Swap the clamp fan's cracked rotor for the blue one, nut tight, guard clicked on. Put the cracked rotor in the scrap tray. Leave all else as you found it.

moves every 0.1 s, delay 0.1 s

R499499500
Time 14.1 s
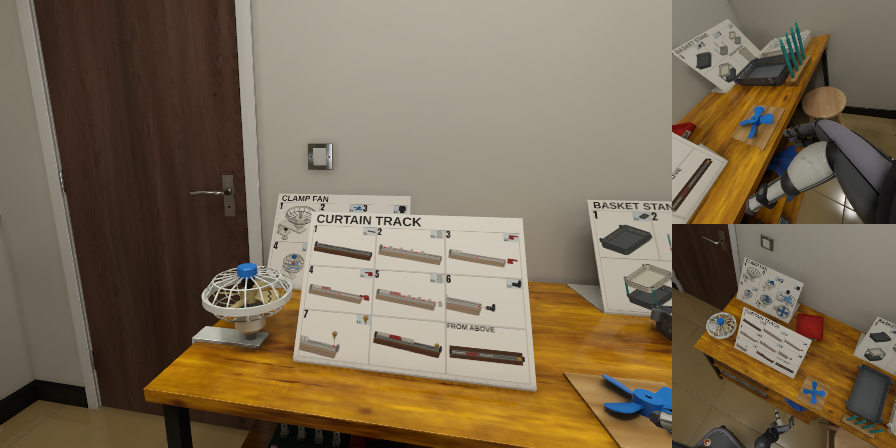C512 R584559308481543588592540500081t513490603i518589604m503590605r489590602e601555205 E526512

hold
R499496500e500497500
R499492500e500493500
R499488500e500488500
R499484501e500484500
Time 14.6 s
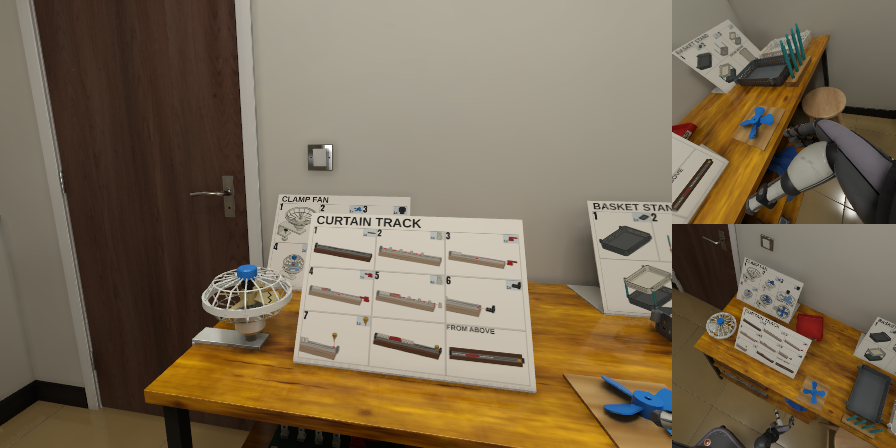C512 R584559308481543588591540500081t513490603i518589604m503590605r489590602e601555205 E526512

R499480501e500480500
R499475500e500476500
R499471500e500473500
R499467500e499470500
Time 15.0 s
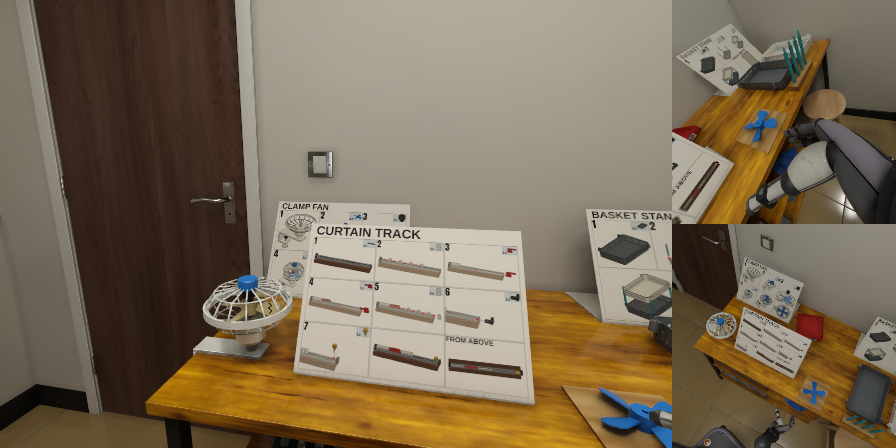C512 R584559308481543588591540500081t513490603i518589604m503590605r489590602e601555205 E526512

R499467500e499470500
R499467500e499470500
R499470500e500472500
R499471500e500472500
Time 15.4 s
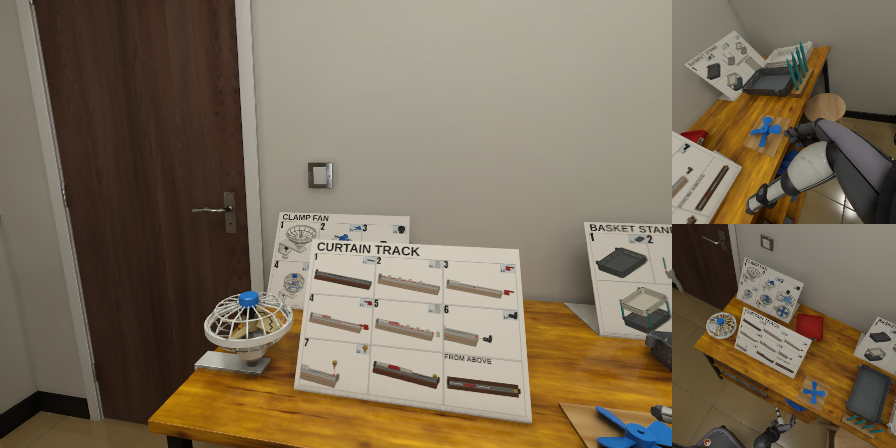C512 R584558308481543588591540500081t513490603i518589604m503590605r489590602e600555205 E526512

R499472501e500473500
R499474501e500474500
R499474501e500475500
R499475500e501475500
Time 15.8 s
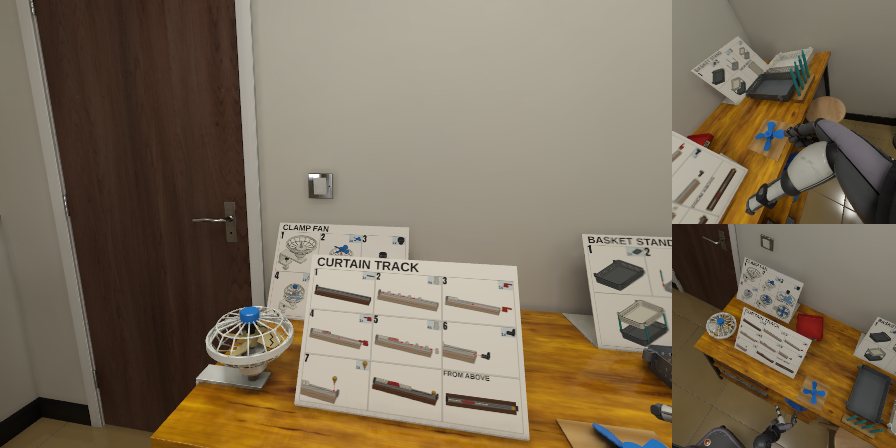C512 R584557308481543588591540500081t513490603i518589604m503590605r489590602e600555205 E526512

R499473500e501473500
R499471500e501471500
R499469500e500470500
R499468500e500470500
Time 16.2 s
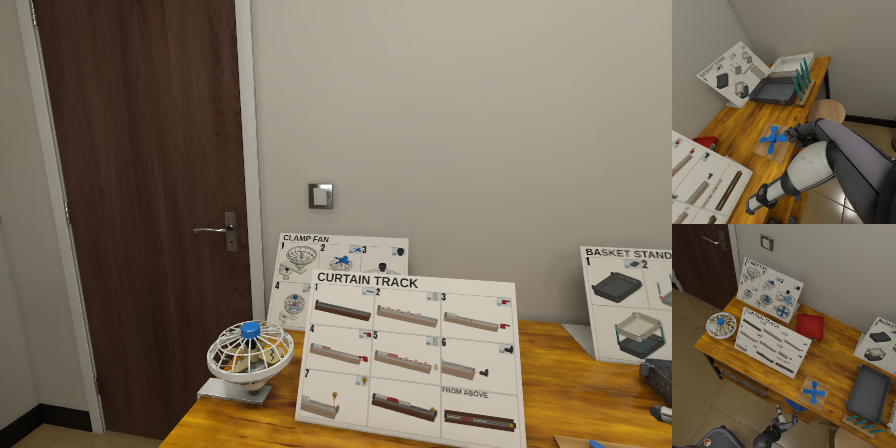C512 R584558308481543588591540500081t513490603i518589604m503590605r489590602e601555206 E526512

R499469500e500470500
R499469500e500470500
R499471500e500470499
R499470500e500470500
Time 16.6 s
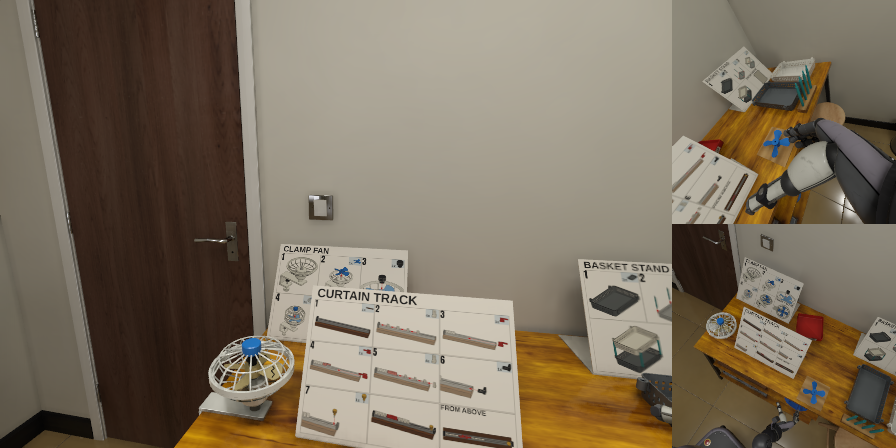C512 R584558308481543588591540500081t513490603i518589604m503590605r489590602e600555206 E526512

R499469501e500470500
R499469501e500470500
R499469501e500470500
R499469500e500470500
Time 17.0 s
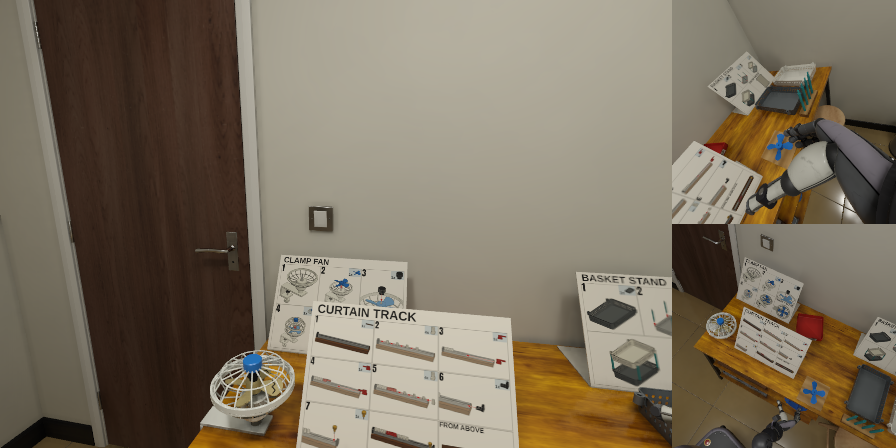C512 R584558308481543588591540500081t513490603i518589604m503590605r489590602e600555206 E526512

R499470500e500471499
R499472500e500472499
R499472500e500472500
R499471500e500472500
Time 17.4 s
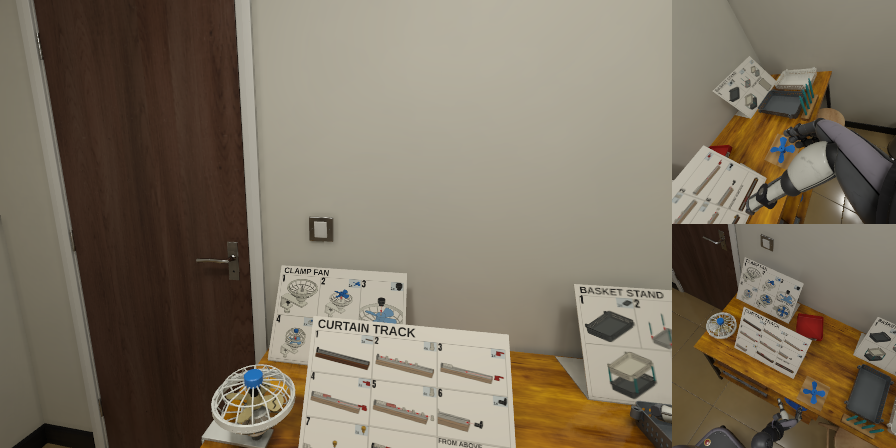C512 R584558308481543588591540500081t513490603i518589604m503590605r489590602e600555205 E526512

R499470500e500472500
R499471500e500472500
R499471501e500472500
R498472501e500472500
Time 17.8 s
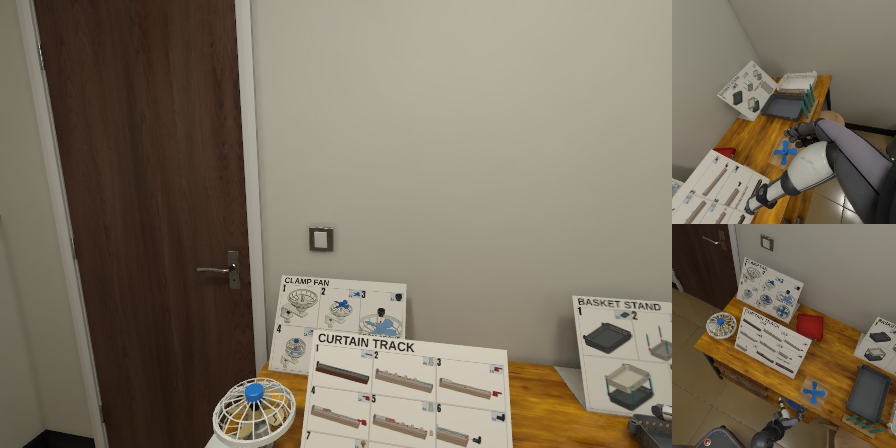C512 R584557308481543588591540500081t513490603i518589604m503590605r489590602e600555205 E526512

R498472501e500472500
R499472500e500472500
R499471500e500472500
R499471500e500472500
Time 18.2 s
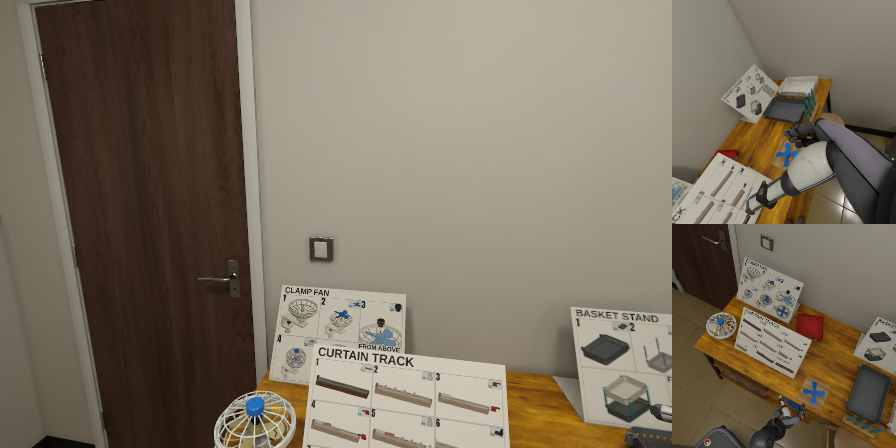C512 R584558308481543588591540500081t513490603i518589604m503590605r489590602e600555205 E526512

R499471500e500472500
R499472500e500472500
R499474500e501473500
R499476500e502474499
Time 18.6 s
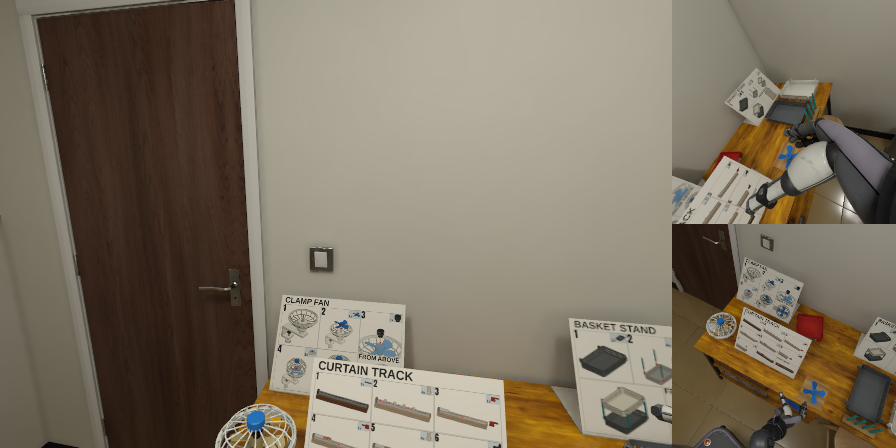C512 R584558308481543588591540500081t513490603i518589604m503590605r489590602e600555205 E526512

R498480501e501478500
R498484501e501483500
R498489501e500489500
hold
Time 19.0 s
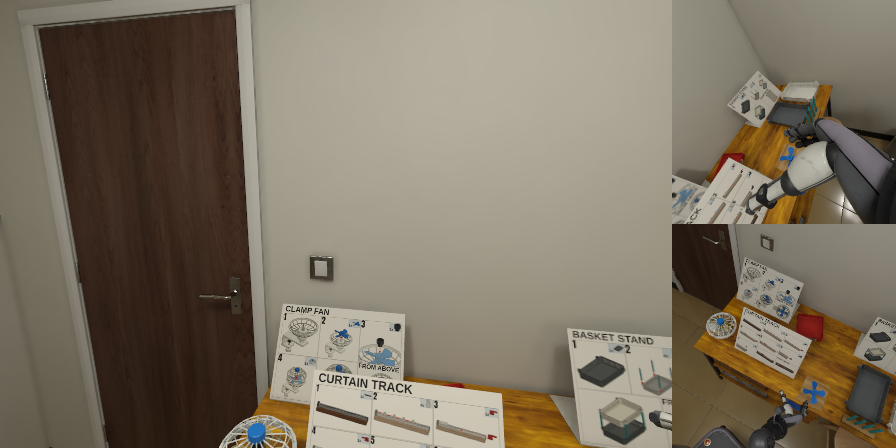C512 R584559308481543588591540500081t513490603i518589604m503590605r489590602e601555205 E526512

R499497500
hold
hold
B500501500
B500505499
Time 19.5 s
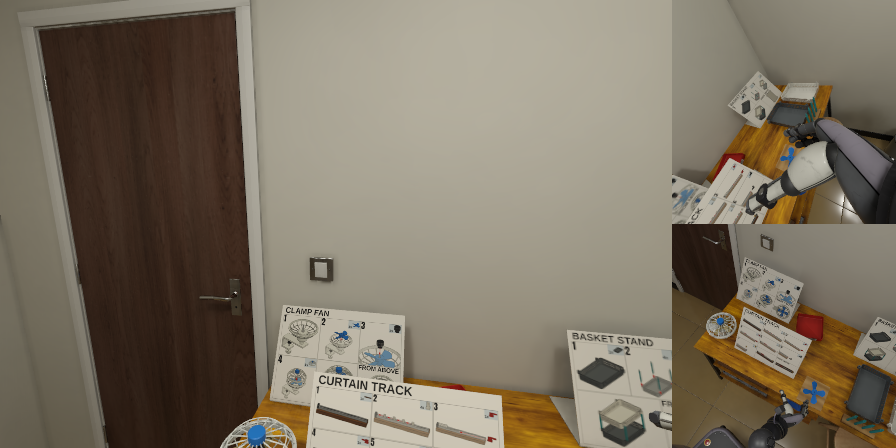C512 R584559308481543588591540500081t513490603i518589604m503590605r489590602e601555205 E526512

B501511497
B501517495
B501522493
B502527492
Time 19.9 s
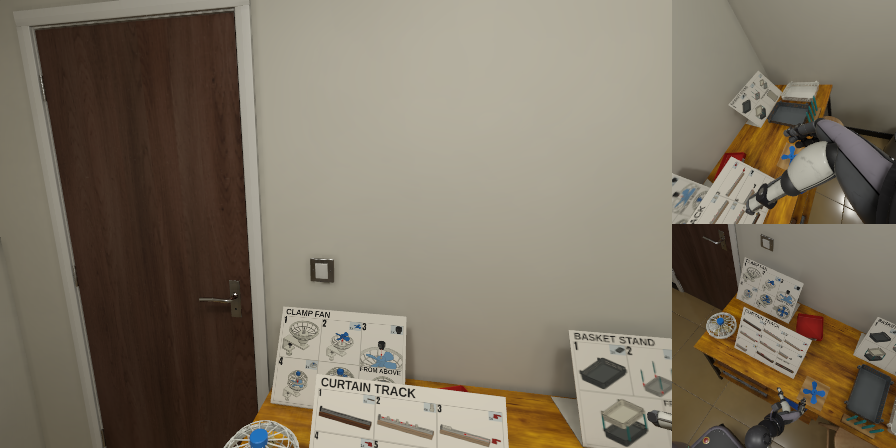C512 R583559308481543588591540500081t513490603i518589604m503590605r489590602e601554205 E526512

B502533491
B502538489
B503543487
B503547486
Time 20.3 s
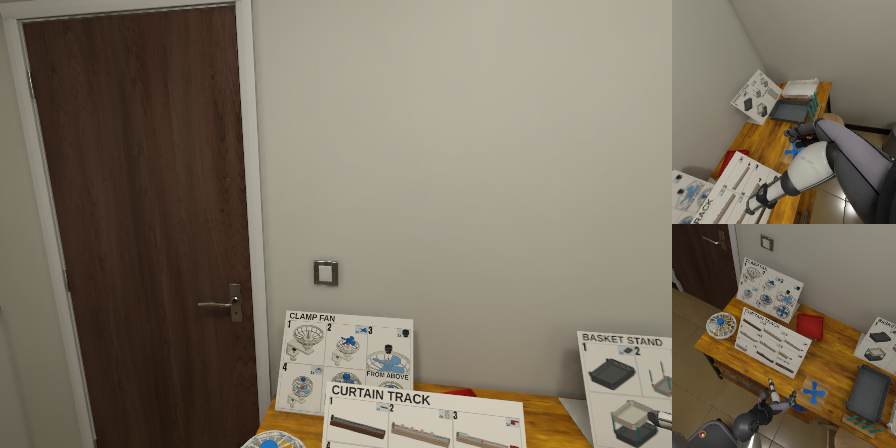C512 R583559308481543588591541500081t513490603i518589604m503590605r489590602e602554205 E526512

B503551485
B504555484
B504559483
B504563483
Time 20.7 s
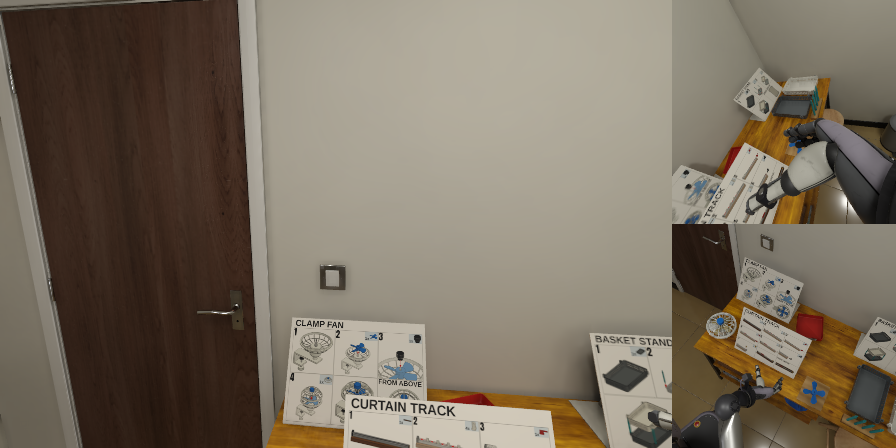C512 R584559308481543588591540500081t513490603i518589604m503590605r489590602e603554205 E526512

B505566482
B505568480
B505570479
B505572479
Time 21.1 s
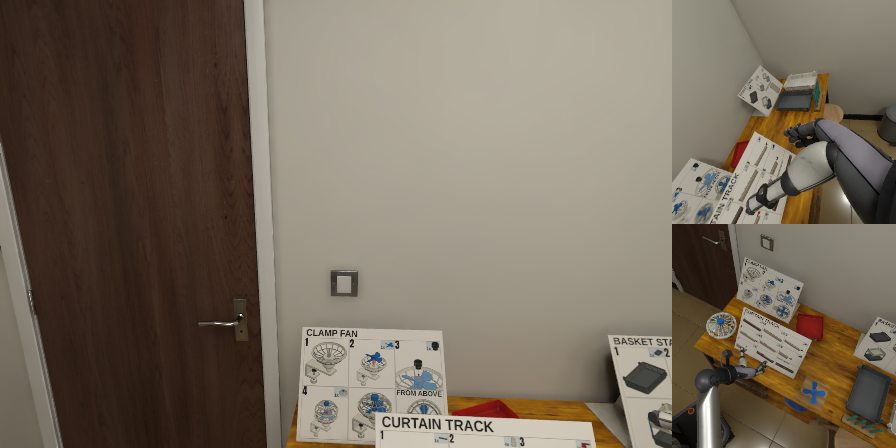C512 R584559308481543588591540500081t513490603i518589604m503590605r489590602e604554204 E526512

B505573479
B505574479
B506574479
B506574479
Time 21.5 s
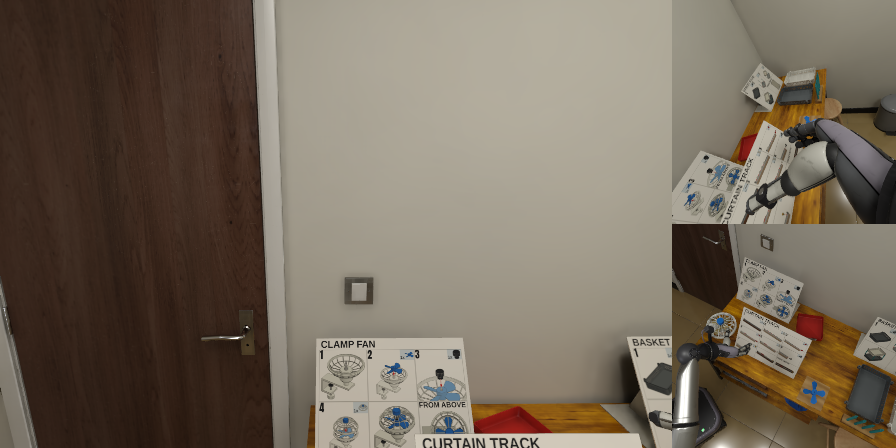C512 R584559308481543588591540500081t513490603i518589604m503590605r489590602e604554204 E526512

B505574478
B505573478
B505571479
B505570480
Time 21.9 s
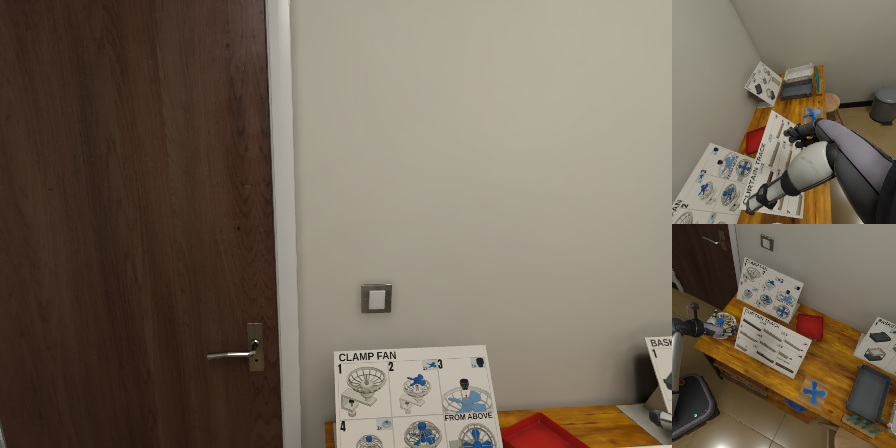C512 R584559308481543588591540500081t513490603i518589604m503590605r489590602e604555204 E526512

B505568481
B505565482
B504562482
B504559483
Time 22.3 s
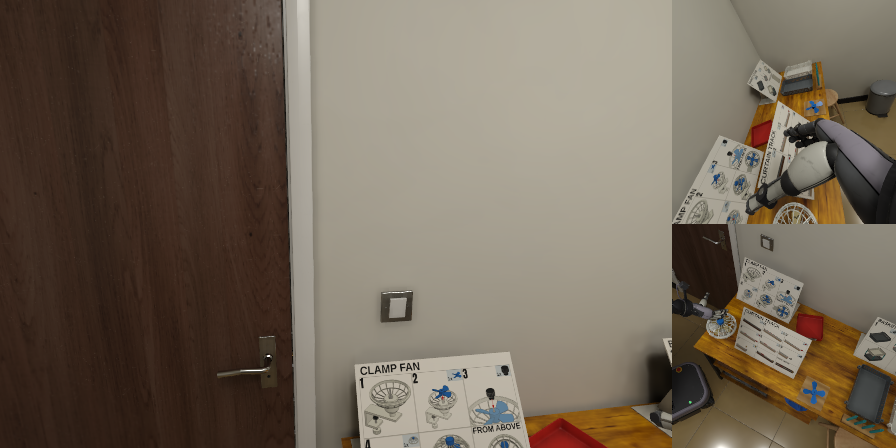C512 R584559308481543588591540500081t513490603i518589604m503590605r489590602e604555204 E526512

B504555484
B503551485
B503547486
B503542488
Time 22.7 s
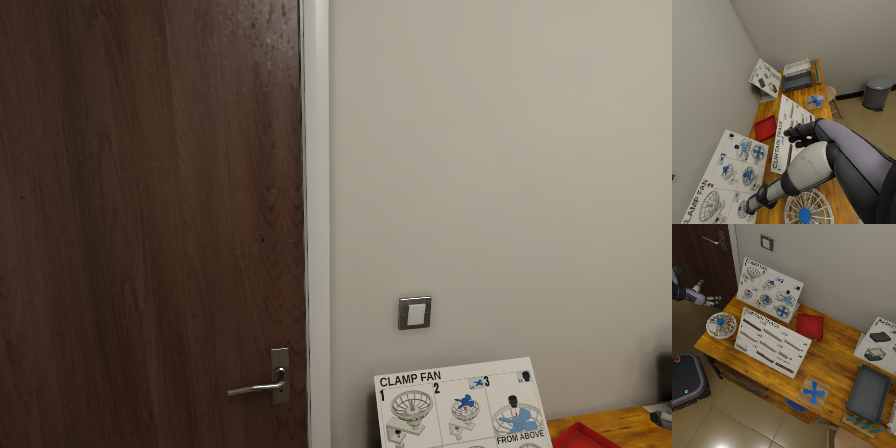C512 R584559308481543588591540500081t513490603i518589604m503590605r489590602e603555204 E526512

B502537489
B502532491
B502527492
B501522494
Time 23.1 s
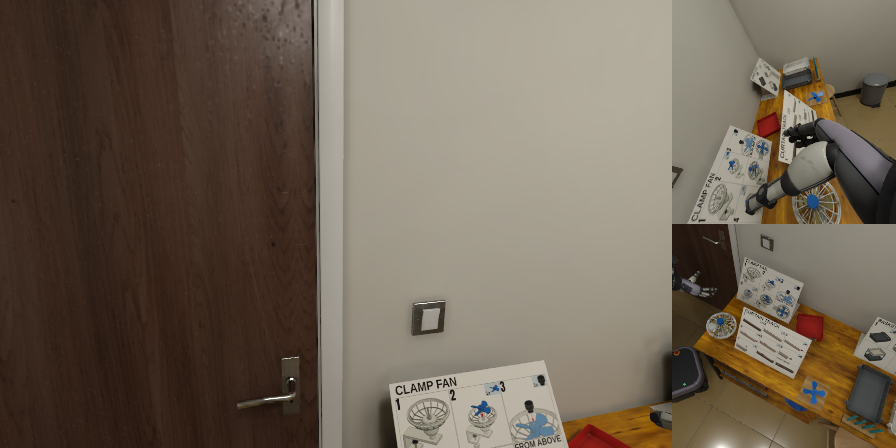C512 R584559308481543588592540500081t513490603i518589604m503590605r489590602e603555205 E526512

B501516496
B501510497
B500504498
hold
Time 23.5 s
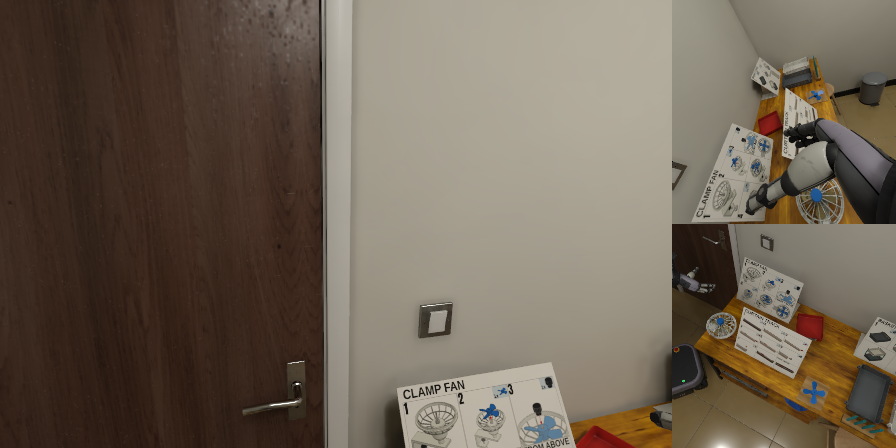C512 R584559308481543588592540500081t513490603i518589604m503590605r489590602e602555205 E526512

hold
R499499500
hold
hold
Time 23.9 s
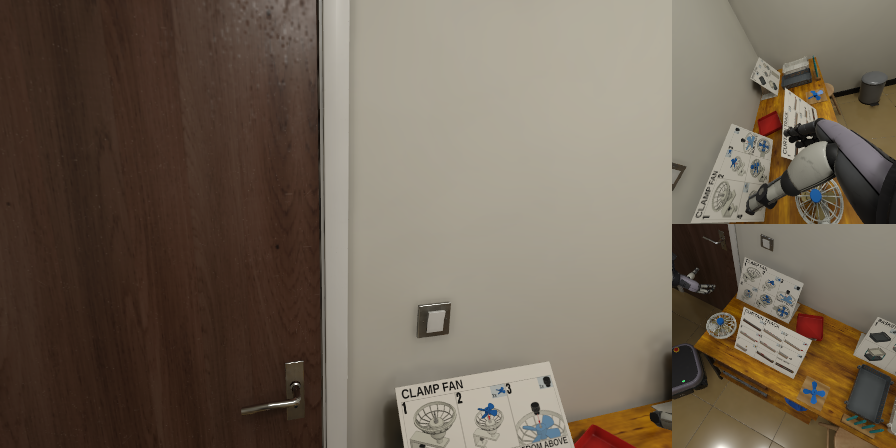C512 R584559308481543588591540500081t513490603i518589604m503590605r489590602e601555205 E526512

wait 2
E495505
E476525
E446557
E414591
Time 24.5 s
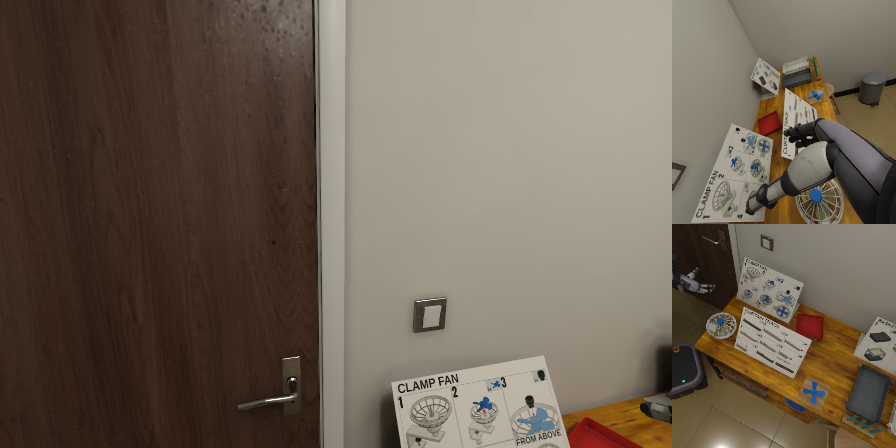C513 R582558310478543588591540503081t513490603i518589604m503590605r489590602e601554208 E525513

E391615
E383624
E392615
E416589
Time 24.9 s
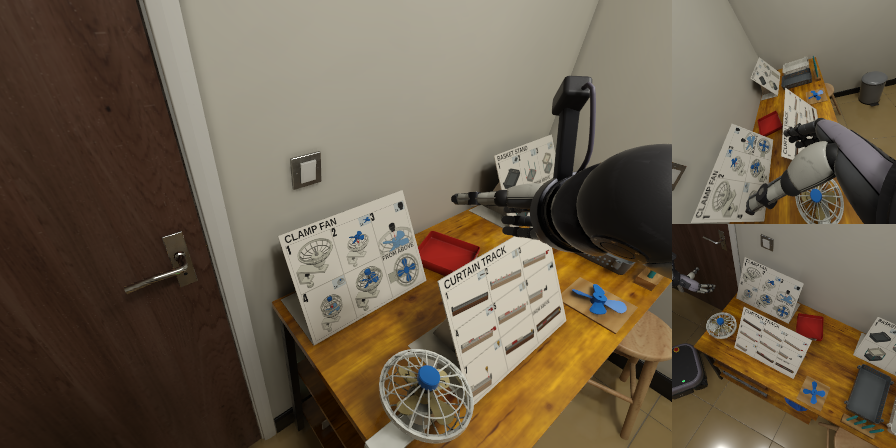C538 R541548337445543571583540539081t513490603i518589604m503590605r489590602e600543252 E501538

E449554
hold
hold
hold
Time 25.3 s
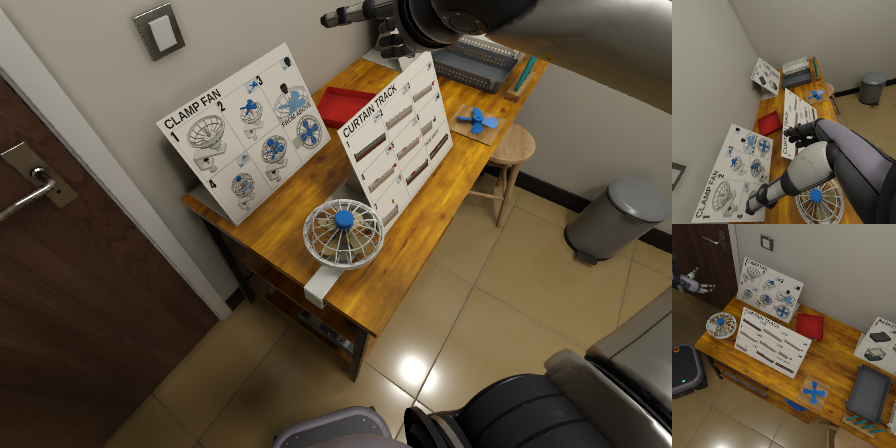C556 R508542348427543553568540561081t513490603i518589604m503590605r489590602e589537284 E485556

hold
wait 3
Ri499500500m500493500r500498500
Ri497500500m500474495r500479500
Ri496500500m501455478r501454487
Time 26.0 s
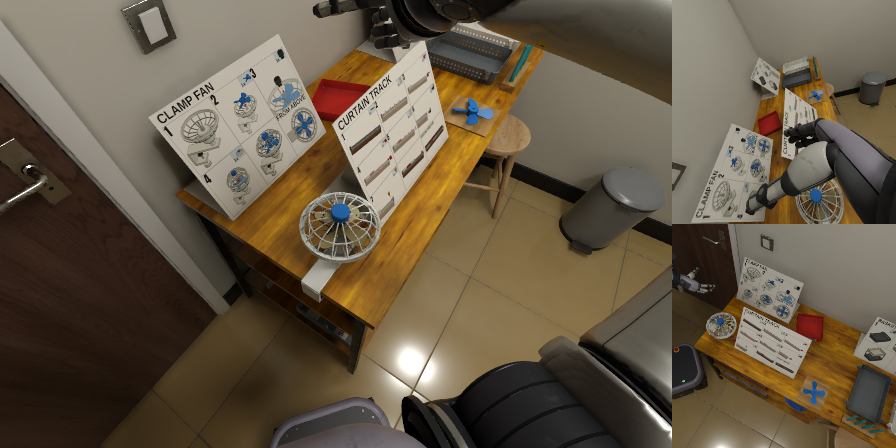C556 R506541348426543552567540562081t513490603i517589604m503585605r489588602e588537284 E484556

Ri496500500m502457461r502450465
Rm501475464r502467455
Rr501490469
Rr501499486
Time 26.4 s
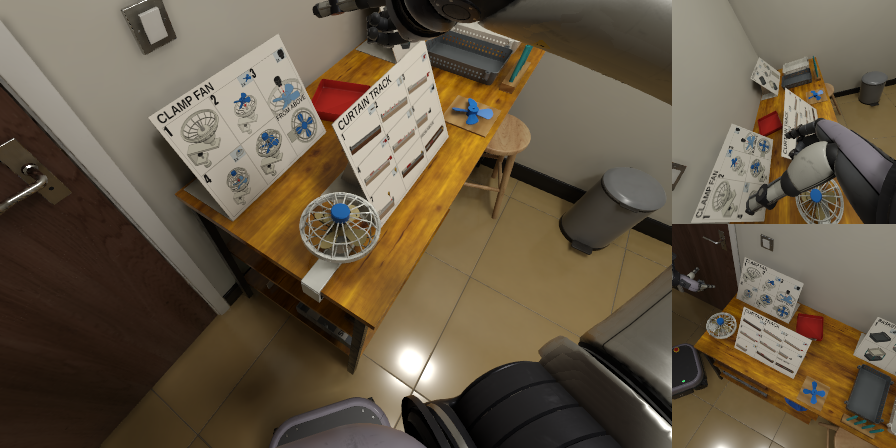C556 R506541348426543552567540562061t513490603i513589604m505538567r491534564e588537284 E484556

Rm500499498r500500495
R498502500500501499500t500504501i500491501
R496509501498506496500t500512501
R493521503497512492500t500509501i500492501
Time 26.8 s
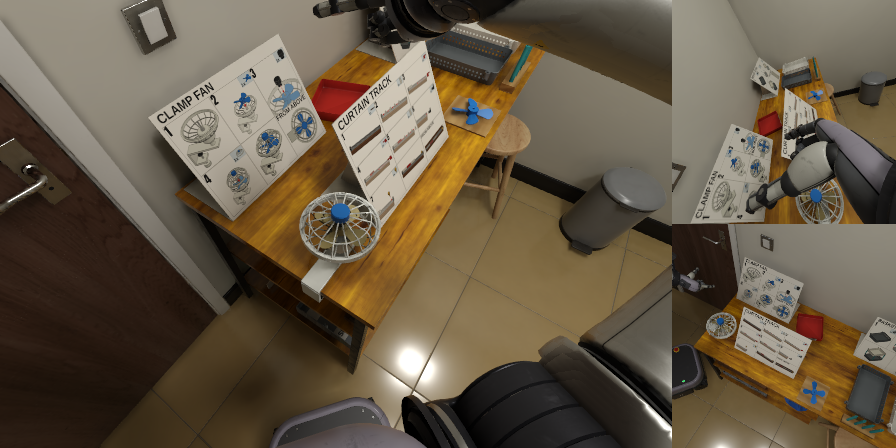C556 R506542349427544552568540561055t513492604i513583605m505536563r491534555e588537285 E484556

R489540505495521487500i500496500
R486557506494527483500t500504501i500493501
R485570505495529482500t500515501i500483500m500500498r500500498
R486575503496528483500t500501500i500501500m500500499r500500501
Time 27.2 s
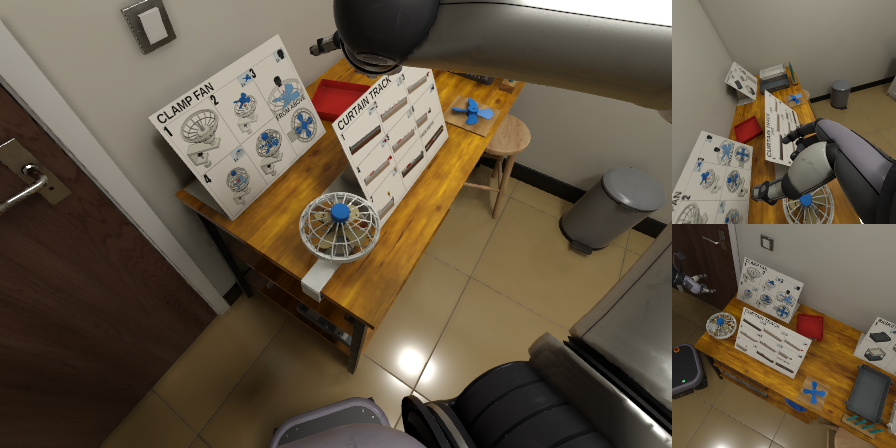C556 R504555351447556564585533542042t513501605i513575606m505536563r491534555e579530289 E484556

R489578499498524485500r500500501
R492579494499520486500m500500501
R496579489500515488500e450516532
R498578484500509490500
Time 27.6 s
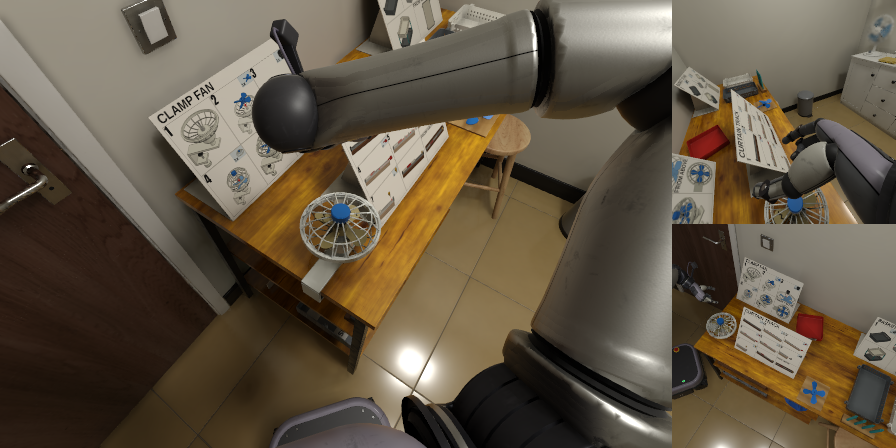C556 R502581351475564572597518517043t513501605i513577605m505536562r491534556e560527299 E484556

R501577479501503491500
R505575474501496492500
R508571468501490492500
R511565465501485493500
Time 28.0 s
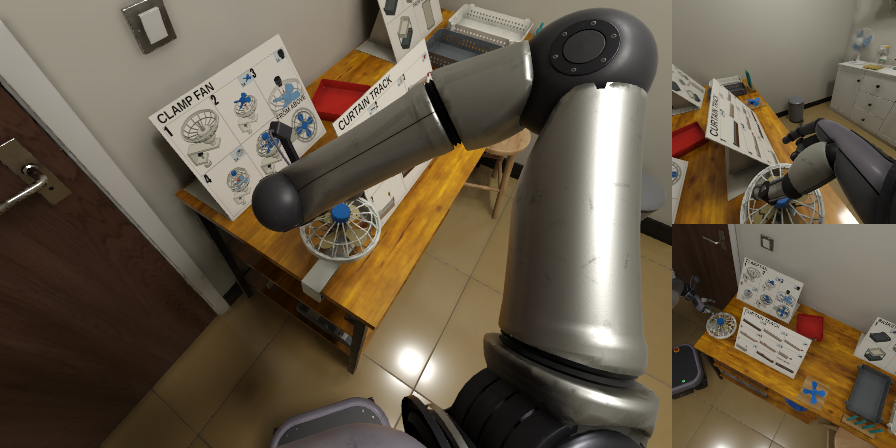C556 R503605345484565574599508515044t513501605i513578605m505536562r491534556e547534307 E484556

R510552468500485494500
R509537475499487495500
R505521484
hold
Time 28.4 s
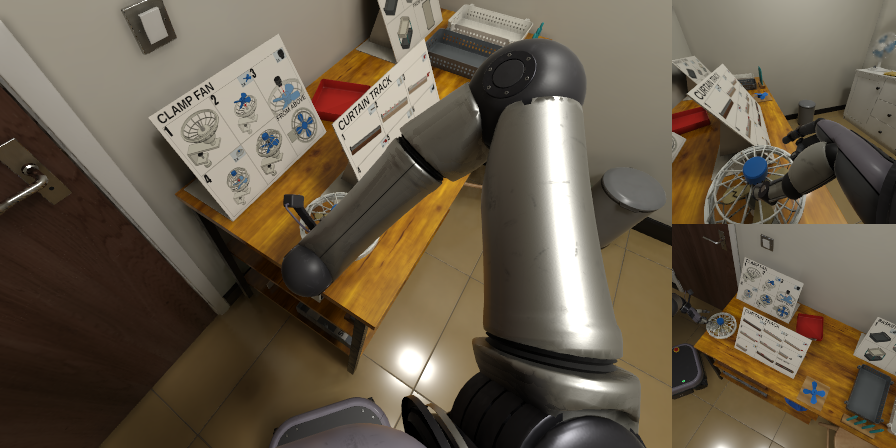C556 R506622335477566571596501530044t513501605i513578605m505536562r491534556e542541312 E484556

hold
hold
hold
hold
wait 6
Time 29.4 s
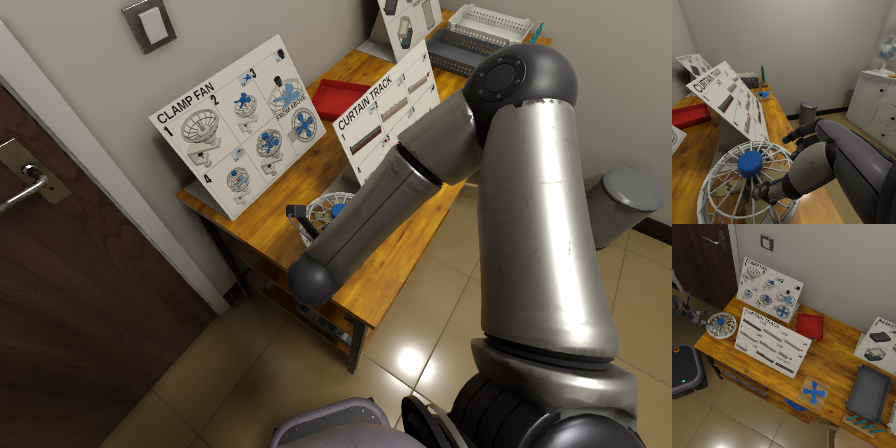C556 R506623334477567570595500531044t513501605i513578605m505536562r491534556e541543312 E484556

R499499499
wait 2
R498503507t500503500i500497500
R497506516t500507501i500492501m500500499r500500499
R496511523t500502500i500498500m500501500r500500499
R495513526t500508500i500491500m500500499
R495515524t501520498i502480498m500500498r500500498
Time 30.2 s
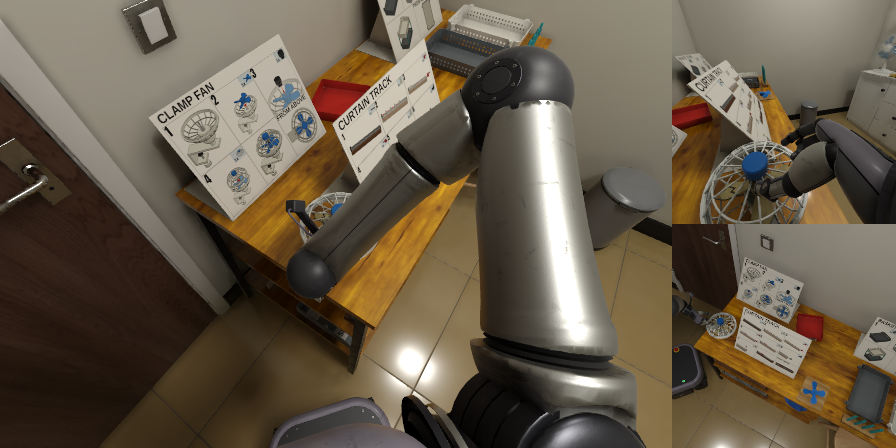C556 R506625338477567570595500531037t513505605i513572606m505537562r491534555e541544313 E484556

R496515521t500502500i500498500m501500500r500500501
R497515515t499492500i499510500m500500501r500500501
R498515510
R498510505
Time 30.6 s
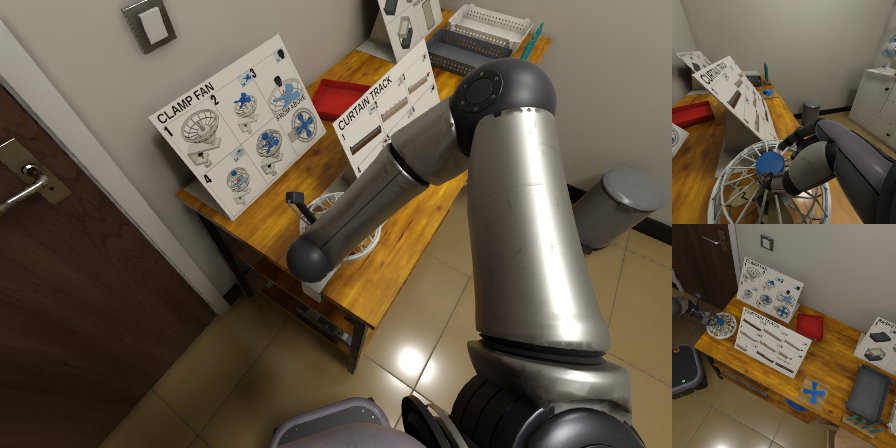C556 R505630345477567570595500531028t513511605i513567606m505537562r491534555e539547314 E484556

Rt500498499
hold
Rt500502500i500498500
R500500499t500505500i500497500
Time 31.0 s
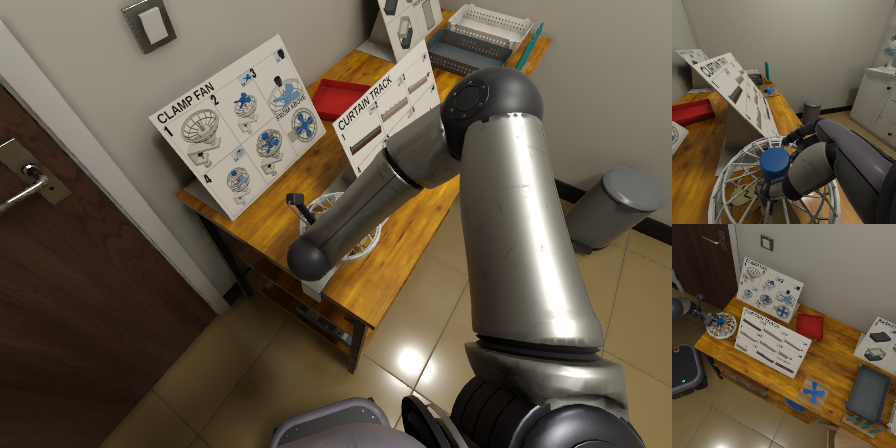C556 R504633347477567570595500531038t512505604i512575606m505537562r491534555e538549315 E484556

Rt500505500i500497500
Ri500497500
Rt500504500i500496500
Rt500504500
Rt500504500i500496500
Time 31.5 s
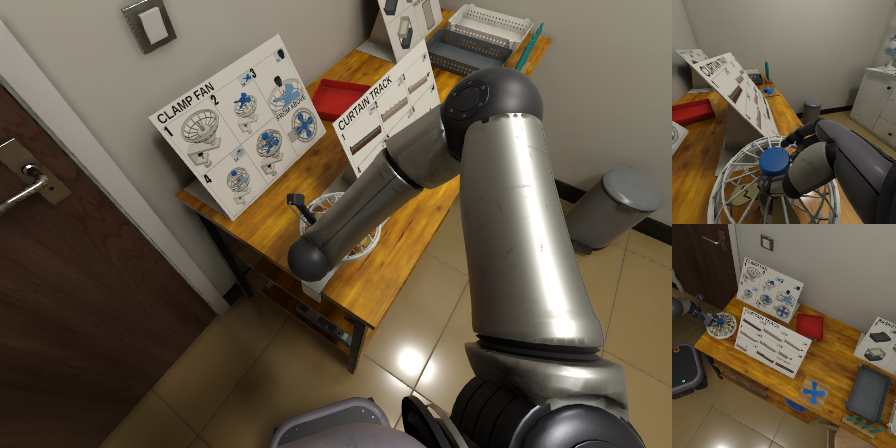C556 R504633347477567570595500531030t512510604i512569606m505537562r491534555e538549315 E484556

Rt500504500i500495500
Rt500504500i500495500
Rt500504500i500495500
Rt500499500i500494500
Rt501505499i501493499
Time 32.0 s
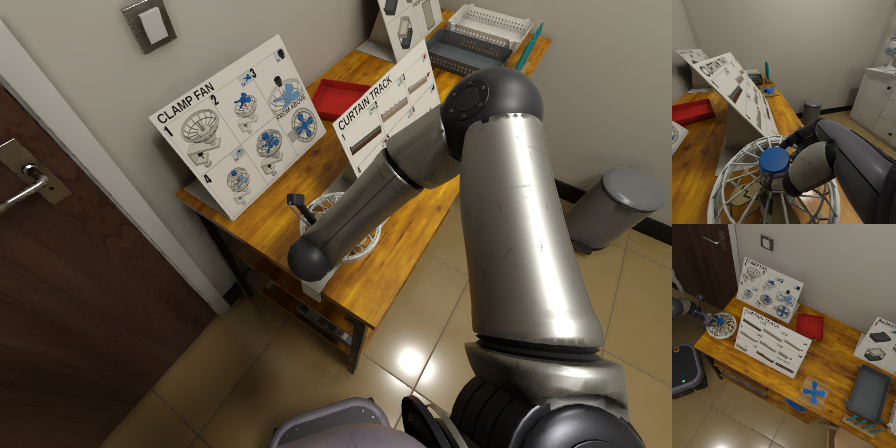C556 R504633347477567570595500531023t512514605i512563606m505537562r491534555e538549315 E484556

Rt502519496i503481495m500500498r500500498
Rt503531490i504471489m500500497
Rt503534488i504468487r500500497
Rt504534488i505468487m500500497
Rr500500498
Rm500500497r500500498
R499499499r500500498
hold
Rm500500498r500501498
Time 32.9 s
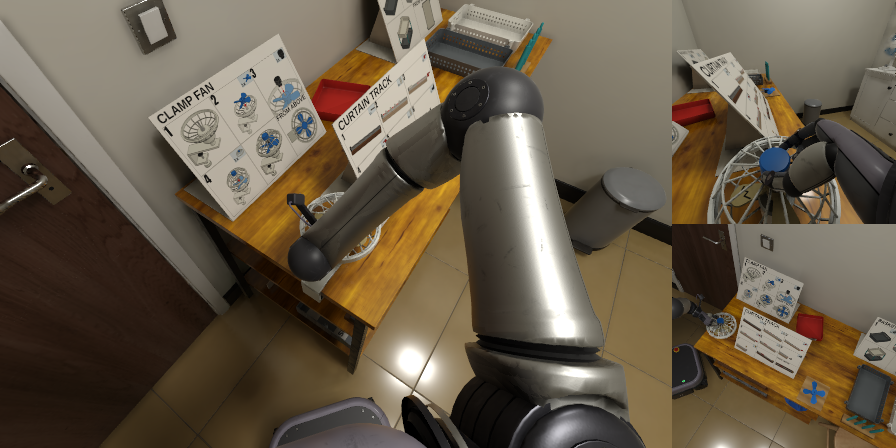C556 R504633347476567570595500532020t512516604i512561605m505537556r491534550e538549315 E484556

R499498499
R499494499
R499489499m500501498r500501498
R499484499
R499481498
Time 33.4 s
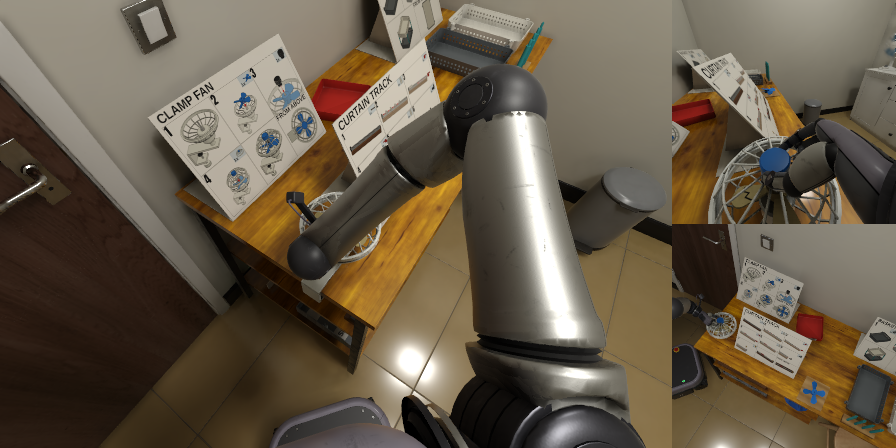C557 R504631347476567570595500532021t512516604i512561605m505537554r491535548e539548314 E484556

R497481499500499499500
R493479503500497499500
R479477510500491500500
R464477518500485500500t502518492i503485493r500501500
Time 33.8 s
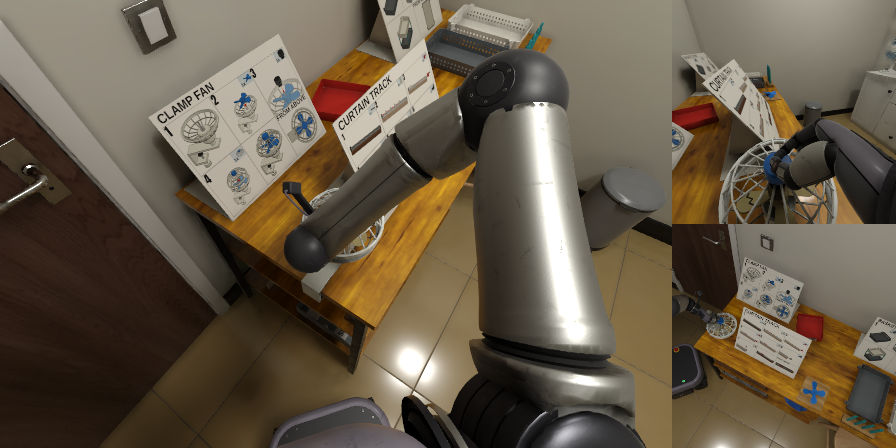C556 R503625347476567570594500533000t514535600i515542599m505538553r491536547e540544313 E484556

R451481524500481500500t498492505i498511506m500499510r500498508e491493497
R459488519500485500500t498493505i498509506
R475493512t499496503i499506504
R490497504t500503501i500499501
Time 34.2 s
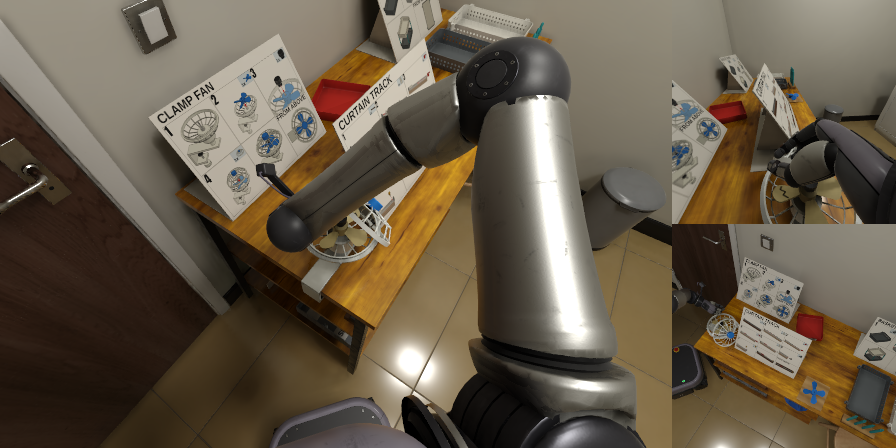C556 R490620354464568564587500549001t513529604i513550605m505536561r491534554e539541312 E484556

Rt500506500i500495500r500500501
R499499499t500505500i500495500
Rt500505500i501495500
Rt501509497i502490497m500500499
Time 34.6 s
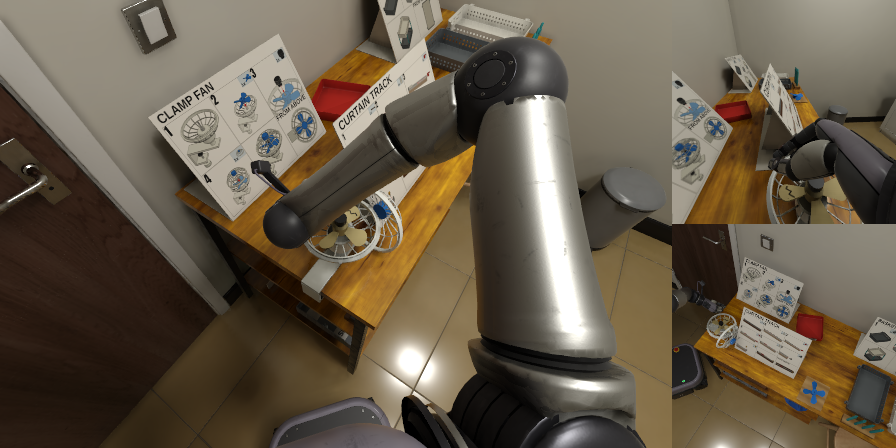C556 R489619354463567564586500550000t513534605i514546606m505537563r491534555e538541312 E484556

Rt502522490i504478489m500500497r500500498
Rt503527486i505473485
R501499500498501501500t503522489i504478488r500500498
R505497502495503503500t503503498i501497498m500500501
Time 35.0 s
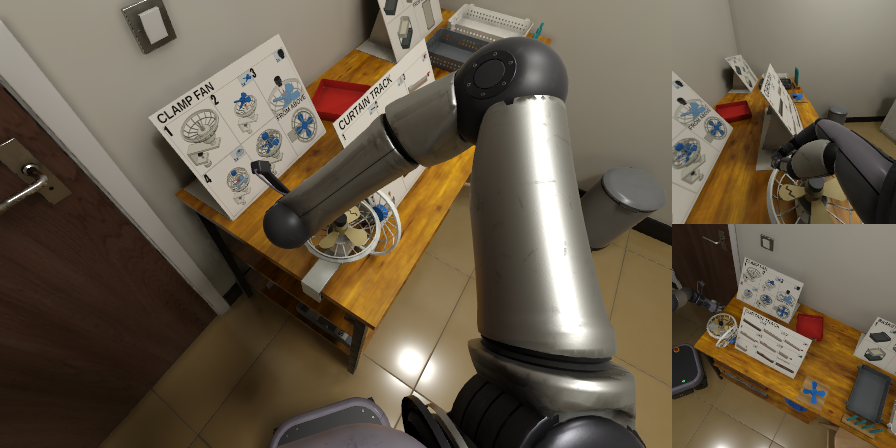C556 R489619354463567564586500550000t510538603i515542605m505537560r491534554e538541312 E484556

R512494506489505506500t503475502i498523502m500500502r500500501
R520492511483508511500t503465501i499533501m500500502r500500502
R526492516478510514500t501467500i499532500
R531493519475511517500i499518499
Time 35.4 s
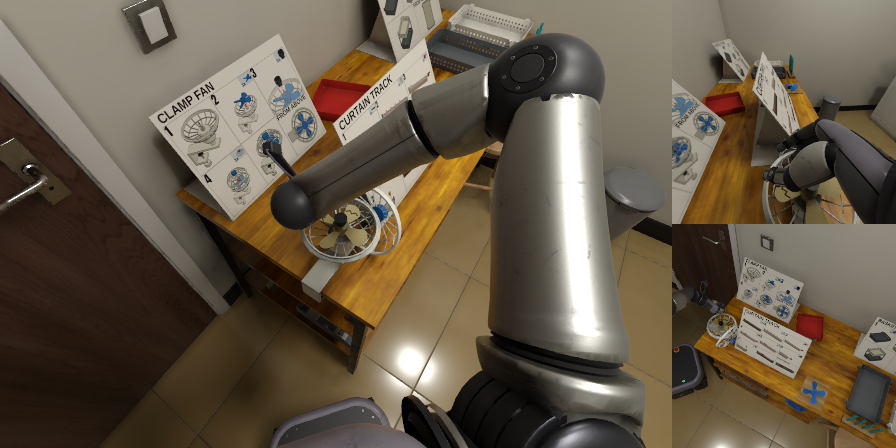C556 R493618357461572557589513544025t512514605i513567607m505537562r491534555e544540311 E484556

R533495522474510518500t500492499
R536498525473509519500i500501500
R538502528474509520500
R540507529474508521500t501501500i500499499
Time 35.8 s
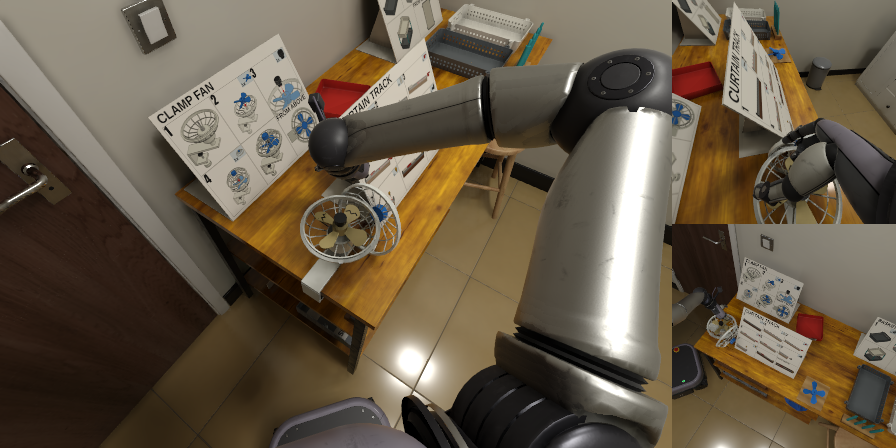C556 R503617363452578540588540526043t512501604i513578606m505537562r491534555e560541308 E484556

R542513529475507522500
R543520527476505524500t500501500
R543526523477504525500
R542531518479504527500
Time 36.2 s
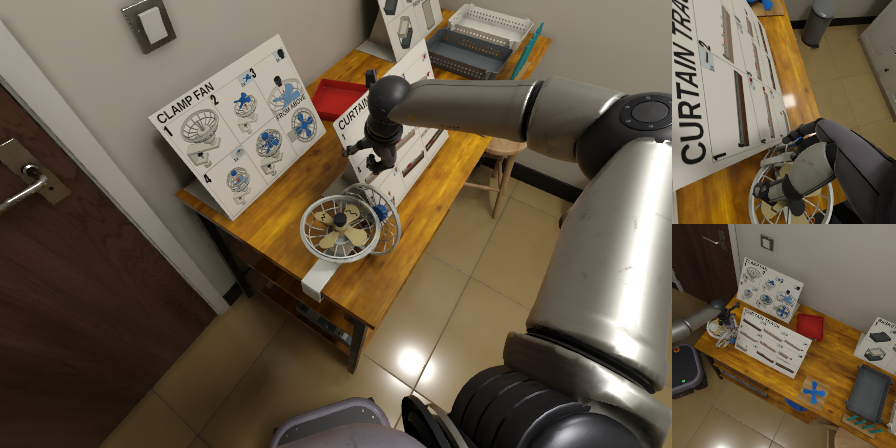C556 R516622372436574522576565504042t513502604i513577605m505537562r491534555e571550306 E484556

R541536512480503528500
R539540505482503529500
R536543497483503529500
R533545488484503530500
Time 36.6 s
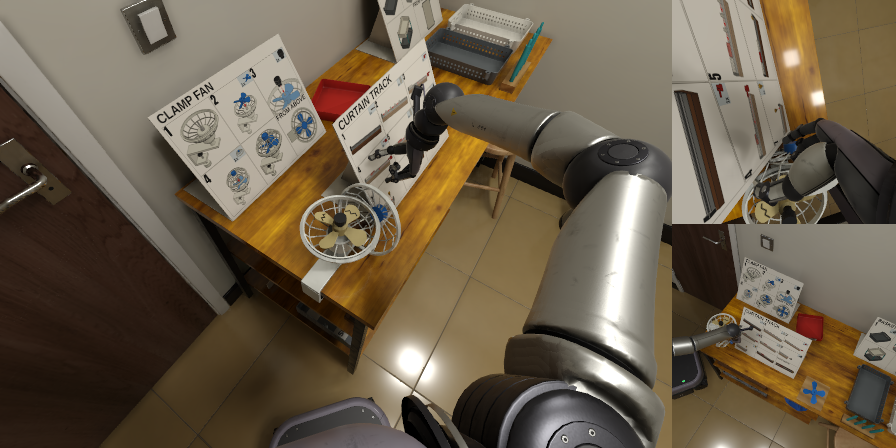C556 R528633376417555510553583484042t513502604i513577605m505537562r491534555e575564307 E484556

R529546480485503530500
R525546474486503530500e499554493
R521542471487503528500e496554491
R515534473490503523500e495547491
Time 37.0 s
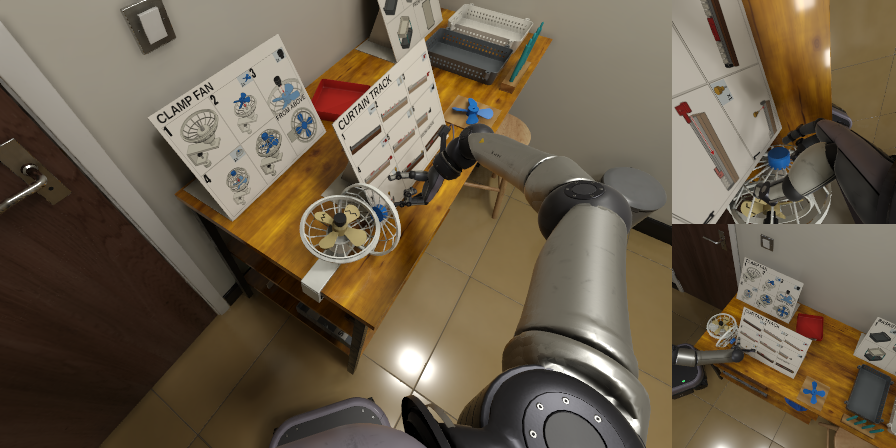C556 R537647370404527506523592467042t513502604i513577605m505537562r491534555e576579306 E484556

R511524478493502516500e495534493
R505513486496501509500e496520495
hold
R500501497
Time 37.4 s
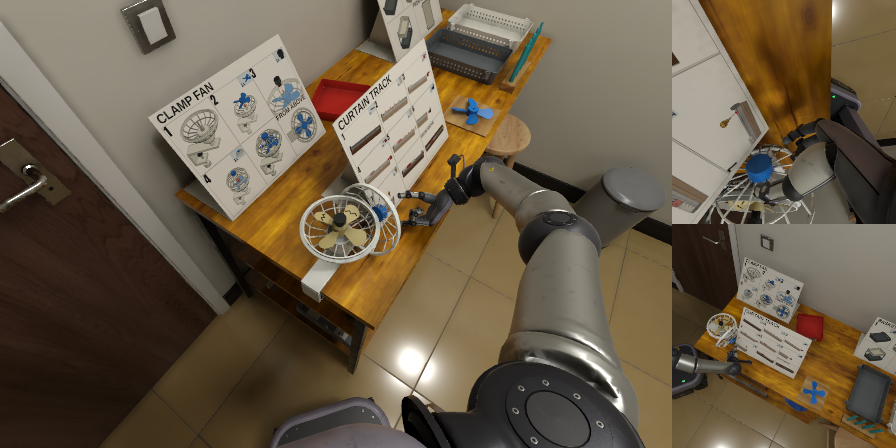C556 R540654364401510506506591460042t513502604i513577605m505537562r491534555e575591303 E484556

hold
hold
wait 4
R493501501499500500500t500504501i500496501
R486503502499500501500t501514500i501485500m500500499r500500499
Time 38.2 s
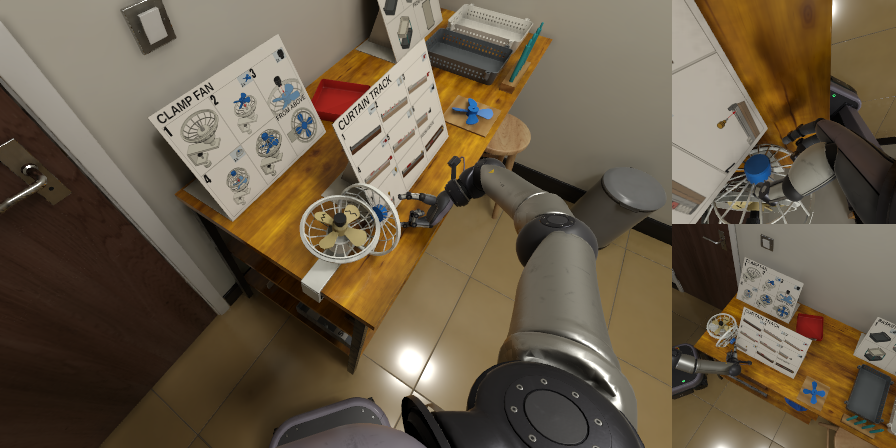C556 R540655364401509506506591459042t513502604i513577605m505537562r491534555e574592303 E484556

R480505502t500507500i500493500m500500501r501500500e490510503
R478505502499500501500t501517498i501483498m500500498r500500498e490511502
R480504500499500501500t499494500i499507500m500500501r500500501
R481502498498499502500
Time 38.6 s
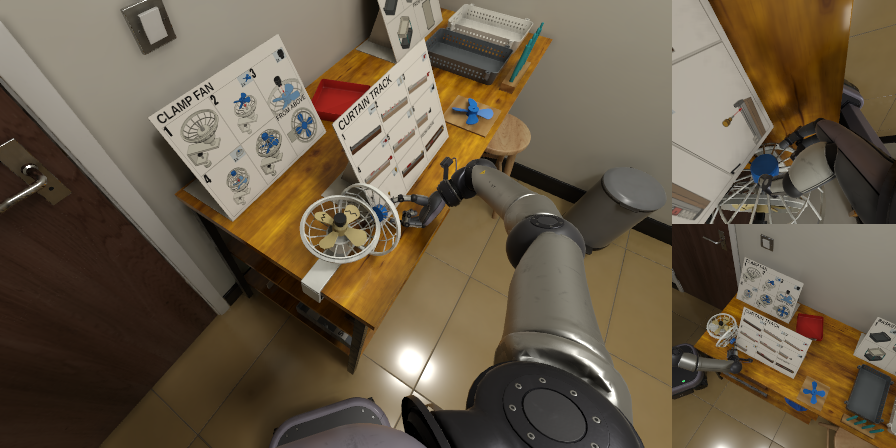C556 R536656364401508506505591458025t513513604i513565605m505537562r492534555e572595304 E484556

R484500496
R486498495t500495500
hold
hold
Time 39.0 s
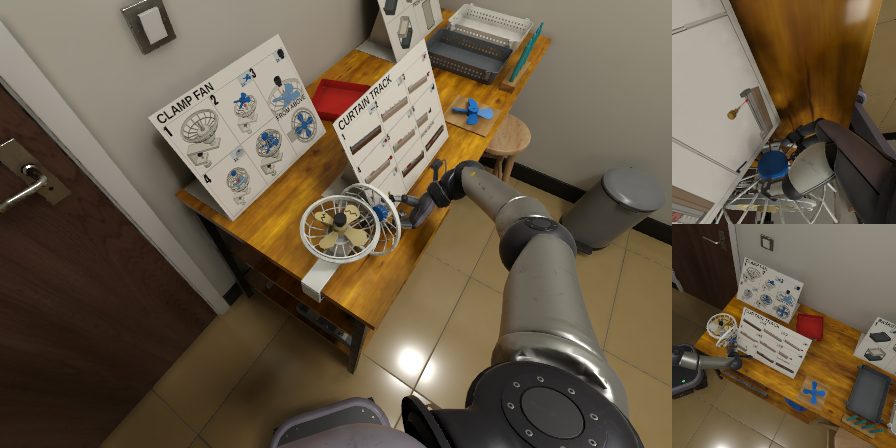C556 R530657364400507505504590457036t512506605i512573605m505537563r492534556e570596304 E484556

hold
Rt500505500i500496500
hold
Rt500505500i500496500
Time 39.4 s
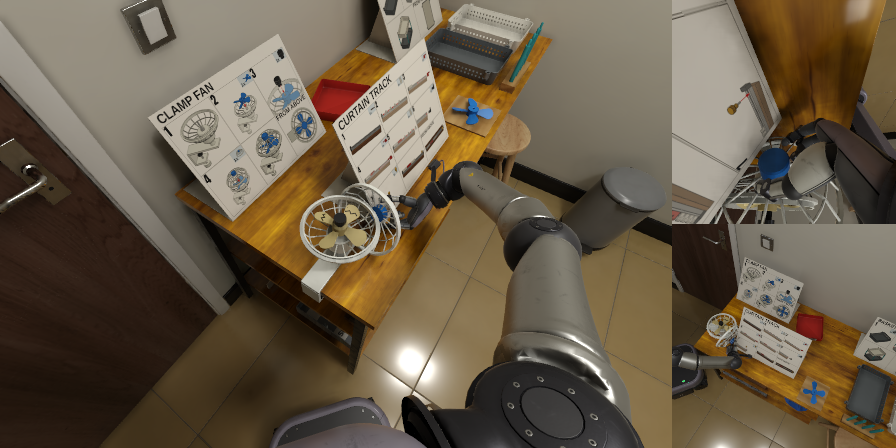C556 R529656363400507505504590456036t512506605i512573605m505537563r492534556e571595304 E484556

R499499499t500504500i500495500
Rt500504500i500495500
Ri500495500
Rt500504500i500495500
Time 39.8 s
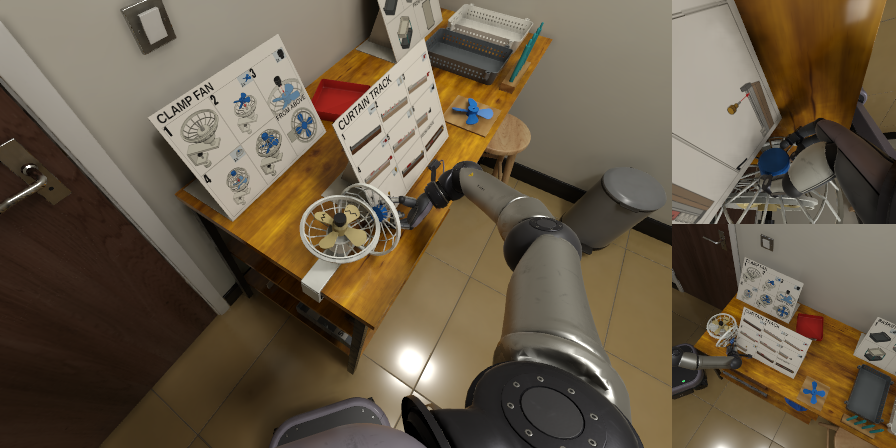C556 R529656363400507505504590456027t513512605i512566605m505537563r492534556e571595304 E484556

Rt500504500i500495500
Rt500499500i500494500
Rt501506499i501493499
Rt502521495i503480494m500500498r500500498
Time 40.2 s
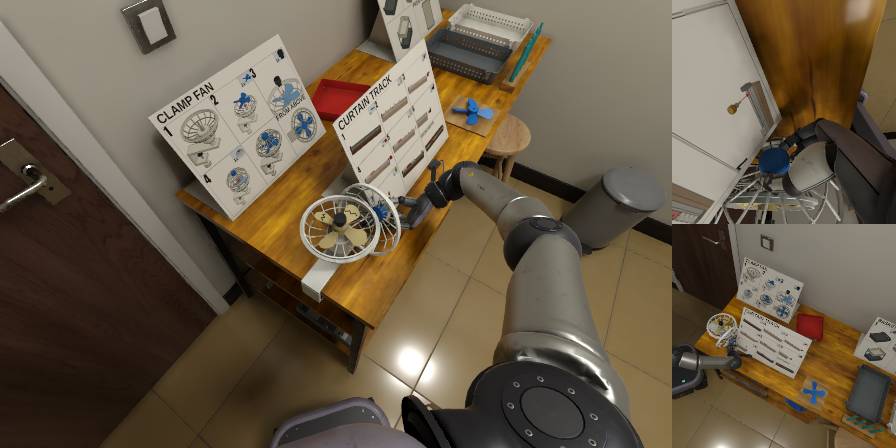C556 R529656363400507505504590456024t513513605i512562606m505537563r492534556e571595304 E484556

Rt503534489i504470488m500500497
Rt504537487i505467486r500500497
Rt503537486i503466485m500500497
R499500499500500500500m500500497r500500498
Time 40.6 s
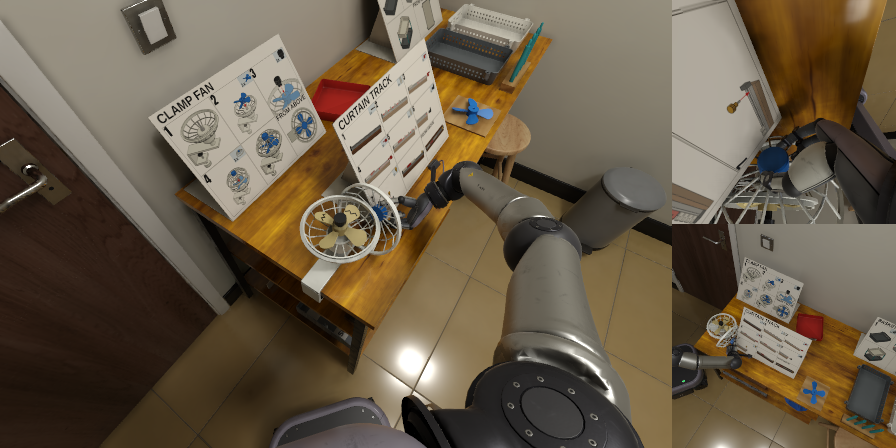C556 R529656363400507505504590456021t514515604i516560605m505537560r492534554e571595304 E484556

R499499499r500500498
R499499499m500500497r500500498
hold
Rm500500498r500500498
R500499499m500500498r500500498
R502499495498502500500
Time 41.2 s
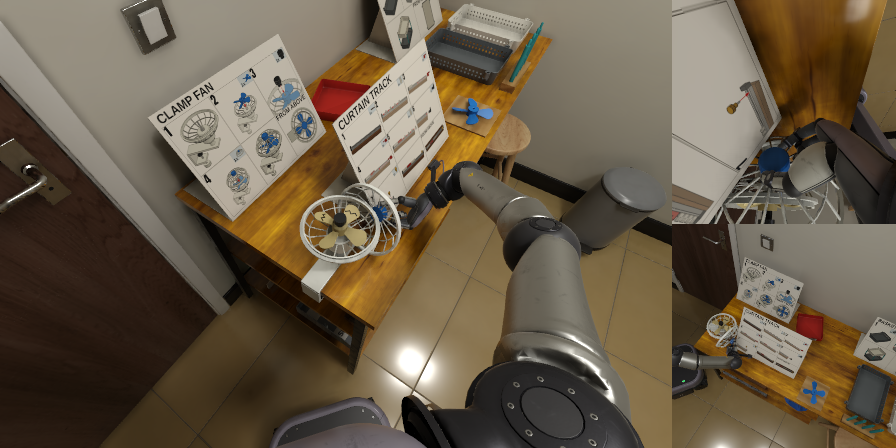C556 R529656363400506505504590456020t513516604i514560605m505537555r492534550e571596304 E484556

R505498491495504500500
R508497487493506500500m500501499r500501499
R510497485492507500500
R510497484492508500500
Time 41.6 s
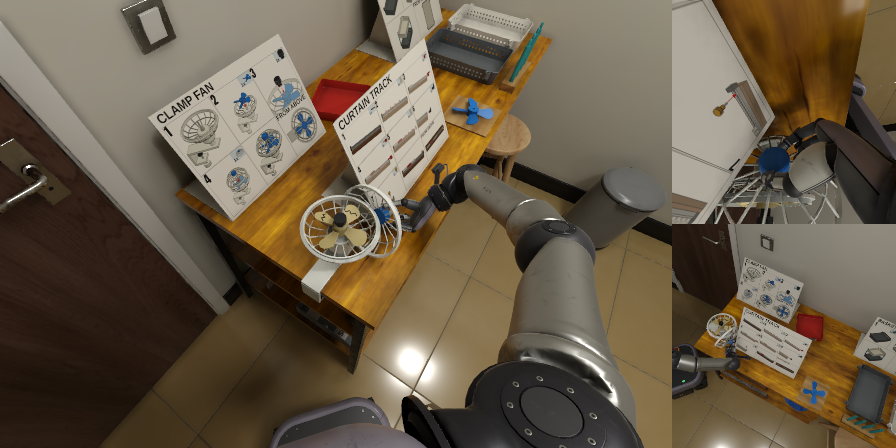C556 R531656361401507509502587452021t512516604i514561605m505537553r492534548e575595302 E484556

R509496484492508501500
R510496484492509501500t505536486i504465484m500500499r500501499
R511495484492509501500
R512495482492510501500
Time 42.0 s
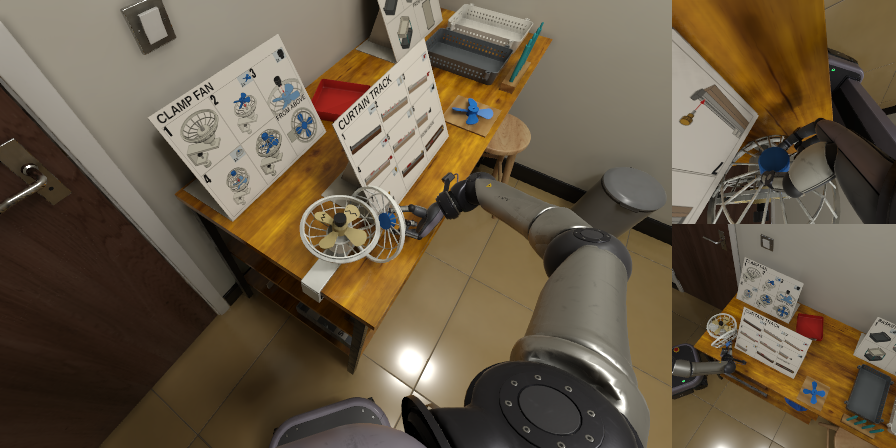C556 R534655357402507518496583444021t513516604i514561605m505538553r492535547e582592298 E484556

R513494481492511501500
R515492479493512500500
R517491478493514499500
R519487477496515496500
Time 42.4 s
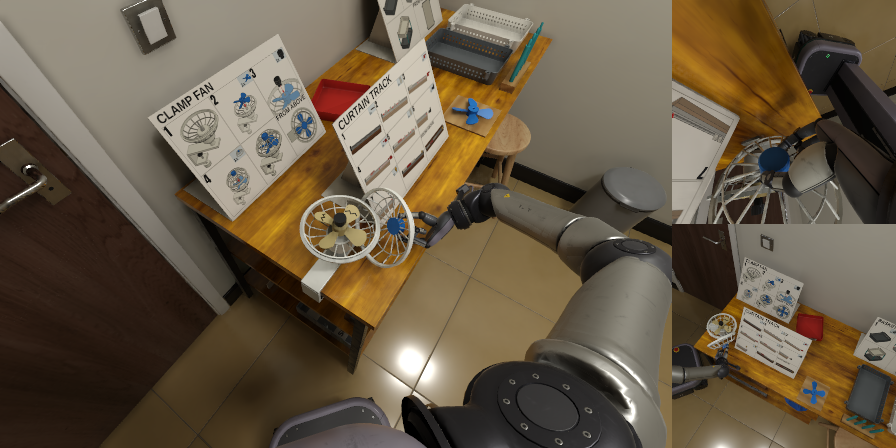C556 R539654351405509529488578438021t513516604i514561605m505538552r492536547e590589291 E484556

R520484477499516493500
R518480480504513488500
R514479484508510484500
R509478490511505481500
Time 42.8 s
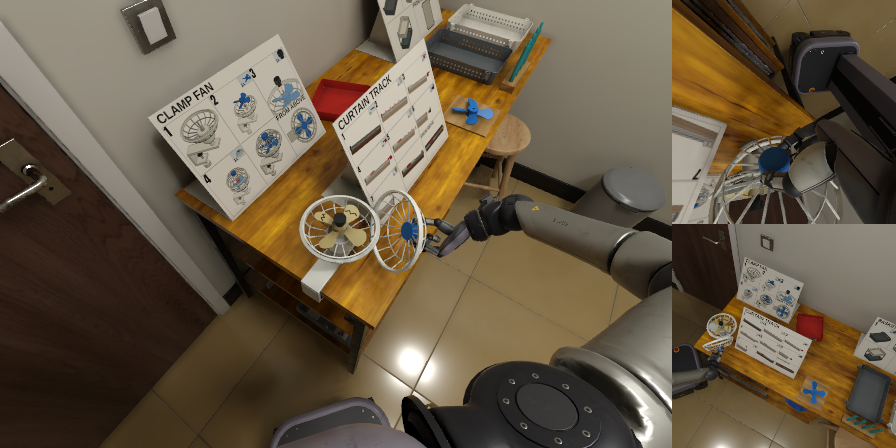C556 R545649345412517544485579440021t513516604i514561605m505538552r492536547e599580281 E484556

R505480494512501479500
R501481498512498479500
R499483500512496479500
R498484501512495479500
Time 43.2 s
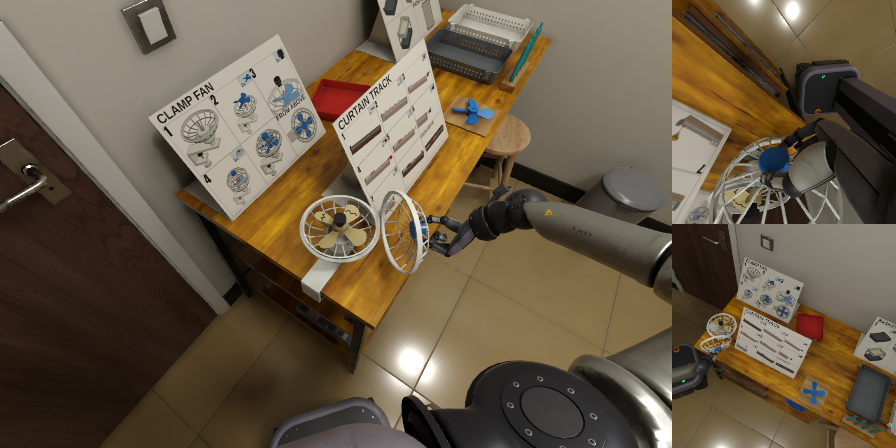C556 R547644343418530548503587451021t513516604i514561605m505538552r492536547e604573272 E484556

R497484502512494479500
R496485503512494478500
R495485503512494478500
R495486503512494478500
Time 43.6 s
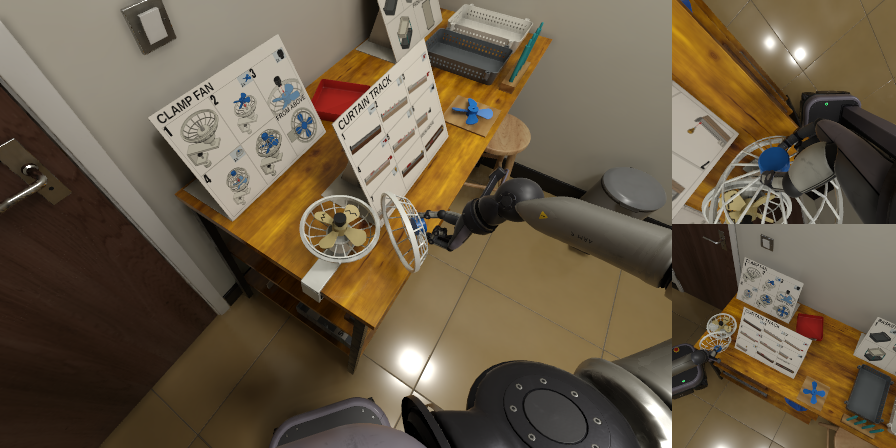C556 R547639344423543548527589464021t513516604i514561605m505538552r492536547e605571269 E484556

R494486503512493478500
R494487503512493478500
R493487503512493478500
R493488503512493479500
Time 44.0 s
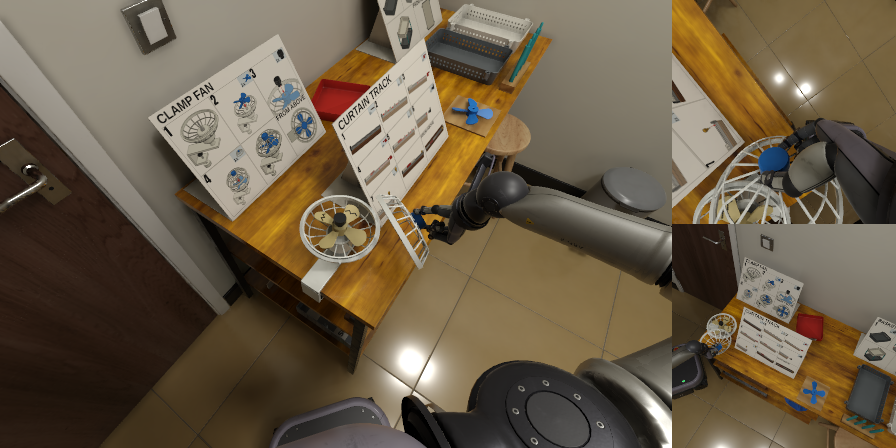C556 R546636345431554549550584478021t513516604i514561605m505538552r492536547e605570270 E484556

R492488503512493479500
R492488503512493479500t506536486r500501500
R491488503512493479500
R492488503512493478500
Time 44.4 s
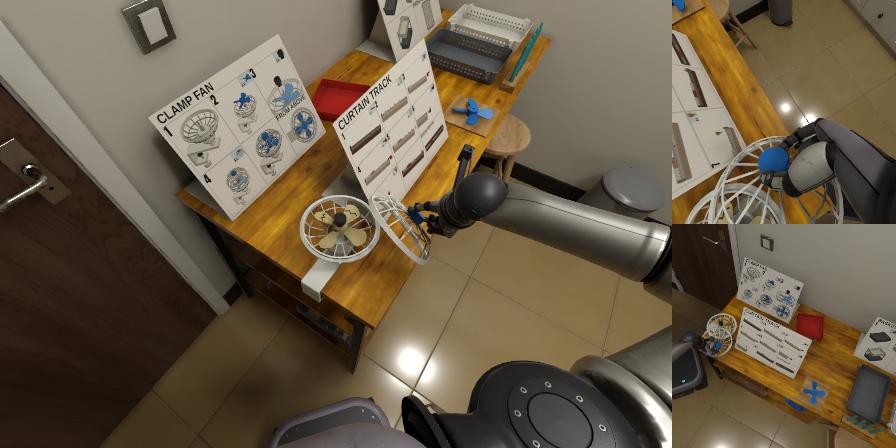C556 R544633346441562551569572493021t514516604i514560605m505538552r492536547e604571273 E484556

R491489502512493479500
R491489502512494479500
R490490501512493479500t502536486
R490490501512493479500
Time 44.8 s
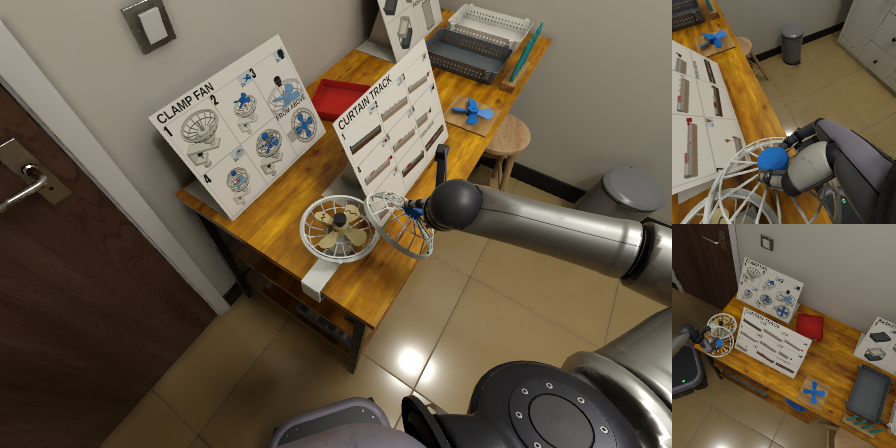C556 R542629346452568556584553507021t516516604i513560605m505538552r492537547e602573277 E484556

R490490501513493479500e490514515
R490490501513493479500e490515515
R489490500513493480500e489514515
R489491500514493480500t501536486
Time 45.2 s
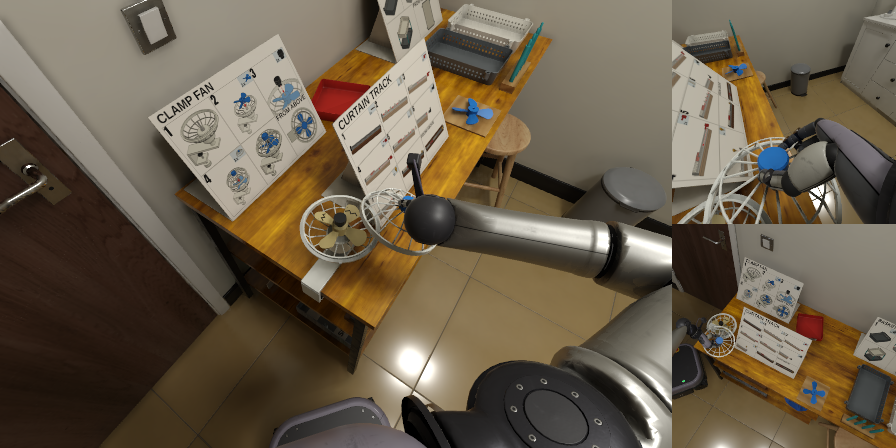C556 R539627347463570562593531521021t516516604i513560605m505538552r492537547e599577282 E484556

R489491499514493481500
R490493498513493483500
R492494498511494486500
R494496498508496491500
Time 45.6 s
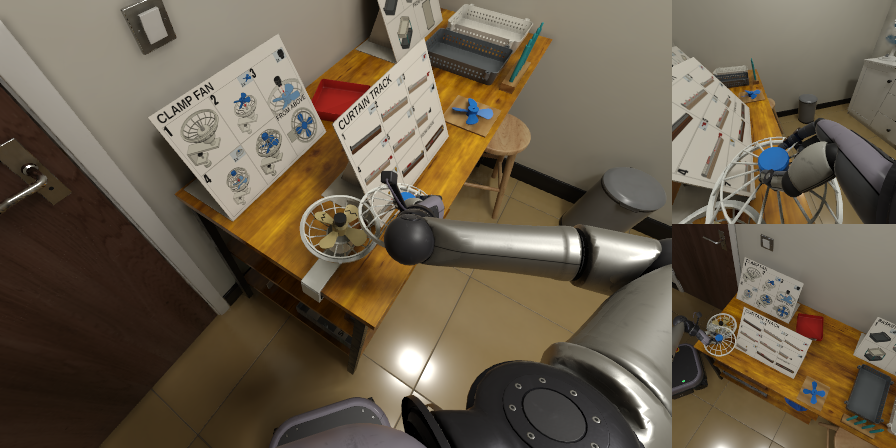C556 R537624347472566569595507531021t515516604i513560605m505538552r492537547e596581287 E484556

hold
hold
hold
hold
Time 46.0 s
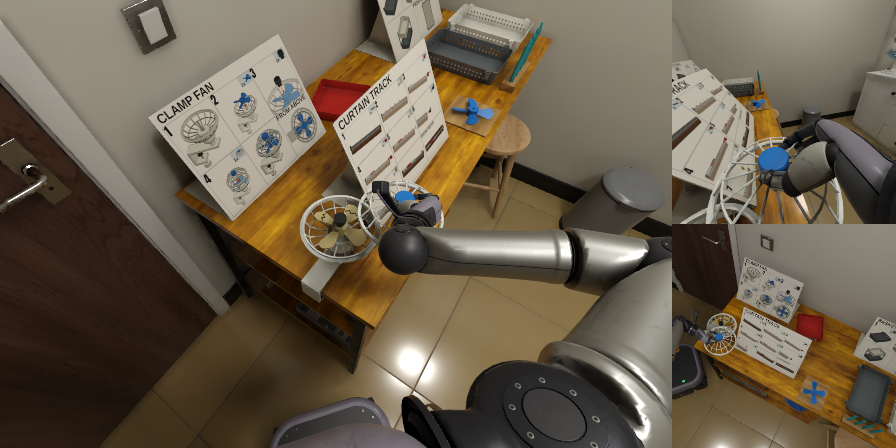C556 R536623347474564572594500534021t515516604i513560605m505538552r492537547e594582288 E484556

hold
R492491500500499500500
R483483501501498499500t501536486
R466478502501496499500
R451479504501494499500
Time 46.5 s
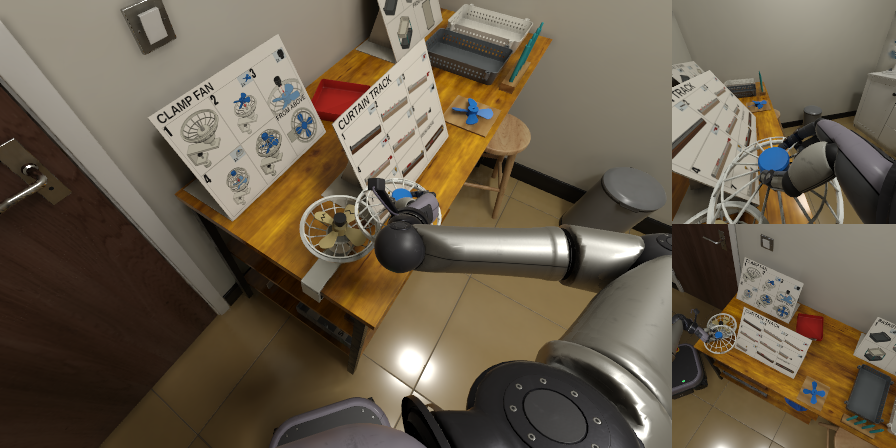C556 R533621347473564572594500535021t514516604i513561605m505538552r492537547e593582289 E484556

R440484506501493499500e459516537
R435489507501492499500
R433494507501493499500
R432497508501493499500
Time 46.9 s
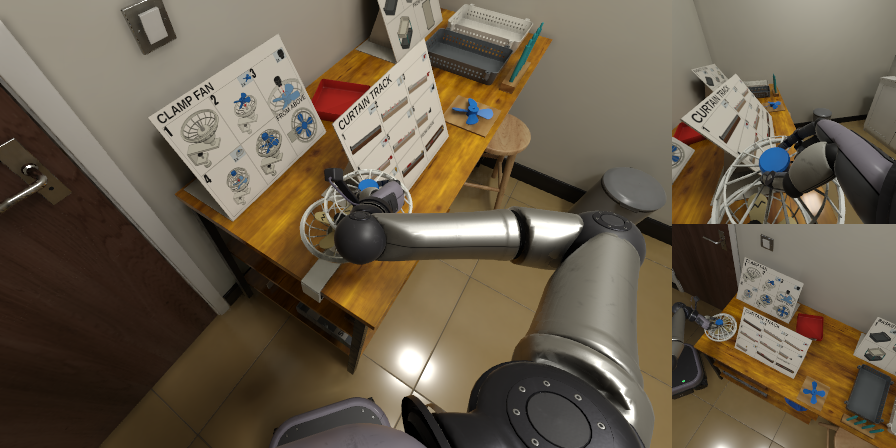C556 R515616349469564570591498542021t512516604i514561605m505538552r492537547e582586300 E484556

R432500508501494499500
R432503509501494500500
R433505510501495500500e441510519
R434508511501496500500e440511514
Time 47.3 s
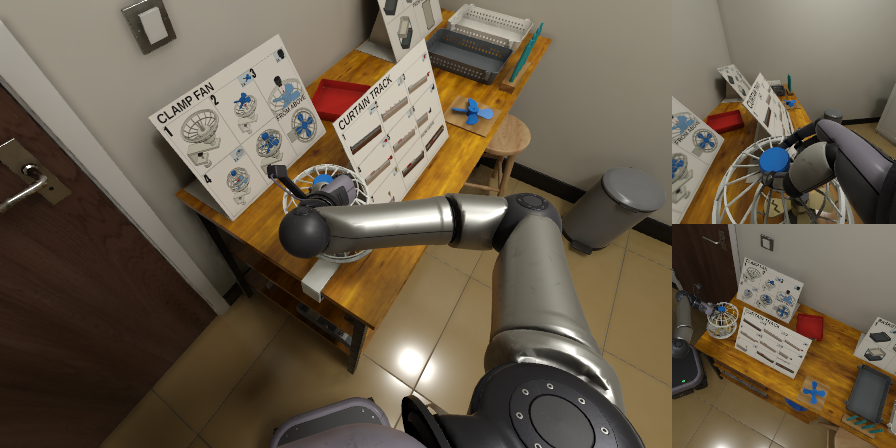C556 R493616352465563569588497548021t511516604i514561605m505538552r492537547e564590310 E484556

R435510513t506536486e438509510
R435514515501499499500e437509505
R438519517501501499500
R442525518501504499500
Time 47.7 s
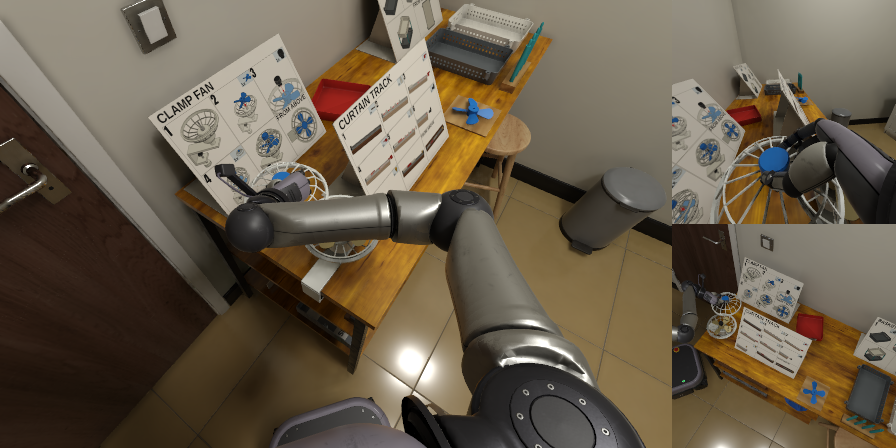C556 R473620357464563569587496549021t513516604i514561605m505538552r492537547e545593314 E484556

R451534520501508499500
R462543520501511500500
R480549518501513500500
R497551513501513500500
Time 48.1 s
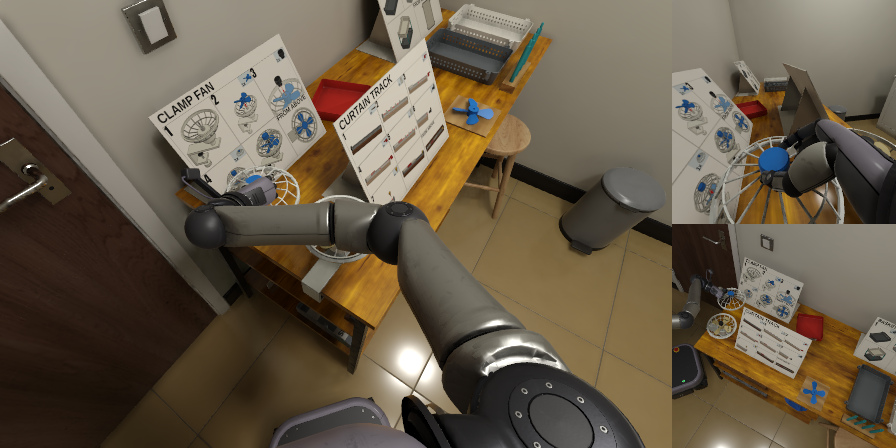C556 R458631364471563572591495541021t513516604i514561605m505538552r492537547e524596311 E484556

R510548507501512500500
R518544502500510500500
R521540498500507500500
R521536496500505500500
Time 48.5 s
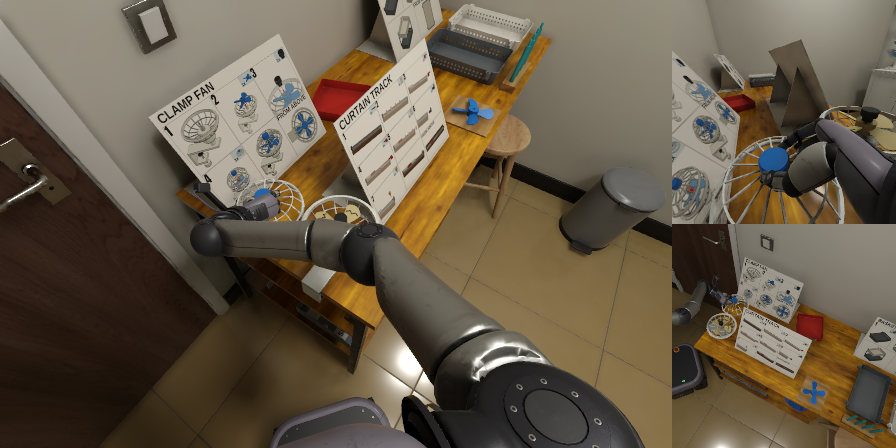C556 R460646367480562576595495530021t513516604i514561605m505538552r492537547e515601305 E484556

R517530495e507516493
R513525495e506514493
R508520496
R504515498
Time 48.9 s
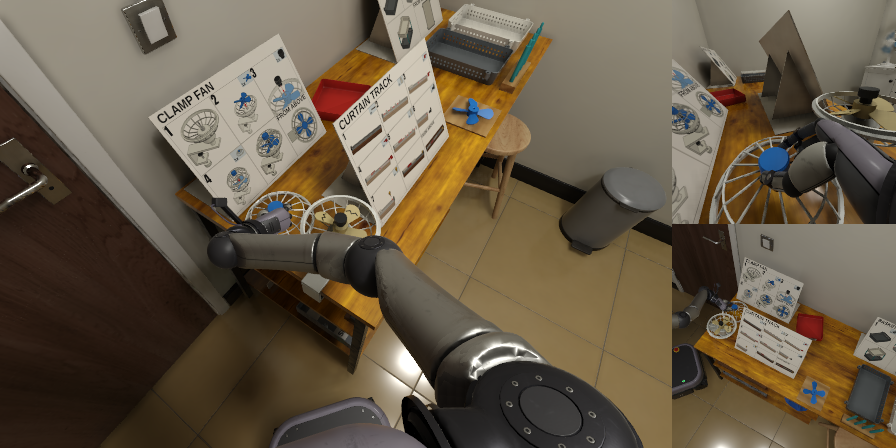C556 R465656365482562576596495526021t513516604i514561605m505538552r492537547e516606303 E484556

R501510498
R500505499
hold
hold
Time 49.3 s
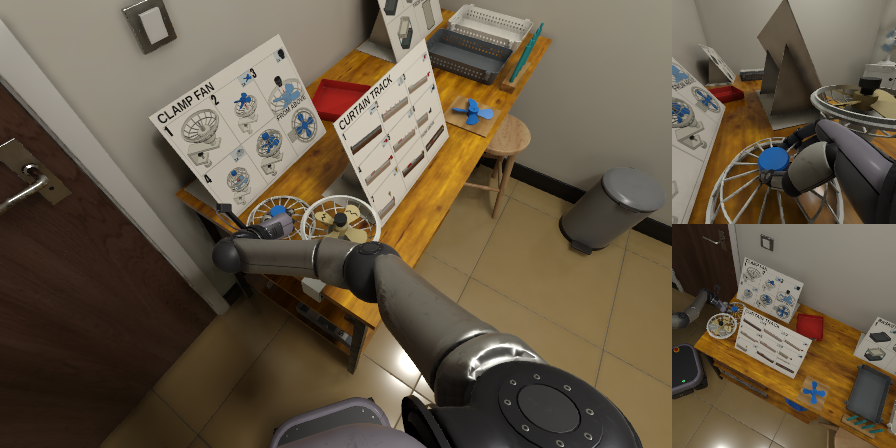C556 R466660365482562576596495526021t515516604i513560605m505538552r492537547e516608302 E484556

hold
Rt501528491i503473490
Rt500510498i501490498
Rt500499500i502501500
Rt500498500i501502500
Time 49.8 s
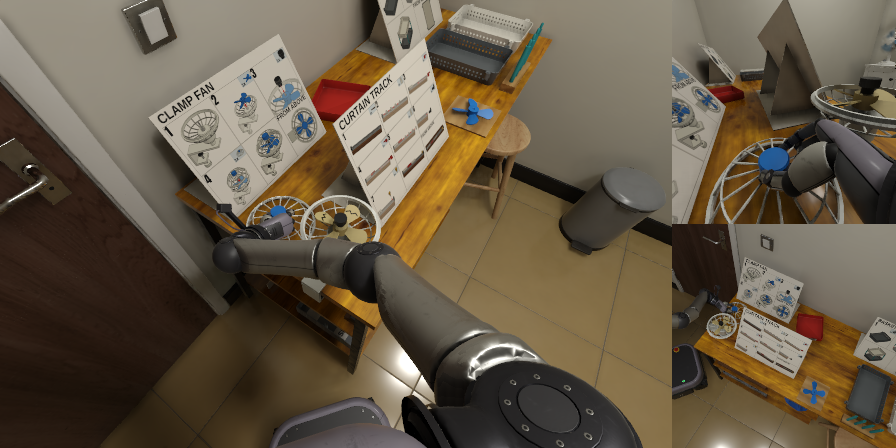C556 R466660365482562576596495526022t515515604i512561605m505538552r492537547e516608302 E484556

Rt500497500i501503500
Rt500497500i500504500
Rt499490500i500511500m500499504r500498504
Rt498493500i500508500m500500505r500498505
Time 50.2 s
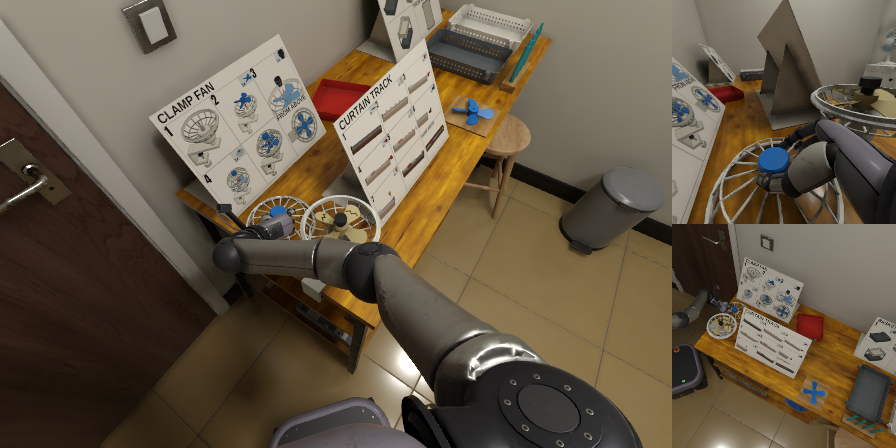C556 R466660365483562576596495526028t515511604i513566605m505538552r492536547e516608302 E484556

Rt498496500i500505500m500500505r500498506
Rm500500505r500499504
R500498499m500500505r500499503
R500492499m500500504r500500502
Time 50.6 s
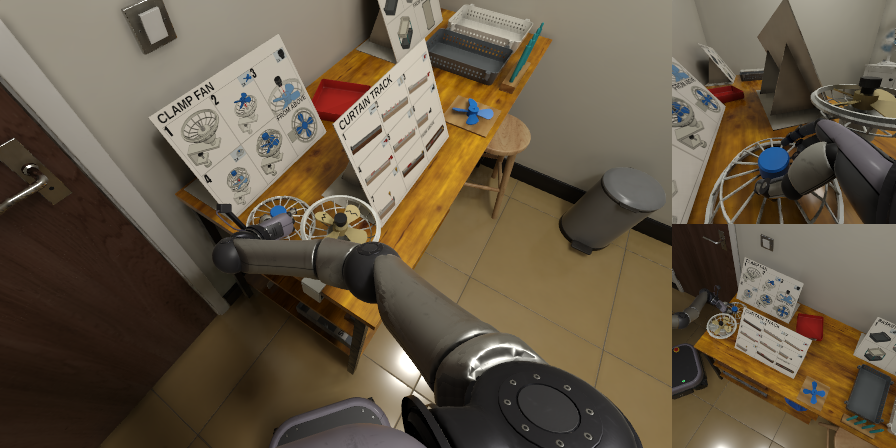C556 R466660365483562576596495526037t513505605i513573605m505537559r492534554e516608302 E484556

R500485500m500500502
R501478500498499500500
R504472500494498499500
R515464498485495497500
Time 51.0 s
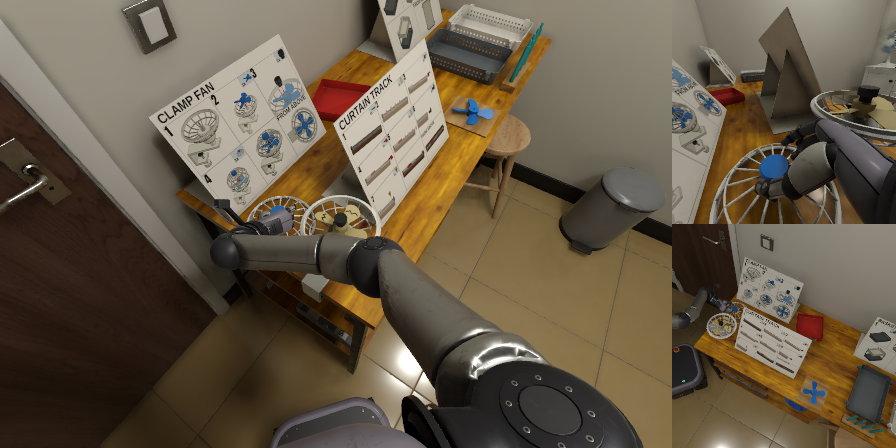C556 R466655365482563575596495527037t513505605i513573605m505537562r492534555e517607303 E484556

R527455496477492494500
R541451491471490492500
R550451485468491490500
R556455479467494489500e555466515
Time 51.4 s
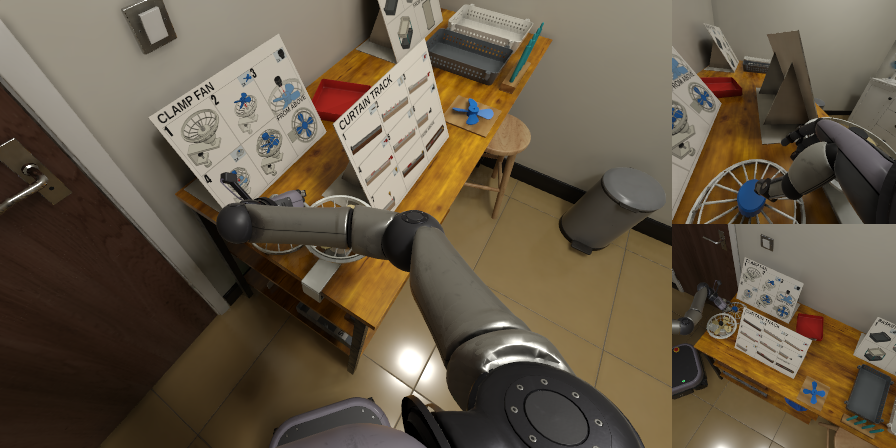C556 R475643363482580556593497535037t513505605i513573605m505537562r492534555e530600310 E484556

R558460474467498489500e549461512
R557467471467502489500e540451511
R554475469467506489500e533447508
R543485474471507491500e522456505
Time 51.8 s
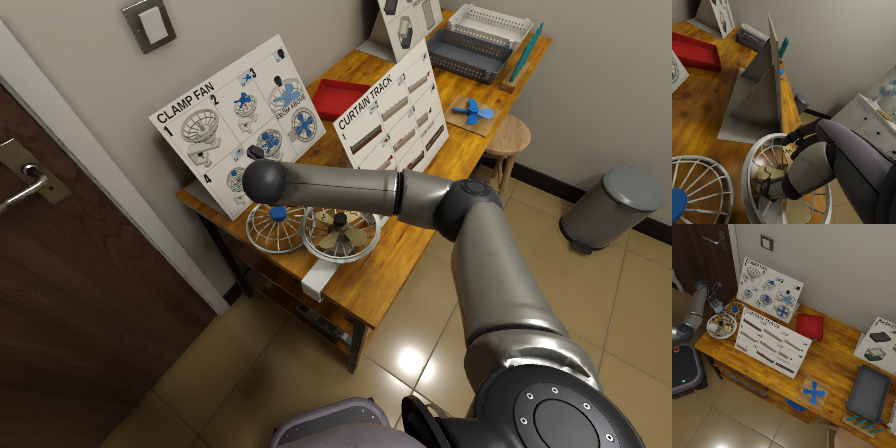C556 R493631355491596525592499539037t513505605i513573605m505537562r492534555e546588315 E484556

R530495480477506493500e513471502
R517500488485504495500e505484501
hold
hold
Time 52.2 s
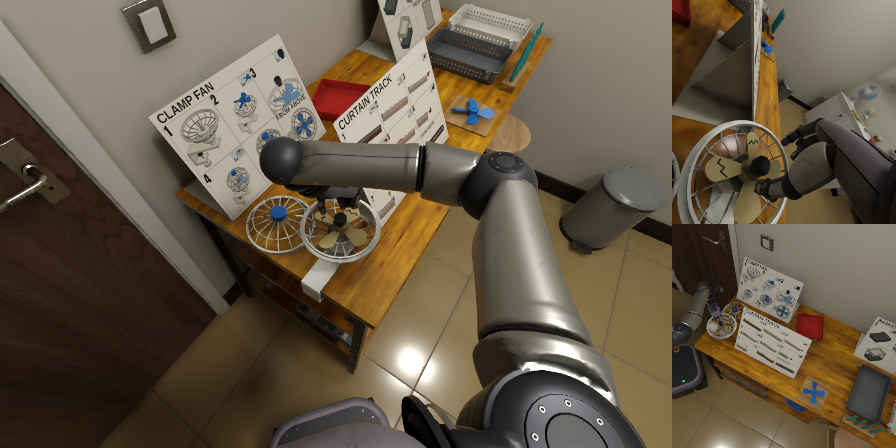C556 R503629348499600502594500533037t513505605i513573605m505537562r492534555e552577316 E484556

hold
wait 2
Ri500501500m500500501
Rt500497500i501505500m499500510
Rt500491500i504511500m499511528
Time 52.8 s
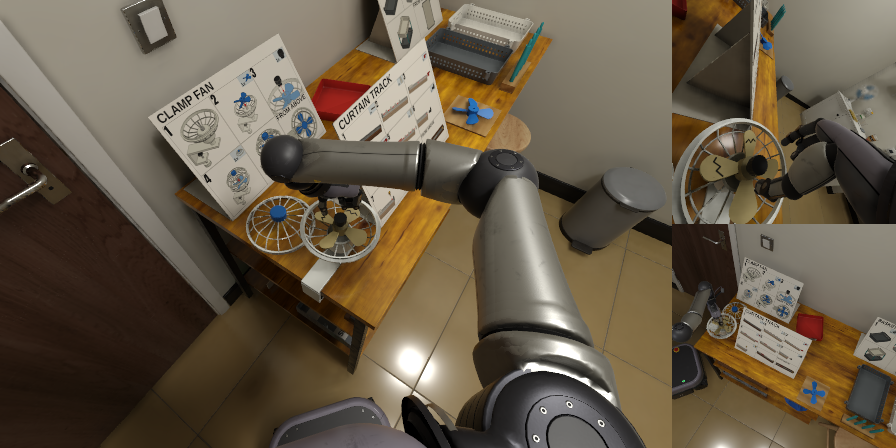C556 R504629348500600500595500533037t513505605i513573605m505537562r492534555e552576316 E484556

Rt500486499i505512500m499537540
Rt500487499i505511499m501549532
Ri504506499m501540515
Rm501522501
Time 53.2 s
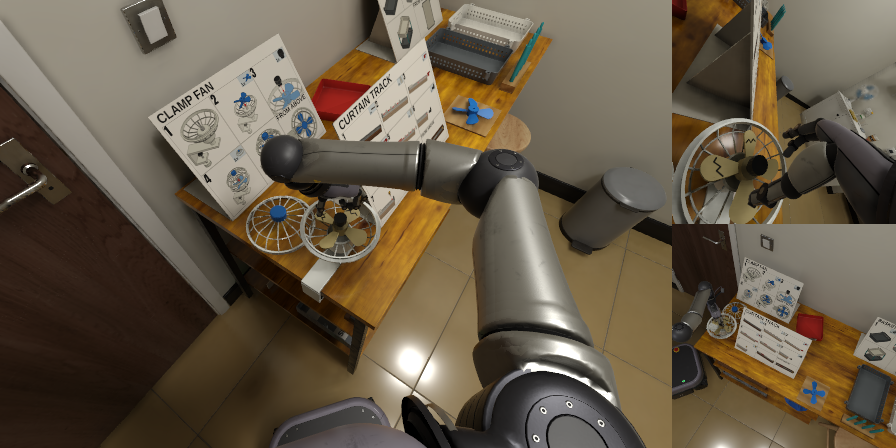C556 R504629348500600500595500533072t513492604i518587605m504567604r492534555e552576316 E484556

hold
Rm500504499
hold
hold
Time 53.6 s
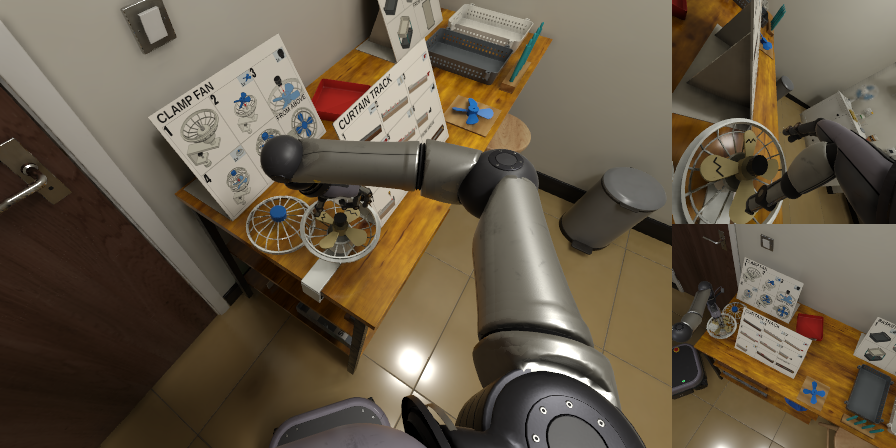C556 R504629348500600500595500533081t513489603i520589604m505590605r492534555e552576316 E484556

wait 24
R499504499500504500500t500511501i500492501m500494500
R500509499500507500500t500517501i500486501m500488500e495500501
R500512499500508500500i500487500m500488500e494501501
R499512499500508500500t500513500i500489500m500488500e494499501
R499512499501507500500t500507500i500494500m500488500e494500501
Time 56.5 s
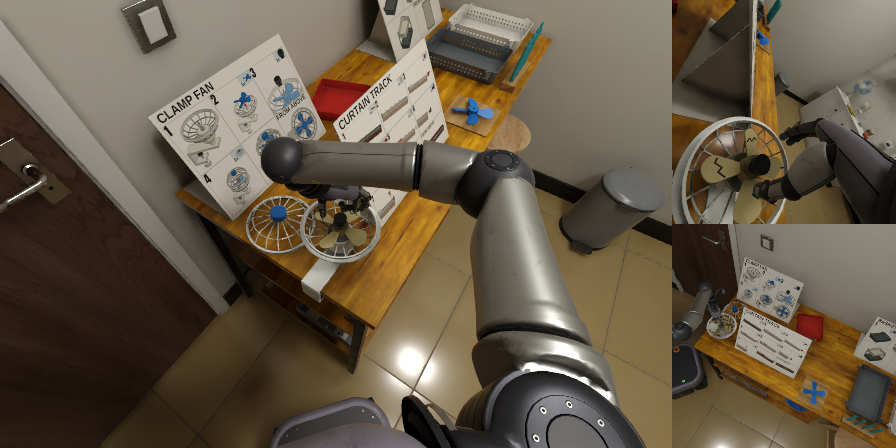C556 R504632348500600500596500527061t513504604i520576605m505579605r492534555e551576316 E484556

R499511499501506500500t500505500i500495500m500493500e494500501
R500510499i500495500m500495500e496497501
R499509499500503500500t500505500i500498500m500499500e495498501
R499508499t500516498i499494500m500494499r500500498e496496501
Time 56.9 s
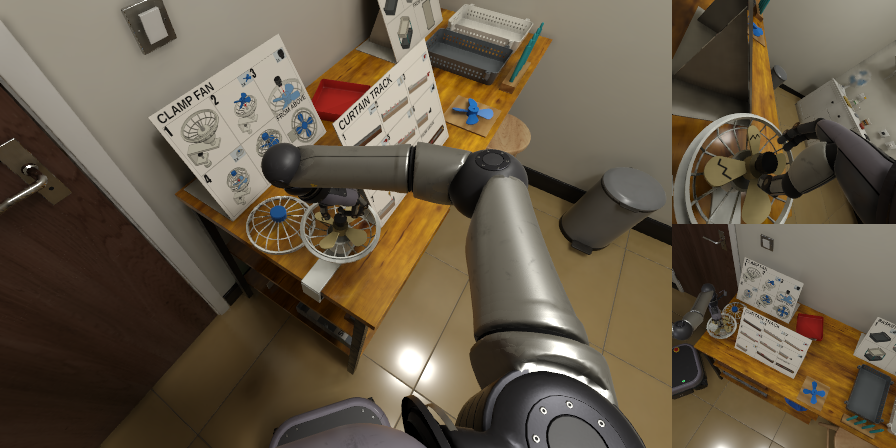C556 R504636348500600500598500521045t513511604i520569605m505569605r492534555e549576317 E484556

R499507499t500505500i500497500m500497500r500499500e496496501
R500506499500501500500t500496500i500499500m500499500r500500501e497494501
R500505499t500491501i500502500e496497501
R500504499i500502500e499498500
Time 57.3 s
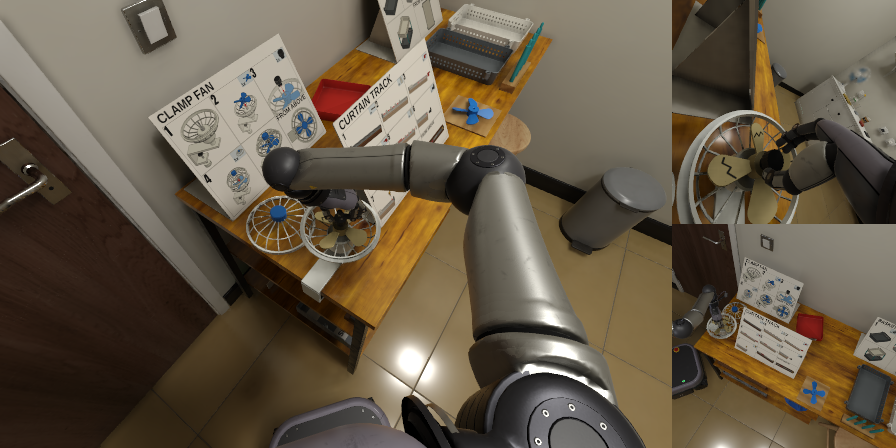C556 R504638348500600500598500519035t513518604i520565605m505565605r492533555e548575317 E484556

Re500498500
Rt500499500
Rt500505500i500496500m500496500
Rt500506500i500495500m500495500
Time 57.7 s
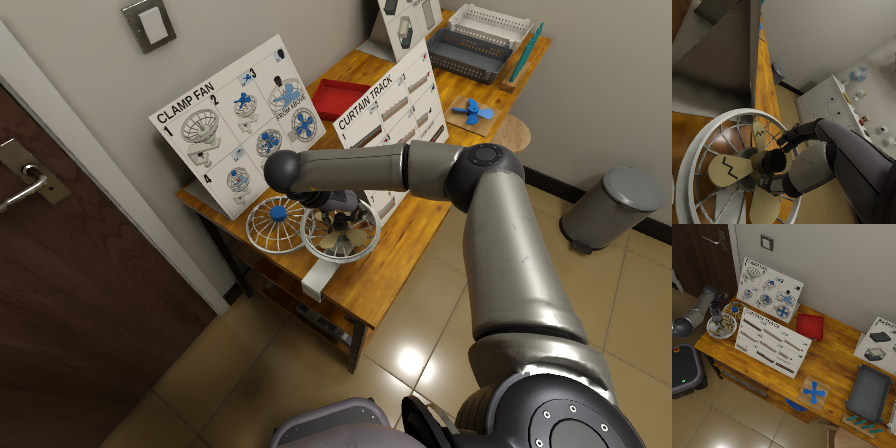C556 R504640348500600500598500519042t513512605i520567605m505566605r492534556e547574317 E484556

R499499499i500495500m500495500
Rt500505500i500495500m500495500
Rt500505500i500495500m500495500
Rt500505500i500495500m500495500
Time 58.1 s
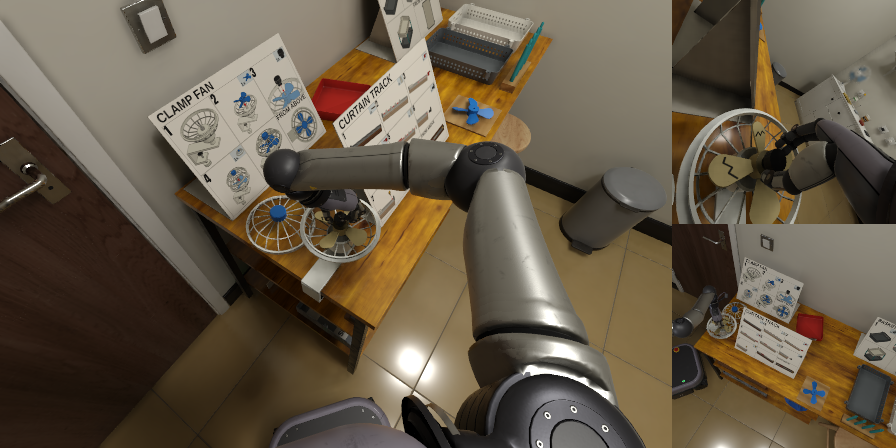C556 R504639348500600500598500519030t513518605i520561605m505560605r492534556e547574317 E484556

Rt500502500i500495500m500495500
Rt500499500i500495500m500495500
Rt500503500i500499500m500499500
Rt501516496i499494498m500495498r500500498
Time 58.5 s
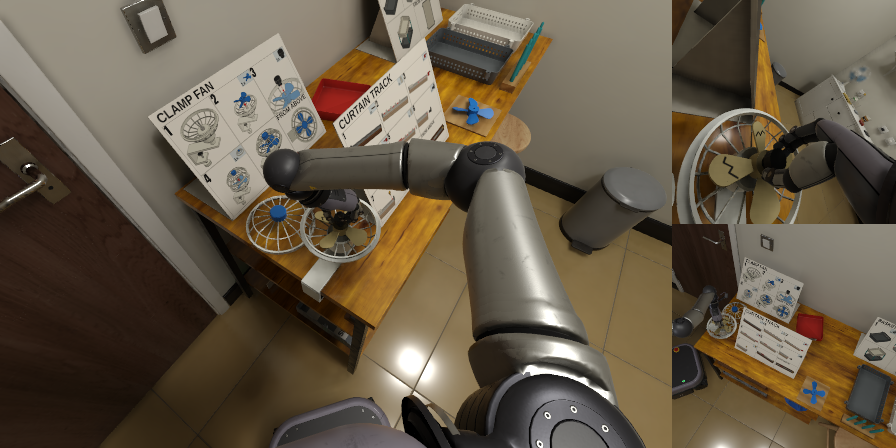C556 R504639348500600500598500519024t513519605i520556606m505555606r492534556e547574317 E484556

Rt503529490i498489496m500490495
Rt504535485i498484494m500486493r500500497
Rt504533485
Rt503533485i498483494m499485493r500500498
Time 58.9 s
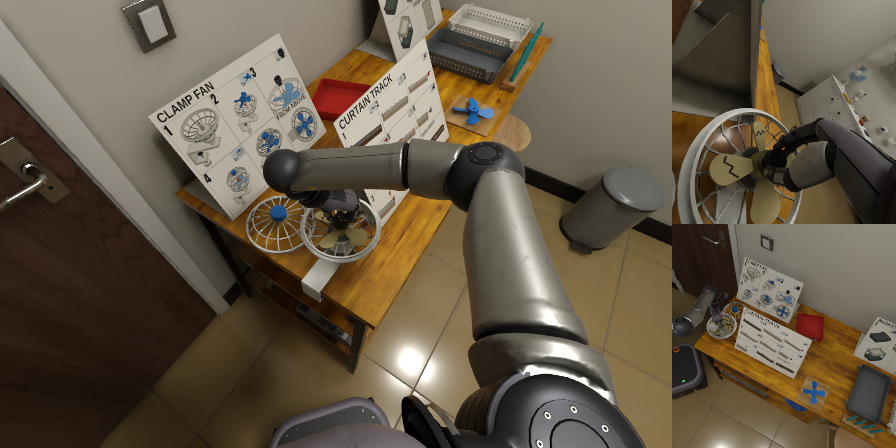C556 R504639348500600500598500519019t513522604i520555605m506554605r492534553e547574317 E484556

Rr500500498
Rr500500498
hold
Rt505533485r500500498
hold
R500499499500499500500
R500499499500492500500m500485493r500501498e502493500
R500499499500484500500e505486500
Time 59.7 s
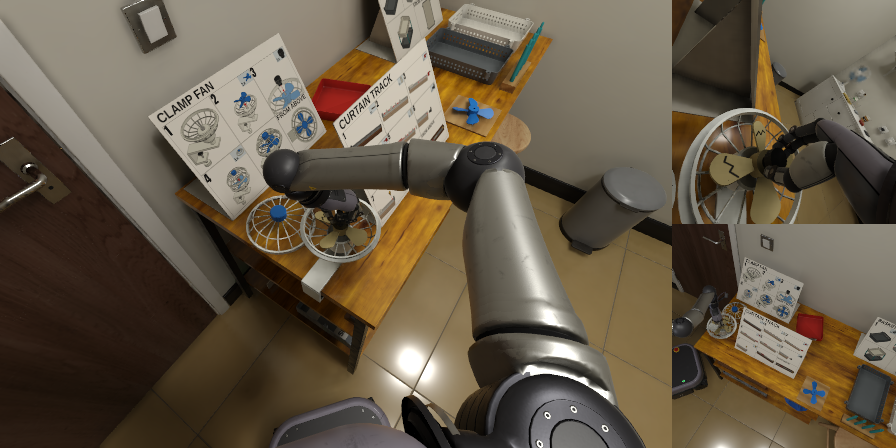C556 R504639348500600500598500519019t512523604i521555605m504554605r492534549e547574317 E484556

R500499499500475500500
R500499500500468500500
R500499500500461500500i497482493r500501499
R500499501501455500500
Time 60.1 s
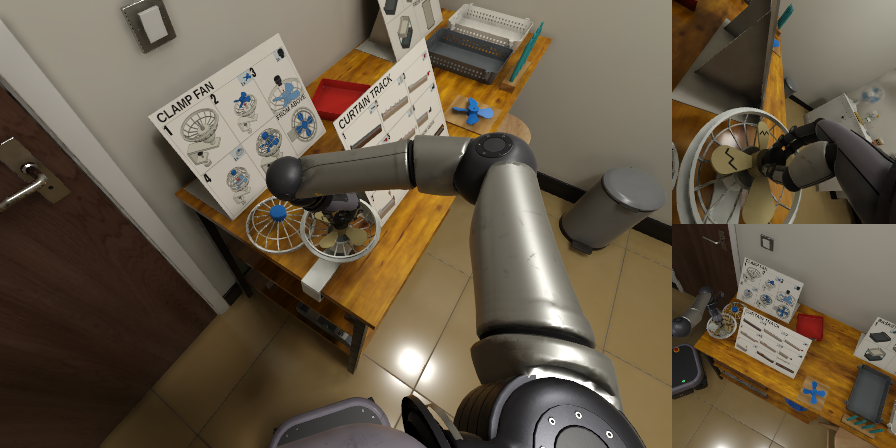C556 R504639348500600500592500540018t517523604i521555605m504553605r492535548e549570317 E484556

R499498501501454500500t497533485m501488494
R498498501500453500500
R498498501500450500500t493533485
R498498501500445500500e539493485
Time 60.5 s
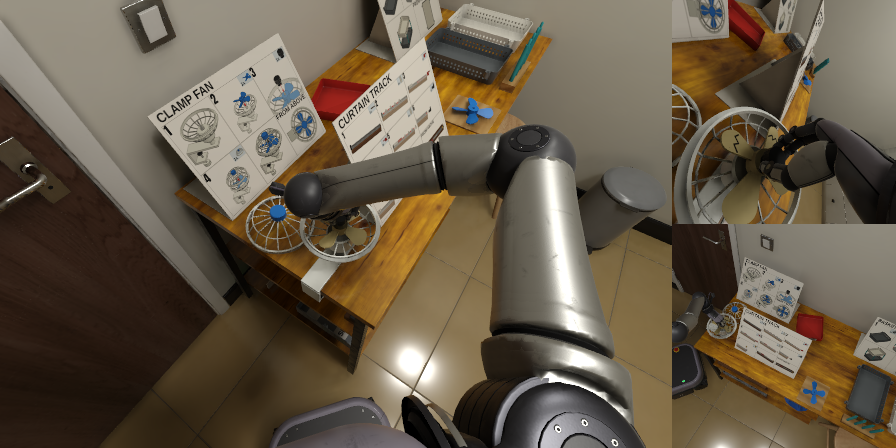C556 R504639348500600500563500578018t520523604i521555605m505552605r492536547e557565315 E484556

R498498500501442500500
R499499500501440500500
R500499500501439500500
R500499500500439500500t505532486i496484494m498484493e535496478
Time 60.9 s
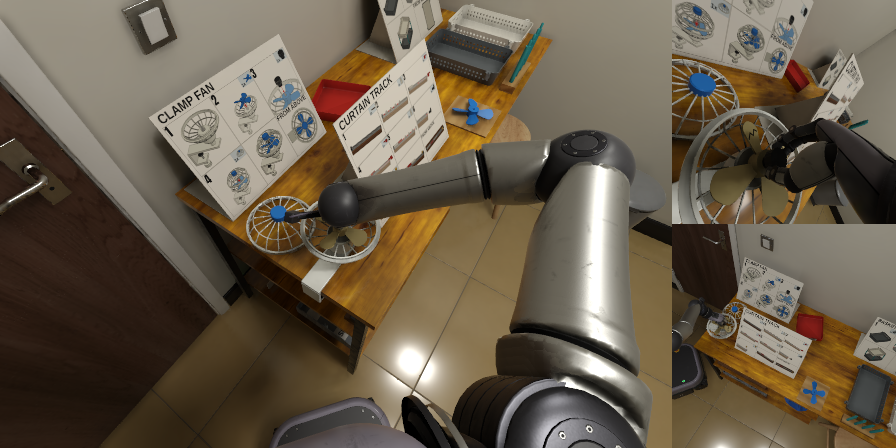C556 R504640348500600499507501600019t510523604i522554605m506555605r492536547e570564310 E484556

R500499499500442500500
R500499500500449501500t504525491i497488496m499487495
R500498500501464501500t500509498i499495499m501496499
Rt499499500i501500500m502501500
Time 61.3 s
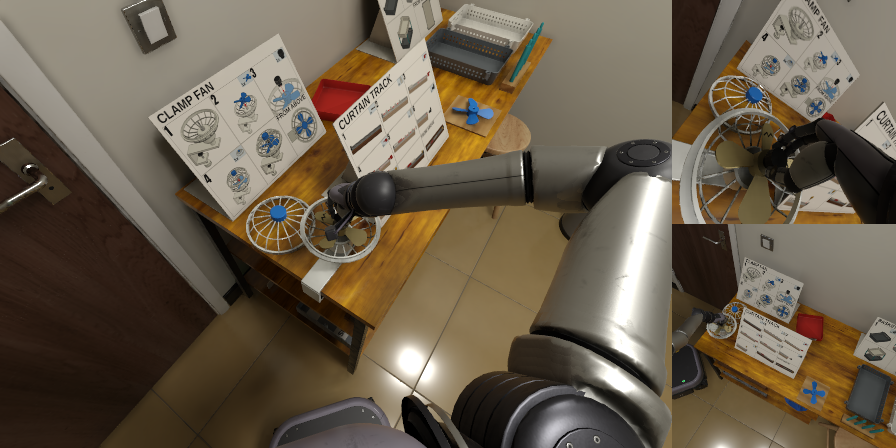C556 R504640348501600499446501584019t511523604i521554605m504555605r492536547e579561304 E484556

Rt499498500i500502500m501502500
Rt499497500i500503500m501503500
Rt499497500i500504500m501504500
Rt501493500i499508500m500508500r500499504
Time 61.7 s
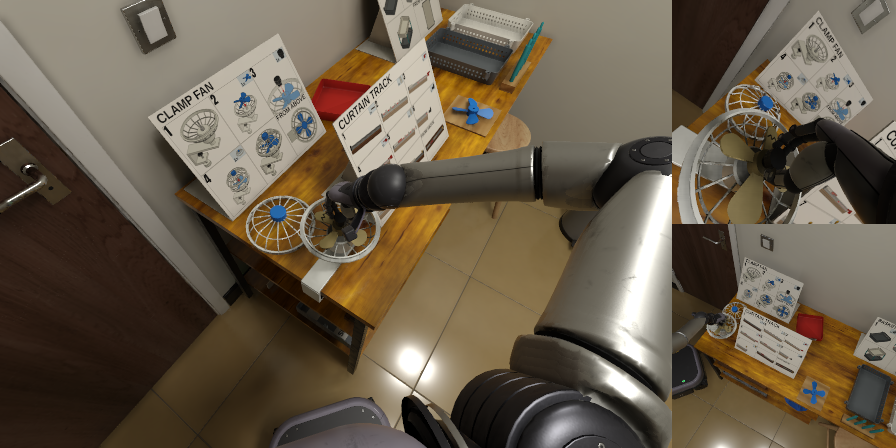C556 R504639348500600500433500574024t511520605i522557606m506558605r492536547e580560303 E484556

Rt501495500i498505500m499505500r500498505
Rt502497500m499502500r500498506
R499500499500502500500r500499505
R499500499500515500500t501500500
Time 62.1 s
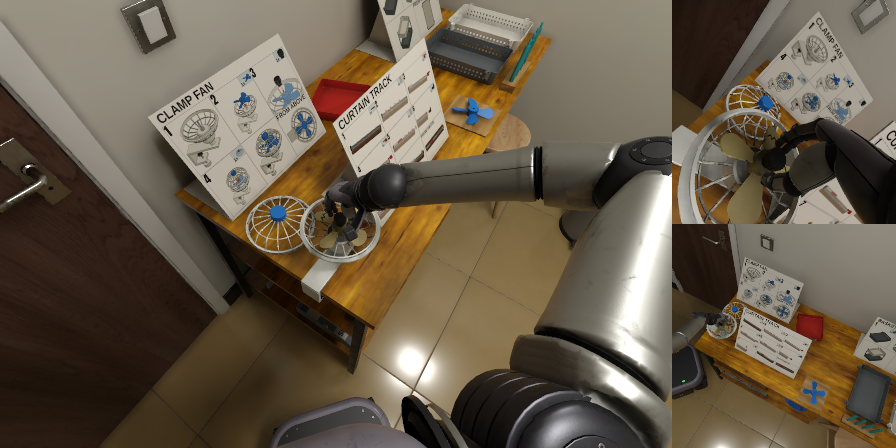C556 R504639348500600500432500574036t511515605i520563606m506564606r492534552e580560303 E484556

R499500499500530500500r500500502
R499499499500547500500e488512510
R499498500501559500500
R498498500501566500500
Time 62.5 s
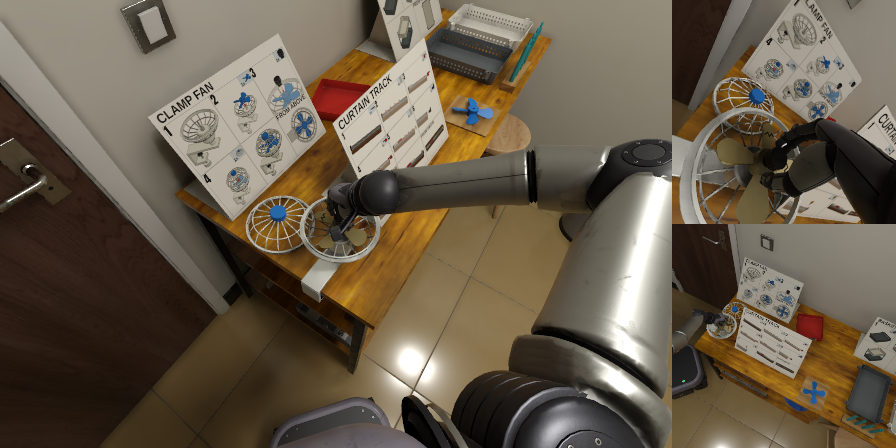C556 R504640348500600499453501588036t512515605i520563606m505563605r492534555e578562305 E484556

R498498500502569500500e455508525
R498499500501569500500
R499499499501569499500
R499499498501570499500e452513517
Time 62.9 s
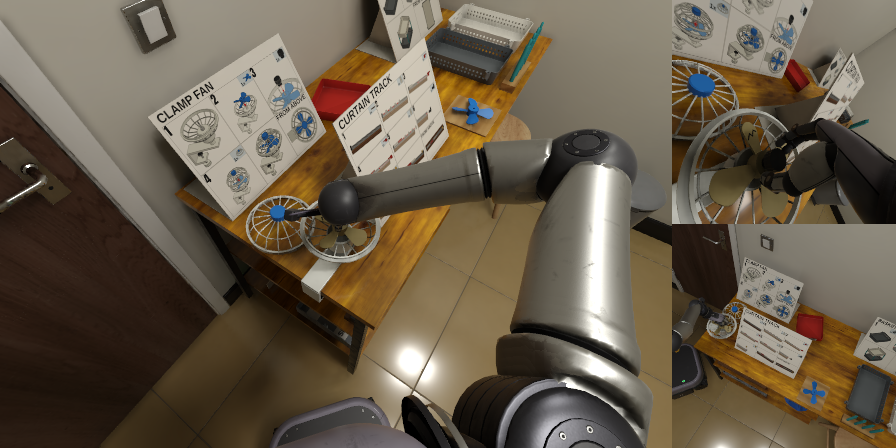C556 R504639348499600499525501597036t512515605i520563606m505563605r492534555e566564312 E484556

R499499498500570499500
R498500497500570499500
R498499497499569499500
R498499497499569499500
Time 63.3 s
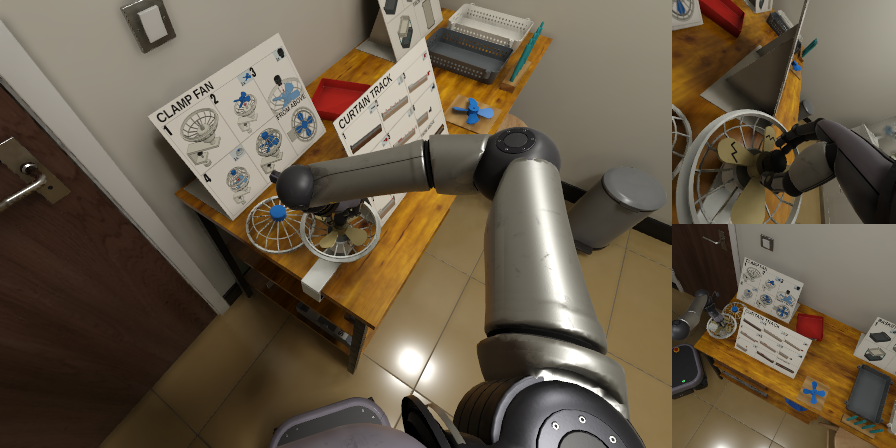C556 R504639348499600500585501552036t512515605i520563606m505563605r492534555e552568316 E484556

R499499498500568499500
R499499498500565499500
R499499498500558499500t500505500i500495500m500495500
R499499499500541500500i500494500
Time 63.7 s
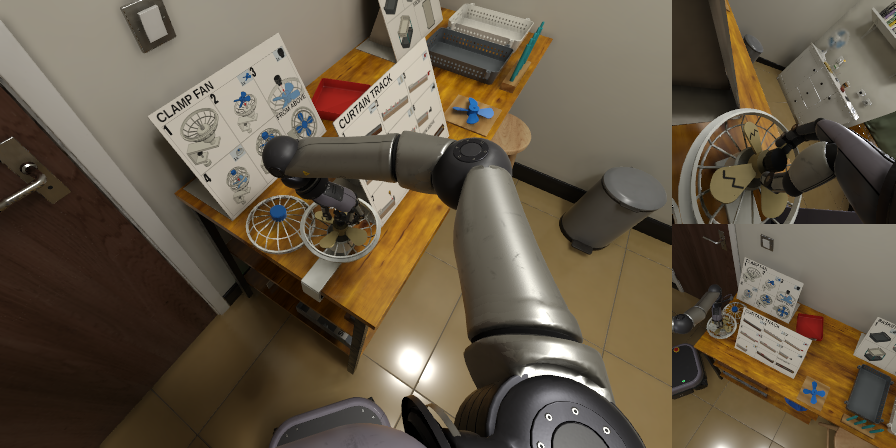C556 R504639348500600500598500480036t512515605i520563606m505563605r492534555e542573317 E484556

Rt500505500i500494500m500494500
Rt500505500i500495500m500495500
R499499499500500500500t500505500
R499499499500485500500t501504499i499497499m500498499
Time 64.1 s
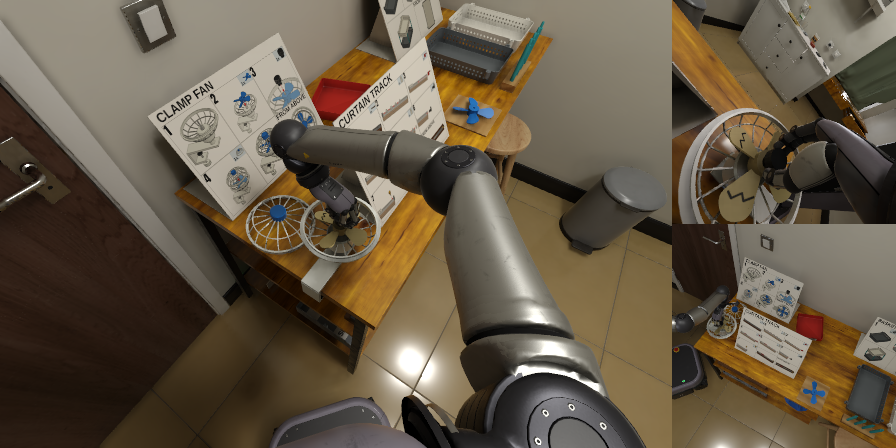C556 R504639348500600500585500447024t512520605i520557606m505557606r492534555e540576317 E484556

R499499499500469500500t501511497i499494498m500495497r500500498
R499499499501453500500t501518494i498490497m499491496
R499499499501441500500r500500497
R499498499501435500500t501518494i499489497m500490497e500438497
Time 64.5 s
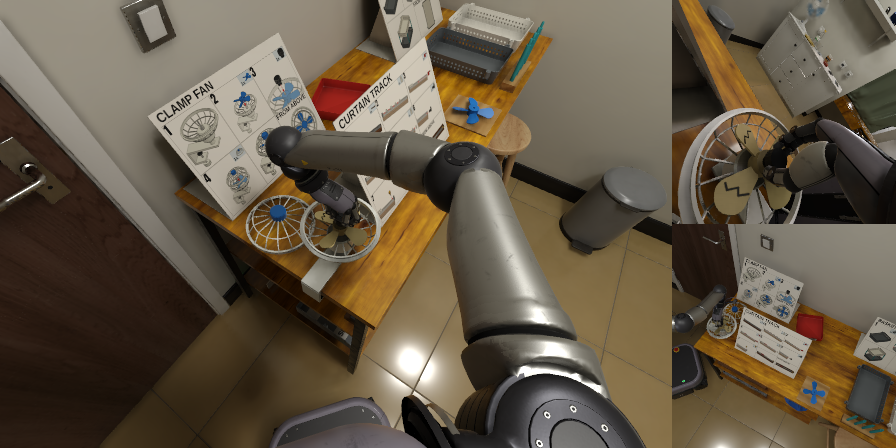C556 R504639348500600500596500471021t513523604i520556605m505556605r492534554e541574317 E484556

R500498499500432500500i499488497r500500498
R500498499500431499500r500500498
R500498499500430499500m500489496r500500498
R500498499500430499500
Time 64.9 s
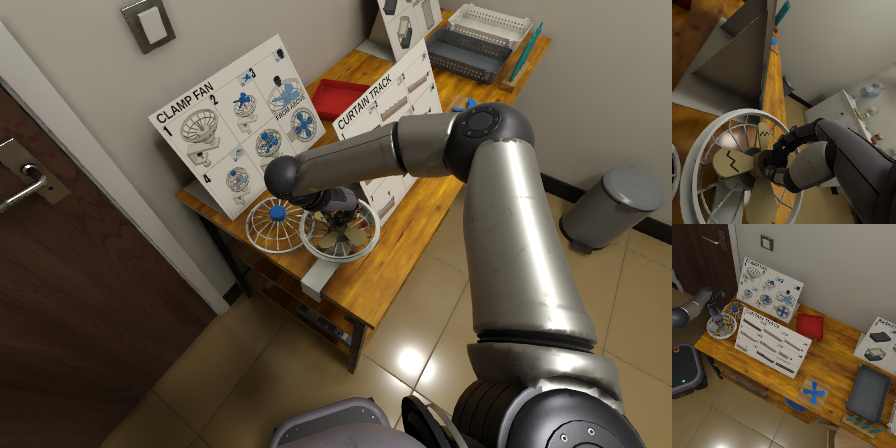C556 R503639348500600501591500542020t512523604i520555606m505556605r492534551e543558317 E484556

R500498499500430500500t502516496i499491498m499492497r500500498
R499498499500431500500t502515496i499493498m499493497e547488485
R499498499500431500500t501513497i499494498m500495498r500501498
R499498499500431500500t501510498i499496499m500497499
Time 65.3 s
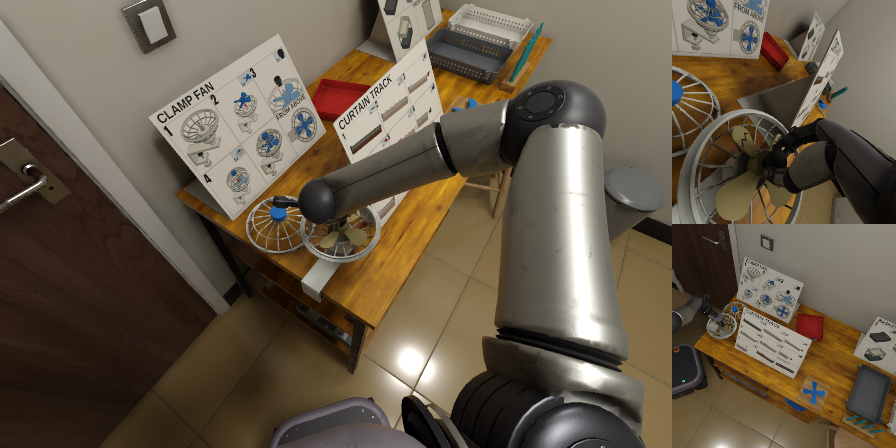C556 R504639348500600500536500593020t512521604i520554606m505555605r492534549e556551313 E484556

R499498498500431500500t501509498i499497499m500498499
R499499498501434500500m500498499r500501499
R499499499501441500500t500506499i499497499
R499498499501459500500t500502500i500498500m500499500e502486494
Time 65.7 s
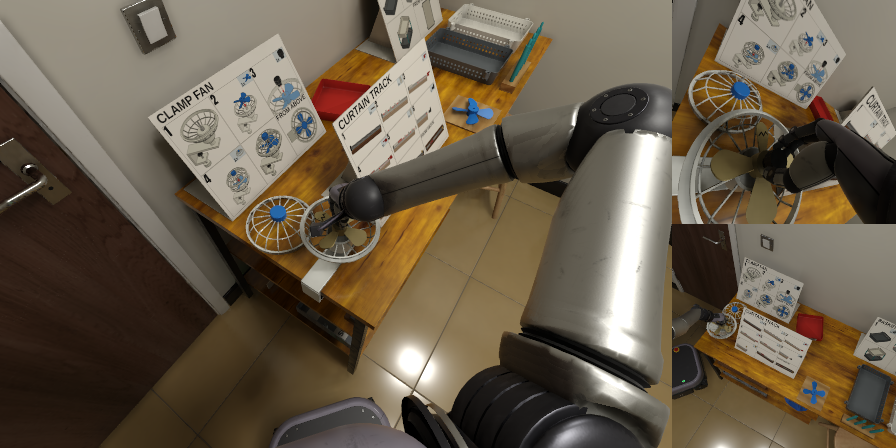C556 R503639348500600499462501593021t513521604i520555606m505555605r492535548e568548307 E484556

Rt500499500i501500500m500501500r500499501
Rt500498500i500501500m500502500
Rt500496500i500503500m500503500
Rt500496500i500504500m500504500
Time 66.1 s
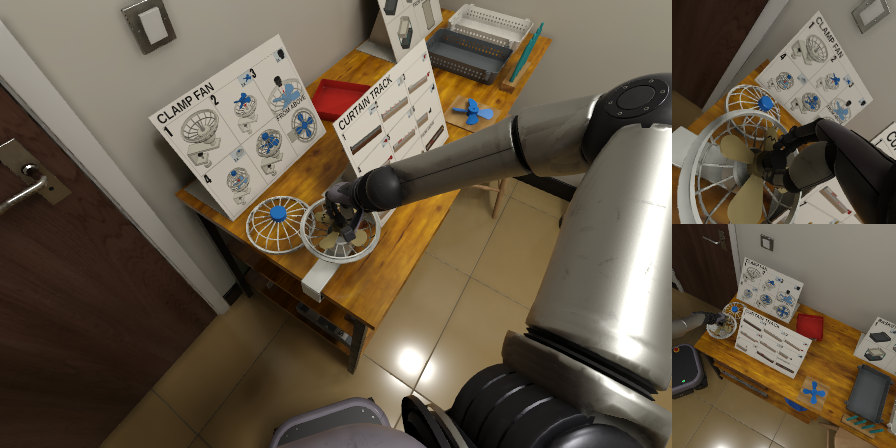C556 R504639348500600500433500574024t513519605i521556606m505557605r492535548e569545306 E484556

Rt500496500i500507500m500505500r500500503
Rr500499505
Rt500499500i500503500
R499500499500502500500r500500504
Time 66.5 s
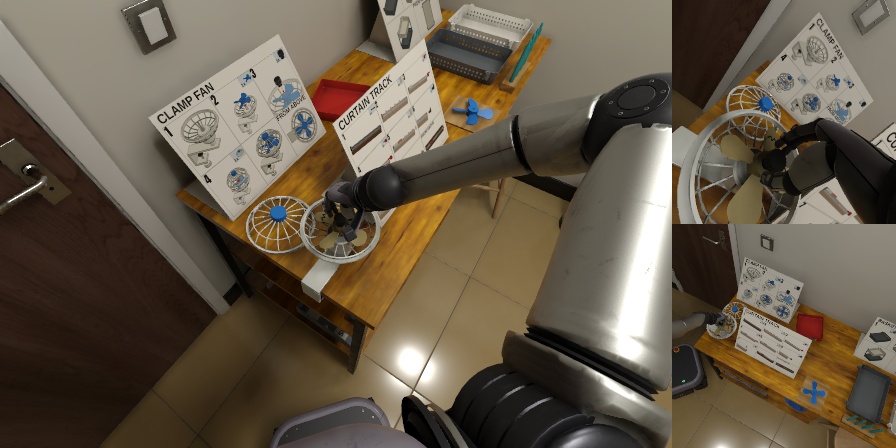C556 R504639348500600500432500574034t513515605i520563606m505562605r492534551e569545306 E484556

R499500499500515500500
R500500499500530500500r500500502
R500499500500547500500
R500499500500559500500r500500501
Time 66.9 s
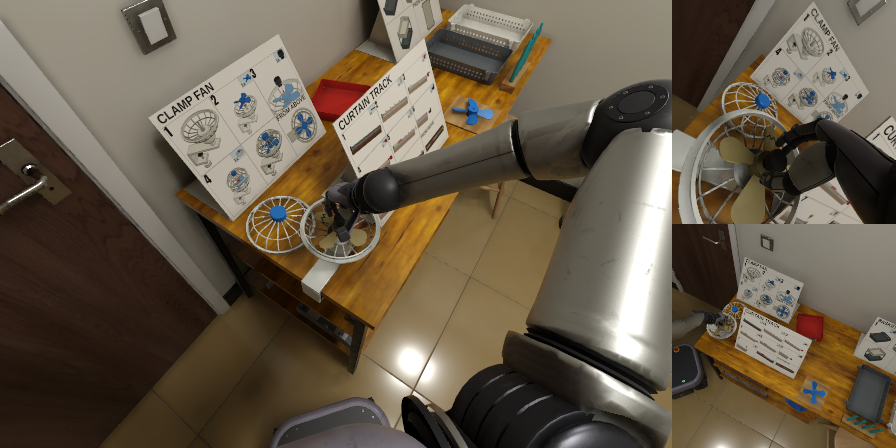C556 R503640348500600499442501582035t513515605i520563606m505563605r492534555e570548306 E484556

R499498500501565500500
R498499499501568500500
R499499499501569500500e456510518
R499499498501570499500
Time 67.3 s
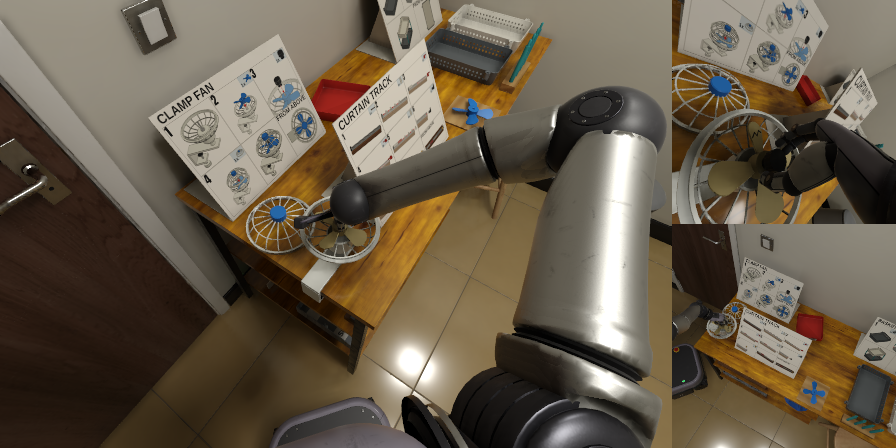C556 R504640348499600499505501600035t513515605i520563606m505563605r492534555e562551311 E484556

R500499497500570499500
R499499497500570499500
R499499497500569499500
R498499497500569499500
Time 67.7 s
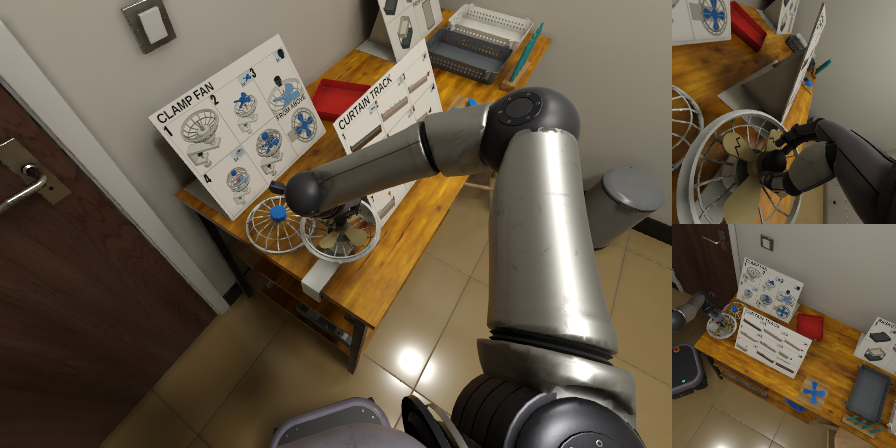C556 R504639348499600500574501568035t513515605i520563606m505563605r492534555e548555315 E484556

R498499498500569499500
R499500498500568500500
R499500498499565500500
R499500498499558500500t500505500i500494500m500496500
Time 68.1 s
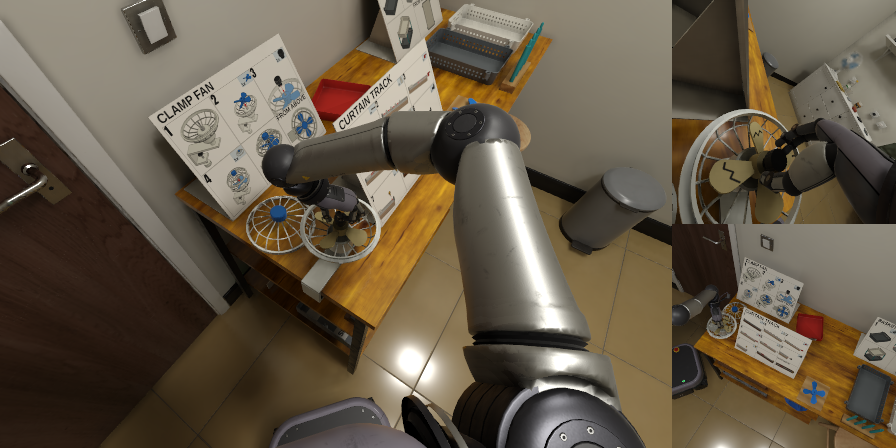C556 R504639348500600501600500498035t513515605i520563606m505563605r492534555e539562317 E484556

R499499498499540500500t500506500i500493500m500495500
R499499499500522499500i499493500m500495500
Rt500505500m500495500
R500499499500500500500t500503499i499496499m500499499
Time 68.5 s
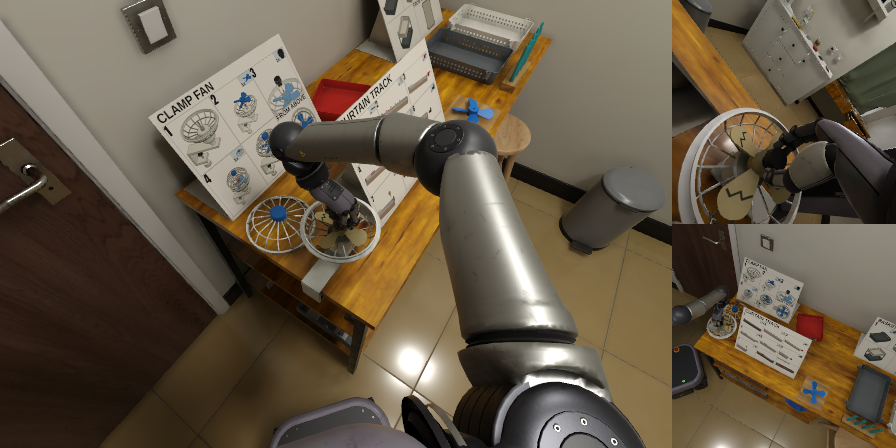C557 R504639348500600500586500449025t513520605i520557606m505558605r492534555e536566317 E484556

R500499499500486500500t500508498i499494498m500497499r500500498e504499500
R500499499500469500500t501513496i499492497m500495497
R499499499501453500500t501514496i499492498m500494498r500500497
R499498499501441500500t501514496i499491498m500494498
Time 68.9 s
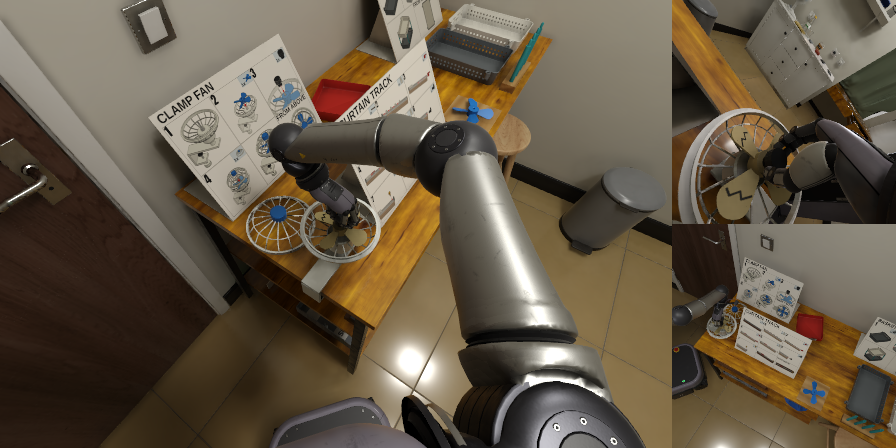C557 R504640348500600500591500458021t513522604i520556605m505556605r492534554e536566317 E484556

R499498499501435500500t501514496r500500498
R500498499500432500500t501516495i499489497m500493498r500500498
R499498499500431500500t501518495m500492498r500500498
R499498499500430500500t502519494m500492497r500500498
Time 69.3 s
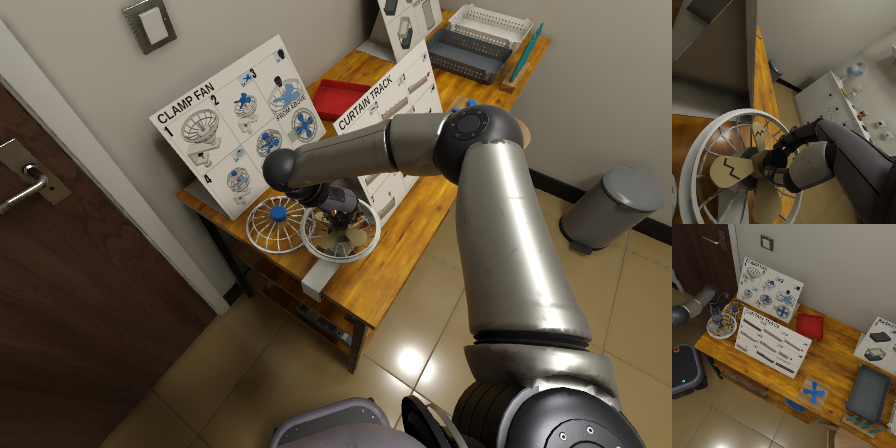C556 R504640348500600500597500524020t513522604i520555606m505556605r492534551e541560317 E484556

R499498499500430500500r500500498
R499498499500431500500t502518494m500494497r500500498e543487488
R499498499500431500500t502517495i499491497m500495498r500501498
R499498499501431500500
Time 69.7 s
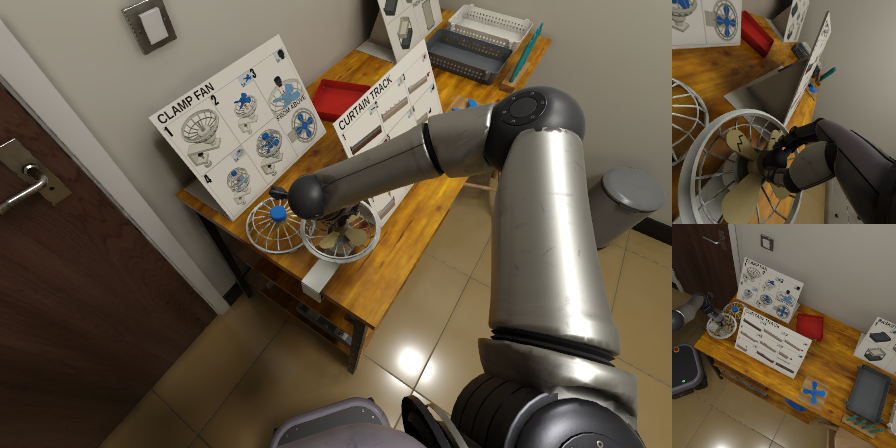C556 R504640348499600500553501585020t512522604i520555606m505555605r492534549e553554314 E484556

R499498499501430500500t502516495i499492497
R499498499501431500500r500501499e542493479
R499498499501434500500
R499498499501441500500t501513497i499493499m500496499
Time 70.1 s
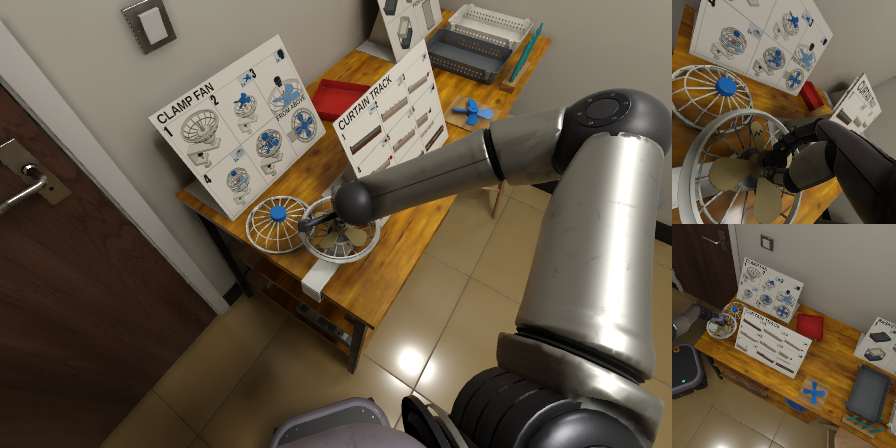C556 R504640348500600499480501598020t513522604i520555605m505555605r492535548e567551309 E484556

R499498499501459500500t500504499i500497499m500498499
Rt500499500i500501500m500501500r500499501
Rt500498500i500502500m500502500
Rt500497500i500503500m500503500
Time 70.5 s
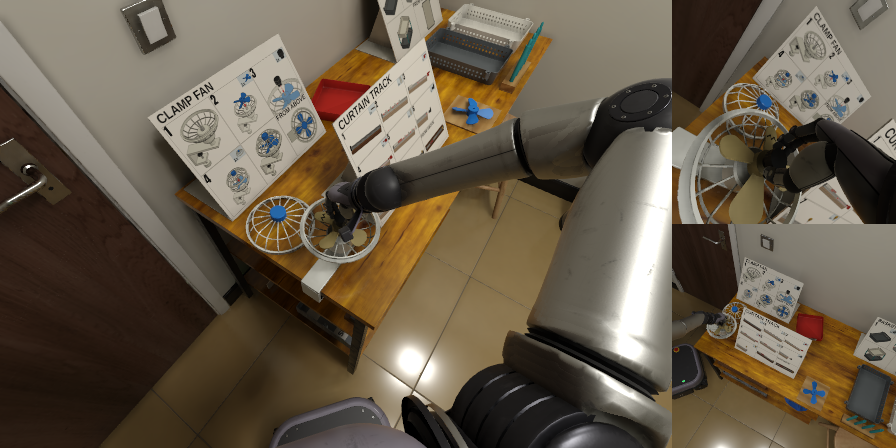C556 R504639348500600500434500575022t513521604i521556605m505556605r492535547e570546306 E484556

Rt500496500i500504500m500504500
Rt500495500i500505500m500505500r500499503
Rt500497500i499504500r500499505
Rr500499505
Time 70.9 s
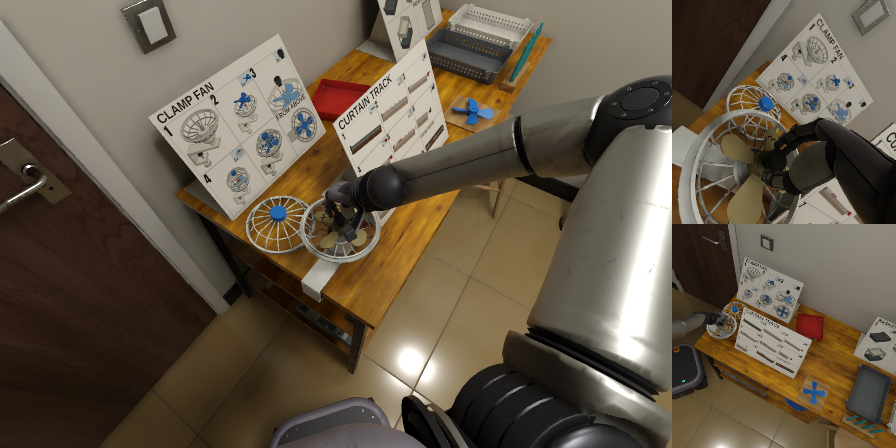C556 R504639348500600500432500573031t513517604i521560605m505561605r492534549e569545306 E484556

R499499500500502500500r500500504
R499500499500515500500r500500503
R499499499500530500500
R500499499500547500500
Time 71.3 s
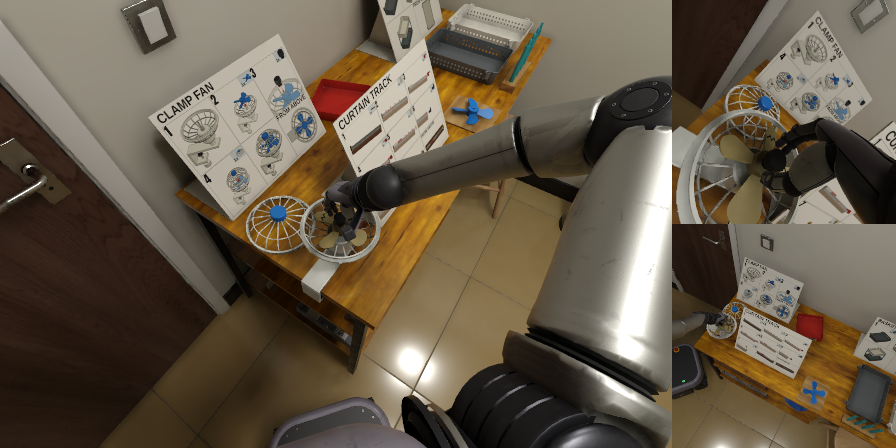C556 R504639348500600500435500576034t513516604i520563605m505563605r492533554e570546306 E484556

R500498500500559500500e485517513
R499499500501566500500
R499499499501568500500
R499499499501569500500
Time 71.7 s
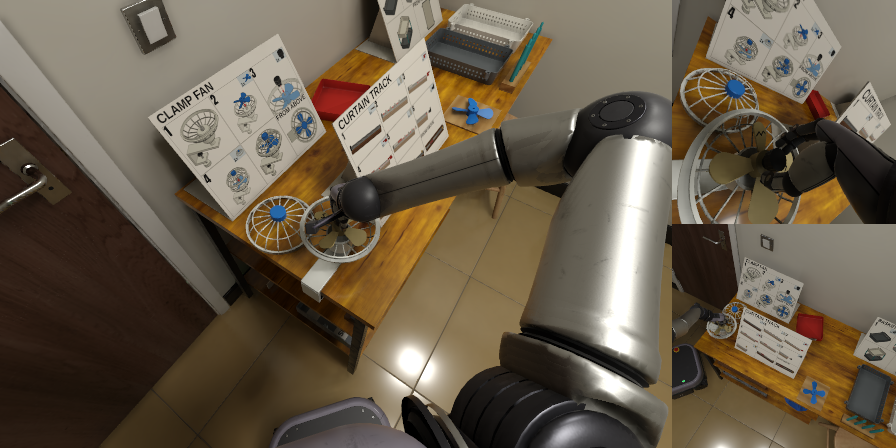C556 R504639348500600499487501599034t513516604i520563605m505563605r492533555e567551309 E484556

R499499498501569500500
R499499498501570499500e454516515
R499499498500570499500
R498499497500569499500
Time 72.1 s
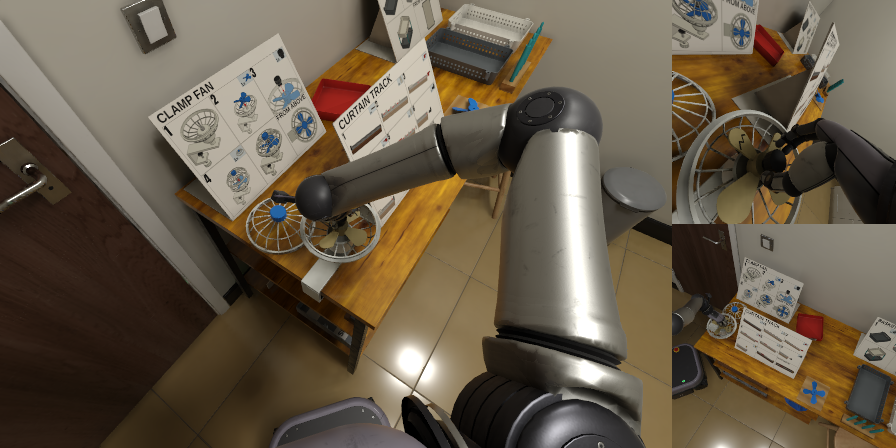C556 R504639348499600500559501581034t513516604i520563605m505563605r492533555e553554315 E484556

R498499497500569499500
R498499497500569499500
R499499498499568500500
R499500498499565500500
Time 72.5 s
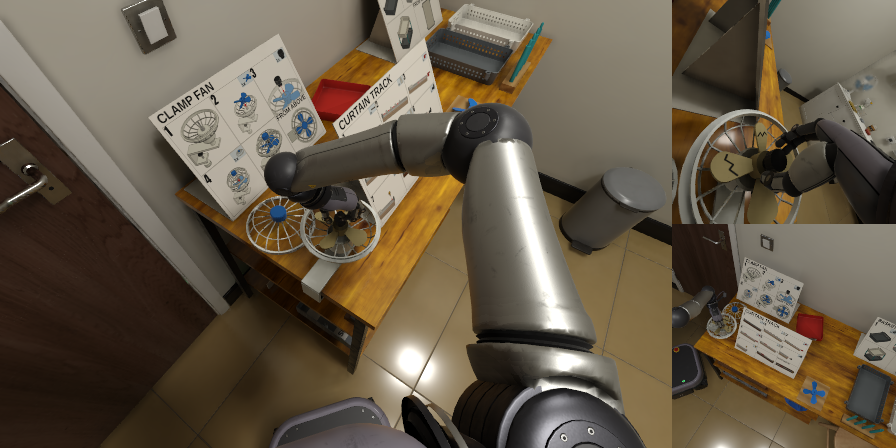C556 R504639348500600501599500517034t513516604i520563605m505563605r492533555e541561317 E484556

R500500499499558500500t500504500i500495500m500497500
R499499499500540499500t500505500m500496500
R499499499500522499500i500494500m500496500
Rt500504500i500495500m500496500
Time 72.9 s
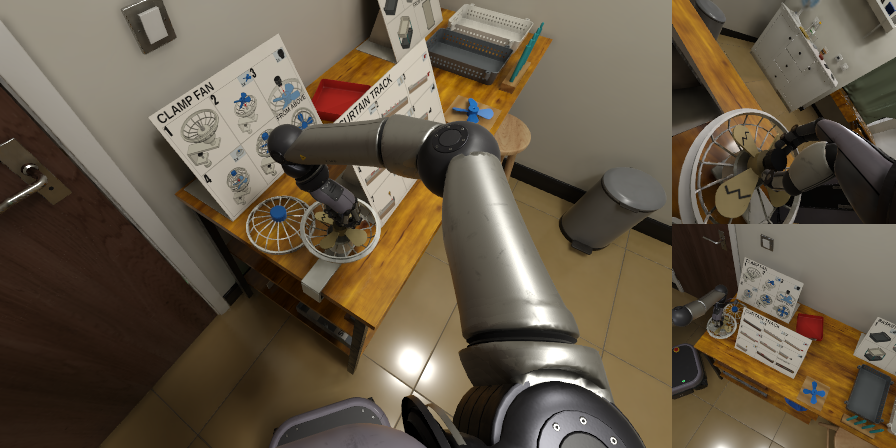C557 R504639348500600500588500453029t513518604i520559605m505560605r492533555e537567317 E484556

R499499498500500500500t500504500i500497500m500496500
R500499499500486500500t500499500m500501500
R500499499501469500500t500505499i499496499m500499500
R499499499501453500500t501512497i499493498m500496498r500500498
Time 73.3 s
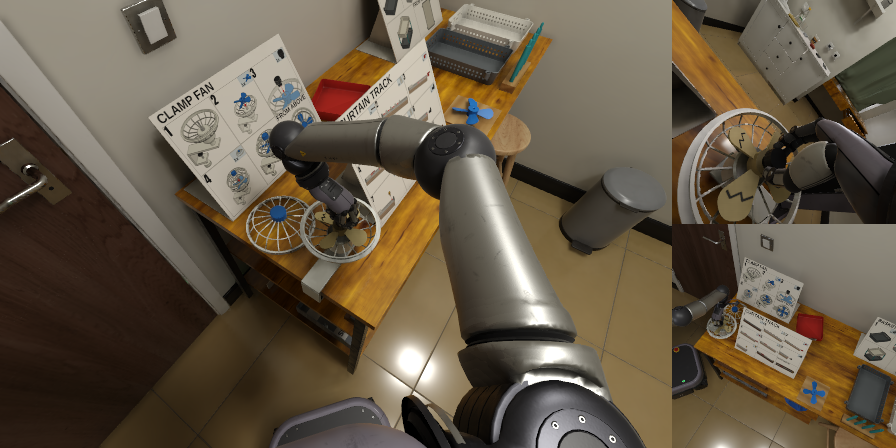C556 R504639348500600500587500450023t513521605i520557606m505557605r492533555e536568318 E484556

R499499499500441500500t501517495i499491497m500493497
R499498499500435500500i499491497r500500497
R499498499500432500500t501517495i499490497m500493498e527479496
R499498499500431500500r500500498
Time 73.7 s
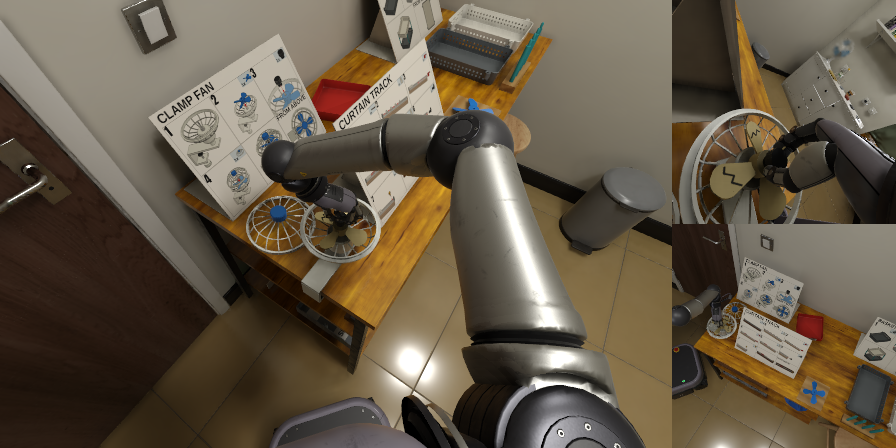C556 R504639348500600500600500505020t513523604i520556605m505556604r492533553e540562317 E484556

R500498499500431500500r500500498
R499498499500430500500r500500498
R499498499500430500500
R499498499500430500500t501518494r500500498e549489484
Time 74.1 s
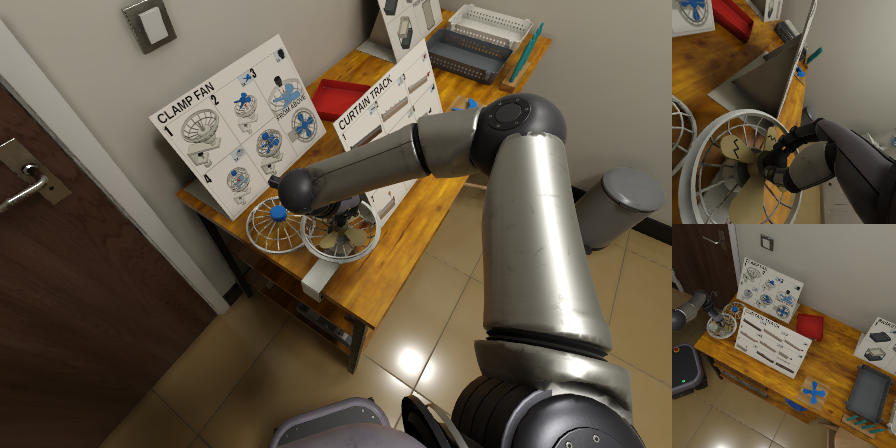C556 R504639348500600500568500573020t513522604i520555605m505555604r492533551e550556315 E484556

R499498499501431500500
R500498499501431500500
R500498499501431500500r500501499
R500498499501435500500
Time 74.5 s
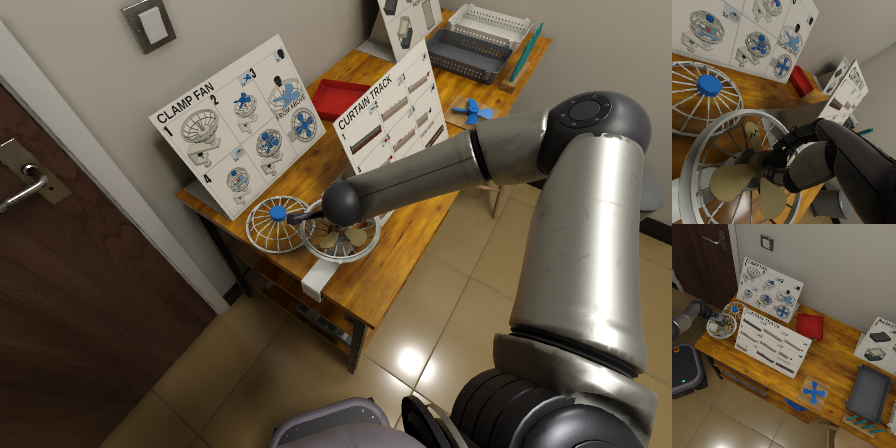C556 R504639348500600499499501600020t513522604i520555605m505555604r492533549e565552310 E484556

R499498499501442500500t501513496i499493498m500496498e512484488
R499498500501459501500t500504499i500497499m500498499
Rt500499500i500501500m500501500r500499501
Rt500498500i500502500m500502500
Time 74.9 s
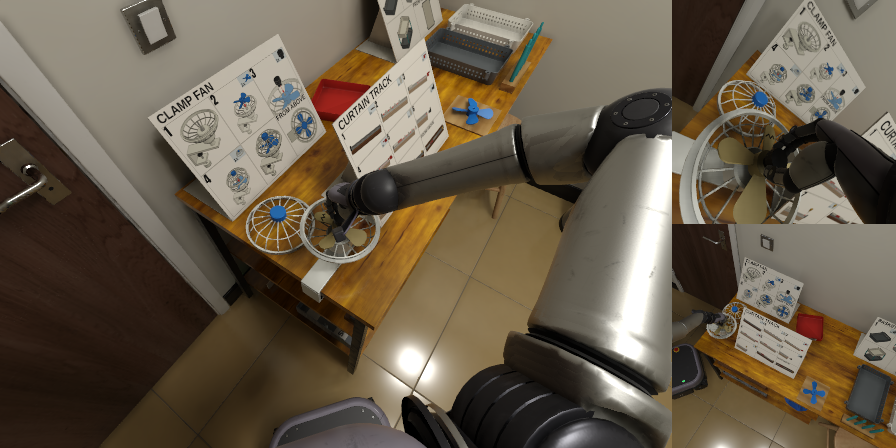C556 R503639347500600500438500579021t513522604i520556605m505556604r492534548e571548306 E484556

Rt500497500i500503500m500503500
Rt500496500i500504500m500504500
Rt500495500i500505500m500504500r500500503
Rt500497500r500500504
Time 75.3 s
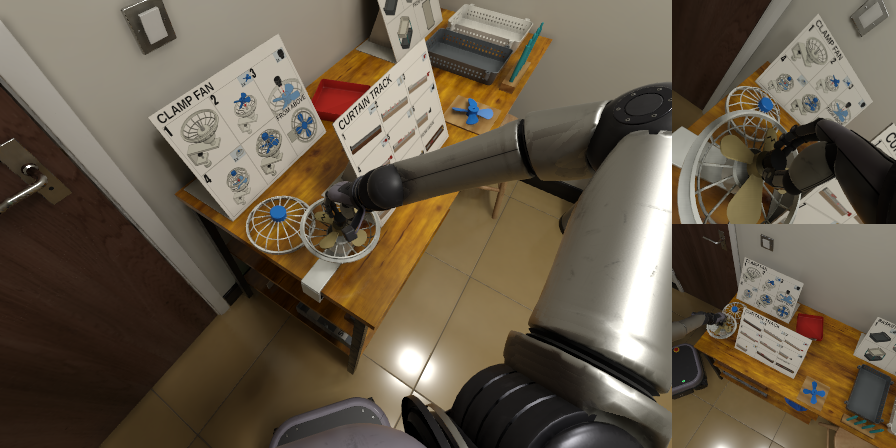C556 R503639348499600500432500573028t513519604i520559605m505559605r492533549e571547305 E484556

Rm500502500r500500504
R500499499500502500500m500501501r500500504
R499500499500515499500
R499500499500530500500
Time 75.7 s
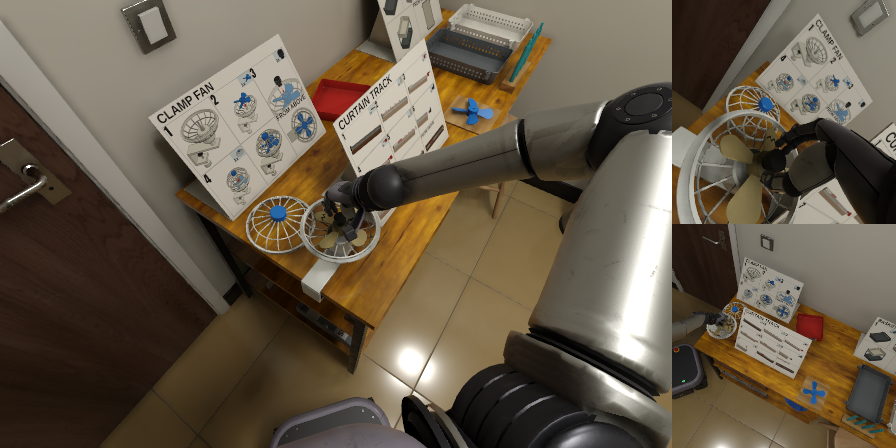C556 R504639348500600500432500574034t513516604i520562605m505562605r492533554e571547305 E484556

R500500499500547500500
R500498500500559500500
R499498500500566500500e470510518
R498498499501569500500
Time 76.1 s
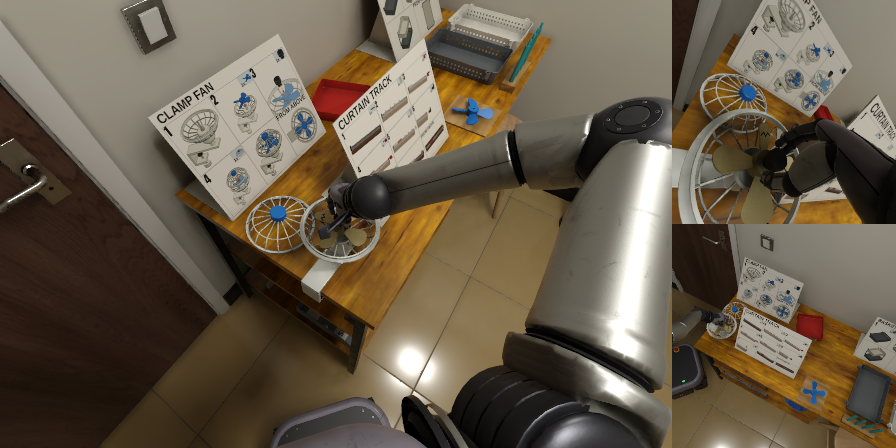C556 R504639348500600499468501595034t513516604i520562605m505563606r492533555e570552307 E484556

R499499499501569500500
R499499498501569499500
R499500498500570499500e454515515
R499500497500570499500
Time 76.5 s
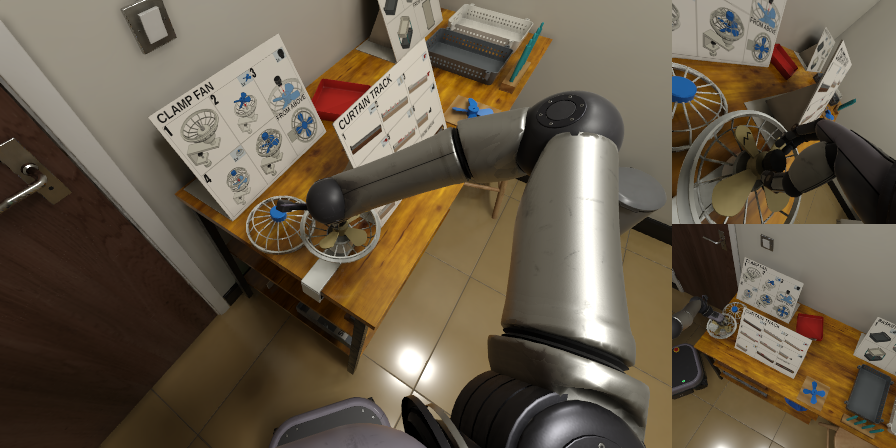C556 R504639348499600500542501591034t513516604i520562605m505563606r492533555e557554313 E484556

R499500497500570499500
R499499497500569499500
R499499498500569499500
R499499498500568500500
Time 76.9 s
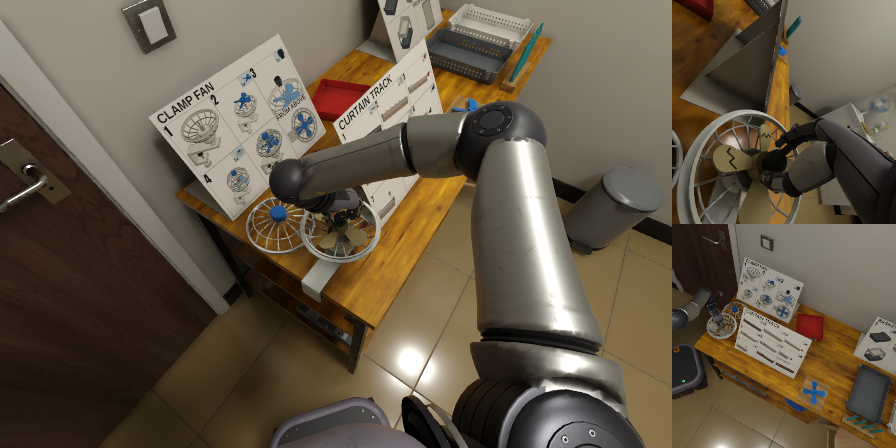C556 R504639348500600500594500535034t513516604i520562605m505563606r492533555e544560317 E484556

R499499498499565500500e480517502
R499499498499558500500t500504500i500496500m500495500
R499499498500540499500i500495500
R499499499500522500500t500504500i500495500m500494500
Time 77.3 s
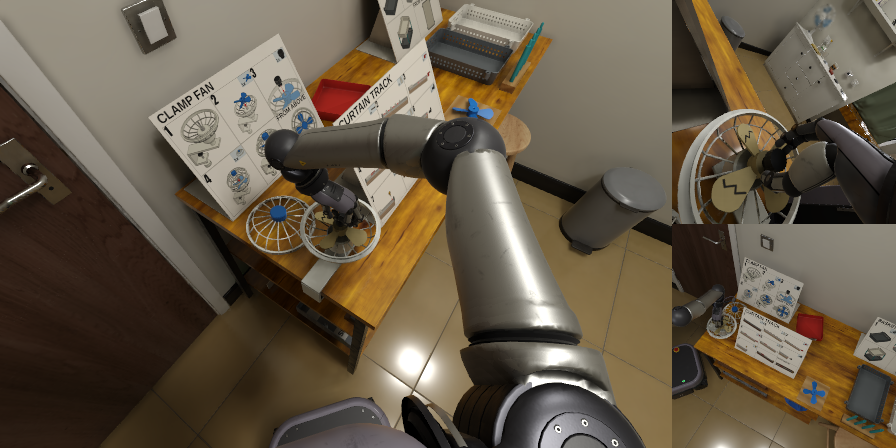C556 R504639348500600500593500464033t513516604i520562605m505562606r492533555e537566318 E484556

Rt500504500i500495500m500496500
R499499499500500500500
R499499499500486500500t499503500i500499500
R499499499501469500500t500505499i499497499m500496498
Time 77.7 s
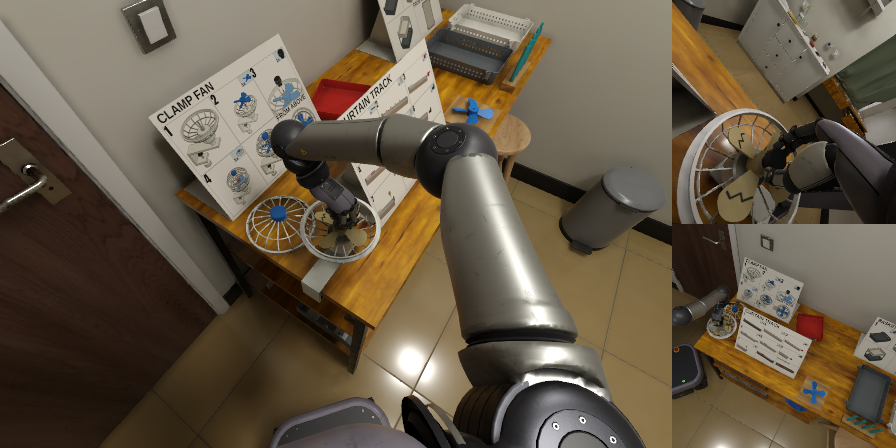C556 R504639348500600500585500447023t513520604i521556606m505556606r492533555e536567318 E484556

R499499499501453500500t501513497i499493498m500493497r500500498
R499499499500441500500t501518495i498489497m500490496
R499499499500435500500r500500497
R499498500500432500500t501518494i498489497m500489496
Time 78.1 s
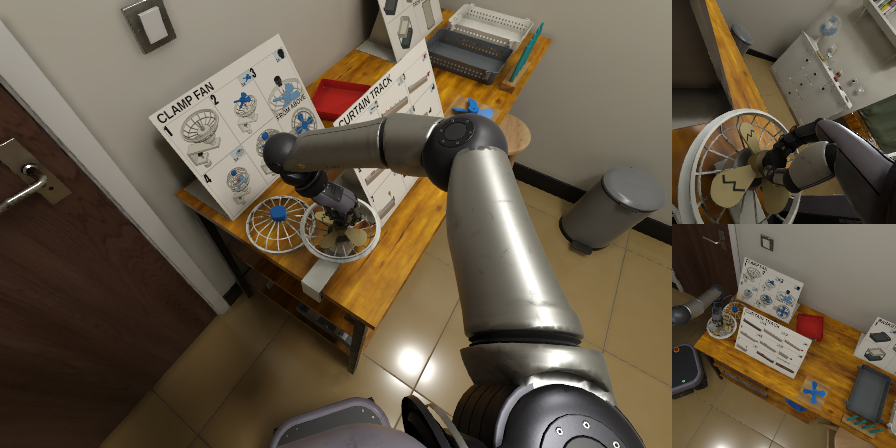C556 R504639348500600500599500487020t513522604i520556605m505555605r492533554e538563317 E484556

R499498499500431500500r500500498
R499498499500430499500r500500498
R499498499501430499500i499490497r500500498
R499498499501430500500
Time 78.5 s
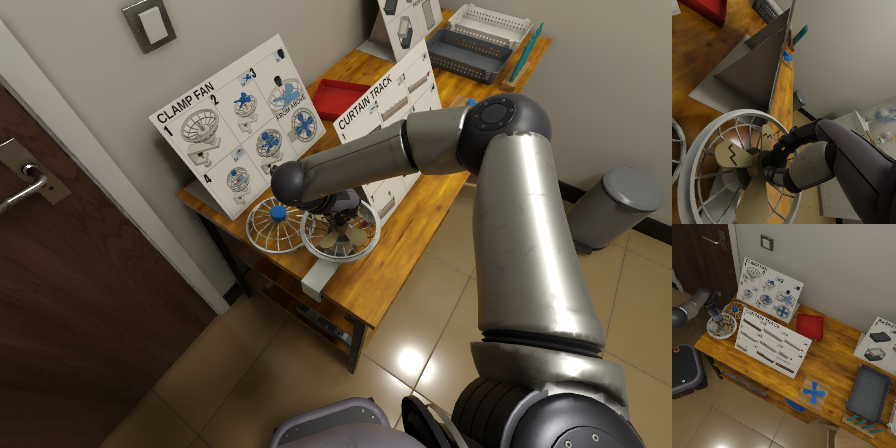C556 R504639348500600500581500559020t513522604i520555605m505554605r492533551e546556316 E484556

R499498499500431500500t501518495i499491498m500492497r500500498
R499498499500431500500t501517495i499492498
R499499499500431500500t501516496i499493498m500493498r500501498
R499499499501431500500t501513497i499494498m500494498e541494480
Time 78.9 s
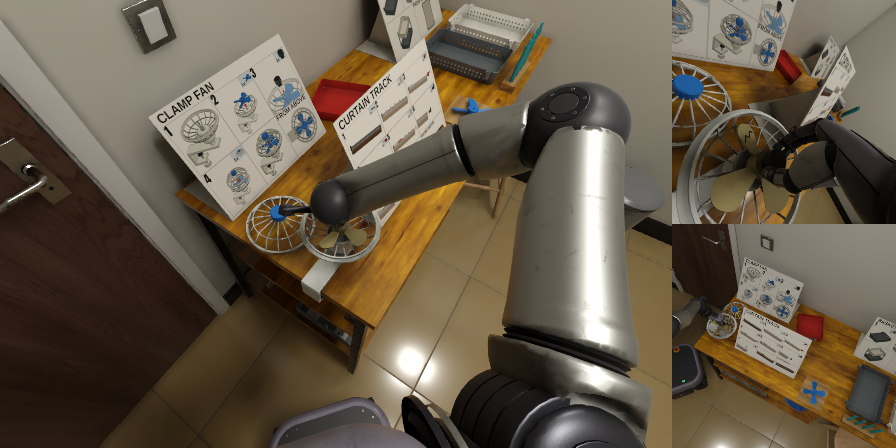C556 R504639348500600499518501598020t513521604i520554605m505554605r492533549e560551312 E484556

R499499498501434500500t501511497i499496498m500495498
R499499498501441500500t500507498i499497499m500497499
R499499499501459500500t500502500i500498500m500499500
Rt499499500i500499500m500501500
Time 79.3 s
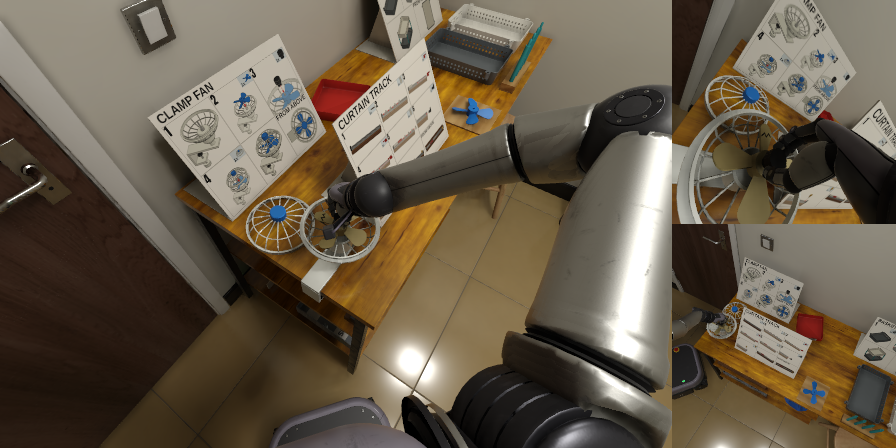C556 R504639348500600499448501585021t514522604i520555605m505555605r492534548e570547306 E484556

R499498499t500498500i500501500m500502500
R499499499t500497500i500503500m500503500
Rt500496500i500504500m500504500
Rt500495500i500507500m500506500r500499504
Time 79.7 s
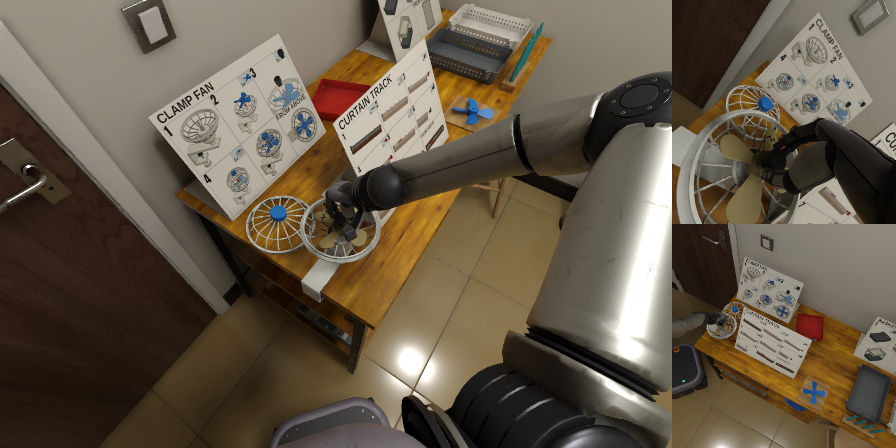C556 R504639348500600500432500573025t513519604i520557606m505557606r492534548e569545306 E484556

Rt499497500i500505500r500499505
Rr500500506
R499499499500502500500e504504500
R499499499500515500500r500500503
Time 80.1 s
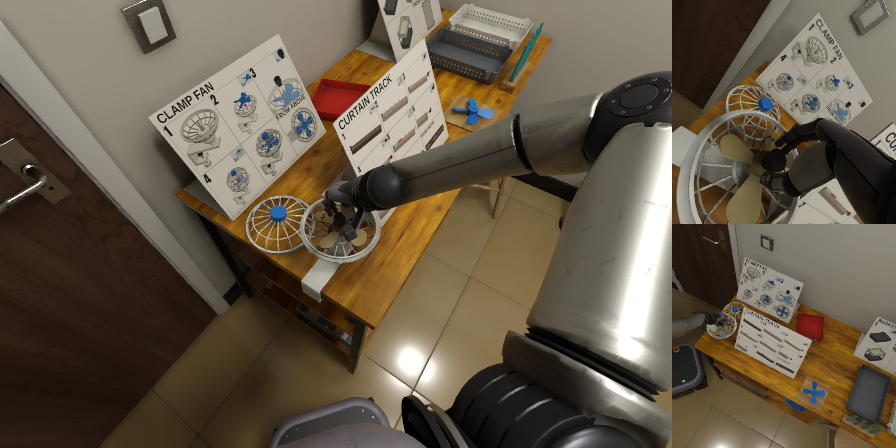C556 R504639348500600500432500573035t513515604i520563606m505563606r492533553e569545306 E484556

R499499499500530500500t500501500
R500499499500547500500
R500499499500559500500
R499499500501565500500
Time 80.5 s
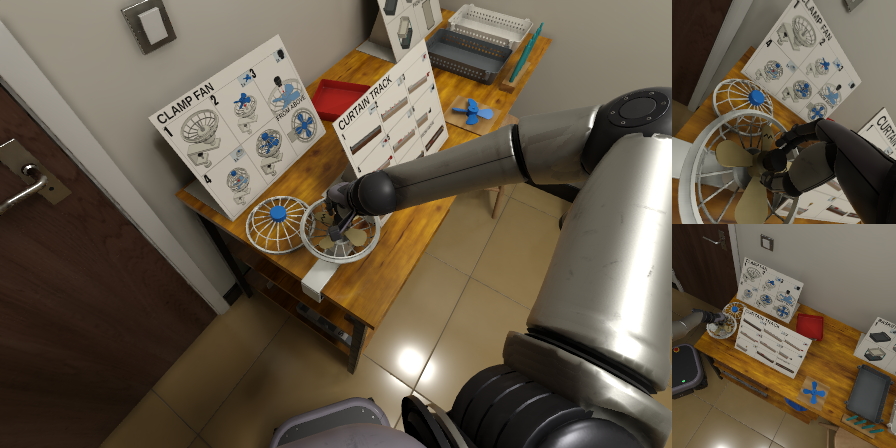C556 R503639348500600499453501588035t512515604i520563606m505563606r492533555e570549307 E484556

R499499499501568500500e458511520
R499499499501569500500
R499499498501570500500
R499499498500570499500
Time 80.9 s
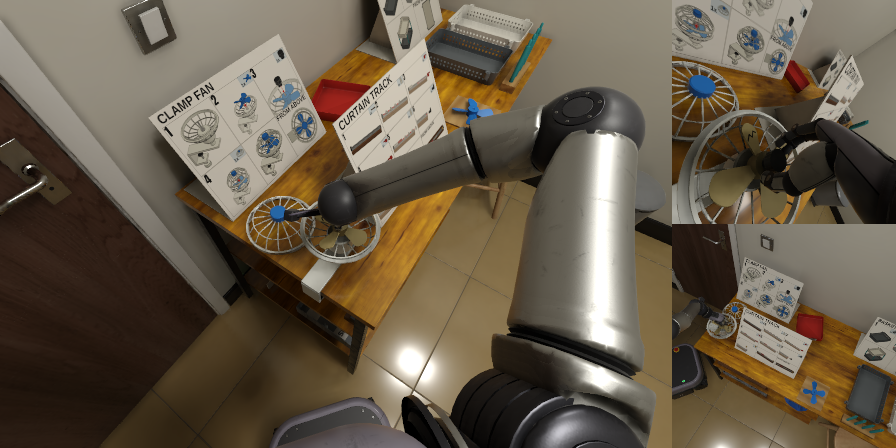C556 R504639348499600499524501597035t513516604i520563606m505563606r492533555e560552312 E484556

R499499498500570499500
R498499498500569499500
R499499498500569499500
R499499498500569499500
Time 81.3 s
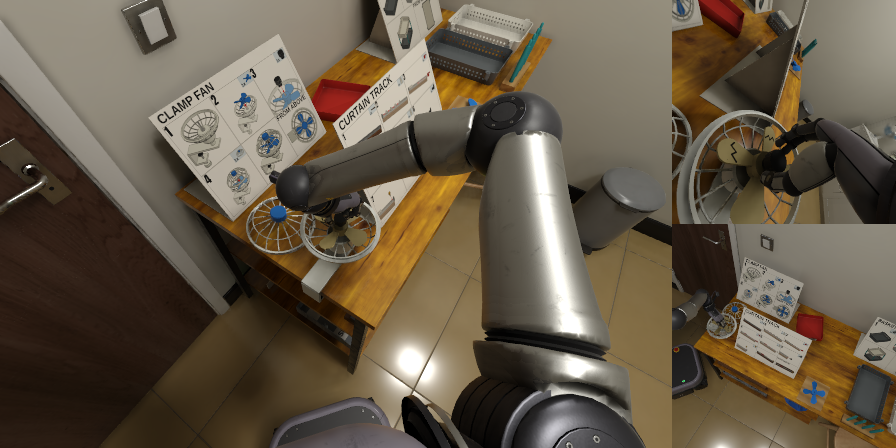C556 R504639348499600500585500552035t513516604i520563606m505563606r492533555e546557316 E484556

R499499498500568500500
R498499498500565500500
R499499498499558500500t500504500i500495500m500495500
R499499498499540500500t500505500i500494500m500494500
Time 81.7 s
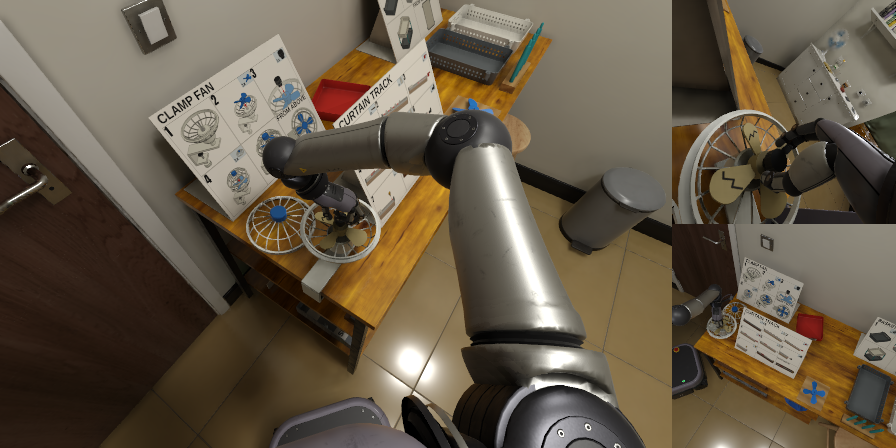C556 R504639348500600501598500480035t513516604i520563606m505563606r492533555e538564317 E484556

R499499498500522500500t500505500i500494500m500494500
Rt500504500i500495500m500495500
R500499499500500500500t500504500m500497499
R500500499500486500500t500504499i499496499m500497498e503499500
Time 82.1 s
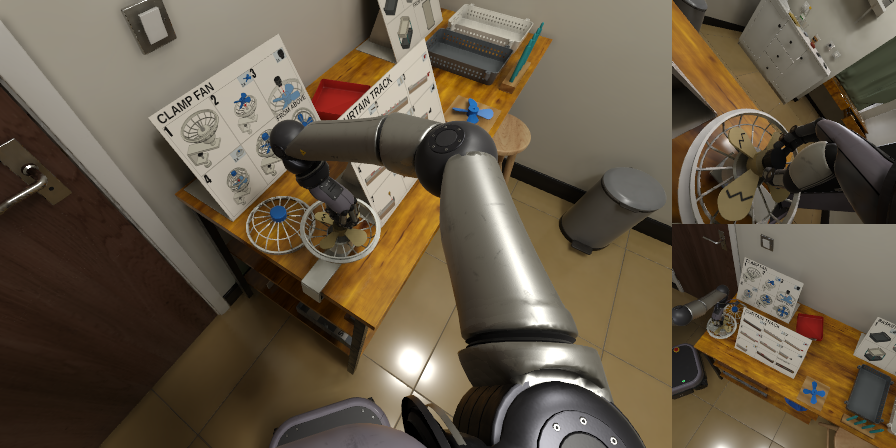C556 R504639348500600500585500447024t513521605i520557606m505557606r492533555e536567317 E484556

R499500499500469500500t501512497i499493498m500494497r500500498
R499499499500453500500t502519494i498490497m500491496
R499499499501441500500r500500497
R499499499501435500500t501519494i499489497m499490497
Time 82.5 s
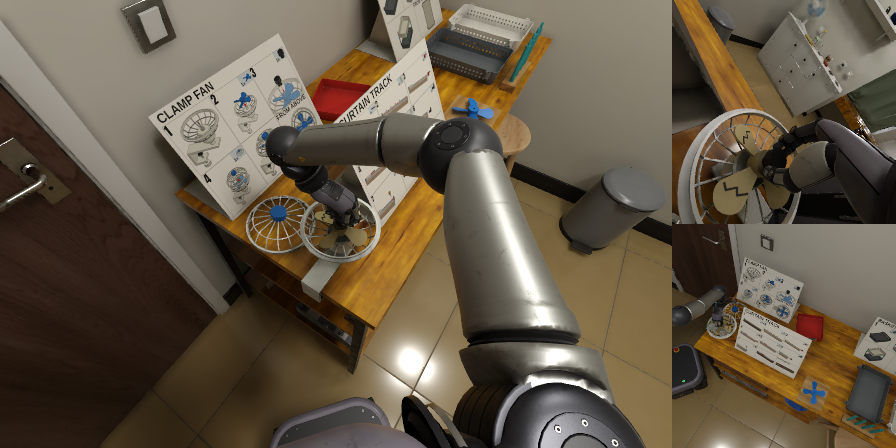C556 R504639348500600500596500471021t513522604i520556606m505556605r492533554e537565317 E484556

R499498499501432500500r500500498
R499498500500431499500r500500498
R499498500500430499500i498490497r500500498e534482493
R499498499500430499500t502516495i498492497m500492497r500500498
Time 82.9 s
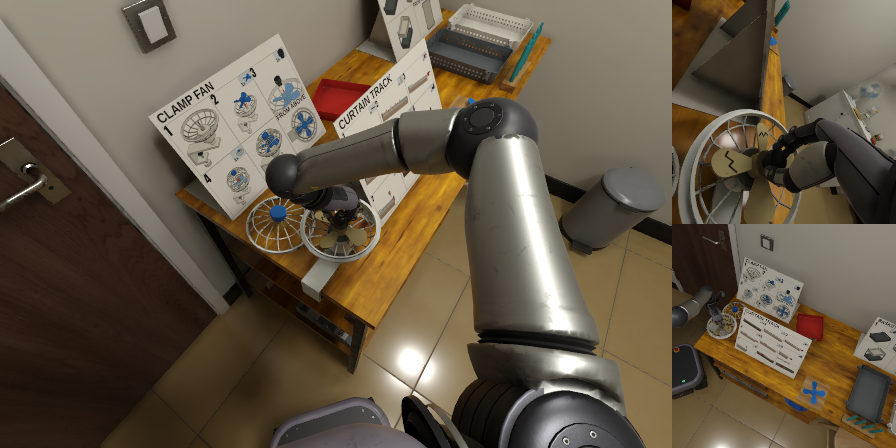C556 R504639348499600500591500542020t512522604i521555605m505555605r492533552e544558317 E484556

R499498499500430500500t502514496i499493498m501493498r500500498
R499498499500431500500t501512497i499494498m501495498r500500498
R499498499500431500500r500501498
R499499499501431500500t500512497
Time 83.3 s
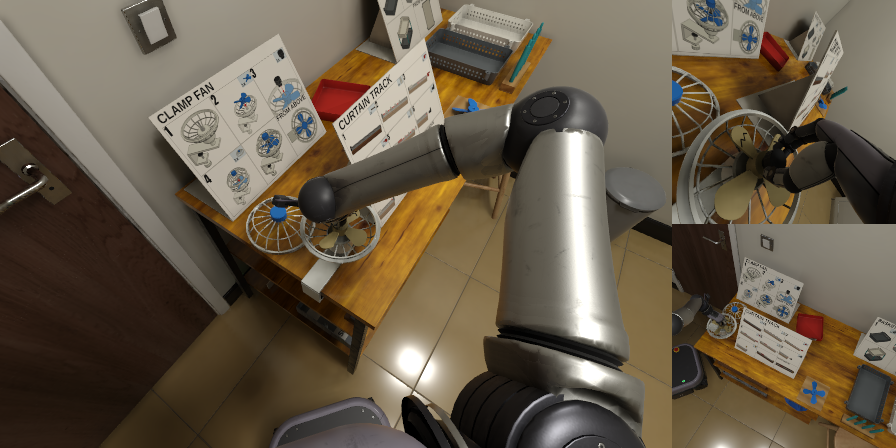C556 R504639348500600500536501593020t513521604i520555605m505555605r492534549e557553313 E484556

R499499499501431500500t500512497i499495499m500496499e542495479
R499499498501434500500r499501499
R499499498500441500500t500510498i500496499
R499498499501459501500t500503499i500498499m500498499r501500500
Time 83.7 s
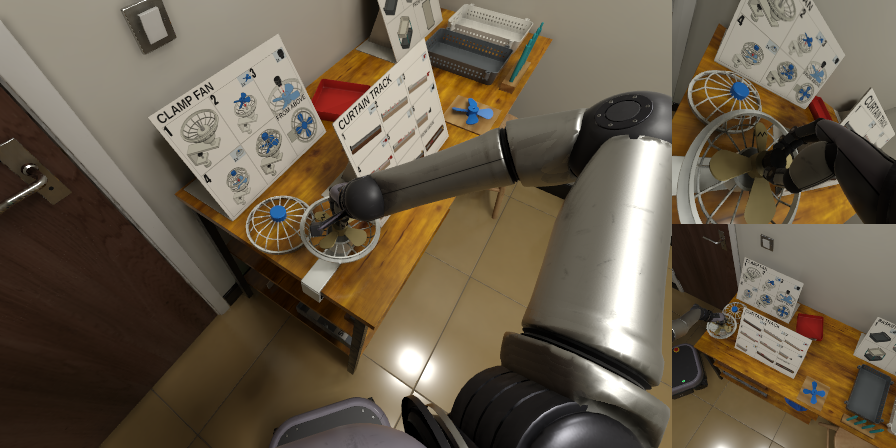C556 R504639348500600499462501593021t513522604i520555605m506555605r492535548e570550307 E484556

Rt500498500i500500499m500500499r501499501
Rt500497500i500501500m500502500
R499499499500497500500t500496500i500503500m500503500
Rt500496500i500504500m500504500
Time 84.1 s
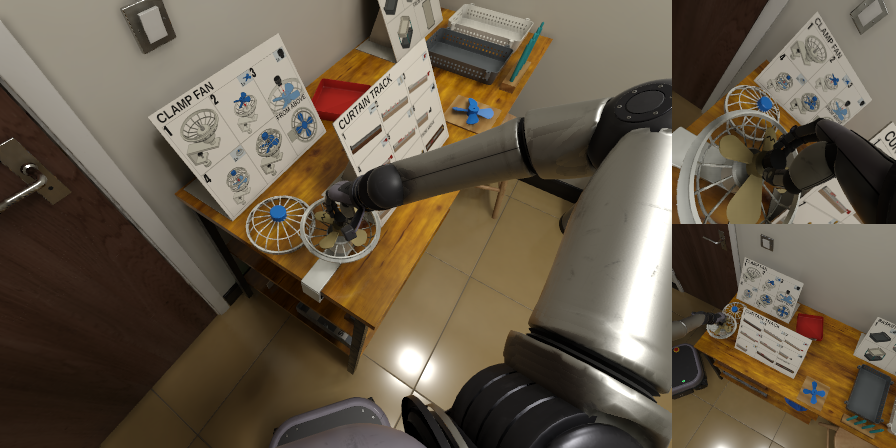C556 R504639348500600500433500574024t513520604i520556605m506556605r492534548e570546305 E484556

Rt500496500i500506500m500506500r500500503
Rr500499505
Rt500499500
R500499500500503500500r499500504
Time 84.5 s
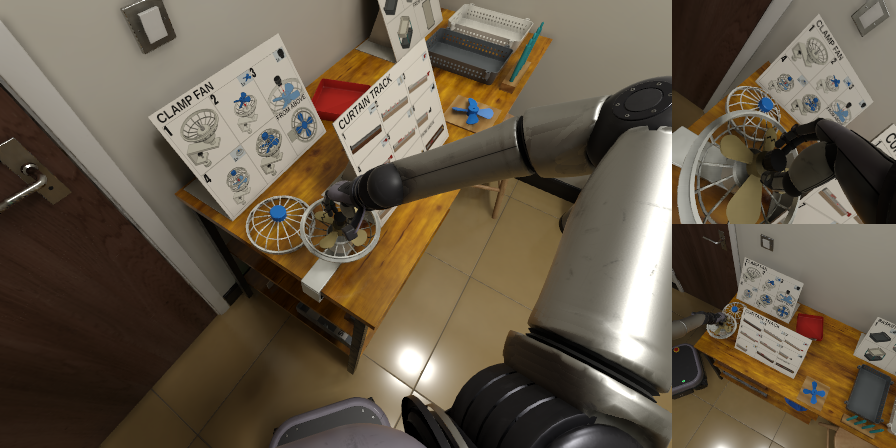C556 R504639348500600500432500573034t513515604i520562605m506562605r492534551e570546305 E484556

R499499499500515500500
R499499499500531500500r500500502
R499499499500547500500r500500501
R500499500500559500500r500500501e485517514
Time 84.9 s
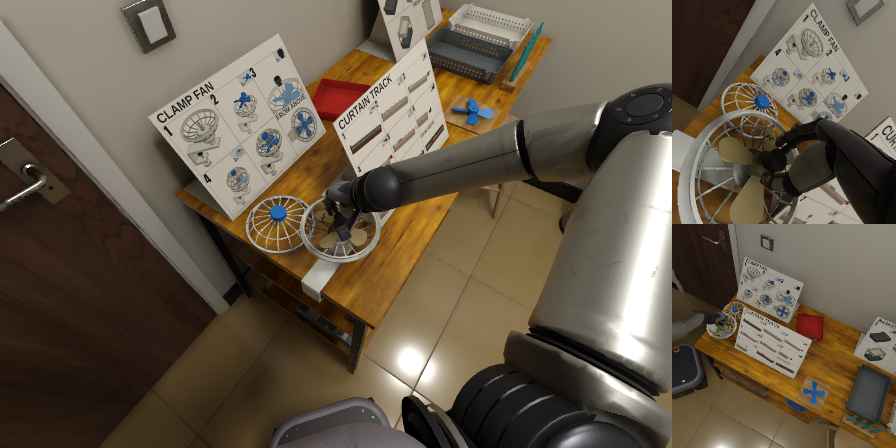C556 R504639348500600499442501581035t512515604i520563605m506563605r492534555e571548306 E484556

R499498500501565500500
R499498499501568500500
R499499499501569499500
R499499498501570499500e451513518
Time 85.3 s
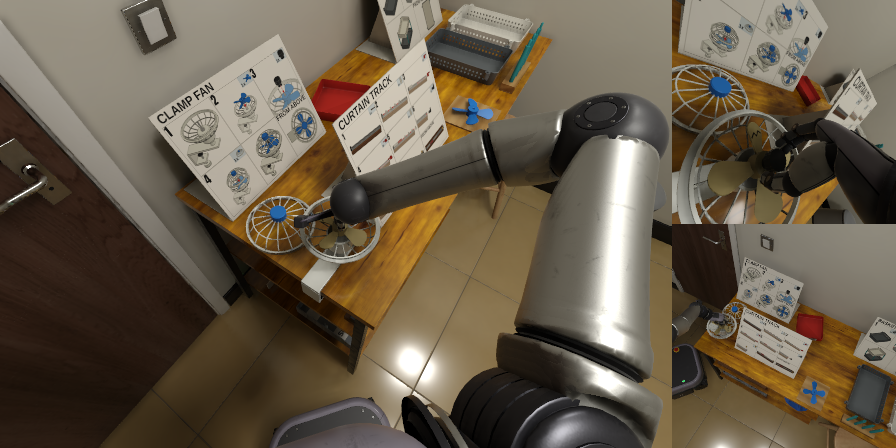C556 R504639348499600499505501600035t512515604i520563605m506563605r492534555e564553311 E484556

R499499498501570499500
R499499498500570499500
R499499498500569499500
R498500497500569499500
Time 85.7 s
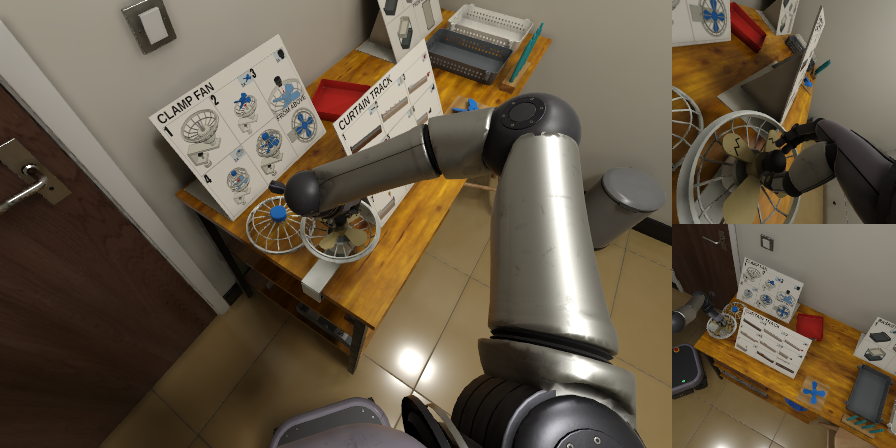C556 R504639348499600500574500568035t512515604i520563605m506563605r492534555e550557316 E484556

R498500497500569499500
R499499497500568500500
R499499498500565500500
R500499498500558500500t500504500i500496500m500495500e484513502
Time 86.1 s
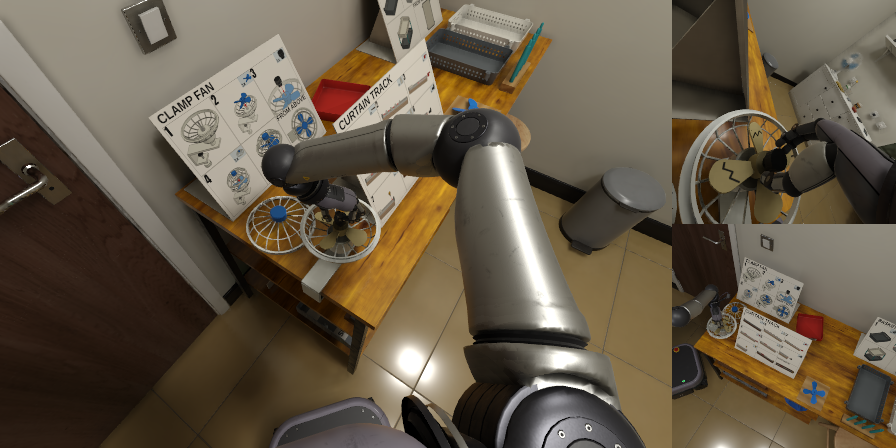C556 R504639348500600500600500498035t512515604i520563605m506563605r492534555e540563317 E484556

R499499499499540500500t500505500i500495500
R499499499500522500500t500505500i500495500m500495500
Rt500504500i500495500m500495500
R500499499500500500500t500504500
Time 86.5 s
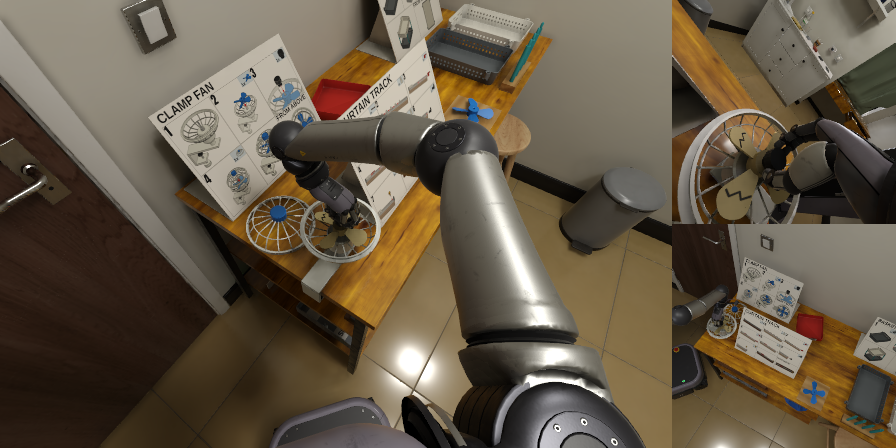C557 R504639348500600500586500449027t513519604i520558605m506559605r492534555e536566317 E484556

R500499499500486500500t500499500i500499500m500499500
R499499499500470500500t501507498i499497499m500497498r500500499
R499499499500453500500t501515496i499493498m499493497r500500497
R499499499501441500500t501519494i499491497m499491496
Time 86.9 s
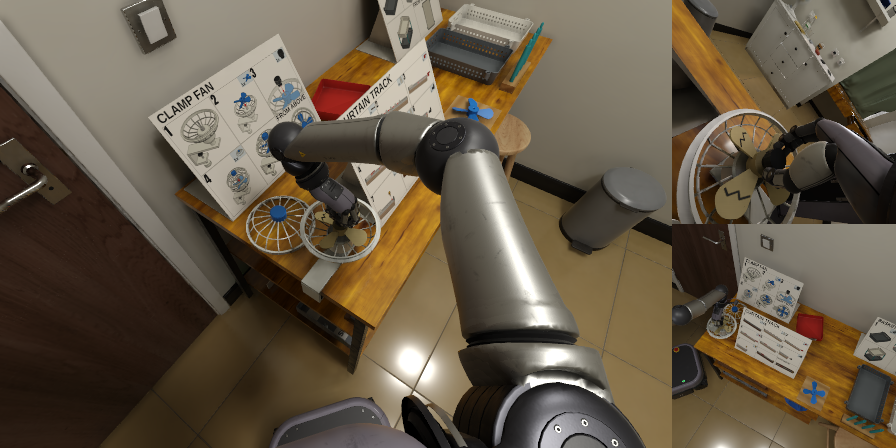C556 R504639348500600500591500458023t513521604i520557605m506556605r492534555e536565317 E484556

R499498499501434500500
R499498499500431500500t501518495i498490498m500491497r500500498
R499498500500431500500r500500498
R499498500500431499500i499490497r500500498
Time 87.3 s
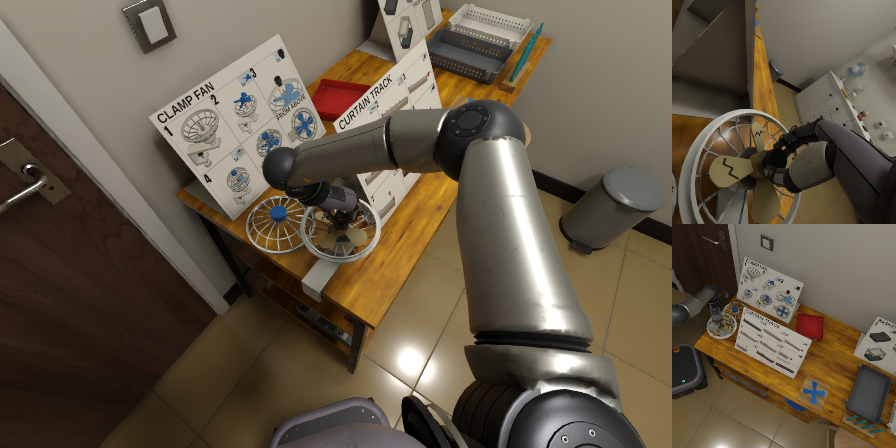C556 R504639348500600500597500524020t513523604i520556605m505555605r492534552e541558317 E484556

R499498499500431500500r500500498
R499499499500431500500t502517494i499492497m500492497r500500498
R499498499500430500500t502517495i499493498m500493497r500501498e548490485
R499498499501430500500t502516495r500501498
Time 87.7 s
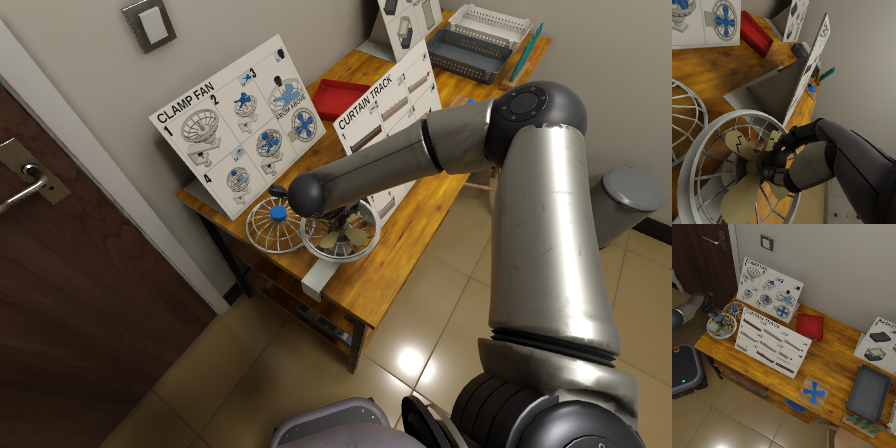C556 R504639348500600500553501585020t512522604i520554605m505555605r492534550e552552314 E484556

R499498499501430500500t501519494
R499498499501431500500i499492498m500493497r500501499
R499498499501435500500
R499499499501442500500t501514496i499493498m500494498
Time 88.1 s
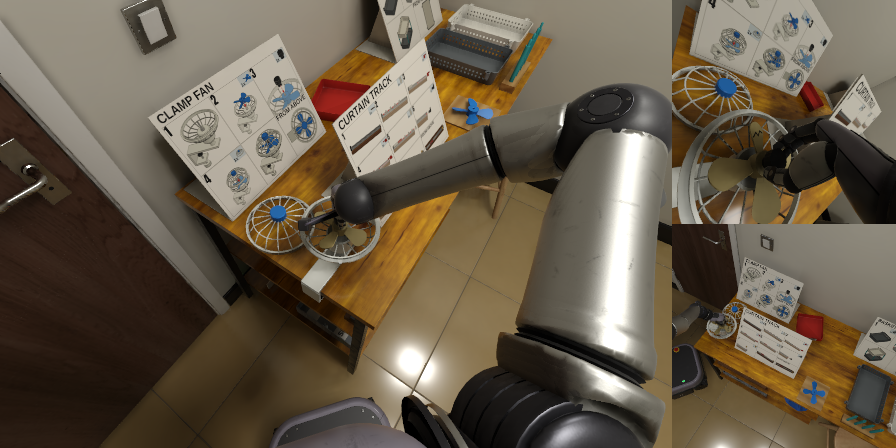C556 R504639348500600499479501598020t513522604i520555605m505555605r492535548e566549308 E484556

R499498499501459501500t500505499i499498499m500498499e502485493
Rt500499500i500501500m500501500r500499500
Rt500498500i500502500m500502500
R499499500500497500500t500497500i500503500m500503500
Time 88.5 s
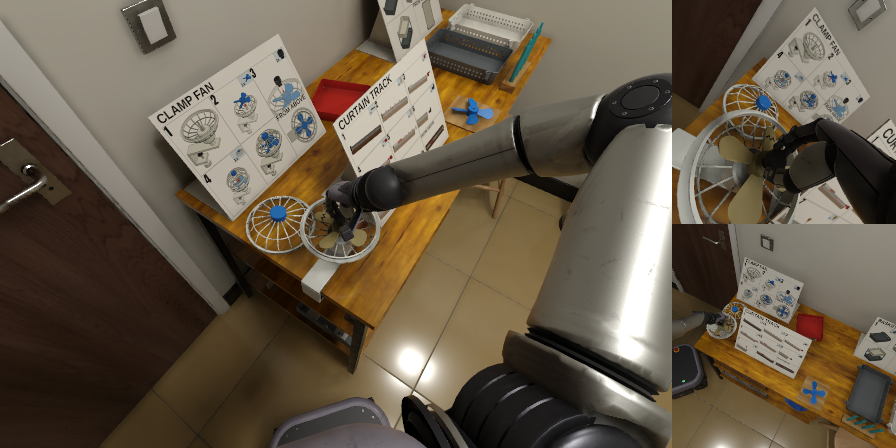C556 R504639348500600500434500575022t512521604i520556605m505556605r492535547e569545305 E484556

Rt500496500i500504500m500504500
Rt500495500i500505500m500505500r500500504
Rt500497500i500504500m500504500r500499505
Rr500499505
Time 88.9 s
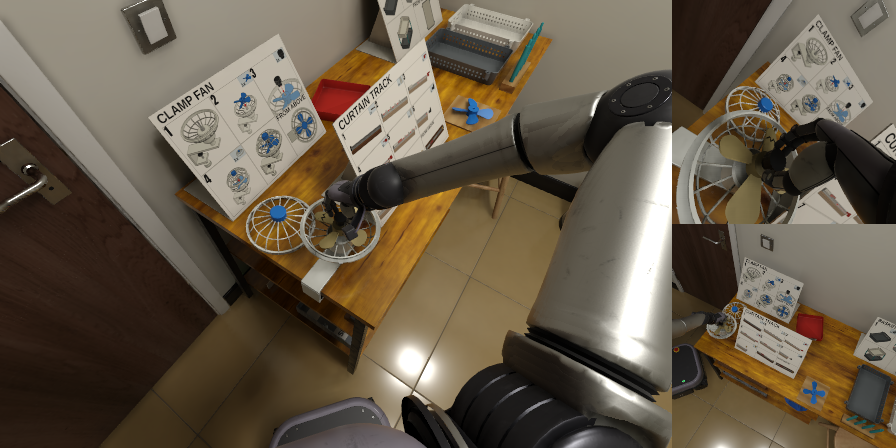C556 R504639348500600500432500573031t512517604i520560605m505560605r492534548e569544306 E484556

R499499499500503500500r500500504
R499499499500515500500r500500503
R499499498500531500500
R500499499500547500500
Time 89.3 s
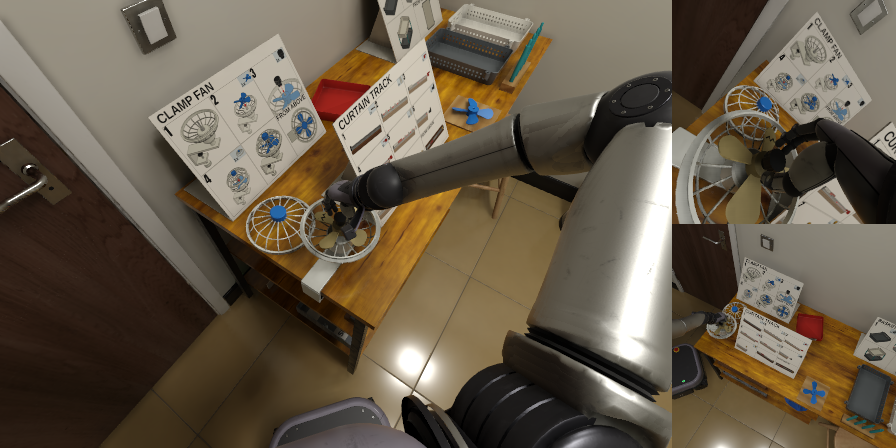C556 R504639348500600500435500576034t512516604i520563605m505563605r492534554e569545306 E484556

R500499499500559500500
R499499500501565500500e470512518
R498499499501568500500
R499499499501569499500
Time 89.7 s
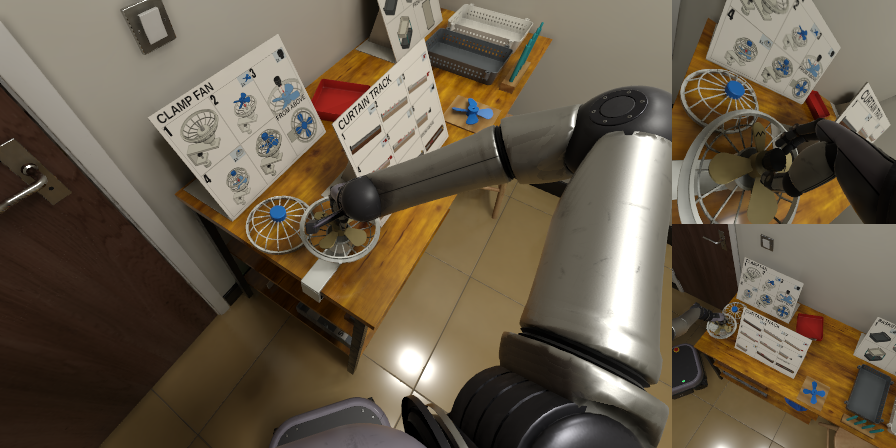C556 R504639348500600499486501599035t512516604i520563605m505563605r492534555e566550309 E484556

R499499498501570499500
R499499498500570499500
R499499497500570499500e458520512
R499499497500569499500
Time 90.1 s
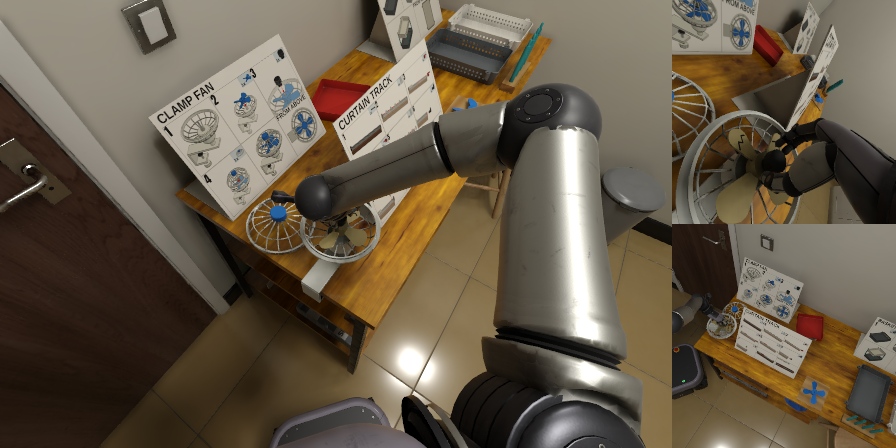C556 R504639348499600500559500581035t512516604i520563605m505563605r492534555e552553314 E484556

R499499497500569499500
R499499498500569500500
R498500498500568500500
R498500498500565500500
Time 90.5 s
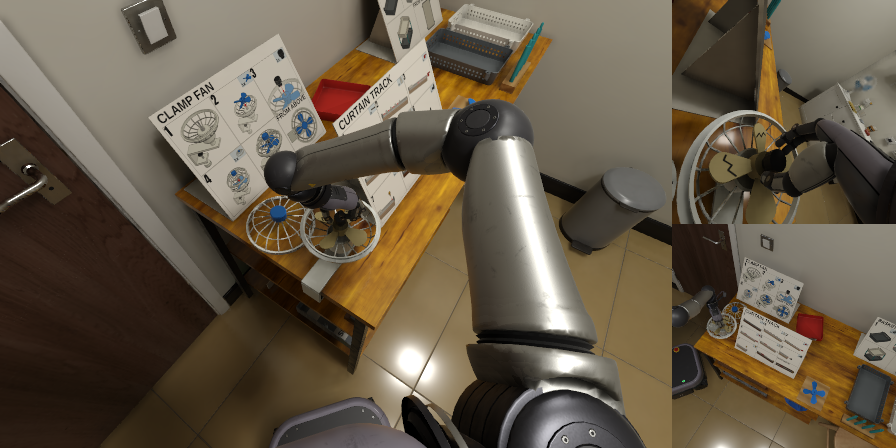C556 R504639348500600500599500517035t512516604i520563605m505563605r492534555e541560317 E484556

R499499498499558500500t500504500i500496500m500496500
R500499499499540500500t500505500i500495500m500495500
R499499499500522500500i500495500
Rt500504500i500495500m500495500
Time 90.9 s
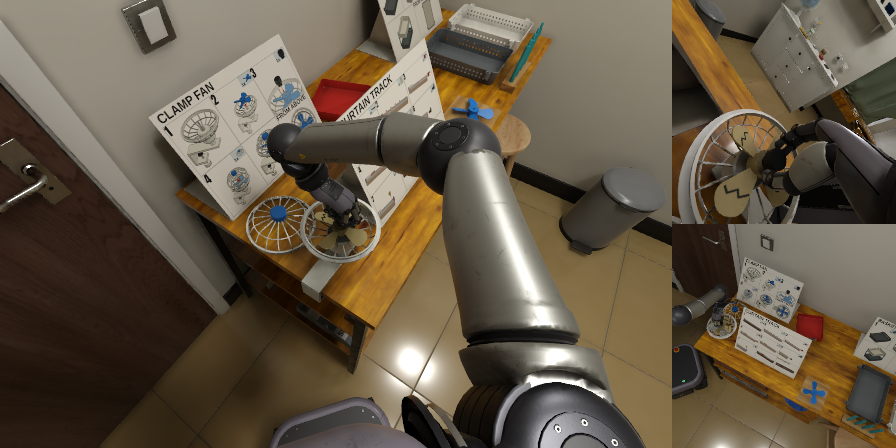C556 R504639348500600500589500453029t512518604i520560605m505560605r492534555e537566317 E484556

R499499498500500500500t500504500
R500499499500486500500i500499500
R500499499500470500500t501506499i499497499m500497499
R499499499500453500500t501513496i499493498m500494497r500500498
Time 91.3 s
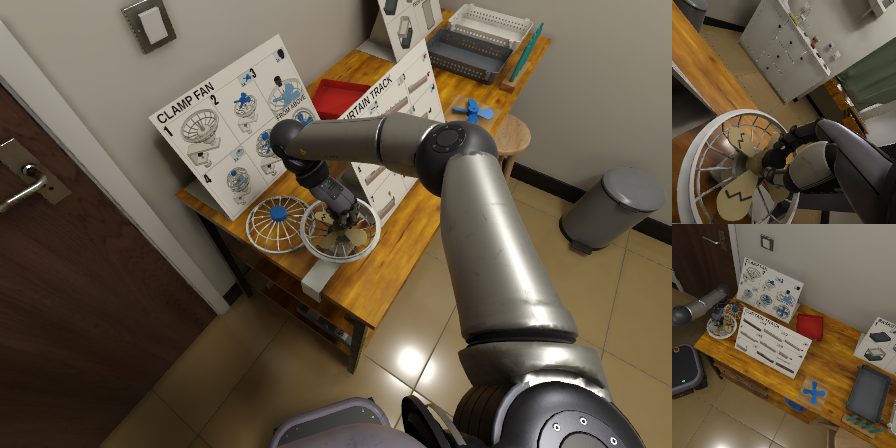C556 R504639348500600500587500450023t513521605i520557606m505556606r492534555e536566318 E484556

R499499499501441500500t501519494i498490497m500492496
R499499499501434500500t501518494r500500497
R500498499501431500500t501518494i498489497m500490497
R500498499500431499500i499489497r500500498
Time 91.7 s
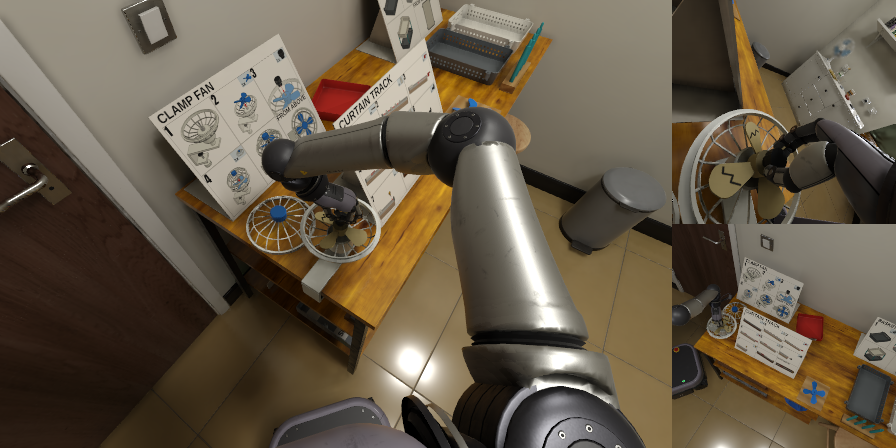C556 R504639348499600500600501505020t513523604i520556605m505556605r492534553e540561317 E484556

R499498499500431499500m500491497r500500498e534483493
R499499499500431499500t501519494r500500498
R499498499500431500500
R499498499500430500500i499491498r500501498
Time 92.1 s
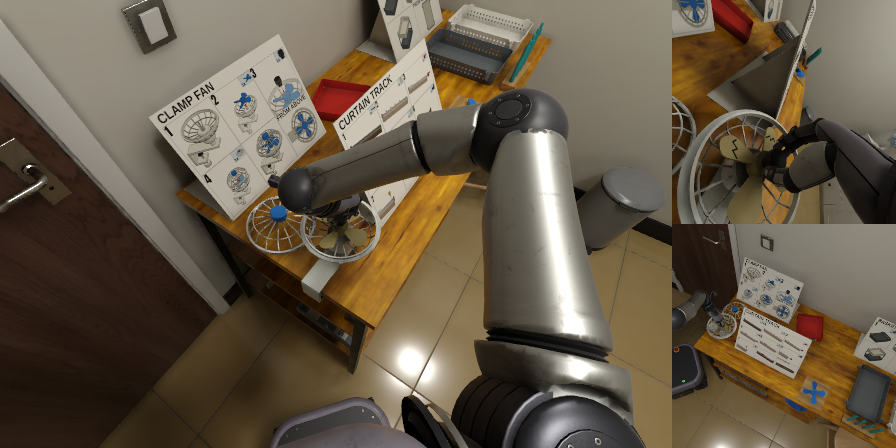C556 R504639348500600500568500573020t513522604i520555605m505555605r492534550e550555315 E484556

R499498499500430500500t501517495i499492498m500493497
R499498499501430500500t500516495r500501498
R499499499501431500500t500515496i499493498m500494498e542494479
R499499499501435500500t500513496i499494498m500495498r500501499
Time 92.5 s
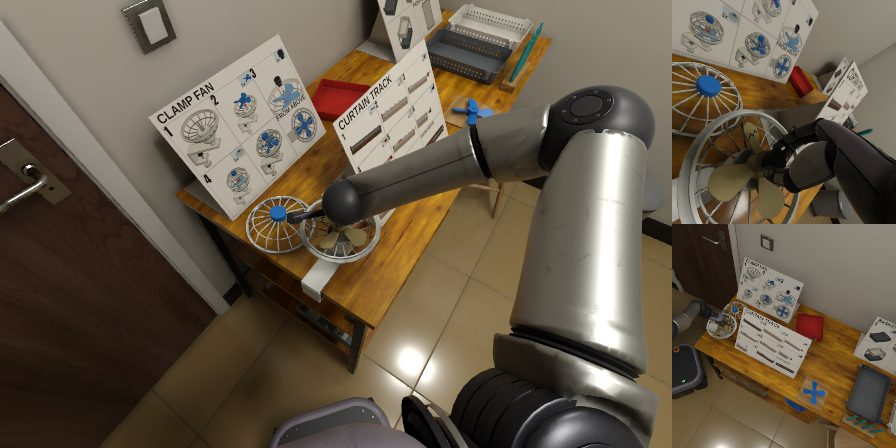C556 R504639348500600499498501600020t513522604i520555605m505555605r492535548e564551310 E484556

R499499499500442500500t500510498i499495499m500496499
R499498499501459501500t500503499i500498499m500498499
Rt500499500i500501500m500500499r500499501
Rt500498500i500502500m500502500
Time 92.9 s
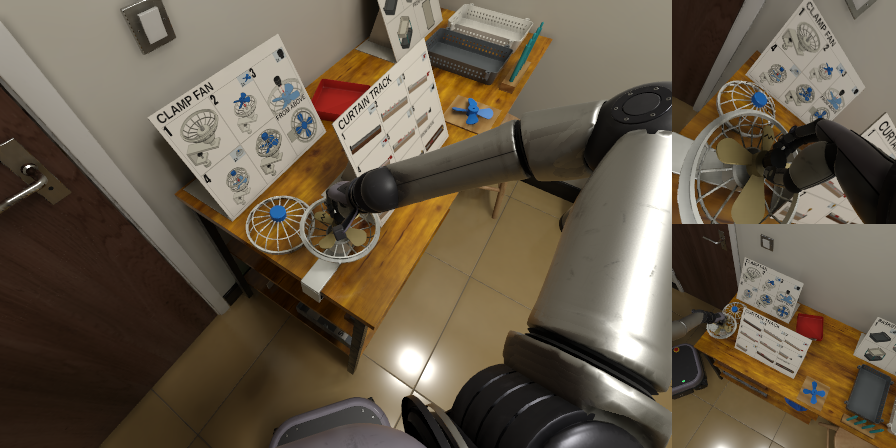C556 R503638348500600499438501579021t512522604i520555605m505556605r492535547e570546306 E484556

R499499500500497500500t500497500i500503500m500503500
Rt500496500i500504500m500504500
Rt500495500i500506500m500506500r500500503
Rt500497500r500499505
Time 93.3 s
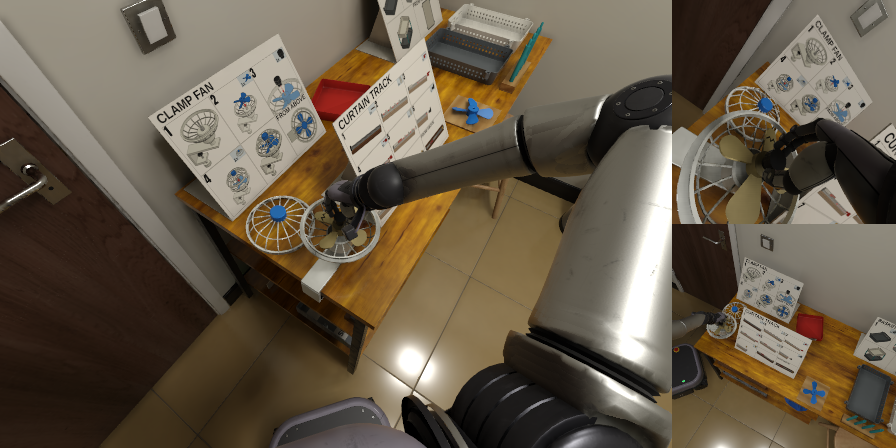C556 R503638348500600500432500573028t512518604i521559605m505559605r492534548e570545305 E484556

R500499499
R500499499500503500500i499501500r500500504
R499500498500515500500
R499500499500530500500r500500502
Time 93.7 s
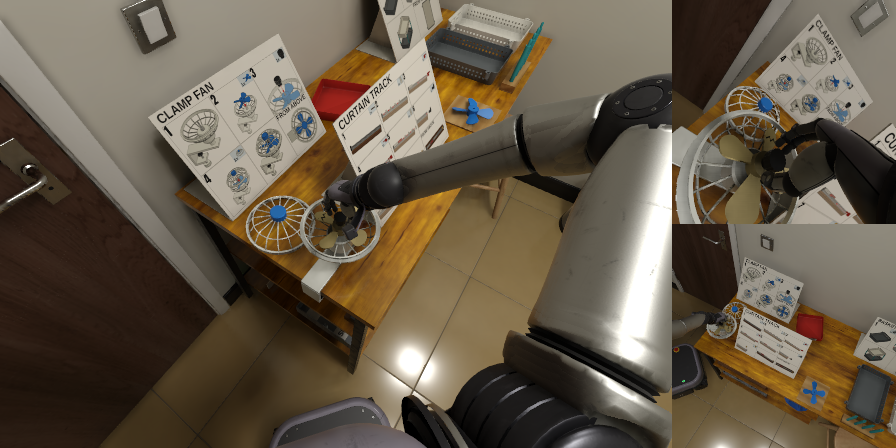C556 R504638348500600500432500573035t512516604i520563605m505563605r492534553e570545305 E484556

R500500499500547500500
R500498500500559500500e484518514
R499498500501566500500
R499498499501568500500
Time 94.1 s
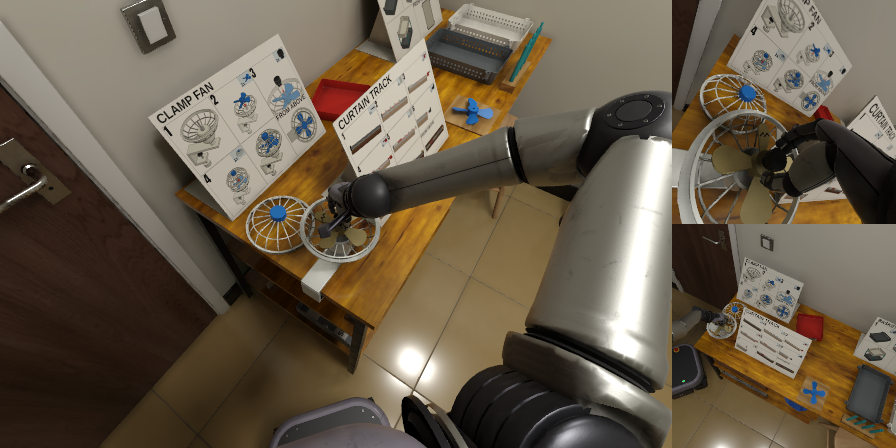C556 R504639348500600499468501595035t512515604i520563605m505563605r492534555e569550307 E484556

R499499499501569499500
R499499498501569499500
R499499498500570499500
R499499498500570499500e457518512
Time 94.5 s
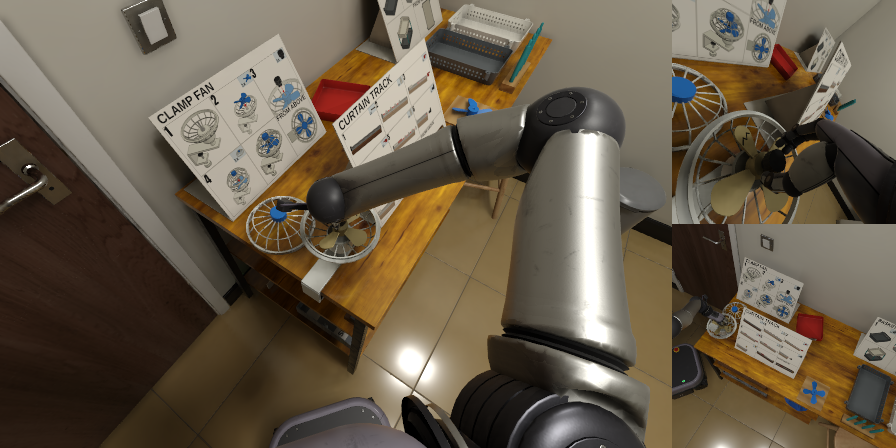C556 R504639348499600500542501591035t512515604i520563605m505563605r492534555e556553313 E484556

R498499498500570499500
R498499497500569499500
R498499497500569499500
R499499497500568500500
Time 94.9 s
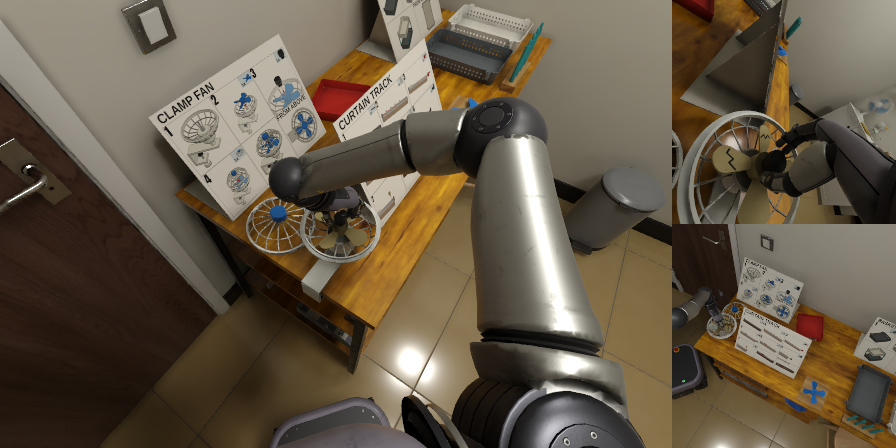C556 R504639348500600500594500535035t512515604i520563605m505563605r492534555e544559317 E484556

R499500498500565500500
R499500499500558500500t500504500i500496500m500496500e486515501
R499499499500540500500t500505500i500495500m500495500
R499499499500522500500i500495500
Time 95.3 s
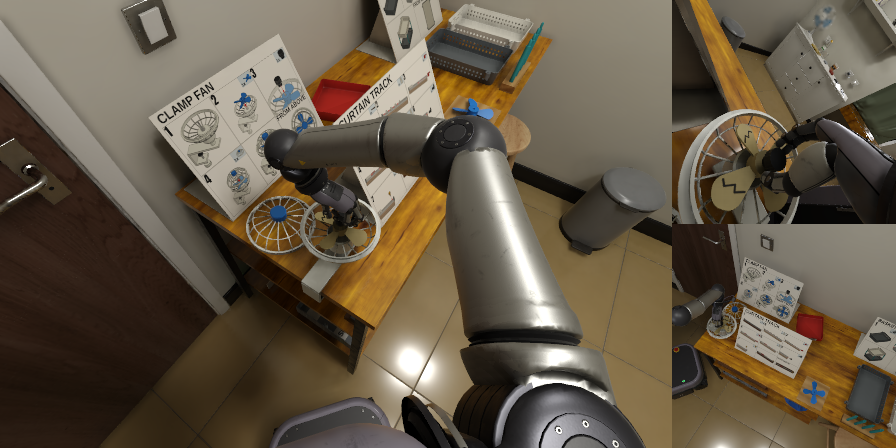C556 R504639348500600500593500464034t512516604i520563605m505563605r492534555e537565317 E484556

Rt500504500i500495500m500495500
R500499499500500500500t500504500i500496500m500496500
R500499499500486500500i500499500
R500499499500470500500t501504499i500497499m500498499
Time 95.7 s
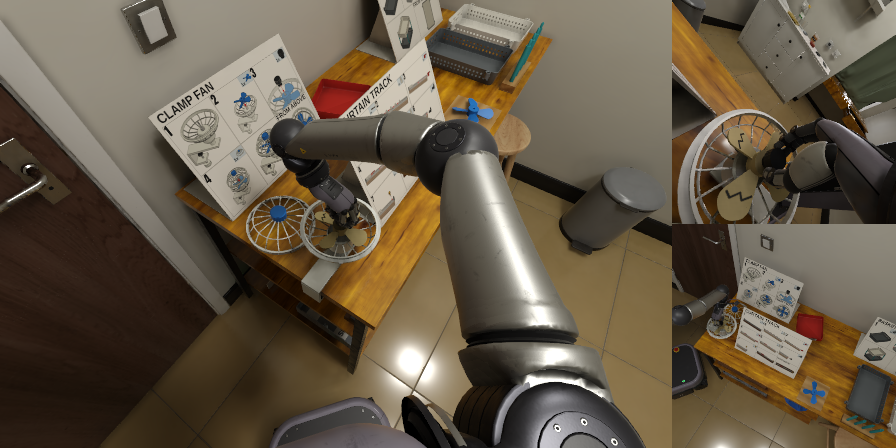C556 R504638348500600500585500447023t512521604i520557606m505557605r492534555e536566318 E484556

R499499499500453500500t501511497i499494498m500496498r500500498
R499499499500441500500t501513496i499493498m500495498
R499498499501434499500t500513496i499492498m500494498r500500497
R499498499501431499500t500514496i499491498m500493498
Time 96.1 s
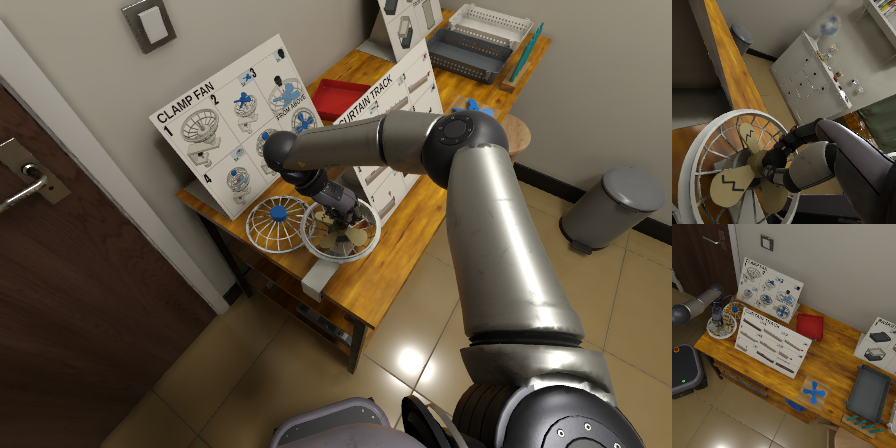C556 R504638348499600500599501487021t513523604i520556605m505556605r492534554e538562317 E484556

R499498499500431500500t501516495i499490497m500492497r500500498
R499498499500431500500t501518494i499490497m500491497r500500498
R499498499500431500500r500500498
R499498499500431500500m500492497r500500498
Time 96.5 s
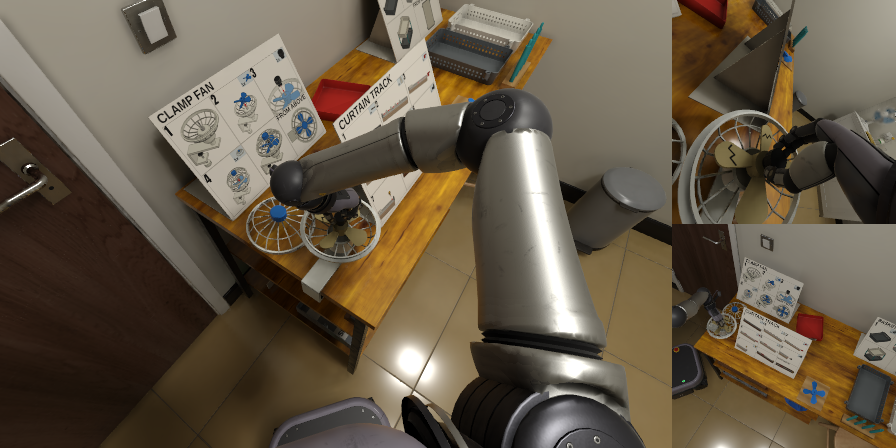C556 R504638348500600500581500559020t512522604i520555605m505555605r492534551e546555316 E484556

R499498499500430500500t502519494r500500498
R499498499500430500500
R499498499501430500500
R499498499501431500500r500501499
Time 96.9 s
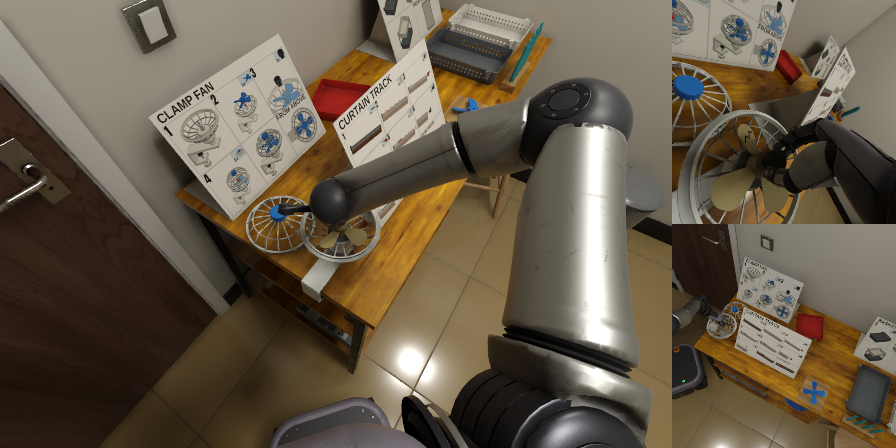C556 R504638348500600499517501598020t512522604i520555605m505555605r492534549e559550311 E484556

R499498499501435500500e528490483
R499498499501442500500t501514496i499493498m500494498
R499498499501459501500t500505499i500498499m500498499
Rt500499500i500501500m500501500r500499501
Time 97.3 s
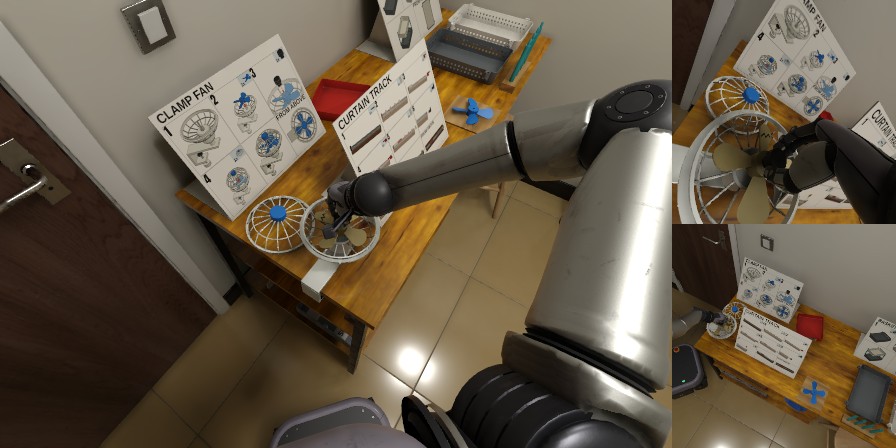C556 R503638348500600499448501585020t513522604i520555605m505555605r492535548e569546306 E484556

Rt500498500i500502500m500502500
R499499500500497500500t500497500i500503500m500503500
Rt500496500i500504500m500504500
Rt500495500i500505500m500506500r500500503
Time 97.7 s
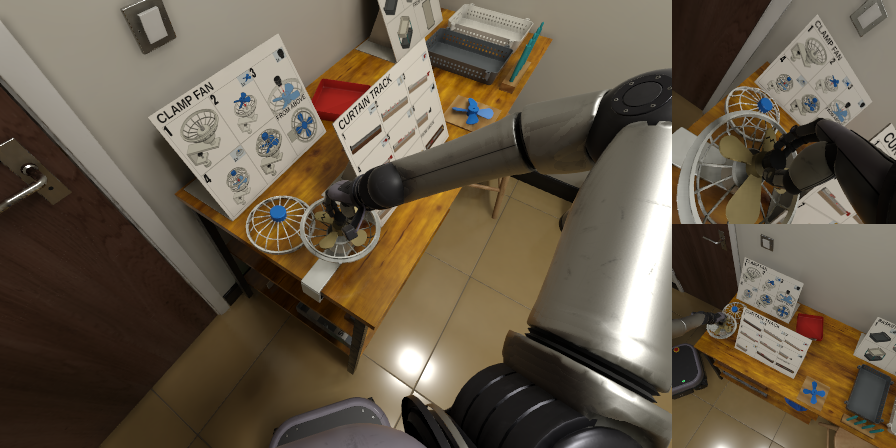C556 R504638348499600500432500573025t513520604i520558605m504557605r492534549e569544305 E484556

Rt500497500r500500504
Rm501503500r500500505
R499499499500503500500i500501500
R499499499500515500500r500500502
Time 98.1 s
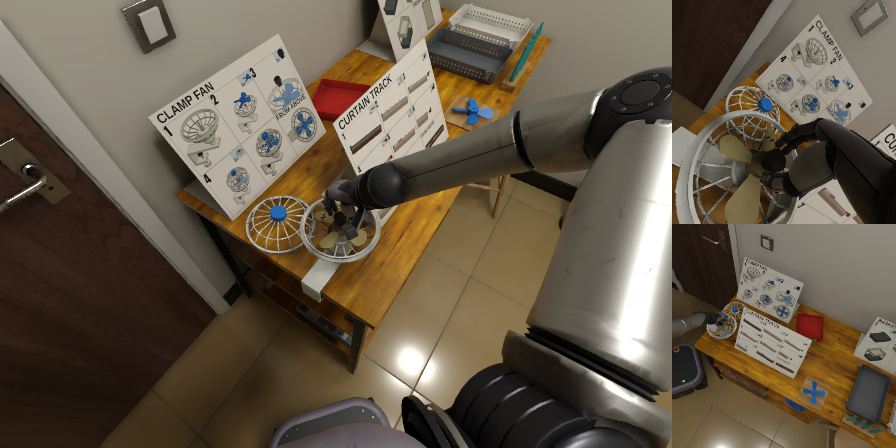C556 R504638348500600500432500573034t513516604i520562605m505563605r492533553e568544305 E484556

R499499499500531500500r500500501
R500499499500547500500r500500501
R500499499500559500500
R499499499501565500500e471512518
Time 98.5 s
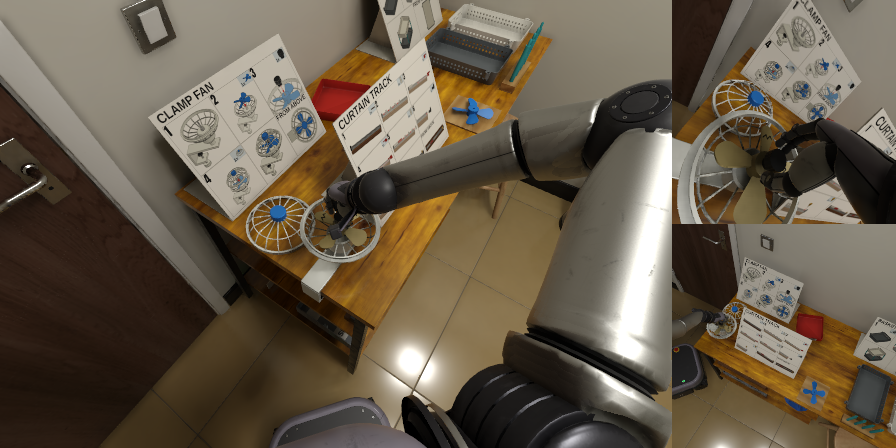C556 R503638348500600499453501588035t513516604i520563605m505563605r492533555e569547306 E484556

R499499499501568500500
R499499499501569499500
R499499498500570499500
R499499498500570499500
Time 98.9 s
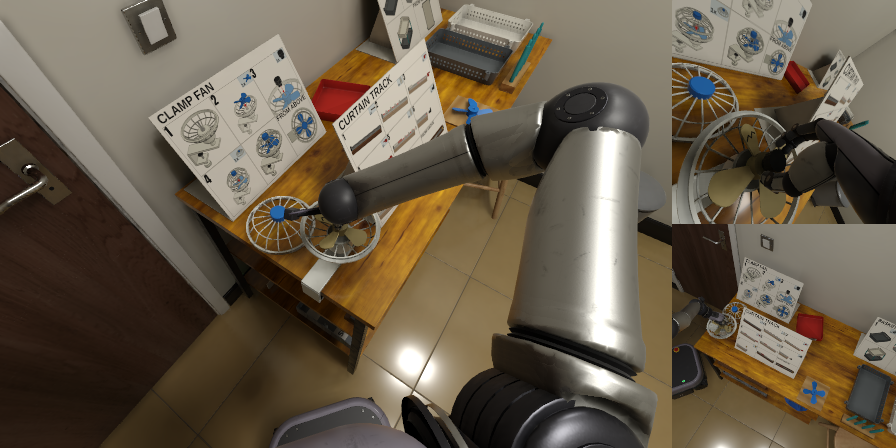C556 R504639348499600499524501597035t513515604i520563605m505563605r492533555e559551312 E484556

R499499498500570499500
R499499498500569499500e463521509
R498499497500569499500
R499499497500569499500
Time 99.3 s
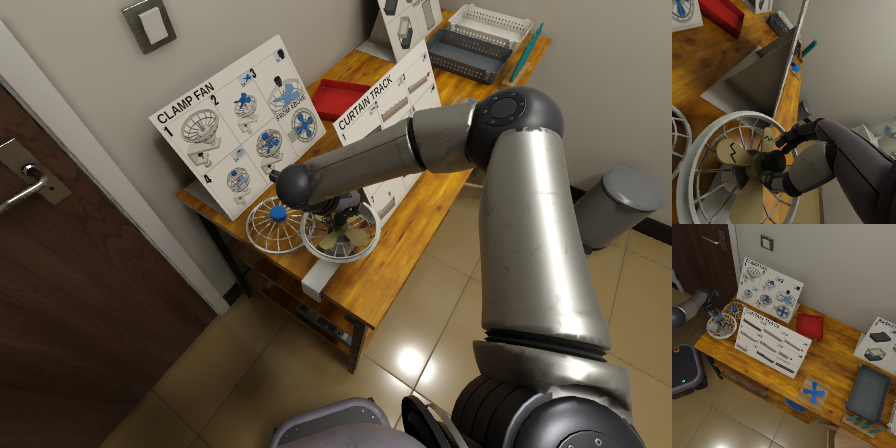C556 R504638348499600500585501552035t513515604i520563605m505563605r492533555e545555316 E484556

R499499498500568499500
R499499498500565500500
R499499498500558500500t500504500i500496500m500496500
R499499498500540500500m500495500
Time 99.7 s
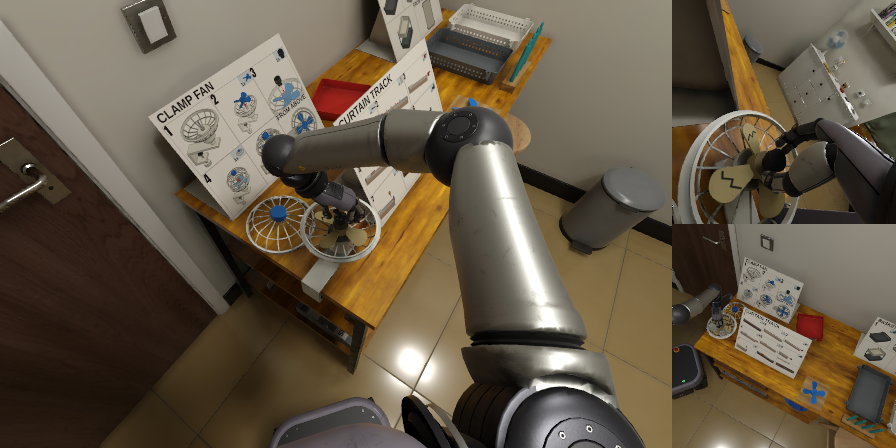C556 R504638348500600500598500480035t513515604i520563605m505563605r492533555e538562317 E484556

R499499499500522500500t500504500i500496500
R499500499t500504500i500496500m500495500
R500499499500500500500i500496500m500496500
R500499499500486500500t500504500
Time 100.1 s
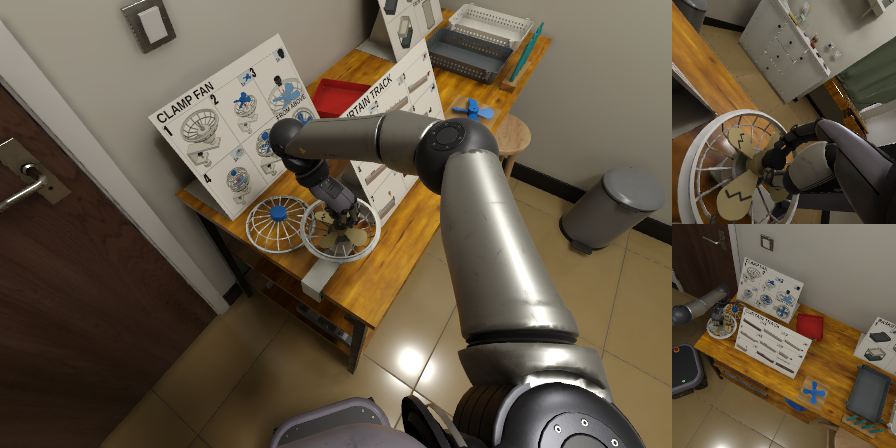C556 R504638348500600500585500447025t513520604i520558605m505558605r492533555e536566317 E484556

R500499499500470500500t500502500i500499500
R499499499500453500500t501510497i499496499m500496498r500501498
R499499499500441500500t501517495i499492498m499492497r500500497
R499499500500434500500t501518494i499491497
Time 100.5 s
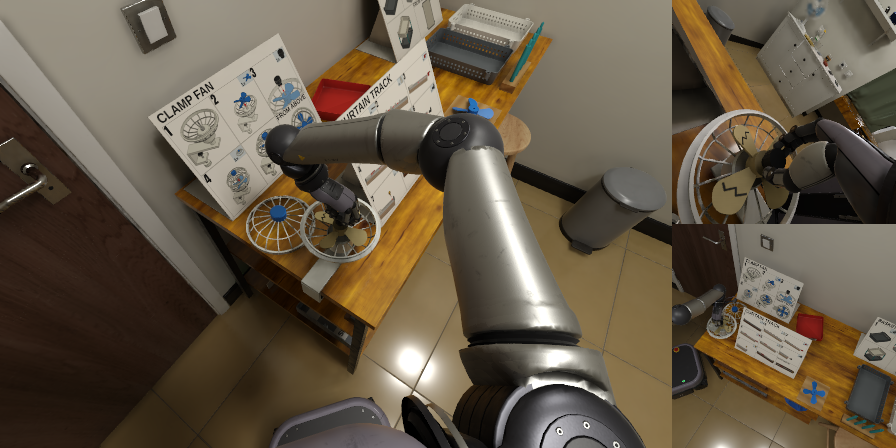C556 R504638348500600500596500470022t513522604i520557605m505556605r492534555e537563317 E484556

R500499499500431500500t501518494i499490497m500490496r500500498
R499498499501431500500r500500498e531479494
R499498499501431500500m500491497r500500498
R499498499501431500500r500500498
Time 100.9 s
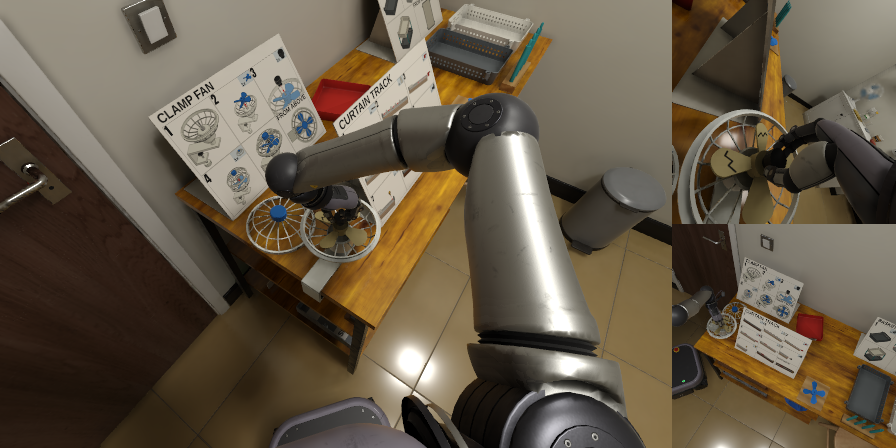C556 R504638348500600500591500542020t513523604i520555605m505555605r492534552e544556316 E484556

R499499499500431499500
R499499499500430499500t502519494r500501498
R499499499500430500500e550493482
R499499499500430500500
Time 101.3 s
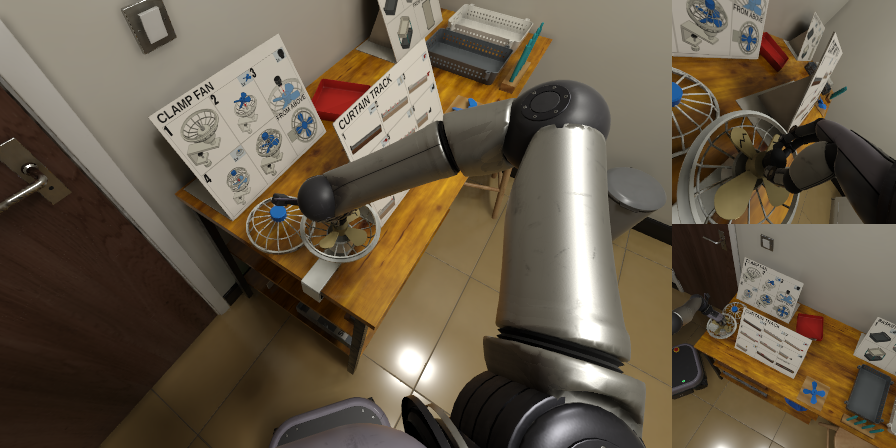C556 R504638348500600500536500593020t513523604i520555605m505555605r492534550e556551313 E484556

R499499499501431500500r500501498
R499499499501435500500
R499499499501442501500
R499497499501459501500e502484492
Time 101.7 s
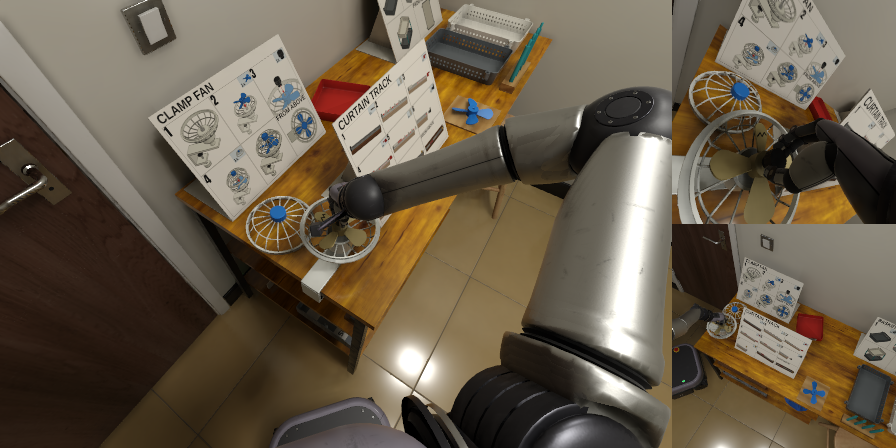C556 R503639348501600499462501592020t513523604i520555605m505555605r492535547e569549307 E484556

R499495500
R499495500
R499495500
hold
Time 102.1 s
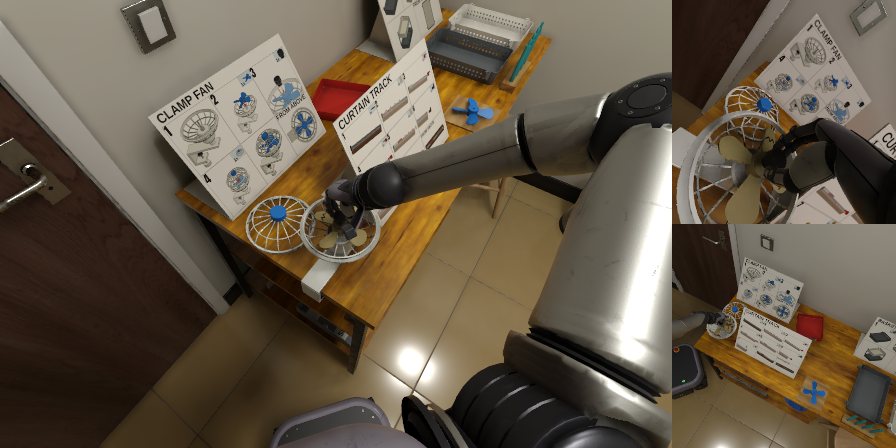C556 R503637348500600500432500573020t513523604i520555605m505555605r492536547e569544305 E484556

hold
R500499499
hold
hold
R500492500500501500500
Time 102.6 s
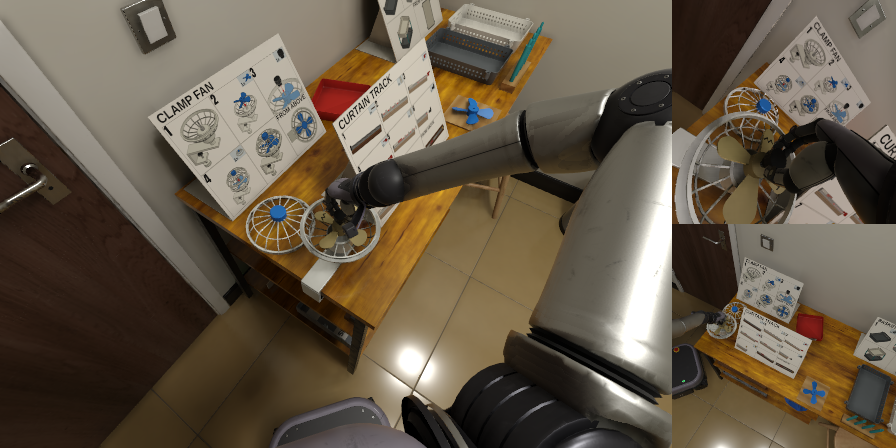C556 R504637348500600500432500573020t513523604i520555605m505555605r492536547e569543305 E484556

R502485502500503500500
R509480513500512500500
R519481524500521500500e503491494
R533489536500531500500e508501496
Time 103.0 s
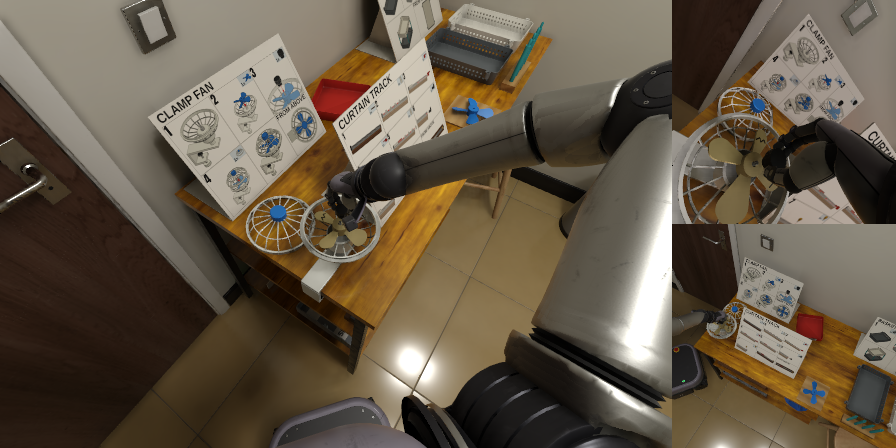C556 R505633350499600500437500578020t513523604i520555605m505555605r492536547e569540303 E484556

R544499542500536500500e511509499
R552513537500536499500e514518501
R556525528500532499500e517525501
R554538512500523499500
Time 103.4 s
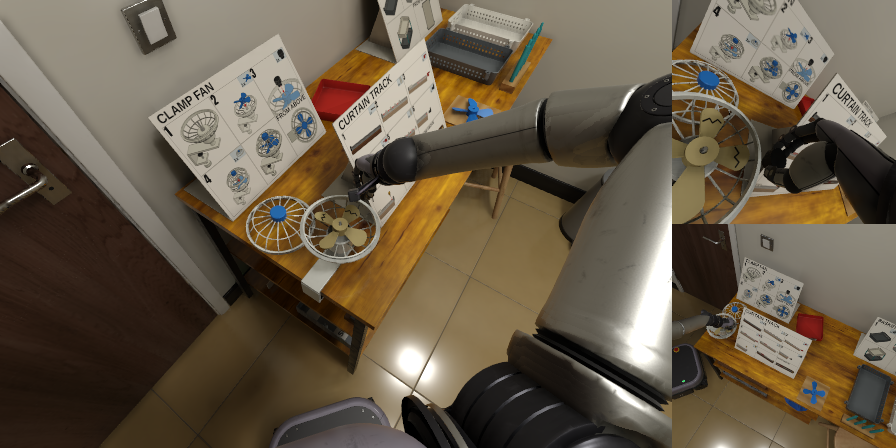C556 R519633362500600500469500595020t513523604i520555605m505555605r492536547e572542303 E484556

R550547496500514500500
R542553480500504500500
R534555470501497500500
R525553466501493500500
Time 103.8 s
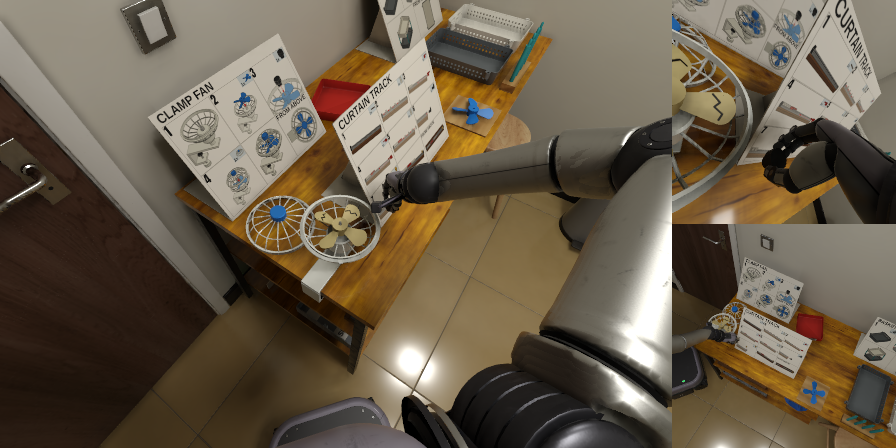C556 R534648361500600499484500599020t513523604i520555605m505555605r492536547e579552302 E484556

R517547468501493500500
R510538476
R504528486
R501521493
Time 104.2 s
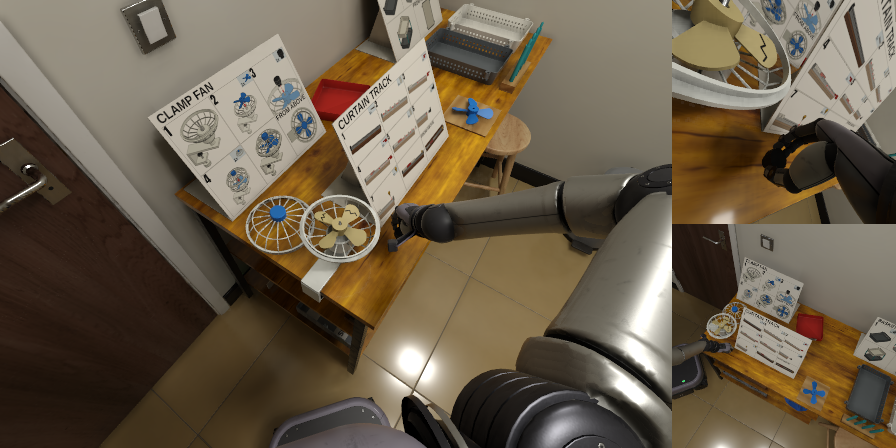C556 R540663353500600500477500597020t513523604i520555605m505555605r492536547e586564298 E484556

R500515497
R499509499
hold
hold
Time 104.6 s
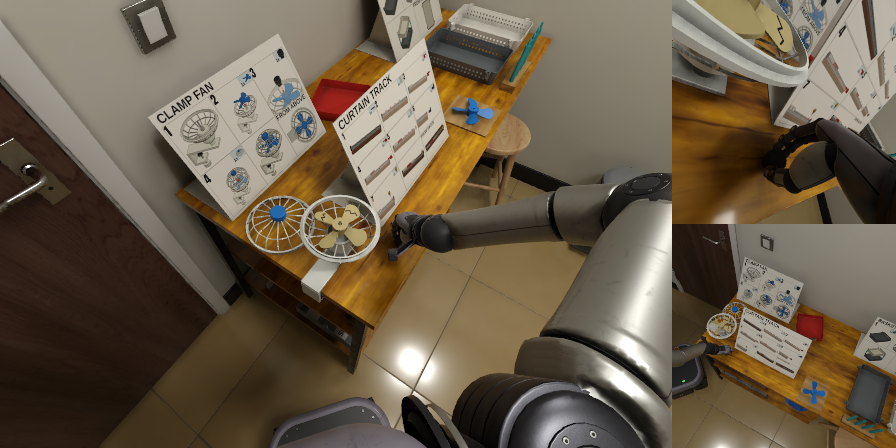C556 R540668352499600500477500597020t513523604i520555605m505555605r492536547e586568299 E484556

R500500499
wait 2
Rt501514496i499493498m500493497r500501500
Rt500505499i499498499m500498499r500501500
Rt500499500i500501500m500501500r500499500
Rt500498500i500502500m500502500r500499500
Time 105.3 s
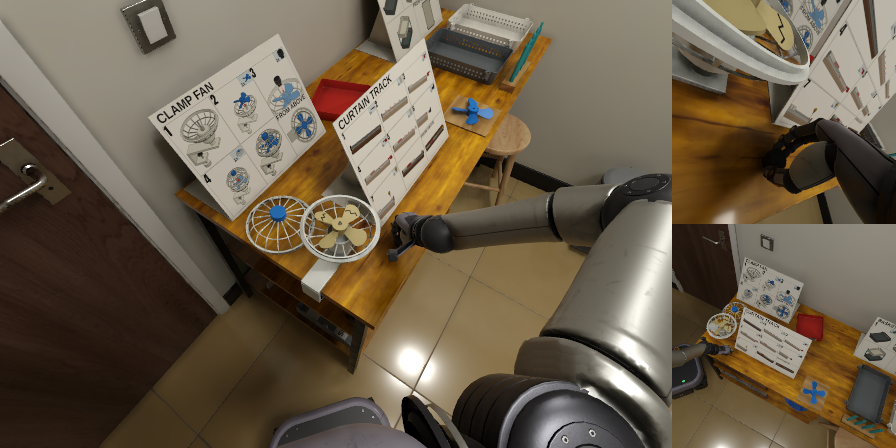C556 R540668351499600500477500597021t513522604i520556605m505555605r492536547e586568299 E484556

Rt500497500i500503500m500503500
Rt500496500i500504500m500504500
Rt500492500i500509500m500509500r500499504
Rr500498505
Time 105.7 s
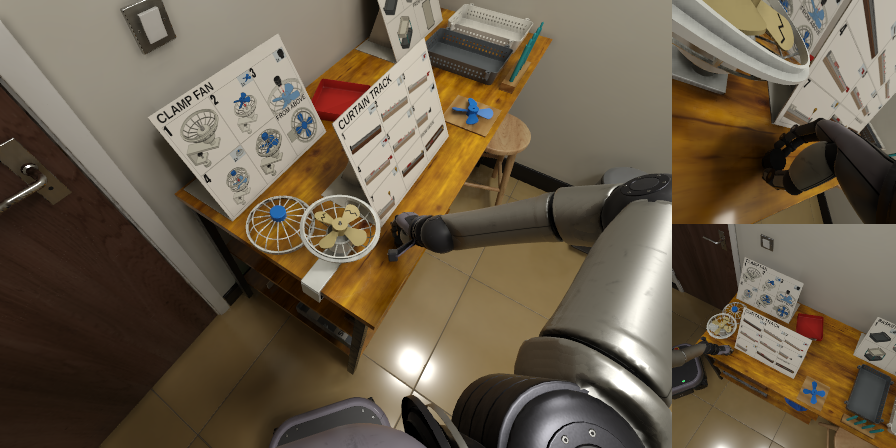C556 R540668351499600500477500597027t512519604i520559605m505559605r492535547e586568299 E484556

Rr500498505
Rr500500505
R499498500
R499492500e503496497
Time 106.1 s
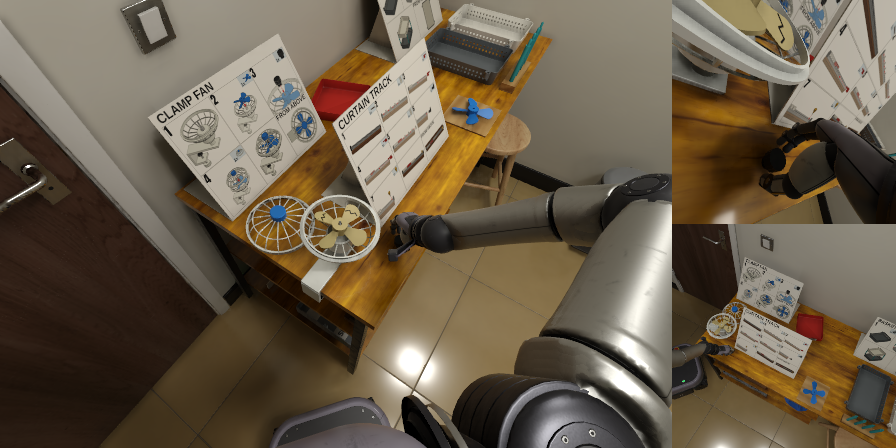C556 R540668351499600500477500597041t512512604i520566605m505566605r492533553e586568299 E484556

R499486500r500500501e506493494
R499479499499501500500
R498474500499503501500
R495464503499511504500
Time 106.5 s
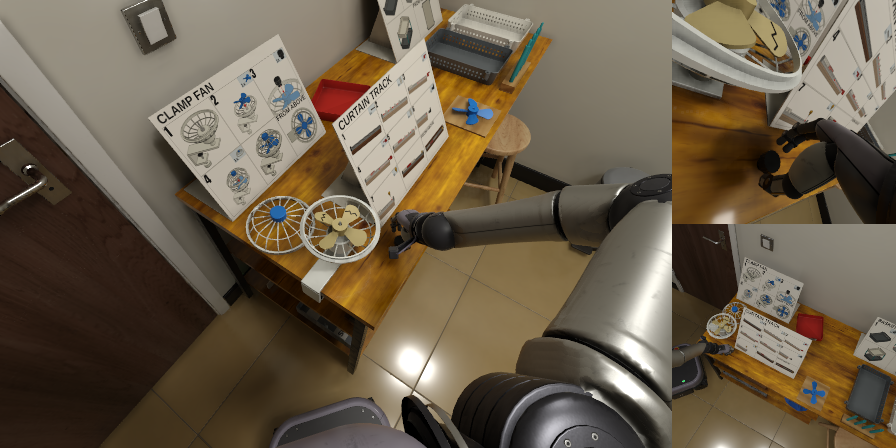C556 R540665352499600500477500597042t512512604i520567605m505567605r492534555e587567298 E484556

R490454506499519508500
R484448509500528511500
R478448510500534512500
R474452510501537513500
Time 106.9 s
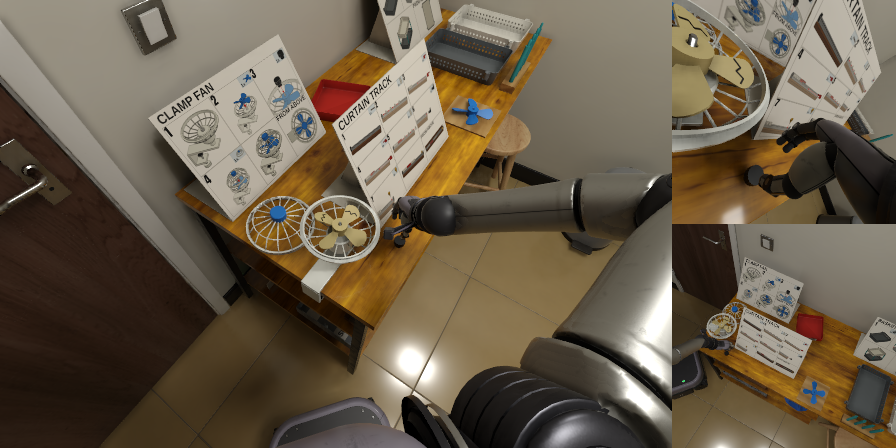C556 R538652353492600500494500600042t512512604i520567605m505567605r492534555e589561295 E484556

R472457509503538514500e489491509
R470463506505538514500e485494513
R470468503506538514500
R469473499508538515500
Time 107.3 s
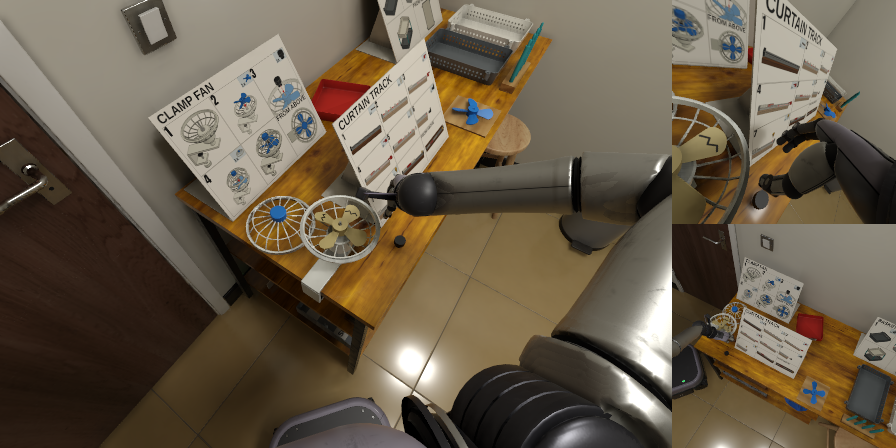C556 R529638357479597508535500594042t512512604i520567605m505567605r492534555e586557297 E484556

R467478496511537515500
R466485490513537514500
R466491485515536514500
R466500475518534514500
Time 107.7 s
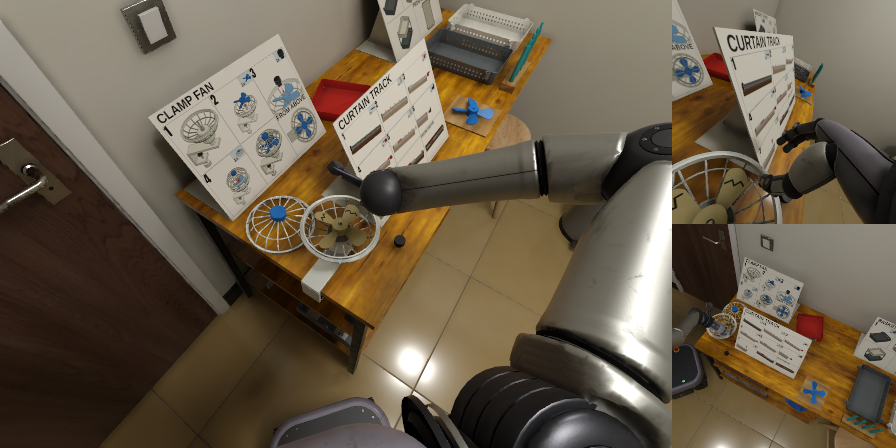C556 R519630357471591529570500571042t512512604i520567605m505567605r492534555e577555304 E484556

R467509467522532513500
R471520458524529512500
R476527453525526511500
R483525459522521509500e444535516
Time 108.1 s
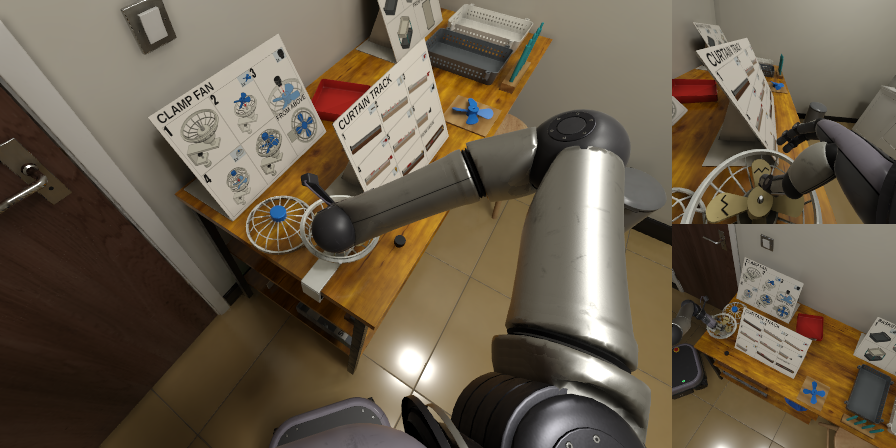C556 R509632349475578557591499541042t512512604i520567605m505567605r492534555e561560313 E484556

R489519470517516506500e454525510
R494511483511510503500e468512506
hold
hold
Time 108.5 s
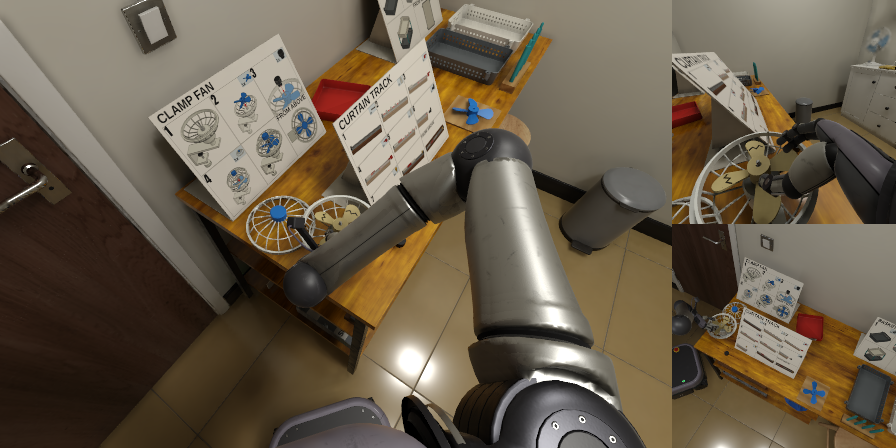C556 R506638339483563576597500523042t512512604i520567605m505567605r492534555e546569317 E484556

hold
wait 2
Rt500499501i499501501m500499500
Rt500495501i498507501m500492497
Rt500487501i496514501m499476482
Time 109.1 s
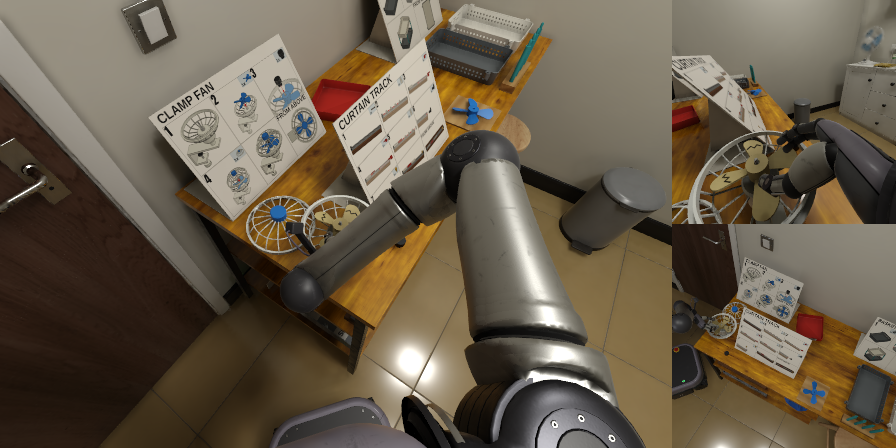C556 R505639338484561577598500521043t512511605i520568606m505566605r492534555e544570318 E484556

Rt500482499i495518499m500472466
Rt500483498i494515498m501482467
Rm501493479
Rm500499490
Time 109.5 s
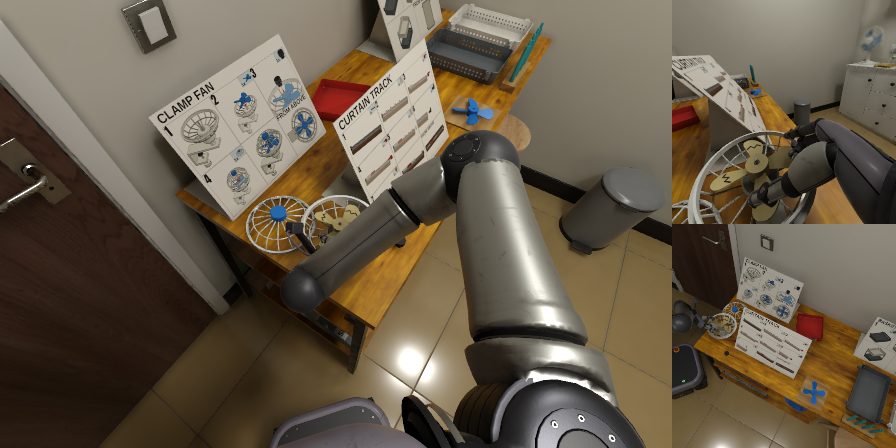C556 R505639338484562577598500521057t512492604i514587605m505538570r492534555e544570318 E484556

Rm500499495
Rm500500496
R499501502t500508501i500491501
R499503507t500511501i500488501e496497500
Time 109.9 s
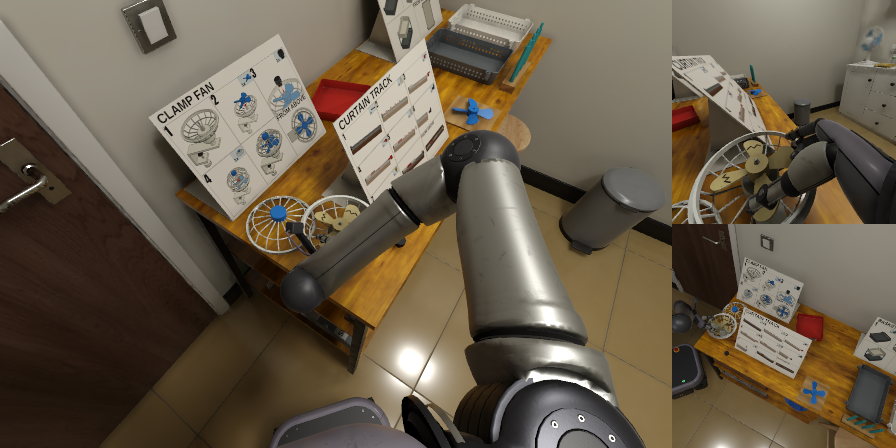C556 R505639338484562577598500521059t512490603i512587605m505537563r492534555e544570318 E484556

R498505511500501500500t500515501i500489500e495495501
R498505513t500512500
R498506512t500505500i500495499e492496500
R498507511500501500500t500505500e493499501
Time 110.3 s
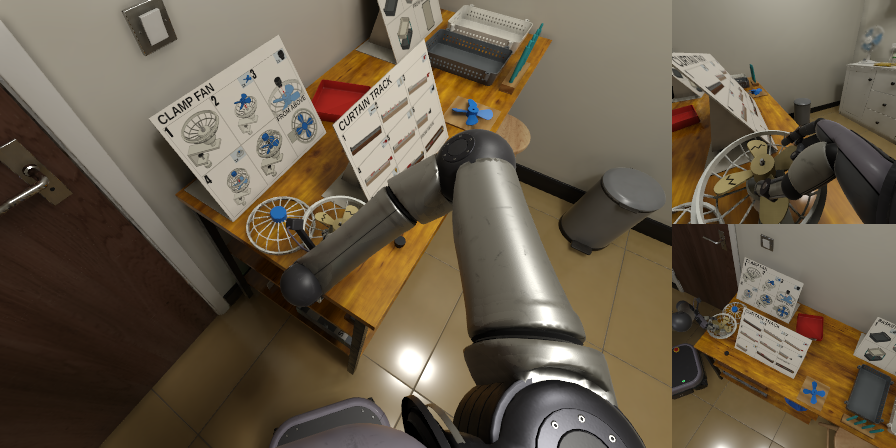C556 R505641342484562577598500520037t512506605i513573605m505537562r492534555e543570318 E484556

R498506510t500505500i500495500e494499500
R499506509t500502500i500499500
R499507508t500503500i500495500
R499507506500501500500t500499500i500501500
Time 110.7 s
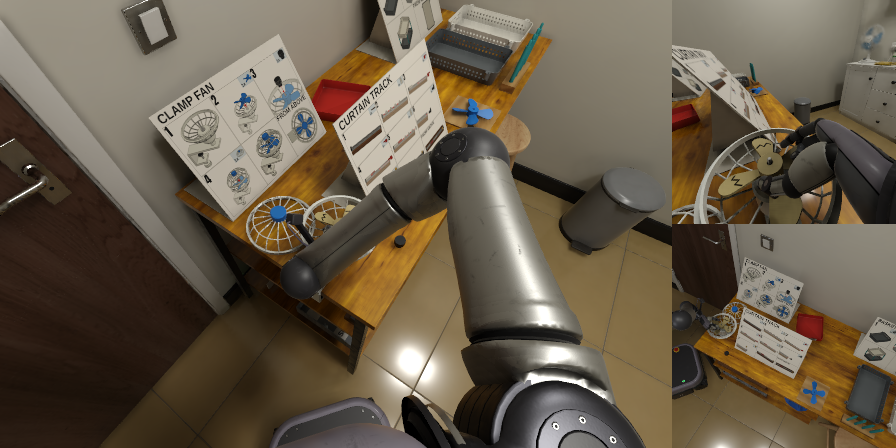C556 R505643345485562577598500519031t512510605i513569605m505537562r492534555e541569318 E484556

R499507504
R499507503
R499506501
hold
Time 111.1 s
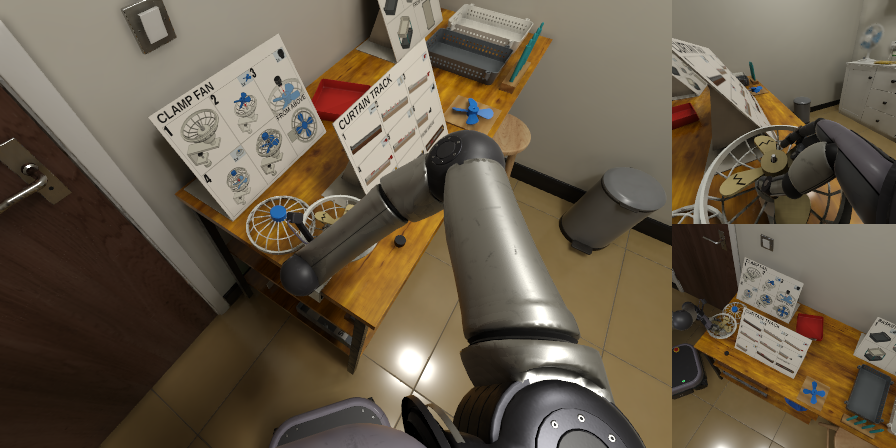C556 R505645347486562577598500518031t512509605i513569605m505537562r492534555e540570318 E484556

hold
hold
Rt500505500i500495500
hold
Rt500505500i500495500
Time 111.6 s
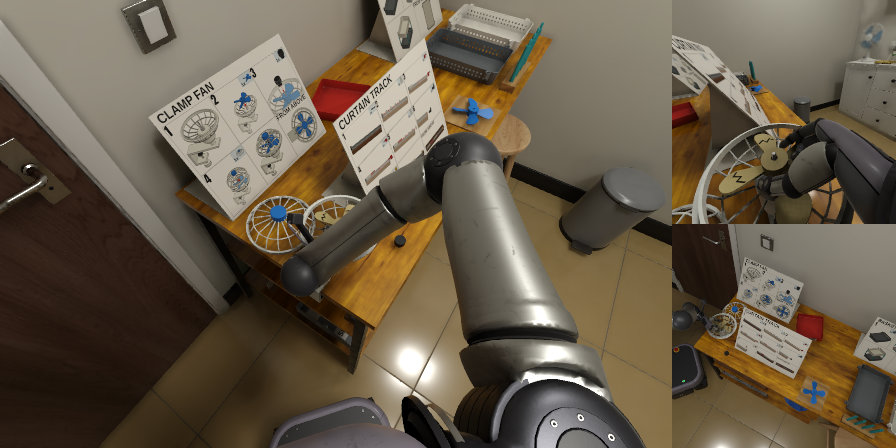C556 R505646347486562577598500518028t512511605i513567605m505537562r492534555e539571318 E484556

Rt500504500i500495500
Rt500504500i500495500
Rt500504500i500495500
Rt500504500i500495500
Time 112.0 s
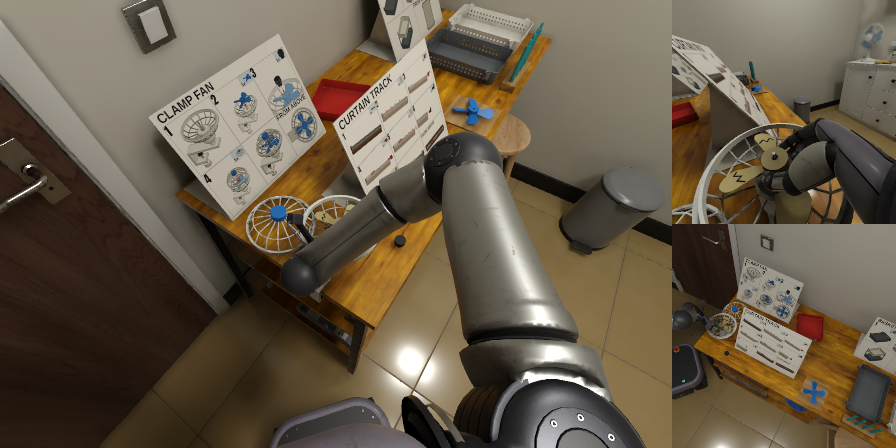C556 R505646347486562577598500518021t513516605i513562605m505537562r492534555e539571318 E484556

Rt500499500i500495500
Rt500504499i500496499
Rt501511498i501490498m500500498r500500498
Rt502519496i502485496m500500497
Ri502484496r500500497
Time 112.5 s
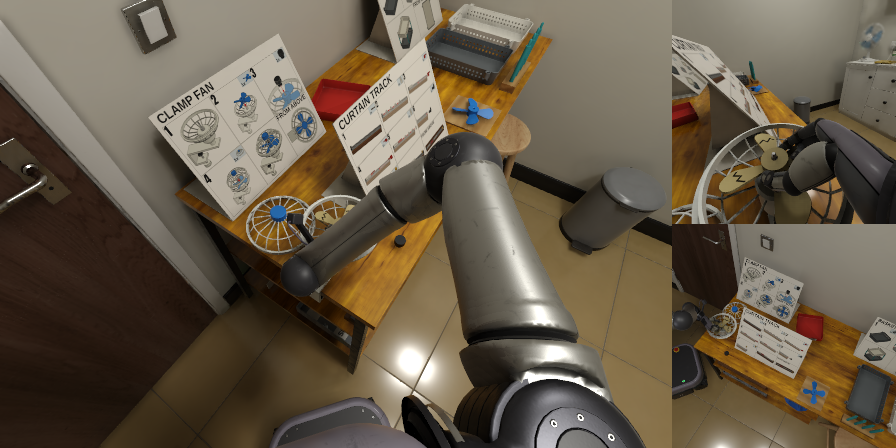C556 R505646347486562577598500518018t513517605i513559605m505537561r492534554e539571318 E484556

Rt501519495i502483495m500500497
Rr500500498
Rm500500497r500500498
Rr500500498
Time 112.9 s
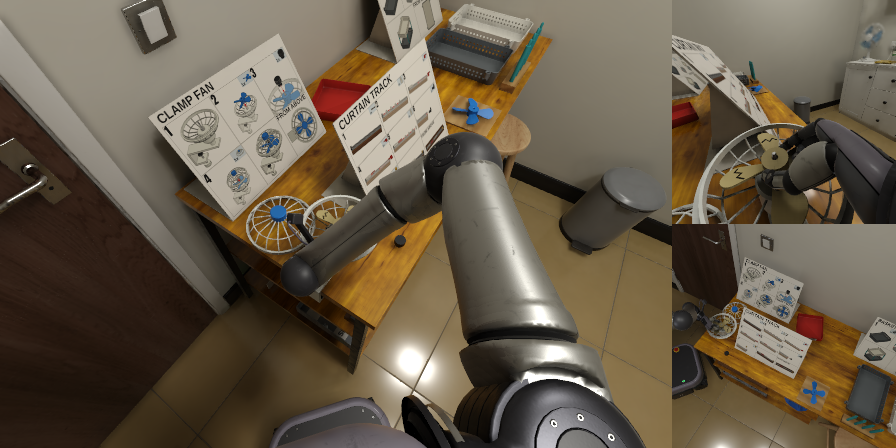C556 R505646347486562577598500518017t513518604i512558605m505537558r492534551e539571318 E484556

hold
Rm500500498r500500498
hold
R499495499
R499488499i503483495m500501498r500501499
R500480500
R500476500
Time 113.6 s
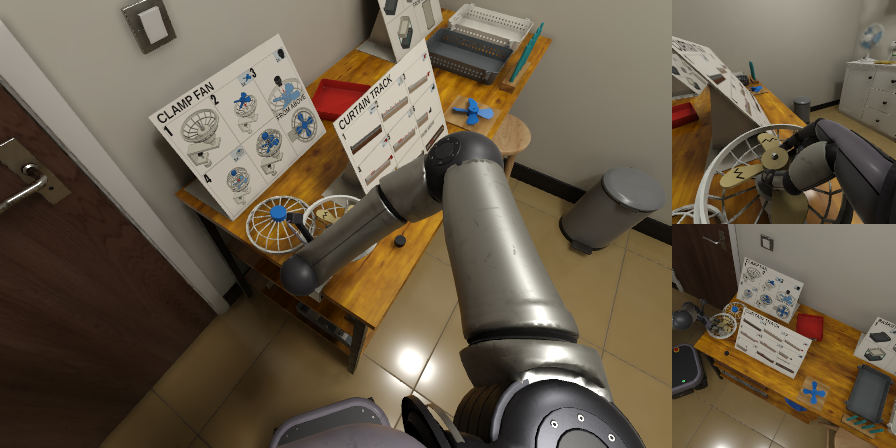C556 R504645347486562577598500518017t513518604i512558605m505537554r492534548e540570318 E484556

R501473501500499500500
R503471502500498500500r500501499
R510467509500496500500
R520461519500494500500
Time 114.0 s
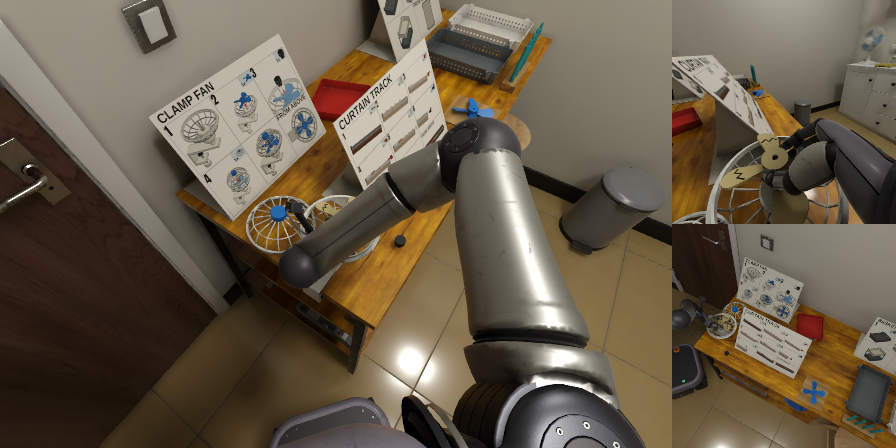C556 R505637347485562577598500519017t513518604i513558605m505538553r492535548e543564317 E484556

R529457528501492500500
R536454535501491500500
R539454539500490500500
R540454542500490500500
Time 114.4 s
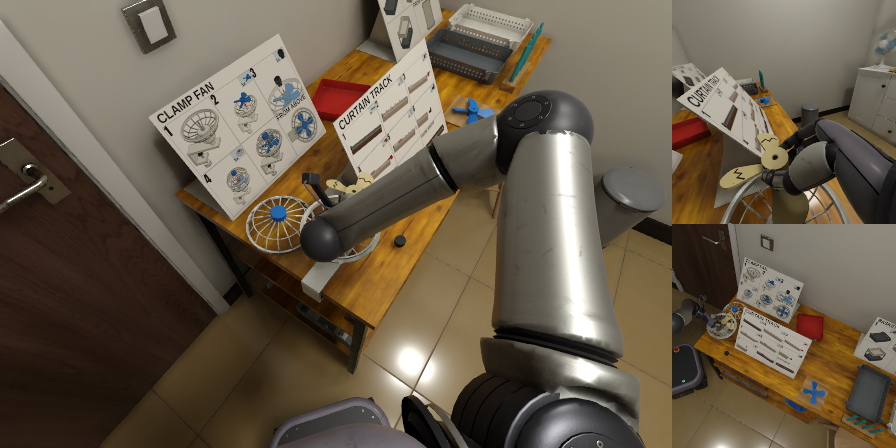C556 R512624355479562576596500527017t513518604i513558605m505538553r492536547e556553314 E484556

R540454543500490500500
R540455545501489500500e553490465
R539455546501489500500e546496467
R538456547501488500500e539500470
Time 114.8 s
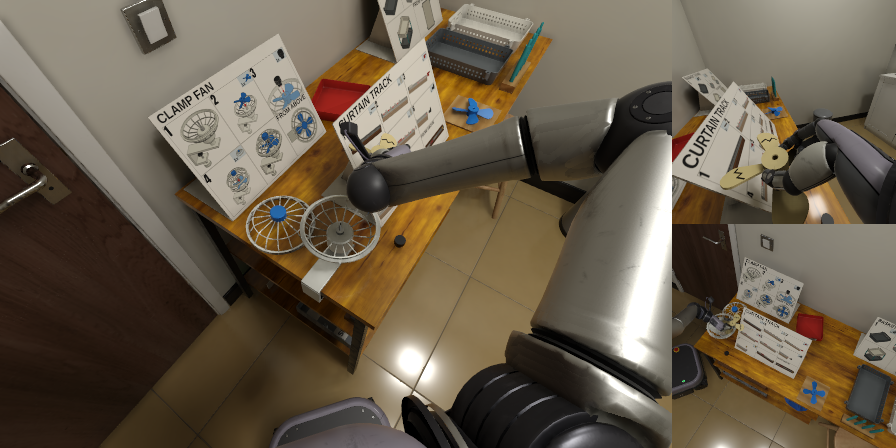C556 R525610369470562573593500537017t513518604i513558605m505538553r492536547e573546303 E484556

R536456547500487500500e531501474
R534458546500486500500
R529463541501486499500
R522470533501487499500
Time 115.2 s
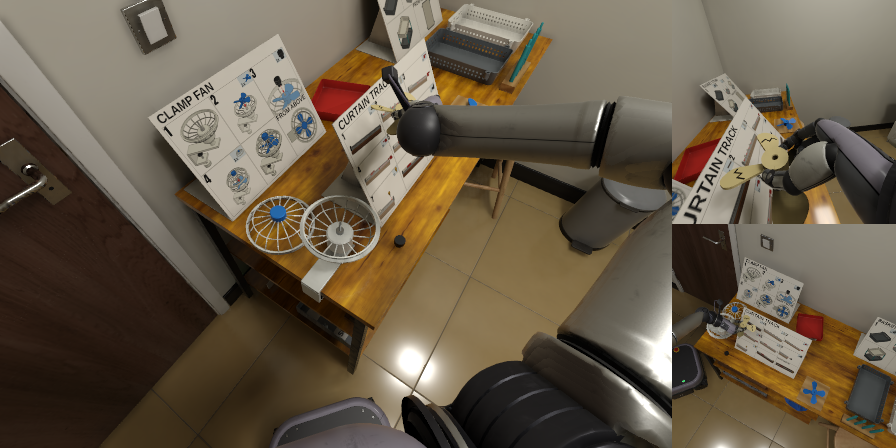C556 R536597384460562568587501550017t513518604i513558605m505538553r492536547e584546295 E484556

R514479522501490500500
hold
R503494504
hold
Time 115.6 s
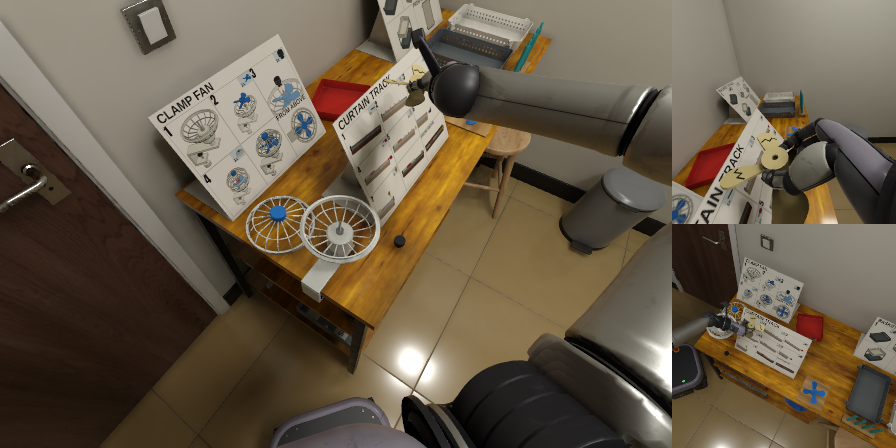C556 R542589393453562563580500560017t513518604i513558605m505538553r492536547e586546292 E484556

hold
hold
hold
B500498502
B500493504
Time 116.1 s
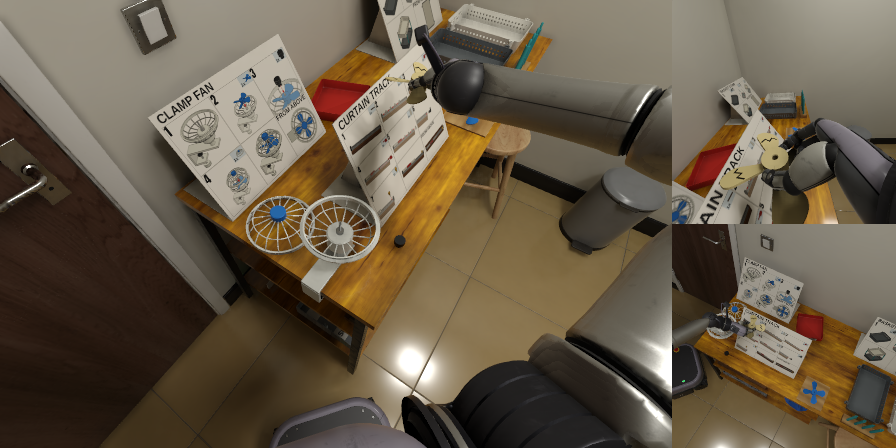C556 R542589394452561563580500560017t513518604i513558605m505538553r492536547e587546292 E484556

B499488507
R501500500 B499483510
B499478514
B499473517
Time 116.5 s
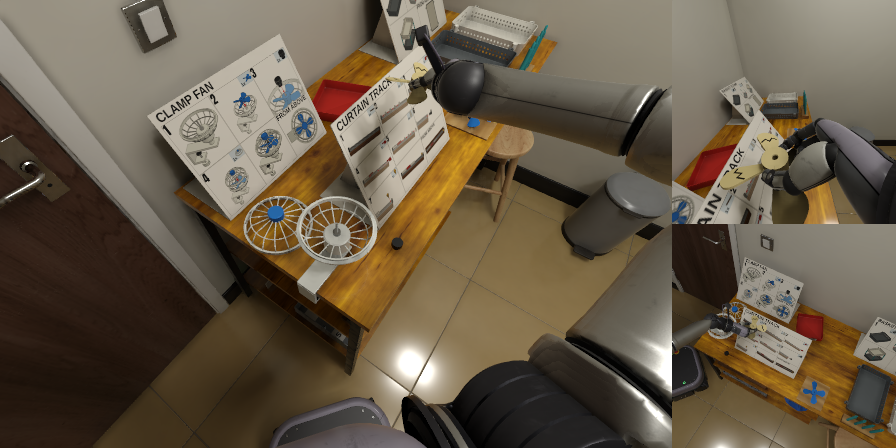C556 R542589394452561563580500560017t513518604i513558605m505538553r492536547e586546292 E484556

B499469519
B500464522
B499460525
B499456527
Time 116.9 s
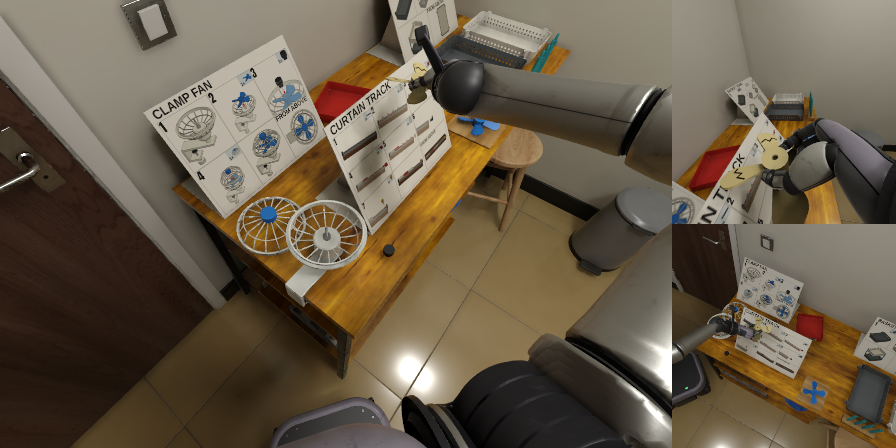C556 R542589394452561563580500560017t513518604i513558605m505538553r492536547e586546291 E484556

B499452529
B499448532
B499444534
B499441536
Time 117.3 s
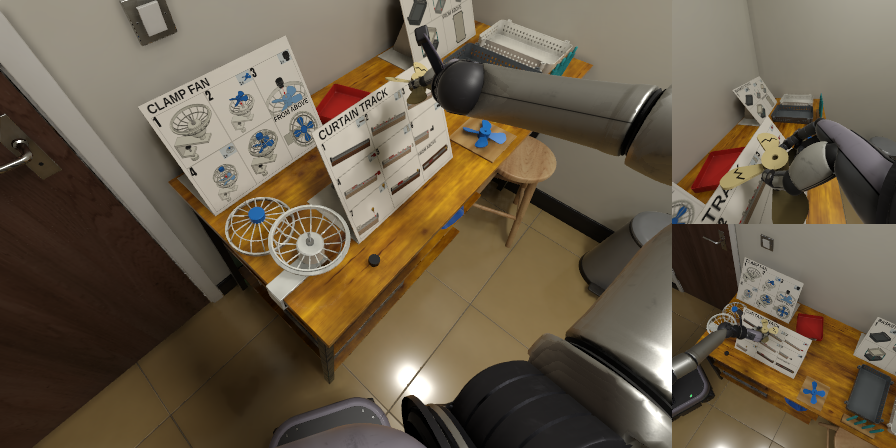C556 R542589394452561563580500560017t513518604i513558605m505538553r492536547e585546291 E484556

B500438538
B500436540
B499433541
B499431542
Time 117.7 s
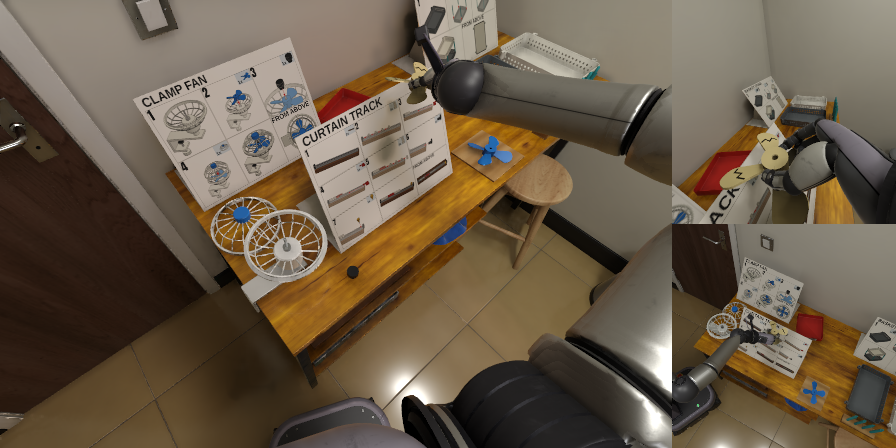C556 R542589394452561563580500560017t513518604i513558605m505538553r492536547e584546290 E484556

B500429544
B500427545
B499426545
B499426546
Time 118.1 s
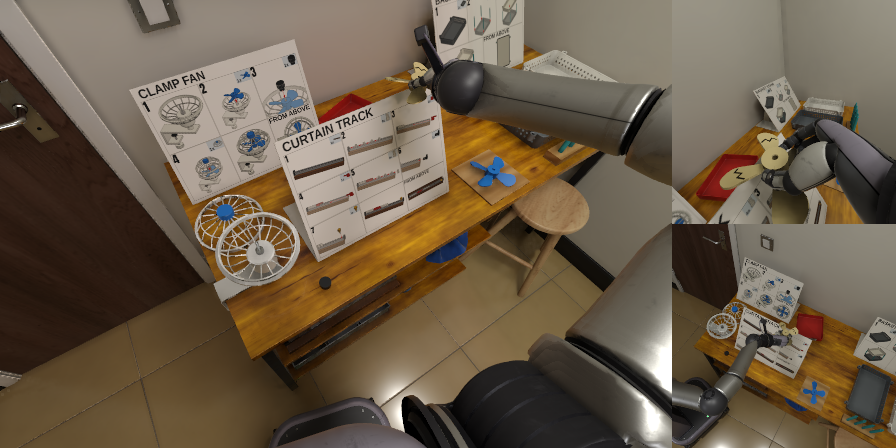C556 R542589394452561563580500560017t513518604i513558605m505538553r492536547e584546290 E484556

B500425546
B500424546
B500425547
Rt500518496r500501500 B500426547
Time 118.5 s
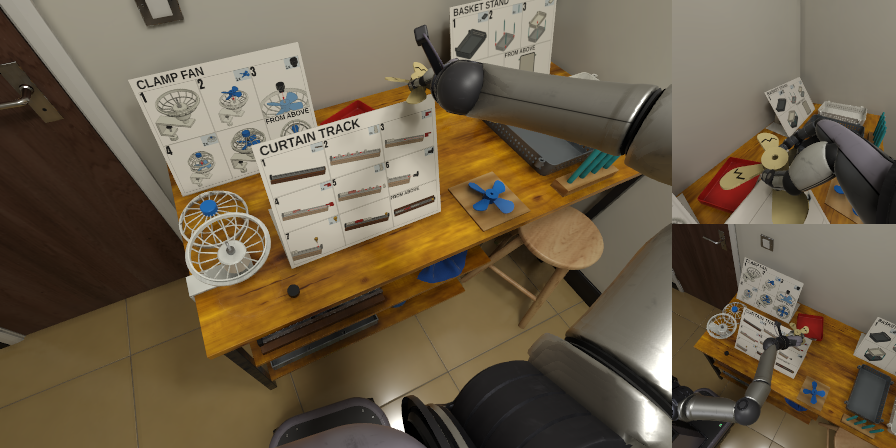C556 R542589394452561563580500560017t513518604i513558605m505538553r492536547e584546290 E484556

B500426545
B499427544
B499428544
B500430543
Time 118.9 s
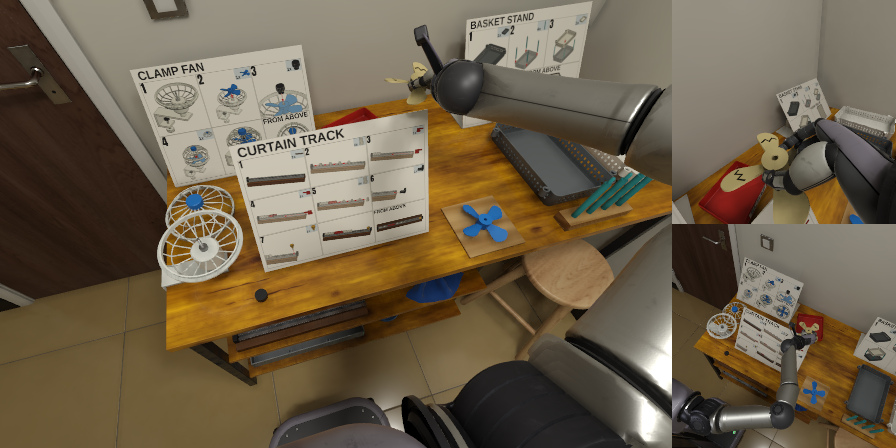C556 R542589394452561563580500560017t512518605i513558605m505538553r492537547e584546290 E484556

B500432542
B500435540
B499438539
B499441537
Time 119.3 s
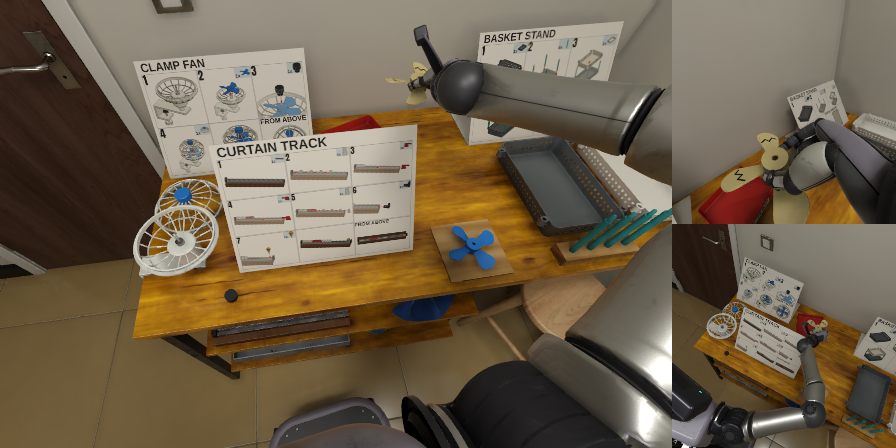C556 R542589394452561563580500560017t512518605i513558605m505538553r492537547e584546290 E484556

B499443535
B499447532
B499451530
B499455528
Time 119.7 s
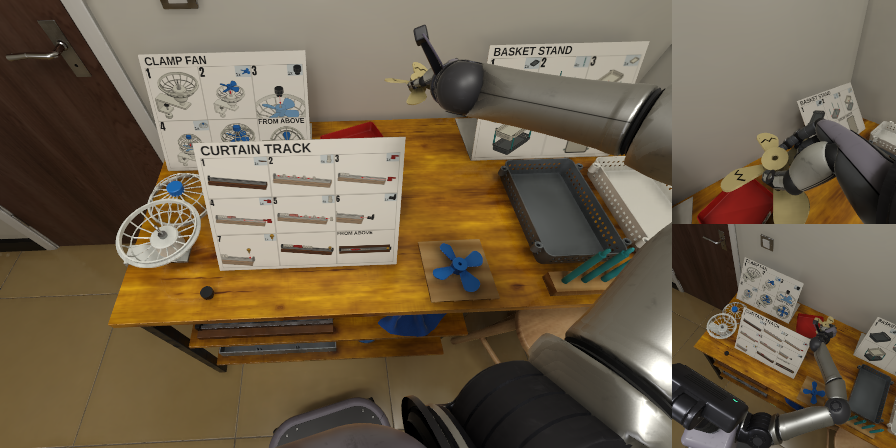C556 R542589394452561563580501560017t512518605i513558605m505538553r492537547e584546291 E484556

B499458526
B499463523
B499467520
B499472517
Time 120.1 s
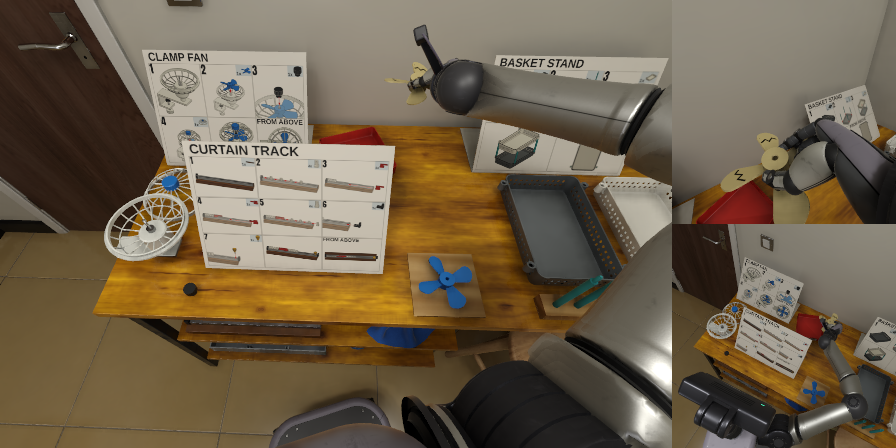C556 R542589394452561563580501560017t512518605i513558605m505538553r492537547e585546291 E484556

Rt502518496 B499477514
B500482511
B500486509
B500491506
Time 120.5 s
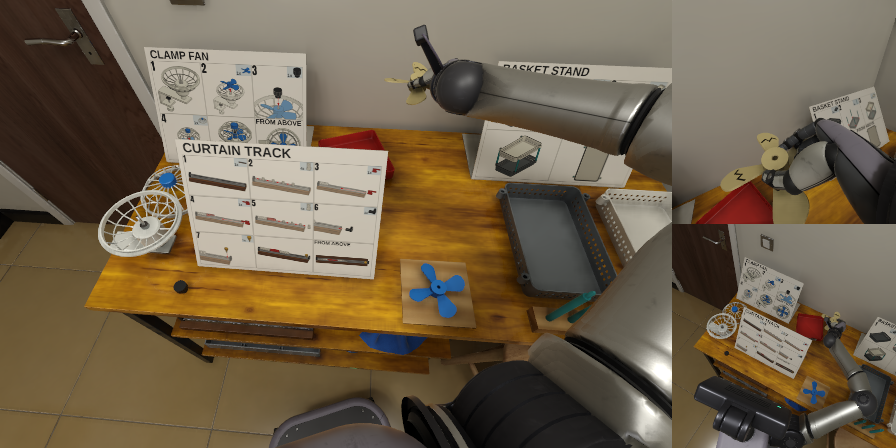C556 R542589394452561563580500560017t512518605i513558605m505538553r492537547e586546292 E484556

hold
hold
hold
R499500499
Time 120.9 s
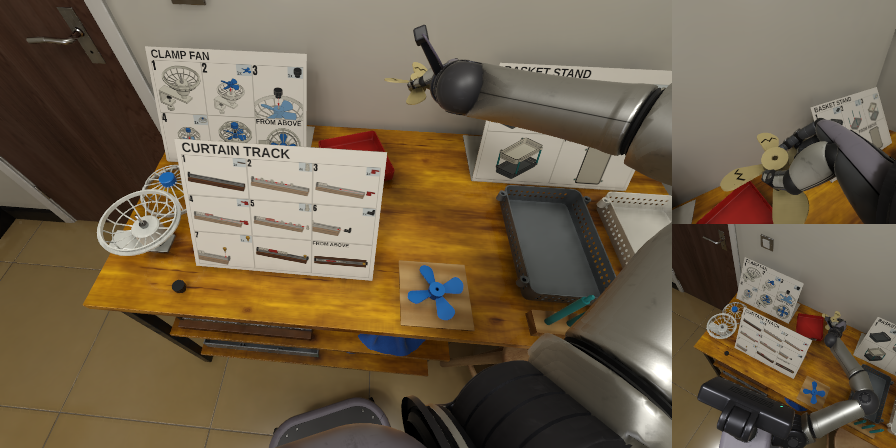C556 R542589394452561563580500560017t512518605i513558605m505538553r492537547e587546292 E484556

R501506500e501507500
R500513499e500514500
R499521499e500522500
R498528499e500527500
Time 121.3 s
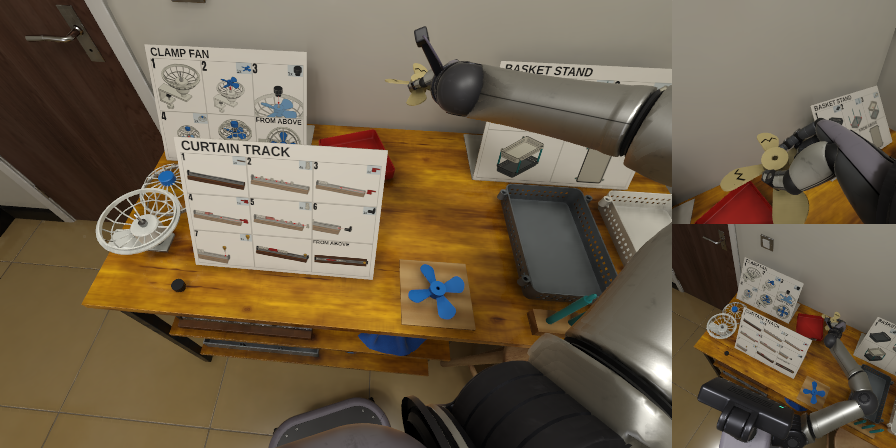C556 R542589394452561563580500560017t512518605i513558605m505538553r492537547e587545292 E484556

R499532499e500530501
R499533499e500530501
R499530499e500529500
R499528499e500529500
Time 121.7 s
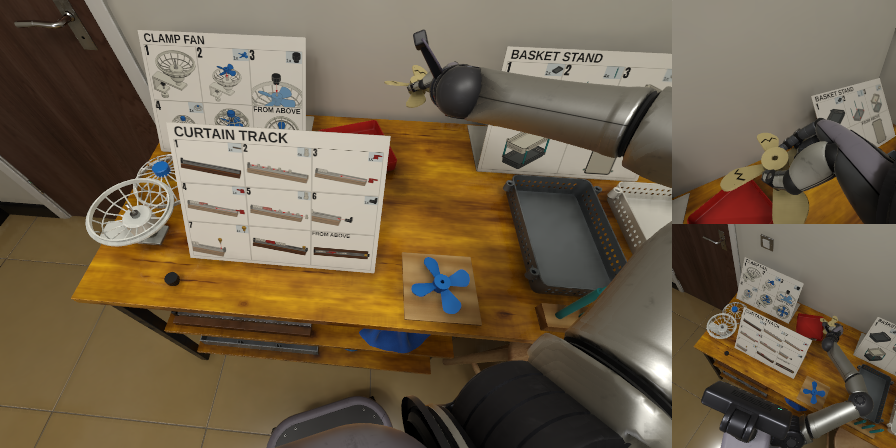C556 R542591394452561563580500560017t512518605i513558605m505538553r492537547e587545293 E484556

R499528499t503518495e500529500
R499527499e501529500
R500525499e501527500
R499523499e500525500
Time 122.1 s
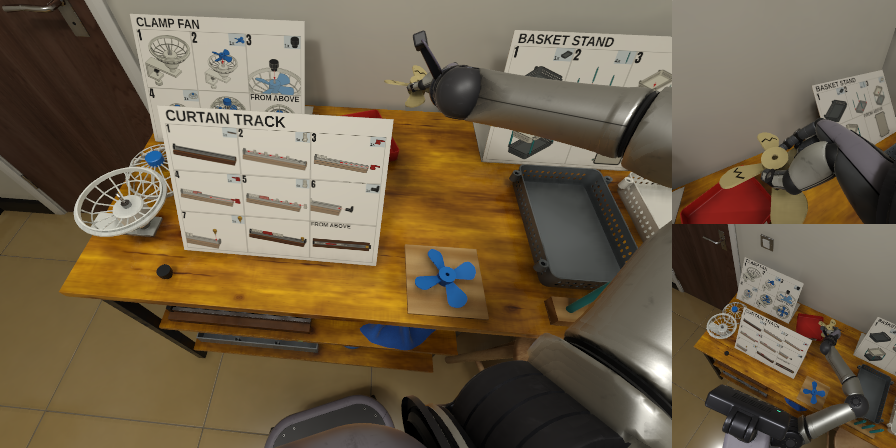C556 R542591394452561563580500560017t513518605i513558605m505538553r492537547e587545293 E484556

R499524499e500525500
R499523499e500526500
R499520499e500525499
R500513499e500519499
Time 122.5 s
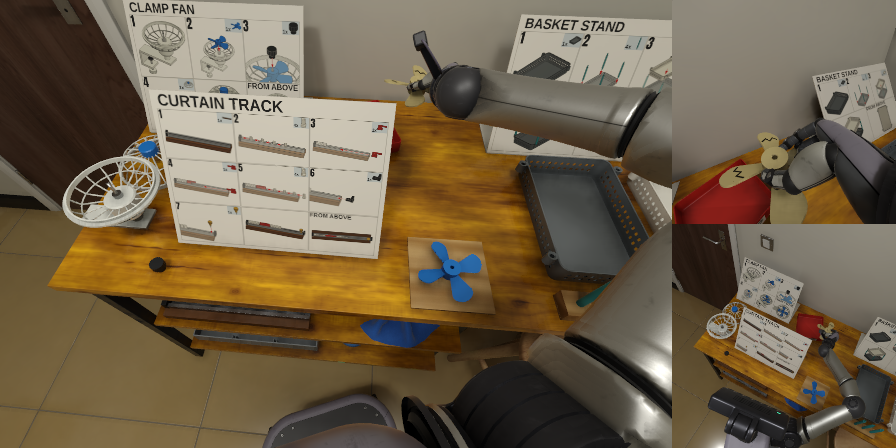C556 R542591394452561563580500560017t514518605i513558605m505538553r492537547e587545293 E484556

hold
hold
Rt500518496
hold
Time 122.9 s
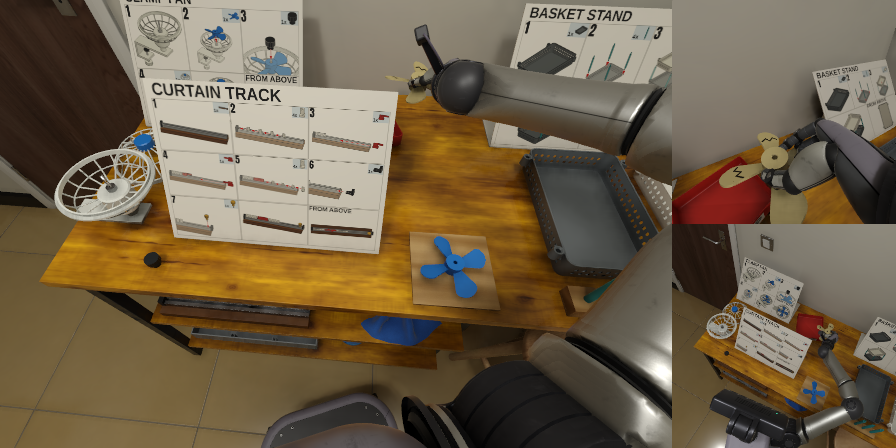C556 R542589394452561563580500560017t514518605i513558605m505538553r492537547e587546292 E484556

hold
R496509506500495500500
R492518513500490500500
R486530522500486500500
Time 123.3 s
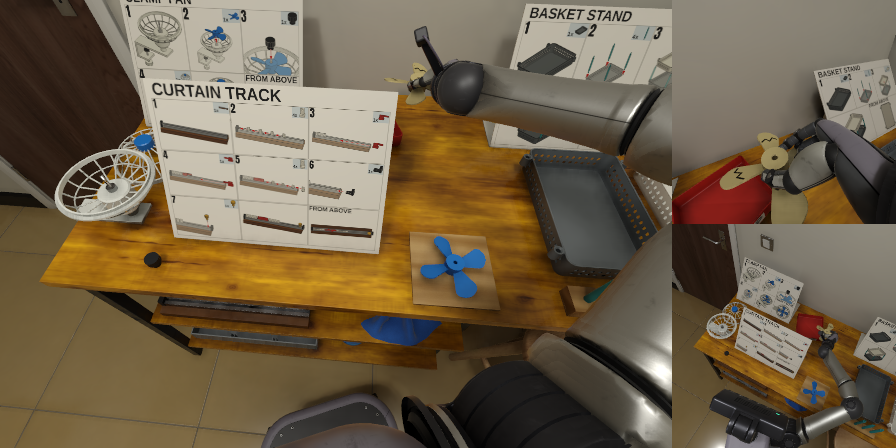C556 R542590395451561562578500562017t513518605i513558605m505538553r492537547e587546293 E484556

R481537528500485500500
R476541532500485500500
R473542533500486500500
R470541533500488500500
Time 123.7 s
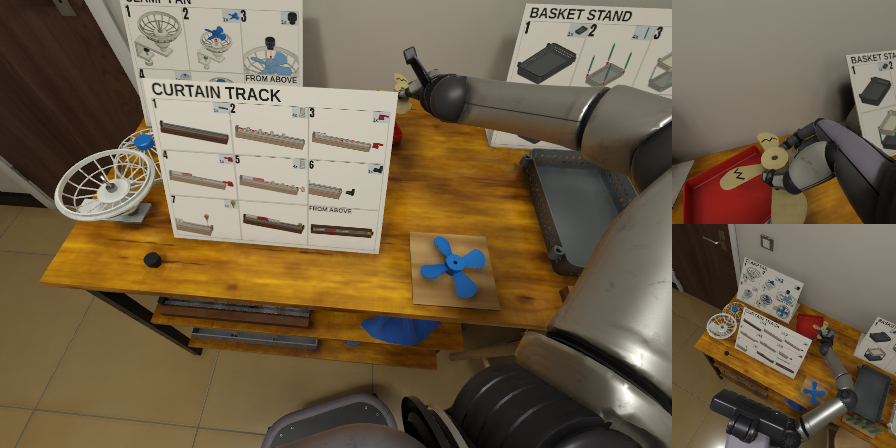C556 R536602403441561553567501574017t513518605i513558605m505538553r492537547e580549300 E484556

R469540532501489500500
R467540531501491500500
R467540529500492500500
R472538523500494500500
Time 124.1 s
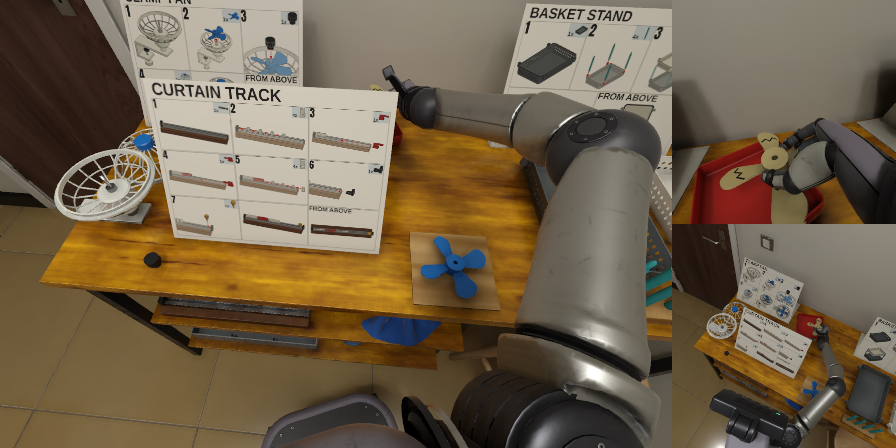C556 R526615414436562546558500581017t513518605i513558605m505538553r492537547e568557310 E484556

R478535516500495500500
R487530509
R494526504
R498522501
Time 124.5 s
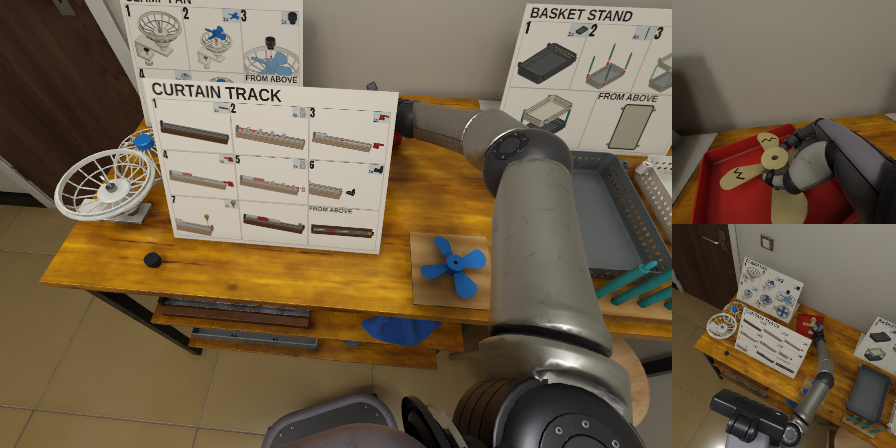C557 R520626419433562542553501584017t513518605i513558605m505538553r492537547e556567315 E484556

R499521499
R499520499
R499518499
R500512499
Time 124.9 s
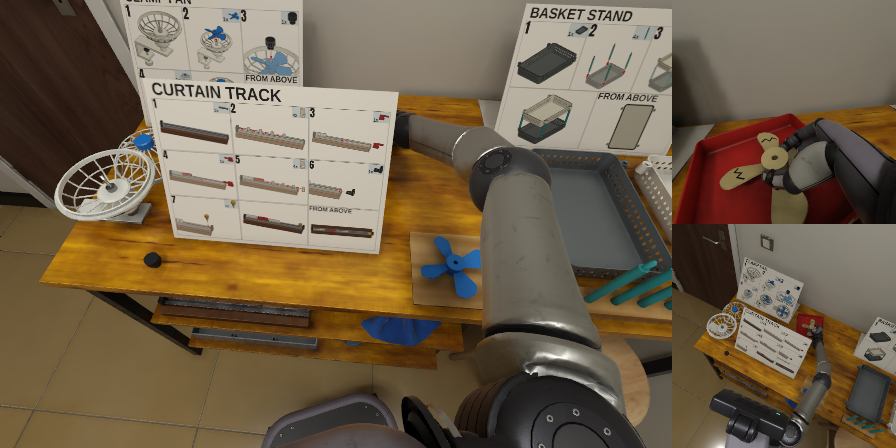C556 R519633419433562542553500585017t513518605i513558605m505538553r492537547e555575316 E484556

R500506499
hold
hold
hold
Rt500509498i501491498
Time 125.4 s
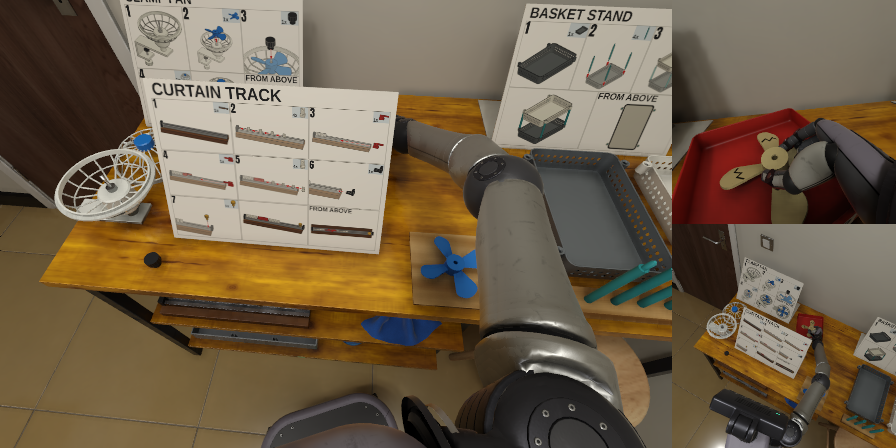C556 R519636419433562542553500585018t513518605i513559605m505538553r492537547e554578315 E484556

Rt499500500i500499500
Rt500498500i500501500
Rt500498500i500503500
Rt500497500i500504500
Rt500493500i500508500m500499502r500499502
Rm500499505r500499504
Rt500496500m500498506r500499504
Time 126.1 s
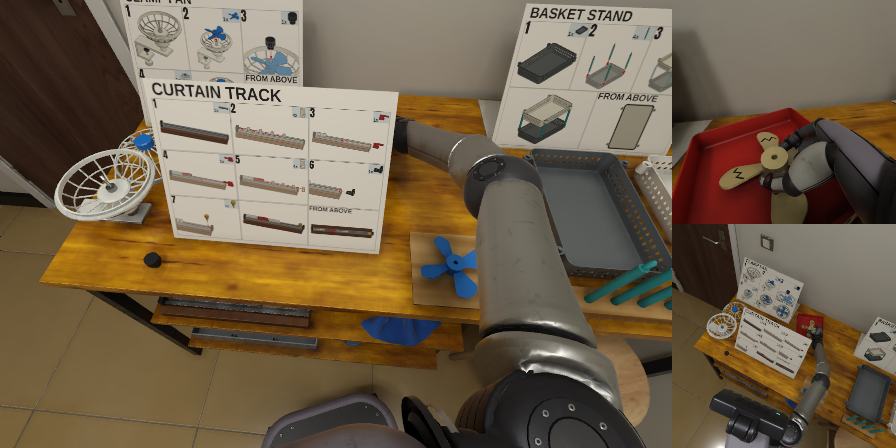C556 R519636419433562542553500585027t513512605i513565605m505537554r492536548e554578315 E484556

Rm500499506r500499505
Rm500500504r500499504
Rt500501500m500501503r500499503
Rr500499502
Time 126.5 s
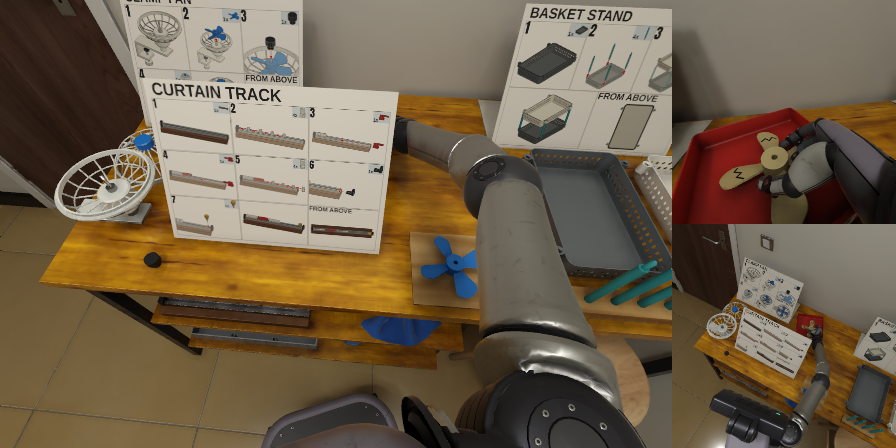C556 R519636419433562542553500585030t513509605i513568605m505536561r492535554e554578315 E484556

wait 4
R500497499
R500491499e501494500
R500482499e501485500
R499473499e501476500
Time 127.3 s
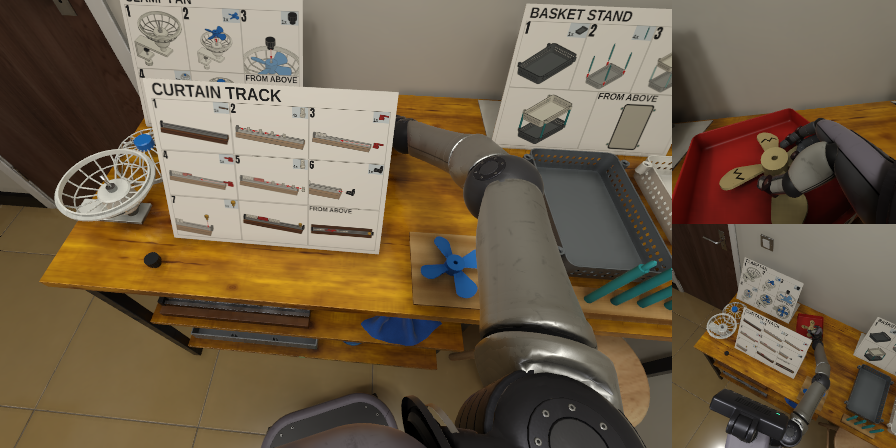C557 R519636419433562542554500584030t513510605i513568605m505537562r492534555e554578315 E484556

R499467499e501470500
R499466499e501468500
R499467499e501469500
R499471499e500472500
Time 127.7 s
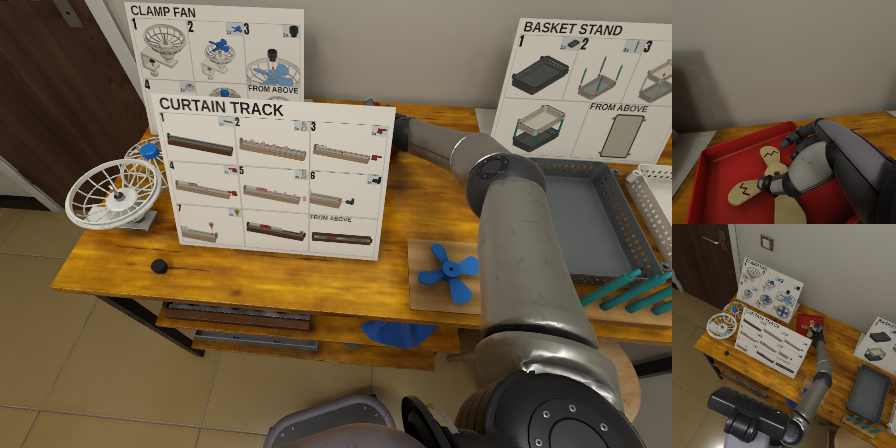C556 R519634419433562542554500584030t513510605i513568605m505537562r492534555e554577315 E484556

R499473499e500474500
R499476499e499477500
R499476499e499477500
R500478499e499479500
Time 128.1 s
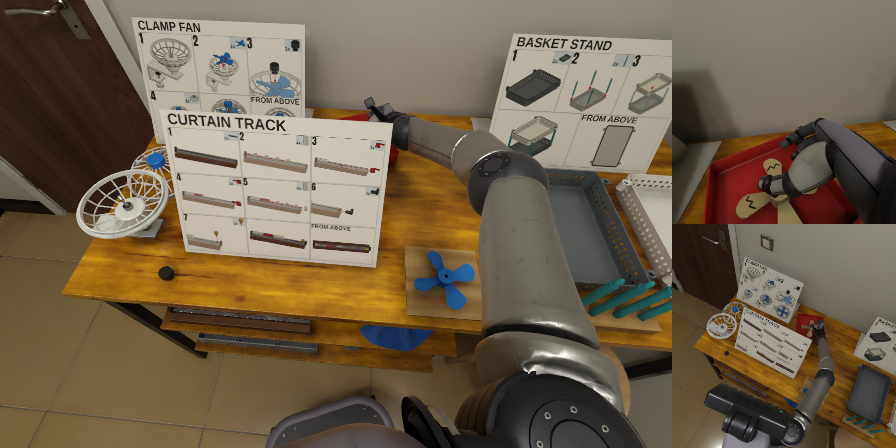C556 R519634419433562542554500584030t513510605i513568605m505537562r492534555e554576315 E484556

R500484499e498484499
hold
hold
hold
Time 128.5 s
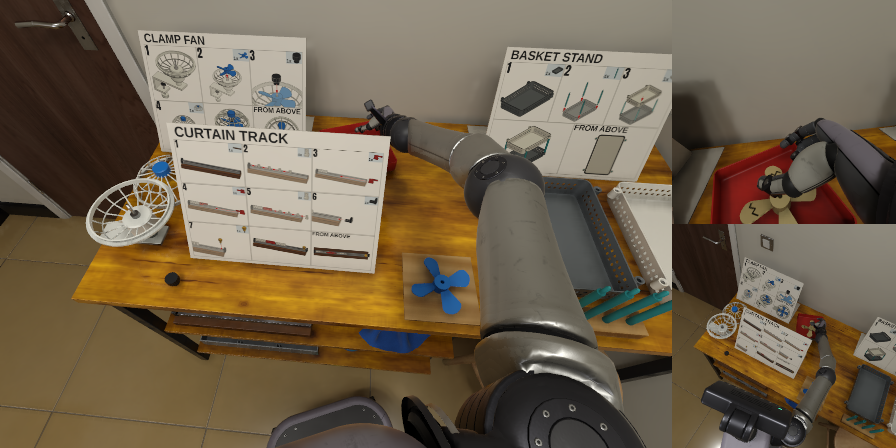C556 R519635419433562542553500585030t513510605i513568605m505537562r492534555e554578315 E484556

hold
R507497496500505499500t500499500i500501500
R516498491500510499500
R531503482500515499500i500501500
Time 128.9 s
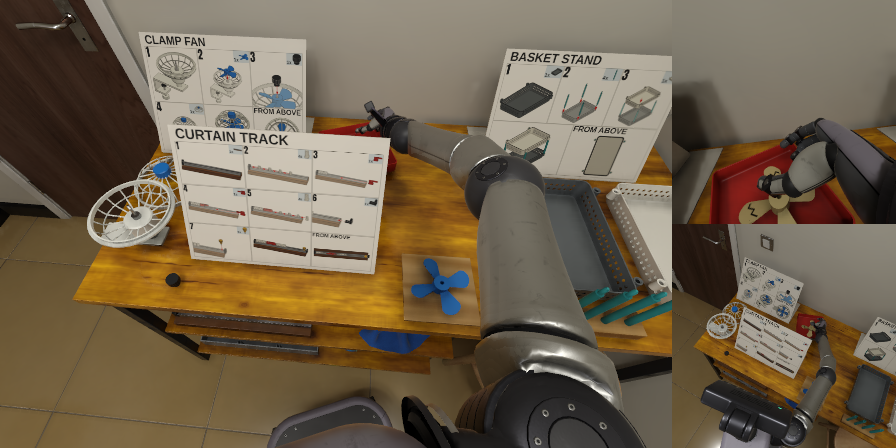C557 R521636419435562543556500583030t513510605i513569605m505537562r492534555e554578315 E484556

R542509473500518499500
R549513463500520499500
R550515455500522499500
R546516447500522499500
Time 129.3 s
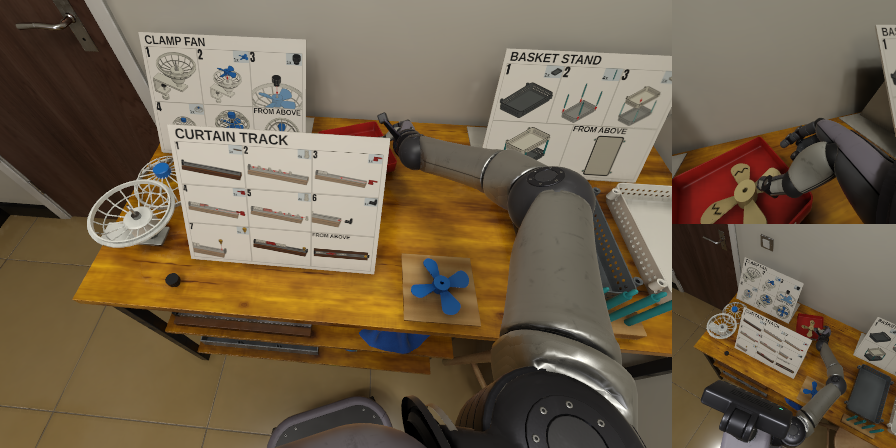C556 R534639411445563555571500571031t512509605i513569605m505537562r492534555e567578311 E484556

R541516441500523499500
R535514436500523500500
R530513432499523500500
R524512429499523500500
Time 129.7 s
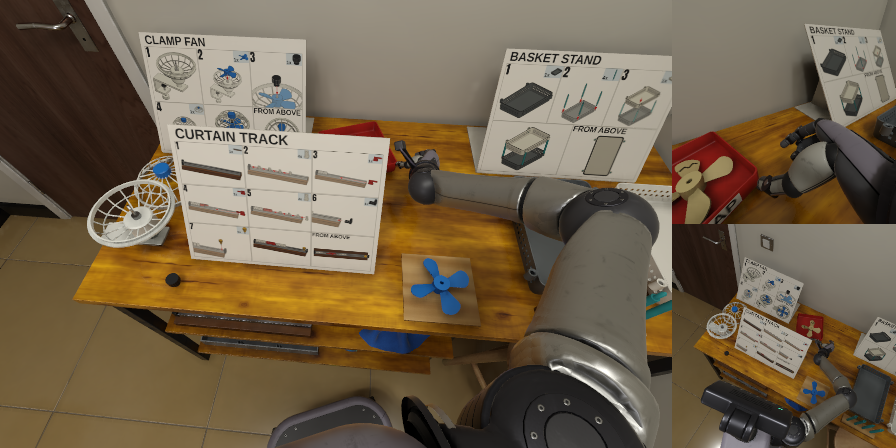C556 R548645393461563567586500551031t512509605i513569605m505537562r492534555e581578302 E484556

R519511427499524499500
R514509426499524499500e515507483
R510507425499525499500
R506505424499525499500
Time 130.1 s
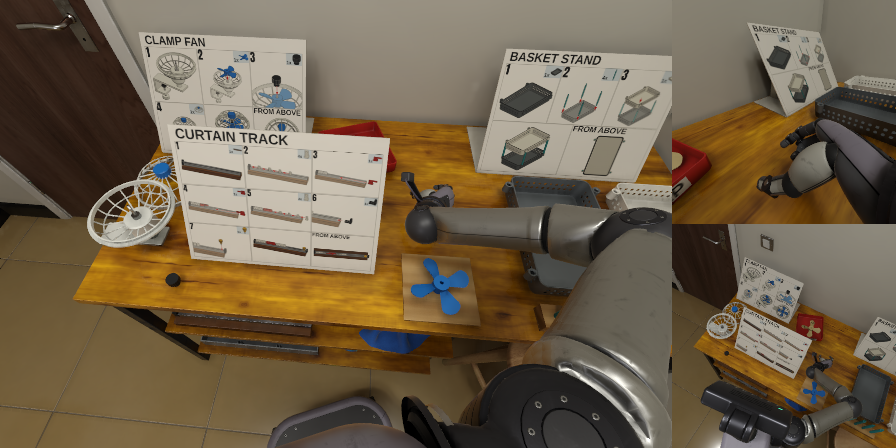C556 R555648371480564574596500527031t512509605i513569605m505537562r492534555e589579296 E484556

R502504424499525500500
R498503423498525500500
R495502424498525500500
R493501431498523499500
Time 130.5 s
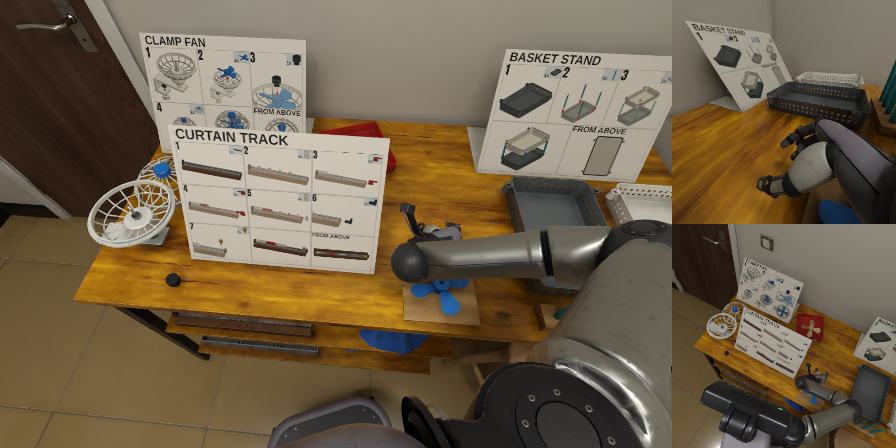C556 R557649347500565576600500499031t512509605i513569605m505537562r492534555e590581293 E484556

R491502439499521499500e484511514
R489502445498520500500e472496528
R487502444498521500500e456484541
R487501444499523499500e446482544
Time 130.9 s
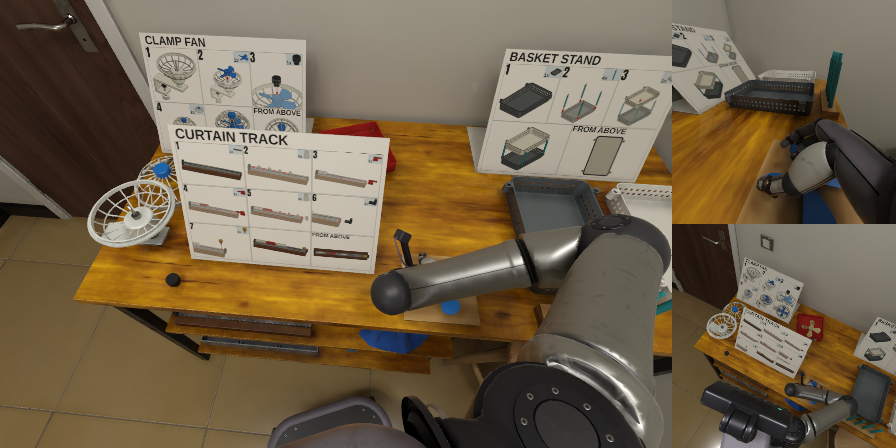C556 R554650327517566573597501476031t512509605i513569605m505537562r492534555e586584297 E484556

R490502452499523498500e451488535
R493503464499520498500e463495523
R495504478499514498500e477500513
Re487501507
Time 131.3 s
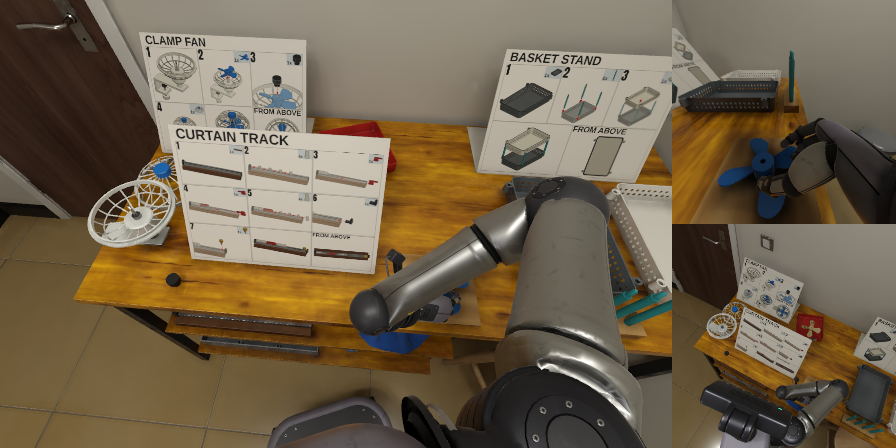C556 R552651312533566567589500455031t512509605i513569605m505537562r492534555e572580309 E484556

hold
hold
hold
hold
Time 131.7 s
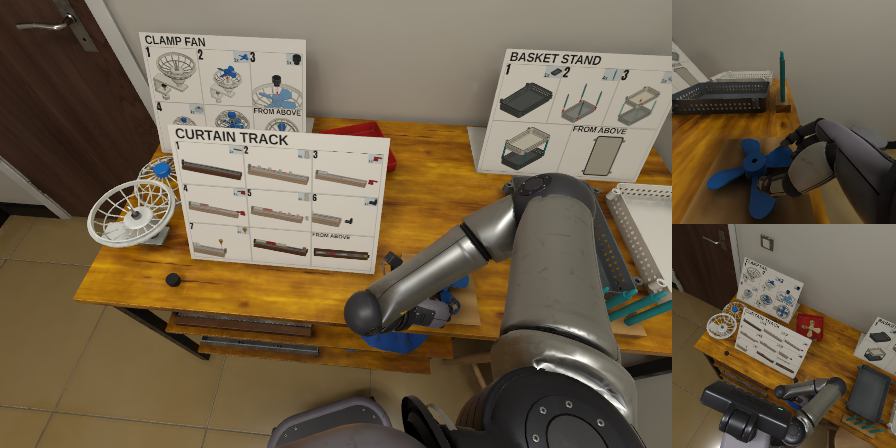C556 R552651310537566565587499451031t512509605i513569605m505537562r492534555e568580310 E484556

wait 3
R505503507e500494501
R510507514501501500500e500489502
R513512519e496487504
R513514519500501501500e494488504
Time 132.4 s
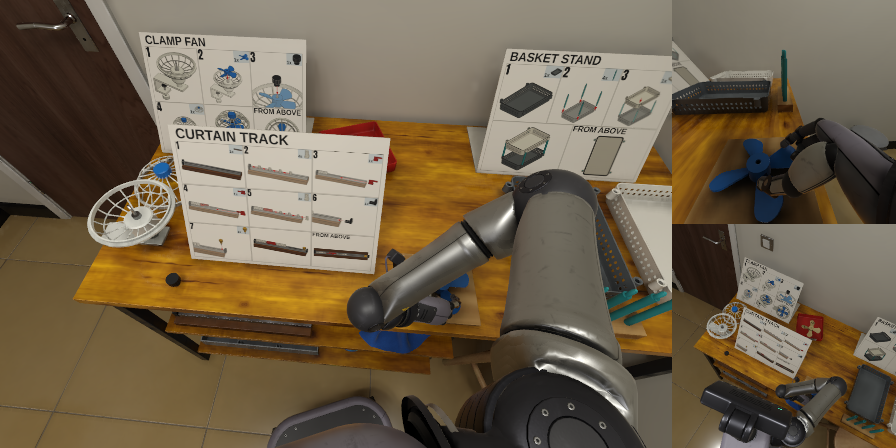C556 R554653313537566565587499451031t512509605i513569605m505537562r492534555e568579311 E484556

R510516515e491492505
R508515511e489495505
R504511506e491498504
Re496499502
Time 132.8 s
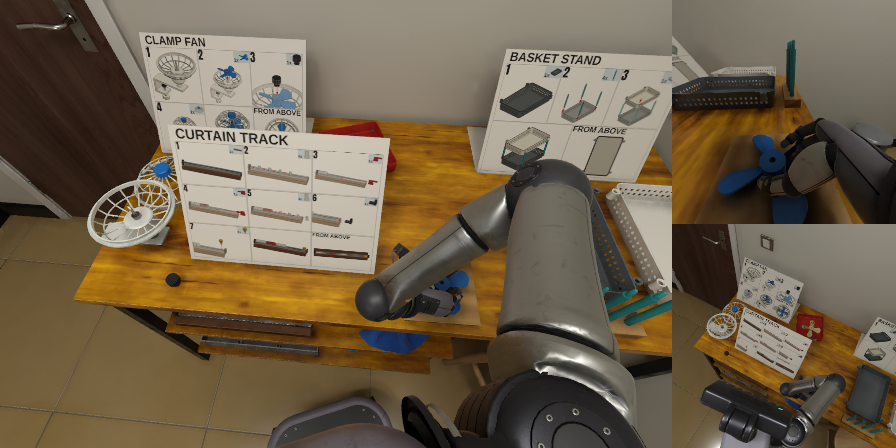C556 R557658318537566565587500450031t512509605i513569605m505537562r492534555e566576312 E484556

hold
Rt500503500i500496500
Rt500504500i500495500
Ri500495500
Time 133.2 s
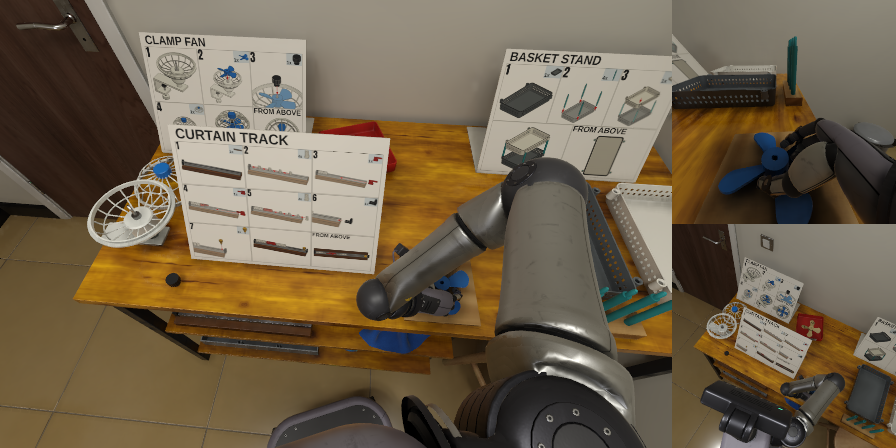C556 R557659318537566565587500450029t513510605i513567605m505537562r492534555e564576313 E484556

Rt500504500i500495500
Rt500504500i500495500
Rt500504500i500495500
Rt500505500i500494500
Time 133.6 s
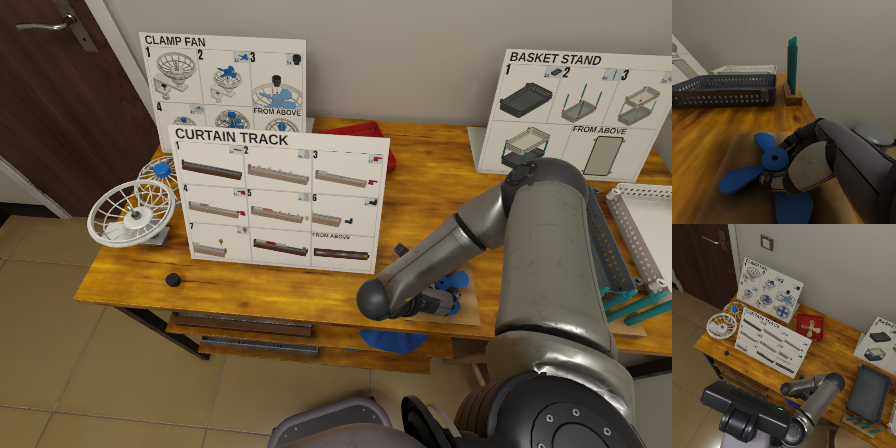C556 R557659318537566565587500450021t513515605i513561605m505537562r492534555e564576312 E484556

Rt500506500i500494500
Rt500506499i500494499
Rt501513497i502488497m500500498r500500498
Rt501518495i502483494m500500497
Rr500500497
Ri502484496m500500497
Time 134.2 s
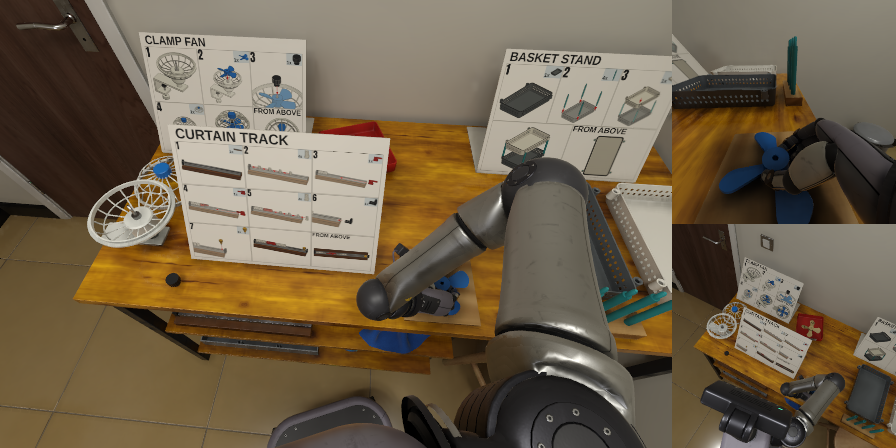C556 R557659318537566565587500450017t513518605i513558605m505537560r492534554e564576312 E484556

Rt501511498i502490498r500500498
Rt500509499i501491499m500500497r500500498
Rr500500498
Rm500500497r500500498
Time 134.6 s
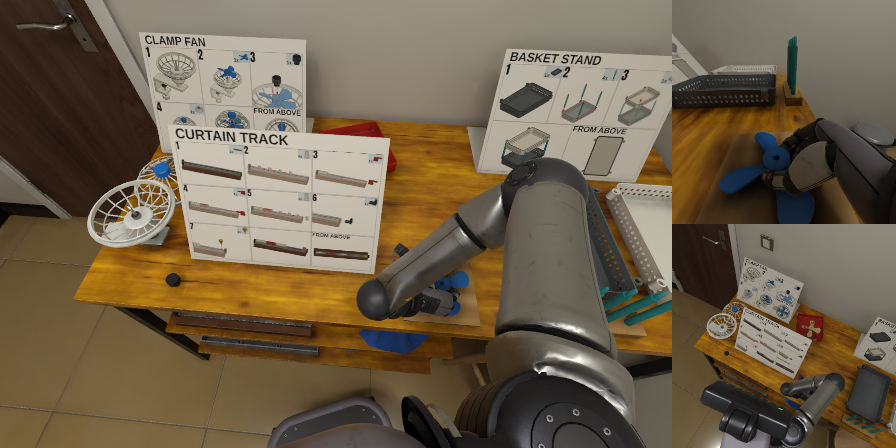C556 R557659318537566565587500450017t513518605i513559605m505537557r492534551e564576312 E484556

R499498500r500501498
R499493500e497491502
R499486500e494484503
R499480500e493477504
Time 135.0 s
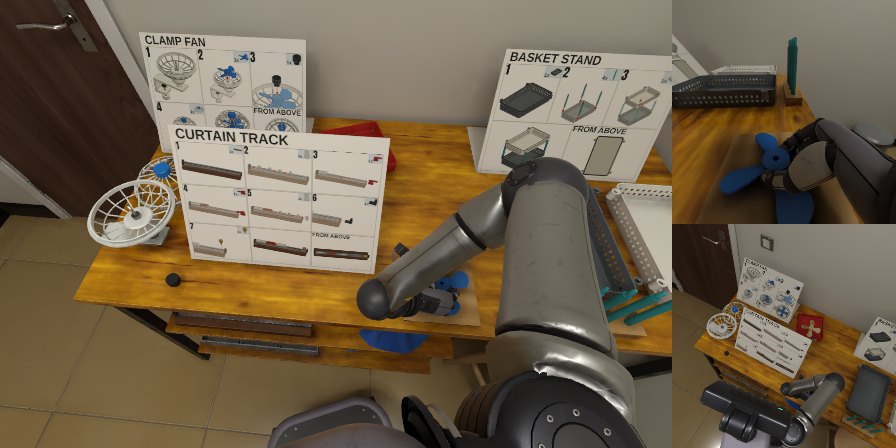C556 R557658318537567565587500450018t512517605i512559606m505537554r492535549e564575313 E484556

R500475501t501510498m500501499r500501499e494471502
R501468507501499500500e502467498
R503459514501498500500e509460493
R503449523500497499500e509450489
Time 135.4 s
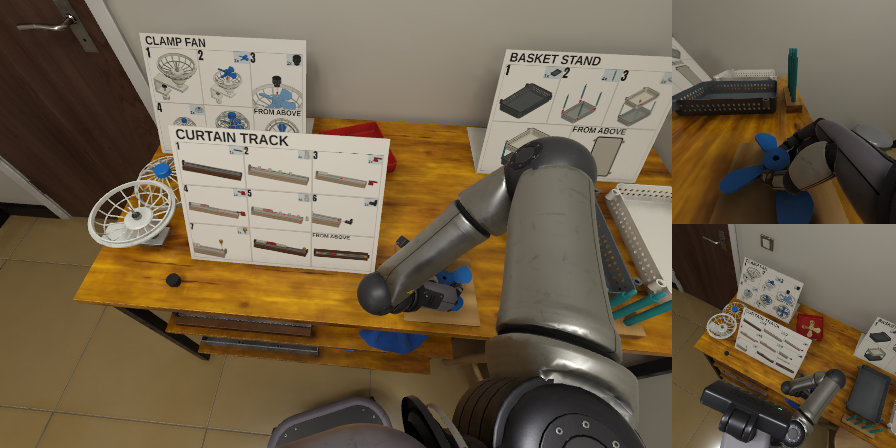C556 R558652319537566565587500451018t512518605i512559606m505538554r492536548e563567313 E484556

R502441530500497499500e510444484
R500437534500497499500
R497436536500496500500
R493436536500495500500i502489497
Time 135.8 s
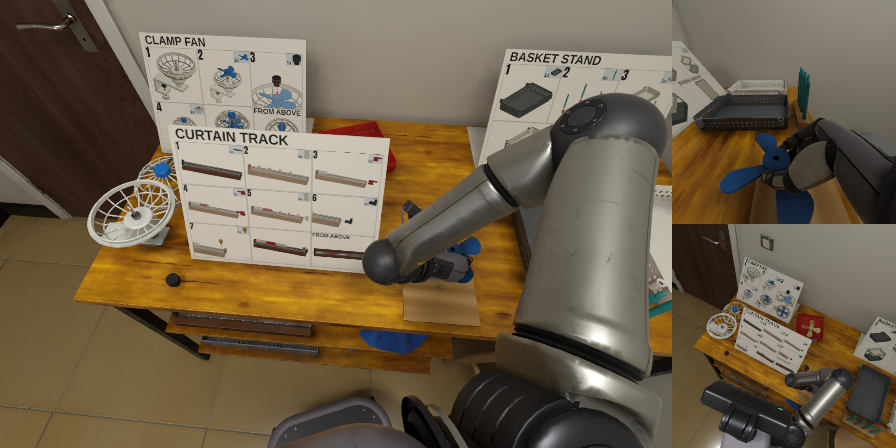C556 R558634328535566566589500454018t512518605i512559606m505538553r492536548e566550309 E484556

R490437536501493500500t500512498i502488497
R485437536501490499500t500514497i502486496r500501499
R480437535501487499500t501516496i502485496
R474438533500483499500t502518495i503484495
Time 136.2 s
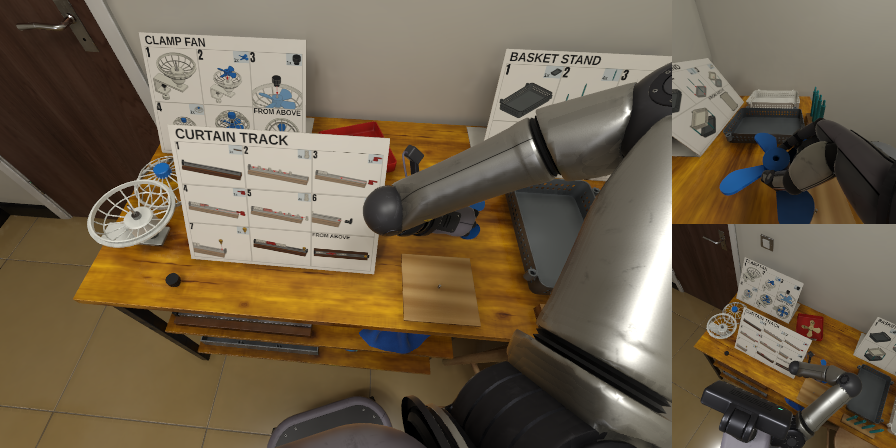C556 R555614340530567569592500460018t512517605i512558605m505538553r492536548e570537301 E484556

R468441530500480500500t502519495i503482494m500500499
R461444527500476500500
R456449523501472500500e502483484
R452456518501468499500e506491487
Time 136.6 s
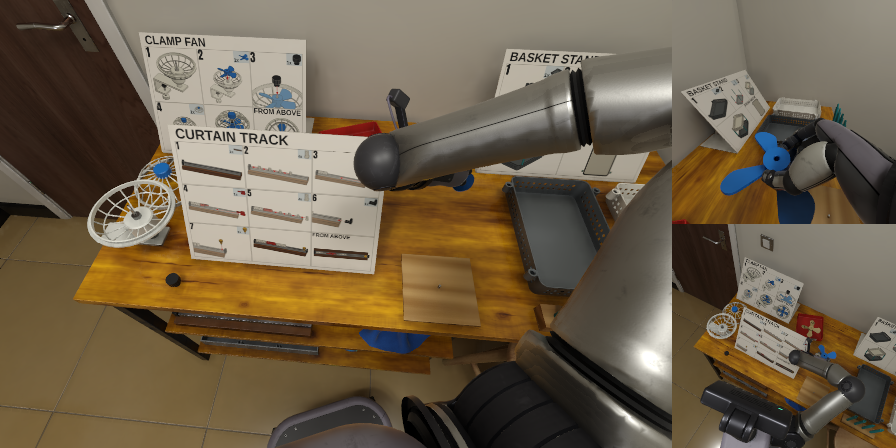C556 R546596350515567573598500479017t512518605i513558605m505538553r492537547e570529295 E484556

R452464512501466500500
R460476507501470500500
R471486503501477500500
R483493501501486500500t502516496i502485496
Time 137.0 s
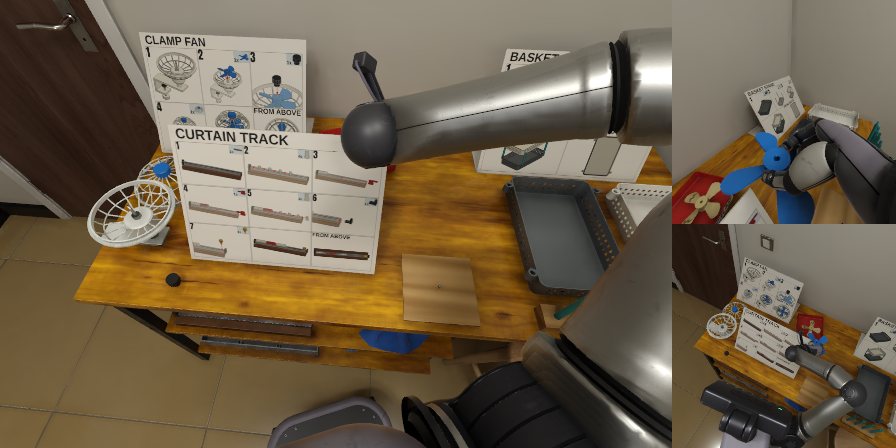C556 R531584355489566574599500514017t512518605i512558605m505538552r492537547e572526291 E484556

R491497500t501511498i501490498
R496499499500497500500t501509498i501492498
Rm500500501
Ri502491498
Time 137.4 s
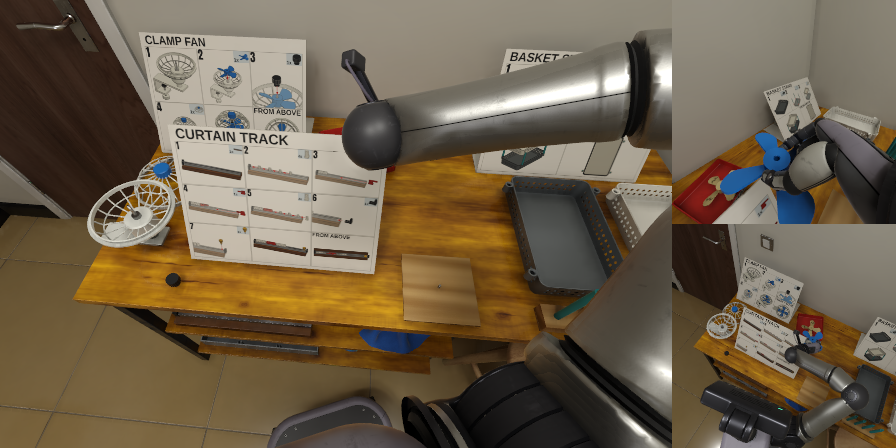C556 R526582356481566573597500526018t512518605i512558605m505538552r492537547e574526289 E484556

hold
hold
B500502499
B500506496
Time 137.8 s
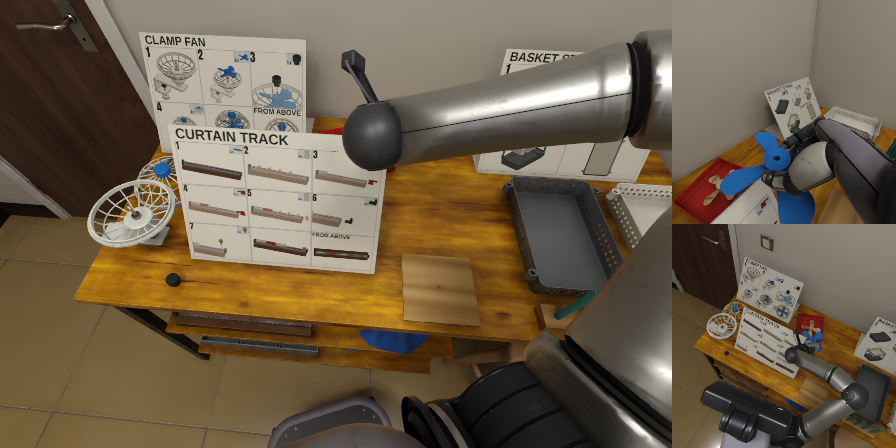C556 R526582355480566572596500526018t512518604i513559605m505538553r492537547e574526289 E484556

B501512493
B501517490
B501522487
B501526484
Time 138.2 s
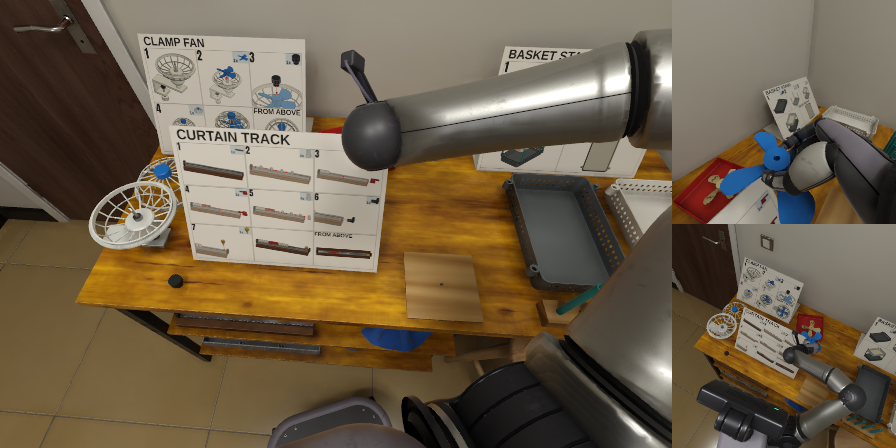C556 R526582355480566572596500526018t512518604i513559605m505538553r492537547e573526289 E484556

B502531481
B502535478
B503540476
B503544474
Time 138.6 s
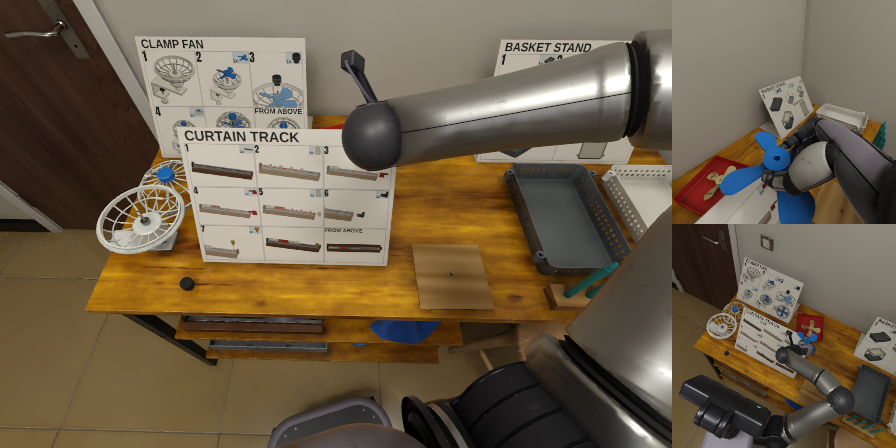C556 R526582355480566572596500526018t512518604i513559605m505538553r492537547e573526289 E484556

B503548471
B504551469
B504555467
B504558465
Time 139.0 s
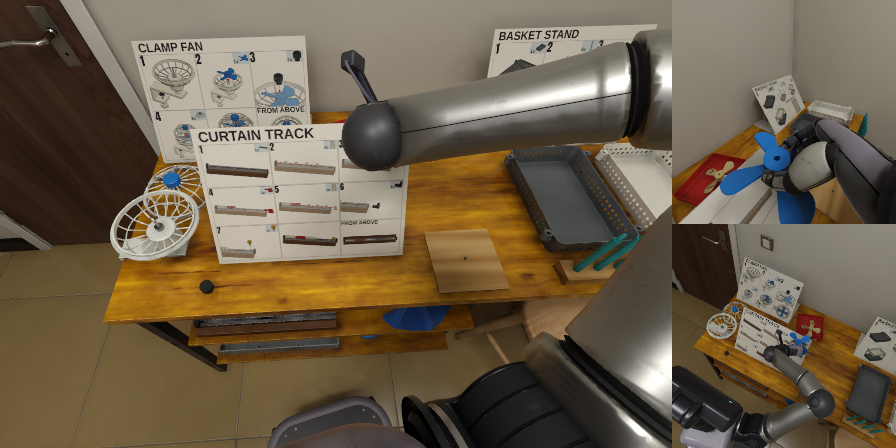C556 R526582355480566572596500526018t512518604i513559605m505538553r492537547e573526290 E484556

B505561463
Rt502509499r500499501 B505564461
B505567459
B506569458
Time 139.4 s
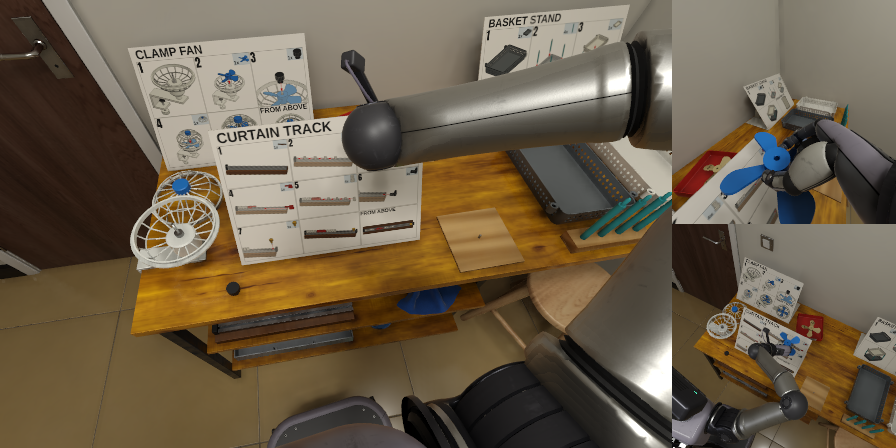C556 R526582355480566572596500526018t512518604i513559605m505538553r492536547e573526290 E484556

B506570457
B506572456
B506573456
B506574455
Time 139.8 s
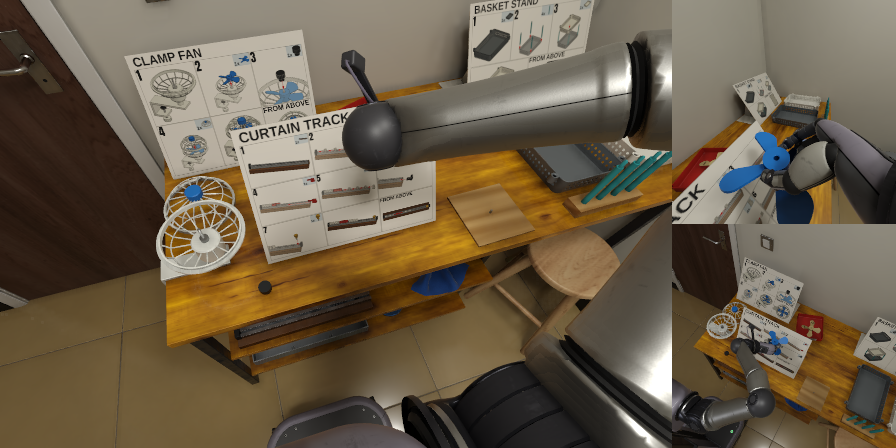C556 R526582355480566572596500526018t513518605i513559605m505538553r492536548e574526290 E484556

B506575455
B507575454
B507575454
R499500501 B506574455
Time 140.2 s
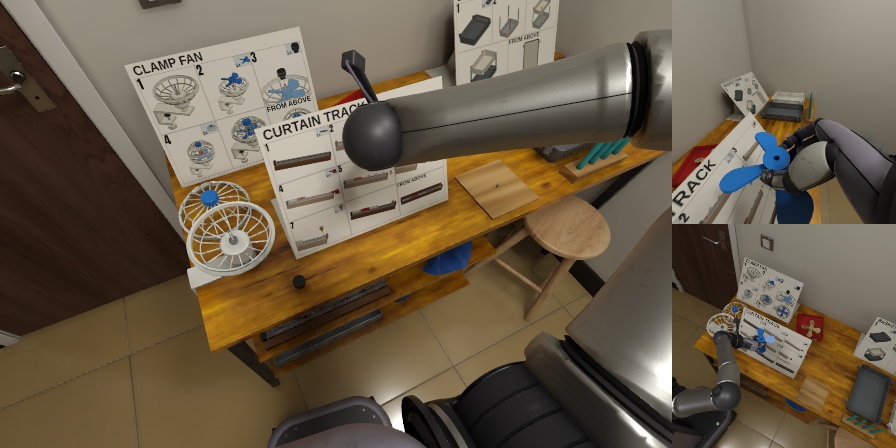C556 R526582356480566573596500526018t513518605i513559605m505538553r492536548e574526290 E484556

B506574455
B506573456
B506572457
B506570458
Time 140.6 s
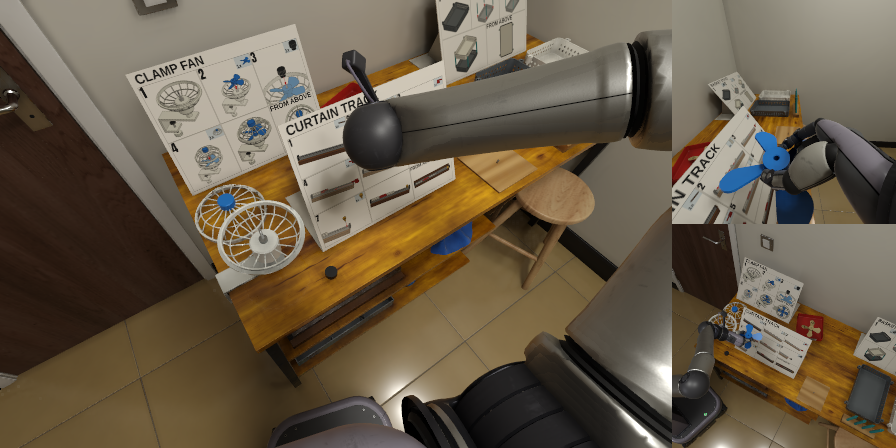C556 R526582356480566572597500526018t513518605i513559605m505538553r492536548e574526290 E484556

B506568458
B505565460
B505563462
B505560463
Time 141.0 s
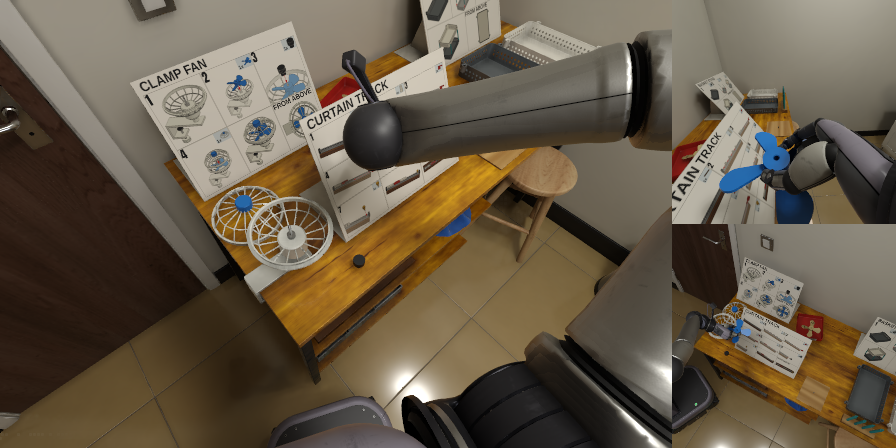C556 R526582356480566572597500526018t513518605i513559605m505538553r492536548e574526290 E484556

B504557465
B504554467
B503551470
B503547472
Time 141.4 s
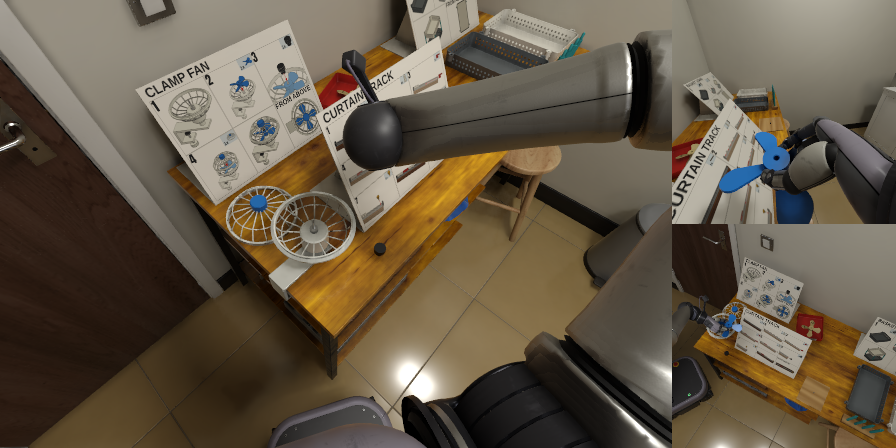C556 R526582356480566572597500526018t513518605i513559605m505538553r492536548e574526290 E484556

B503542474
B503538476
B502534479
B502530482
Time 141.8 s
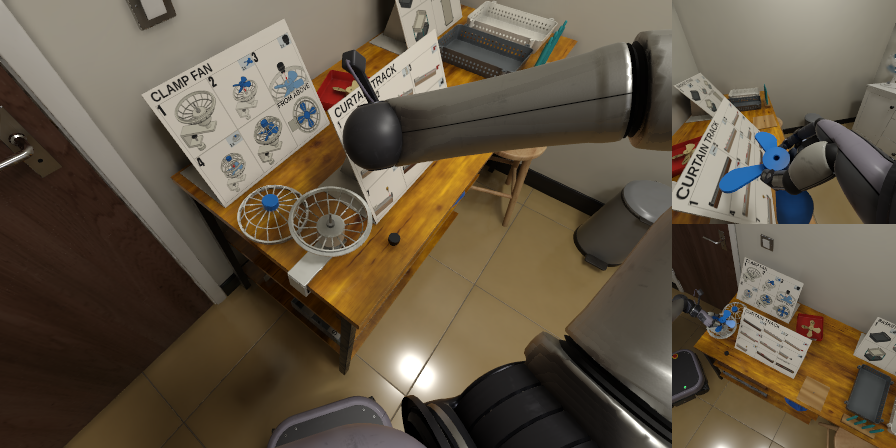C556 R526582356480566572597500526018t513518605i513559605m505538553r492536548e574526290 E484556

B501525485
B501520488
B501515491
B501510494
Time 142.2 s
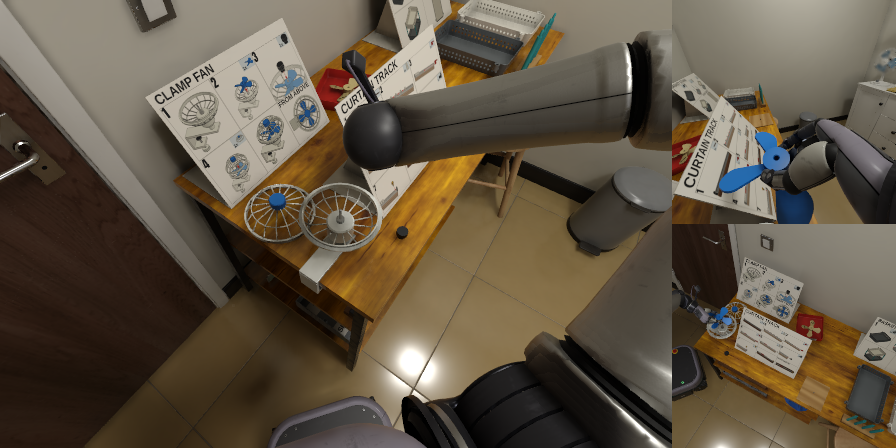C556 R526582356480566572597500526018t513518605i513559605m505538553r492536548e574526290 E484556

B500505497
hold
hold
hold
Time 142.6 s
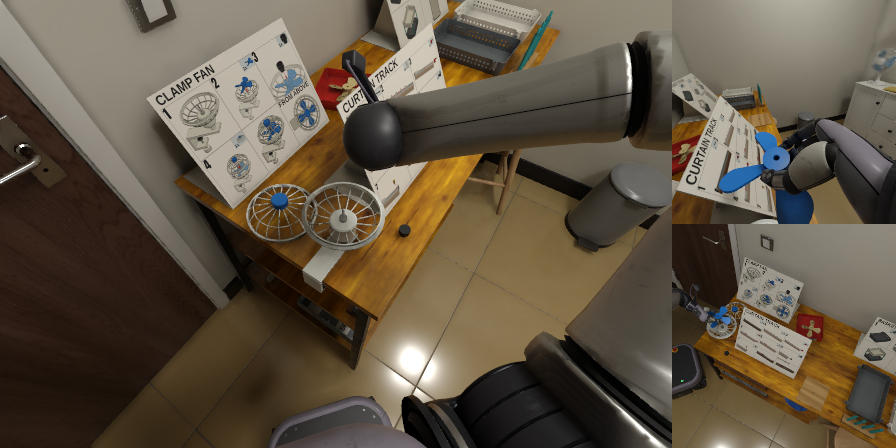C556 R526582356480566572597500526018t513518605i513559605m505538553r492536548e574526289 E484556

hold
hold
R494508500
R489518501
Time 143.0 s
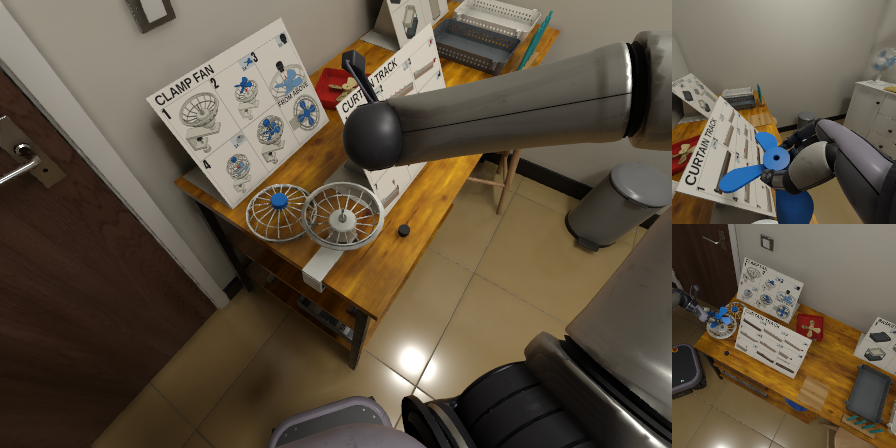C556 R526582356480566572597500526018t513518605i513559605m505538553r492536548e574526289 E484556

R481533500
R474545498
R470554495500498500500
R468558491500496500500
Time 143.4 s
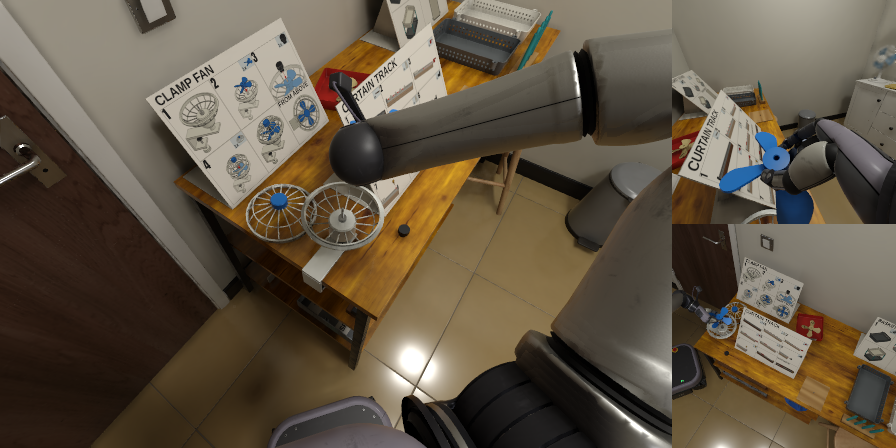C556 R522591356481566573597500526018t513518605i513559605m505538553r492536548e567527295 E484556

R468560488500494500500
R469561486500493500500t500510498i501490498
R472559486500493500500t500509498
R476554488500494501500
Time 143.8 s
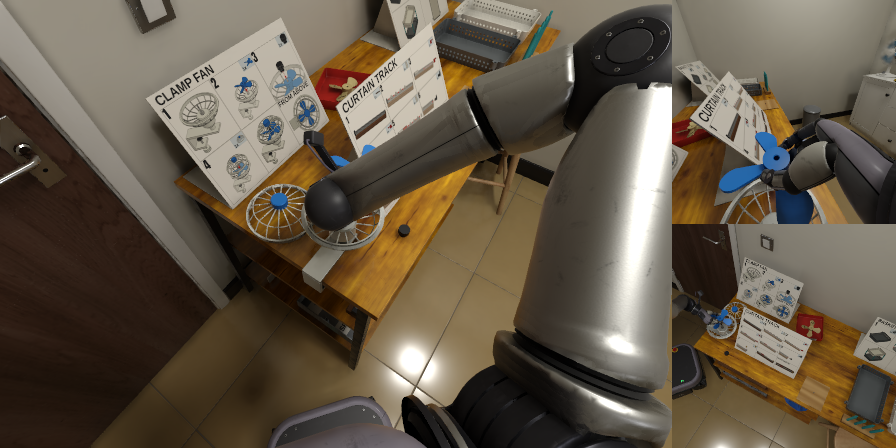C556 R512610353477566572595499531018t513518605i513559605m505538553r492536548e553534306 E484556

R484543491499495501500t500511498i501489497r500500499
R491532494t500513498i501487497
R496519496t501510498i501491498
R498509498500499500500
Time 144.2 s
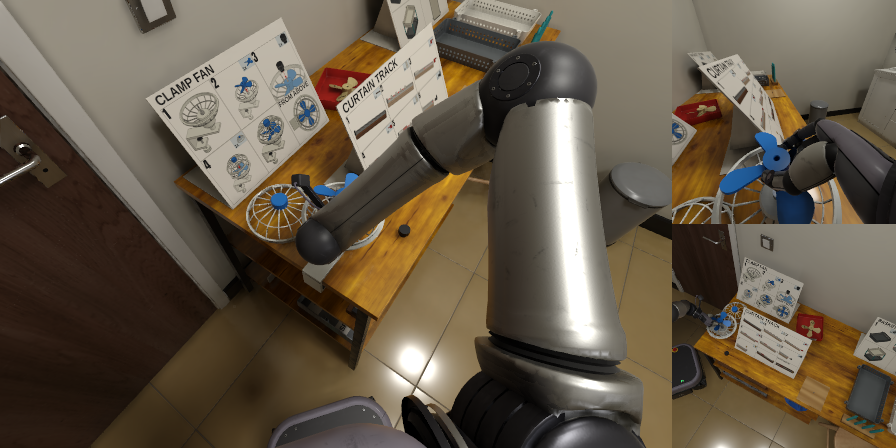C556 R506625350473566570593500536018t512517605i513558605m505538553r492536547e544543312 E484556

R499503499
hold
hold
hold
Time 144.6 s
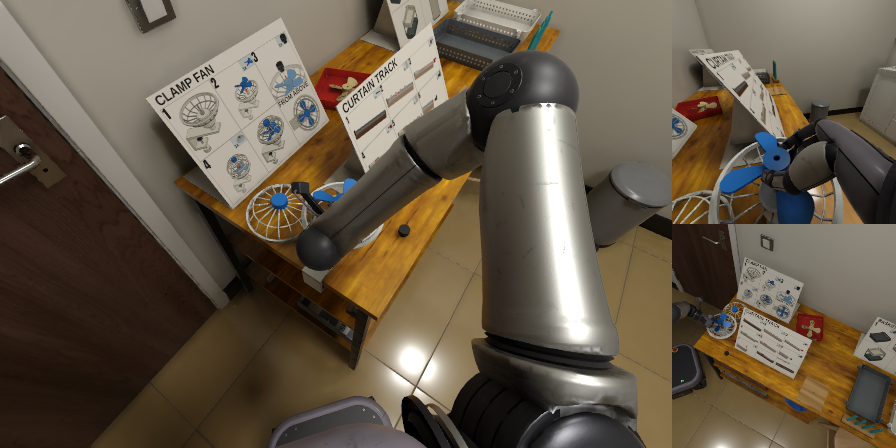C556 R506628350472566570593500537018t513517604i513558605m505538553r492536547e543544313 E484556

hold
R500500500
R501502501
R501504501
R500506500
R499507499
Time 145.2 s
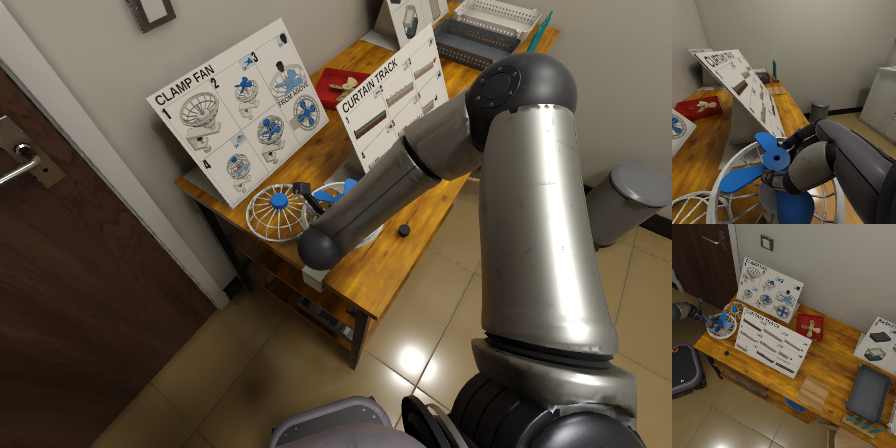C556 R506628350472566570593500537018t513517604i513558605m505538553r492536547e543545313 E484556

R499507499
R499507499
R499507499
R499507499
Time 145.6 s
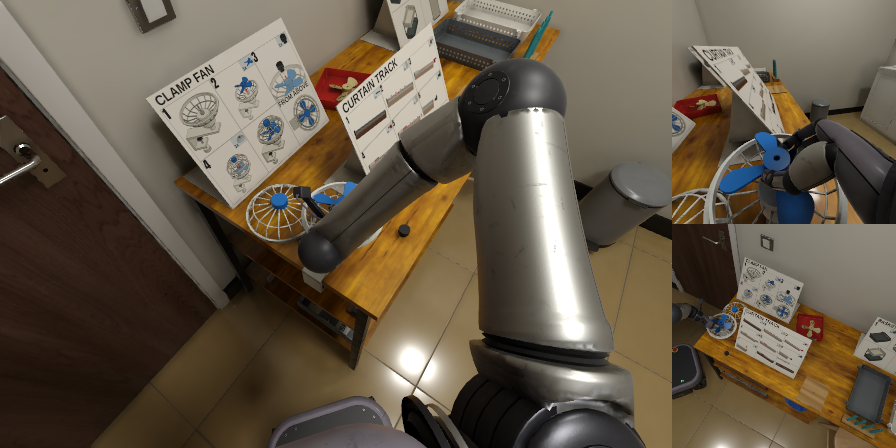C556 R506631350472566570593500537018t513517604i513558605m505538553r492536547e542547314 E484556

R500507499
R500506499
R500507499
R499507499
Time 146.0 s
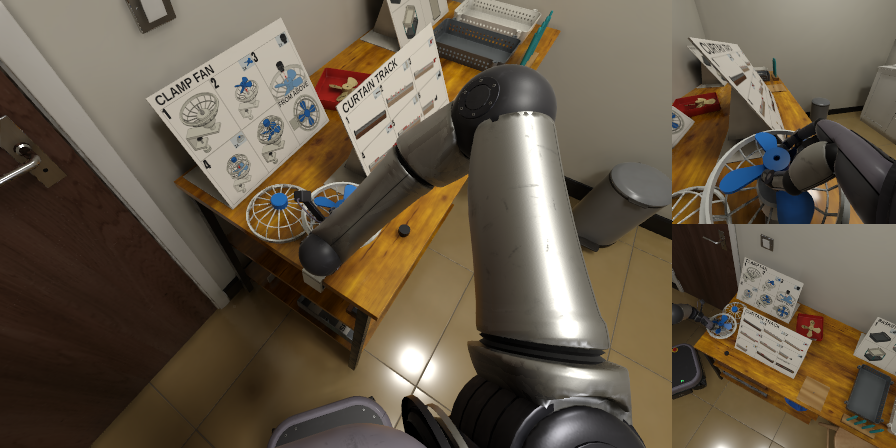C556 R506633350472566570593500537018t513517604i513558605m505538553r492536547e541548314 E484556

R499507499
R499507499
R499507499
R499506499
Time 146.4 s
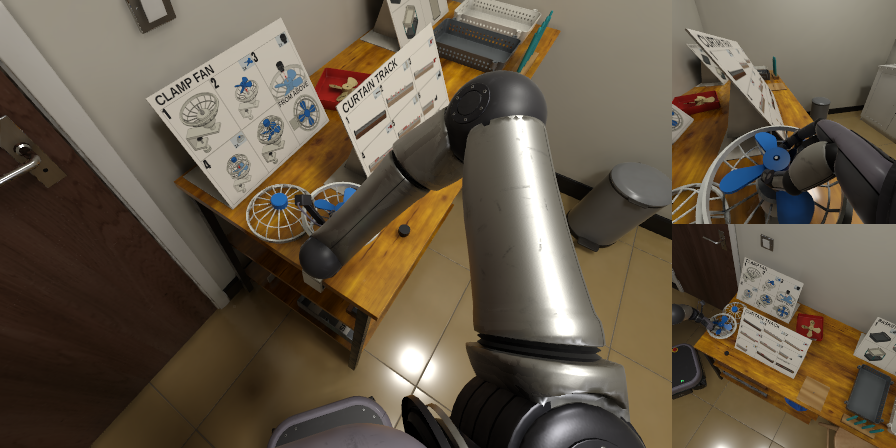C556 R506636350472566570593500537018t513517604i513558605m505538553r492536547e540550315 E484556

R500504499
hold
hold
hold
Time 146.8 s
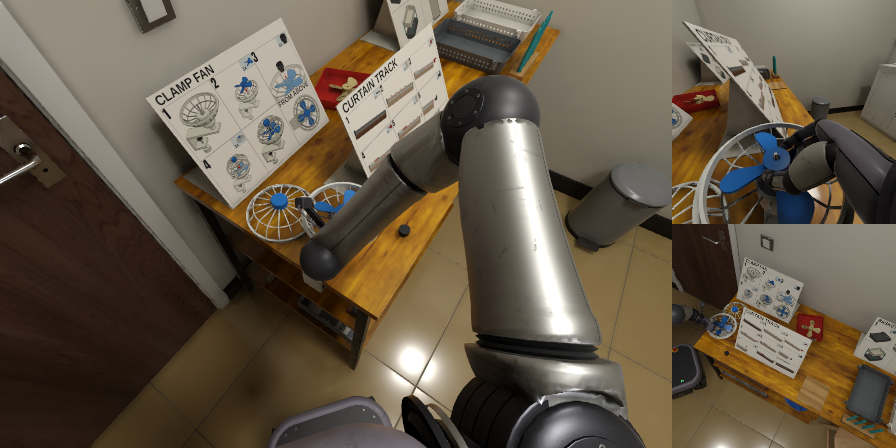C556 R506637350472566570593500537018t513517604i513558605m505538553r492536547e539552315 E484556

Rt500506499i500493499
Rt500502500i500498500
Rt500499500i500501500
Rt500498500i501502500
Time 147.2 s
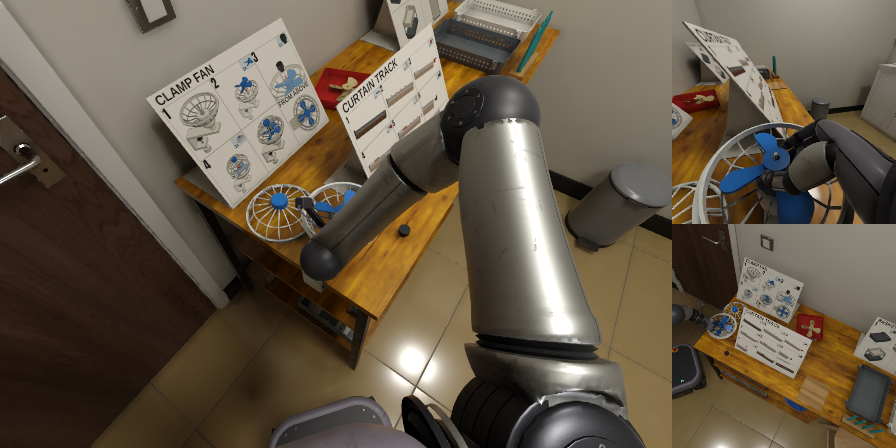C556 R506637350472566570593500537019t513517605i512559606m505538553r492536547e539552315 E484556

Rt500497500i500503500
Rt500496500i500505500
Rt500494500i500508500m500499504r500499504
Rt500496500m500500505r500498505
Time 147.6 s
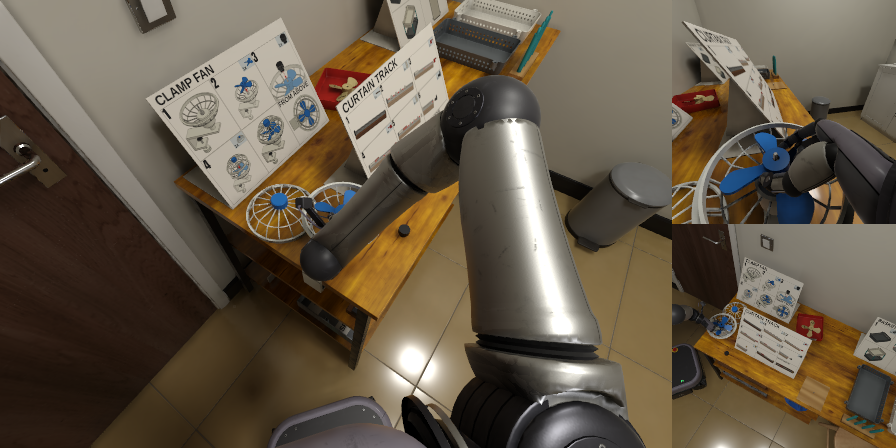C556 R506637350472566570593500537025t513513605i513563606m505538553r492536547e539552315 E484556

Rm500500505r500498506
Rm500500505r500499505
R499498500m500499504
R499491500
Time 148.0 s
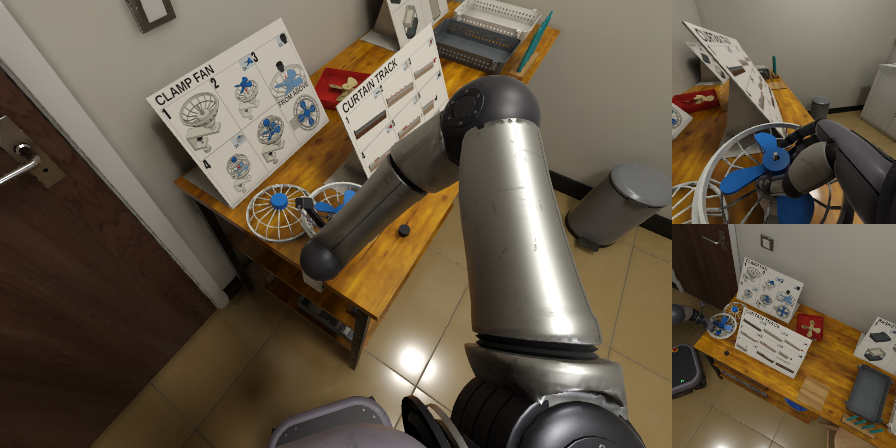C556 R506637350472566570593500537030t513510605i513569606m505537560r492533554e539552315 E484556

R499484500
R501479502498497499500m500500501
R504477509496493498500r500500501e521478491
R513478527491485495500e537474486
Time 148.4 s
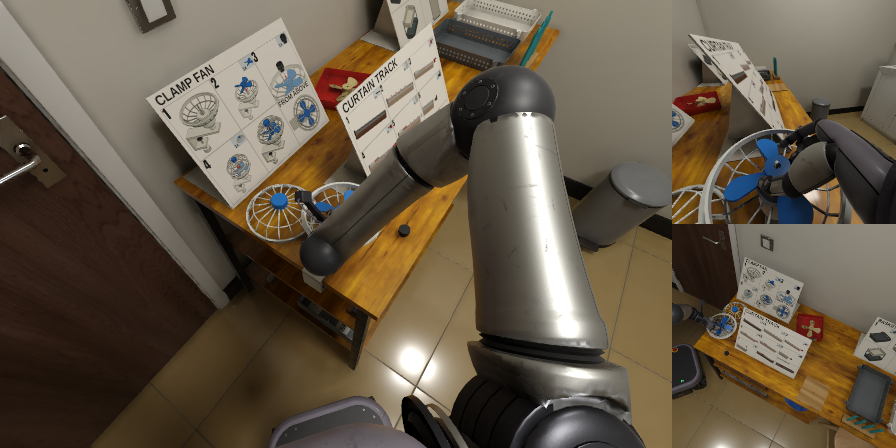C556 R506633351472567569592500538030t513510605i513569606m505536562r492533555e541549314 E484556

R523482544487477492500
R533489555483470489500
R539497556482466486500
R542504547483464484500
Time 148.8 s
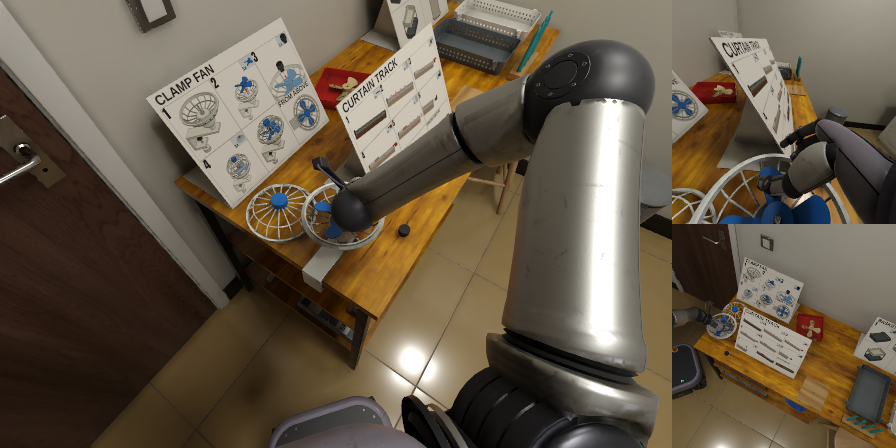C556 R513629364464579550581500559030t513510605i513569606m505536563r492533556e553541310 E484556

R542511534485463482500
R541517517487462481500
R539523501488462479500
R537527484490462478500
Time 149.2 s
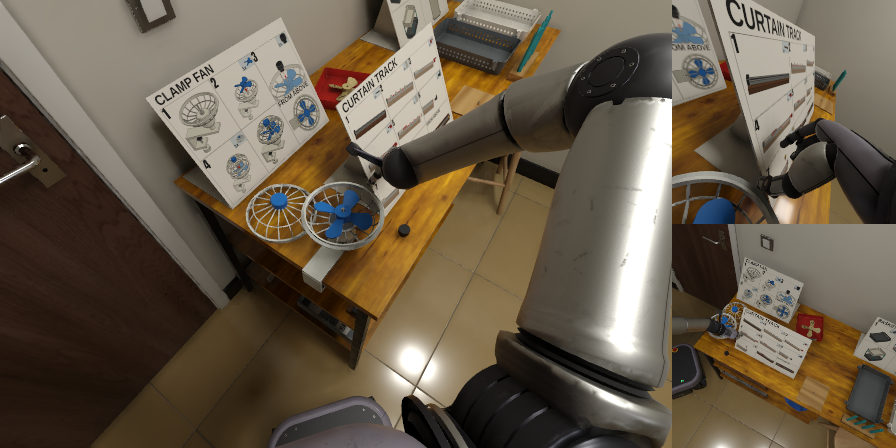C556 R526633373466592520550499586030t513510605i513569606m505536563r492533556e560538306 E484556

R534531469493462477500
R530532457495463478500
R524531451497466479500
R516523458499472483500
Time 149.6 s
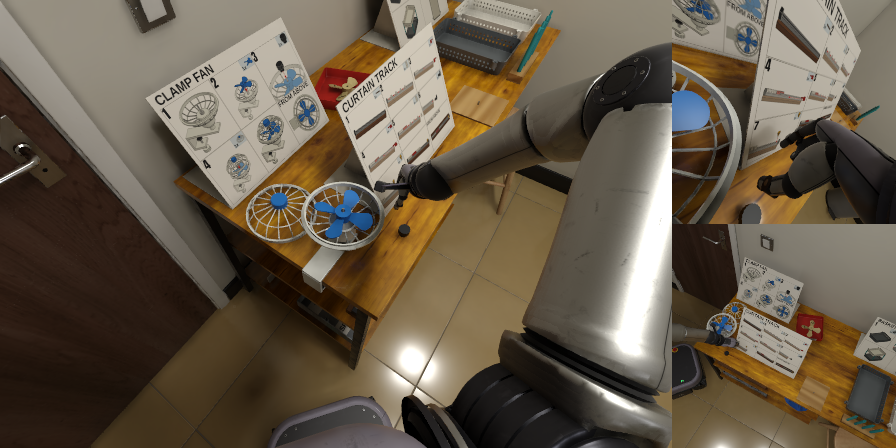C556 R538643364486599502511499599030t513510605i513569606m505536563r492533556e564538304 E484556

R509515469500479487500
R504508483500487492500
hold
hold
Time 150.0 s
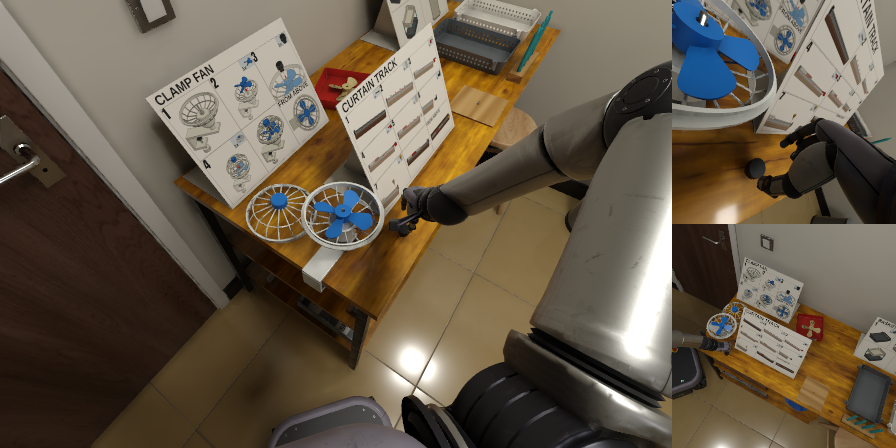C556 R542648354499600501488499599030t513510605i513569606m505536563r492533556e569540303 E484556

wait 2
R499499499
Rt500498500i501504500m500500504
Rt500491501i503511501m499505521
Rt500484500i505517500m499526538
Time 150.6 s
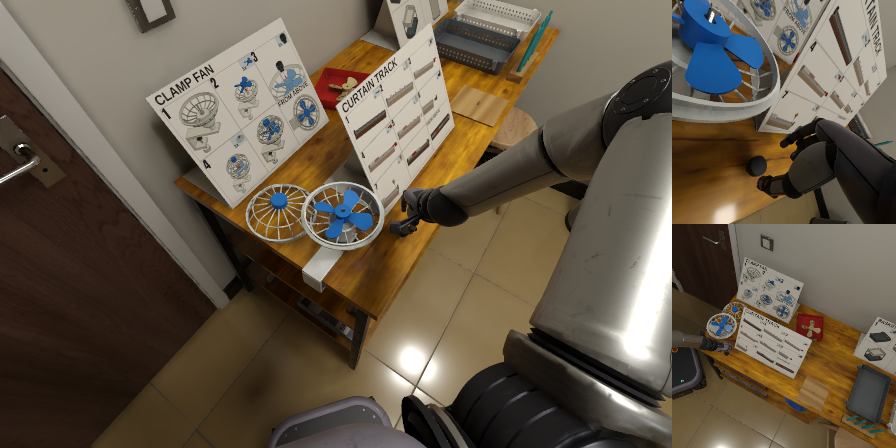C556 R542649354500600500487500599031t513509605i513570606m505536563r492533556e569540303 E484556

Rt500483498i505515498m500548536
Ri504509498m501543522
Rm501530505
Rm501513499
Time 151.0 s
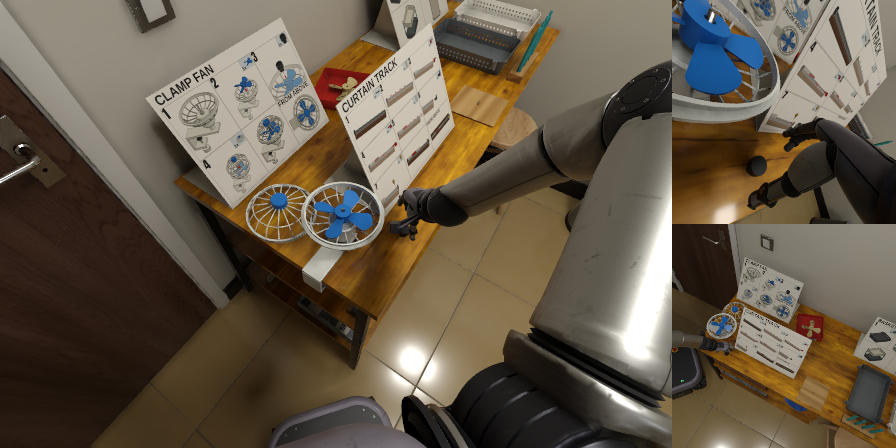C556 R542649354500600500487500599077t513492604i519588605m505577606r492533556e569540303 E484556

hold
Rt500499500
hold
R499501499t500513501i500493501m500492500
R499506499t500517501i500488501m500488500
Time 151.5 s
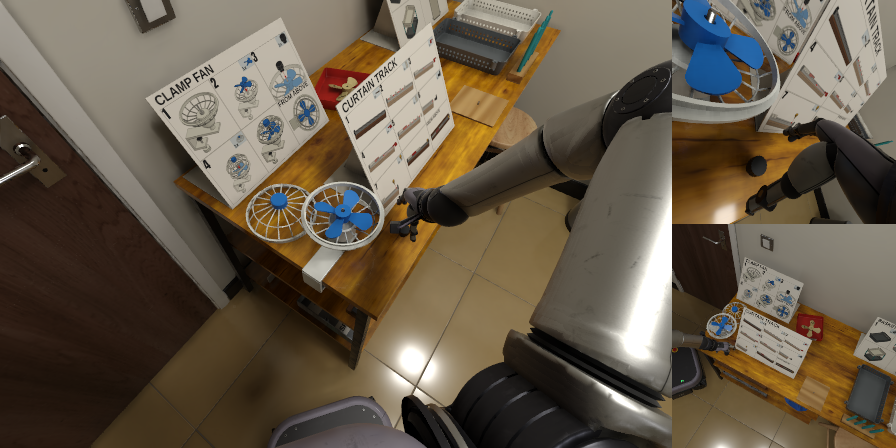C556 R542649354500600500487500599081t513489603i520589604m506589605r492533556e569540303 E484556

R500511499t500513500i500487500m500488500
R500514500t500511500i500489500m500488500
R500514500i500490500m500489500
R500512500i500495500m500495500
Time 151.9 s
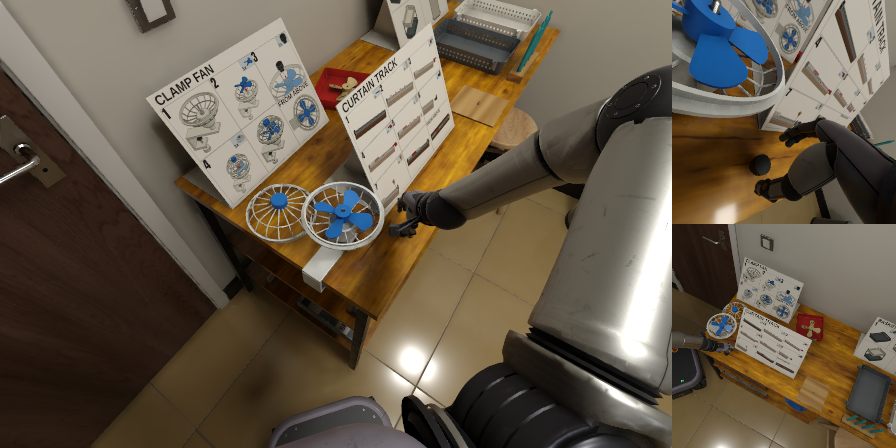C556 R542652354500600500487500599056t513506604i519574605m505576605r492533556e570542304 E484556

R499511499t500501500i501500500m499500500e505513503
R499510499t500506500i500499500m500498500r500500499
R499510499t500501500i500498500r500501500
R499509500t500505500i500496500m500496500r500500499
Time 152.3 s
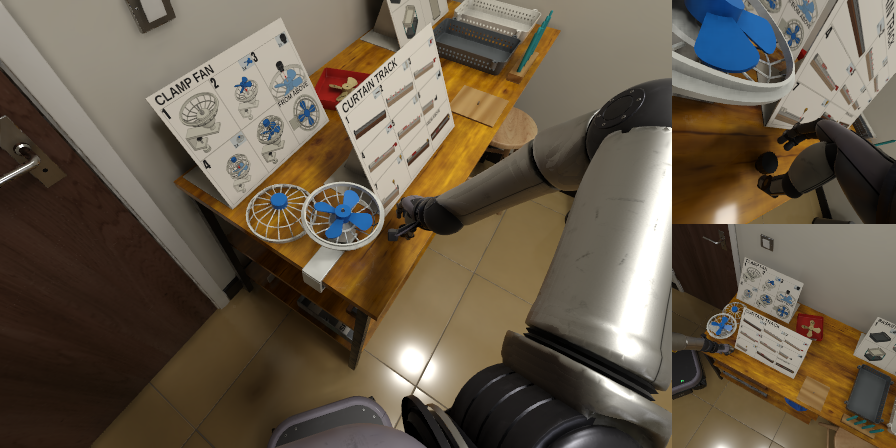C556 R542656354500600500487500599046t513511605i520570605m505570605r492533556e571546305 E484556

R499508500t500498500i500499500m500499500r500500501
R499507499
R499506499
hold
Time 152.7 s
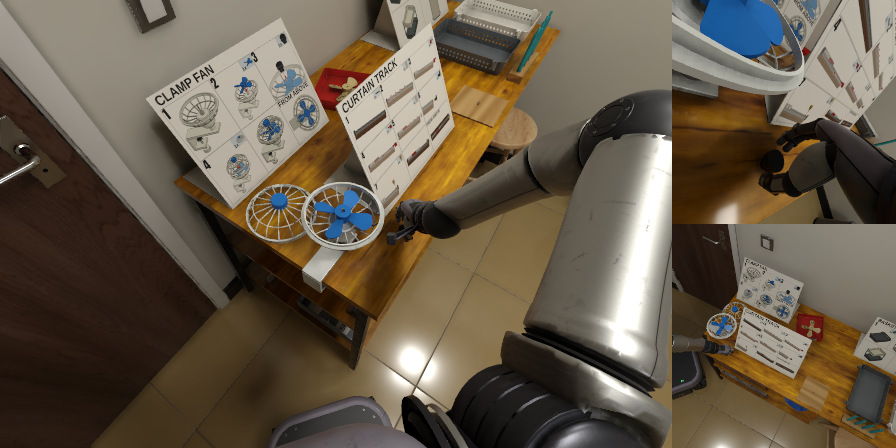C556 R542659354500600500487500599042t513512605i520567605m505567605r492534556e571549306 E484556

Rr500500499
hold
Rt500505500i500495500m500495500
hold
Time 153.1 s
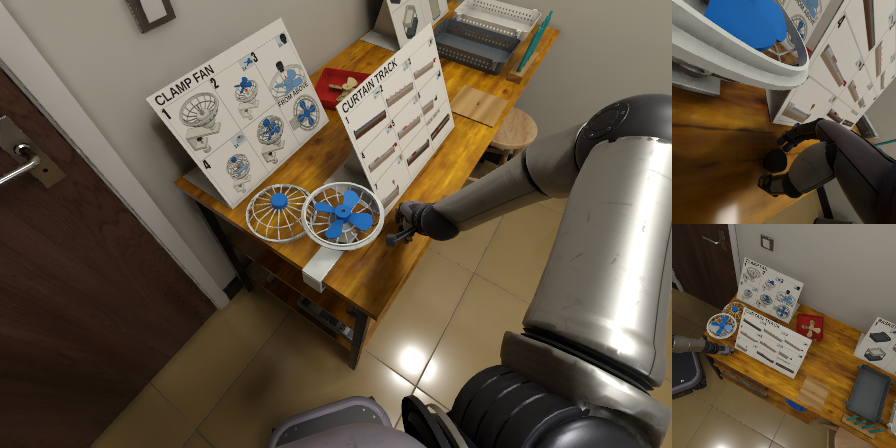C556 R542660354500600500487500599043t513511605i520567605m505568605r492534555e571550307 E484556

Rt500505500i500495500m500495500
Rt500504500i500495500m500495500
Rt500504500i500495500m500495500
Rt500504500i500495500m500495500
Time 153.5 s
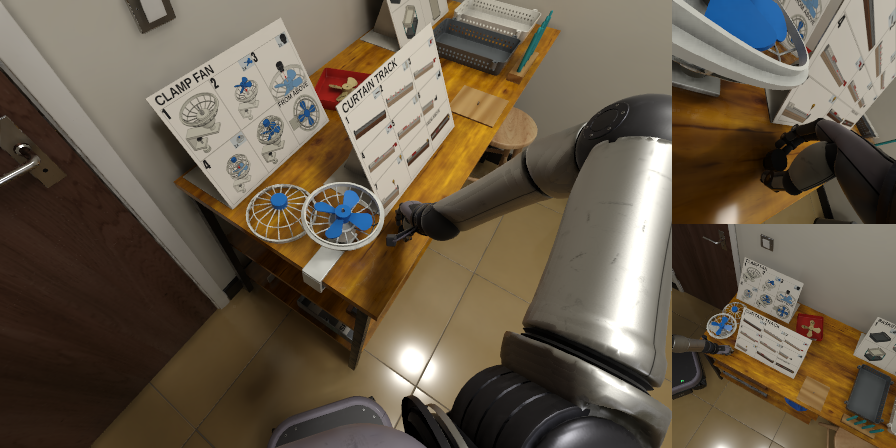C556 R542660354500600500487500599031t513517605i520561605m505561605r492534555e571550307 E484556

R500499500t500505500i500494500m500495500
Rt500505500i500494500m500495500
Rt500501500i500494500m500497500
Rt500505499i500498499m500498499
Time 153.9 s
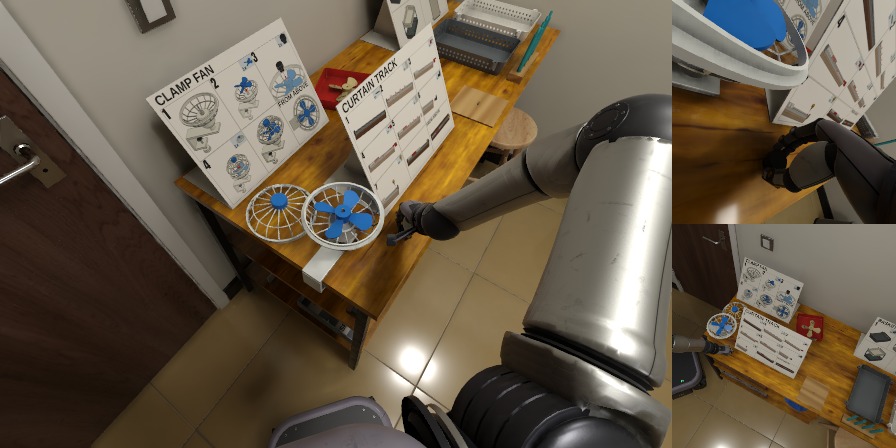C556 R542660354500600500487500599023t513520605i520555606m505556606r492534555e571550307 E484556

Rt501513497i499495498m500496498r500500498
Rt502521494i499493497m500493497
Rt502521493i499491497m500491496r500500497
R499499499t502521493i498489497m500490496
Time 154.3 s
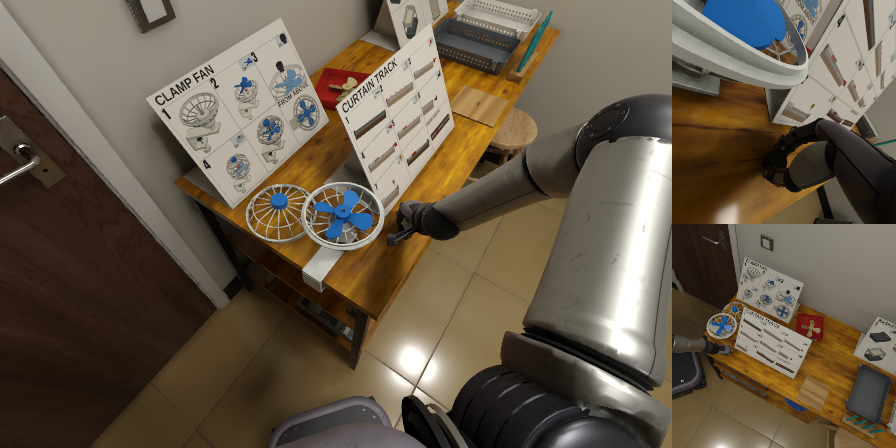C556 R542660354500600500487500599020t513522605i520555605m505556605r492534553e571550306 E484556

Ri498489497r500500498
Rr500500498
Rm499490496r500500498
hold
Rr500500498
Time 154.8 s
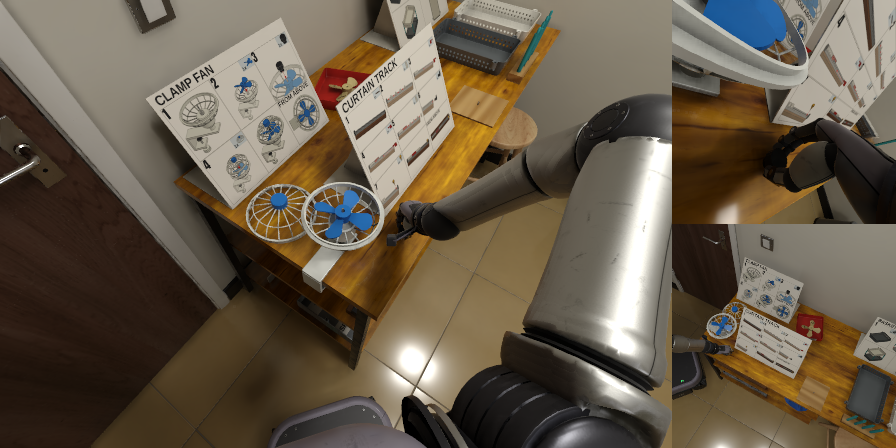C556 R542660354500600500487500599020t513522604i520555606m506556605r492534550e571550306 E484556

R499496499
R499489499
R498480502r500501499
R496470509
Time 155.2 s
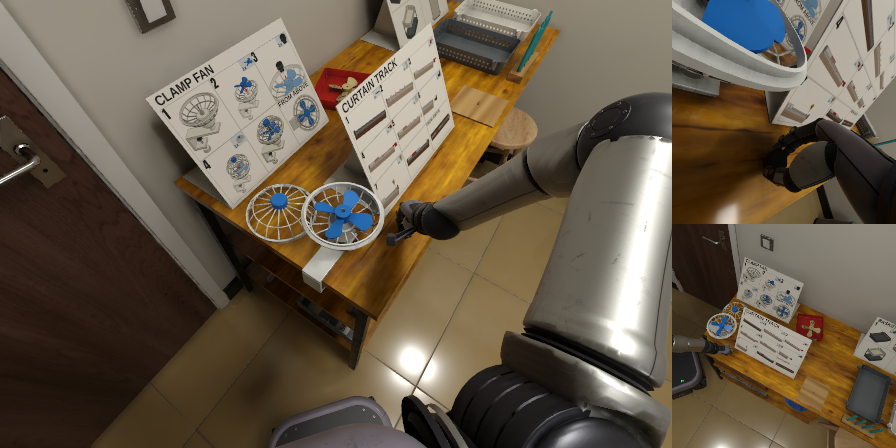C556 R542659354500600500487500599020t513523604i520555606m505556605r492534549e571550306 E484556

R492460518500501500500
R485450527500502500500
R477443532r499501499
R466439531500499500500
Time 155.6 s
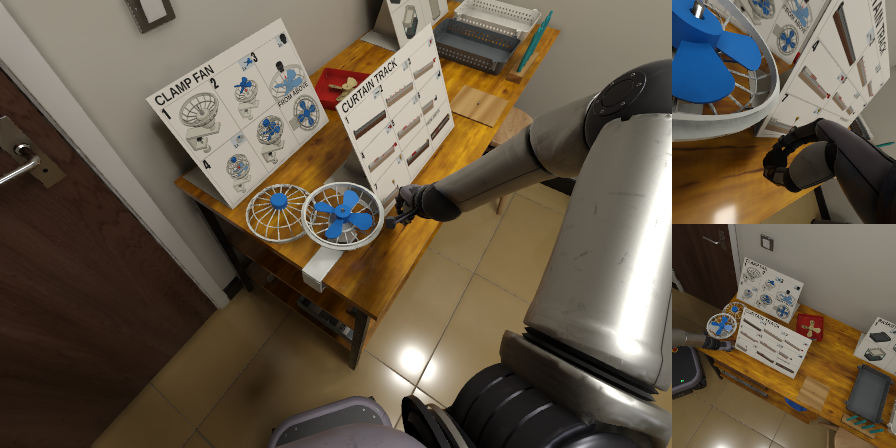C556 R540648358500600500488500599020t513523604i520555606m505556605r492535548e565540305 E484556

R457440522500493500500
R447445506500484500500
R442456488500475500500
R440470470500467499500
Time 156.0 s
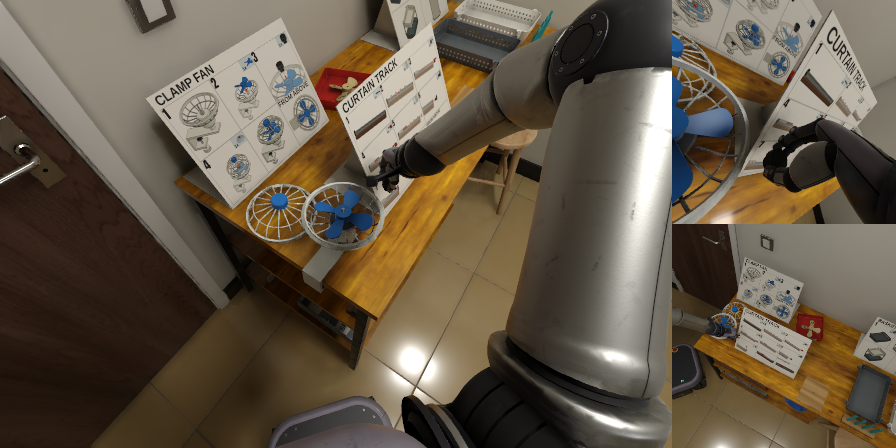C556 R528630366500600500482500598020t513523604i520555606m505556605r491536547e549526302 E484556

R444485460500464500500
R453499457500465500500
R465510464500471500500
R479516477500481500500
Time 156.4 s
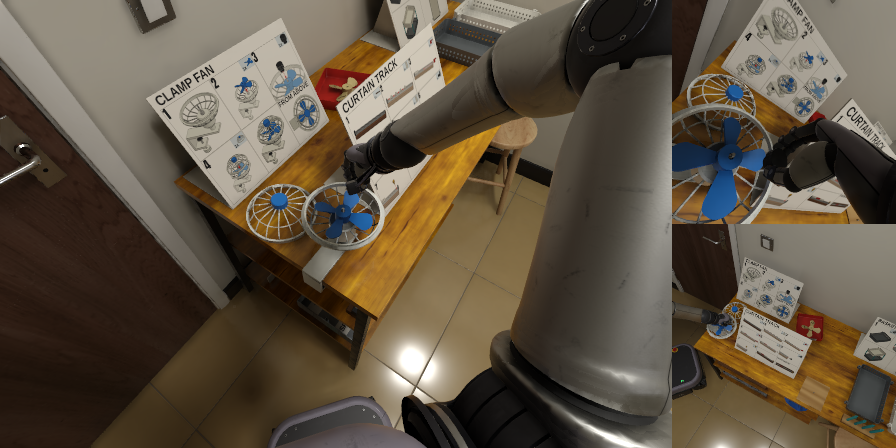C556 R510623356500600500448500585020t513523604i520555606m505556605r491536547e549522298 E484556

R490516488500490501500
hold
hold
R499501499500499500500t501519493r500501500
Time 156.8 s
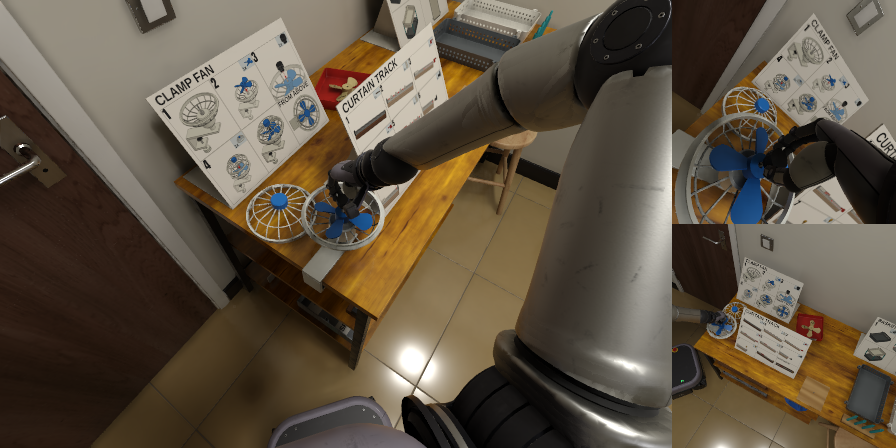C556 R505628350500600500434500575020t513523604i520555606m505556605r491536547e553526300 E484556

hold
hold
hold
hold
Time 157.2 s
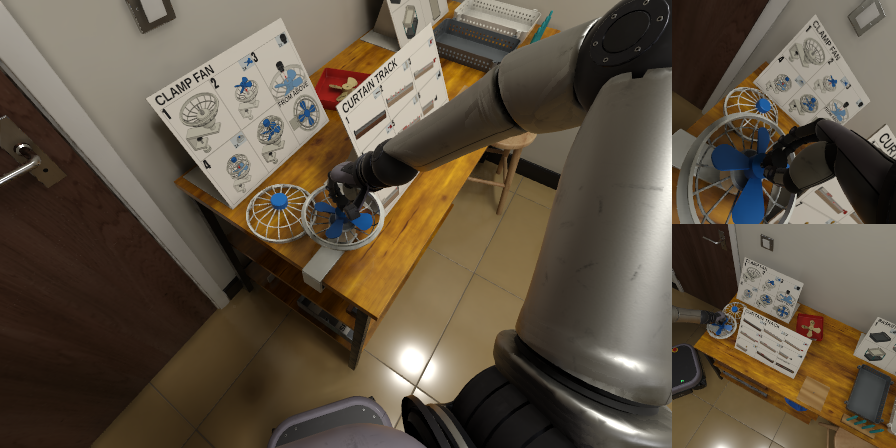C556 R505628350500600500434500575020t513522604i520554606m505555605r491536547e554526301 E484556

R499500498
R499502498
R499503498
R499503499
R499503500
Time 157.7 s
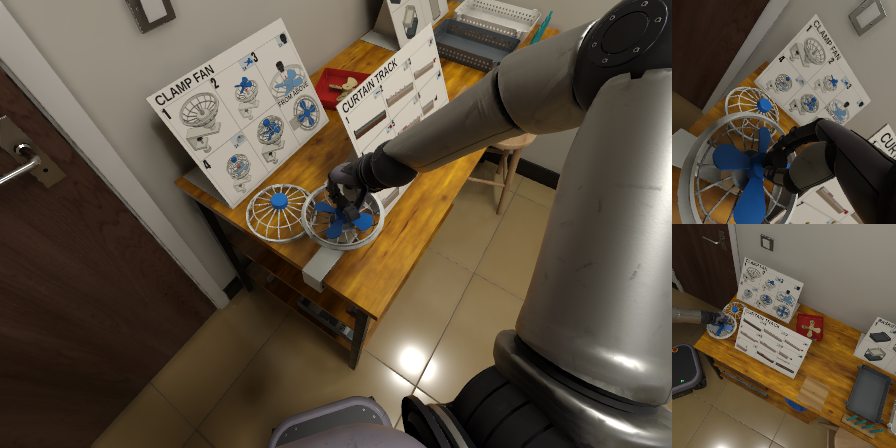C556 R505629350500600500434500575020t513522604i520554606m505555605r491537547e554527301 E484556

R499503500
R499503499
R499502499
R499501499
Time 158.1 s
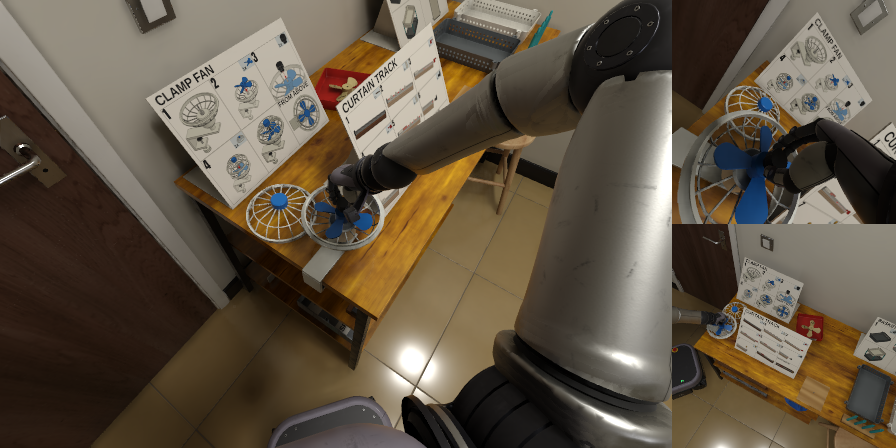C556 R505630350500600500434500575020t513522604i520554606m505555605r491537547e554528302 E484556

hold
hold
R499500499500515500500
R499500499500531500500e468488497
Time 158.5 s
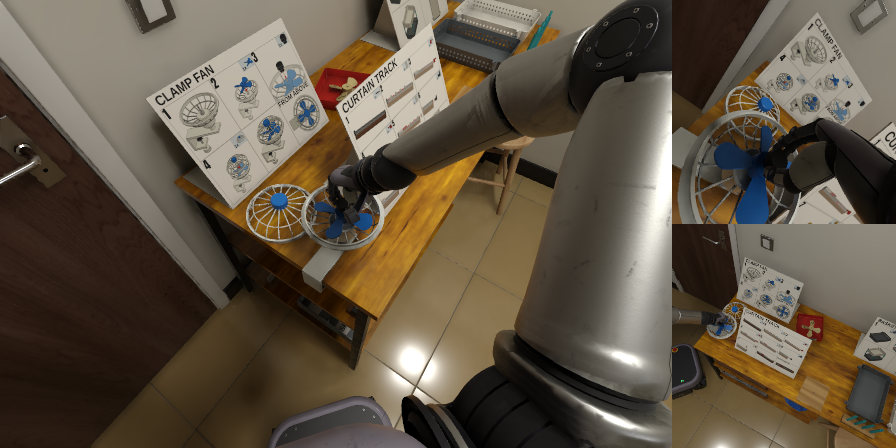C556 R505630350500600500434500575020t513522604i520554605m505555605r491537547e554528302 E484556

R499501499500548500500
R499501499500559499500
R500501498500563499500e412487483
R500501498500562499500e413494480
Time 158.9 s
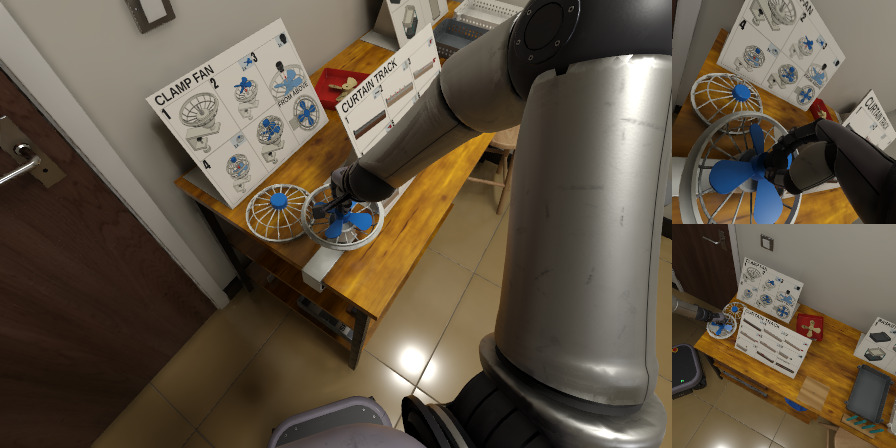C556 R504630351499600499479500598020t511522604i520554605m505555605r491537547e540523300 E484556

R500500499501562499500e438504488
R500501499501565499500t504520494
R500501498500568500500
R500501497498570500500
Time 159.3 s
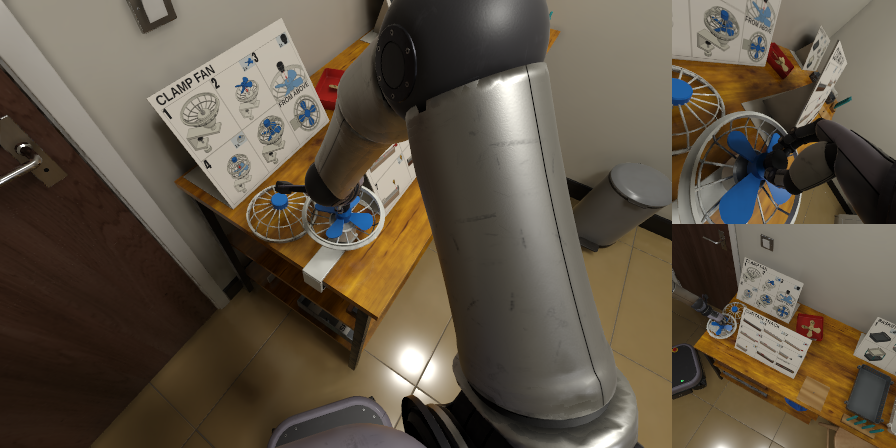C556 R505630352500600502546498589020t511521604i520553605m505555605r491537547e519523297 E484556

R499501496498570500500
R499501496498570500500
R499501496498570500500
R499501496499570501500
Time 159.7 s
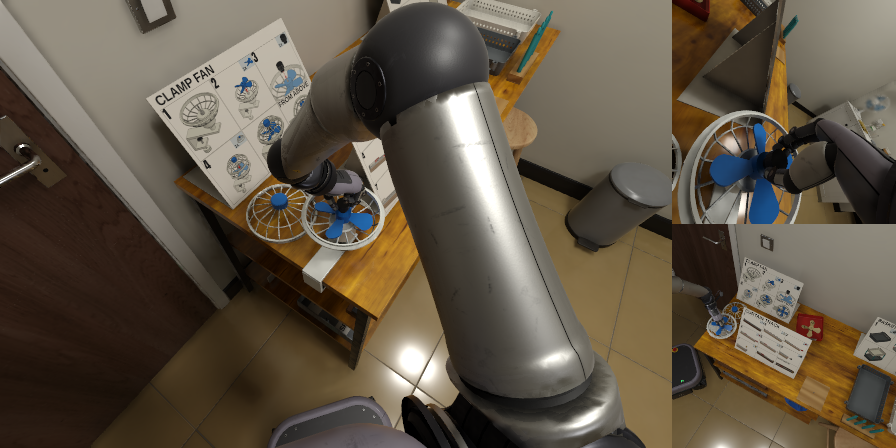C556 R505630351500600501595499532020t512522604i520553605m505555605r491537547e515531301 E484556

R498501497499567501500
R498501497499563500500t503520494m500492497e514538523
R498501497499549500500t501509498i499495499m500496499
R499501497499530500500t499499500i500499500m500499500
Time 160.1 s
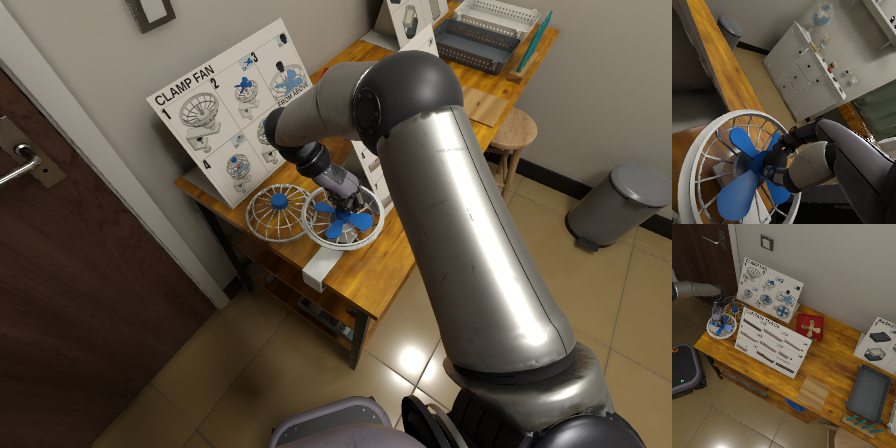C556 R505630351500600501592500461020t514522604i520554606m505555605r491537547e516542308 E484556

R499501498t499498500i500501500m500501500
Rt499497500i500502500m500503500
R498500498500502500500t499497500i500504500m500504500
R499499499t499494500i499508499m500507500r500499502
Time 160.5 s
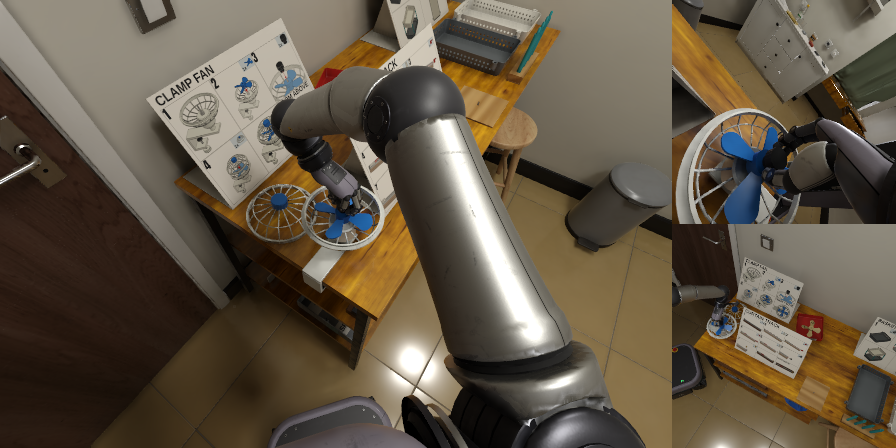C556 R505631350500600500584500445025t513519604i520557606m505557605r491537547e519547311 E484556

Rt500496500i499508499m500505500r500498505
Rt500498500i500504500r501498506
Rr501499505
Ri500499500r500499504
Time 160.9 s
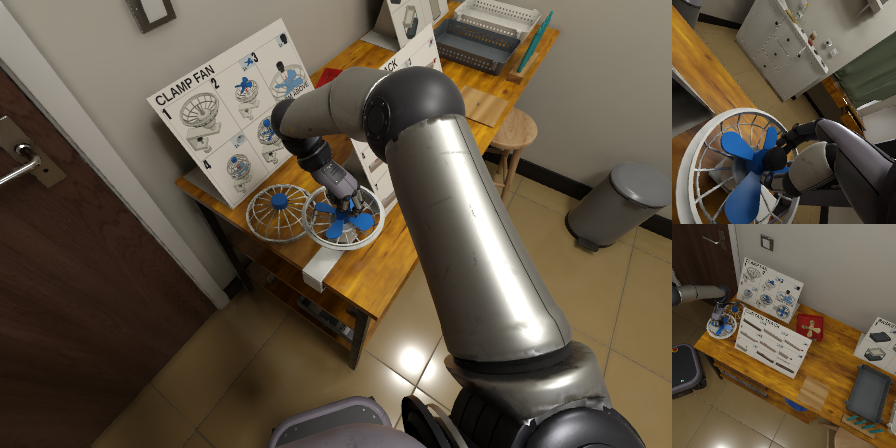C556 R505631350500600500583500445036t513515604i520564605m505563605r492534552e519547311 E484556

R500499499500497500500
R500499499500484500500
R499499499500468500500
R499499499501452500500
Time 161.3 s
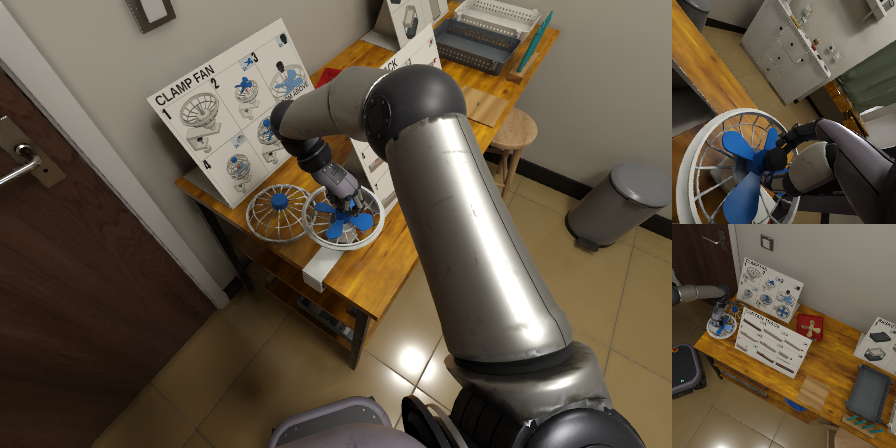C557 R505631350500600500588500452035t513515604i520563605m505563605r491534555e519546311 E484556

R499499499501440500500
R499498499500434500500
R499498499500431500500
R499498498500431500500
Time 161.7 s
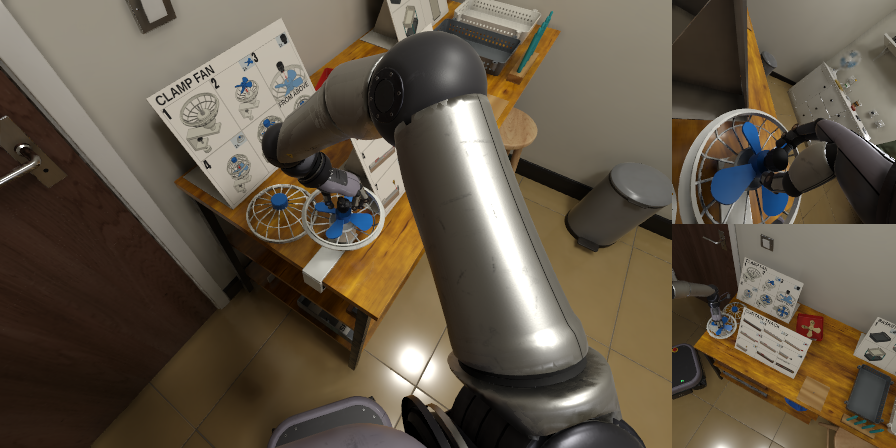C556 R505631351500600500599500514035t513515604i520563605m505563605r491534555e519538307 E484556

R499499498500431500500
R499498498500431500500
R498498498500431500500
R498499498500431500500
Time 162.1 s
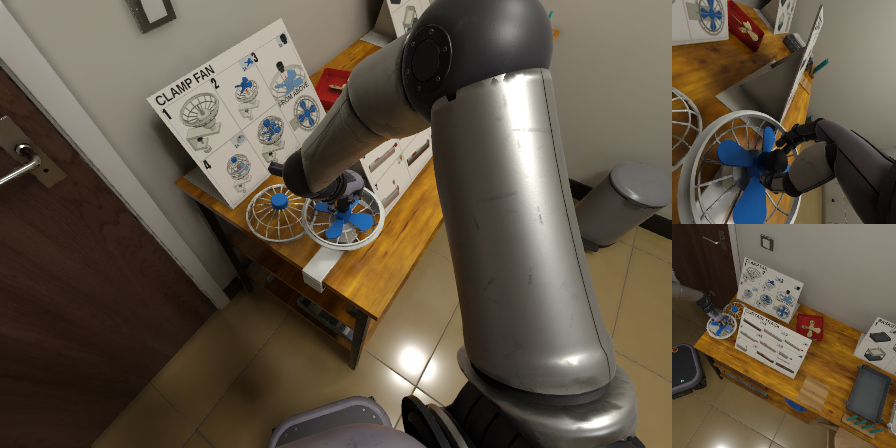C556 R505630351500600501562499579035t513515604i520563605m505563605r491534555e524528302 E484556

R498499497500430500500
R499500497499430500500
R500499497499431500500
R501499498500436500500
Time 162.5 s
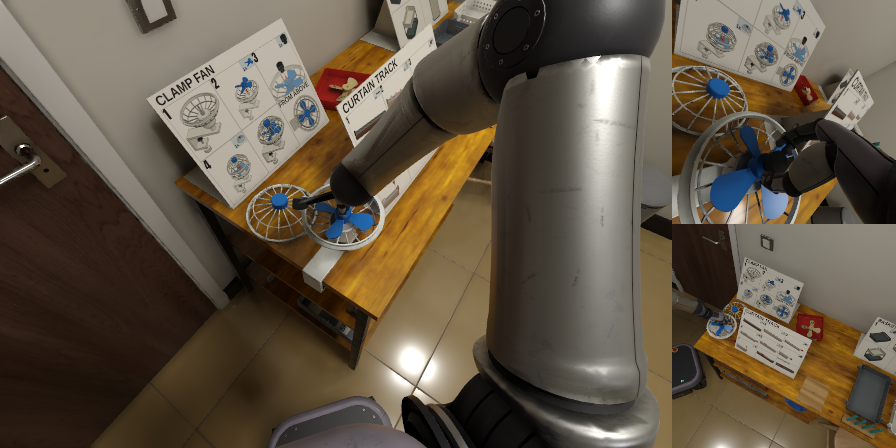C556 R505630351500600500490500599036t513515604i520563605m505563605r491534555e536524300 E484556

R501499499501444500500t500505500i500495500m500495500
R501499500501462500500
R501499500501479500500t500505500m500495500
Rt500504500i500495500m500495500
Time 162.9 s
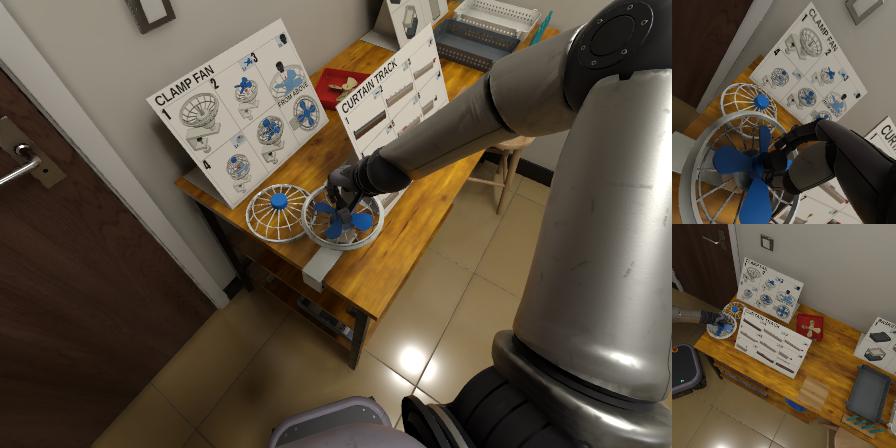C556 R505630350500600500437500578027t513519604i520559605m505559605r491534555e552527302 E484556

R499499500501501500500t500504500
R499499500500516500500t499500500i500501500m500499500
R499500499500532500500t500506498i500499499m500497498r500500499e474490498
R499500499500549500500t501513496i499496498m500494497r500500498
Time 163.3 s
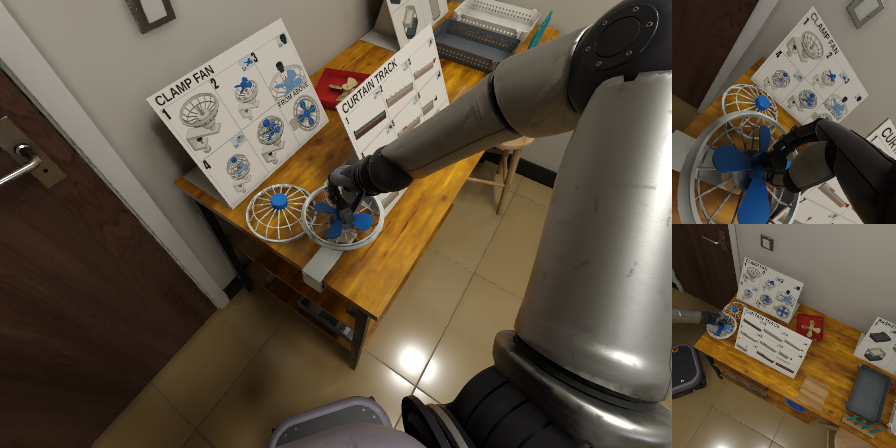C556 R505630350500600500441500581024t512520605i520557605m505557606r491534555e554528302 E484556

R499500499500560500500t503518495i499493498m500493497r500500497e440486494
R499499499500566499500t503518494i499493498m499492497
R499499500500569499500r500500498e430496491
R499499500501570499500t503518495i499493499m499491497r500500498
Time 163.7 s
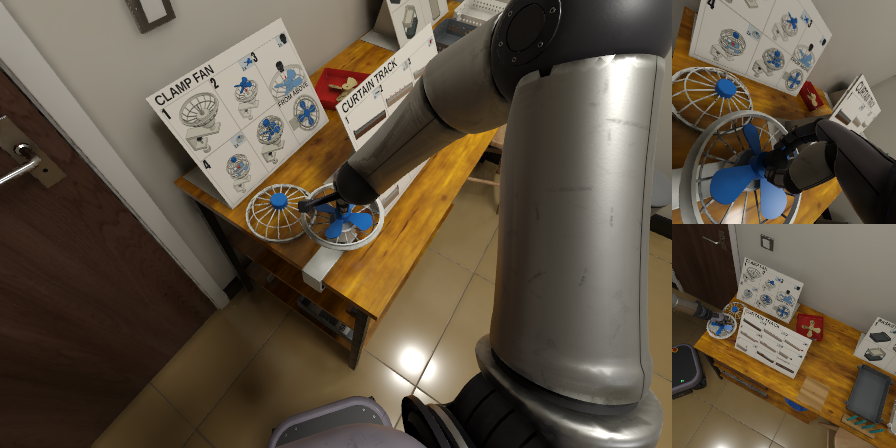C556 R505630351499600499500501600021t512522604i519555604m505556605r491534552e537523300 E484556

R500499499501570499500m500491497r500500498
R499499498500570500500r500500498
R499500497499570500500
R499500497499571500500t503520494m500492497r500501498
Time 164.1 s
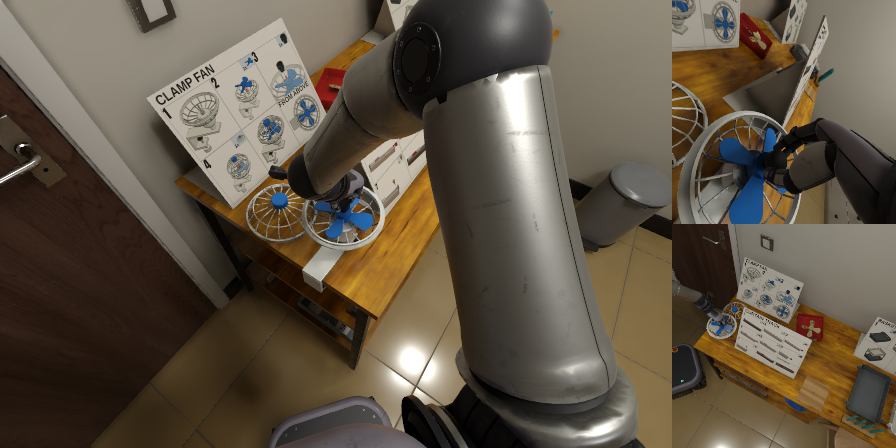C556 R505630351500600501569499572020t512522604i519554605m505555605r491534550e522526300 E484556

R499500497499570500500
R498500497499570500500
R499500497499569500500t503518495r500501499
R498500497499565501500
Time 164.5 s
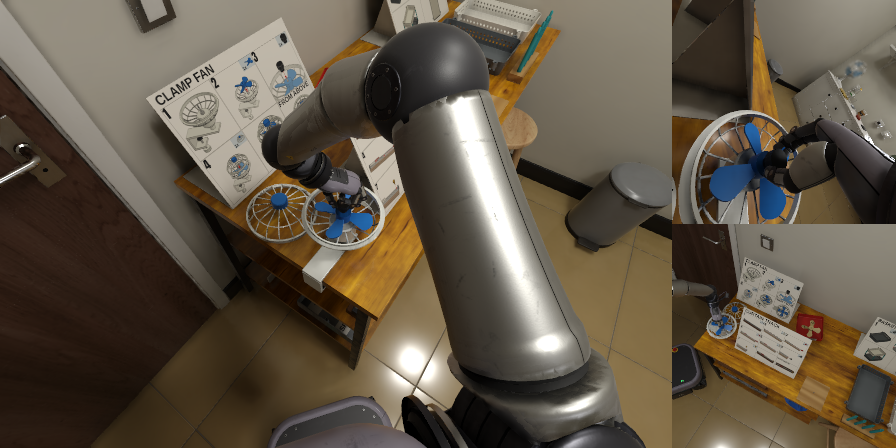C556 R505630351500600501600500503020t513523604i519555605m505556605r491535548e519536305 E484556

R498500498499557501500t502512497i499494498m500494498
R498500498499539500500t500504499i500498499m500498499e508524512
Rt499499500i500501500m500501500r500499501
R499500498500508500500t499498500i500502500m500502500
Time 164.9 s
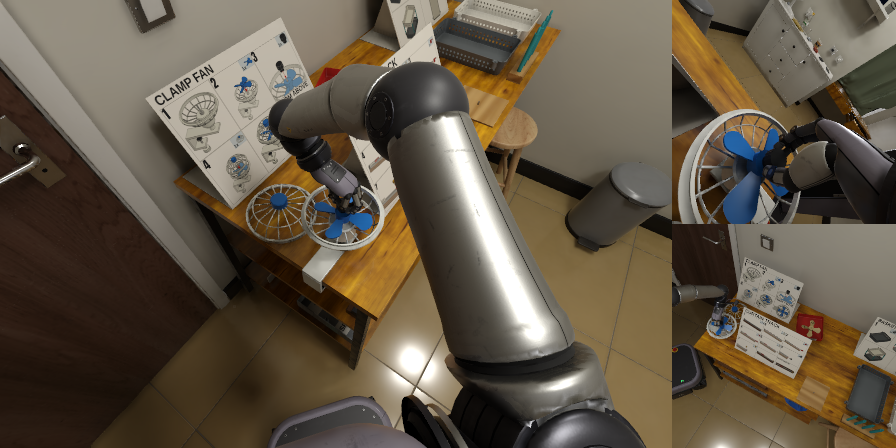C557 R505630350500600500585500448022t514522604i520556605m505556605r491535548e519546310 E484556

Rt499497500i500503500m500503500
Rt499496500i500504500m500504500
Rt499495500i500505500m500505500r500500503
Rr500499505
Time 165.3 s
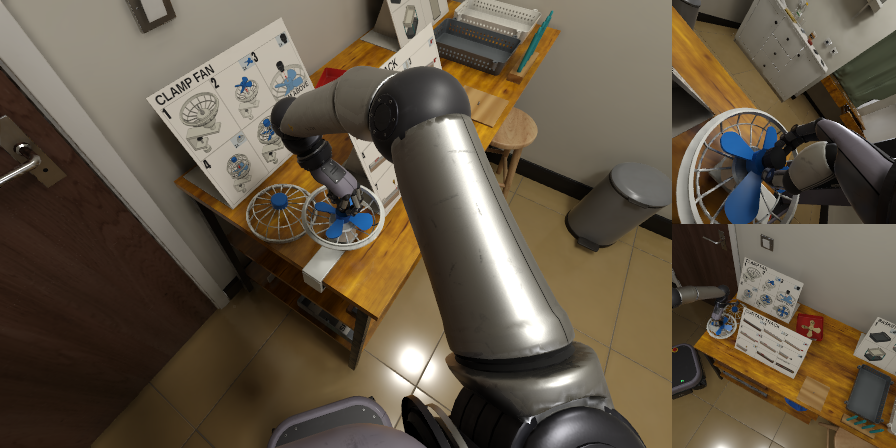C556 R505630350500600500583500444029t513518604i520560605m505560605r491534549e521547312 E484556

Ri500502500
R500499499500496500500r500500504
R499499499500484500500
R499499499500468500500
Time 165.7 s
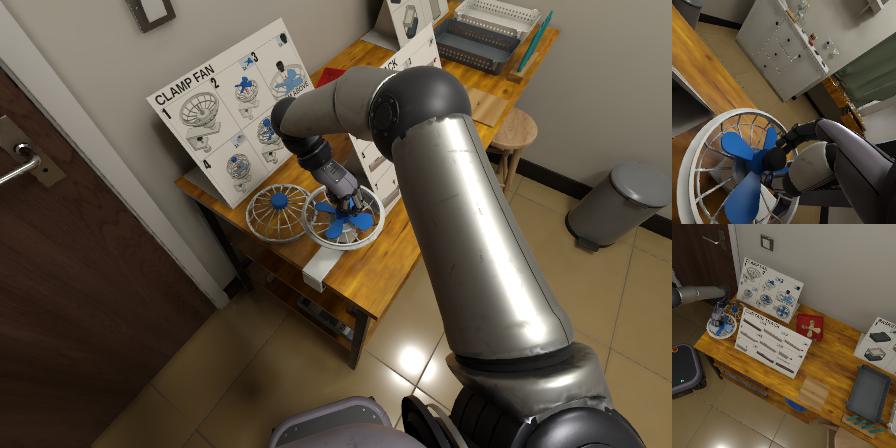C556 R505630350500600500584500446035t513516604i520563605m505563605r491534554e521547311 E484556

R499499499500452500500
R499499499501440500500
R500498499501434500500e503465483
R499498499500431500500
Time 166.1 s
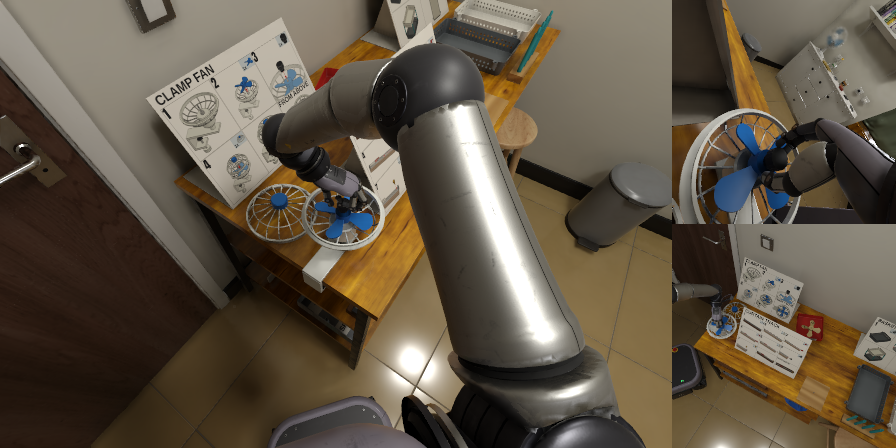C556 R505630351500600500600500495035t512515604i520563605m505563605r491534555e521541309 E484556

R499498498500431499500
R499499498500431499500
R499499498500431500500
R499499498500431500500
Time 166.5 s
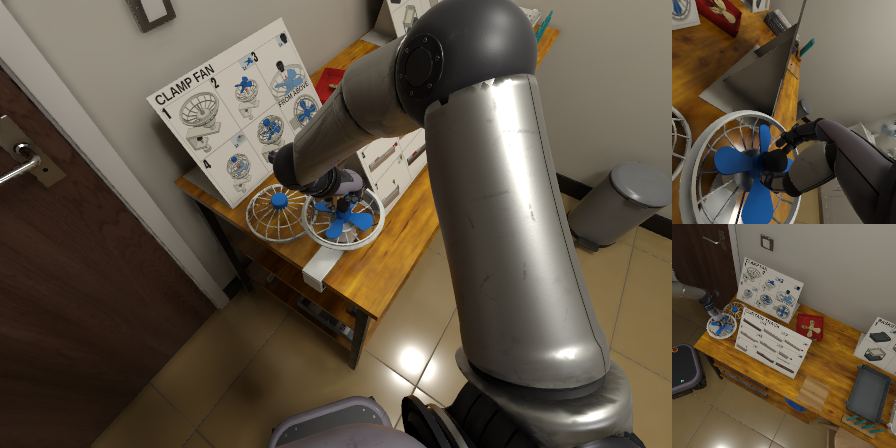C556 R505630351500600501576499565035t512515604i520563605m505563605r491534555e524530304 E484556

R499499497500430500500
R499499497499430500500
R499500496499430500500
R499500497499432500500
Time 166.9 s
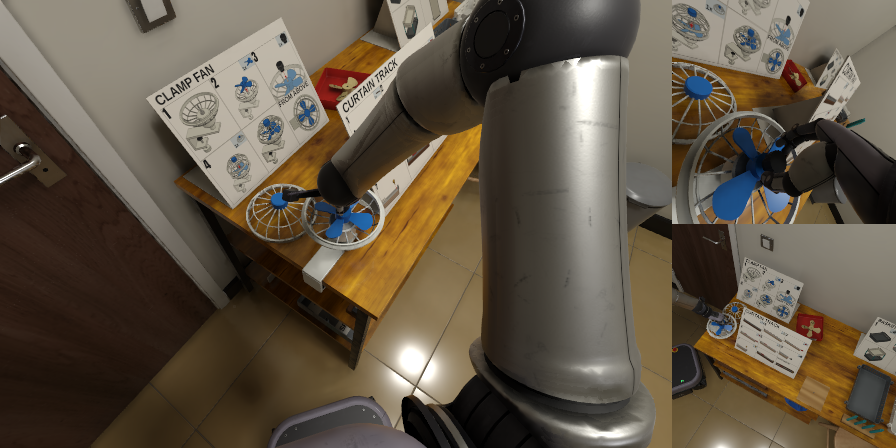C556 R505630351500600500509500600035t512515604i520563605m505563605r491534555e533524300 E484556

R500500498500436500500
R501499499501444500500t500505500i500495500m500495500
R501499500501461500500
Rt500505500i500495500m500495500
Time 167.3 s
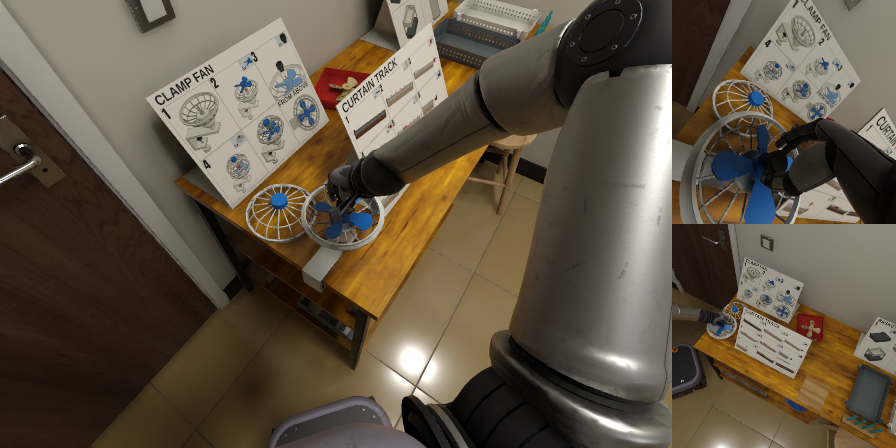C556 R504630350500600500444500583031t513518604i520561605m505561605r491534555e550526301 E484556

Rt500504500i500495500m500495500
R499499500500501500500t500504500
R499499500500516500500t500503500i500499500m500499500
R499500500500532500500t501509498i499497499m500496498r500500498e477491499
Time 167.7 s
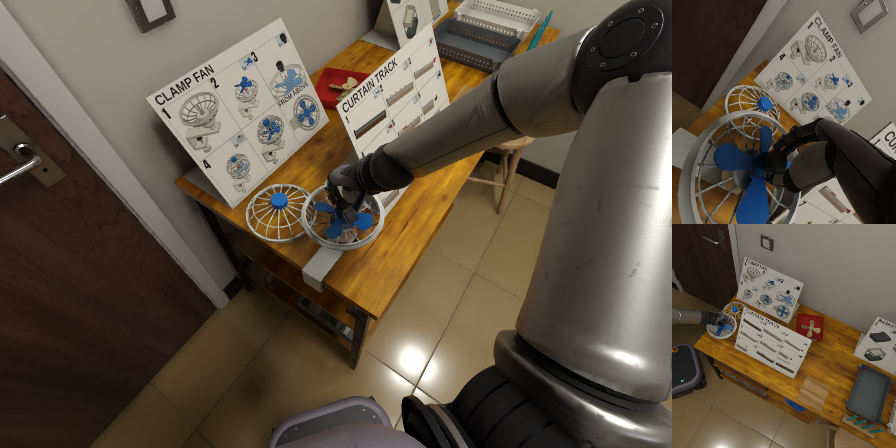C556 R505630350500600500435500576023t513521605i520556605m505557606r491534555e555528302 E484556

R499500499500549500500t501516495i499494498m500493497
R499500499500560500500t502518494i499493498m500492497r500500498
R499499499500566499500t503519494r500500498e433489494
R499499500501569499500t503519494i499491498m499490497r500500498
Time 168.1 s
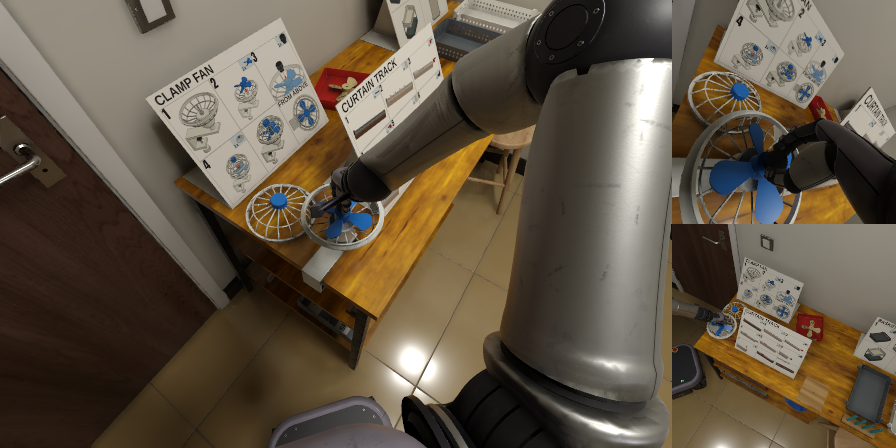C556 R505630351499600499482501598020t512522604i520555605m505556605r491534553e544525301 E484556

R500499500501570499500r500500498
R500500499501570499500t504520494i499492498r500500498
R499500498500570500500m500492497r500500498
R499500497499570500500t503518495i499494498m500493497r500501498
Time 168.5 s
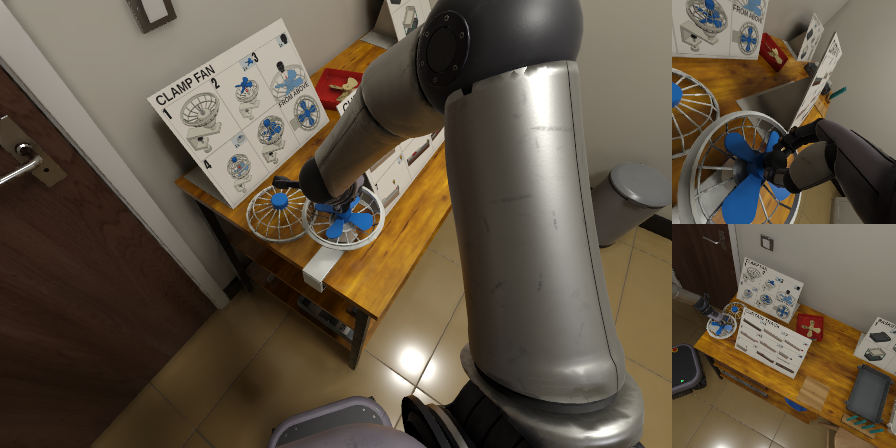C556 R505630351500600501554499584020t512522604i520554605m505555605r491534551e526525300 E484556

R499500497499571500500t503515496i499495499m500494498r500501498
R498500497499571500500t502514497i499496499m500495498r500501498
R498500497499570500500t502513497i499496499r500501498
R498500497499569500500t502512497m500495498
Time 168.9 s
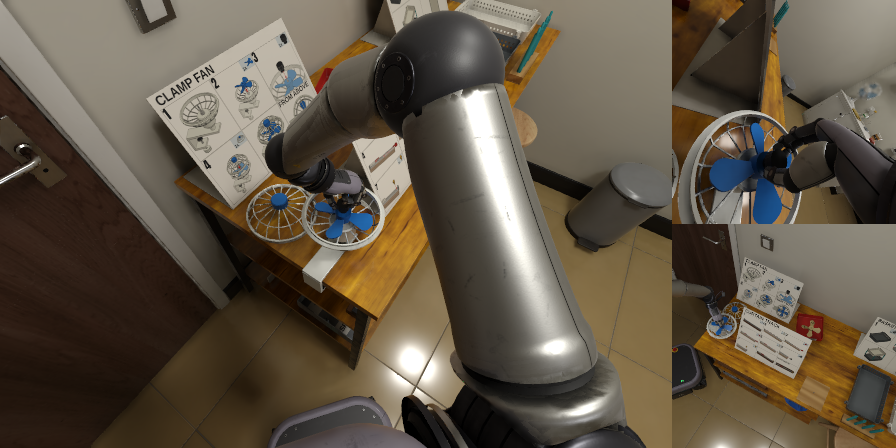C556 R505630351500600501598500522021t512522604i520555605m505556605r491535548e520533305 E484556

R499500497499565500500t502510497r500501499
R499500498499557500500t501507498i500496499m500496498
R499500498499539500500t500502500i500499500m500499500
Rt499499500i500501500m500501500r500499501
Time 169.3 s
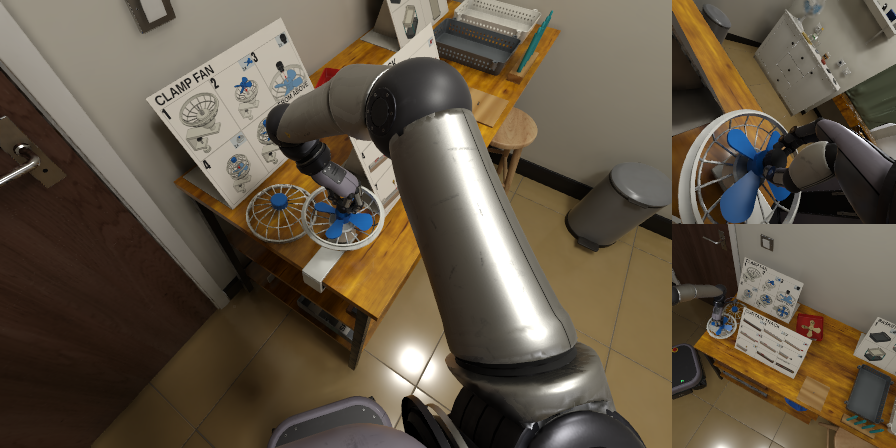C557 R505630351500600500589500454021t513522604i520555605m505556605r491536547e519544310 E484556

Rt499498500i499502500m500502500
Rt499497500i499503500m500504500
Rt500496500i500505500m500505500
Rt500495500i500506500m500505500r500499503
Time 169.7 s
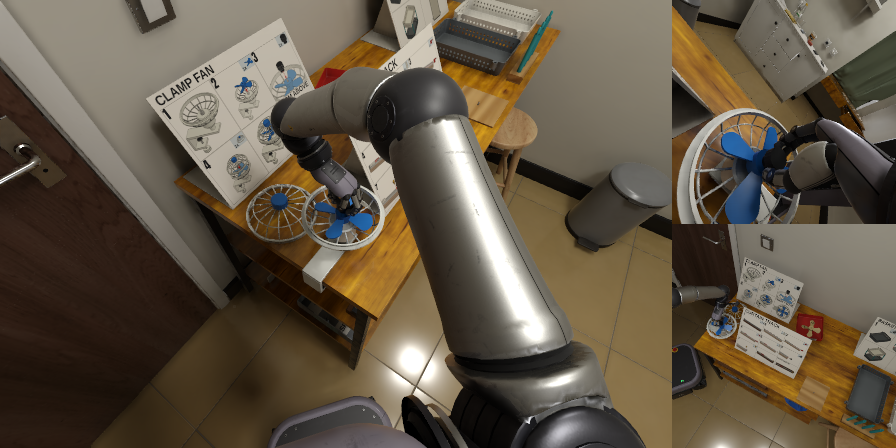C556 R505630350500600499583499444027t513519605i519559606m505559605r491535548e520548311 E484556

Rt500497500r500499505
Ri500502500r500499505
R499499499501497500500r500500504
R499499499501484500500r500500503
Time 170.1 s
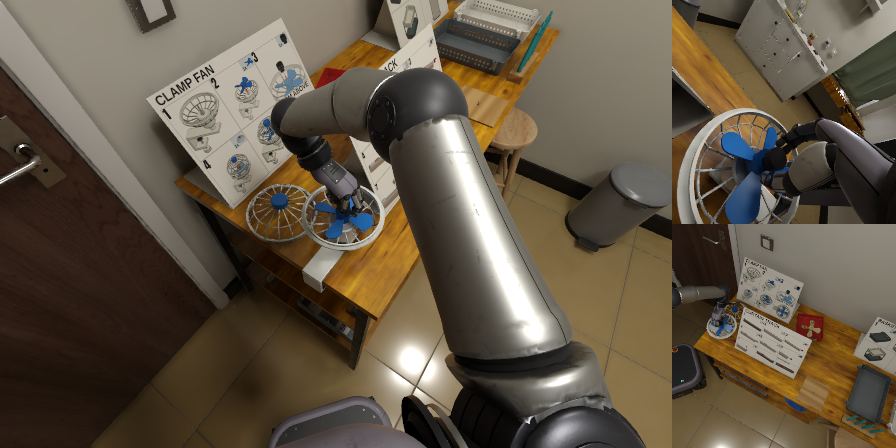C556 R505630350500600499583499444035t513516605i520564606m505563605r491534553e520548311 E484556

R499499499501468500500
R500499499500451500500
R499499498500440500500
R499498498500434500500
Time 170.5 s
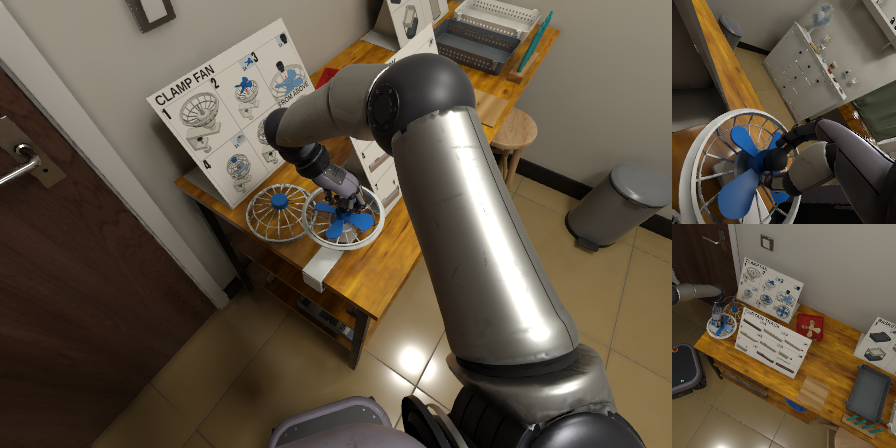C556 R505631351500600500597500477035t512515605i520564606m505563605r491534555e520543310 E484556

R499498498500432500500e507465482
R499498499500431500500
R499499499500431500500
R499499498500430500500
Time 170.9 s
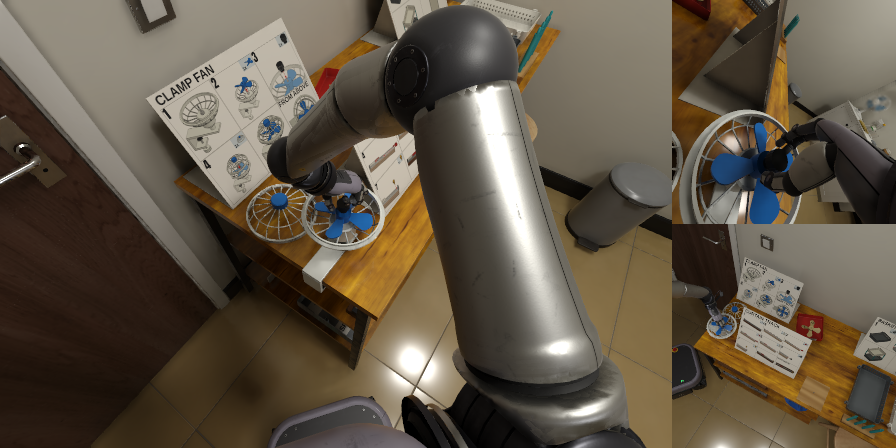C556 R505630351500600501587500550035t512515605i520564606m505563605r491534555e522533305 E484556

R499499498500430500500
R499499497500430500500
R499499496500431500500
R499500496499431500500e556499502
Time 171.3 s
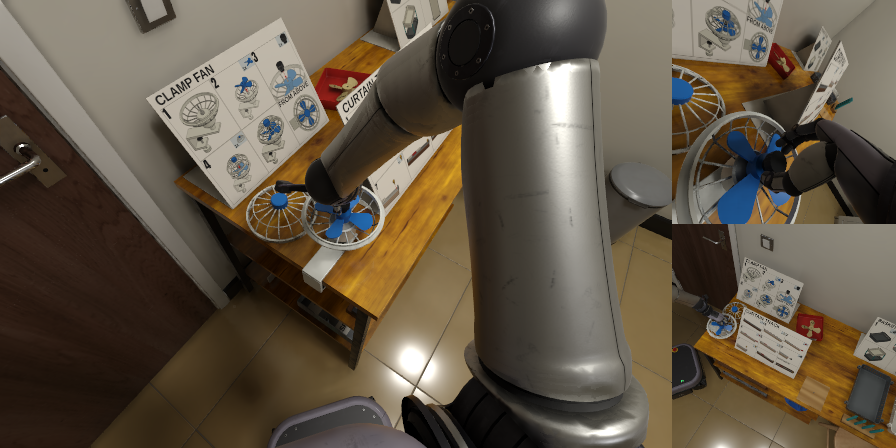C556 R505630351500600501528499596035t512515605i520564606m505563605r491534555e529525301 E484556

R499500497500432500500e564508505
R500500498500435500500
R501499499501443500500t500505500i500494500m500495500
R501499500501461500500
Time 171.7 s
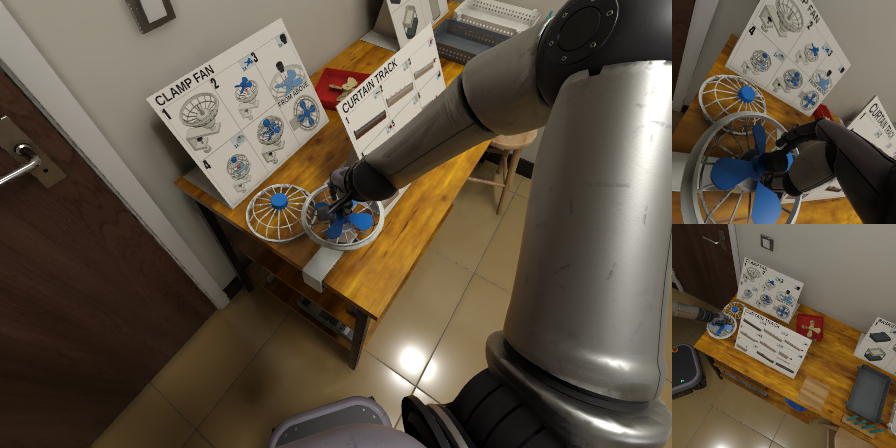C556 R504630350500600499456500590035t512516605i520563606m505563605r491534555e546525301 E484556

Rt500505500i500494500m500495500
Rt500504500i500495500m500495500
R499499500500501500500t500500499i500498500m500499500
R499500500500516500500t500506499i500496499m500497499
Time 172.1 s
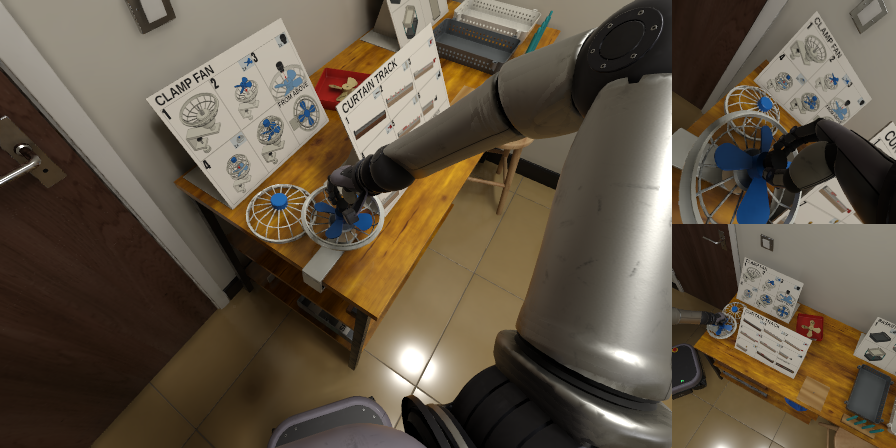C556 R505630350500600500434500575024t513520605i520556606m505557606r491534555e555529302 E484556

R499500500500532500500t501514496i499493497m500494497r500500498e475490498
R499499499500549500500t502520494i499491497m500491496
R499499499500560499500r500500498e441486495
R500499499500566499500t503519494i499492498r500500498
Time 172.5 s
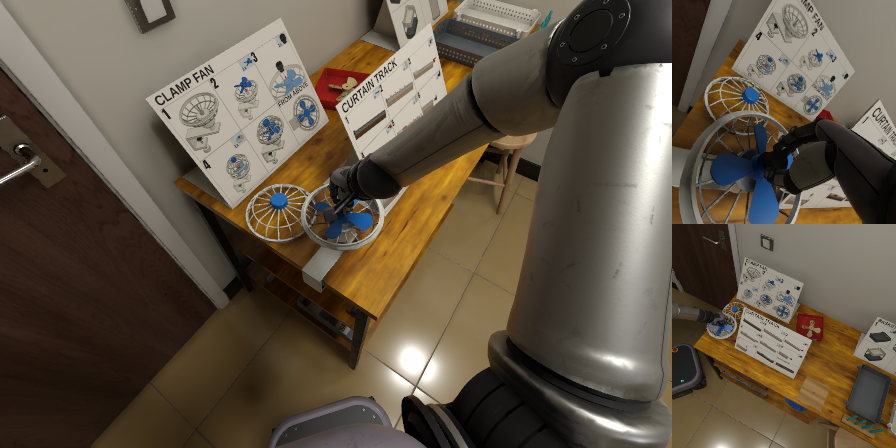C556 R504630351499600499465500594020t512522604i520554605m505556605r491534553e548526302 E484556

R500499500501569499500m500492497r500500498
R500499499501570499500r500500498e445505497
R500499499500570499500r500500498
R499500498500570500500
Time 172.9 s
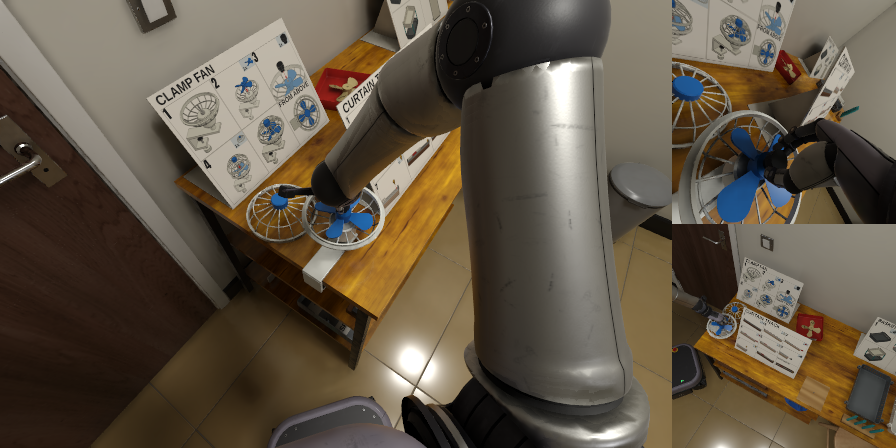C556 R505630351500600501538499593020t512522604i520554605m505555604r491534551e529524300 E484556

R499500498499570500500t504519494r500501498
R499500497499570500500
R499500497499570500500
R499500497499570500500r500501498
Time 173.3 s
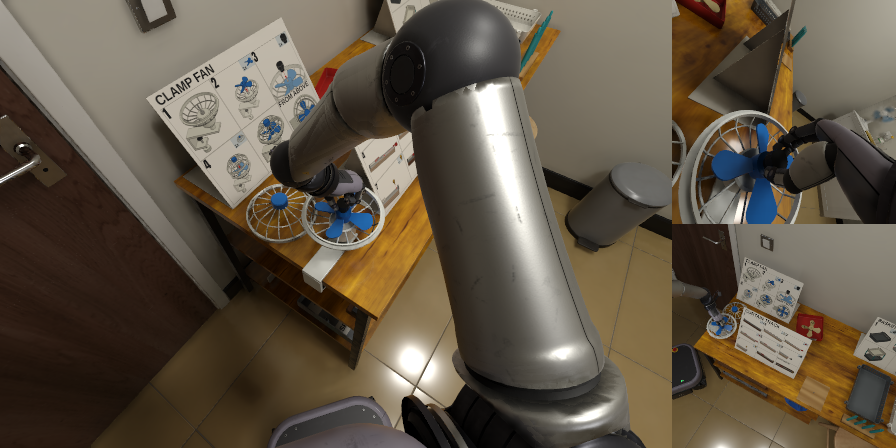C556 R505630351500600501591500540020t513522604i520554605m505556605r491535549e521531303 E484556

R499500497499569500500e493535517
R498500497499565500500
R498499498499557500500t501513496i499493498m499494498
R498499498499538500500t500504499i500498499m500498499
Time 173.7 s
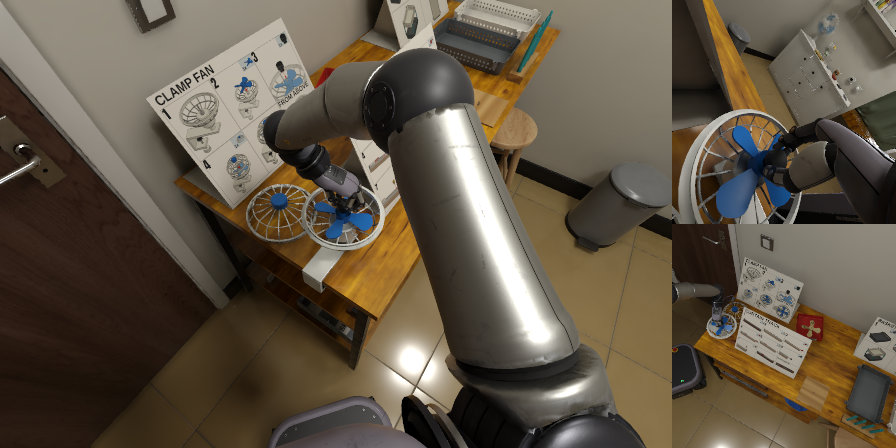C557 R505631351500600500594500467020t514523604i520555605m505556605r491536547e519542309 E484556

R499499498500520500500t499499500i500501500m500501500r500500501
R499499498500508500500t499497500i500502500m500502500
Rt500497500i499503500m500503500
Rt500496500i499505500m500504500
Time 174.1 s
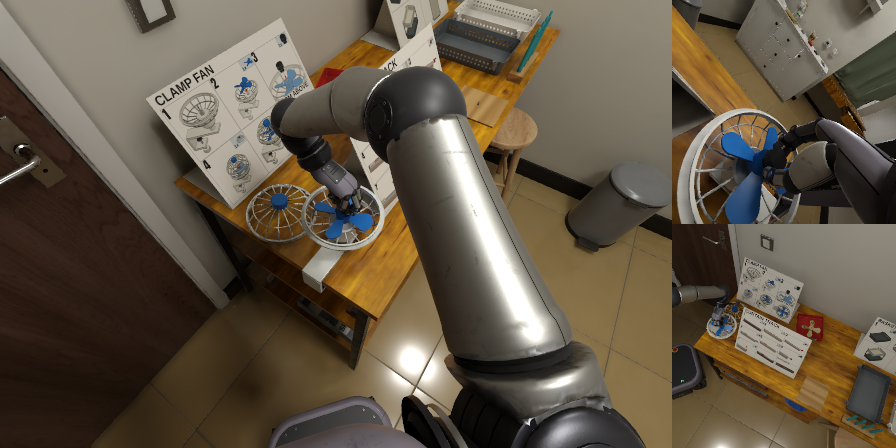C556 R505631350500600500583500444025t513520604i521557605m505558605r491536548e519547311 E484556

Rt500496500i499506500m500504500r500499503
Rm500503500r500499504
Rt499498500i500502500r500499505
R499499499500496500500m500501500r500499504
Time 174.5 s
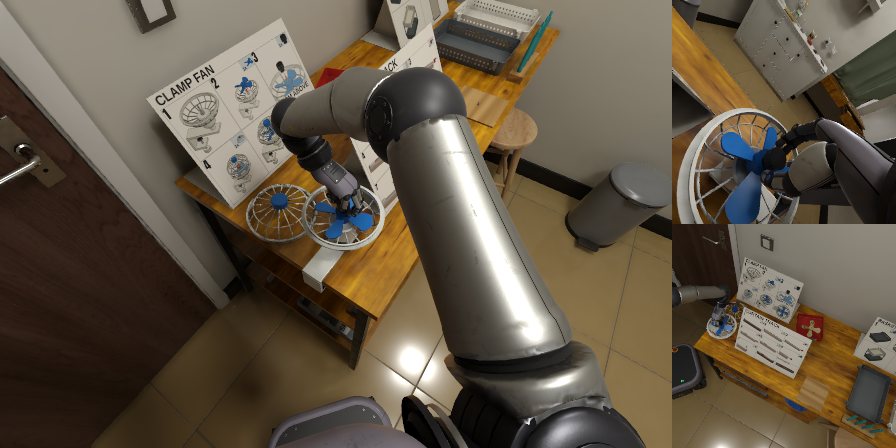C556 R505631350500600500583500444034t513516604i520563605m505562605r491535551e520547311 E484556

R499499499500483500500r500499503
R499499499501468500500
R499499499501452500500
R500499498500441500500
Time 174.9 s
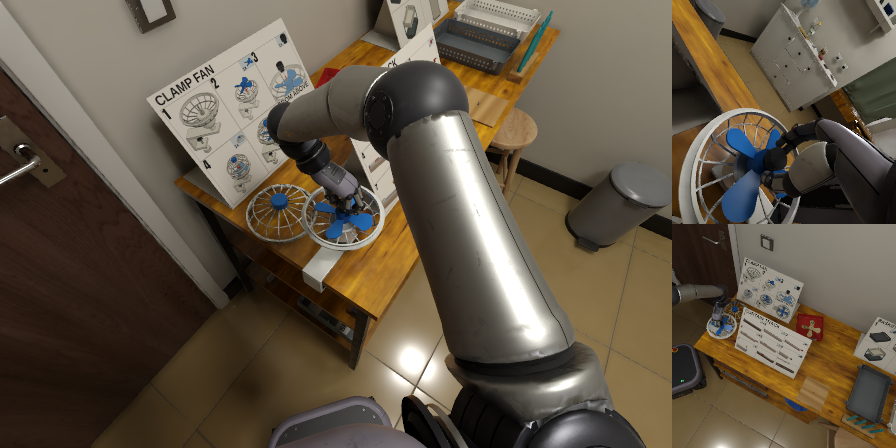C557 R505631350500600500593500462035t512516604i520563605m505563605r491534555e519545310 E484556

R499499498500434500500
R499499498500431500500
R499499499500430500500r500500501
R499499498500431500500
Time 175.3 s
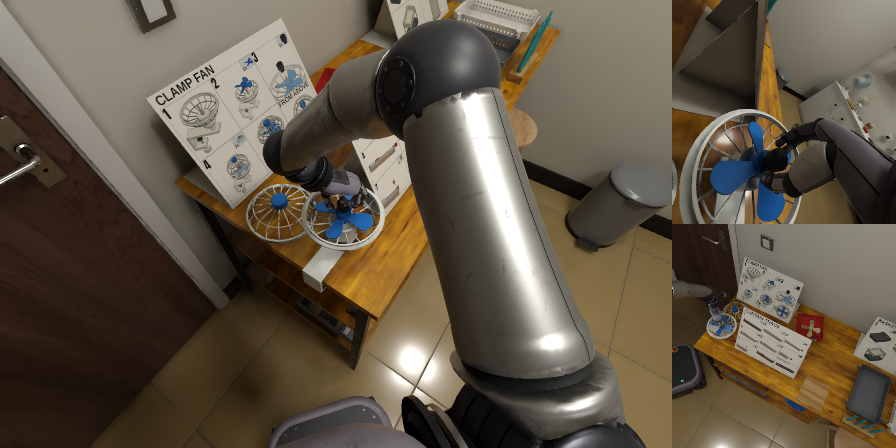C556 R505631351500600500595500532035t512516604i520563605m505563605r491534555e521535306 E484556

R499499498500431500500e517472483
R499499498500431500500
R498499497500430500500
R499499497499430500500e544490497
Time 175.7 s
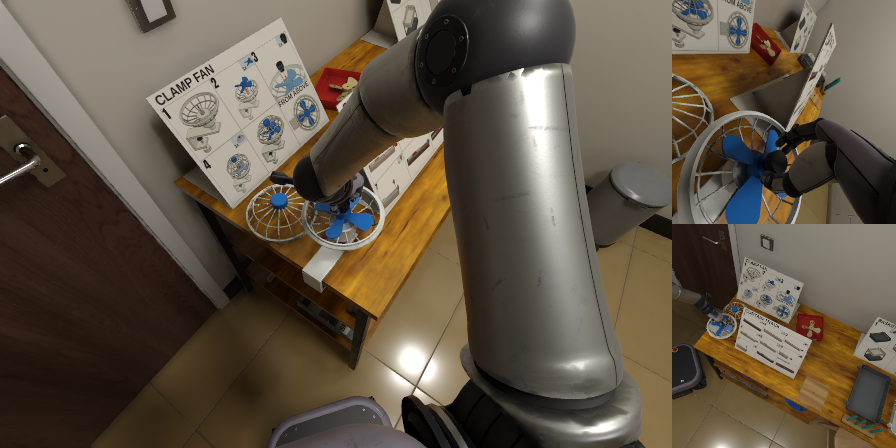C556 R505630351500600501546499589035t512516604i520563605m505563605r491534556e526526301 E484556

R499500497499431500500
R500500497500432500500
R500500498501435500500
R501499499501443500500t500504500i500495500m500496500
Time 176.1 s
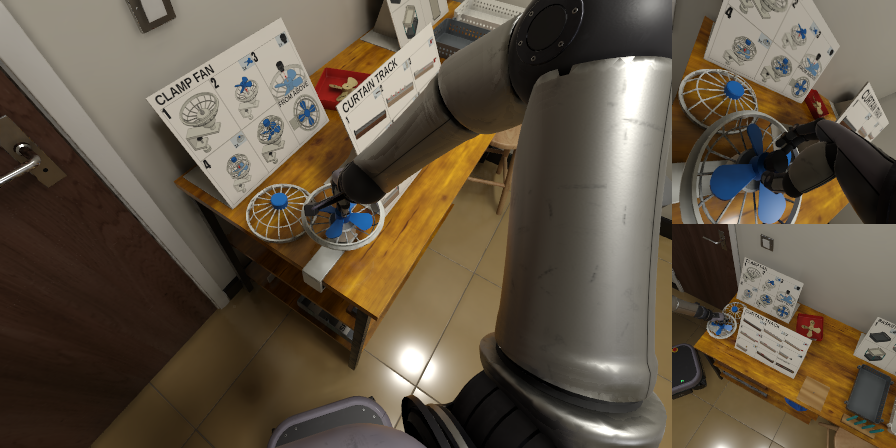C556 R505630350500600499472501596035t512516604i520563605m505563605r491534556e541524301 E484556

R501499500501461500500
Ri500495500m500496501
Rt500503501i500495500m500496501
R499499500500501500500t500503500m500496500
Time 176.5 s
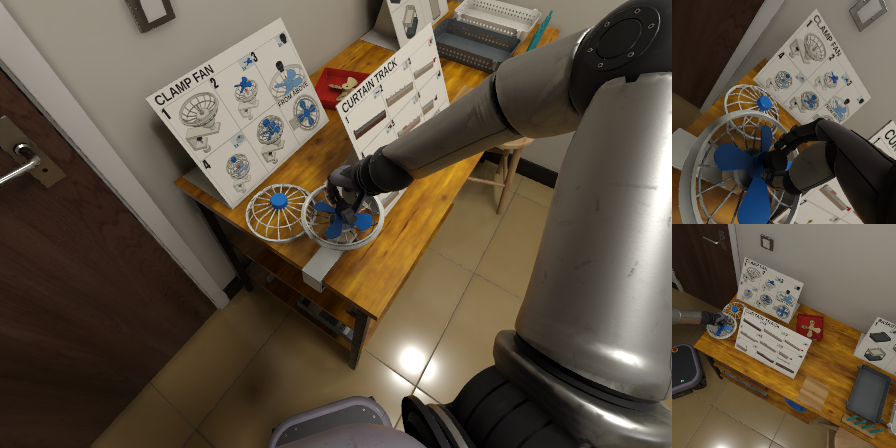C556 R505630350500600500435500576026t513519604i520558605m505559605r491534556e554528302 E484556

R499499500500516500500t500504500
R500499500500532500500i500498499m500497499e475490498
R499499499500549500500t501511497i499495498m500494497r500500498
R499499499500560500500t503519494i499492497m500491496
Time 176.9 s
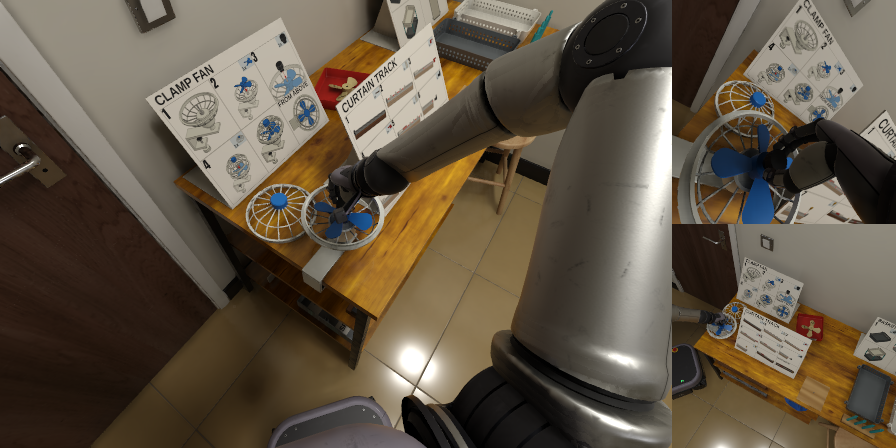C556 R505630351499600500451500587023t512520605i520555605m505556605r491534556e551527302 E484556

R499500499500566499500t503520494i499492498r500500497e430489493
R500499499501569499500i499491498m499491497
R499499499501570499500r500500498
R500499498500570499500t504520494r500500498
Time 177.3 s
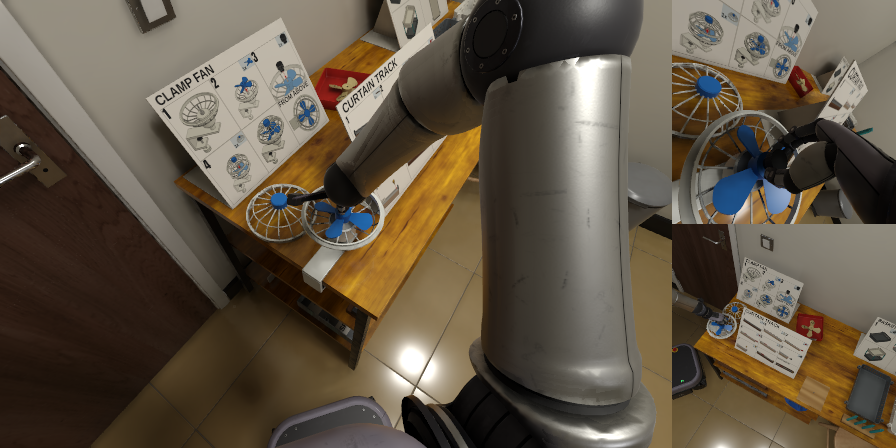C556 R505630351499600500519500598020t511522604i520553605m505555605r491534553e533523300 E484556

R499500498500570500500t504520494r500500498
R499500497499570500500t504518495i499493498m500492497r500500498
R499500497499570500500t503516496i499494498m500493498r500501498
R498500497499570500500t503515496i499495498m500494498r500501498
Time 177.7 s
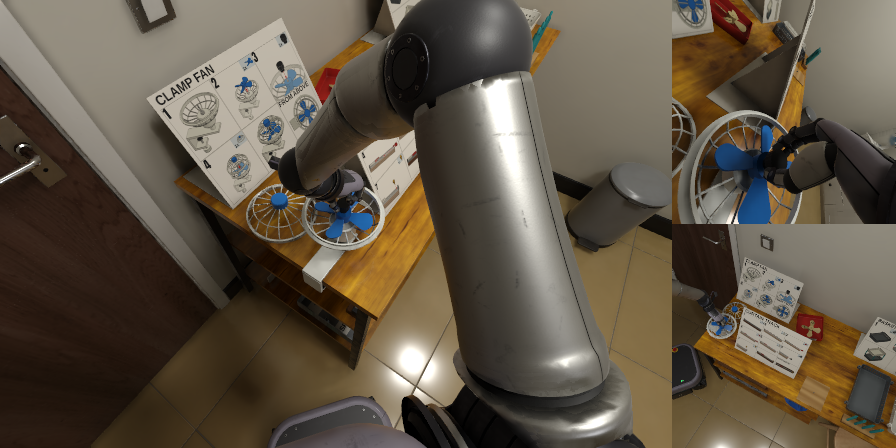C556 R505630351500600501582499557020t512521604i520553605m505555605r491534550e521528302 E484556

R498500497499570500500t503513496r500501498
R498500497499569500500t503512497m500495498r500501498
R498500497499565500500t502513497m500494498
R498500498499556500500t501510498i499494499m500495498
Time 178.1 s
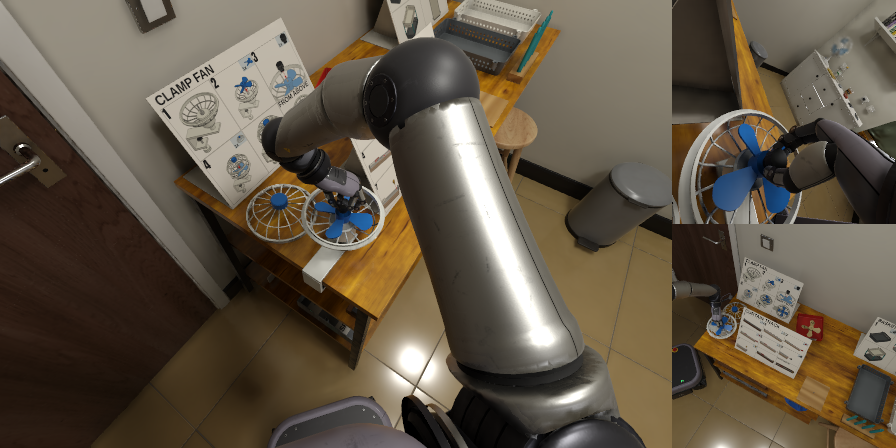C556 R505630351500600501599500484021t513522604i520555605m505556605r491535548e519539307 E484556

R498500498500538500500t500503500i500498500m500498500r500500501
R499500498500521500500t499499500i500501500m500501500
Rt499497500i500502500m500502500
Rt500496500i500503500m500503500
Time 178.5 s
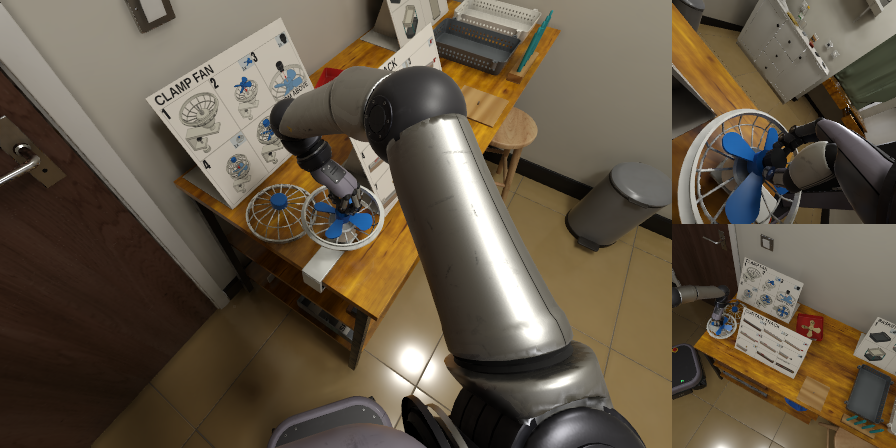C556 R505631350500600500584500445023t513521605i521556605m505557606r491536548e519547311 E484556

R499499499t500496500i500504500m500505500r500499500
Rt500496500i499506500m500505500r500499503
Ri499504500r500499504
Rr500499505
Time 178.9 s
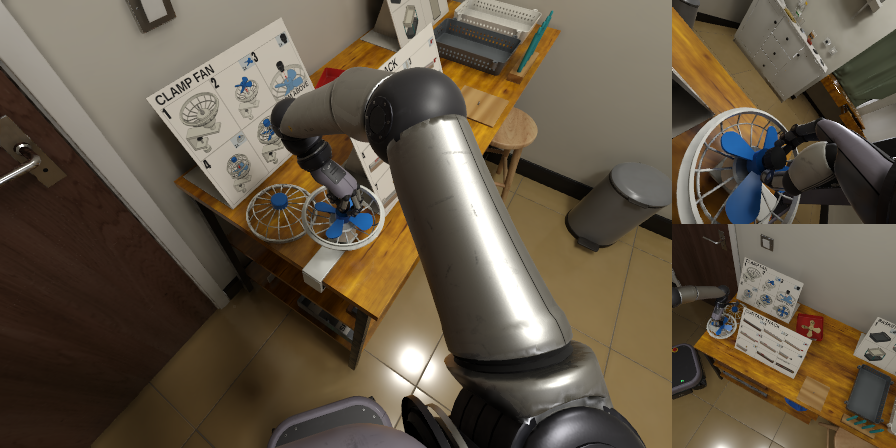C556 R505631350500600500583500444033t513516605i520562606m505562606r491535550e520547311 E484556

R500499499500496500500r500499504
R500499499500483500500
R500499499500468500500r500500502
R499499499500452500500
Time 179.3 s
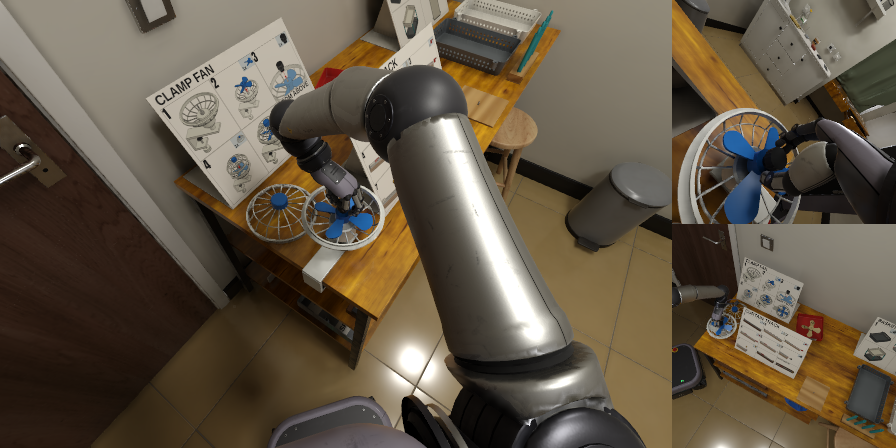C557 R505631350500600500588500452035t513515605i520563606m505563606r491533555e520547311 E484556

R499499499500441500500
R499499499500434500500
R499499499500431500500e507464482
R499499498500430500500
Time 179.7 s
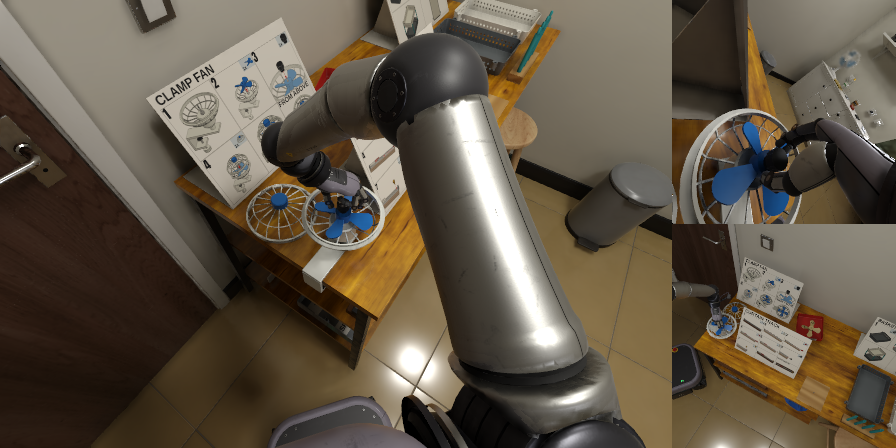C556 R505631351500600500599500513035t513515605i520563606m505563606r491534556e520538307 E484556

R499498498500430500500
R499499498500431500500
R499499498500431500500
R499499497500431500500
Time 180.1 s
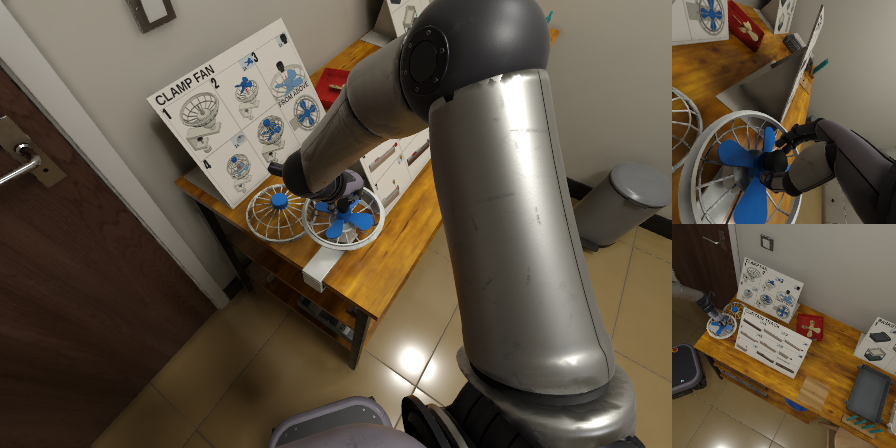C556 R505631351500600501562499579035t513515605i520563606m505563606r491534556e524528302 E484556

R499499496499431500500
R499500496499430500500
R499500497499431500500
R500500498500435500500
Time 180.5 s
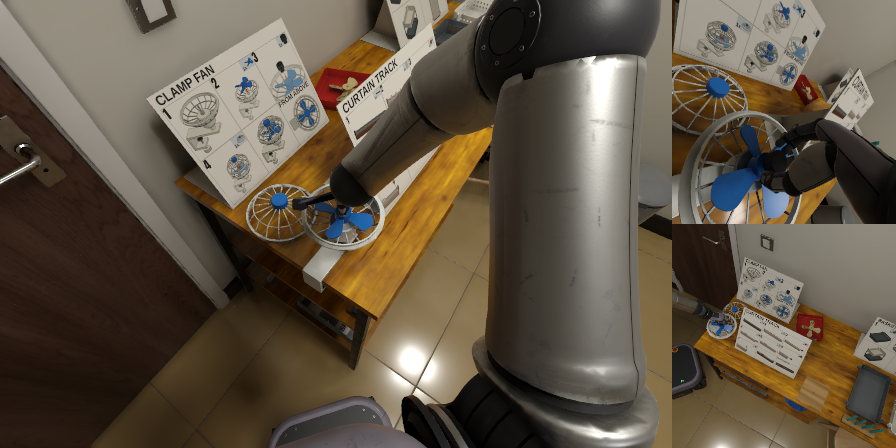C556 R505631351500600500490500600035t513515605i520563606m505563606r491534556e535524300 E484556

R501499499501443500500t500505500i500494500m500494500
R502499500501462500500
R501499500501479500500t500505500i500494500m500494500
Rt500504500i500496500m500496500
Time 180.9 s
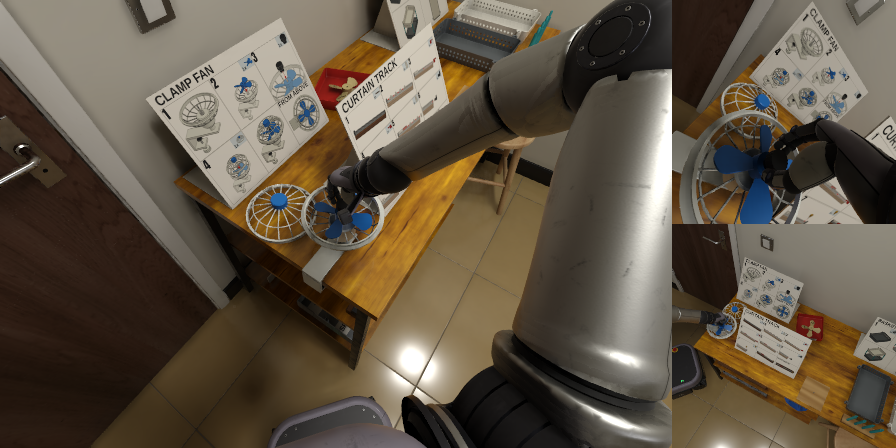C556 R505631350500600500437500578026t513519605i520558606m505558606r491534556e552528302 E484556

R499499500500501500500t500502500i500499500m500498499
R499500500500516500500t500506498i499496499m500496498r500500499
R499500500500533500500t501513496i499494498m500493497r500500497e475490498
R499499499500549500500t501517495i499492497m499491497
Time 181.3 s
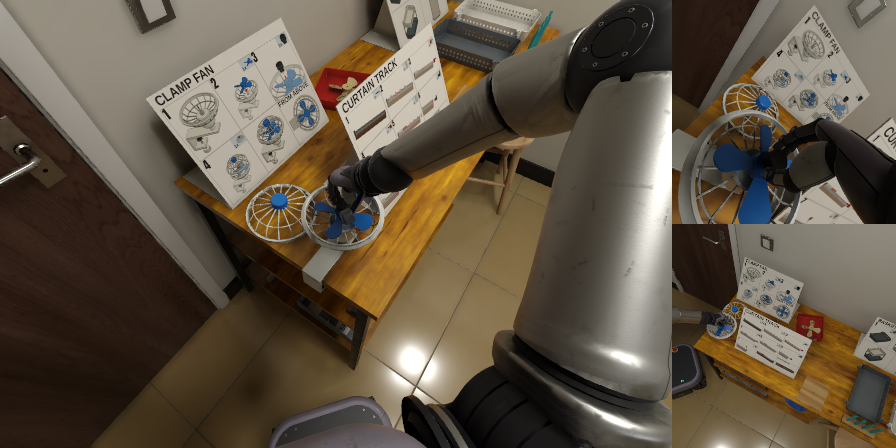C556 R505631350500600500441500581022t513521604i520555605m506556605r491534555e553528302 E484556

R499499499500560500500i499493498
R500499499500566499500t503518495i499493498r500500498e429488491
R500499499501569499500m500491497r500500498
R500499499501570499500t503519494i499491497m500490496r500500498
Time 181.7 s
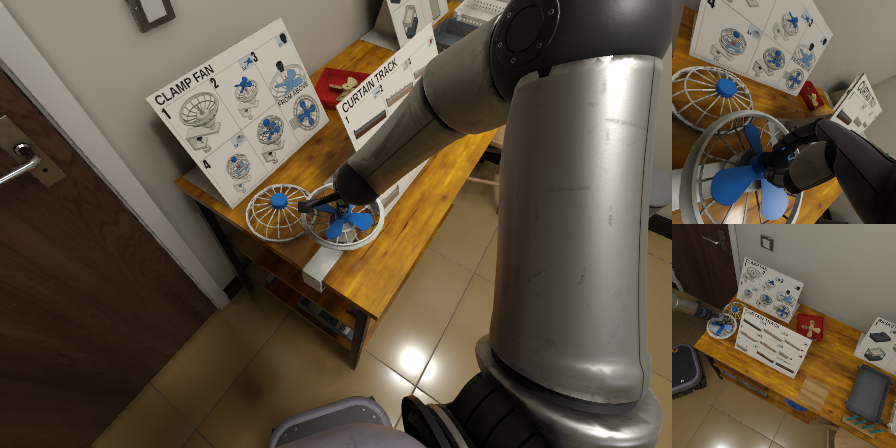C556 R505631351499600499500501600020t512522604i520554605m505555605r491534552e538524301 E484556

R500499498501570499500i499491498r500500498
R499500498500570500500
R499500497499570500500t503520494i499492498m500491497r500501498
R499500497499570500500
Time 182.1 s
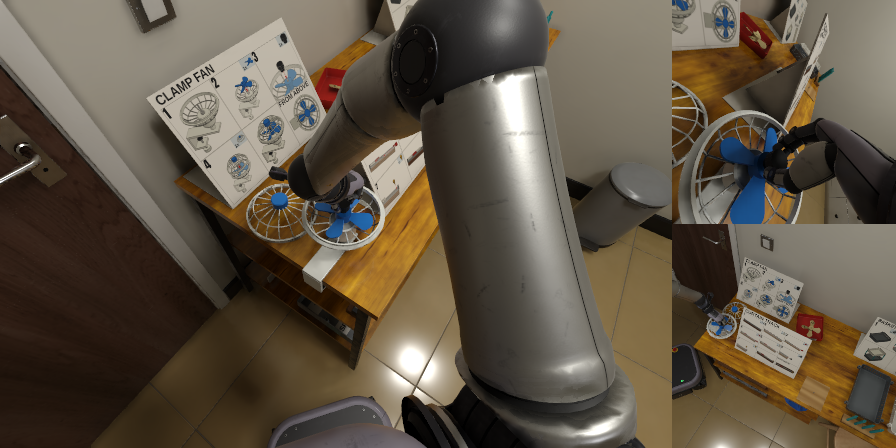C556 R505630351500600501570499572020t512522604i520553605m505555605r491534550e522526300 E484556

R499500497499571500500t503517495i499493498m500492497r500501498
R498500497499570500500t502514496i499495498m500493497
R498500497499569500500t502512497i499496498m500494498r500501499
R498500497499565501500t502510498i499496499m499495498r500501499
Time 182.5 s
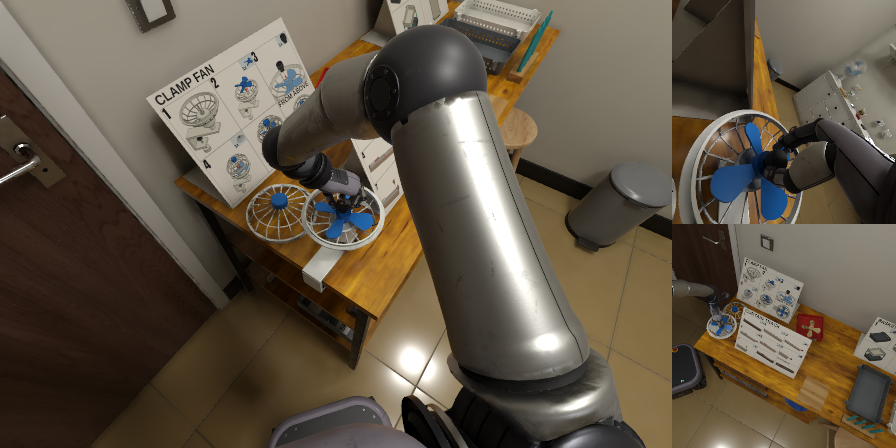C556 R505630351500600501600500502020t513522604i520554605m506556605r491535548e518536306 E484556

R498500497499556500500t501507499i499497500m499496499
R498499498499538500500t500502500i500498500m500498500e509522511
R498500498500521500500t499499500i500500499m501501500r500499501
R499500498t499498500i500501500m501502500
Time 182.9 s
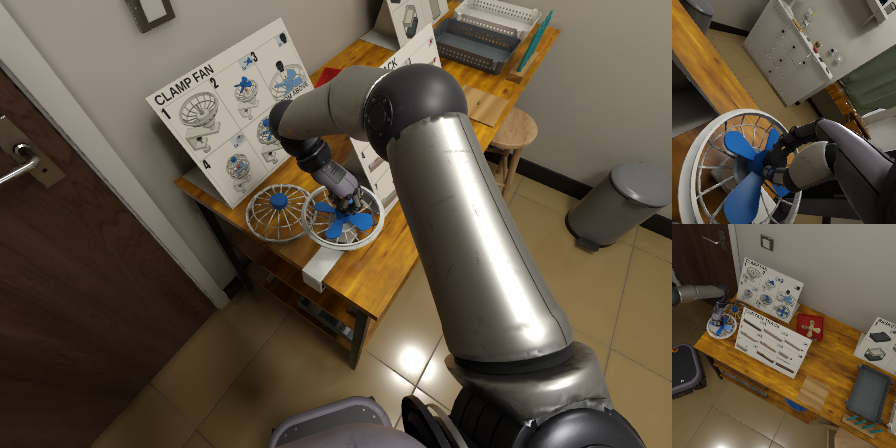C557 R505631350500600500585500448022t514522605i521556606m505557606r491536547e519546311 E484556

Rt499496500i500503500m500503500
R499499499500500500500t499495500i500505500m500504500
Ri499507500m500505500r500499504
Ri499505500r500499505
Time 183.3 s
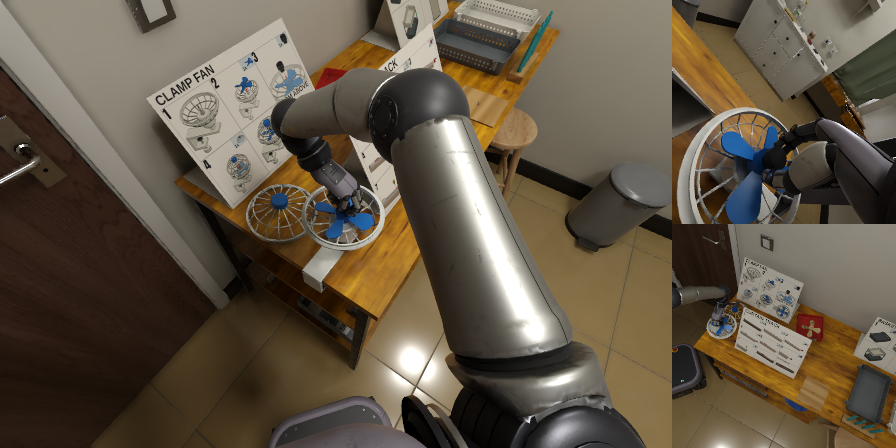C556 R505631350500600500583500444030t513517605i521560605m506560606r491535548e521548312 E484556

Ri499502500m499502499r500499505
R500499499500496500500r500500504
R500499499500484500500
R499499499501468500500
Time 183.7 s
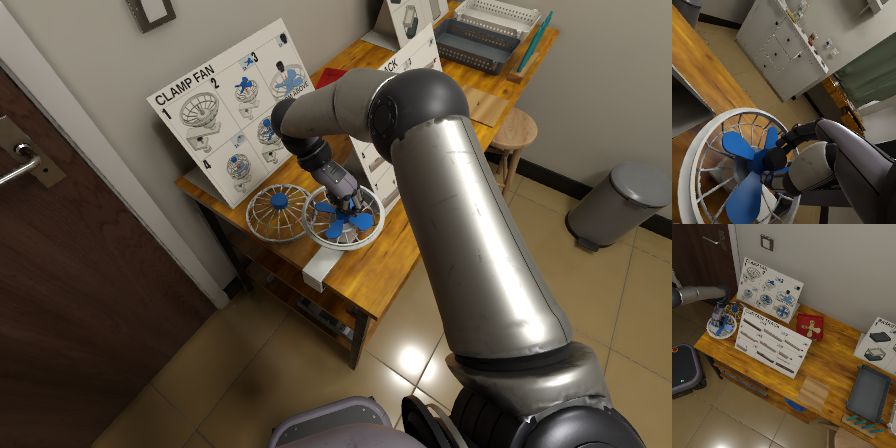C556 R505631350500600500584500446035t512516605i520563606m505563605r491534554e521548312 E484556

R499499498501452500500
R499499498501440500500
R499499498500434500500e504466484
R499499499500431500500
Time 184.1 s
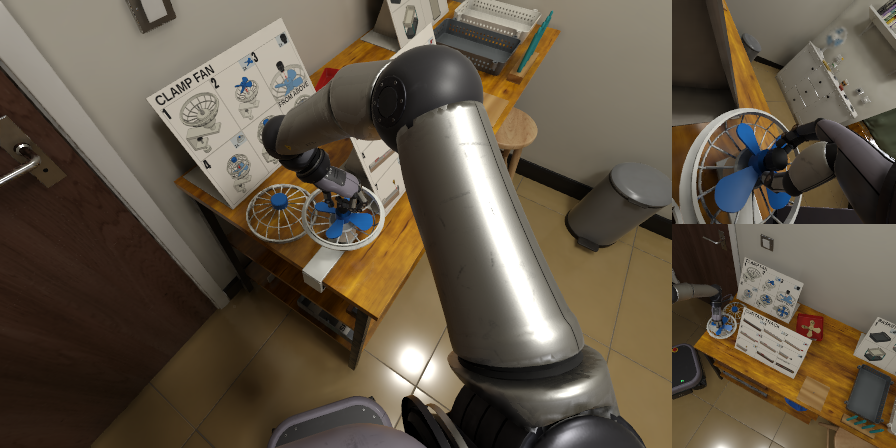C556 R505631351500600501600500495035t512516605i520563606m505563605r491534555e521541309 E484556

R499498499500431500500
R499498498500431500500
R499499498500431500500
R499499498500430499500
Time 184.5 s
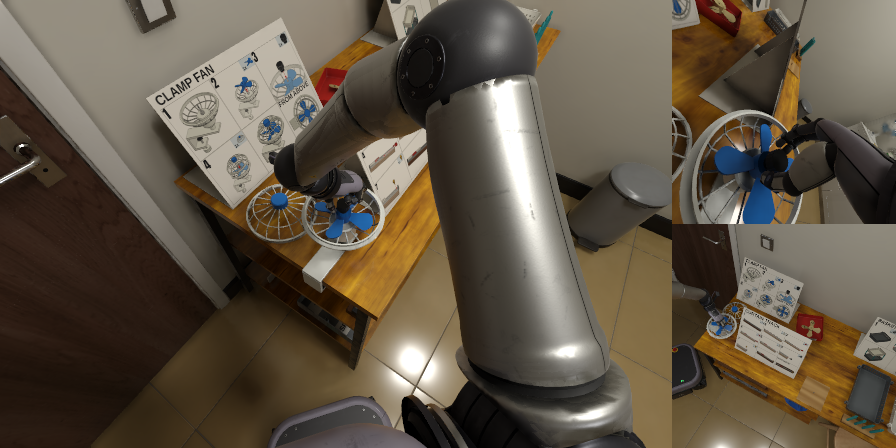C556 R505631351500600501576500565035t512516605i520563606m505563605r491534555e524531304 E484556

R499499497500430500500
R499499497500431500500
R499500497499431500500
R499500497500432500500
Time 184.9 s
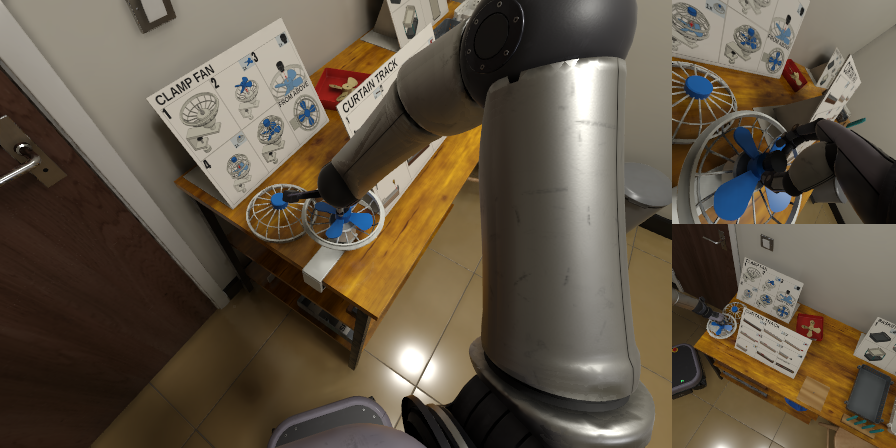C556 R505631351500600500509500600035t512516605i520563606m505563605r491534555e533524301 E484556

R500500498500435500500
R501499499501443500500t500505500i500495500m500496500
R501499500501461500500
Rt500505500i500495500m500496500
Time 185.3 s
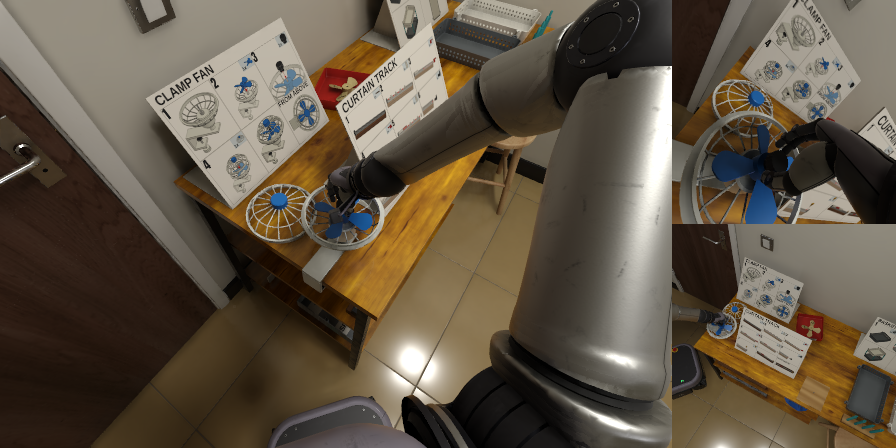C556 R504631350500600500444500583031t512518605i520561606m505561605r491534555e550527302 E484556

Rt500504500i500495500m500496500
R499499500500501500500t500504500m500496500
R500499500500516500500t500502499i500499499m501500500
R499499500500532500500t501509498i500497499m500498499r500500499e475490499
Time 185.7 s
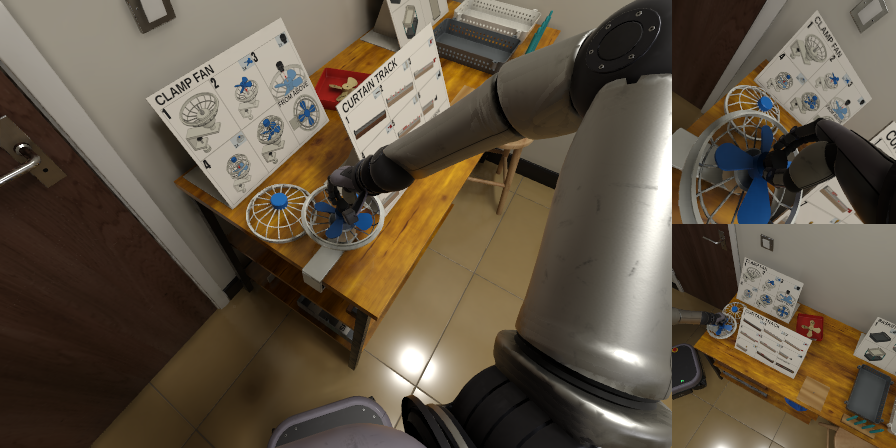C556 R505631350500600500436500577023t513521605i520556606m505557605r491534555e555529302 E484556

R499500500500549500500t501516495i499493498m500494498r500500497
R499500499500560499500t502520494i499492498m499492497e442486496
R499499499500566499500t503519494
R499499500500569499500t504520494i499491498m500492498r500500498e434496494
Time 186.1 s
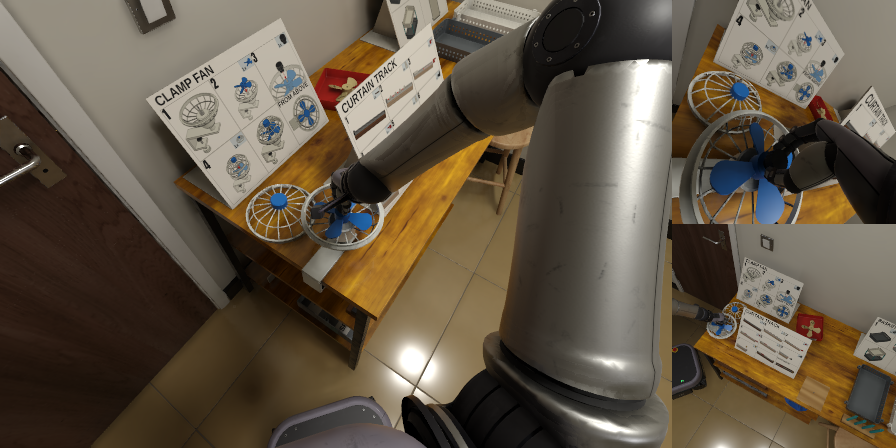C556 R505631351499600499482500598020t511522604i520555605m505556604r491534552e544525302 E484556

R500499500501570499500m500492497r500500498
R500500499500570499500r500500498
R499500498500570499500m500493497r500501498
R499500498499570500500t503519494i499493498m500494498r500501498
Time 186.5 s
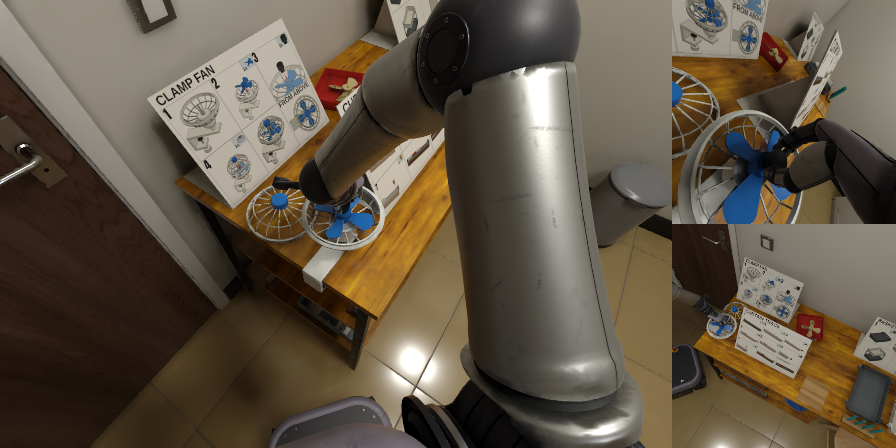C556 R505631351500600501555500584020t512522604i520554605m505555604r491534550e526526301 E484556

R499500497499571500500t503518495i499494498m500495498r500501498
R499500497499571500500t503517495r500501498
R499500497499570500500m500495498
R499500497499569500500r500501499
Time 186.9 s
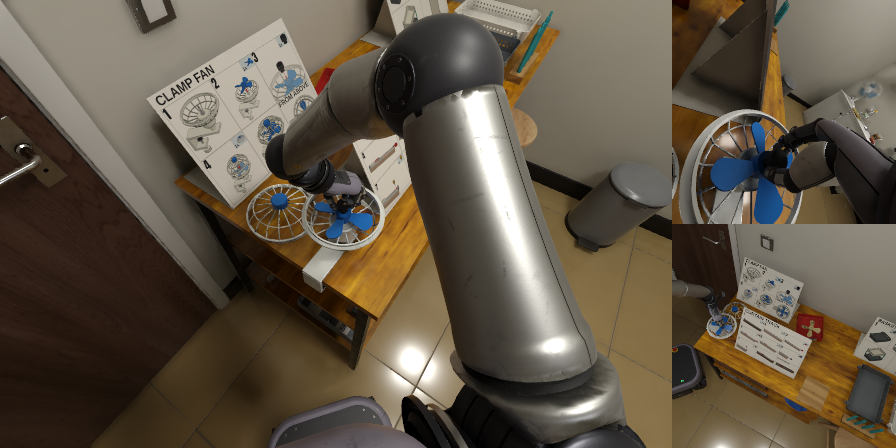C556 R505631351500600501598500522020t512522604i520555605m505556605r491535547e520534305 E484556

R499500497499565500500t503517495i499492498m500493498
R498500497499557500500t502513496i499494498m500495498
R498500498499538500500t500504499i500498499m500498499
R498500498500521500500t499499500i500501500m500501500
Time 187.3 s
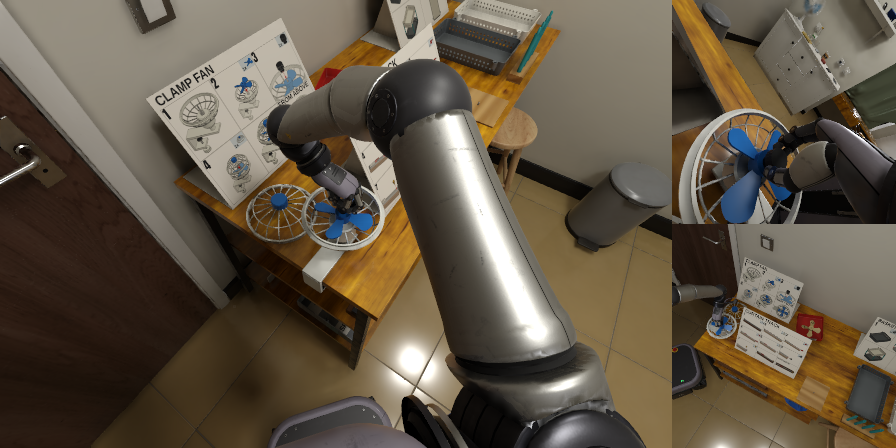C557 R505631350500600500589500454021t513523604i520555605m506556605r491536547e520545310 E484556

Rt499497500i500502500m500502500
Rt499496500i499503500m500503500
Rt500496500i499505500m500504500r500499501
R500499499t500496500i499506500m500504500r500499504
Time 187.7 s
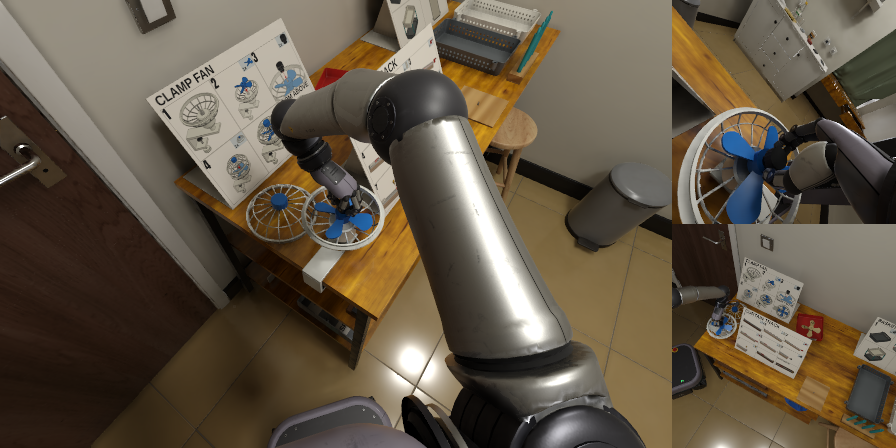C556 R505631350500600500583500444027t512519604i520559605m506559605r491536547e520548312 E484556

Rr500498505
Ri500502500m500502500r500498505
Rr500499504
Rr500500503
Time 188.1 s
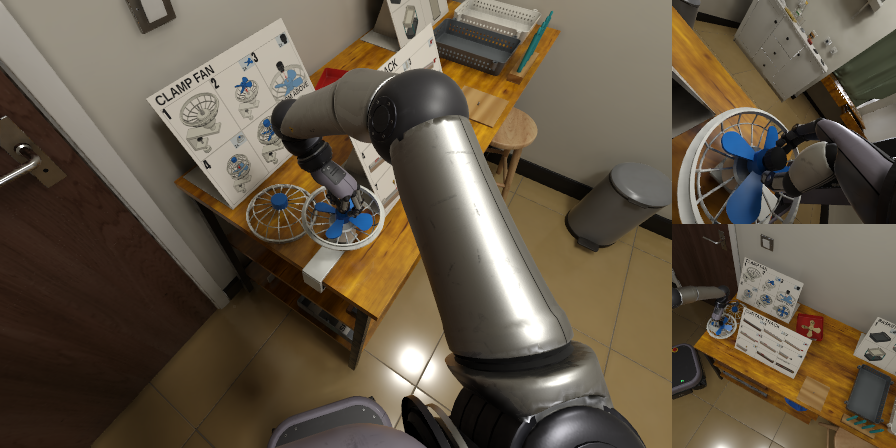C556 R505631350500600500583500444034t512516604i520564605m506563605r491534552e520548312 E484556

R499499499500490500500
R499499499500476500500r500500502
R499499499500459500500
R499499499500445500500
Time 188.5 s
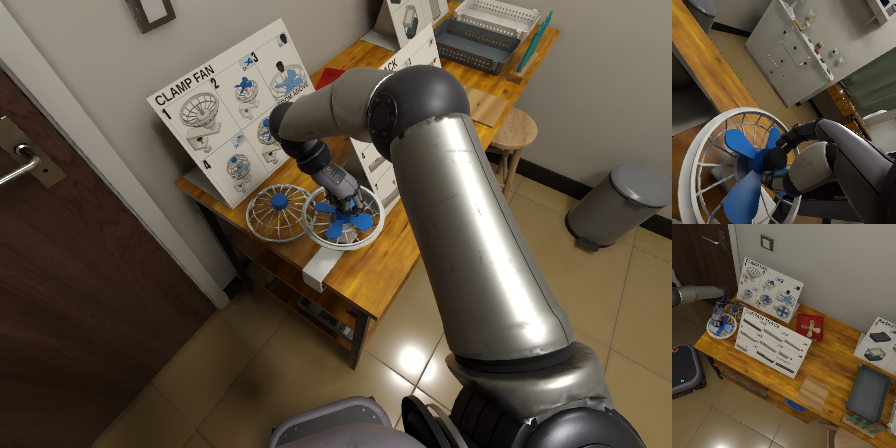C557 R505631350500600500590500456035t512516604i520564605m506563605r491534555e520547311 E484556

R499499499500436500500
R499498499500432500500e505465483
R499498498500431500500
R499498498500431500500
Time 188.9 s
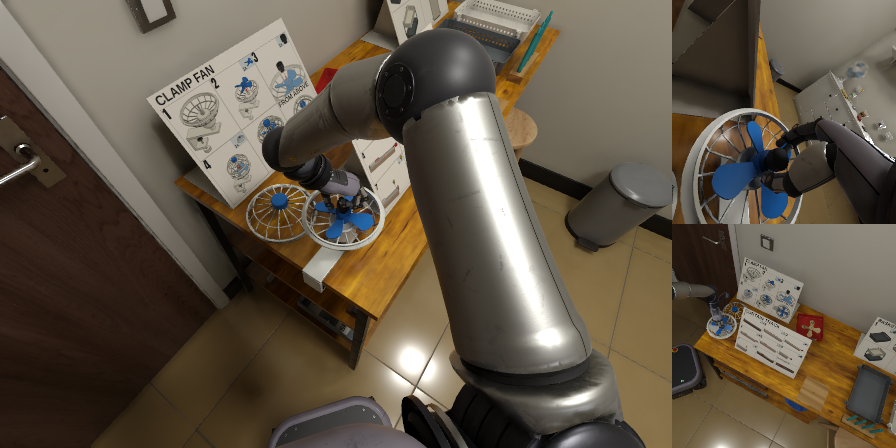C556 R505631351500600500597500523035t512516604i520564605m506563605r491534556e521538307 E484556

R499499498500431500500
R499499498500431500500
R499499498500431500500
R499499497500431500500
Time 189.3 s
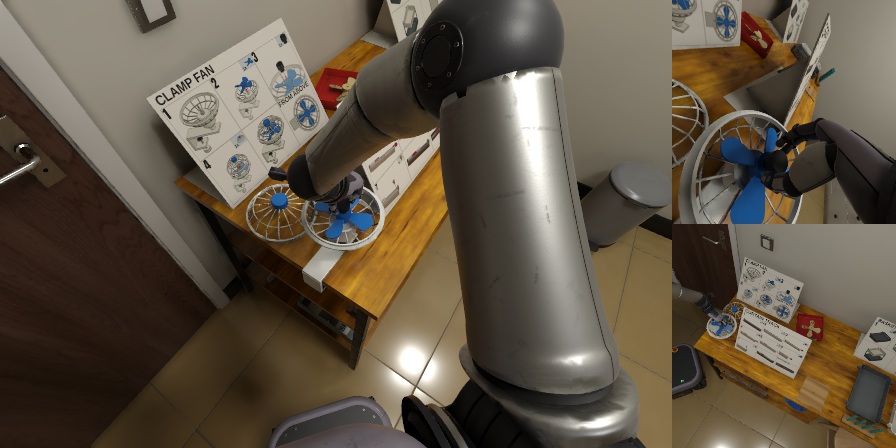C556 R505631351500600501554499584035t512516604i520564605m506563605r491534556e526528302 E484556

R499500496500430500500
R499500496499430500500
R500500497500433500500
R501500498500438500500i500499500
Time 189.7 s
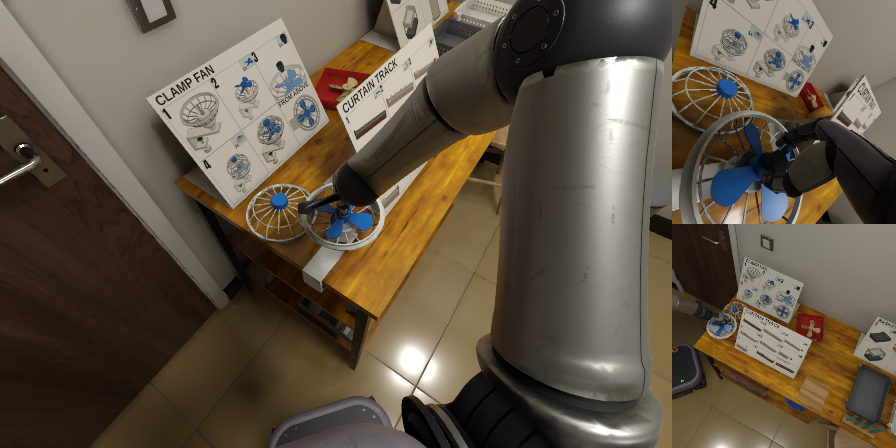C556 R505631351500600500480500598035t512516604i520564605m506563605r491534556e539524301 E484556

R501499500501452500500t501504500i500495500m500496500
R502500500501471500500
Rt500504500i500495500m500496500
R499499500t500504500i500495500m500496500
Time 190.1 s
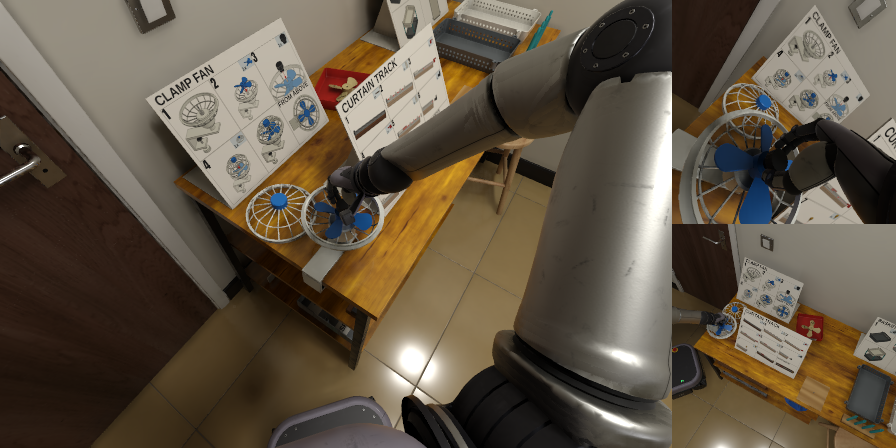C556 R505631350500600500436500577028t513519604i520559605m506560605r491534556e554528302 E484556

R499499500500508500500m500496500
R499499500500524500500t500504500m500496500e483493499
R499499500500541500500t500504499i500498499m500499499r500500499
R499499499500555500500t501512497i499495498m499496498r500500498
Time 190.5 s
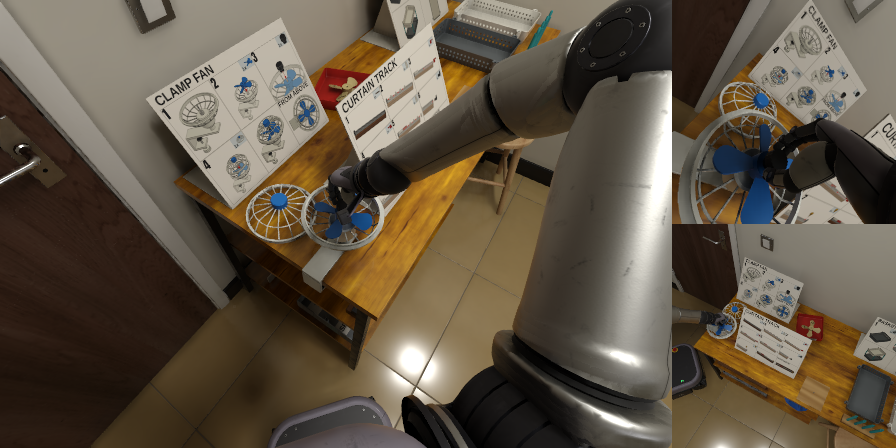C556 R505631351500600500445500584023t512520605i520556605m506556605r491534556e553528302 E484556

R499499499500563500500t503519494i499492497m499493497r500500497
R499499499500568499500t504519494e430492493
R500499500501570499500t504519494i499491498m500492497r500500498
R500499499501570499500r500500498
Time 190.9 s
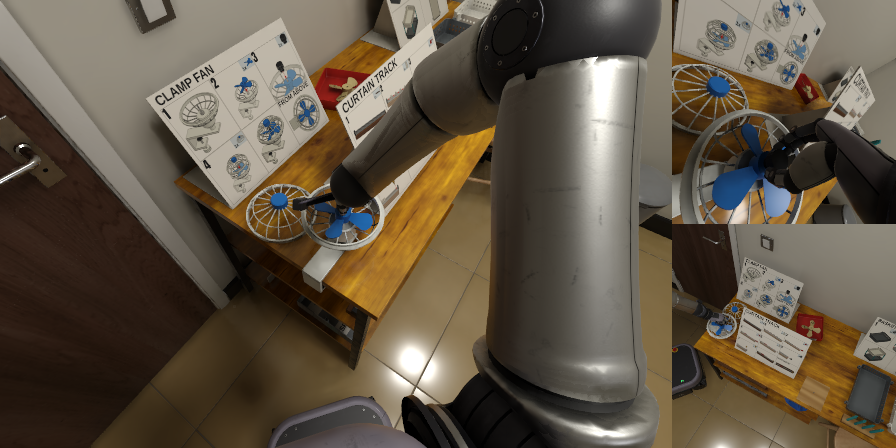C556 R505631351499600500510500600020t511522604i520554605m505556604r491534553e536524301 E484556

R499499498500570499500r500500498
R499500498499570500500m500493498r500500498
R499500498499570500500
R499500497499570500500r500501498
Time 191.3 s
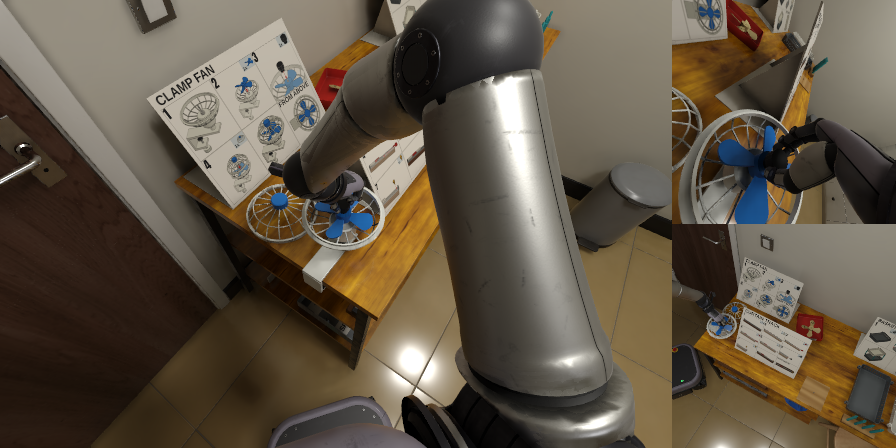C556 R505631351500600501576500565020t512522604i520554605m505556605r491534551e523528302 E484556

R499500497499570500500
R499500497499570500500
R498500498499567500500r500501498
R498500498499563500500t503517495
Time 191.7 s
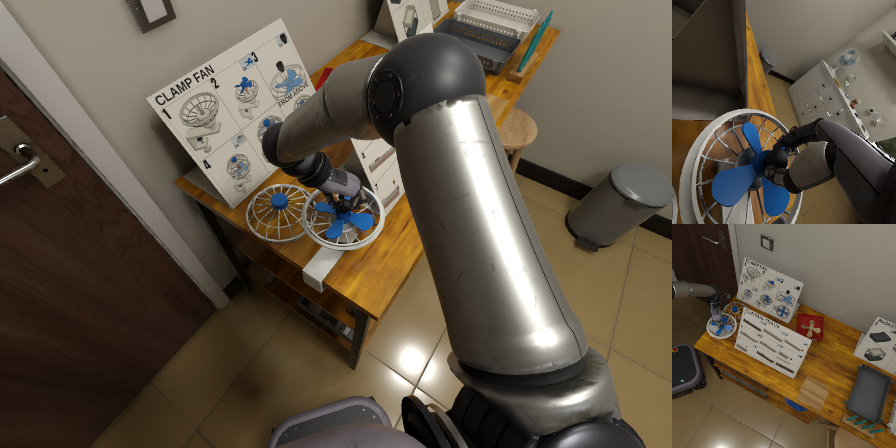C556 R505631351500600501600500493020t512522604i520555605m506556605r491535549e519538307 E484556

R498500498500548500500t501508498i499496499m500496499r500500499
R499500498500529500500t499500500i500499500m499500500r500499501
Rt499498500i500501500m500502500
R498499498500505500500t499497500i500503500m500503500
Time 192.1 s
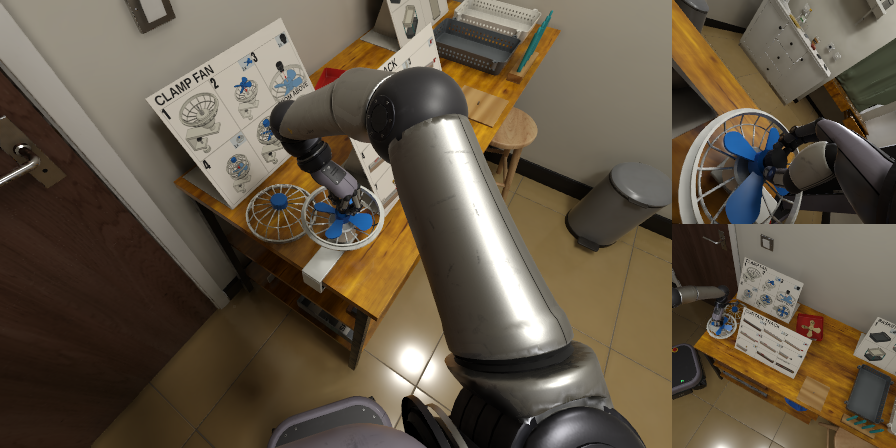C557 R505631350500600500584500446022t513521604i520556606m505557605r491535548e520547311 E484556

Rt500497500i500504500m500504500
R499499499t500495500i500507500m500505500r500500502
Ri499506500r500499504
Ri499503500r500499505
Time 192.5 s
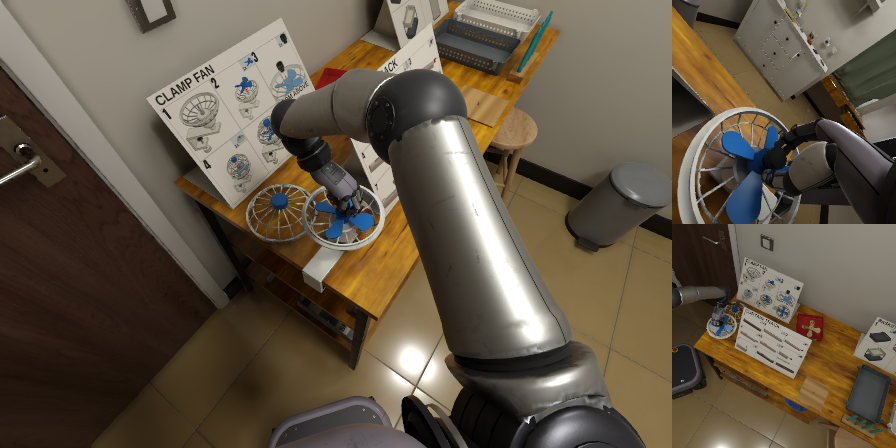C556 R505631350500600500583499444032t512517604i520562606m505562605r491534550e520548312 E484556

Rr500500504
R500499499500490500500r500500503
R500499499500476500500
R499499499500459500500
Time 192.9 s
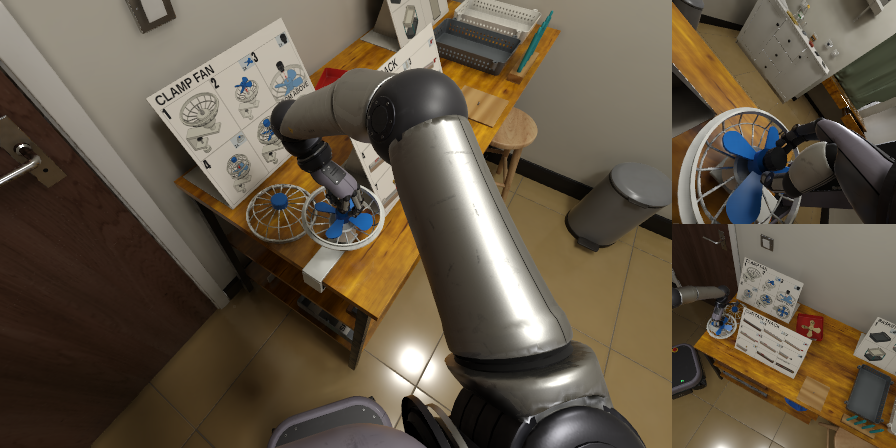C556 R505631350500600500585500448035t512515604i519563606m505563605r491534555e520548311 E484556

R499499499500445500500
R499499499500437500500
R499498499500433500500e505465483
R499498498500431500500
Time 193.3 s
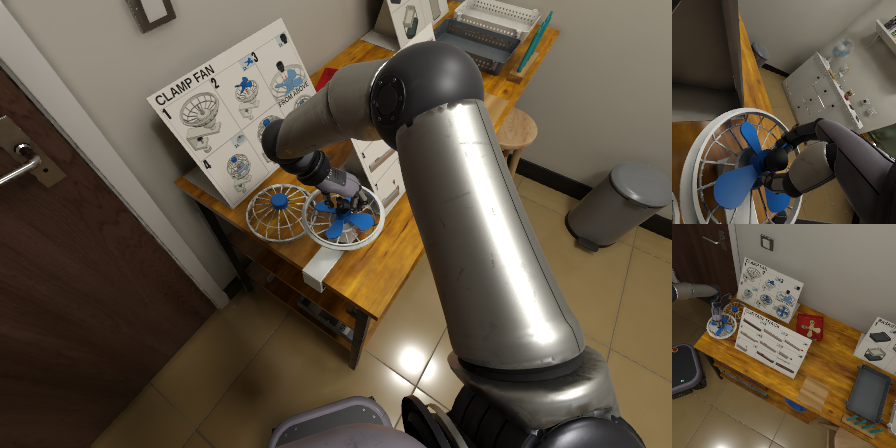C556 R505631351500600500600500504035t512515604i519563606m505563605r491534555e520540309 E484556

R499499498500430500500
R499499498500430500500
R499499498500431500500
R499499498500431500500
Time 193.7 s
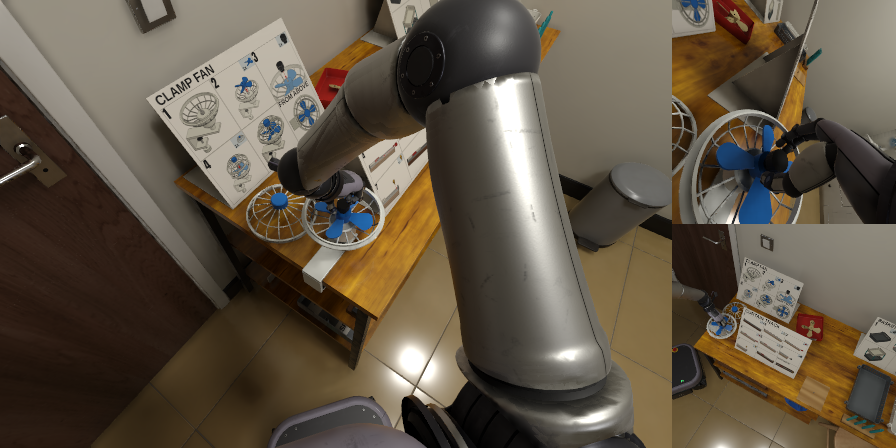C556 R505631351500600501569499572035t512515604i519563606m505563605r491534555e524530303 E484556

R499499497499431500500
R499500496499430500500
R499500496499430500500
R500500497500433500500
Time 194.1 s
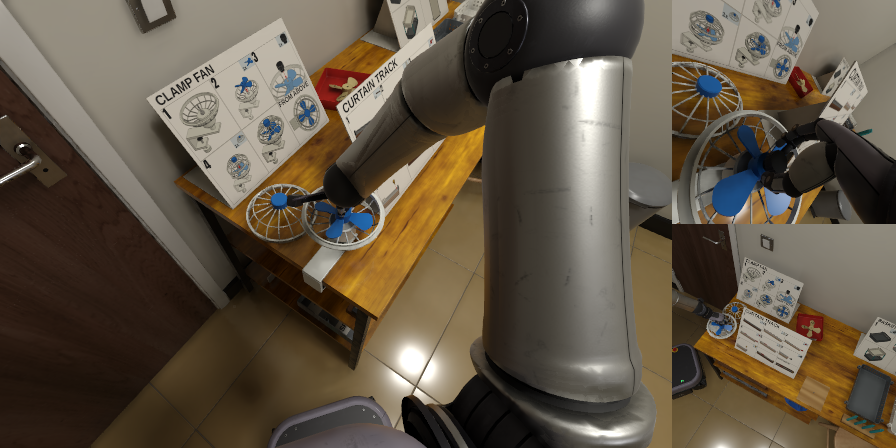C556 R505631351500600500500500600035t512515604i519563606m505563605r491534555e534524301 E484556

R501500498500438500500t500501500i500499500
R501499500501452500500t500505500i500494500m500495500
R501499500501471500500
Ri500494500m500495500
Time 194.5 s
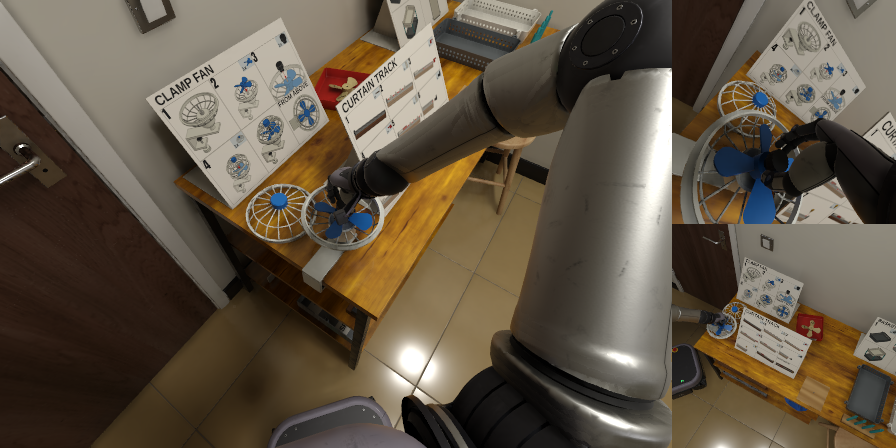C556 R505631350500600500440500580030t512518604i519560606m505560605r491534555e551528302 E484556

Rt500503500i500496500m500495500
R499499500500509500500t500503500
R499500500500526500500t500504500m500501500
R499500499500544500500t501504499i500497499m500498499e463487498
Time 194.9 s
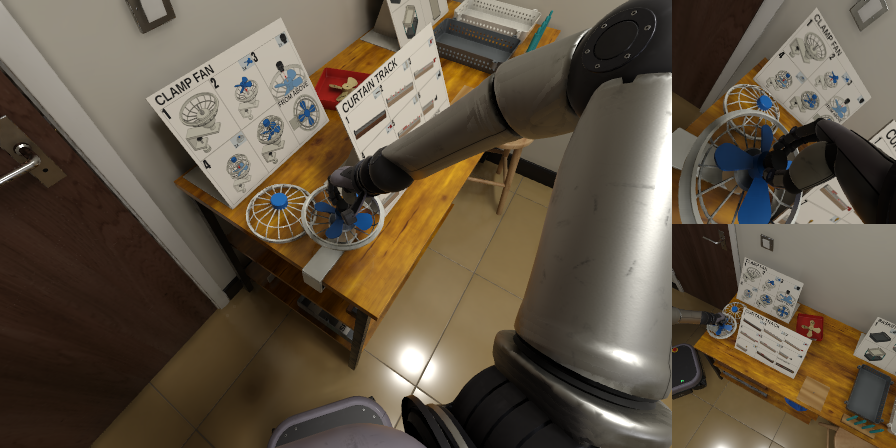C556 R505631350500600500438500579023t512520604i520556606m505556606r491534555e554529302 E484556

R499500499500559500500t502512497i500493498m500494498r500501498
R499500499500568500500t503519495i499490497m499490497r500500497
R500499499500573499500t503519494e428494492
R500499499501575499500t504520494i498490497m499491497r500500498
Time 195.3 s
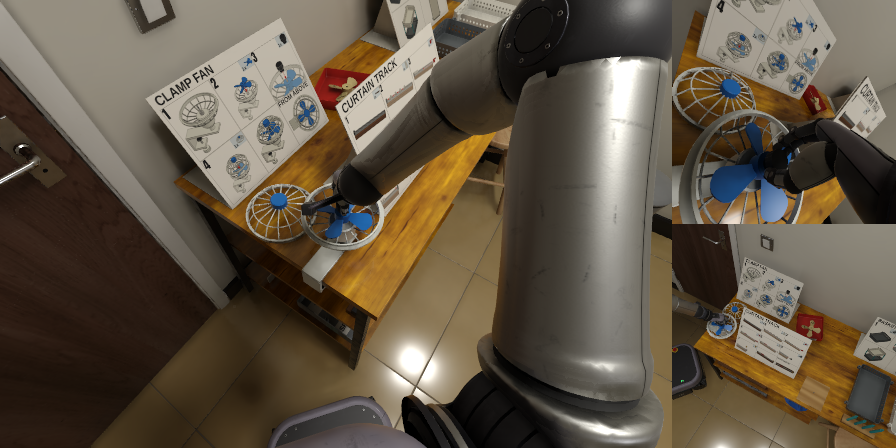C556 R505631351499600499496501600020t511521604i520554605m505555605r491534553e539524301 E484556

R500500498501576499500r500500498
R499500498500576500500r500500498
R499500497499576500500t503519494r500500498
R499500497499575500500t503517495i499492498m501493497r500501498
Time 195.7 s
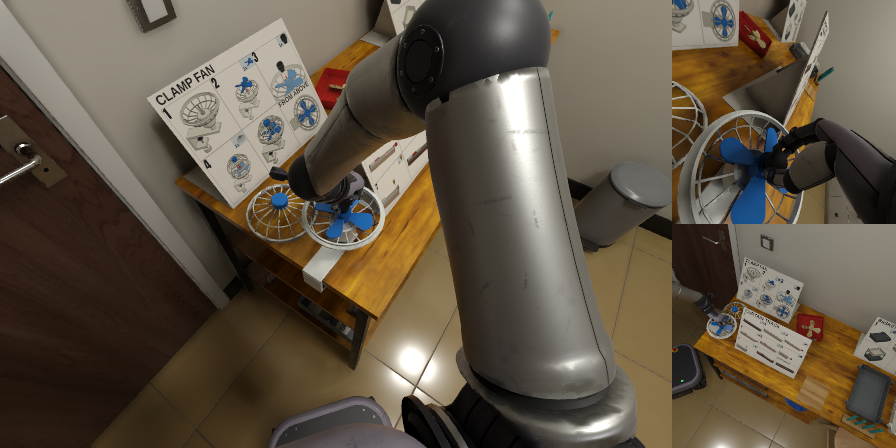C556 R506631352500600501571499571020t512521604i519553605m504554605r491534550e523527301 E484556

R498500497498575500500t503515496i499493498m501494498r500501498
R498500497499573500500t503514496i499493498m500495498r500501498
R498500497499568500500t502512497i499494498
R498500497499553500500t501506499i500497499m500497499
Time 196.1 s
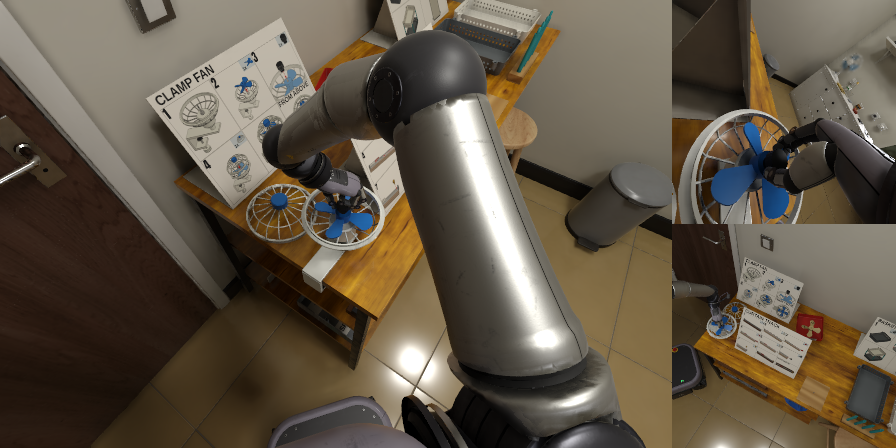C556 R505631351500600501600500497020t512522604i520554605m505555605r491535548e519538307 E484556

R498500497499532500500t500499500i500499500m500499500r500500501
Rt499498500i500501500m500501500
Rt499497500i499502500m500502500
Rt500496500i499503500m500504500
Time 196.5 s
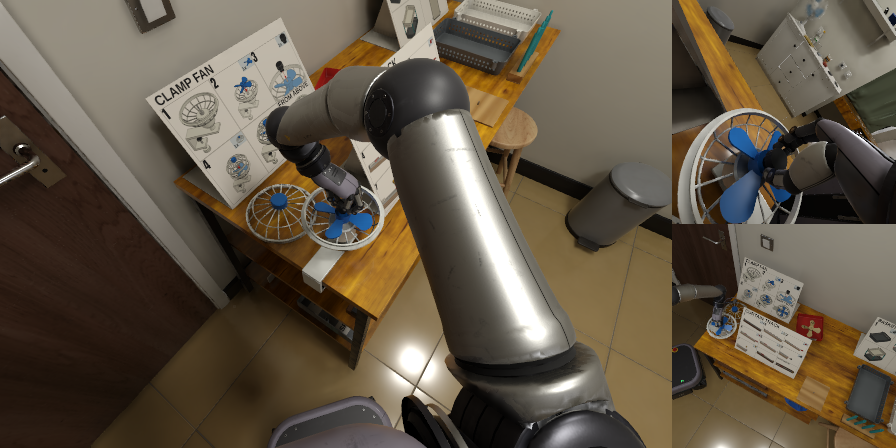C556 R505631350501600500592499462024t512520604i520556606m505557606r491535549e519545310 E484556

Rt500495500i499507500m500506500r500499502
Ri500507499r500499504
Rt500498500r500499505
Ri500501500r500500504
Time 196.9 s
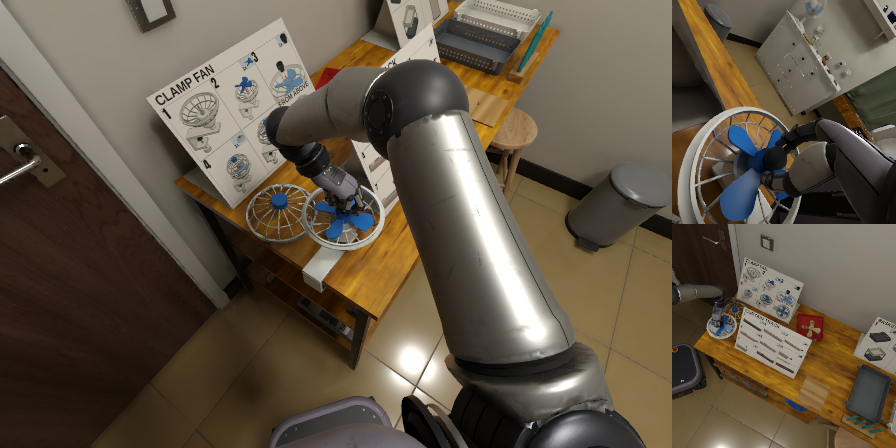C556 R505631350500600500592500461035t512515604i519563605m505562606r491534551e519545310 E484556

R500499500500491500500t501500500e496494496
R500499500500478500500i500499500r500500502
R499499499500462500500
R499499498500449500500
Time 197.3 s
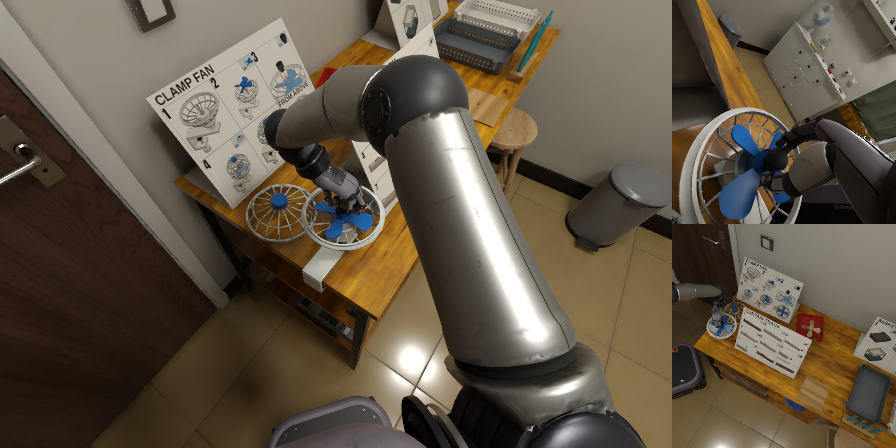C557 R505631351500600500596500474036t513515604i519563605m505563606r491534555e518544309 E484556

R499499498501441500500
R499499499500437500500e506467483
R499499499500435500500
R499499498500435500500
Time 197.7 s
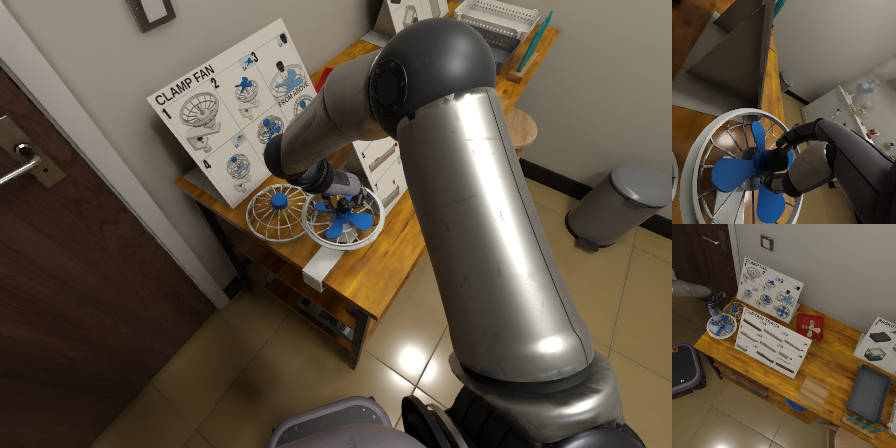C556 R505631351500600500593499536035t513515604i520563605m505563606r491534556e519535305 E484556

R499499498500435500500
R499499497500435500500
R499499497499435500500
R499500497499435500500
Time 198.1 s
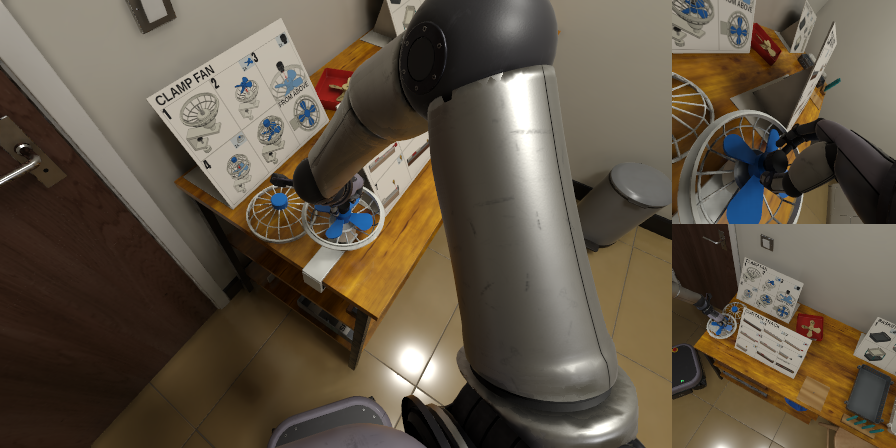C556 R505631351500600501546499589035t513515604i520563605m505563606r491534556e523526300 E484556

R499500497499437500500
R499500497500441500500m500499499
R500500498500455500500t500505500i500496500m500494499
R500499499501473500500m500495500
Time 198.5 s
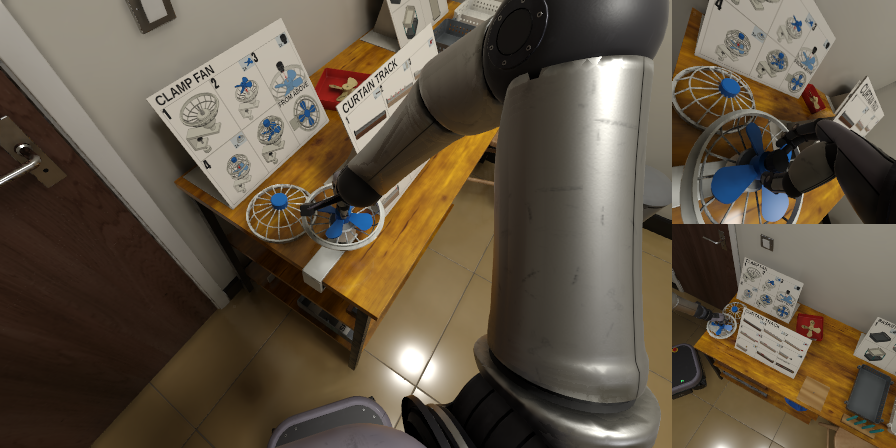C556 R505632350500600500480500598035t513515604i520563605m505562605r491534556e537524301 E484556

Ri500496500m500496500
Rt500504500i500496500m500496500
R499499499500499500500i500496500m500495500
Rt500504500i500496500m500501500
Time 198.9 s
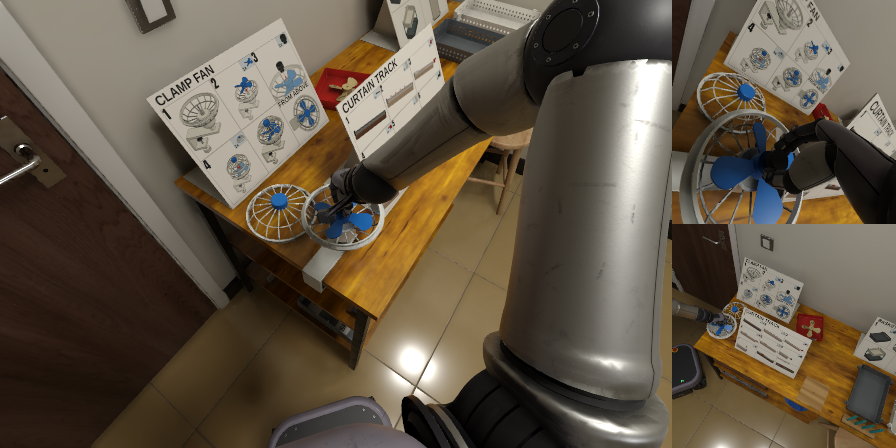C556 R505631350500600500464500593025t513520604i520558605m505557605r491534556e544525302 E484556

R500500499500507500500t500499500i500496500m500501500
R499500499500517500500t500501500i500501500m500498499e484497498
R499500499500529500500t501512497i499495499m500492498r500500499
R499500499500539500500t502522493i499491497m500488496r500500497
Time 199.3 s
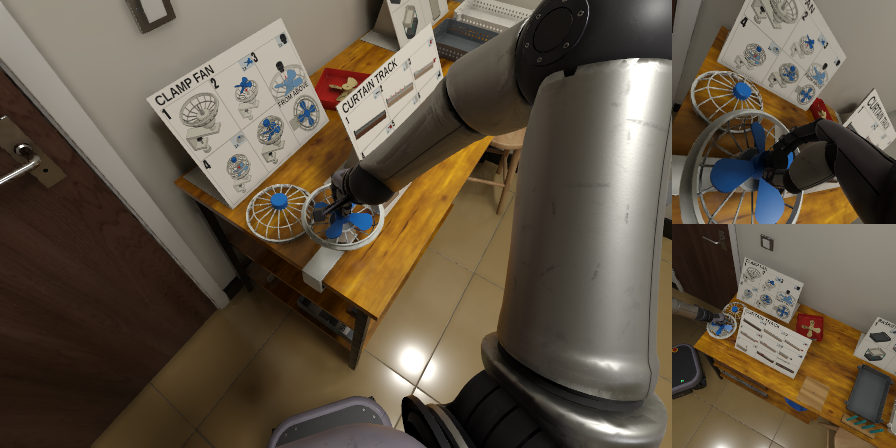C556 R505631350500600500474500596024t513520604i520556605m505557605r491534556e543525301 E484556

R499499499500543500500t502518494m500490496
R499499499500543500500t502520494i499491497m499488496e451498491
R499499498500534500500t503520493m499488495r500500498
R500499498500521499500t506523492i498490497m499486495r500500498
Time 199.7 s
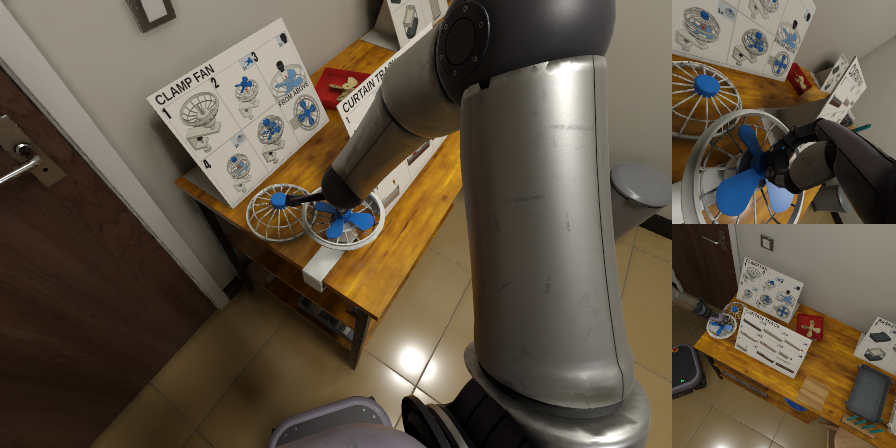C556 R505631351500600500518500598020t510523604i520554605m505556605r491534553e529523299 E484556

Rt508526490i498489496m499485493r500500498
Rt509528489i498488496m499483493r500500498
Rr500501498
Rr500501498
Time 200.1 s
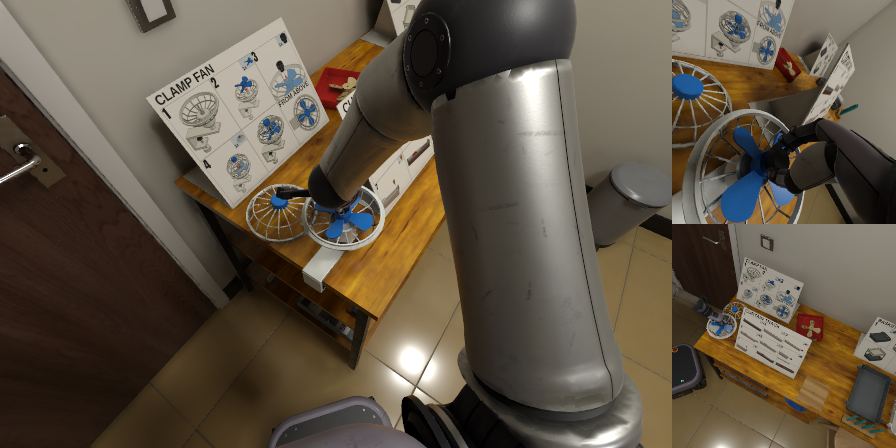C557 R505631350500600500531500595019t509524604i521554605m505557605r491534550e523523298 E484556

Rr500501498
R501499498500506500500
R501499498500514500500t510528488m499483492r500501498
R501499498500521500500
R501499498500525500500
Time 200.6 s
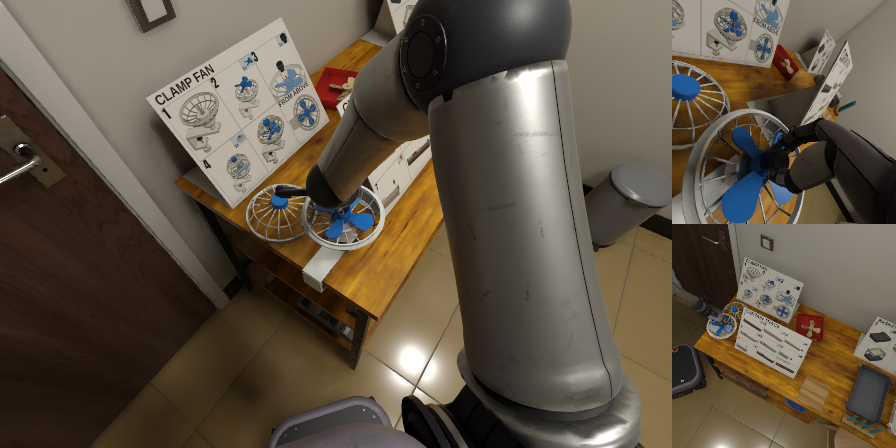C557 R505631350500600500536500593019t510524604i521554605m505557605r491535548e522524298 E484556

R500499498500527500500
R500499498500527500500
R500499498500528500500t511528488i497487495
R501499498500528500500
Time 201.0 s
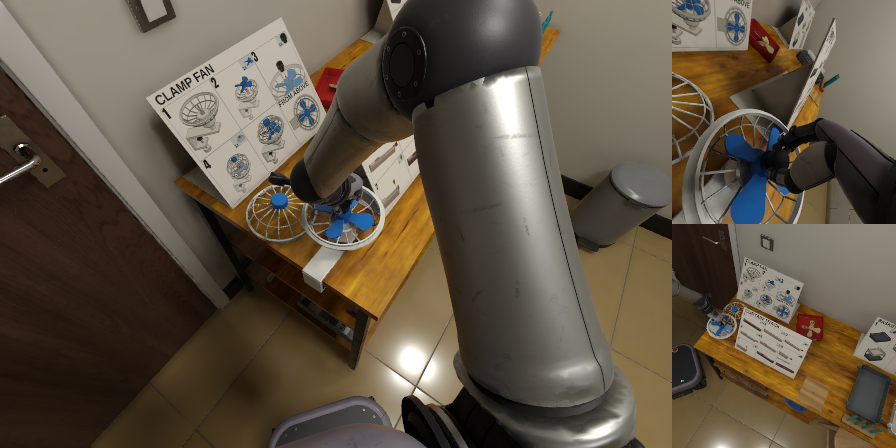C557 R505631351500600500560500580019t508524604i521553605m506557605r491536547e520526299 E484556

R501499497499525500500t515528488m499482492
R502499496499519500500
R502499496499515500500t516528488i497490496m498480491
R500498498500499500500
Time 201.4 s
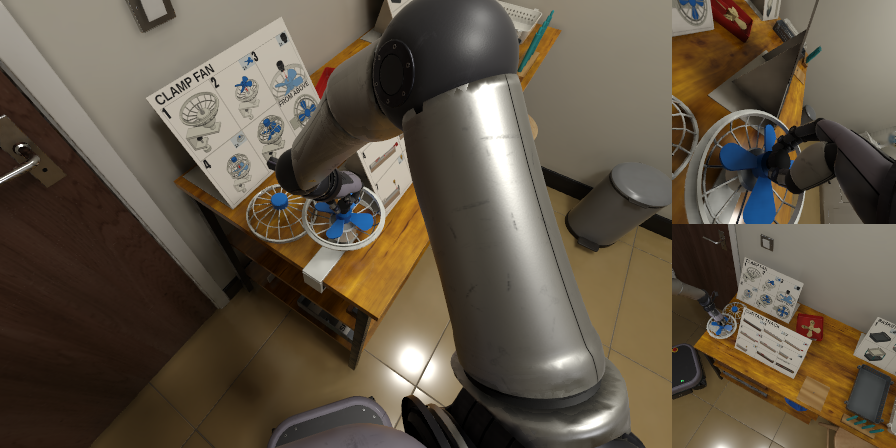C557 R505631351500600500578500562018t507524603i521552604m508558605r491536547e519529301 E484556

hold
Rt517528487i497490496
hold
hold
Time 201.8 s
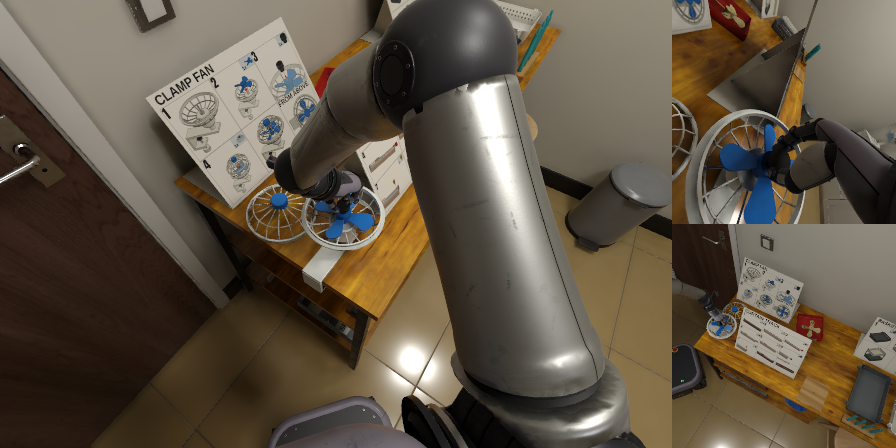C557 R504631351500600500578500563018t509524604i520552604m508558605r491536547e519529301 E484556

R501499498500508500500t517528487m496479490
R501499498500515500500
R501499497500521500500
R500498494500523500500t493511495m500485494
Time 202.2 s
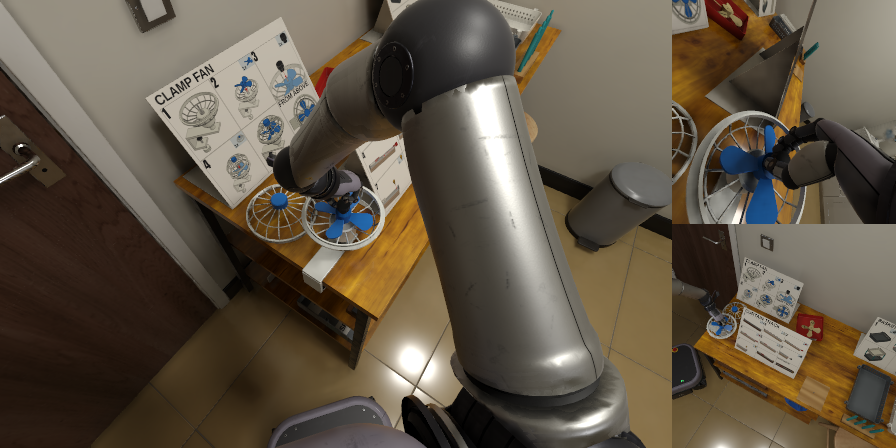C557 R505631351500600500581500559002t524538599i519549603m505556605r491536547e519530301 E484556

R498497491500524500500t491505499i499492497m500485494
R497498492500524500500i499491498
R497499492500521500500t492504499m498484493
hold
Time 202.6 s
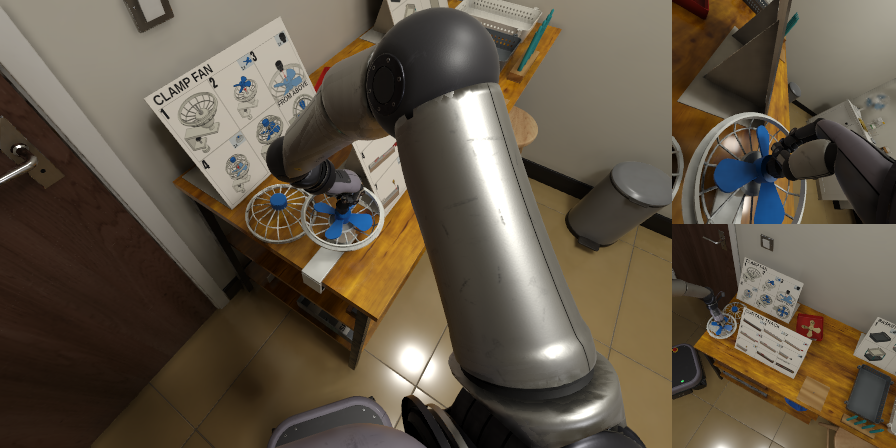C557 R505631351500600501593500537000t525547596i518548603m506554605r491536547e518533302 E484556

R497499491499507500500i500491496
Rm500484493
Rt491501500i500494497m501486494r500501499
Rt490493503i500499499m501490496r500501498
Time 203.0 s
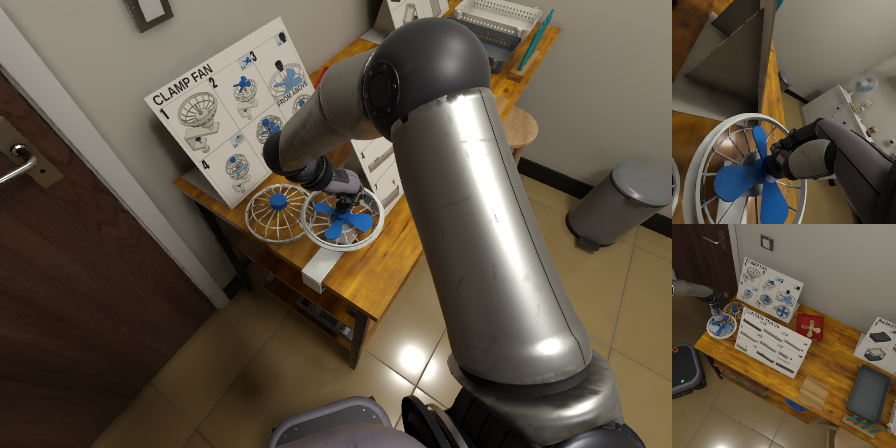C557 R505631351500600501597500526000t525546596i519546604m504554605r491536547e518534303 E484556

R499498497500500500500t489486505i500503501m500494498
Rt489482506i500505502m499496499r500501500
Rr500499502
Rr500499504
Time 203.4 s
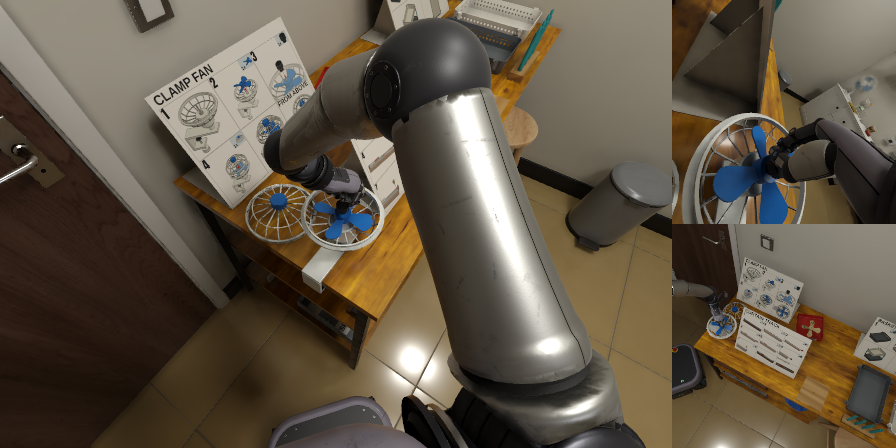C557 R505631352500600501597500525000t524541598i519550605m506554606r491537545e518535304 E484556

Rt490488505i500499500m500495499r500498504
R499499498500500500500t491496503i500495498m499492497
Rt492507498i499489495m499487494
Rt494514494i498487494m499484492r500500499
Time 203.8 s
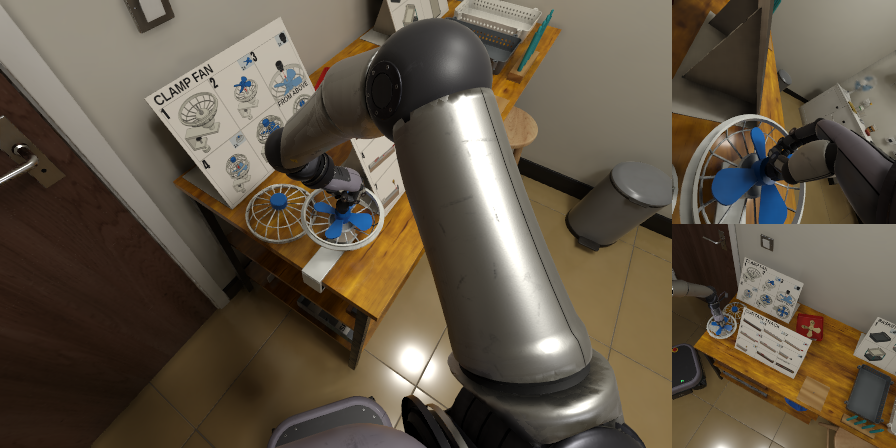C557 R506630352500600501597500525000t523540599i519550605m505552606r491535549e518535304 E484556

Rr500501498
R498499497m499484492
Rt495511494i499488496
Rm498485493r500501499
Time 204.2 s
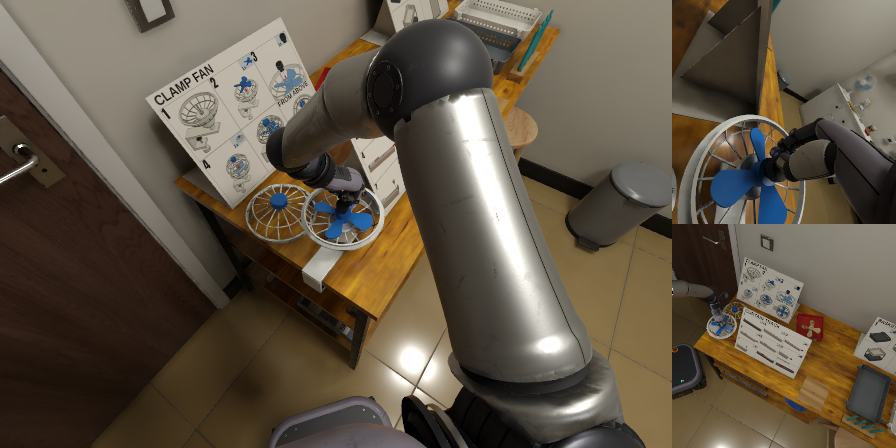C557 R506631353500600501597500524000t522543598i518548604m506549605r491536548e518535305 E484556

hold
R499499498500500500500t495511493m499484492
hold
Ri497488495
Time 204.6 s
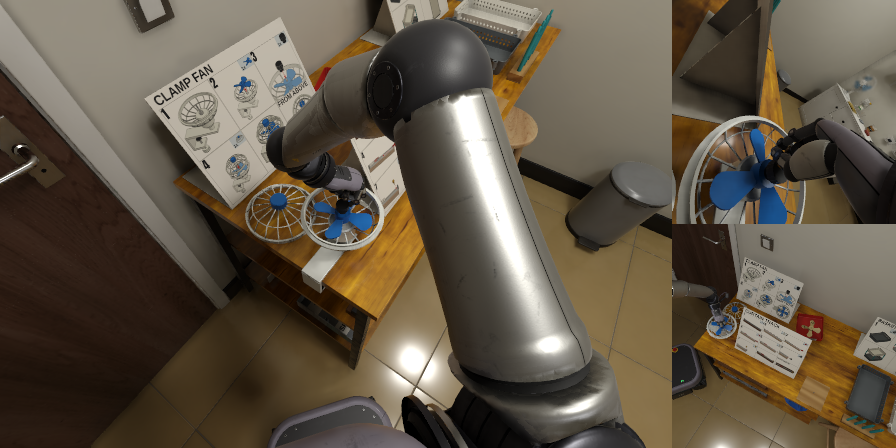C557 R506631353500600501597499524000t519544598i520548605m501548605r491537547e518535305 E484556

Rt498510493
Rt498509493m504488494
Ri499488496
R495498498t498508493m502488493
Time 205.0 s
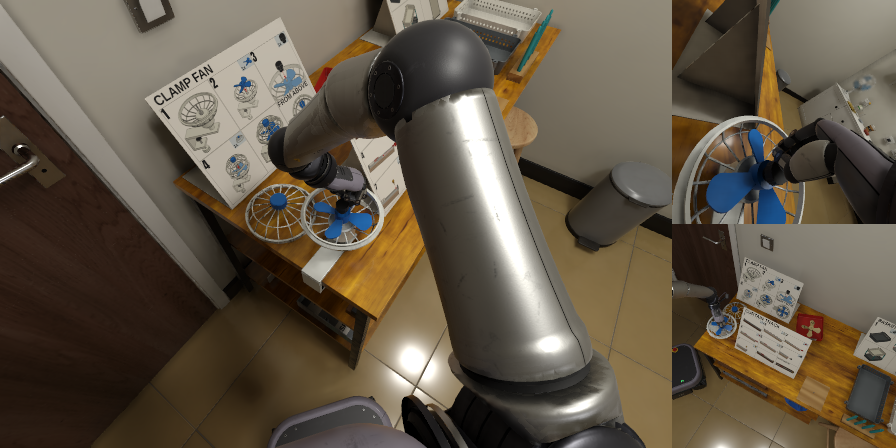C557 R507631353501600500597499524000t519544597i517549605m505546604r491537547e518535305 E484556

Rt497501497i501493498m498493495r500499501
Rt495484503i501507501m497506499r500498505
Rt494470505i502519502m498517501
Rt494467506i501519502m499518501r501498506
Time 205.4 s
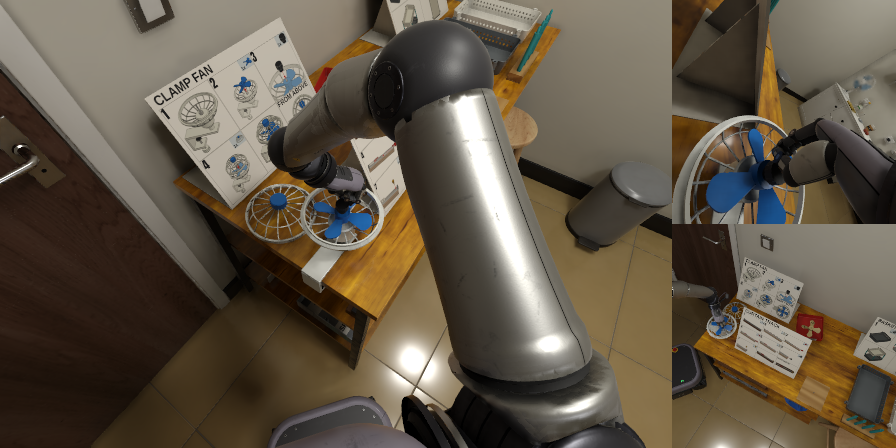C557 R507631353500600500597499524000t519542595i518551606m506549603r491535550e518535305 E484556

Rt493464508i501514501m500515502r500499504
Rt490466506i500505500m500507501r500500503
Rt494484502i500501499
Rt499501501i500499499r500500501
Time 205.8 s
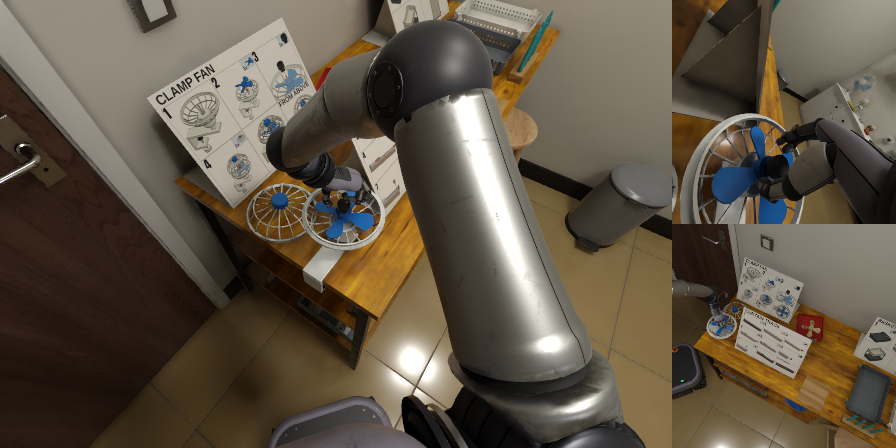C556 R506630353500600501597500524050t511505603i520568607m505566606r491534555e519535306 E484556

Rt502508500
Rt502509500
hold
Ri500499499
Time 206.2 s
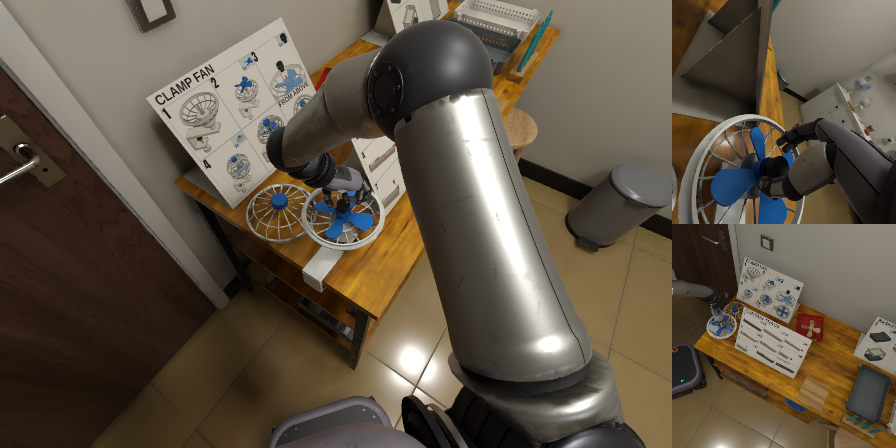C556 R506631353500600501597500524043t512511604i520567606m505566606r491534556e519535305 E484556

hold
Rt500501501
Rt500501501
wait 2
R497500494
R494501490500499500500
R493502488
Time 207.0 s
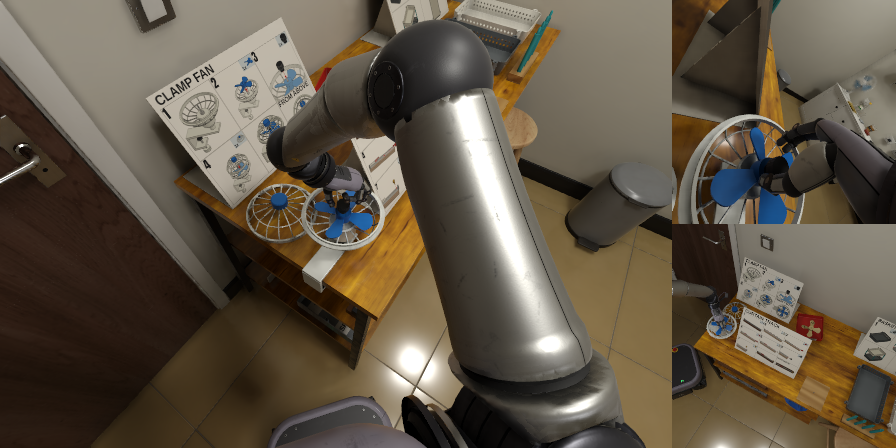C556 R506631353500600501597500524041t513513605i519566605m505566606r491534556e519535305 E484556

R494501490
R496501493
hold
hold
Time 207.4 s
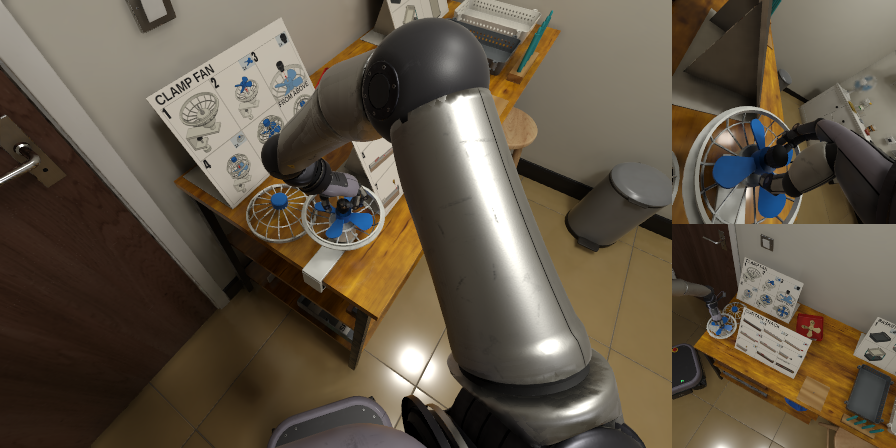C556 R504631350500600501597500525041t513513605i519566605m505566606r491534556e518535305 E484556

hold
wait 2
R501499501
R503498502t500504500i500496500m500495500
R503498502t500505500i500495500m500494500
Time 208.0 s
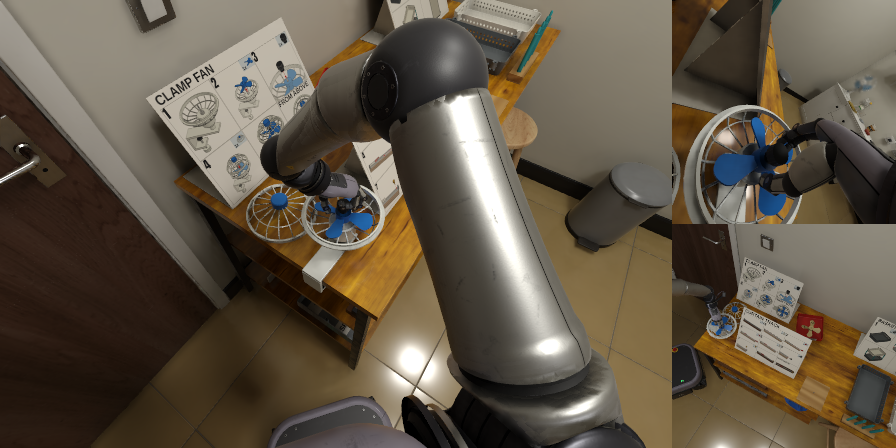C556 R504631350500600501597500525040t513513605i519566605m505566606r491534556e518535305 E484556

Rt500505500m500494500
Rt500505500i500495500m500494500
Rt500505500i500495500m500494500
Rt500505500i500495500m500494500
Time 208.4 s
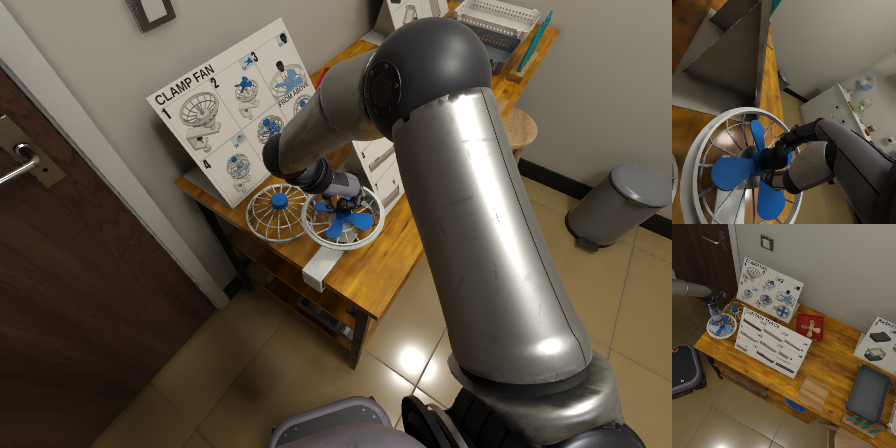C556 R505631350500600500597500525028t513519605i520560605m505558606r491534556e518534305 E484556

Rt500505500i501500500m500500499
Rt500505500i500501500
Rt500506498i500496499m500494498
Rt501517494i499489497m500487496r500500498
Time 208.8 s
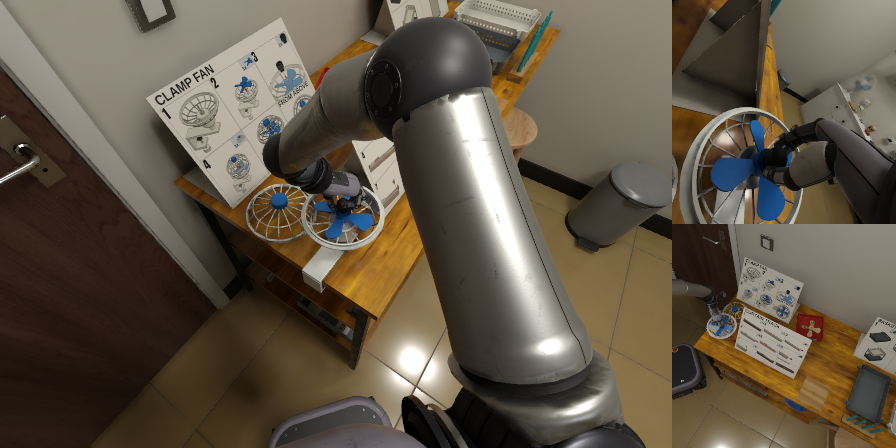C556 R505631350500600501597500525023t513523605i520559606m505558605r491534556e518534305 E484556

Rt503526489i498483495m499482493
Rt503528488i498483495m499483493r500500497
Rt503528488
Rm500484493r500500498
Rt504528488r500500498
Rr500500498
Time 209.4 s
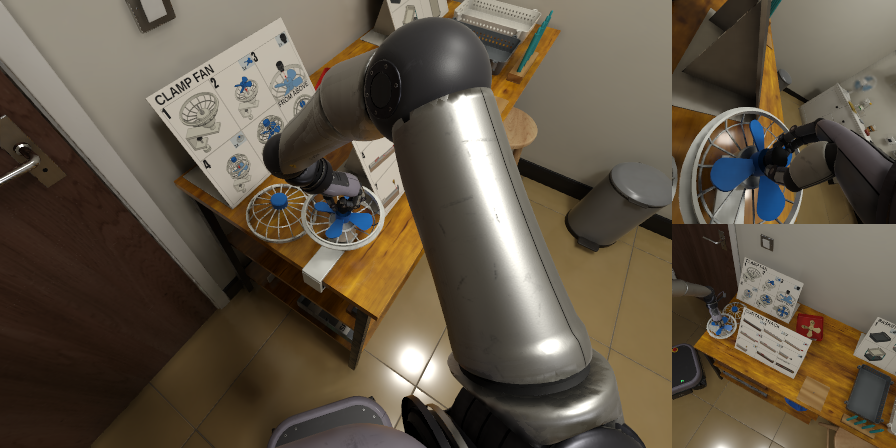C556 R505631350500600501597500525019t513524604i521556605m505555605r491534552e518535305 E484556

hold
R499499500r500501498
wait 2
R499499500500503500500r500501498
R499499500500507500500
R499499500500511500500
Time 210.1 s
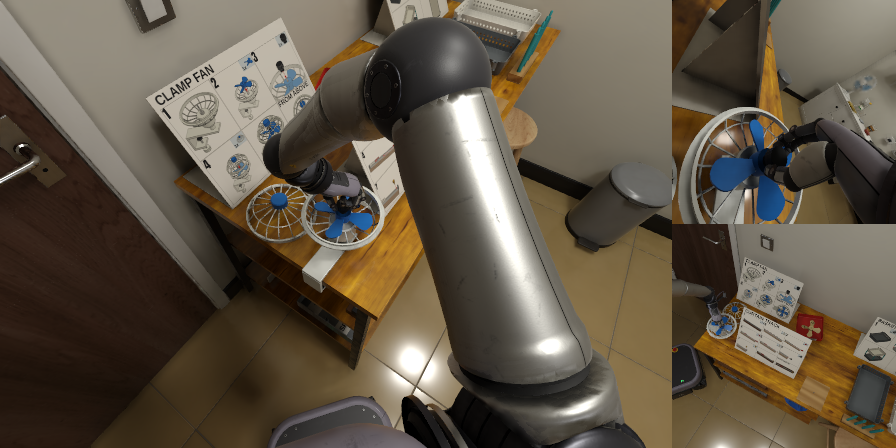C556 R505631350500600500597500525019t513524604i521556605m506555605r491535549e518535305 E484556

R499499500500512500500
R499499499500513500500
R499499499500513500500
R499499499500513500500t507528488r500501499
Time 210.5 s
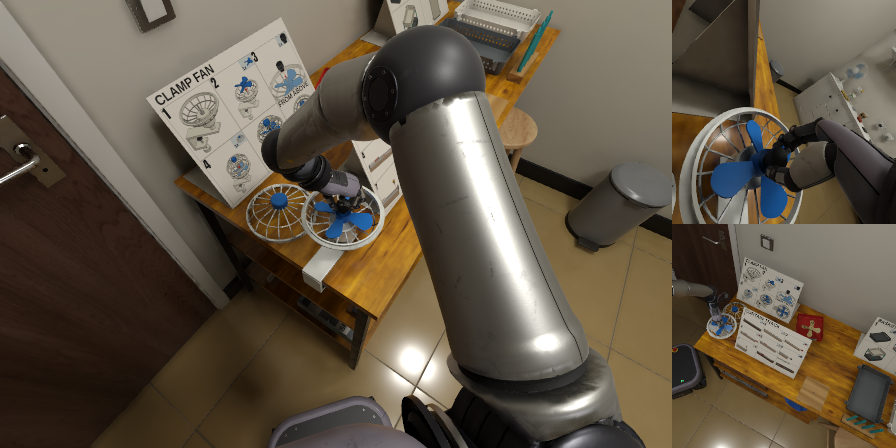C556 R505631350500600500599500513019t511524604i521556605m506556606r491536547e518536306 E484556

R499499499500513500500
R499499498500513500500t509528488
R499499498500512500500
R499499498500510500500t511529487
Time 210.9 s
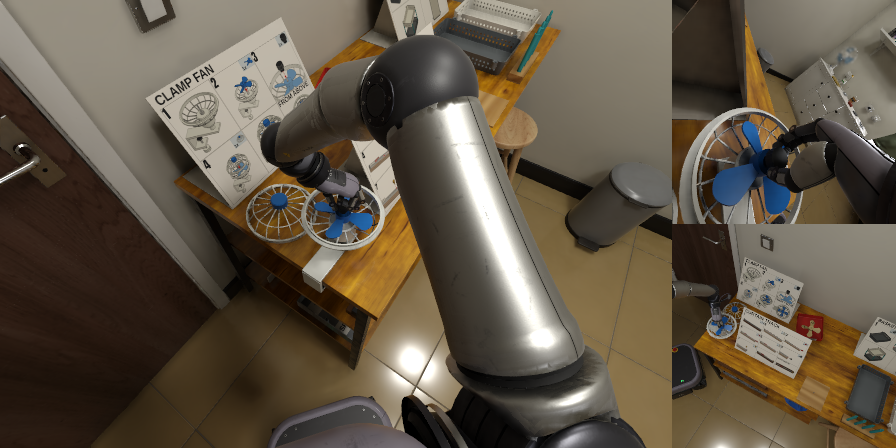C556 R505631350501600500600499499019t508524604i522555605m506556606r491536546e518539307 E484556

R499499498500508500500
R499499498500506500500t513529487i496485494m498482492
R499499498500506500500
R499499498500505500500t515529487
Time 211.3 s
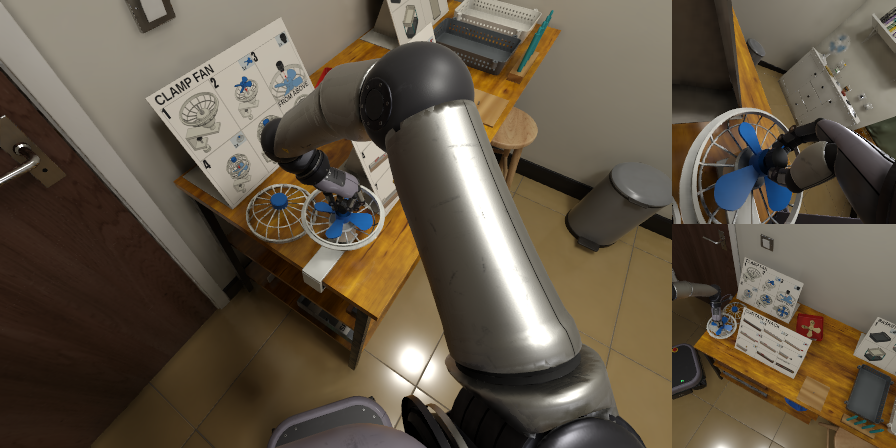C557 R505631350501600500599499490018t507525604i522555605m507556606r491537546e518540307 E484556

R499499498500505500500
R499499498500505500500
R499499498500505500500t516530486
R499499498500505500500
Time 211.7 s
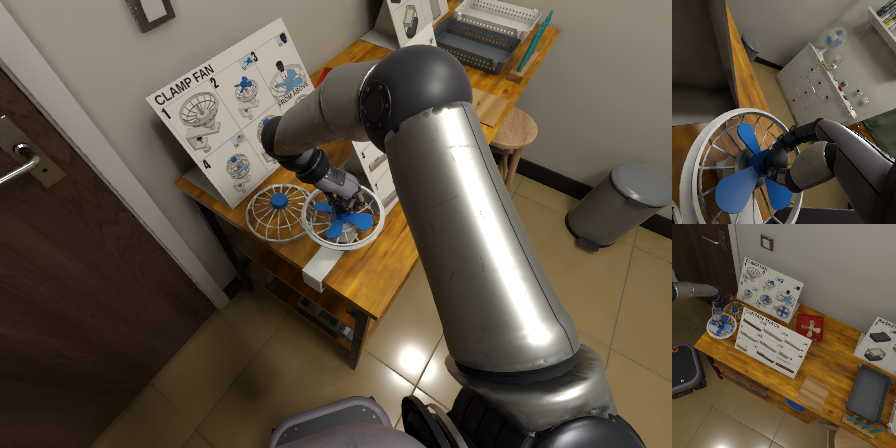C557 R505631350501600500599499485019t508524604i521554605m507556606r491537546e518541308 E484556

R499499498500500500500
Rt517530486
hold
Rt518530485
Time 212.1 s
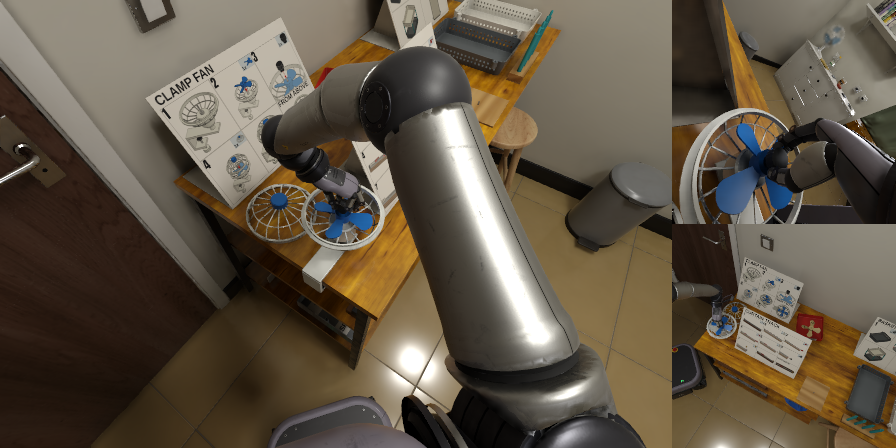C557 R505631351501600500599499484018t508524604i521554605m507556606r491537546e518541308 E484556

hold
Rt516526489i496487496m497484493
Rt507511497i498495498m498493497
Rt499500500i500501500m501500500
Rt500498500i501502500m501502500
Rt500497500i500502500m501503500
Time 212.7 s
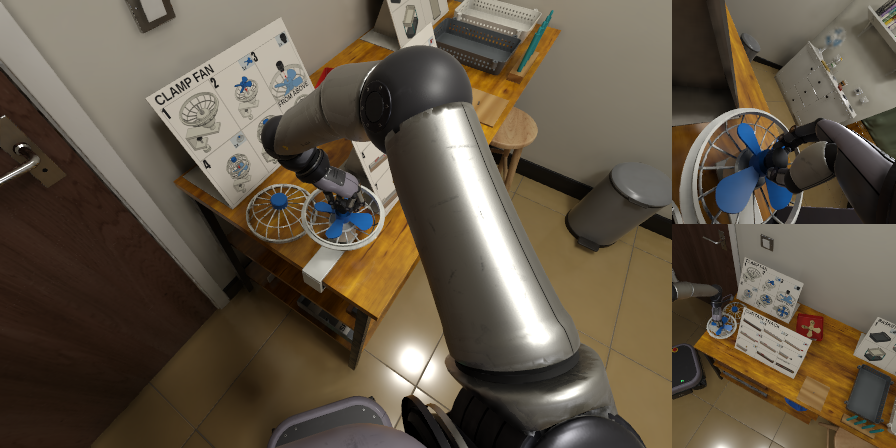C557 R505631351501600500599499485021t508523604i521556605m506557606r491537546e518541308 E484556

Rt501496500i500503500m500503500
R500499499t502490500i500510500m500509499r500499503
Rt503491500i499513500m499507499r500497505
Ri499507500r500498506
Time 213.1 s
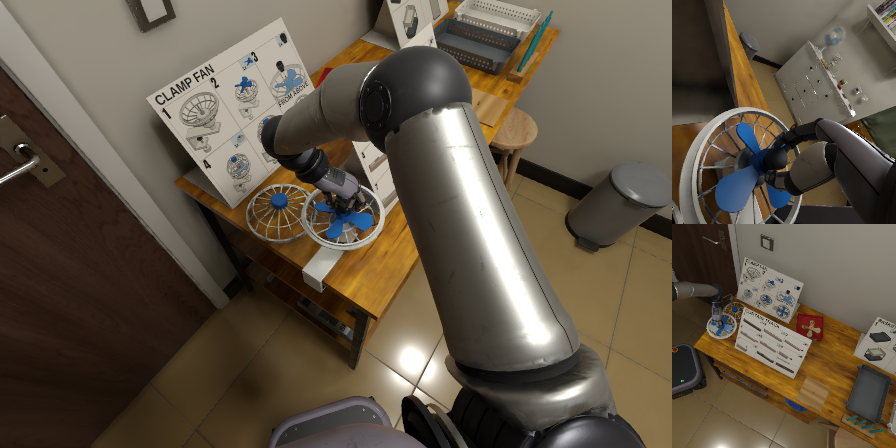C556 R505631350501600500599499484031t509518604i521561605m507562606r491536547e518541308 E484556

Rt502498500i499501500m499501500r500499505
Rm499500500r500500504
R500496499
R499491499
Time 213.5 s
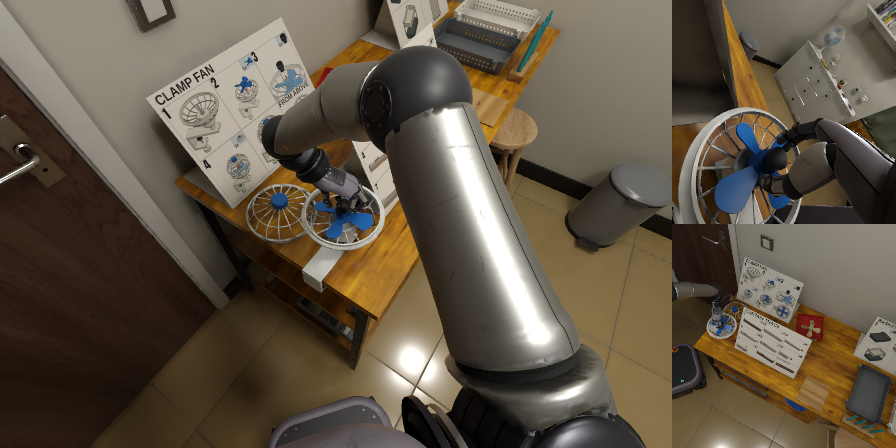C556 R505631350501600500599499484042t512512604i520567605m506567605r491534554e518541308 E484556

R499485499r500500501
R499480499
R500481499
R500484499
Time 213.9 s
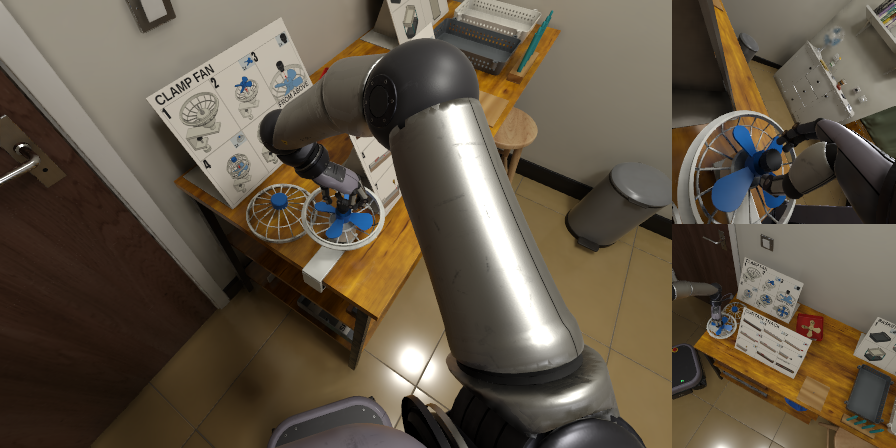C556 R505628350501600500599499484042t512512604i520567605m506567605r491534555e519539307 E484556

R500490499
hold
hold
hold
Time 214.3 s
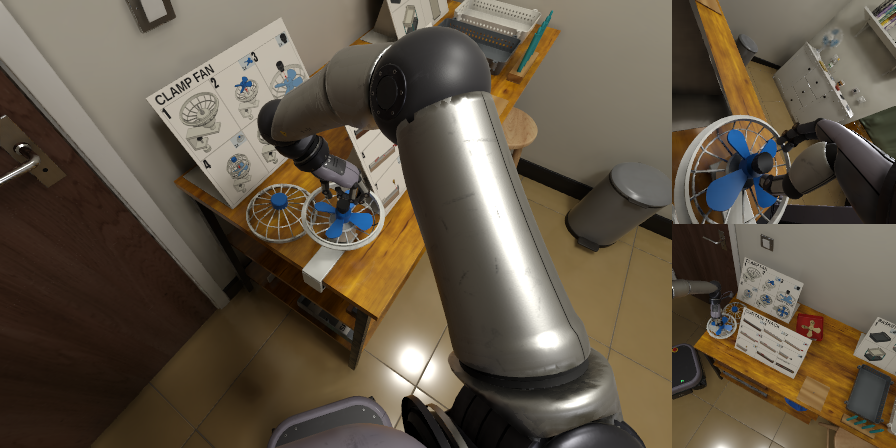C556 R505624350501600500599499484042t512512604i520567605m506567605r491534555e520537307 E484556

hold
Re508503504
Re519509510
Re529516515
Re533520516
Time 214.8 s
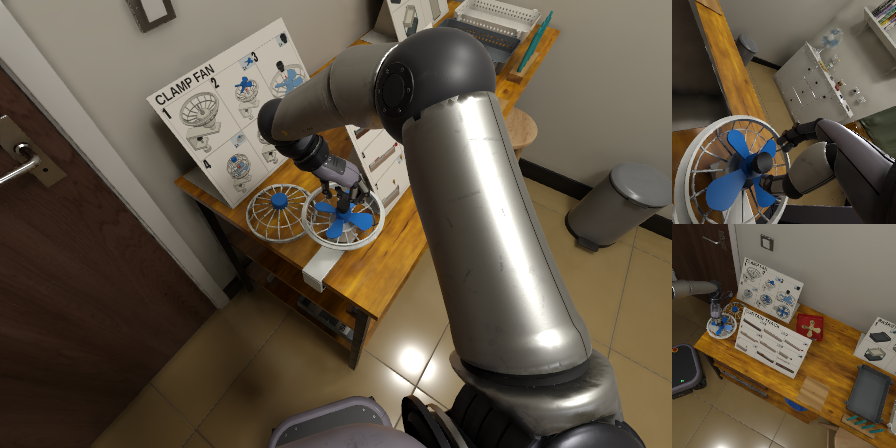C556 R505624351501600500599499484042t512512604i520567605m506567605r491534555e522538308 E484556

Re533524516
R500499500e531528515
Re530531513
Re527532511
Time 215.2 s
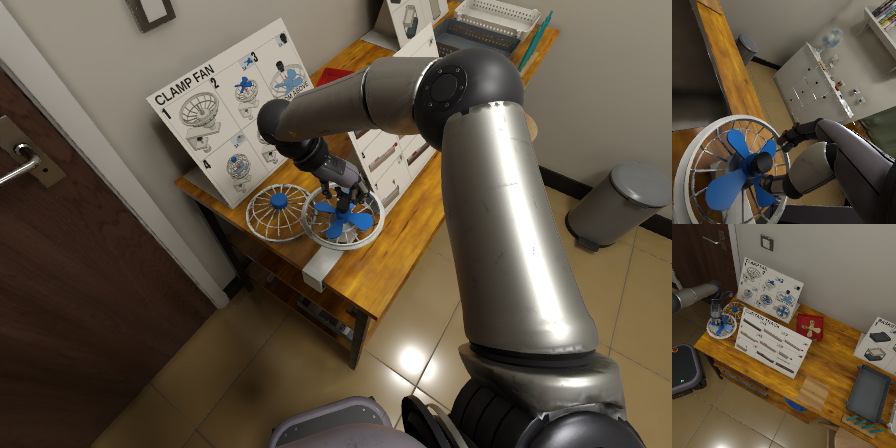C556 R505624350501600500599499484042t512512604i520567605m506567605r491534555e532545313 E484556

Re520529509
R501499500
hold
hold
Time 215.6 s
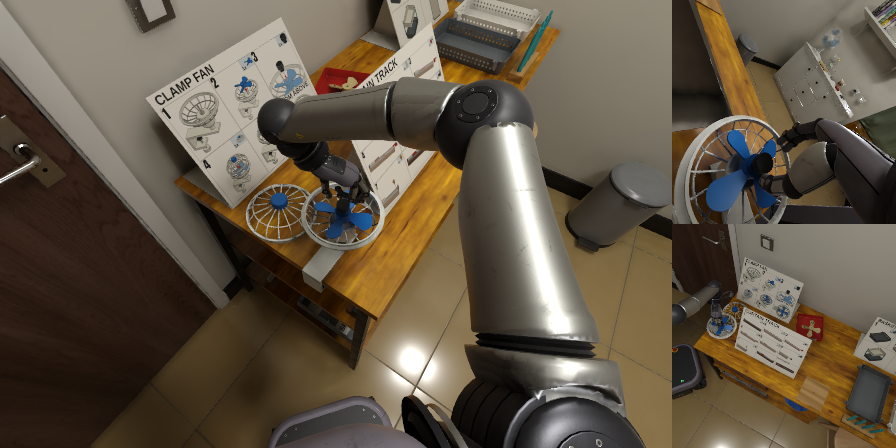C556 R505624350501600500599499484042t512512604i520567605m506567605r491534555e539554316 E484556

hold
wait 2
Rt500496501i498505501m499493498
Rt501488501i496513501m499482487
Rt501482500i495518499m499474471
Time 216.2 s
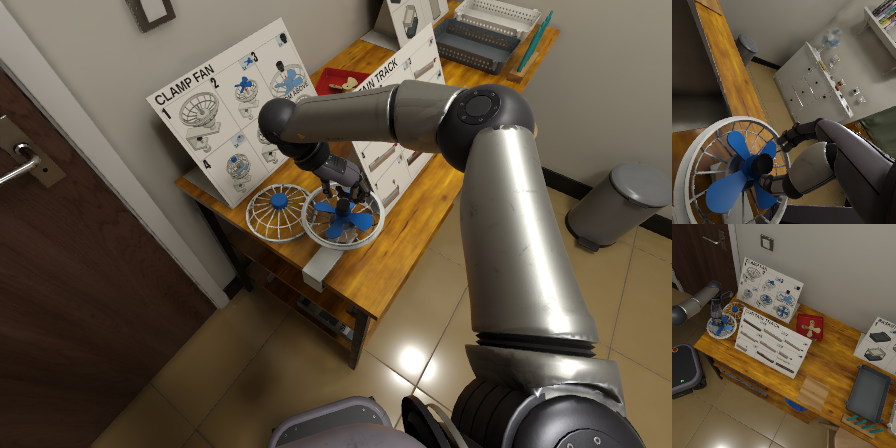C556 R505624351501600500599499484043t512511604i520568606m505565605r491534555e539554316 E484556

Rt501482498i495516497m500478462
Ri496510498m501489475
hold
Rm500499495
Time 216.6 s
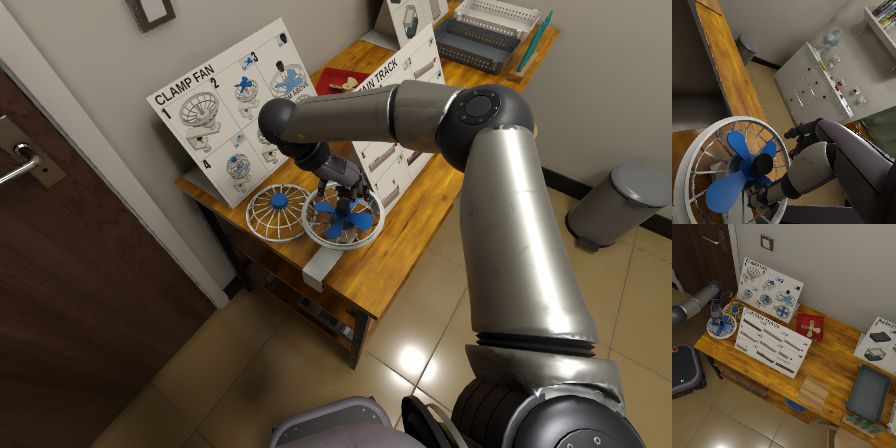C556 R505624351501600500599499484058t513492604i514588604m505537568r491534555e539554316 E484556

Rm500500496
hold
hold
hold
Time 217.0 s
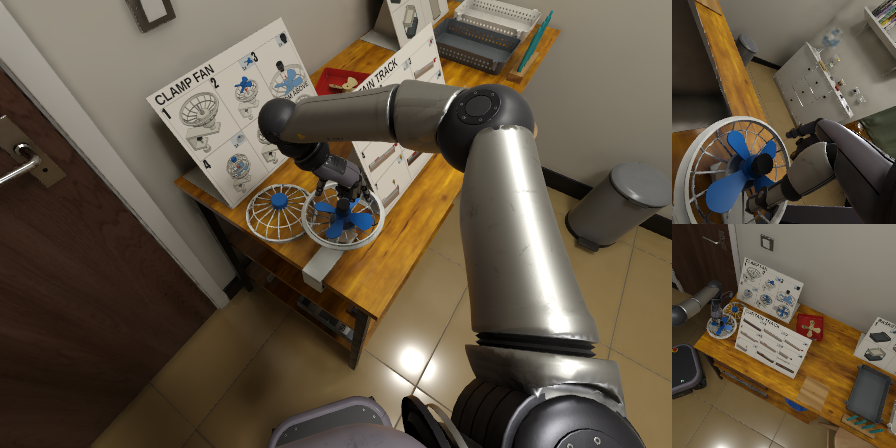C556 R505624351501600500599499484061t513490603i513589604m505537562r491534555e539554316 E484556

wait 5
R493495501505497499500t500510502i500490502
R485493504510493499500e486487497
R470493509517488499500t500509501i500491501e475486496
R457496514522485499500t500505500i500495500e465489495
R447503518527483499500t500504500i500496500
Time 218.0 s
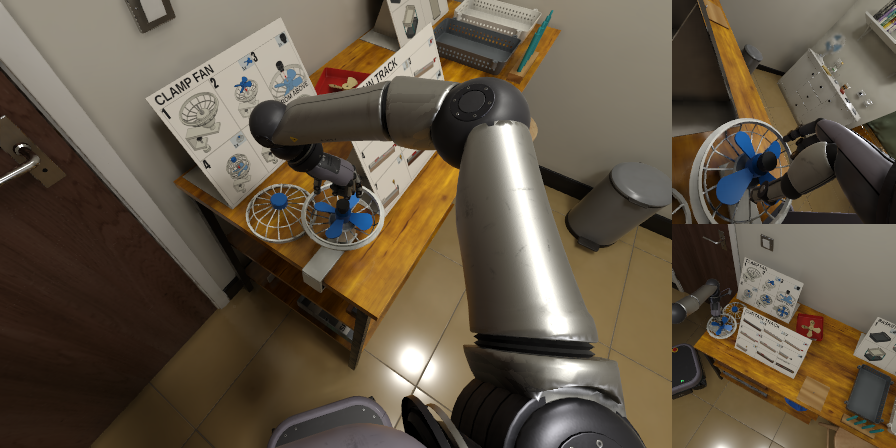C556 R501622352501600509600500490047t513499605i513579606m505537562r491534555e536552315 E484556

R441511520530484500500t500501500i500499500
R440520519532487502500t500509500i500491500m500500499r500500499
R442528517533490503500t499502500i499498500m500499500r501500500
R449537513533494504500t500510500i500490500m500500499r500500499
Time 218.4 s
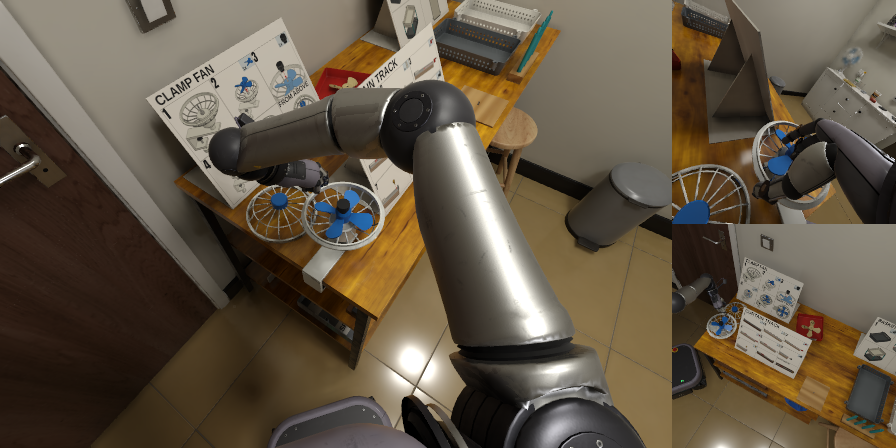C556 R484625360498592538600499507040t513503605i513575606m505537562r491534555e522553313 E484556

R458543509532497504500t500498500i500503500m500500501r500500501e455547488
R471541504526499504500
R483534501520500503500
R492521499
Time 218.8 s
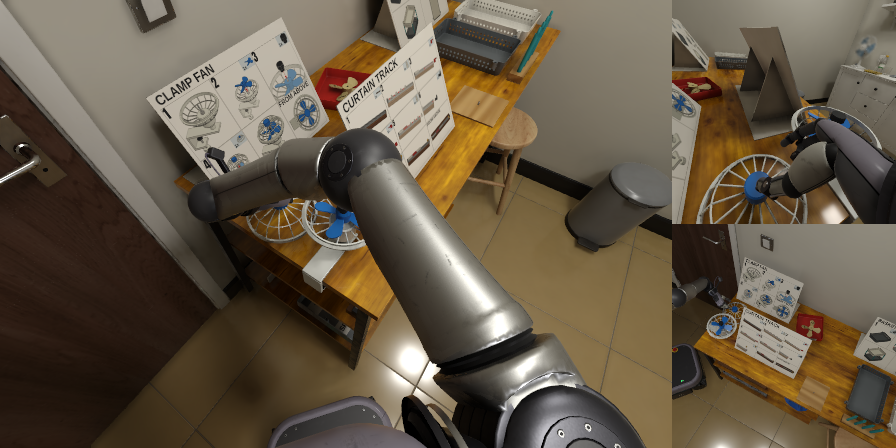C556 R470637365493574567599499512035t513506605i513572606m505537562r492534556e507565310 E484556

hold
hold
R500501499
hold
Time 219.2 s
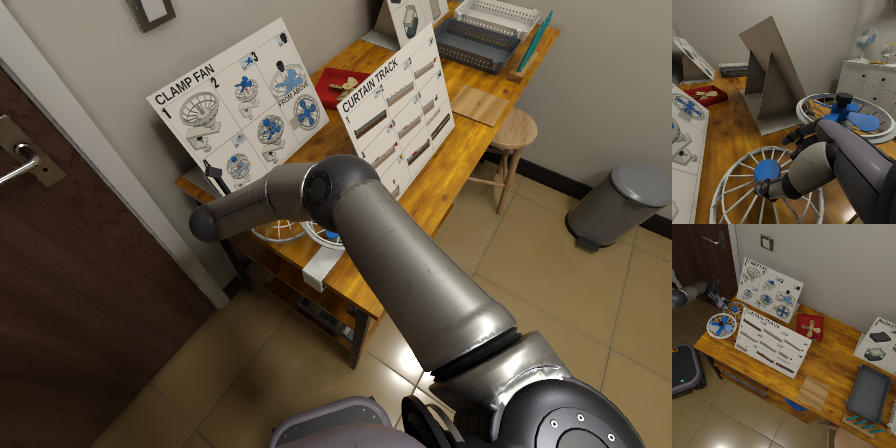C556 R468642365491567574599500512038t513505605i513574606m505537563r492534556e504571308 E484556

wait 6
R501499499
hold
hold
hold
R500506504
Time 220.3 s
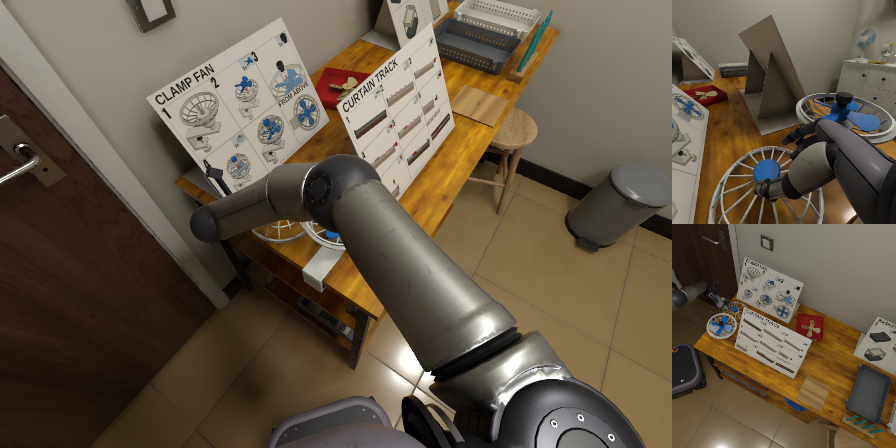C556 R468642365491567574599500512038t513504605i513574606m505537563r492534556e504571309 E484556

R500513508t500507500i500493500m500500499r500500499
R500519509t499500500i499500500
R500521509t500510500i500490500m500500498
R500519506t500497500i500503500m500500501
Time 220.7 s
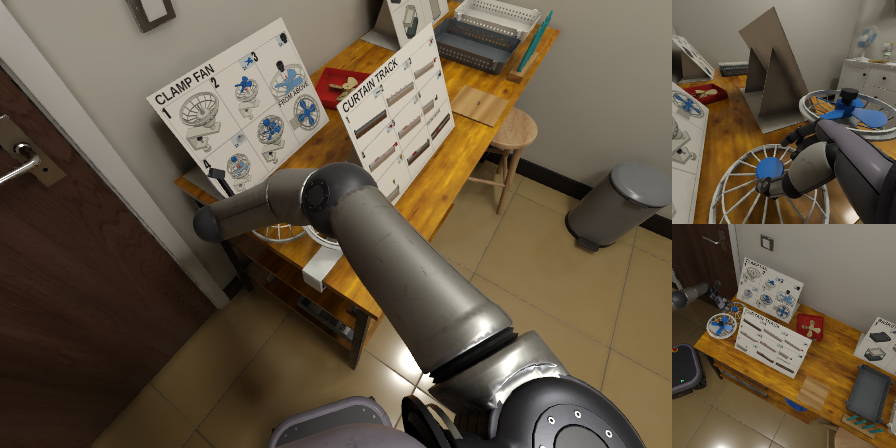C556 R468645367492567574599500511033t513508605i513571606m505537562r492534555e503574308 E484556

R500517503m500500501
R501511501
hold
hold
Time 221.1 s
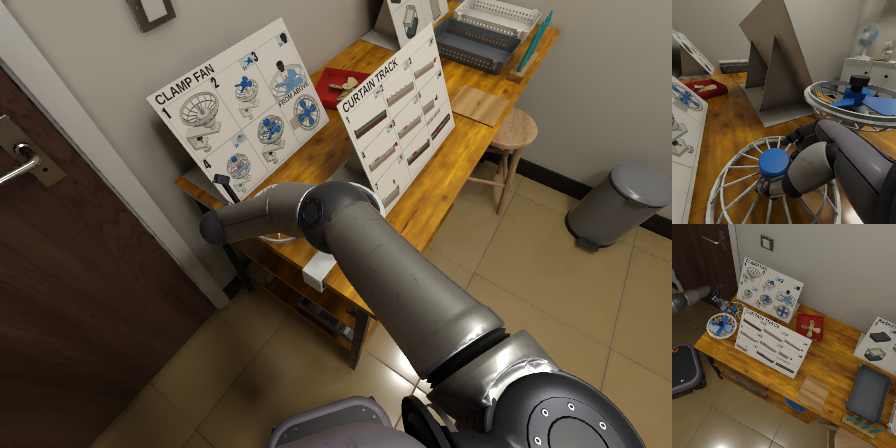C556 R468651369492567574599500511036t513506605i513573606m505537563r492534555e502580306 E484556

Rt500503500i500497500
Rt500504500
Ri500497500
Rt500503500i500496500
Rt500503500
Ri500496500
Rt500503500i500495500
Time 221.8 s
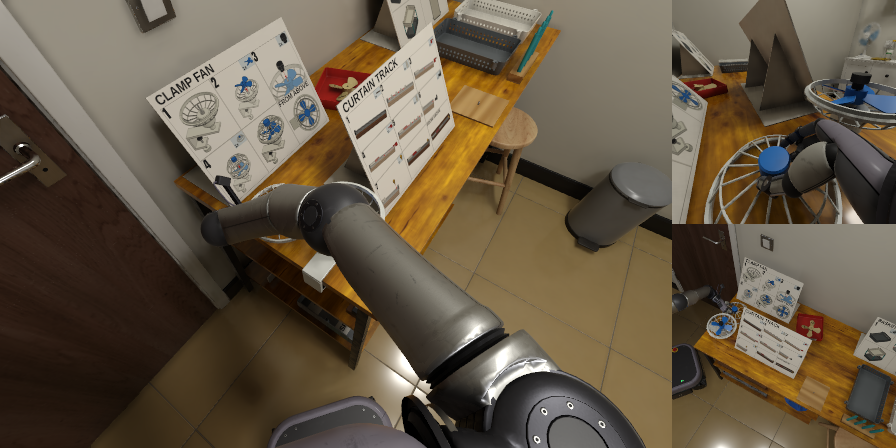C556 R468651369491567574599500512030t513510605i513568606m505537563r492534555e502581306 E484556

Rt500504500i500495500
Ri500494500
Rt500504500i500494500
Rt500501499i500498499
Rt501514498i502487497m500500498r500500499
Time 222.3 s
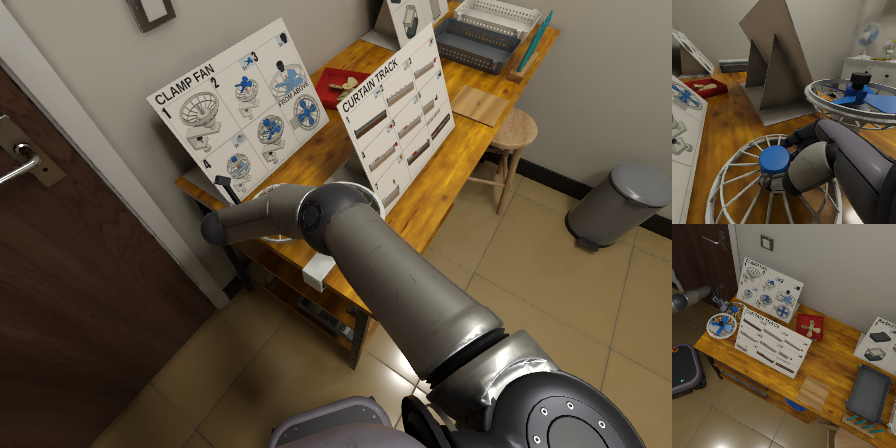C556 R468651369491567574599500512024t513513605i513562606m505537563r492534555e502581306 E484556

Rt502526493i503475492m500500497r500500497
Rt503534489i504468487
Rm500500497
Rt503534488i505467486r500500498
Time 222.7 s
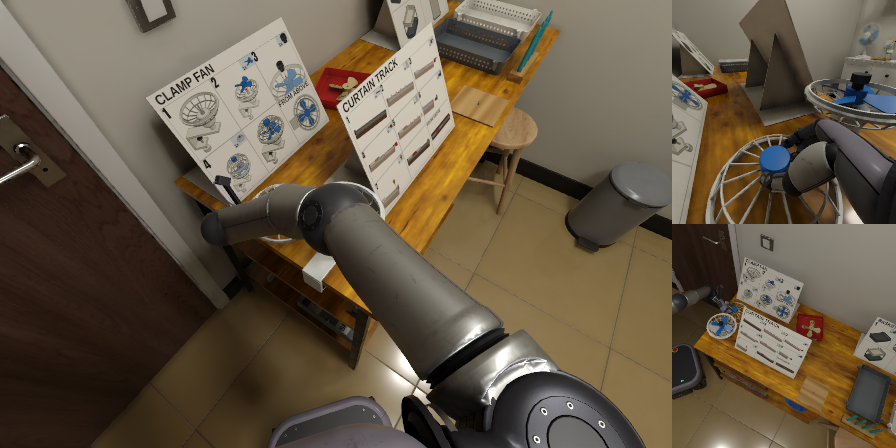C556 R468651369491567574599500512021t513515604i513561605m505537560r492534553e502581306 E484556

Rm500500497r500500498
Rr500500498
hold
Rm500500498r500500498
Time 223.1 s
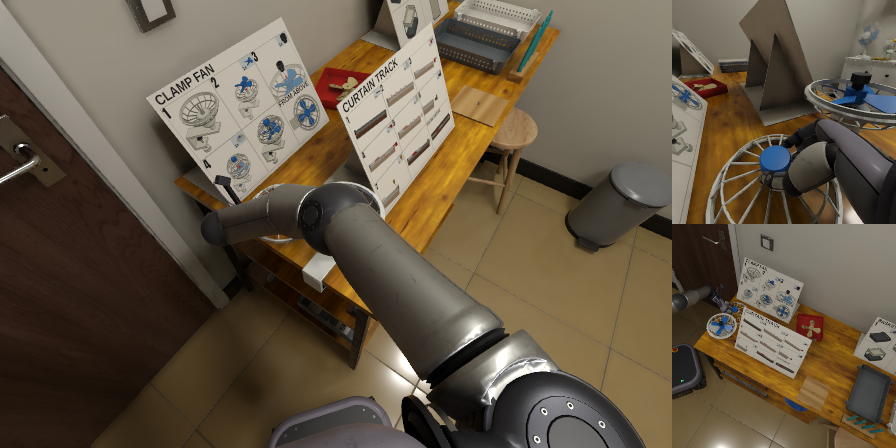C556 R468651369491567574599500512021t513515604i512561605m505537557r492534550e502581306 E484556

hold
R500498499
R499492499m500500498r500501499
R499485500
R494476503500499500500
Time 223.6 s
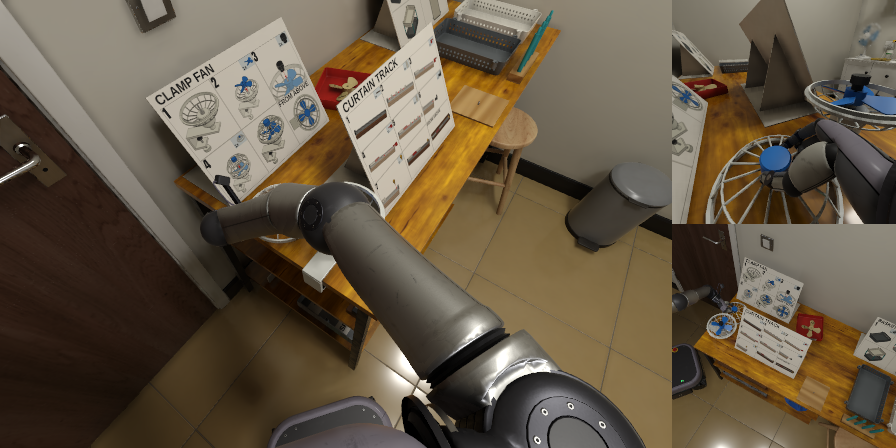C556 R468650369491567574599500512021t513515604i512561605m505537554r492535548e502580306 E484556

R488468506500497500500m500501499r500501499
R481455510500494500500
R478444512500489500500
R484436512501482500500
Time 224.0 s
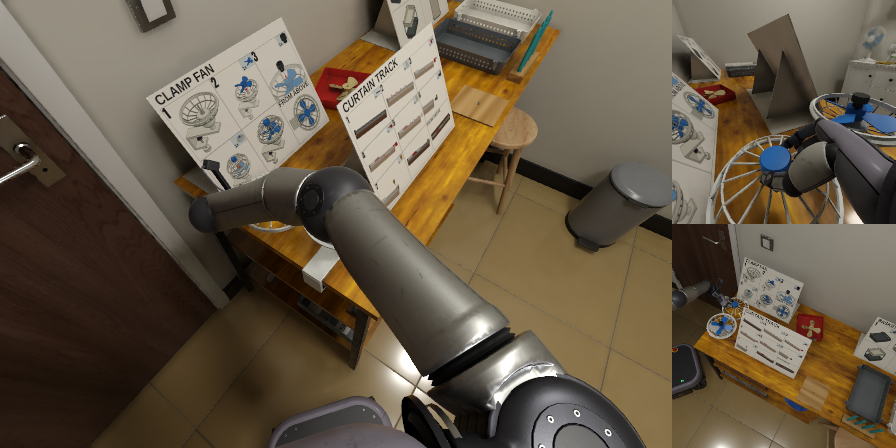C556 R464640371488567573599500516021t513515604i512561605m505538553r492536547e502574307 E484556

R496433509501475500500
R516438500501471500500
R535447489500470500500
R551460478500475500500
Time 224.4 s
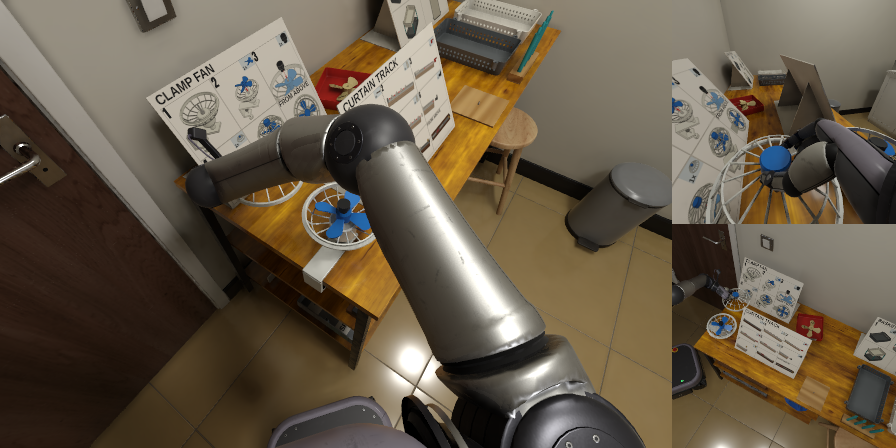C556 R463620374470567568591499541021t513515604i512561605m505538553r492536547e510556310 E484556

R560473470499482500500
R563484464499492501500
R565493461499500501500
R564500460500509500500
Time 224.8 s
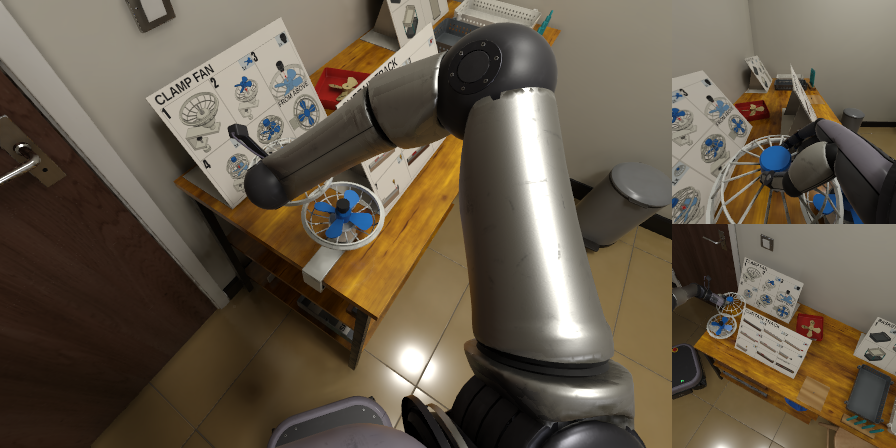C556 R481611365458567561582500557021t513515604i512561605m505538553r492536547e533538310 E484556

R562506460500515500500e534493494
R553512464500518499500e521502499
R542518471500517499500
R527523481500512499500
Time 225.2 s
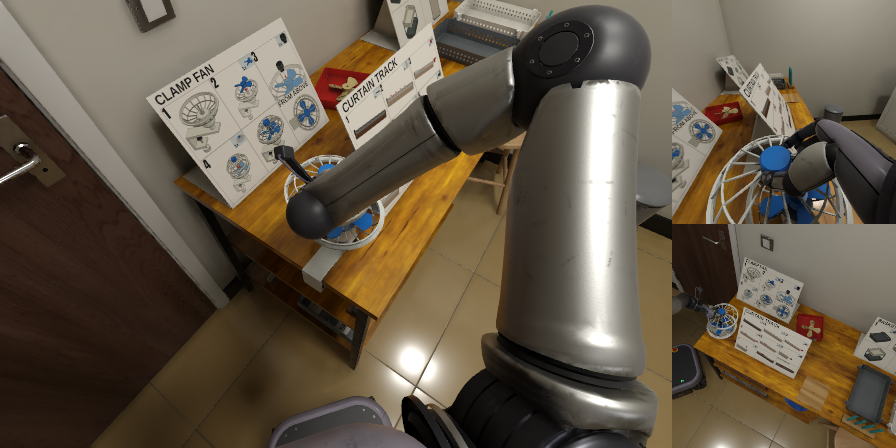C556 R500613353466566567589500545021t513515604i512561605m505538553r492536547e546534307 E484556

R514524490
R505517495
Rt502534488
R500503498500501500500
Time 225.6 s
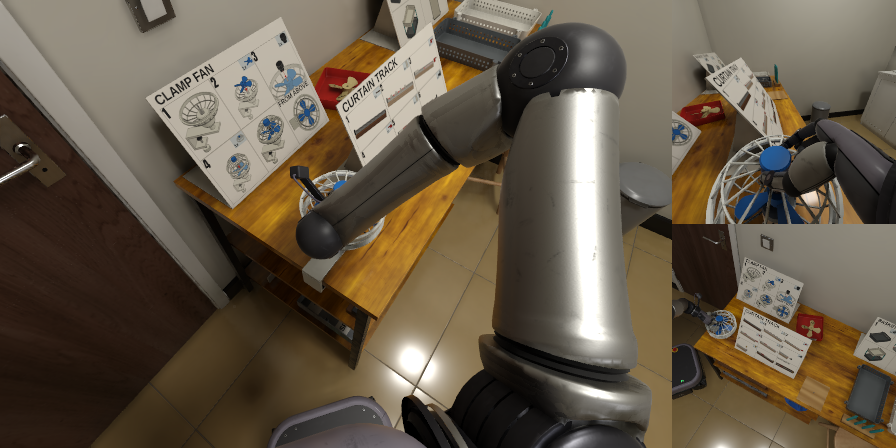C556 R506619350472566569593500538021t513515604i512561605m505538553r492536547e545537309 E484556

hold
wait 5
R498499499
hold
hold
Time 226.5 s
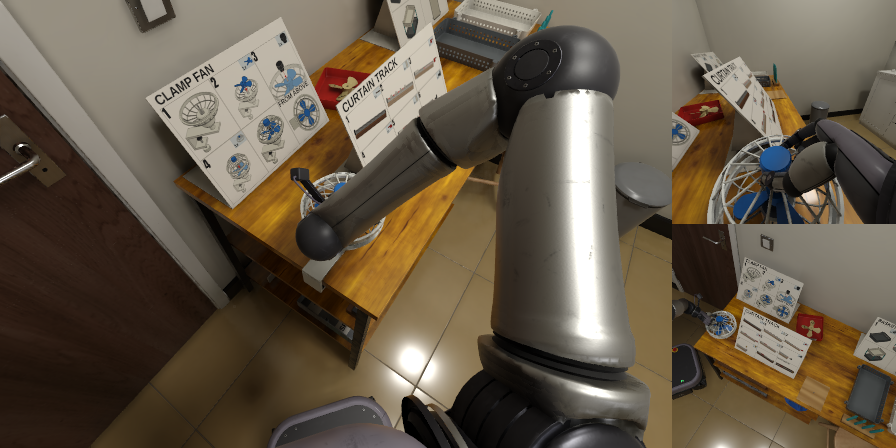C556 R506620350472567569593500537021t512515604i512561605m505538553r492536547e545538310 E484556

hold
R500504500
R500509500
R500513500
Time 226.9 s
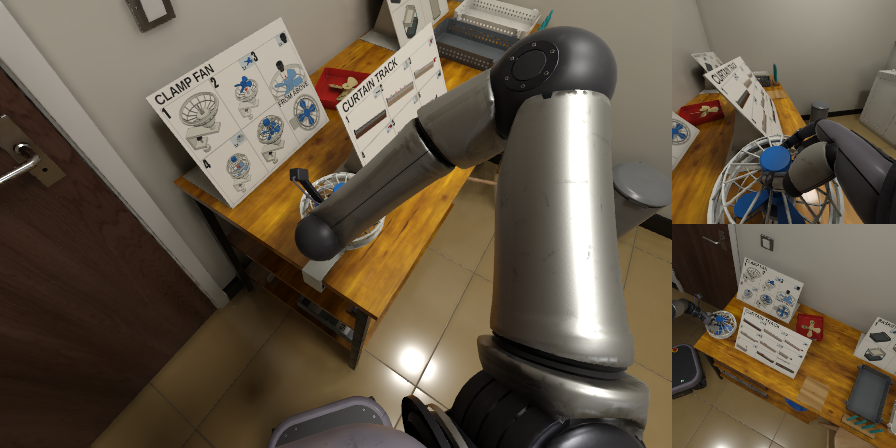C556 R506621350472567569593500537021t512515604i512561605m505538553r492536547e545538310 E484556

R500514500
R499513500
R499511499
R499510499
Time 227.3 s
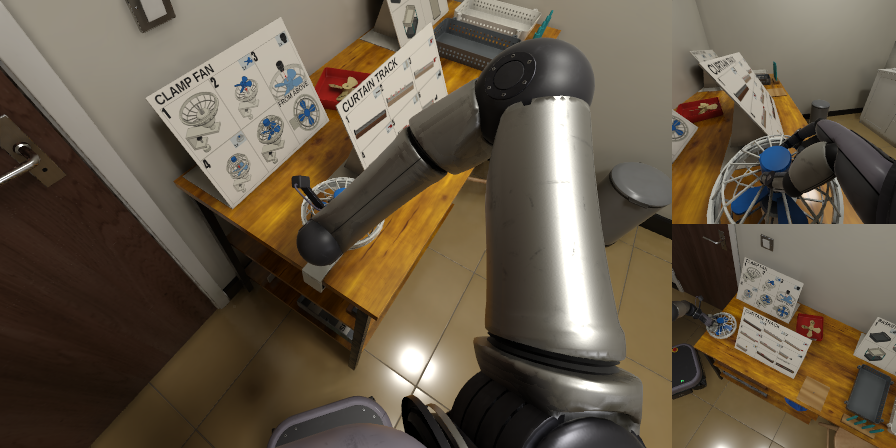C556 R506625350472566570593500537021t512515604i512561605m505538553r492536547e543541312 E484556

R499512500
R499514500
R499516501t502533488
hold
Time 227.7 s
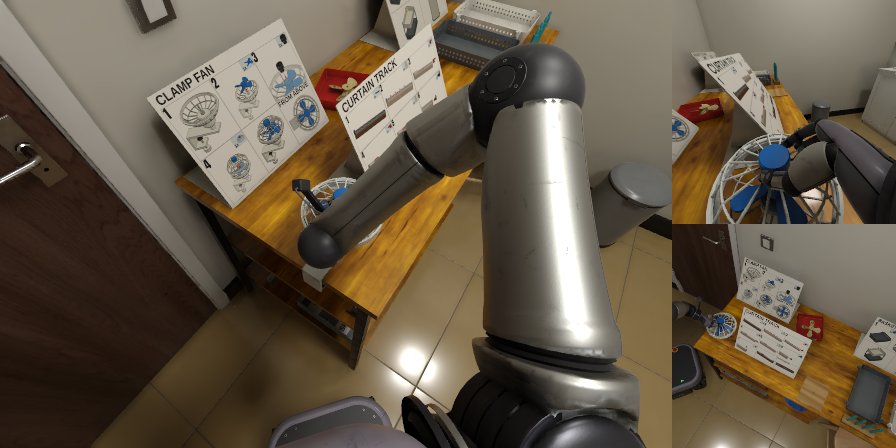C556 R506626351472565570593500538021t515516604i513561605m505538553r492536547e542543313 E484556

R499514502
hold
hold
R499506502
R499501502
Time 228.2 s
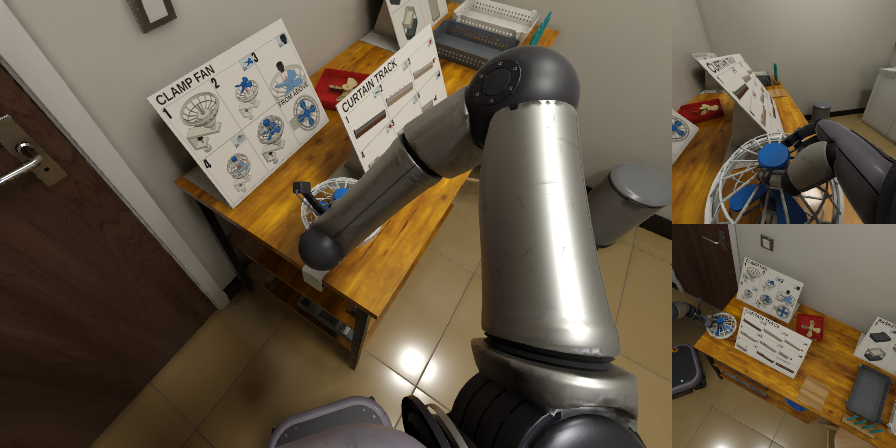C556 R506626351472565571593499538021t518516604i514561605m505538553r492536547e542543314 E484556

R499496502
R499492501
R499493501
R499494500
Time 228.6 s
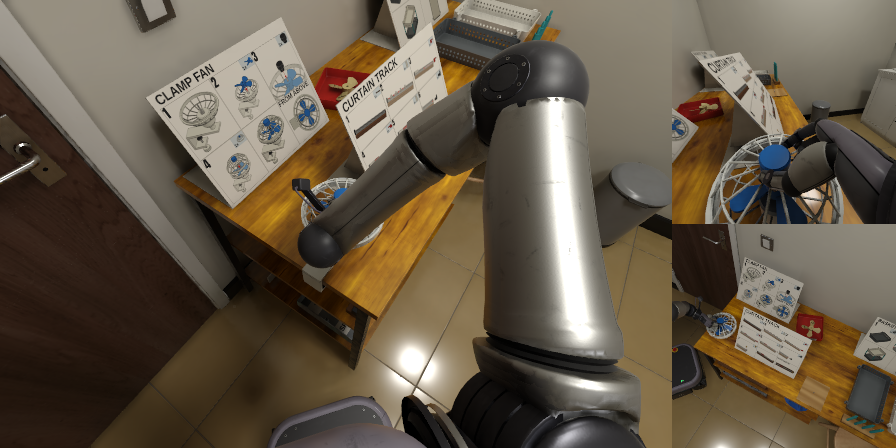C556 R506625350472566569593500538021t514515604i512560605m505538553r492536547e543542312 E484556

hold
Rt505534488
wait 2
R499497499
R499499499t505526493i505475492
Rt501509499i501491499
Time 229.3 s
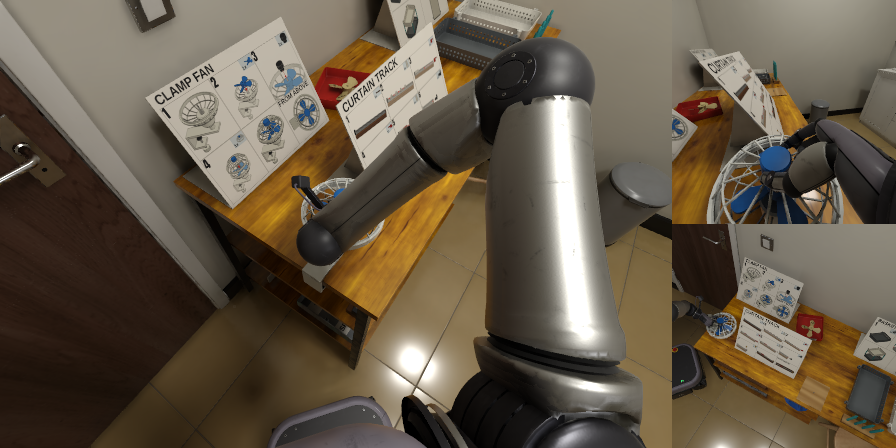C557 R506625350472567569593500537021t512515604i512561605m505538553r492536547e543541311 E484556

Rt499499500i499501500
R499498500t499498500i498502500
Rt500497500i500503500
Rt500497500i500503500
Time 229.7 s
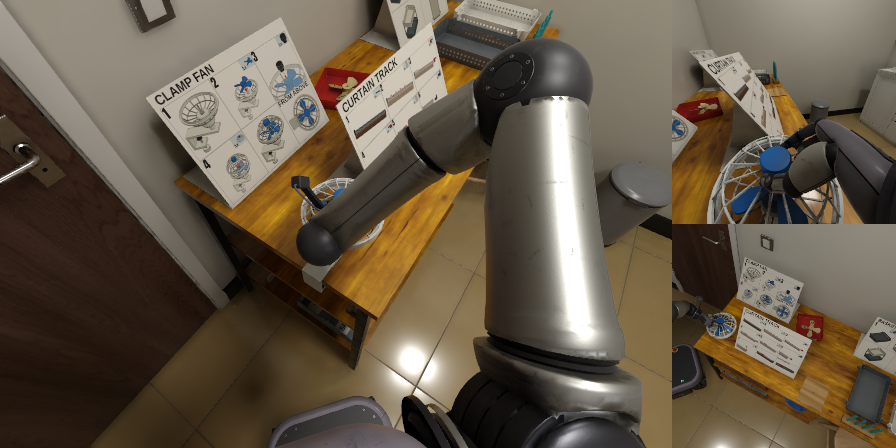C556 R506625350472566569593500537025t512513605i511563605m505538553r492536547e543541312 E484556

Rt501490500i501511500m500499504r500499504
Rt501490500i501511500m500500505
Rt501493500m500500505r500499505
Rm500500505r500499504
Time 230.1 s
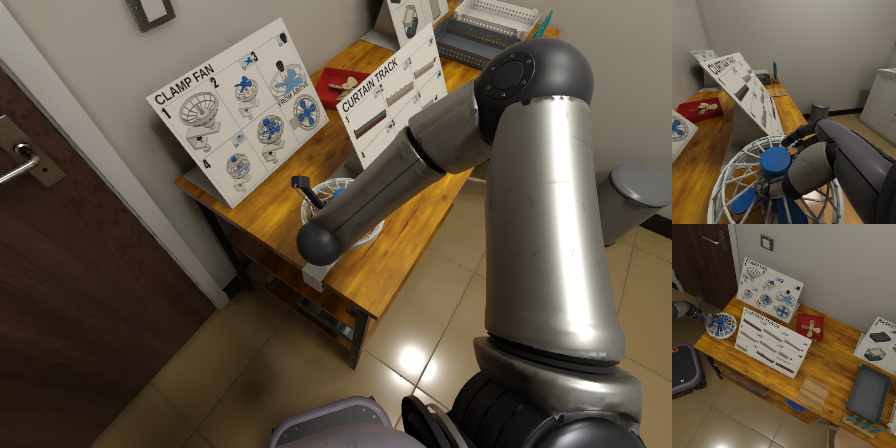C556 R506625350472566569593500537039t513504605i512574606m505537557r492535551e543541312 E484556

R499499499m500499504r500499504
R499493499m500499503
R499485498500501500500t500501500m500500502
R500475494500507500500
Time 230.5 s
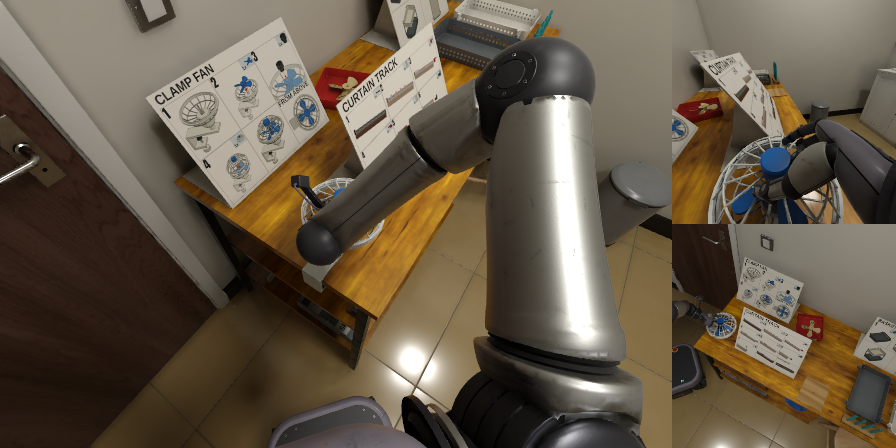C556 R506624350472567569593500537041t513502605i513575605m505536561r492534555e543541311 E484556

R502467488500514500500
R505460475500523500500
R508455463500529500500
R512454455499530499500e489469481
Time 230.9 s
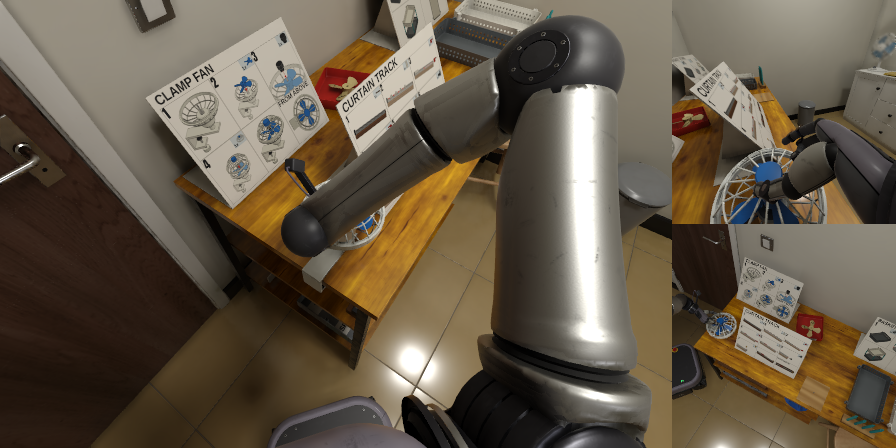C556 R507613346484566573598501522041t513503605i513575605m505537562r492534555e544536309 E484556

R515456453499528499500e486461474
R514464460500523499500e488463474
R511473469500517499500e490471477
R507484482500511500500e493483485
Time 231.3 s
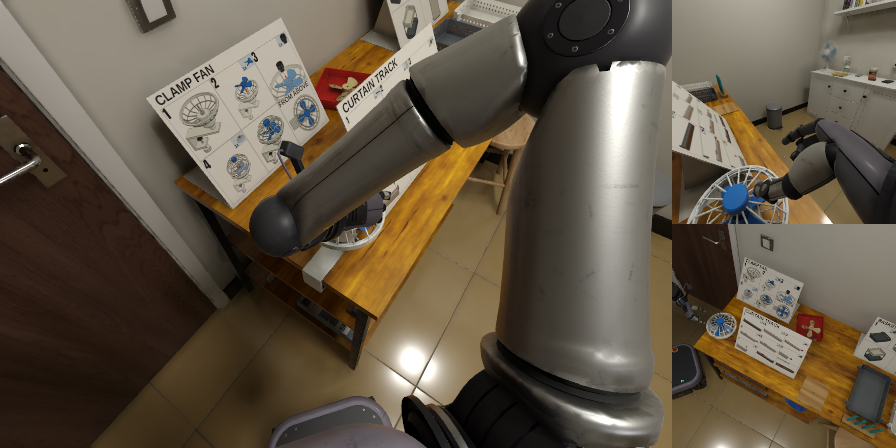C556 R513601333505567574600500493041t513503605i513575605m505537562r492534555e541526302 E484556

R503492491
hold
hold
hold
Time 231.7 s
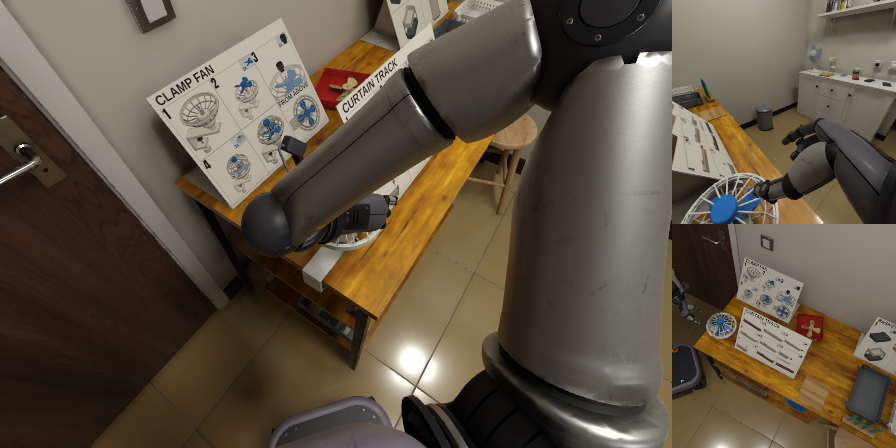C556 R514598329510567574599500486041t513503605i513575605m505537562r492534555e539521298 E484556

hold
hold
hold
hold
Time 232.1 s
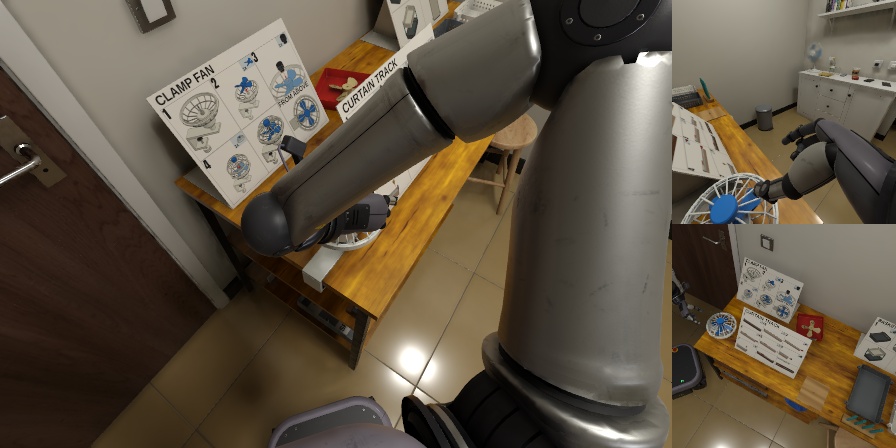C556 R514598329510567574599500486041t513503605i513575605m505537562r492534555e539521298 E484556

hold
hold
hold
hold
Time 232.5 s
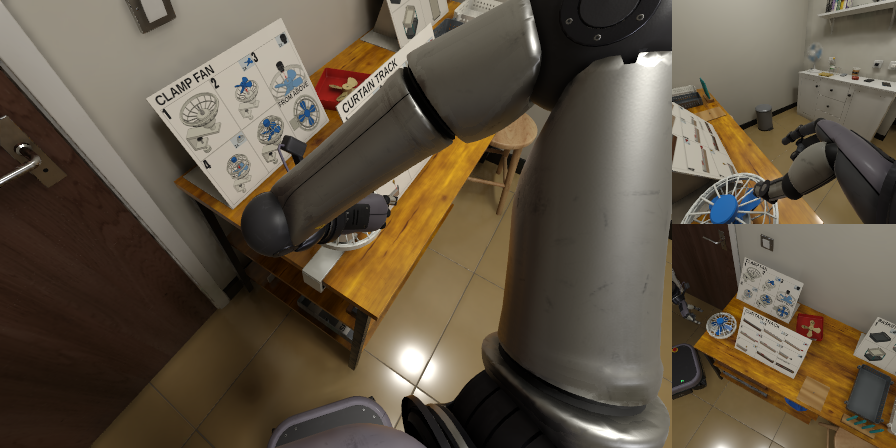C556 R514598329510567574599500486041t513503605i513575605m505537562r492534555e539521298 E484556

done
